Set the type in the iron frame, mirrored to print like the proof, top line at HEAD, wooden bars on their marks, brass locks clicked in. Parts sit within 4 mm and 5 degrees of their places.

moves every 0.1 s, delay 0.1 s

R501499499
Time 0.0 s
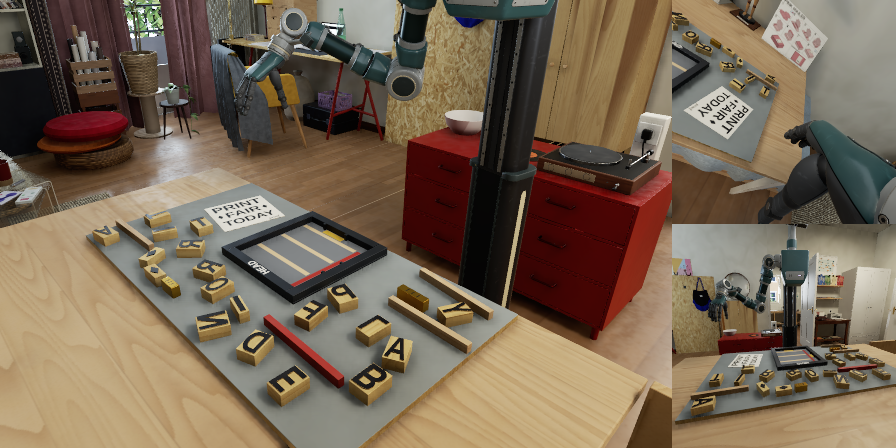C527 R452579570501600500417501445096t515488623i521606624m504606625r487607622l472604602e545562584

hold
Ri501500500r500489501l500498501
Ri502500500m501500500r500458494l502476507
R501500500m502500500r502436467l506446496
Rm502500500r503448447l507438468
Ri501500500r502477454l504461454
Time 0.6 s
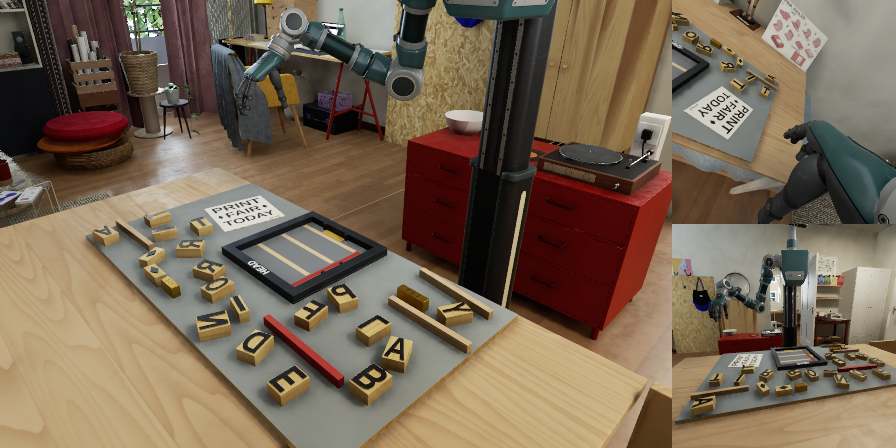C527 R452579570501600500417501445096t515488623i523605624m505606625r488551604l476564606e545562584

Rr501497475l502488462
Rr500500493
Rr500500498
R501500498r500500498l500500498
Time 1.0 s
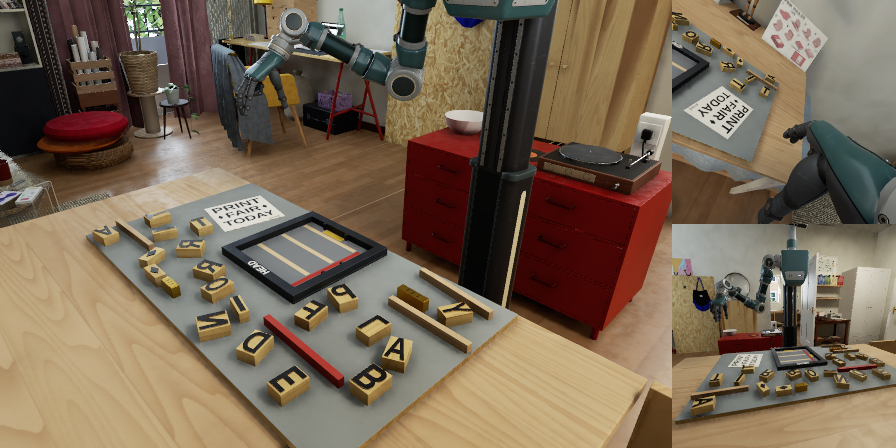C527 R452579570501600500417501445096t515488623i524605624m506606625r490540568l479539561e545562584

R500500494499500500500
R498501486497500499500
R496503477495499498500
R494504468493498498500
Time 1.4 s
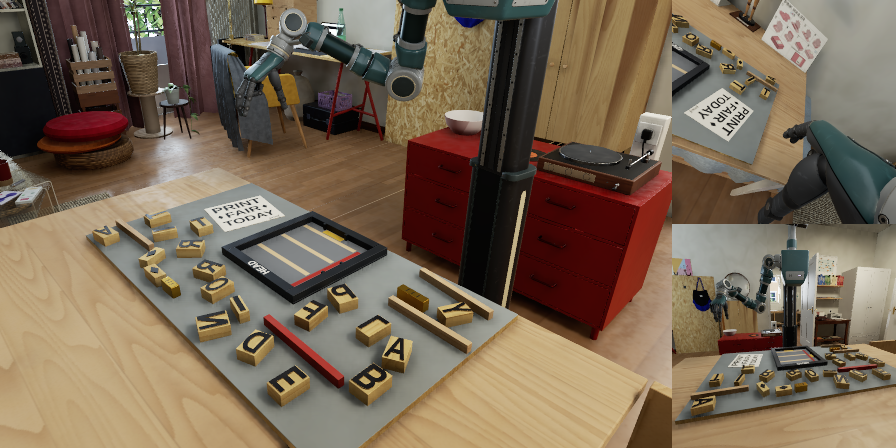C527 R451579567502600497417500445096t515488623i524605624m506606625r490540566l478539560e544563582

R493504459491498497500e488503488
R492504449490498496500e485504485
R492502440489497495500e482504482
R492500431488496495500e479504477
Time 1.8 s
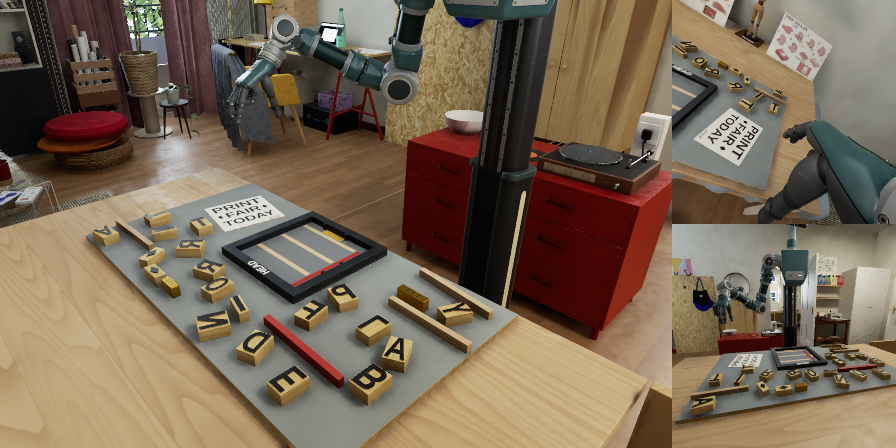C527 R449581552506599487418498443096t515488623i524605624m506606625r490540566l478539560e540564578

R494496423487495494500e477503474
R496492415486494493500e475502471
R500487409486493492500e473500468
R504483405487493492500e472497466
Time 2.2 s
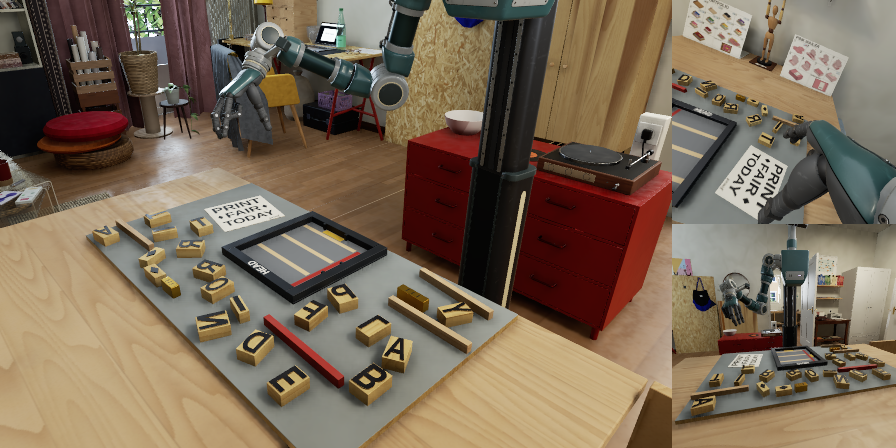C527 R447579517518593469423494437096t515488623i524605624m506606625r490540566l478539560e528565564

R510477401488492491500e471495464
R516472399490490491500e469491462
R523468399492489491500e468488460
R530465401494489492500e469485460
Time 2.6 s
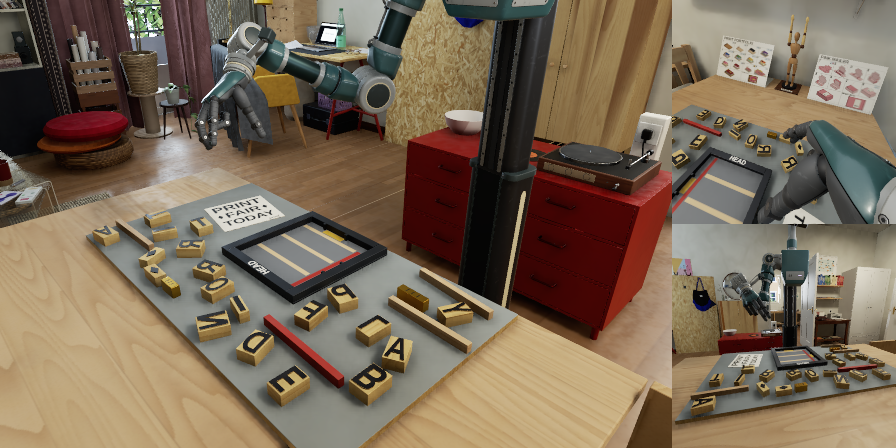C527 R452570477534585460430494429096t515488623i524605624m506606625r490540566l478539560e516562548

R536464405496489493500e469482460
R542464410499489494500e470477460
R547465417501489495500e471473460
R550468424504490497500e472470460
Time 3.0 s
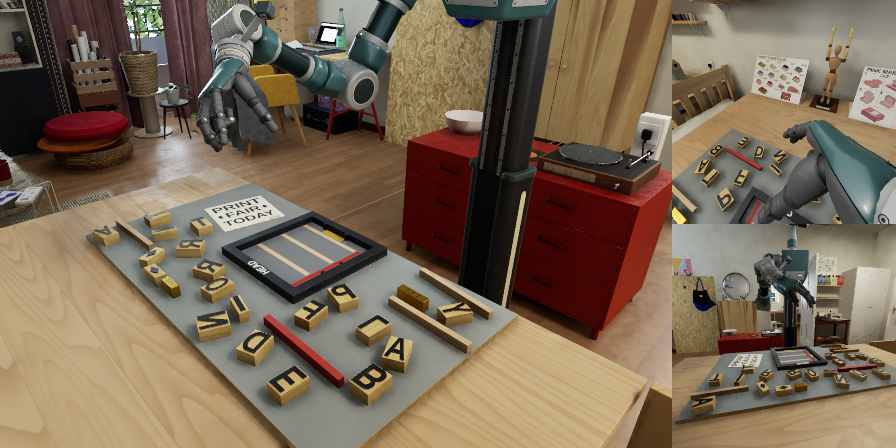C527 R467556440549580464442499419096t515488623i524605624m506606625r490540566l478539560e504553532

R551473432506492499500e474468462
R550478441508494501500e476465464
R548483450509495503500e479463466
R543489457510497505500e481461468
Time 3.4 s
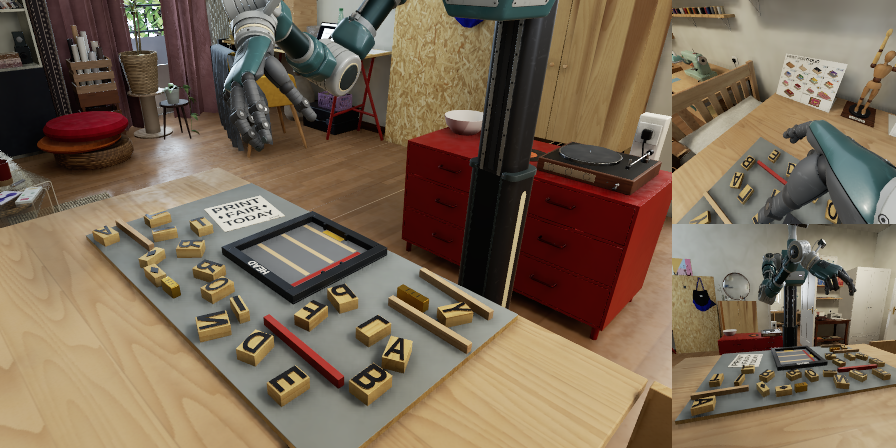C527 R485547417553581476450506413096t515488623i524605624m506606625r490540566l478539560e497543520

R537495464510499507500e484460470
R529499471510501509500e486459473
R520502477510503510500e489460475
R512504482509505511500e491460477
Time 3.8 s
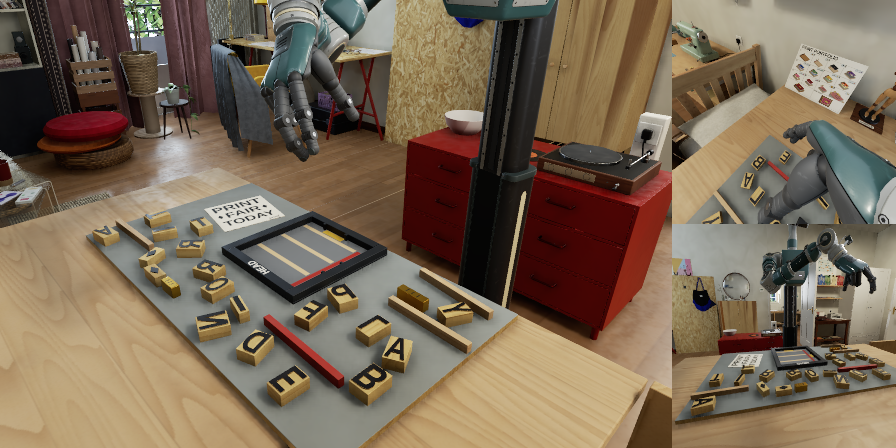C527 R500545402543590490451515414096t515488623i524605624m506606625r490540566l478539560e489523506

R504505486508506512500e493461480
R497504489507507512500e495462482
R491503492506508512500e497465484
R487501494505508512500e499468486
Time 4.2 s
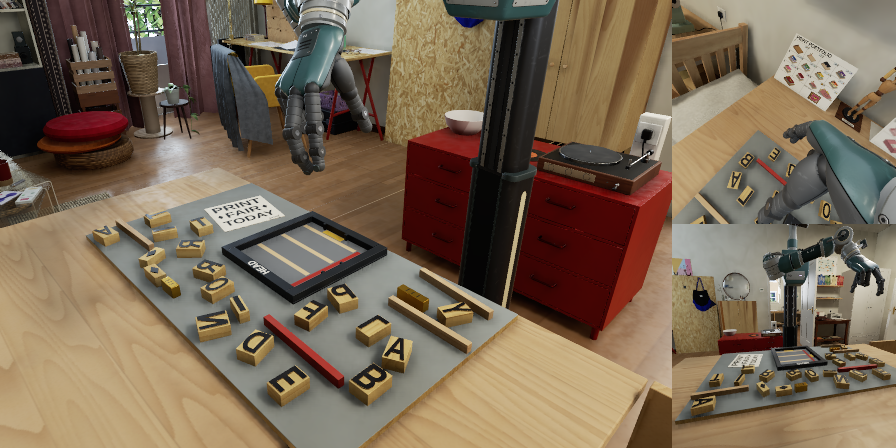C527 R500548396528596498441515421096t515488623i524605624m506606625r490540566l478539560e487508498

R484500495503508512500e500471488
R482498496502507512500e501474490
R482496498501507511500e501477492
R483495499501506509500e502481493
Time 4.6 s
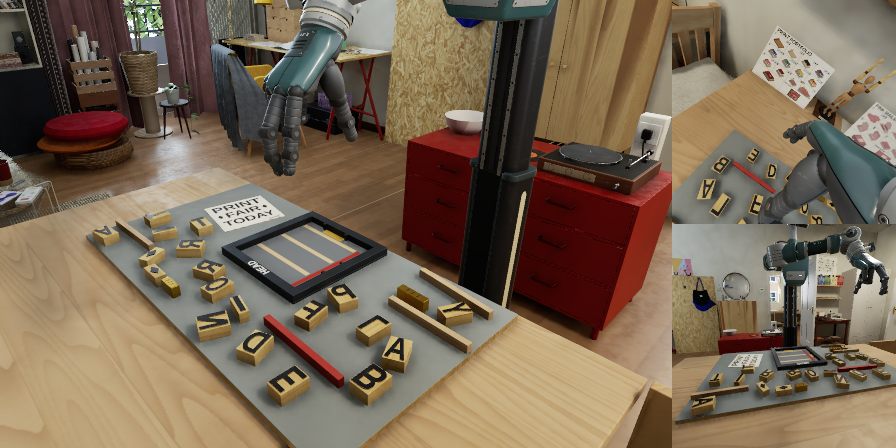C527 R492548394511599500431508428096t515488623i524605624m506606625r490540566l478539560e487498495

R486495500501505507500e502484495
R489496500501504506500e503489495
R492497500500503504500e502492496
R496498500
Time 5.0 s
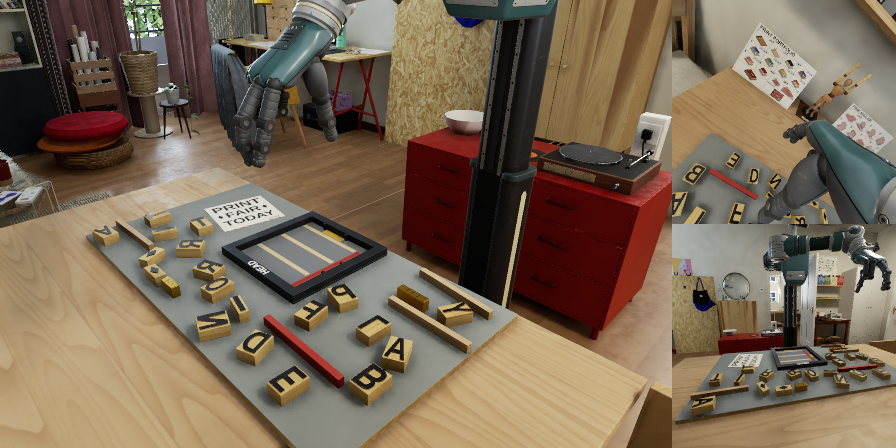C527 R486546394502600500426502433096t515488623i524605624m506606625r490540566l478539560e487493493

R499499501500500501500
R501499501500500501500
hold
hold
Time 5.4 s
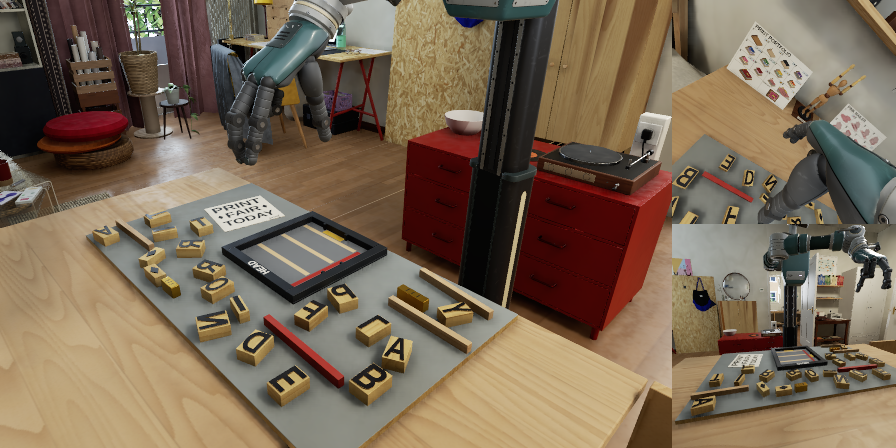C527 R484546394500600500425500434096t515488623i524605624m506606625r490540566l478539560e487492493

hold
hold
hold
R502499502
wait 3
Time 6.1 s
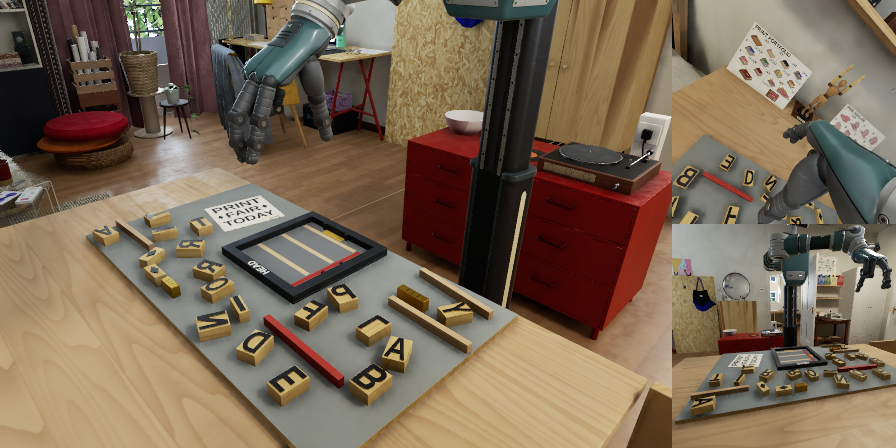C527 R485546394500600500425500434096t515488623i524605624m506606625r490540566l478539560e487492493

hold
R502502500
R502507500e501508499
R502513501e501514499
R501517501e500518500
R500520501e500521500
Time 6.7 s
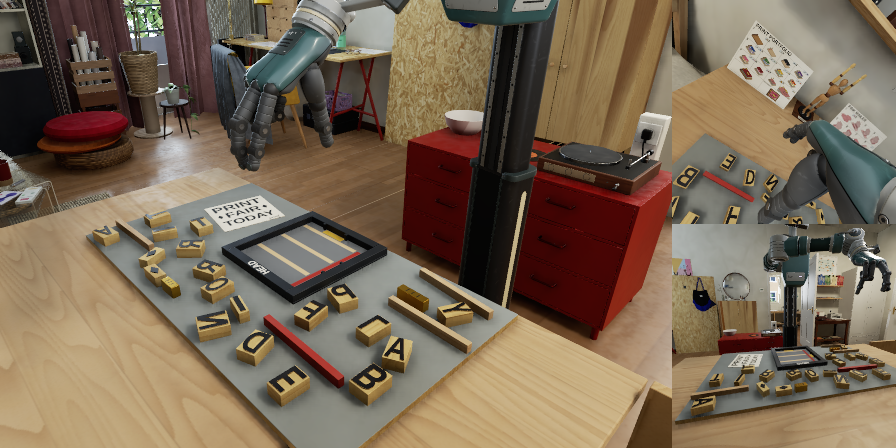C527 R485549394500600500425500434096t515488623i524605624m506606625r490540566l478539560e487495493

R501526501e501526499
R501529501e501528499
R501527501e501527499
R501526501e501527499
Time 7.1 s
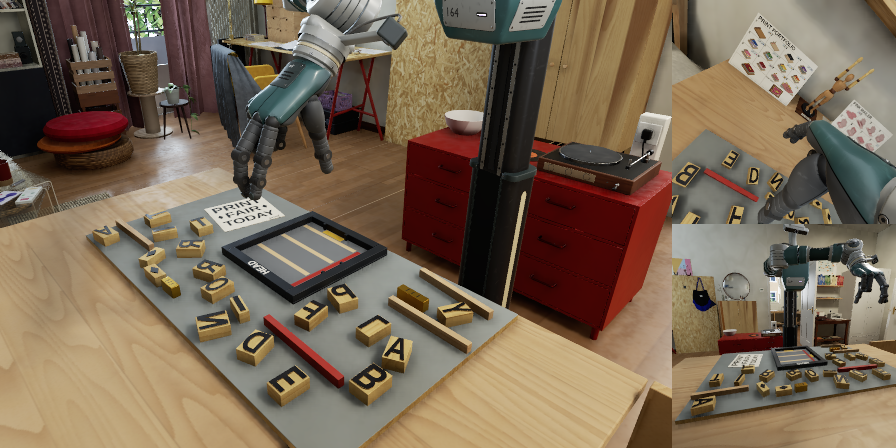C527 R485560394500600500425500434096t515488623i524605624m506606625r490540566l478539560e487507493

R501523501e501525499
R501521501e501523499
R501519500e501521499
R501521500e501522499
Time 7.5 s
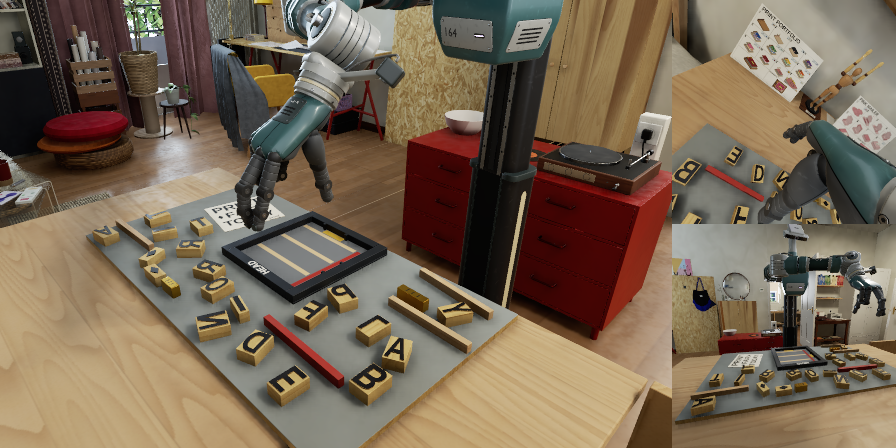C527 R485569394500600500425500434096t515488623i524605624m506606625r490540566l478539560e487516493

R502523500e501524499
R501524501e500524499
R501524501e500525500
R501523501e500525500
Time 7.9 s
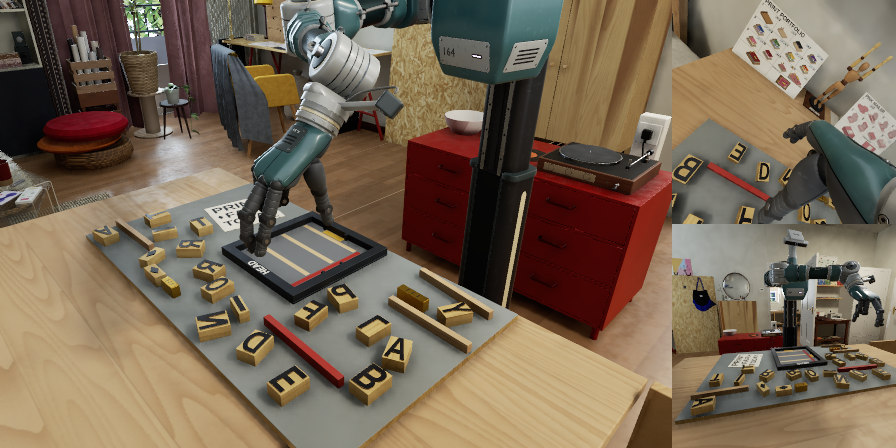C527 R485579394500600500425500434096t515488623i524605624m506606625r490540566l478539560e487525493

R501524501e501526499
R501523501e501524499
R501521501e501522499
R501518500e501520499
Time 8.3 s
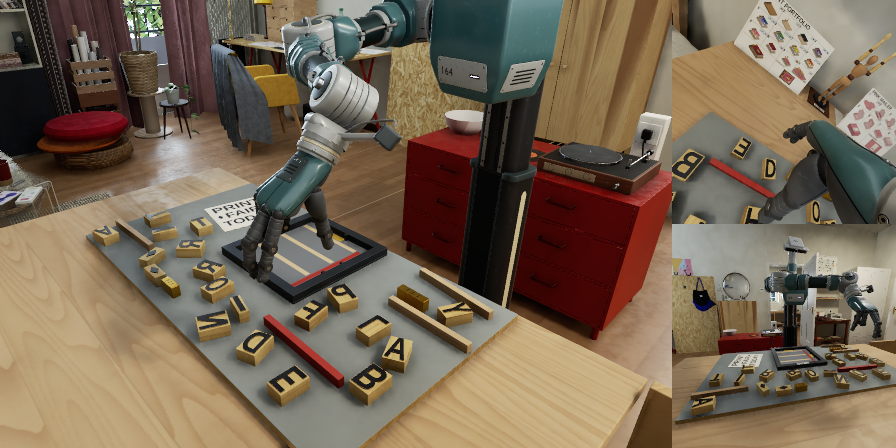C527 R485589394500600500425500434096t515488623i524605624m506606625r490540566l478539560e487535493

R501520500e501522499
R501522501e501524499
R501520501e500521500
R501520501e500521500
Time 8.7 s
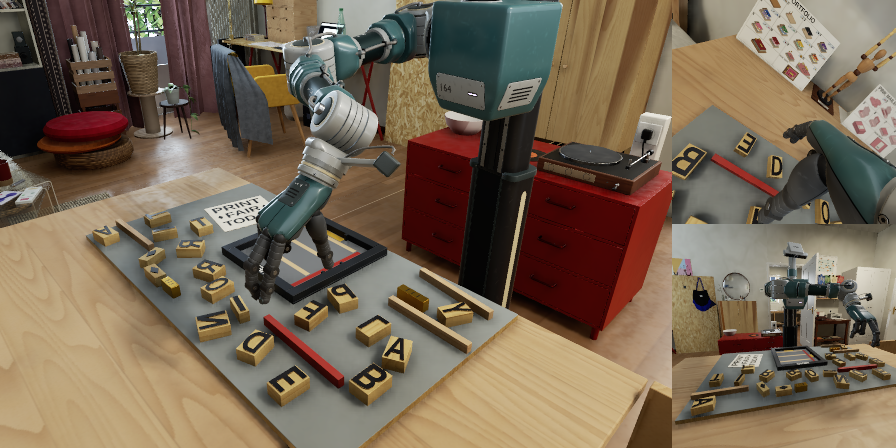C527 R485596394500600500425500434096t515488623i524605624m506606625r490540566l478539560e487541493

R501523501e501524499
R501521501e501522499
R501517500e501519499
R501514500e500517499
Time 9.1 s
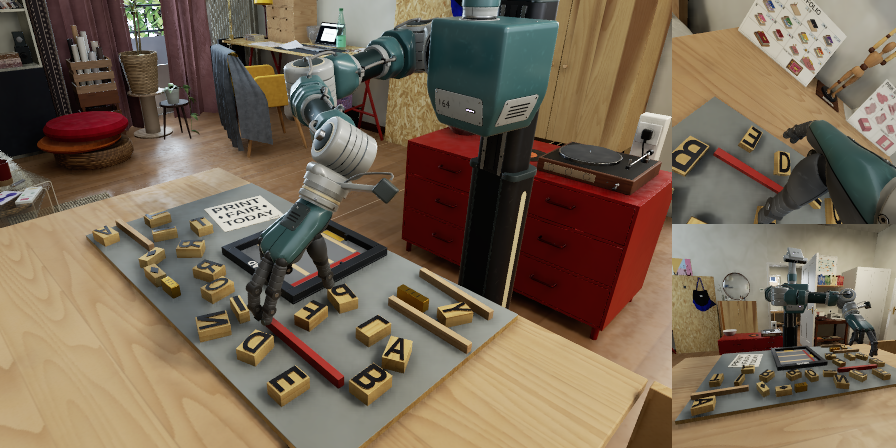C527 R485605394500600500425500434096t515488623i524605624m506606625r490540566l478539560e487551493

R501510501e500514499
R501505501
hold
hold
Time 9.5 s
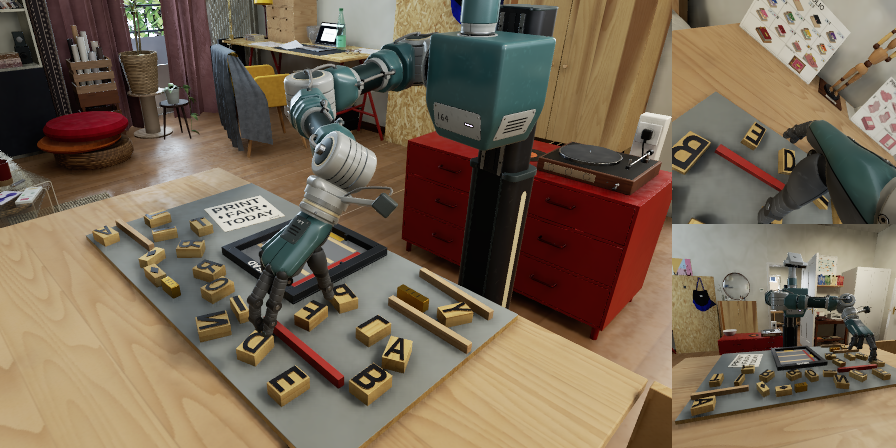C527 R485609394500600500425500434096t515488623i524605624m506606625r490540566l478539560e487555493

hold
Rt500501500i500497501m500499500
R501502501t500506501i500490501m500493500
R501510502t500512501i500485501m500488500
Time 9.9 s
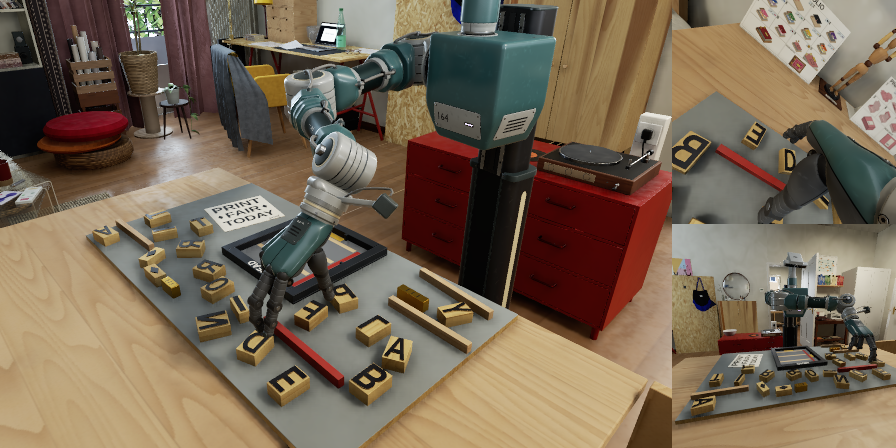C527 R485609394500600500425500434096t515489623i524602625m506604625r490540566l478539560e487555493

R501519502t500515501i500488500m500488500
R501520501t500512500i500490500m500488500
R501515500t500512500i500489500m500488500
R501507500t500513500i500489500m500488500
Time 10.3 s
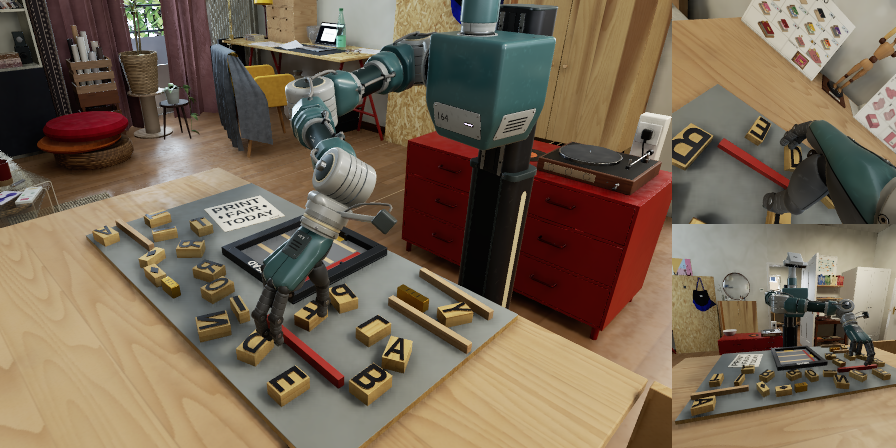C527 R485615394500600500425500434070t515504624i524588626m506591625r490540566l478539560e488558493

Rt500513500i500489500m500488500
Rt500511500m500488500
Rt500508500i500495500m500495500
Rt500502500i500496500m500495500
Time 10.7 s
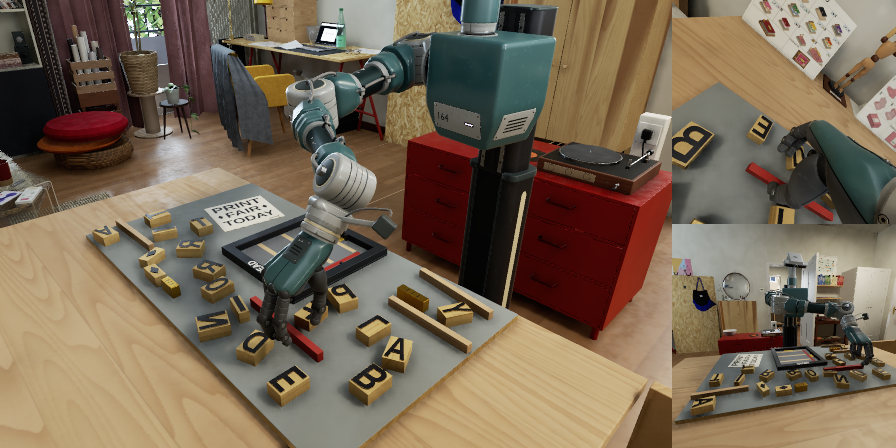C527 R485617394500600500425500434042t515519624i524575626m506576625r490540566l478539560e488559493

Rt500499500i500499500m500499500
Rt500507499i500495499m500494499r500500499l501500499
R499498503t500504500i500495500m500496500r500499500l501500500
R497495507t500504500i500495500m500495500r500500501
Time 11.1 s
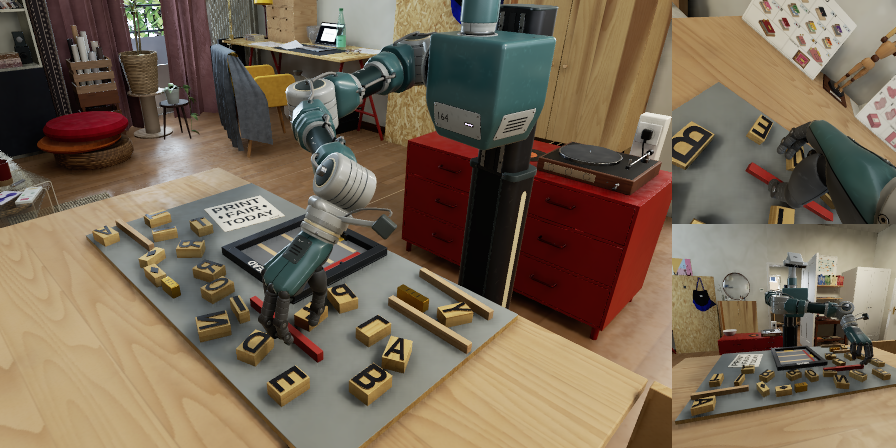C527 R485617394500600500425500434031t515524624i524570625m506570625r490540566l479539560e488559493

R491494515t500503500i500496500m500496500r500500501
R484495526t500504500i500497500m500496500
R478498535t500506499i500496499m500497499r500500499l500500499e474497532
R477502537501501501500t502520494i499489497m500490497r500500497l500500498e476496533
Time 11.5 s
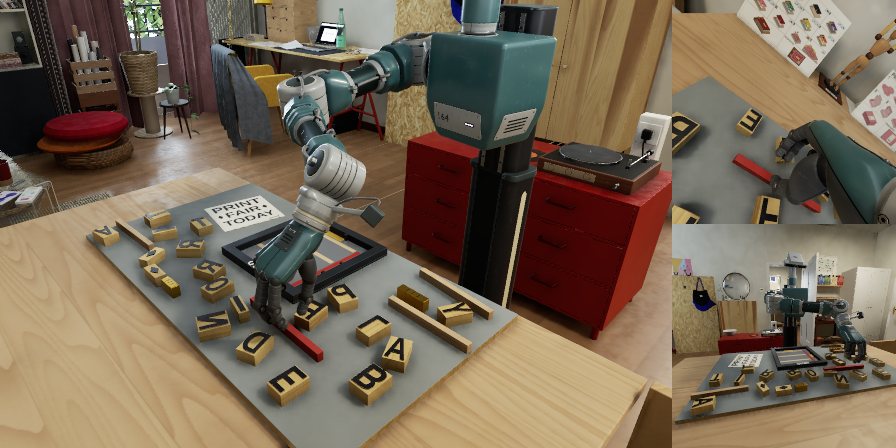C527 R480615401500600500425500434024t515527624i524566625m506566625r490540566l479539560e483559498

R482507530t500501500i500499500m500499500r500500499l500500499
R489510518t501510497i499495499m500495498r500500499l500500499
R496510507t499490503i501506502m500505502r500500502l500500501
R500505502
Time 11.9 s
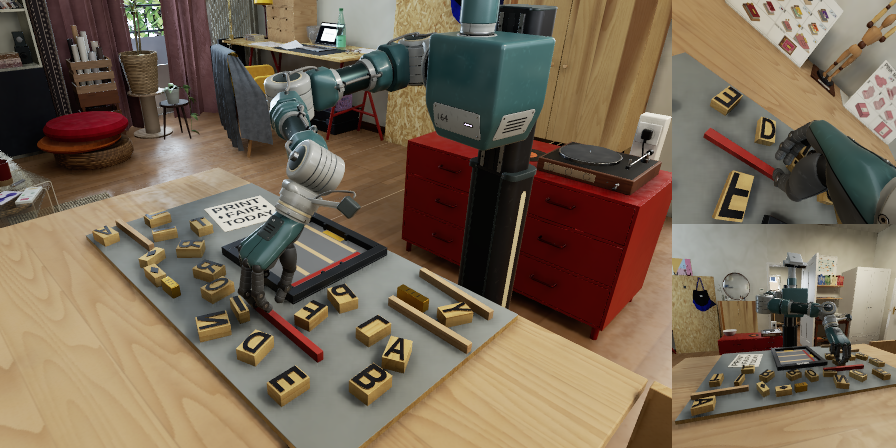C527 R473618412499600501424500434009t516537622i523560624m506561623r490540565l479539559e475558509

hold
hold
hold
R501505499t500496500i500503500m500503500
R501511499t500497500
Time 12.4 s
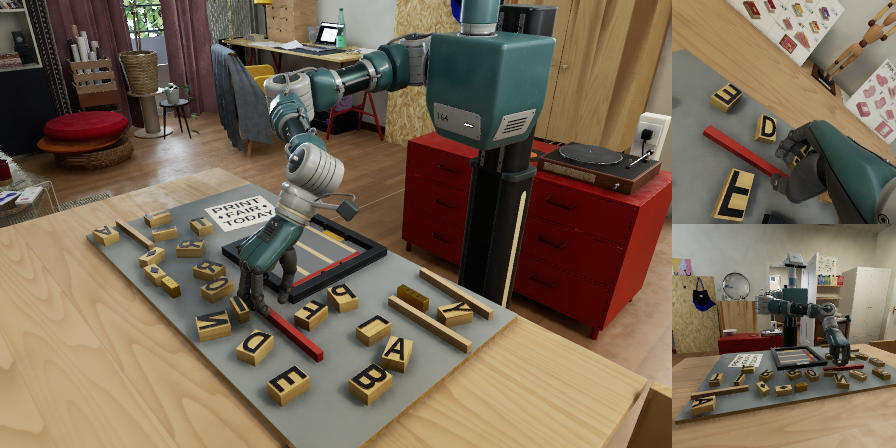C527 R473619412499600501425500434022t515529624i524565626m506565625r490540566l479539560e475559510

R502516500
R501515500
R501509500
hold
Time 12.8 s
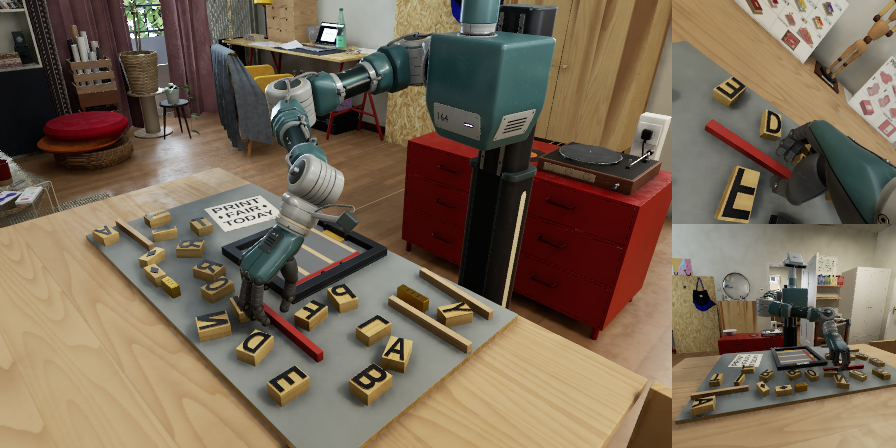C527 R473624412499600501425500434027t515526624i524568626m506568625r490540566l479539560e476563509

hold
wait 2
R501501500
R501503500
R501505500
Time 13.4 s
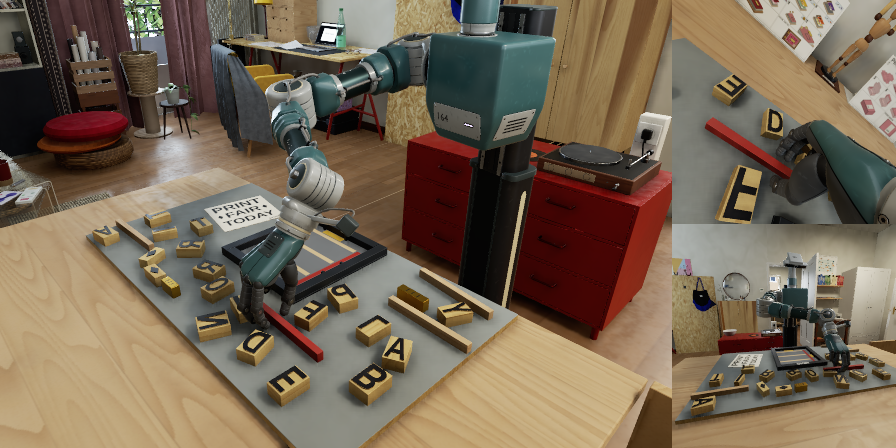C527 R473625412499600501425500434027t515526624i524568626m506568625r490540566l479539560e476563509

R501505500
R501500500
hold
hold
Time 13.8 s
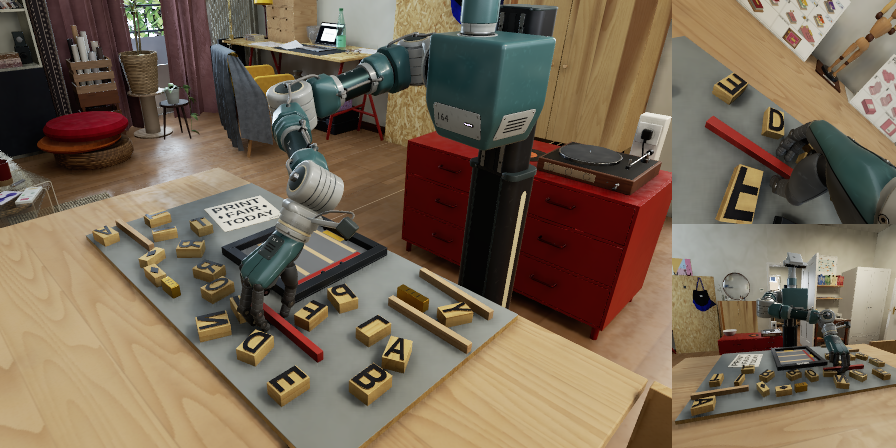C527 R473626412499600501425500434027t515526624i524568626m506568625r490540566l479539560e476563509

hold
Rt500499500
hold
Rt500501500i500499500m500499500
R501498500t500504500i500495500m500495500
R501495501
R501495500t500504500i500494500m500495500
Rt500504500i500494500m500495500
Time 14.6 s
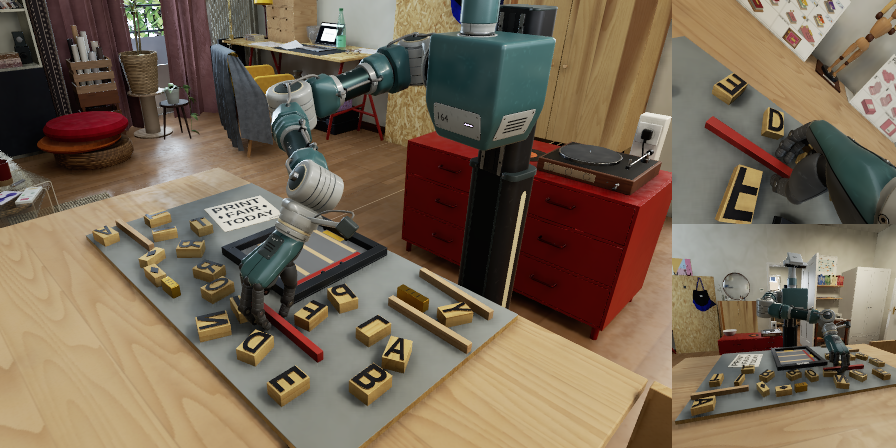C527 R473625412499600501425500434021t515528624i524564626m506565625r490540566l479539560e476563509

R502499500i500494500m500495500
Rt500503500i500494500m500495500
Rt500504500i500494500m500495500
Rm500495500
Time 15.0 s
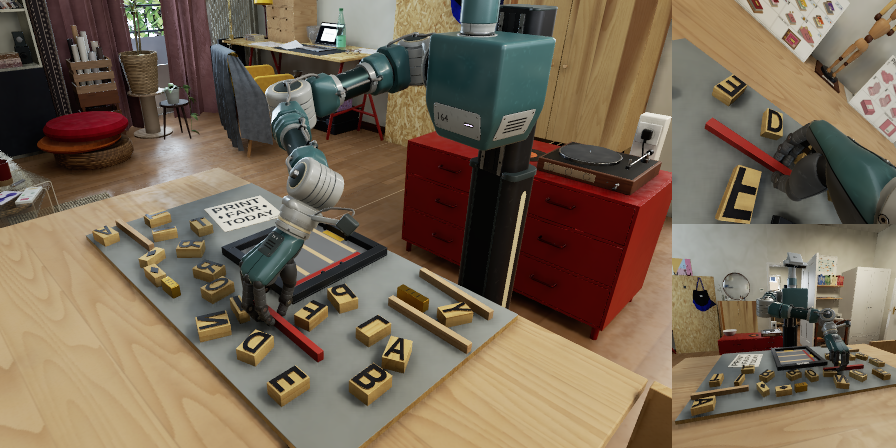C527 R473624412499600501425500434011t515532624i524557626m506558625r490540566l479539560e476563509

Rt500499500i499499499m500495500
R501500500t500505498i499495498m500498498r500500499
Rt501512496i498493497m500496497r500500497l500500498
Rt502520494i498491497m500494496l501500497
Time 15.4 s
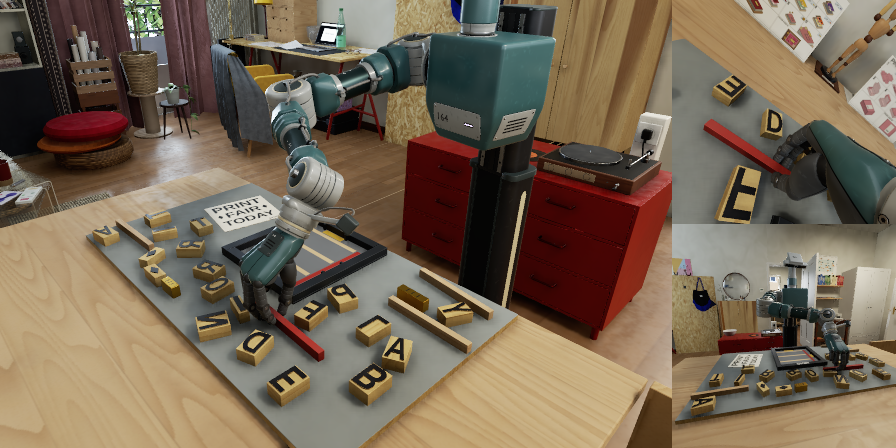C527 R473624412499600501425500434009t515531625i524555626m506555626r490540566l479539560e476563509

Ri498491497r500500497
Rr500500497l501501497
Rt502517494m499493496r500500497
Rr500500497l500500498
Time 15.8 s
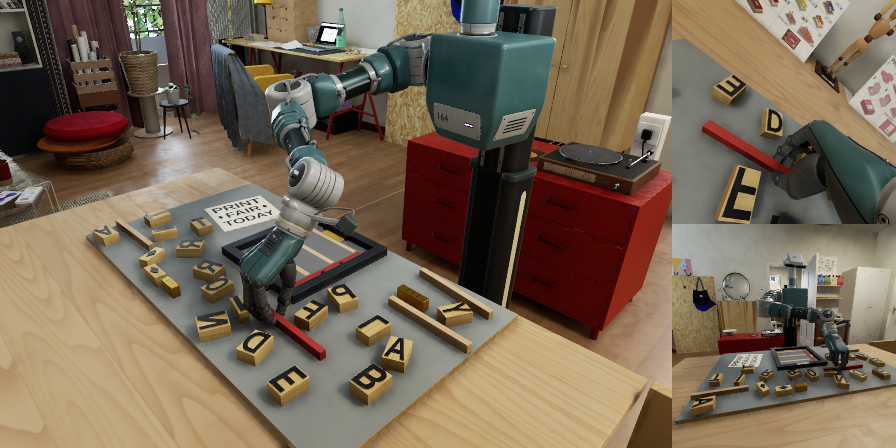C527 R473624412499600501425500434007t515534624i524555626m507556625r490540562l479540556e476563509

Rm499492496r500500497l500500498
hold
Rr500501497l500501498
hold
R501500499
Rr500501499l500501498
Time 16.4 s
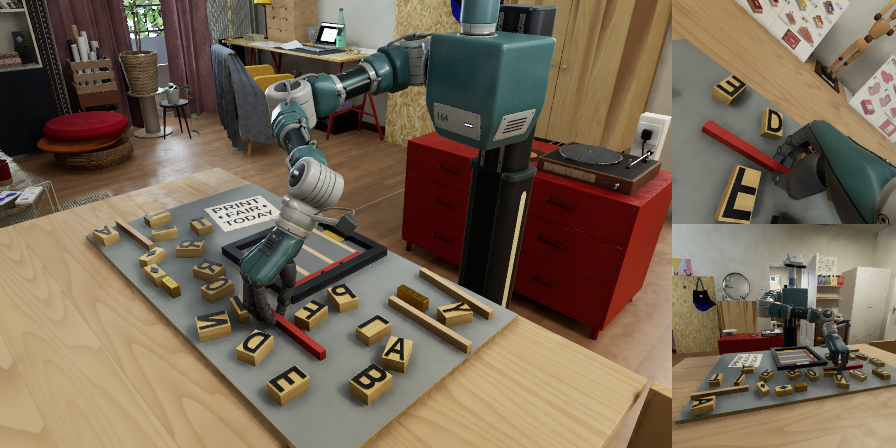C527 R473624412499600501425500434007t515534624i524555626m506556625r490541557l478541552e476563509

hold
hold
R501493500r499501499
R501484500499499500500
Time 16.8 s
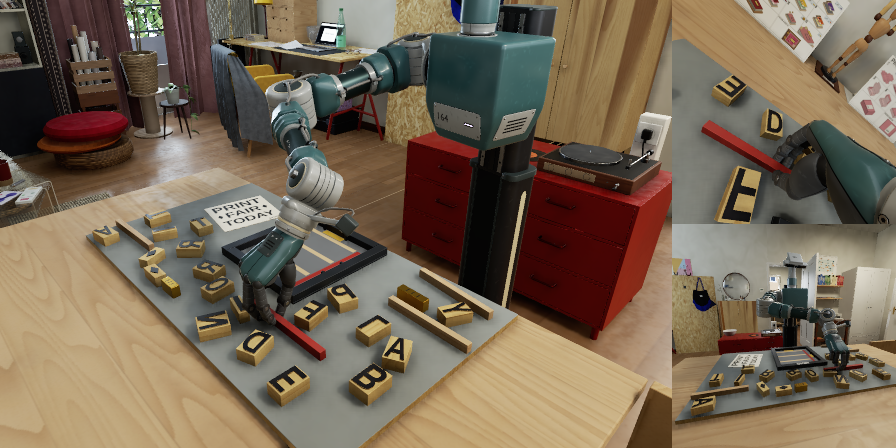C527 R473624412499600501425500434007t515534624i524555626m506556625r490541557l478542551e476563509

R501472501499497500500
R503466505499493499500
R506468512498485499500e486484522
R510477521497477498500e482488535
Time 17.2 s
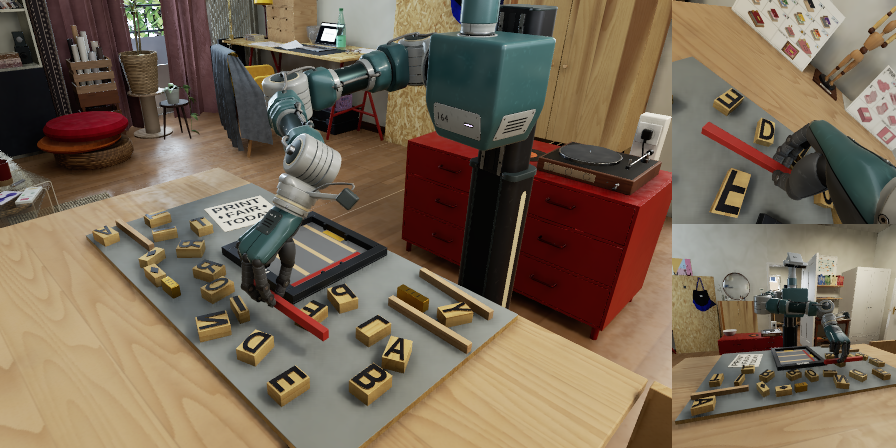C527 R473614413500600500429500429007t515534624i524555626m506556625r490542556l478542551e474559512

R512487529496469498500
R513494533495464497500
R514498533494462498500
R514500532493461498500
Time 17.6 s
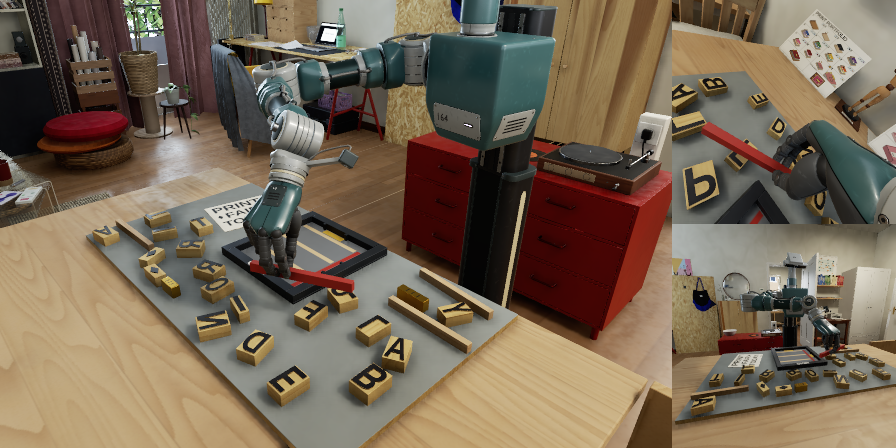C527 R478609424505600495465497406007t515534624i524555626m506556625r490542556l478542551e467556528

R515501531493461499500
R514501530492462500500
R514502531492462500500
R514504531491462500500
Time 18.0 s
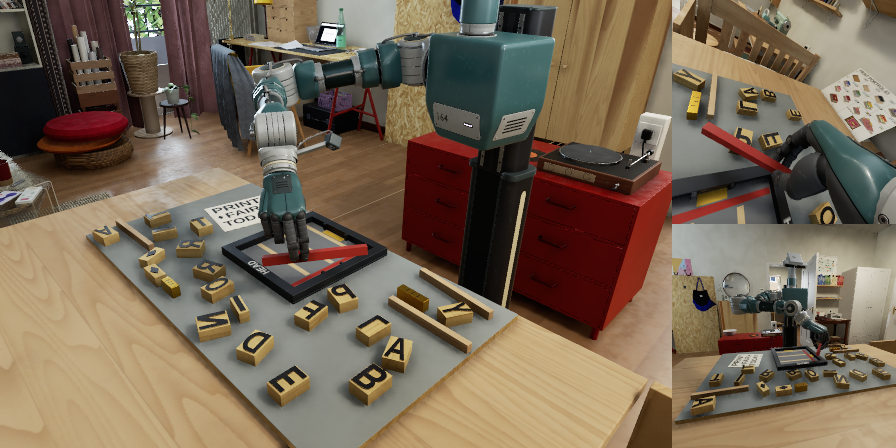C527 R484609438511599488523486404007t515534624i524555626m506556625r490542556l478542551e464561548

R513510529492465501500
R512517525493471501500
R508520516495479501500
R505517507497487500500
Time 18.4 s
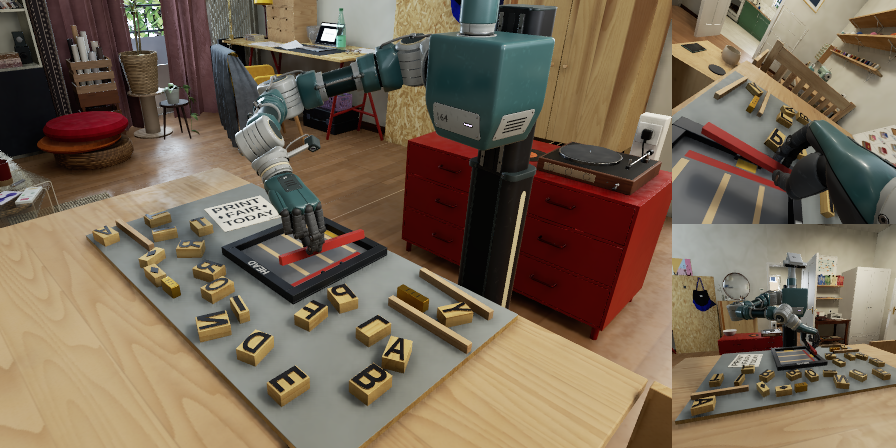C527 R488614448516597483559477423007t515534624i524555626m506556625r490542556l478542551e466571554

R503510502498493500500e502506498
R502504500
hold
hold
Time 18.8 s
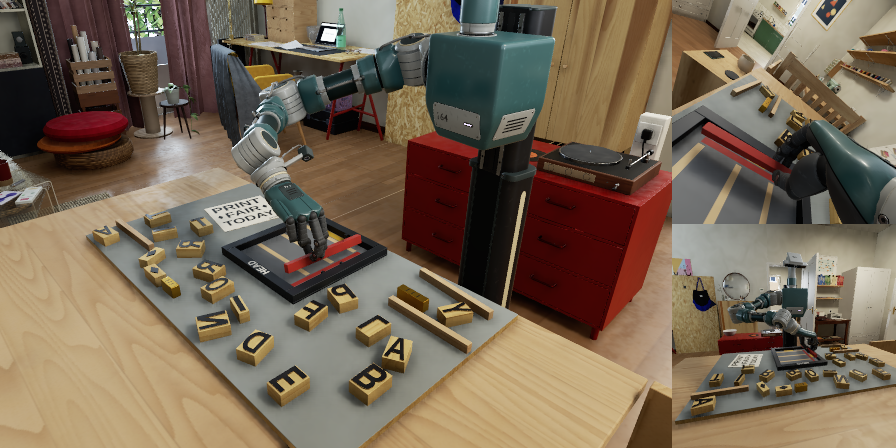C527 R488617448517597482564475427007t515534624i524555626m506556625r490542556l478542551e467572553

R502502496502501499500
R502504493503501498500
R502507494
R502507498
R502509500
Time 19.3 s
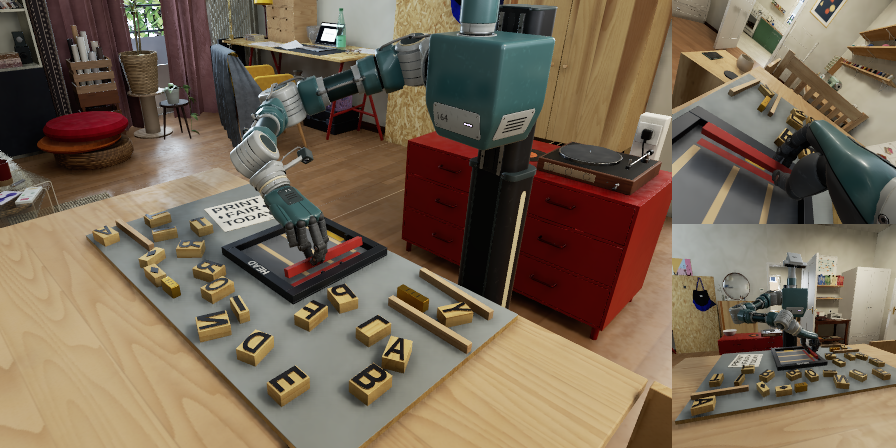C527 R489619446519597484563476426007t515534624i524555626m506556625r490542556l478542551e467573551

R501509500
R501508500
R501504500
hold
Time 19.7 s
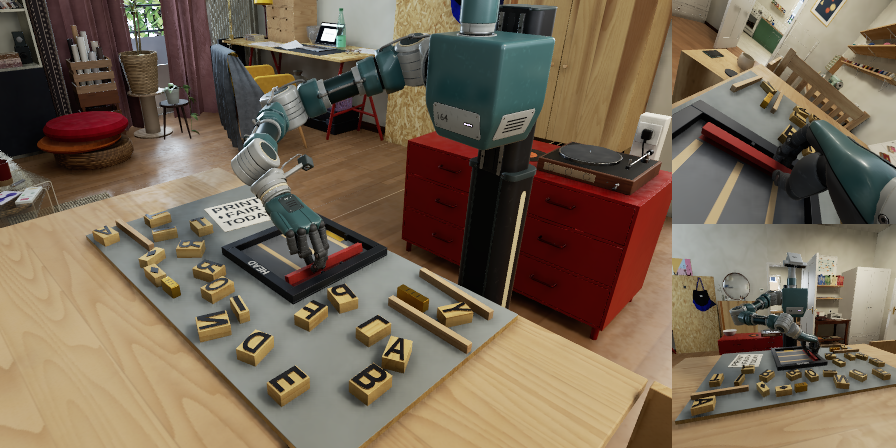C527 R489622446519597484563476426007t515534624i524555626m506556625r490542556l478542551e467575551

hold
hold
R501499499499499498500
R501499498499498496500
hold
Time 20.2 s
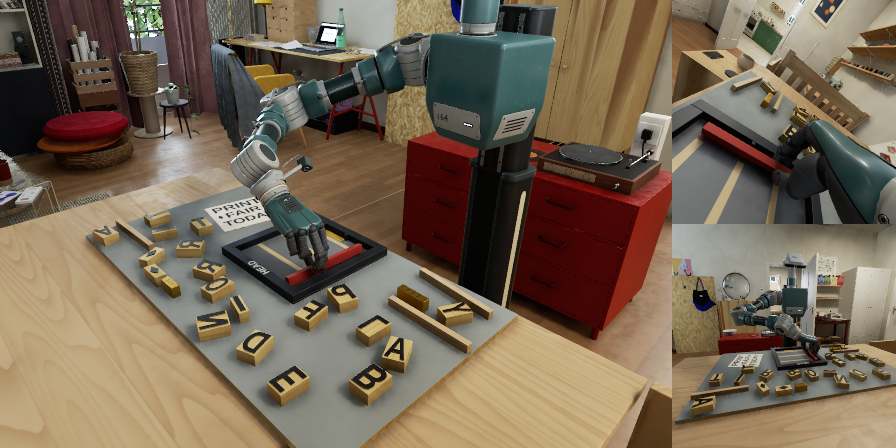C527 R489622446520597484563474427007t515534624i524555626m506556625r490542556l478542551e468575551

hold
hold
Rt502513496i498493497m500495498r500501500
Rt501504499i499498499m500498499
Rt500499500i500501500m500501500r500499500
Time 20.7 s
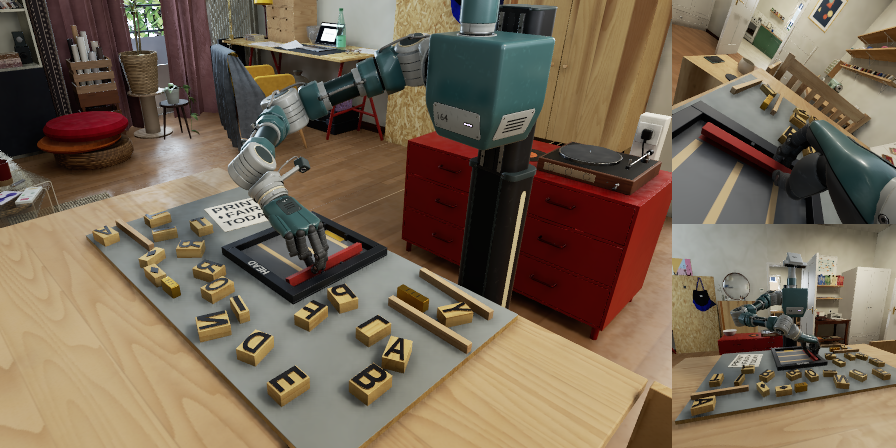C527 R489622446522596484563473427008t515533624i524556626m507556625r490543556l478542551e468576550

Rt500499500i500501500m500501500r500499500
Rt500499500i500502500m500502500
Rt500498500i500503500m500503500
Ri500504500
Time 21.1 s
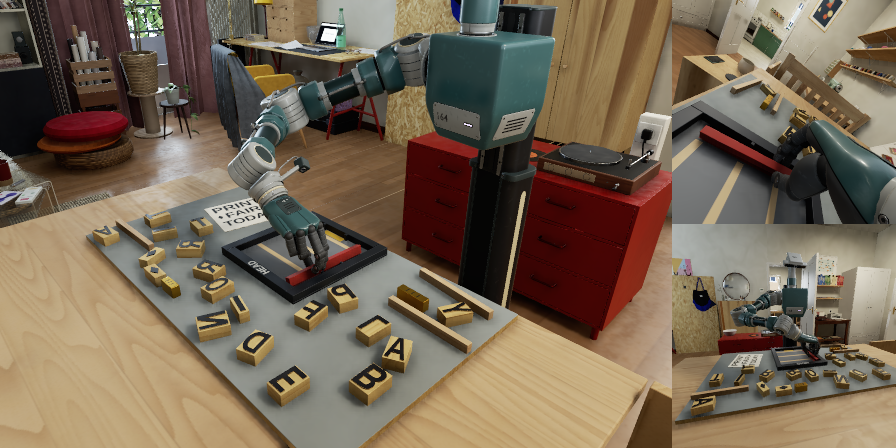C527 R489622446522596484563473427011t515531624i524556626m506558625r490542556l478542551e468576550

hold
Rt500501500i501504501
Rt500502500i500504501m500501500r500499502l500499501
Ri500503500r500499506l501498505
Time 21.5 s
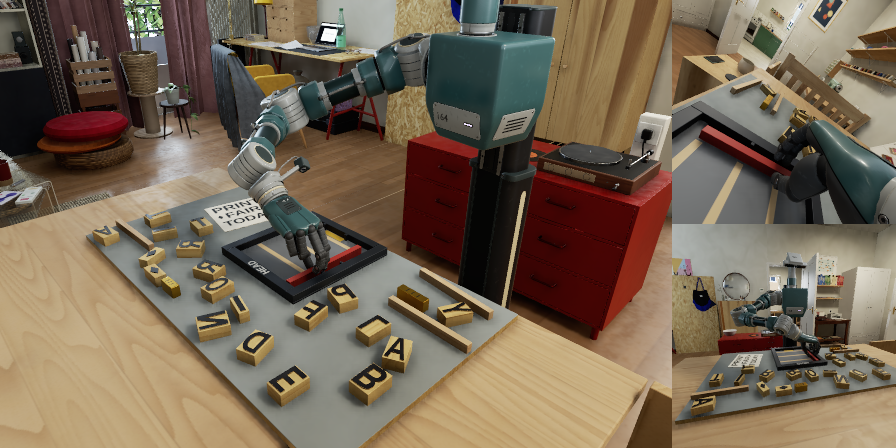C527 R489622446522596484563473427015t515530624i524560626m506560625r490542556l478542551e468576550

R501497500i499501499m500501500r500500505l500499504
R501493500r500500503l501498504
R501486500r500500502l500499504
R501481500r500500502l501499504
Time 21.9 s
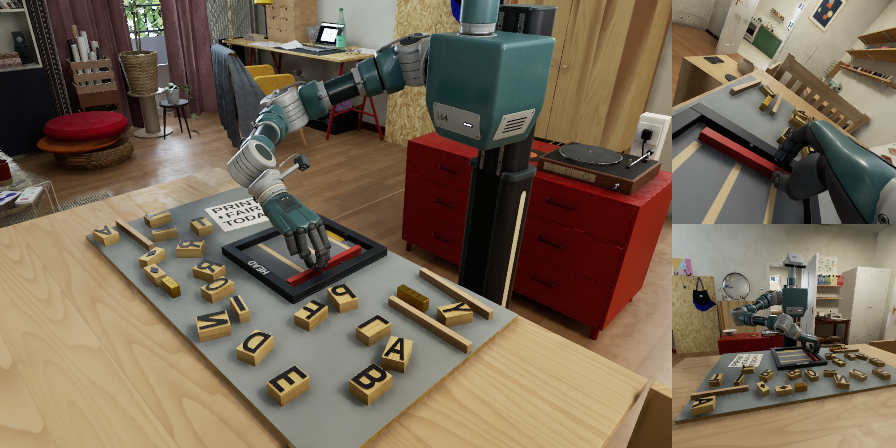C527 R489620446522596484563473427015t515532624i523562625m506561625r490541561l478539555e468576550

R501478500r500500502l500501503
R502479499r500500502l501500502e496489499
R502486499r500500502l500500501e497491499
Rr500500502
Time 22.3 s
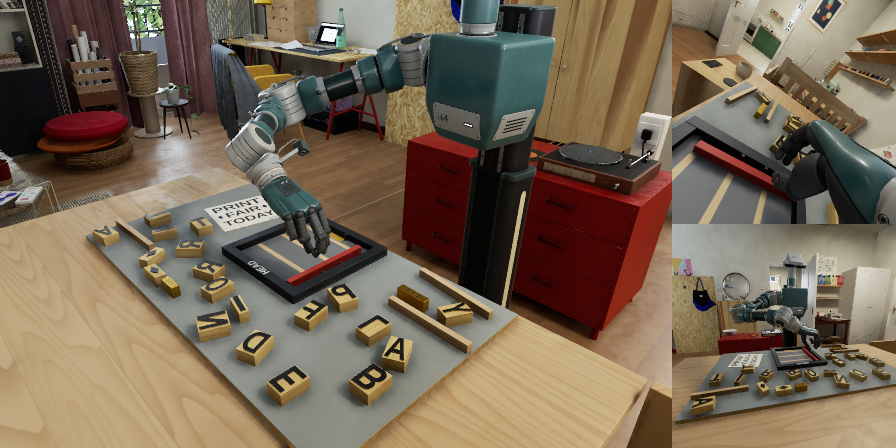C527 R489612446522596484563473427015t515532624i523562625m506561625r490541564l479539559e466571550

hold
R501500500
hold
B500499502
B498494510
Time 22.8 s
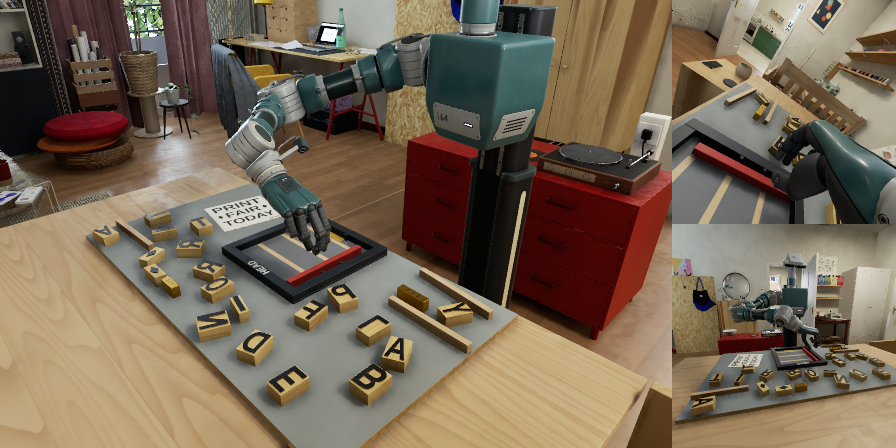C527 R489612446522596484563473427015t515532624i523562625m506561625r490541565l478539560e466571550

B497487521
B495480534
B494474544
B492468555
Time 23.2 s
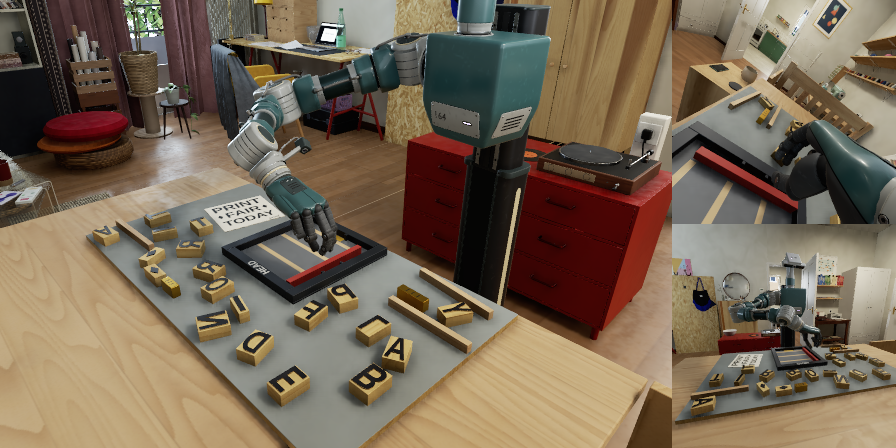C527 R492612445523596485568473432015t515532624i523562625m506561625r490541565l478539560e464571549

B492462563
B491457571
B491454577
B490451582
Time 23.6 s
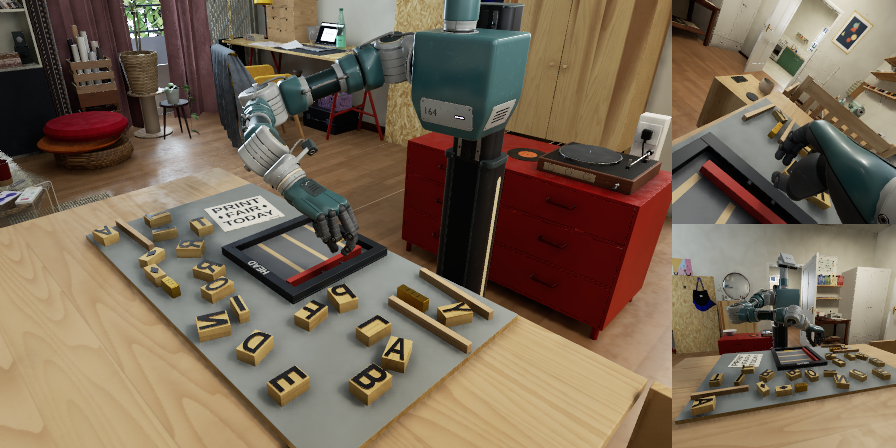C527 R502612445526596490579473445015t515532624i523562625m506561625r490541565l478539560e456571542

B491450584
B490449586
B491449586
B490450584
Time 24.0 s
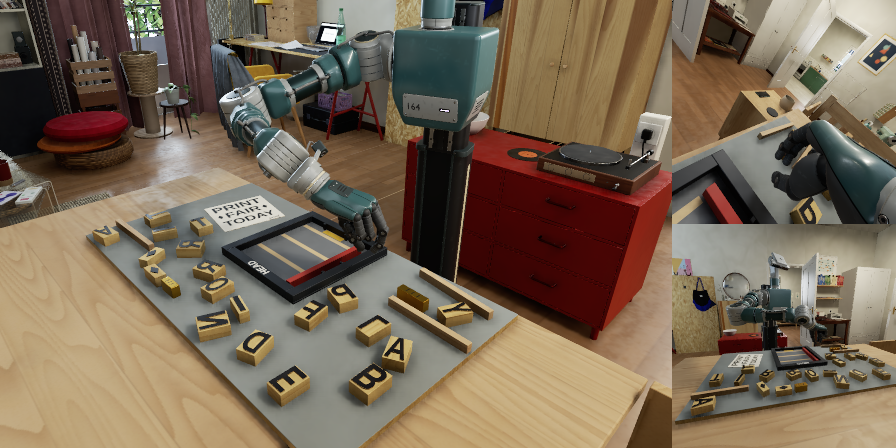C527 R515612447527596496590473465015t515532624i523562625m506561625r490541565l478539560e447571530

B491452580
B491456574
B492460568
B492465560
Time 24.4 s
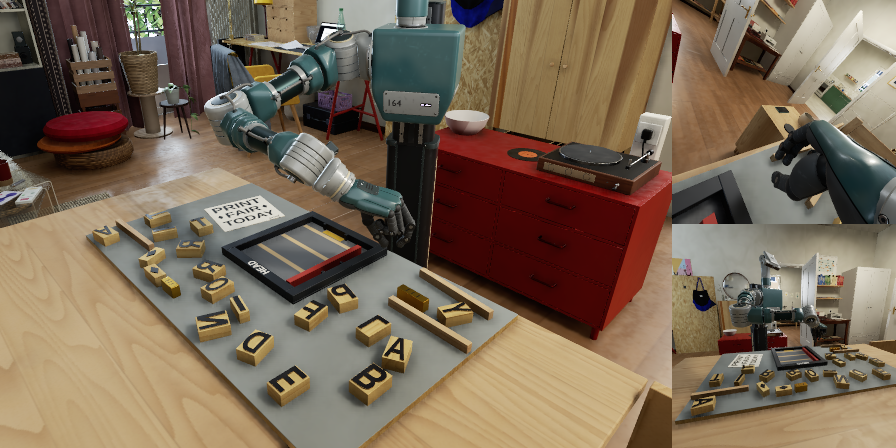C527 R527612452528596503596473488015t515532624i523562625m506561625r490541565l478539560e441571515

B493470551
B494476541
B496482529
B497489518
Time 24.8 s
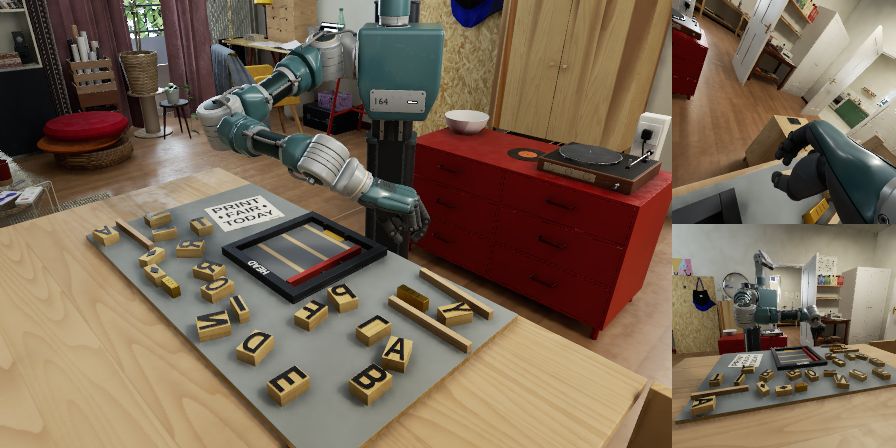C527 R533612456527596506596473500015t515532624i523562625m506561625r490541565l478539560e440571507

hold
hold
hold
hold
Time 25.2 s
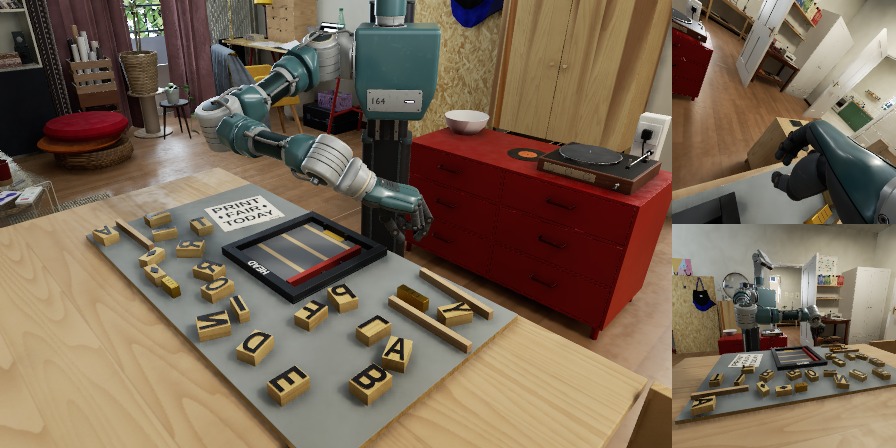C527 R533612456527596506596473501015t515532624i523562625m506561625r490541565l478539560e439571507

hold
R498495498500502501500t500499500i500501500m500502500
R494491494501506502500t500493500i500507500m500507500
R484490485503513504500t500488500i500512500m500513500
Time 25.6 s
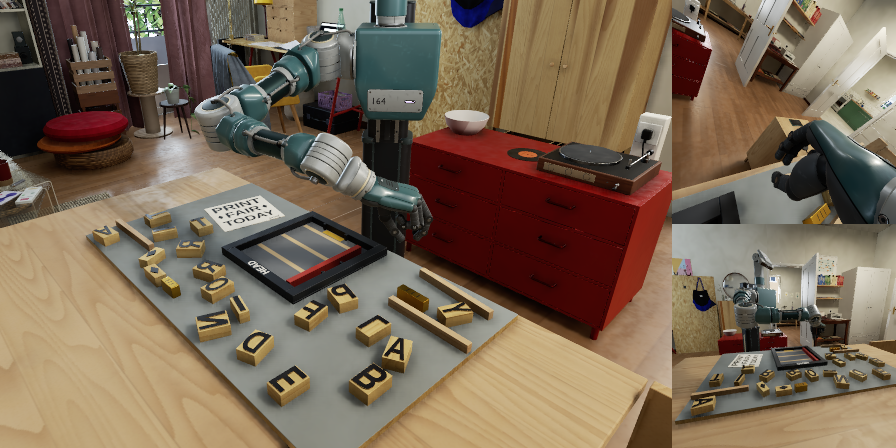C527 R533611456526596506596474499016t515531624i523562625m506562625r490541565l478539560e439570507

R475493478504520506500t500483500i500516500m500516500
R468496471505527508500t500484500i500515500m500516500
R467498469505532509500m500510500e488475504
R467499468504535510500e490473503
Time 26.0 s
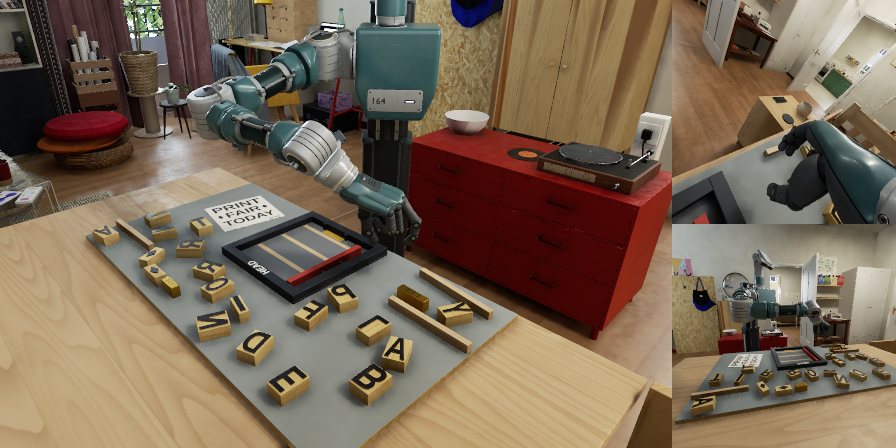C527 R520609444518598505592485463055t515512624i523581625m507582625r490541565l478539560e434562509

R468498469503536510500
R468500470502535510500
R469503471501533509500
R475512475500528508500
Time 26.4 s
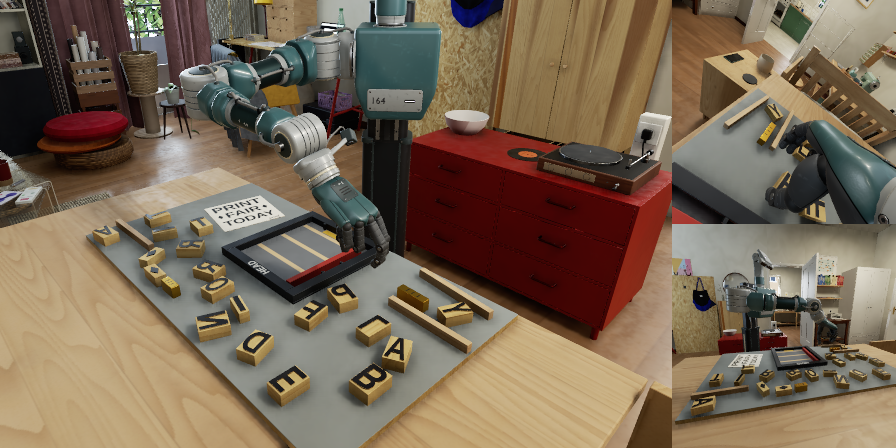C527 R506609431506600502565498424058t515510624i523583625m507583625r490541565l478539560e432553509

R481519481499523506500
R490521490499515505500
R496517496499509503500
R501510500500504502500
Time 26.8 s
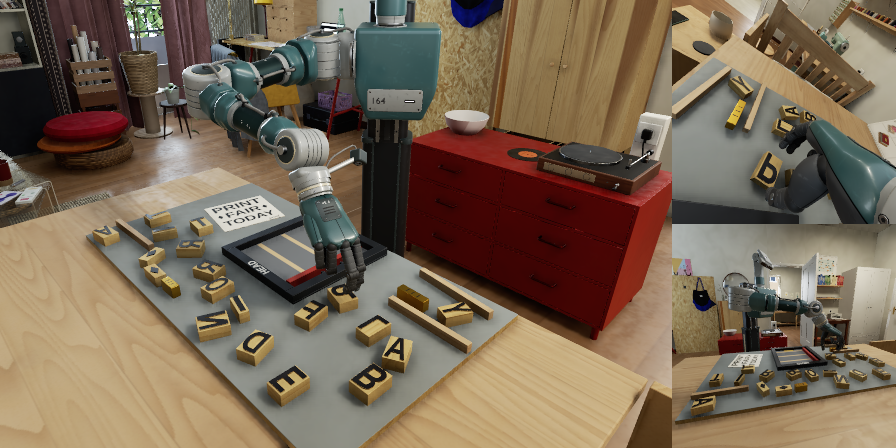C527 R500616425500600501545501411058t515510624i523583625m507583625r490541565l478539560e434554507

R501504501
hold
hold
R503505501e502500498
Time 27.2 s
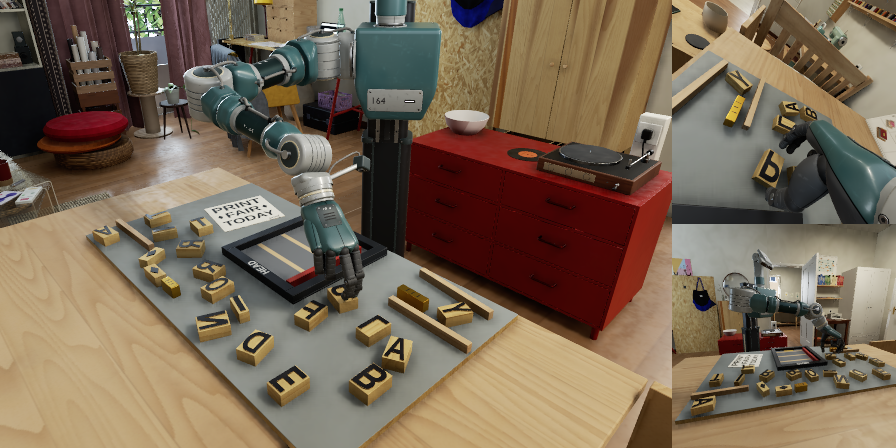C527 R500618425499600501544501410058t515510624i523583625m507583625r490541565l478539560e434555507

R505510501500501500500
R505513501
R503513501
R501509501
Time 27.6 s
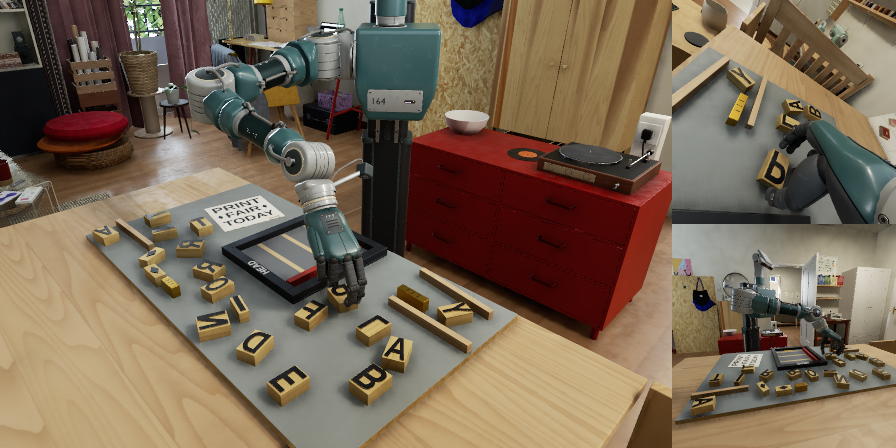C527 R501622425499600501543501410058t515510624i523583625m507583625r490541565l478539560e435556506

hold
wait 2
Rt500506500i500495500m500495500
hold
Rt500506500i500495500m500495500
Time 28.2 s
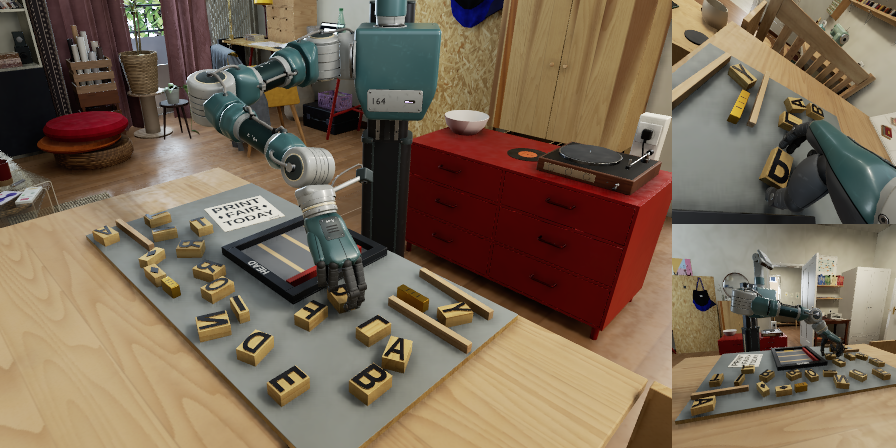C527 R501623425499600501543501410056t515511624i523582625m507582625r490541565l478539560e436557506

Rt500505500i500495500m500495500
Rt500499500i500499500m500495500
Rt500503500m500499500
Rt501508499i500498500m500498499r500500499l501500498
Rt501515498i500495500m500496499r500500497
Ri500494499m500495498l501501497
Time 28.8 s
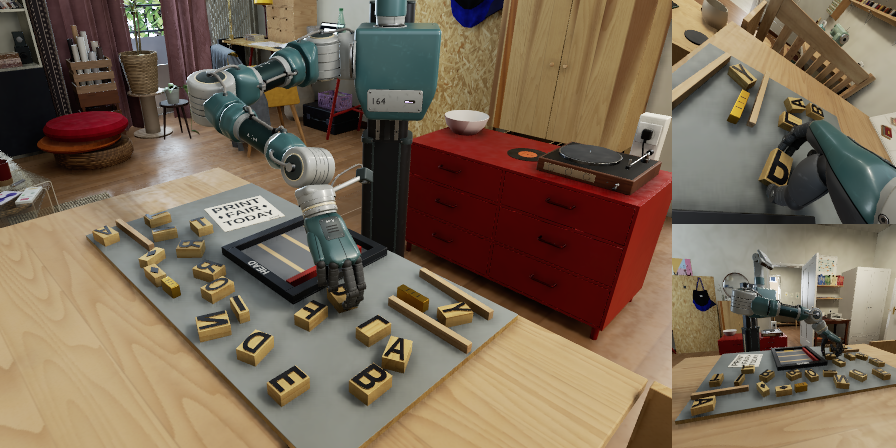C527 R501623425499600501543501410047t515516624i524578625m507578625r490541565l479539559e436557506

Rt501513498i499492499m499492498r500500497
Rr500500497l501500497
Rt501513498l500500498
Rm500493499r500500497l500500498
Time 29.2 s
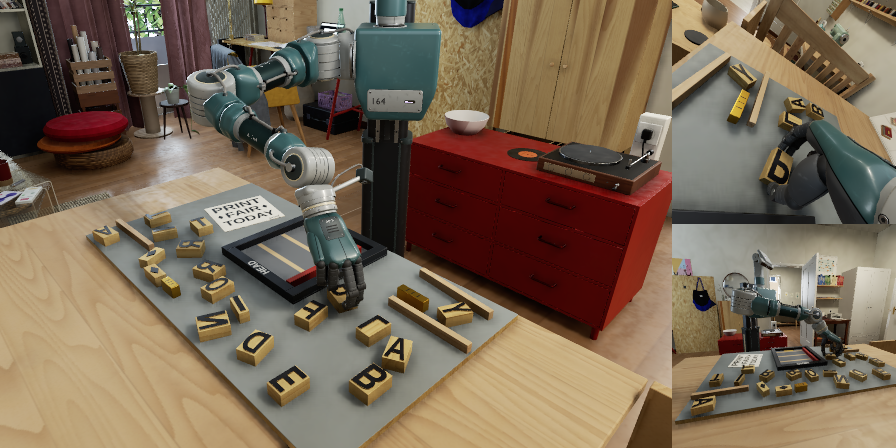C527 R501623425499600501543501410045t515517624i523577625m506577625r490541561l479539555e436557506

R501498501l500500498
R501493501t500514498i500493499r500501497l500501498
R501486501
R500475502499497500500
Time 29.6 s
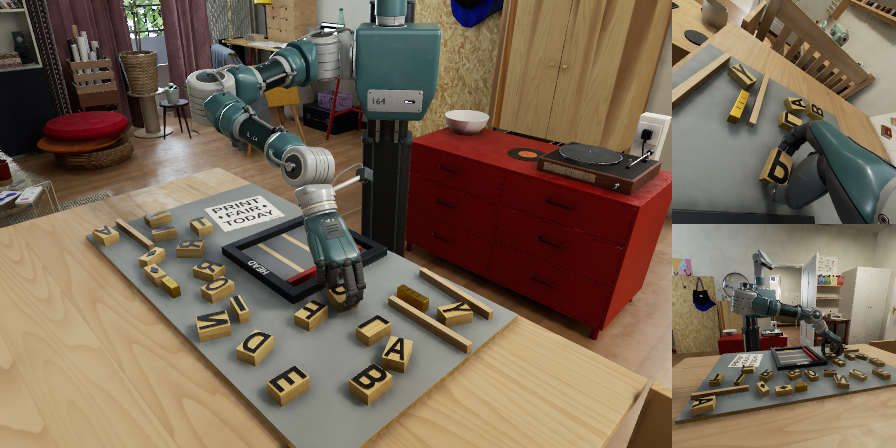C527 R501622425499600501543501410045t515517624i523577625m506577625r490541558l479540553e435556506

R498468504499493500500r500501498l500501498
R492469510500488501500
R486476517500482501500
R477486525500475502500
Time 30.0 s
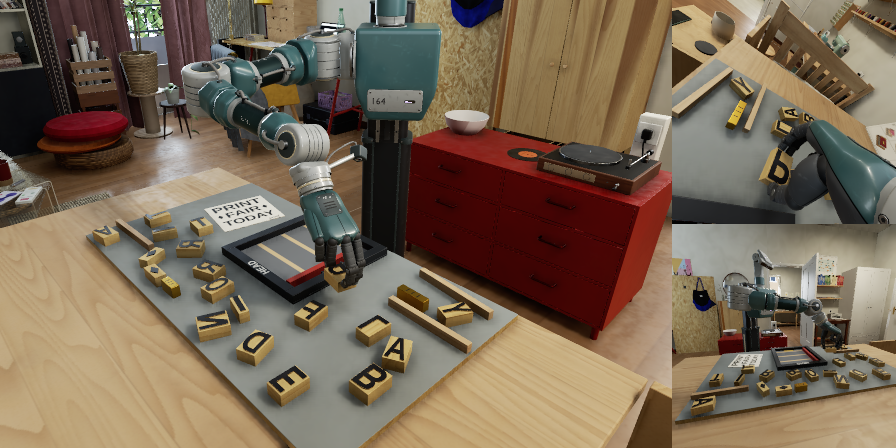C527 R499611428499600500554501416045t515517624i524577625m506577626r490542556l478541551e431552510

R471493529500469502500
R470498531500465502500e482503522
R472500530500464502500
R474500528500463502500
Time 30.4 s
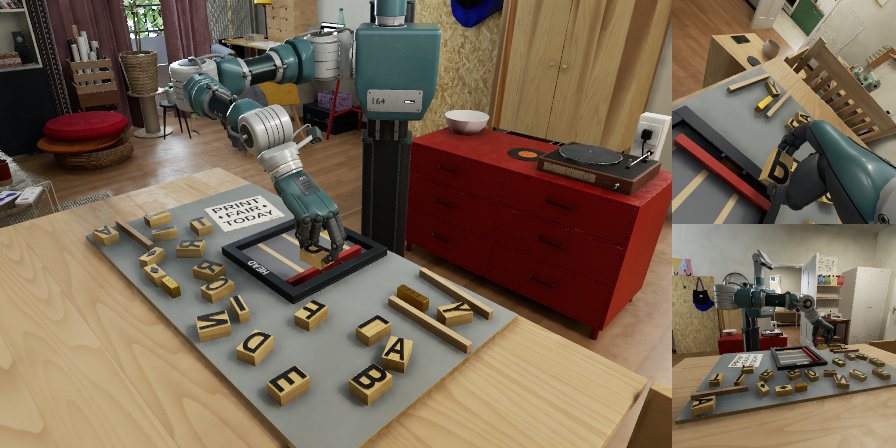C527 R487608439497600499584502446045t515517624i524577625m506577626r490542556l478541551e423552519

R474501528501463503500
R474500528502463503500
R473501528502463503500
R473501529502463503500
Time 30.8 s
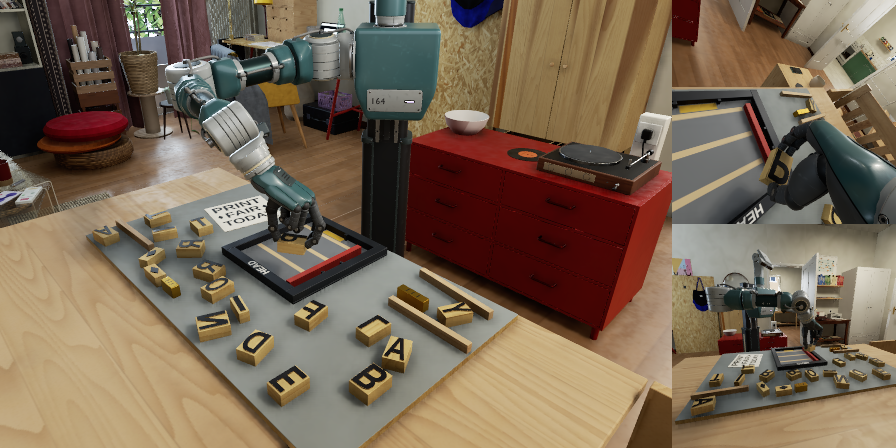C527 R476608449495600497600505494045t515517624i524577625m506577626r490542556l478541551e421555523

R472501530502464503500e498498503
R471501531502464504500e497494504
R470502531502466504500
R473508529502470504500
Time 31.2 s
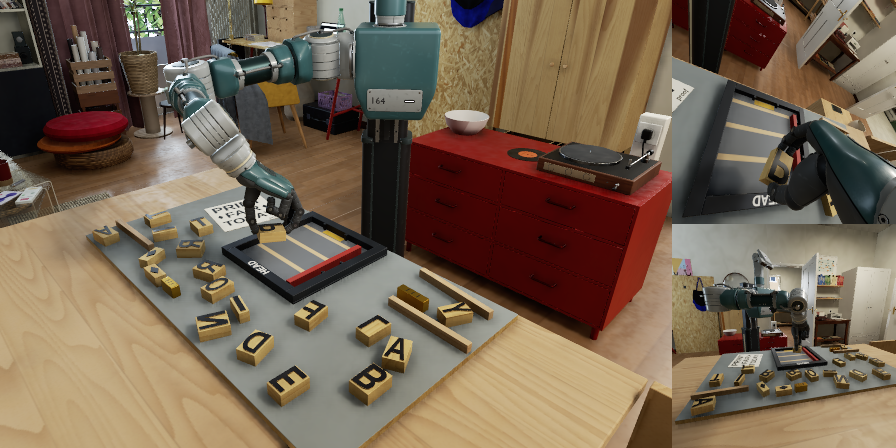C527 R466608459494600496593508536045t515517624i524577625m506577626r490542556l478541551e419553524

R477513524502476503500
R486516516502484503500
R493515508501491502500
R499509503501496501500
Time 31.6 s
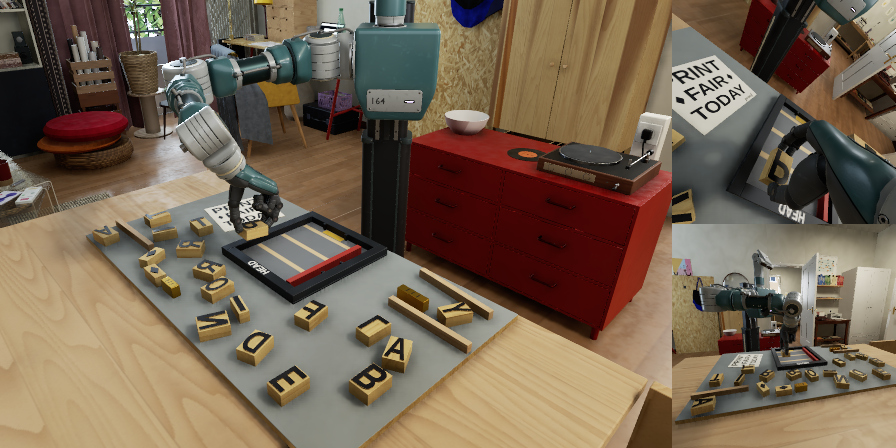C527 R456613469492600495574510567045t515517624i524577625m506577626r490542556l478541551e418555527

hold
hold
R501500501500500501500
hold
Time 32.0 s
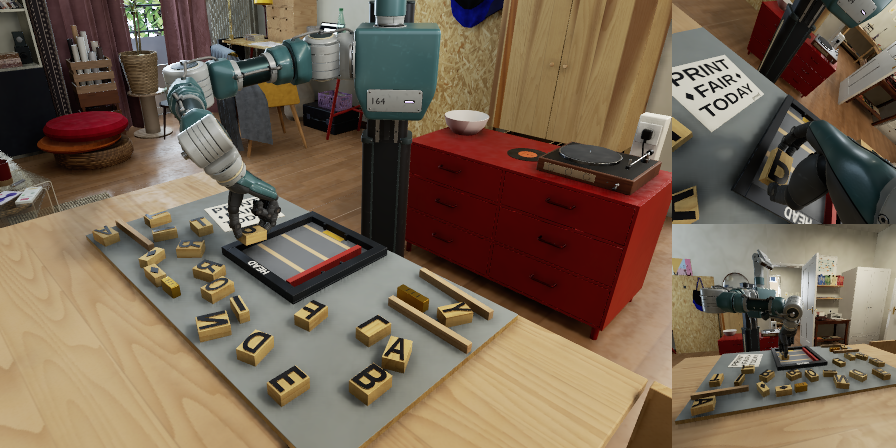C527 R456614469492600495572509568045t515517624i524577625m506577626r490542556l478541551e418555526

R502502501
R502506500t502514498i499493499m500493498r499501500
R501512500
R501516500499501499500
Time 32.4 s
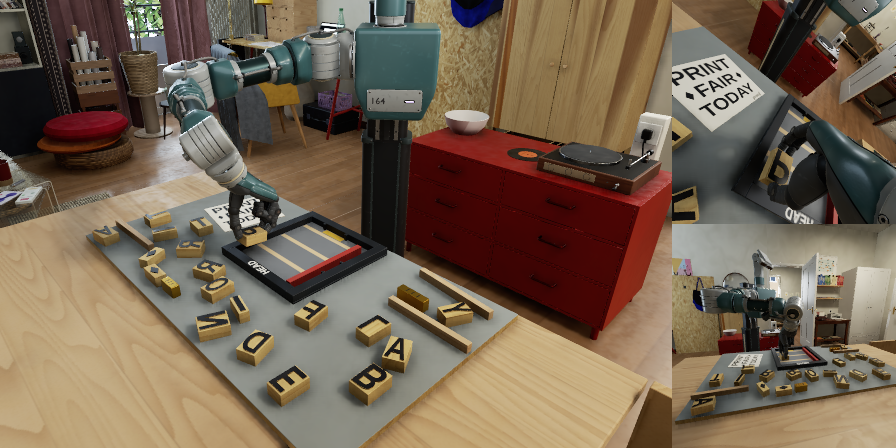C527 R456616469491599495572510569045t515516624i524577625m506577625r490542556l478541551e419556526

R500515501
R497509501
R497503501
hold
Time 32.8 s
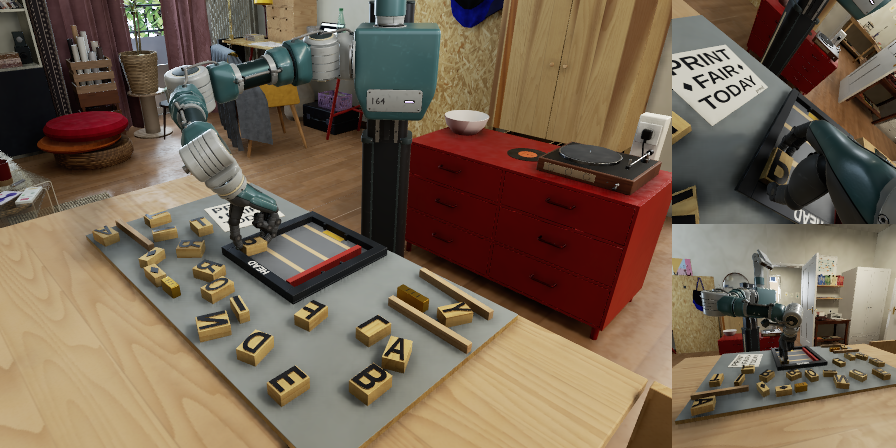C527 R455621469492600495573510568045t516516624i523577625m506577625r490543556l478541551e418558527

R500500501
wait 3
Rt500507499i500496499m500497499
R501500501t501500500i500499500m500499500
Rt500499500i500501500m500501500
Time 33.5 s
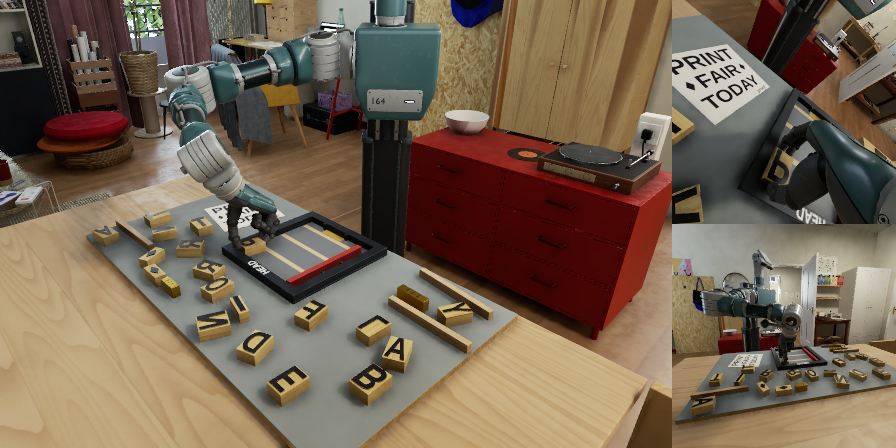C527 R455621469492600495573509568046t515516624i523577625m506577625r490543556l478541551e418558527

Rt500499500i500502500m500502500
Rt500498500i500503500m500503500
hold
hold
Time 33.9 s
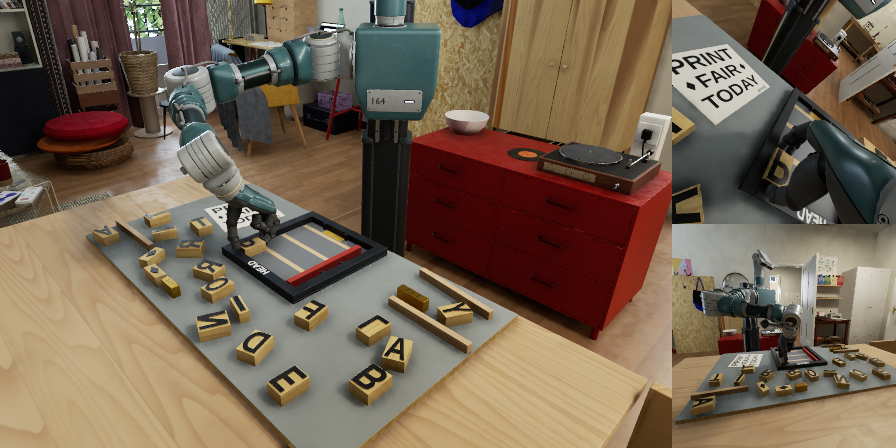C527 R455622469492600495573510568051t515513624i524580625m507580625r490543556l478541551e418558527

Rm500501500r500499502l500500502
Rr500498506l500499503
Rr500499505l501498506
R501497501r500499503
R501494501r500500502l500500503
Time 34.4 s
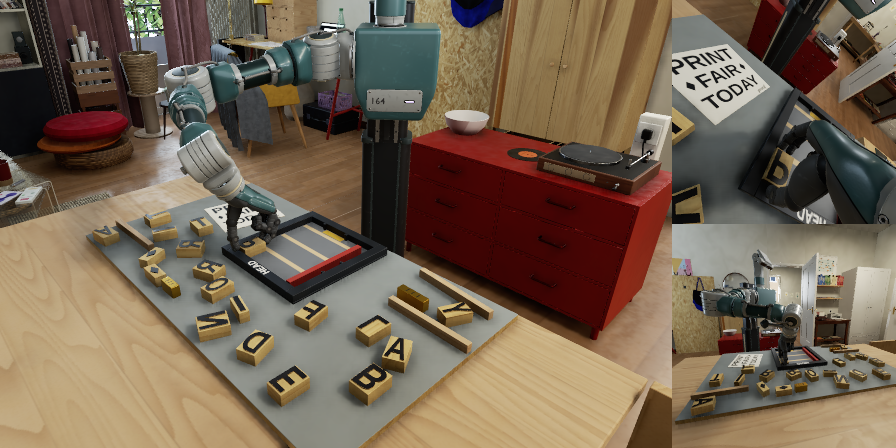C527 R455622469492600495573510568053t515513624i524580625m507581625r490541561l478540555e418558527

R501490501r500500502l500500502
R501487501r500500502l500500502
R497485501500502500500r500500502l501499502
R489485501500506500500r500500502e496493505
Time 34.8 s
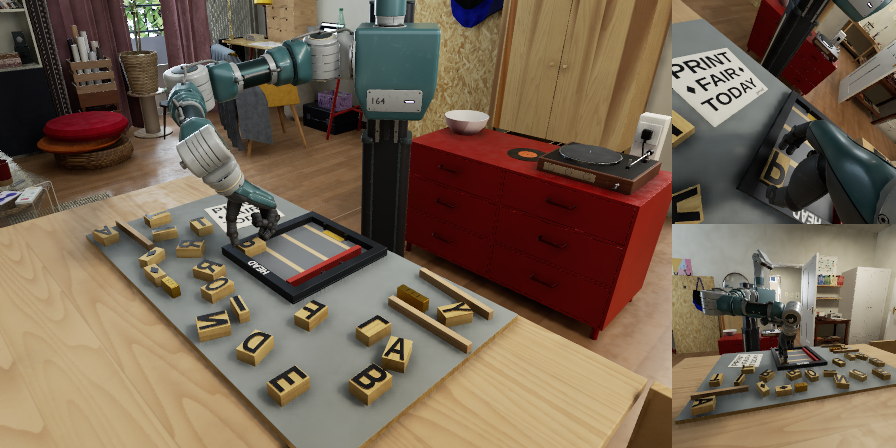C527 R455618469492600495573510568053t515513624i524580625m507581625r490541563l478539558e418557527

R477488501500513498500r500500502e492493513
R467492501500521496500e489494520
R459496502501529496500r500499501
R456498502501533496500
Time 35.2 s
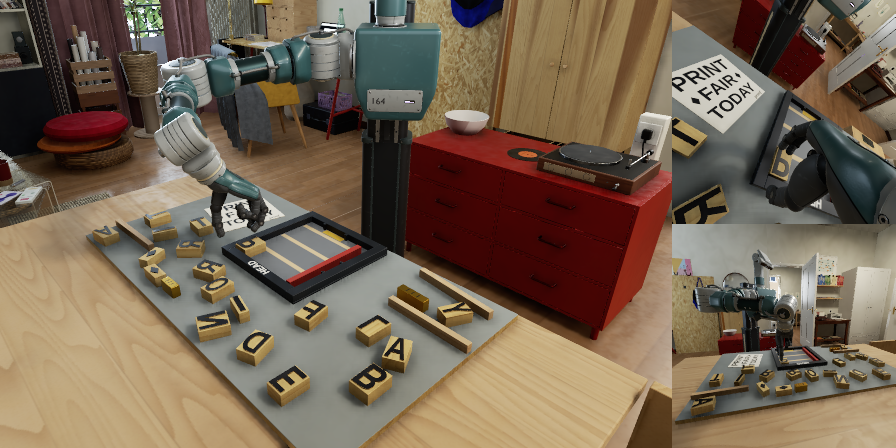C527 R447614469494600496583507555053t515513624i523580625m507581625r490541565l479539559e415554532

R457501502501532496500
R459503501501528496500
R468506501501522497500
R480509501501514499500
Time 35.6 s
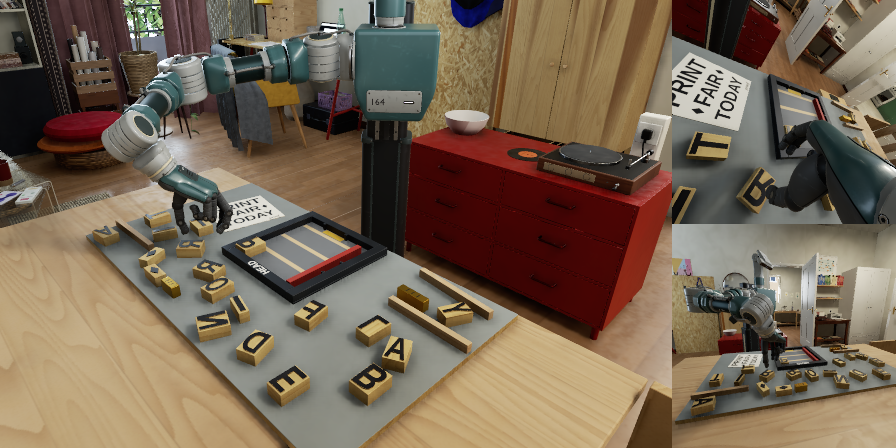C527 R427614469499600500599501511053t515513624i523580625m507581625r490540566l479539559e411555542

R491508501500507500500
hold
R501500501
hold
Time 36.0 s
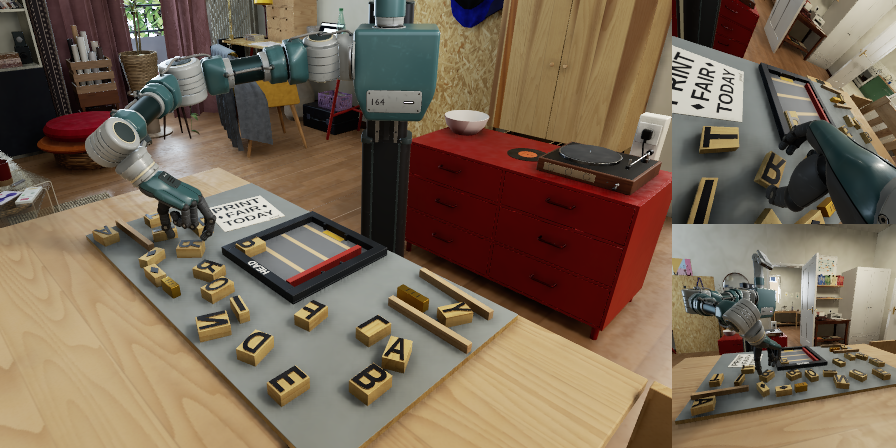C527 R423617469500600501600500501053t515513624i523580625m507581625r490540566l479539559e410556543

hold
hold
R501505500t500498500i500503500m500503500
R502510500
R502514500t500498500
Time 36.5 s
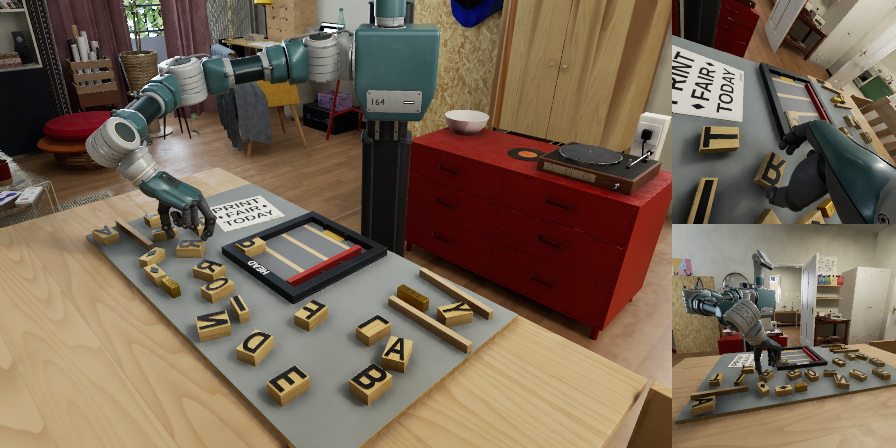C527 R423618469500600501600500501055t515512624i524582625m507582625r490540566l479539559e411556543

R502512500500499500500
R502508500
hold
hold
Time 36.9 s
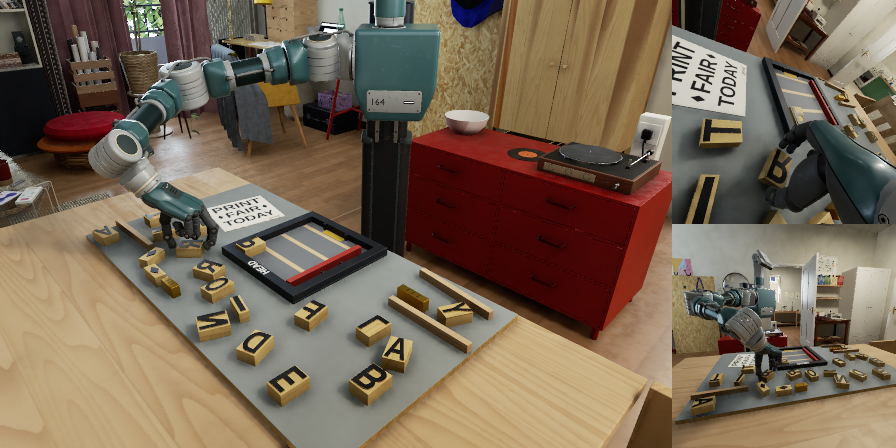C527 R424623468500600501600500502057t515511624i524583625m507583625r490540566l479539559e411558542

hold
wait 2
R501498501
hold
hold
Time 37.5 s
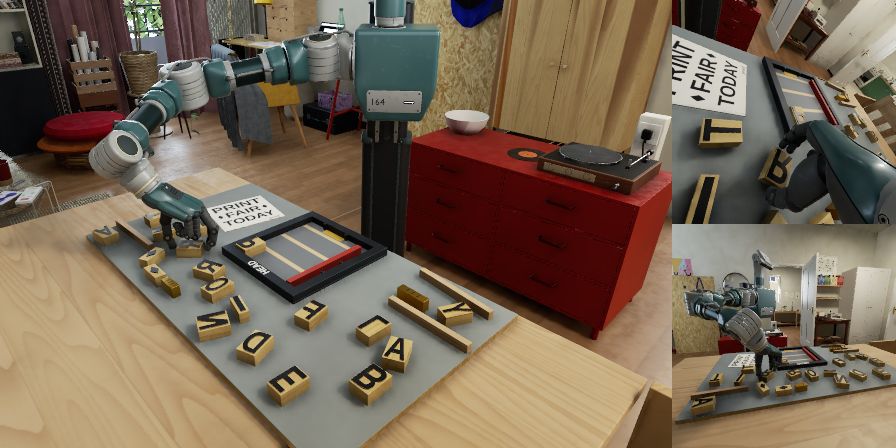C527 R424623468500600501600500502057t515511624i524583625m507583625r490540566l479539559e411558542

R501499501
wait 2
Rt500505500i500495500m500495500
hold
Rt500505500i500495500m500495500
Rt500504500i500495500m500495500
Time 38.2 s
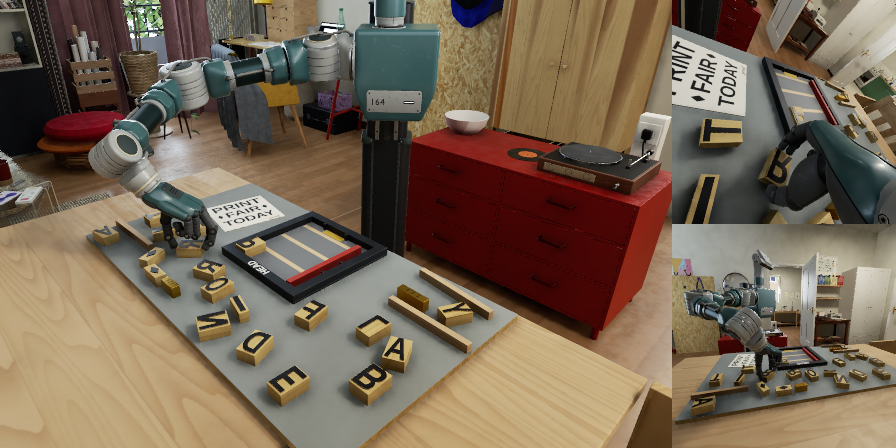C527 R424623469500600501600500502048t515515625i524578625m507578625r490540566l479539559e411558542

Rt500499500i500495500m500495500
Rt500500499i500500501m499500500
Rt500506499i500499500m500499499r500500499
Rt501513498i500498499m500498499r500500497l500501498
Rt501514499i499494499m500495499l501500497
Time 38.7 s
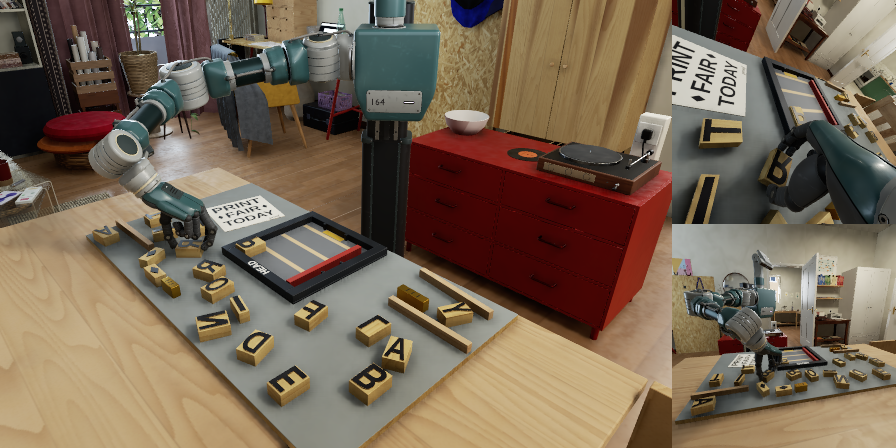C527 R424623469500600501600500502047t515516624i524577625m506578625r490540565l479539559e411558542

Rr500500497
Ri499492499m500493499r500500497l501501498
Rl501500498
Rt501512498r500500497l500500498
Rl500500498
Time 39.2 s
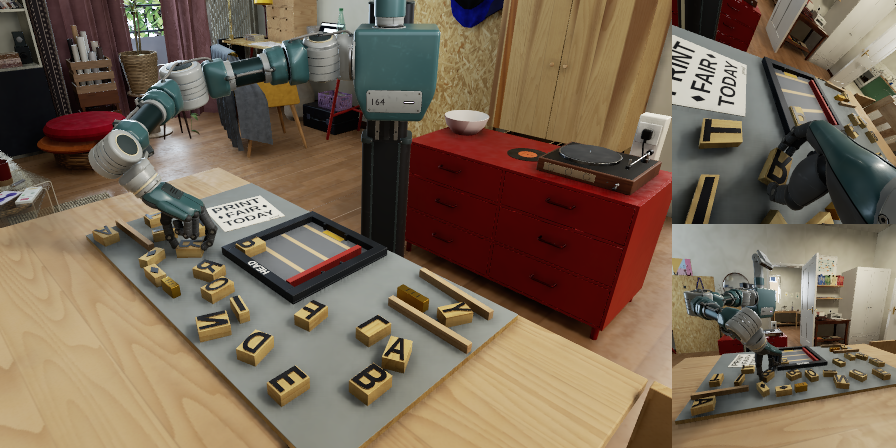C527 R424623469500600501600500502045t515516624i523577625m507577625r490540560l479539555e411558542

Rr500501497l500500498
R501498501
R501493501t500513498r500501498l500501498
R501487501e500494500
R503477501500499500500e499489498
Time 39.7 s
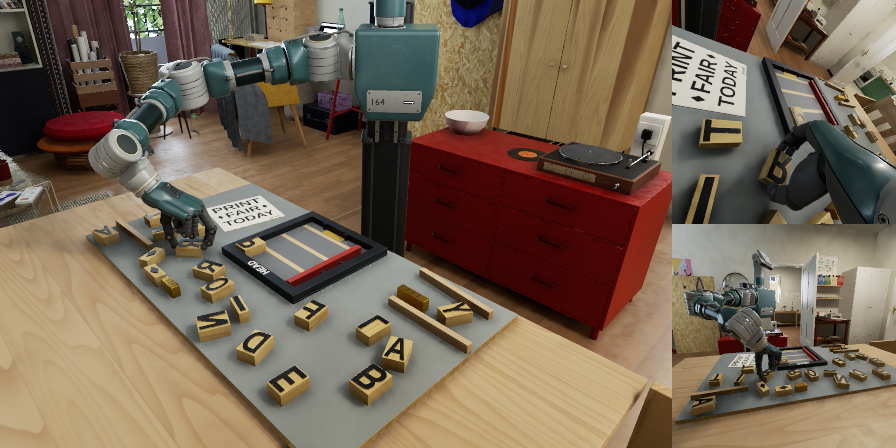C527 R424622468500600501600500502045t515516624i523577625m507577625r490541558l479540553e411557542

R506470501500496501500r500501499l500501499e499489497
R515471499500492501500
R526477496499487501500
R542487493499479501500t501513498r499501499
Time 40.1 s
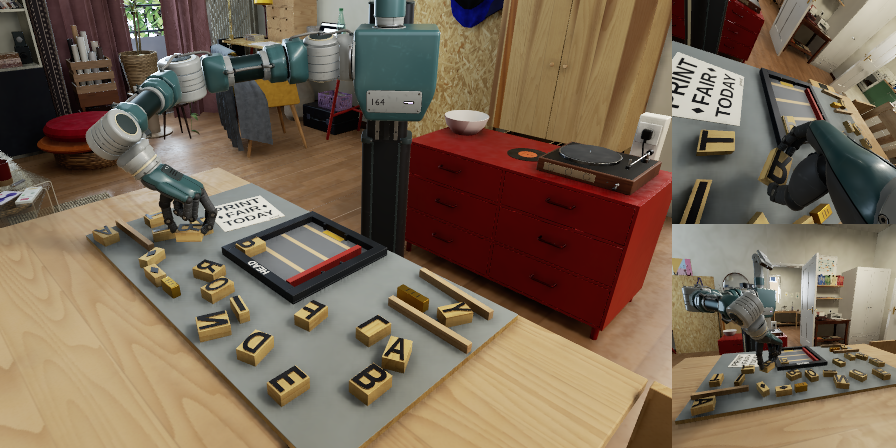C527 R426612468499600501600501507045t515516624i523577625m507577625r490542557l478541551e411553542

R553494491498472502500
R561499491499468503500
R560500491499468503500e520502462
R552504492499473502500e520501465
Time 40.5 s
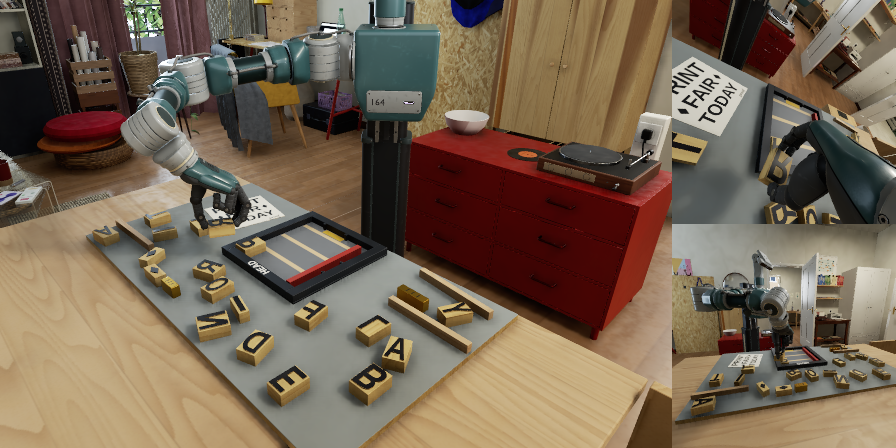C527 R445609465497600498591503541045t515516624i523577625m507577625r490542556l478541551e415554532

R541509494499480502500
R525513498500488501500
R513512500500494500500
R504508501500498500500
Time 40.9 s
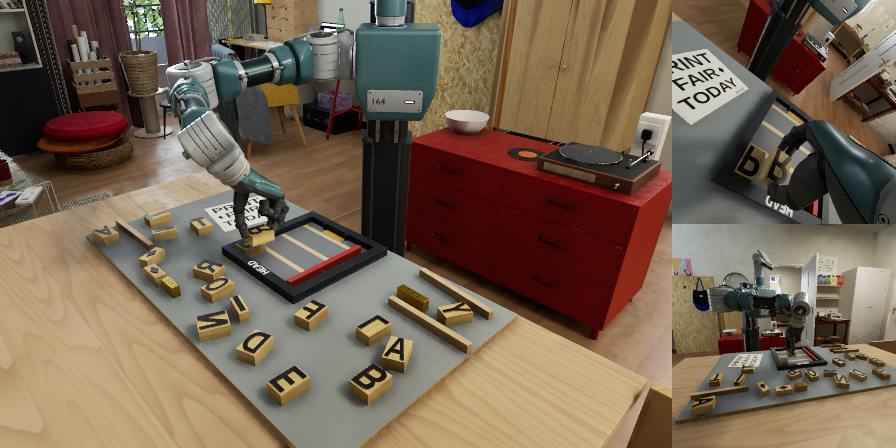C527 R462612462495600496574506567045t515516624i523577625m507577625r489542556l478541551e422556520

hold
hold
hold
R501501500498500501500
R500503499497500502500
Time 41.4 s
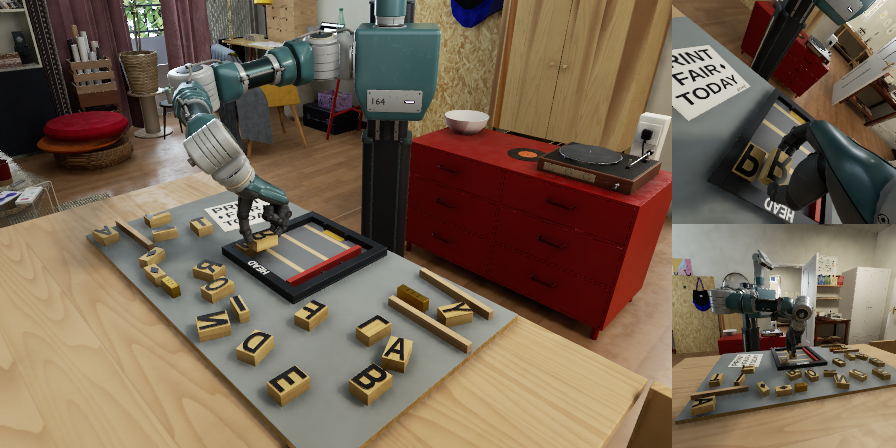C527 R462614462495600496573506568045t515516624i523577625m507577625r489542556l478541551e423556520

R500507500
R501510501
R501513501
R501514501
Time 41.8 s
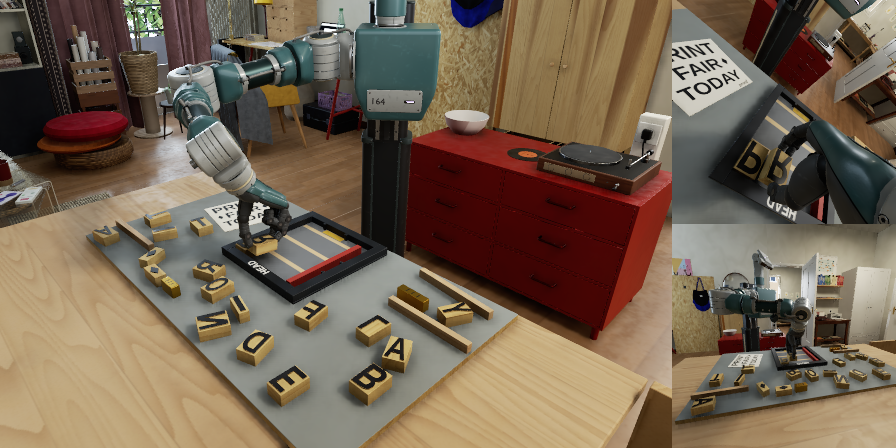C527 R462617462494600493573509568045t515516624i523577625m507577625r489542556l478541551e423557520

R499510501
R497505501
hold
hold
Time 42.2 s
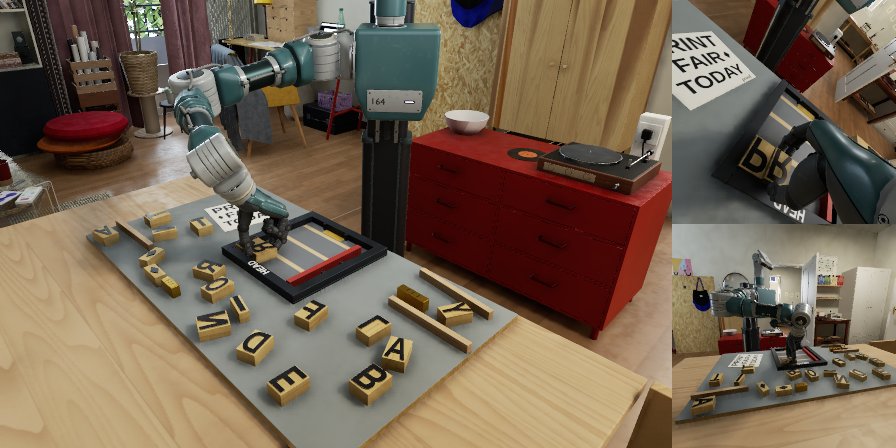C527 R461621462494600493573509568045t515516624i523577625m507577625r489542556l478541551e423559521

hold
Rt501507499i500497500m500497499
Rt499500500i500499500m500499500
Rt500499500i500501500m500501500
Rt500498500i500502500m500502500
Rt500498500i500502500m500502500
Rt500498500i500502500m500502500
Rm500502500r500500501l500500501
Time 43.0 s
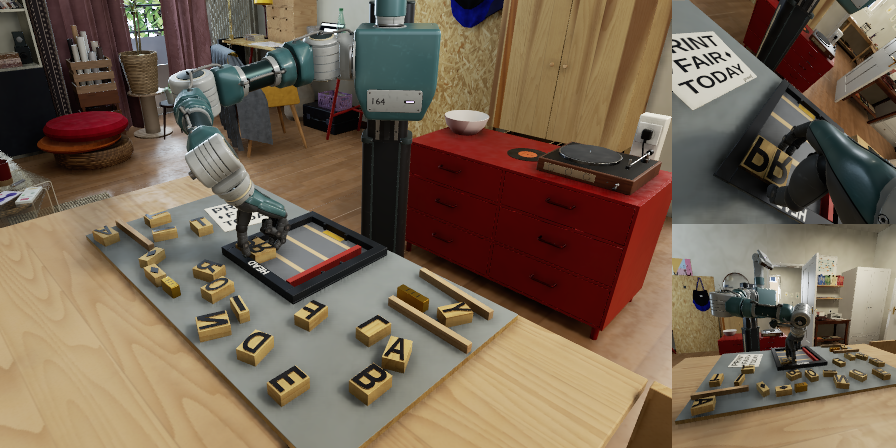C527 R461621462494600493573509568050t515514624i524579625m507579625r489542556l478541551e423559521

Rr500500503l500500503
Ri500501500r500499504l500499503
Rr500498507l501498505
R501498501l501499503
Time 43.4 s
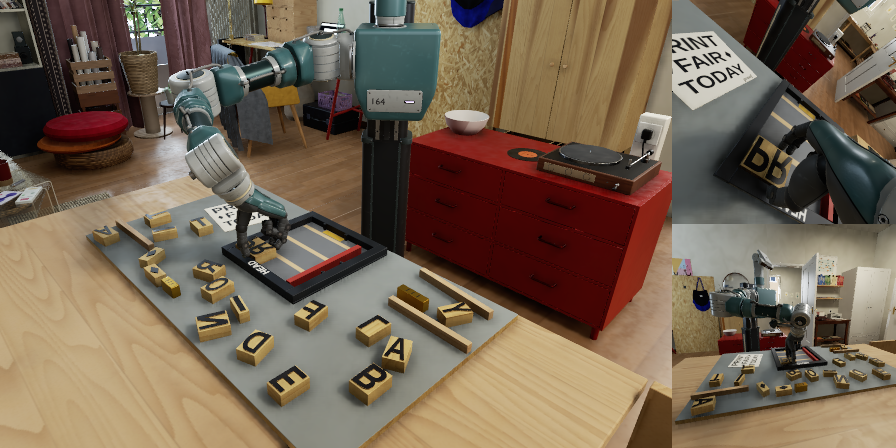C527 R461621462494600493573509568053t514513624i524580625m507581625r490541560l478540555e423559521

R501495501r500500504l500500503
R501490501r500500502l500500502
R501485501r500500502
R496482503500501500500l501500501
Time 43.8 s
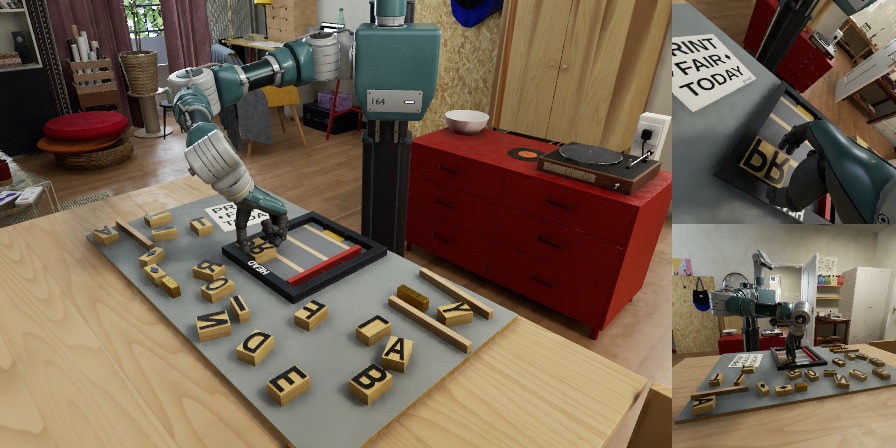C527 R461618462494600493573509568053t514513624i524581625m507581625r490540565l478540558e422558521

R486481507500502500500l501500501e492489510
R471485514500504499500
R454491521501506498500
R442497527502509497500l500499501
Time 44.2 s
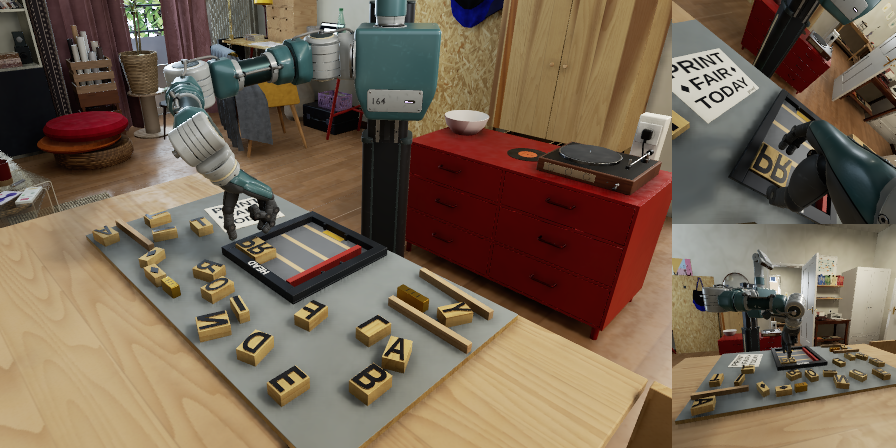C527 R450612466495600494577508564053t514513624i524581625m507581625r490540566l479540559e417554528

R435499530503511497500
R433499531503511498500e486496532
R433499530503511498500e489493527
R439501528503510499500
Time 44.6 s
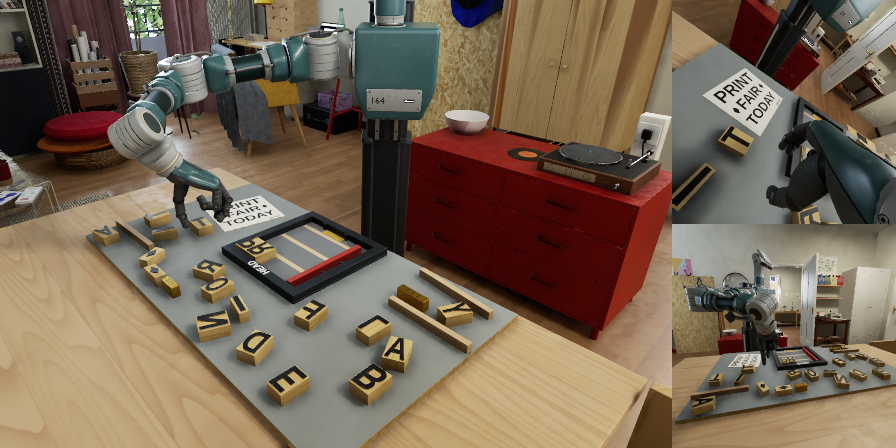C527 R426612477498600498585503553053t514513624i524581625m507581625r490540566l478539560e412554539

R447505524502508499500
R462509518501505499500
R479513510501503500500
R492511505
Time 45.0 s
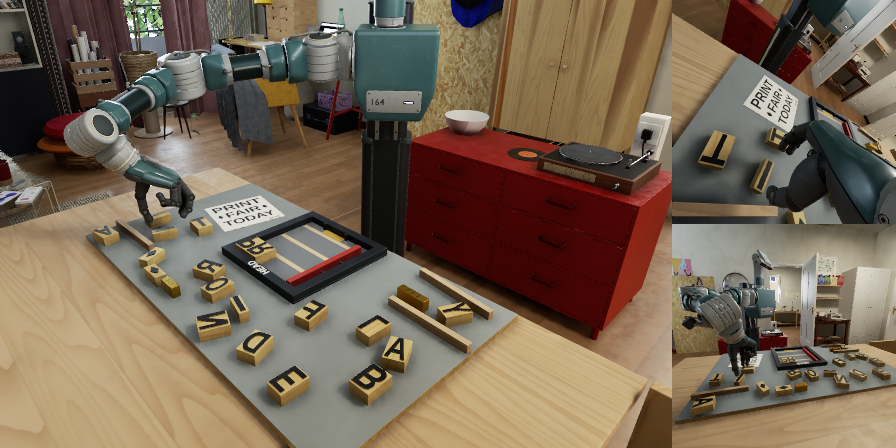C527 R406615485501600500590499544053t514513624i524581625m507581625r490540566l478539560e409554546

hold
hold
hold
R502505500t501498500i500503500m500502500
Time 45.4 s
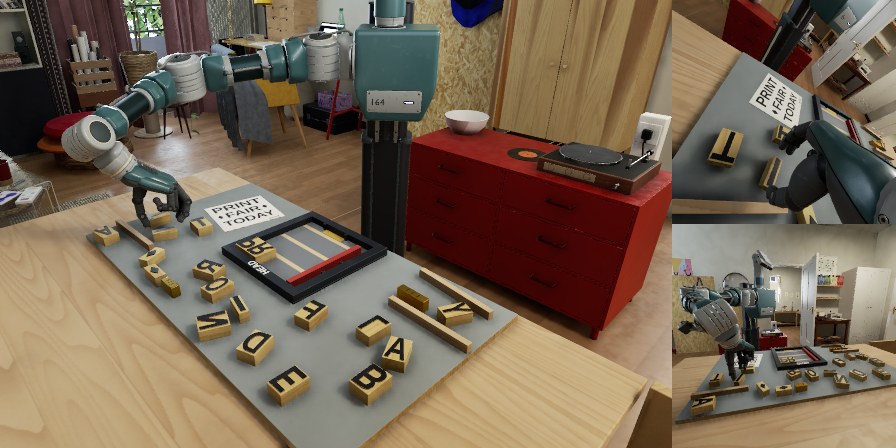C527 R406617486500600501590500544053t514513624i524581625m507581625r490540566l478539560e409554546

R502511500
R502514500i500502500
R502512500t500499500
R502507500
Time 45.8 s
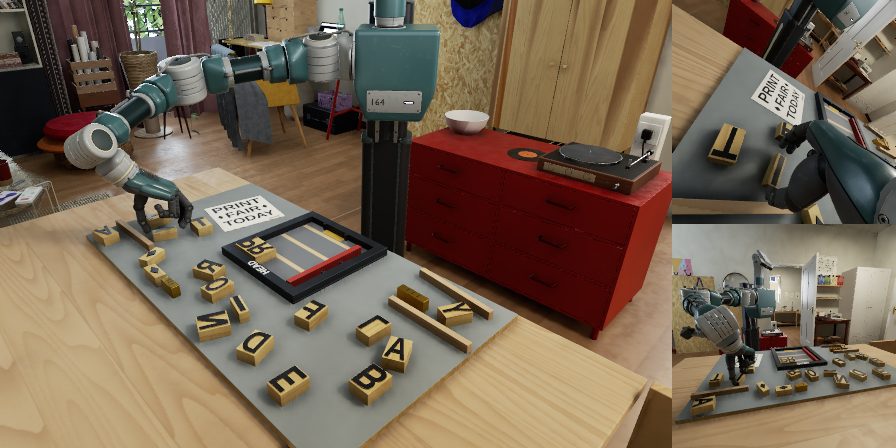C527 R406622485500600501590500544057t515511624i524583625m507583625r490540566l478539560e410556545

hold
R501500501
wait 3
Rt500505500i500495500m500495500
hold
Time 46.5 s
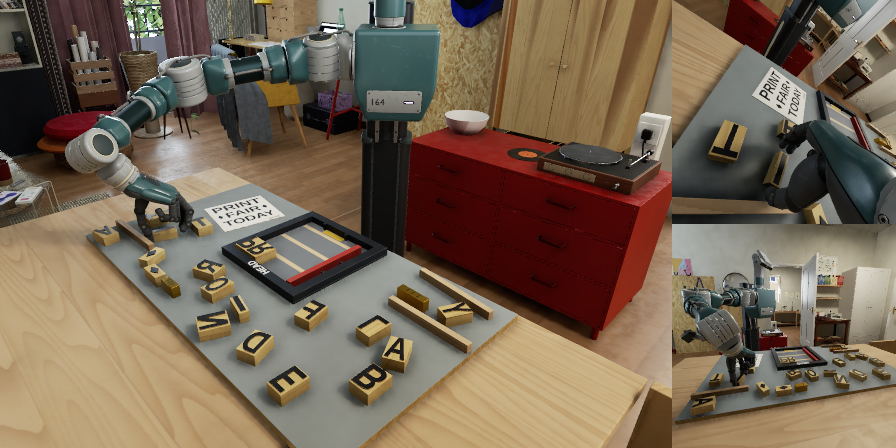C527 R406623485500600501590500544056t515511624i524582625m507582625r490540566l478539560e410556544

Rt500505500i500495500m500495500
Rt500504500i500495500m500495500
Rt500499500i500495500m500495500
Rt499500500i500499500m500499500
Rt500506499i500499499m500499499r500500499l501501499
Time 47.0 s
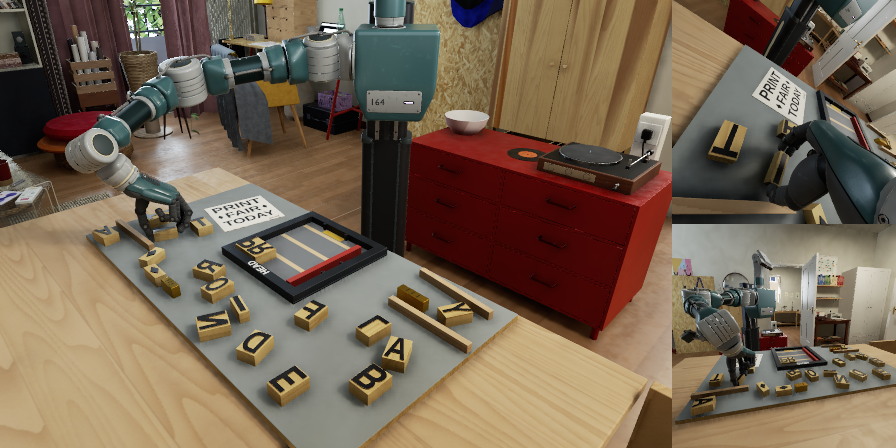C527 R406623485500600501590500544047t515514624i524577625m507577626r490540566l478539560e410556544

Rt501513499i500498500m499498499r500500497l501501498
Rt501515498i499495499m499495498l501501497
Rr500500497
Ri499492499m500492498r500500497l501500498
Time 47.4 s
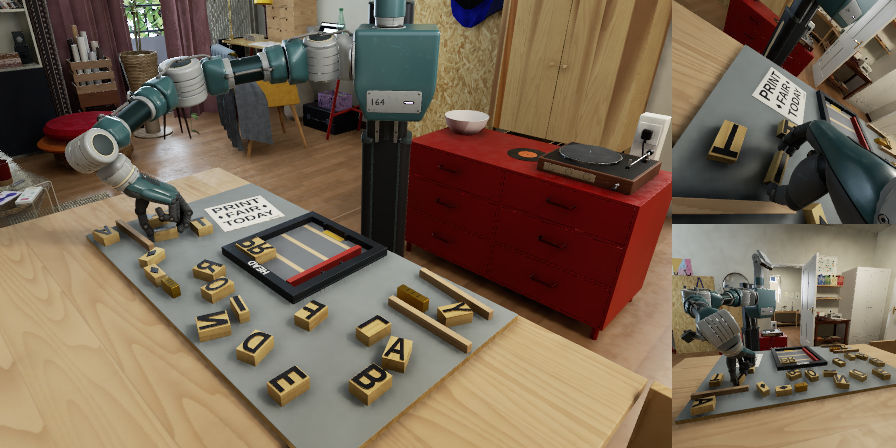C527 R406623485500600501590500544046t515516624i524577625m506577625r490540564l479540558e410556544

Rm500492499l500500498
Rr500500497l500500498
Rt501513498m500493499l500500498
Rr500501497l500501498
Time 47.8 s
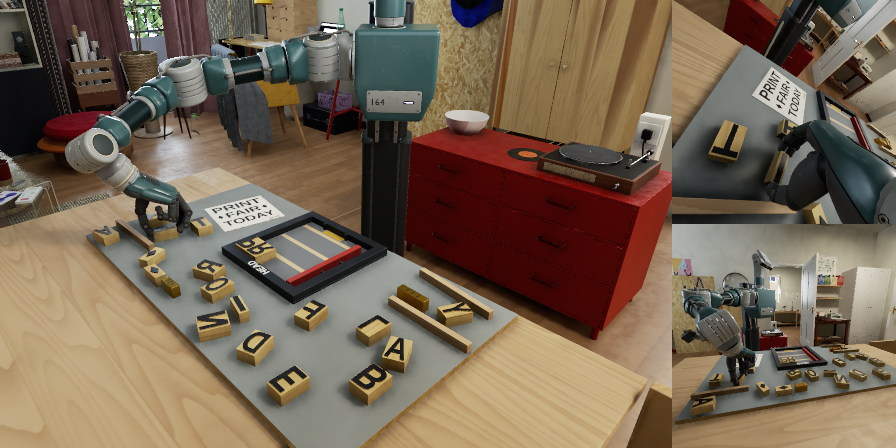C527 R406623485500600501590500544045t515516624i523576625m506576625r490540560l479540555e410556544

R501498501
R501493501r500501498l500501498
R502485501
R503474501500504500500t500514498r500501498l500501498
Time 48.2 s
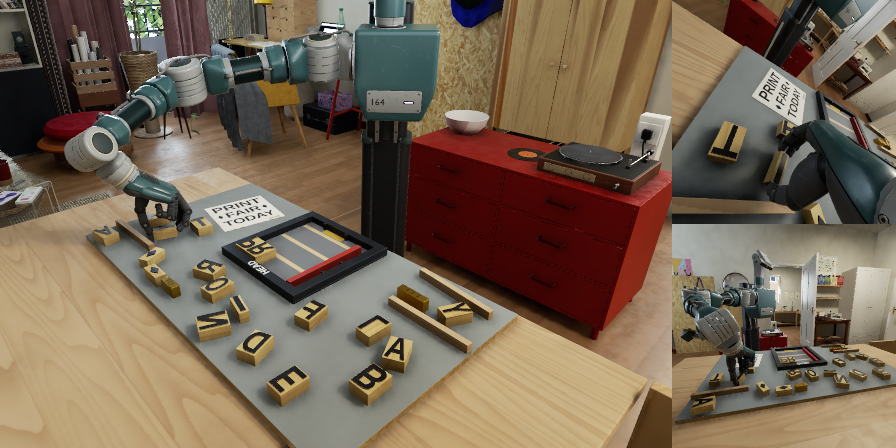C527 R406621485500600501590500544045t515516624i523576625m506576625r490541558l478541552e410556545

R505466499499509500500
R512468496499517500500
R521475492499525500500r500502499e495490516
R528485488499531501500
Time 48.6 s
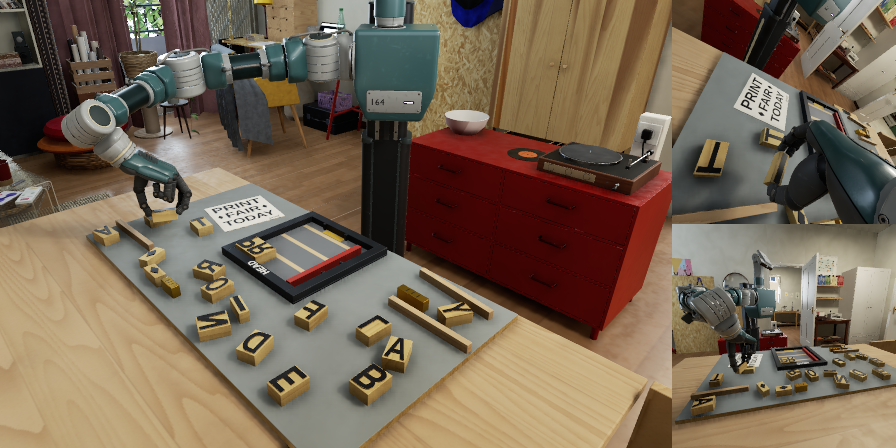C527 R409610484500600500596500529045t515516624i523576625m506576625r490542556l478542551e409553549

R532491486499535501500
R533497486499537500500
R531499486498538500500
R529500487497538500500
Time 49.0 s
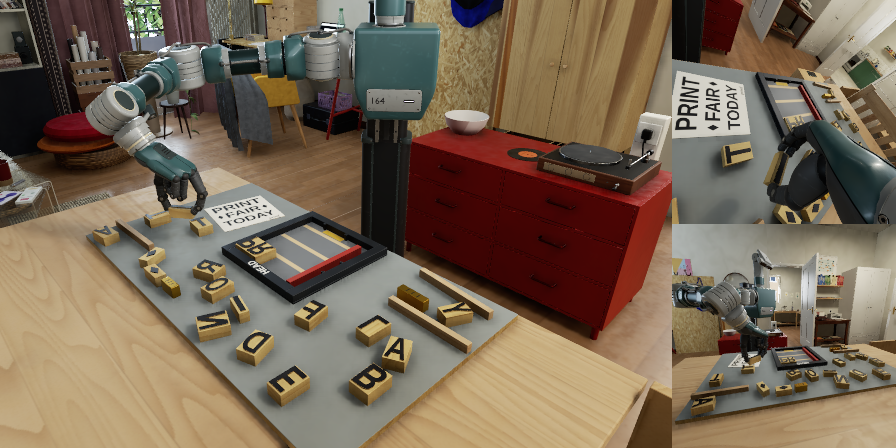C527 R422607477498600500597502475045t515516624i523576625m506576625r490543556l478542551e406550560

R528499488497538500500
R528499489497538500500
R527500489497537500500
R526500489497536500500
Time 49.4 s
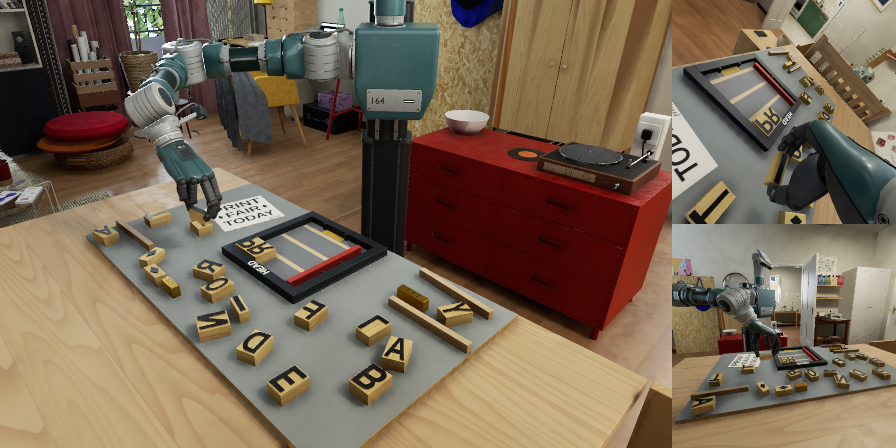C527 R433607473496600498571502430045t515516624i523576625m506576625r490543556l478542551e406549569

R525500489497535499500
R525499489498534499500
R526499490498534499500
R526499489497535499500
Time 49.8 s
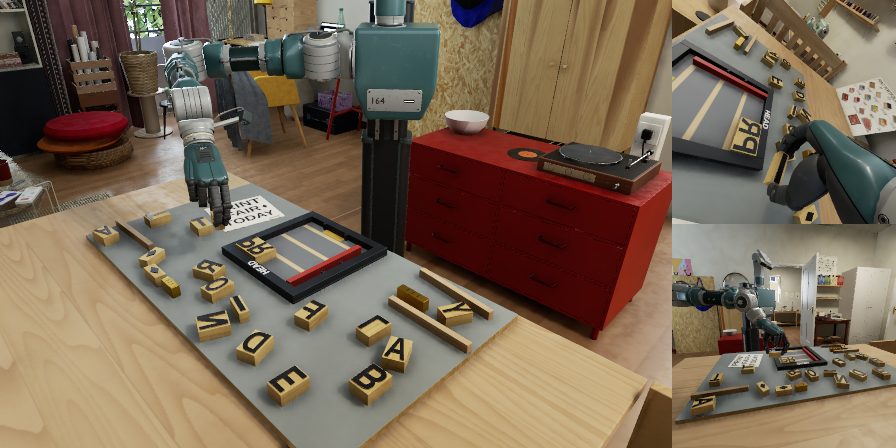C527 R442607468495600498531499405045t515516624i523576625m506576625r490543556l478542551e406549568

R527500489497536499500e501503474
R527500488497536499500
R528498486496537499500
R531500486496538499500
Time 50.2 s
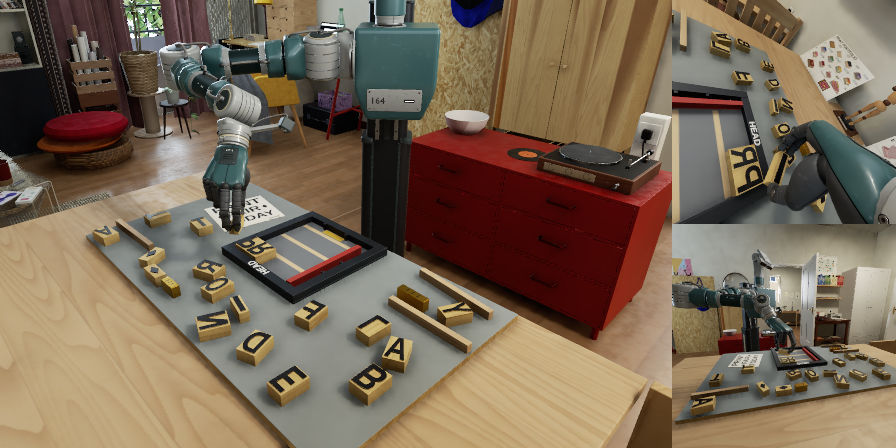C527 R451607464495600496489496401045t515516624i523576625m506576625r490543556l478542551e406550559

R533500485496538499500
R533505485497535499500
R529511487498531499500e527514443
R521515491499524499500e524513458
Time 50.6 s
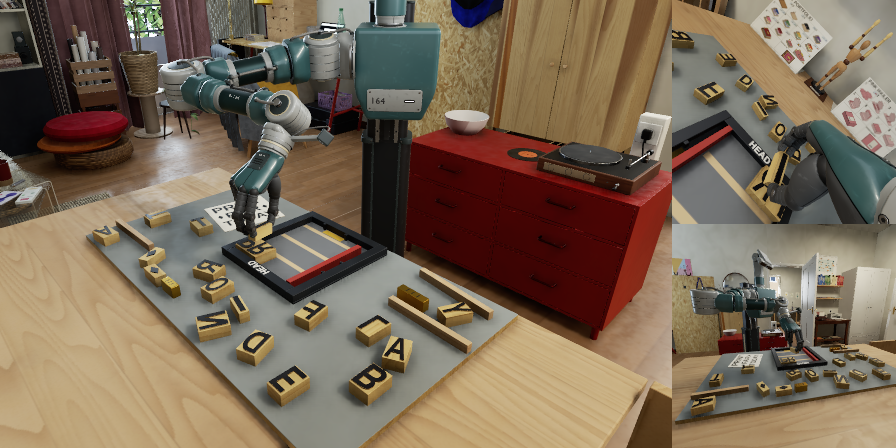C527 R465609457494600494439491421045t515516624i523576625m506576625r490543556l478542551e417558530

R512515496499517500500
R505512500499509500500
hold
hold
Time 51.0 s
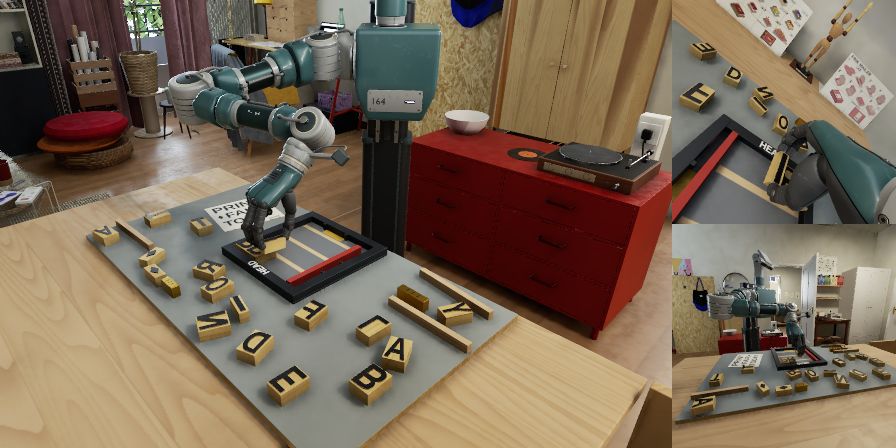C527 R468614456493600494427490432045t515516624i523576625m506576625r490543556l478542551e421561523

R501499500500500500500
hold
hold
hold
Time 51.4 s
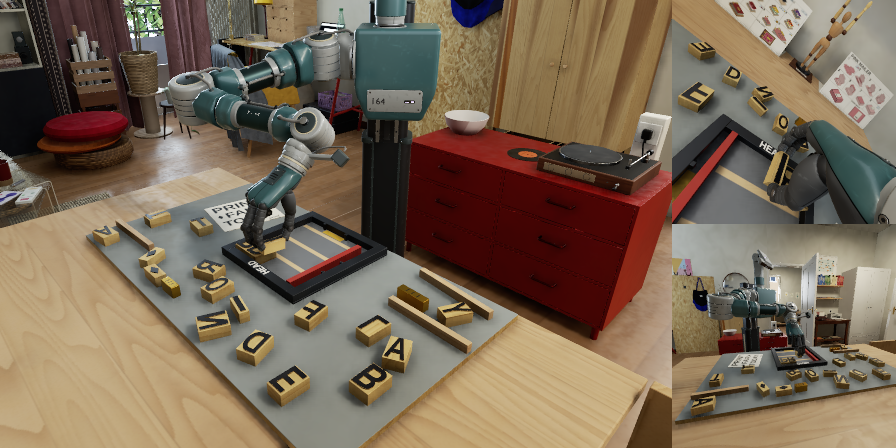C527 R468614456493600494427491432045t515516624i523576625m506576625r490543556l478542551e421561523

R501501501
R501504500499500499500
R500508500
R500511501
R501514501
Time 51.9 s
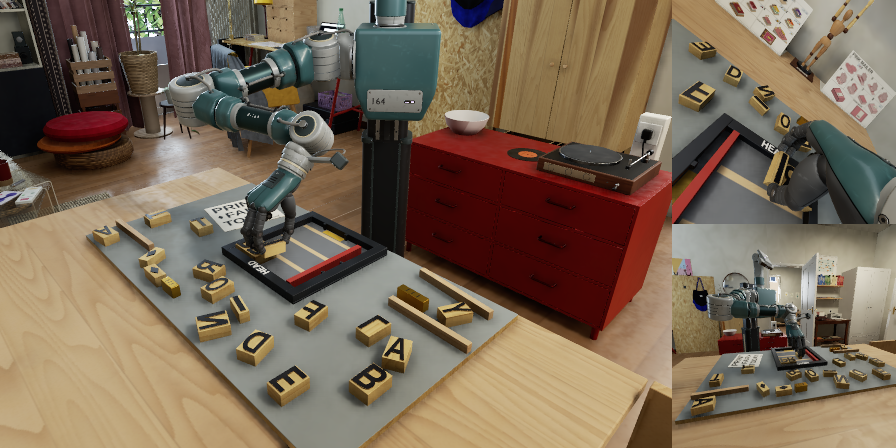C527 R468617456494600493427491432045t515516624i523576625m506576625r490543556l478542551e421563524

R501515501
R500510500
R498505500
R497501502
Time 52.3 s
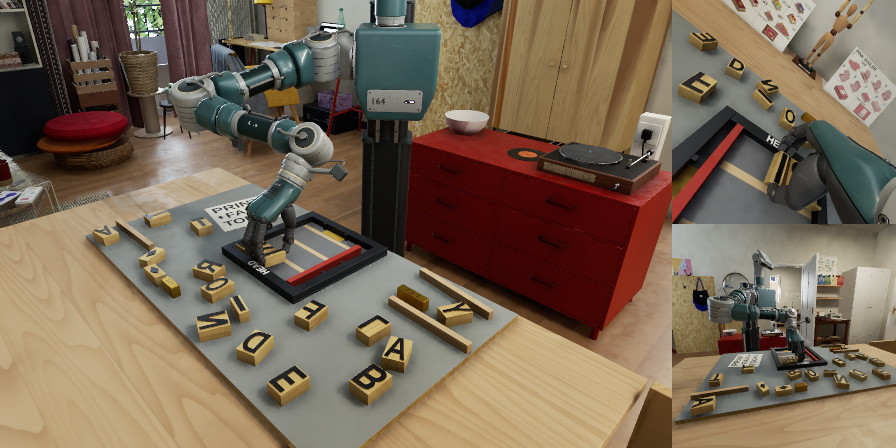C527 R467621456494600493427491432045t515516624i523576625m506576625r490543556l478542551e421564524

R496500505
R497500505
hold
hold
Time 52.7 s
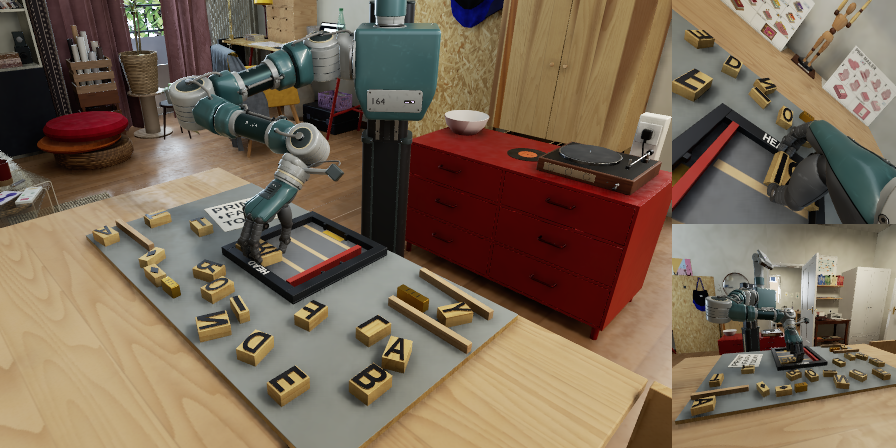C527 R466622457494600493427491432045t515516624i523576625m506576625r490543556l478542551e420564526

R501499501
R501499501t502514498
hold
hold
Rt500507499i500497499m500497499
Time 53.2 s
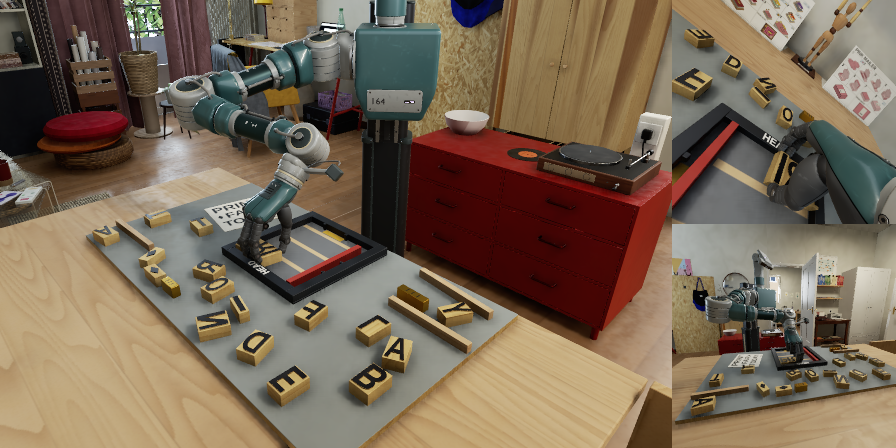C527 R466622457494600493427491432045t516516624i523576625m506576625r490543556l478542551e420564526

Rt499500500i500499500m500500501
Rt499499500i500501500m500501500
Rt500499500i500502500m500502500
Rt500498500i500502500m500502499
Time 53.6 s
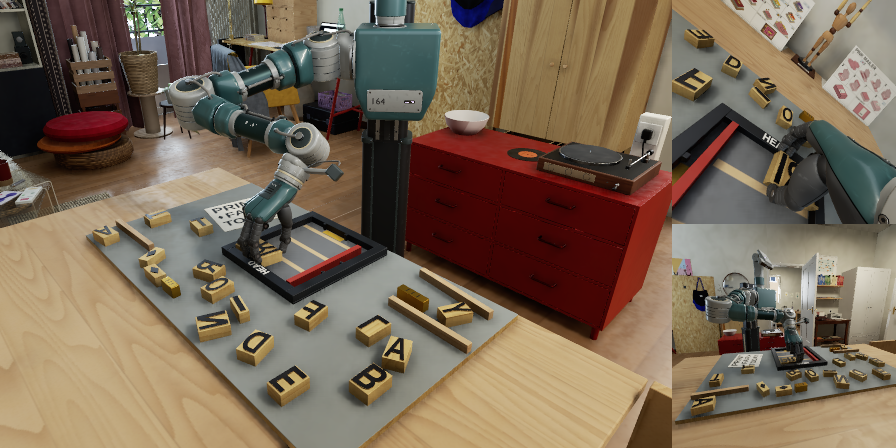C527 R466621457494600493427491432048t515514624i524577625m506577626r490543556l478542551e420564526

Rt500498500i500503500m500502500
Rt500498500i500502500m500502500
Rt500499500m500502500r500498504l500499503
hold
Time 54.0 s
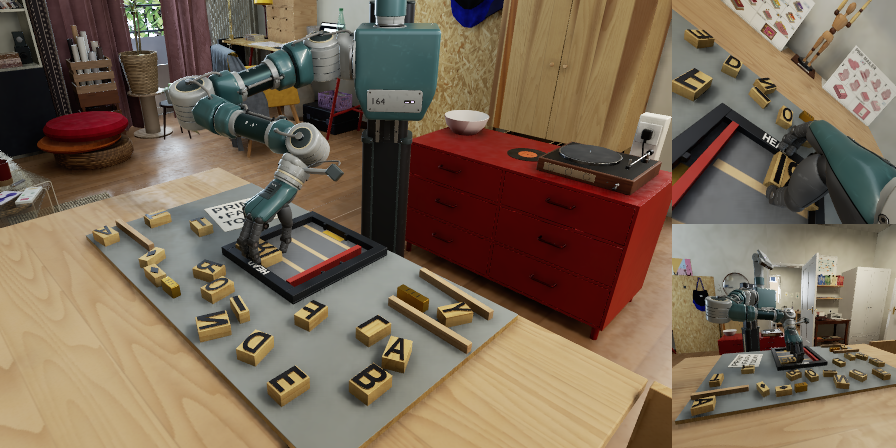C527 R466622457494600493427491432052t515512624i524580625m506580625r490543556l478542551e420564526

Rr500498507l501498506
R501498501t500501500r500500504l501499503
R501494501r500500504l500500503
R501490501l500500502
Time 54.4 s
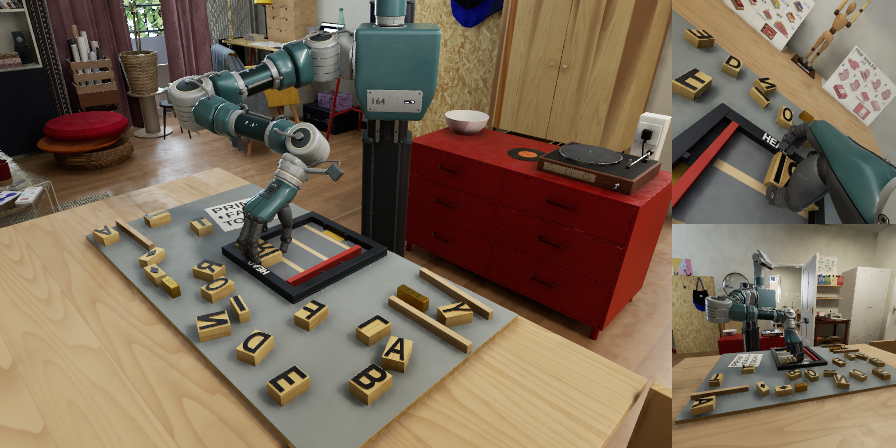C527 R466621457494600493427491432053t515512624i524580625m506581625r490541562l478540556e420564526

R501486501r500500502
R500484496500501500500r500500502
R497482489500502500500l501500501e501490495
R493485476501505499500r500499501e506491488
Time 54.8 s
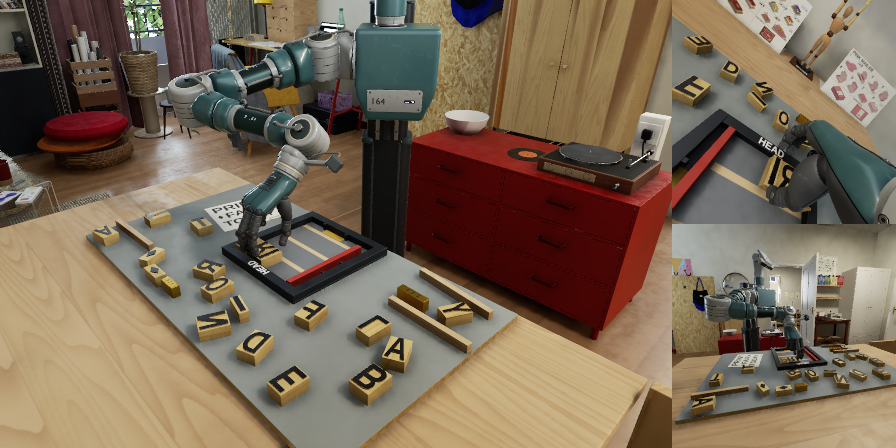C527 R465616456494600493426491433053t515513624i524580625m506581625r490541565l478540558e420562525

R488490461501508498500e511495482
R484495448502511498500r500499501l500499501e518498474
R480498439502513498500e526500467
R480498436502514498500e533498462
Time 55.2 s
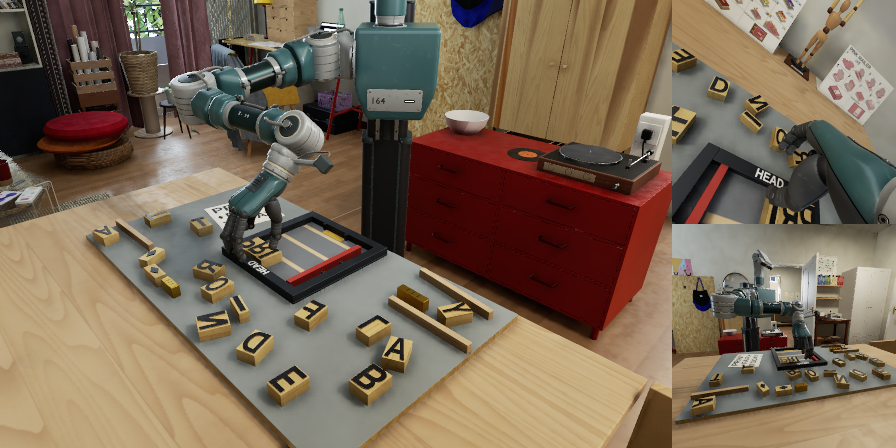C527 R460613439496600496419494442053t515513624i524580625m506581625r490540566l479539559e427560515

R480499437502515498500
R481500442501513498500
R484504450501510498500
R488509464501507499500
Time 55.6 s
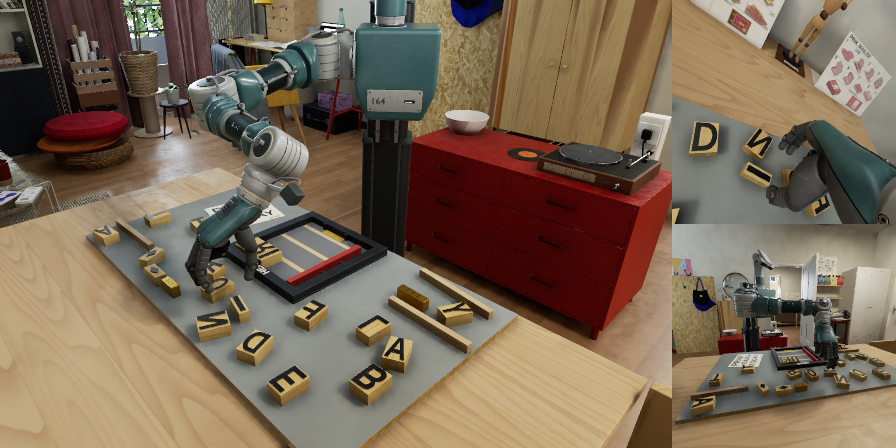C527 R452613414499600500409499458053t515513624i524580625m506581625r490540566l479539559e444560500

R493512479500505500500
R497510492
hold
R500501501
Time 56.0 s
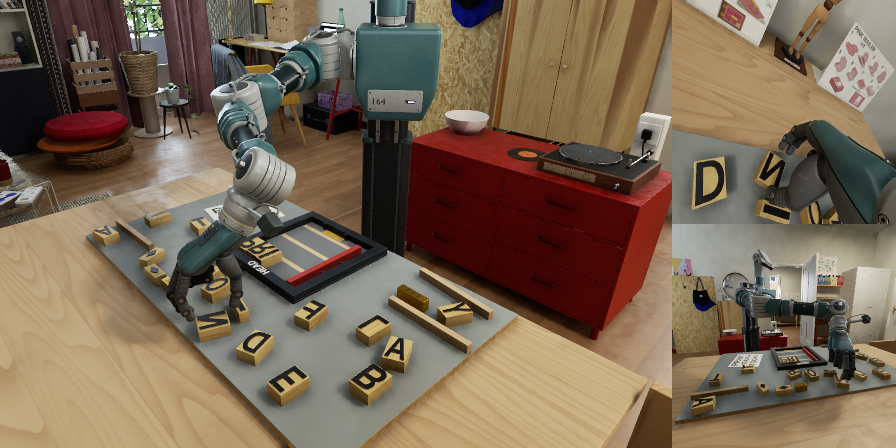C527 R450617406500600502407501464053t515513624i524580625m506581625r490540566l479539559e451561496

R501500501
hold
hold
hold
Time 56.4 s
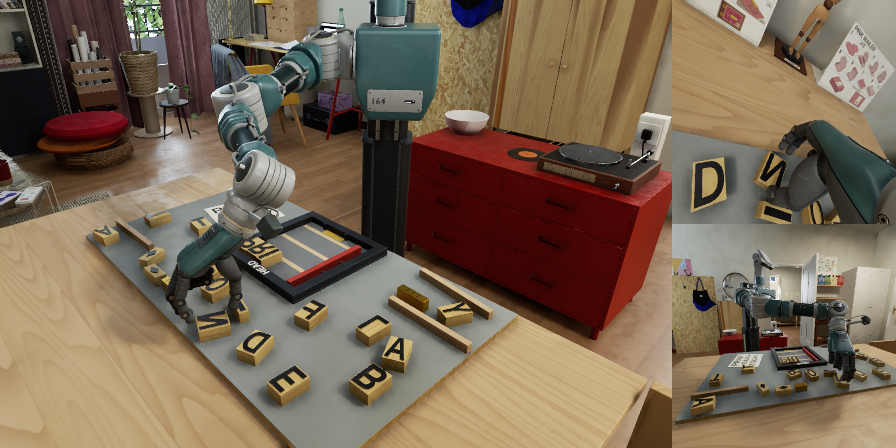C527 R449617406500600501407500463053t515513624i524580625m506581625r490540566l479539559e451561496

R501504501t500498500i500502500m500502500
R501510500t500497500i500503500
R502513500m500502500
R502512500
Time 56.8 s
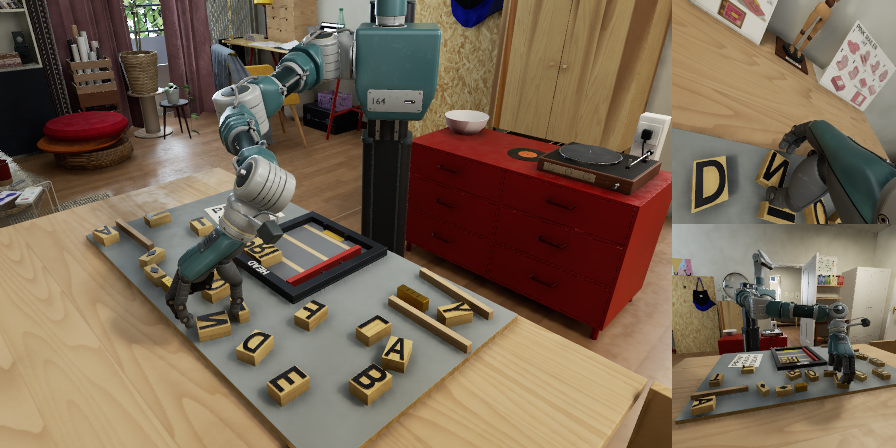C527 R450621406500600501407500463057t515511624i524583625m506583625r490540566l479539559e452563496

R502507501
R501503501500500501500
hold
hold
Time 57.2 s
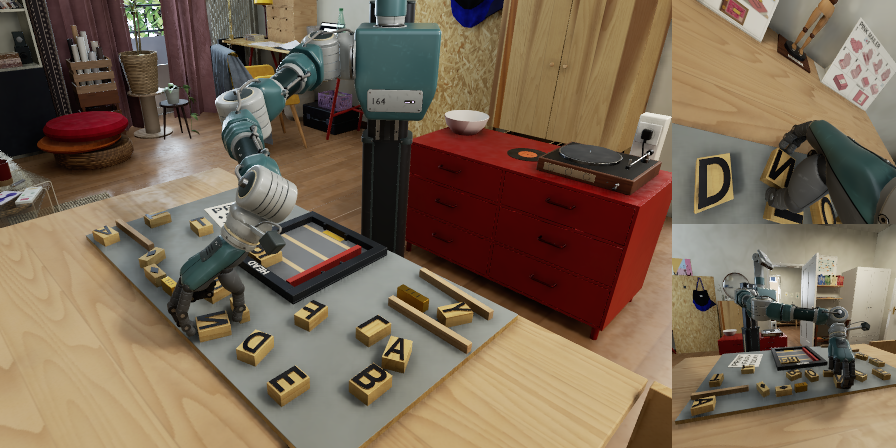C527 R450623405499600501407499463058t515510624i524583625m506583625r490540566l479539559e453564496

hold
Rt500506500i500495500m500495500
hold
Ri500495500m500495500
Rt500504500i500495500m500495500
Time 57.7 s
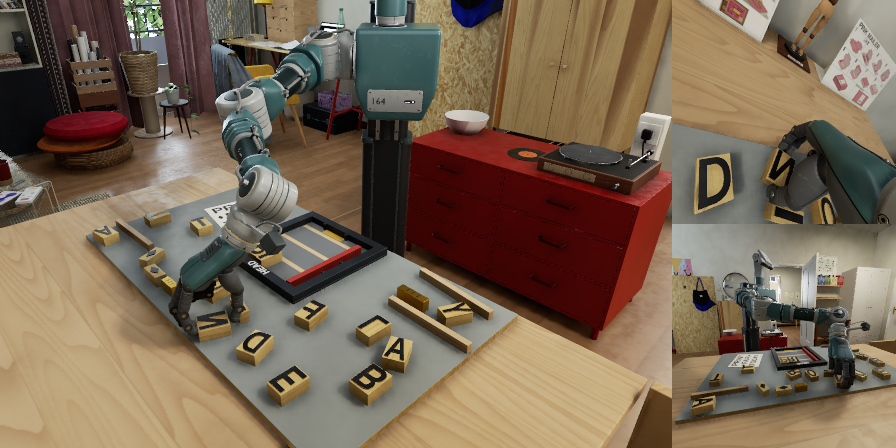C527 R450623405499600501407499463049t515515624i524579625m506578625r490540566l479539559e453564496

Rt500499500i500495500m500495500
Rt500501500i500499500m500499500
Rt501507499i500499500m500499499r500500499l500500499
Rt501513499i500498500m500497499r500500497l501500497
Rt501515498i499495499m500495498
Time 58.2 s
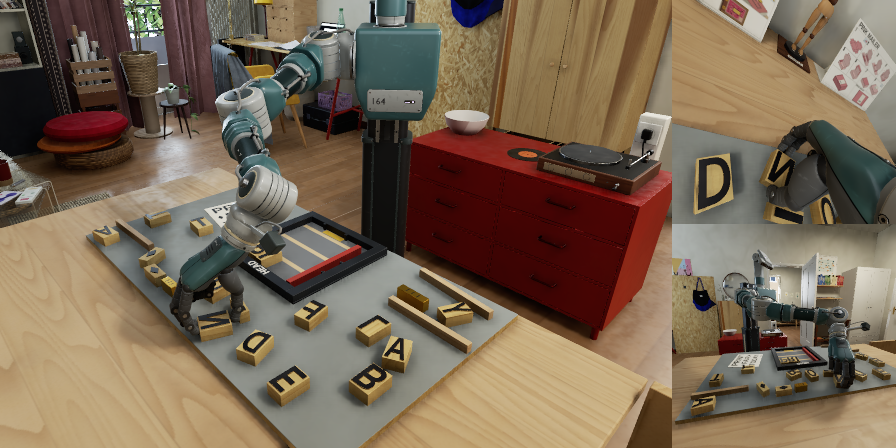C527 R450623405499600501407499463048t515514624i524577625m507577625r490540566l479539559e453564496

Rt501512498r500500497l501501497
Rt500513498i499492499m499492498r500500497l501501497
hold
Rr500500497l500500498
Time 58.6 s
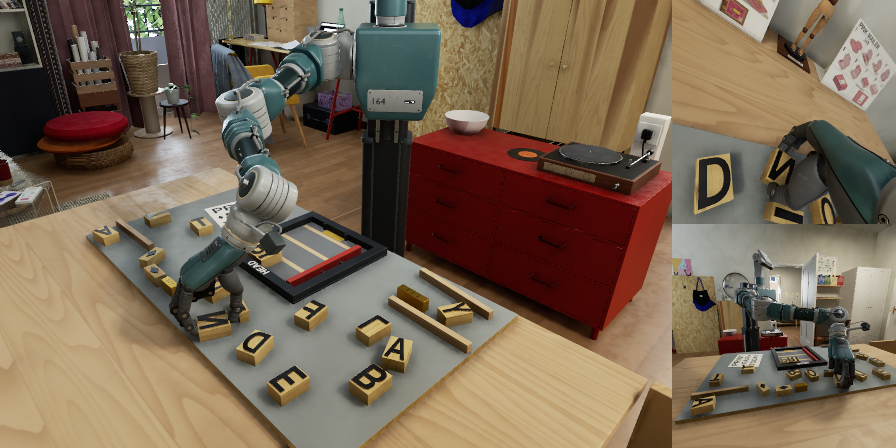C527 R450623405499600501407499463045t515517624i523577625m506577625r491540562l479540555e453564496

Rm500493499r500500497l500500498
hold
R501498501r499501497l500501498
R501493501
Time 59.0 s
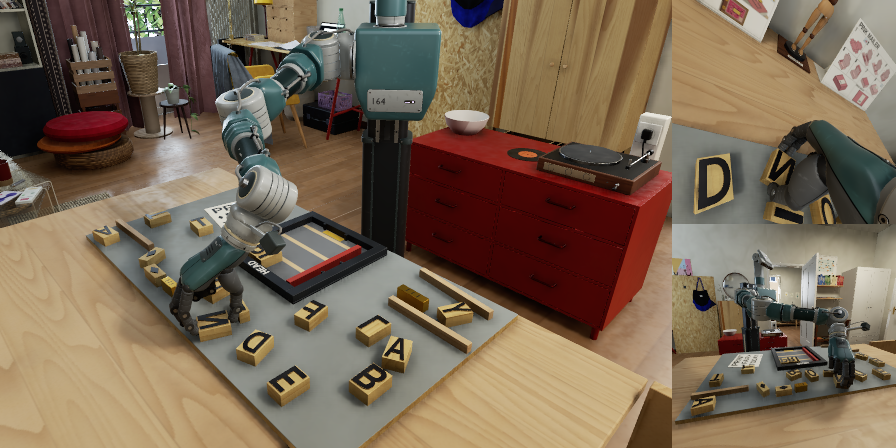C527 R450623406499600501407499463045t515517624i523577625m506577625r491540559l479540553e453564496

R501486501
R502476502500499500500e496488500
R503469505r500501499l500501499e492484502
R506469512499497501500e483487508
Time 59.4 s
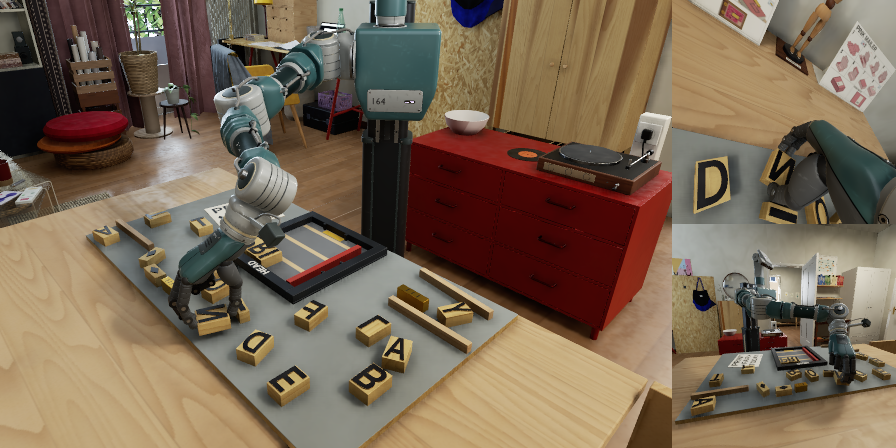C527 R450616406499600501407499463045t515517624i523577625m506577625r490541557l479541552e451560496

R512476522499495501500e476493514
R519486535499492501500e468499522
R525492546499490501500r500502499e465501527
R529498555499487502500e465503530
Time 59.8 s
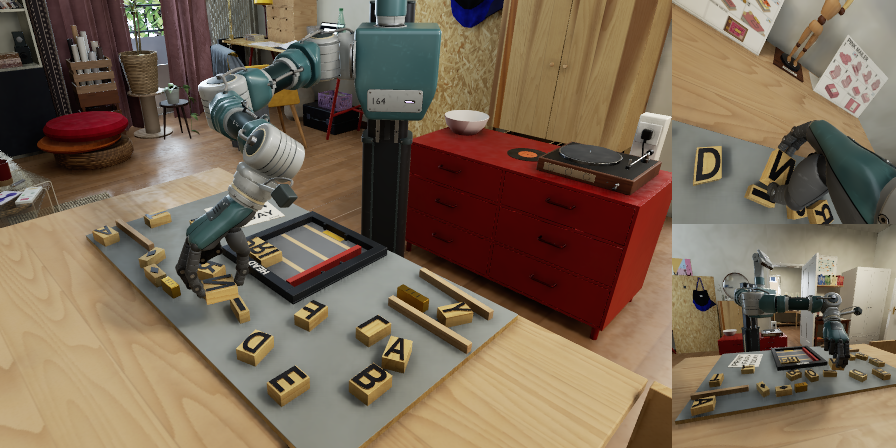C527 R454608413498600499410498457045t515517624i523577625m506577625r490542556l478542551e442558501

R531499558499485503500e469502529
R532501558499485503500e474503527
R531503555499487502500e480502522
R526507546500490501500
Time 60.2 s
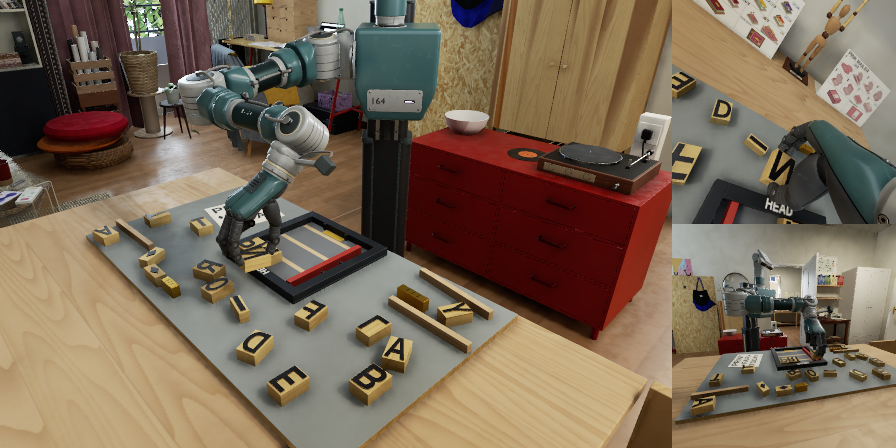C527 R465608435495600496420493441045t515517624i523577625m506577625r490543556l478542551e429558512

R519512535500493501500
R512514520500495501500
R506514510
R503508504
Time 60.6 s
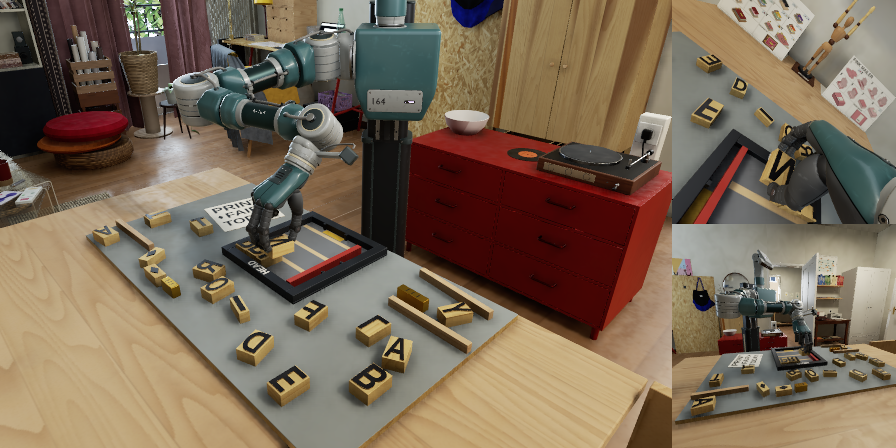C527 R472612450493600494427491432045t515517624i523577625m506577625r490543556l478542551e425561518

R502503502
hold
hold
R501505500501500500500
R501511500
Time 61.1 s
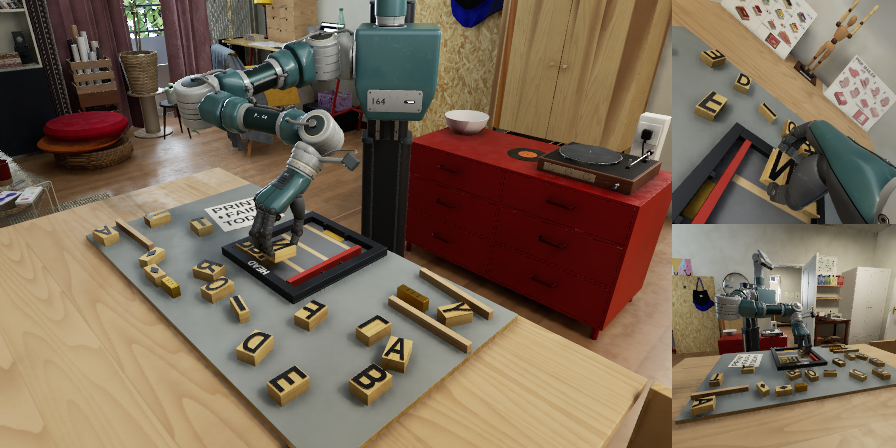C527 R473614451493600494427491432045t515517624i523577625m506577625r490543556l478542551e426562518

R501517500
R500517500
R498513501
R497506501
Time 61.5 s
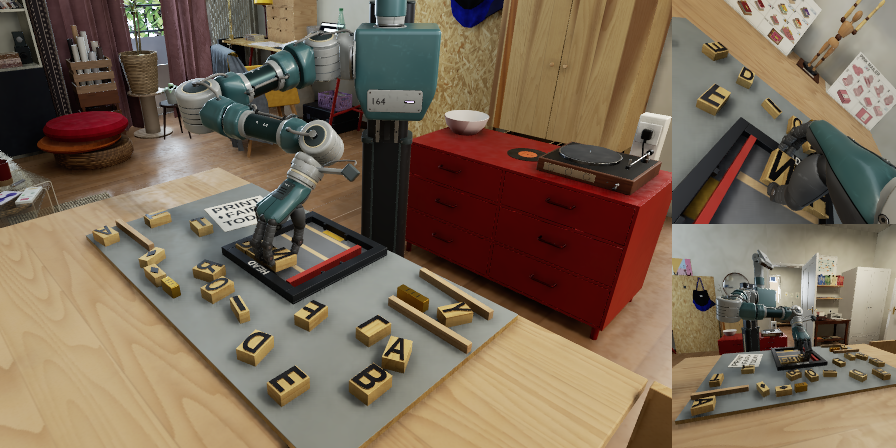C527 R472620450493600495427492432045t515517624i523577625m506577625r490543556l478542551e426564518

R497501501
R499500501500500501500
R501499501
hold
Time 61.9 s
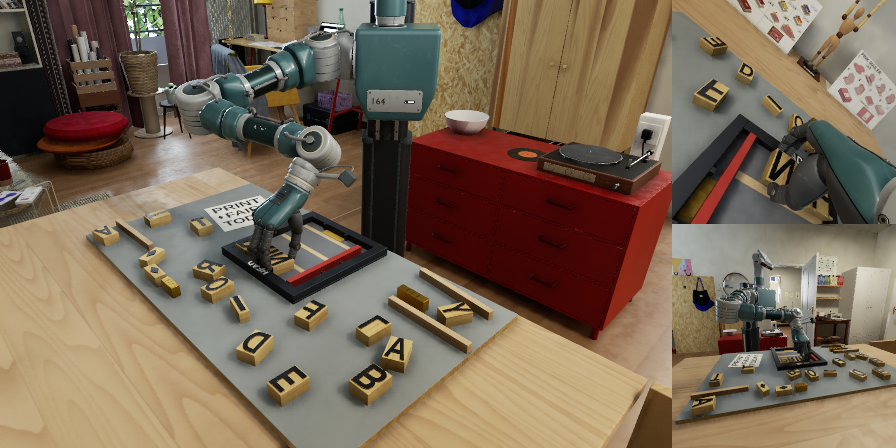C527 R471621451493600495427492432045t515517624i523577625m506577625r490543556l478542551e426565519

hold
Rt500510499i500495499m500495499
Rt500503500i500498500m500498500
Rt500499500i500501500m500501500
Rt500499500i500502500
R501500501t500499500i500502500m500502500
Rt500498500i500503500m500503500
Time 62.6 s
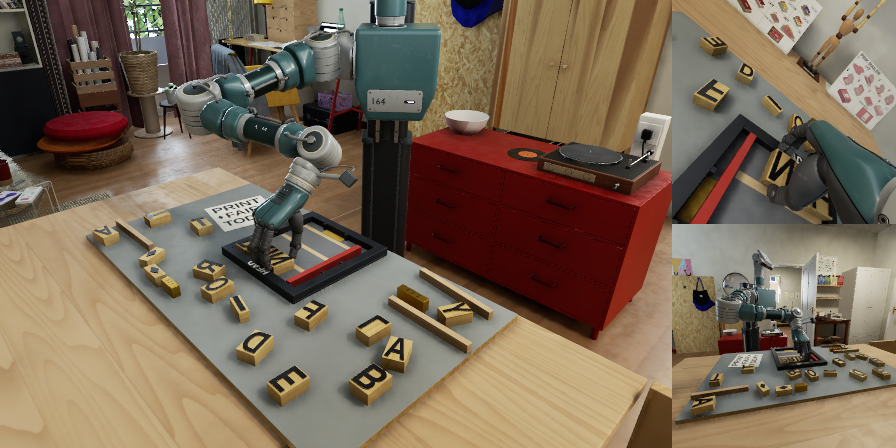C527 R471621451493600495428492432049t515514624i524579625m506579625r490543556l478542551e426565518

Rt500498500
Ri500501500r500499501l500499501
Rr500499502
Rr500498506l500499504
R501499501r500499504l500499504
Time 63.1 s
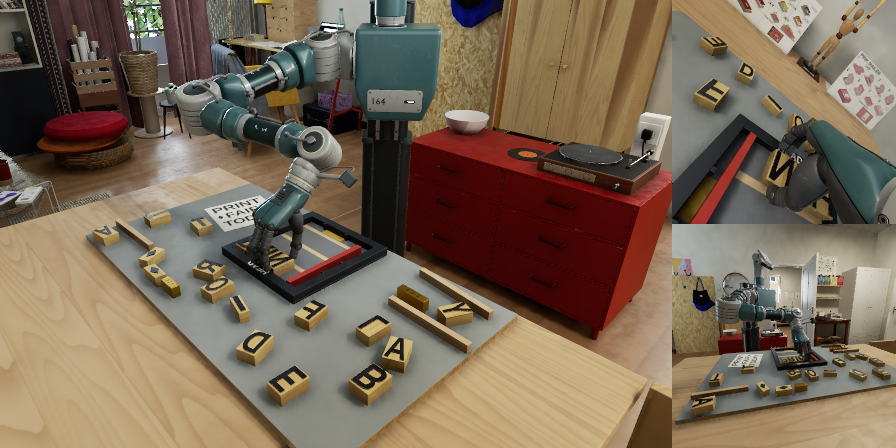C527 R471621451493600495428492432053t515513624i524581625m506581626r490542557l478541551e426565518

R501496501r500498507l501499506
R501492501r500499505
R501487500l501499504
R500484501r500500502l500500502e497491501
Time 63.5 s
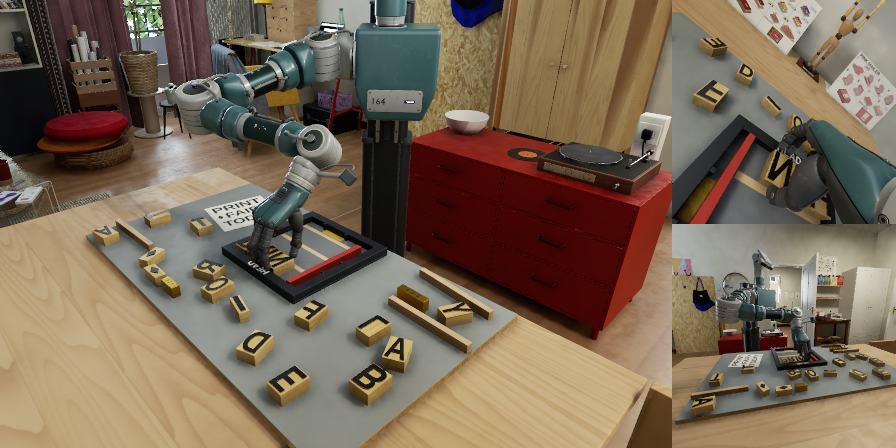C527 R471620451493600495428492432053t515513624i524581625m506581626r490540565l479539558e425564518

R495480505l500500501e493489506
R488479511e487488514
R475483520500500499500e479488528
R462490528501500499500e472489543
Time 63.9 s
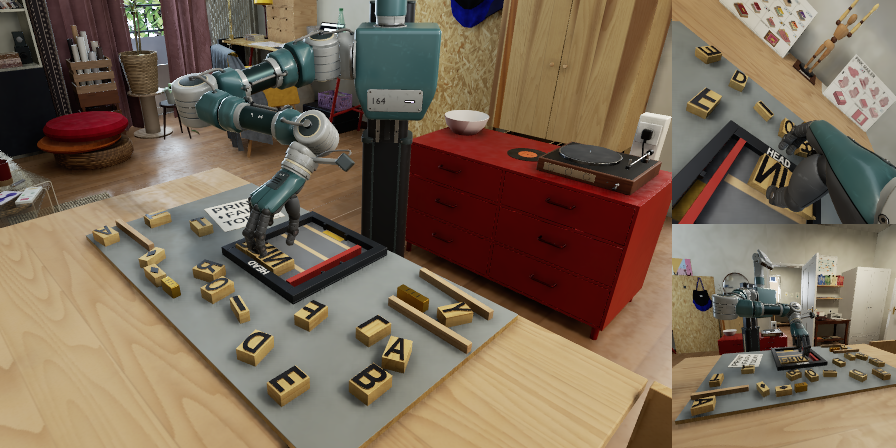C527 R469613452493600495428491432053t515513624i524581625m506581626r490540566l479539559e423561521

R451496536e469487556
R446498540501500499500
R444499542501501499500
R444499541502501498500
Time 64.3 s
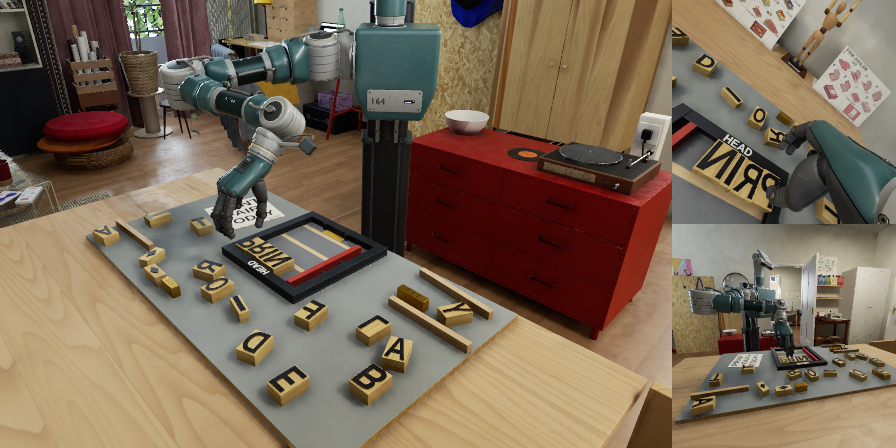C527 R451611465494600496427493432053t515513624i524581625m506581626r490540566l479539559e411556541

R444500541
R444499541501500499500
R443499542501500499500
R444499541502500499500
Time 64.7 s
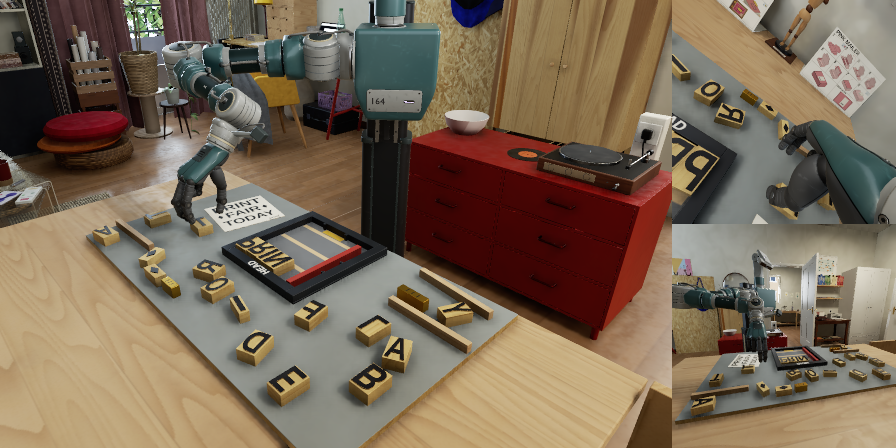C527 R425611483497600498427497432053t515513624i524581625m506581626r490540566l479539559e406547577

R444499540502501499500
R448501538
R456506533e512490537
R467512525500500500500e508495523
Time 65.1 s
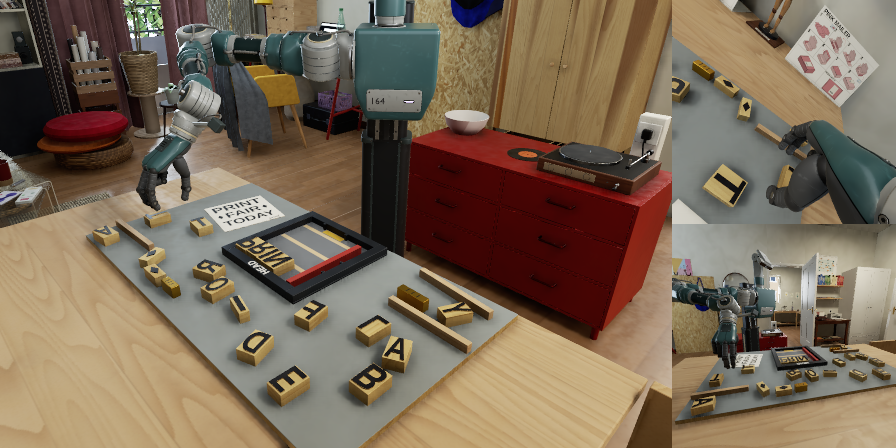C527 R405611497499600501426499433053t515513624i524581625m506581626r490540566l479539559e409542593

R481515514
R492514506500500500500
R499510502
R501503500
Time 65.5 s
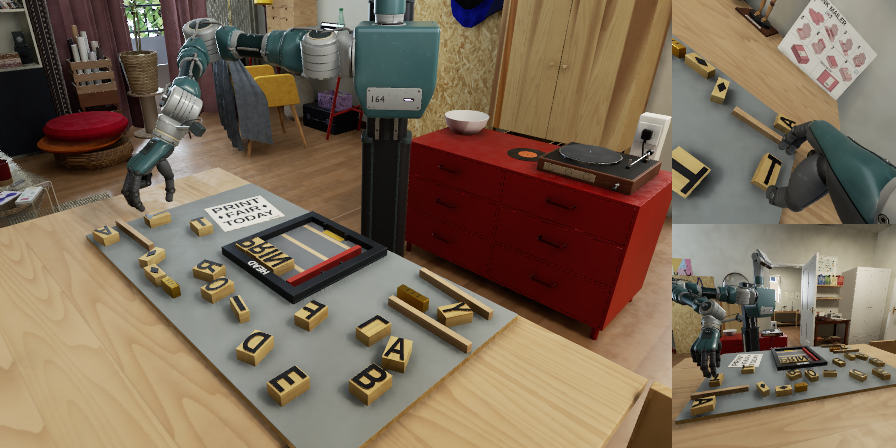C527 R395616504499600501426500432053t515513624i524581625m506581626r490540566l479539559e411540599

hold
hold
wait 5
R502505500500500499500t500498500i500503500m500502500
R502511499
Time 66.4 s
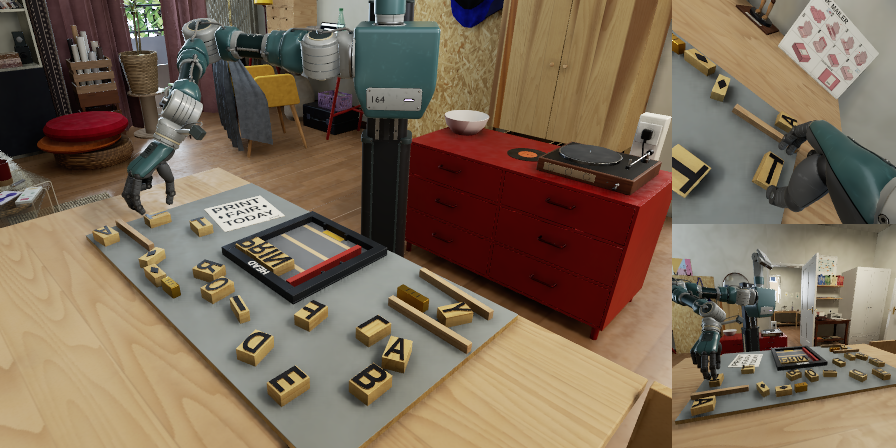C527 R395617504499600501426500432053t515513624i524581625m506581626r490540566l479539559e411540599

R502514499501500499500
R501513500m500501500
R501508501
hold
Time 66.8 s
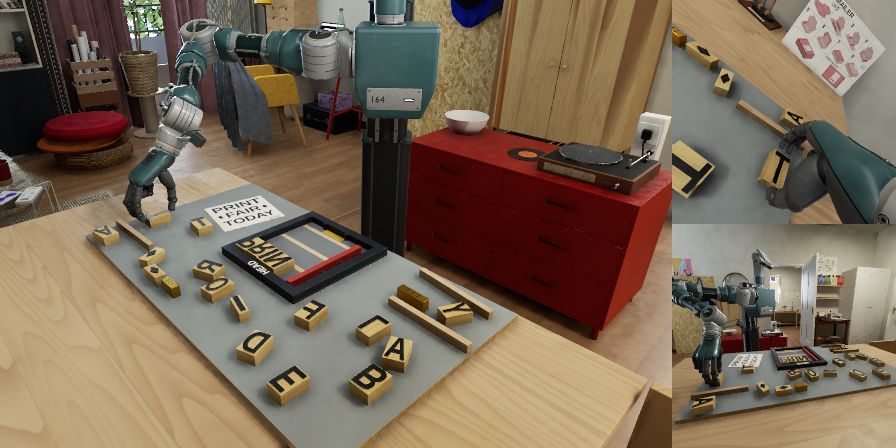C527 R395622503500600502426501433057t515511624i524583625m506583625r490540566l479539559e410541597

hold
hold
Rt500505500i500495500m500495500
hold
Ri500495500m500495500
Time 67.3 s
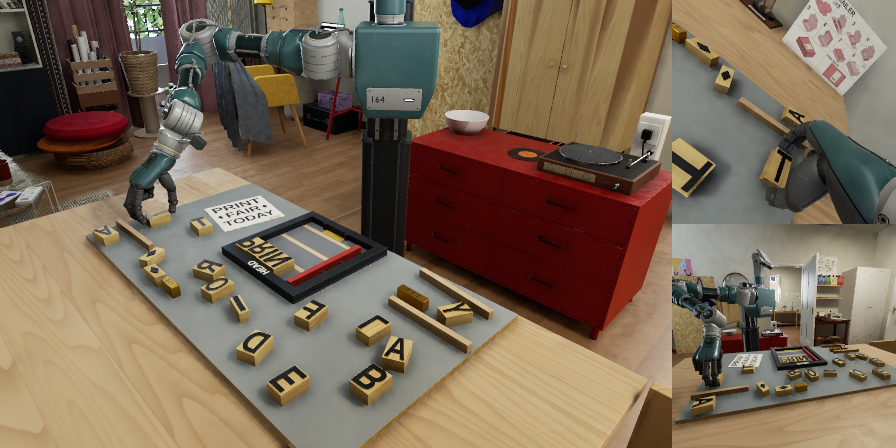C527 R395623504500600502426501433053t515513624i524581625m506581626r490540566l479539559e410541597

Rt500504500i500495500m500495500
Rt500499500i500495500m500495500
Ri500499500m500499500
Rt501506499i500499499m500499499
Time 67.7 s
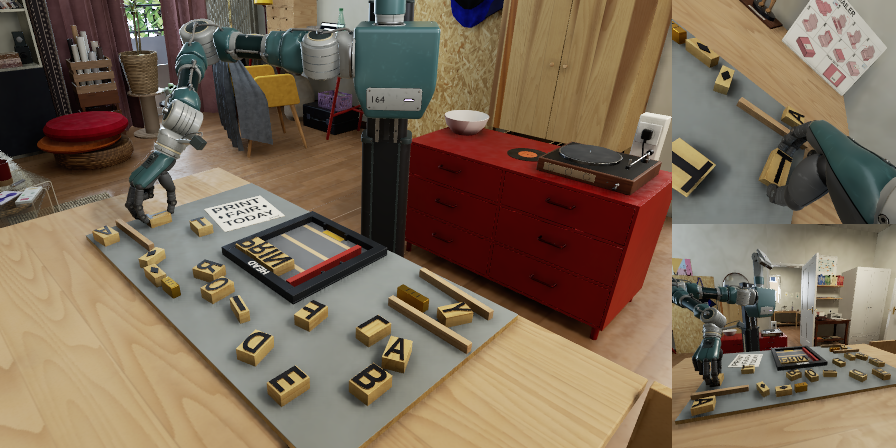C527 R395623504500600502426501433048t515513625i524576626m506576626r490540566l479539559e410541597

Rt501513499i500498500m500497499r500500497l500500498
Rt501515498i499495499m500495498l501500497
Rm500494498r500500497
Rt501513498i499492499m500492498r500500497l501501498
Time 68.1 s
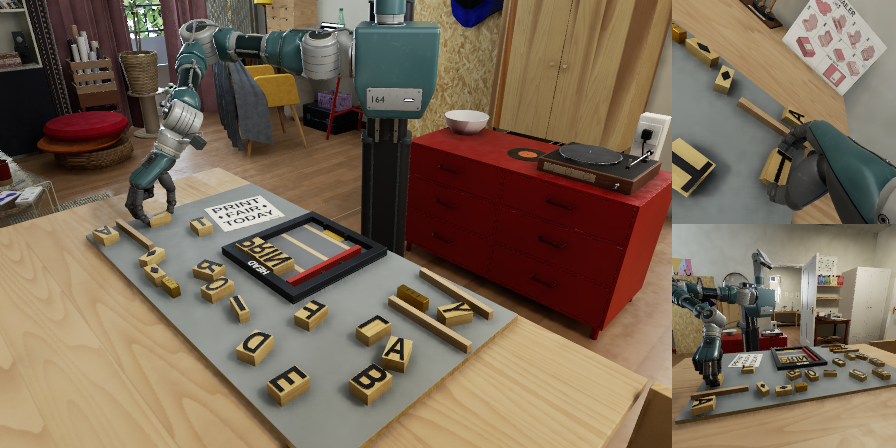C527 R395623504500600502426501433046t515517624i524577625m506577625r490540563l479539557e410541597

Rr500500497l501500498
Rl500500498
Rt500513498r500500497l500500498
hold
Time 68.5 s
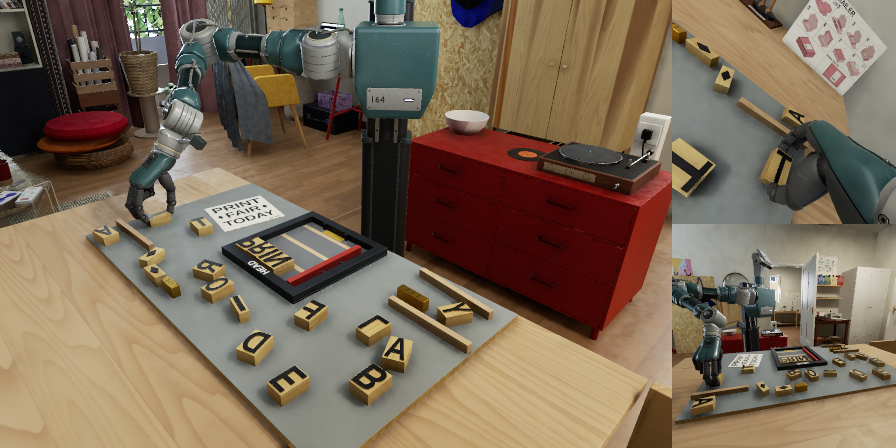C527 R395623504500600502426501433045t515516624i523577625m507577625r491540559l479540554e410541597

R501498500r500501497l500501498
R501492500
R502484500
R503472499r499501499l500501499
R506464498
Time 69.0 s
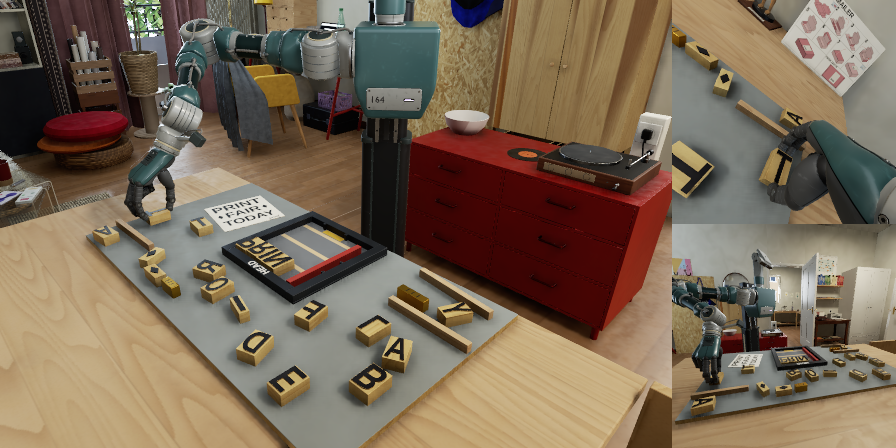C527 R396619503500600502426501433045t515516624i523577625m507577625r491541557l479541552e411540598

R514465491
R525474483499500500500i500493499r500501499l500501499
R539486472
R550494464499500501500
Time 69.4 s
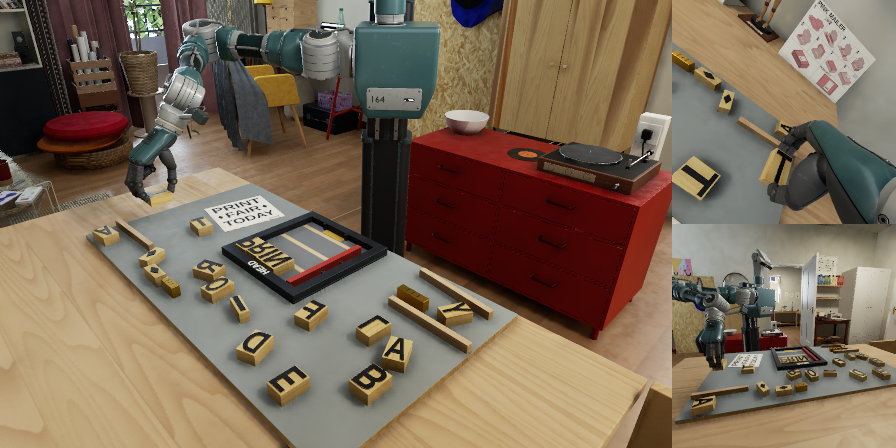C527 R402607499500600501426501433045t515516624i524576625m507577625r490542556l478542551e409541595

R558499459
R560500458499499501500
R561500458499499501500
R561499458498499501500
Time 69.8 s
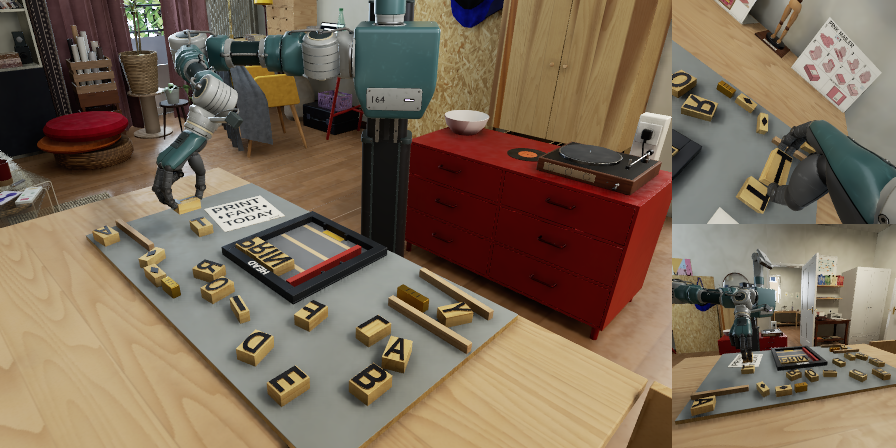C527 R425606483499600500427499432045t515516624i524576625m507577625r490542556l478542551e406548570

R561499458
R560499458499500501500e515515425
R560499458499499502500
R560499458498499502500
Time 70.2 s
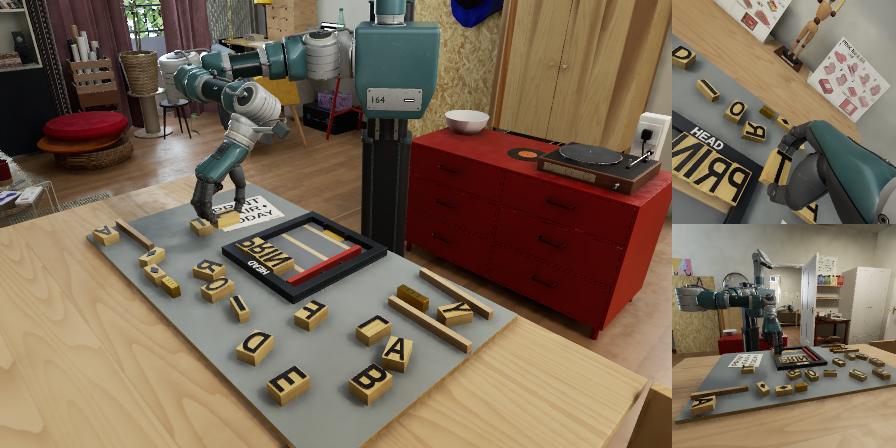C527 R448606466497600498427497432045t515516624i524576625m507577625r490542556l478542551e412555540

R559500460
R556502462
R546508470499500501500e532508456
R534516478
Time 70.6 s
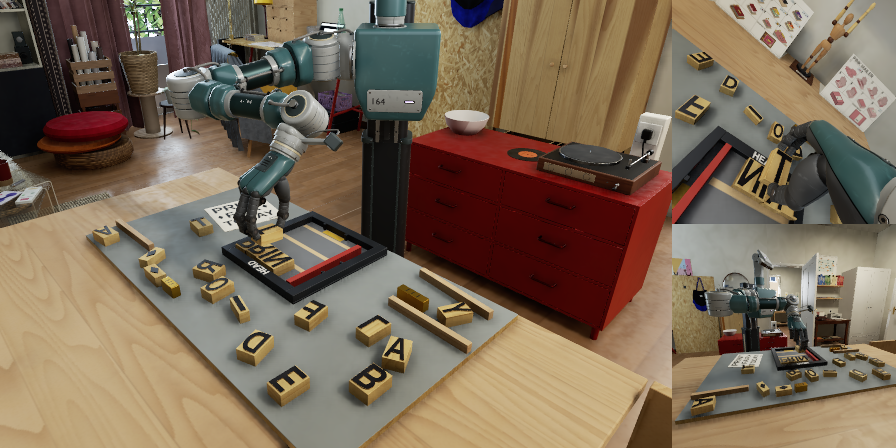C527 R469606451496600497427495431045t515516624i524576625m507577625r490542556l478542551e423559521

R518518488
R508517495499499500500t502514498m499493499r500501500
R502510500
hold
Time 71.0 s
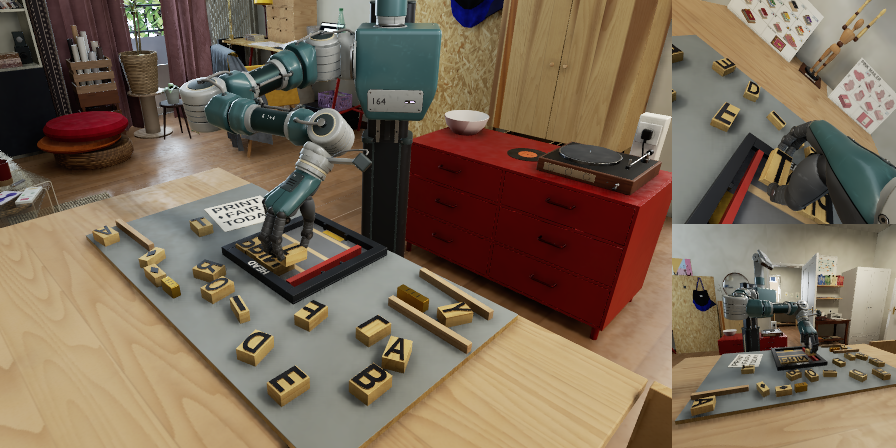C527 R478614445495600496428493431045t515516624i524576625m506577625r490542556l478542551e430563512

hold
hold
R501500501
R501502500501500501500
R500504500
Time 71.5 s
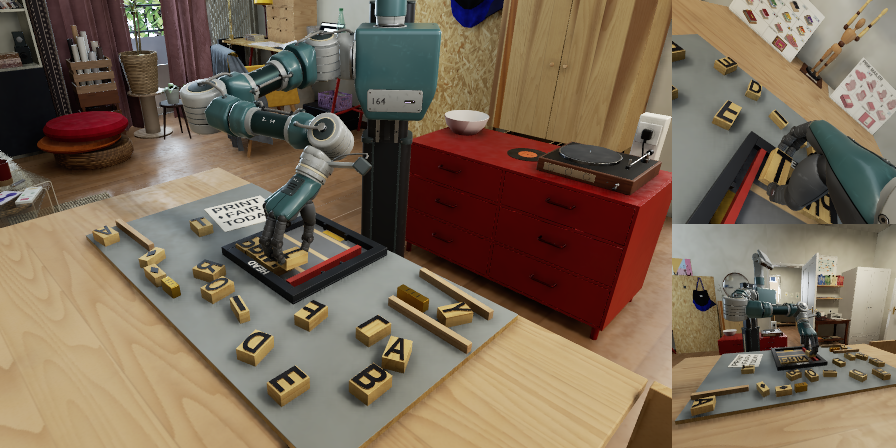C527 R478615445495600495428493431045t515516624i524576625m506576625r490543556l478542551e430563512

R501505500
R500504502
R500502502
R500502502
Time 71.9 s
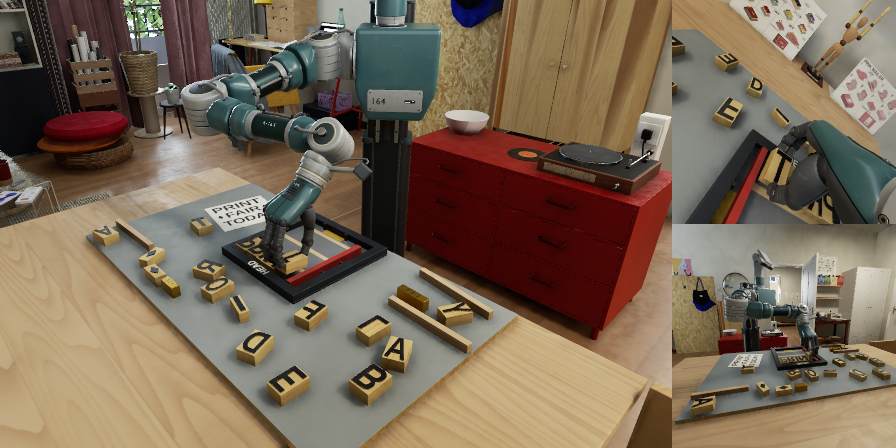C527 R477616445494600496428493431045t515516624i524576625m506576625r490543556l478542551e431564513

R501504502
R501505501
R501505500
R502505500
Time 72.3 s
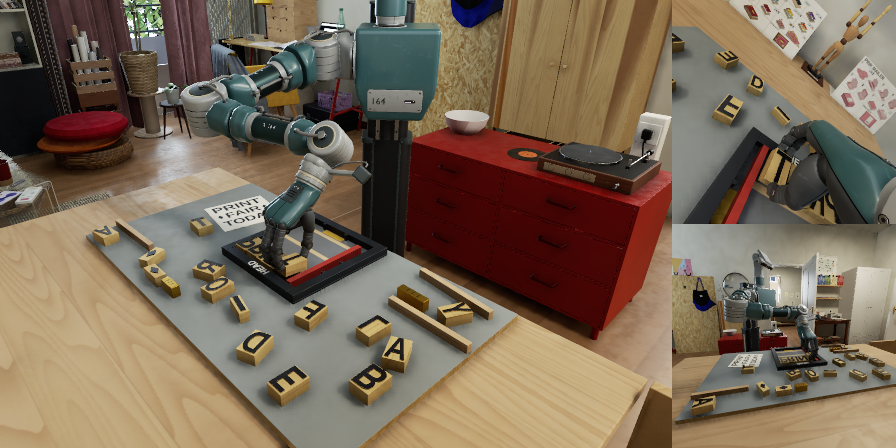C527 R477618445494600496428493431045t515516624i524576625m506576625r490543556l478542551e431565513

R502506500t500514498i499493499
R502506501
R500505500
R498503500
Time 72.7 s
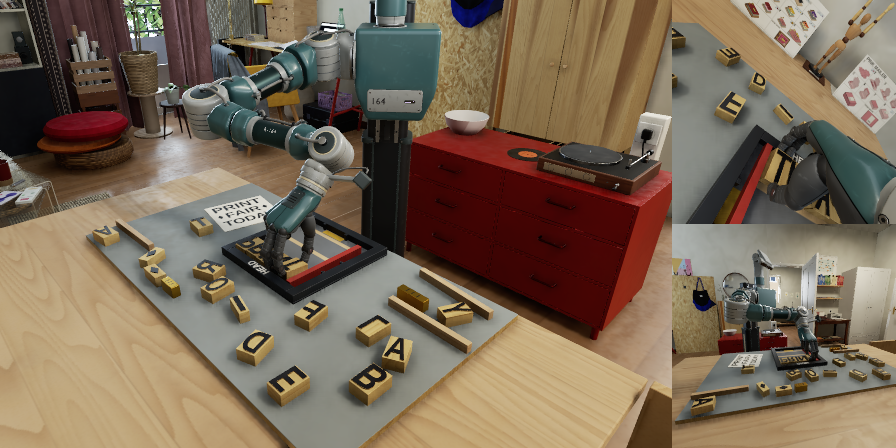C527 R478621445494600496428493431045t515516624i524576625m506576625r490543556l478542551e431566513

hold
R499500500
hold
hold
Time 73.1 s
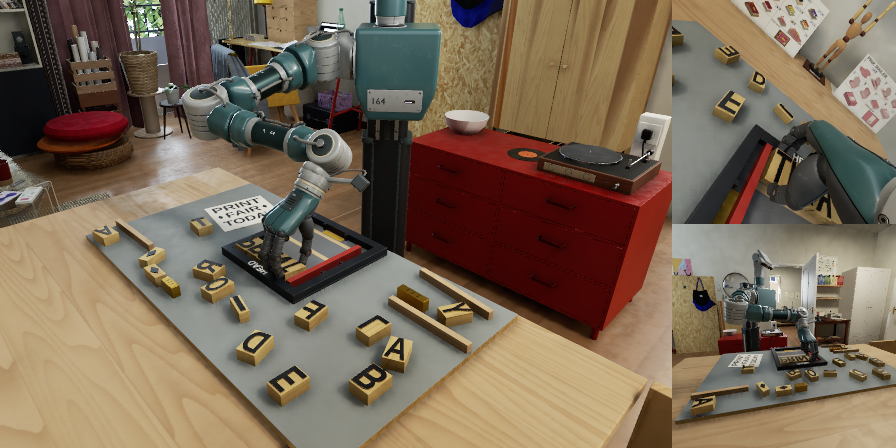C527 R477621444494600496428493431045t515516624i524576625m506576625r490543556l478542551e431566513

hold
Rt500507499i500497499m500497499
Rt499500500i500499500m500499500
Rt500499500i500501500m500501500
Rt500499500i500502500m500502500
Rt500498500i500503500m500503500
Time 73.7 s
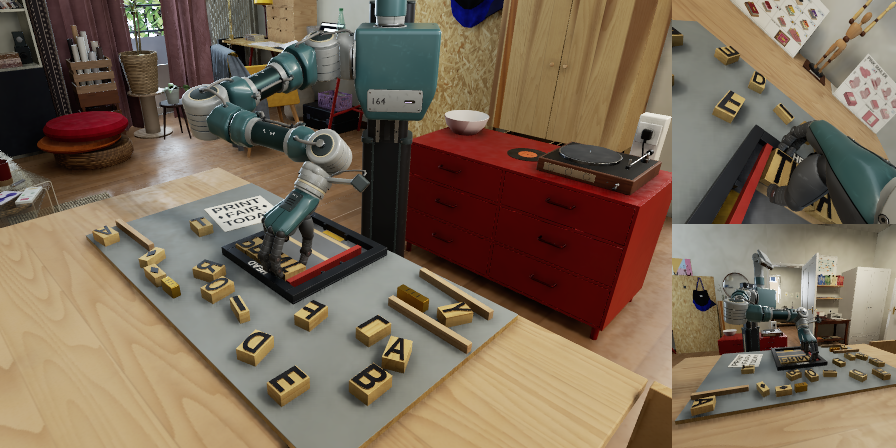C527 R477621444494600496428493431048t514514624i524577625m506577626r490543556l478542551e431566513

Rt500498500i500503500m500503500
hold
Rr500499502l501498502
Rr500498506l501497504
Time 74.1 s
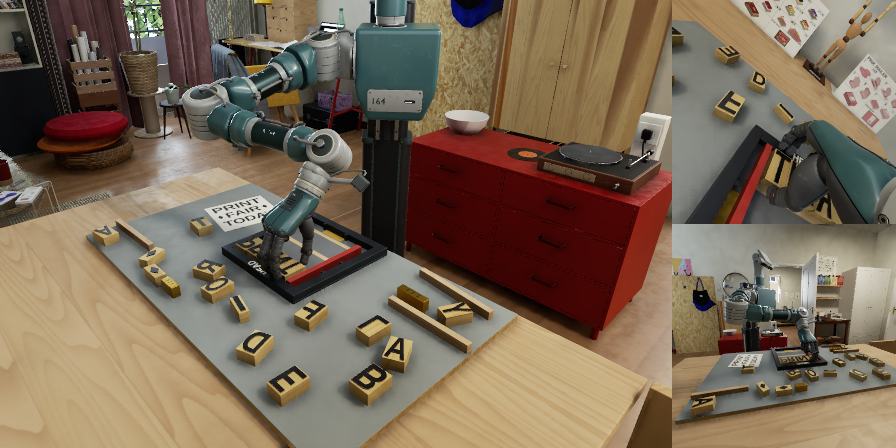C527 R477621444494600496428493431053t514512624i524581625m506581626r490543556l478542551e431566513

Rt501500500r500499505l500498504
R501497501r500499503
R501494501r500500502l500500502
R501491501r500500502
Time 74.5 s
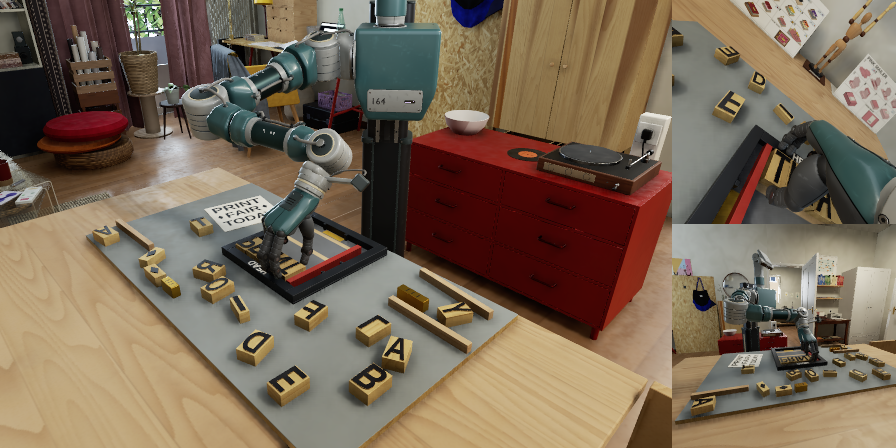C527 R477621444494600496428493431053t515512624i524581625m506581626r490541561l478540555e431566513

R501489501r500500502l500500502e500492498
R501487501r500500502
R501487501r500500502l500500502
R501489501r500500502
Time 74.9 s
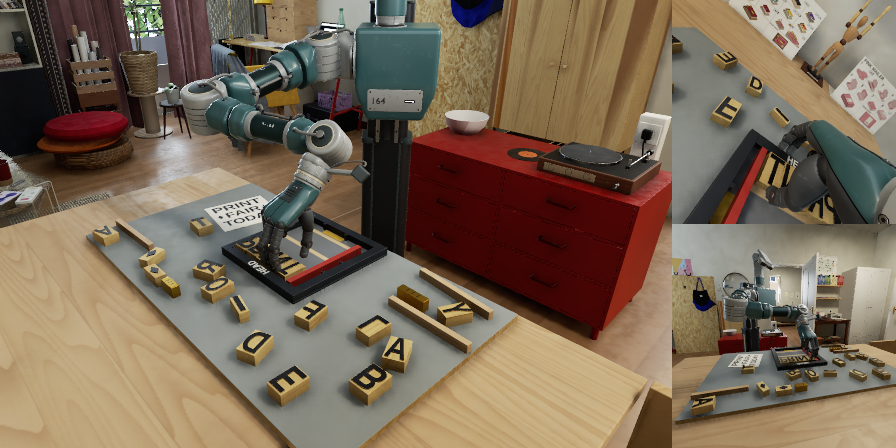C527 R477616445494600496428493431053t515512624i524581625m506581626r490541564l478540557e430563513

hold
Rr500499501l501500501
Rr500499501
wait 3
R500494502t500506500i500494500m500494500
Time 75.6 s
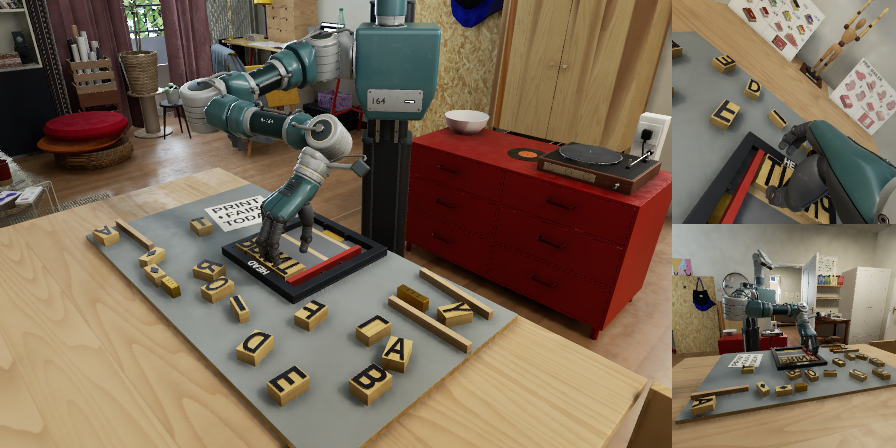C527 R477615445494600496428493431053t515512624i524581625m506581626r490540566l479540559e430563513

R496489503t500511500i500489500m500488500
R485485508t500512500i500488500m500488500
R472486514t500511500i500490500m500494500
R457490521501500500500t500503500i500495500m500495500
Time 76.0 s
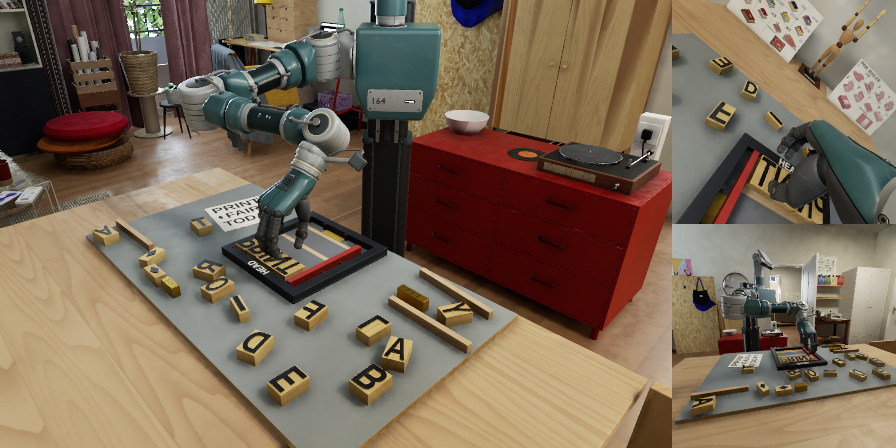C527 R473611446494600496428493431032t515523624i524570625m506569626r490540566l479540559e425560517

R446496526t500503500i500497500e466490549
R440499528501500499500m500498500e466487557
R439499529t500506499i500497500m500497499r500500499l500500499e470487561
R439499529501499499500t500501500i500499500m500499500r499500500l500499501e476489562
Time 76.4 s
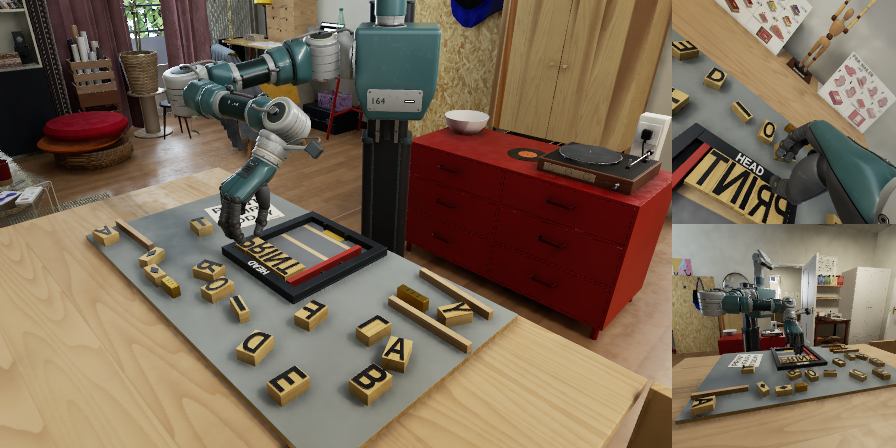C527 R451609456495600497428495431024t515527625i524566625m506566626r490540566l479540559e412556538

R440500530501499499500t500501500e481487562
R439499529501499499500i500501500r500500501
R439499529501500499500
R438499529501500499500
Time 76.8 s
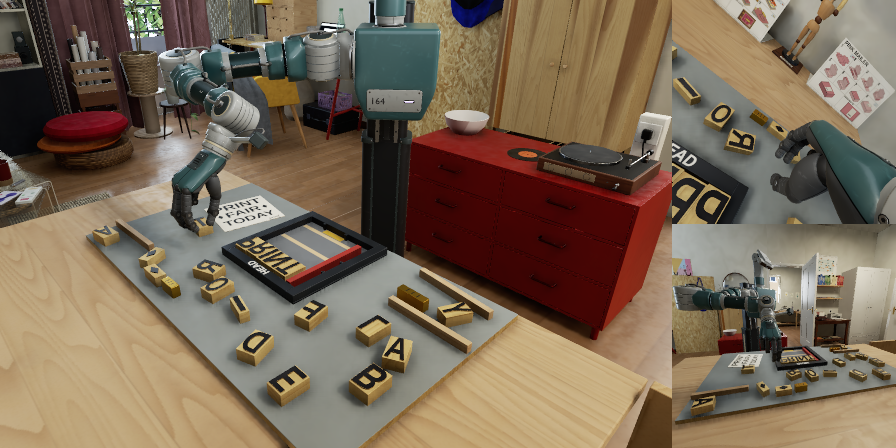C527 R429609466497600499429497430022t515528624i524565625m506565626r490540566l479539560e407552557

R439500529501500499500
R441500528
R447502526501499500500
R458509521
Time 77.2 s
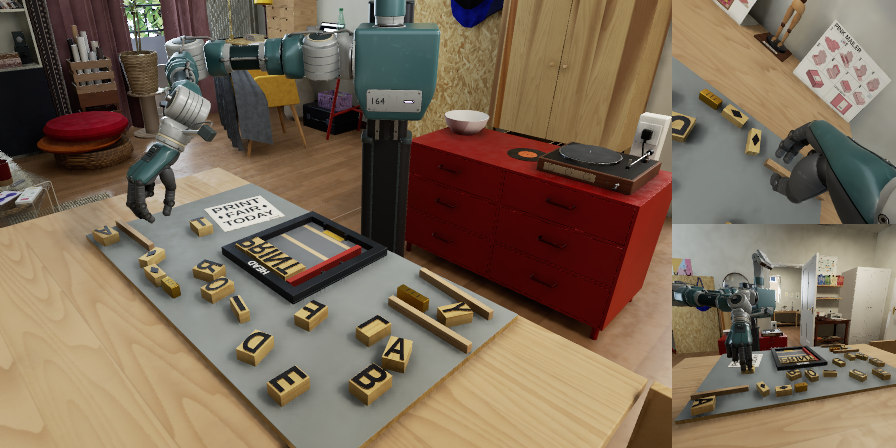C527 R401610478499600500429499430022t515528624i524565625m506565626r490540567l479539560e406547579

R471516515500500500500
R485518508
R494515504500500500500
R499509501
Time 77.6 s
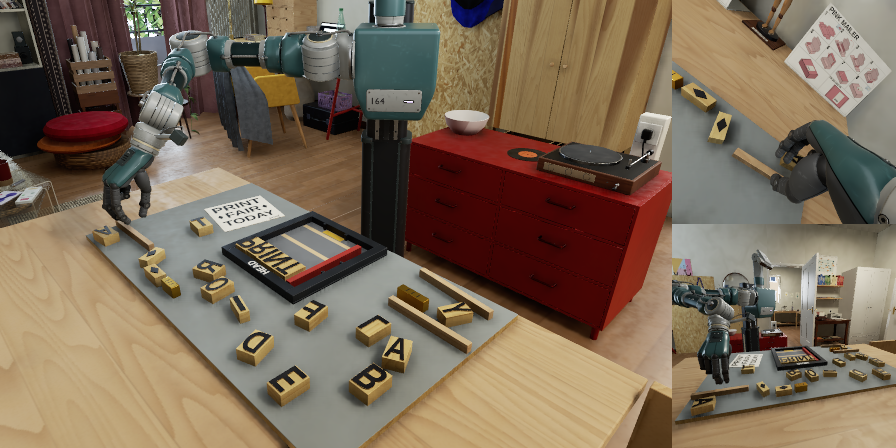C527 R390616483499600501429500429022t515528624i524565625m506565626r490540567l479539560e406546582

R501503501
hold
R502499501
hold
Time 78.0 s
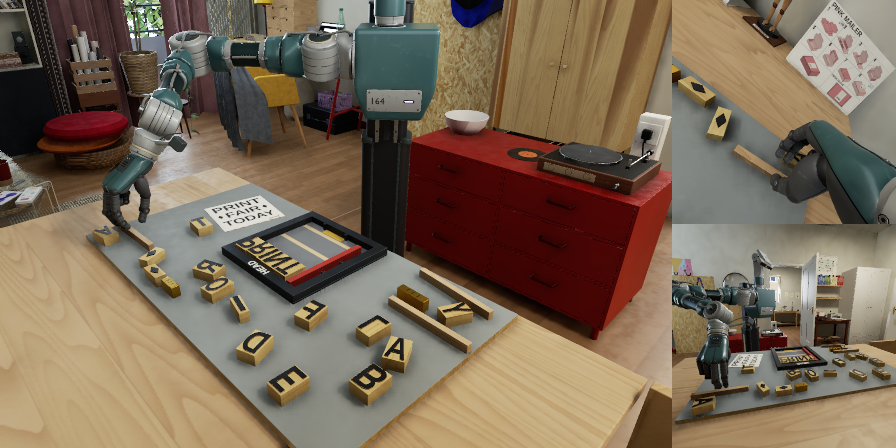C527 R390617483499600501430500429022t515528624i524565625m506565626r490540567l479539560e406546582

hold
R501502500
R501506500
R502512500
R502515500500501499500
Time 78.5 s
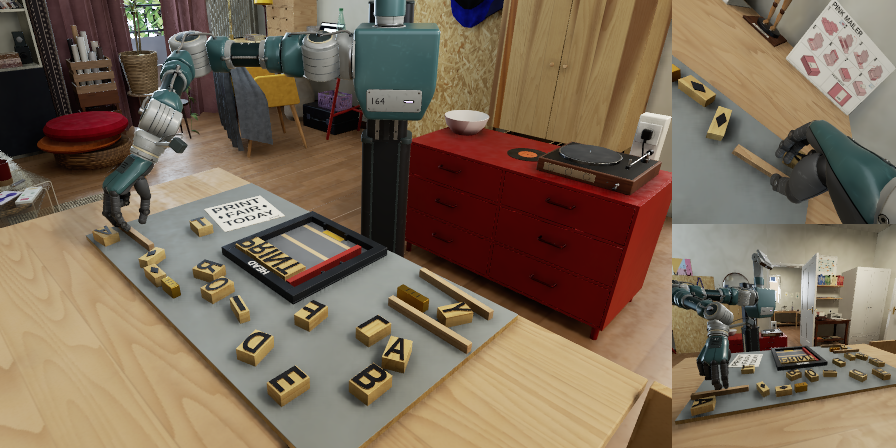C527 R390619483499600501430500429022t515528624i524565625m506565626r490540567l479539560e406546581

R502514501
R501510501
hold
hold
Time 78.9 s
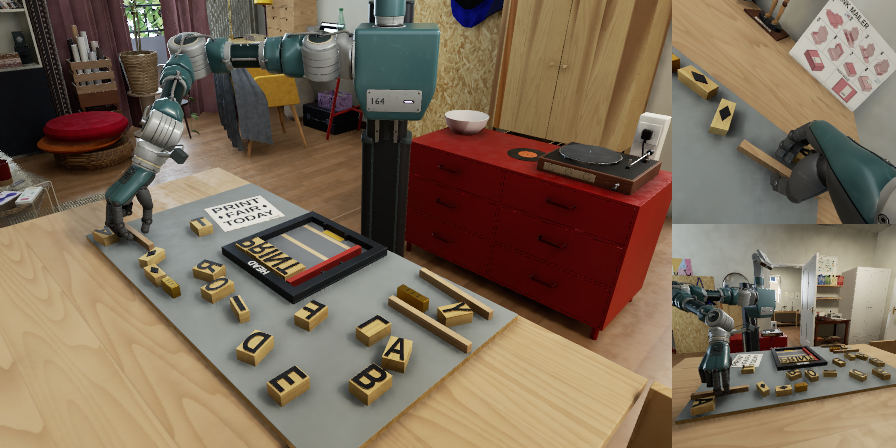C527 R390624483500600501429501430022t515528624i524565625m506565626r490540567l479539560e406547579

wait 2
Rt500503500i500497500m500497500
Rt500505500i500495500m500494500
R501500501t500505500i500495500
Rt500505500i500495500m500494500
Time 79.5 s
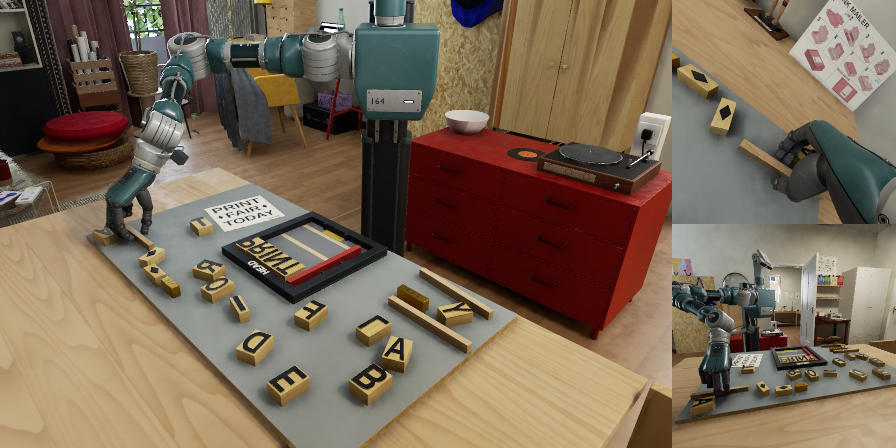C527 R390624483500600501429501430017t515530624i524563625m506563626r490540567l479539560e406547579

Rt500504500i500495500m500494500
Rt500504500i500495500m500494500
Rt500501500i500498500m500498499
Rt500508497i499497498m500496497r500500499l500501499
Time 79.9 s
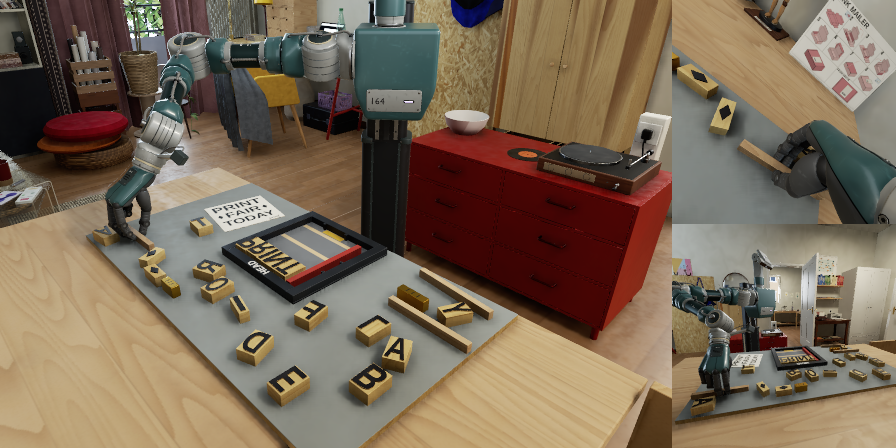C527 R390625483500600501429501430009t515533625i524558626m506557627r490540567l479539560e406547579

Rt501515495i498495498m500494496r500500497l501500497
Rt502519493i498492497m499491496
Rr500500497l501500497
Rm499491496r500500497l501500497
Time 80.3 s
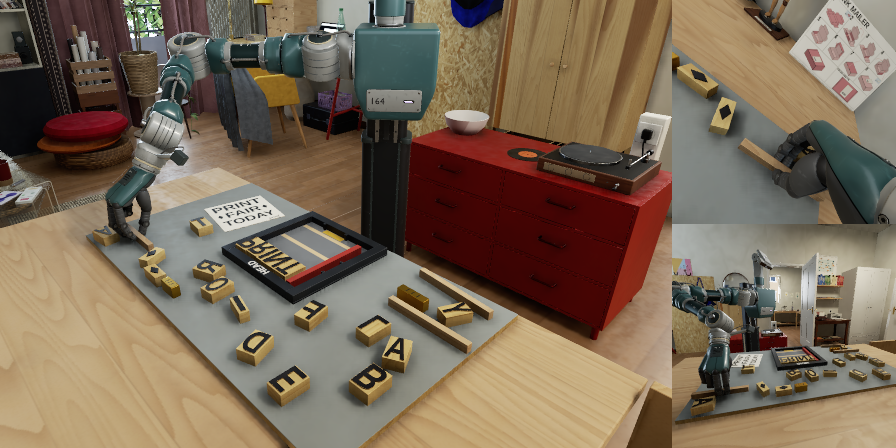C527 R390625483500600501429501430007t515535624i523558625m506557626r490540564l479539558e406547579

Rt501517494r500500497
Rr500500497l500500498
Rr500500497l500500498
hold
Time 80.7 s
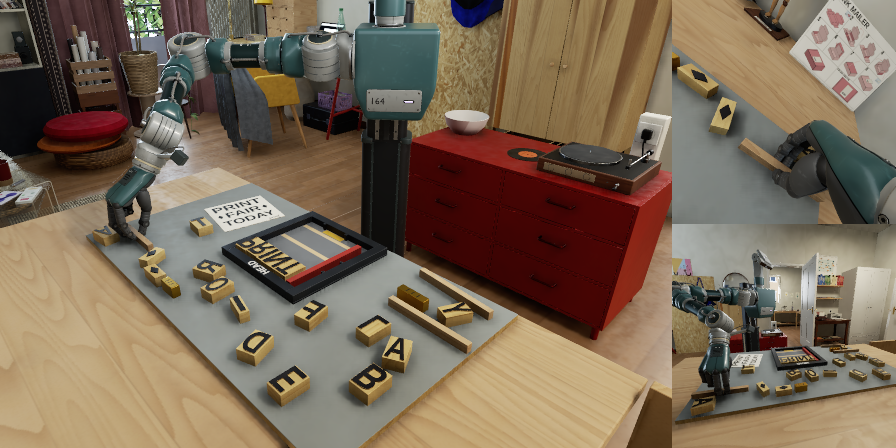C527 R390625483500600501429501430007t515535624i523558625m506557626r490540560l479539554e406547579

R501495501r500501497l500501498
R501489501
R502477500500498500500
R503466501500495501500
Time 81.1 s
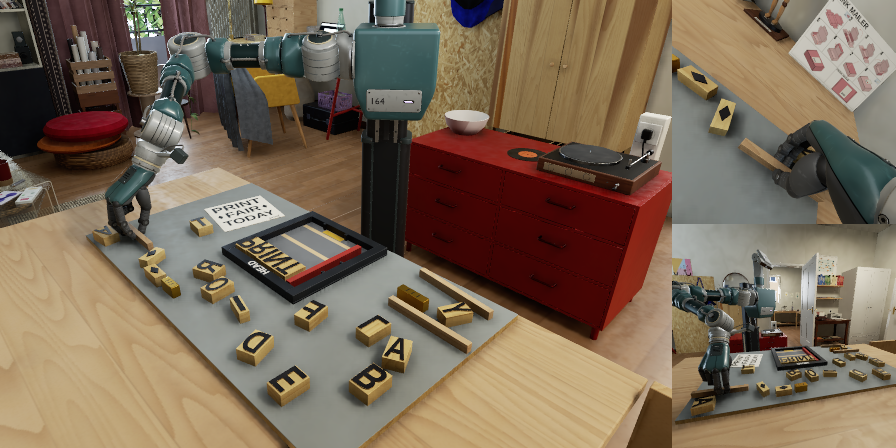C527 R390623483500600501429501430007t515535624i523558625m506557626r491540558l479540552e406547580

R508462500500489501500r499501499l500501499
R518467498499481501500
R528477495499474501500
R537487493499468502500i499491497r500502499l500501499
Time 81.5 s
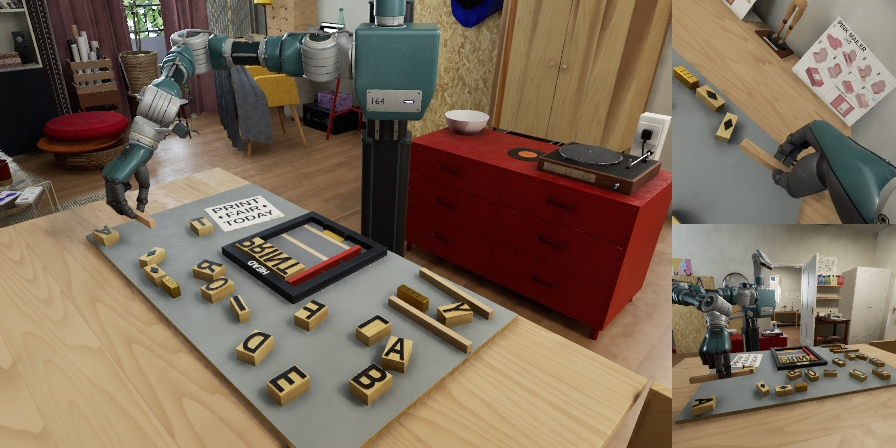C527 R393610483499600500440500420007t515535624i523558625m506557626r490541557l478541551e407545584

R541494493499464503500
R542498493499462503500
R540500494499461503500
R537500493500461503500
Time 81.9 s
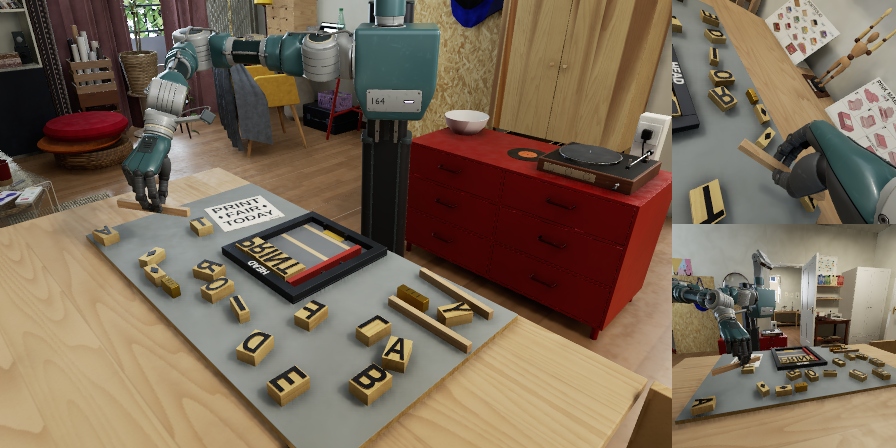C527 R408607480496600498483498401007t515535624i524557625m506557626r490543556l478542551e407544586

R535499494500462504500
R535499494500462504500
R535500494501461504500
R534500494501461505500
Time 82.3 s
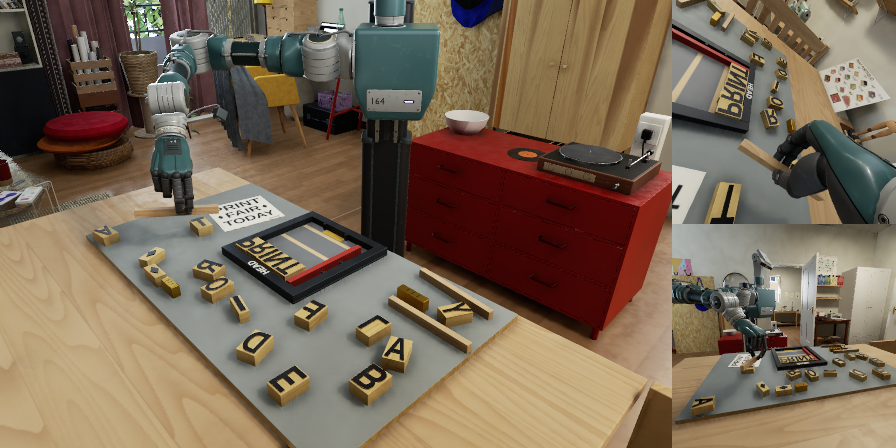C527 R424607477493600495542498409007t515535624i524557625m506557626r490543556l478542551e406546579

R533500494501461505500
R533499495501462505500e498507468
R533499495502462505500e499505464
R534499494502462506500
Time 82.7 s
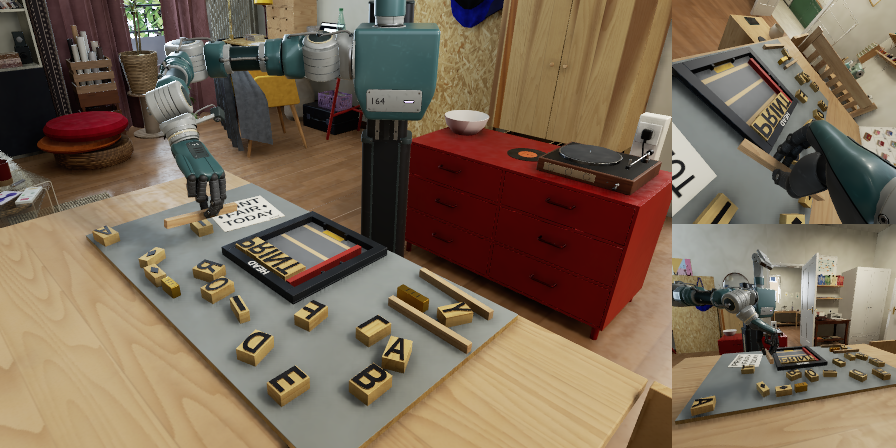C527 R437607474490599492582504443007t515535624i524557625m506557626r490543556l478542551e406549567

R535500494502462506500
R536500494503462506500
R537500494503462507500
R538500494503462507500
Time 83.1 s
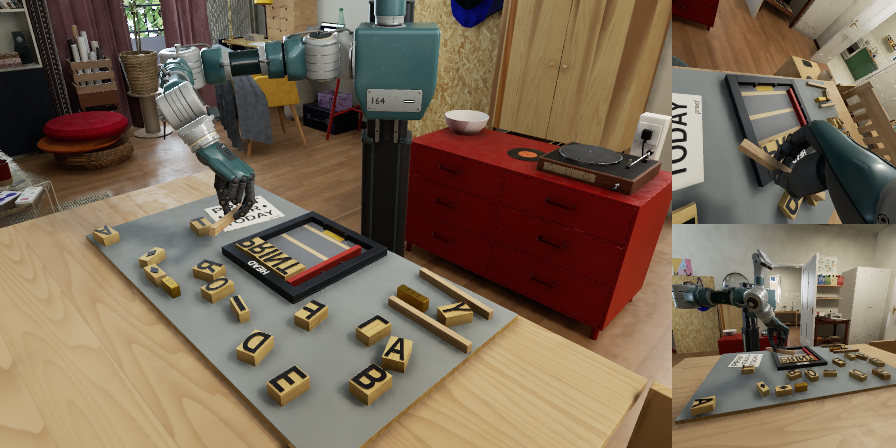C527 R449607472488599490599511487007t515535624i524557625m506557626r490543556l478542551e407551554

R540500493503463507500e516502451
R542502493504463507500e521500447
R539508493504466507500
R533517495504471506500
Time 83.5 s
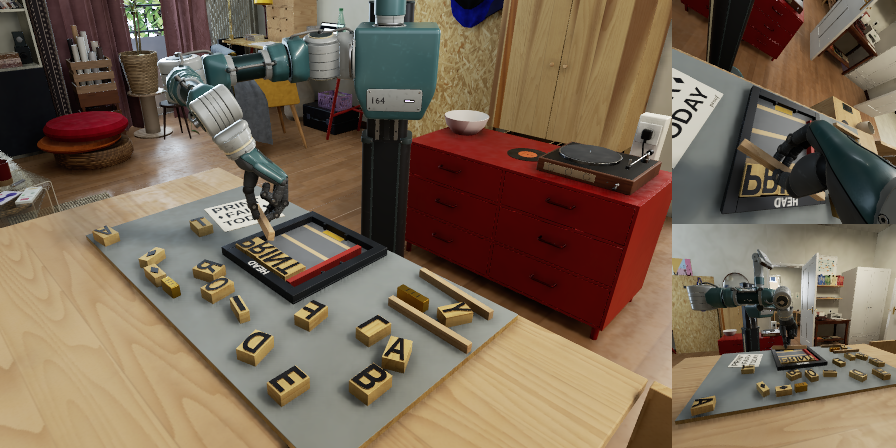C527 R466607469484598486587520544007t515535624i524557625m506557626r490543556l478542551e417553529

R522521497503479505500
R512520499502486503500
R504514500500492502500
R501507501500496501500
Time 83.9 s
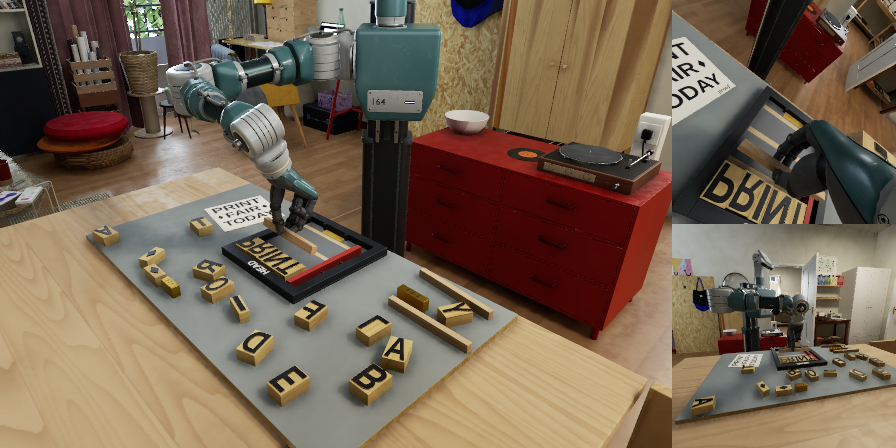C527 R474614467483597486572522566007t515535624i524557625m506557626r490543556l478542551e422556521

hold
hold
R501501502500501500500
R500503502500502501500
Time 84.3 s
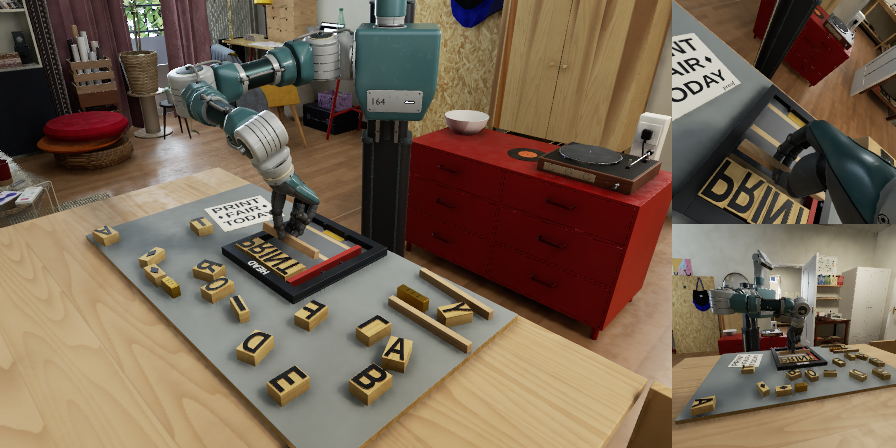C527 R474616467482597485569523568007t515535624i524557625m506557626r490543556l478542551e422557520

R500506502
R501508501
R501512501
R501514501
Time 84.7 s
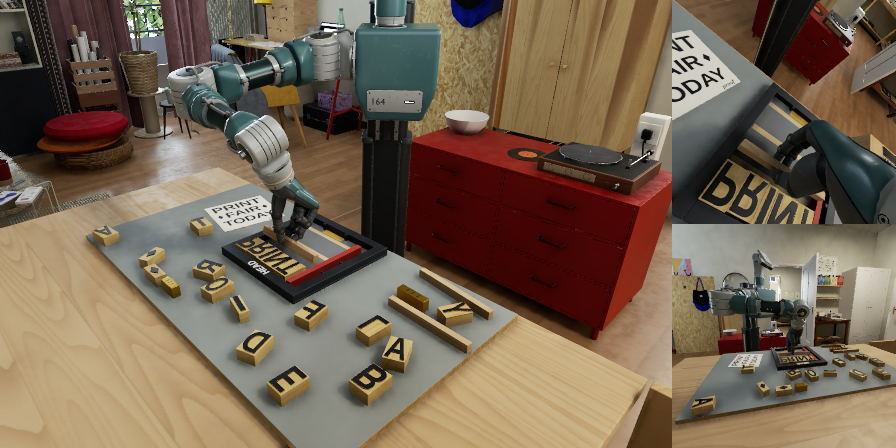C527 R473620468481597486570523568007t515535624i524557625m506557626r490543556l478542551e422558521

R501511501
hold
R501501501
hold
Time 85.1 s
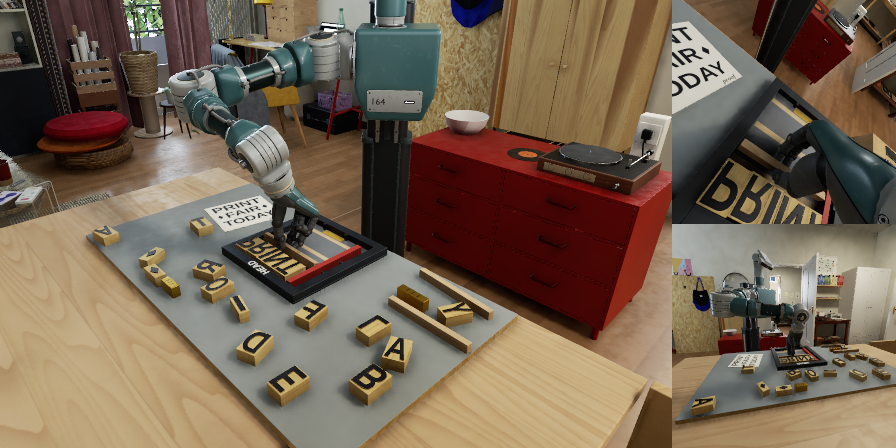C527 R473623468481597486570523567007t515535624i524557625m506557626r490543556l478542551e423559521

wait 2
Rt501508497i499495498m500495498
Rt499500500i500499500m500499500
Rt500499500i500501500m500501500
Rt500499500i500502500m500502500
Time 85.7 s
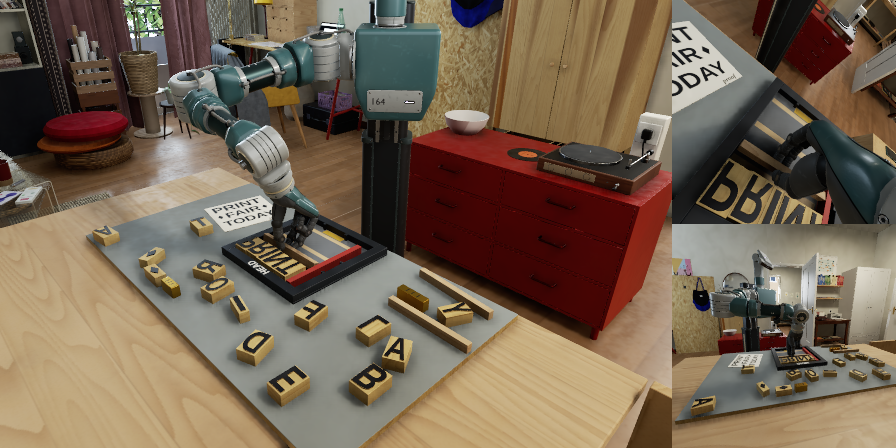C527 R473623468481597486570523567009t515533624i524557626m506557626r490543556l478542551e423559521

Rt500499500i500503500m500503500
Rt500498500i500503500m500503500
hold
Rt500499500i500502500m500502500r500498503l500499501
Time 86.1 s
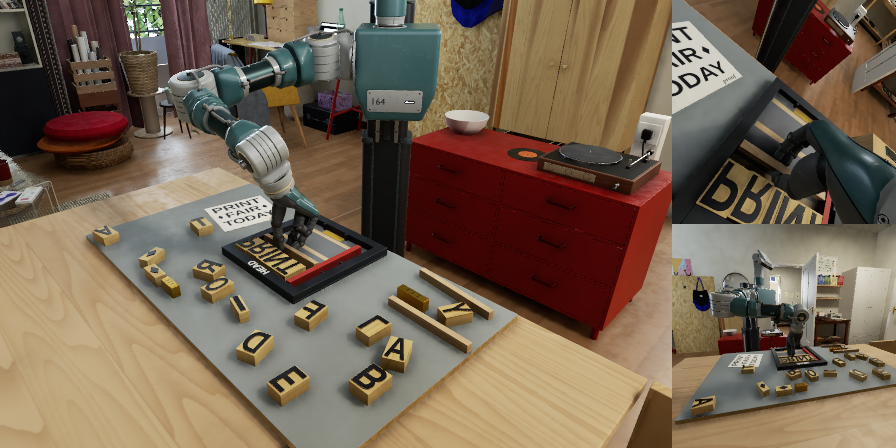C527 R473623468481597486570523567014t515532625i524561626m506561626r490543556l478542551e423559521

Rt500501500r500498506l501498505
Rt500501500
Rm500500499l500499503
Rr500500502l500500502
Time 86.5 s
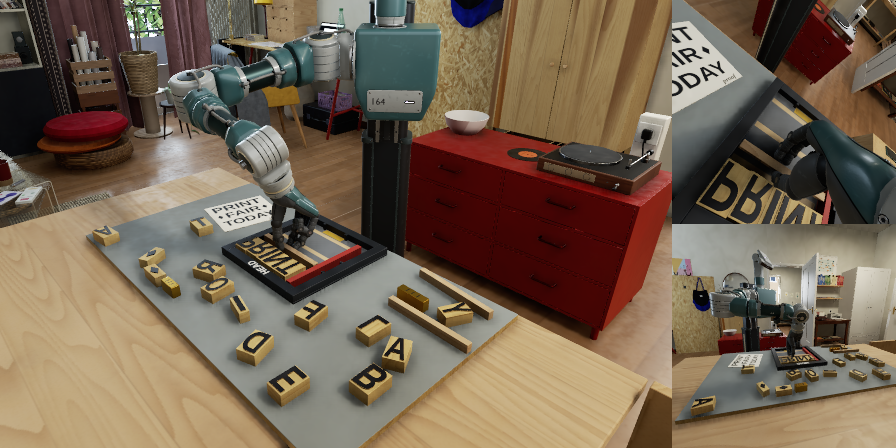C527 R473623468481597486570523567015t515532625i524562626m506562625r490541562l478540555e423559521

R501497501r500500502
R501494501r500500502l500500502
R501491500r500500502
R501489501r500500502l500500502
R501487501r500500502
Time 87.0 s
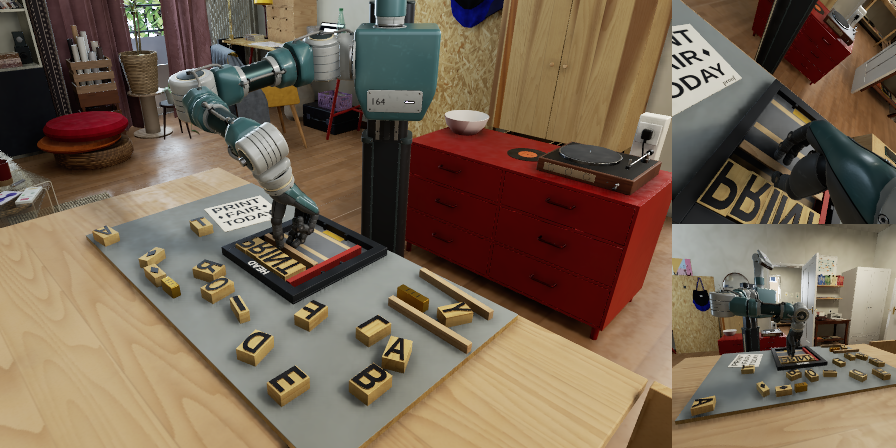C527 R473621468481597486570523567015t515532625i524562626m506562625r490541564l478540557e423559521

R501487501
R501490500l501500501
R501494501
hold
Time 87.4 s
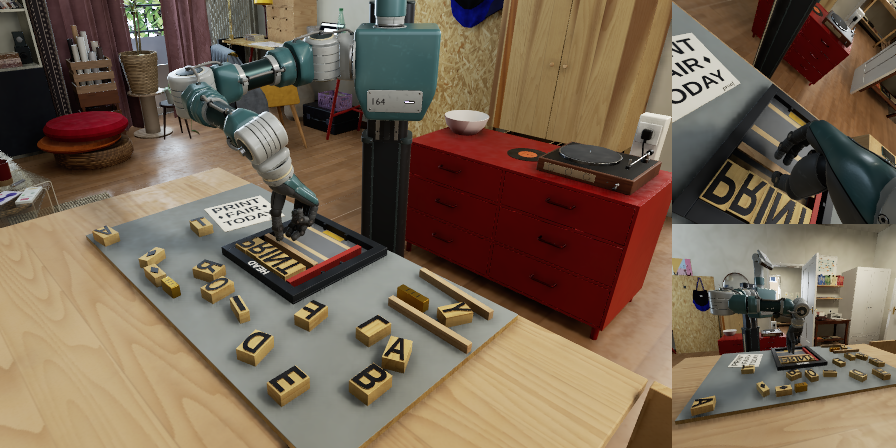C527 R473616468481597486570523567015t515532625i524562626m506562625r490541566l478540559e422557521

Rl500499501
hold
Rt500497500i499502500m500502500
R500496500500503499500t500492500i499508500m500508500e498495502
R496492499499508498500t500491500i500509500m500509500
R488489496498515497500
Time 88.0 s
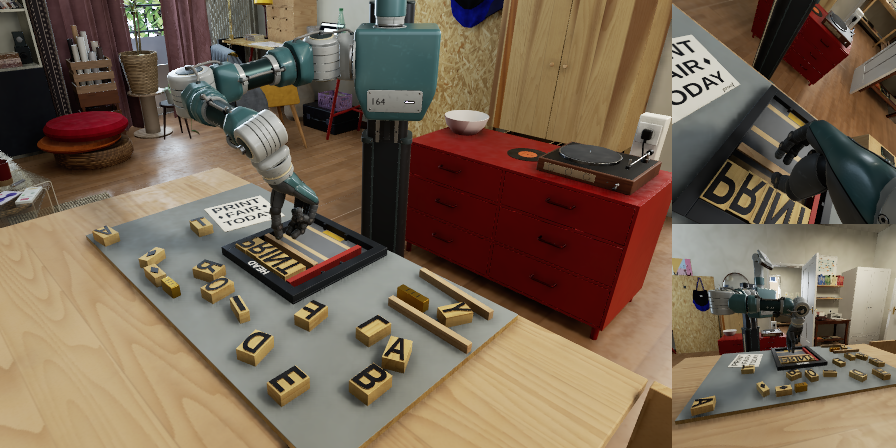C527 R473616468482597486571523567020t515529625i524564626m506564625r490541566l478539560e422556521

R480490493497522496500
R474493491496530494500
R472496490495535493500
R473498490495537493500
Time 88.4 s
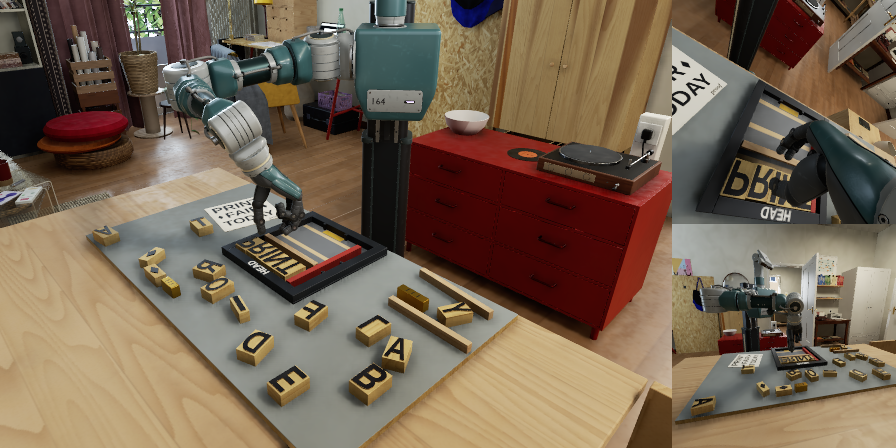C527 R466612465483598487588521543033t515523625i524571626m506571625r490541566l478539560e417555528

R475499491496537494500e487497529
R476499491496537494500
R477499492496537494500
R478499492496537494500
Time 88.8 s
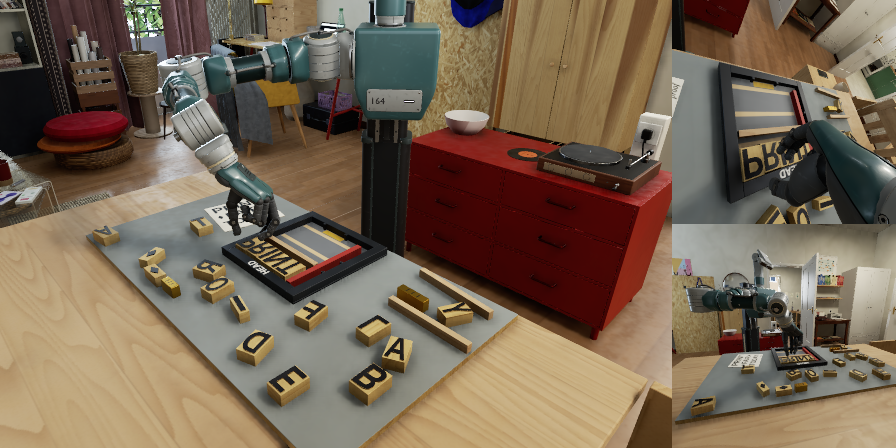C527 R454612460487599490598512485033t515523625i524571626m506571625r490541566l478539560e410554543

R479499492497537494500
R479499493497538495500
R479499493498538495500
R480499493498538495500
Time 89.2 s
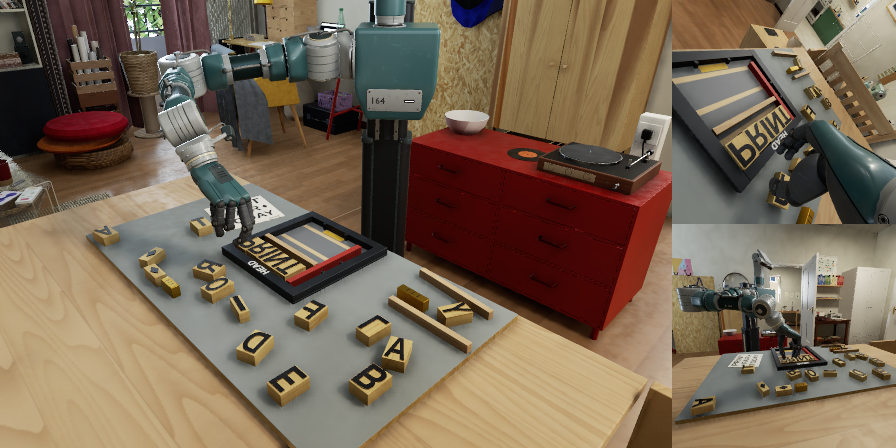C527 R445612457489599493578504438033t515523625i524571626m506571625r490541566l478539560e408553552

R480499493498538495500
R480499493498538496500
R479499492498538496500e499497504
R479499492499538496500e500497499
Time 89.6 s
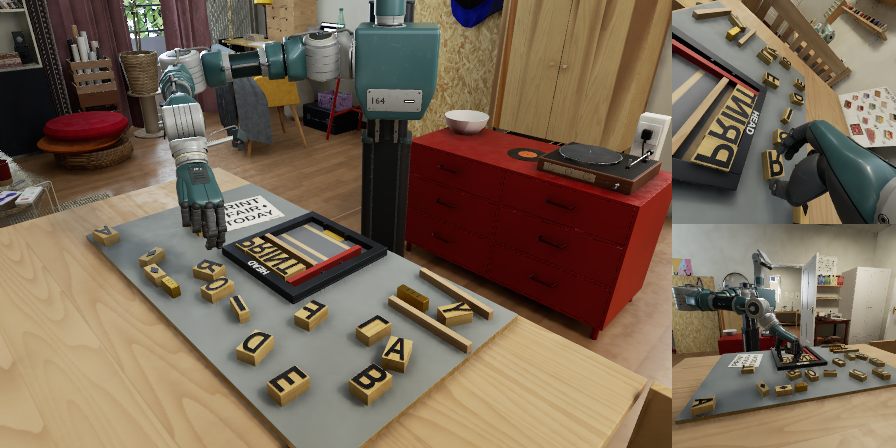C527 R437612453493600495536498407033t515523625i524571626m506571625r490541566l478539560e407552556

R478499492499538496500
R477499492500538496500
R476499491500539497500
R474500490500539497500
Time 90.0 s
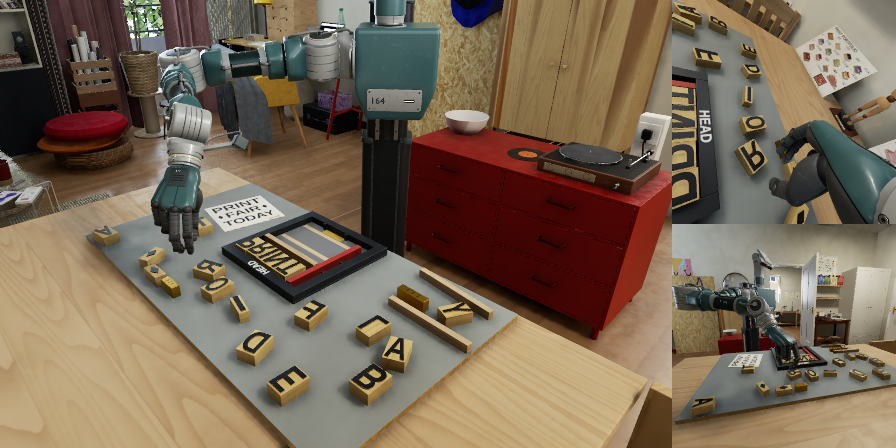C527 R427612450496600498485497401033t515523625i524571626m506571625r490541566l478539560e408553553

R474502490500538497500
R474506491501534498500
R478509492501529499500e507505477
R486511494501520499500e506503481
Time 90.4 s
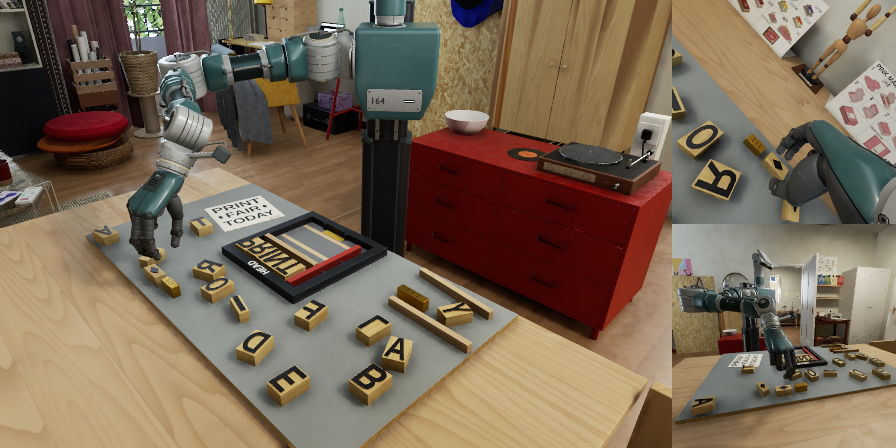C527 R418613446499600500443499418033t515523625i524571626m506571625r490541566l478539560e409555547

R494510497500513500500
R499506501500506500500
hold
hold
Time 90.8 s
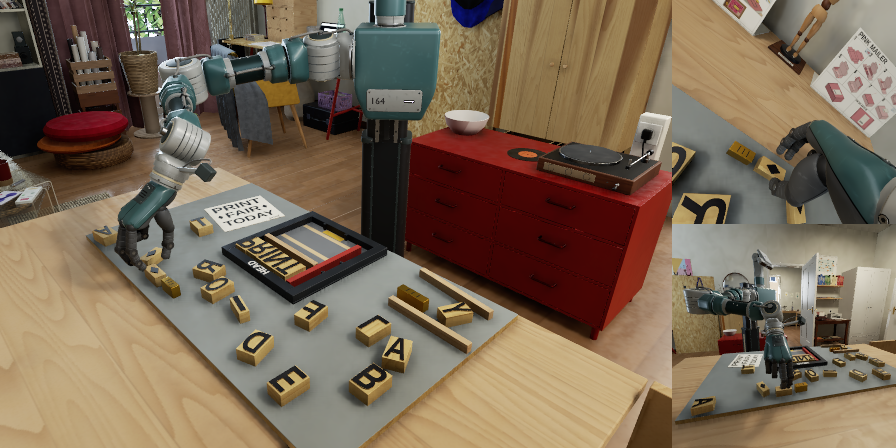C527 R414617444500600501427500432033t515523625i524571626m506571625r490541566l478539560e411556542

hold
R501500500i500499500m500499500
R501502500
R501504500
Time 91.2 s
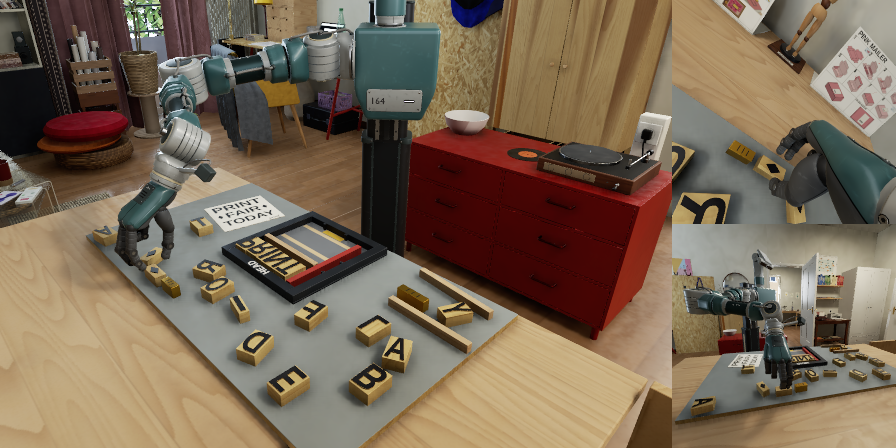C527 R414617444500600501427500432033t515523625i524571626m506571625r490541566l478539560e411556542

R501505501t500501500
R501505500500501500500
R501505500
R501506500
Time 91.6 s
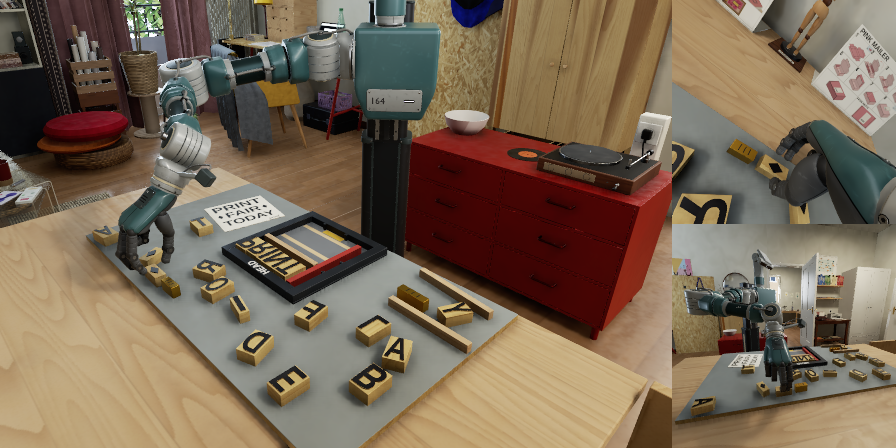C527 R413620444500600501426500432032t515523625i524570626m506570625r490541566l478539560e411557541

R502506501
R502506501
R501505501
R501505500
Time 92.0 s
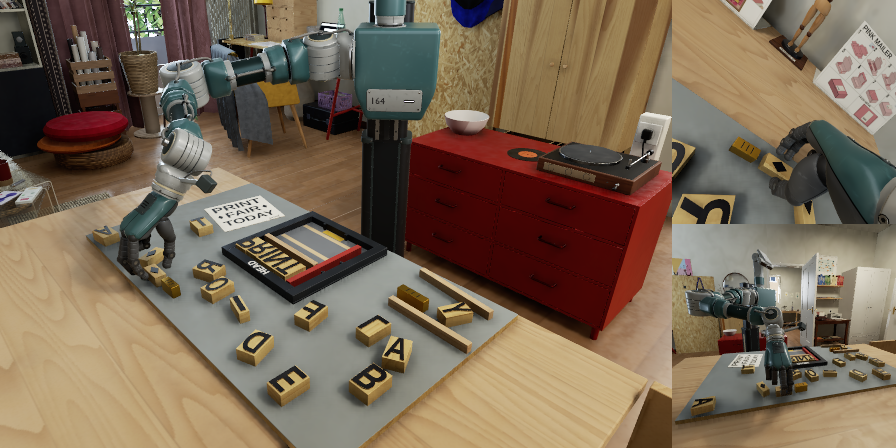C527 R414622444500600501426500432032t515524625i524570626m506570625r490541566l478539560e412558541

R501505500
R501505500
R501504501
R501502501
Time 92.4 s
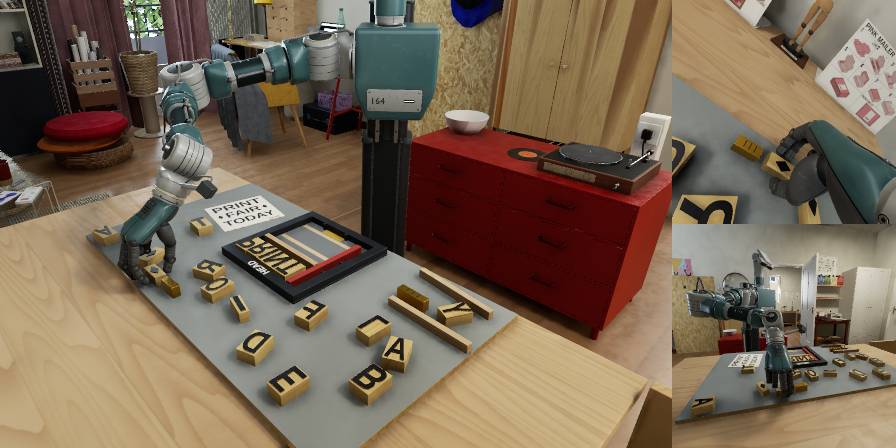C527 R414625444500600501427500432032t515524625i524570626m506570625r490541566l478539560e412559540

hold
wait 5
Rt500505500i500495500m500496500
Ri500494500
Rt500505500i500494500m500495500
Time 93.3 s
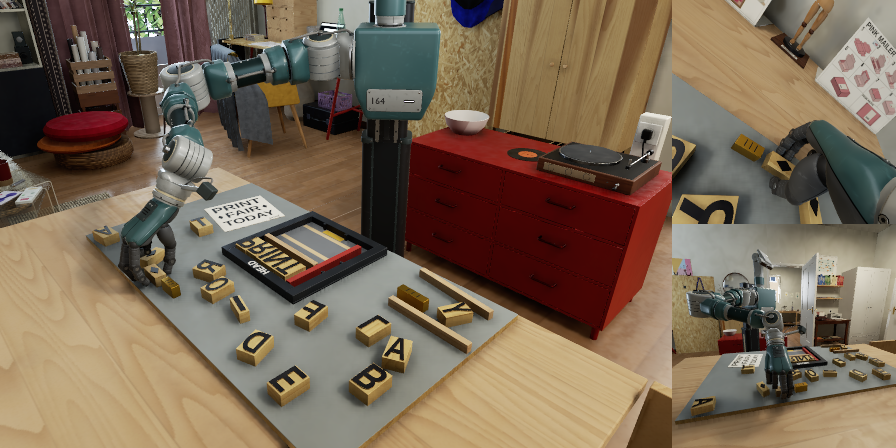C527 R414625444500600501427500432028t515526625i524568626m506568625r490541566l478539560e412559540

Rt500505500i500494500m500495500
Rt500504500i500494500m500495500
Rt500499500i500498500m500495500
Rt500505498i499497498m500499499
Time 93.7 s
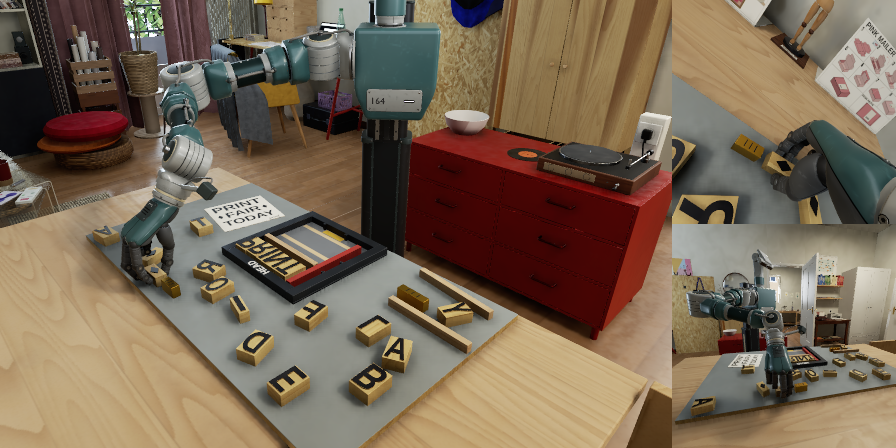C527 R414625444500600501427500432019t515528625i524562626m506563626r490541566l478539560e412559540

R501499502t501512497i499495498m500497498r500500498l501501498
Rt502519494i498492497m500495497r500500497
Rt502517495l501500497
Ri498491497m500493497r500500497l501500497
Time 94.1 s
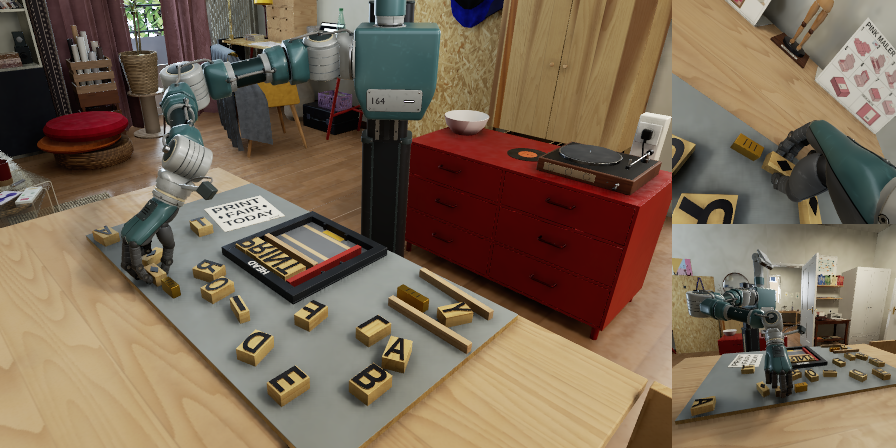C527 R413625444500600501427500432017t515531624i524563625m506563625r490541563l479539558e412559541

Rr500500497
Rl500500498
Rr500500497l500500498
hold
Rr500501497l500501498
R501496500
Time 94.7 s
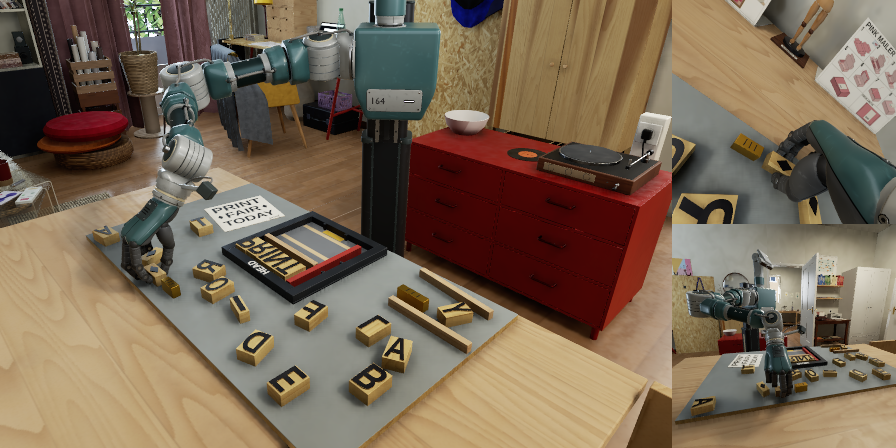C527 R413625444500600501426500432017t515531624i523562625m507563625r490541559l479539554e412559541

R501492500
R501483501r499501498l500501498
R501476502
R502471501
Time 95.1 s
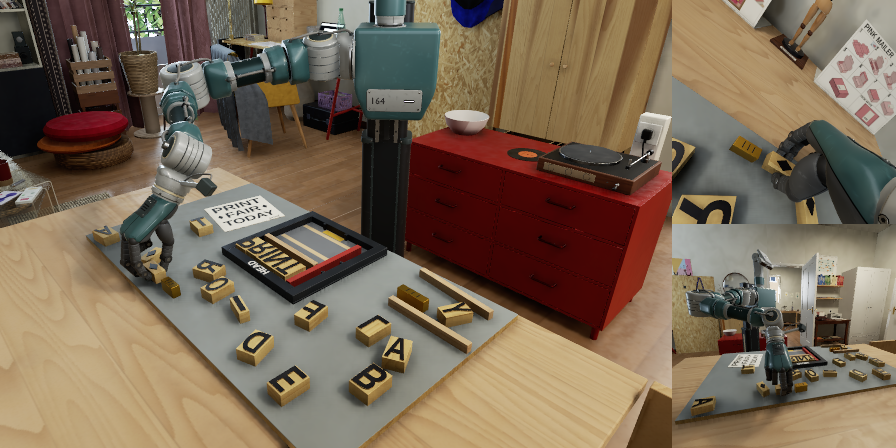C527 R413622444500600501426500432017t515531624i523562625m507563625r490542557l479541552e412558541

R503473501
R508480503
R513488505
R516499506501500500500
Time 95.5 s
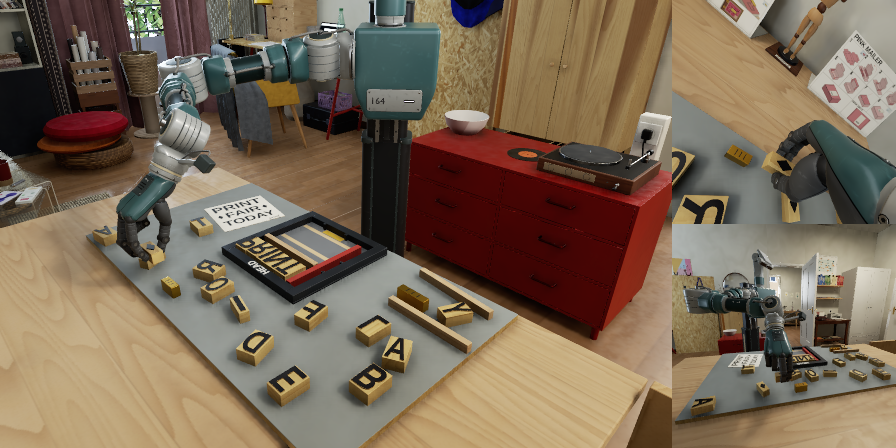C527 R414612444500600501426500432017t515531624i523562625m507563625r490542556l478541551e411555542

R515508506
R512518505e501503498
R508523503e501503498
R504520502
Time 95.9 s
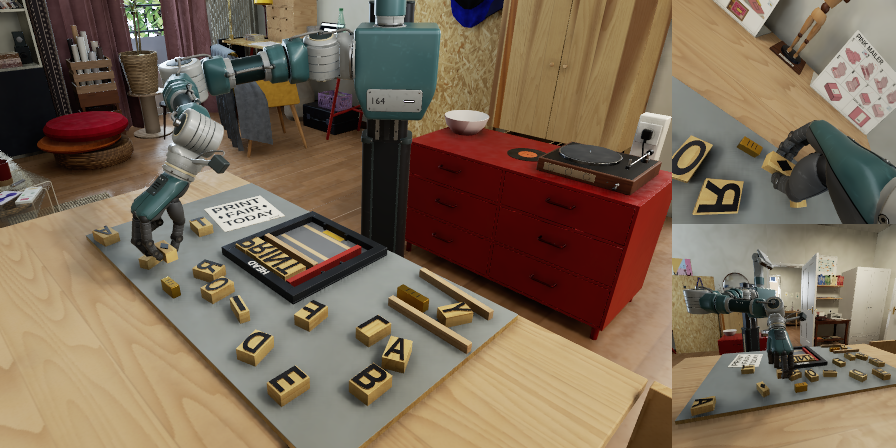C527 R420615446500600502426501432017t515531624i523562625m507563625r490542556l478541551e411556542

R502514501
R501507501
hold
hold
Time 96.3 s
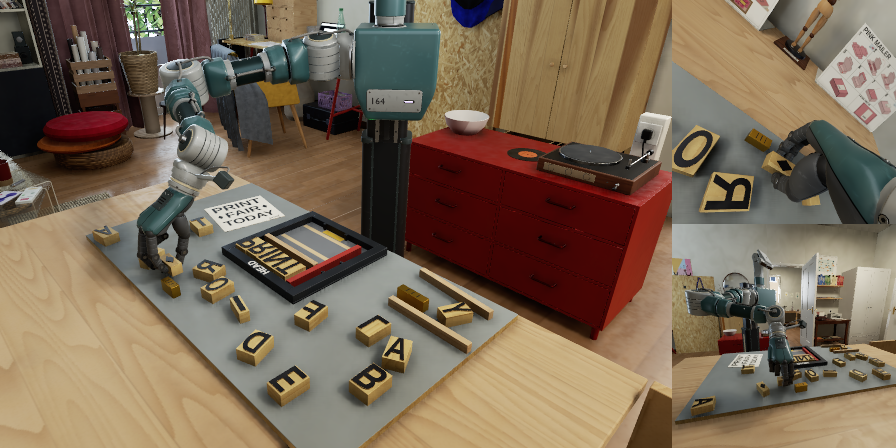C527 R421622447500600502426501432017t515531624i523562625m507563625r490542556l478541551e412557541

hold
R501500501
R502502501499500500500
R502504501
R502505501
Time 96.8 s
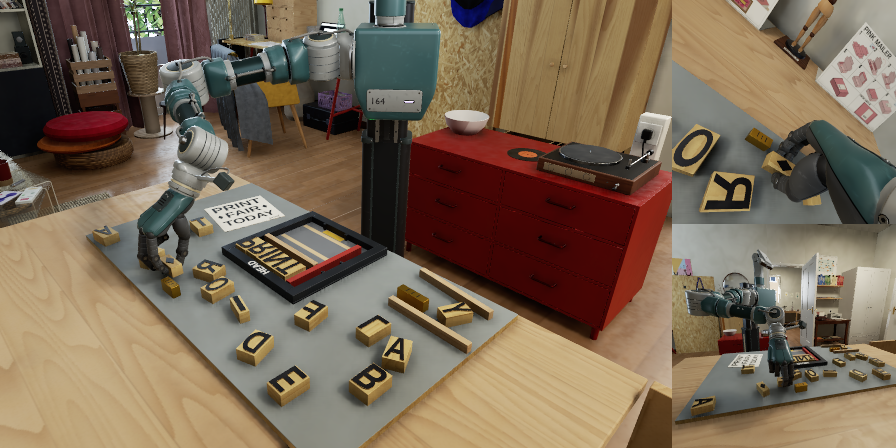C527 R421622447500600501426501432017t515531624i523562625m507563625r490542556l478541551e411558541

R501504501
R501503501
R501502501
R501502501
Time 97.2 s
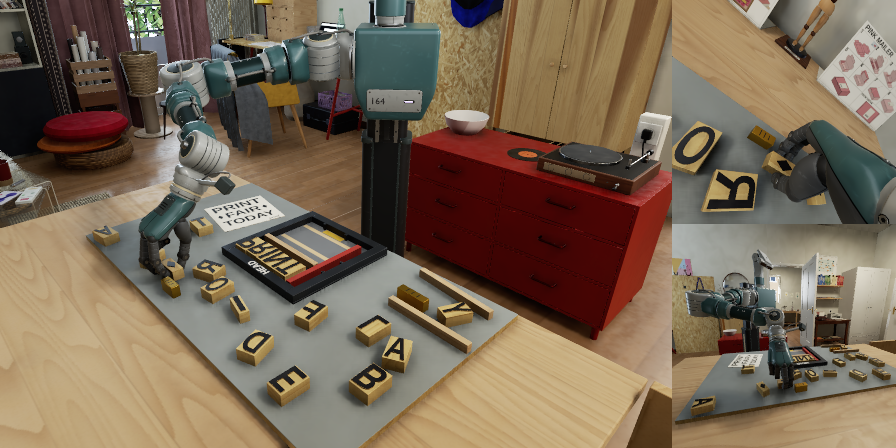C527 R421624447500600501426500432017t515531624i523562625m507563625r490542556l478541551e412558541

Ri500492498r500501500l500501500
hold
hold
Rt501508498i499496499m499496499
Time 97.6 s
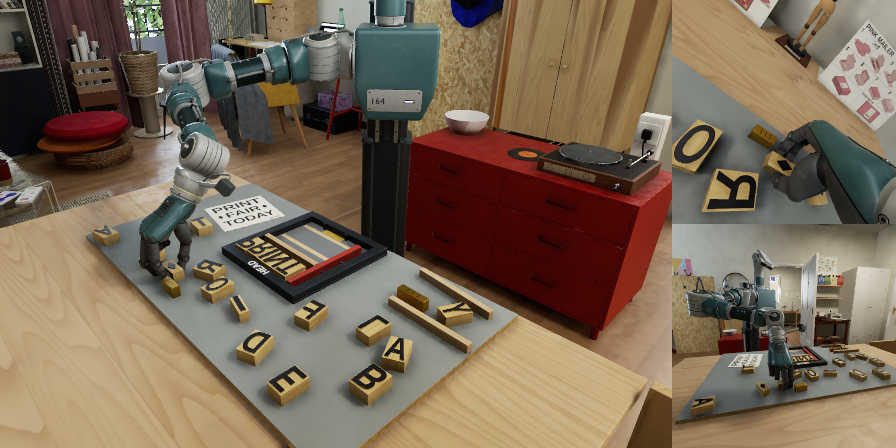C527 R421625447500600501426500432017t515531624i525562626m507563625r490543556l478542551e412558541

Rt499500500i499500500m500499500r500499500l500499500
Rt500499500i499501500m500501500
Rt500499500i499502500m500502500
Rt500499500i500502500m500503500
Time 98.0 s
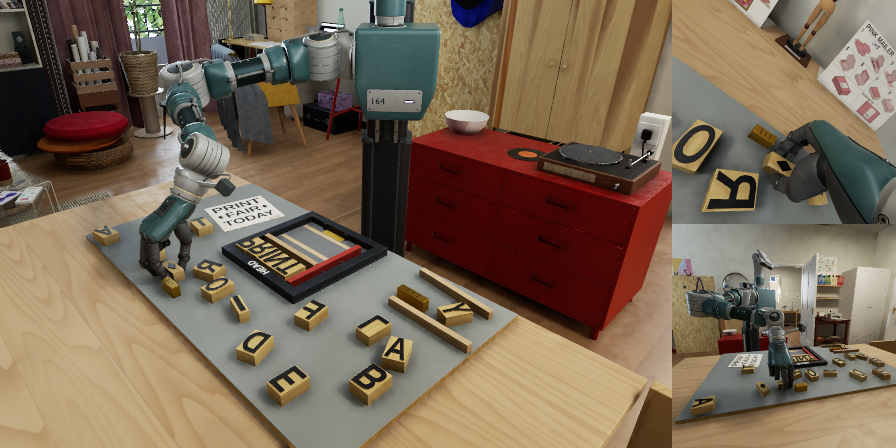C527 R421625447500600501426500432020t515529624i524563626m507564625r490542556l478541551e412558541

Rt500498500i500503500m500503500
Rt500496500i500504500m500503500
Rr500499502l501500501
Rr500499503l501498503
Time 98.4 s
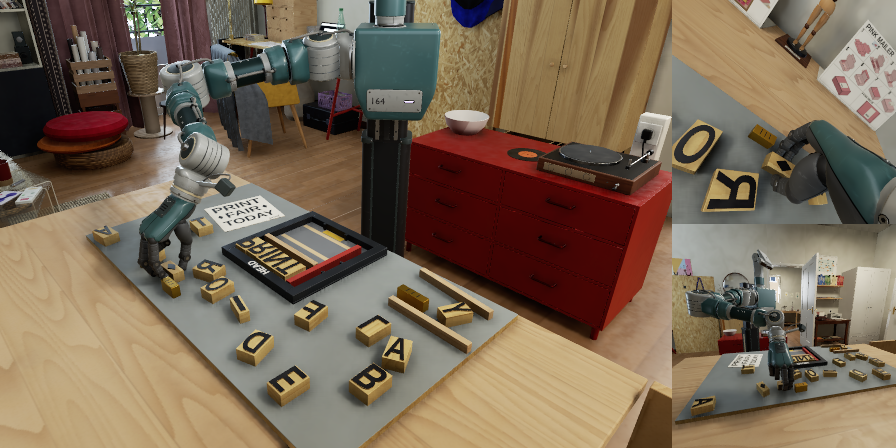C527 R421625447500600501426500432025t515527624i524567626m507568625r490542556l478541551e412558541

Rm500501500r500499507l501498505
Rl500499503
Rl500500502
R501498501r500500503l501500502
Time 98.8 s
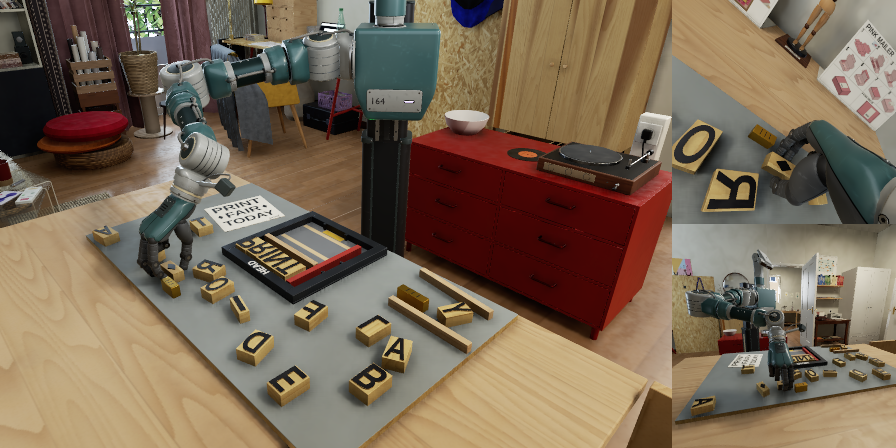C527 R421625447500600501426500432029t514525624i524569626m506569625r490540563l478539556e412558541

R501495501l501500502
R501490500r500500502
R501486500l500500502
R501484501r500500501
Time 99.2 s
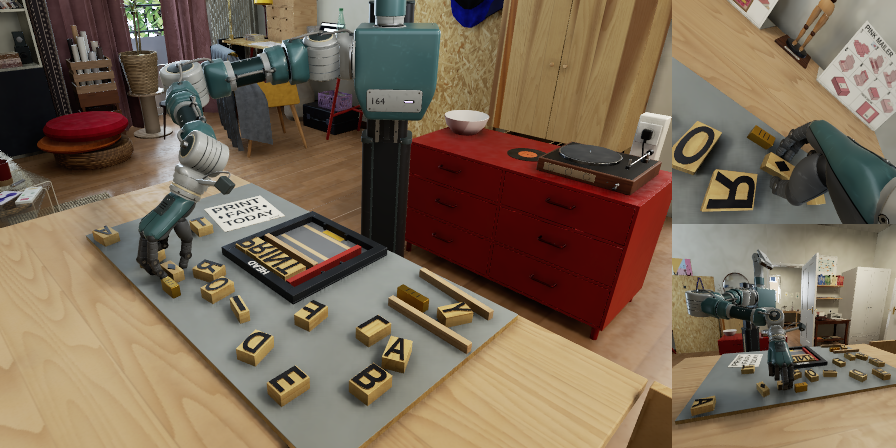C527 R421623447500600501426500432029t514525624i524569626m506569625r490540565l479539558e411557541

R501484501
R501488501l500500501
R501493501
hold
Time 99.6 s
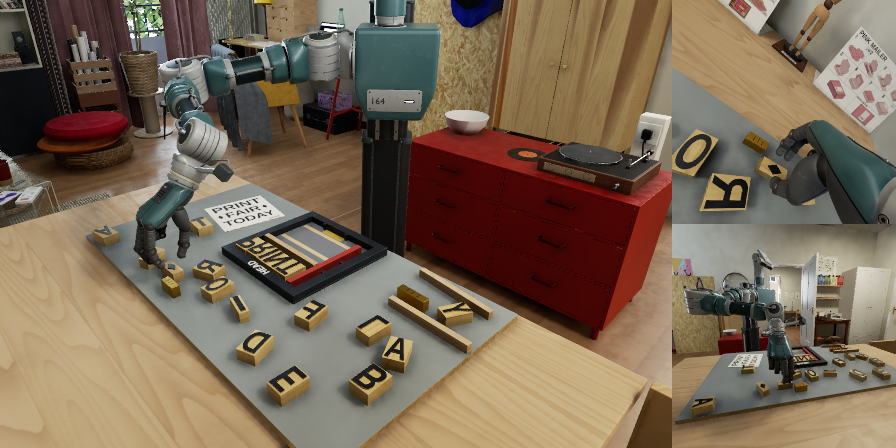C527 R421617447500600501426500432029t514525624i524569626m506569625r490540566l478539559e411556542

hold
hold
R498495503500498501500t501495500i500505500m500505500
R495492507500495501500t501489500i500511500m500511500
R487491515500488500500t500486500i500514500m500513500
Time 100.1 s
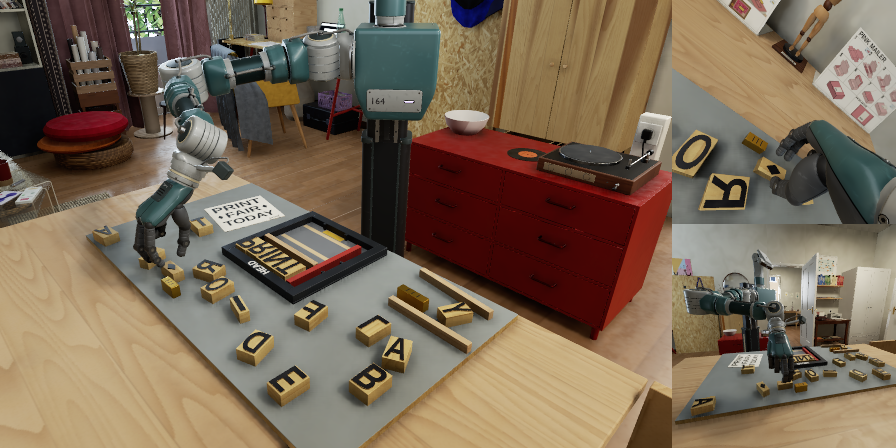C527 R420617447499600501427500432031t515524624i524570626m507570625r490540566l478539559e411556542

R480495522500480500500t500490500
R474499526500476500500
R474502526500476500500
R481505519500482500500
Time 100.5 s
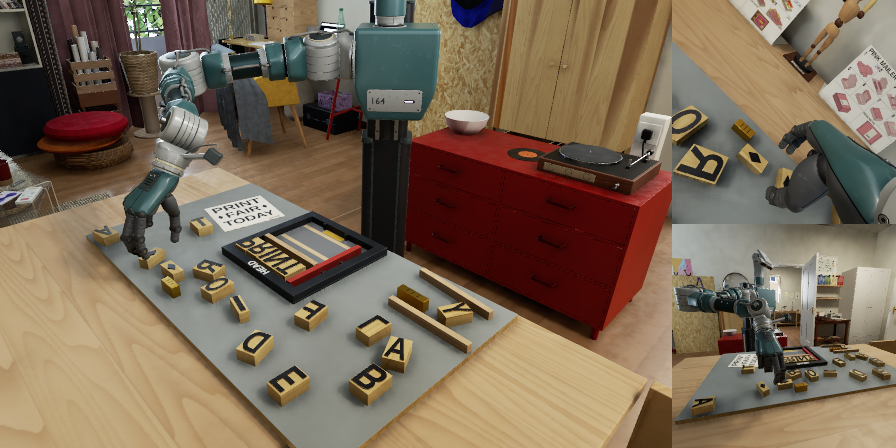C527 R413615454499600501445500416057t515511624i524583626m507583625r490540566l478539559e407553555

R489507512500489500500
R497505505500495500500
R499502502
hold
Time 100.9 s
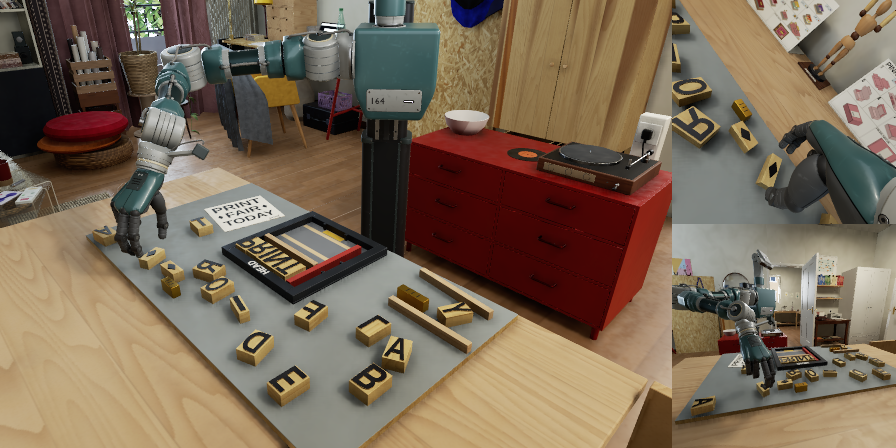C527 R407617460499600501461501408058t515511624i524583626m507583625r490540566l478539559e406552563

hold
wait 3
R502500500
hold
hold
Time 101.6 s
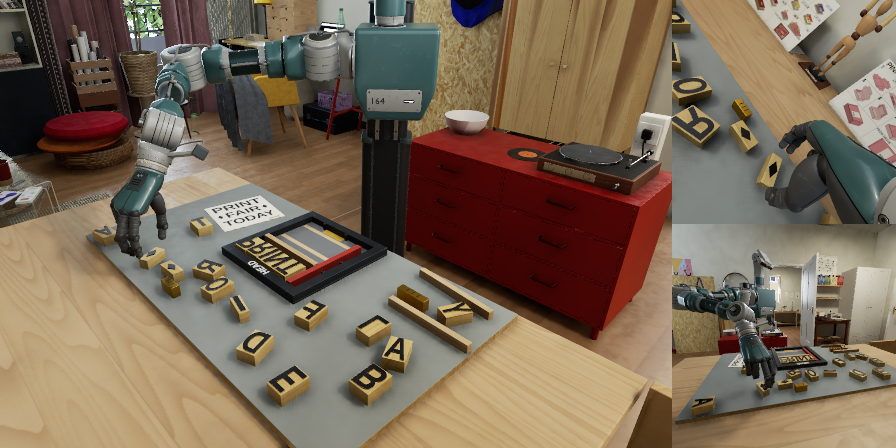C527 R407618459499600501461501408058t515511624i524583626m507583625r490540566l478539559e406552563

hold
R502504502500499500500
R502510502
R501513502
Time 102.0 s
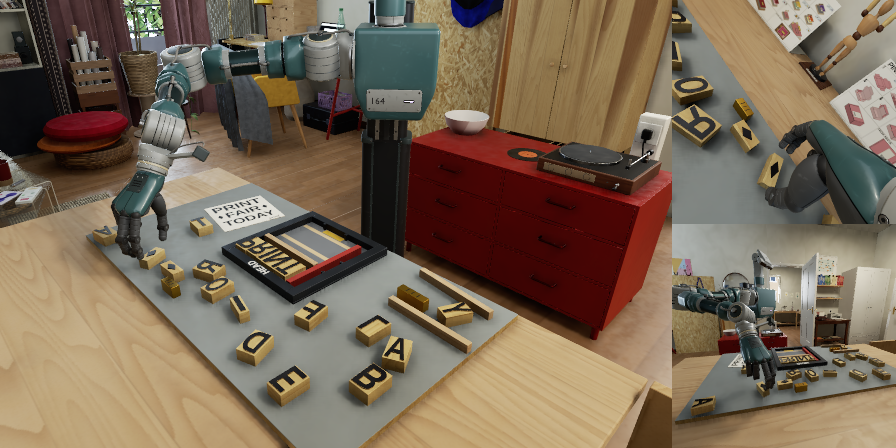C527 R407620460499600501462501408058t515511624i524583626m507583625r490540566l478539559e406552563

R501512501
R501507501
hold
R501500501
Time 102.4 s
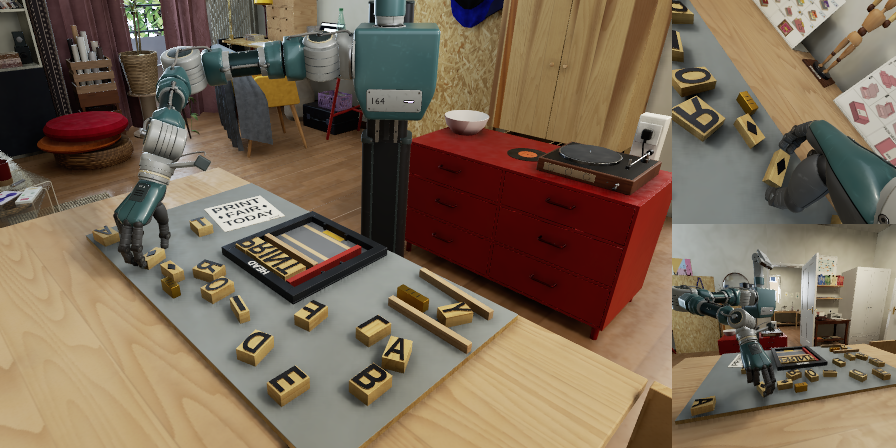C527 R407623460499600501462501407058t515511624i524583626m507583625r490540566l478539559e406553562

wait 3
Rt500506500i500496500m500495500
hold
Rt500506500i500496500m500495500
Rt500504500i500495500m500495500
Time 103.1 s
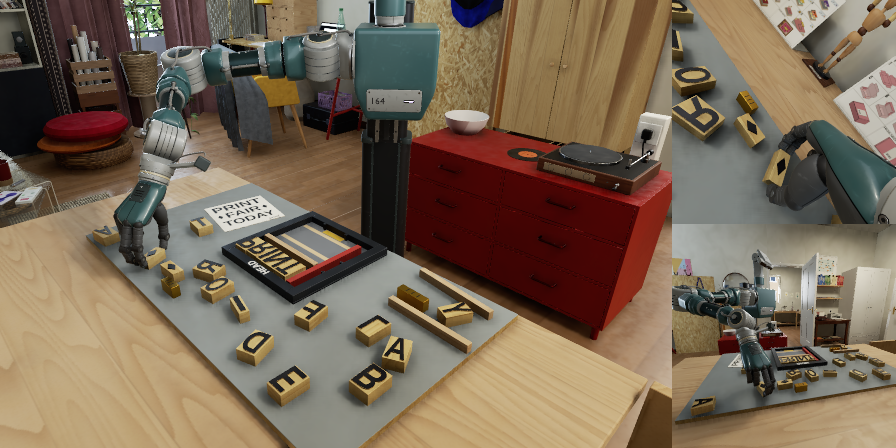C527 R407623460499600501462501408049t515515624i524580626m507579625r490540566l478539559e406553562

Rt500499500i500495500m500499500
Ri500498500
Rt500505499i500498499m500498499
Rt501512499i500497499m500495499r500500497l501500498
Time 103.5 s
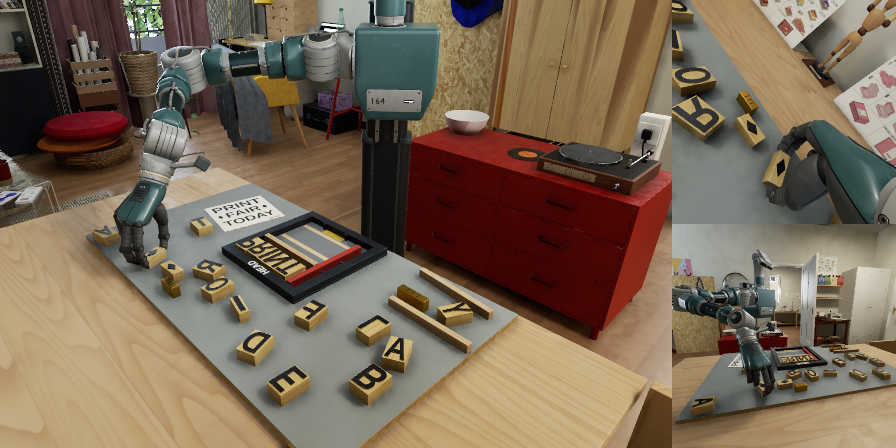C527 R407623460499600501462501408049t515514625i524577626m507578625r490540566l478539559e406553562

Rt501515498i499495499m500494499
Ri499494499r500500497l501501497
Rt501513498i499493499m499493498r500500497l501500497
Rr500500497
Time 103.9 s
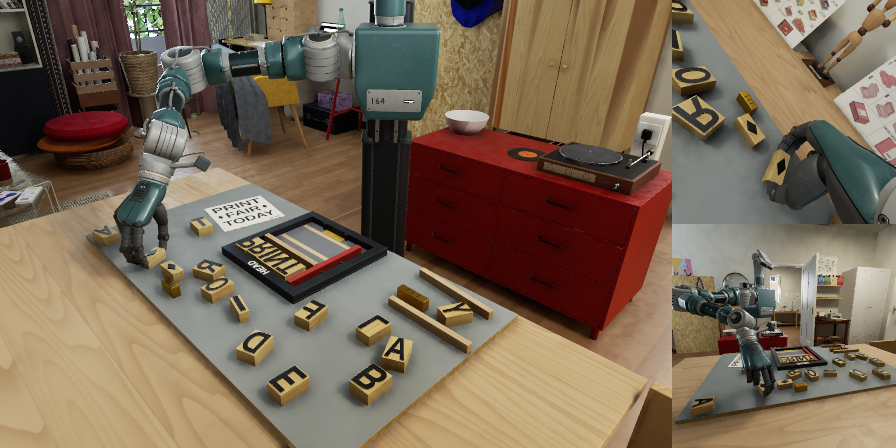C527 R407623460499600501462501408046t515517624i524577625m507577625r490540563l479540557e406553562

Rr500500497l500500498
hold
Rt500513498m500493499r500501497l500500498
R501498501
R501492501r500501497l500501498
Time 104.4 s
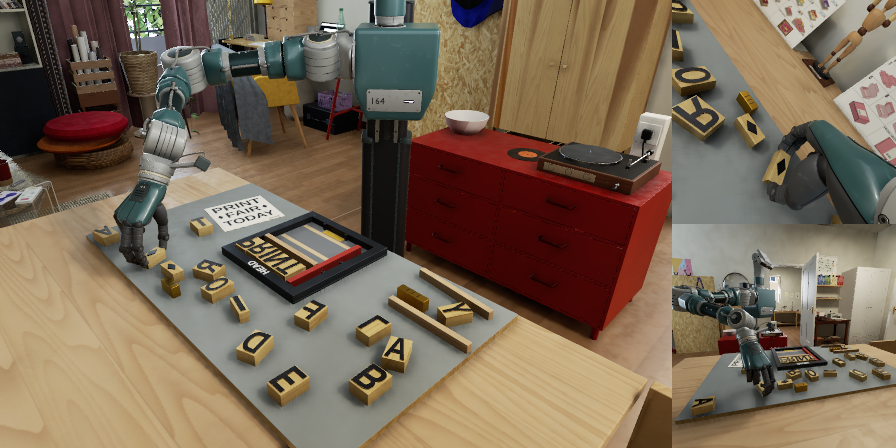C527 R407623460499600501462501408045t515517624i523577625m506577625r490540560l479540554e406553562

R502483501
R504472501499501500500
R508465502r499501499l500501499
R519466503499503501500
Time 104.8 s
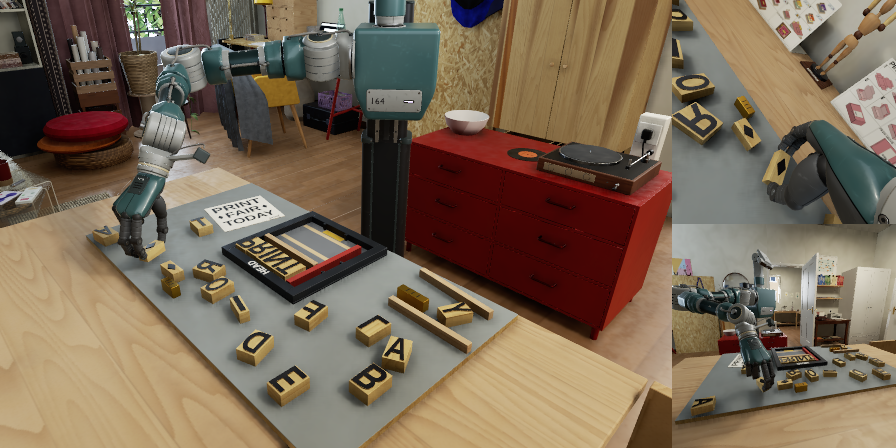C527 R408616460500600500461500408045t515517624i523577625m506577625r490541557l479541552e406551564

R533476506499504502500
R551487509498507502500r500502499
R564495511498509502500e501501486
R573499512497511503500e502503476
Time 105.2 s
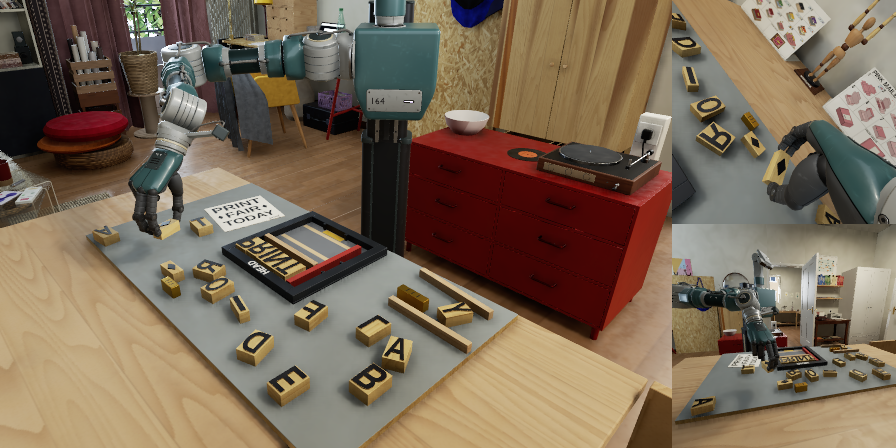C527 R422607463497600498455497411045t515517624i523577625m506577625r490543556l478541551e406551563

R575500512496512503500
R576501512496513503500
R575501512496513502500
R574501512496512502500
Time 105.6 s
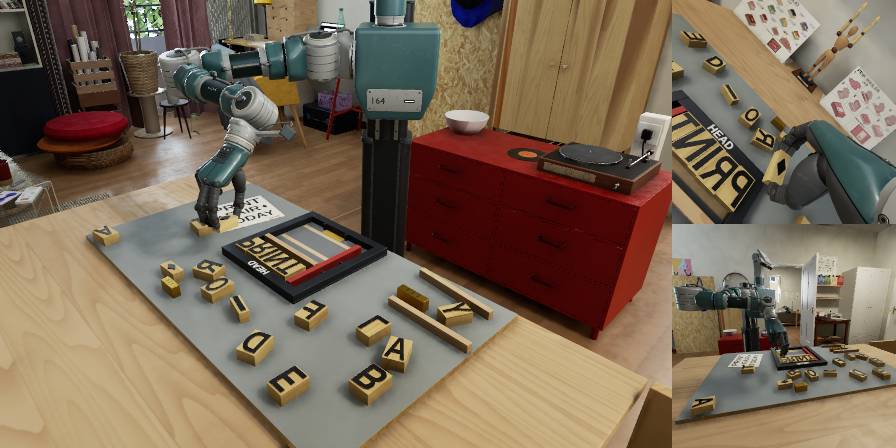C527 R447607467493600494442491419045t515517624i523577625m506577625r490543556l478541551e408554550

R571502512497510502500e532520433
R560507511498508502500e535519441
R546513508498506501500e531518457
R527517506
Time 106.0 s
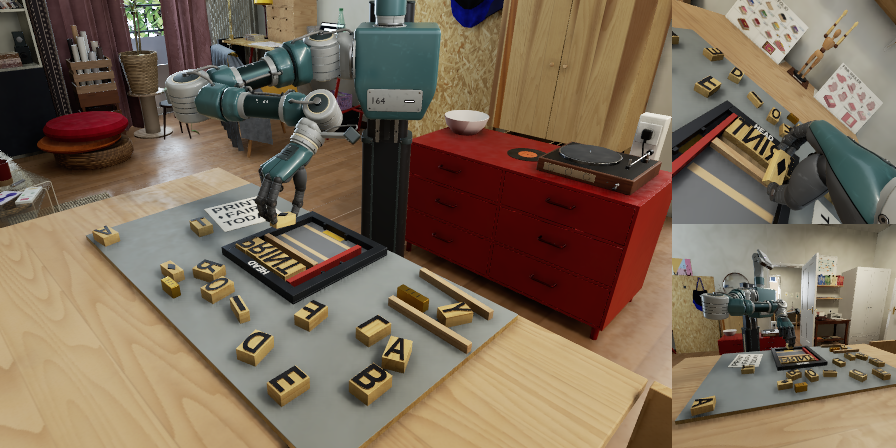C527 R477609472488599489431484429045t515517624i523577625m506577625r490543556l478541551e423564521

R513516503500502500500
R504511502
hold
R502500500
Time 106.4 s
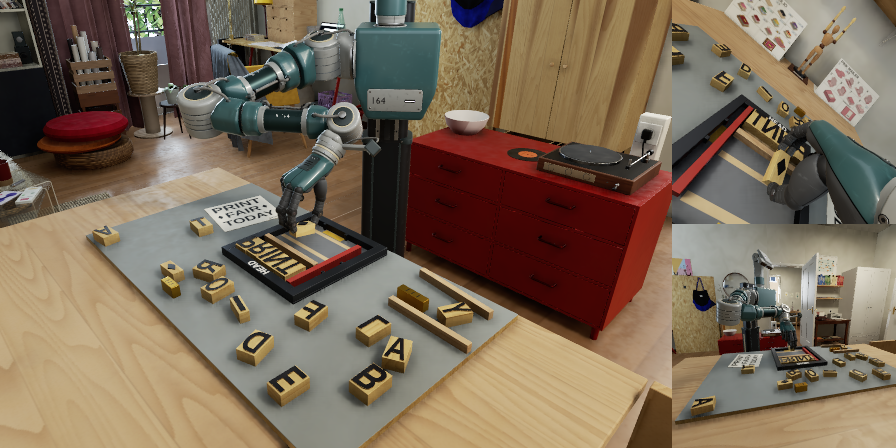C527 R481614473487599489429484431045t515517624i523577625m506577625r490543556l478541551e426567519

hold
hold
hold
R499501501
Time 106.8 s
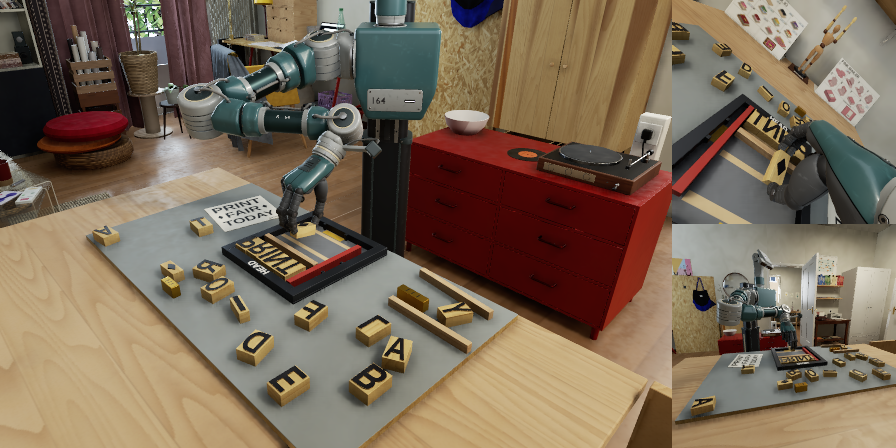C527 R482614473488599489429484431045t515517624i523577625m506577625r490543556l478541551e427567518

R498503500
R498506501
R500509501
R501512501
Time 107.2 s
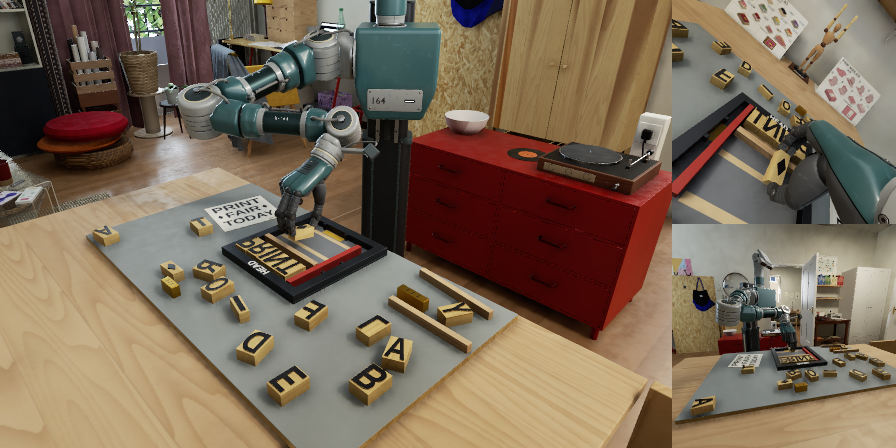C527 R481617472488599489429484431045t515517624i523577625m506577625r490543556l478541551e426568519

R501513500
R498510498
R496505496
R494501494499500500500
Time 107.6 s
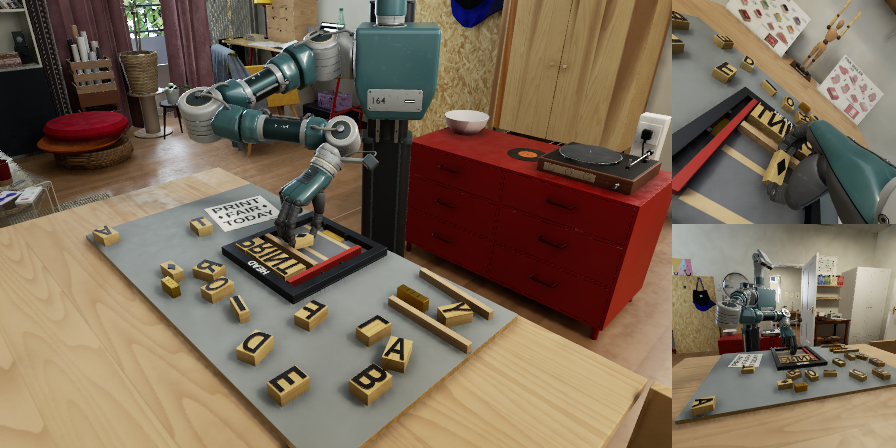C527 R480621472488599490429484431045t515517624i523577625m506577625r490543556l478541551e426570520

R494499494
R494498494
R494498495
R494499499
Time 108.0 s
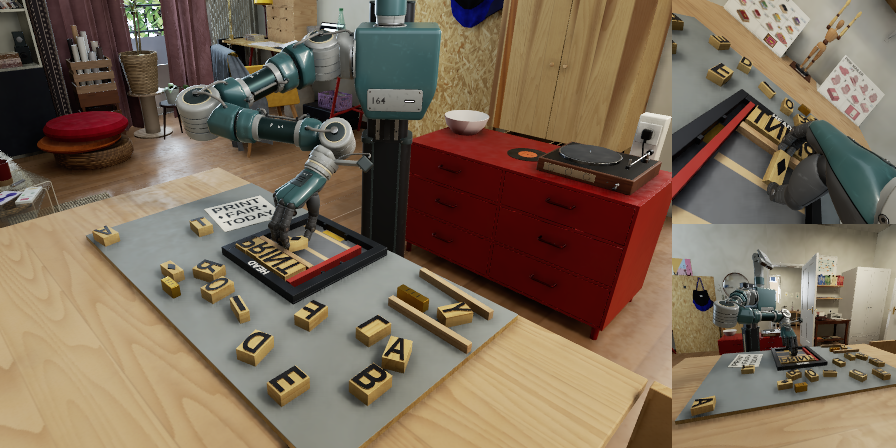C527 R477621469488599489429483431045t515517624i523577625m506577625r490543556l478541551e425569522

R494499505
R491500512
R487500518e486492518
R483500521
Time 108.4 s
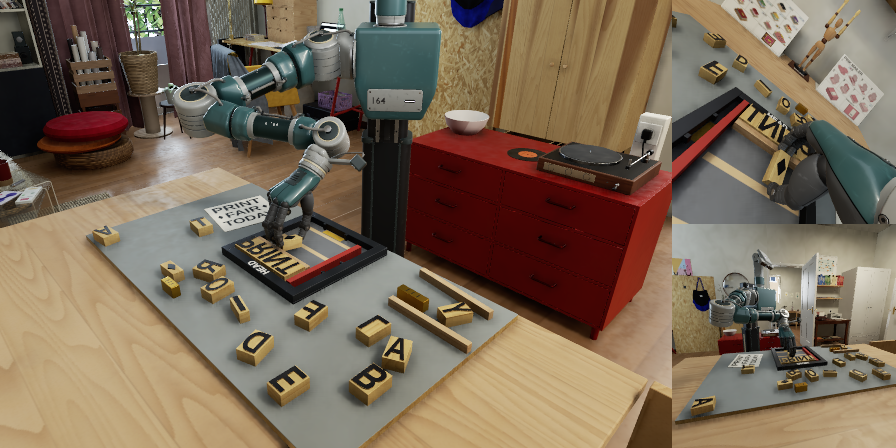C527 R473621472488599489429483431045t515517624i523577625m506577625r490543556l478541551e421567527

R483499521
R485500519
R489500515
R493500509
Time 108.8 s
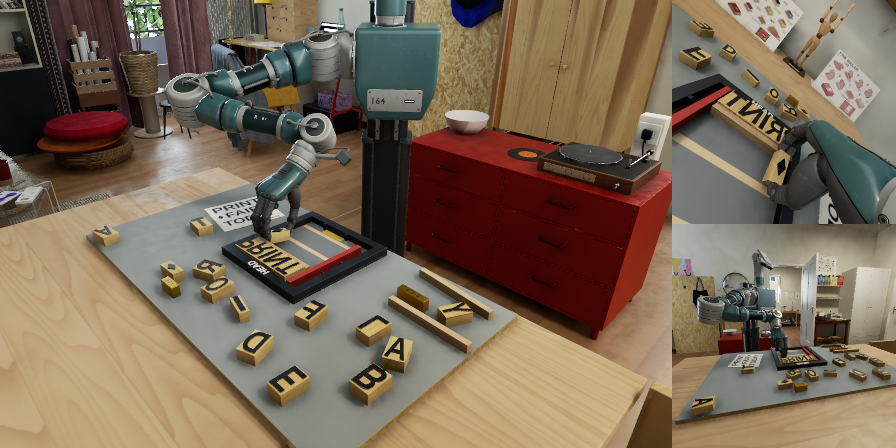C527 R466621480488599489429483431045t515517624i523577625m506577625r490543556l478541551e415565535

R496500505
Rt499513498m500493498
hold
hold
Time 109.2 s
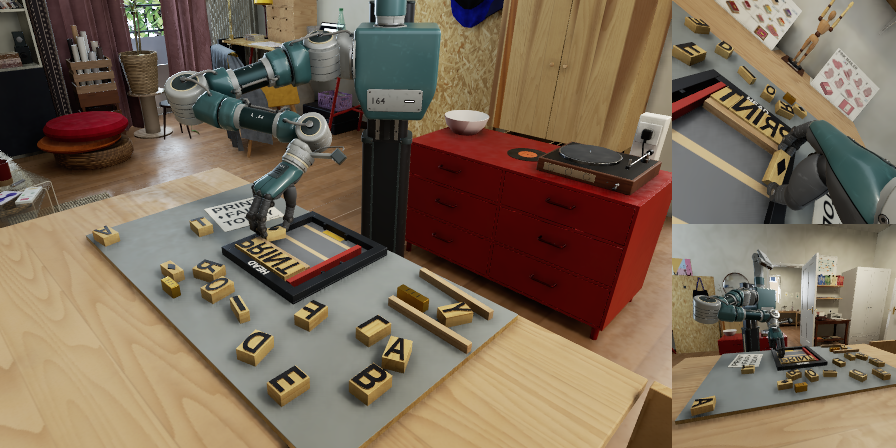C527 R465621481488599489429483431045t515517624i523577625m506577625r490543556l478541551e414564537

Rt500507499i500497500m500496499
Rt501500500i500501500m500500501
Rt500499500m500501500
Rt500499500i500502500m500502500
Rt500498500i500502500m500502500
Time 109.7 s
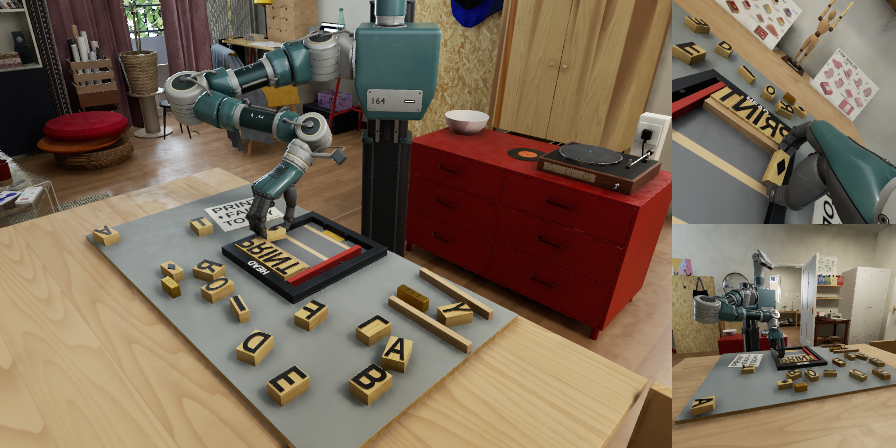C527 R465621481488599489429484431048t515515624i524578625m506578626r490543556l478541551e414564537

Rt500498500i500502500m500502500
hold
Rm500501500r500498503l500499502
Rr500496505l501498505
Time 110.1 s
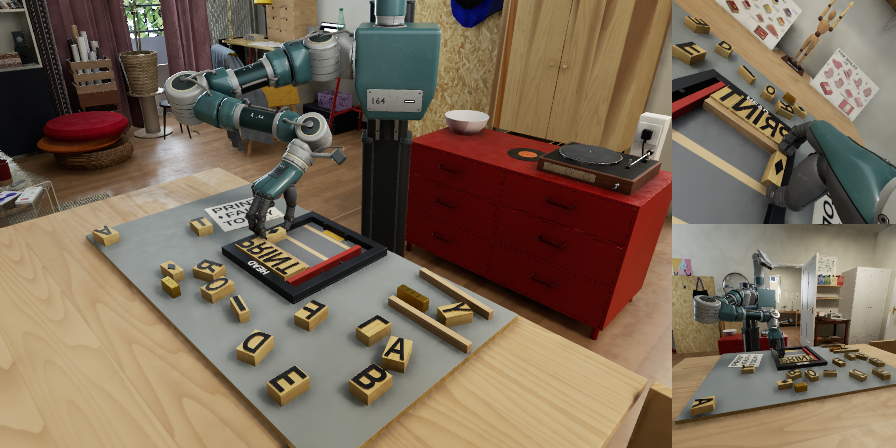C527 R465621481488599489429484431052t515513624i524580625m506580626r490543556l478541551e414564537

Rr500499505l500499504
R501498501r500499503
R501495501r500500502l500500502
R501490501r500500502
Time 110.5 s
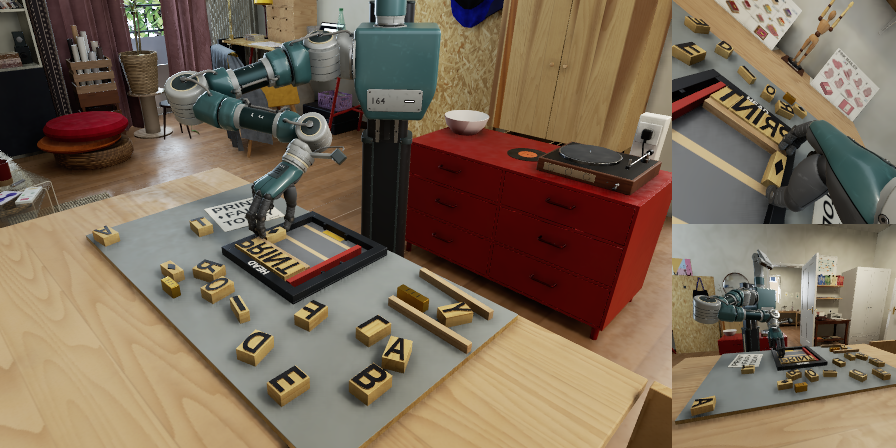C527 R465621481488599489429484431053t515513624i524581625m506580626r490541561l478540556e414564537

R501486501r500500502
R503482495r500500502l501500502
R506481487501499500500r500500502
R511484471502498499500r500500502
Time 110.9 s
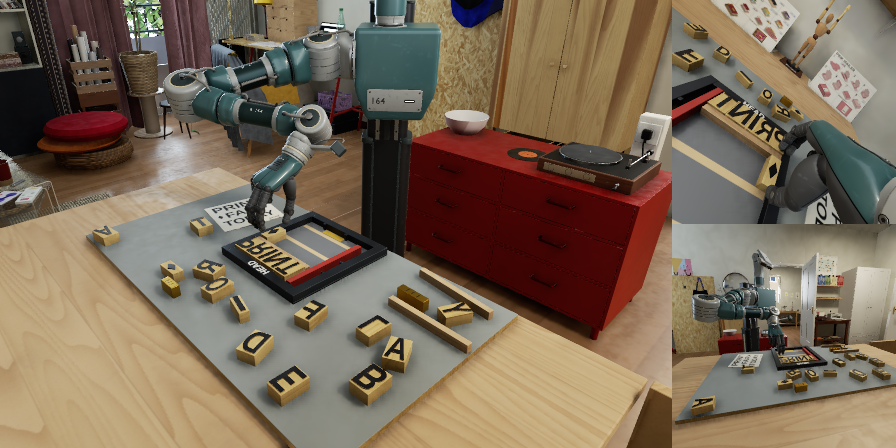C527 R465616480488599489429484431053t515513624i524581625m506580626r490541563l478540557e414563537

R516491455503497499500r500500502l500500501e514496469
R520495442503496498500e520496462
R523498435503495497500l500499501e525498460
R523498433503495496500e529501461
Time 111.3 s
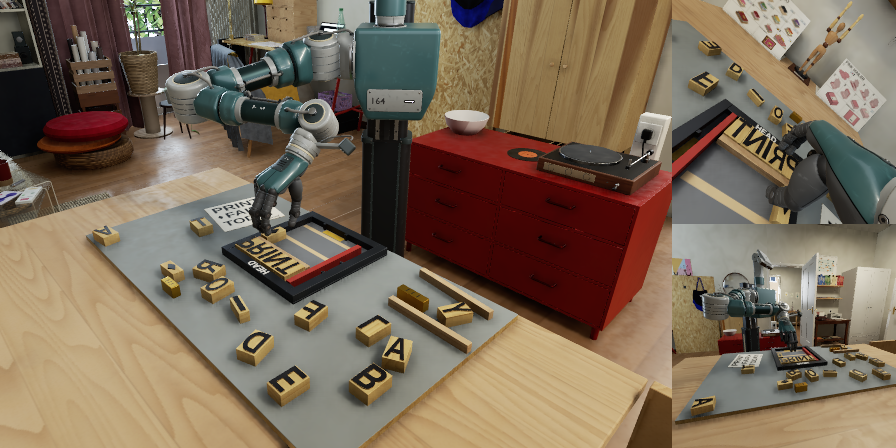C527 R471612464490599492432487428053t515513624i524581625m506580626r490541566l478540559e420561525

R524499432504494496500e531500462
R523499432503494496500e534498463
R523499432503495496500
R521501438502496497500
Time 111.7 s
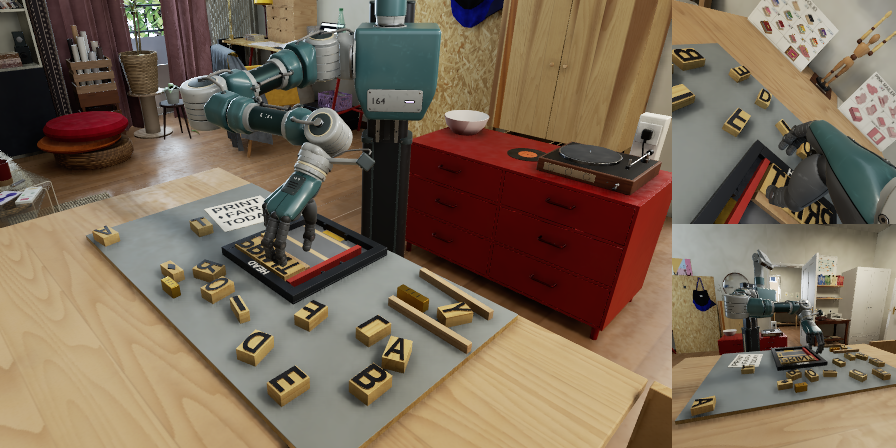C527 R482612433496600498437496422053t515513624i524581625m506580626r490540566l478539560e437560506

R518506448501496498500
R513511464500497499500
R507514481
R503512493
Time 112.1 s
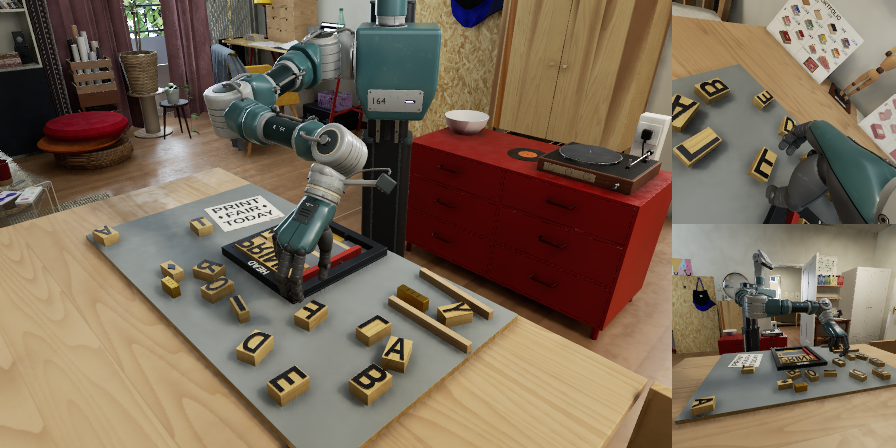C527 R488614416499600501441501419053t515513624i524581625m506580626r490540566l478539560e447561498

R500507499499500500500
hold
hold
R501499501500500500500
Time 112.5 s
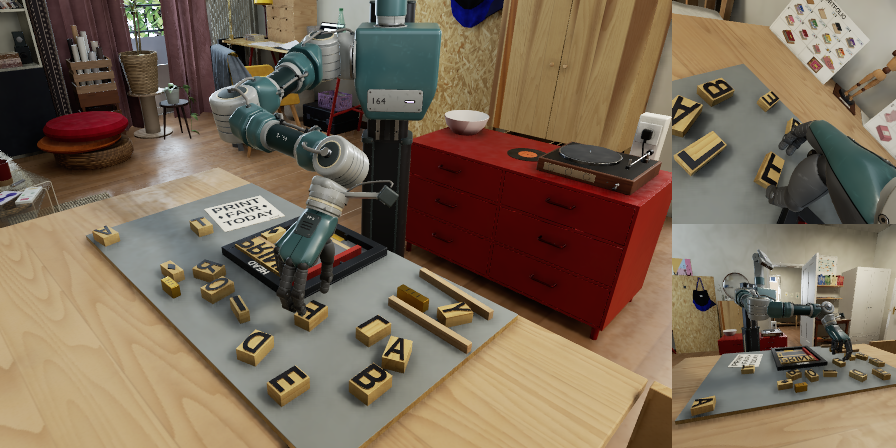C527 R489617413499600501441500419053t515513624i524581625m506580626r490540566l478539560e449563498

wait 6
R501505501t500497500i500503500m500503500
R501511500
R501515500e503504499
R501513500
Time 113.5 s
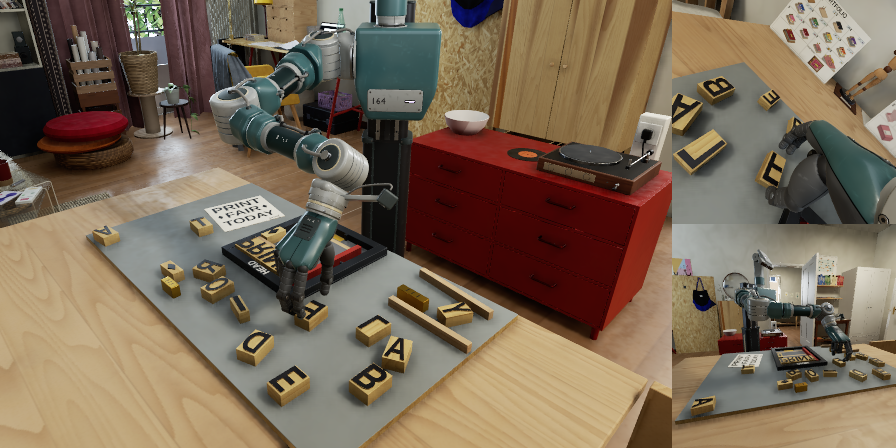C527 R488619413500600501441500419057t515511624i524583625m506582626r490540566l478539560e449564498

R501508501
hold
hold
hold
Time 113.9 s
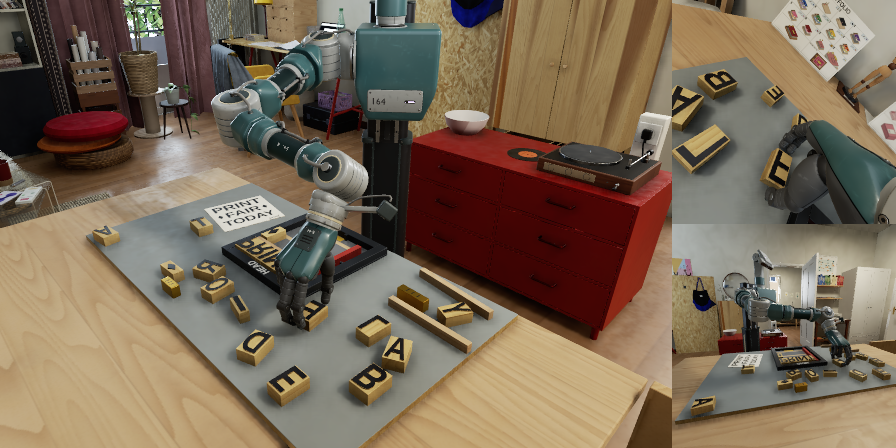C527 R488623413500600501441500419058t515510624i524583625m506583626r490540566l478539560e450565498

Rt500506500i500495500m500495500
hold
Ri500495500m500495500
Rt500504500i500495500m500494500
Rt500499500i500495500m500494500
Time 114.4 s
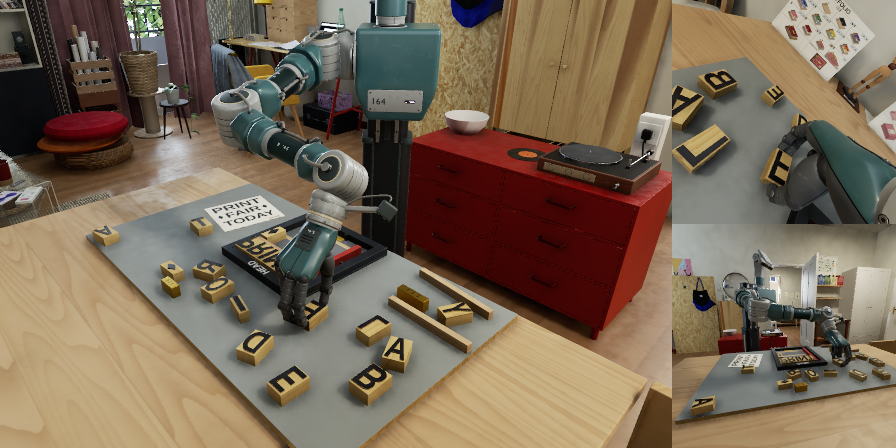C527 R488623413500600501441500419048t515515624i524578625m506578626r490540566l478539560e450565498

Rt499500500i500499500m500499499
Rt500506499i500499500m500499499r500500499l500500499
Rt501513499i500498500m500497499r500500497l501500497
Rt501515498i500496499m500495499
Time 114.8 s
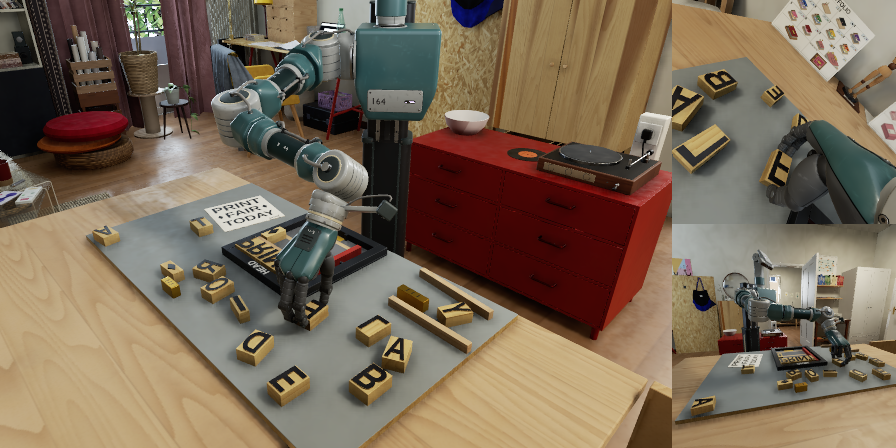C527 R488623413500600501441500419047t515515624i524577625m506577625r490540565l478539559e450565498

Ri499495499m500494498r500500497l501501497
Rt501513498i499492499m500491498r500500497l501501497
hold
Rr500500497l500500498
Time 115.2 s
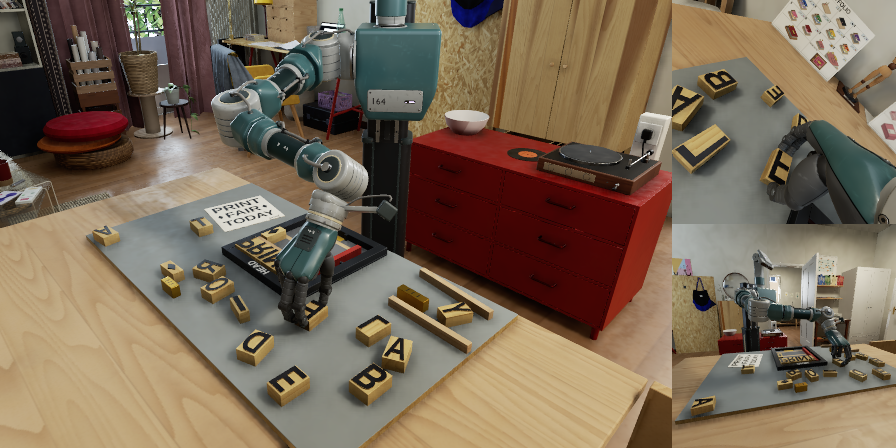C527 R488623413500600501441500419045t515516624i523577625m507576625r490540561l479540555e450565498

Rm499493498r500500497l500500498
hold
R501498501i500494499r500501497l500501498
R501493501
R500485501500499500500
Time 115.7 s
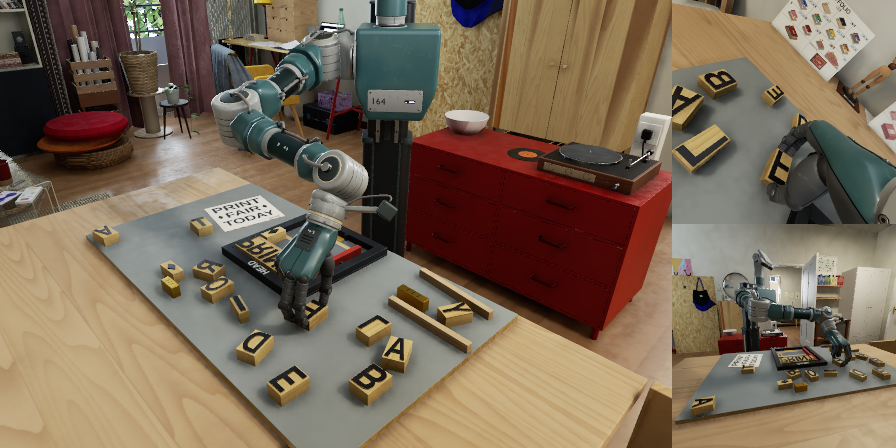C527 R488623413500600501441500419045t515516624i524576625m506576625r490541558l479540552e450565498

R500474502500495501500
R500466505500489501500m500493499r499501499l500501499
R498468514499480501500
R495476523499472501500
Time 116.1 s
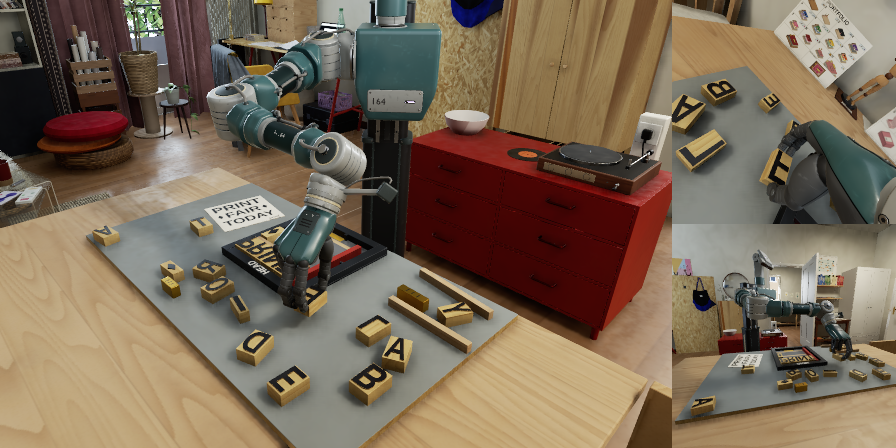C527 R488614414499600501447500415045t515516624i524576625m506576625r490541557l478541552e447561499

R492487530500467501500e459492532
R493493532500464502500e461491534
R493498532500462502500
R494499531500461502500
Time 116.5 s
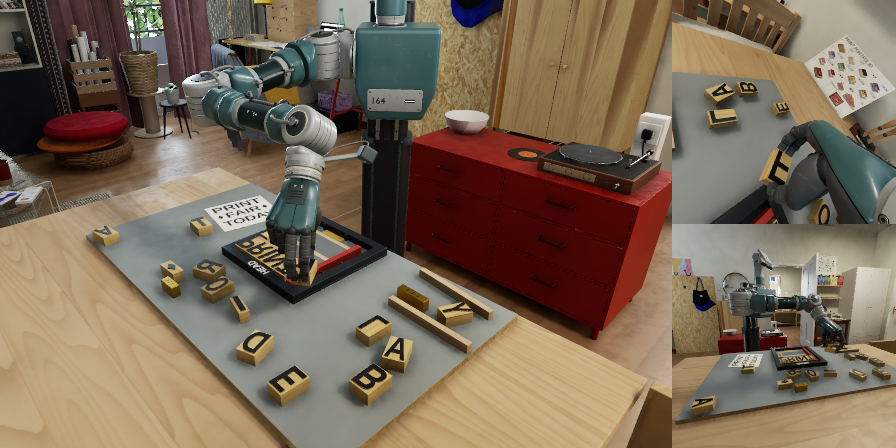C527 R485607426497600499494499400045t515516624i524577625m506576626r490542556l478542551e428557513

R494500529500462502500
R495500527501462502500
R494500526501462502500
R494499526501462503500
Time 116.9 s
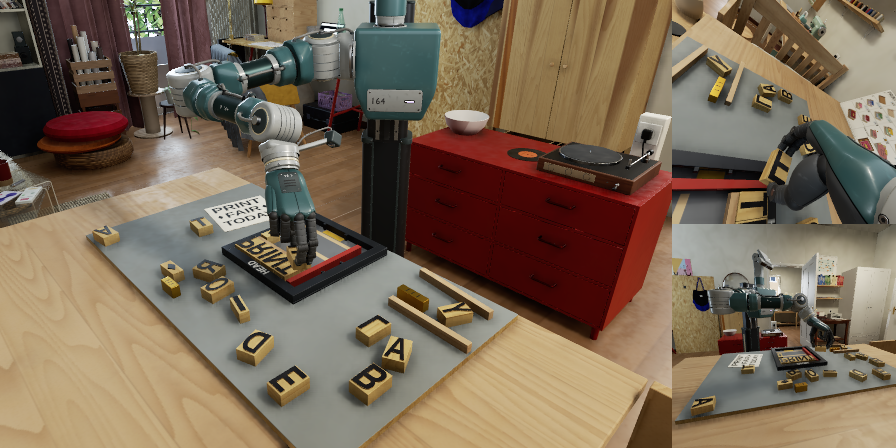C527 R482608437495600498545500411045t515516624i524577625m506576626r490542556l478542551e420556524

R494500527501462503500
R495500526502462503500
R495501526502462503500
R495500526502461503500e499500502
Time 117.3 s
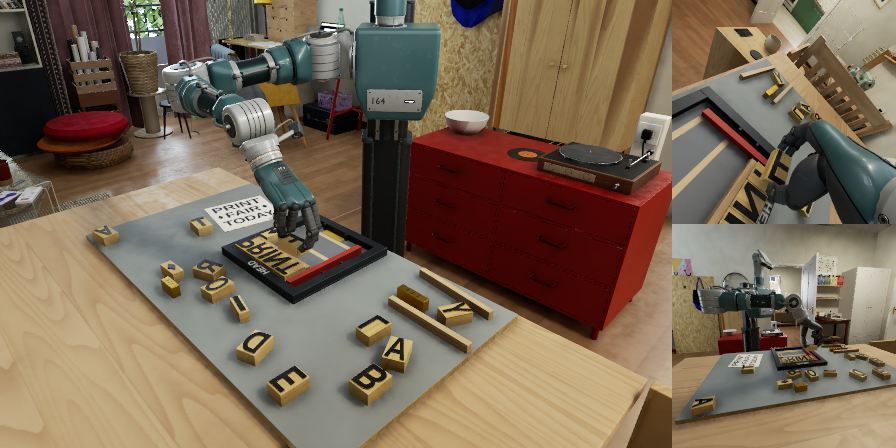C527 R479607446493600496580503440045t515516624i524577625m506576626r490542556l478542551e417556529

R494501527502461504500
R494500527503462504500
R494500529503462504500
R494500530503462505500
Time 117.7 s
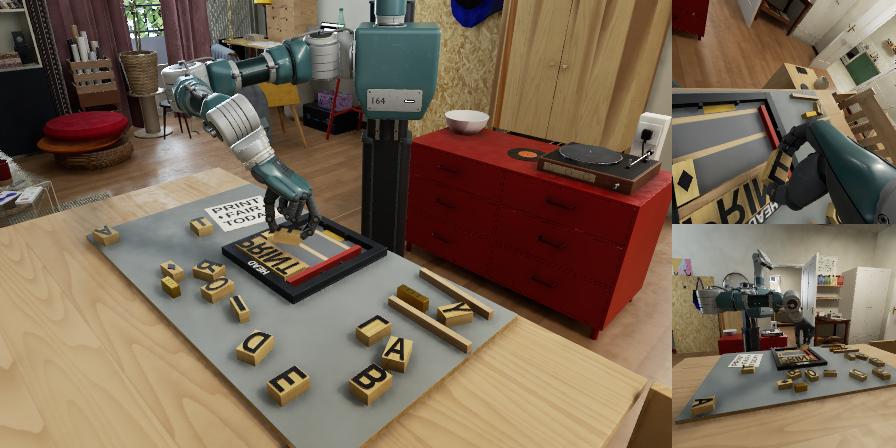C527 R476607457491599494600508496045t515516624i524577625m506576626r490542556l478542551e417556529

R493501532503462505500
R494503533504462505500e501496497
R494508532504466505500
R494513527503471505500
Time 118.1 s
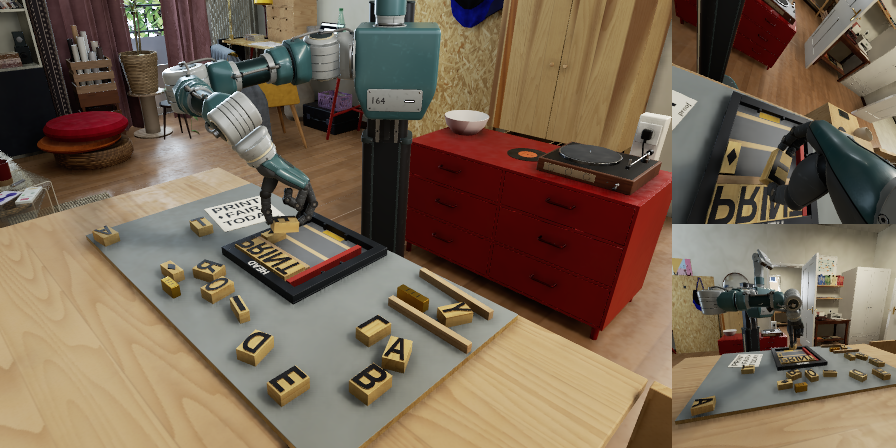C527 R473608470490599492588513546045t515516624i524577625m506576626r490542556l478542551e417555528

R496515518502480503500
R499513509502487502500
R501508503
hold
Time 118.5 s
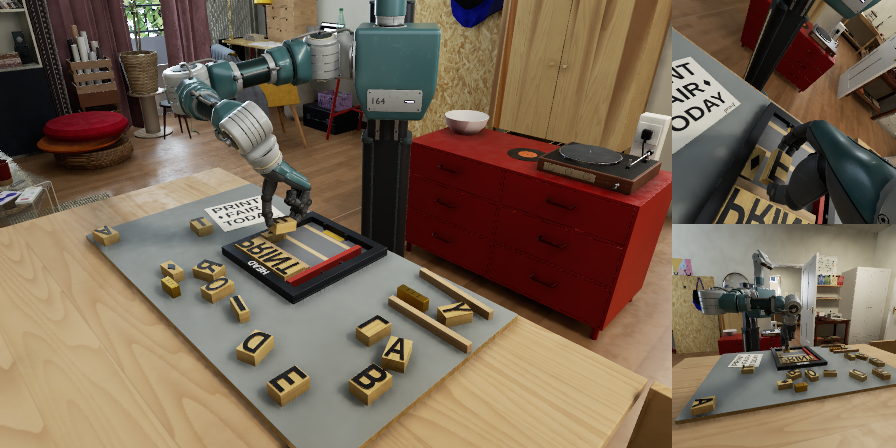C527 R471613476489599492573514566045t515516624i524577625m506576626r490542556l478542551e418557528

hold
hold
R500501501500500500500
R500503501499500499500
R500506501
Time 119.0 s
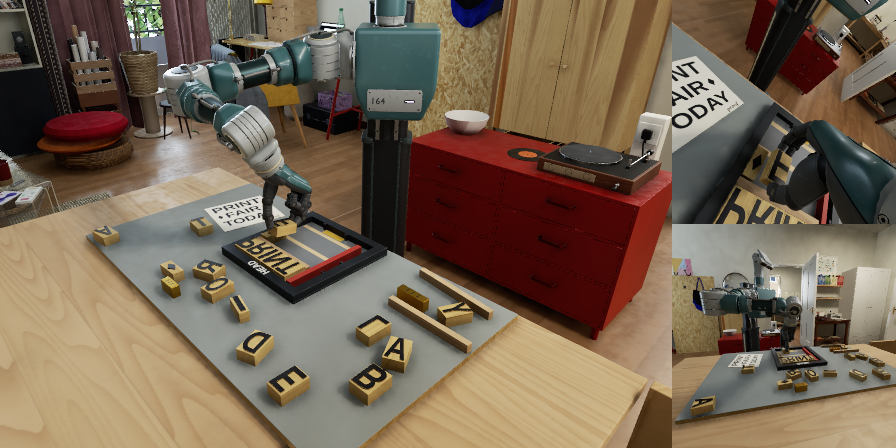C527 R471614476488599492572514568045t515516624i524577625m506576626r490542556l478542551e418557527

R500509501
R501513500
R501514500
R499511501
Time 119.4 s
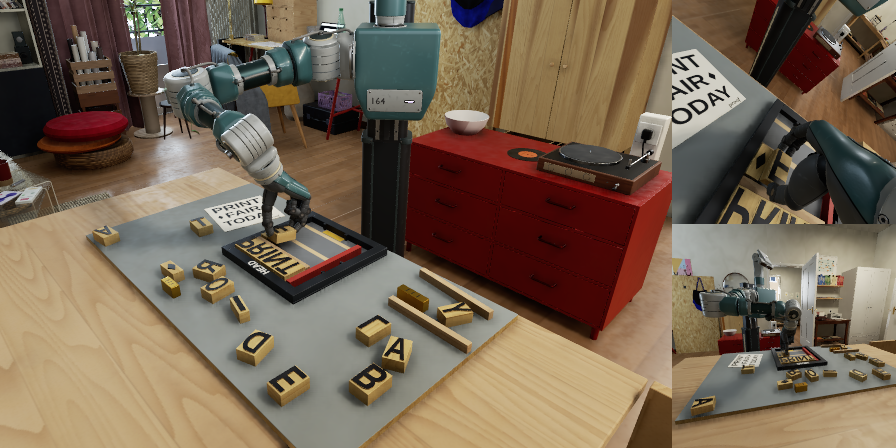C527 R471619476489599491572514568045t515516624i524577625m506576626r490542556l478542551e418559528

R497505501
R497501501
hold
hold
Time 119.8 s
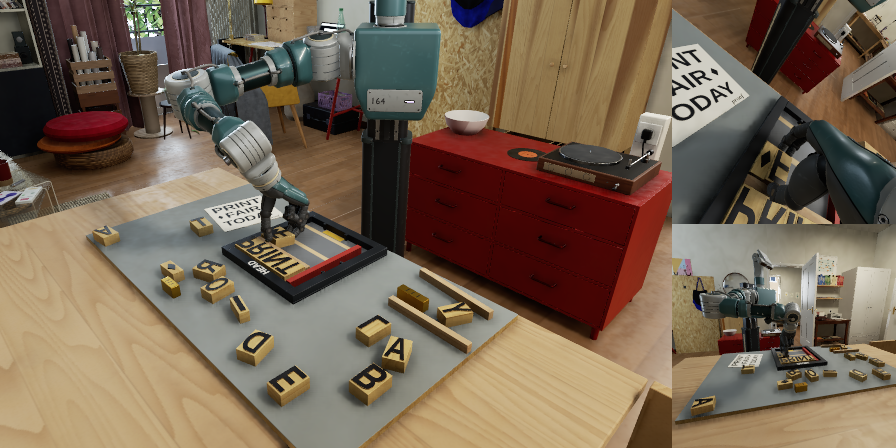C527 R470621476489599491572514568045t515516624i524577625m506577626r490542556l478542551e418560528

Rt501510499i499495500m500495499r500501500
Rt500503500i500498500m500498500
Rt500499500i500501500m500501500r500499500
Rt500499500i500501500m500501500r500499500
Rt500498500i500502500m500502500
Rt500498500i500502500m500502500
Rt500498500i500502500m500502500
Rt500498500
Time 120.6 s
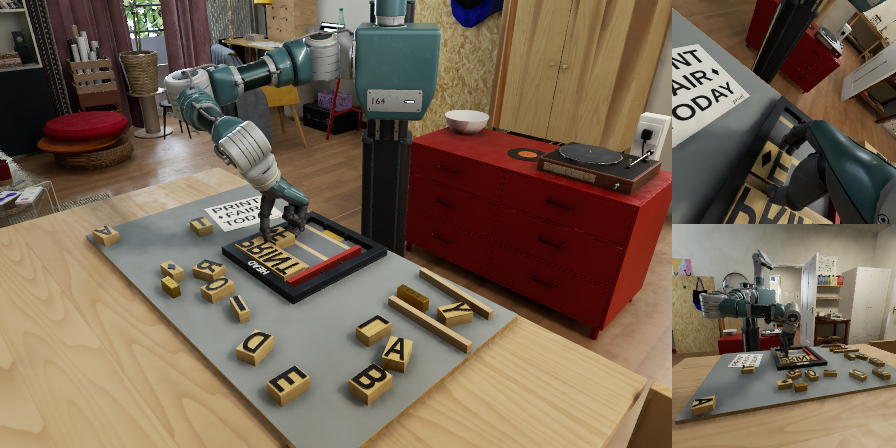C527 R470621476489599491572514568051t515514624i524580626m506580626r490541556l478542551e418560528

Rt501497500
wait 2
R501496501t500497500
R501492501
R501487501t500497500
R500484501t500501500m500501500r500499502l500499502
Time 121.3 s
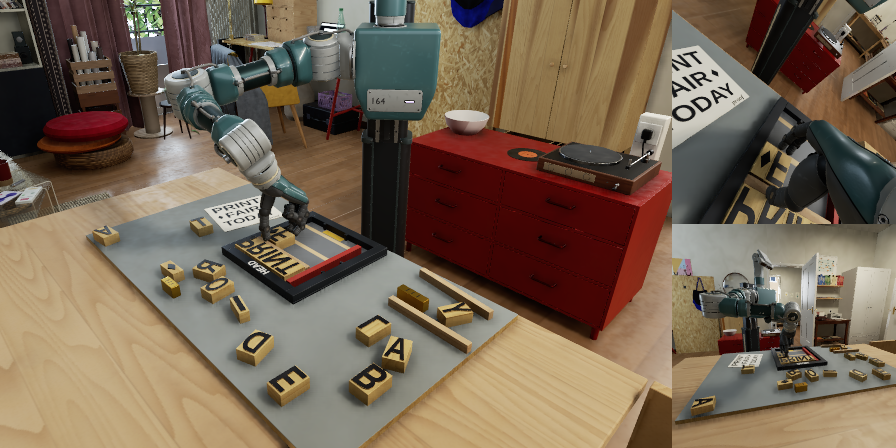C527 R470619476489599491572514568054t515511624i524580626m506581626r490541556l478542551e418559529

R493481501500503499500r500499503l500499503
R483479503500507499500r500499507l501497504
R465484504500512498500l501499505
R450491505499517497500e484491534
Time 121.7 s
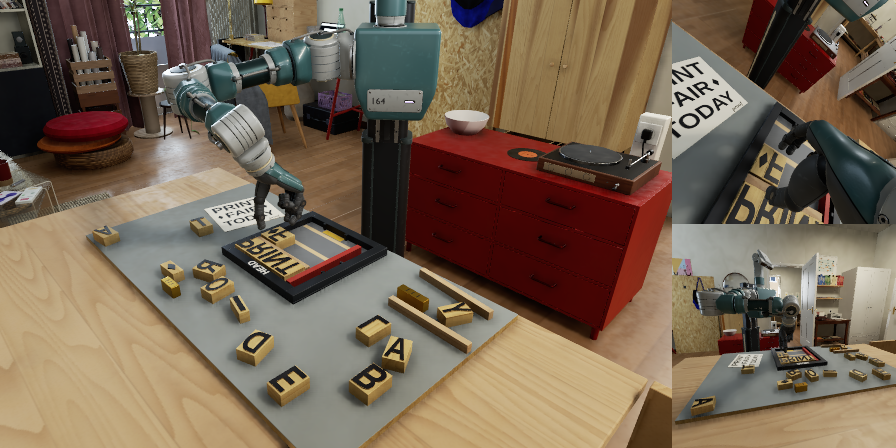C527 R466613476490599492575513565054t515512624i524580626m506581626r490540560l478540554e416557531

R437497506499524496500r500501503l500500503e483491542
R432498507499529496500r500500502e485491543
R429499507500532496500r500500502l500500502
R429499507500534496500
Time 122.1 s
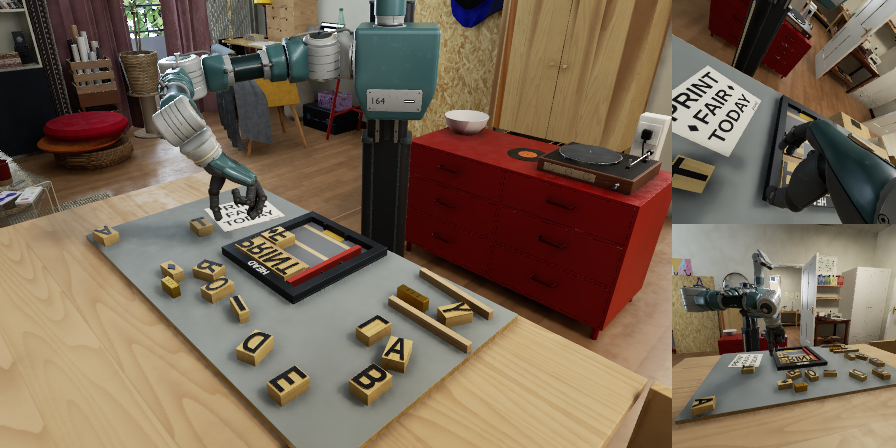C527 R439610478493600494594509533054t515512624i524580626m506581626r490540565l478539558e408553550

R429500507500535497500r500500501
R430500507500536497500
R430499507501535497500
R430499507501534497500
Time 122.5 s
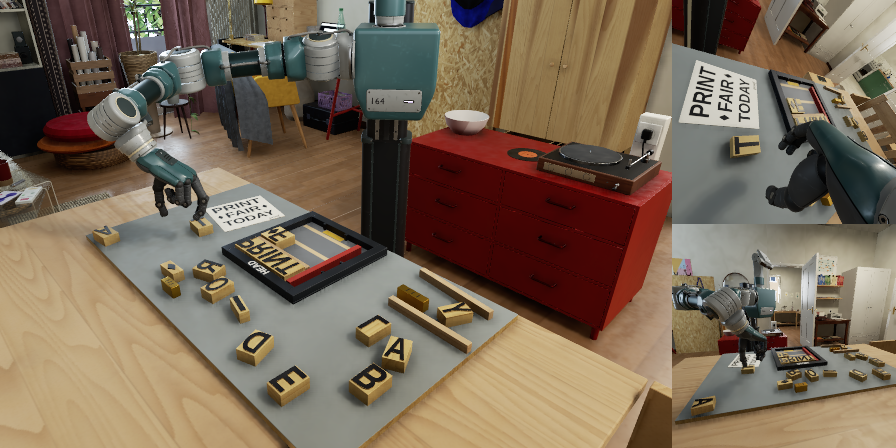C527 R414611480496600497600504491054t515512624i524580626m506581626r490540566l478539559e407552559

R431500507501531498500
R434501506501527499500e501502487
R445506505501520499500e504503480
R459511504501515500500
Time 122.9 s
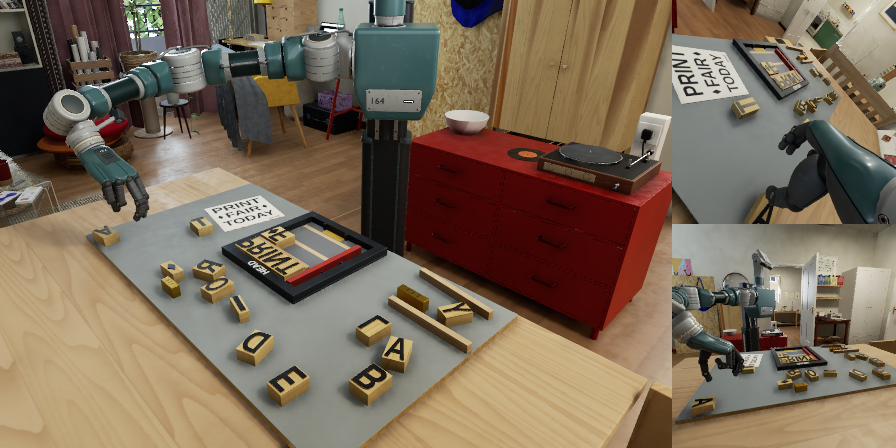C527 R383611483500600500584501446054t515512624i524580626m506581626r490540566l478539559e407553557

R477515503500509500500
R491514501500505501500
R499509501500502501500
hold
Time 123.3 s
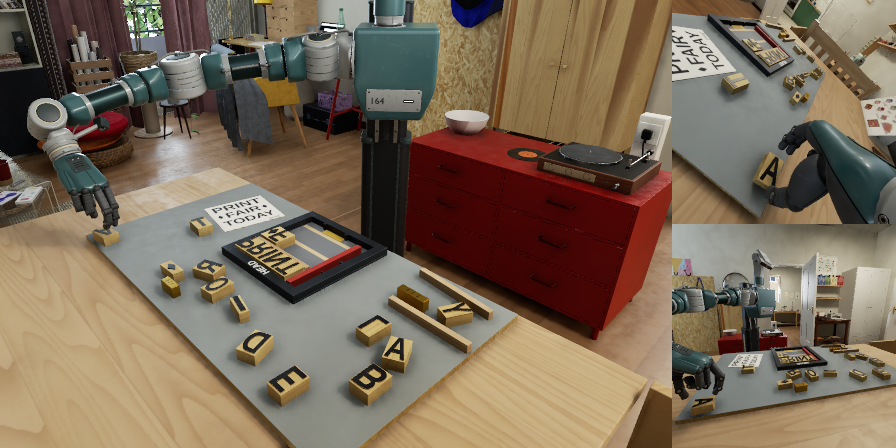C527 R374616483500600501577500437054t515512624i524580626m506581626r490540566l478539559e408554554

hold
hold
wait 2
R503498501
hold
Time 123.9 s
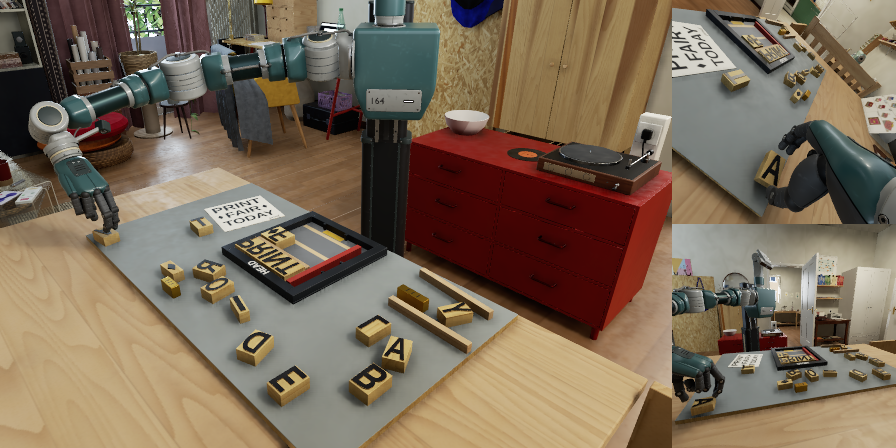C527 R374617483500600501577501436054t515512624i524580626m506581626r490540566l478539559e408555554

hold
hold
R502505501t500498500i500503500m500502500
R502511501
R502514500
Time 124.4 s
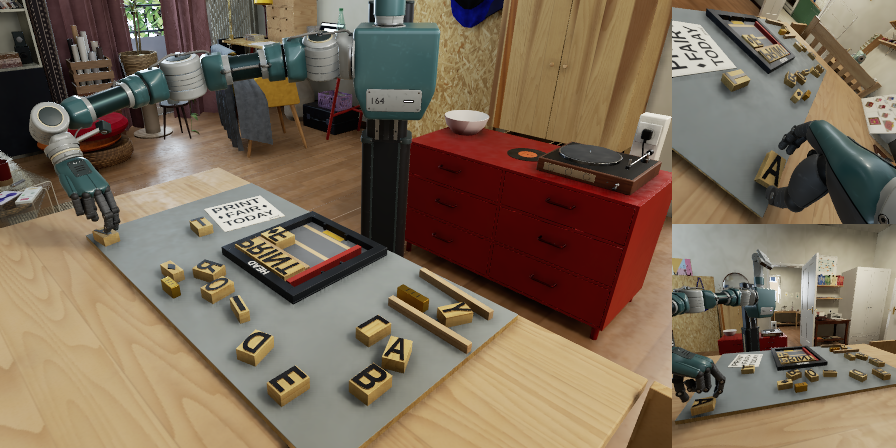C527 R374618483500600501577501436055t515512624i524582626m506582626r490540566l478539559e408555554

R502513500
hold
R502502502
R502499501500500500500
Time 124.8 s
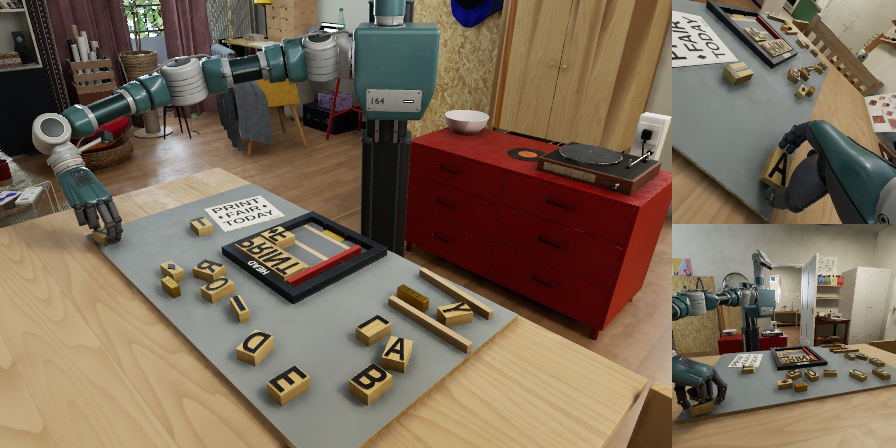C527 R374623483500600501577501436058t515510624i524583626m506583626r490540566l478539559e408557552

hold
R502499501
hold
hold
Rt500506500i500495500m500495500
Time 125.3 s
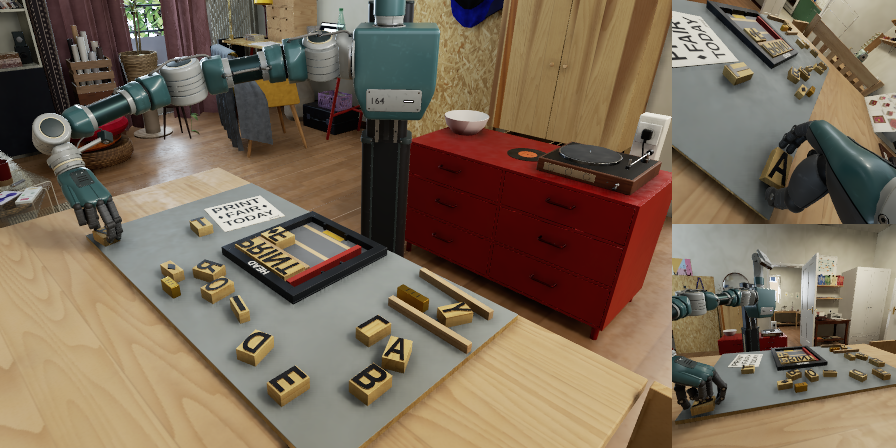C527 R374623483500600501577501436058t515510624i524583626m506583626r490540566l478539559e408557552

hold
Ri500495500m500494500
Rt500504500i500495500m500494500
Rt500499500i500495500m500497500
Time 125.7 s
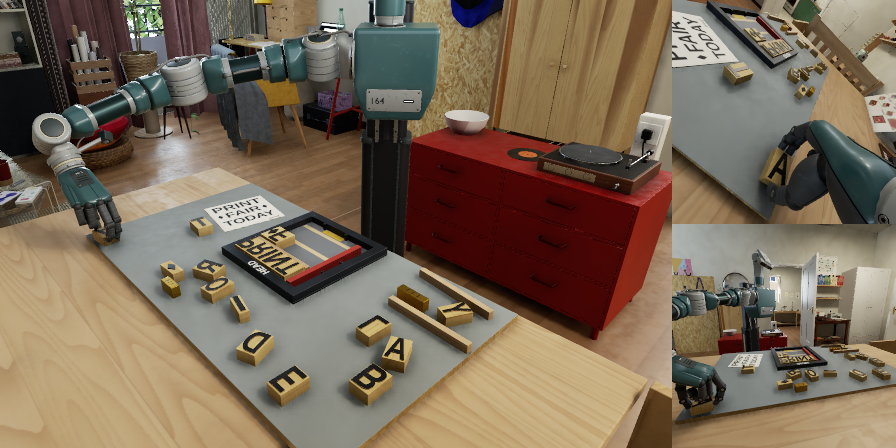C527 R374623483500600501577501436048t515515624i524578626m506578626r490540566l478539559e408557552

Rt500501500i500499500m500499499
Rt500507499i500499499m500497498r500500499l501500499
Rt501513498i499497499m500495498r500500497l501500497
Rt501515498i499495499m500494499
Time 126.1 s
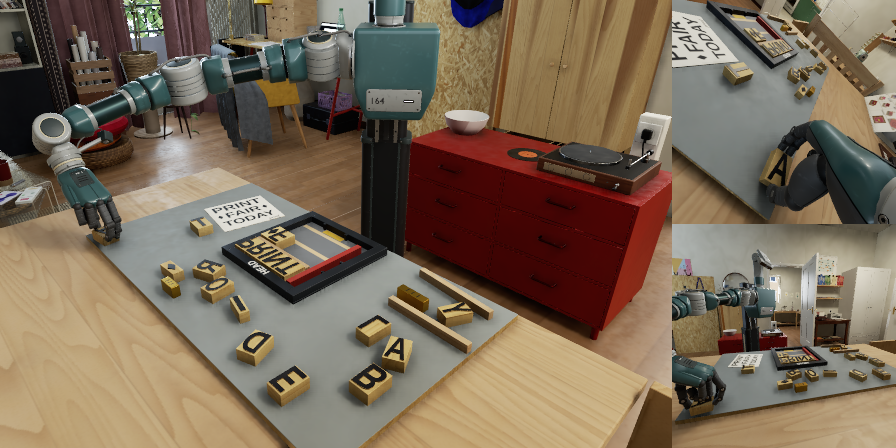C527 R374623483500600501577501436047t515515624i524577625m506577625r490540566l479539559e408557552

Ri499494500r500500497
Ri500493500m500493499r500500497l501500498
Ri500493499m500492498l501501498
Rr500500497l500501498
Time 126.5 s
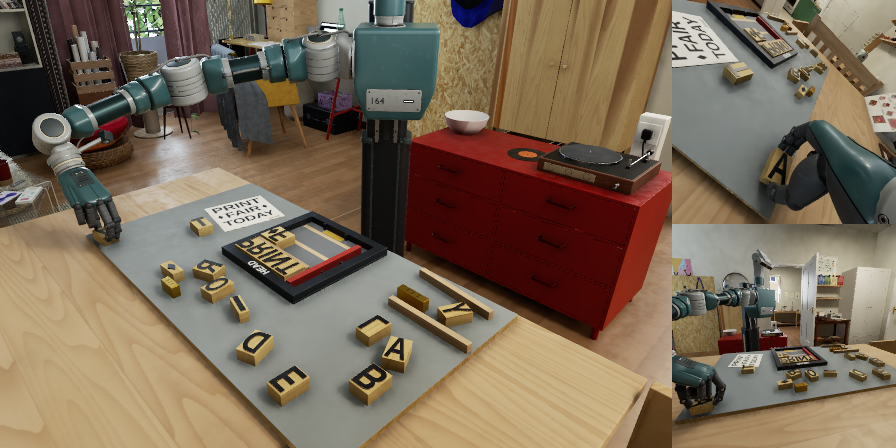C527 R374623483500600501577501436045t515516624i524577626m506577625r490540562l479540556e408557552

Rr500500497l500500498
hold
R502498501r500501497l500501498
R502493501
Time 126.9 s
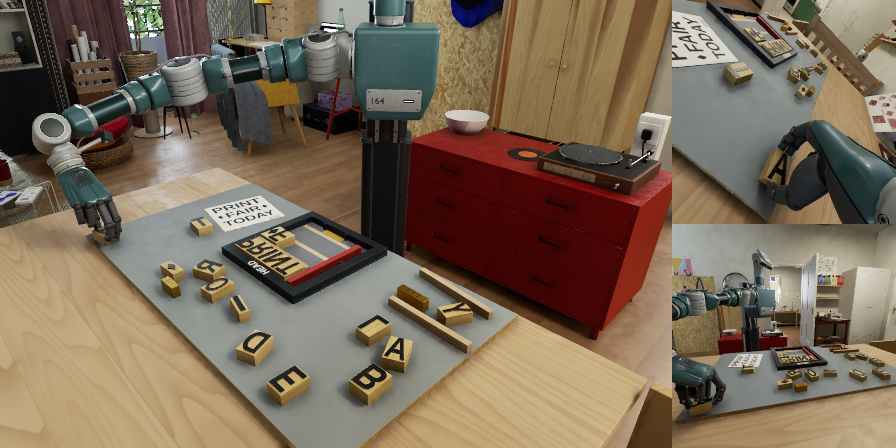C527 R374623483500600501577501436045t515516624i524577625m507576625r490540559l479540553e408557552

R502485501
R503474501500502500500r500501499l500501499
R506465501500504500500
R514465500499507500500
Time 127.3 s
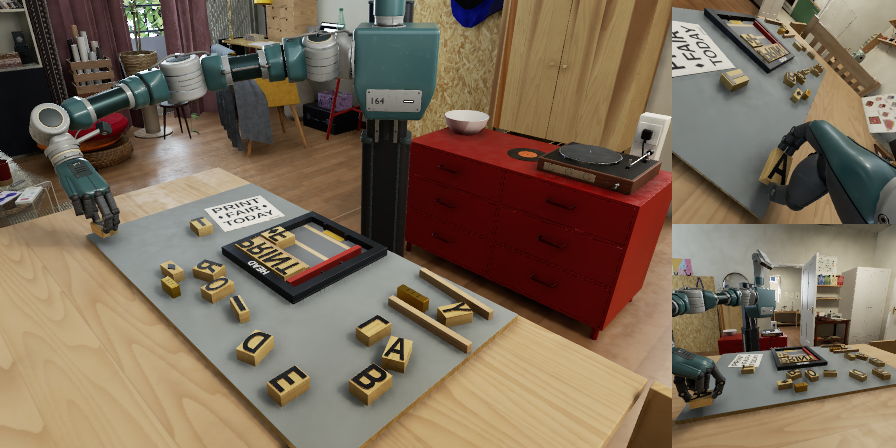C527 R375614483500600501575501434045t515516624i524577625m507576625r490542557l478542552e407554556

R524472498499510501500r499501499l500500499
R538483496499515501500
R550490494498519501500
R559496493498524501500
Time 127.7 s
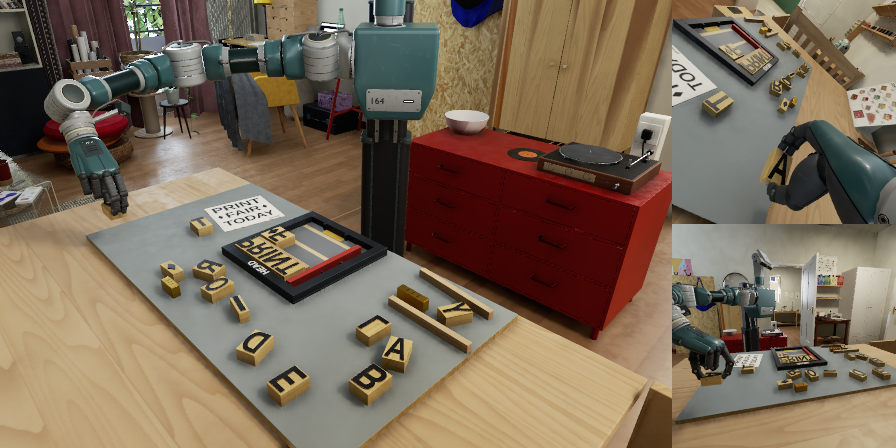C527 R385607481499600500564501424045t515516624i524577625m507576625r490542556l478542551e406550567

R563498492497527501500
R561500493497528501500
R556499494497526500500
R551499494497524500500
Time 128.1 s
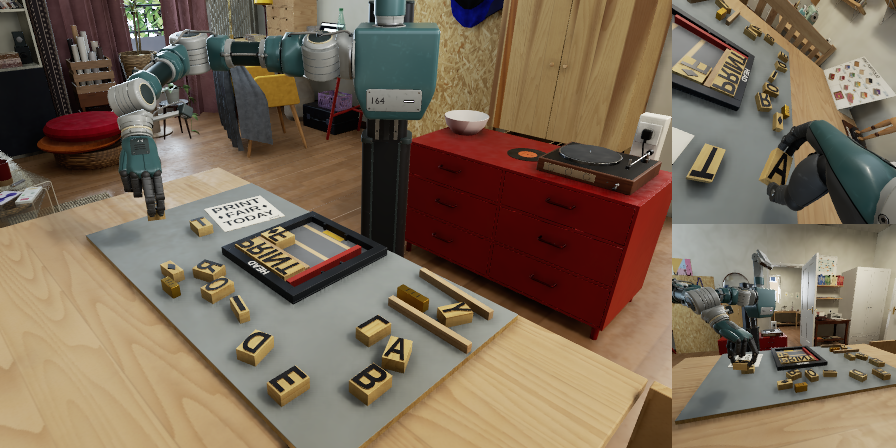C527 R411606478496600498529499404045t515516624i524577625m507576625r490542556l478542551e407544583

R548499494497524499500
R547499494497524499500
R547500494497525500500
R551500493497527500500
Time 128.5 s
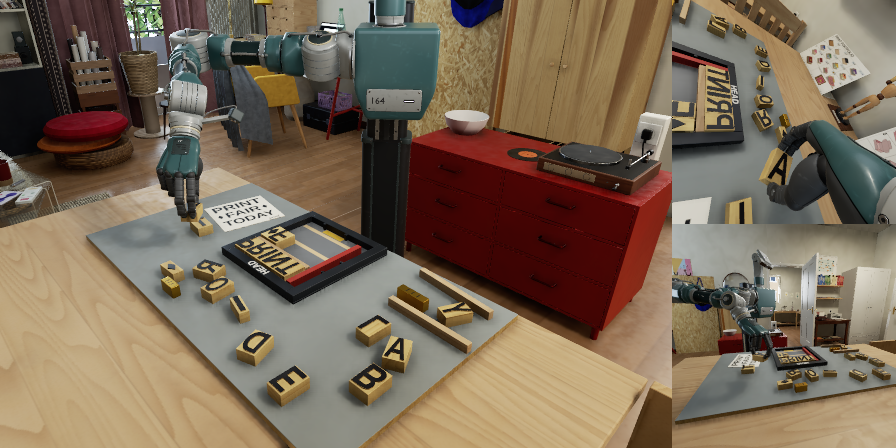C527 R427606476495600496501496400045t515516624i524577625m507576625r490542556l478542551e406545582

R556499492496529500500
R561499491495531500500e501522438
R565499491495532500500e509527420
R566499490495530500500e520528409
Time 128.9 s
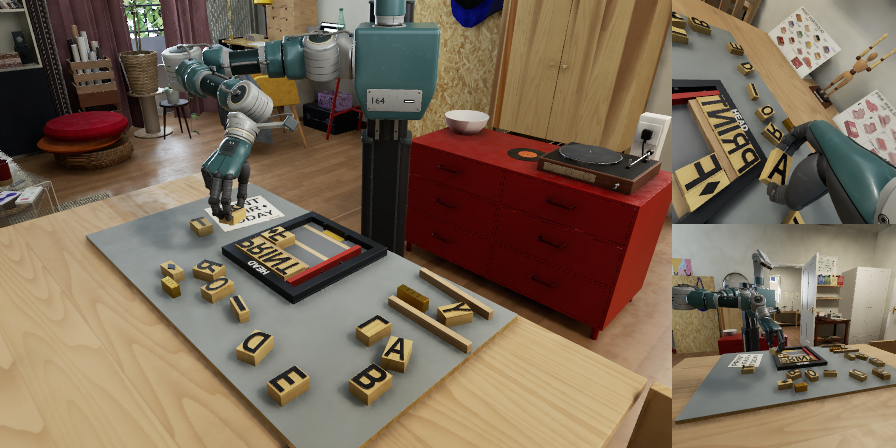C527 R449606473492599493462491408045t515516624i524577625m507576625r490542556l478542551e406552565

R564502492496526499500e532530411
R554506493497521499500e536527426
R541514496498516500500e532524447
R525518498499511500500
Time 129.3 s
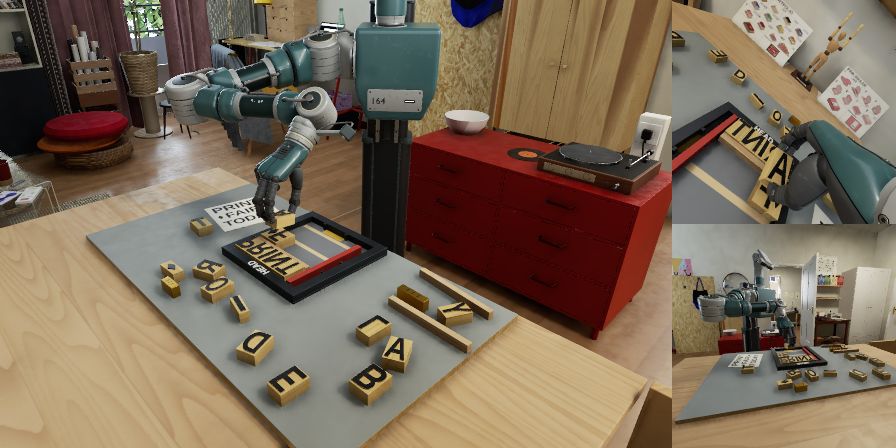C527 R474609470490599490432486428045t515516624i524577625m507576625r490542556l478542551e420566526

R513517500500506500500
R505512501500503500500
hold
hold
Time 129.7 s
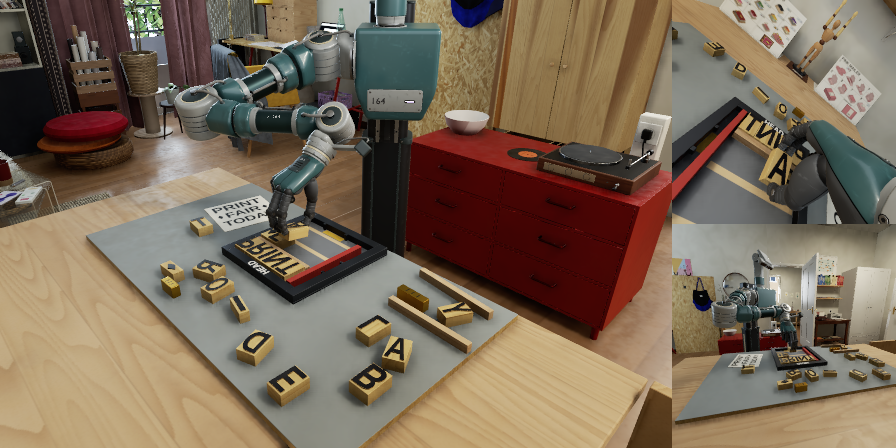C527 R477614470489599490428485433045t515516624i524577625m507576625r490542556l478542551e424570523

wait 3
R500500500
hold
R500500500
hold
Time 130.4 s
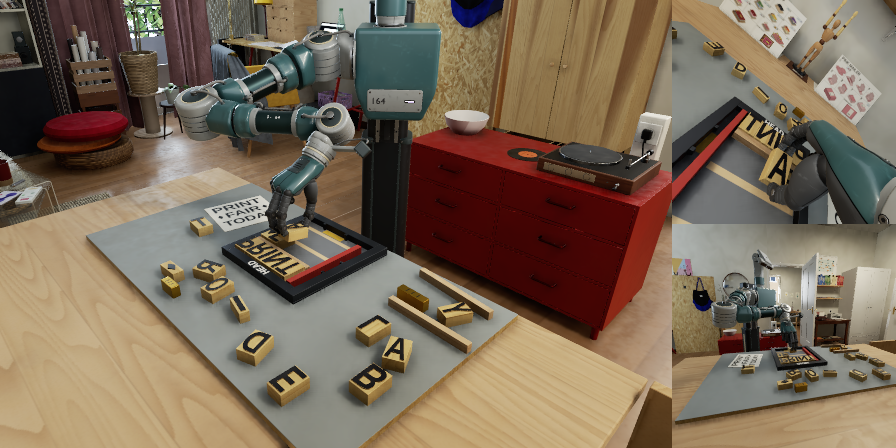C527 R477614469489599490428485432045t515516624i524577625m507576625r490542556l478542551e424569523

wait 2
R501501501m499494499r500501500
R500503502500501501500
R500507502
R501510501
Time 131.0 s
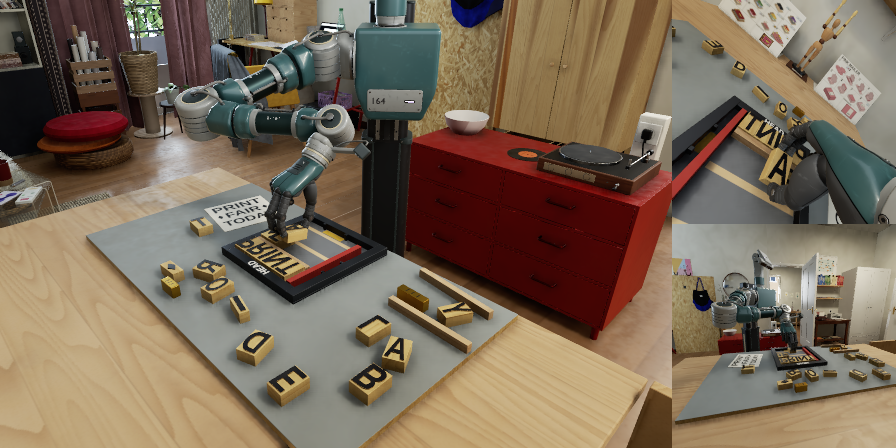C527 R477615470488599490427485433045t515516624i524577625m506577625r490543556l478542551e424570523

R501513501
R501514501
R499511501
R497505501
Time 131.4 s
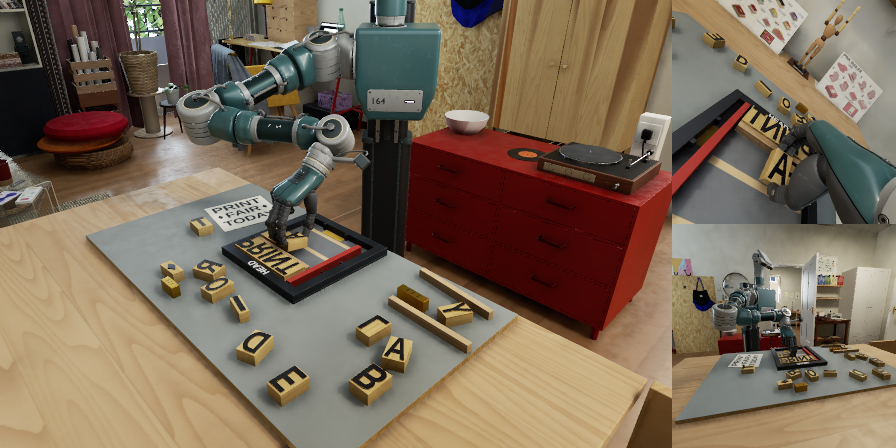C527 R476621470488599491427485433045t515516624i524577625m506577625r490543556l478542551e424573524

hold
hold
hold
R500500501t500507500i500497500m500497500
Rt501500500i500499500m500499500
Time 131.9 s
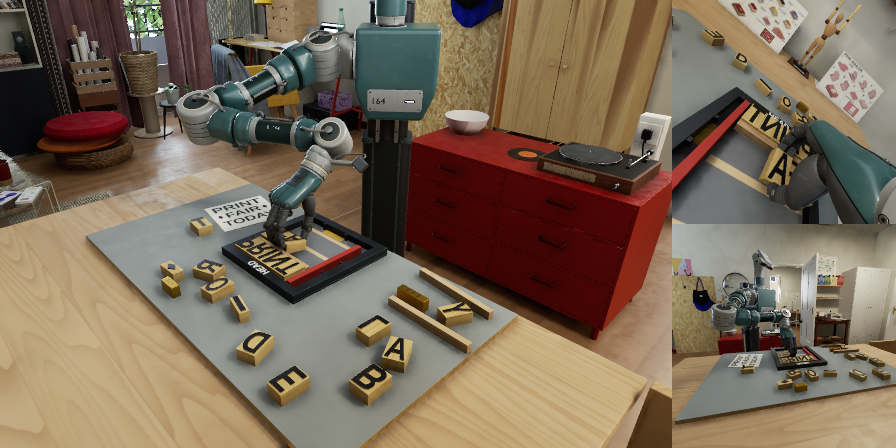C527 R476621470489599490427485433046t515516624i524577625m506577626r490543556l478542551e424572525

Rt500499500i500501500m500501500
Rt500499500i500502500m500502500
Rt500499500i500503500m500503500
Rt500498500i500503500m500503500
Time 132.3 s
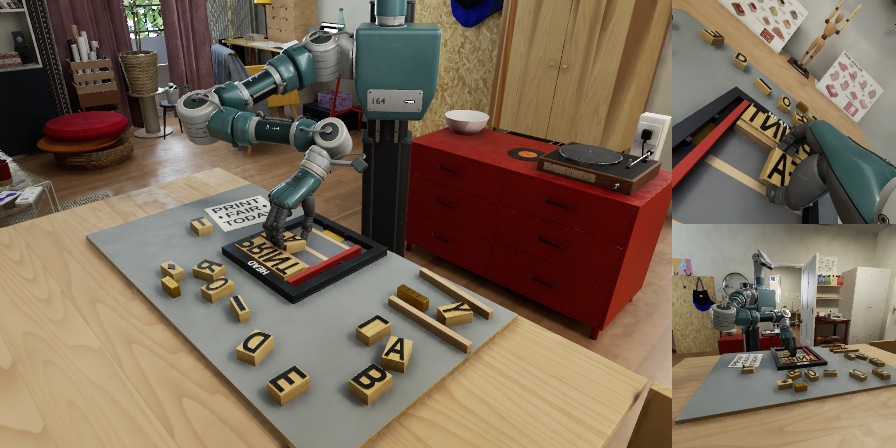C527 R475621470488599490427485433049t516514625i524578625m506578626r490543556l478542551e424572525

hold
Rr500500503l500499501
Rr500498506l501498505
Rr500499504l501498504
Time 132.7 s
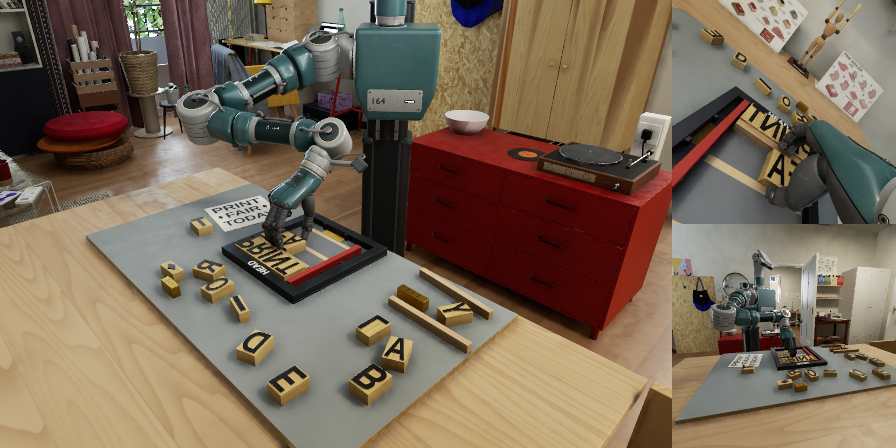C527 R475621470488599490427485433053t516512624i524581625m506581626r490543559l478541552e424572525

R502497501t499500500r500498506l501499506
R502494501
R501490500r500498503l500500504
R501486500r500500502
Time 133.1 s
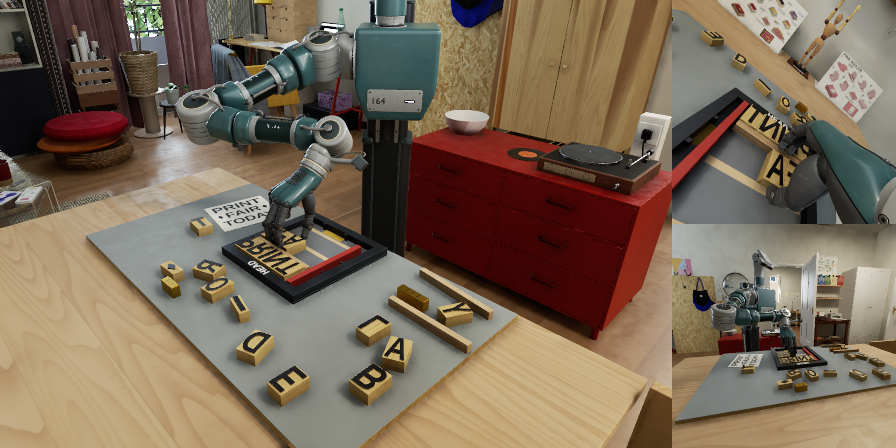C527 R476620470488599490427485433054t515512624i524581625m506581626r490541564l479540558e424572524

R499484495500497500500r500500502
R496483487501492500500e492484504
R491486474503484500500e488479509
R487491462504475500500e486479514
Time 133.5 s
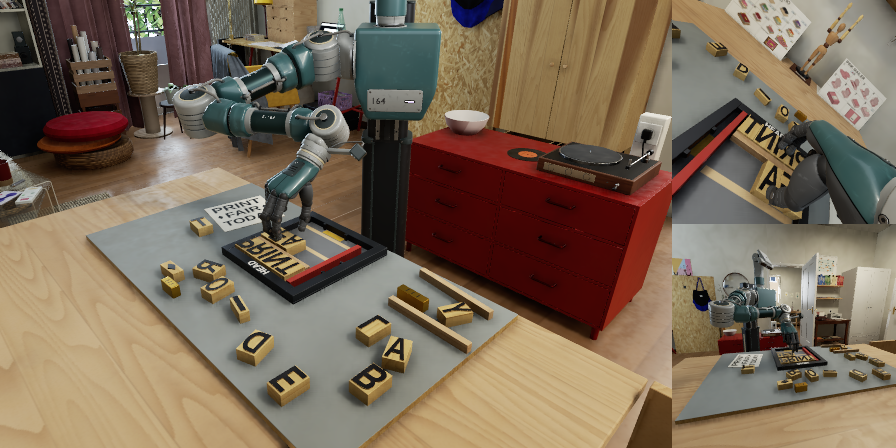C527 R474614466489599491432486428054t515512624i524581625m506581626r490540566l478540559e422569525

R485496455505468500500e486483517
R484498454506464500500e488486516
R484498455505462500500e491487512
R484499455504462499500e496489504
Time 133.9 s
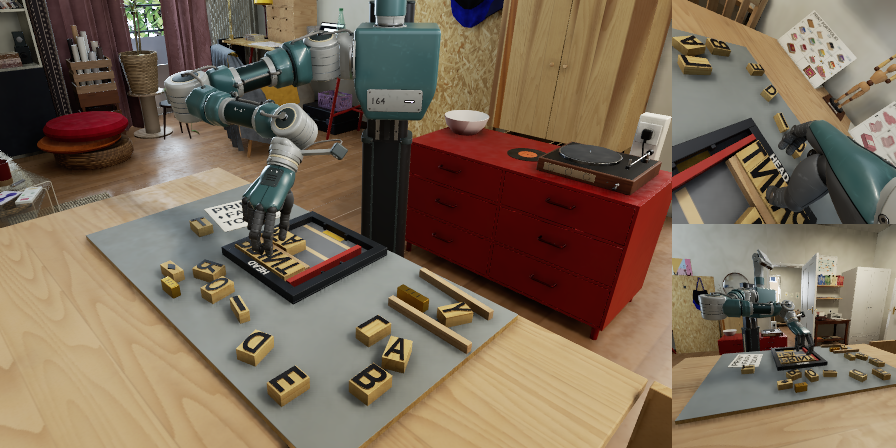C527 R468613449493600496470494405054t515512624i524581625m506581626r490540566l478540559e417561529

R484499456504463498500
R485499458503465498500
R486500459502468498500e510493481
R487503460502472498500
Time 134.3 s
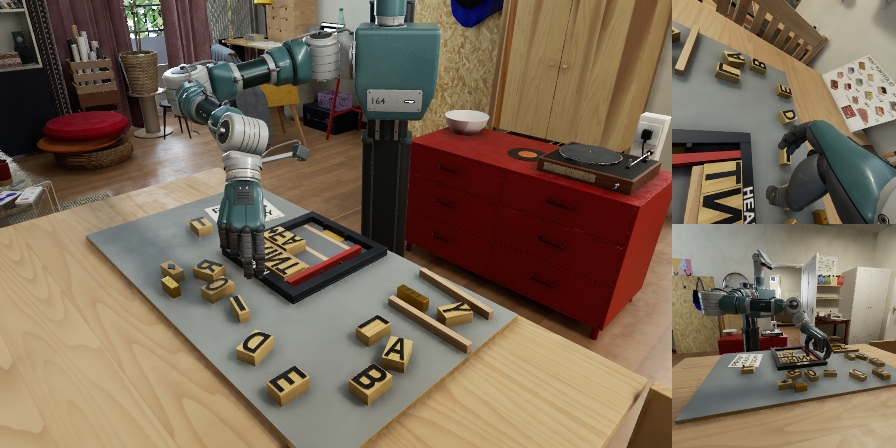C527 R462613431496600499519500402054t515512624i524581625m506581626r490540566l478540559e418558528

R488506463501477498500
R492511475500483498500
R496512488500490499500
R499507497
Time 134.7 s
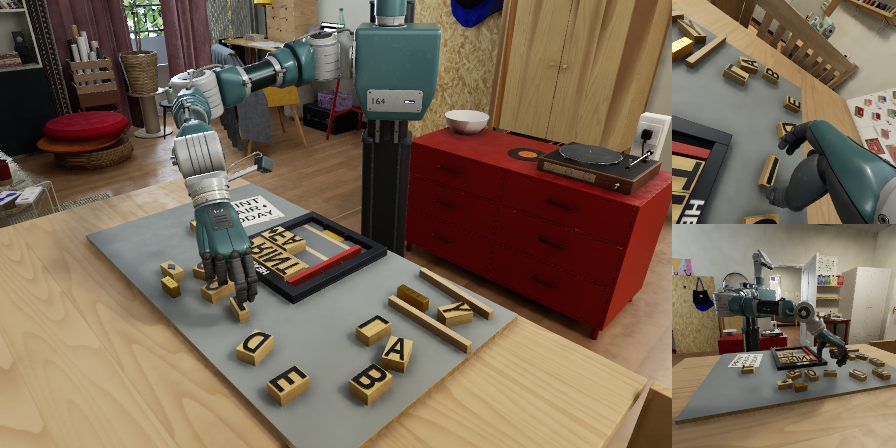C527 R458616418500600501547501412054t515512624i524581625m506581626r490540566l478540559e425560517

hold
hold
hold
R501501501
R501506502500499500500t500498500i499503500m500502500
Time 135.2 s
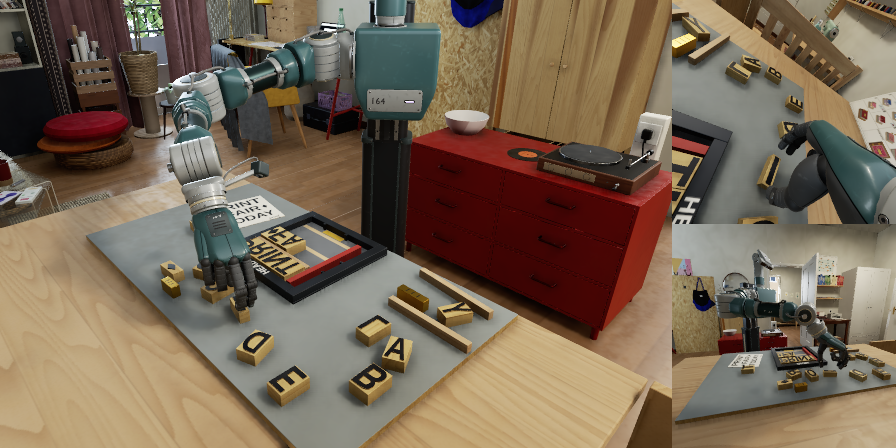C527 R458617418500600501548501412054t515512624i524581625m506581626r490540566l478540559e426560517

R501511502
R501514502
R502514501
R502509501
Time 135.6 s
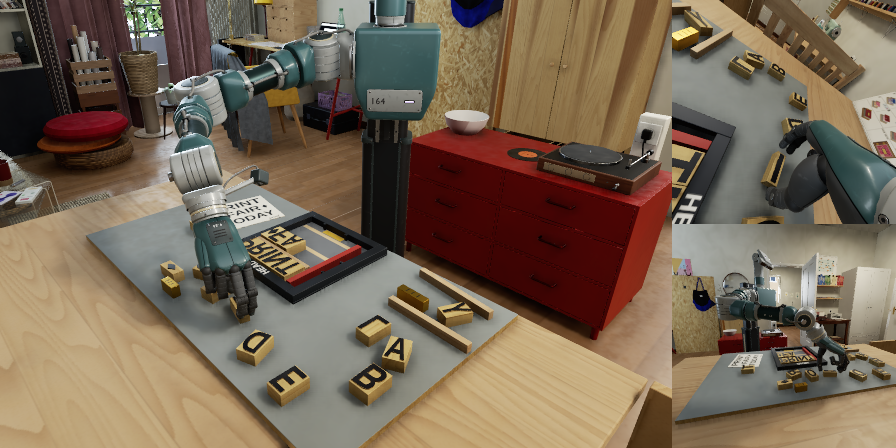C527 R458622418500600501549501413057t515511624i523584625m506583626r490540566l478540559e426562517

hold
hold
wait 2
Rt500505500i500495500m500494500
hold
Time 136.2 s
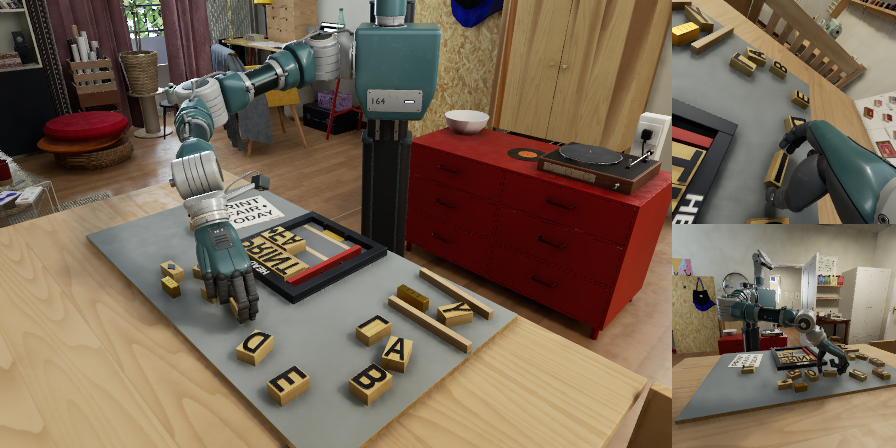C527 R458623418500600501549501413056t515511624i523583625m506582626r490540566l478540559e427563517

Rt500505500i500495500
Rt500504500i500495500m500494500
Rt500499500i500495500m500499500
Ri500495500
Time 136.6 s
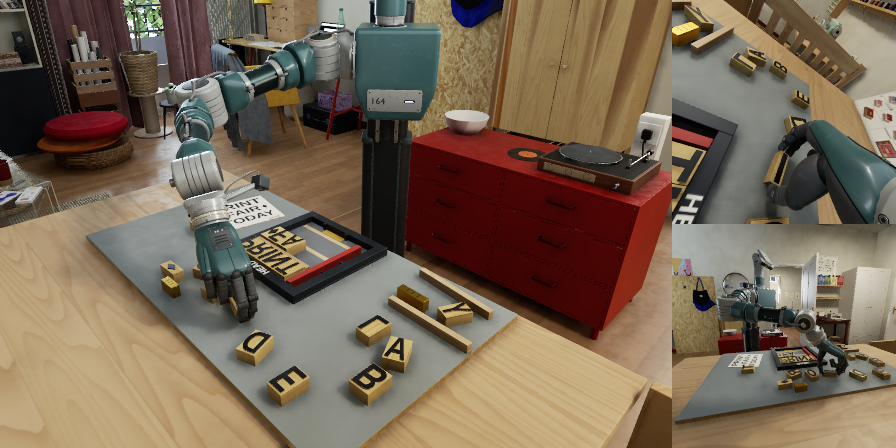C527 R458623418500600501549501413048t515514625i523577625m506576626r490540566l478540559e427563517

Rt500504500i501500500m500498499
Rt501511499i500499500m500495499r500500498l501500498
Rt501516498i500497499m500493498r500500497
Ri499495499l501500497
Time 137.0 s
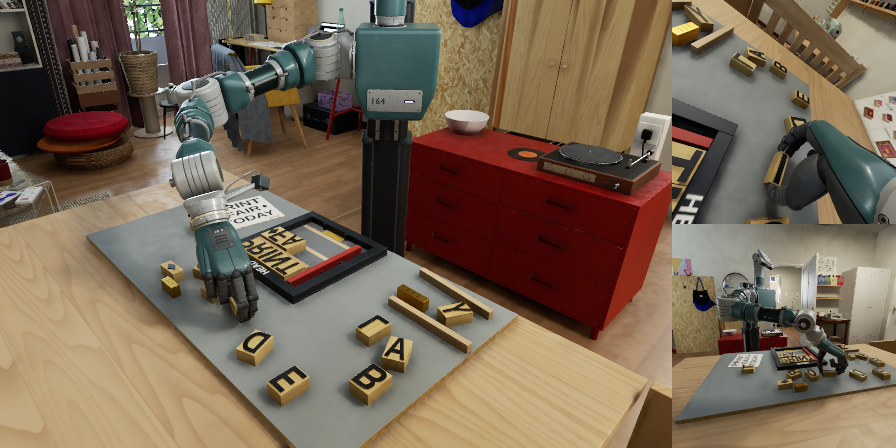C527 R458623418500600501549501413046t515515625i524577625m506576626r490540565l479540558e427563517

Rt501514498i499493499m500491498r500500497
Rr500500497l501500498
Rl500500498
Rr500500497l500500498
hold
R501498501r500501497l500501498
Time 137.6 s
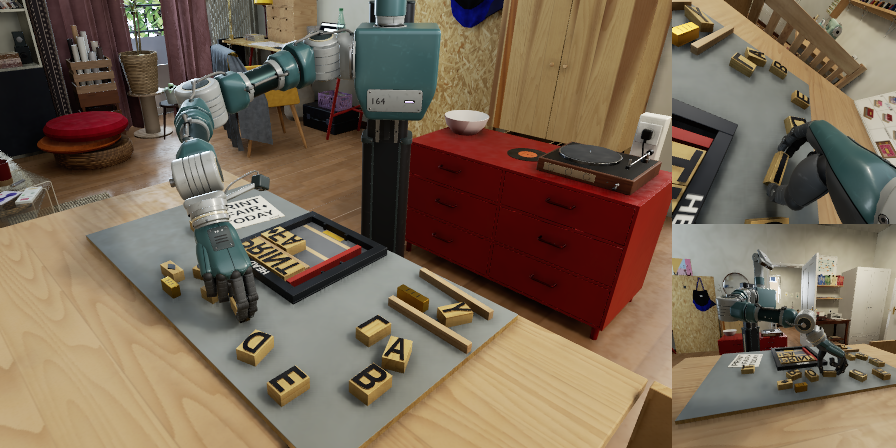C527 R458623418500600501549501413045t515516624i523576625m506576626r490540560l479540554e427563517

R501492501
R501484502
R502473503500496501500r500501498l500501498
R504467506499491501500
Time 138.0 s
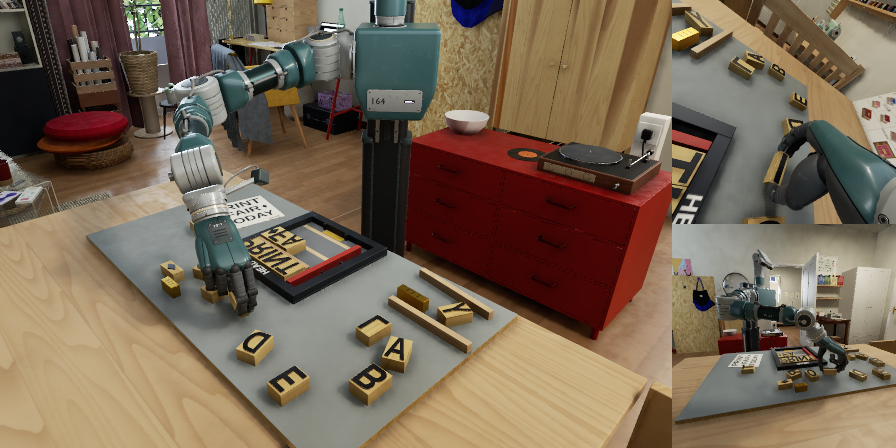C527 R458618418499600501550501413045t515516624i523576625m506576626r490541558l478541552e426561517

R508469514499484501500e495489503
R513477523499477501500r500501499e493492508
R517487530499470502500
R519495534499465503500
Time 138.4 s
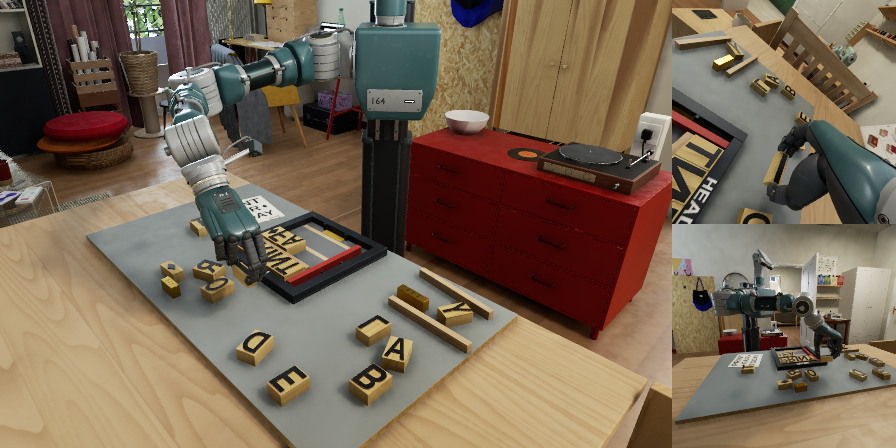C527 R461609424498600499569501428045t515516624i523576625m506576626r490542556l478542551e424558519

R520499535500462503500
R520500534501461503500
R519500532501461503500
R519501532501461504500e505499493
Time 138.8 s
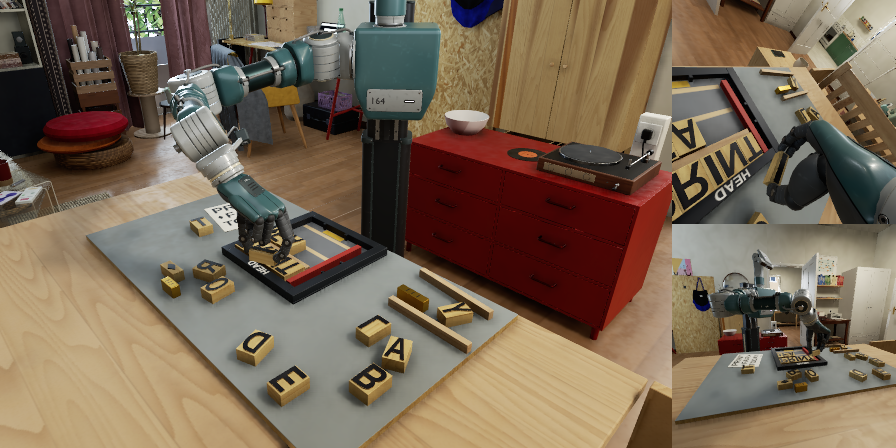C527 R469608439495600497597504478045t515516624i523576625m506576626r490542556l478542551e423559520

R519500532501461504500
R519500532501462504500
R520500534502462505500
R521502535502463505500
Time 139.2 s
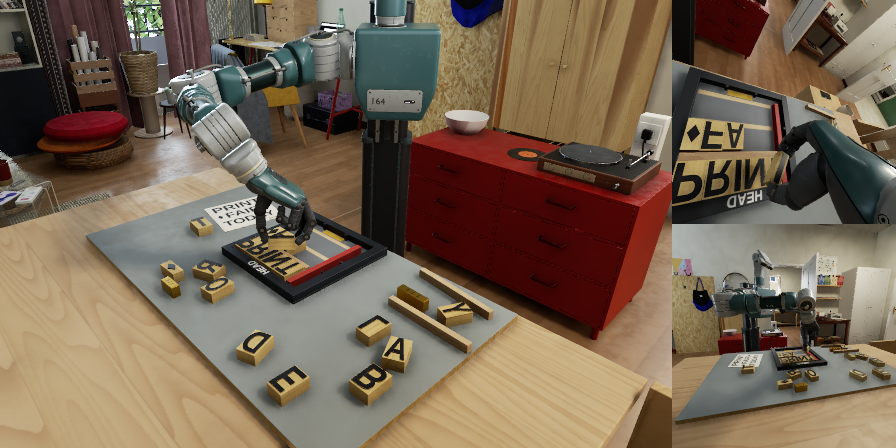C527 R476608452492599494595510531045t515516624i523576625m506576626r490542556l478542551e425559517

R520506534502466505500e506500493
R517511530502472504500e505500494
R512514520502481503500e505503495
R507514511501488502500
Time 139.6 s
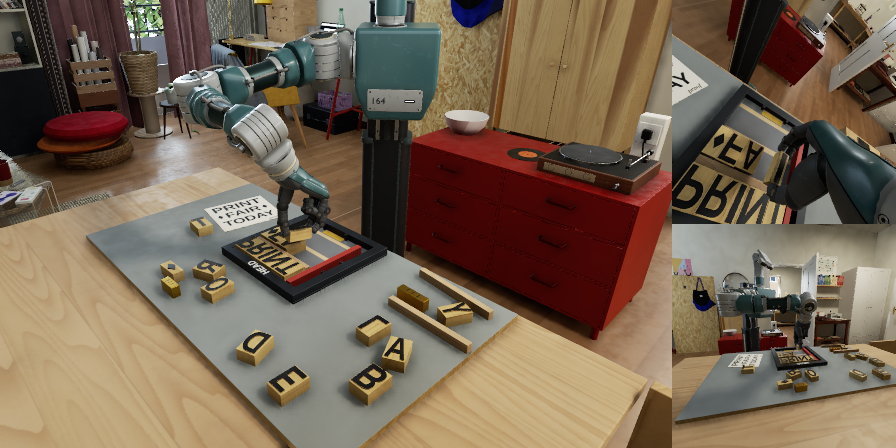C527 R482611463490599492576513563045t515516624i523576625m506576626r490542556l478542551e427559516

R503509504
hold
R501500501500500500500
hold
hold
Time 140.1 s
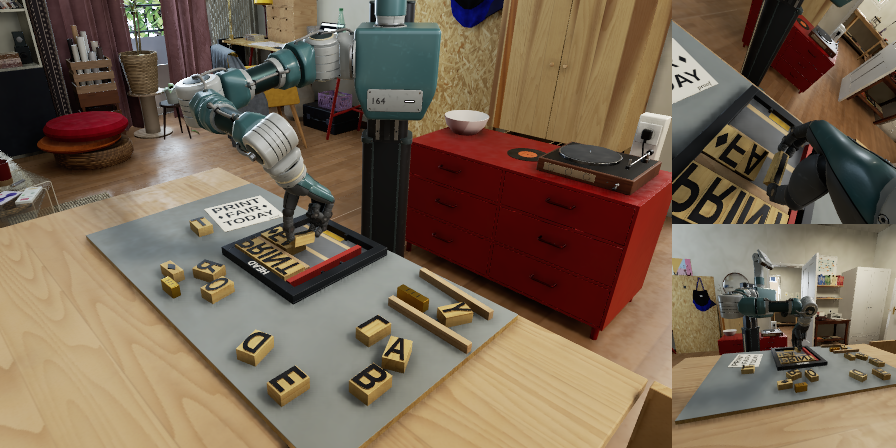C527 R482614464489599492571514569045t515516624i523576625m506576626r490542556l478542551e428560515

R501499500
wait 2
R500501500501500501500
R499504500501500502500
R500508500t499514498r499501500
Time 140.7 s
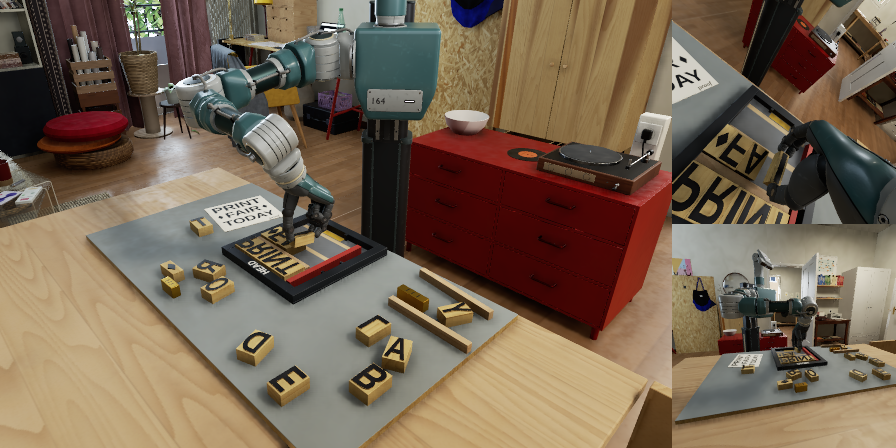C527 R482615464488599493571514569045t515516624i523576625m506576626r490542556l478542551e428561514

R501512501
R502514501
R501513501
R499507500
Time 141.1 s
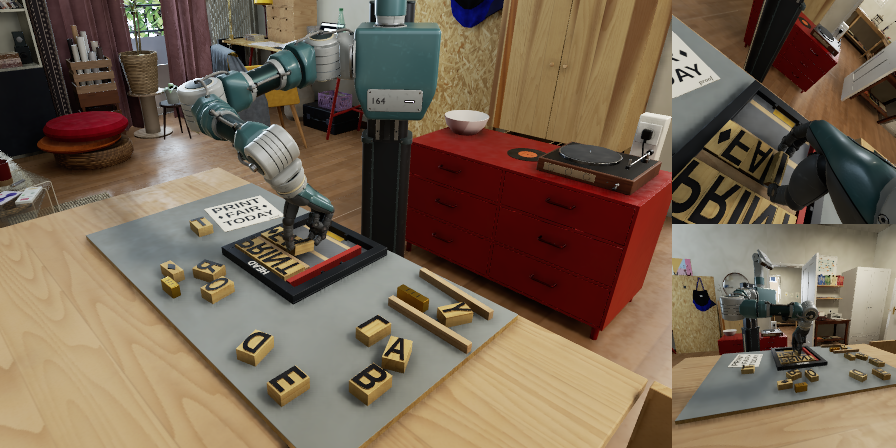C527 R482620464488599493571514569045t514516624i523576625m506576626r490543556l478542551e429563514

R497502500
R496500504
R496500506
Rt502514498
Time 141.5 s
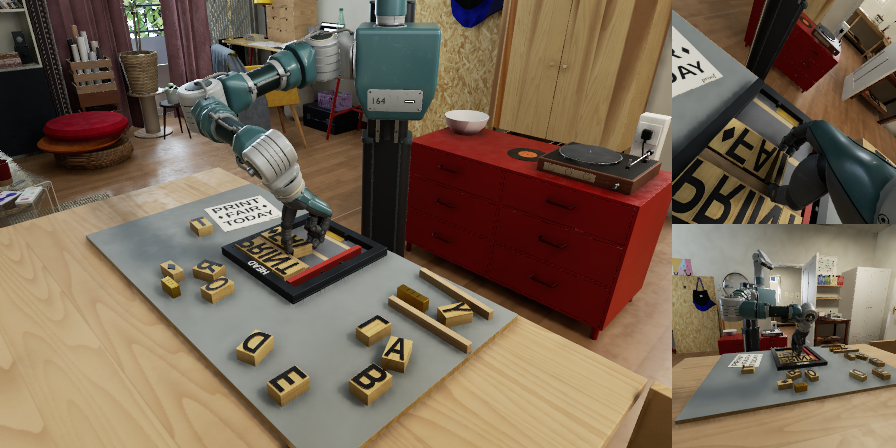C527 R480621465488599493571514569045t514516624i523576625m506576626r490543556l478542551e428563515

hold
hold
Rt501510499i500495500m500494499
Rt500504500i500498500m500498500
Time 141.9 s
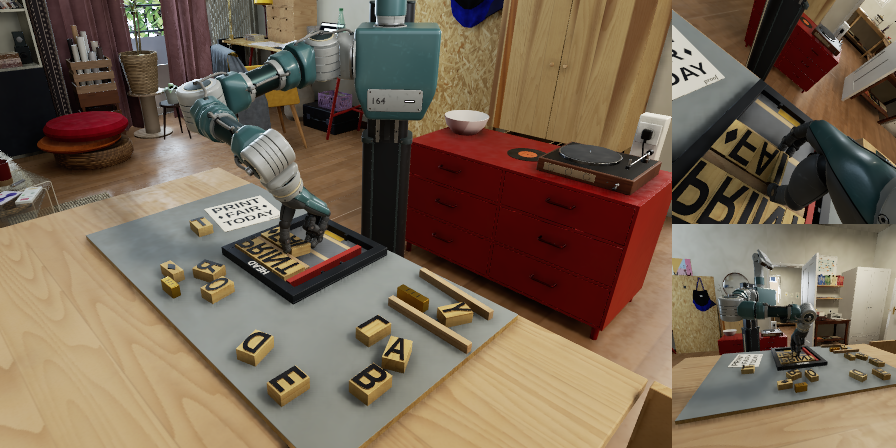C527 R480621465488599493571514569045t515516624i523576625m506576626r490543556l478542551e428563516

Rt499500500i500501500m500501500
Rt500499500m500501500
Rt500498500i500502500m500502500
Rt500498500i500502500m500502500
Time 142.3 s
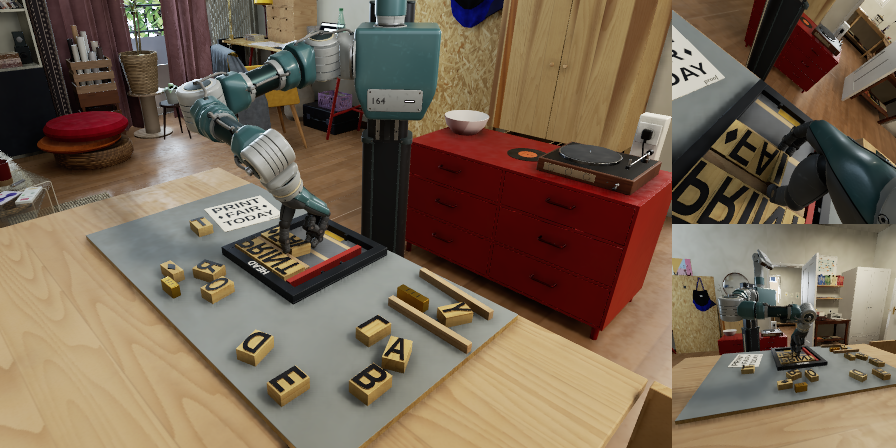C527 R480621465488599493571514569049t514514625i524578626m506578626r490543556l478542551e428563516

Rt500497500i500503500m500503500
hold
Rt500497500
hold
Rt500497500
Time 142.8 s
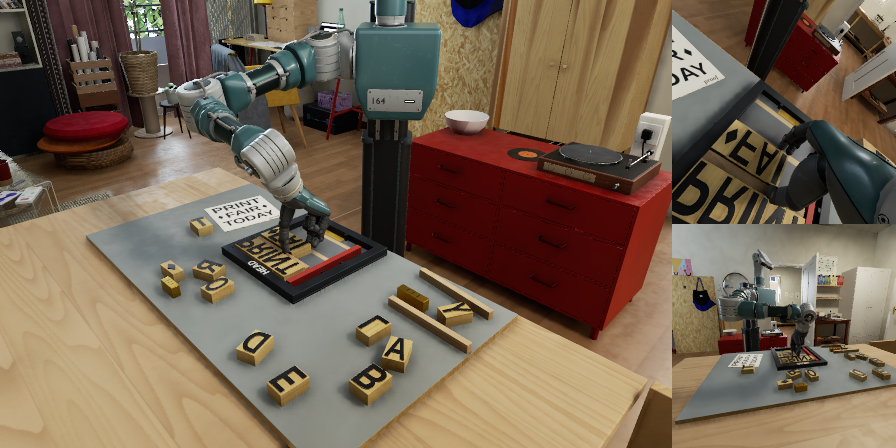C527 R480621465488599493571514569053t515513625i524581626m506581626r490543556l478542551e428563516

Rt500496500
hold
R501497500
R501493500t499495500
R501488500
R499486501t499496499
R493484498500504499500t499497499
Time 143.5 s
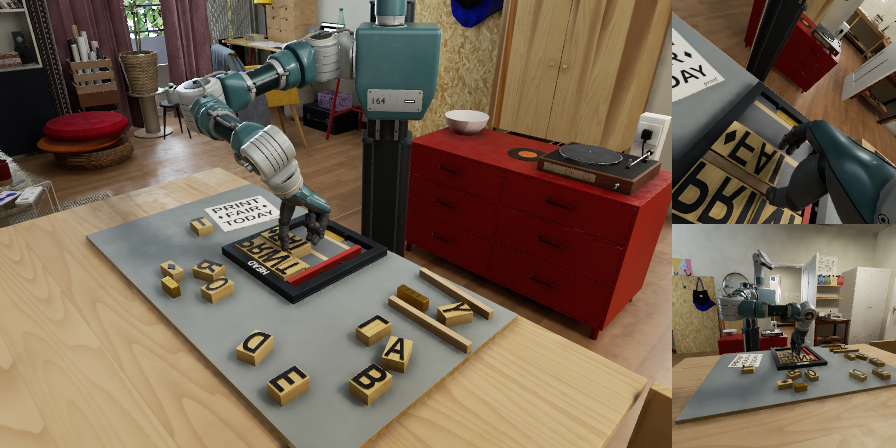C527 R480619465488599493571514569055t514511625i524581625m506581626r490543556l478542551e428562515

R486485495500510498500t500501500r500499502l500499501
R476489491499519497500t501503500r500498503l500499504
R467494488499525496500t501504501r501497504l500499503
R463497486499531495500t501503500m500500499r500499506l501499505e484495521
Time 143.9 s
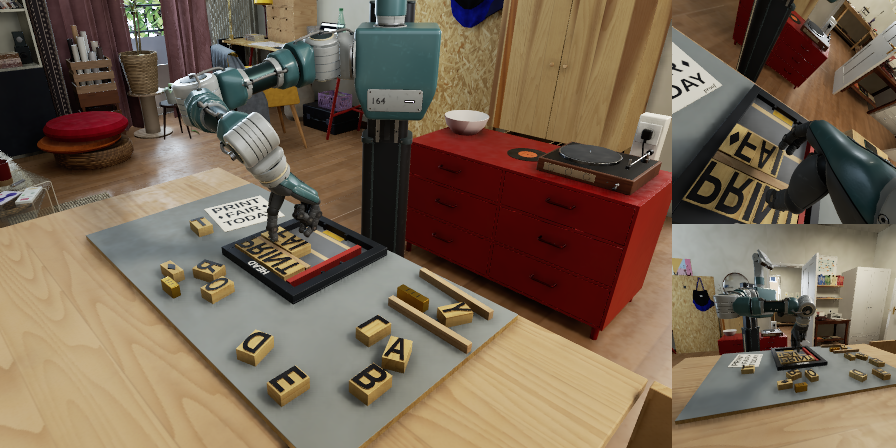C527 R473613462489599494583512555056t514510624i524581626m506581626r490541558l478540553e423560521

R462499485499534495500r500500504e485496521
R463499485499535496500r500500503l500500503
R464500486499535496500r500500502l500500502
R464499486500535496500r500500502
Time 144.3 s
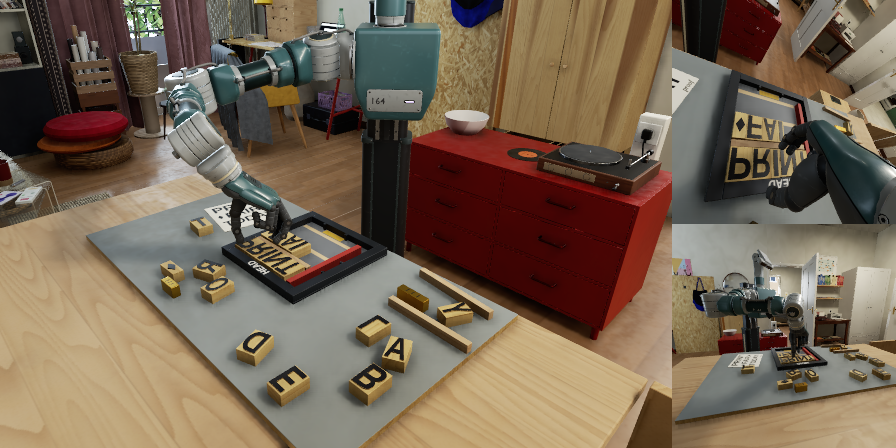C527 R458613455494600498599506512053t515513624i524581625m506581625r490540563l478540557e417559529

R463500486500534496500r500500502
R464503487501530497500l501500501
R468506488501525498500r500500501
R479509492500517499500
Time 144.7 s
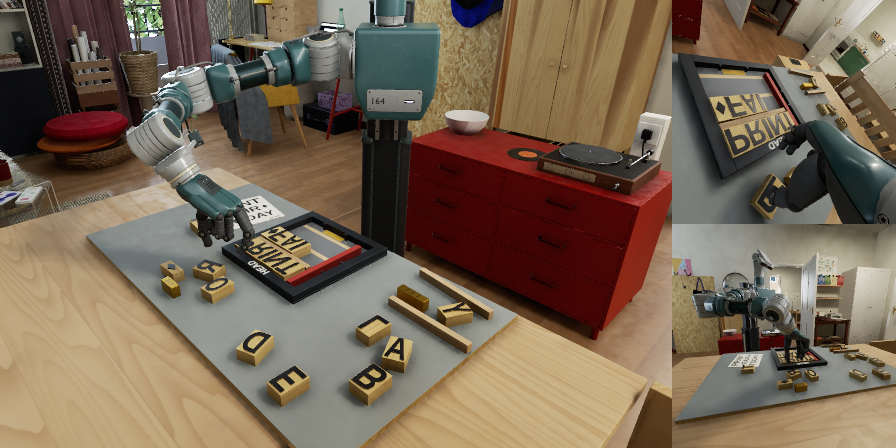C527 R445613450498600500596502472053t515513624i524581625m506581625r490540565l478540559e415560534

R489509496500510499500l500499501
R496506500
hold
R502500501
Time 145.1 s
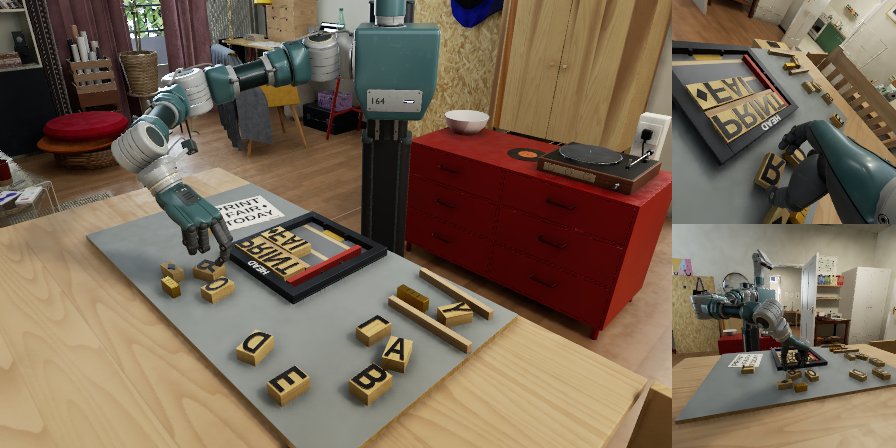C527 R438617448500600501590501456053t515513624i524581625m506581625r490540566l479539560e414561536

hold
hold
R502504501t500498500i500503500m500503500
R502510501e501500499
R502514501499500501500i500502500
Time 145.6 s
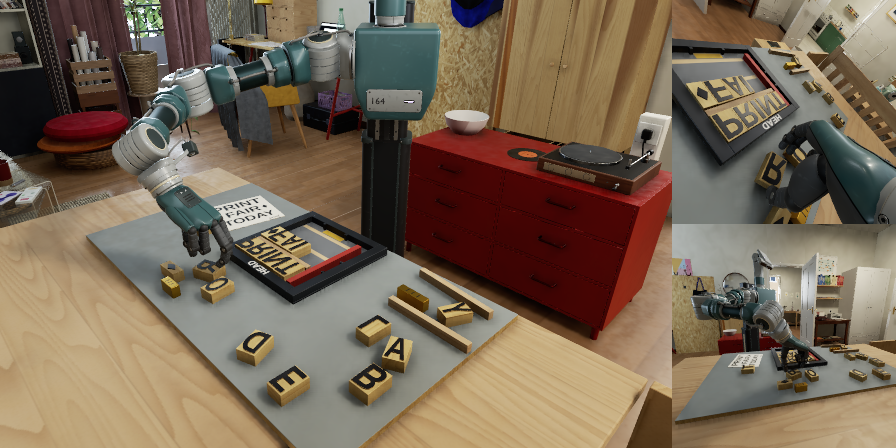C527 R439619448500600501590501456056t515511624i524583626m506583625r490540566l478539560e414561536

R502512500
R502508501
hold
hold
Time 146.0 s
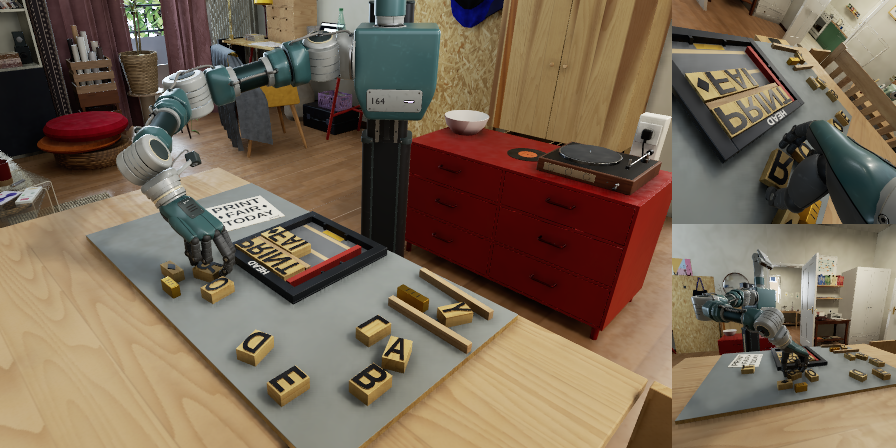C527 R439623448499600500590501456058t515511624i524583626m506584625r490540566l478539560e415562535

R501499501
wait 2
Rt500506500i500495500m500495500
hold
Ri500495500m500495500
Rt500504500i500495500m500495500
Rt500499500i500495500m500495500
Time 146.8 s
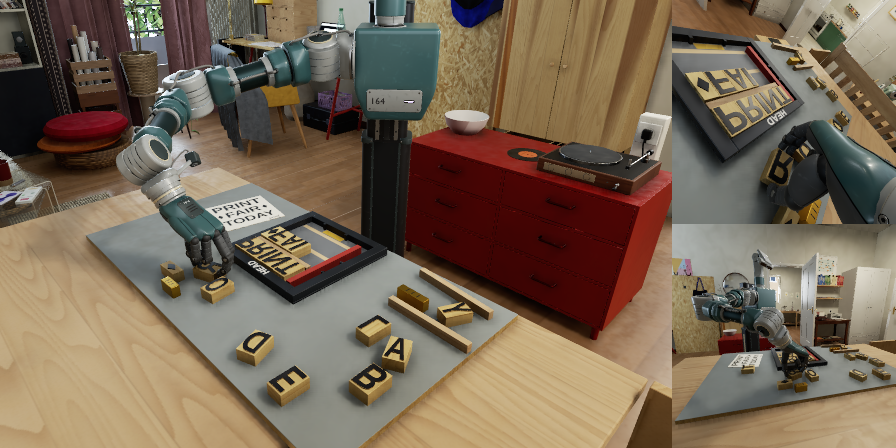C527 R439623448499600500590501456048t515515624i524578626m506578625r490540566l478539560e415562535

Rt500502500i500499500m500499500
Rt501508499i500498499m500499499r500500498l500501498
Rt501515498i500497499m500497499r500500497l501500497
Ri499495499l501501497
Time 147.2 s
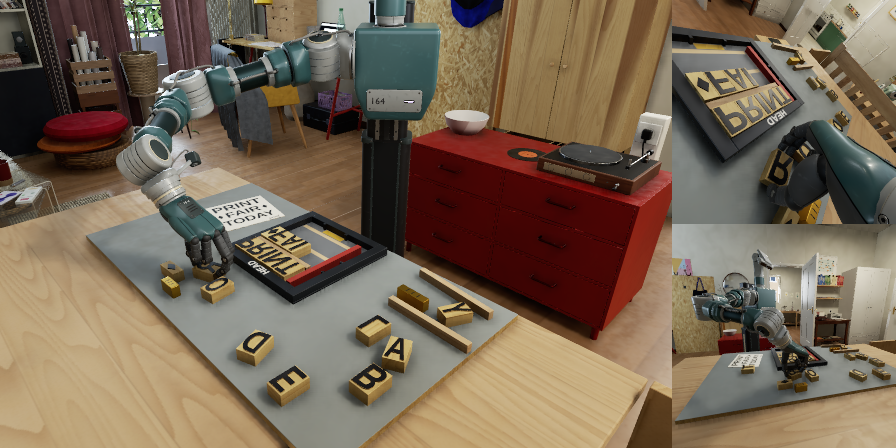C527 R439623448499600500590501456047t515516624i524577625m506578625r490540565l478539559e415562535

Rt501513498i499493499m500493499r500500497l501501497
Ri499492499r500500497
Rl500500498
Rr500500497l500500498
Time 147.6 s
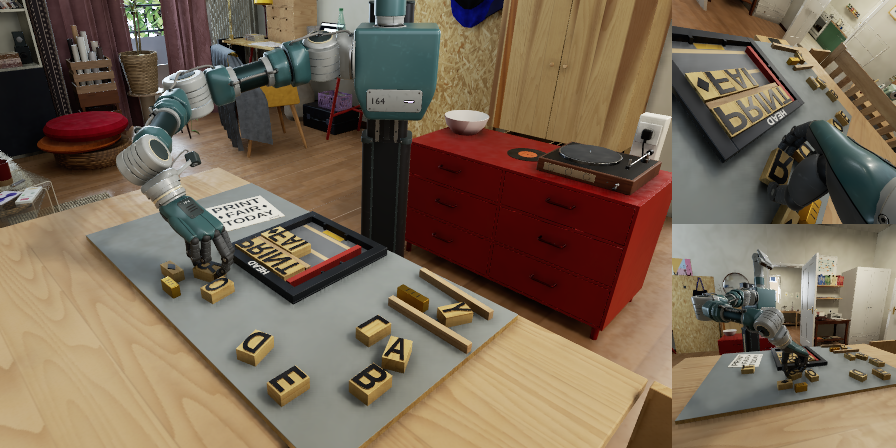C527 R439623448499600500590501456045t515517624i524577625m507577625r490540561l479540555e415562535

R501498501
R501493501r500501497l500501498
R502485501
R503474501500497500500r500501498l500501498
R507467503500493500500
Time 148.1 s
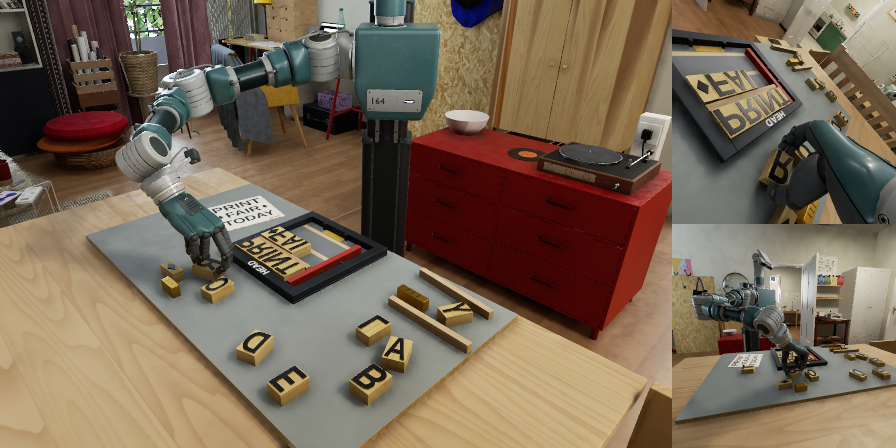C527 R439620448499600501590501456045t515517624i524577625m507577625r490541558l478541553e414561536

R519470506499487501500
R532478509498480502500r499501499l500501499
R543489511498472503500
R549495513498466504500e510500480
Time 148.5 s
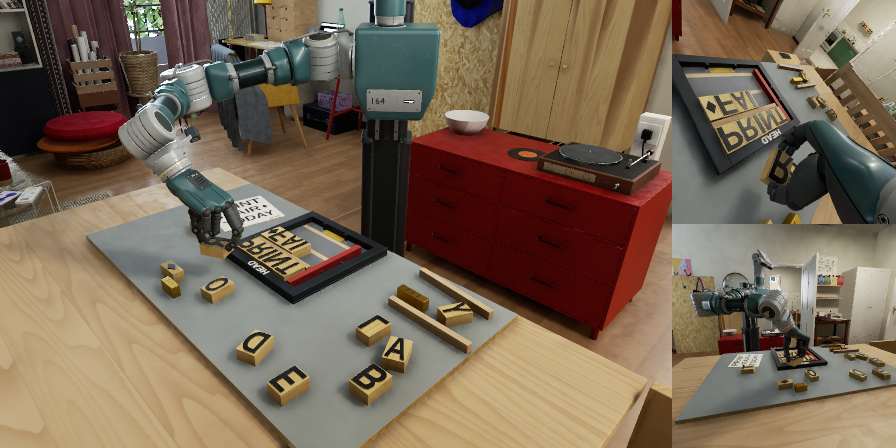C527 R447609450498600498597502476045t515517624i524577625m507577625r490542557l478542551e415558533

R551499514498463505500e513500475
R551499514499462505500e516500472
R551500514499462506500e519502470
R551501514499463506500e521500469
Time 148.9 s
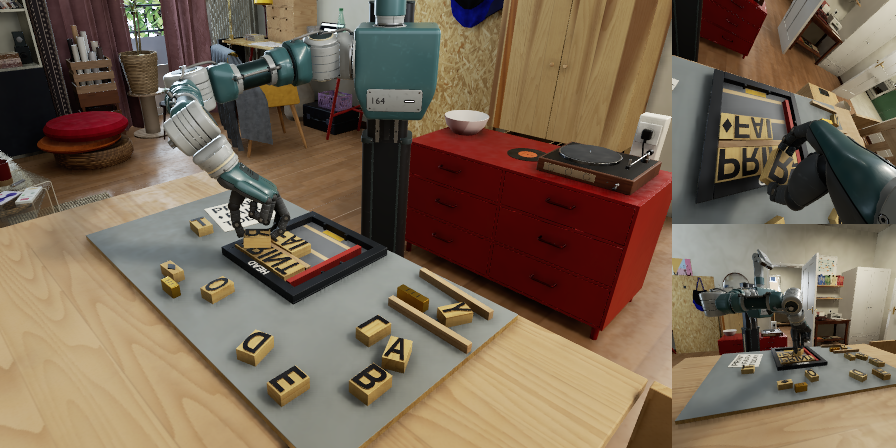C527 R467608455493600494596508527045t515517624i524577625m507577625r490542556l478542551e421558523

R548504513500468505500
R542508512500475504500
R528513509500483503500
R515513505500490502500
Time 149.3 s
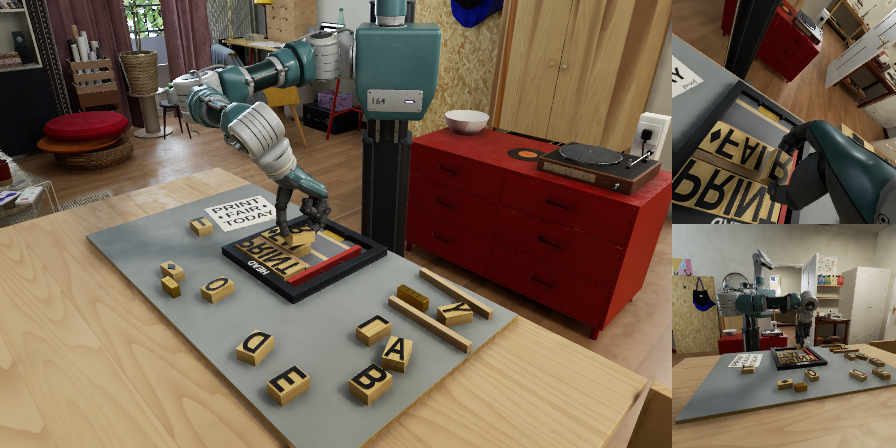C527 R484611460490599489576515563045t515517624i524577625m507577625r490542556l478542551e429560513

R505509502
R502503501
hold
hold
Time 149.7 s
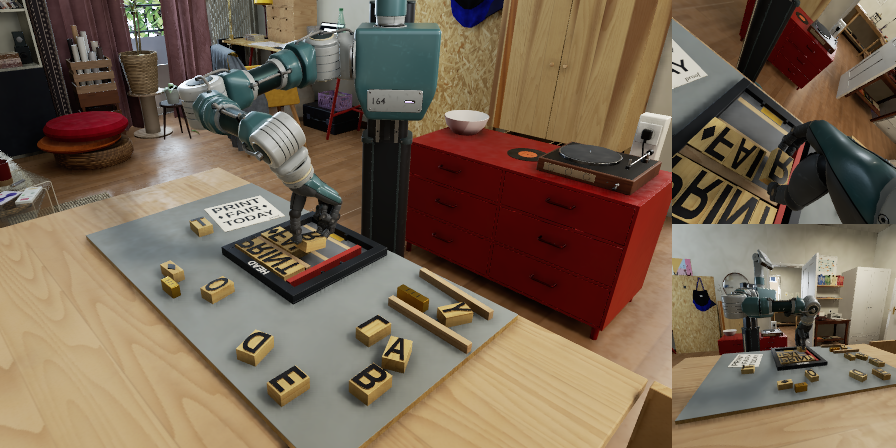C527 R486614461490599489572515568045t515517624i524577625m507577625r490542556l478542551e430561512

hold
R500501501500500501500
R499503501
R500507501499500501500
R501510501
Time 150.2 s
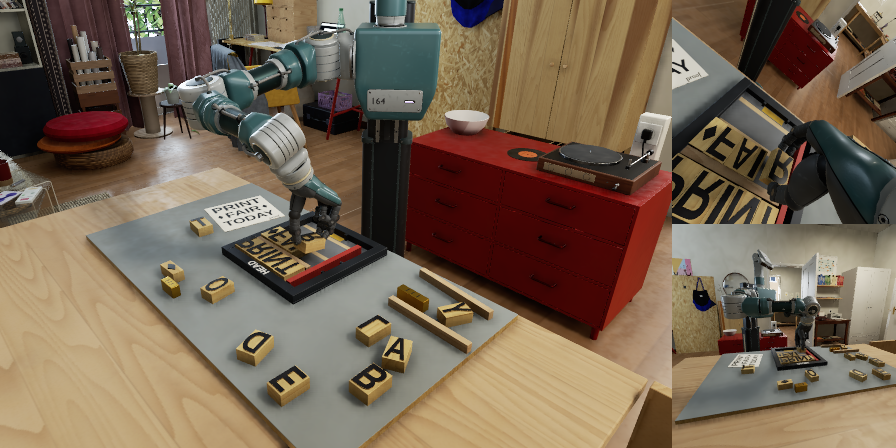C527 R486615461489599488572516567045t515517624i524577625m507577625r490542556l478542551e430561513

R501513501
R500514501
R499510499
R498505498
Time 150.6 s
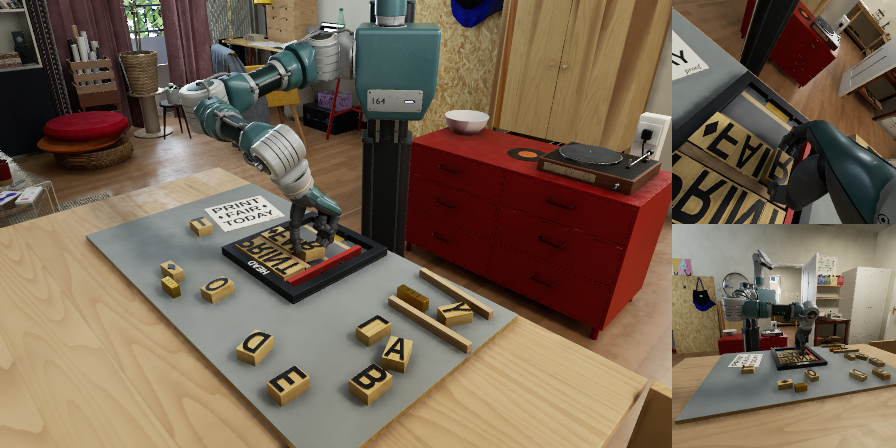C527 R485620461489599488572516567045t515517624i524577625m507577625r490542556l478542551e430563513

R498501500
R498500502
R499500503
hold
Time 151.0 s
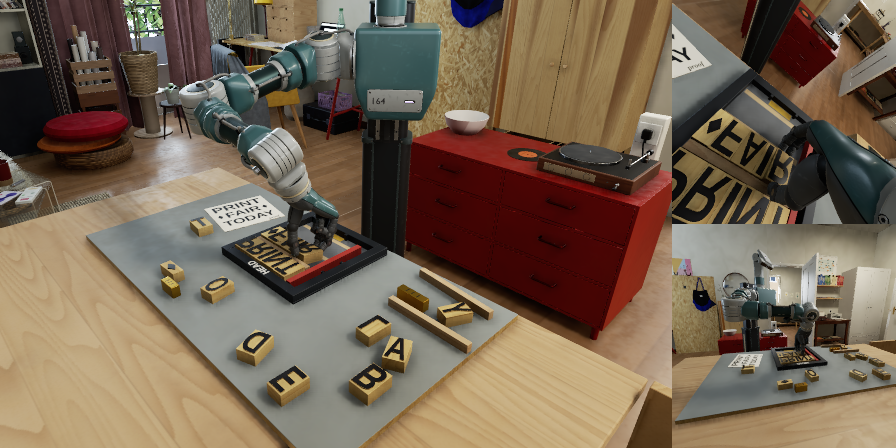C527 R484621460489599488572517567045t515517624i524577625m507577625r490542556l478542551e430564513

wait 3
Rt500510499i500495500m500495499r500501500
Rt500503500i500498500m500498500
Rt500499500i500501500m500501500r500499500
Rt500499500i500502500m500502500r500499500
Rt500499500i500502500m500502500
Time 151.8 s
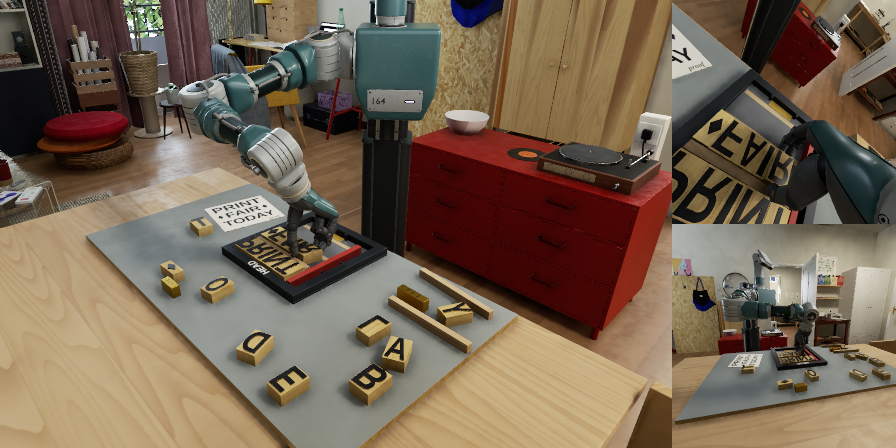C527 R484621461489599488572516567048t515515624i524578625m507578625r490542556l478542551e430564513

Rt500498500i500502500m500502500
Ri500502500m500502500
Ri500501500r500500502l500499501
Rr500500504l501498503
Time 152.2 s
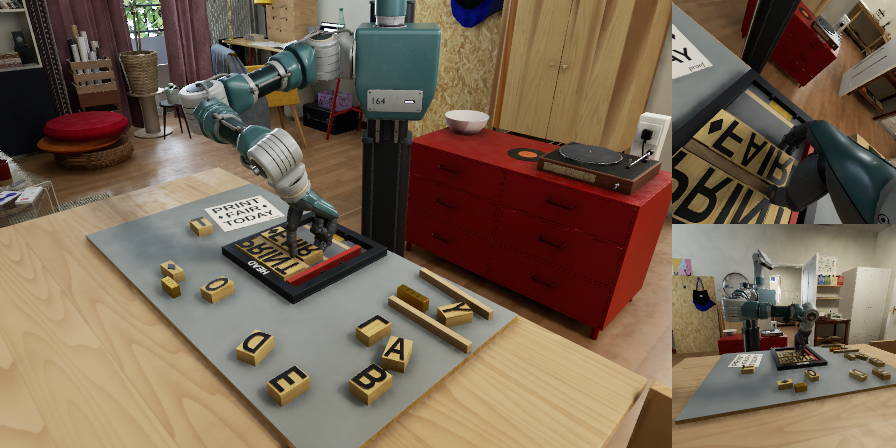C527 R484621461489599488572517567052t514513624i524580625m507580625r490542556l478542551e430564513

Rr500499503l501498506
R501498501r500499506l500499503
R501496501
R501492500r500500504l500500502
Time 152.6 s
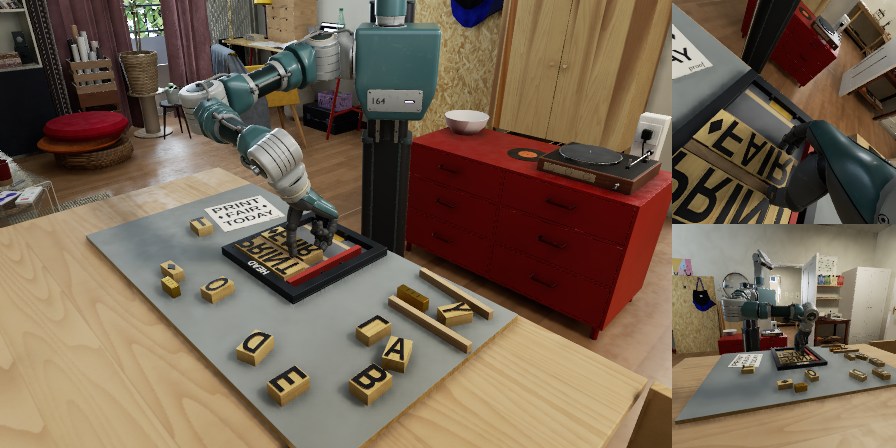C527 R484621461489599488572517567053t514513624i524580625m507581625r490540562l478540556e430563513

R501486500r500500502
R501480501r500500502
R501477501l500500502e498488499
R501479501
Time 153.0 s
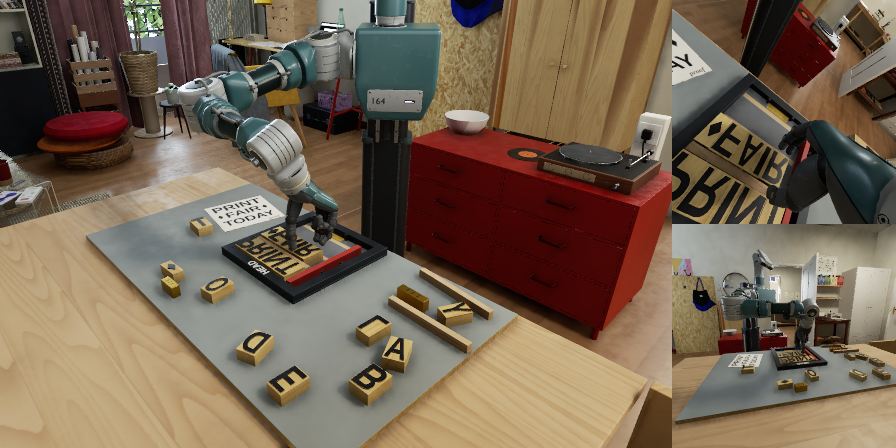C527 R484616460489599488572517567053t514513624i524580625m507581625r490540565l478540557e429562513

R501487501l501500501
hold
R501499501l501499501
hold
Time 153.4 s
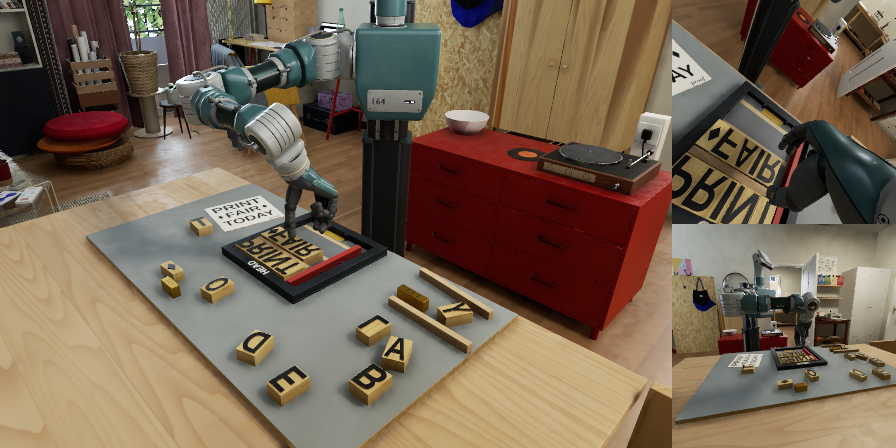C527 R484611460489599488572517567053t514513624i524580625m507581625r490540566l479539559e429559513

hold
B501504497
B506515489
B512530478
B518544468
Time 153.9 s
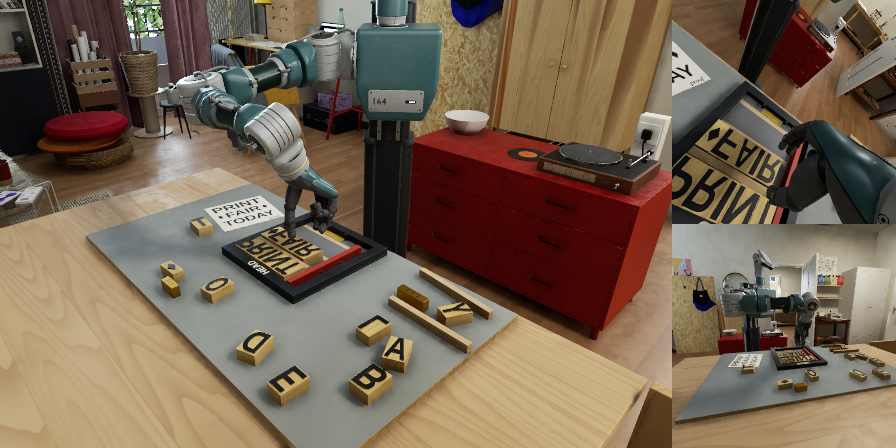C527 R485610460489599488574516565053t514513624i524580625m507581625r490540566l479539560e432559513

B521553462
B523556459
B522553461
B518544467
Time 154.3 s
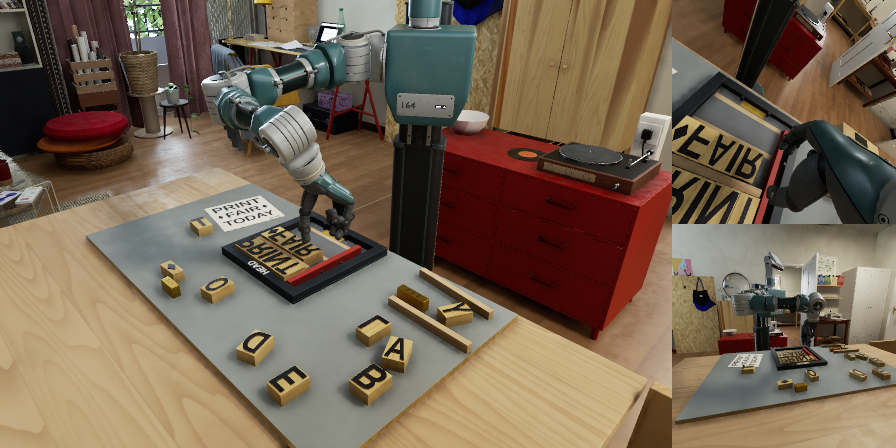C527 R493610453487599490581517557053t514513624i524580625m507581625r490540566l479539560e445559513

B512530478
B505513490
hold
hold
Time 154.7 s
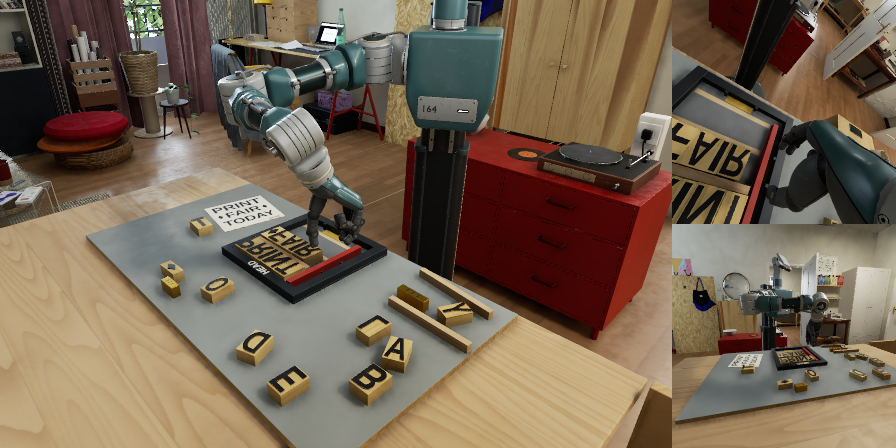C527 R496611450486599490583517554053t514513624i524580625m507581625r490540566l479539560e450559513

hold
hold
hold
hold
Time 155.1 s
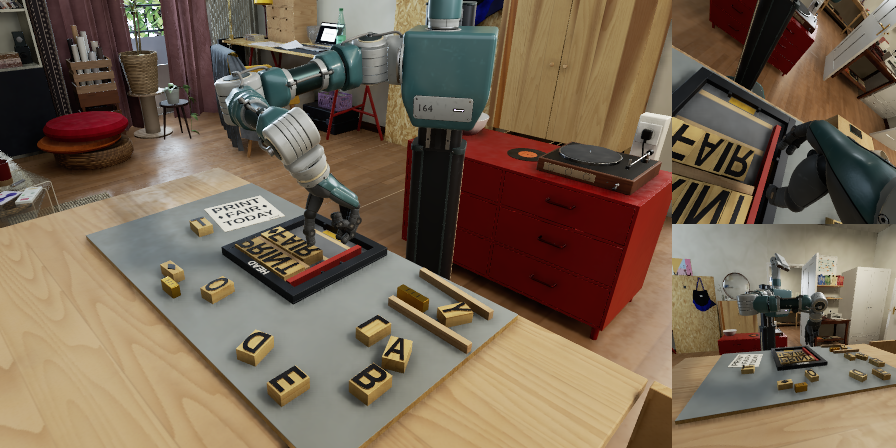C527 R495611451487599490583517554053t514513624i524580625m507581625r490540566l479539560e450559512

hold
hold
R501499501
hold
R500497501500501500500t501497500i500503500m500503500
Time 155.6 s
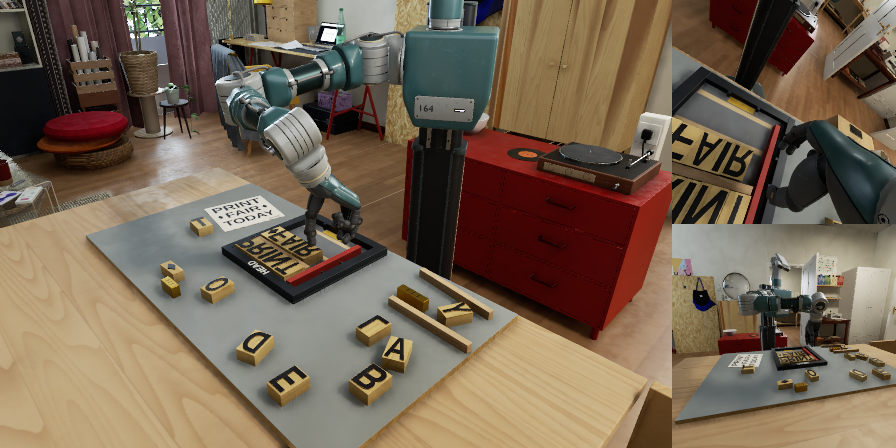C527 R495610451487599490583517554053t514513624i524580625m507581625r490540566l479539560e450559512

R498493500500502500500
R490489500500505499500
R476488499499509498500t500499500
R460490499499516497500
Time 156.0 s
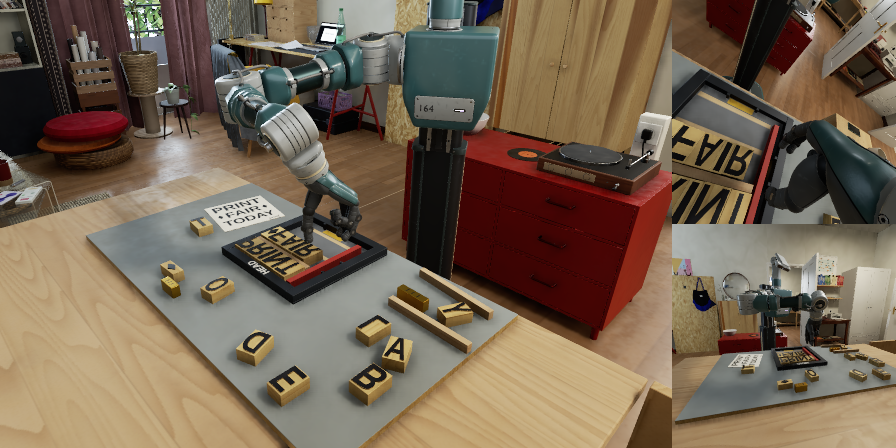C527 R492608451487599491585516550058t515510624i524583625m507584625r490540566l479539560e448558515

R446495498499523496500
R438498498499529495500e486498529
R435499497499533495500e488498527
R436499497499535495500e490497524
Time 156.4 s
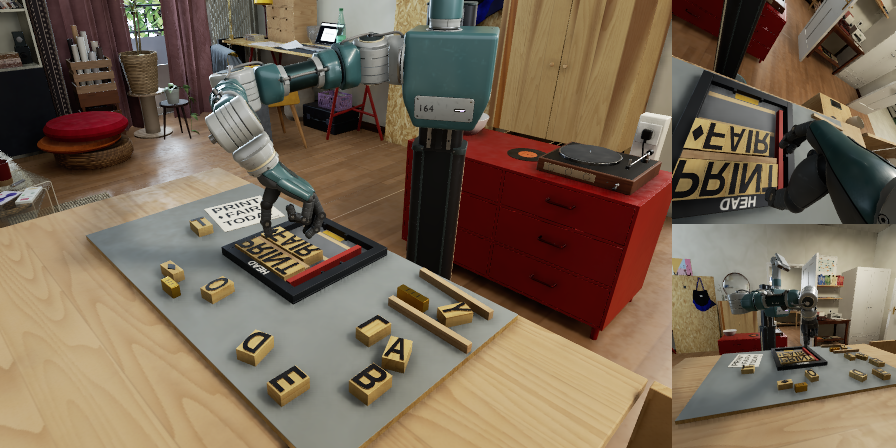C527 R470606449491599493598510518058t515510624i524583625m507584625r490540566l479539560e443557526

R438500497500536495500
R438500497500536495500
R437499497501536496500
R439501498501533497500
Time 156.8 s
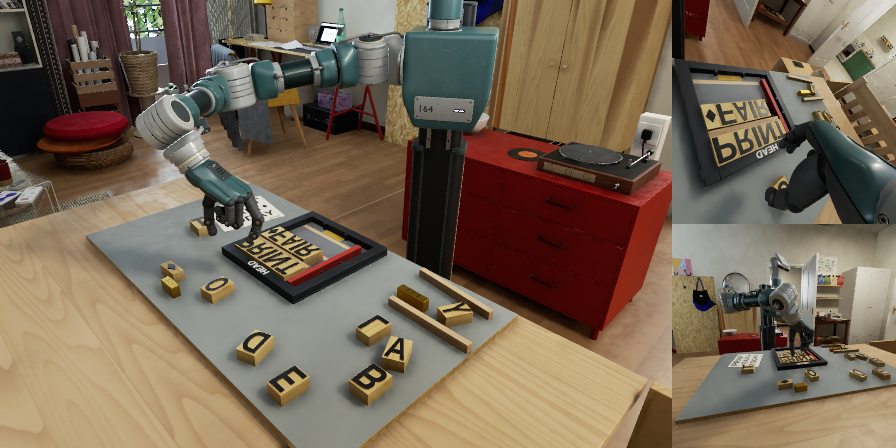C527 R448606448495600497597504475058t515510624i524583625m507584625r490540566l479539560e441557531

R447504498501527498500
R458512498500521498500
R472521498501516499500e504505491
R484526499501512500500
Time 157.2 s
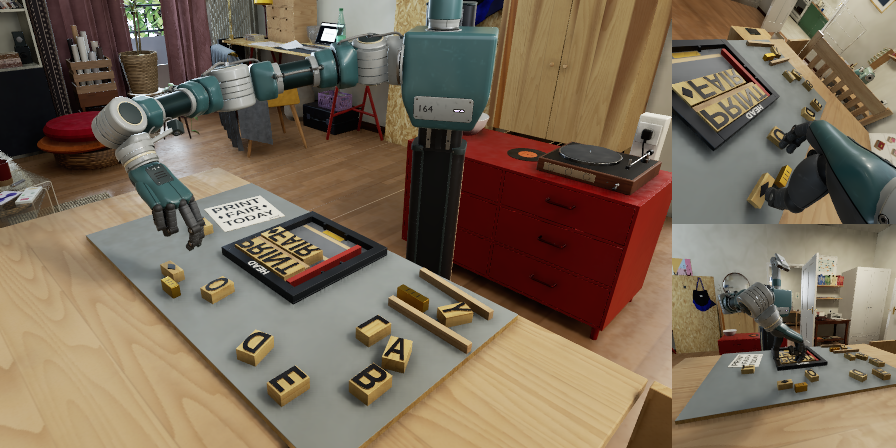C527 R424609447500600500578500437058t515510624i524583625m507584625r490540566l479539560e441558531

R493522500501508500500
R499514501500504500500
hold
hold
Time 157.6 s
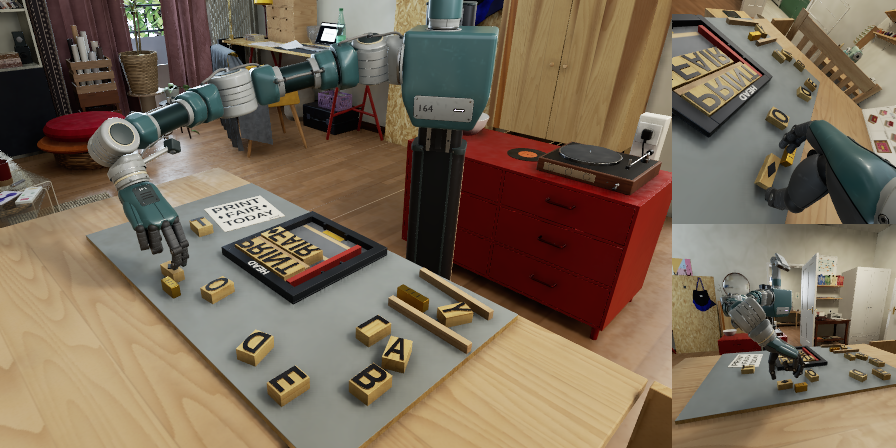C527 R421617446500600501571501430058t515510624i524583625m507584625r490540566l479539560e441560530

R502499500
hold
hold
hold
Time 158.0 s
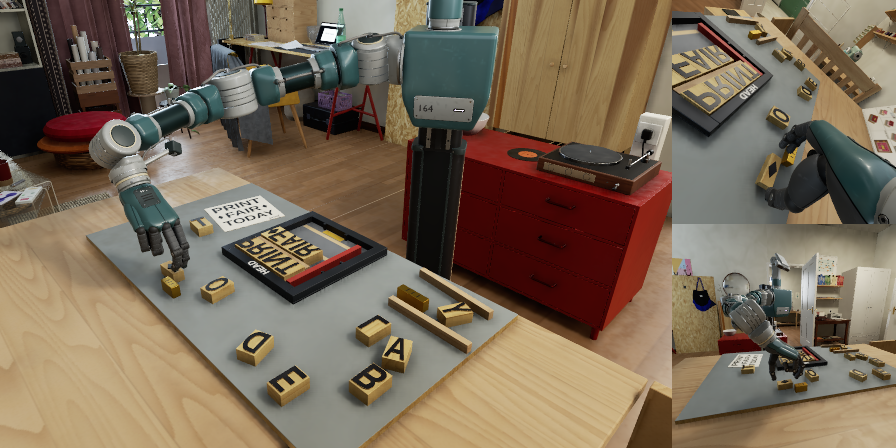C527 R421617446500600501571501430058t515510624i524583625m507584625r490540566l479539560e442560530

hold
hold
hold
R502498502
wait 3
R502505502500501500500
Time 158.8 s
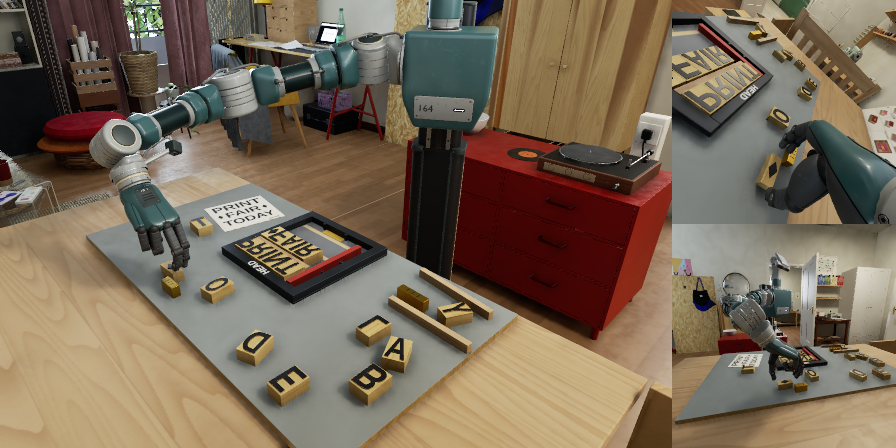C527 R421617446500600501571501430058t515510624i524583625m507584625r490540566l479539560e441560531

R503510503
R503514503
R502513502
R502508501
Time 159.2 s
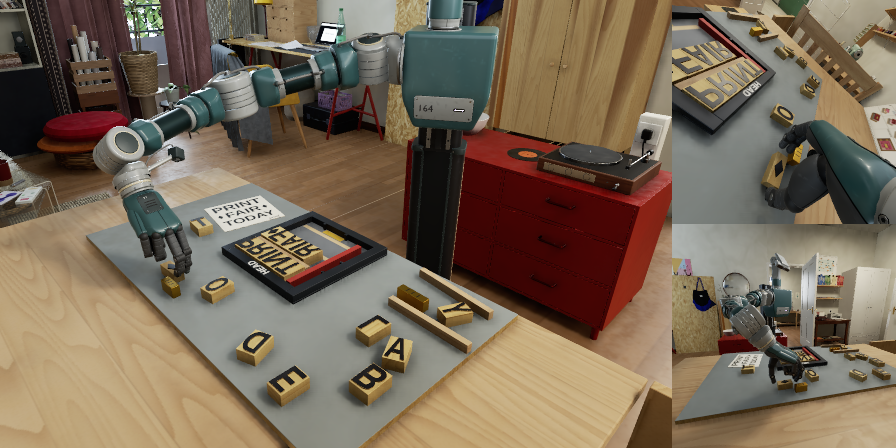C527 R421622447500600501571501429058t515510624i524583625m507584625r490540566l479539560e442562531

hold
hold
hold
Rt500506500i500495500m500495500
hold
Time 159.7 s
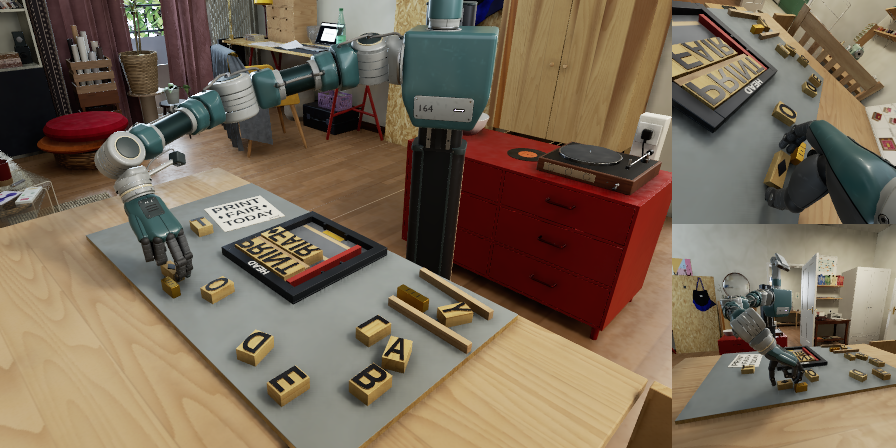C527 R421623447500600501571501429058t515510624i524583625m507584625r490540566l479539560e442563531

Ri500495500m500495500
Rt500504500i500495500m500495500
Rt500499500i500495500m500495500
Ri500499500m499500500
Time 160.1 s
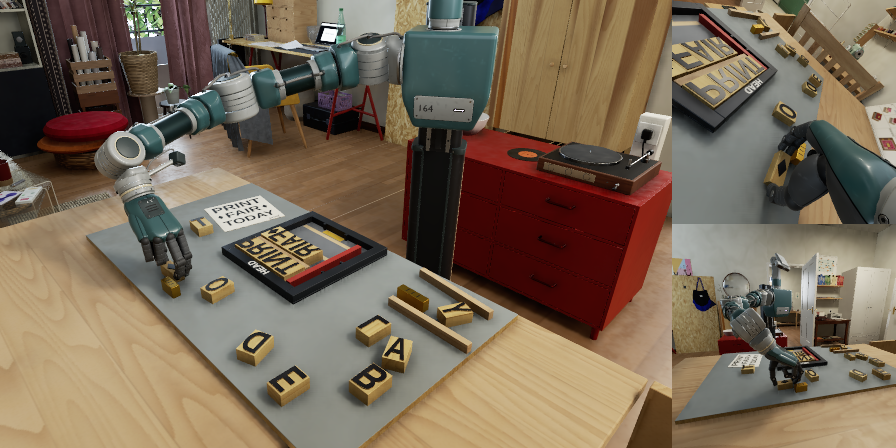C527 R421623447500600501571501429048t515514624i524577625m507577626r490540566l479539560e442563531

Rt500506500i500499500m500499500l500500499
Rt501513499i499498500m500498499r500500497l500500497
Rt501515498i499495499m500494498l501500497
Ri499494499r500500497
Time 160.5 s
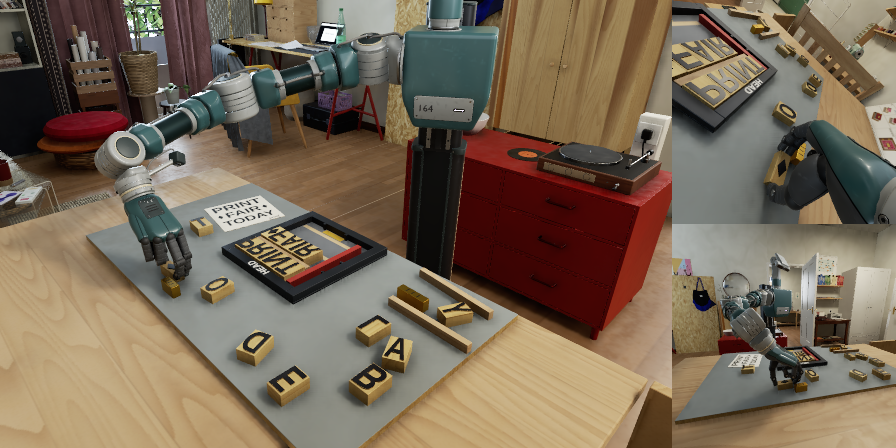C527 R421623447500600501571501429046t515517624i524577626m507578625r490540564l479539557e442563531

Rt500513498i500492499m500491498r500500497l501501497
hold
Rm500492499r500500497
Rr500501497l500500498
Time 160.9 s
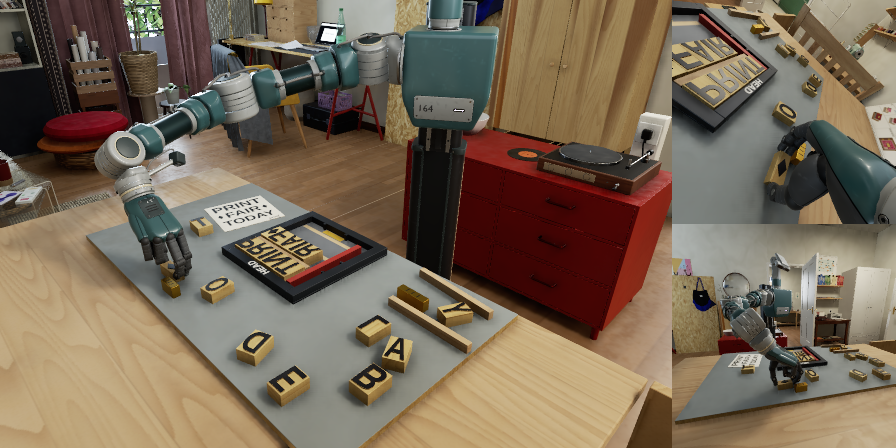C527 R421623447500600501571501429045t515516624i524576625m507577625r490540561l479540555e442563531

hold
R501498501t501514498r500501497l500500498
R501493501
R502485501
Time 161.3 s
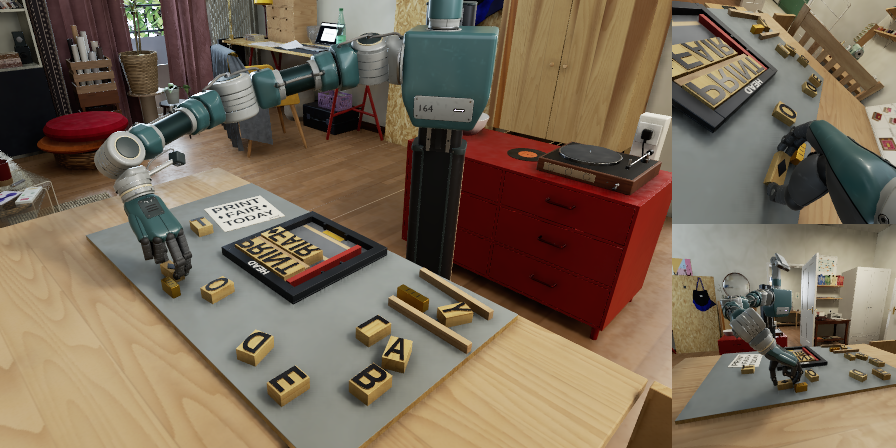C527 R421623447500600501571501429045t515516624i524576625m507577626r490541558l479540553e442563531

R503474501499503500500i499493499r500501499l500501499
R506466502499506500500
R516466503499511501500e491485525
R528474503499516502500r499501499l500501499e491485535
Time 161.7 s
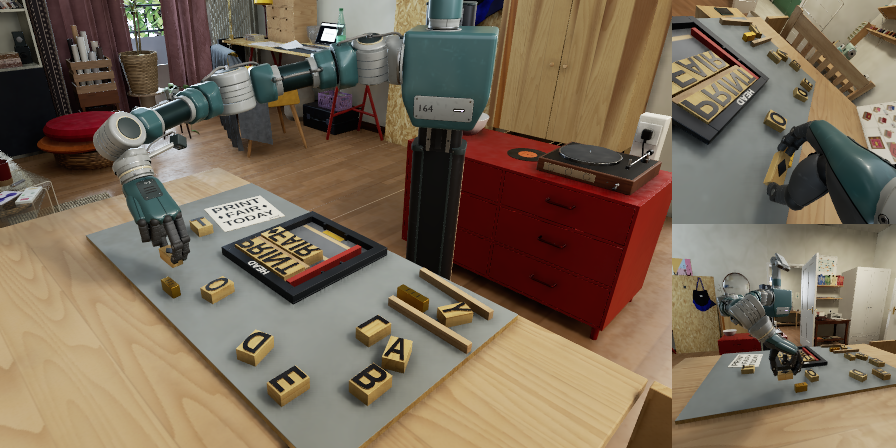C527 R423611447499600500565501424045t515516624i524576625m507577626r490542557l478541551e439558538

R540485504498523502500
R548493505497528501500
R551497506497530500500
R548499505497530500500
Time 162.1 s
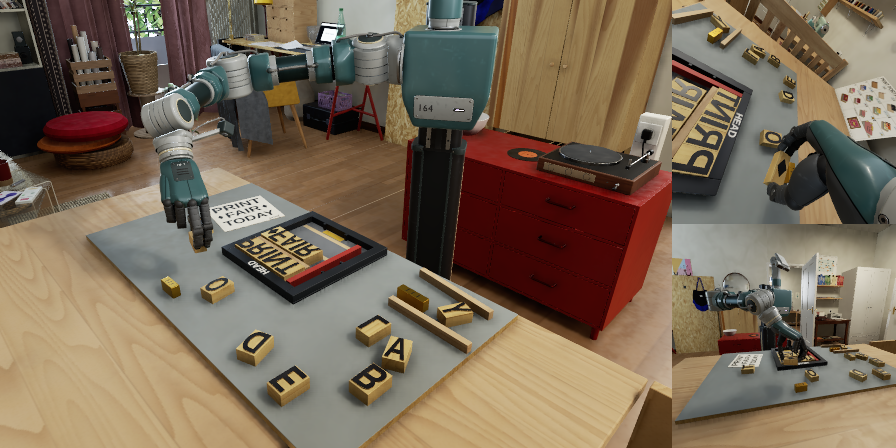C527 R440607449496600498534500406045t515516624i524576625m507577626r490543556l478542551e436553554

R545499504497529500500
R543499504496528500500
R542499504496529500500
R544500504496531500500
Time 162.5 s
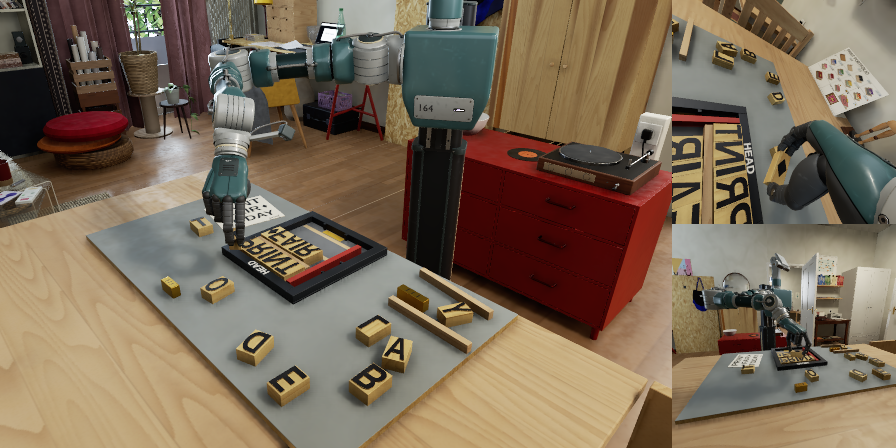C527 R457607451494600496495495400045t515516624i524576625m507577626r490543556l478542551e436553557

R549500504496535499500
R555500504495537499500
R558500504494537499500
R554504504494532500500
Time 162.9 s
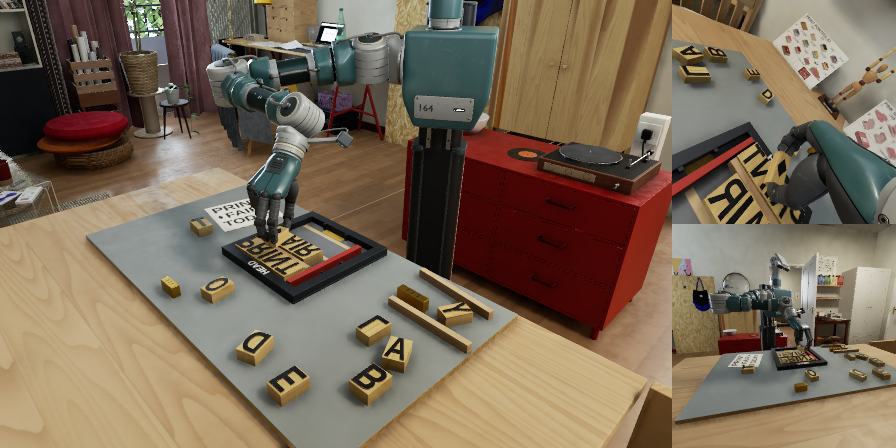C527 R477607453492599492449489414045t515516624i524576625m507577626r490543556l478542551e439560541

R545510504496526500500t502514498m499493498
R531515504498518500500
R517516503499511499500e511513480
R506512502500505500500e505505492
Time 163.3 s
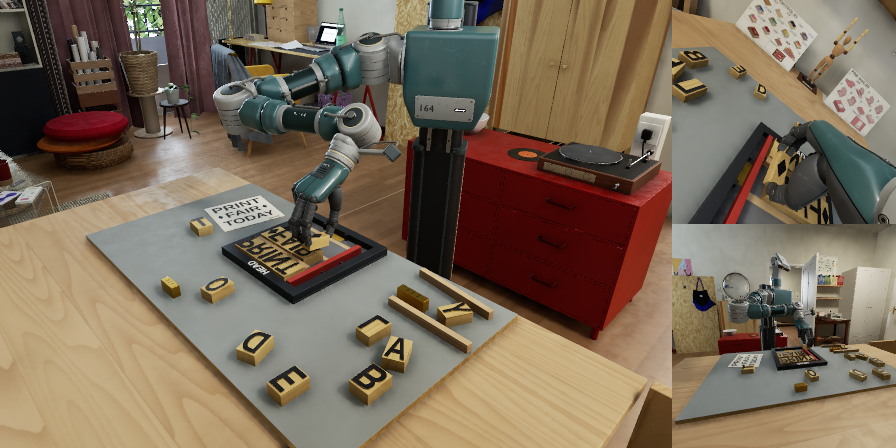C527 R490611454489599489429485431045t516516624i524576625m506576625r490543556l478542551e445567526

R502506501
hold
hold
hold
hold
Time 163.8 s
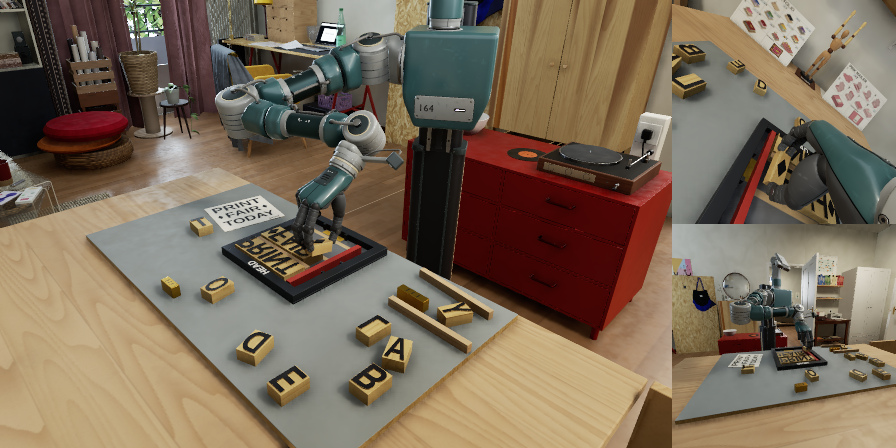C527 R491614454489599490427485433045t516516624i524576625m506576625r490543556l478542551e446569524

hold
hold
R500500500
R500500500500501500500
Rt500514498
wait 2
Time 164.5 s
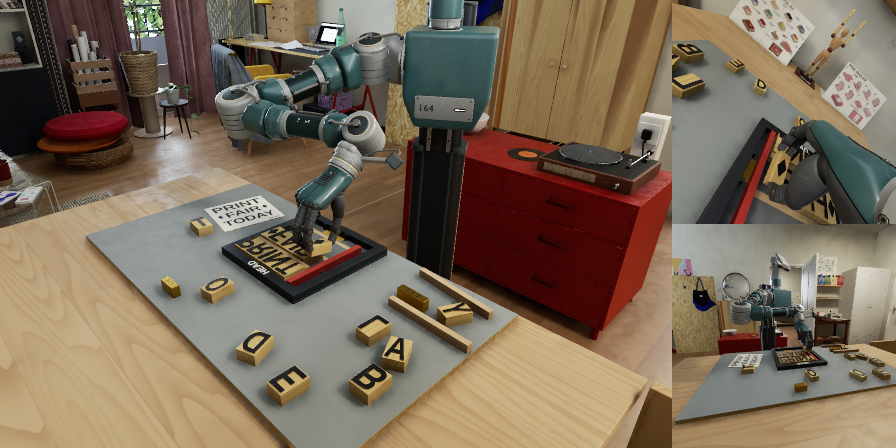C527 R491614454489599490427485433045t516516624i524576625m506576625r490543556l478542551e446569524

hold
R501501500500499500500
R501503500
R501504501
R501505501
R500504502
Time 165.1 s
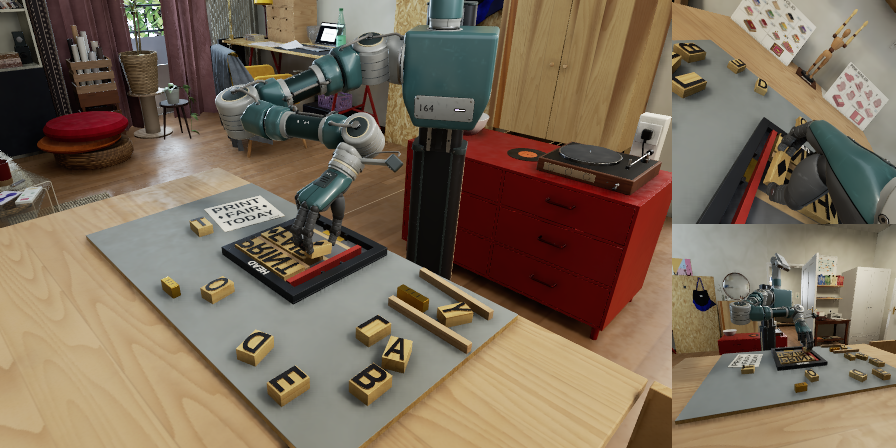C527 R491615454490599490427486433045t516516624i524576625m506576625r490543556l478542551e446569524

R500503502
R500503502
R501504501t499514498
R501505500
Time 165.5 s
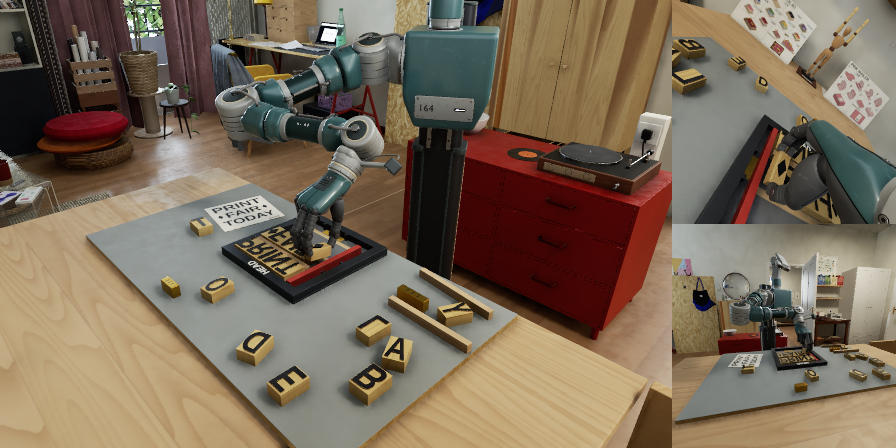C527 R490617455490599490427486433045t516516624i524576625m506576625r490543556l478542551e446570525

R502505499
R502505500
R502505500
R501505501
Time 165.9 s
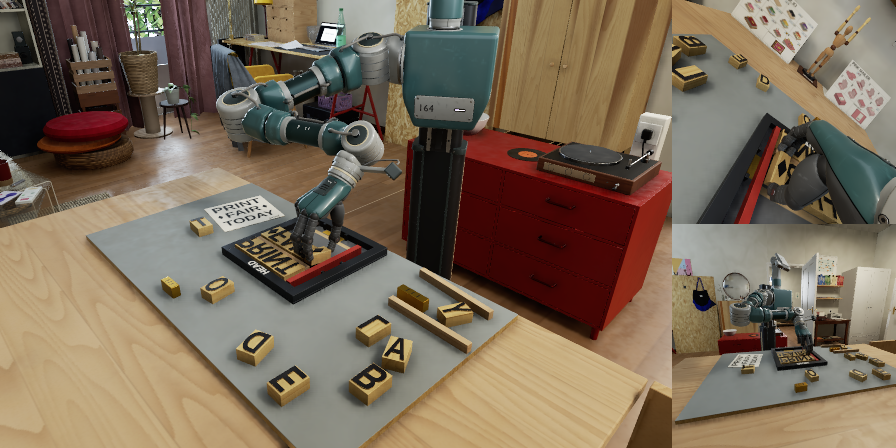C527 R490619454489599490427486433045t515516624i524576625m506577625r490543556l478542551e446571525

R500504500
R499503500
hold
hold
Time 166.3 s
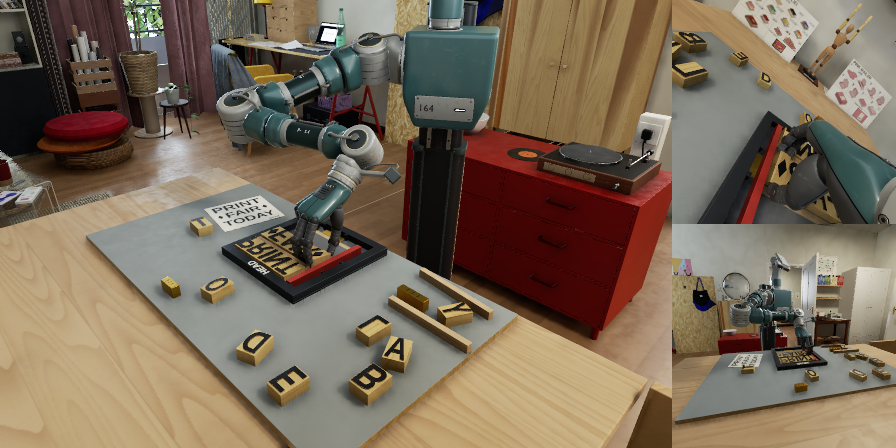C527 R490621454490599490427486433045t515516624i524576625m506577625r490543556l478542551e446572525

hold
Rt501510499i500495499m500495499
Rt500503500i500499500m500499500
Rt500499500i500501500m500501500
Rt500499500i500502500m500501500
Rt500498500i500502500m500502500
Rt500498500i500503500m500503500
Rt500497500
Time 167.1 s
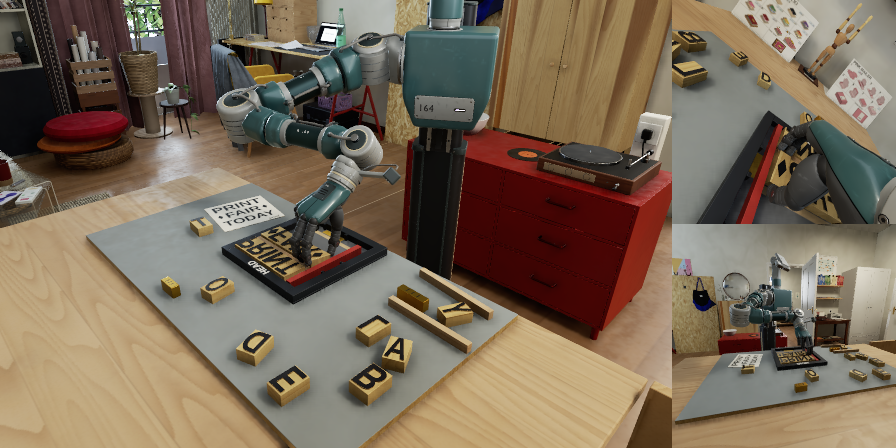C527 R490621454490599490427486433051t515514625i524579625m506579626r490543556l478542551e446572525

Rt500498500r500499502l500499502
Rt500499500r500499504l500499503
Rt500501500r501497505l501498506
R501499501r500499506l501499504
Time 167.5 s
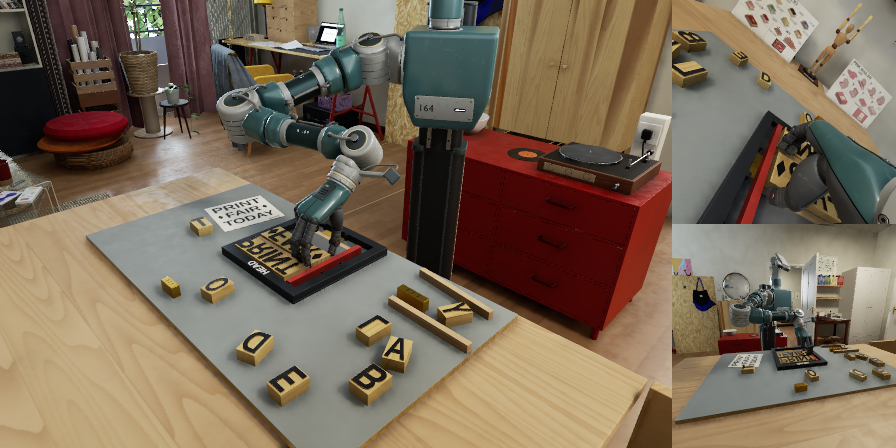C527 R490621454490599490427486433054t515512625i524581625m506581626r490541559l478540554e446572525

R501496501r500500504
R501492501r500500504l500500502
R501489500r500500502
R501488500r500500502l500500502
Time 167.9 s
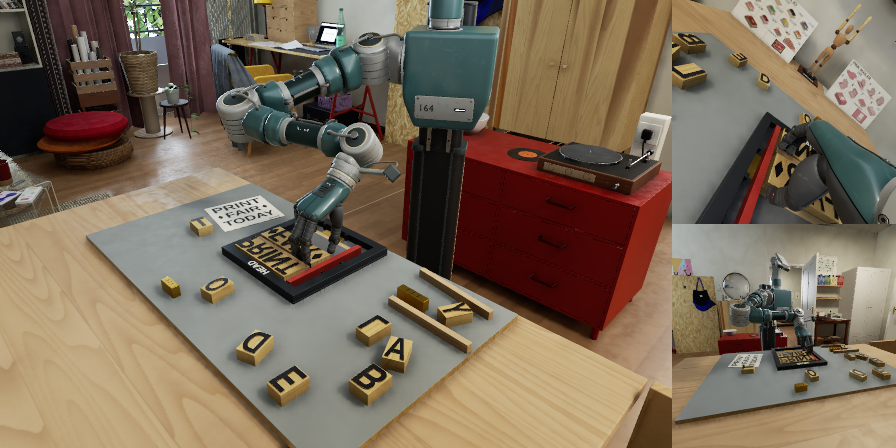C527 R490619454490599490427486433053t515513625i524581625m506581626r490540565l478540557e446571525

R501487501
R501488501r500500501
R501492501l501500501
hold
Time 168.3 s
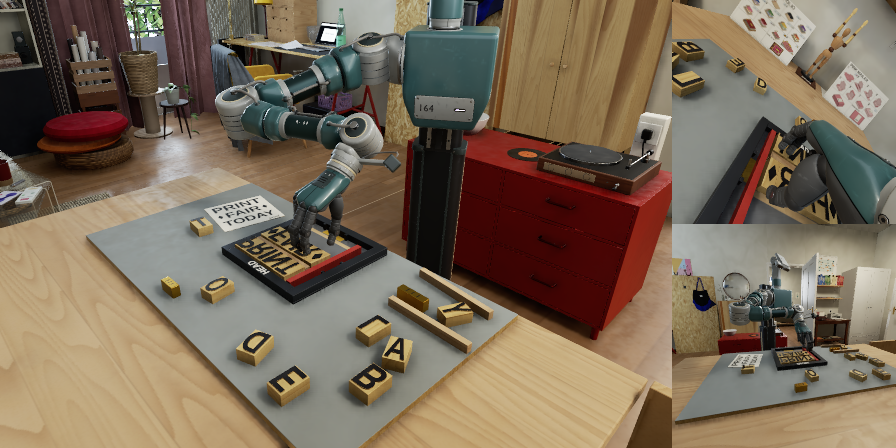C527 R490615454490599490427486433053t515513625i524581625m506581626r490540566l478540559e446569525

Rl501499501
hold
Ri500499500m500499500
R503496499t500506500i500494500m500494500
R506491496501499500500t500512500i500488500m500488500e501494493
R514489487t500512500i500488500m500488500e507495481
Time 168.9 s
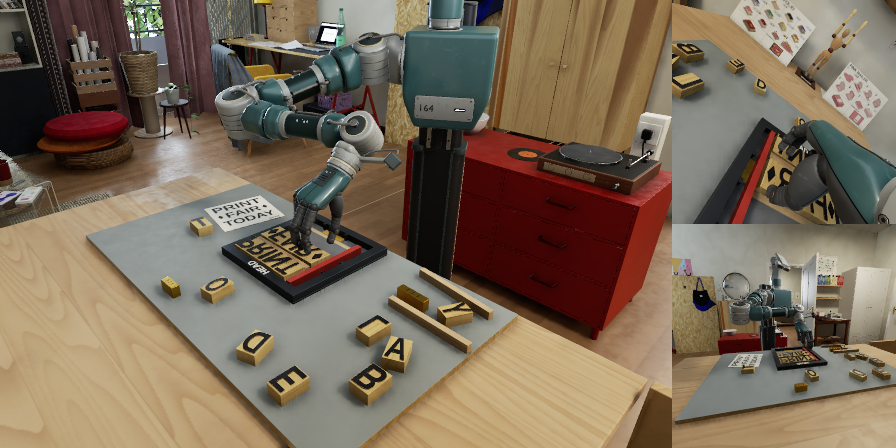C527 R490613454490599490428486432043t515517625i524575626m506575626r490540566l479539560e446569524

R525490477501500499500t500511500i500494500m500494500e516499468
R537493465502501498500t500504500i500495500m500495500e527504455
R545496456503501497500i500499500m500499500e537505448
R550499451503501496500t501503499i500496499m500496499l500500499e544505447
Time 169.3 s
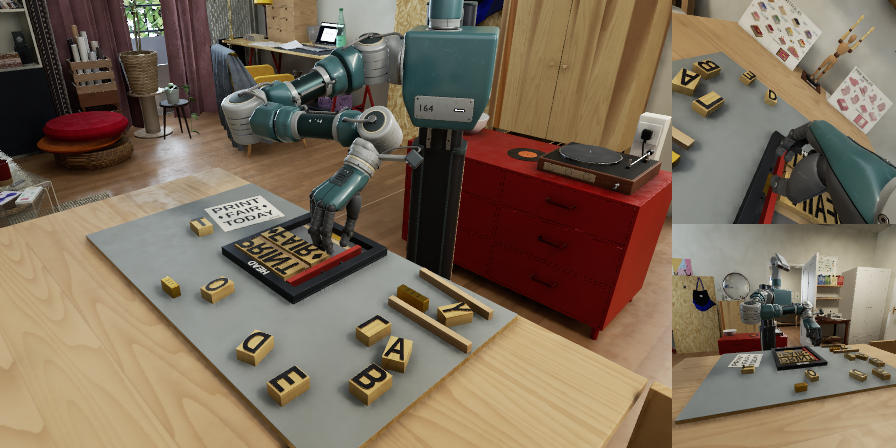C527 R503610441492599493427490433026t515526625i524567626m506567626r490540566l479539560e456569507

R552499450503501496500t500501500i500499500m500499500l500501500e548502450
R551499451503501496500t501505499i500497500m500497499l500500499e551500455
R550499452503501496500t501509498i499496499m500496499r500500497l500500498e553498460
R543504458502501497500t500499500i499500500m500499500r500500501l500500501e548499469
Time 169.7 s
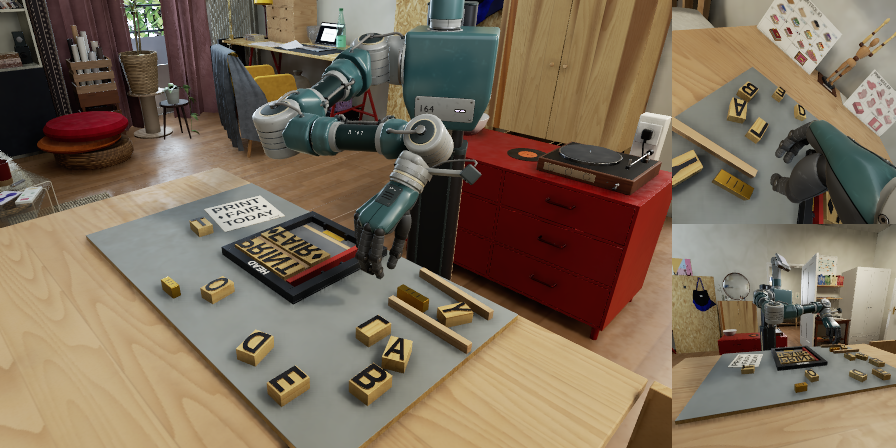C527 R524610421497600499425497433018t516531624i524564625m506564625r490540565l479539559e477569488

R534511467501500498500t499497500i500501500m500501500r500500501l500500501e540501478
R521516479501500499500t499495501m500502501
R511517490500500499500
R504513497
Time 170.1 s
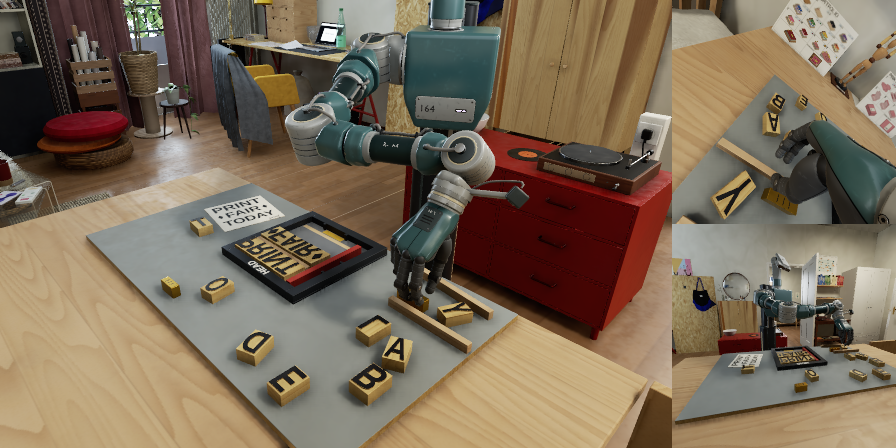C527 R534615412499600501425500434021t515529624i524565625m506565625r490540566l478539560e489570482

hold
hold
hold
hold
hold
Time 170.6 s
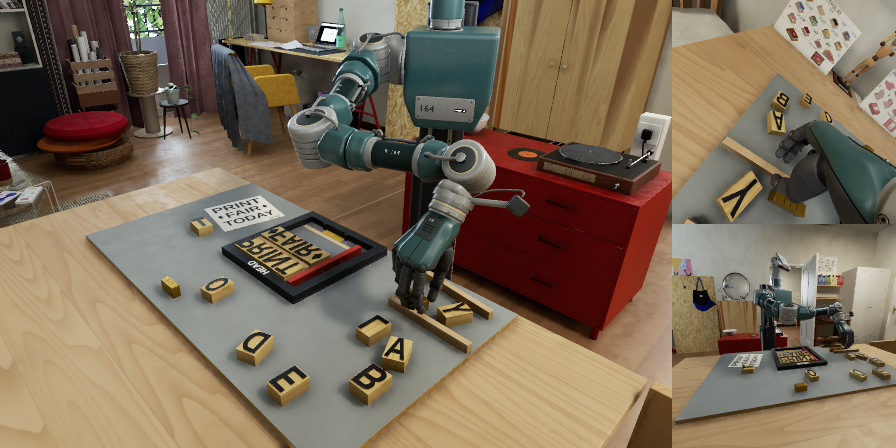C527 R534617411500600501425500434022t515528624i524565625m506565625r490540566l478539560e490571483

R500503501
R500507501
R500512501
R500515501
R501514501
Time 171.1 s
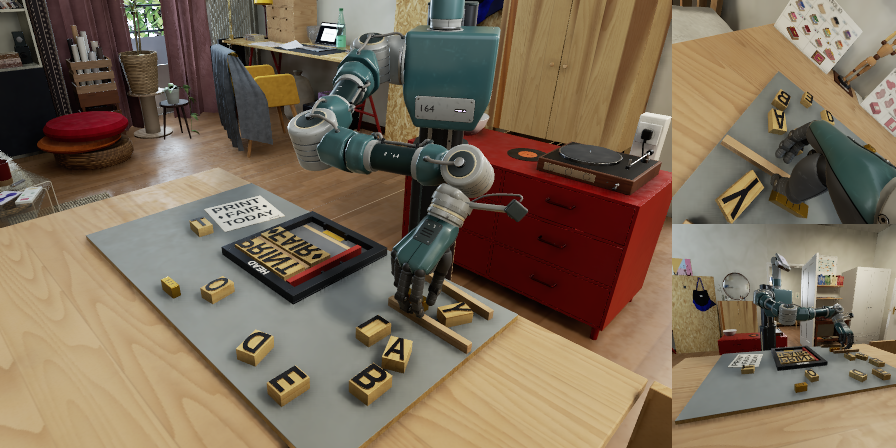C527 R534621411500600501425500434022t515528624i524565625m506565625r490540566l478539560e490574483

R501510500500501501500
R501505500
hold
hold
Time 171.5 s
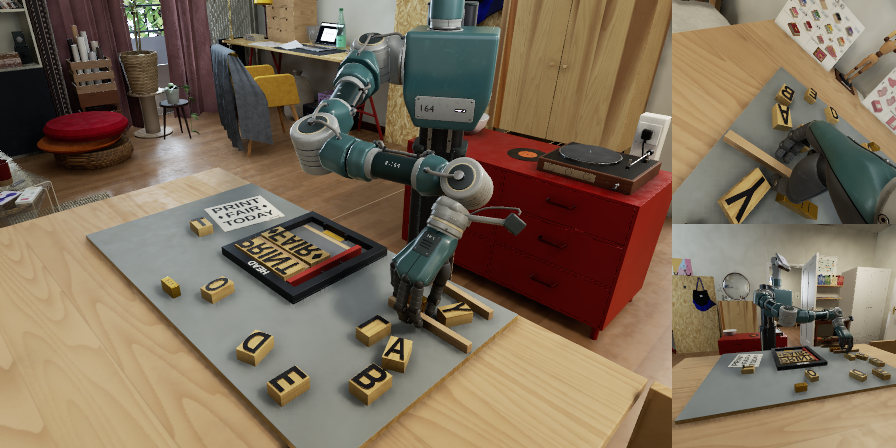C527 R534624411499600501425500434022t515528624i524565625m506565625r490540566l478539560e491575483

hold
Rt500505500i500496500m500495500
hold
Rt500505500i500496500m500494500
Rt500504500i500495500m500494500
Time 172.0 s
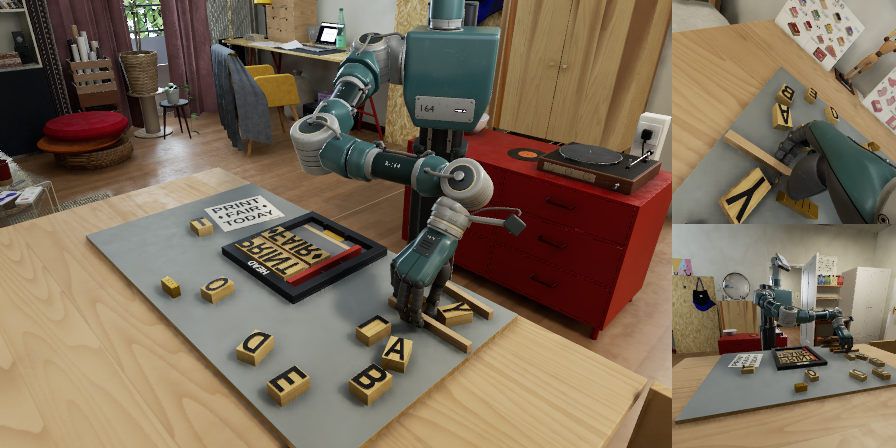C527 R534624411499600501425500434013t515533624i524561625m506560626r490540566l478539560e491575483

Rt500504500m500494500
Rt500499500i500495500m500499499
Rt500501500i500498500m500498499
R501500501t501508498i499497499m500495498r500500499l500500499
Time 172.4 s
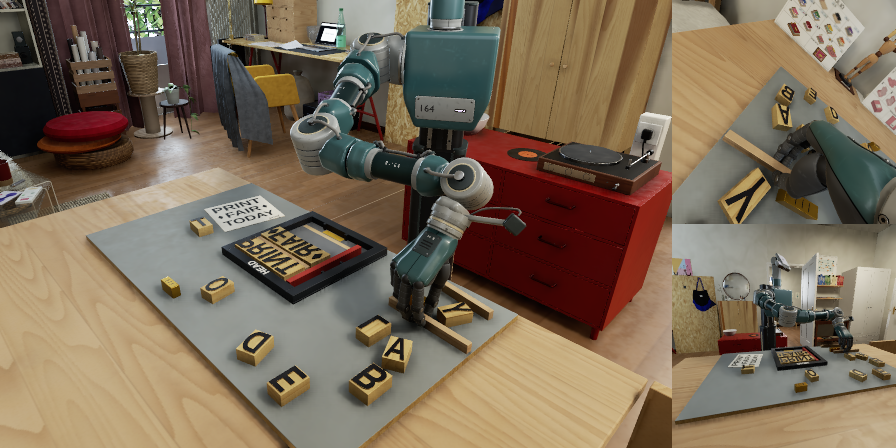C527 R534624411499600501425500434010t515533625i524557626m506558626r490540566l478539560e491575483

Rt501515495i499496498m500493497r500500497l501500497
Rt502519493i498493497m499491496
Rr500500497
Rt501517494i498492497m499490496r500500497l501500498
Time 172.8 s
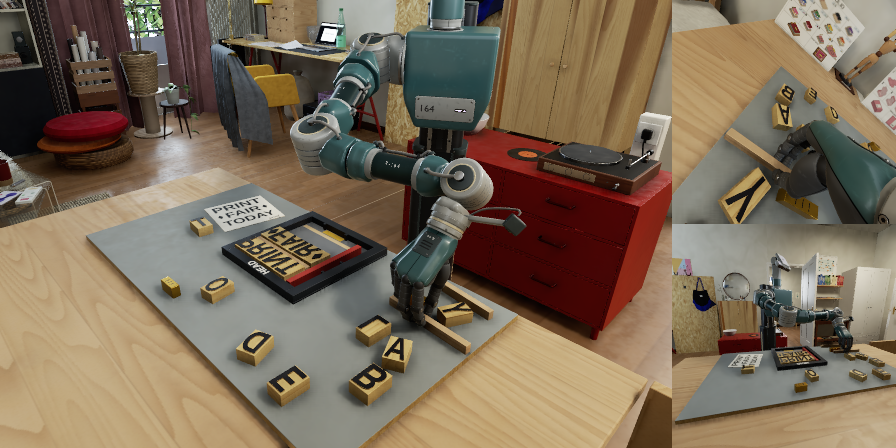C527 R534624411499600501425500434007t515535624i523558625m506557626r490540564l479539557e491575483

Ri499491497l501500498
Rr500500497l500500498
Rm500491496r500500497l500500498
R501499501
R501493501r500501497l500501498
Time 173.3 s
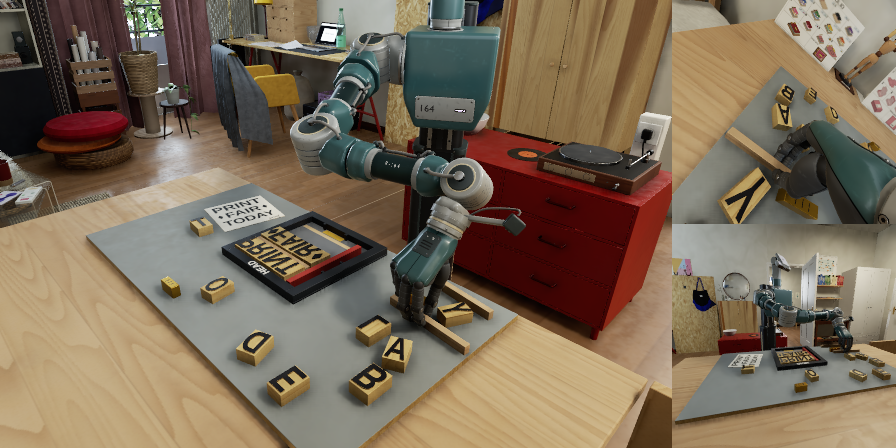C527 R534624411499600501425500434007t516535624i524557625m507557626r490540560l479539554e491575483

R501485501500499500500
R500471501500496500500
R499463504500491500500i498492497r499501499l500501499e486481500
R494463511499483501500e472479507
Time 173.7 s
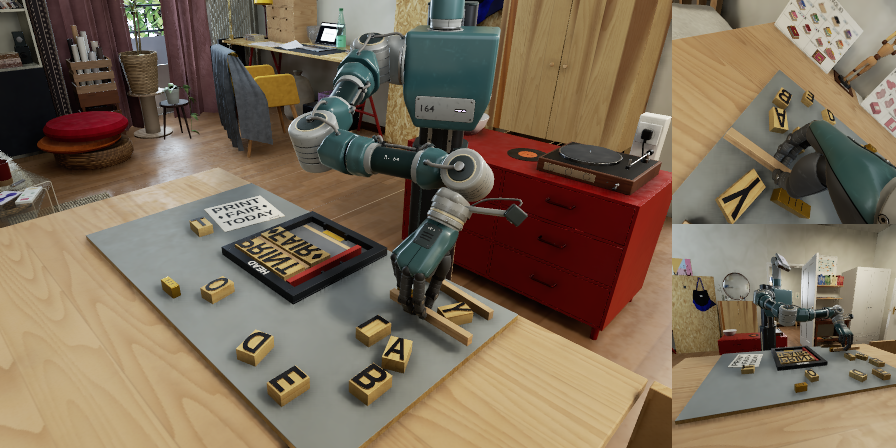C527 R534617411499600501427500432007t516535624i524557625m507557626r490541557l479540552e488570483

R488472519499475502500
R482484527499468502500r500501499l500501499
R480492530499463502500
R480498531499461503500
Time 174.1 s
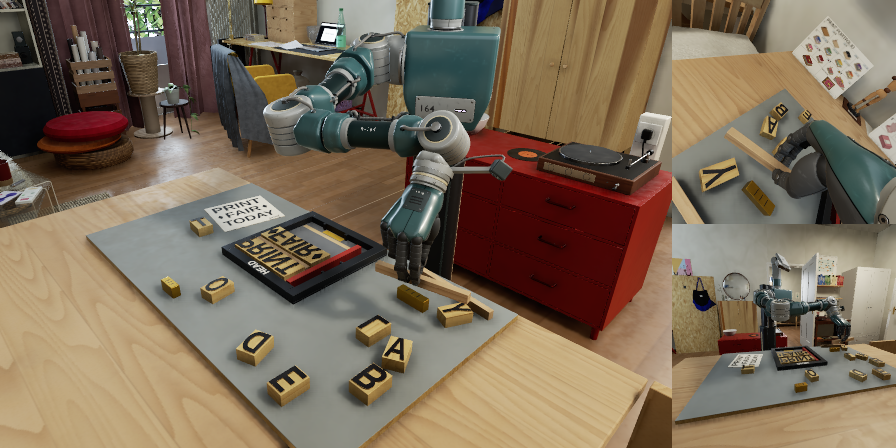C527 R529607417497600499451498413007t516535624i523557625m507557626r490542557l478541551e475566489

R481499529499461503500e453491544
R483499528500462504500e460491543
R483499527501462504500e465488542
R484500526501461504500
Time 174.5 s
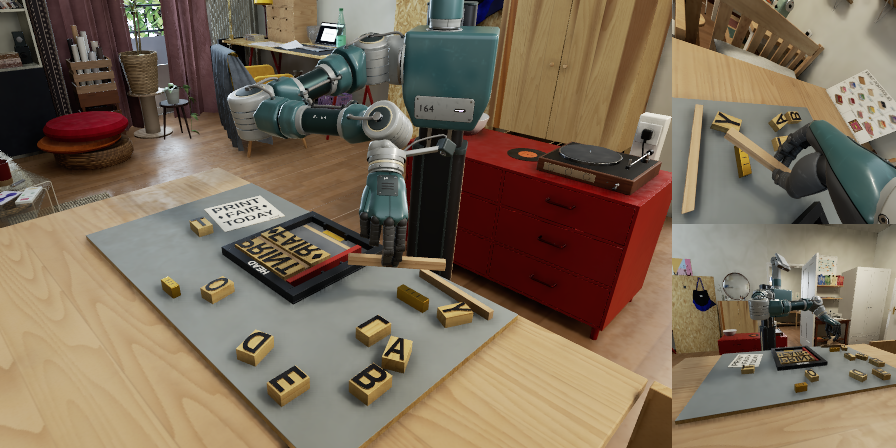C527 R520607429494600496502496400007t516535624i523557625m507557626r490542556l478542551e456564506

R484500525501461504500
R484500524501461504500
R484500524501461505500
R484500523502461505500
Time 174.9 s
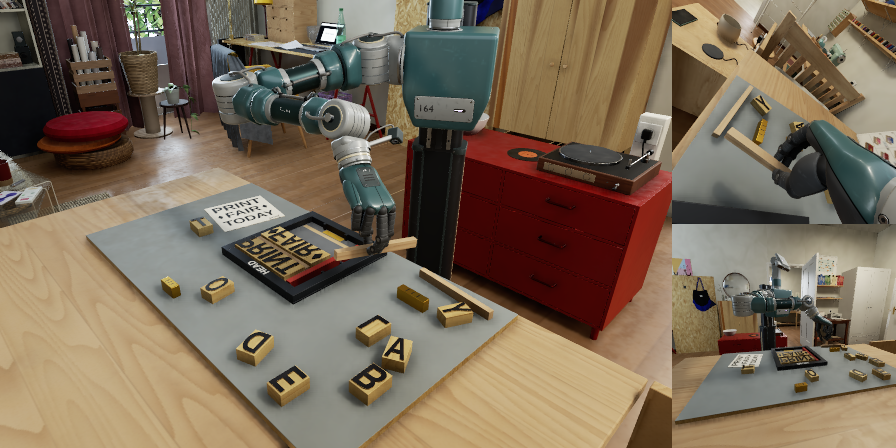C527 R514607439492599494553499415007t516535624i523557625m507557626r490542556l478542551e445559520

R484500524502461505500
R484500524502461505500
R484500525503461506500
R484501526503461507500
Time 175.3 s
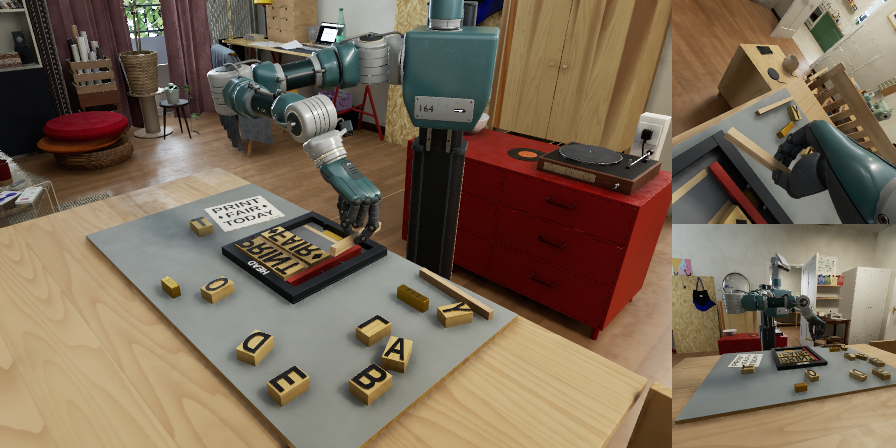C527 R506607448490599490589505455007t516535624i523557625m507557626r490542556l478542551e442557528

R484500526503461507500
R482501527504462507500e499496501
R482501529504462508500e500495499
R480503530505461509500e499494500
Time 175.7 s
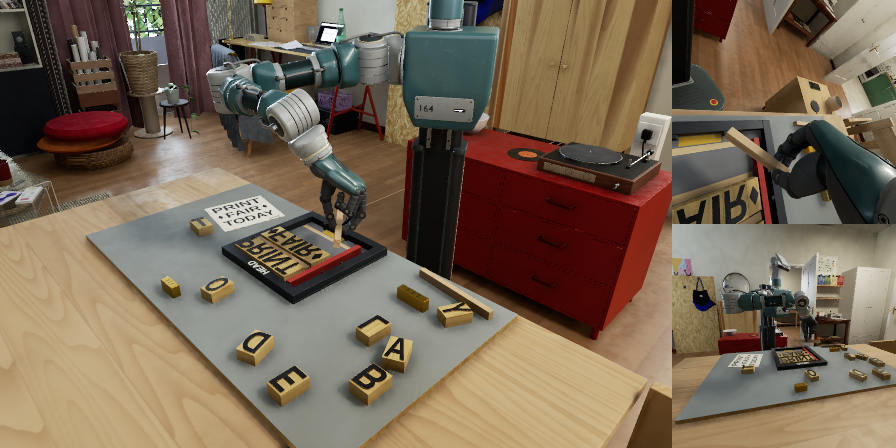C527 R498607460487598487598514513007t516535624i523557625m507557626r490542556l478542551e441556530

R480505531505462508500
R482512527505466508500
R486519522504471507500
R492521514503479506500
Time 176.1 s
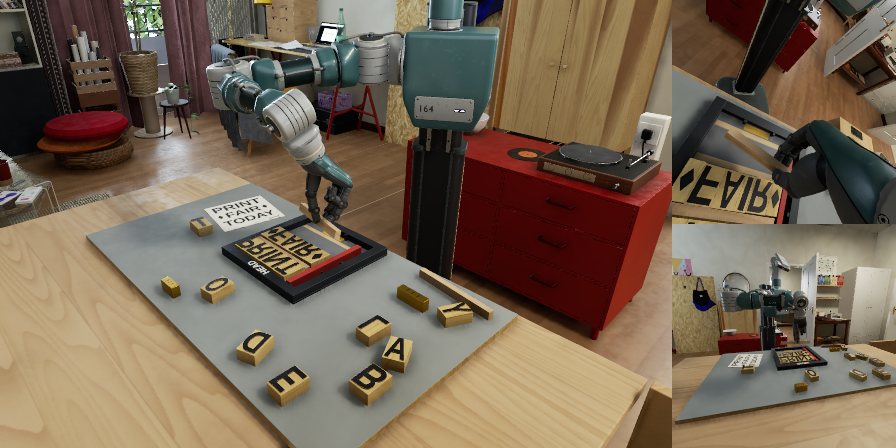C527 R491609470485598485582521554007t516535624i523557625m507557626r490542556l478542551e441555530

R497518507502487504500
R500510502501494502500t500516494i499492497r500501500
hold
hold
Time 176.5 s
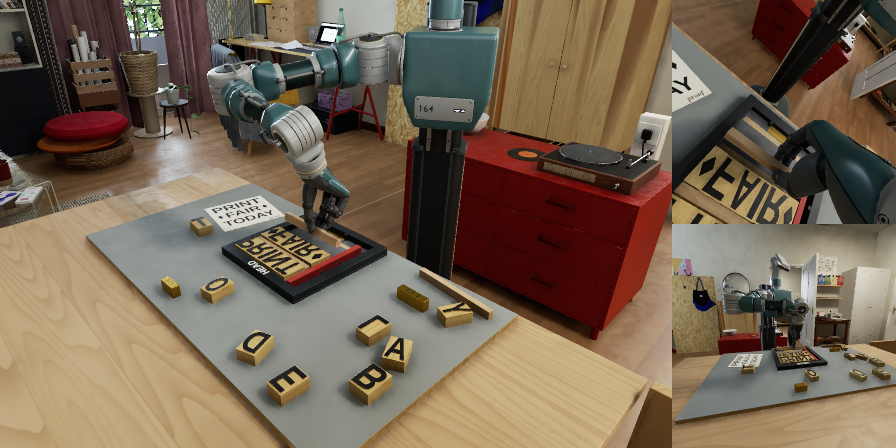C527 R488616473483597484567523571007t515535624i524557625m507557626r490542556l478542551e442558529

hold
R501500500501501501500
R502503500503502501500
R502505499504502501500
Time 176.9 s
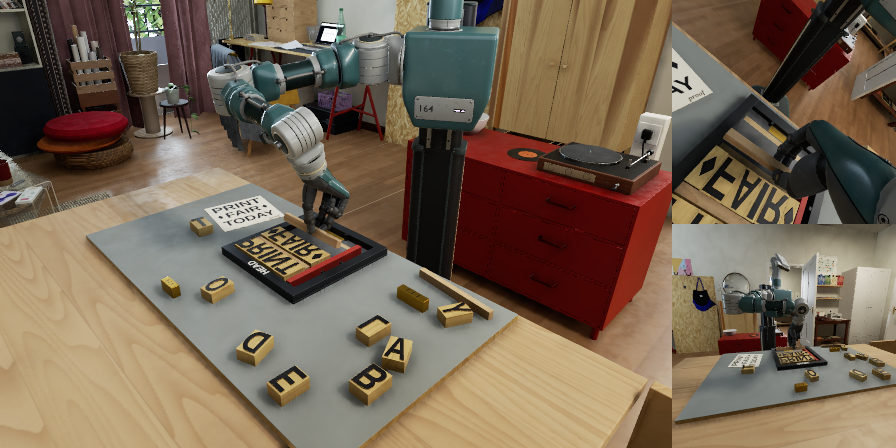C527 R488616473483597485567523571007t515535624i524557625m507557626r490543556l478542551e442558529

R502506500
R502505500
R501503501
R501501501
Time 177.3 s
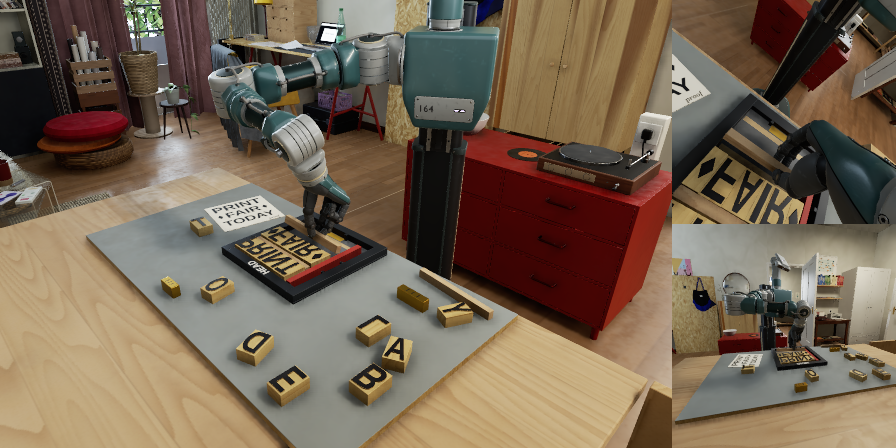C527 R489619473482598489568521570007t515535624i524557625m507557626r490543556l478542551e443559527

R501502501499500500500
R501503501498500499500
R501505501
R501505501499500499500
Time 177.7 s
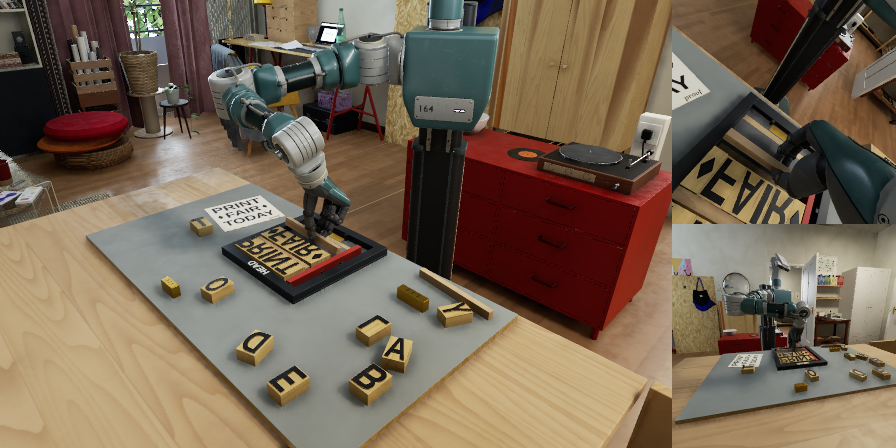C527 R489620473483598487568521570007t515535624i524557625m507557626r490543556l478542551e442559528

R501506500
R501505500
R501504501
R501502501
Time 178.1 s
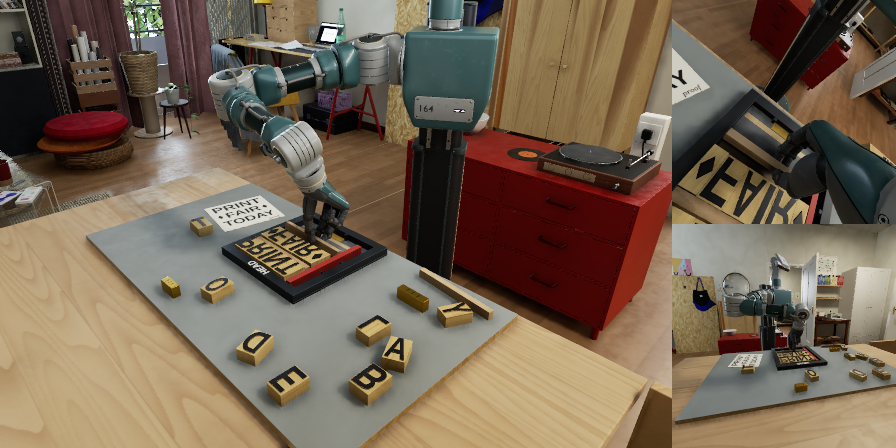C527 R489622473483598487568521570007t515535624i524557625m507557626r490543556l478542551e442560528

R501501501
hold
hold
Rt500516495i499493498
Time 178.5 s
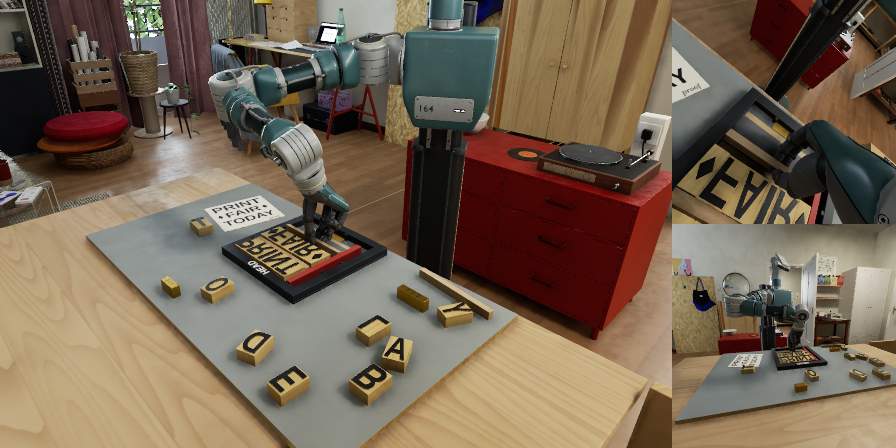C527 R489623473483598487568521570007t515535624i524557625m507557626r490543556l478542551e442561528

Rt500508498i499497499m499496498
Rt500499500i499500500m500500501
Ri500501500m500501500
Rt500499500i500502500m500502500
Rt500499499i500502499m500502499
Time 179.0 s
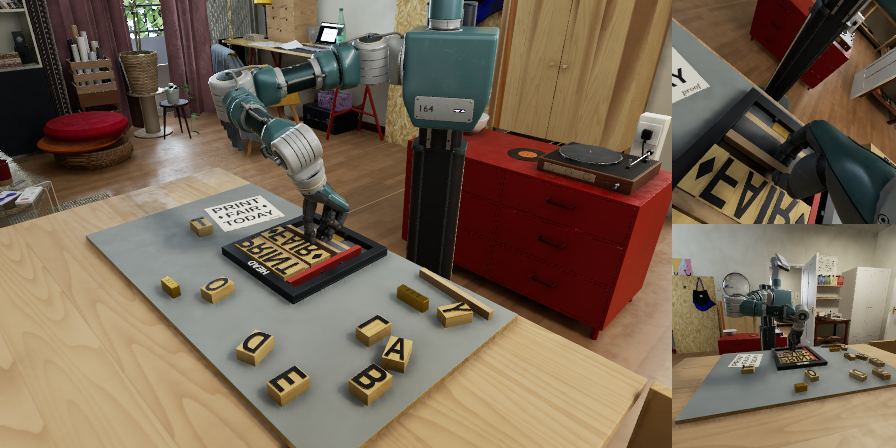C527 R489623473483598487568521570010t515533624i524558626m507558626r490543556l478542551e442561528

Rt500498500i500502500m500502500
Ri500502500m500502500
Rt500499500m500503500r500499502l500499501
Rr500498503
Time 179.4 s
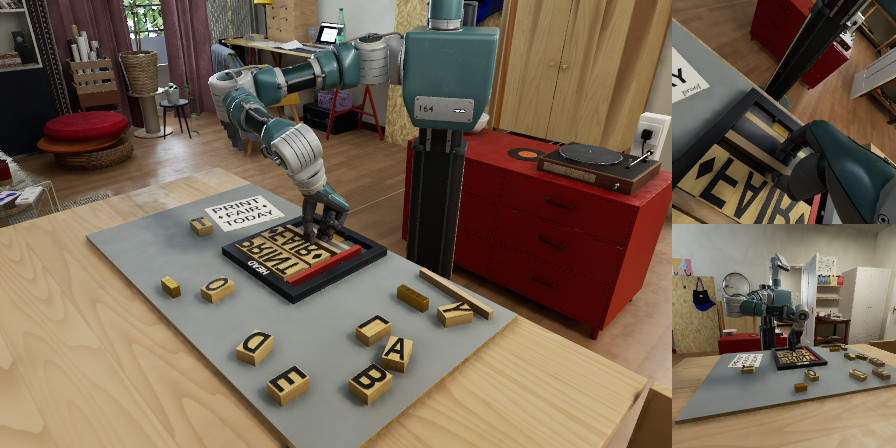C527 R489623473483598487568521570014t515531624i524561625m507560626r490543556l478542551e442561528

Rt500501500
R501497500r500499504l501498503
R501494500r500499504l501499505
R501491500r500500504l500500504
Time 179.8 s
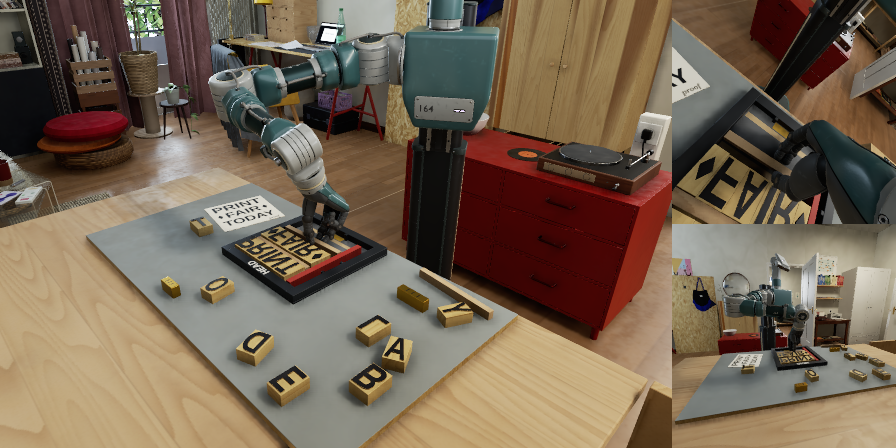C527 R488623473483598487568521570015t515532624i524561625m507562626r490541559l478541552e442561528

R501489501r500500504l500500503
R501487501r500500502
R501487501r500500502l500500502
R501490501r500500502e499492500
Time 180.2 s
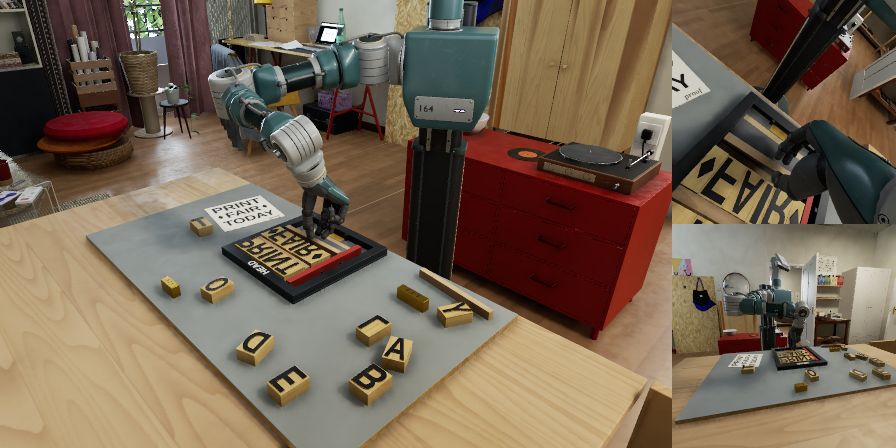C527 R488619473483598487568521570015t515532624i524561625m507562626r490540564l478540557e442559528

Rl501500502e499495501
Rm499500499
hold
hold
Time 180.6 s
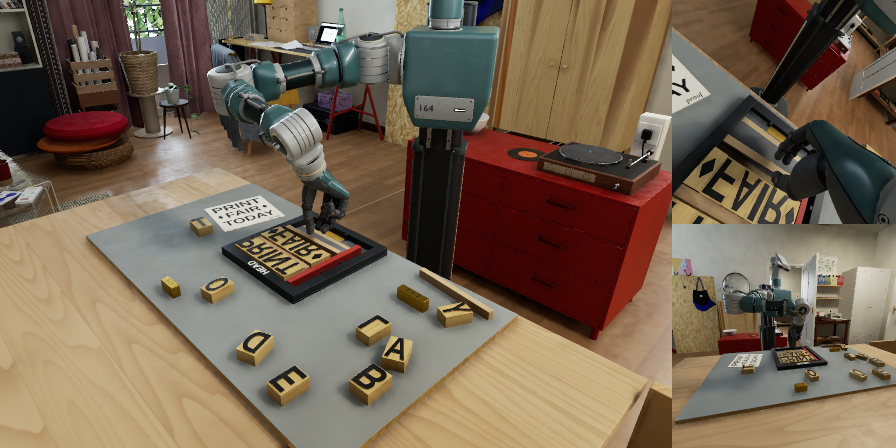C527 R488616473483598487568521570015t515532624i524561625m506562625r490540566l479540559e442557528

R499494501500502500500t500496500i500504500m500503500l500499500
R495489503499505499500t500491500i500510500m500509500
R482486507498512497500t500486500i500515500m500514500
R468489511498519496500t500483500i500517500m500517500
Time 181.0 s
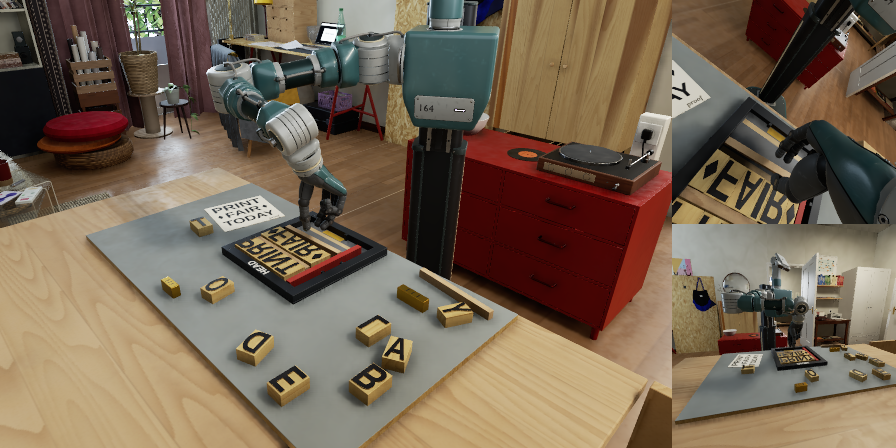C527 R487614474484598487572521567026t515527624i524567625m506568625r490540566l479539559e441557530

R456493514498527494500t500486500i500513500m500513500
R452498516498533493500
R451499516498537493500
R454499515499537493500
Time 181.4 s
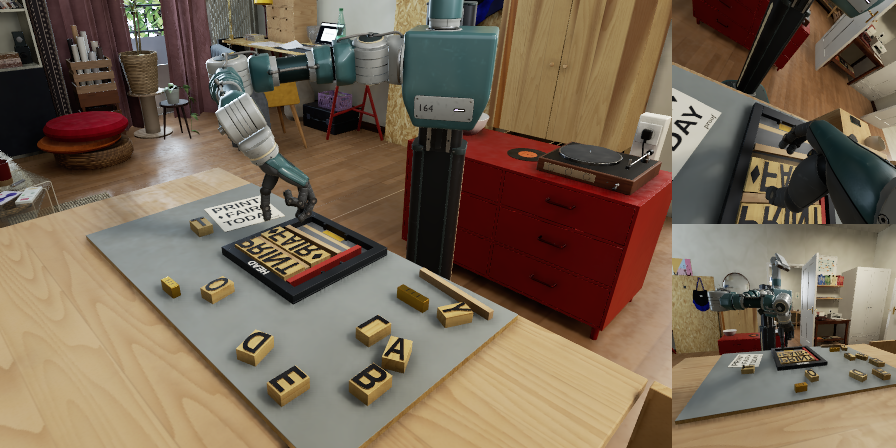C527 R469612479488599490593515533057t515511624i524583625m506583625r490540566l479539559e437555548

R456499514499537494500
R457500514499538494500
R456499514500538494500
R455499515500538495500
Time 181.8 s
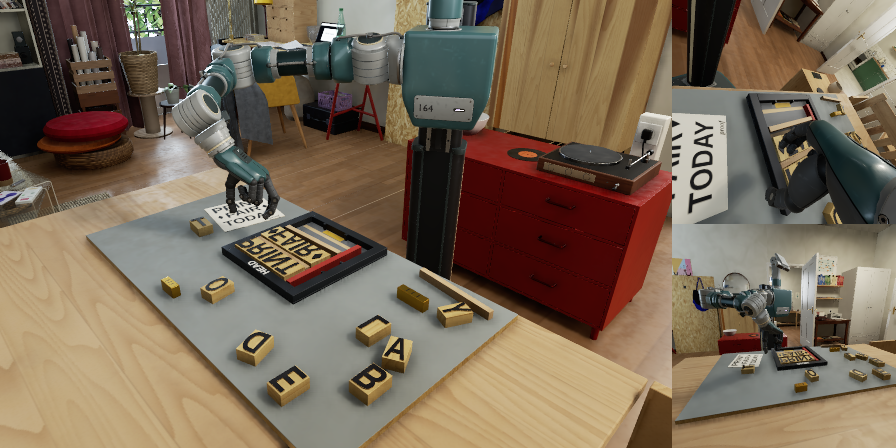C527 R451612485493600495598506481058t515510624i524583625m506583625r490540566l479539559e436551566

R453500515501537496500
R452501516501536496500
R456504515501531496500
R462509513501525498500
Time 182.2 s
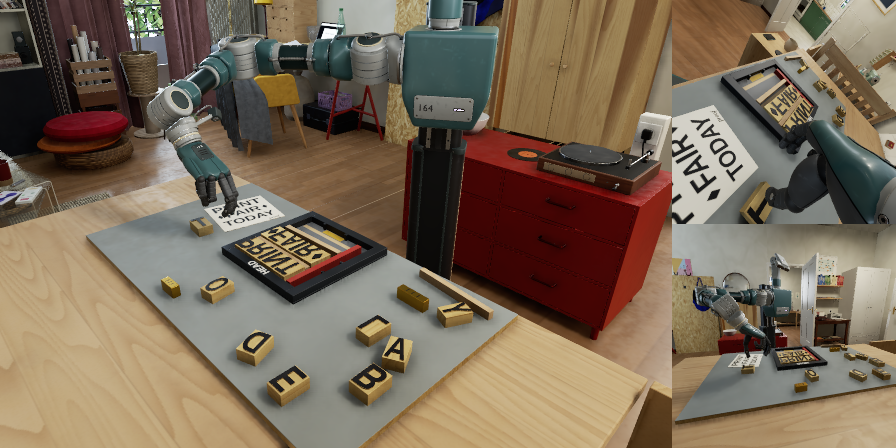C527 R432612491498600499576501435058t515510624i524583625m506583625r490540566l479539559e438548578

R476513508501516499500
R488513504501509500500
R498508501500504500500
hold
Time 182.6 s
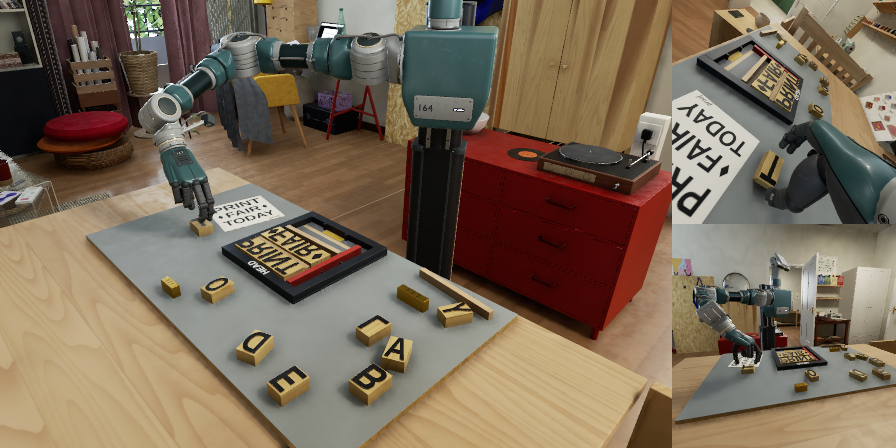C527 R423617493500600501561501421058t515510624i524583625m506583625r490540566l479539559e439547581

hold
hold
hold
R502505500
R503510500501500499500
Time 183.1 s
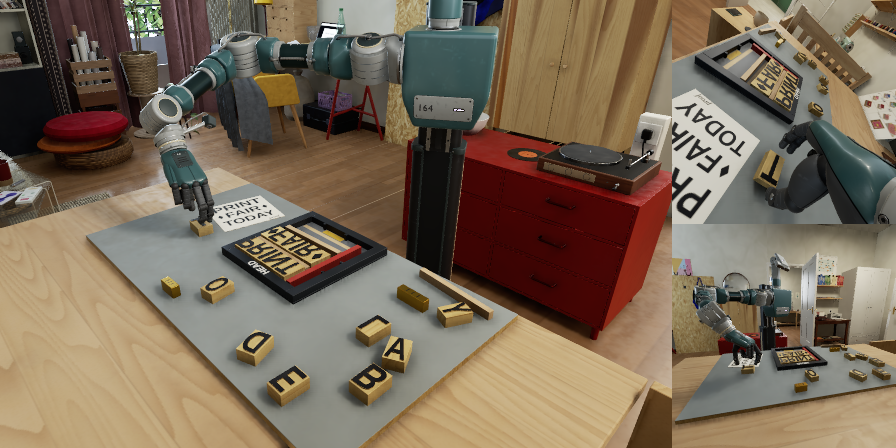C527 R423618493500600500561500421058t515510624i524583625m506583625r490540566l479539559e439547581

R503513500
R502512501
R502508501
hold
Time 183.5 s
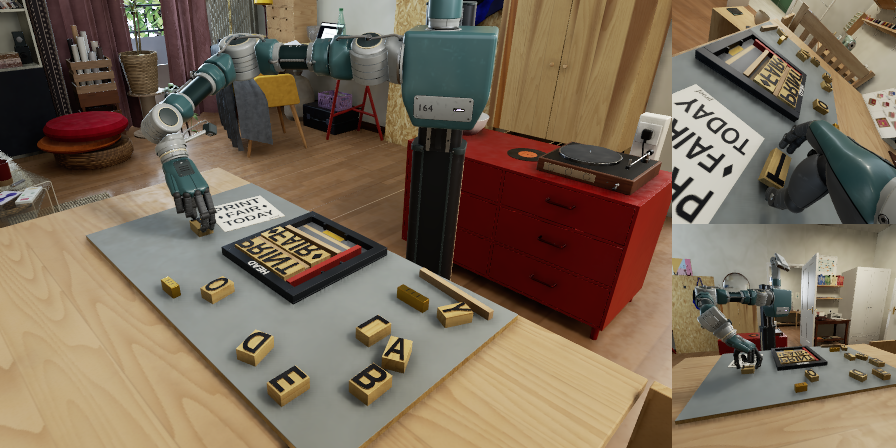C527 R423623493501600502561501421058t515510624i524583625m506583625r490540566l479539559e439548580

hold
hold
Rt500506500i500495500m500495500
hold
Ri500495500m500495500
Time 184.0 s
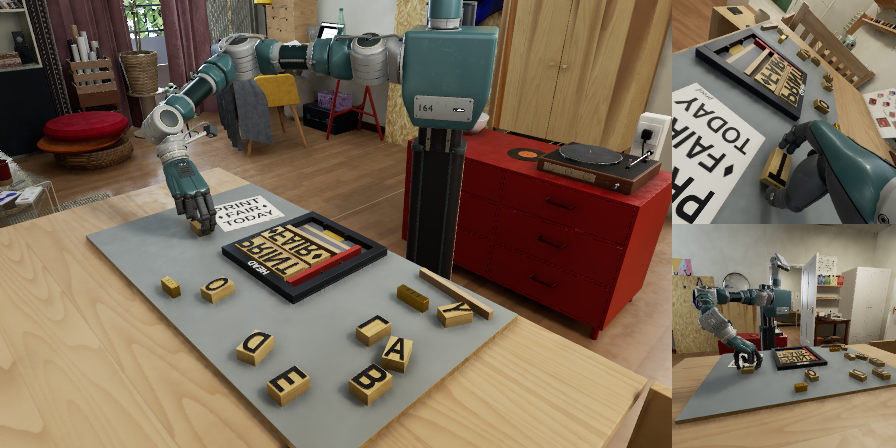C527 R423623493501600501561501421050t515514624i524579625m506580625r490540566l479539559e439548579

Rt500504500i500495500m500495500
Rt500499500i500495500m500495500
R501499501t500502500i500499500m500499500
Rt500508499i500498499m500499499r500500498l500501499
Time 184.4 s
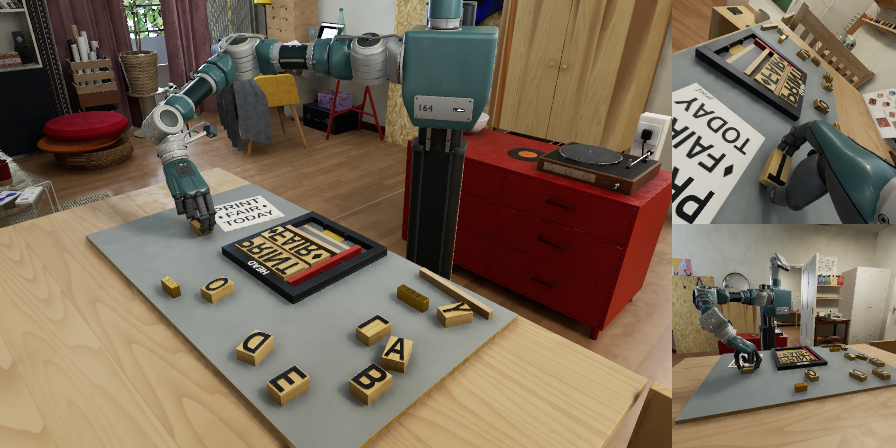C527 R423623493501600501561501421048t515514624i524576626m506576625r490540566l479539559e439548579

Rt501515498i499497499m500497499r500500497l501500497
Ri499495499m500495499
Rt501513498i499493499m500493498r500500497l501501497
Ri500492499r500500497l501500497
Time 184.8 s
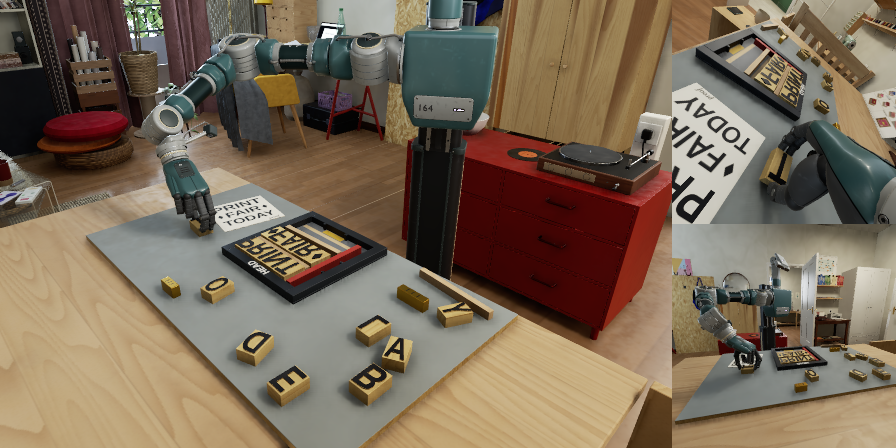C527 R423623493501600501561501421046t515517624i524577625m506577625r490540563l479539556e439548580

hold
Rm500493499r500500497l500500498
R501498500
R501492500t501513498r500500497l500501498
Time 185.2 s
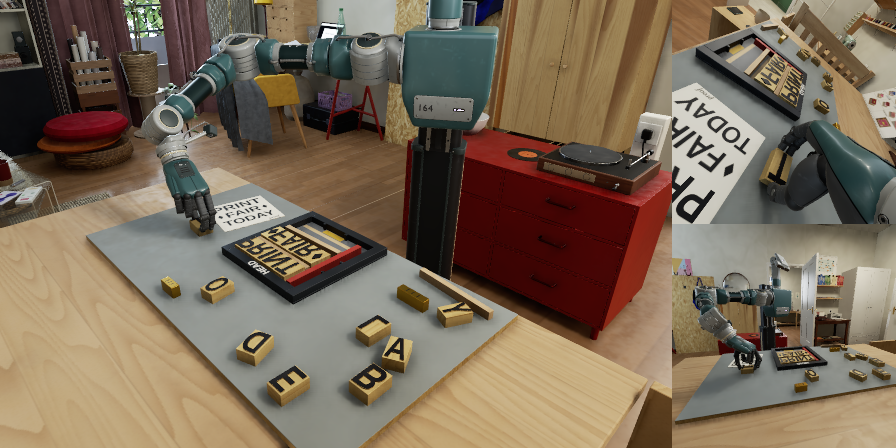C527 R423623493501600501561501421045t515516624i524577625m506577625r490540560l479540554e439548580

R502485500
R503473501499497501500
R507466501499493501500r499501498l500501499
R518467498499488501500
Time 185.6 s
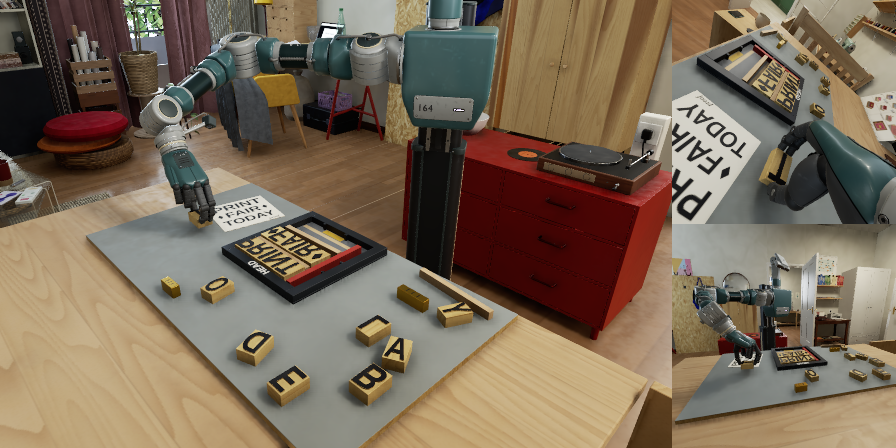C527 R424614493500600500564500423045t515516624i524577625m506577625r490540558l479540552e439546581

R530475495499482501500
R543486493499474502500
R552494492499468503500r500502499l500501499
R556499492499464504500
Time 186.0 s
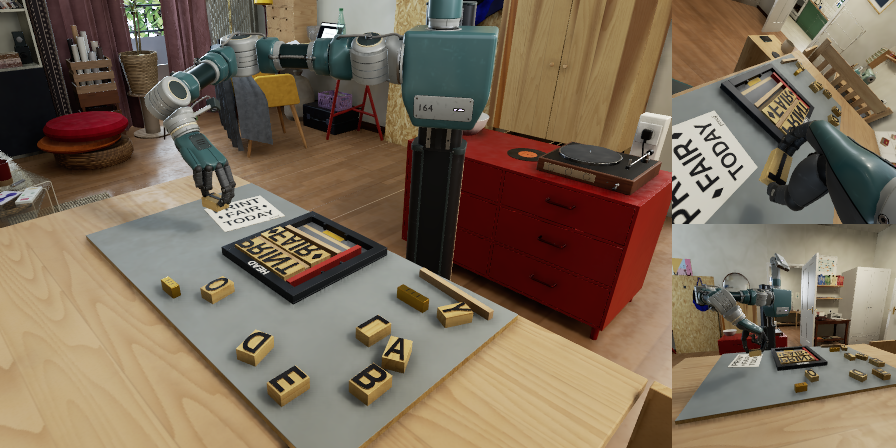C527 R439607491497600498585502448045t515516624i524577625m506577625r490541557l478541551e438547579

R554499492499463504500
R552499493499462504500e494507470
R551500493500462504500e494505466
R552500492500462505500
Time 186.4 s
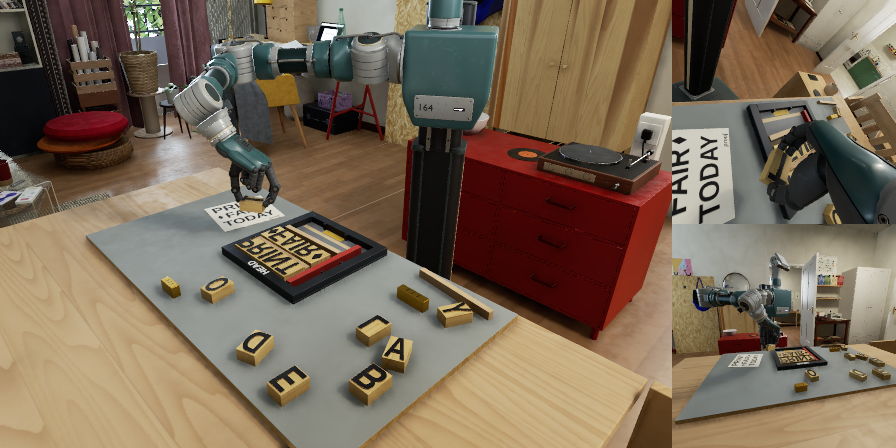C527 R460607488493600494600506498045t515516624i524577625m506577625r490543556l478542551e436550567

R553500492501462506500
R556499492501463506500
R557501492501465506500
R551506493501471505500
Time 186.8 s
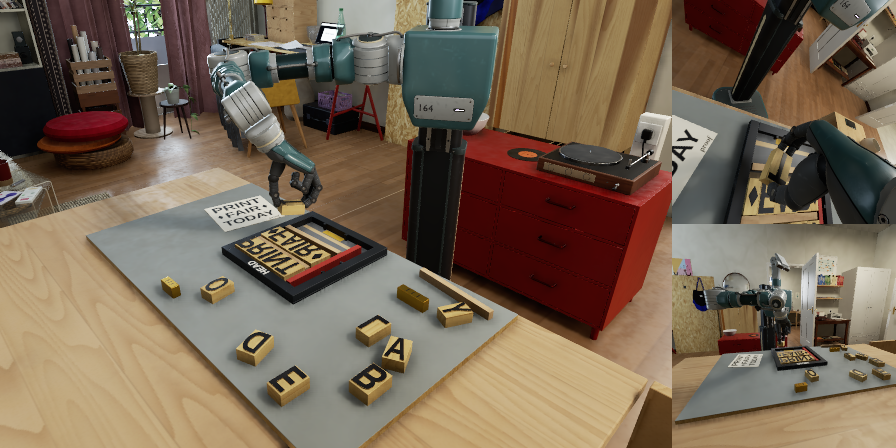C527 R478607485489599491590513542045t515516624i524577625m506577625r490543556l478542551e436553553

R542512495501477503500
R526515497501485502500
R513515499501492501500
R504509500500497501500
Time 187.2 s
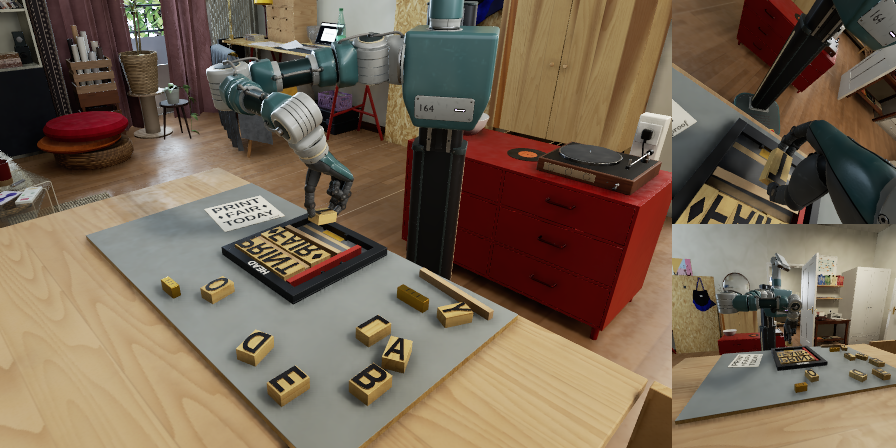C527 R493612483488599489572517567045t515516624i524577625m506577625r490543556l478542551e440558535

R502503501500499500500
hold
hold
R501500500
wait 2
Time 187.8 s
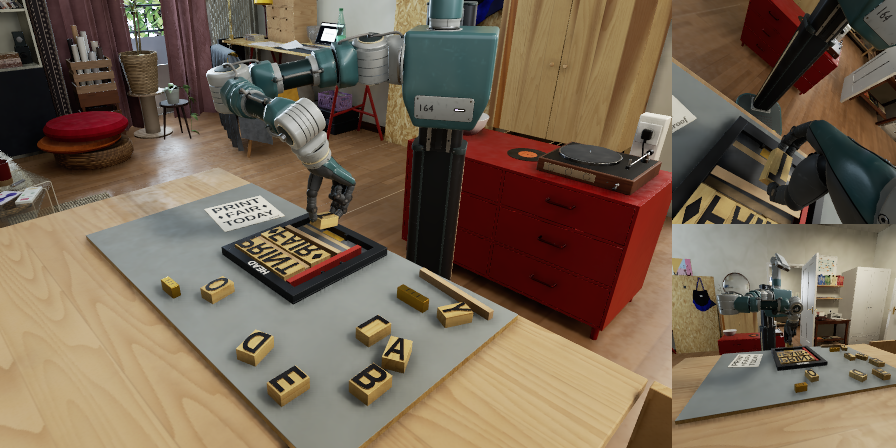C527 R493614483488599489572516568045t515516624i524577625m506577625r490543556l478542551e440558535

R500501501500501501500
R500504501e499496501
R500508501e499499502
R500510500
R501511500
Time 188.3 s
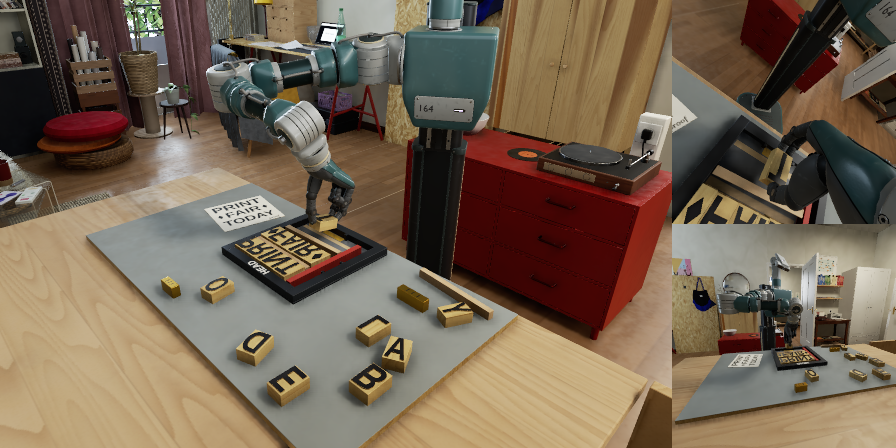C527 R492615483487599489572517567045t515516624i524577625m506577625r490543556l478542551e440558535

R501510500
R499507498t502513498
R496505496
R495503495
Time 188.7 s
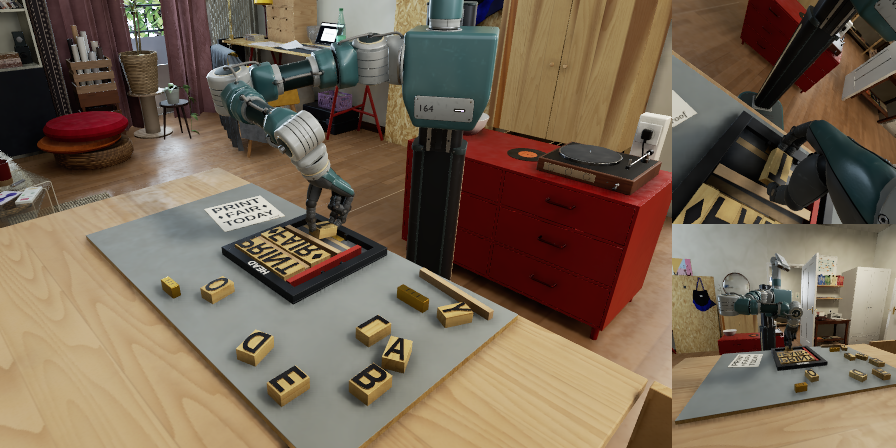C527 R492620482487599489572517567045t516516624i524577625m506577625r490543556l478542551e440560535

R495503495
R494502495
R494500496
R495499499
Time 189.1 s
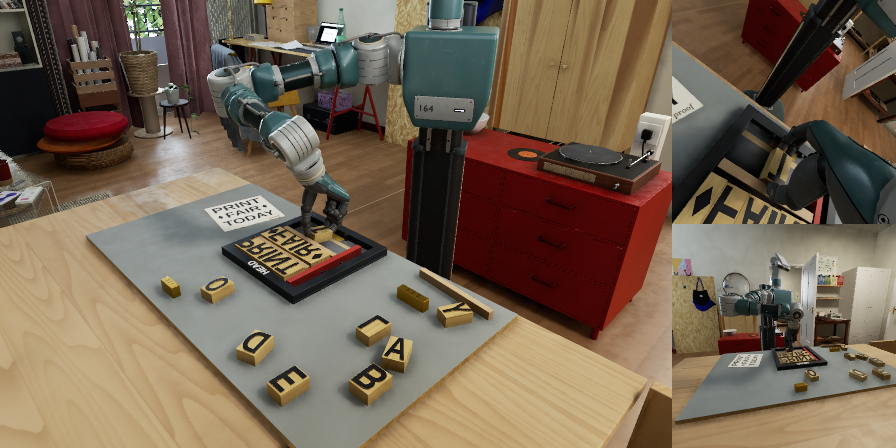C527 R489621480487599489572517567045t516516624i524577625m506577625r490543556l478542551e440560534

R495499504
R492499511
R488499516
R485500519
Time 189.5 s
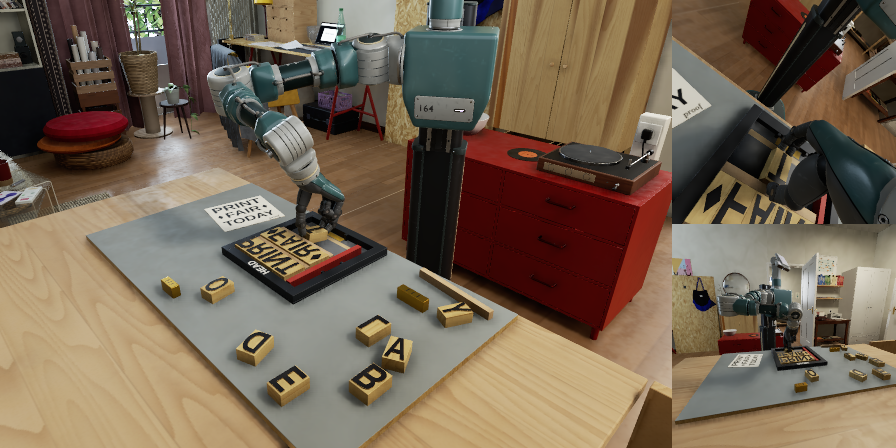C527 R487621481487599489572517567045t516516624i524577625m506577625r490543556l478542551e439559537

R485500519
R487500517
R490499513
R493500508
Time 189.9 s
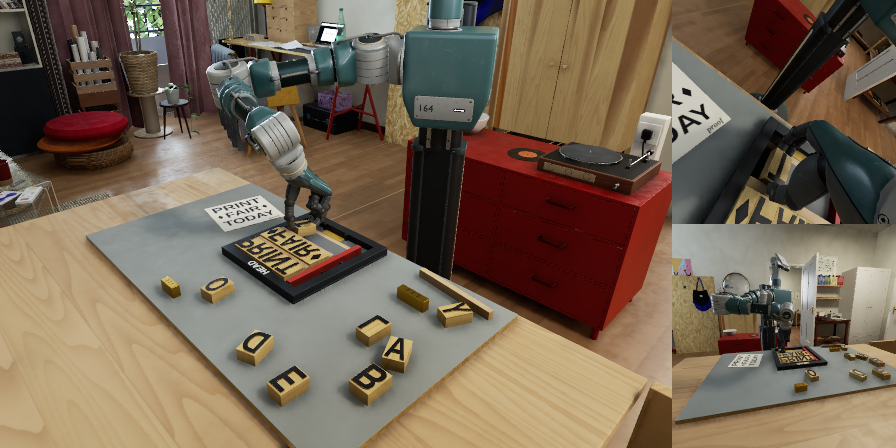C527 R480621489487599489572517567045t516516624i524577625m506577625r490543556l478542551e437558547

R496500505
hold
R501500501500500501500
hold
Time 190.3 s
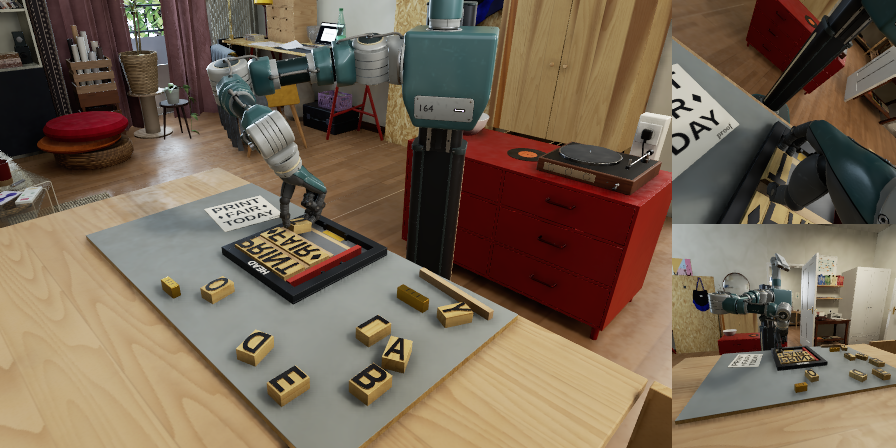C527 R478621490487599489572517567045t515516624i524577625m506577625r490543556l478542551e437557548

hold
Rt500510499i499495500m500495499
Rt500503500i500498500m500498500
Rt500499500i500501500m500501500
Rt500499500
Rt500499500i500502500m500502500
Rt500498500i500503500m500503500
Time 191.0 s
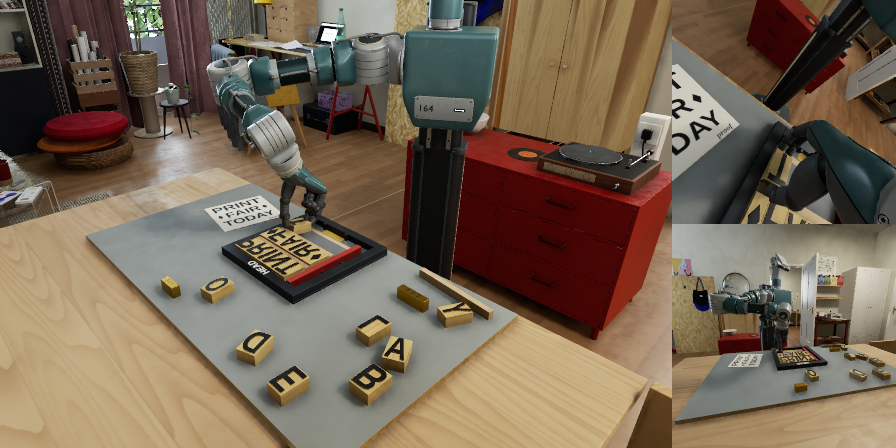C527 R478621490487598489572517567049t515514624i524578625m506578625r490543556l478542551e437557548

R501499501i500502500m500502500
Rm500502500
Rr500497503l500499501
Ri500501500r500498506l501498505
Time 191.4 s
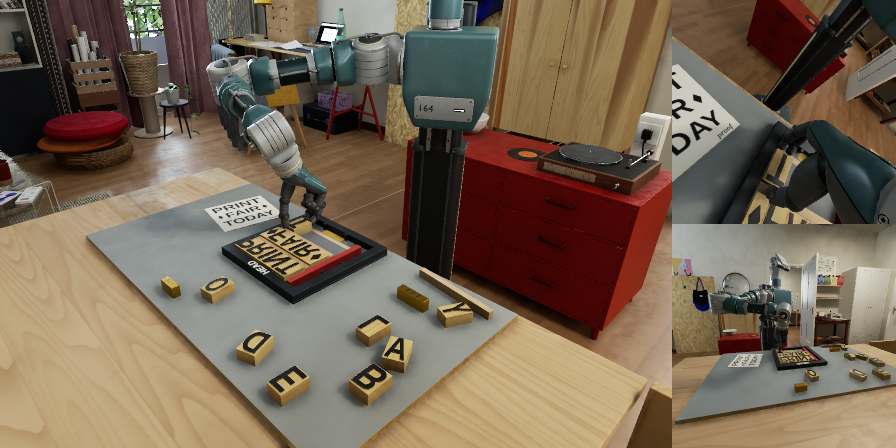C527 R478621490486598489572517567053t515513624i524580625m506580625r490543556l478542551e437557548

Rr500499505l500498504
R501496500r500500503l501498506
R501493500r500500502
R501489501r500500502l501499504
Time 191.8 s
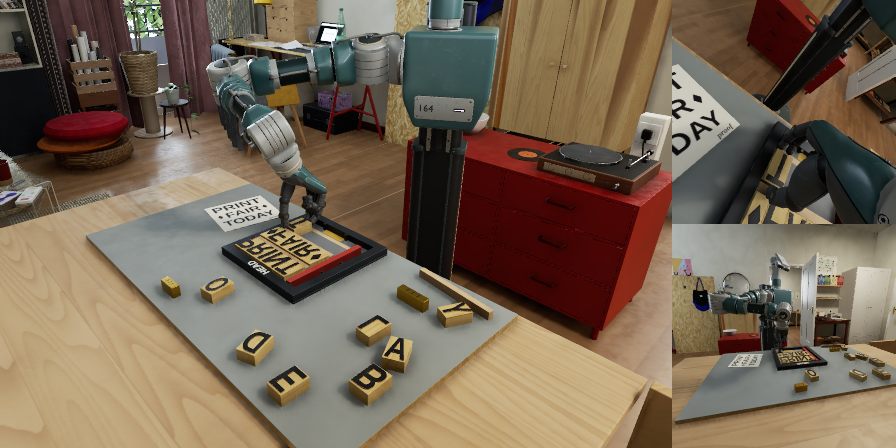C527 R478620490486598489572517567053t515512624i524581625m506581625r490541562l478539556e437557548

R501488501r500500502
R502487501r500500502
R502488501r500500502
R501492501r500500502
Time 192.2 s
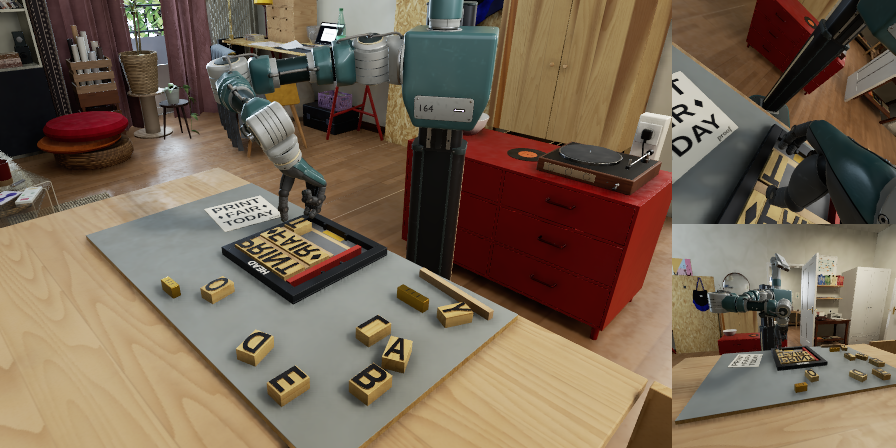C527 R478616490487598489572517567053t515512624i524581625m506581625r490540564l479539559e437556549

hold
R501499500
hold
hold
R503494500t500506500i499494500m500494500
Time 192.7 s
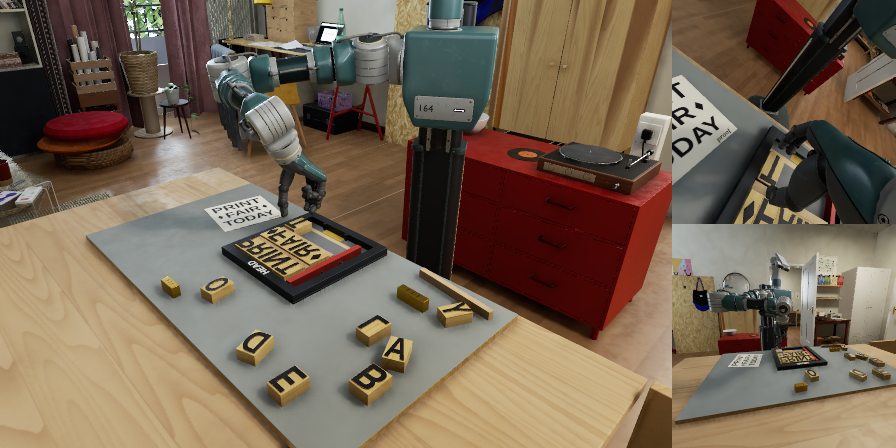C527 R478614490486598489572517567053t515512624i524581625m506581625r490540566l479539559e437556549

R506489497t500511500i499489500m500489500
R515486489500501499500t500512500i500488500m500488500e502496484
R525487480501501499500t500511500i500490500m500490500
R538491469501501498500t500503500i500495500m500495500
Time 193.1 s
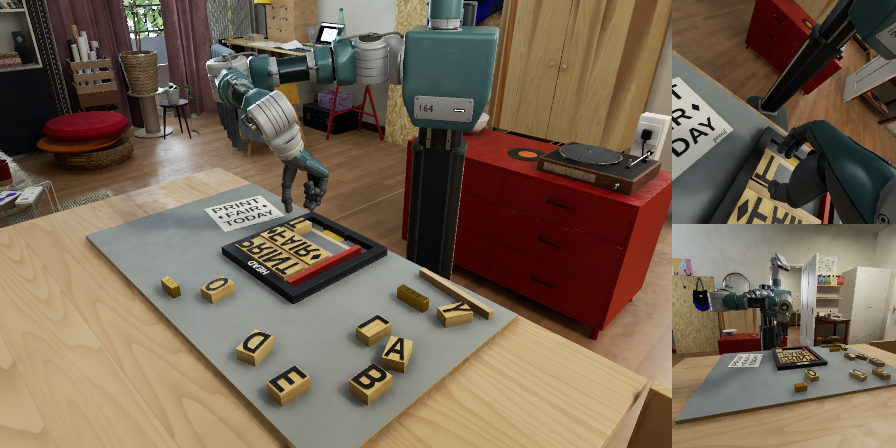C527 R480611489487599489572517567035t515521624i524571625m506571625r490540566l479539559e437555546

R547496462502502498500t500503500i500497500m500497500
R552499458502502497500i500499500e519507443
R553499457502503497500t500506499i500497500m500497499r500500499l500501499
R553498457502503496500t500501500i500499500m500499500r500500501l500501500
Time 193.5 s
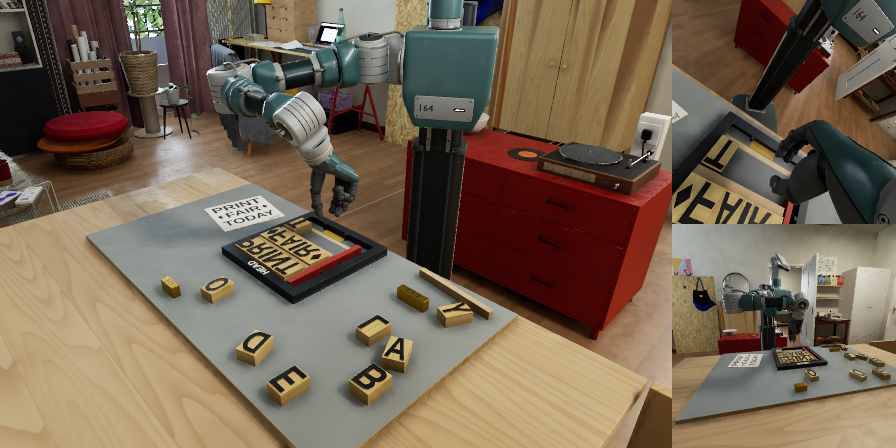C527 R500609472490599493574512566024t515527624i524566625m506566625r490540566l479539559e445557520

R553498457502503496500t500505499i500497499m500497499r500500499
R553499457502503496500t500499500i500501500m500501500r500500501l500500501e536506451
R553500457501503497500e539503454
R553499457501503497500e544502455
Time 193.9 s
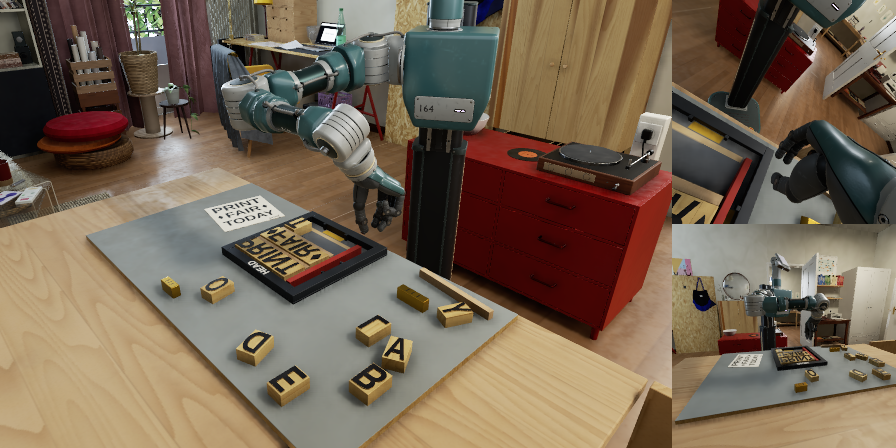C527 R518608457494600496577507563018t515530624i524563625m506564625r490540565l479540559e456560504

R553500458501503497500e548503458
R551500459502502497500e551502462
R547503462501502498500e551501467
R537510470500501498500e544503475
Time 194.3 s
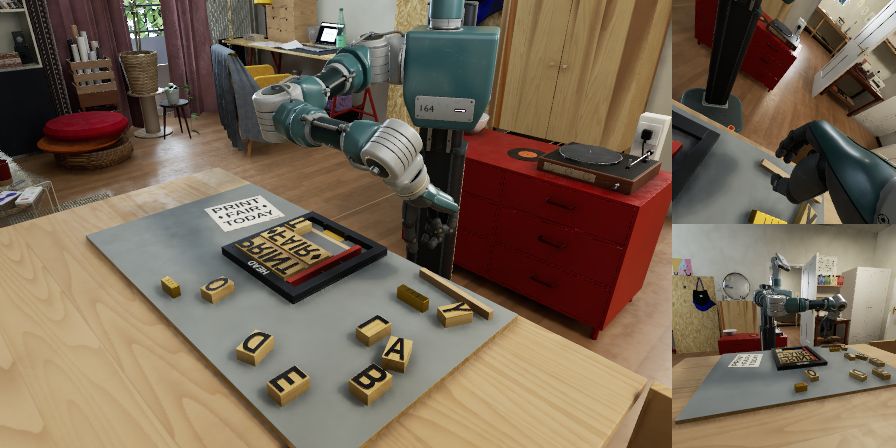C527 R542609438498600500580501560022t515528624i524565625m506565625r490540566l479539560e481561484

R526516479500501499500
R513518489500501499500
R506516495
R501510499
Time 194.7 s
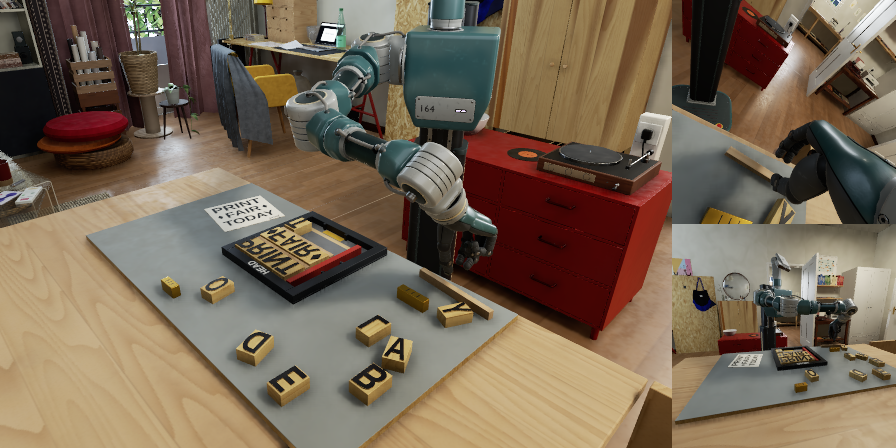C527 R551614431499600501581500559022t515528624i524565625m506565625r490540566l479539560e490562480

hold
hold
hold
R501503501
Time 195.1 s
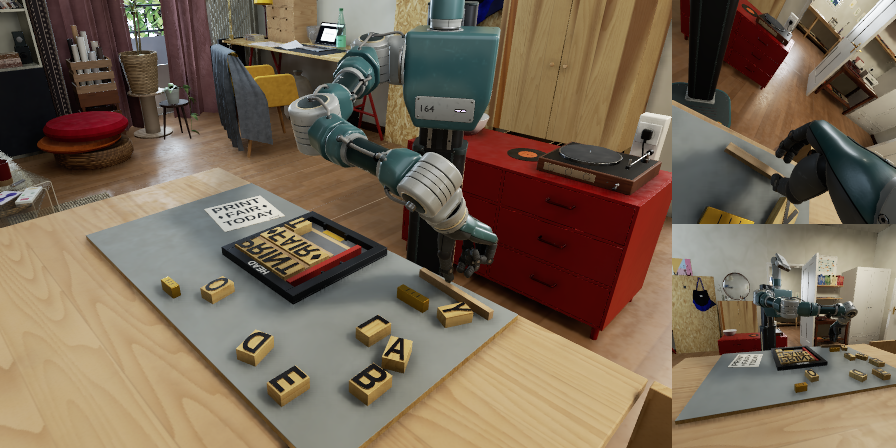C527 R551616430500600501581500559022t515528624i524565625m506565625r490540566l479539560e490564480

R501507501
R501514501
R500518501
R500517501
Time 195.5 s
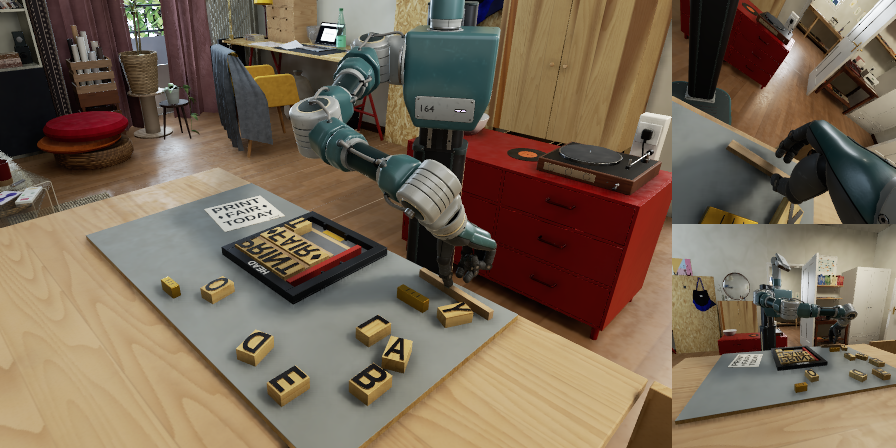C527 R551621431500600501581500559022t515528624i524565625m506565625r490540566l479539560e491566481

R500511500
R501505501
hold
hold
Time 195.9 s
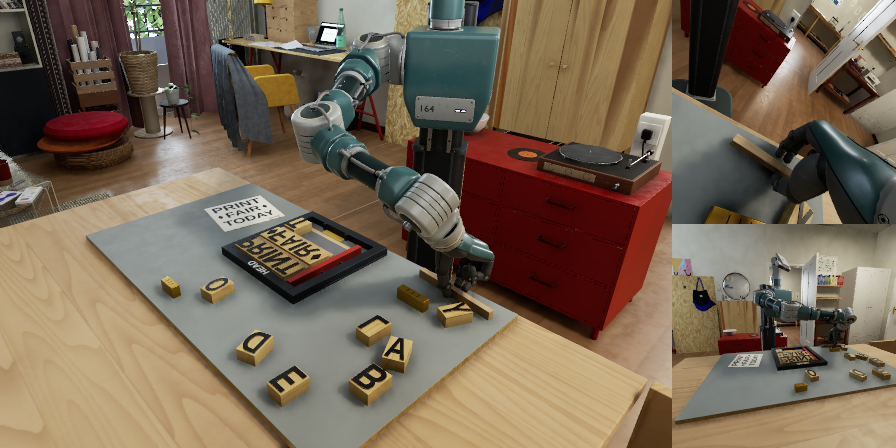C527 R551624431500600501581500559022t515528624i524565625m506565625r490540566l479539560e491568481

hold
Rt500504500i500495500m500496500
hold
Ri500495500m500496500
Rt500503500i500495500m500496500
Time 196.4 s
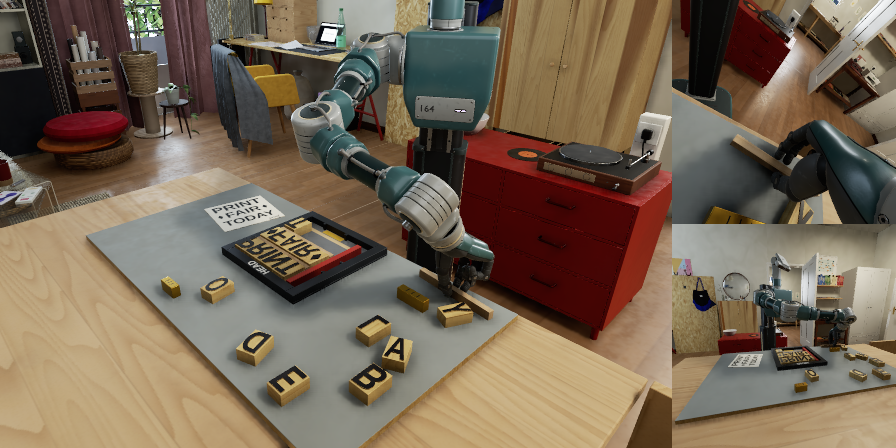C527 R551624431500600501581500559015t515531624i524561625m506562625r490540566l479539560e491568481

Rt500503500i500495500m500496500
Rt500503500i500495500m500496500
Rt500499500i500499500m500496500
Rm500498500
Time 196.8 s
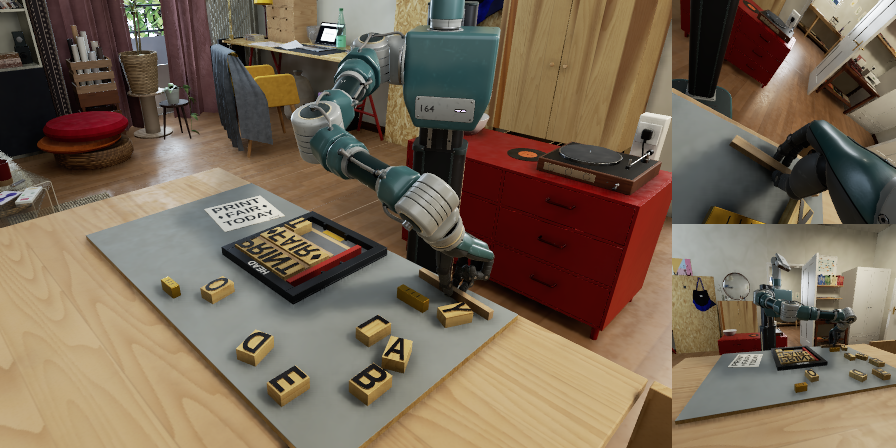C527 R551624431500600501581500559010t515533624i524557626m506558625r490540566l479539560e491568481

Rt500507498i499496498m500498499r500500499l500500499
Rt501515496i499492498m500496498r500500497l500500497
Rt502519494i498491497m499494497l501500497
Ri498491497r500500497
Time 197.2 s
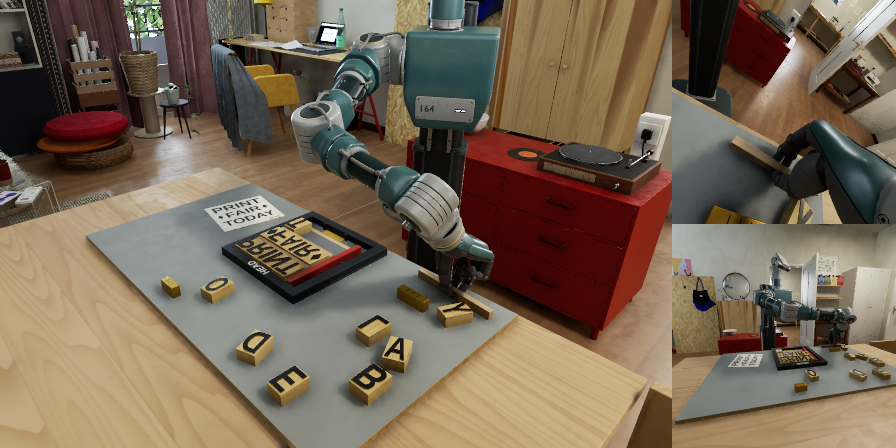C527 R551624430500600501581500559007t515534624i524556626m506557625r490540564l479539557e491568481

Ri498490496m499492496r500500497l501501498
Rl501500498
Rr500500497l500500498
Rr500500497l500500498
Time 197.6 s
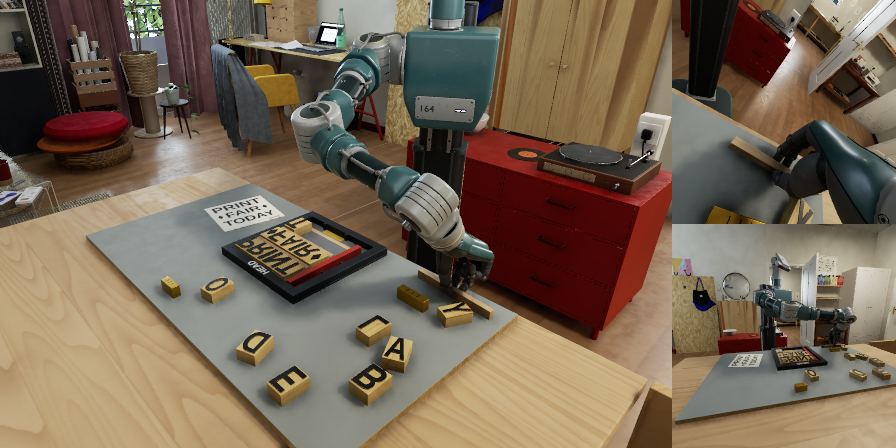C527 R551624431500600501581500559007t515534624i524556626m506557625r490540561l479540555e491568481

hold
R501499500r500501497l500501498
R501494500
R501486501
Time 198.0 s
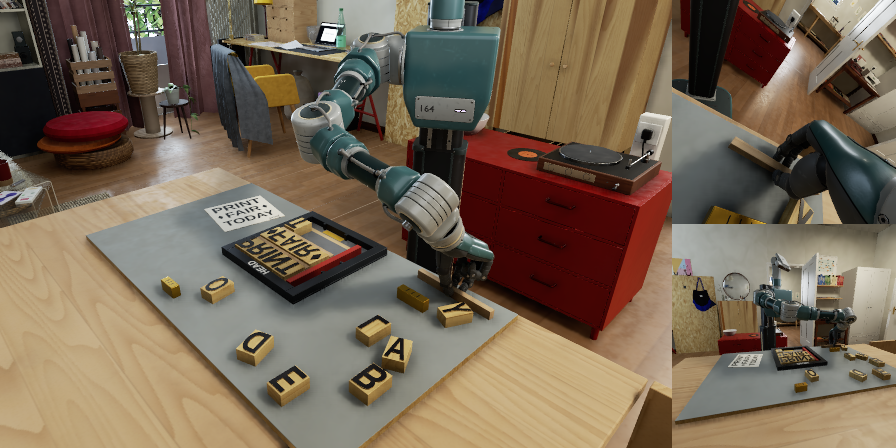C527 R551624430500600501581500559007t515534624i524556625m506557625r490541558l479541553e491568481

R501473502r500501499l500501498
R499464504e493481498
R493464509501499500500
R484471516501499499500r499501499
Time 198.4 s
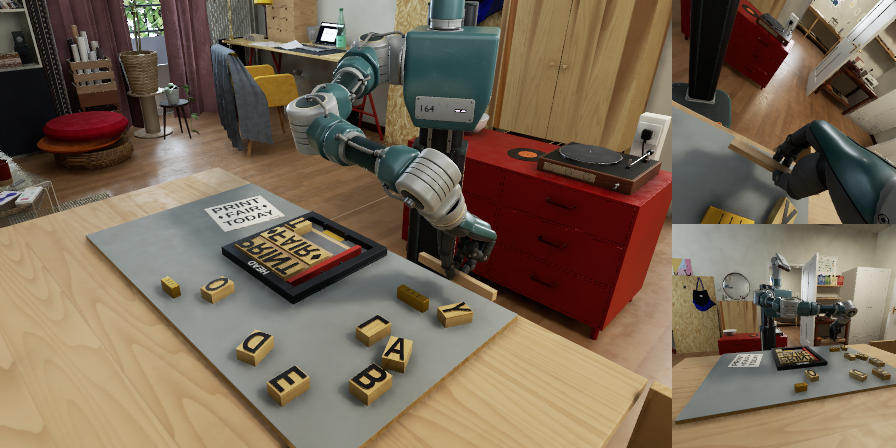C527 R550611432500600501581500559007t515534624i524556625m506557625r490542557l478541551e488562481

R472483527502499497500
R461492536503499497500
R454498544504498496500e450506536
R451499547505498495500e451504540
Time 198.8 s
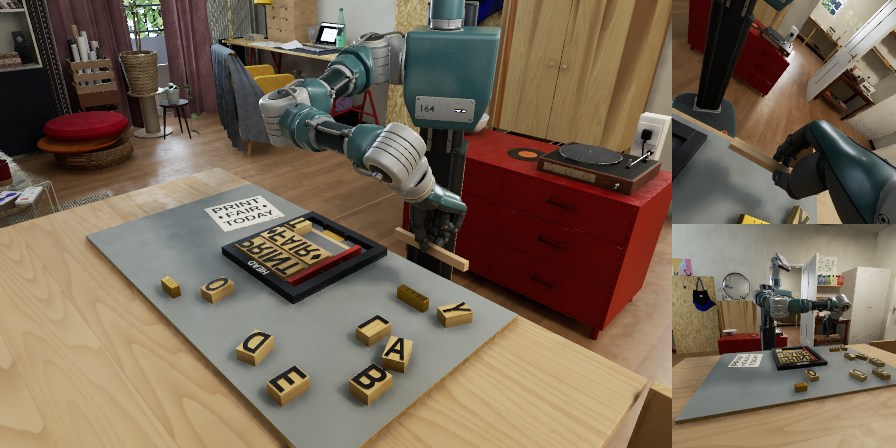C527 R536607445504600504580494560007t515534624i524556625m506557625r490542556l478542551e471562491

R450501548505497495500e454506545
R450502548505497495500e459505546
R450501548505497495500e463503548
R450501548505497495500e467500549
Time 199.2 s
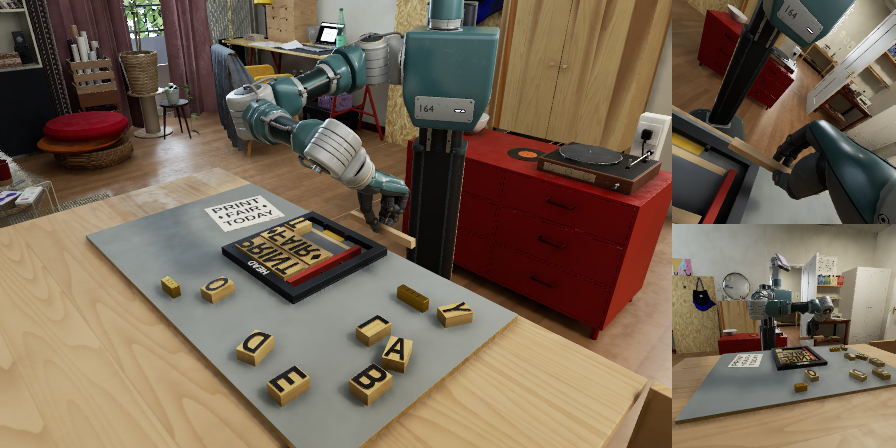C527 R518607461510599510577486562007t515534624i524556625m506557625r490542556l478542551e457564504

R452502545505498496500
R457505542504498496500
R467512532503498497500
R477519523502499498500
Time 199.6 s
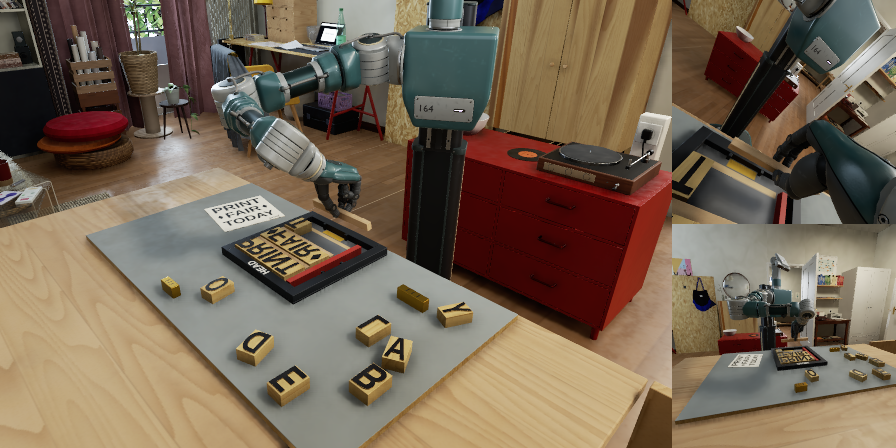C527 R499608479516597515574478563007t515534624i524556625m506557625r490542556l478542551e445564524

R488521512502499499500
R496517505
R500510501
hold
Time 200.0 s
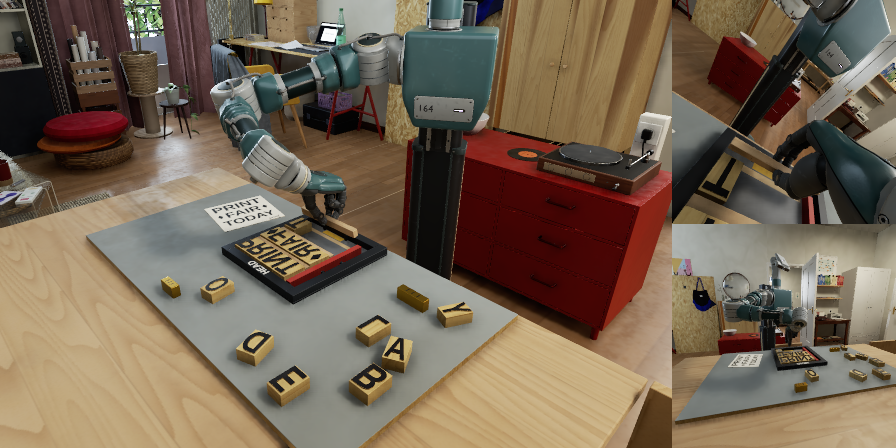C527 R494616483518597517573475564007t515534624i524556625m506557625r490542556l478542551e443566531

hold
hold
R502500500501500502500
R503502500502500503500
R504504500503500504500
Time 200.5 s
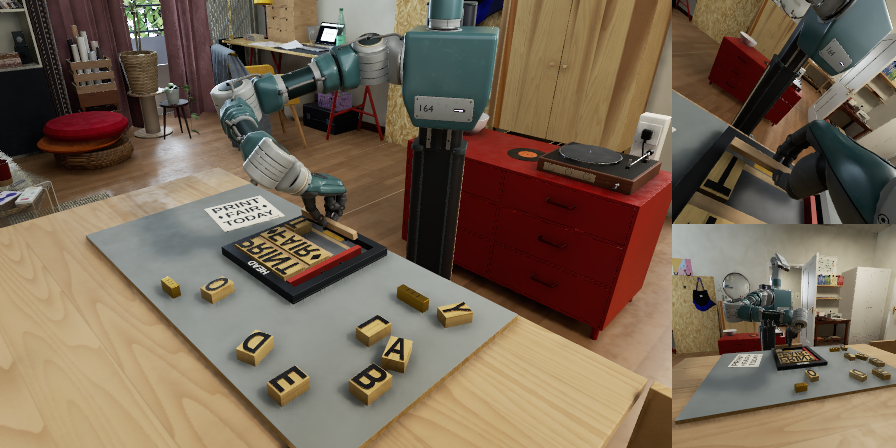C527 R494616483516597519573476563007t515534624i524556625m506557625r490542556l478542551e443567530

R503505500
R502505500
hold
R501502500
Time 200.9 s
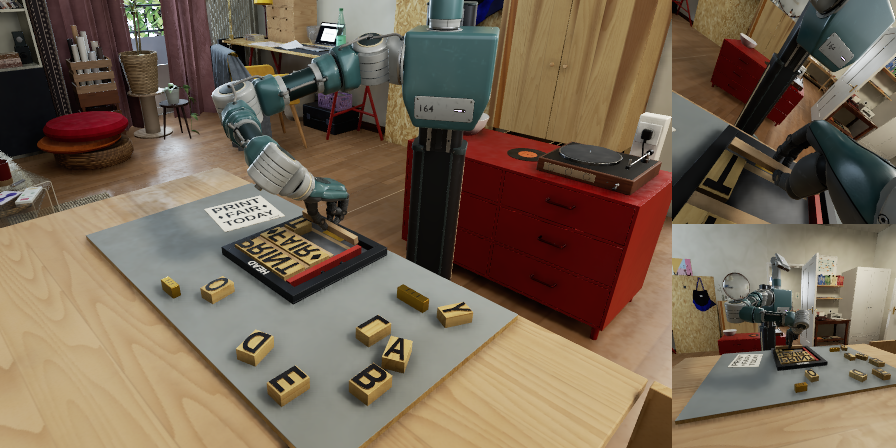C527 R495618483514597520574476563007t515534624i524556625m506557625r490542556l478542551e444567529

R501502500499501499500e499498501
R501504501
R501505501498500499500
R501506501
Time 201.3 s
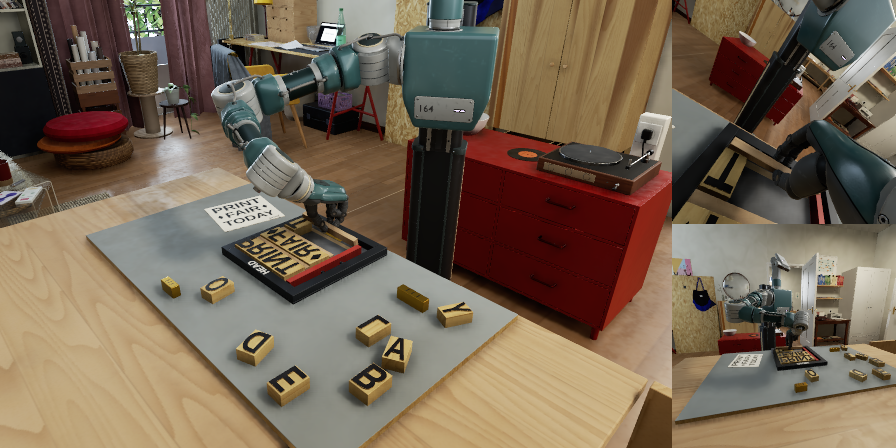C527 R495620483515597520574476563007t515534624i524556625m506557625r490542556l478542551e443567529

R501506501499500499500
R501505501t504517494i497490496m500493497r500501500
R501504501
R501502500
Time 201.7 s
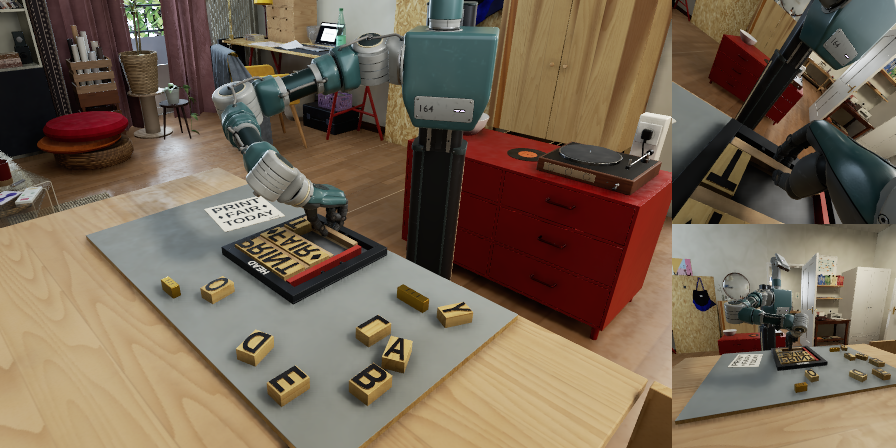C527 R495622483516597518574476563007t515534624i524556626m506557625r490543556l478542551e443568529

hold
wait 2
R501499501500499500500
R501499501500498500500
R501499501500498500500
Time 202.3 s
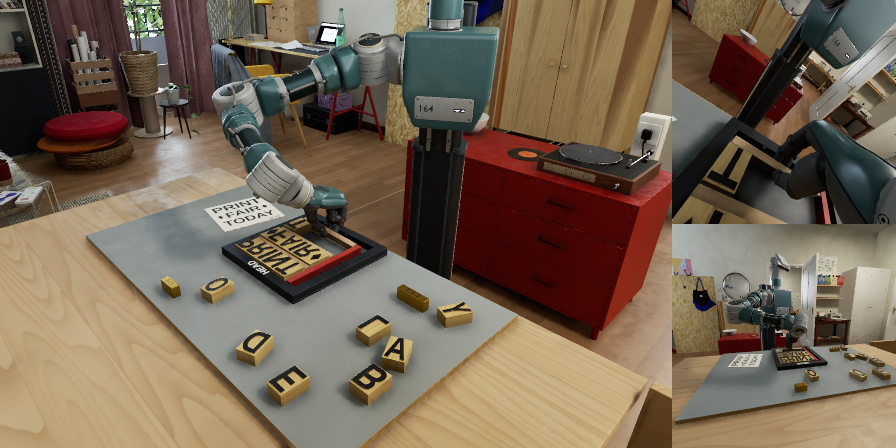C527 R495623483516597519574476563007t516534624i523556626m506557625r490543556l478542551e444568529

hold
hold
Rt501509497i499495498m500497498
Rt499500500i500499500m500499500
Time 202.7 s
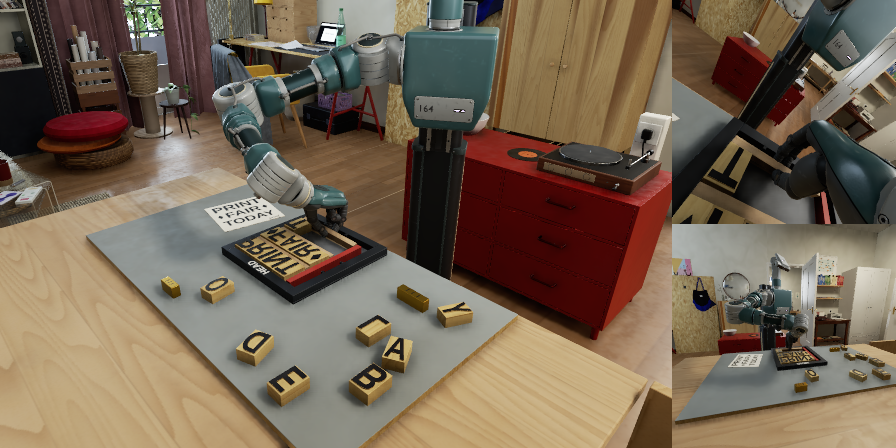C527 R494622483516597519572476565007t515534624i524556626m506557625r490543556l478542551e444568529

Rt500499500i500501500m500501500
Rt500499500i500502500m500502500
Rt501499500i500502500m500502500
Rt501499500i500502500m500502500
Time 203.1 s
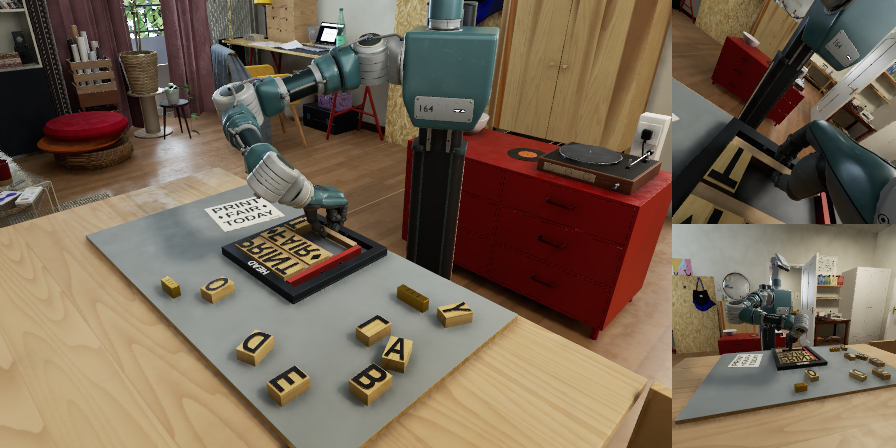C527 R494622483516597519572476565012t515532624i524558626m507559625r490543556l478542551e444568529

hold
Ri500503500m500502500r500499502l500499502
Rt499501500r500498504l500499503
Rr500497504l501498506
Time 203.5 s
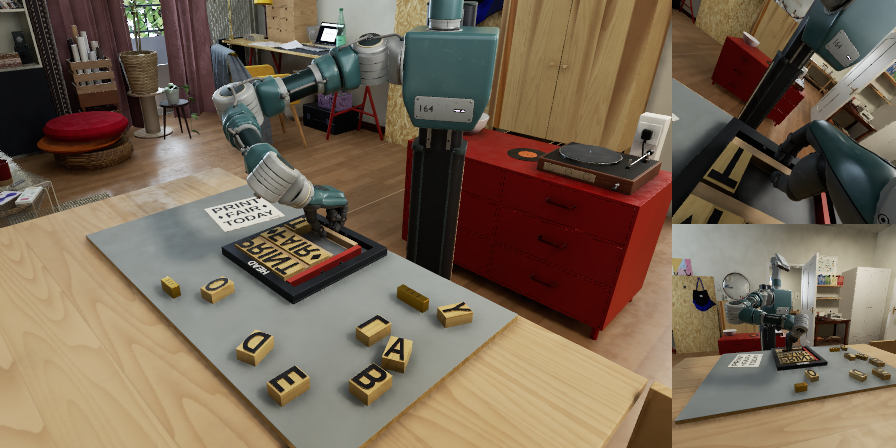C527 R495622483516597519572476565015t516531624i524561626m507561625r490542558l478541552e444568529

R501498500r500499506
R501495500l500500503
R501491500r500500504l500500503
R501488501l500500502
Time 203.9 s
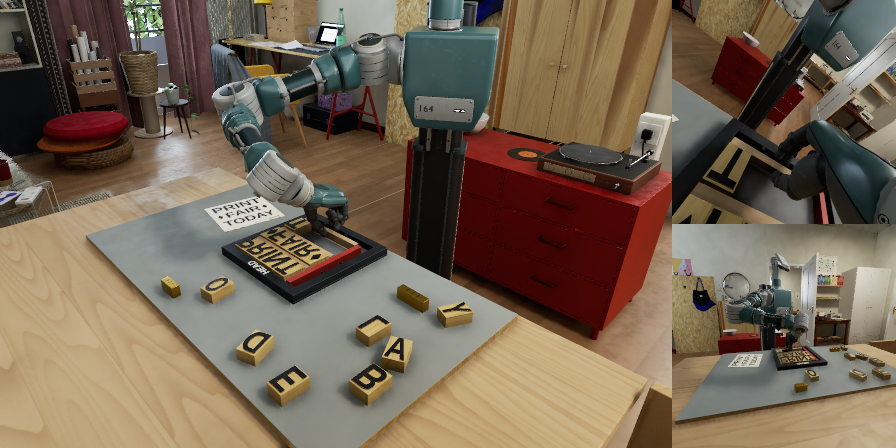C527 R494621483516597519572476565014t515532624i524562626m507561625r490541564l478540557e444568529

R501487501r500500502l501499502
R501487501t500499500r500500501
R502490501
hold
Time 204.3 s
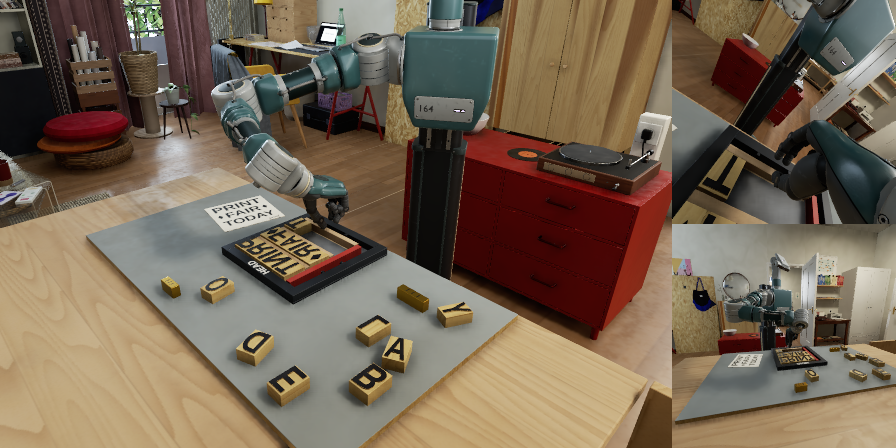C527 R494616483516597519572476565015t515532624i524562626m507561625r490540566l479539559e443566529

hold
hold
R499494499500503501500t500498500i500502500m500503500
R496489496501508502500t500492500i500508500m500509500
R489487489502516504500t500487500i500513500m500514500
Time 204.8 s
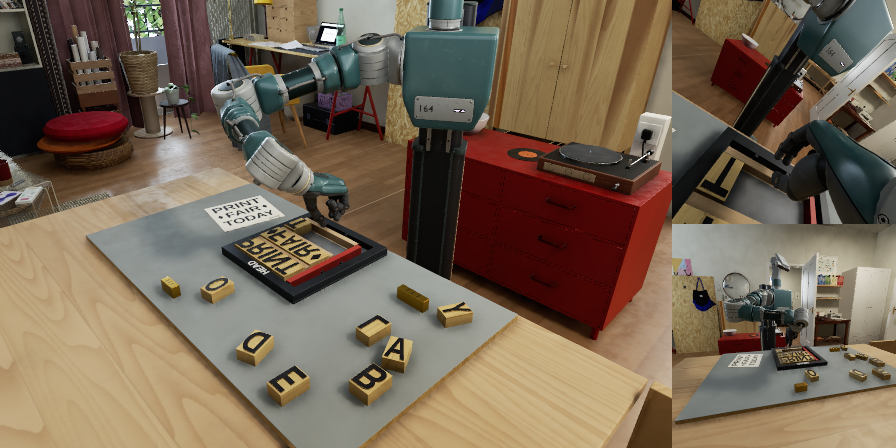C527 R494615483516597519573476564016t515531624i524562626m507562625r490540566l479539559e443566529

R483490482502524505500t500483500i500517500m500517500e495490509
R478494477502531507500t500485500i500515500m500514500e494488512
R476497476503536508500
R476499477503538508500
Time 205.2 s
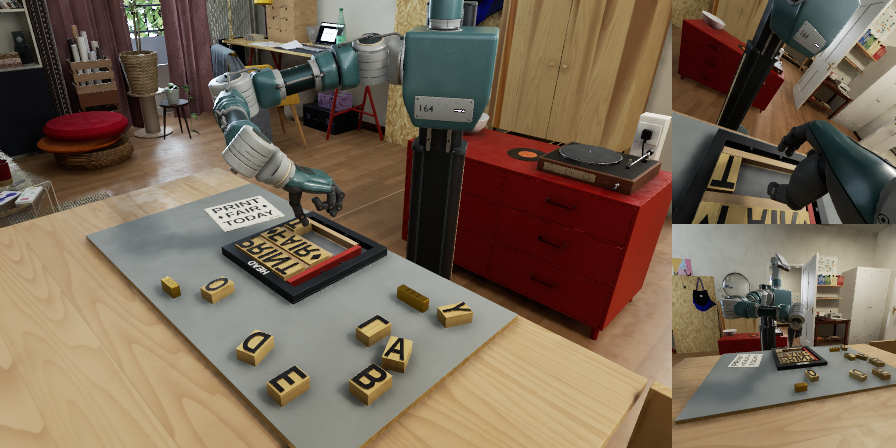C527 R487611475514598517593481532053t515513625i524581626m507581625r490540566l479539559e441561534

R478498477502539508500
R480499479501539508500
R481499480501539507500
R481499481501538507500
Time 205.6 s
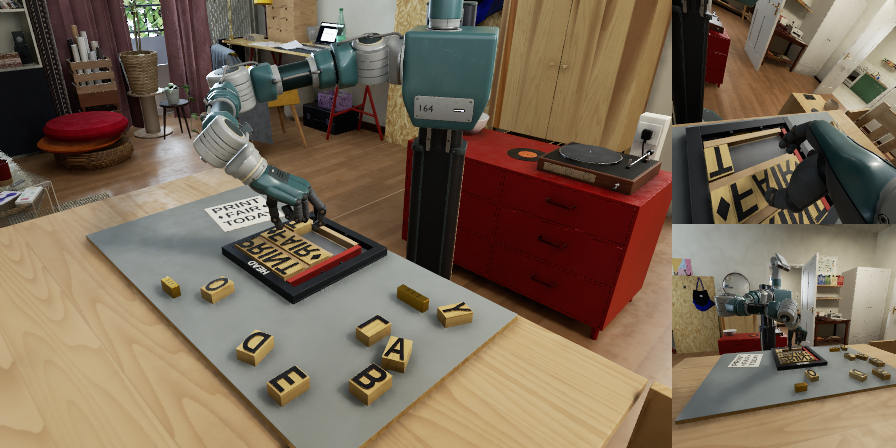C527 R477611465511598513597492479058t515510624i524583626m507583625r490540566l479539559e438559542

R482499481501538507500e496490517
R482499481501539506500
R482498481500539506500
R482499482500539506500
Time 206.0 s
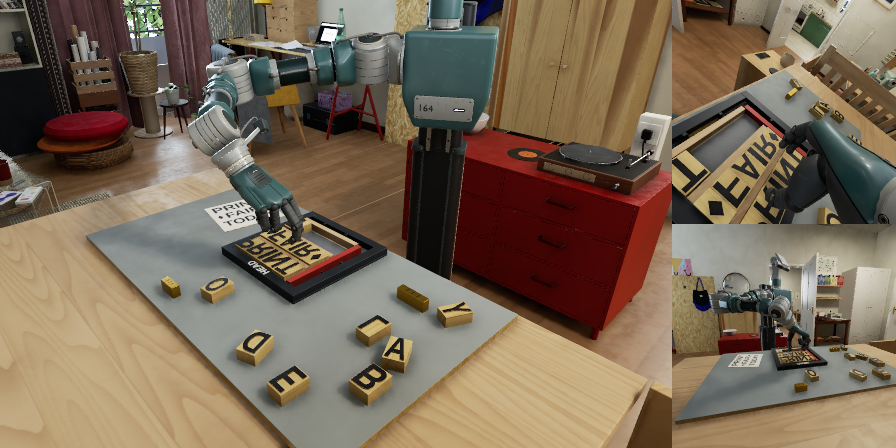C527 R469611457508599511573501432058t515510624i524583626m507583625r490540566l479539559e437556548

R483498481500539506500
R483499481499539505500
R482499480499539505500
R481499480499539504500
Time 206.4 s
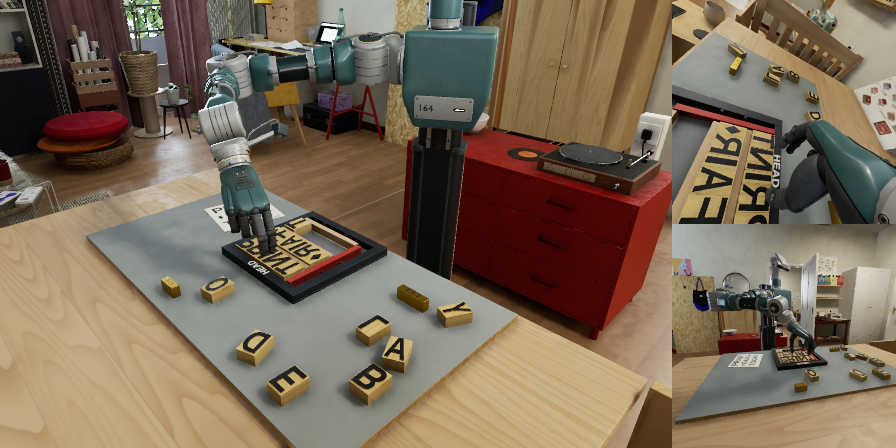C527 R462611449505600506527505404058t515510624i524583626m507583625r490540566l479539559e437554549

R480499479499539504500e502499484
R479500477499539504500e503499478
R477501476498539504500e505502472
R478506476498536503500e506506472
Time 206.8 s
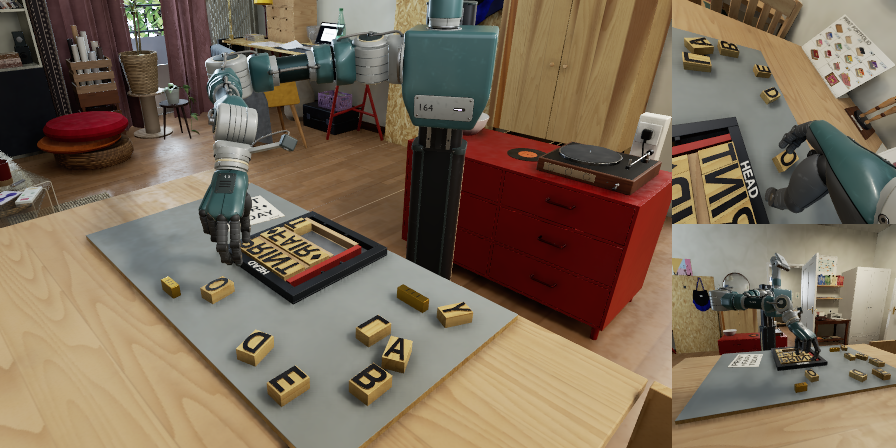C527 R453611440502600503474504404058t515510624i524583626m507583625r490540566l479539559e438554541

R480511480499531502500e507508473
R487514487499522502500e507509477
R494513494499514502500e505507485
R499508499
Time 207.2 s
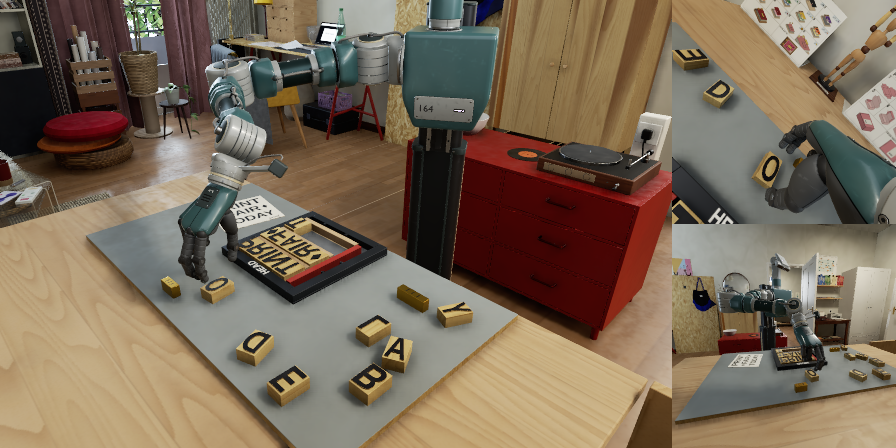C527 R445615432500600501440501420058t515510624i524583626m507583625r490540566l479539559e440557533

R501503501500502501500
hold
hold
R501499500500500500500
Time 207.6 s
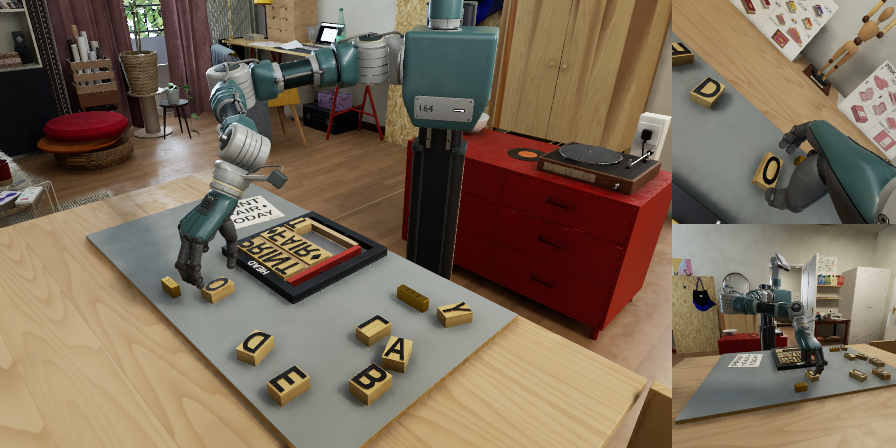C527 R445617432499600500437500422058t515510624i524583626m507583625r490540566l479539559e440557532

hold
hold
R502505500
R503511500501501500500
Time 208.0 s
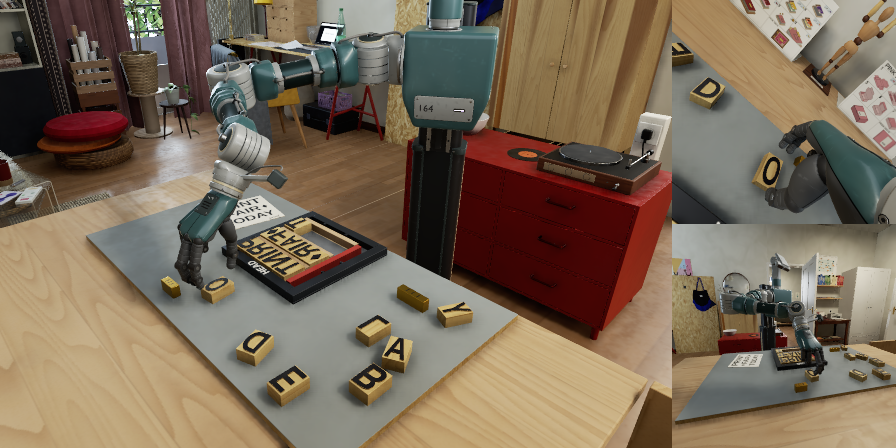C527 R445617432499600500437500422058t515510624i524583626m507583625r490540566l479539559e440557532

R503515501501501499500
R502513501
R501508501
hold
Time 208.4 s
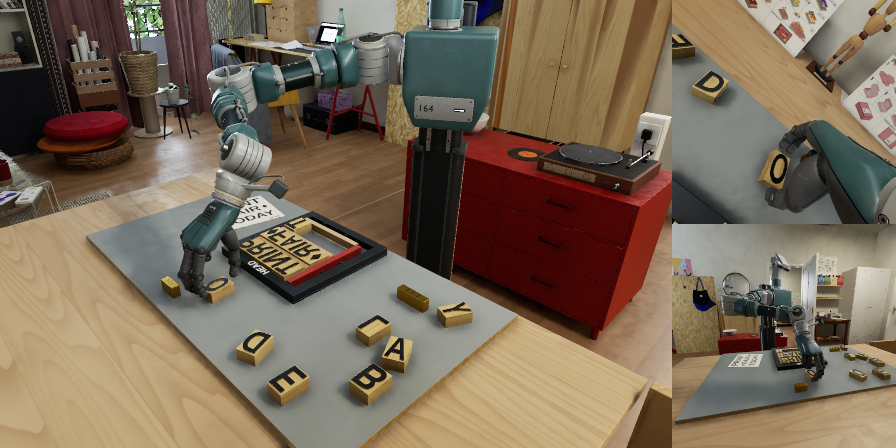C527 R446622432500600501436501423058t515510624i524583626m507583625r490540566l479539559e441559531

hold
hold
Rt500506500i500496500m500495500
hold
Rt500506500i500496500m500495500
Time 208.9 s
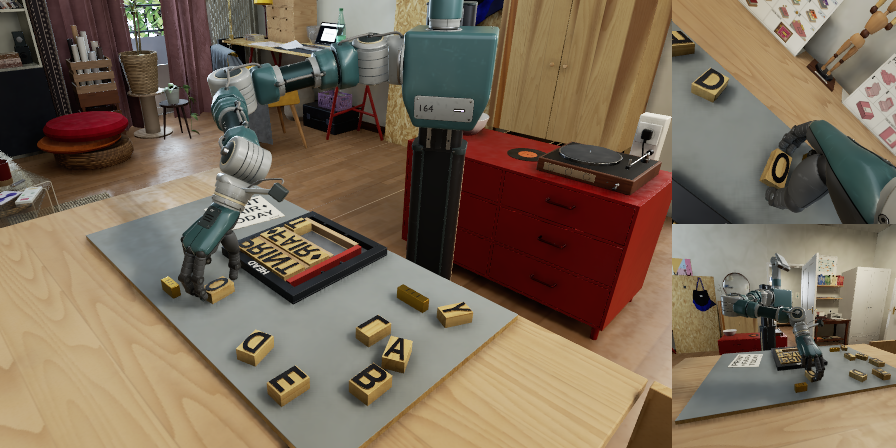C527 R446623432500600501436501423054t515512624i524582626m507581625r490540566l479539559e441560531

Rt500504500i500495500m500495500
Rt500499500i500494500m500495500
Ri500494500m499500500
Rt500504499i500499499m500499499
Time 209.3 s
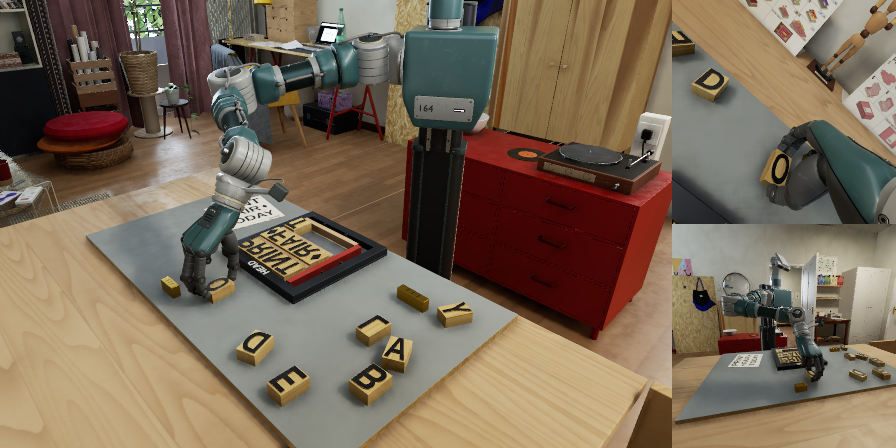C527 R446623432500600501436501423048t515513625i524576626m507576626r490540566l479539559e441560531

Rt501511499i500499499m500498499r500500498l500501499
Rt501516498i499496499m500494499r500500497l500500497
Ri499494499l501500497
Ri499492499m500492498r500500497l501501497
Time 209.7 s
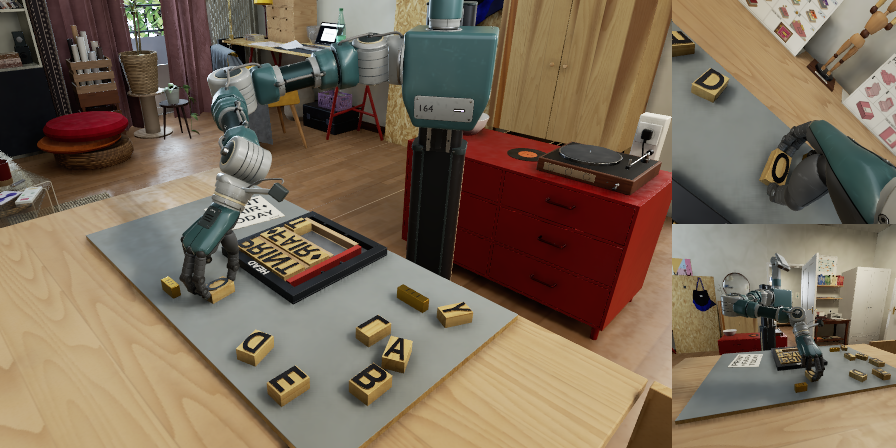C527 R446623432500600501436501423046t515516624i524577625m506577625r490540563l479539557e441560531

Rr500500497l501501498
Rl500500498
Rr500500497l500500498
hold
Ri499493499r500501497l500501498
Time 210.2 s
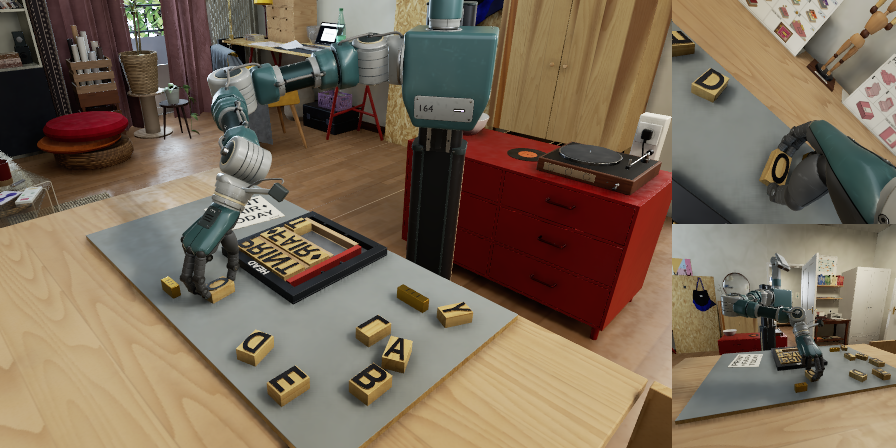C527 R446623432500600501436501423045t515516624i524576625m507576625r490540560l479540554e441560531

R502495501
R502489501
R501479501500498500500r500501498l500501499
R501473502500495500500
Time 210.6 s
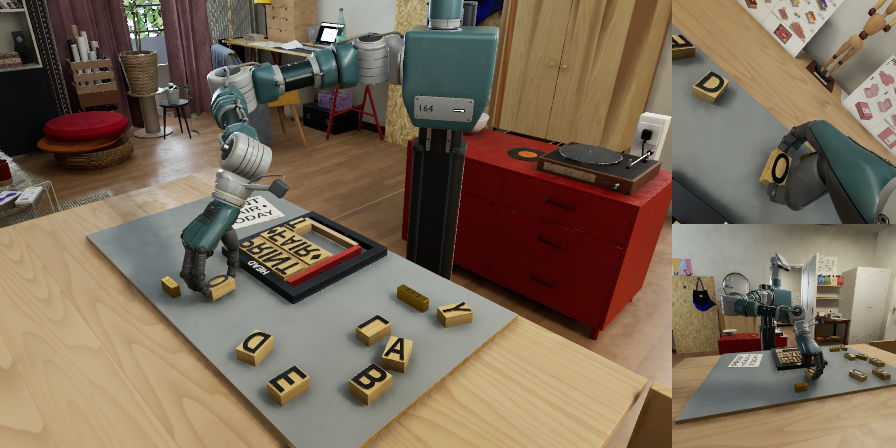C527 R446619432500600501437501422045t515516624i524576625m507576625r490541557l478541552e441558532

R505471506500488500500
R509475511500481501500m499493499r499501499l500501499
R514482517500474501500
R517488522500469500500e493490529
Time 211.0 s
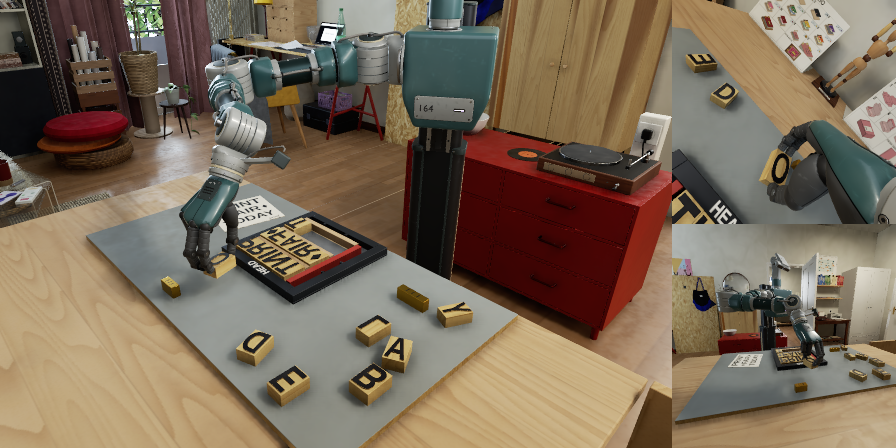C527 R448610435500600501452501412045t515516624i523576625m506576625r490542556l478542551e439555536

R520494525500465499500
R520497525500463500500
R519500524500462500500
R518500523500461500500
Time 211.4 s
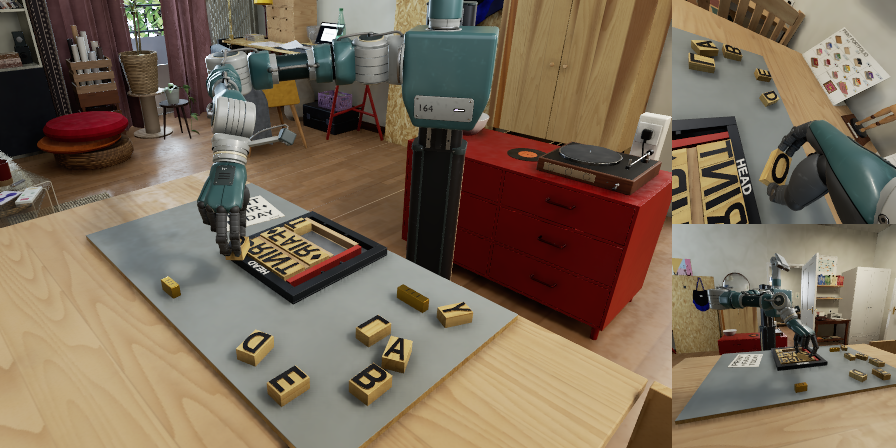C527 R455608444499600501499501400045t515516624i523576625m506576625r489542556l478542551e437552547

R517501522500461499500
R517500522500461499500
R517500522500461500500
R518500521500461500500
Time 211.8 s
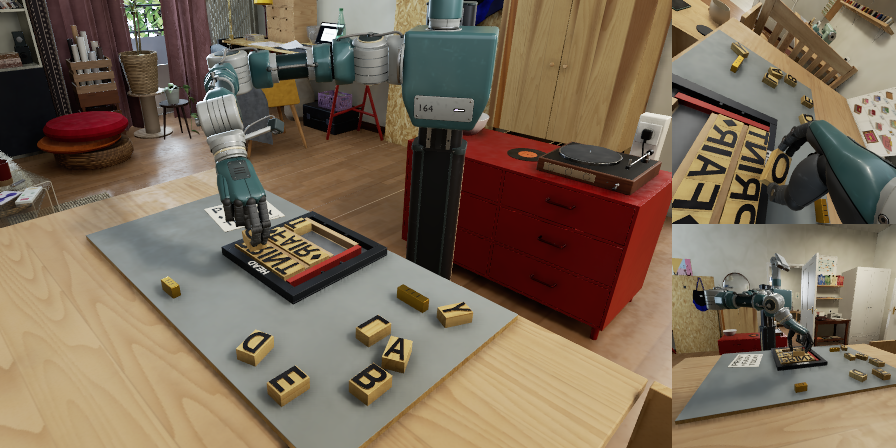C527 R461608453500600501550501414045t515516624i523576625m506576625r489542556l478542551e436553553

R517500521500461500500
R517500521500461500500e501503489
R517500521500461500500e501501487
R518500521501461500500
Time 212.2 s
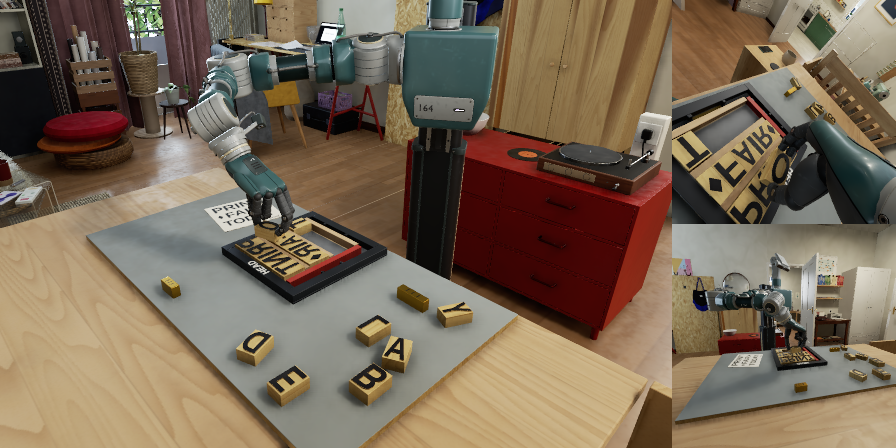C527 R468608461500600500588500452045t515516624i523576625m506576625r489542556l478542551e436554551

R518500522501461501500
R518500523500461501500
R519501524500461501500
R519501524500461501500
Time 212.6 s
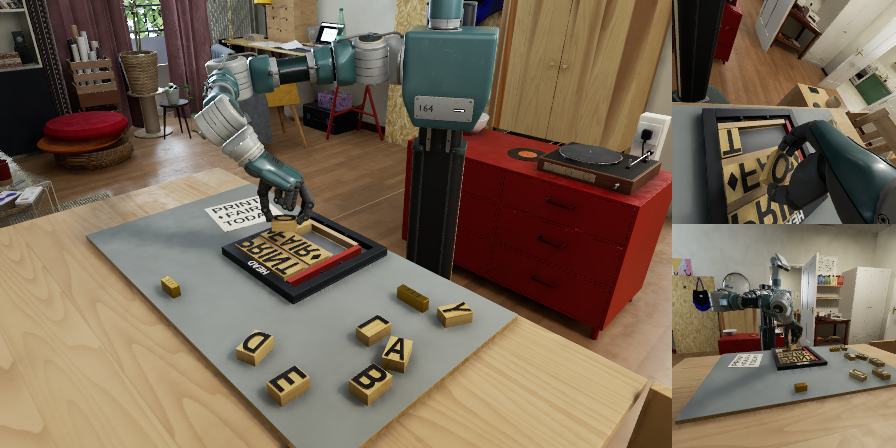C527 R475608471500600499599500511045t515516624i523576625m506576625r489542556l478542551e437556545

R520502525501463501500e502500487
R520505525501466501500
R517510521501471500500
R513514516500477500500
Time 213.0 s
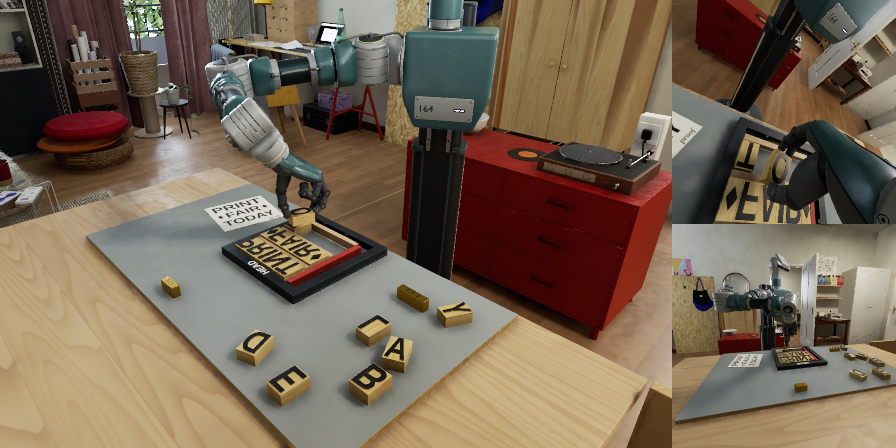C527 R482610481499600499583501555045t515516624i523576625m506576625r489542556l478542551e438556540

R508514509500484500500
R505512505500490500500
hold
R501502501
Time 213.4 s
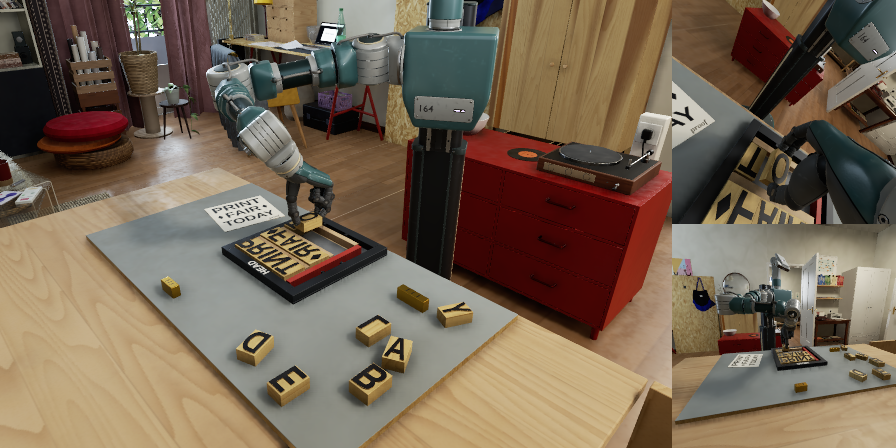C527 R484615483500600499573501568045t515516624i523576625m506576625r489542556l478542551e439558538

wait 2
R501500501500500501500
R500501501499499501500t499513498i500494499m500493498r500501500
R500505501
R501508501
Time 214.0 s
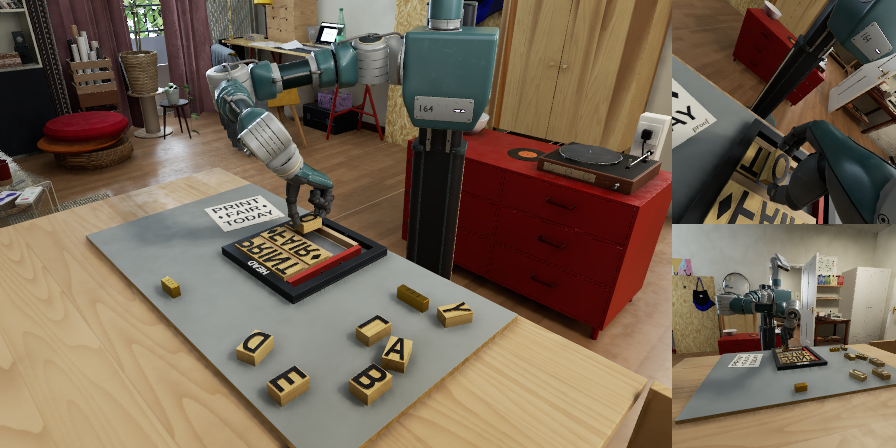C527 R484615483499600499573501568045t515516624i523576625m506576625r490543556l478542551e439559538

R501510500
R501509500
R500506502
R500503504
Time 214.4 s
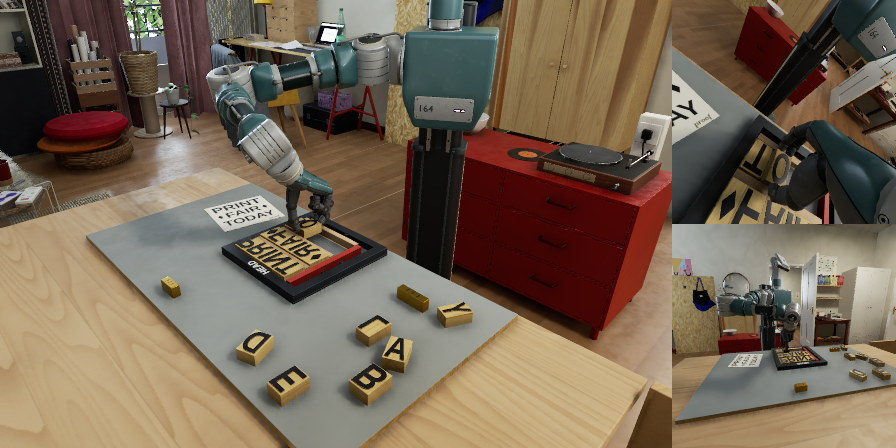C527 R483619483499600499573502569045t514516624i524576625m506576625r490543556l478542551e439560538

Rt502513498
hold
hold
Rt500507499i500497500m500496499
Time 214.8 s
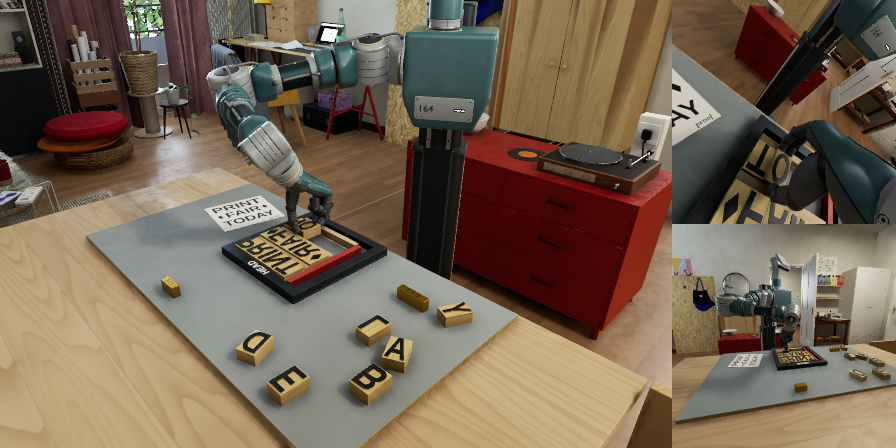C527 R483620484499600498573502569045t514516624i524576625m506576625r490543556l478542551e439560539

Rt499500500i500500501m500500501
Rt499499500i500501500m500501500
Rt500499500i500502500m500502500
Rt500499500i500502499m500502499
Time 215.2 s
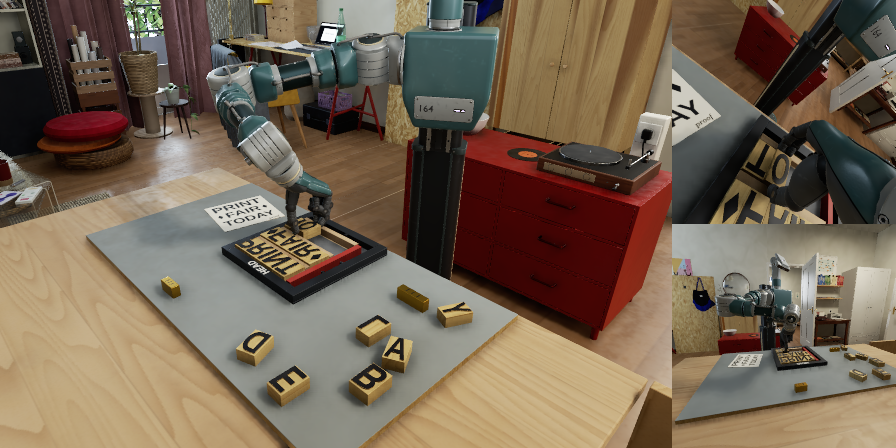C527 R483620484499600499573502569048t514514624i524577626m506577626r490543556l478542551e439560539

Rt500499500
Rm500501500r500499501l500499501
Rt501500500i500501500r500499502l501498504
R501498501r500498506l500499503
R501495501r500499504l501498505
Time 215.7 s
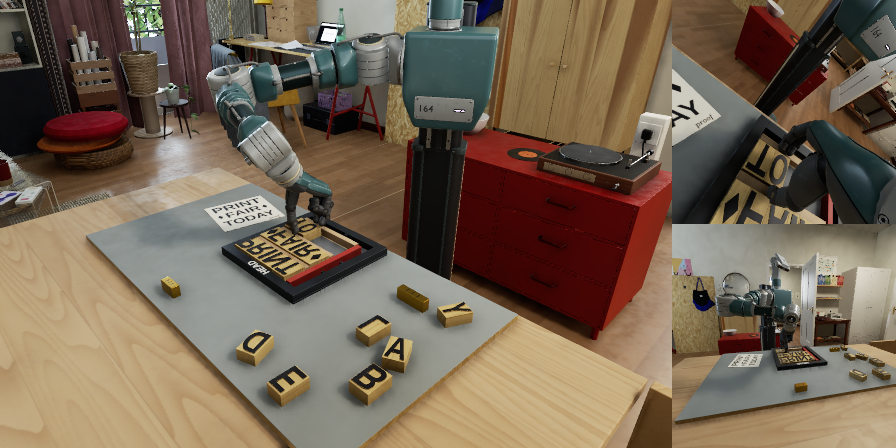C527 R483620484499600499573502569051t514513624i524579625m506580625r490542557l478541553e439560539

R501490500500501500500r500497504l500500503
R502486500500502500500r500498504l500500503
R501482494500506500500l500500502
R498481484500512500500
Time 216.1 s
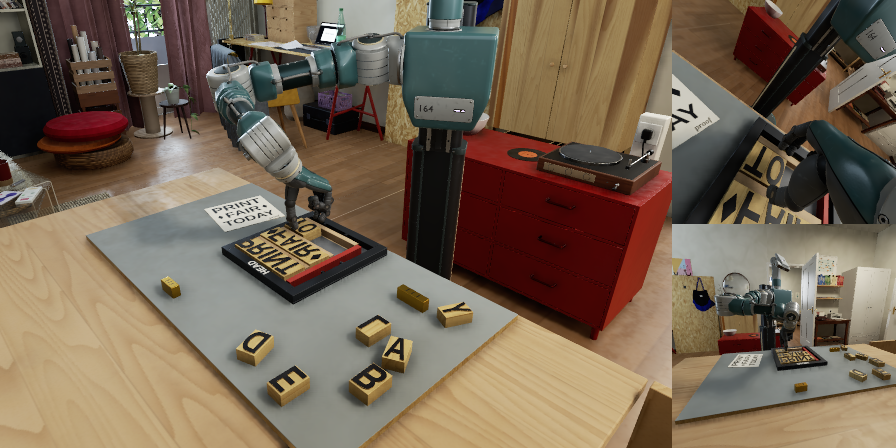C527 R483616484499600499574501567051t515513624i524580625m506580625r490539563l478540557e439559539

R495484471500520499500r500501501e501493492
R494491459500529499500r500501501l501500501
R493496454500535500500r500501501
R493499454500538500500r500501501
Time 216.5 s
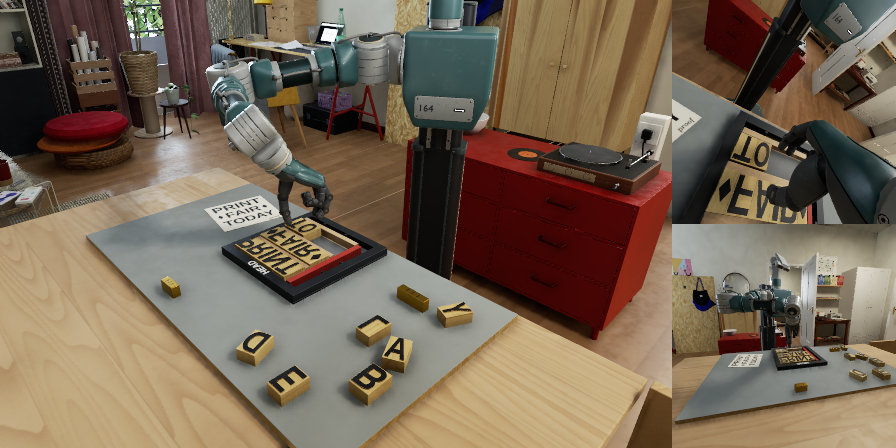C527 R481611471500600499591501541051t515513624i524580625m506580625r490540565l478540558e440557534

R493499456499539500500r500500501l500499501
R493499459499539499500
R494499461499539499500e501499496
R494500462499540500500e500496498
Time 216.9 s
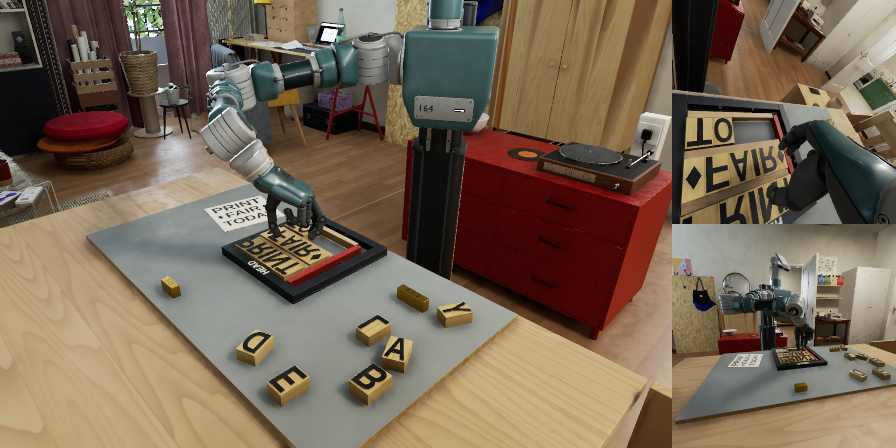C527 R478611455500600500600500496051t515513624i524580625m506580625r490540566l478539559e440558532

R494499462499540500500
R494500463500540500500
R495499463499539500500
R495500463499539501500
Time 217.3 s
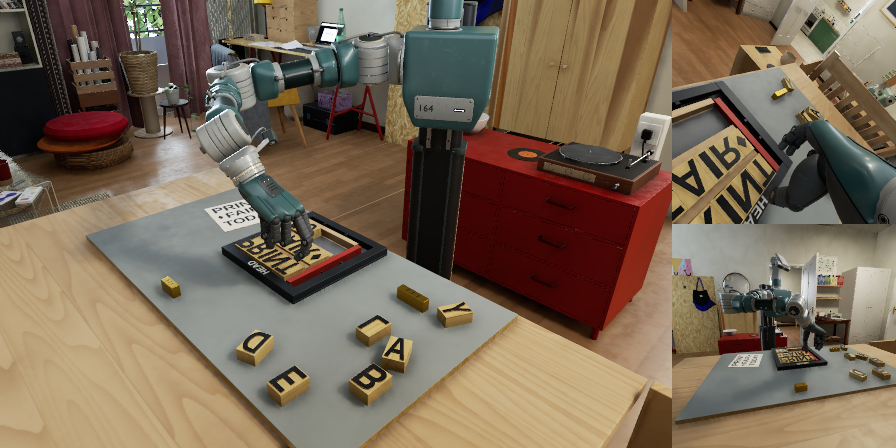C527 R476611440500600501583500444051t515513624i524580625m506580625r490540566l478539560e441557531

R495499463499539501500
R495499462499540500500e507492479
R495499460499540500500e510491474
R495499459500540500500e514492468
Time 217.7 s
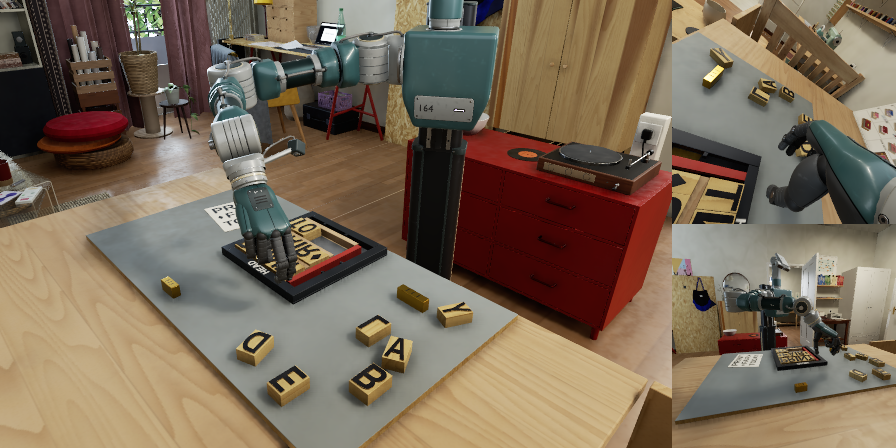C527 R473611423500600501535501406051t515513624i524580625m506580625r490540566l478539560e444554522

R494500456500539501500e520495461
R493500454500539501500e526497456
R494503455499536501500
R495510460499530501500
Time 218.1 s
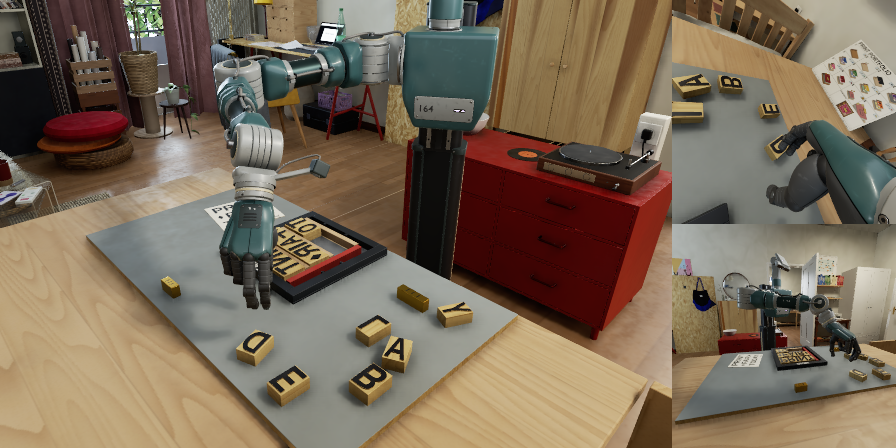C527 R470611407500600502489502401051t515513624i524580625m506580625r490540566l478539560e450552510

R496515471500523502500
R498517484500515502500
R499513494500509501500
R500507499
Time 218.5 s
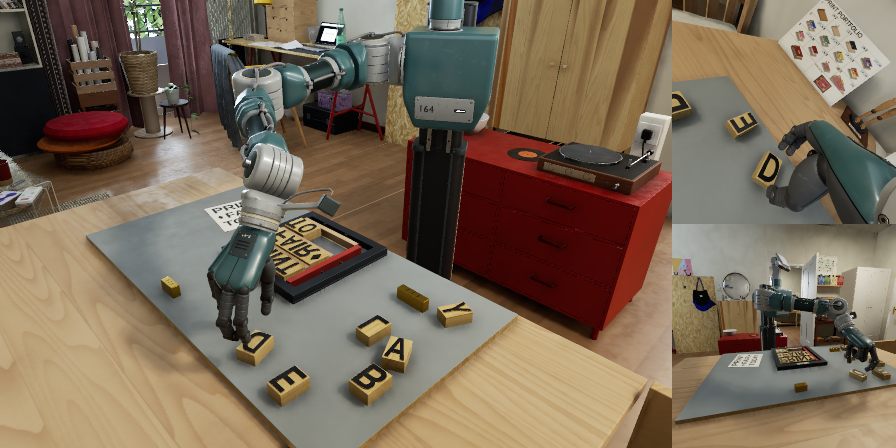C527 R468617394500600502455501410051t515513624i524580625m506580625r490540566l478539560e462555497

hold
hold
Rt500497500i500503500m500503500
Ri500504500m500504500
hold
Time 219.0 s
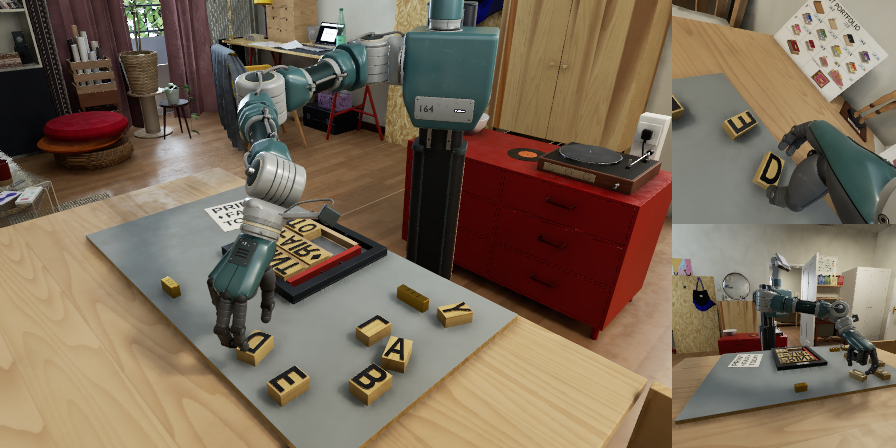C527 R468617394500600501454501411054t515512624i524581625m506581625r490540566l478539560e463556496

hold
R502500501
R502504501
R502509501
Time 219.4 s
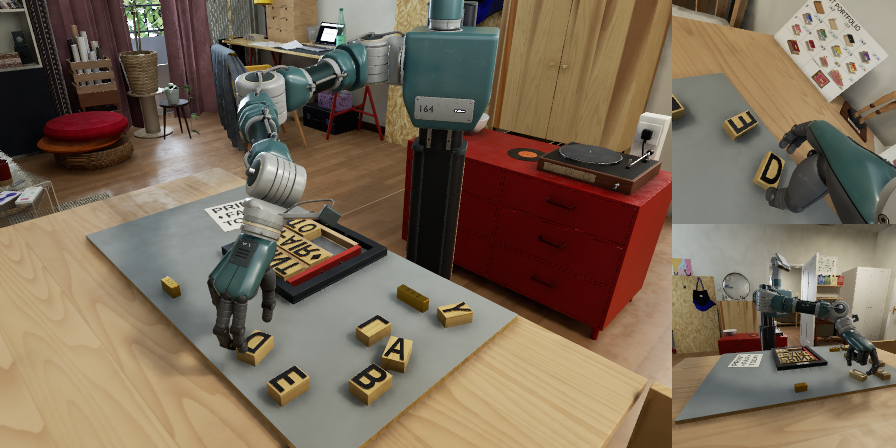C527 R468618394500600501454501411058t515511624i524583625m506583625r490540566l478539560e463556496

R502513501
R502512501
R502508501499500501500
hold
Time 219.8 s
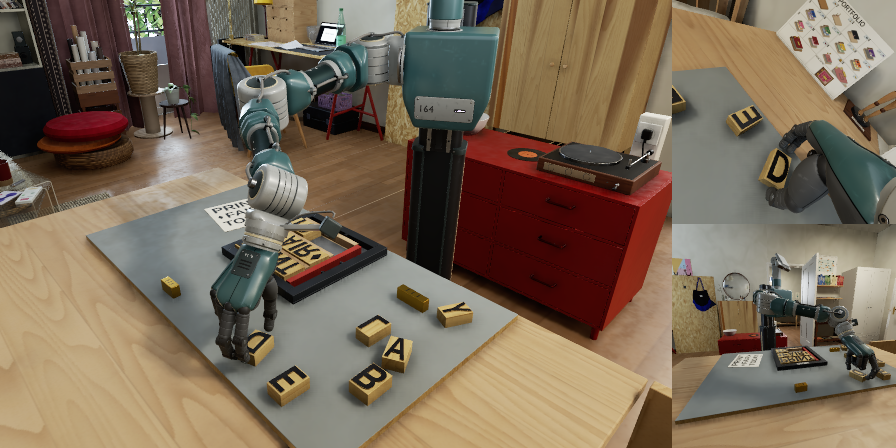C527 R468623394499600501454501411058t515511624i524583625m506583625r490540566l478539560e463558496

hold
R501499501500500500500
R501499501
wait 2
Rt500506500i500494500m500495500
hold
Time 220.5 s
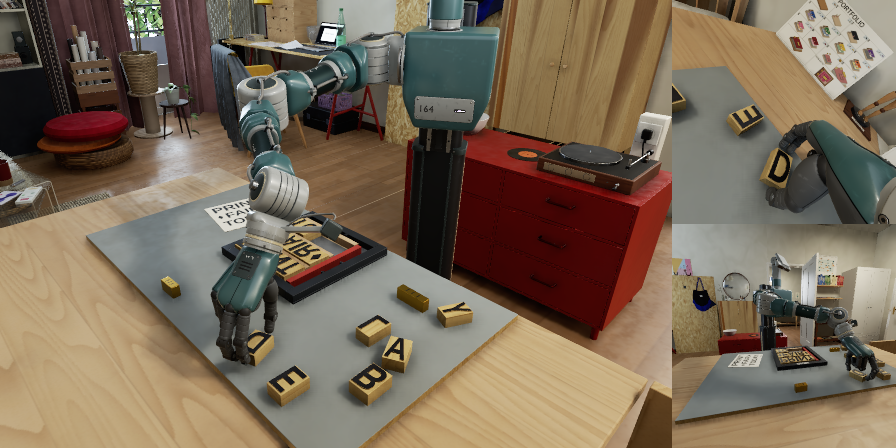C527 R468623394499600501454500411056t515511624i524583625m506583625r490540566l478539560e463558496

Rm500495500
Rt500504500i500495500m500495500
Rt500499500i500500501m500495500
Rt501502500i500499500m500499500
Rt501508499i499498500m500498499r500501498l501500499
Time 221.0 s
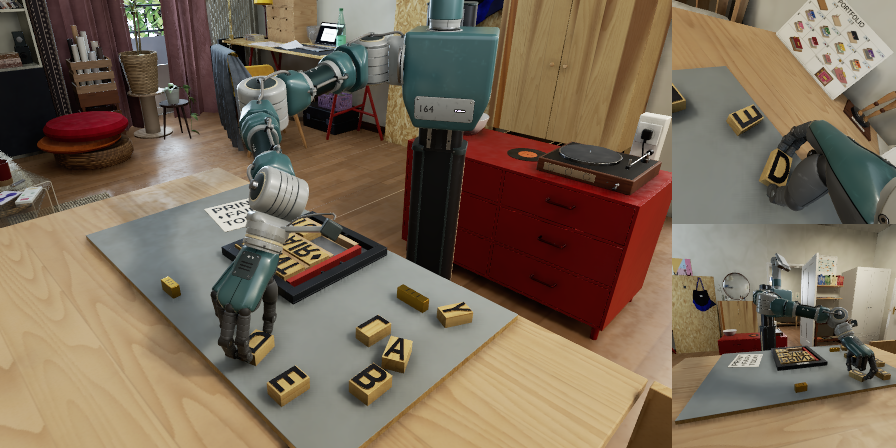C527 R468623394499600501454500411048t515514624i524578626m506577626r490540566l478539560e463558496

Rt501514498i499494499m500497499r500500497l501500497
Rm500495498
Rt500513498i500492499m500493498r500500497
Rr500500497l501501497
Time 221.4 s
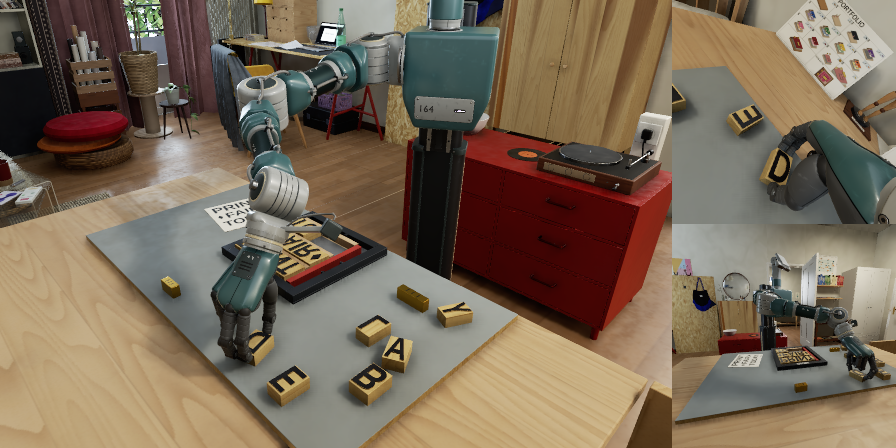C527 R468623394499600501454500411046t515517624i524577625m506577625r490540563l479539557e463558496

Rm500493499
Rt501513498r500500497
R501498501r500501497l500500498
R501494501
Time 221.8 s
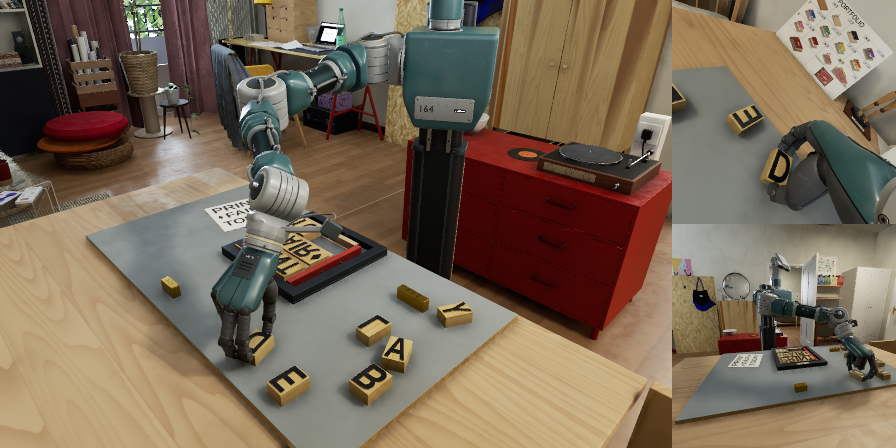C527 R468623394499600501454500411045t515517624i524577625m506577625r490540560l479540554e463558496

R501489501r500501497l500500498
R502479501500499500500e498487501
R502471502500496500500
R503468507500491500500r499501499l500501499
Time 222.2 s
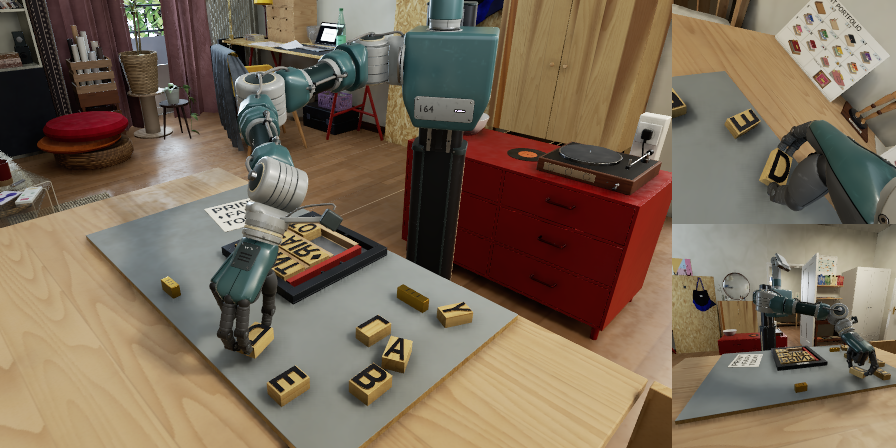C527 R468617394499600501455500411045t515517624i524577625m506577625r490541557l479540552e462556497

R504473514500486500500
R507479523500481500500
R509485530500476500500r500502499l500501499
R511493538501470500500
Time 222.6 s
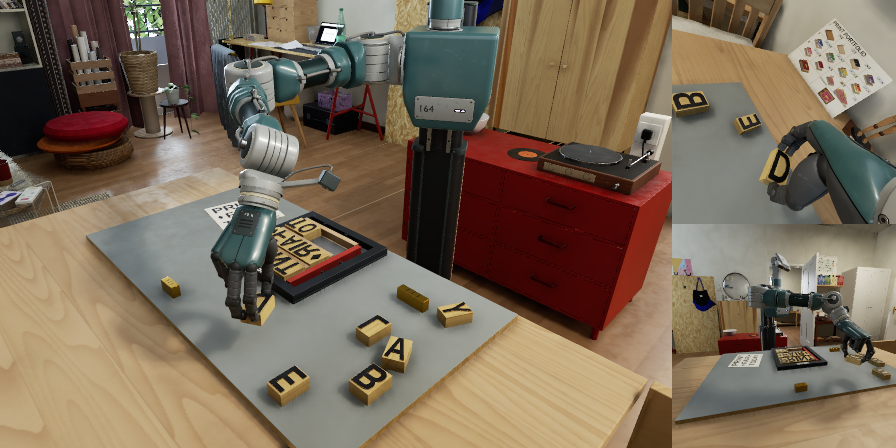C527 R470607402499600500479500402045t515517624i524577625m506577625r490542556l478541551e453551506

R512498542501465500500
R513500543501463500500
R512500541501462500500e485505529
R512500539501461500500e489504523
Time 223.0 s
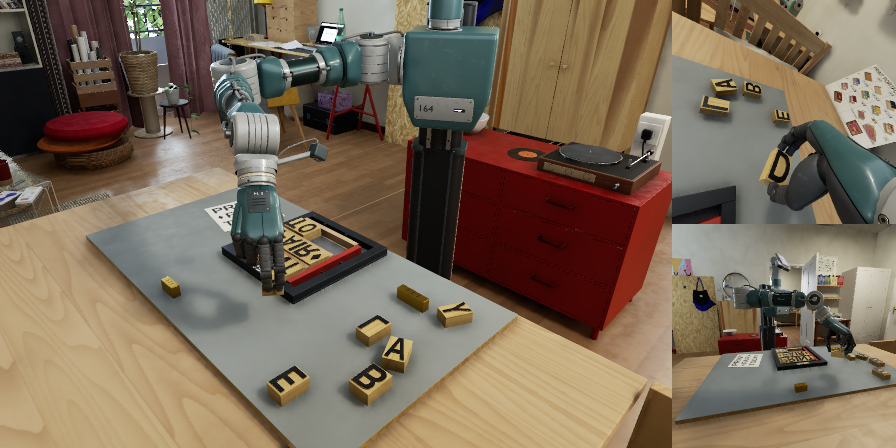C527 R474607416498600501522501402045t515517624i524577625m506577625r490543556l478542551e446552517

R512500538501460499500e492506519
R511500537501460499500e494507516
R511500537501461499500
R511500537501461500500
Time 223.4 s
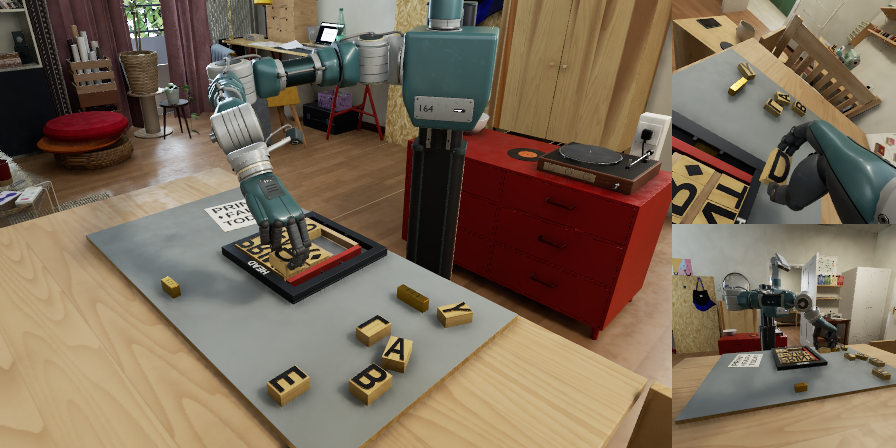C527 R478607433498600501574502432045t515517624i524577625m506577625r490543556l478542551e442554527

R512500537501461500500
R511501537502460500500
R511501537502461499500
R512501538502461499500e501501498
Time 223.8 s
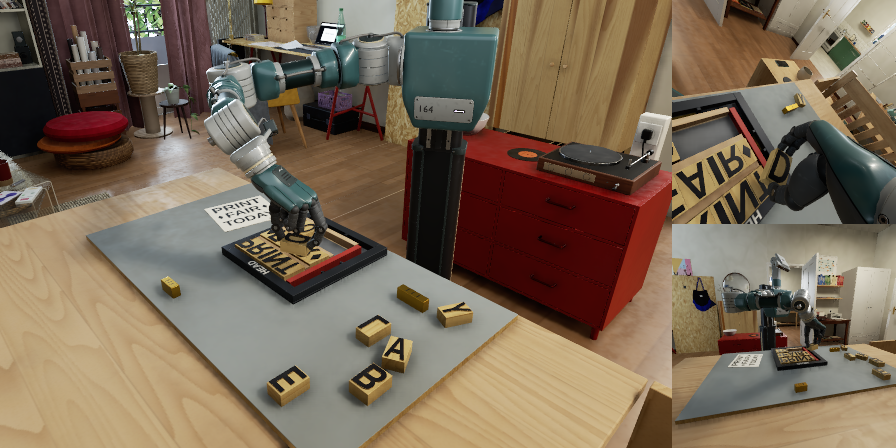C527 R482606448498600501598502480045t515517624i524577625m506577625r490543556l478542551e442557528

R512501540502461500500e501499498
R512500542501461500500e500499500
R513501544502462500500e499500503
R512503542502466500500
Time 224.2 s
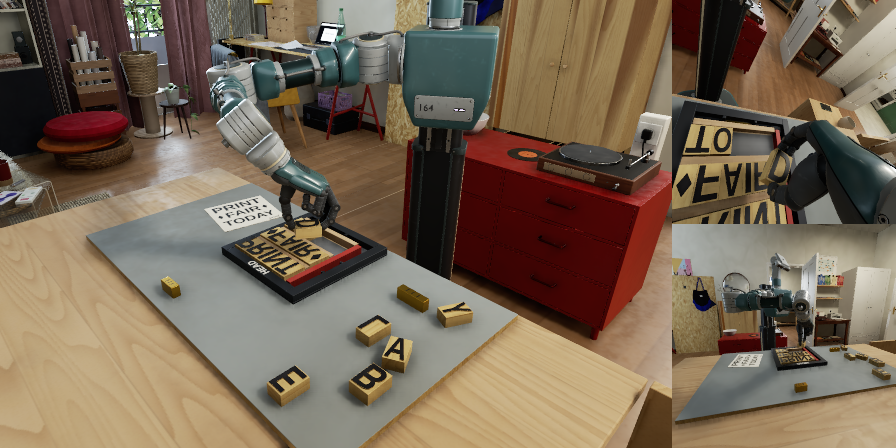C527 R486607462499600500596501526045t515517624i524577625m506577625r490543556l478542551e442556528

R511506538502470500500
R509513530501476500500
R507518521501482500500
R504518512501488500500
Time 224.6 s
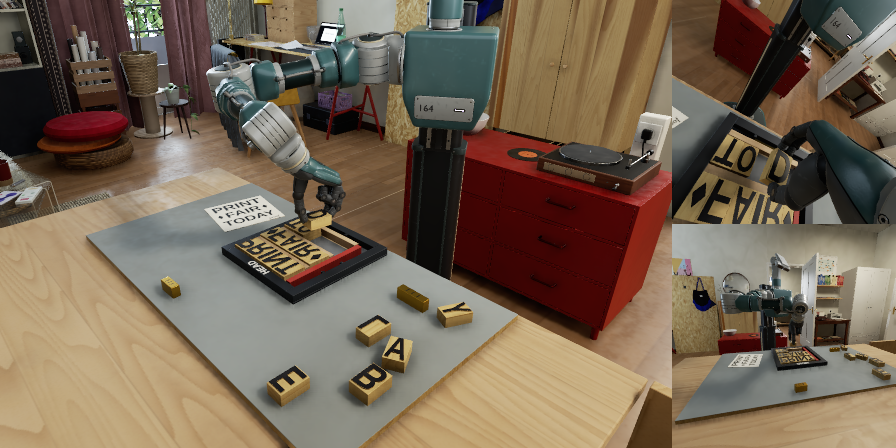C527 R489611476499600501578500563045t515517624i524577625m506577625r490543556l478542551e441558530

R502513505501493500500
R502507502
hold
hold
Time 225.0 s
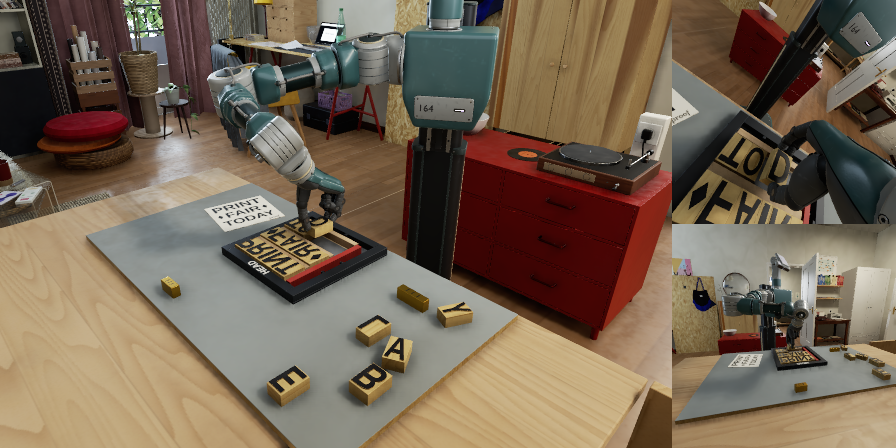C527 R490615478499600502574499567045t515517624i524577625m506577625r490543556l478542551e442560530

R501499500
hold
hold
R501499501500499500500
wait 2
R500501500499500500500
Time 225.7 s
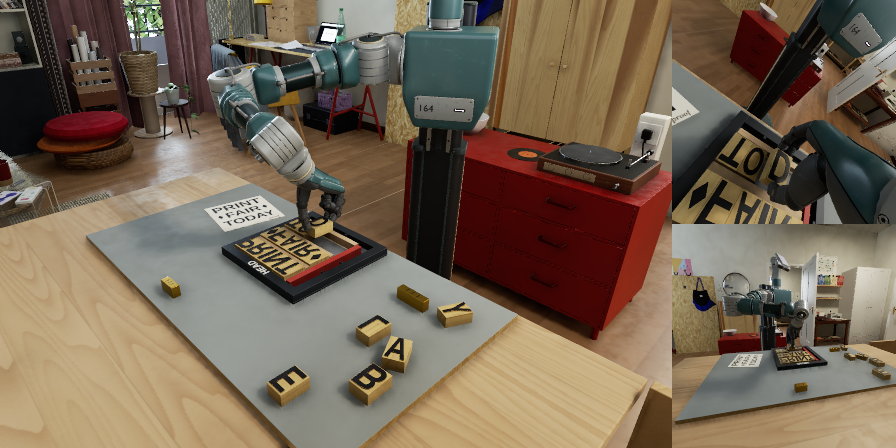C527 R490615478499600502573499568045t515517624i524577625m506577625r490543556l478542551e442560529

R500502501
R500506501499499500500
R501509501
R501510500
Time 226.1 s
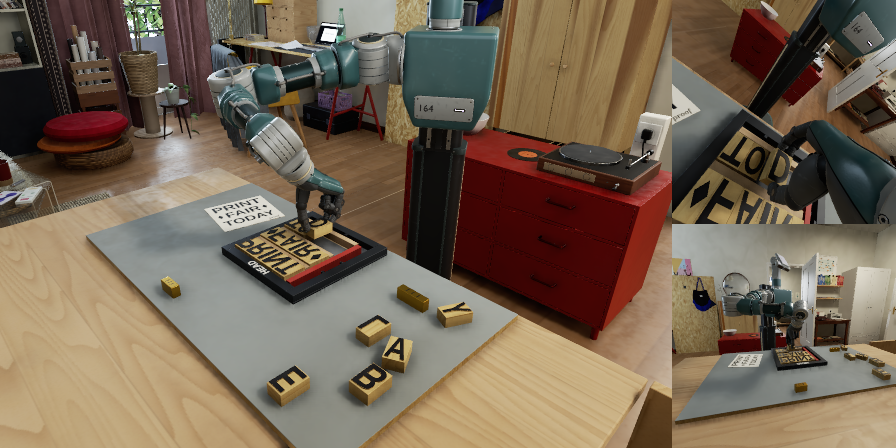C527 R489616478499600501573500568045t515517624i524577625m506577625r490543556l478542551e442560530

R501509501
R500506502
R500503504
R500501503
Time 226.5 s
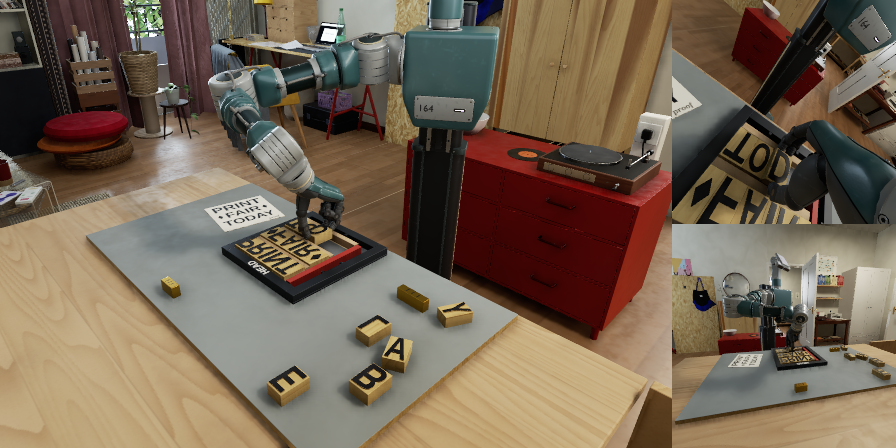C527 R489620478499600501573500569045t515517624i524577625m506577625r490543556l478542551e442561530

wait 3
Rt501507499i500497499m500497499
Rt501500500i500499500m500499500
Rt500499500i500501500m500501500
Rt500499500i500502500m500502500
Rt500499500i500502500m500503500
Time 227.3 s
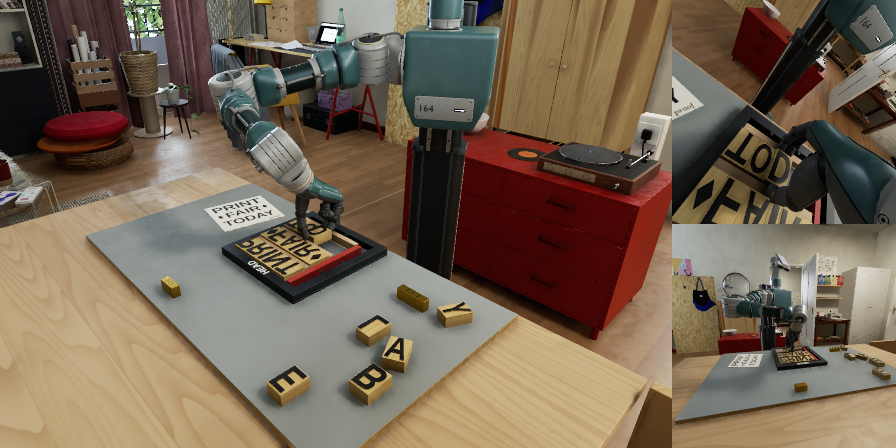C527 R489620478499600501573500569048t514514624i524578625m506578625r490543556l478542551e442561531

Rm500502500
Ri500501500r500499501l500500501
Rr500498504l500498504
R502497500r500499503l501497504
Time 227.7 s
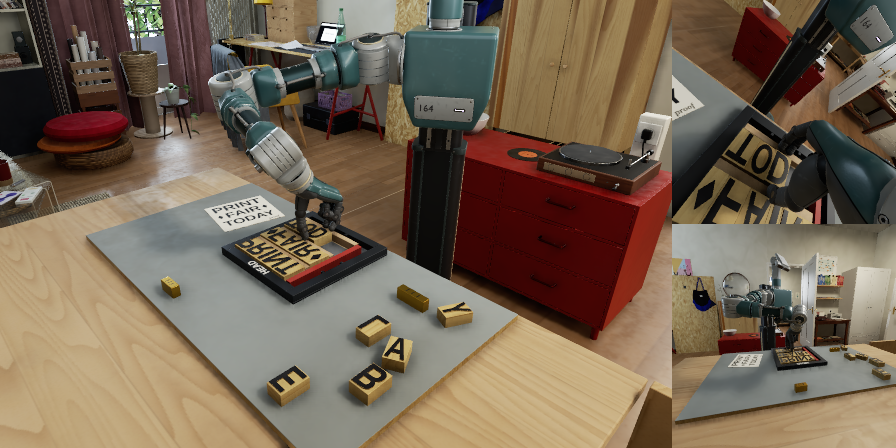C527 R489620478499600501573500569051t514514624i524580625m506580625r490542557l478541552e442561531

R501494501r500498506l500499504
R501490501500501500500r500500504l501500502
R501486500r500500504l500500502
R504483495500505501500r500500503
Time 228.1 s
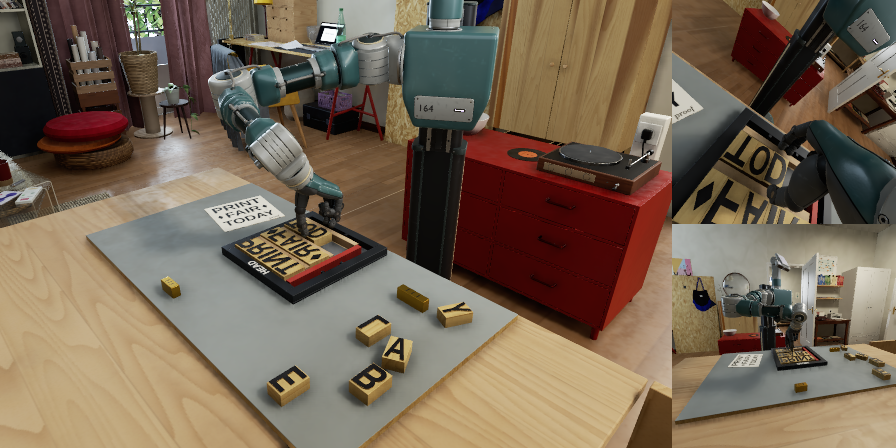C527 R489617478499600501573500568051t514514624i524580625m506580625r490541563l478540556e441560531

R507481486500511501500r500500502l500500502e501492493
R511484474500519500500r500500502e503492488
R515489462499526500500r500500502l501500502e505497485
R518495456499532500500r500499501e507502483
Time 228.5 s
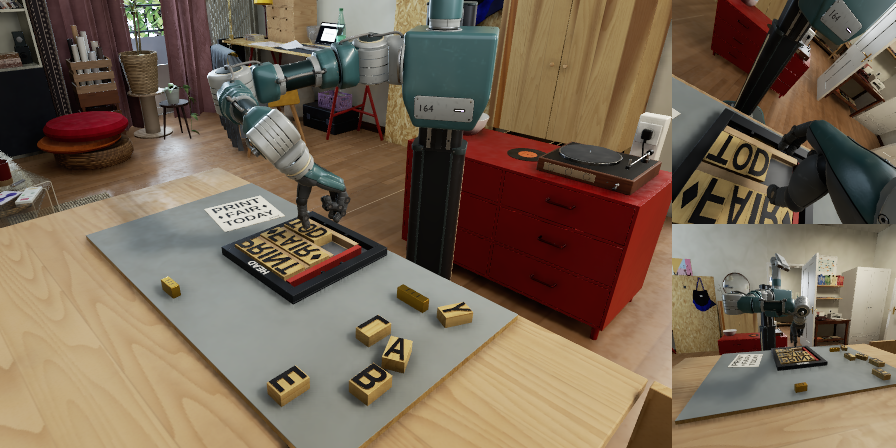C527 R491611471499600501584500554051t514514624i524580625m506580625r490541565l478540558e442558528

R519498455499536500500r500499501e506503486
R518499456499538500500l500500501e505502489
R516500459499538500500e504500491
R516500460499538500500
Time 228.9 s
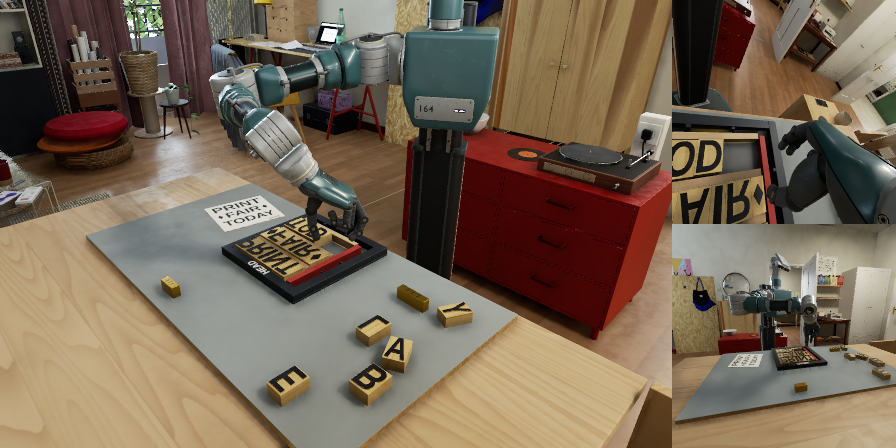C527 R499610453499600502600501507051t514514624i524580625m506580625r490540566l479539559e445559522

R515500462499539500500
R515499462498539500500
R515499463498539500500
R515500464499538500500
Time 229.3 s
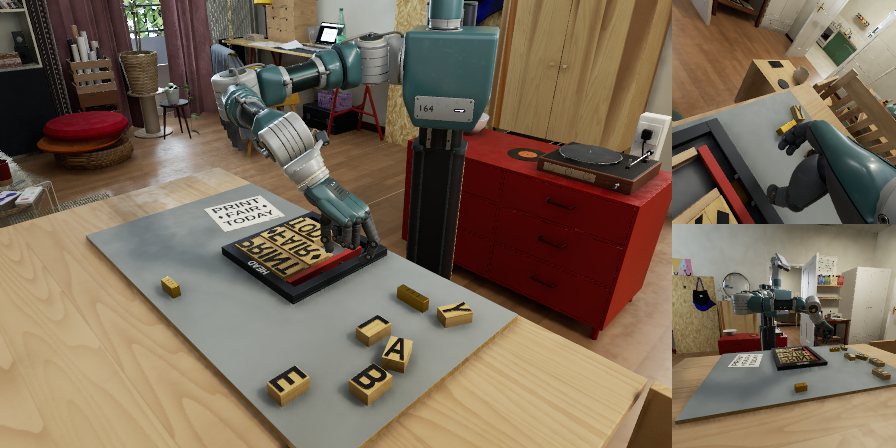C527 R505610436499600502586502450051t514514624i524580625m506580625r490540566l478539559e447558517

R516500464499538500500e509490482
R516500463499538501500
R517499462499538501500
R517500461499538501500
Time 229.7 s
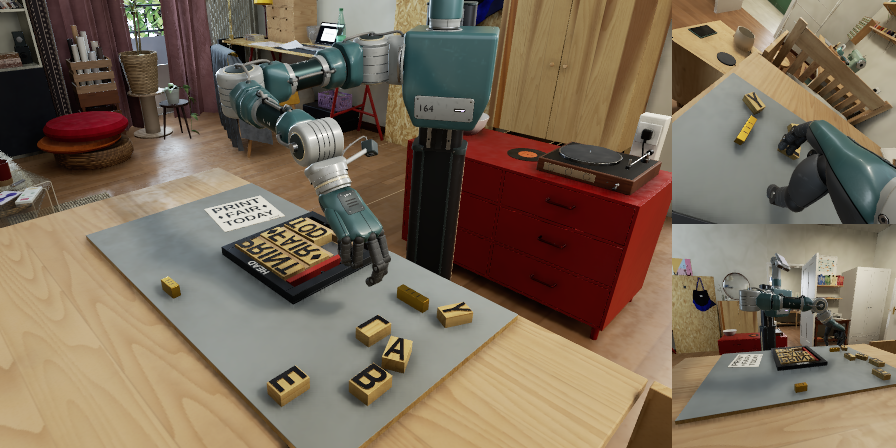C527 R510611422499600502555502417051t514514624i524580625m506580625r490540566l478539559e450554511

R517500459499539501500
R517500457499539501500
R519500454499538501500
R518504456499534501500e550502459
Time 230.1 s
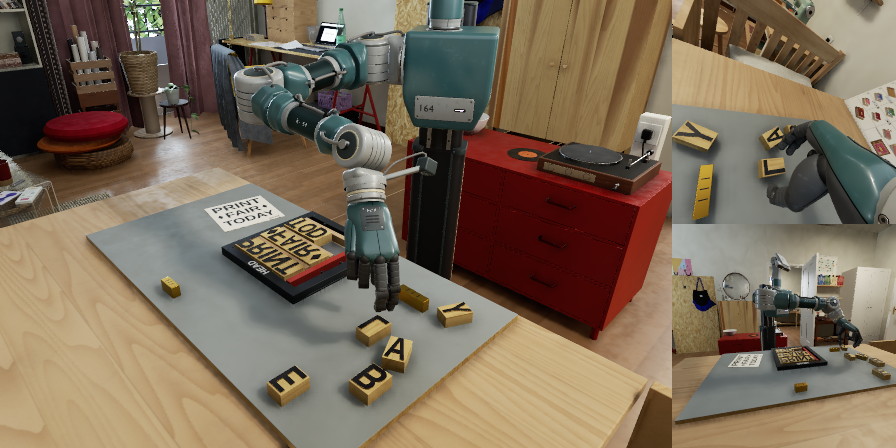C527 R517611406500600502505502400051t514514624i524580625m506580625r490540566l478539559e462554497

R516510461499528501500e550503464
R511515472499521501500
R507516485499514501500
R502513495500508501500
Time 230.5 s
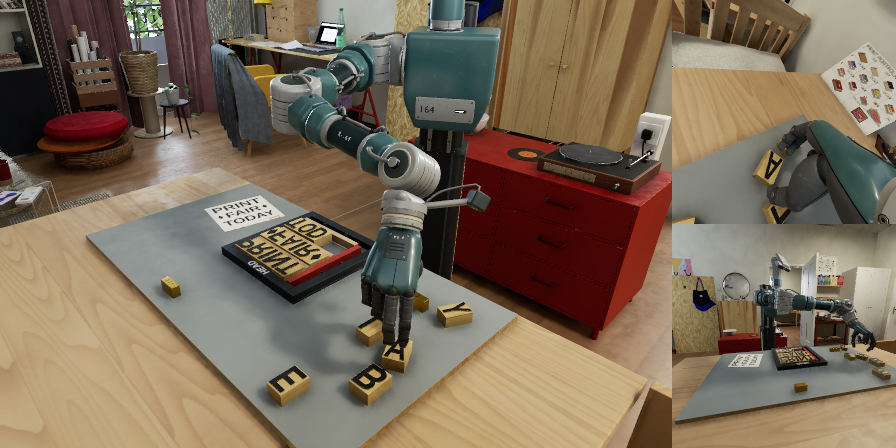C527 R523616391500600502468502405051t514514624i524580625m506580625r490540566l478539559e482556482

hold
hold
hold
Rt501497500i499503500m500503500
hold
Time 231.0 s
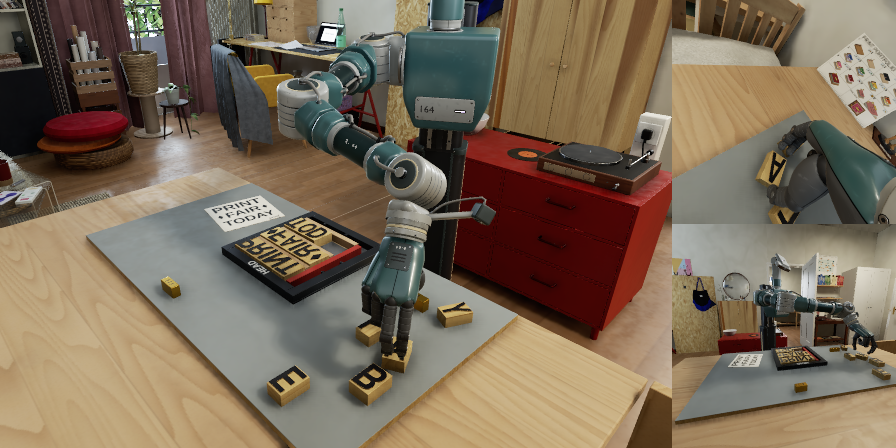C527 R522617391499600502466501406052t515513624i524580625m506581625r490540566l478539559e484557482

Ri500503500
Rt500498500
R501500501
R501505501499500500500
R501510501
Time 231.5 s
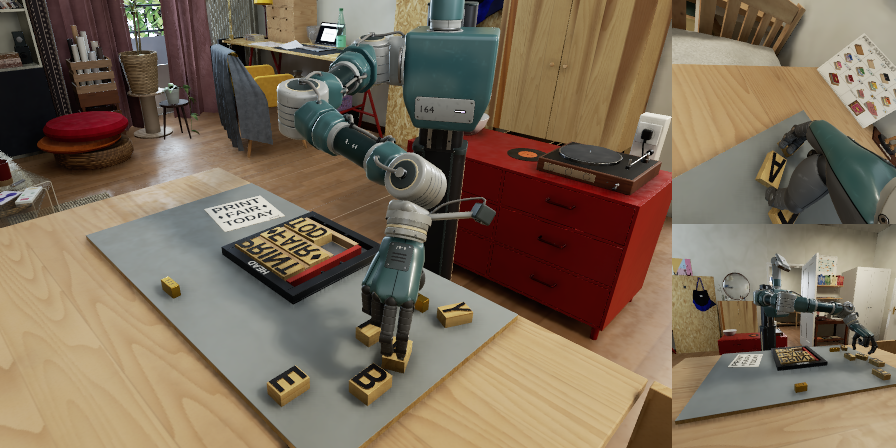C527 R522617391499600502466501406058t515510624i524583625m506583625r490540566l478539559e484557482

R501513501499501500500
R501512500
R501508501
hold
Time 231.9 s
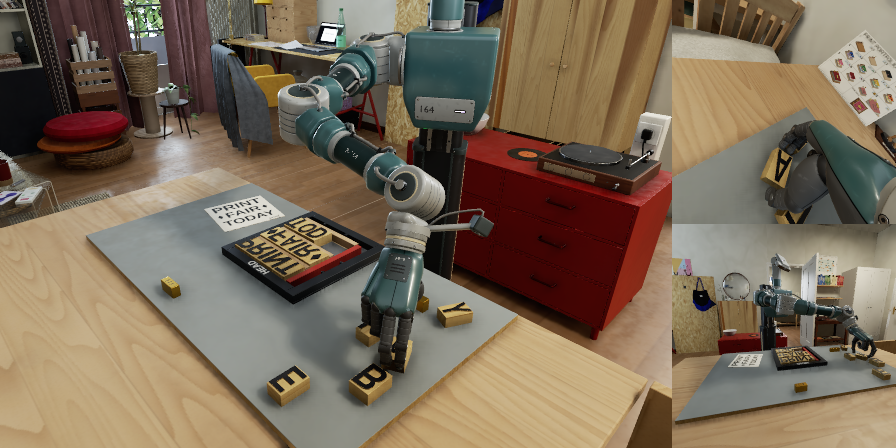C527 R522622390499600501465500406058t515510624i524583625m506583625r490540566l478539559e484559482

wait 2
Rt500504500i500497500m500497500
Rt500506500i500495500m500495500
Ri500495500m500495500
Rt500505500i500495500m500495500
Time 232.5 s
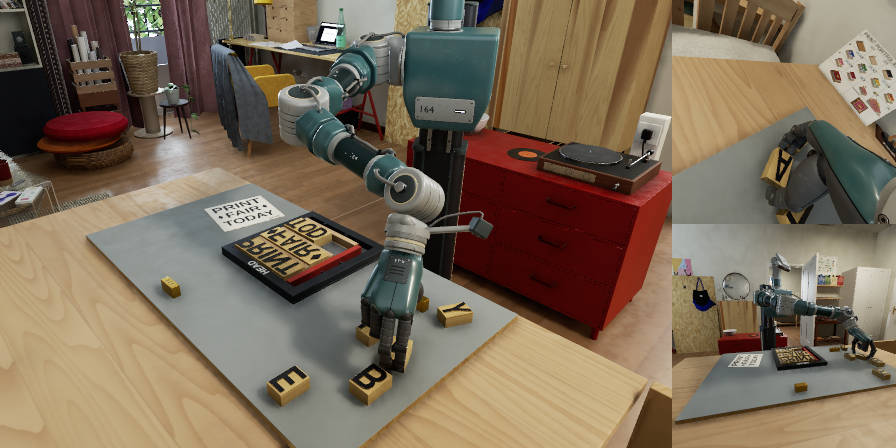C527 R522623391499600501465500406051t515514624i524580625m506580625r490540566l478539559e484560482

Rt500504500i500495500m500495500
Rt500499500i500499500m500499500
Rt500505500i499498500m500498500r500500499
Rt501511499i499497500m500497499r500500497l500500497
Rt501514498i499495499m500495498l501500497
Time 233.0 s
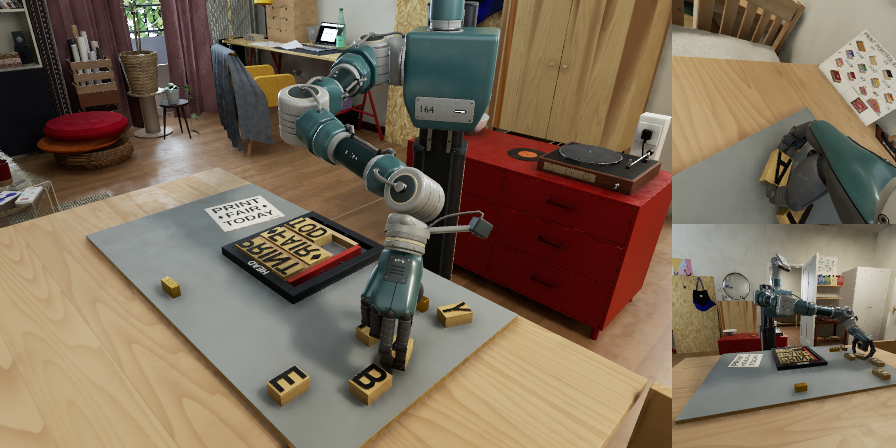C527 R522623391499600501465500406047t515515624i524577626m506577626r490540565l478539559e484560482

Rr500500497
Rt500513498i500492499m500492498r500500497l501501498
Rr500500497l501501498
Rr500500497l500500498
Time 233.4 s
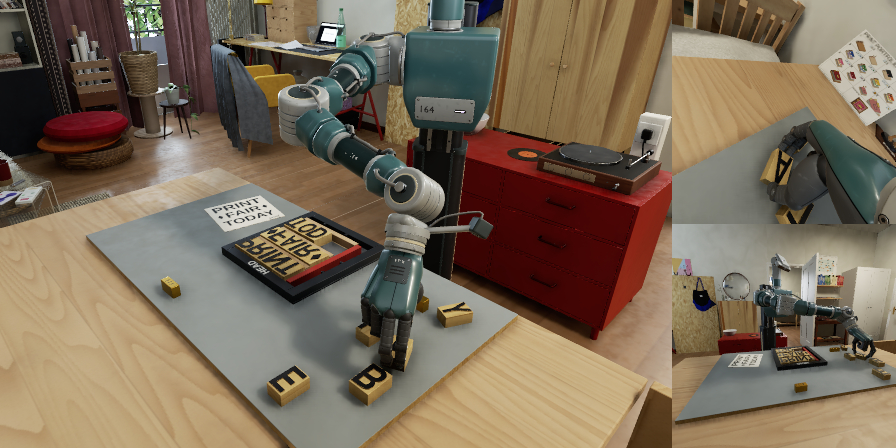C527 R522623391499600501465500406045t515517624i524577625m506577625r490540562l479540556e484560482

Rr500500497l500500498
R501497501
R501493500r500501497l500501498
R501485500500499500500
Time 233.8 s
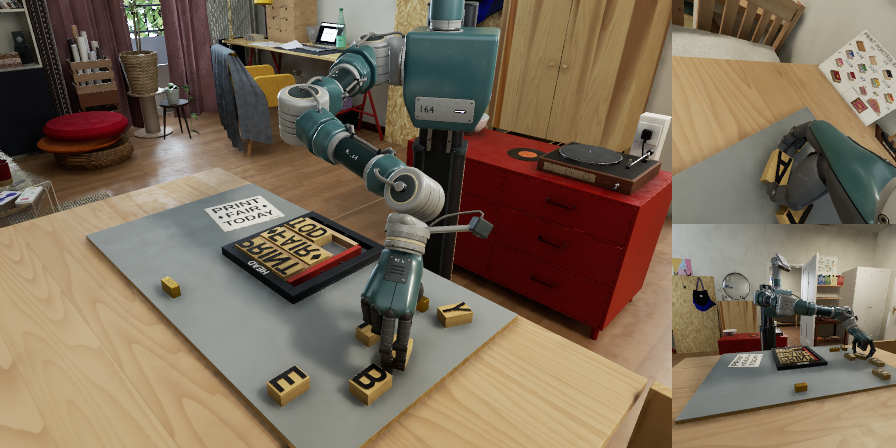C527 R522622391499600501465500406045t515516624i524577625m507577625r490540559l479540553e484560482

R501477501500498500500
R500471504499495501500t501514498r499501499l500501499
R499471509499490501500e485483506
R497476517500484500500
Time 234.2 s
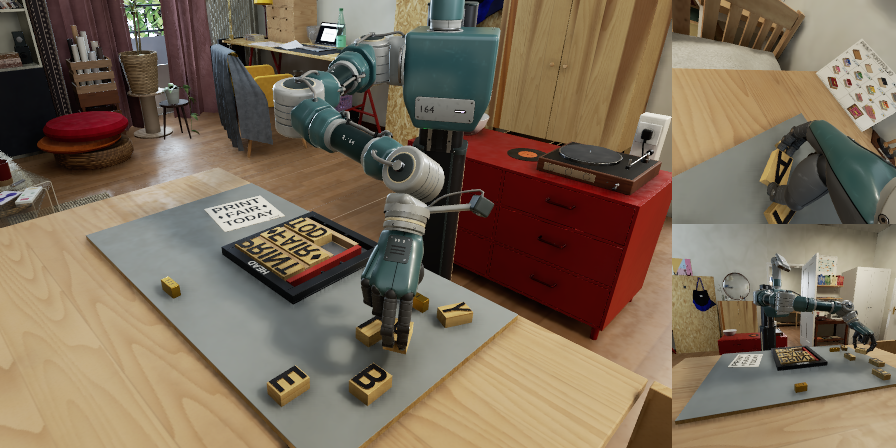C527 R522612392499600500472499404045t515516624i524577625m507577625r490541557l478542552e480554484

R493482525501480500500m499493499r500501499l500500499
R490490533501475500500
R489494538500469500500
R488499541501465500500
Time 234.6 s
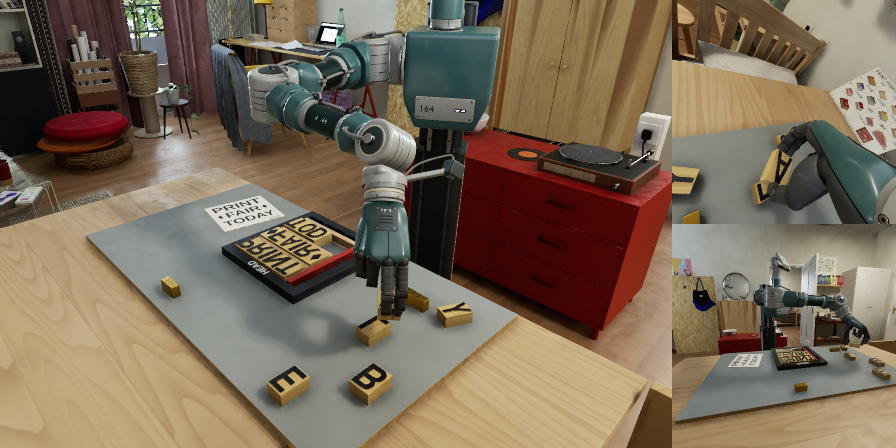C527 R518607404499600500505500400045t515516624i524577625m506577625r490542556l478542551e465552494

R488500541501463500500
R489500540501463500500
R489500538501462500500e478503528
R489500537501462500500e483504524
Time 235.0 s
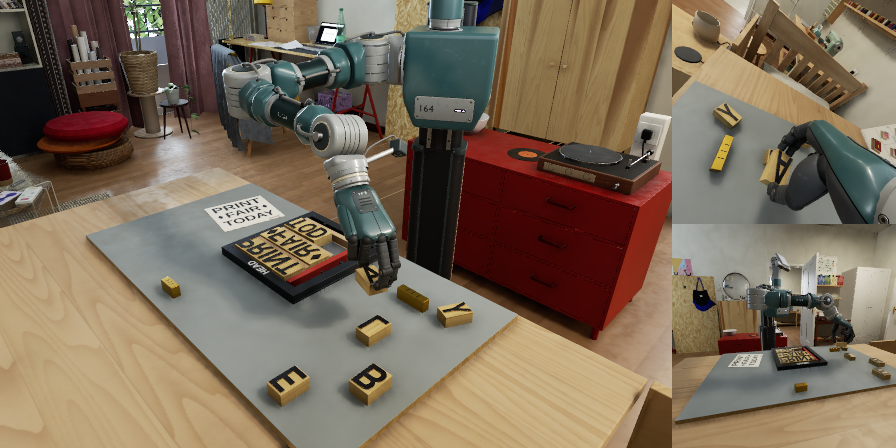C527 R513607418498600500548501412045t515516624i524577625m506577625r490542556l478542551e455553504

R489500536501462500500
R490500536501462500500
R490500536501462499500
R490500536501462499500
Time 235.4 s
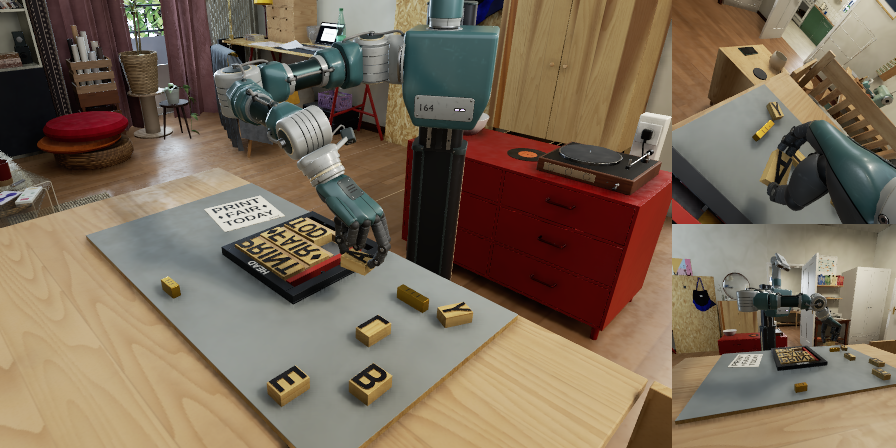C527 R508607432498600500585502448045t515516624i524577625m506577625r490542556l478542551e449555513

R489501537502462500500
R490501538502462501500e498502504
R489501539502462500500e498500503
R489500540501462500500e497499505
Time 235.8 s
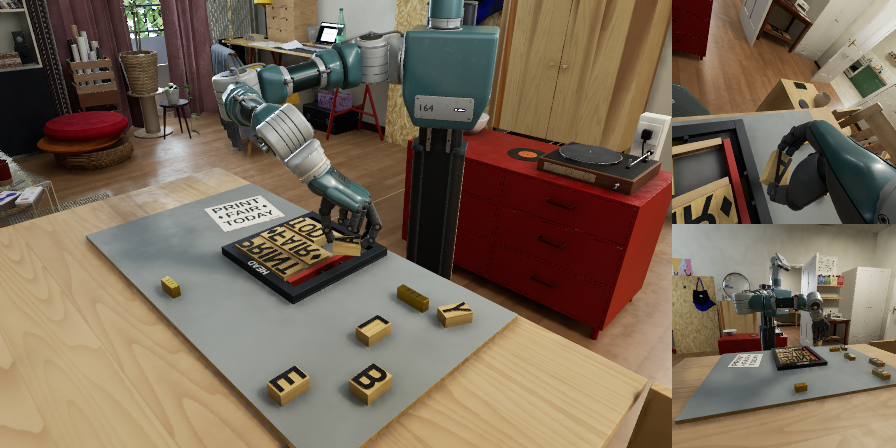C527 R503607446498600500600502497045t515516624i524577625m506577625r490542556l478542551e447558517

R488500542502462500500
R488501542502465501500
R488505539502469501500
R491510533501475500500
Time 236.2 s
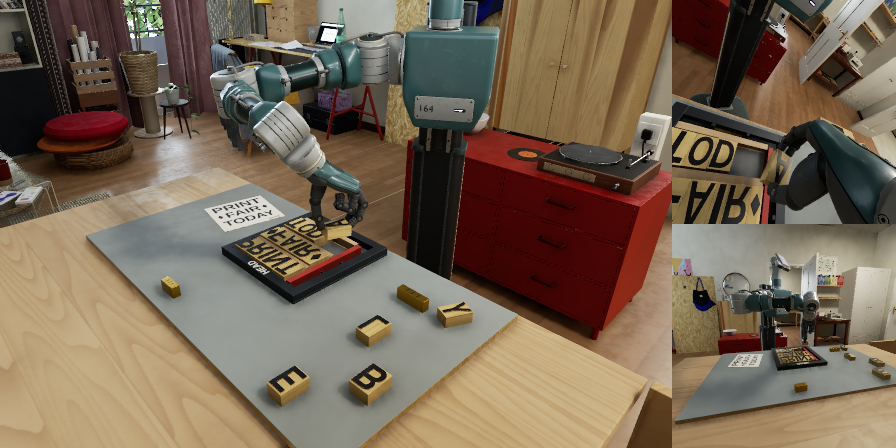C527 R497607464499600500587501550045t515516624i524577625m506577625r490542556l478542551e445558521

R493516525502480500500
R496517516502486501500
R499515508501491501500
R501509503500495500500
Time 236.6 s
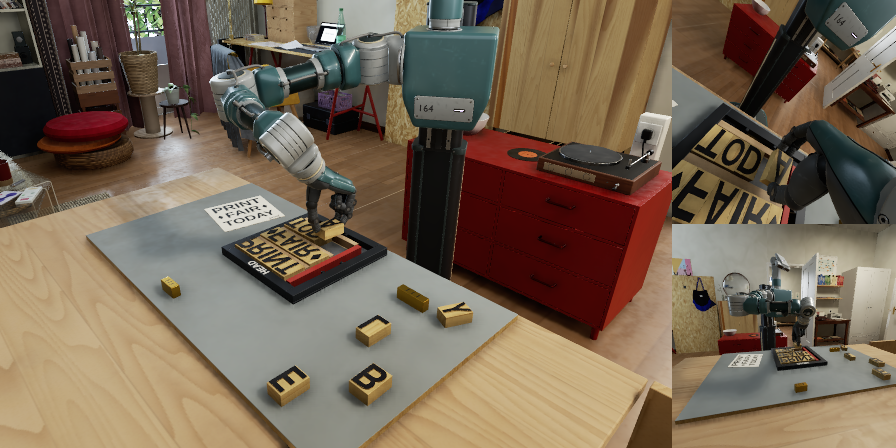C527 R495613471499600501575500566045t515516624i524577625m506577625r490542556l478542551e444560523

hold
hold
hold
R501504500500500501500
R501509500500500502500
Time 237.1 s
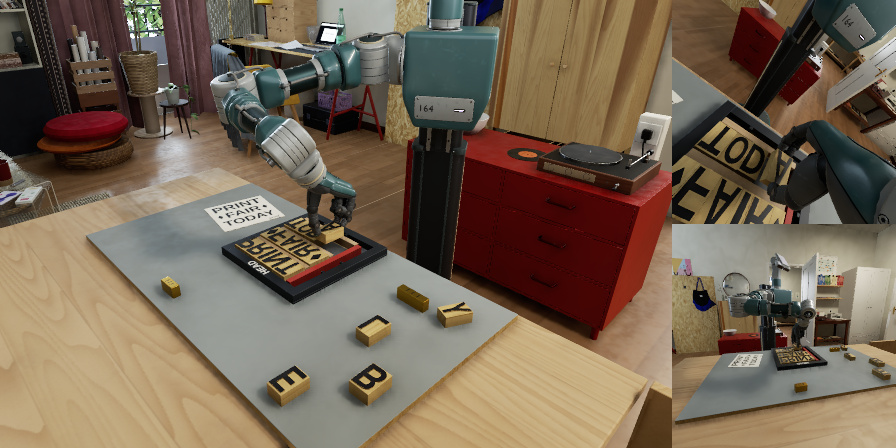C527 R495614472499600501573500569045t515516624i524577625m506577625r490542556l478542551e445561523

R501512500e502501496
R501511500
R500508502
R500505504
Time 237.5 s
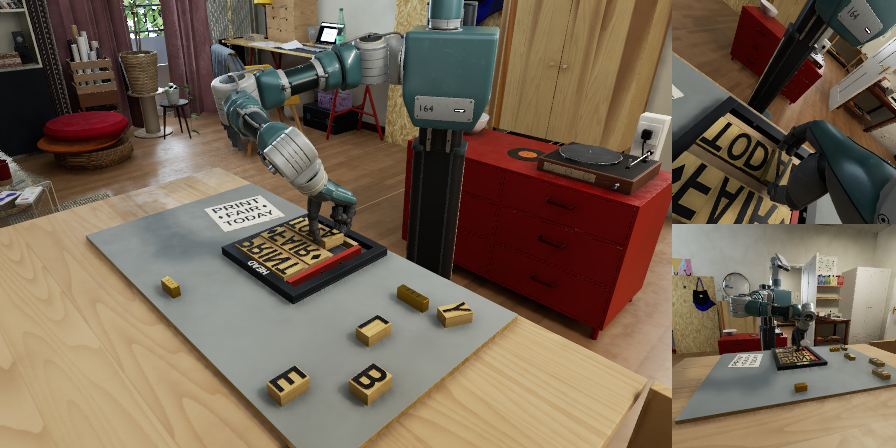C527 R495619471497600501573501569045t515516624i524577625m506577625r490542556l478542551e445561522

hold
hold
hold
Rt501507499i499496499m500496499
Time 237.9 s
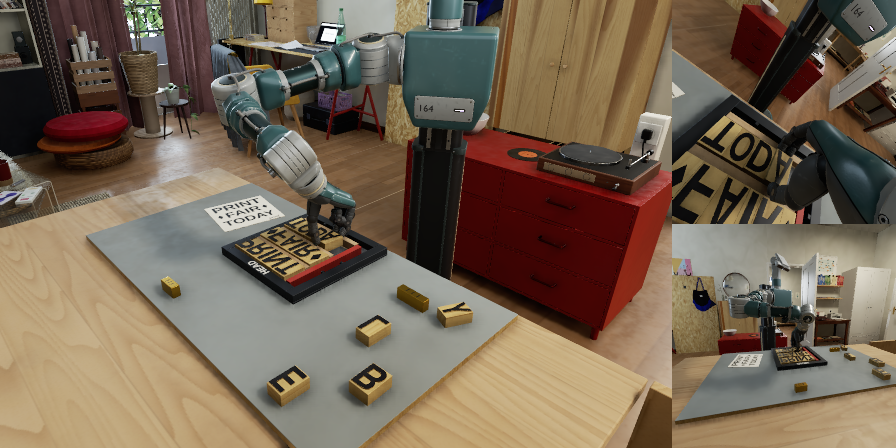C527 R494620472497600501573501569045t515516624i524577625m506577625r490542556l478542551e445562523

Rt499500500i500499500m500499500
Rt500499500i500501500m500501500
Rt500499500i500502500m500502500
Rt500499500i500503500m500503500
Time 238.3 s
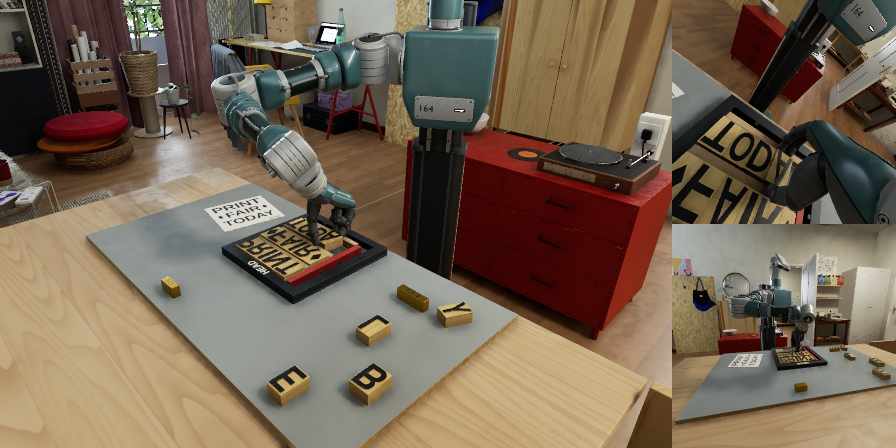C527 R494620472497600501573501569048t515514624i524578625m506578626r490542556l478542551e445562523

Rt500499500
Rr500500501l500500501
Rr500500503l500499504
R501498501r500499504l500499503
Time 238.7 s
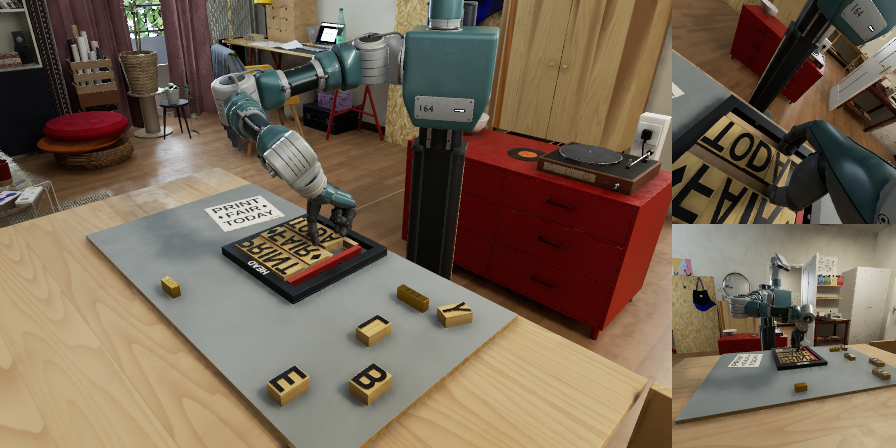C527 R494620472497600501573501569051t515514624i524580625m506580626r490542556l478542551e445562523

R501495501r500498507l501498505
R501490501r500499505l500500503
R501487500r500499504l500500503
R505484496500501500500r500500502l500500502
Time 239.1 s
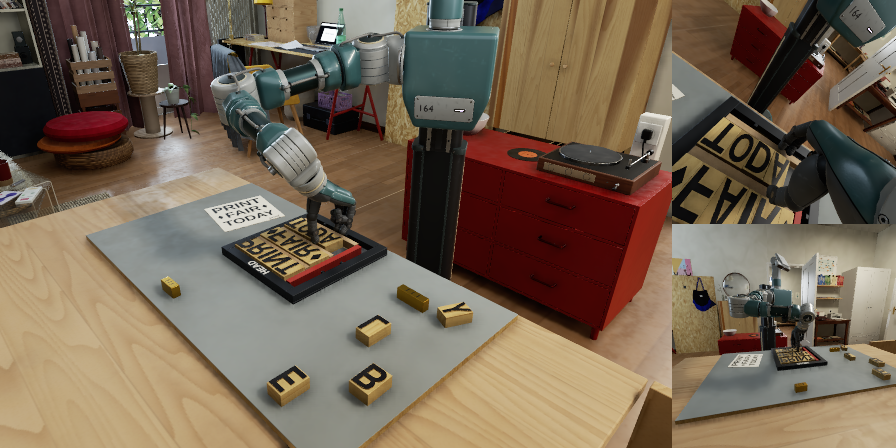C527 R494618472497600501573501569052t515513624i524580625m506580626r490540563l478540556e445561523

R511482490500502500500r500500502
R521485479500504500500r500500502
R531491467500506500500l501500501
R540496457500509500500e525502459
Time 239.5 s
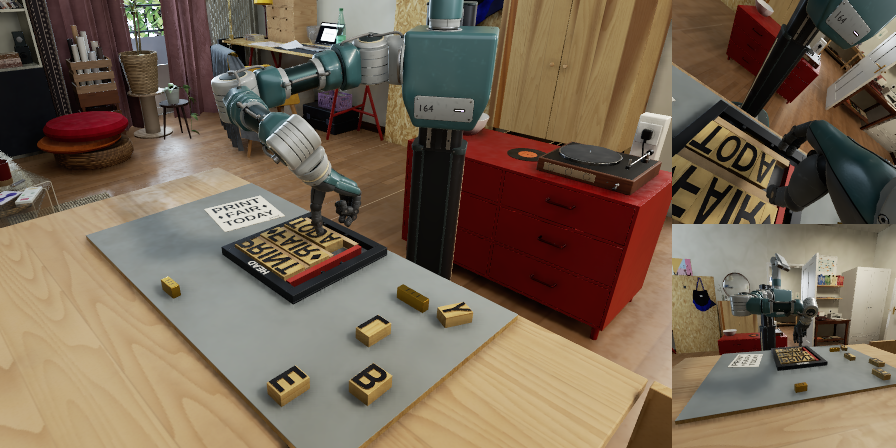C527 R498612468497600501575501566052t515513624i524580625m506580626r490540565l478540558e446560519

R545498452500510500500e530501457
R546499451499512500500l500499501e534502457
R547500451499512500500e537503460
R547500450499513499500e540501462
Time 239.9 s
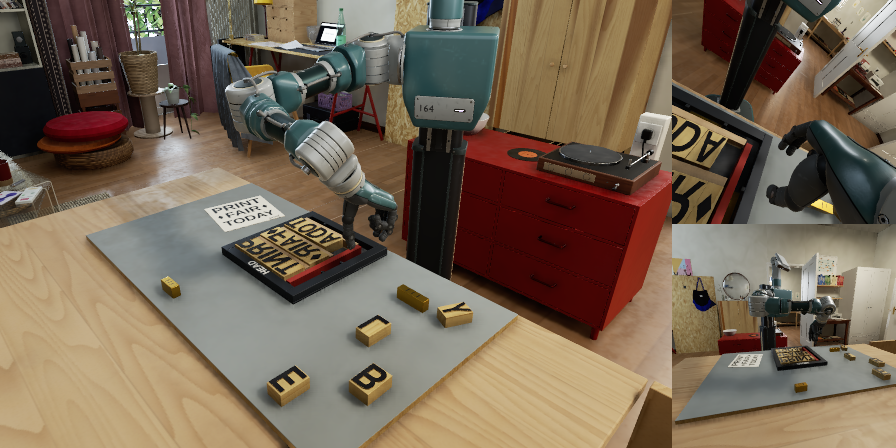C527 R517611447498600502584501554052t515513624i524580625m506580626r490540566l479539559e462561498

R547500450499513499500e545499461
R546501450499512500500e548498466
R545501451499511500500e554497466
R541504457499509500500
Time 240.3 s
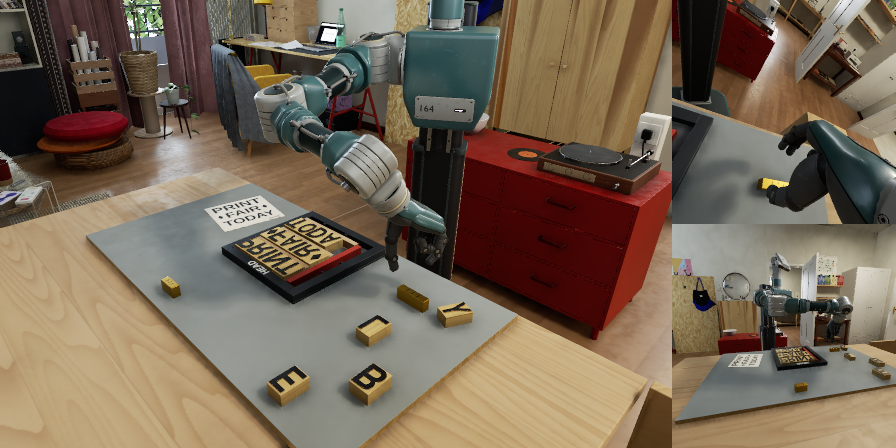C527 R536611427498600503592500539052t515513624i524580625m506580626r490540566l478539560e482560483

R533509465499507500500
R522513477499505500500
R511515488
R504511496
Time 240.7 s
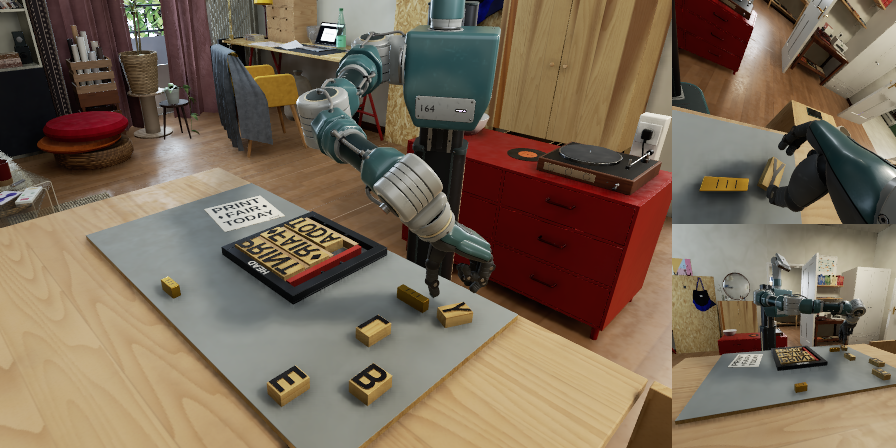C527 R547614415499600503595500531052t515513624i524580625m506580626r490540566l478539560e496560478

R501506500
hold
R501500501499501501500
hold
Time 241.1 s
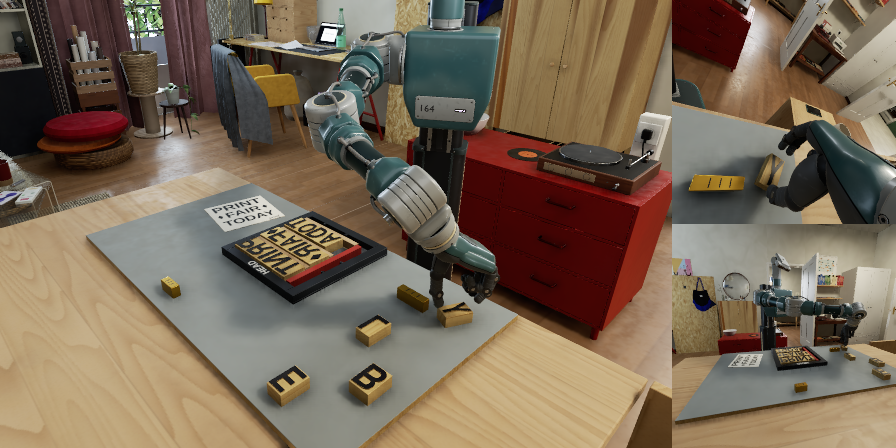C527 R548617414499600502595500530052t515513624i524580625m506580626r490540566l478539560e498562477

hold
hold
Rt500497500i500503500m500503500
hold
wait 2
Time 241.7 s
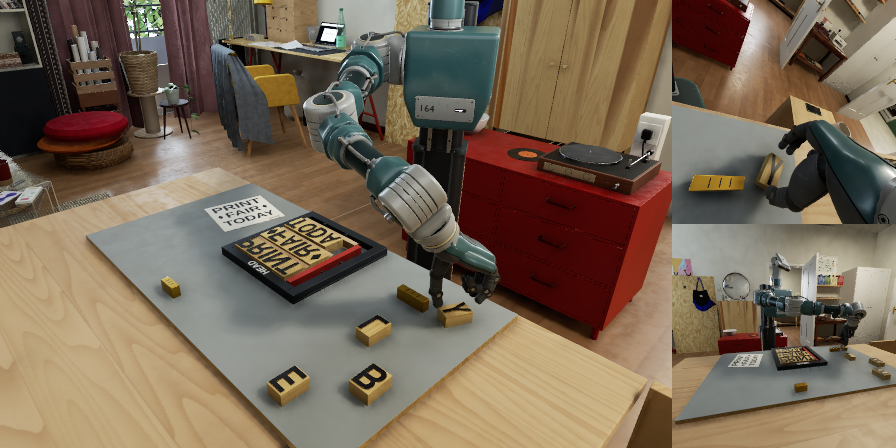C527 R548617414498600501596501530057t515511624i524583625m506583626r490540566l478539560e498562477

R501503501
R500507501500499499500
R500511501
R500512501
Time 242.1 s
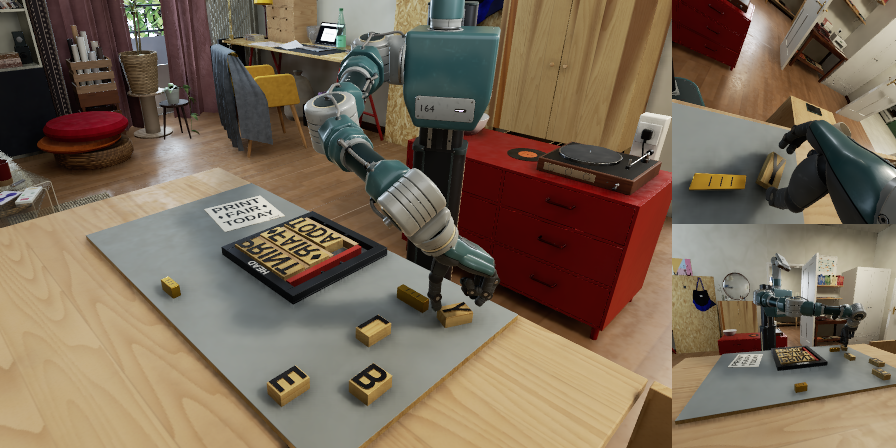C527 R548619414499600501595500530057t515511624i524583625m506583626r490540566l478539560e498563477

R500510501
hold
R501501502
hold
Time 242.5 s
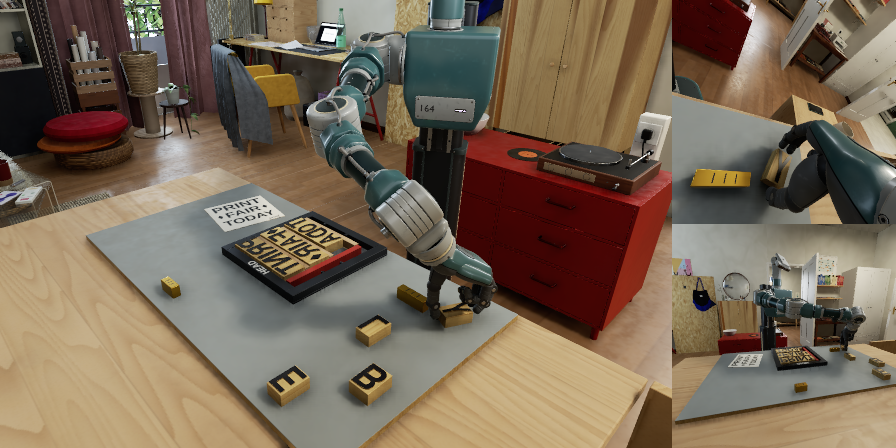C527 R548623414499600501595500531057t515511624i524583625m506583626r490540566l478539560e499565478

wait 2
Rt500504500i500497500m500497500
Rt500506500i500495500m500495500
Ri500495500m500495500
Rt500505500i500495500m500495500
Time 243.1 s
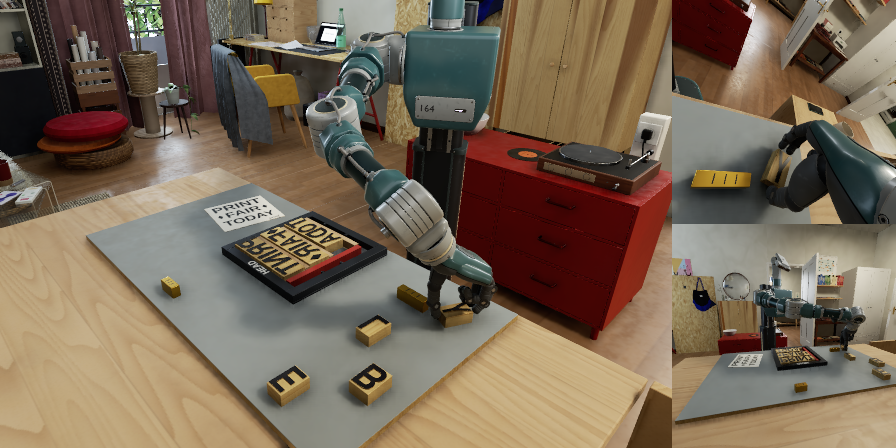C527 R548623414499600501595500530050t515515624i524579625m506580626r490540566l478539560e499565478

Rt500499500i500495500m500495500
Rt501502500i500499500m500499500
Rt501508499i499498500m500497499r500500498l501500499
Rt501515498i499497499m500496498r500500497l501500497
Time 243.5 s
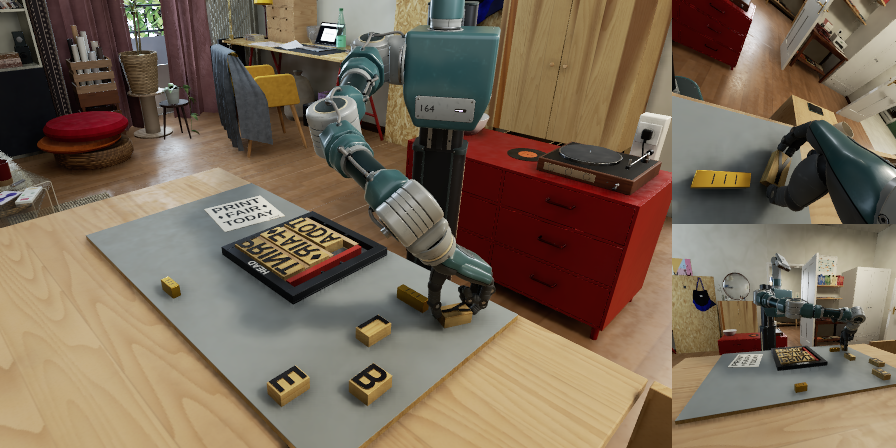C527 R548623414499600501595500530047t515515624i524577626m506577626r490540566l478539559e499565478

Ri499495499m500495498
Rt500514498i500493499m500493498r500500497l501500497
Ri500492499r500500497l501501497
hold
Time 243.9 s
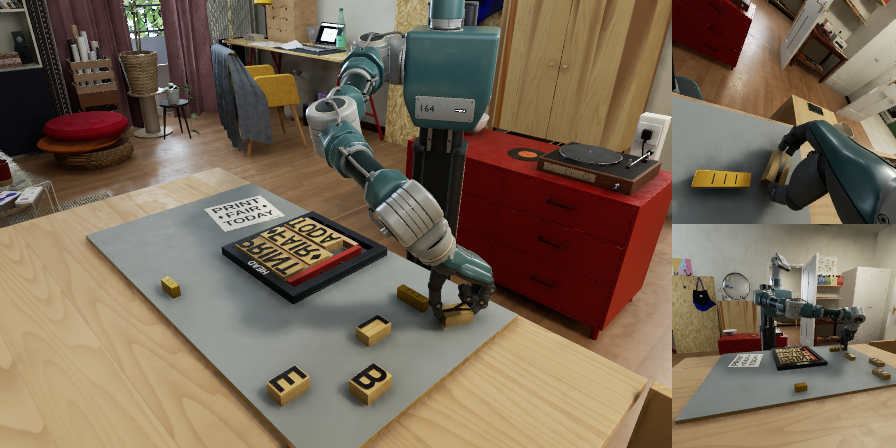C527 R548623414499600501595500530045t515517624i524577625m506577625r490540562l479539556e499565478

Rt501513498r500500497l500500498
Ri499493499r500500497l500500498
R501497501
R501492501
R501484501r500501498l500501499
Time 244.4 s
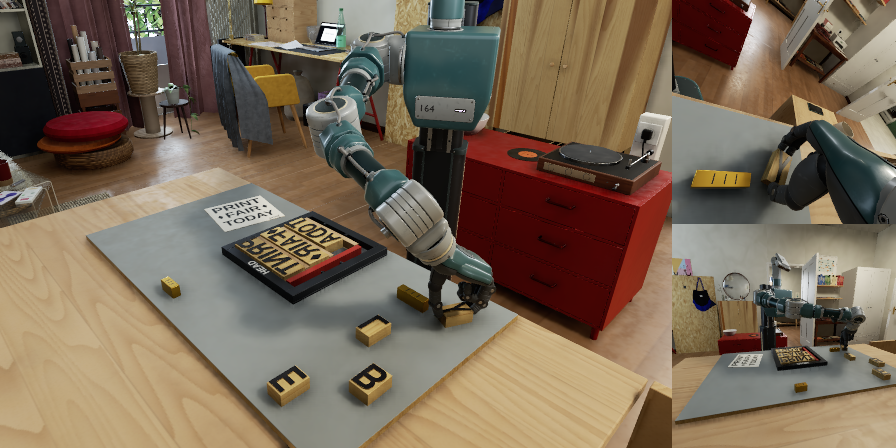C527 R548622414499600501595500530045t514517624i524577625m506577625r490540559l479540553e499565478

R500475502499502500500
R498471504499508500500e479486504
R494471508500514500500r499501499l500501499
R488478515500520500500
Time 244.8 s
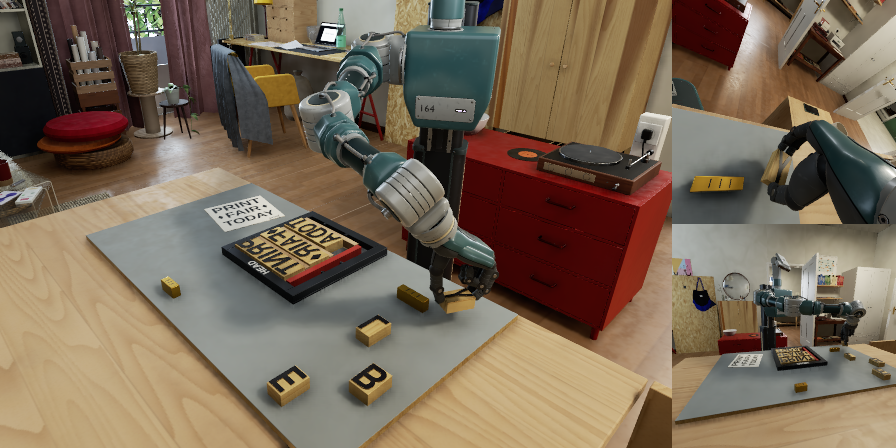C527 R547613414499600501597501524045t514517624i524577625m506577625r490541557l479541552e490559479

R482485521500526500500
R477492526500531500500r500502499
R476496528500536499500e443493541
R477499529500538499500e449488542
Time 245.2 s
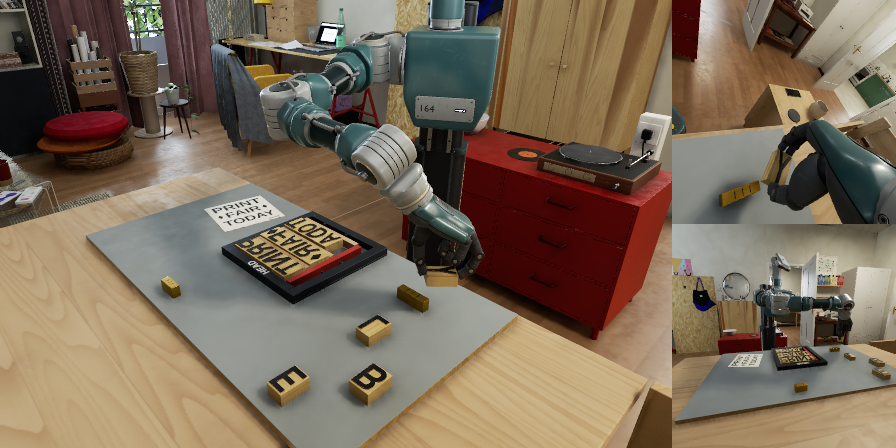C527 R540608421499600501600501493045t515517624i524577625m506577625r490542556l478541551e473558488

R479499528500539500500
R481499527500539500500
R481499526500539499500
R481500525501539499500
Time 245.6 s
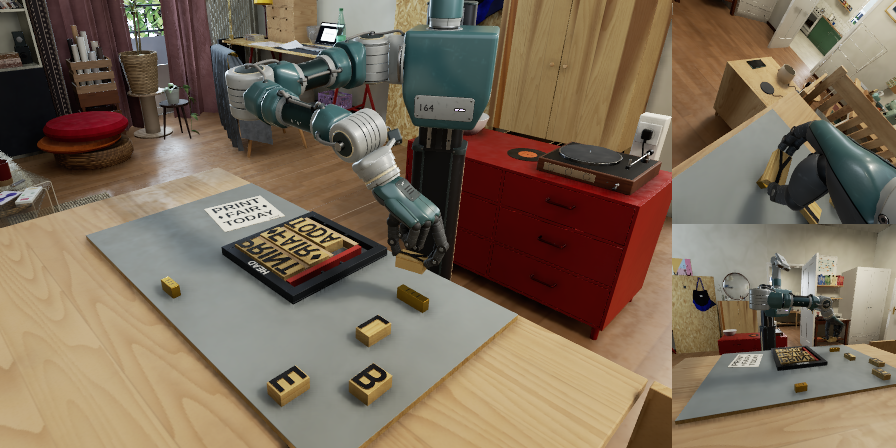C527 R531607432499600500582501443045t514517624i524577625m506577625r490543556l478541551e455552504

R481500525501539500500
R481500524500540500500
R480500524500540500500
R479500524500540500500e492502514
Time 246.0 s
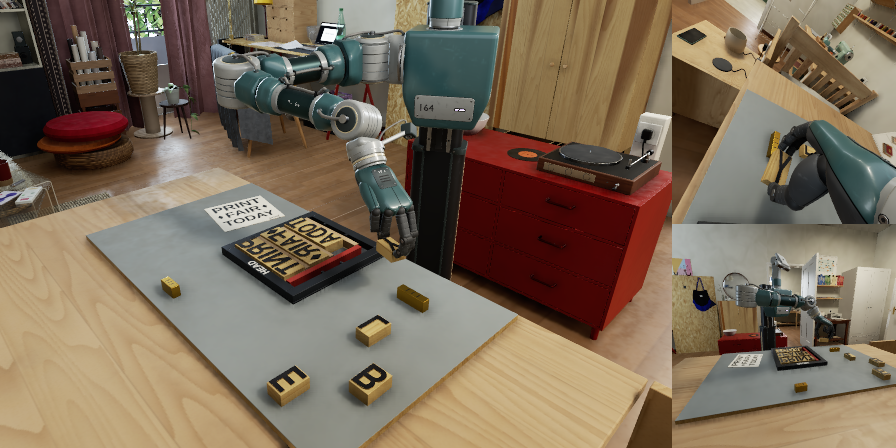C527 R522607442500600501541501409045t515517624i524577625m506577625r490543556l478541551e448550515

R479500524500540500500
R478500525500540500500
R477500527501540500500
R476501528501538501500
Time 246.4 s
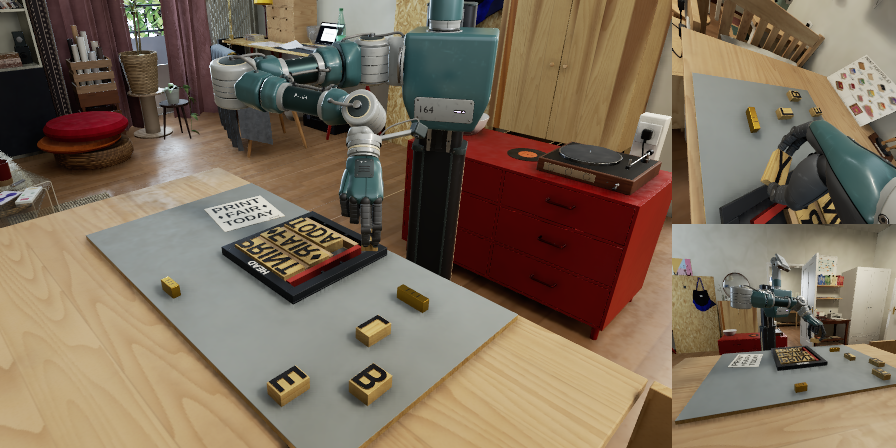C527 R513607451501600500487500401045t515517624i524577625m506577625r490543556l478541551e445552520

R477503528501535501500e499503503
R479508525501531500500e499505504
R483514520501525500500e500508503
R489517514501518501500
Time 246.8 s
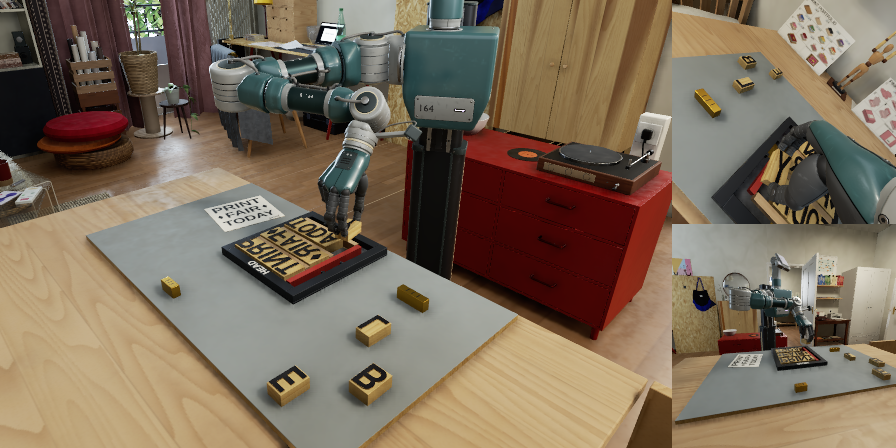C527 R504608462500600499442500418045t515517624i524577625m506577625r490543556l478541551e444554521

R495515507501512501500
R500510503501507501500
hold
hold
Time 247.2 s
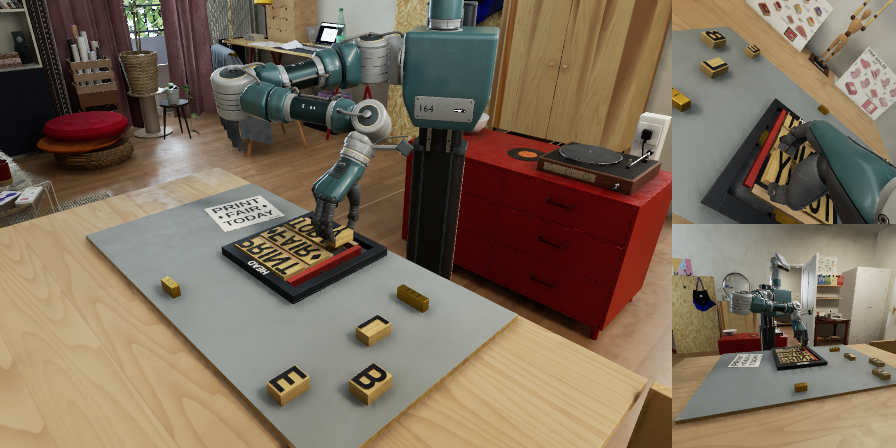C527 R500614465500600500428500431045t515517624i524577625m506577625r490543556l478541551e445558520

hold
R501500499500500499500
R502502498499501498500
R503503498
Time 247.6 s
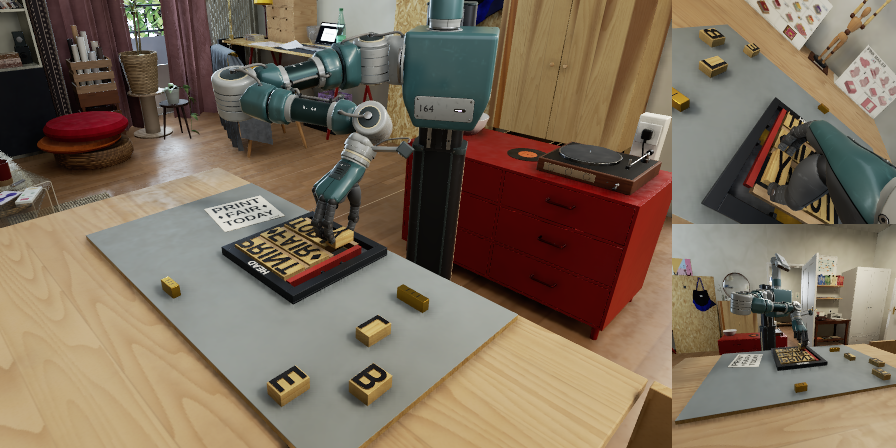C527 R500615465500600500427501431045t515517624i524577625m506577625r490543556l478541551e445558520

R503504500
R501504501
R500503502
R500503502
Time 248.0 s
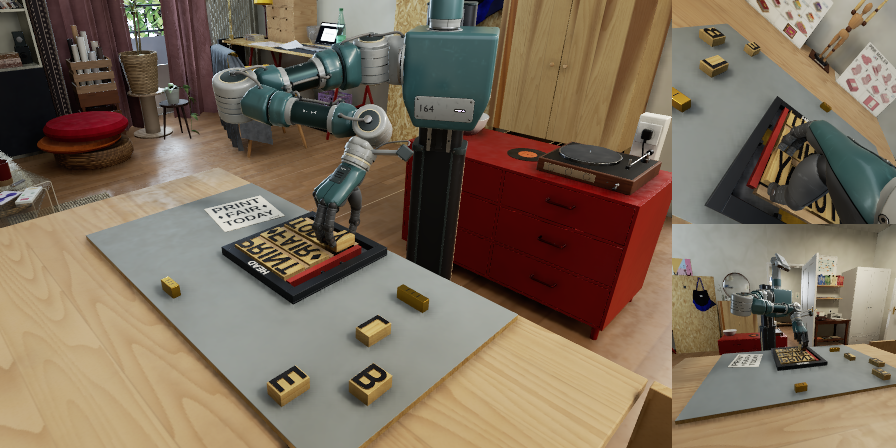C527 R501617465501600500427501432045t515517624i524577625m506577625r490543556l478541551e445559521

R501504501
R501505500
R502506500
R502506501
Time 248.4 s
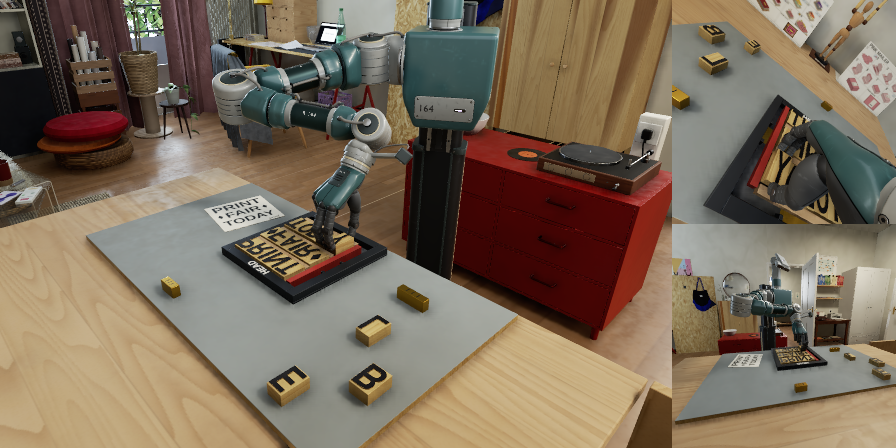C527 R501619465501600500427501432045t515517624i524577625m506577625r490543556l478541551e446560521

R501505501
R501503501
R501501501
hold
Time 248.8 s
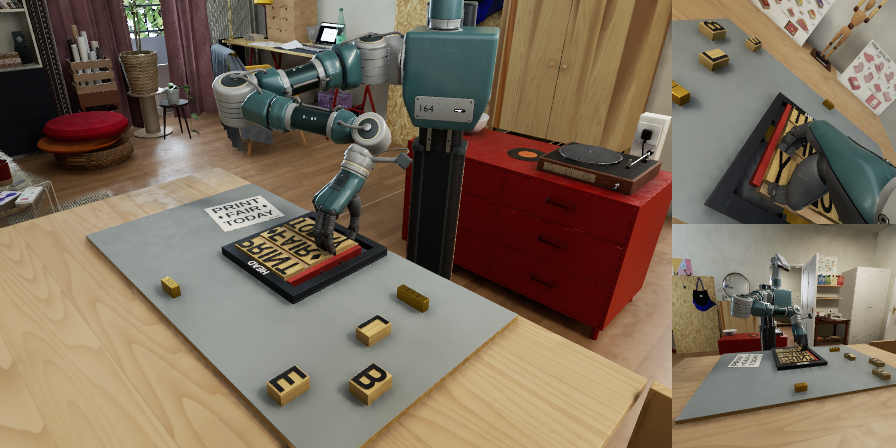C527 R501620465501600500427501432045t515517624i524577625m506577625r490543556l478541551e446561521

hold
Rt501507500i500497500m500497500
Rt500499500i500499500m500499500
Ri500501500m500501500
Rt500499500i500502500m500502500
Rt500499500m500503500
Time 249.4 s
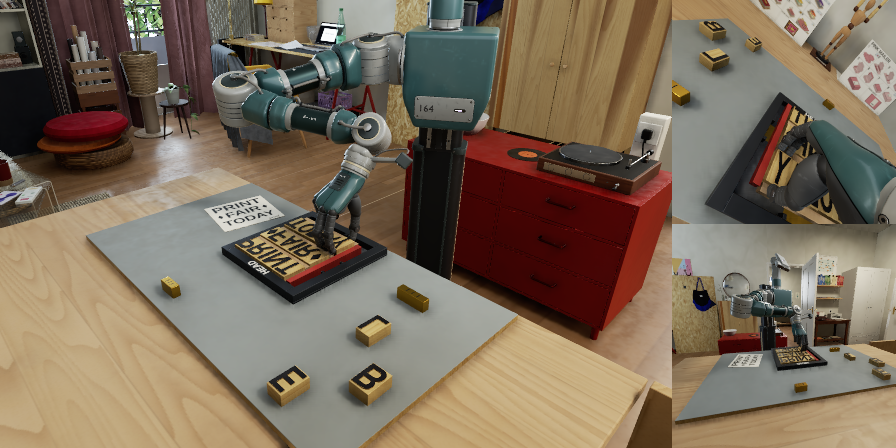C527 R501620465501600500427501432049t514514624i524578625m506578625r490543556l478541551e446561521

Rm500502500
hold
hold
R501498501
R501495501
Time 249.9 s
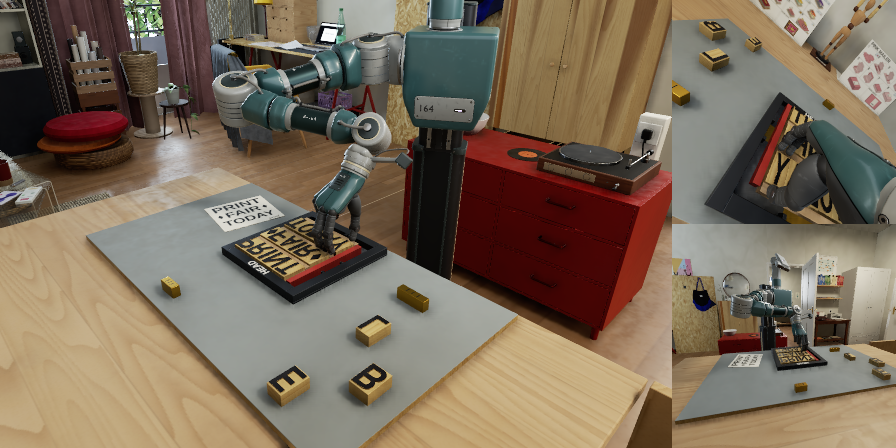C527 R501620465501600500427501432051t514514624i524579625m506580625r490543556l478541551e446561521

R501491501r500499502l500499501
R501488500r500497503l501497503
R501487501i500501500r500498506l501498505
R501487501r500499504e498491501
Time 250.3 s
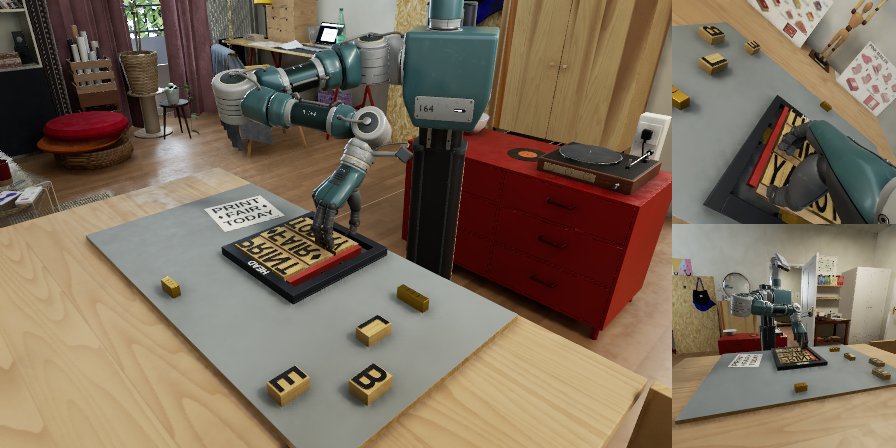C527 R500616465501600500427501432051t514514624i524579625m506580625r490540559l479539554e445559521

R501490501l500500503
Rr500500502
Rr500500502l500500502
Rr500500502
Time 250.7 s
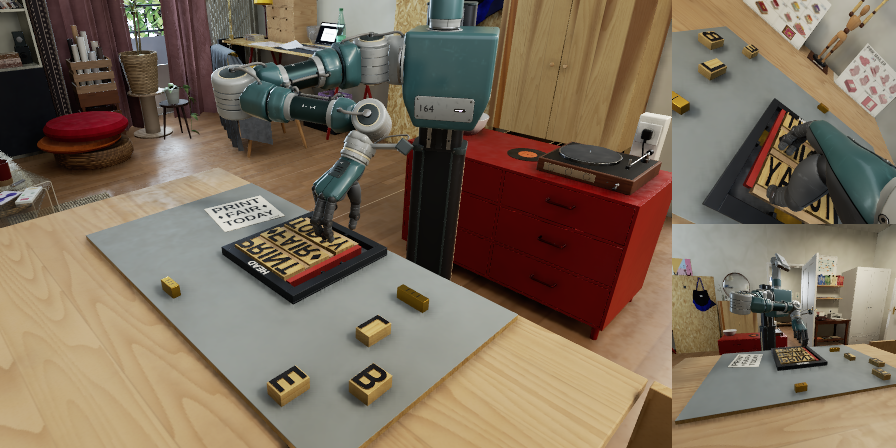C527 R500614465501600500427501432051t514514624i524580625m506580625r490540563l478539557e445557521

Rr500500502l501500502
R502499500500499500500t501503500i500497500m500497500r500500503l501500502
R503496499500497500500t501509500i500492500m500492500
R504492497500492500500t500512500i500488500m500488500l500500501
R508491492500485500500t500503500i500499500m500499500
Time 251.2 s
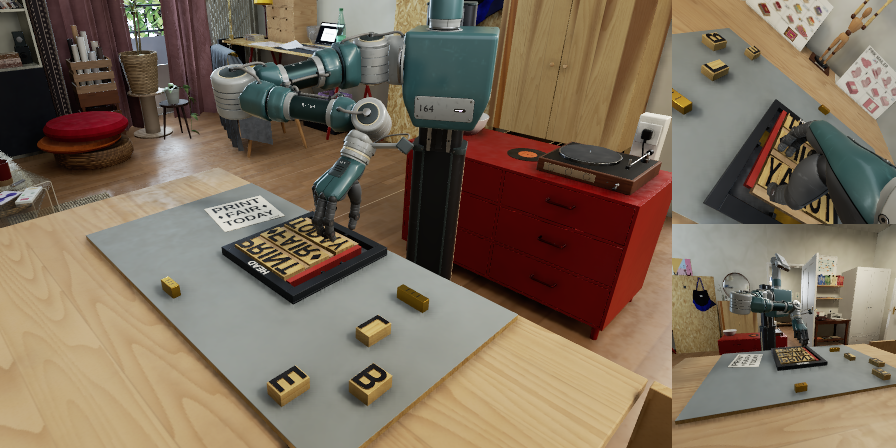C527 R501613465501600500429501430042t515518625i524575625m506575625r490540566l479539560e445557521

R512492487500477500500t500507499i499497499m500497499r500500498l500500498
R515494482499470501500t500502500i500497500m500497500r500499500l501500500
R516496480499465501500t500504500l501500500e495490509
R516498481499463500500r500500501l500500501
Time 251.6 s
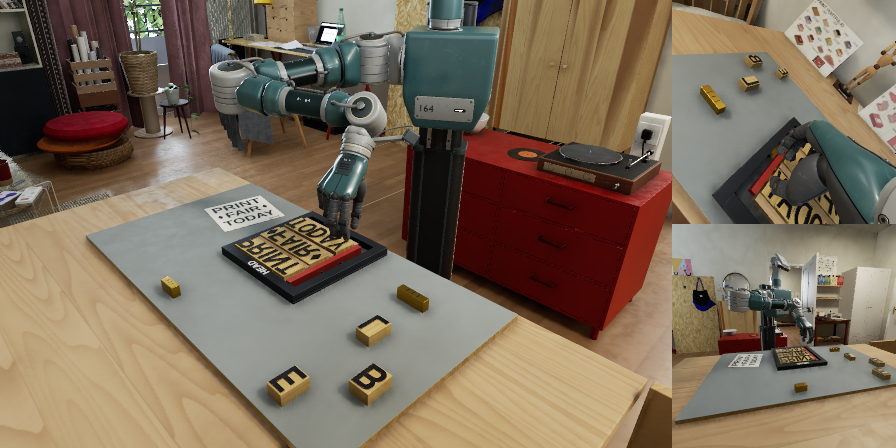C527 R506610458501600500462501407029t515525624i524569625m506569625r490540566l479539559e443554523

R515498482499463500500t500505499m500498499
R514499484499462500500t500501500m500499500
R514499484499462500500
R513500484499462500500
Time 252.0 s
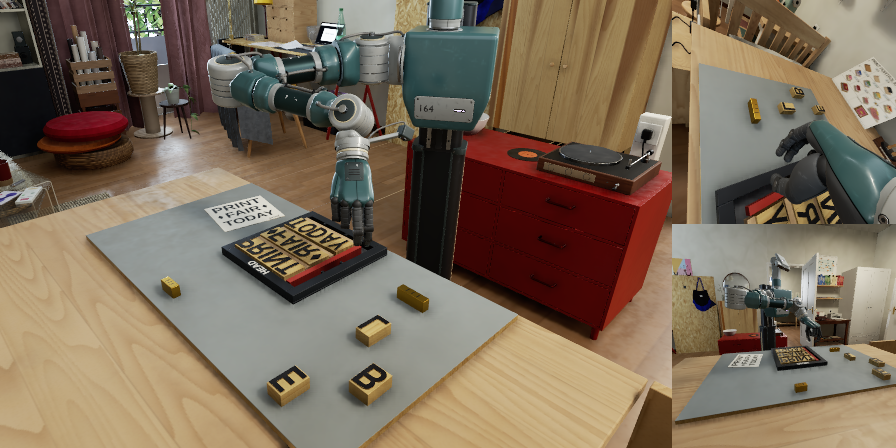C527 R511610452501600501507501400025t515528624i524568625m506567625r490540566l479539560e442552525

R513500485499462500500t500499500e502492495
R513499485499462500500e505490488
R513499485499462500500
R513500485500462501500
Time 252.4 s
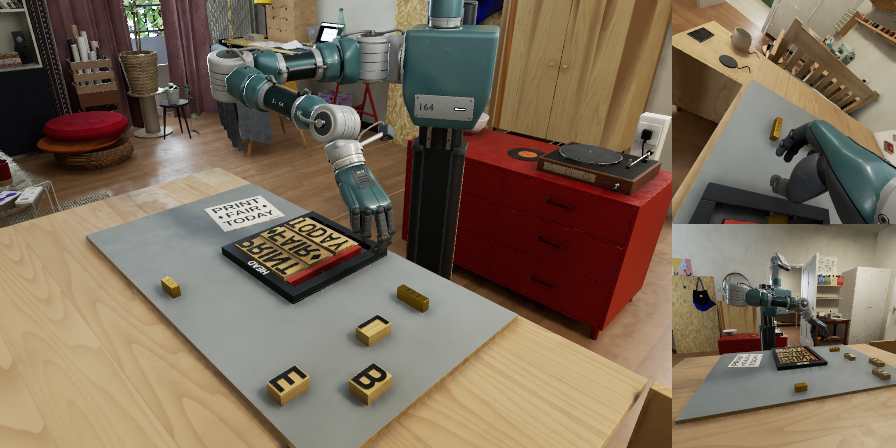C527 R516610446501600501556500417026t515527624i524568625m506567625r490540566l479539560e443549523

R512499485499462501500
R513499485499462500500
R514500486500462500500
R514499486500462500500
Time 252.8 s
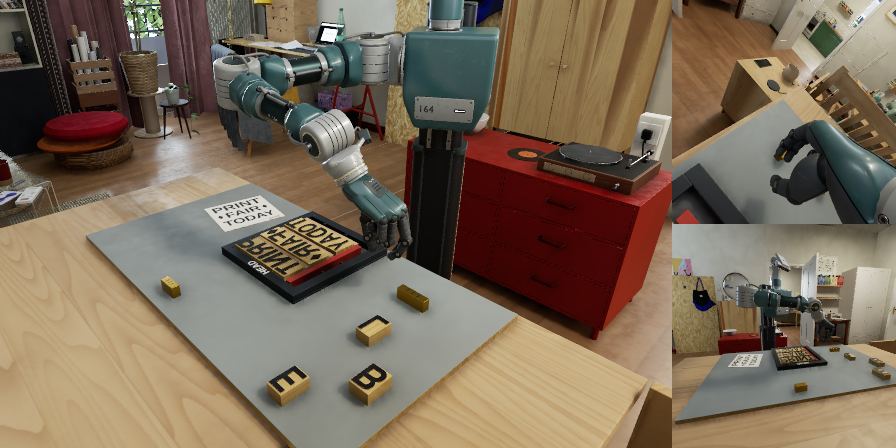C527 R521610438500600500592500462026t515527624i524568625m506567625r490540566l479539560e450552511

R514500485500462500500
R514500484499462500500e534508461
R515501483499462501500e540503459
R516503482499462501500
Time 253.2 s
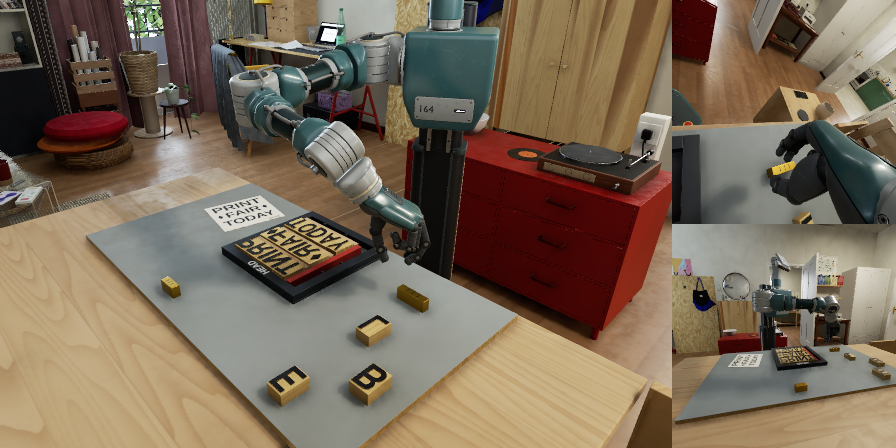C527 R526610432500600500599500513026t515527624i524568625m506567625r490540566l479539560e464556496

R516507482500463501500
R514512485500466501500
R510515488500472501500
R506514494500480501500
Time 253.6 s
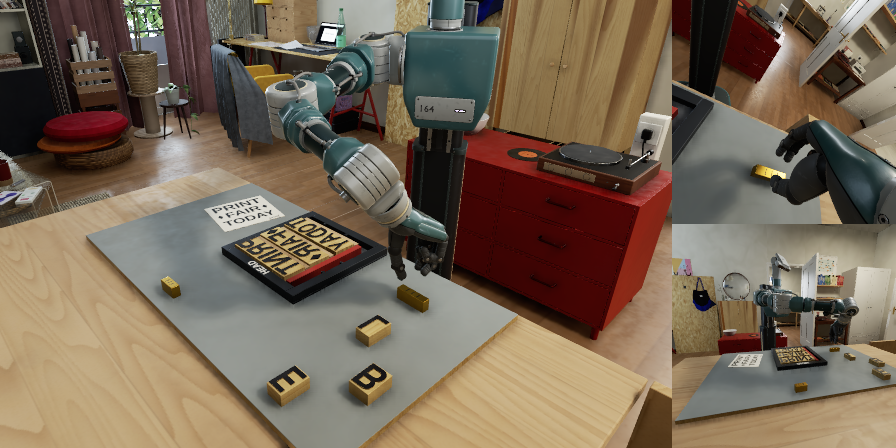C527 R531613426500600501585499553026t515527624i524568625m506567625r490540566l479539560e479558484

R503510498500488500500
R501505501499494500500
hold
R501500501
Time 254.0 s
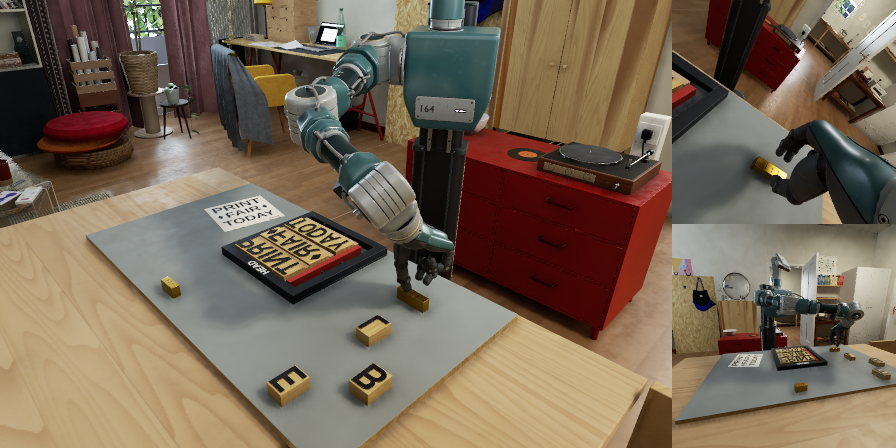C527 R532617425500600500575499566026t515527624i524568625m506567625r490540566l479539560e488559480

hold
hold
R501506501500499501500
R500512501501498501500
R500516501501498501500
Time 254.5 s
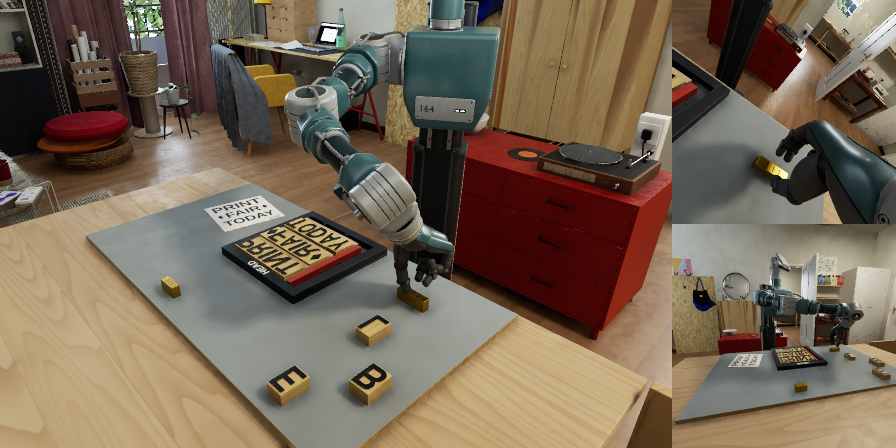C527 R532618425500600500575500567026t515527624i524568625m506567625r490540566l479539560e489560480

R500515501e508504497
R501509501500499501500
R501503501
hold
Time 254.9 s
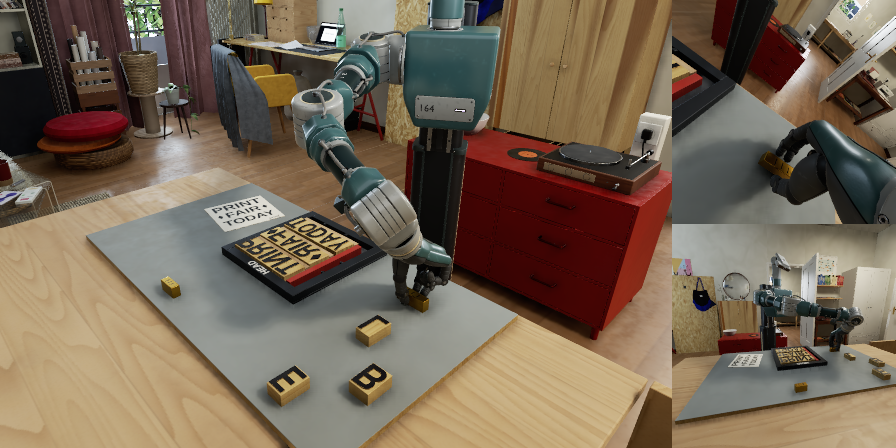C527 R532623425499600501573500568026t515527624i524568625m506567625r490540566l479539560e491561479

hold
hold
Rt500504500i500495500m500495500
hold
Rt500504500i500495500m500495500
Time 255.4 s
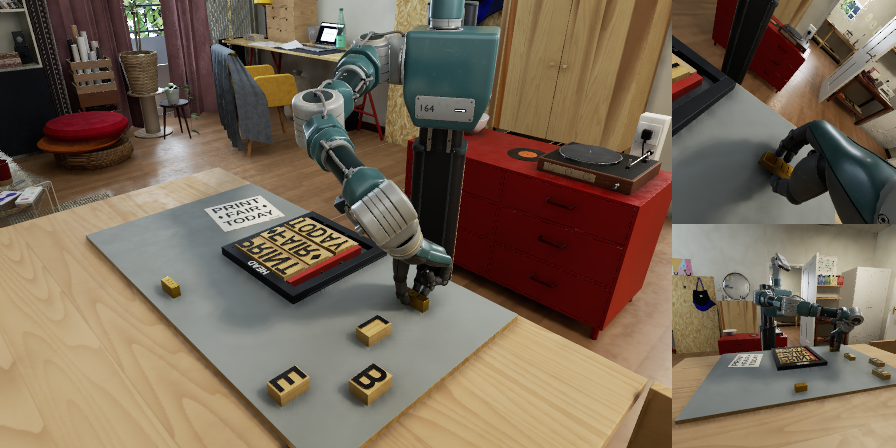C527 R532623425499600501573500568020t515529624i524564626m506564625r490540566l479539560e491561479

Rt500504500i500494500m500495500
Ri500495500m500495500
Rt500504500i500494500m500495500
Rt500504499i499498499m500498499
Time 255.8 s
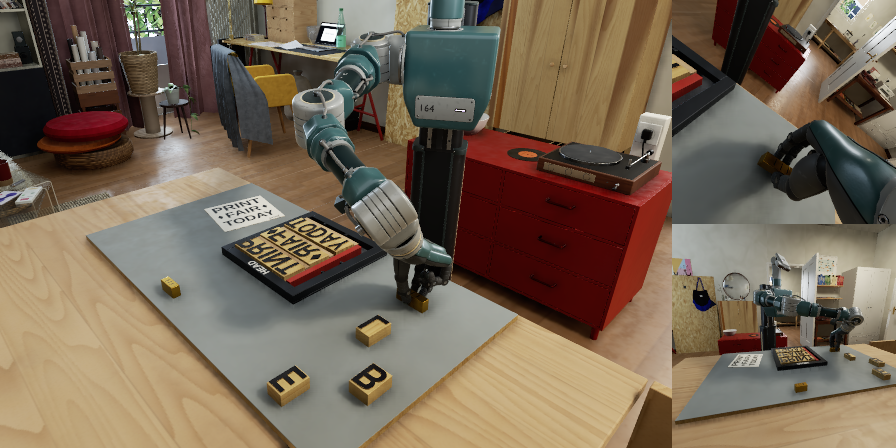C527 R532623425499600501573500568013t515531625i524559626m506559626r490540566l479539560e491561479

Rt501513496i498495498m500495497r500500498l500501498
Rt502521492i498491496m499492495r500500497l501500497
Rt503522492i498489496m499490495l501500497
Rt502522492i498488496m499489495r500500497l501501497
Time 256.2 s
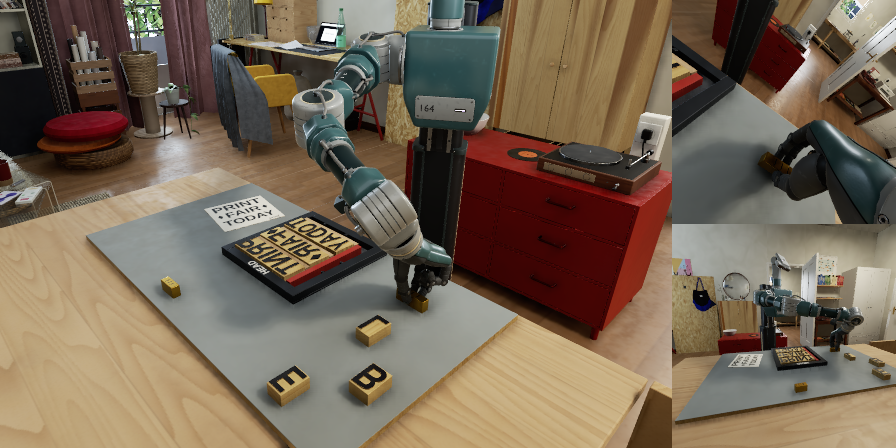C527 R532623425499600501573500568011t515533624i524559625m506559625r490540564l479539558e491561479

Rr500500497l501500497
Rl500500498
Rt503522492r500500497l500500498
hold
Rr500501497l500501498
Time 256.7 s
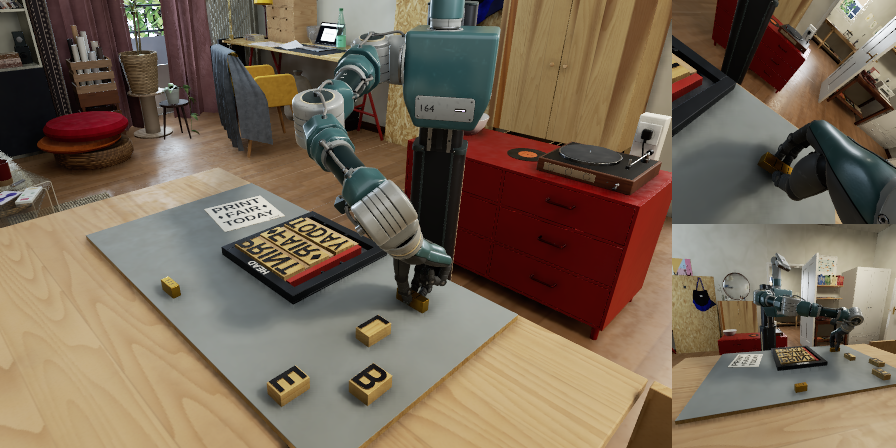C527 R532623425499600501573500568011t515533624i523559626m506559625r490540559l479540554e491561479

R502495501
R502489501
R501479501r499501499l500501499
R500472502
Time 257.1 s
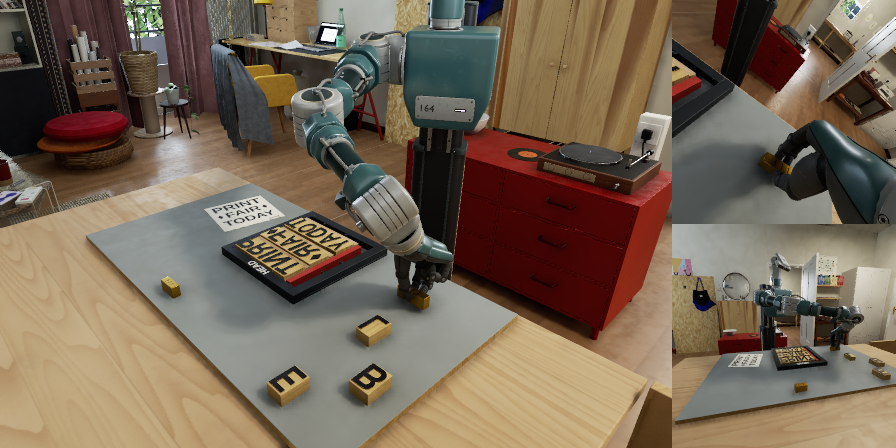C527 R532620425499600501573500568011t515533624i523559626m506559625r490541557l479541552e490560479

R498469506
R496471511501500499500r500501499l500501499
R490478520502500498500e476492510
R485486529503500497500e467494517
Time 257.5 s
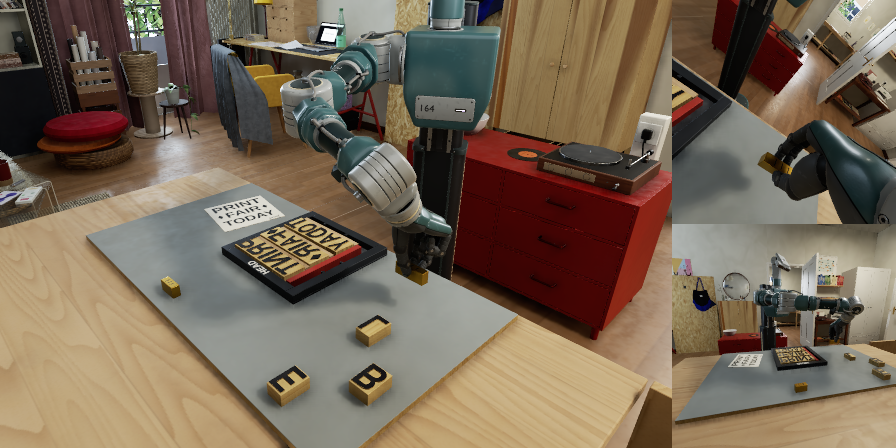C527 R530609428500600502573499568011t515533624i523559626m506559625r490542556l478542551e483555482

R479492539503500497500e459500524
R474496547504500496500e454505533
R472499552505500495500e454507538
R471500553505500495500
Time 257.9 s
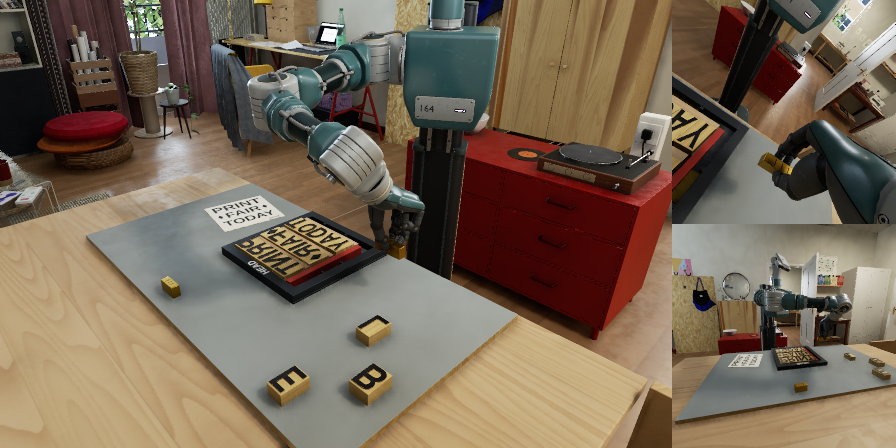C527 R520607446505600507573492568011t515533624i523559626m506559625r490542556l478542551e465556494

R471500554505499495500
R470500554506499495500
R470500554506500495500e468504547
R472501551505500495500e472499546
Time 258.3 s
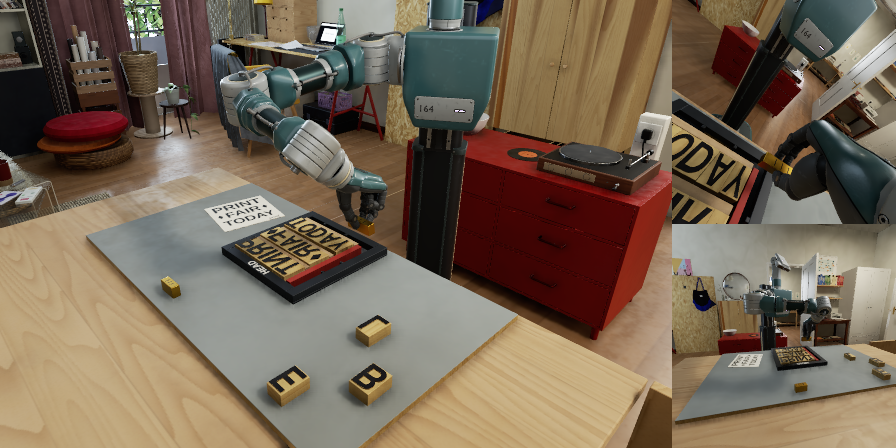C527 R507607467512598514572482567011t515533624i523559626m506559625r490542556l478542551e450558512

R476503545504500496500
R480507537503500497500
R486514527503500498500
R491518518
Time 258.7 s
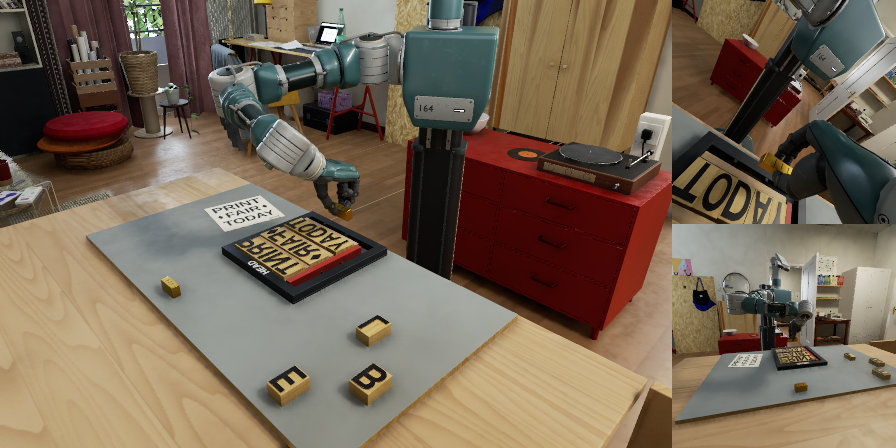C527 R499609483517597518571476566011t515533624i523559626m506559625r490542556l478542551e442558527

R496518509
R499513503501499500500
R500507501
hold
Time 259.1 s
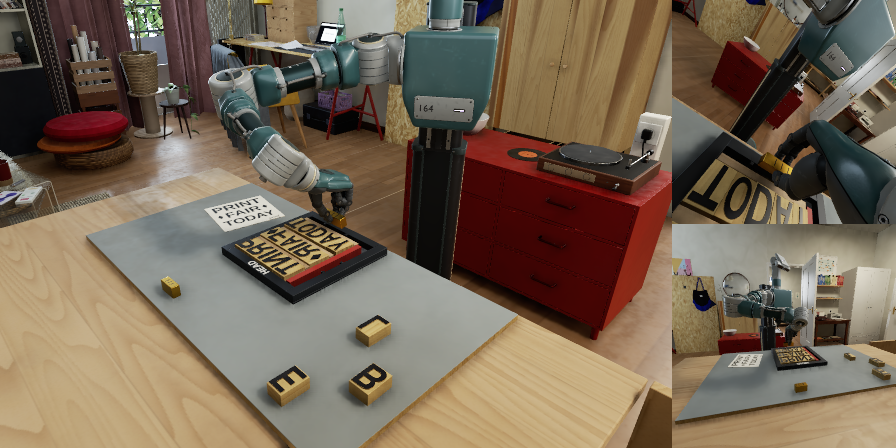C527 R497615485517597520570474566011t515533624i523559626m506559625r490542556l478542551e442561528

hold
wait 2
R501501499
R501504499499500499500
R501505499
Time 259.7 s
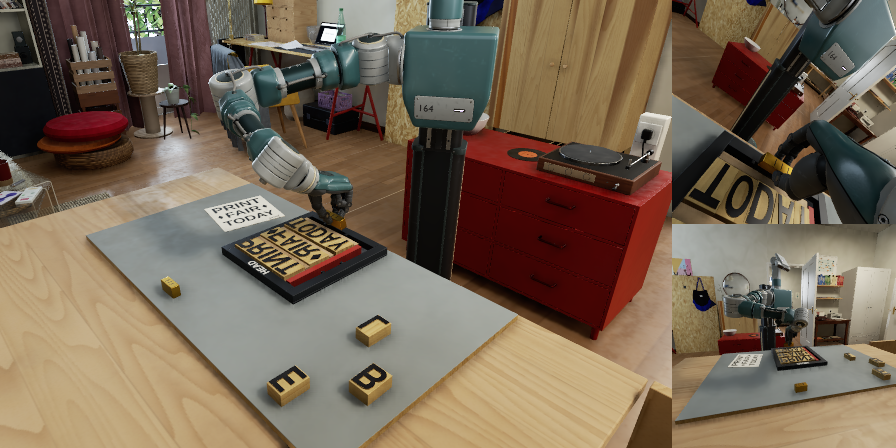C527 R497616485517597519570474566011t515533624i523559626m506559625r490542556l478542551e442561528

R501505500
R501504500
R501503499
R500501498
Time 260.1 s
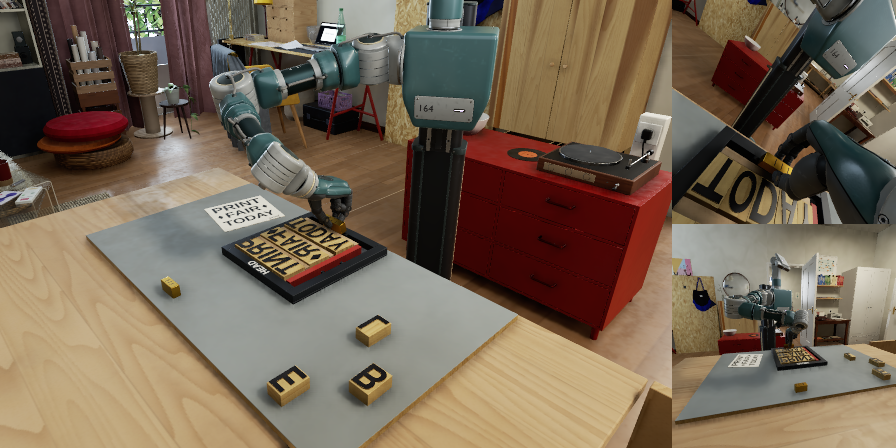C527 R497618485518597519570474567011t515533624i523559626m506559625r490542556l478542551e443562528

R499499498
R499499500496501502500
R500499503487501505500
R502499507481501508500
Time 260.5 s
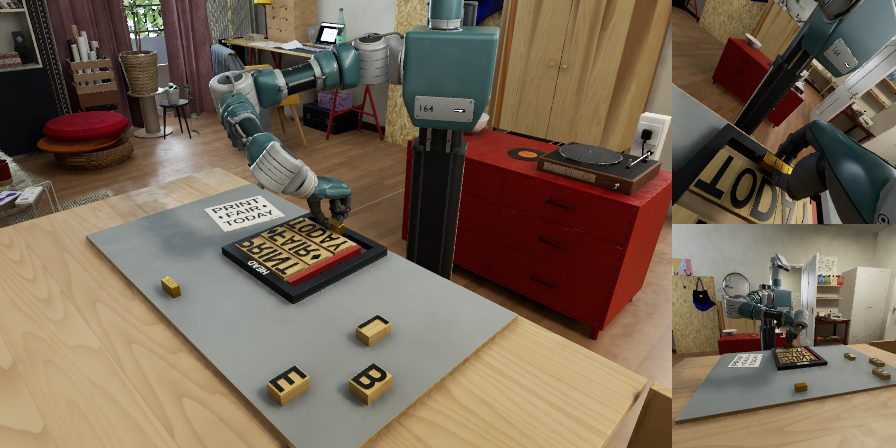C527 R496618484516598512571481568011t515533624i523559626m506559625r490542556l478542551e442561531

R504499507483501509500
R504500505489501508500e496491511
R502500503495500505500t502522492m499490496r500501499
R500500502499500503500
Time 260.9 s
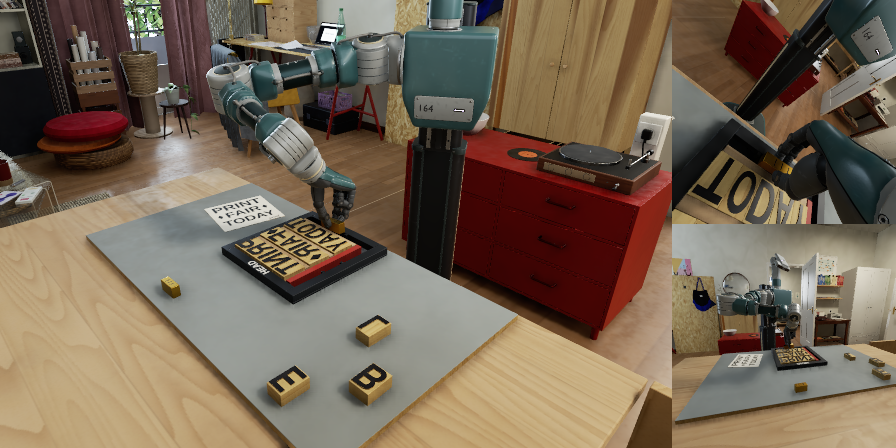C527 R497618485506600495573500569011t515533624i523559626m506559625r490542556l478542551e439559536

R501501501504500504500
R503502499507500506500
R504502499
R503502500502500502500
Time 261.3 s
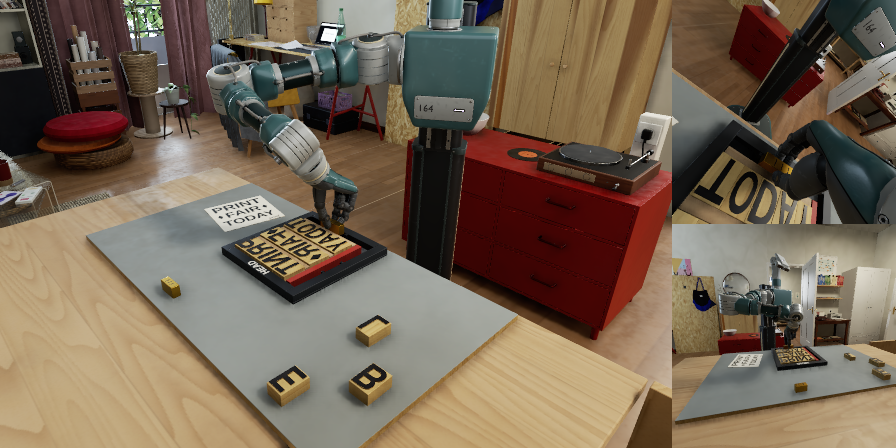C527 R497619485499600500572500569011t514533624i523559626m505559625r490543556l478542551e441558532

R502500502
hold
R502499500
hold
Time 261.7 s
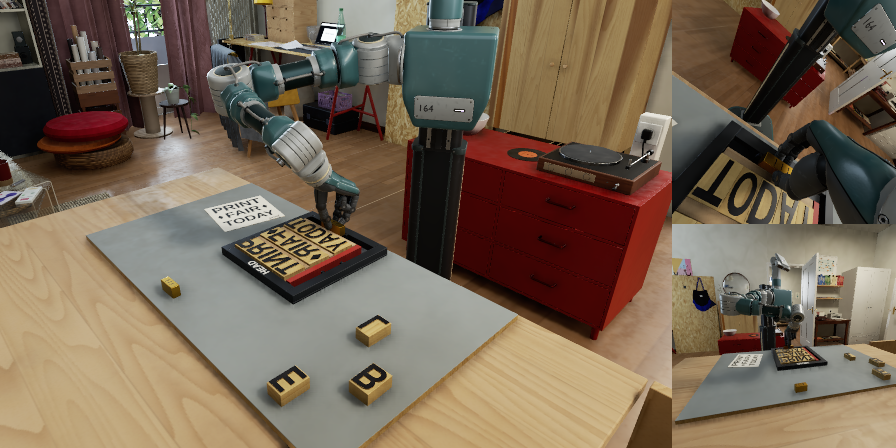C527 R497620485499600501572500569011t514533624i523559626m505559625r490543556l478542551e441558532

hold
hold
Rt501514495i499492497m500493497
Rt500503499i500498499m500498499
Rt500499500i500501500m500501500
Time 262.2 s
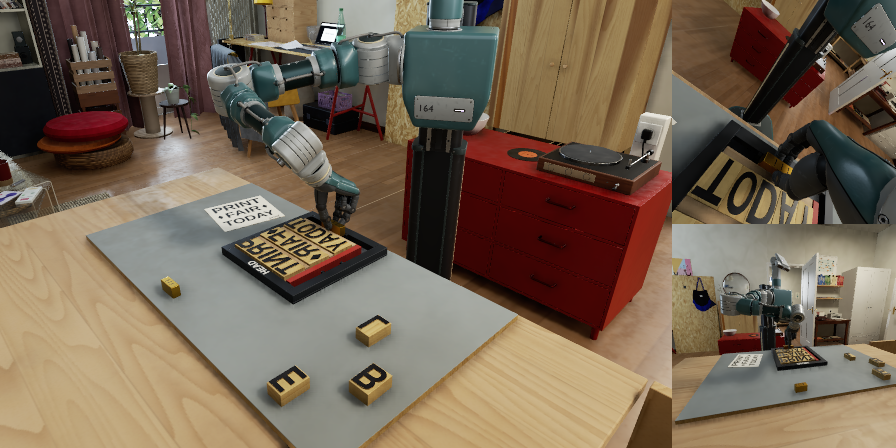C527 R497620485499600501572500569011t514533624i523559626m505559625r490543556l478542551e441559532

Rt500499500i500502500m500502500
Rt500499500i500502500m500502500
Rt500499500i500502500m500502500
Ri500503500m500502500r500499501l500499501
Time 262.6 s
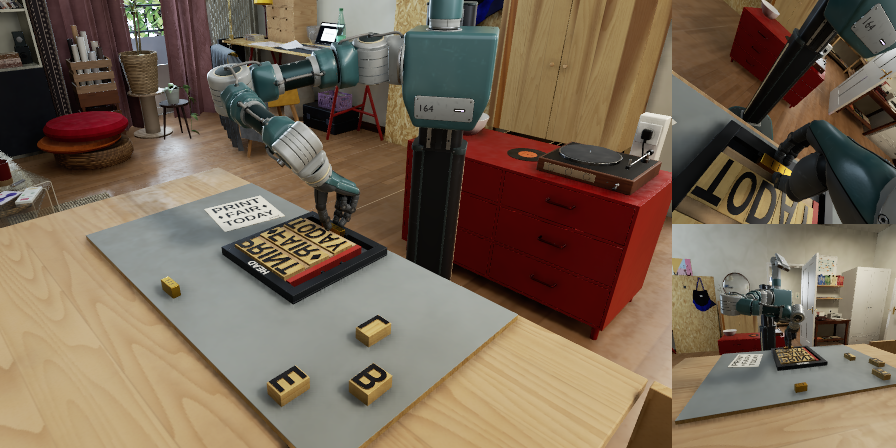C527 R497620485499600501572500569015t514531624i524561626m506561626r490543556l478542551e441559532

Rt501500500i500502500r500499502l500500503
R501499501r500499505l500499504
R501495501m501500500r500499504l501498506
R501492501r500499507
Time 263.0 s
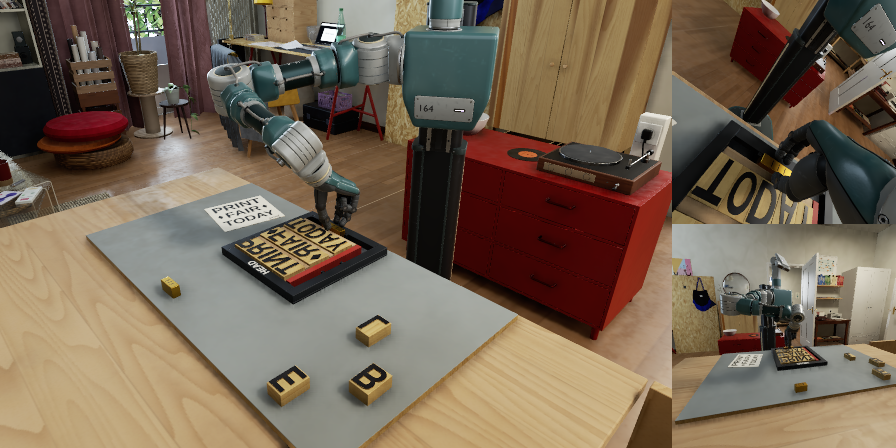C527 R497619485499600501572500569017t515531624i524563626m506563626r490541560l478541555e441558532

R502493502500501500500l500499502
Rr500499504l500500502
Rr500500502
Ri500499500
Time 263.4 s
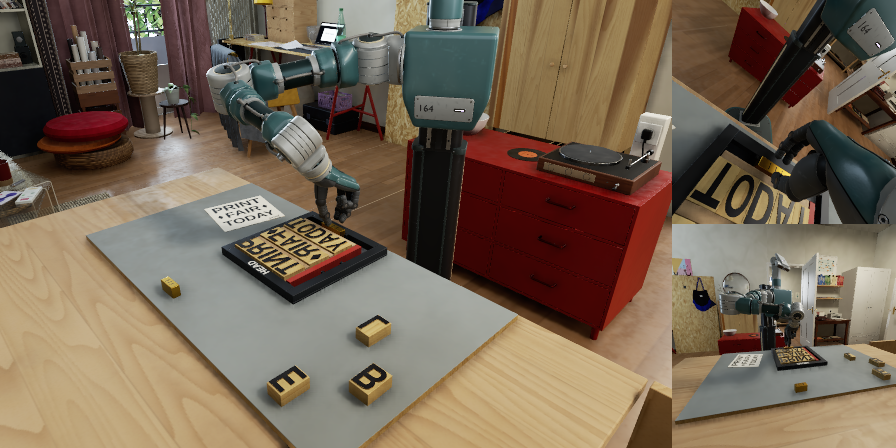C527 R497617486499600501573500568017t515531624i524563626m507563626r490540566l478540559e440558533

hold
Rl501499501
Ri500498500m500498500
Rt500504500i500494500m500494500
R502500501
R502500501501500500500t500504500i500494499m500494499
Rt500504500i500494499m500494499
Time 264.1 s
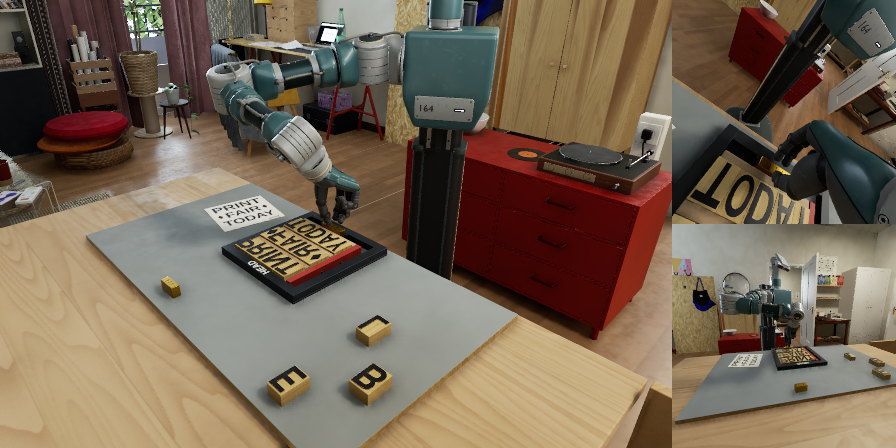C527 R497617486499600501573500568010t515533624i524558626m507558626r490541566l479539560e440558533

R501500500t500504500i500495500m500494500
Rt500504500i500496500m500495500
R501501501t500504500i500497500
R501504501t500504500
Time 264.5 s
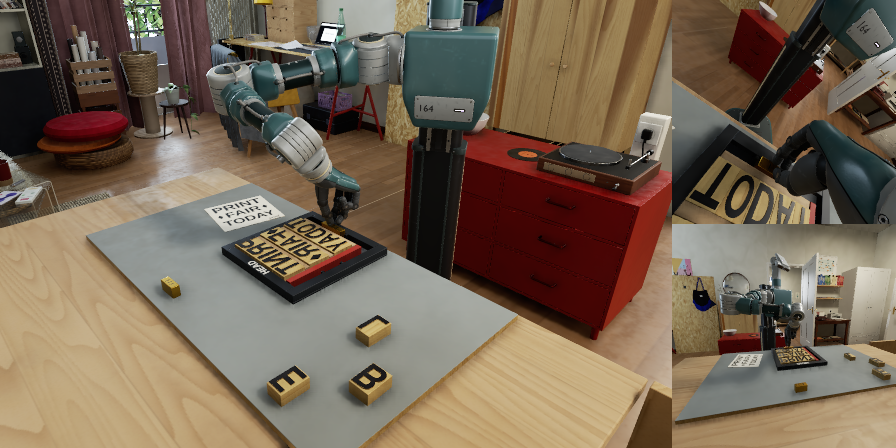C527 R497618486499600502573499568000t515538624i524552625m507551625r490541566l479539560e440558532

R501506501t500504500
R501507500t500503499i499498499m500498499
R501508501t501509497i499495499m499495498r500500498l500500498
R501509501t501515494i498492497m499492496r500500497
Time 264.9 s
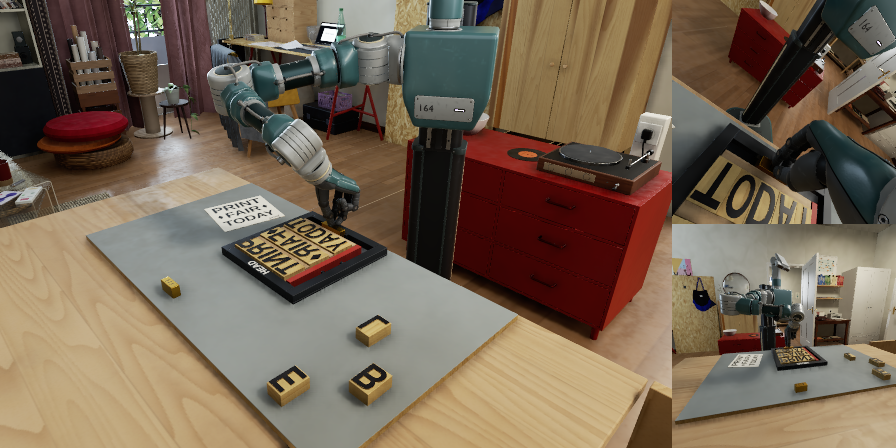C527 R497619486499600501573500568000t516540624i524551625m507550625r490541566l479539560e441558532

R501509501t501517493i498492497l501500497
Rr500500497
Rr500500497l501501497
hold
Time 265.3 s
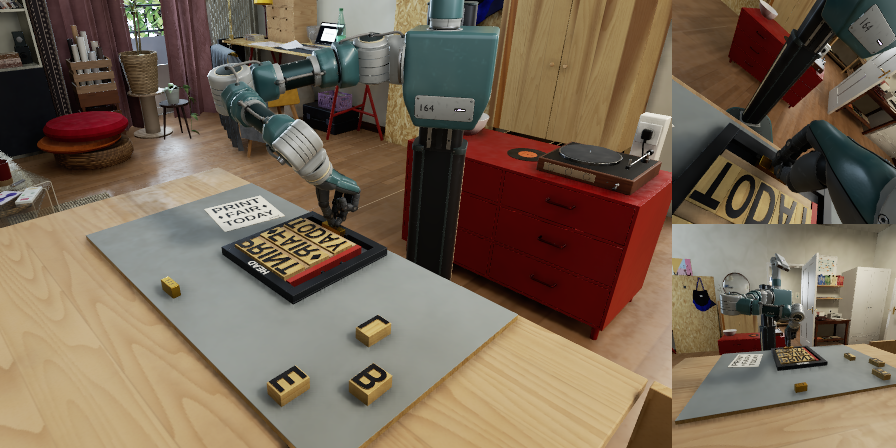C527 R497619486499600501573500568000t516542624i524549625m506548624r490540562l479539556e441559532

Rr500500497l500500498
Rl500500498
Rr500501497l500500498
R501510501
R501512501r499501498l500501498
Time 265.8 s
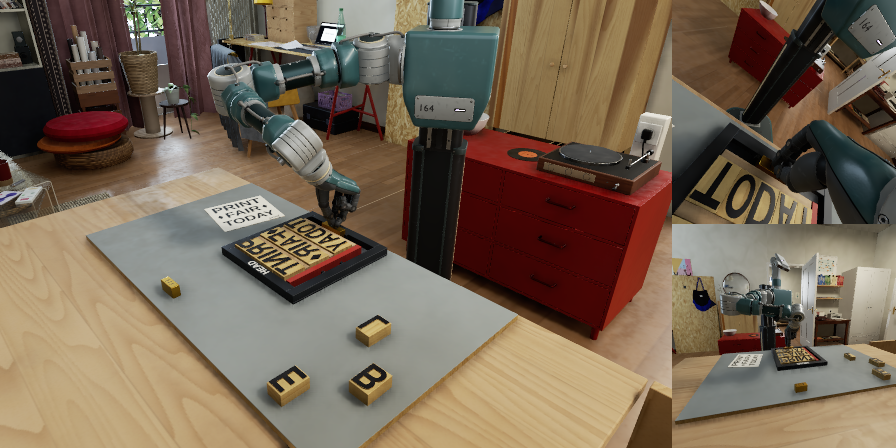C527 R497619486499600502573500568000t516542624i524550625m506548624r491541558l479540553e441559532

R501515501
R501516501
R500517501r500501499l500501499
R500518501500500499500
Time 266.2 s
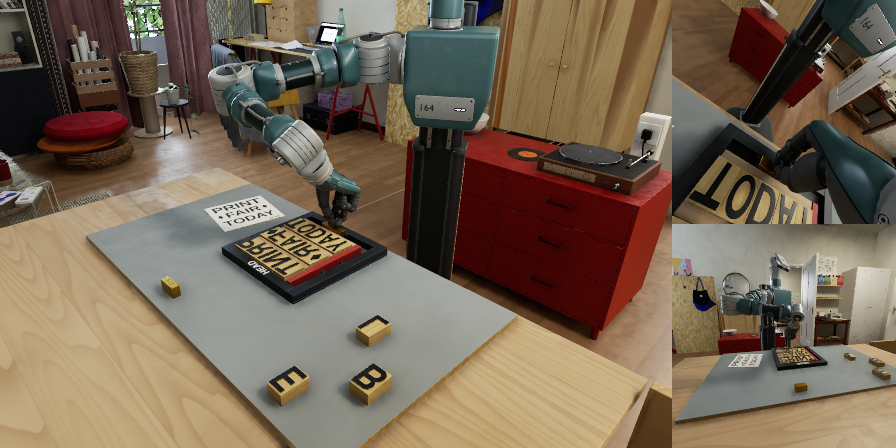C527 R498619486499600501573500568000t516542624i524549625m506548624r490541557l478541551e441559532

hold
hold
R500497500t501515494i498494497m499496497r500501500
R500493500t500506497i499501499m500503499r500499502l500499501
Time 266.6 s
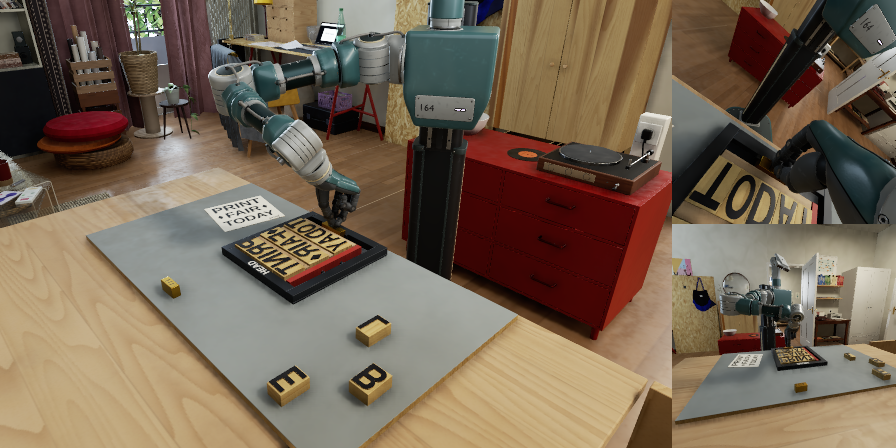C527 R498619486499600501573500568000t516542624i524549625m506548624r490542556l478541551e441559533

R500488499500503500500t500492500i501512501m501513501r500499503l501498506
R499486499500508500500t500484501i502516501m500518501r500499506l501498505
R490481494499515500500i502514501m500515502r500499505l500499504
R480482488499521500500i499509500
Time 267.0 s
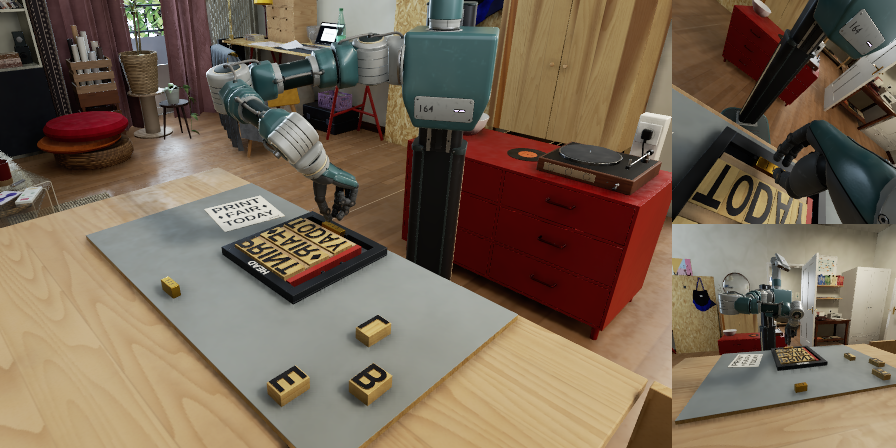C527 R497614485500600502578499563014t515533624i525561626m507562625r490541561l479539556e440558534

R471488481500528500500r500500502l500500502
R467494477500534500500m500501500r500500502
R465498476500538501500r500500502e496495520
R467499478499538501500r500500502l500500502e496493522
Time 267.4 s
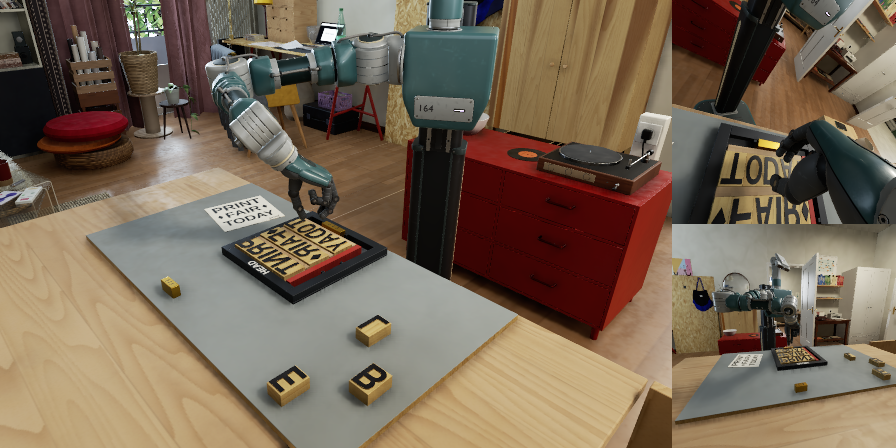C527 R483610476500600502598500520025t516527624i523567626m506567625r490541564l478539558e437555543

R470500479499538501500r500500502e497495520
R471500480499538500500e498497518
R472499481499538500500l501500501e498496519
R473499482499538501500
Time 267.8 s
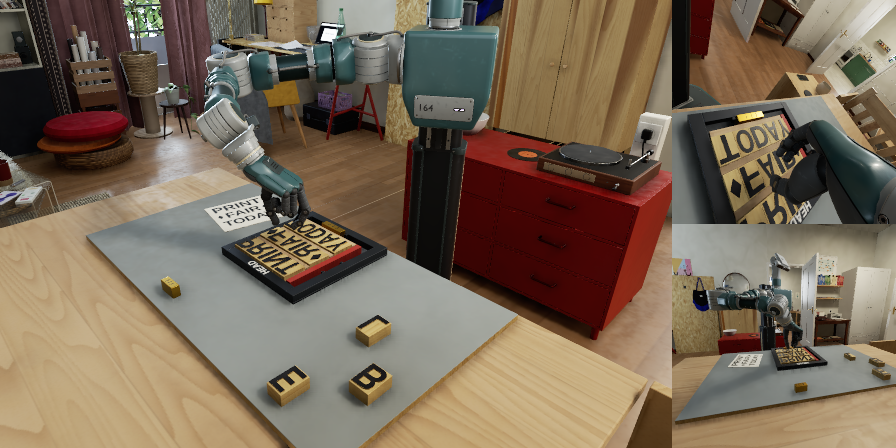C527 R470610467500600502595500468026t516527624i523567626m506567625r490541566l478539560e436553551

R474499482499538501500
R474499482500538500500
R474500482500538500500
R474500482499538501500
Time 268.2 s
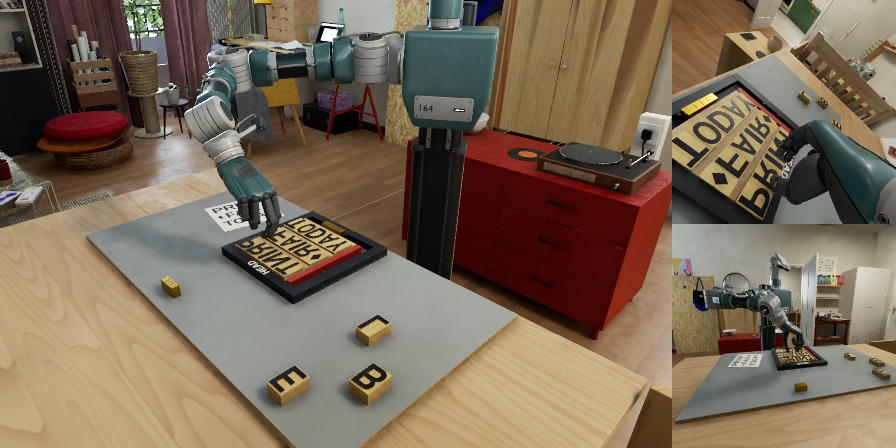C527 R461610460501600502570501429026t516527624i523567626m506567625r490541566l479539560e436552555

R474499482499538501500
R474499482499538501500
R473499481500539501500
R473499480500539501500e500497488
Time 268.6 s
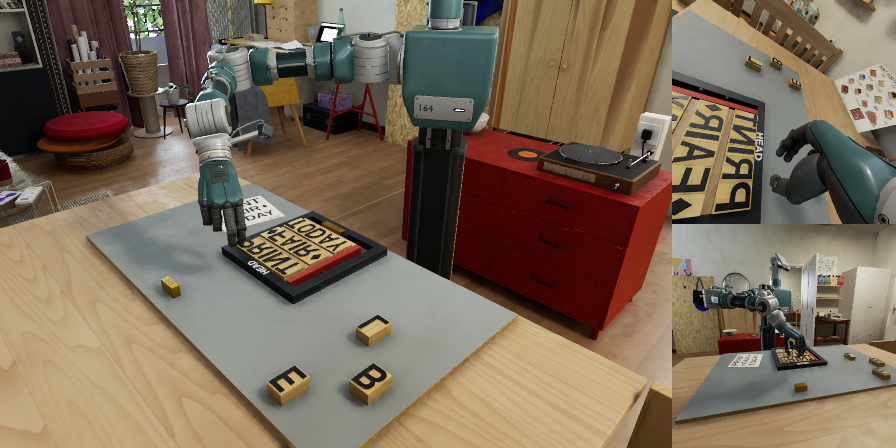C527 R449610453500600501524501403026t516527624i523567626m506567625r490541566l479539560e436551556

R471499479499538501500e500496484
R470500478499538501500e501498479
R468500477500538501500e503504471
R466501476500537500500e504503468
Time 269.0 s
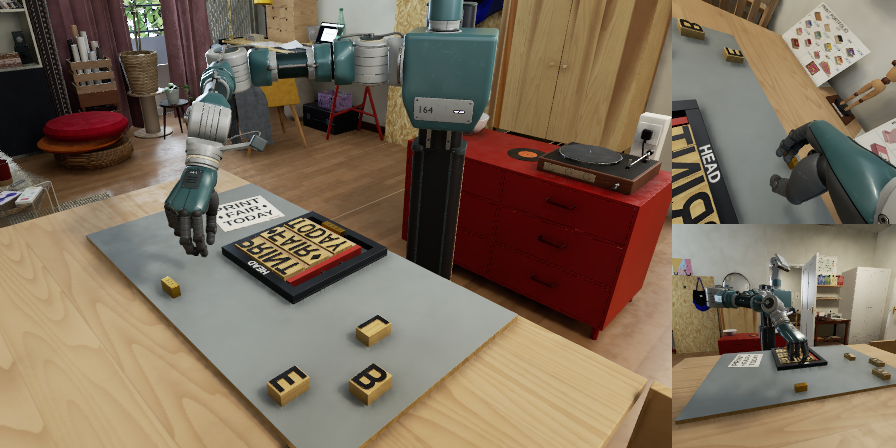C527 R435610443500600501465501406026t516527624i523567626m506567625r490541566l479539560e436551548

R468506478500533501500e506506465
R473512482500527501500e507508467
R484515488501519501500e506506476
R493515494500512501500
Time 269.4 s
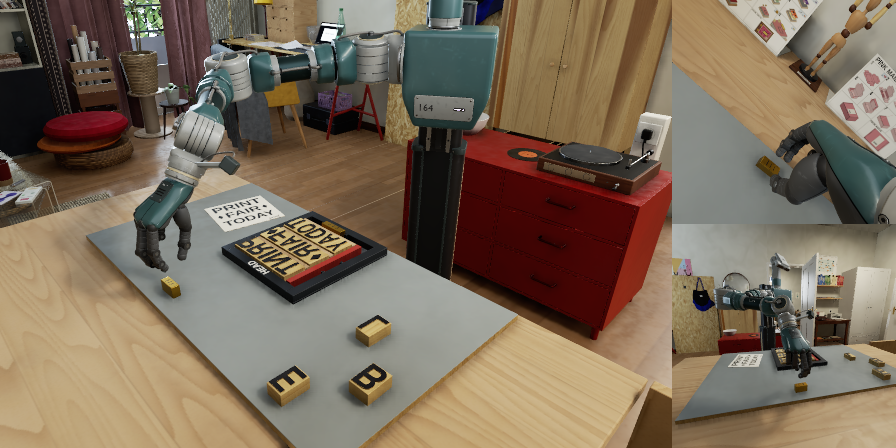C527 R425614435501600501434501424026t516527624i523567626m506567625r490541566l479539560e438552538

R499509499500506501500
hold
hold
hold
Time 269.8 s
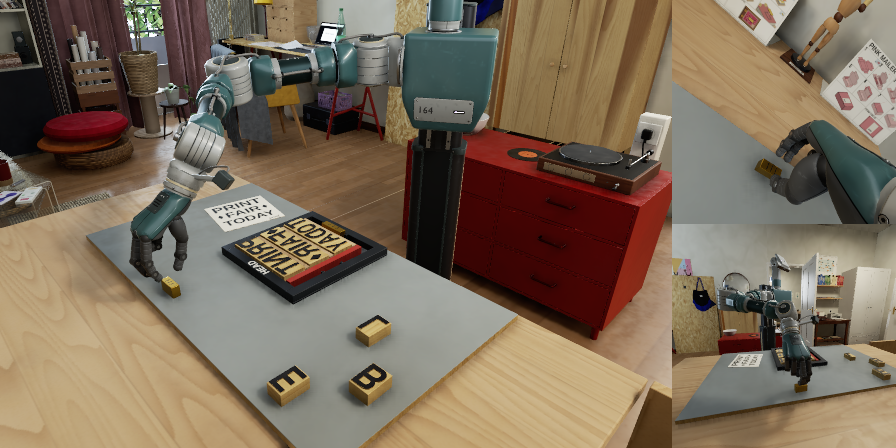C527 R423617434500600501429501430026t516527624i523567626m506567625r490541566l479539560e439554534

hold
R502505499
R503511498
R503516498
R502515499
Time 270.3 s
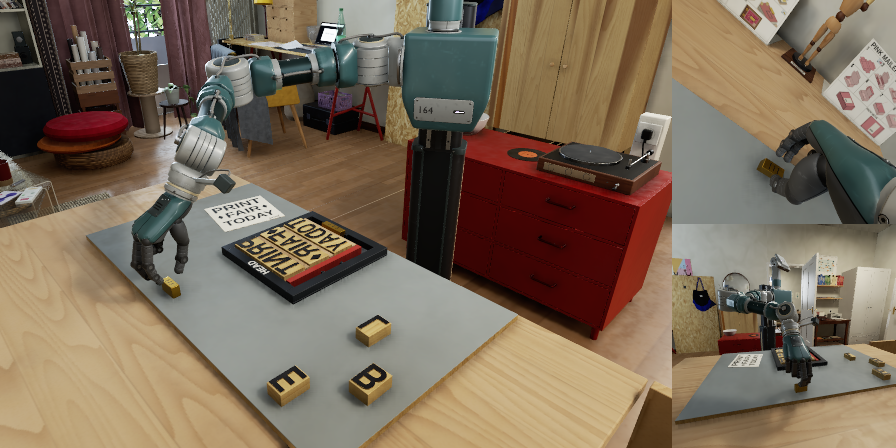C527 R424619434500600501429501430026t516527624i523567626m506567625r490541566l479539560e440555533

R501509501
R501503501
R501499501500500500500
hold
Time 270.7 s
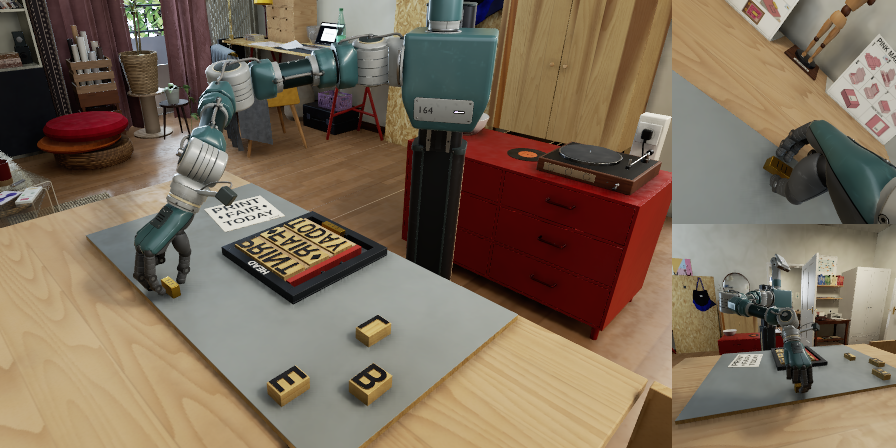C527 R424624434500600501429501430026t516527624i523567626m506567625r490541566l479539560e440556533

hold
Rt499502500i500496500m500497500
Rt499504500i500494500m500495500
Rt500504500m500495500
Rt500504500i500494500m500495500
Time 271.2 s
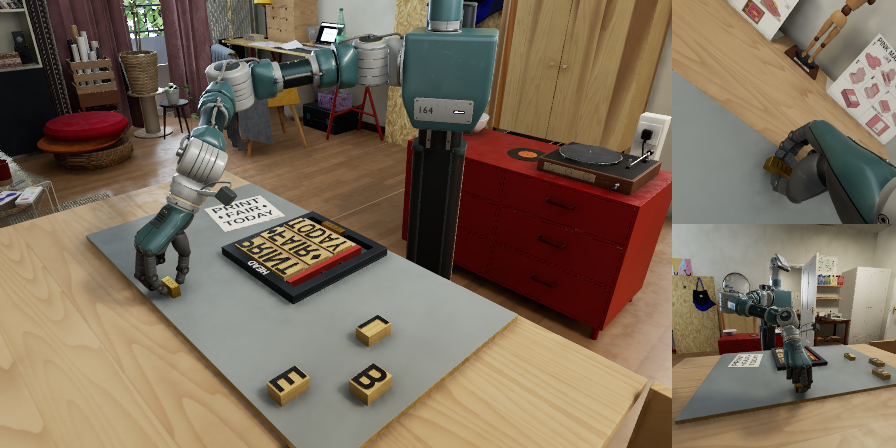C527 R424624433500600501429501430019t515529624i523563626m506564625r490541566l479539560e440556533

Rt500504500i500494500m500495500
Rt500504500i500494500m500495500
Rt500501500i500498500m500499500
Rt501509497i499495498m500496498r500500499l500500499
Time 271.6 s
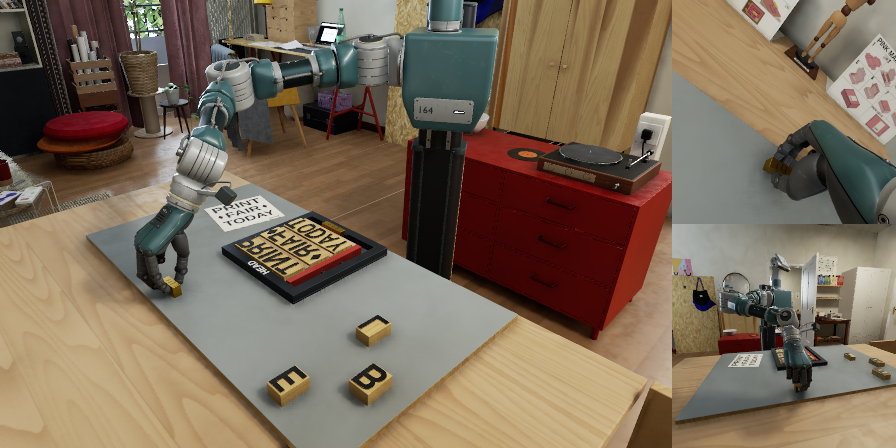C527 R424623433500600501429501430013t515531625i524558626m506559626r490541566l479539560e440556533

Rt502518494i498492496m499493496r500500497l500500497
Rt503524491i498489495m499490495
Rr500500497l501500497
Ri498488496m500490495r500500497l501501497
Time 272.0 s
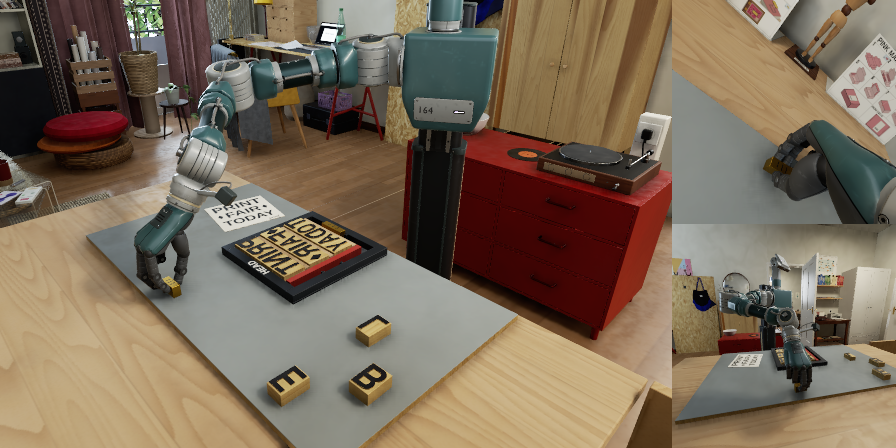C527 R424624433500600501429501430011t515533624i523558625m506559625r490541563l479539557e440556533

hold
Rr500500497l500500498
Rr500500497l500500498
hold
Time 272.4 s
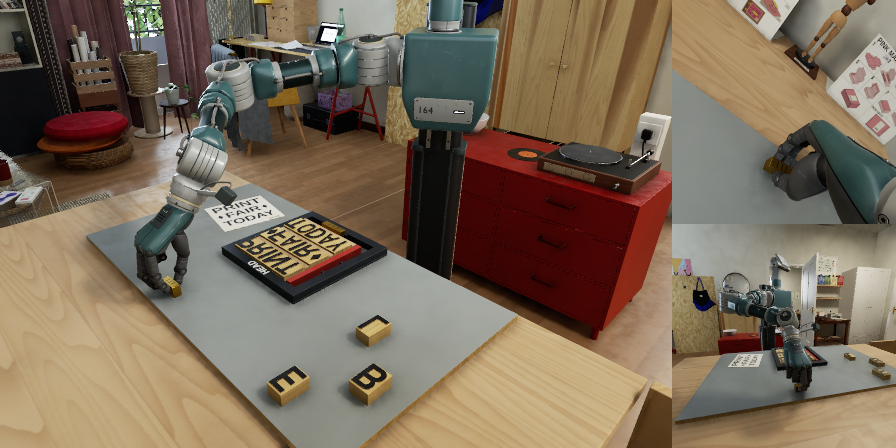C527 R424624433500600501429501430011t515533624i523558626m507559625r490540560l479540554e440556533

R502497500r500501497l500501498
R502493500
R502485501
R501476501r499501499l500501499
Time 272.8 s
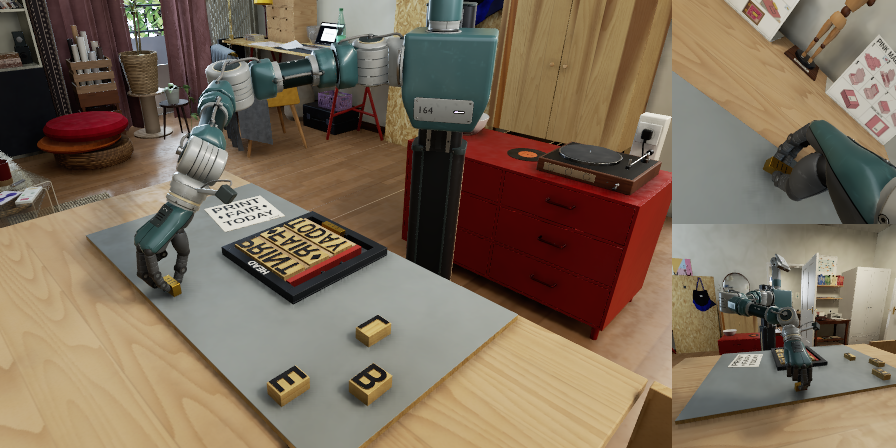C527 R424622433500600501429501430011t515533624i523558626m507559625r491541557l479541552e440556533

R503471502500498500500
R507471502500494499500
R514474503499490499500r500501499
R523480505498488499500
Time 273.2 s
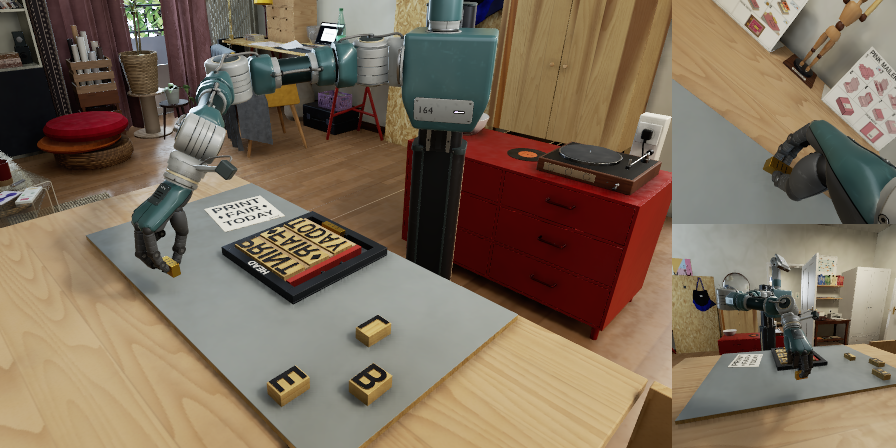C527 R426612434501600501433501426011t515533624i523558626m507559625r490542557l478542551e439553535

R534487508497484499500e496495516
R544494510496478498500e496497519
R551497511495472497500e496499522
R555500513495467497500e497503521
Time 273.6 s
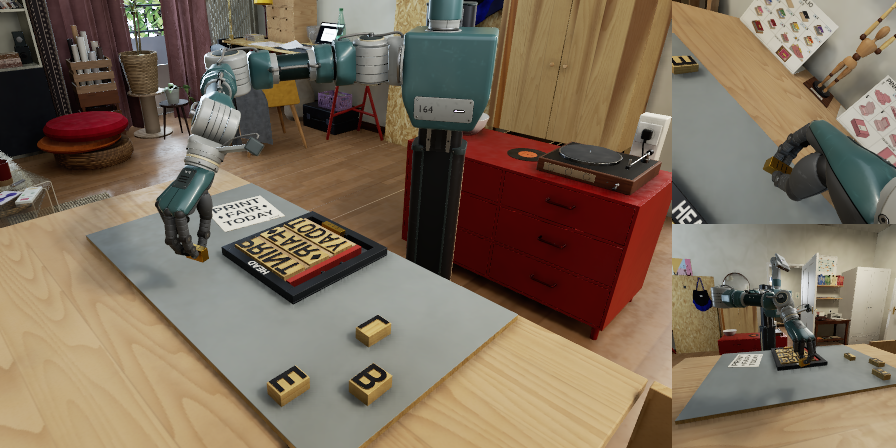C527 R442607437504600496458498409011t515533624i523558626m507559625r490543556l478542551e437551544

R556499512494465498500e497502520
R556500512493464498500e498501517
R556499512492464499500
R556499512491464499500
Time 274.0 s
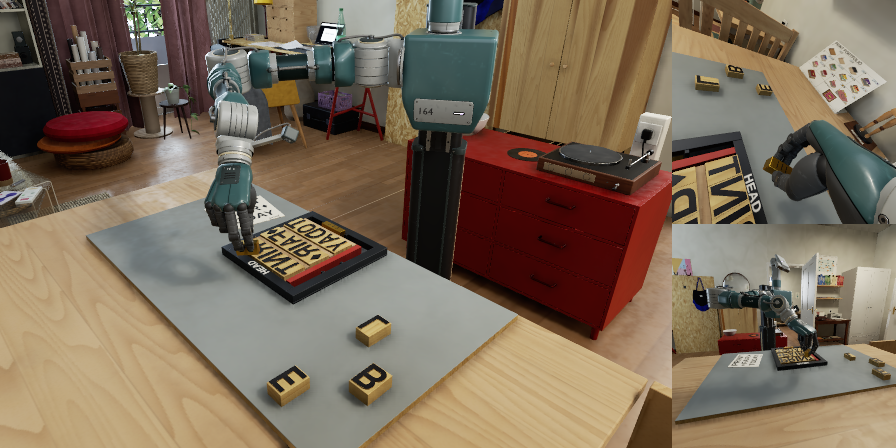C527 R462607441509599491499491400011t515533624i523558626m507559625r490543556l478542551e436551549

R556500512491465500500
R555500511491467500500
R551502510492472501500
R544506509494478501500
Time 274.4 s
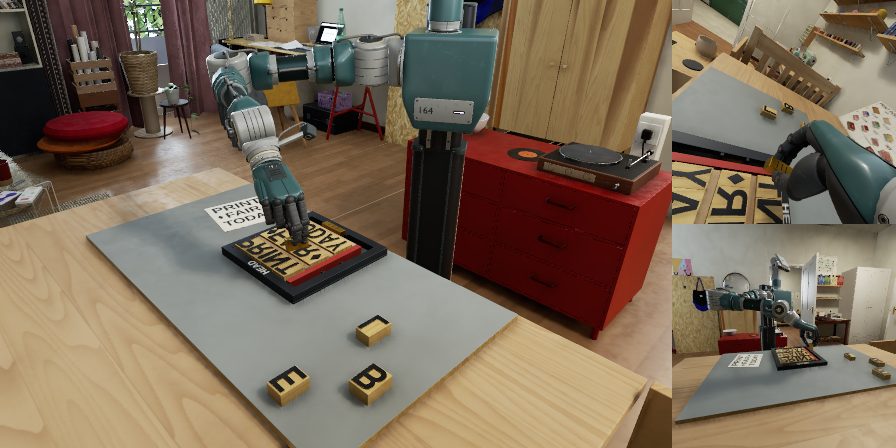C527 R483607446515598485544480413011t515533624i523558626m507559625r490543556l478542551e436553550

R533512507495484500500
R522517505496488500500
R514518503498492500500
R508515502499495501500
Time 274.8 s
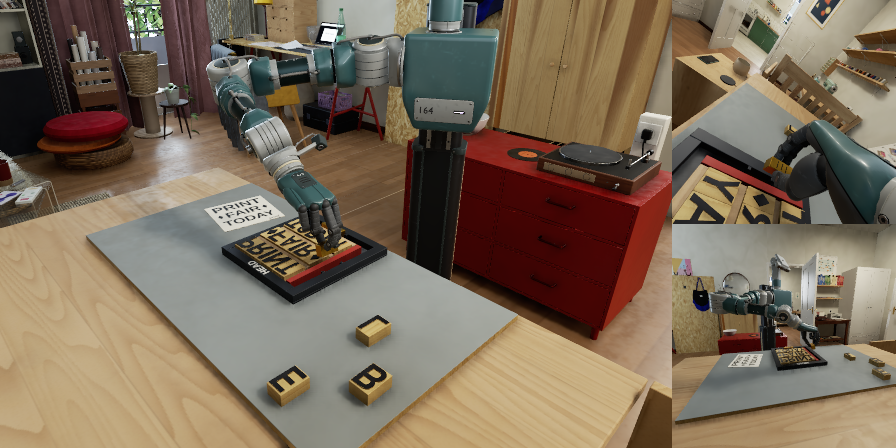C527 R495613449518597482563475427011t515533624i523558626m507559625r490543556l478542551e437558547

R503509501499497500500
R501504501
hold
hold
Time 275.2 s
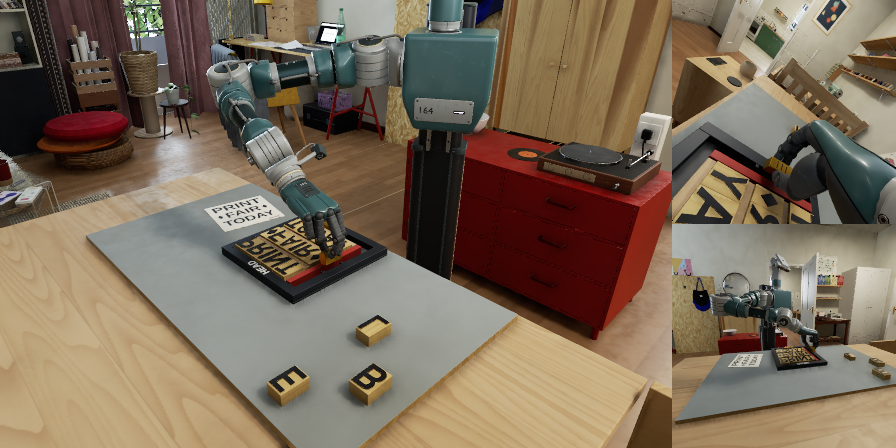C527 R496616449518597481565474428011t515533624i523558626m507559625r490543556l478542551e437559546

hold
R501501501500500501500
R501504501501499501500
R501505501
R501505500e500498498
R500504501e500498499
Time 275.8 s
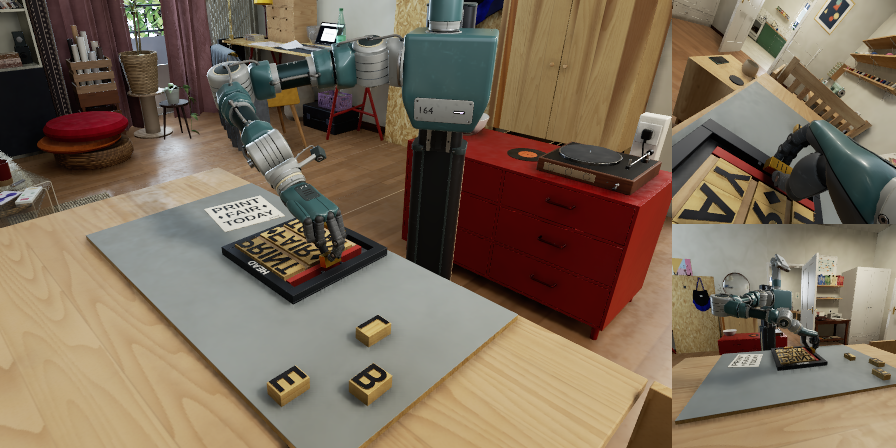C527 R496618449518597483566475429011t515533624i523558626m507559625r490543556l478542551e437559546

R499502503
R501501504501500505500
R506499503503501516500
R510499500505502522500e502483477
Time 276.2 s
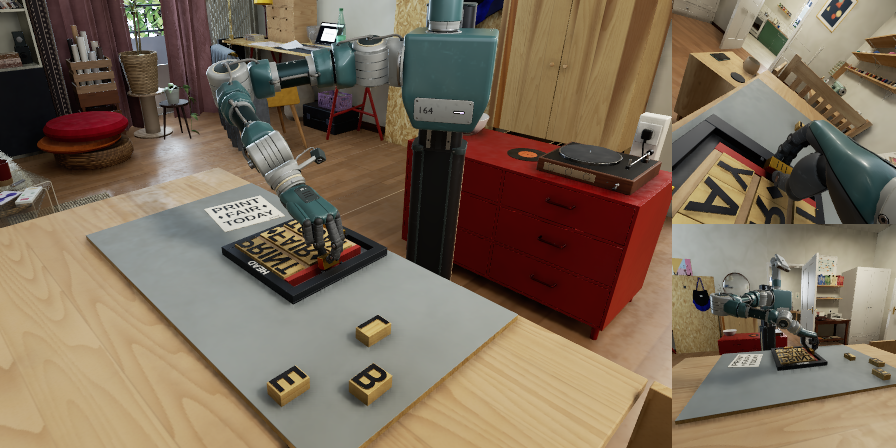C527 R495619450510598484567482428011t515533624i523558626m507559625r490543556l478542551e437557544

R508499497506502519500
R505500497507501512500
R504500500
R503500502504500500500
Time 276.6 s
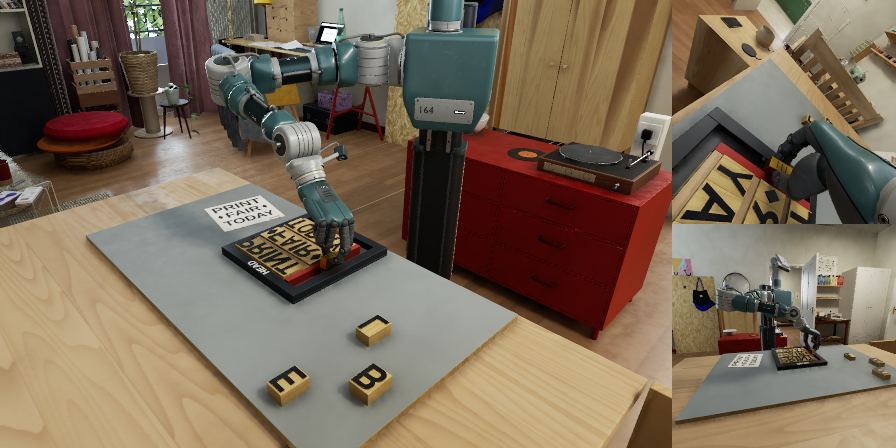C527 R497619449490599492568501427011t515533624i523558626m507559625r490543556l478542551e439554536

R500501501507500494500
R499502498509500490500
R499502498
R501501499502500497500
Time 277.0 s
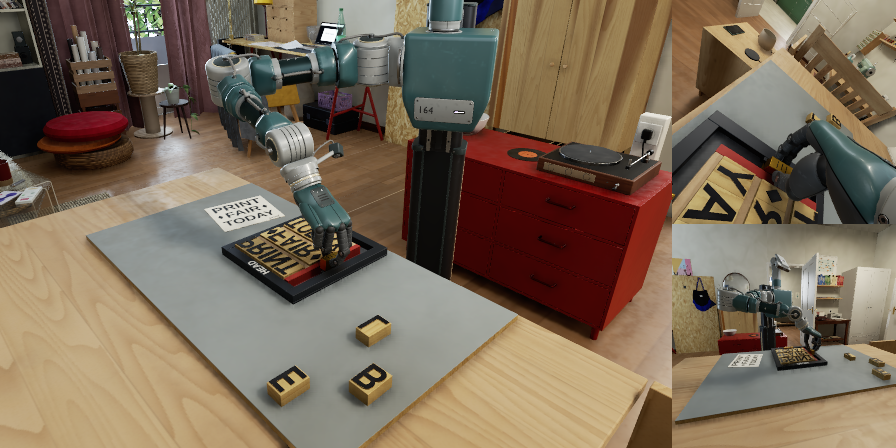C527 R496620449500600501568501427010t515533624i523558626m507559625r490543556l478542551e439554534

R502501500
hold
hold
hold
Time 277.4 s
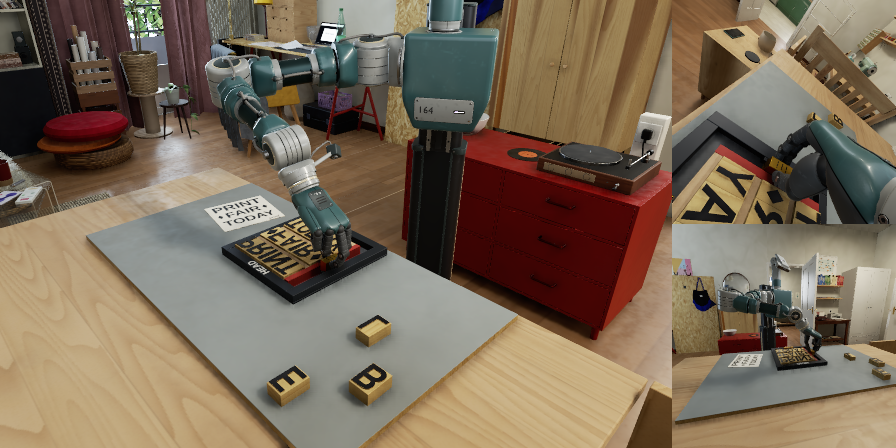C527 R497620449500600501568501427010t515533624i523558626m507559625r490543556l478542551e439555534

hold
R501500500t502515495i499492497m499494497
Rt500504499i500498499m500498499
Rt500499500i500501500m500501500
Rt500499500i500501500m500501500
Rt500499500i499502500m500502500
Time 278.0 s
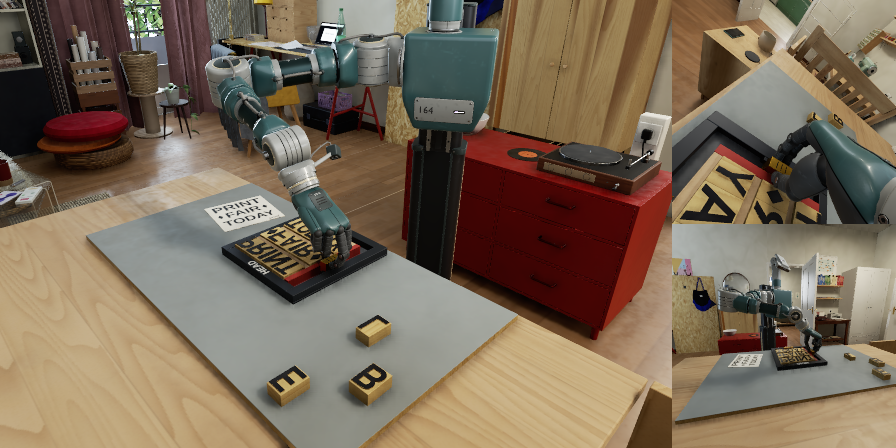C527 R497621449500600501568501427014t515531624i524559626m507560625r490543556l478542551e439555534

Rt500499500m500502500
Ri500502500
Ri500501500
hold
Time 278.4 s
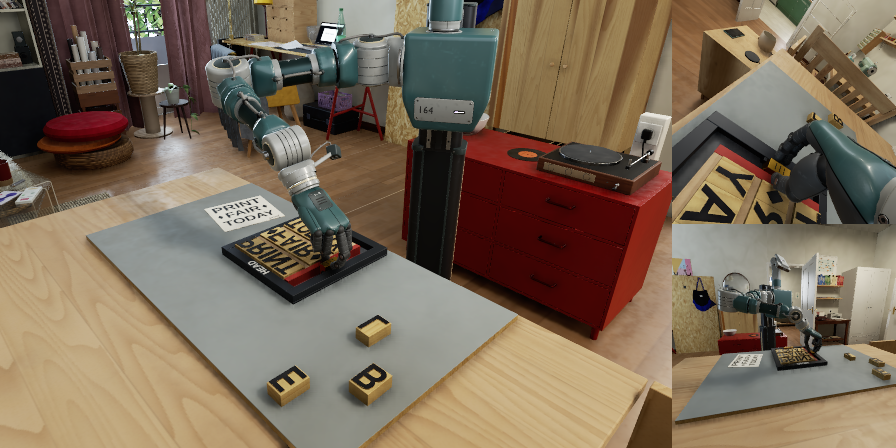C527 R497620449500600501568501427017t515530624i523562626m507562625r490543556l478542551e439555534

hold
R502498501
R502493501
R501490500r500500501
R501493499500499500500t500501500i500502500m500501500r500497503l500499504
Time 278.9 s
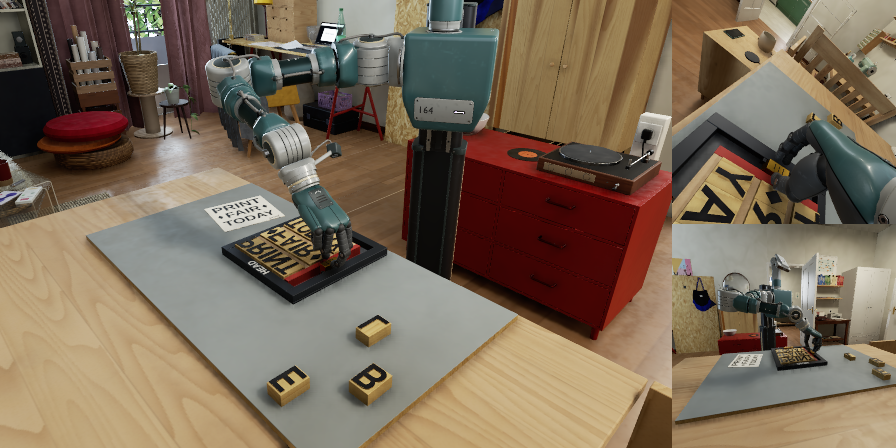C527 R497618449500600501568501427017t515530624i523562626m507562625r490543556l478542551e439554534

Rr500498506l500499503
Ri501501500r500499504l501498506
Rr500500503l501499504
R501499501m499500500r500500502l500500503
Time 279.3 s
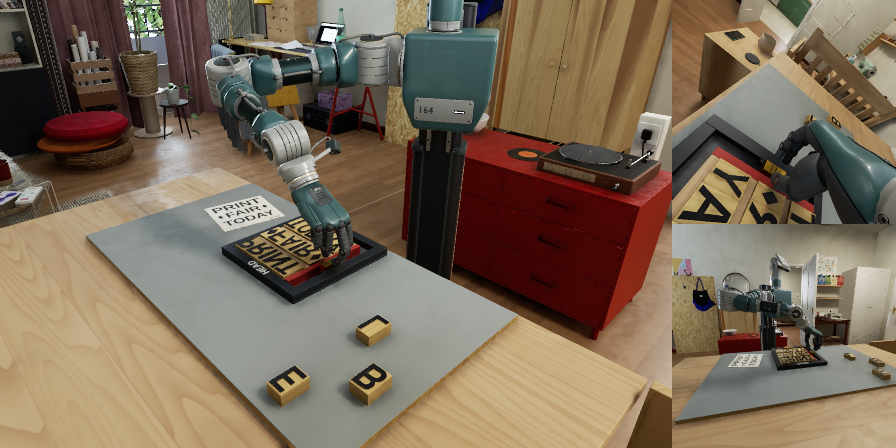C527 R497618448500600501568501427018t515531624i524563626m507563625r490541561l479540556e439554534

Rr500500502l500500502
Rt500501500i500497500m500499500r500500504l500499502
Rt500505500i500494500m500495500
R501500501i500493500
Rt500505500i500493499m500495500
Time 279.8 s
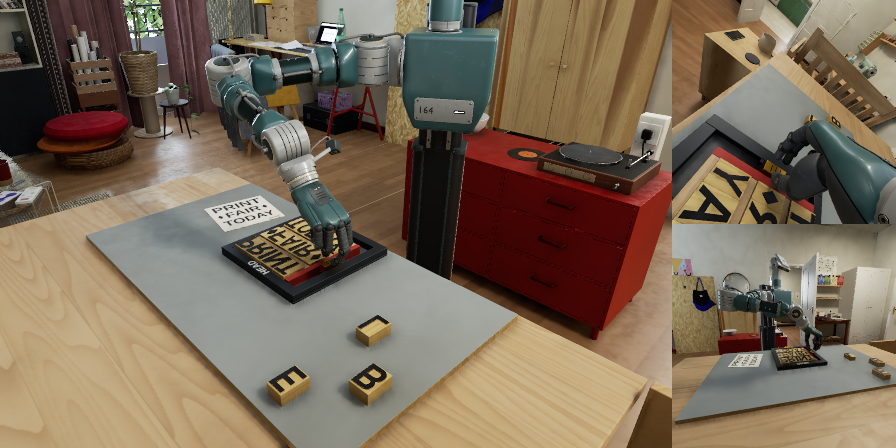C527 R497618448500600501569501427014t515532624i524561626m506562625r490540565l478539559e439554534

Rt500504500i500493499m500495500
Rt500504500i500494500m500495500
R501500501t500504500m500495500
R501502501t500504500m500495500
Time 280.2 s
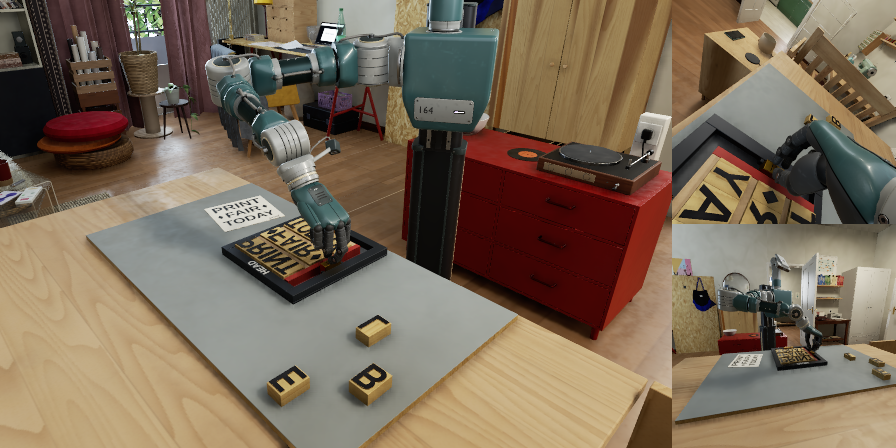C527 R497618448500600501569501427000t515538624i524552626m506554625r490540566l478539559e439554534

R501505501t500505500m500497500
R501507501t500504499i499498499m500498499
R501507501t500508497i498494498m500497498r500500498l500501498
R501509500i498493497r500500497l501501498
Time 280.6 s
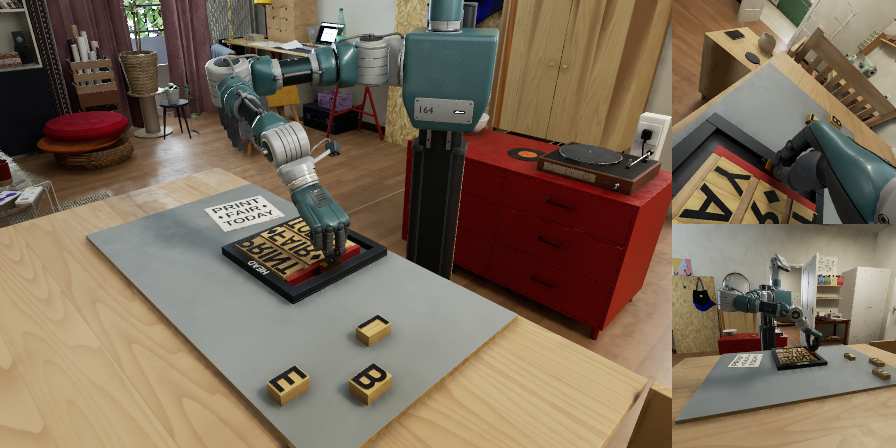C527 R496619449500600501568501427000t515540625i524550626m506551625r490540566l478539559e439554534

R501510500501500501500l501501497
R501511500i499494498r500500497
Rr500501498
R500511501l500500499
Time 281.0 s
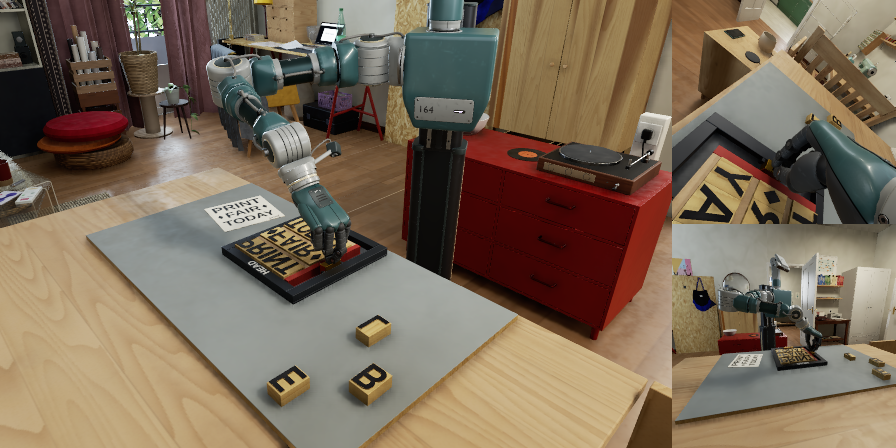C527 R497619448499600501568501427000t515540624i524548625m507549624r490540562l479540556e440555533

hold
hold
R501512501
R501514501
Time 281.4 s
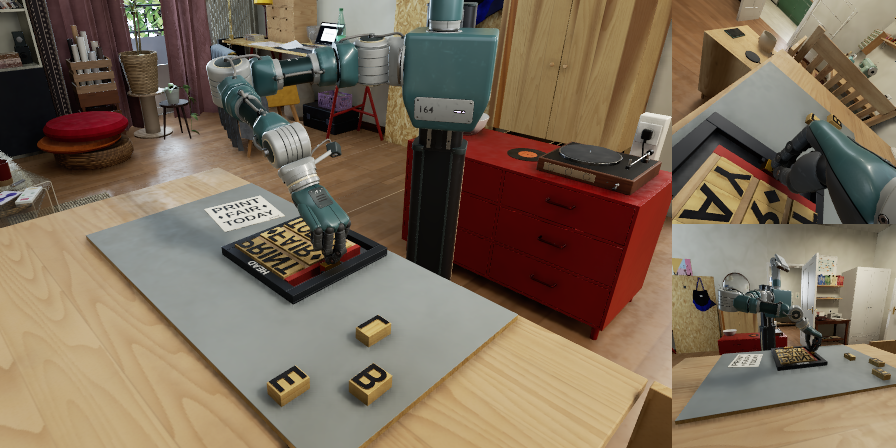C527 R496619448499600501568501427000t515539624i524547625m507549624r490541562l479540556e440555533

R501517501
R500519501
R500521501
R500522501
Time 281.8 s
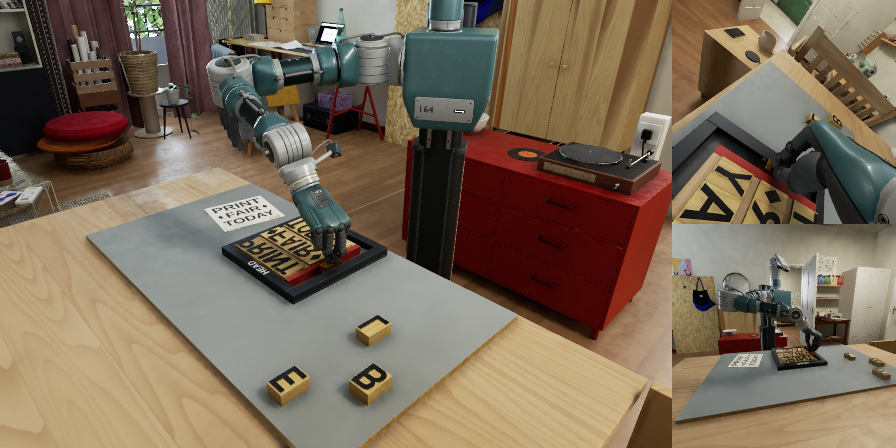C527 R497619449499600501568501427000t515540624i524547625m507549624r490541562l479540556e440555533

hold
hold
R500500499t500506498i499499499m499500500
R500498500t499490503i503514504m501517504r500500501l500500501
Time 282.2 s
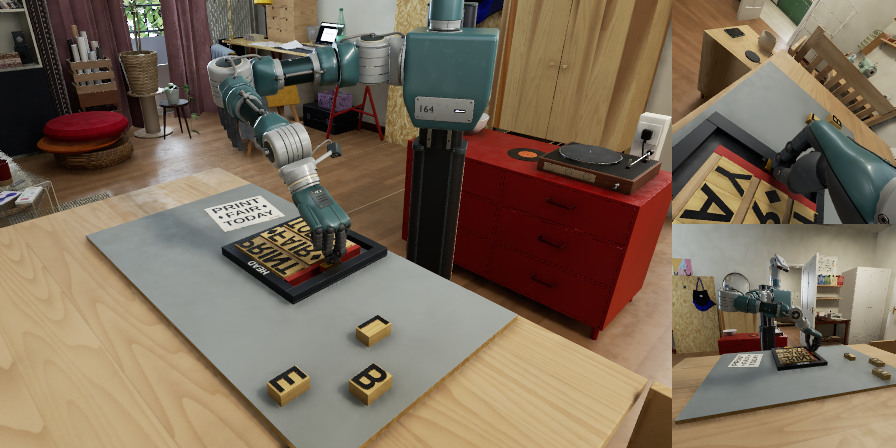C527 R497619449499600501568501427000t515540624i524547625m507549624r490541562l479540556e440555533

R501494500t500464503i502540504m501538505r500499503l500500502
R502489503t501451499i501553500m500547501r500498503l500499504
R502476503t501458496i500539499r500499503l500499503
R502466504i497525495m499522496
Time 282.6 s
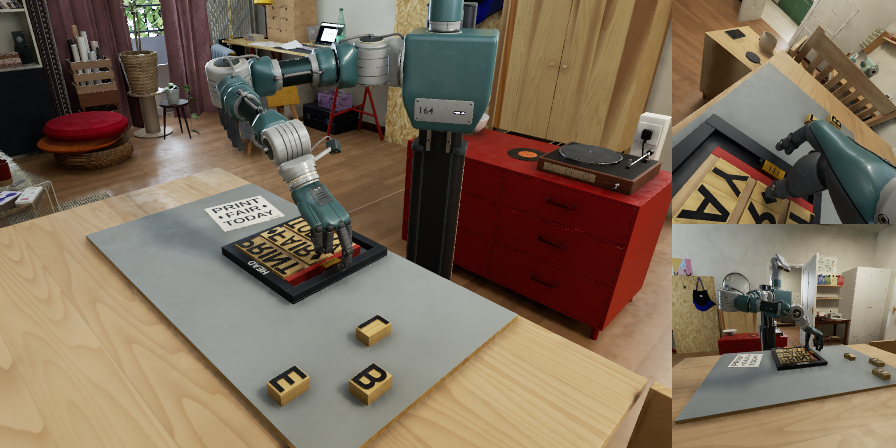C527 R496615448499600502569502427081t515497626i526592628m507594627r490540565l479539559e439554534

R505457507t500492498i498512497
R509454511499500499500e497483509
R512458517
R513467520499500500500
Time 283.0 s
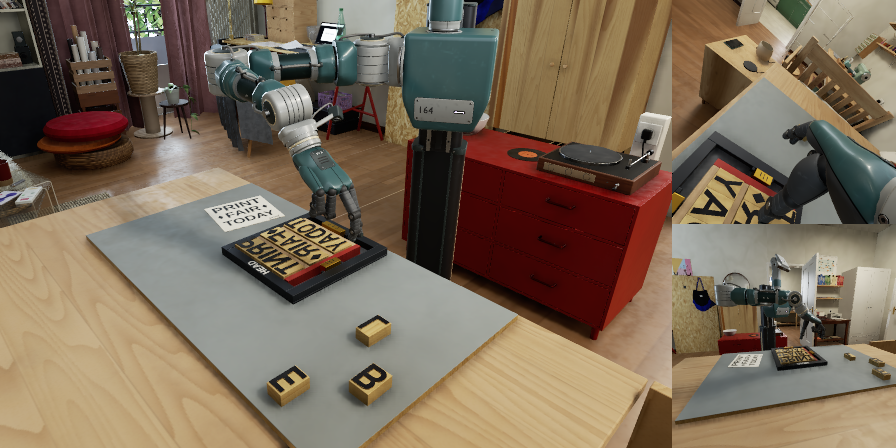C527 R498600451500600501568501427096t515489623i524604625m506604625r490540565l478539560e438549537

R511479516499500500500
R507488511
R504494505
hold
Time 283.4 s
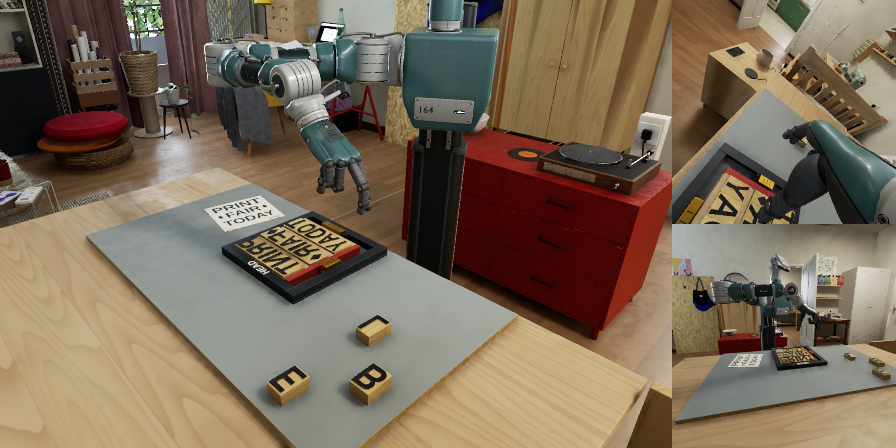C527 R501592457500600500568500427096t515489623i524604625m506604625r490540565l478539560e438546541

hold
hold
hold
hold
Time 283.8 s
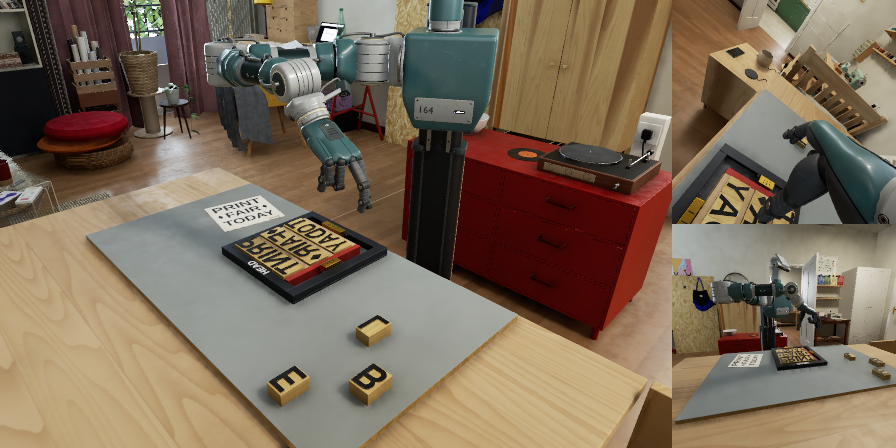C527 R502592457500600500568500427096t515489623i524604625m506604625r490540565l478539560e438546541

hold
hold
hold
hold
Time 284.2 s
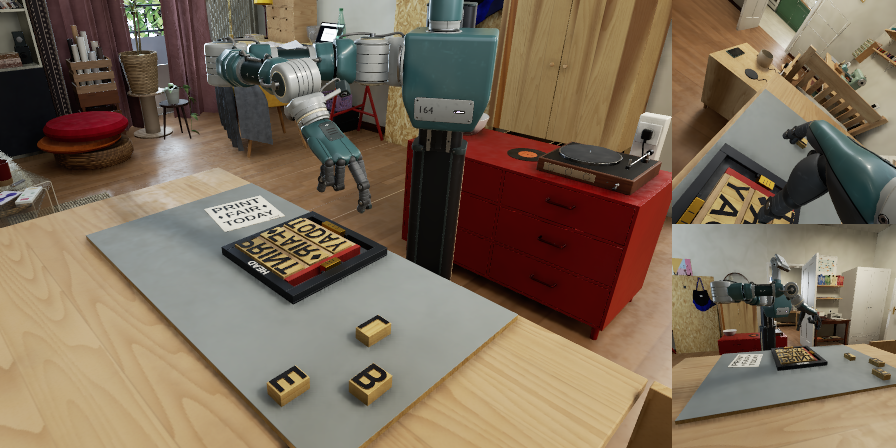C527 R502592457500600500568500427096t515489623i524604625m506604625r490540565l478539560e438546541

done
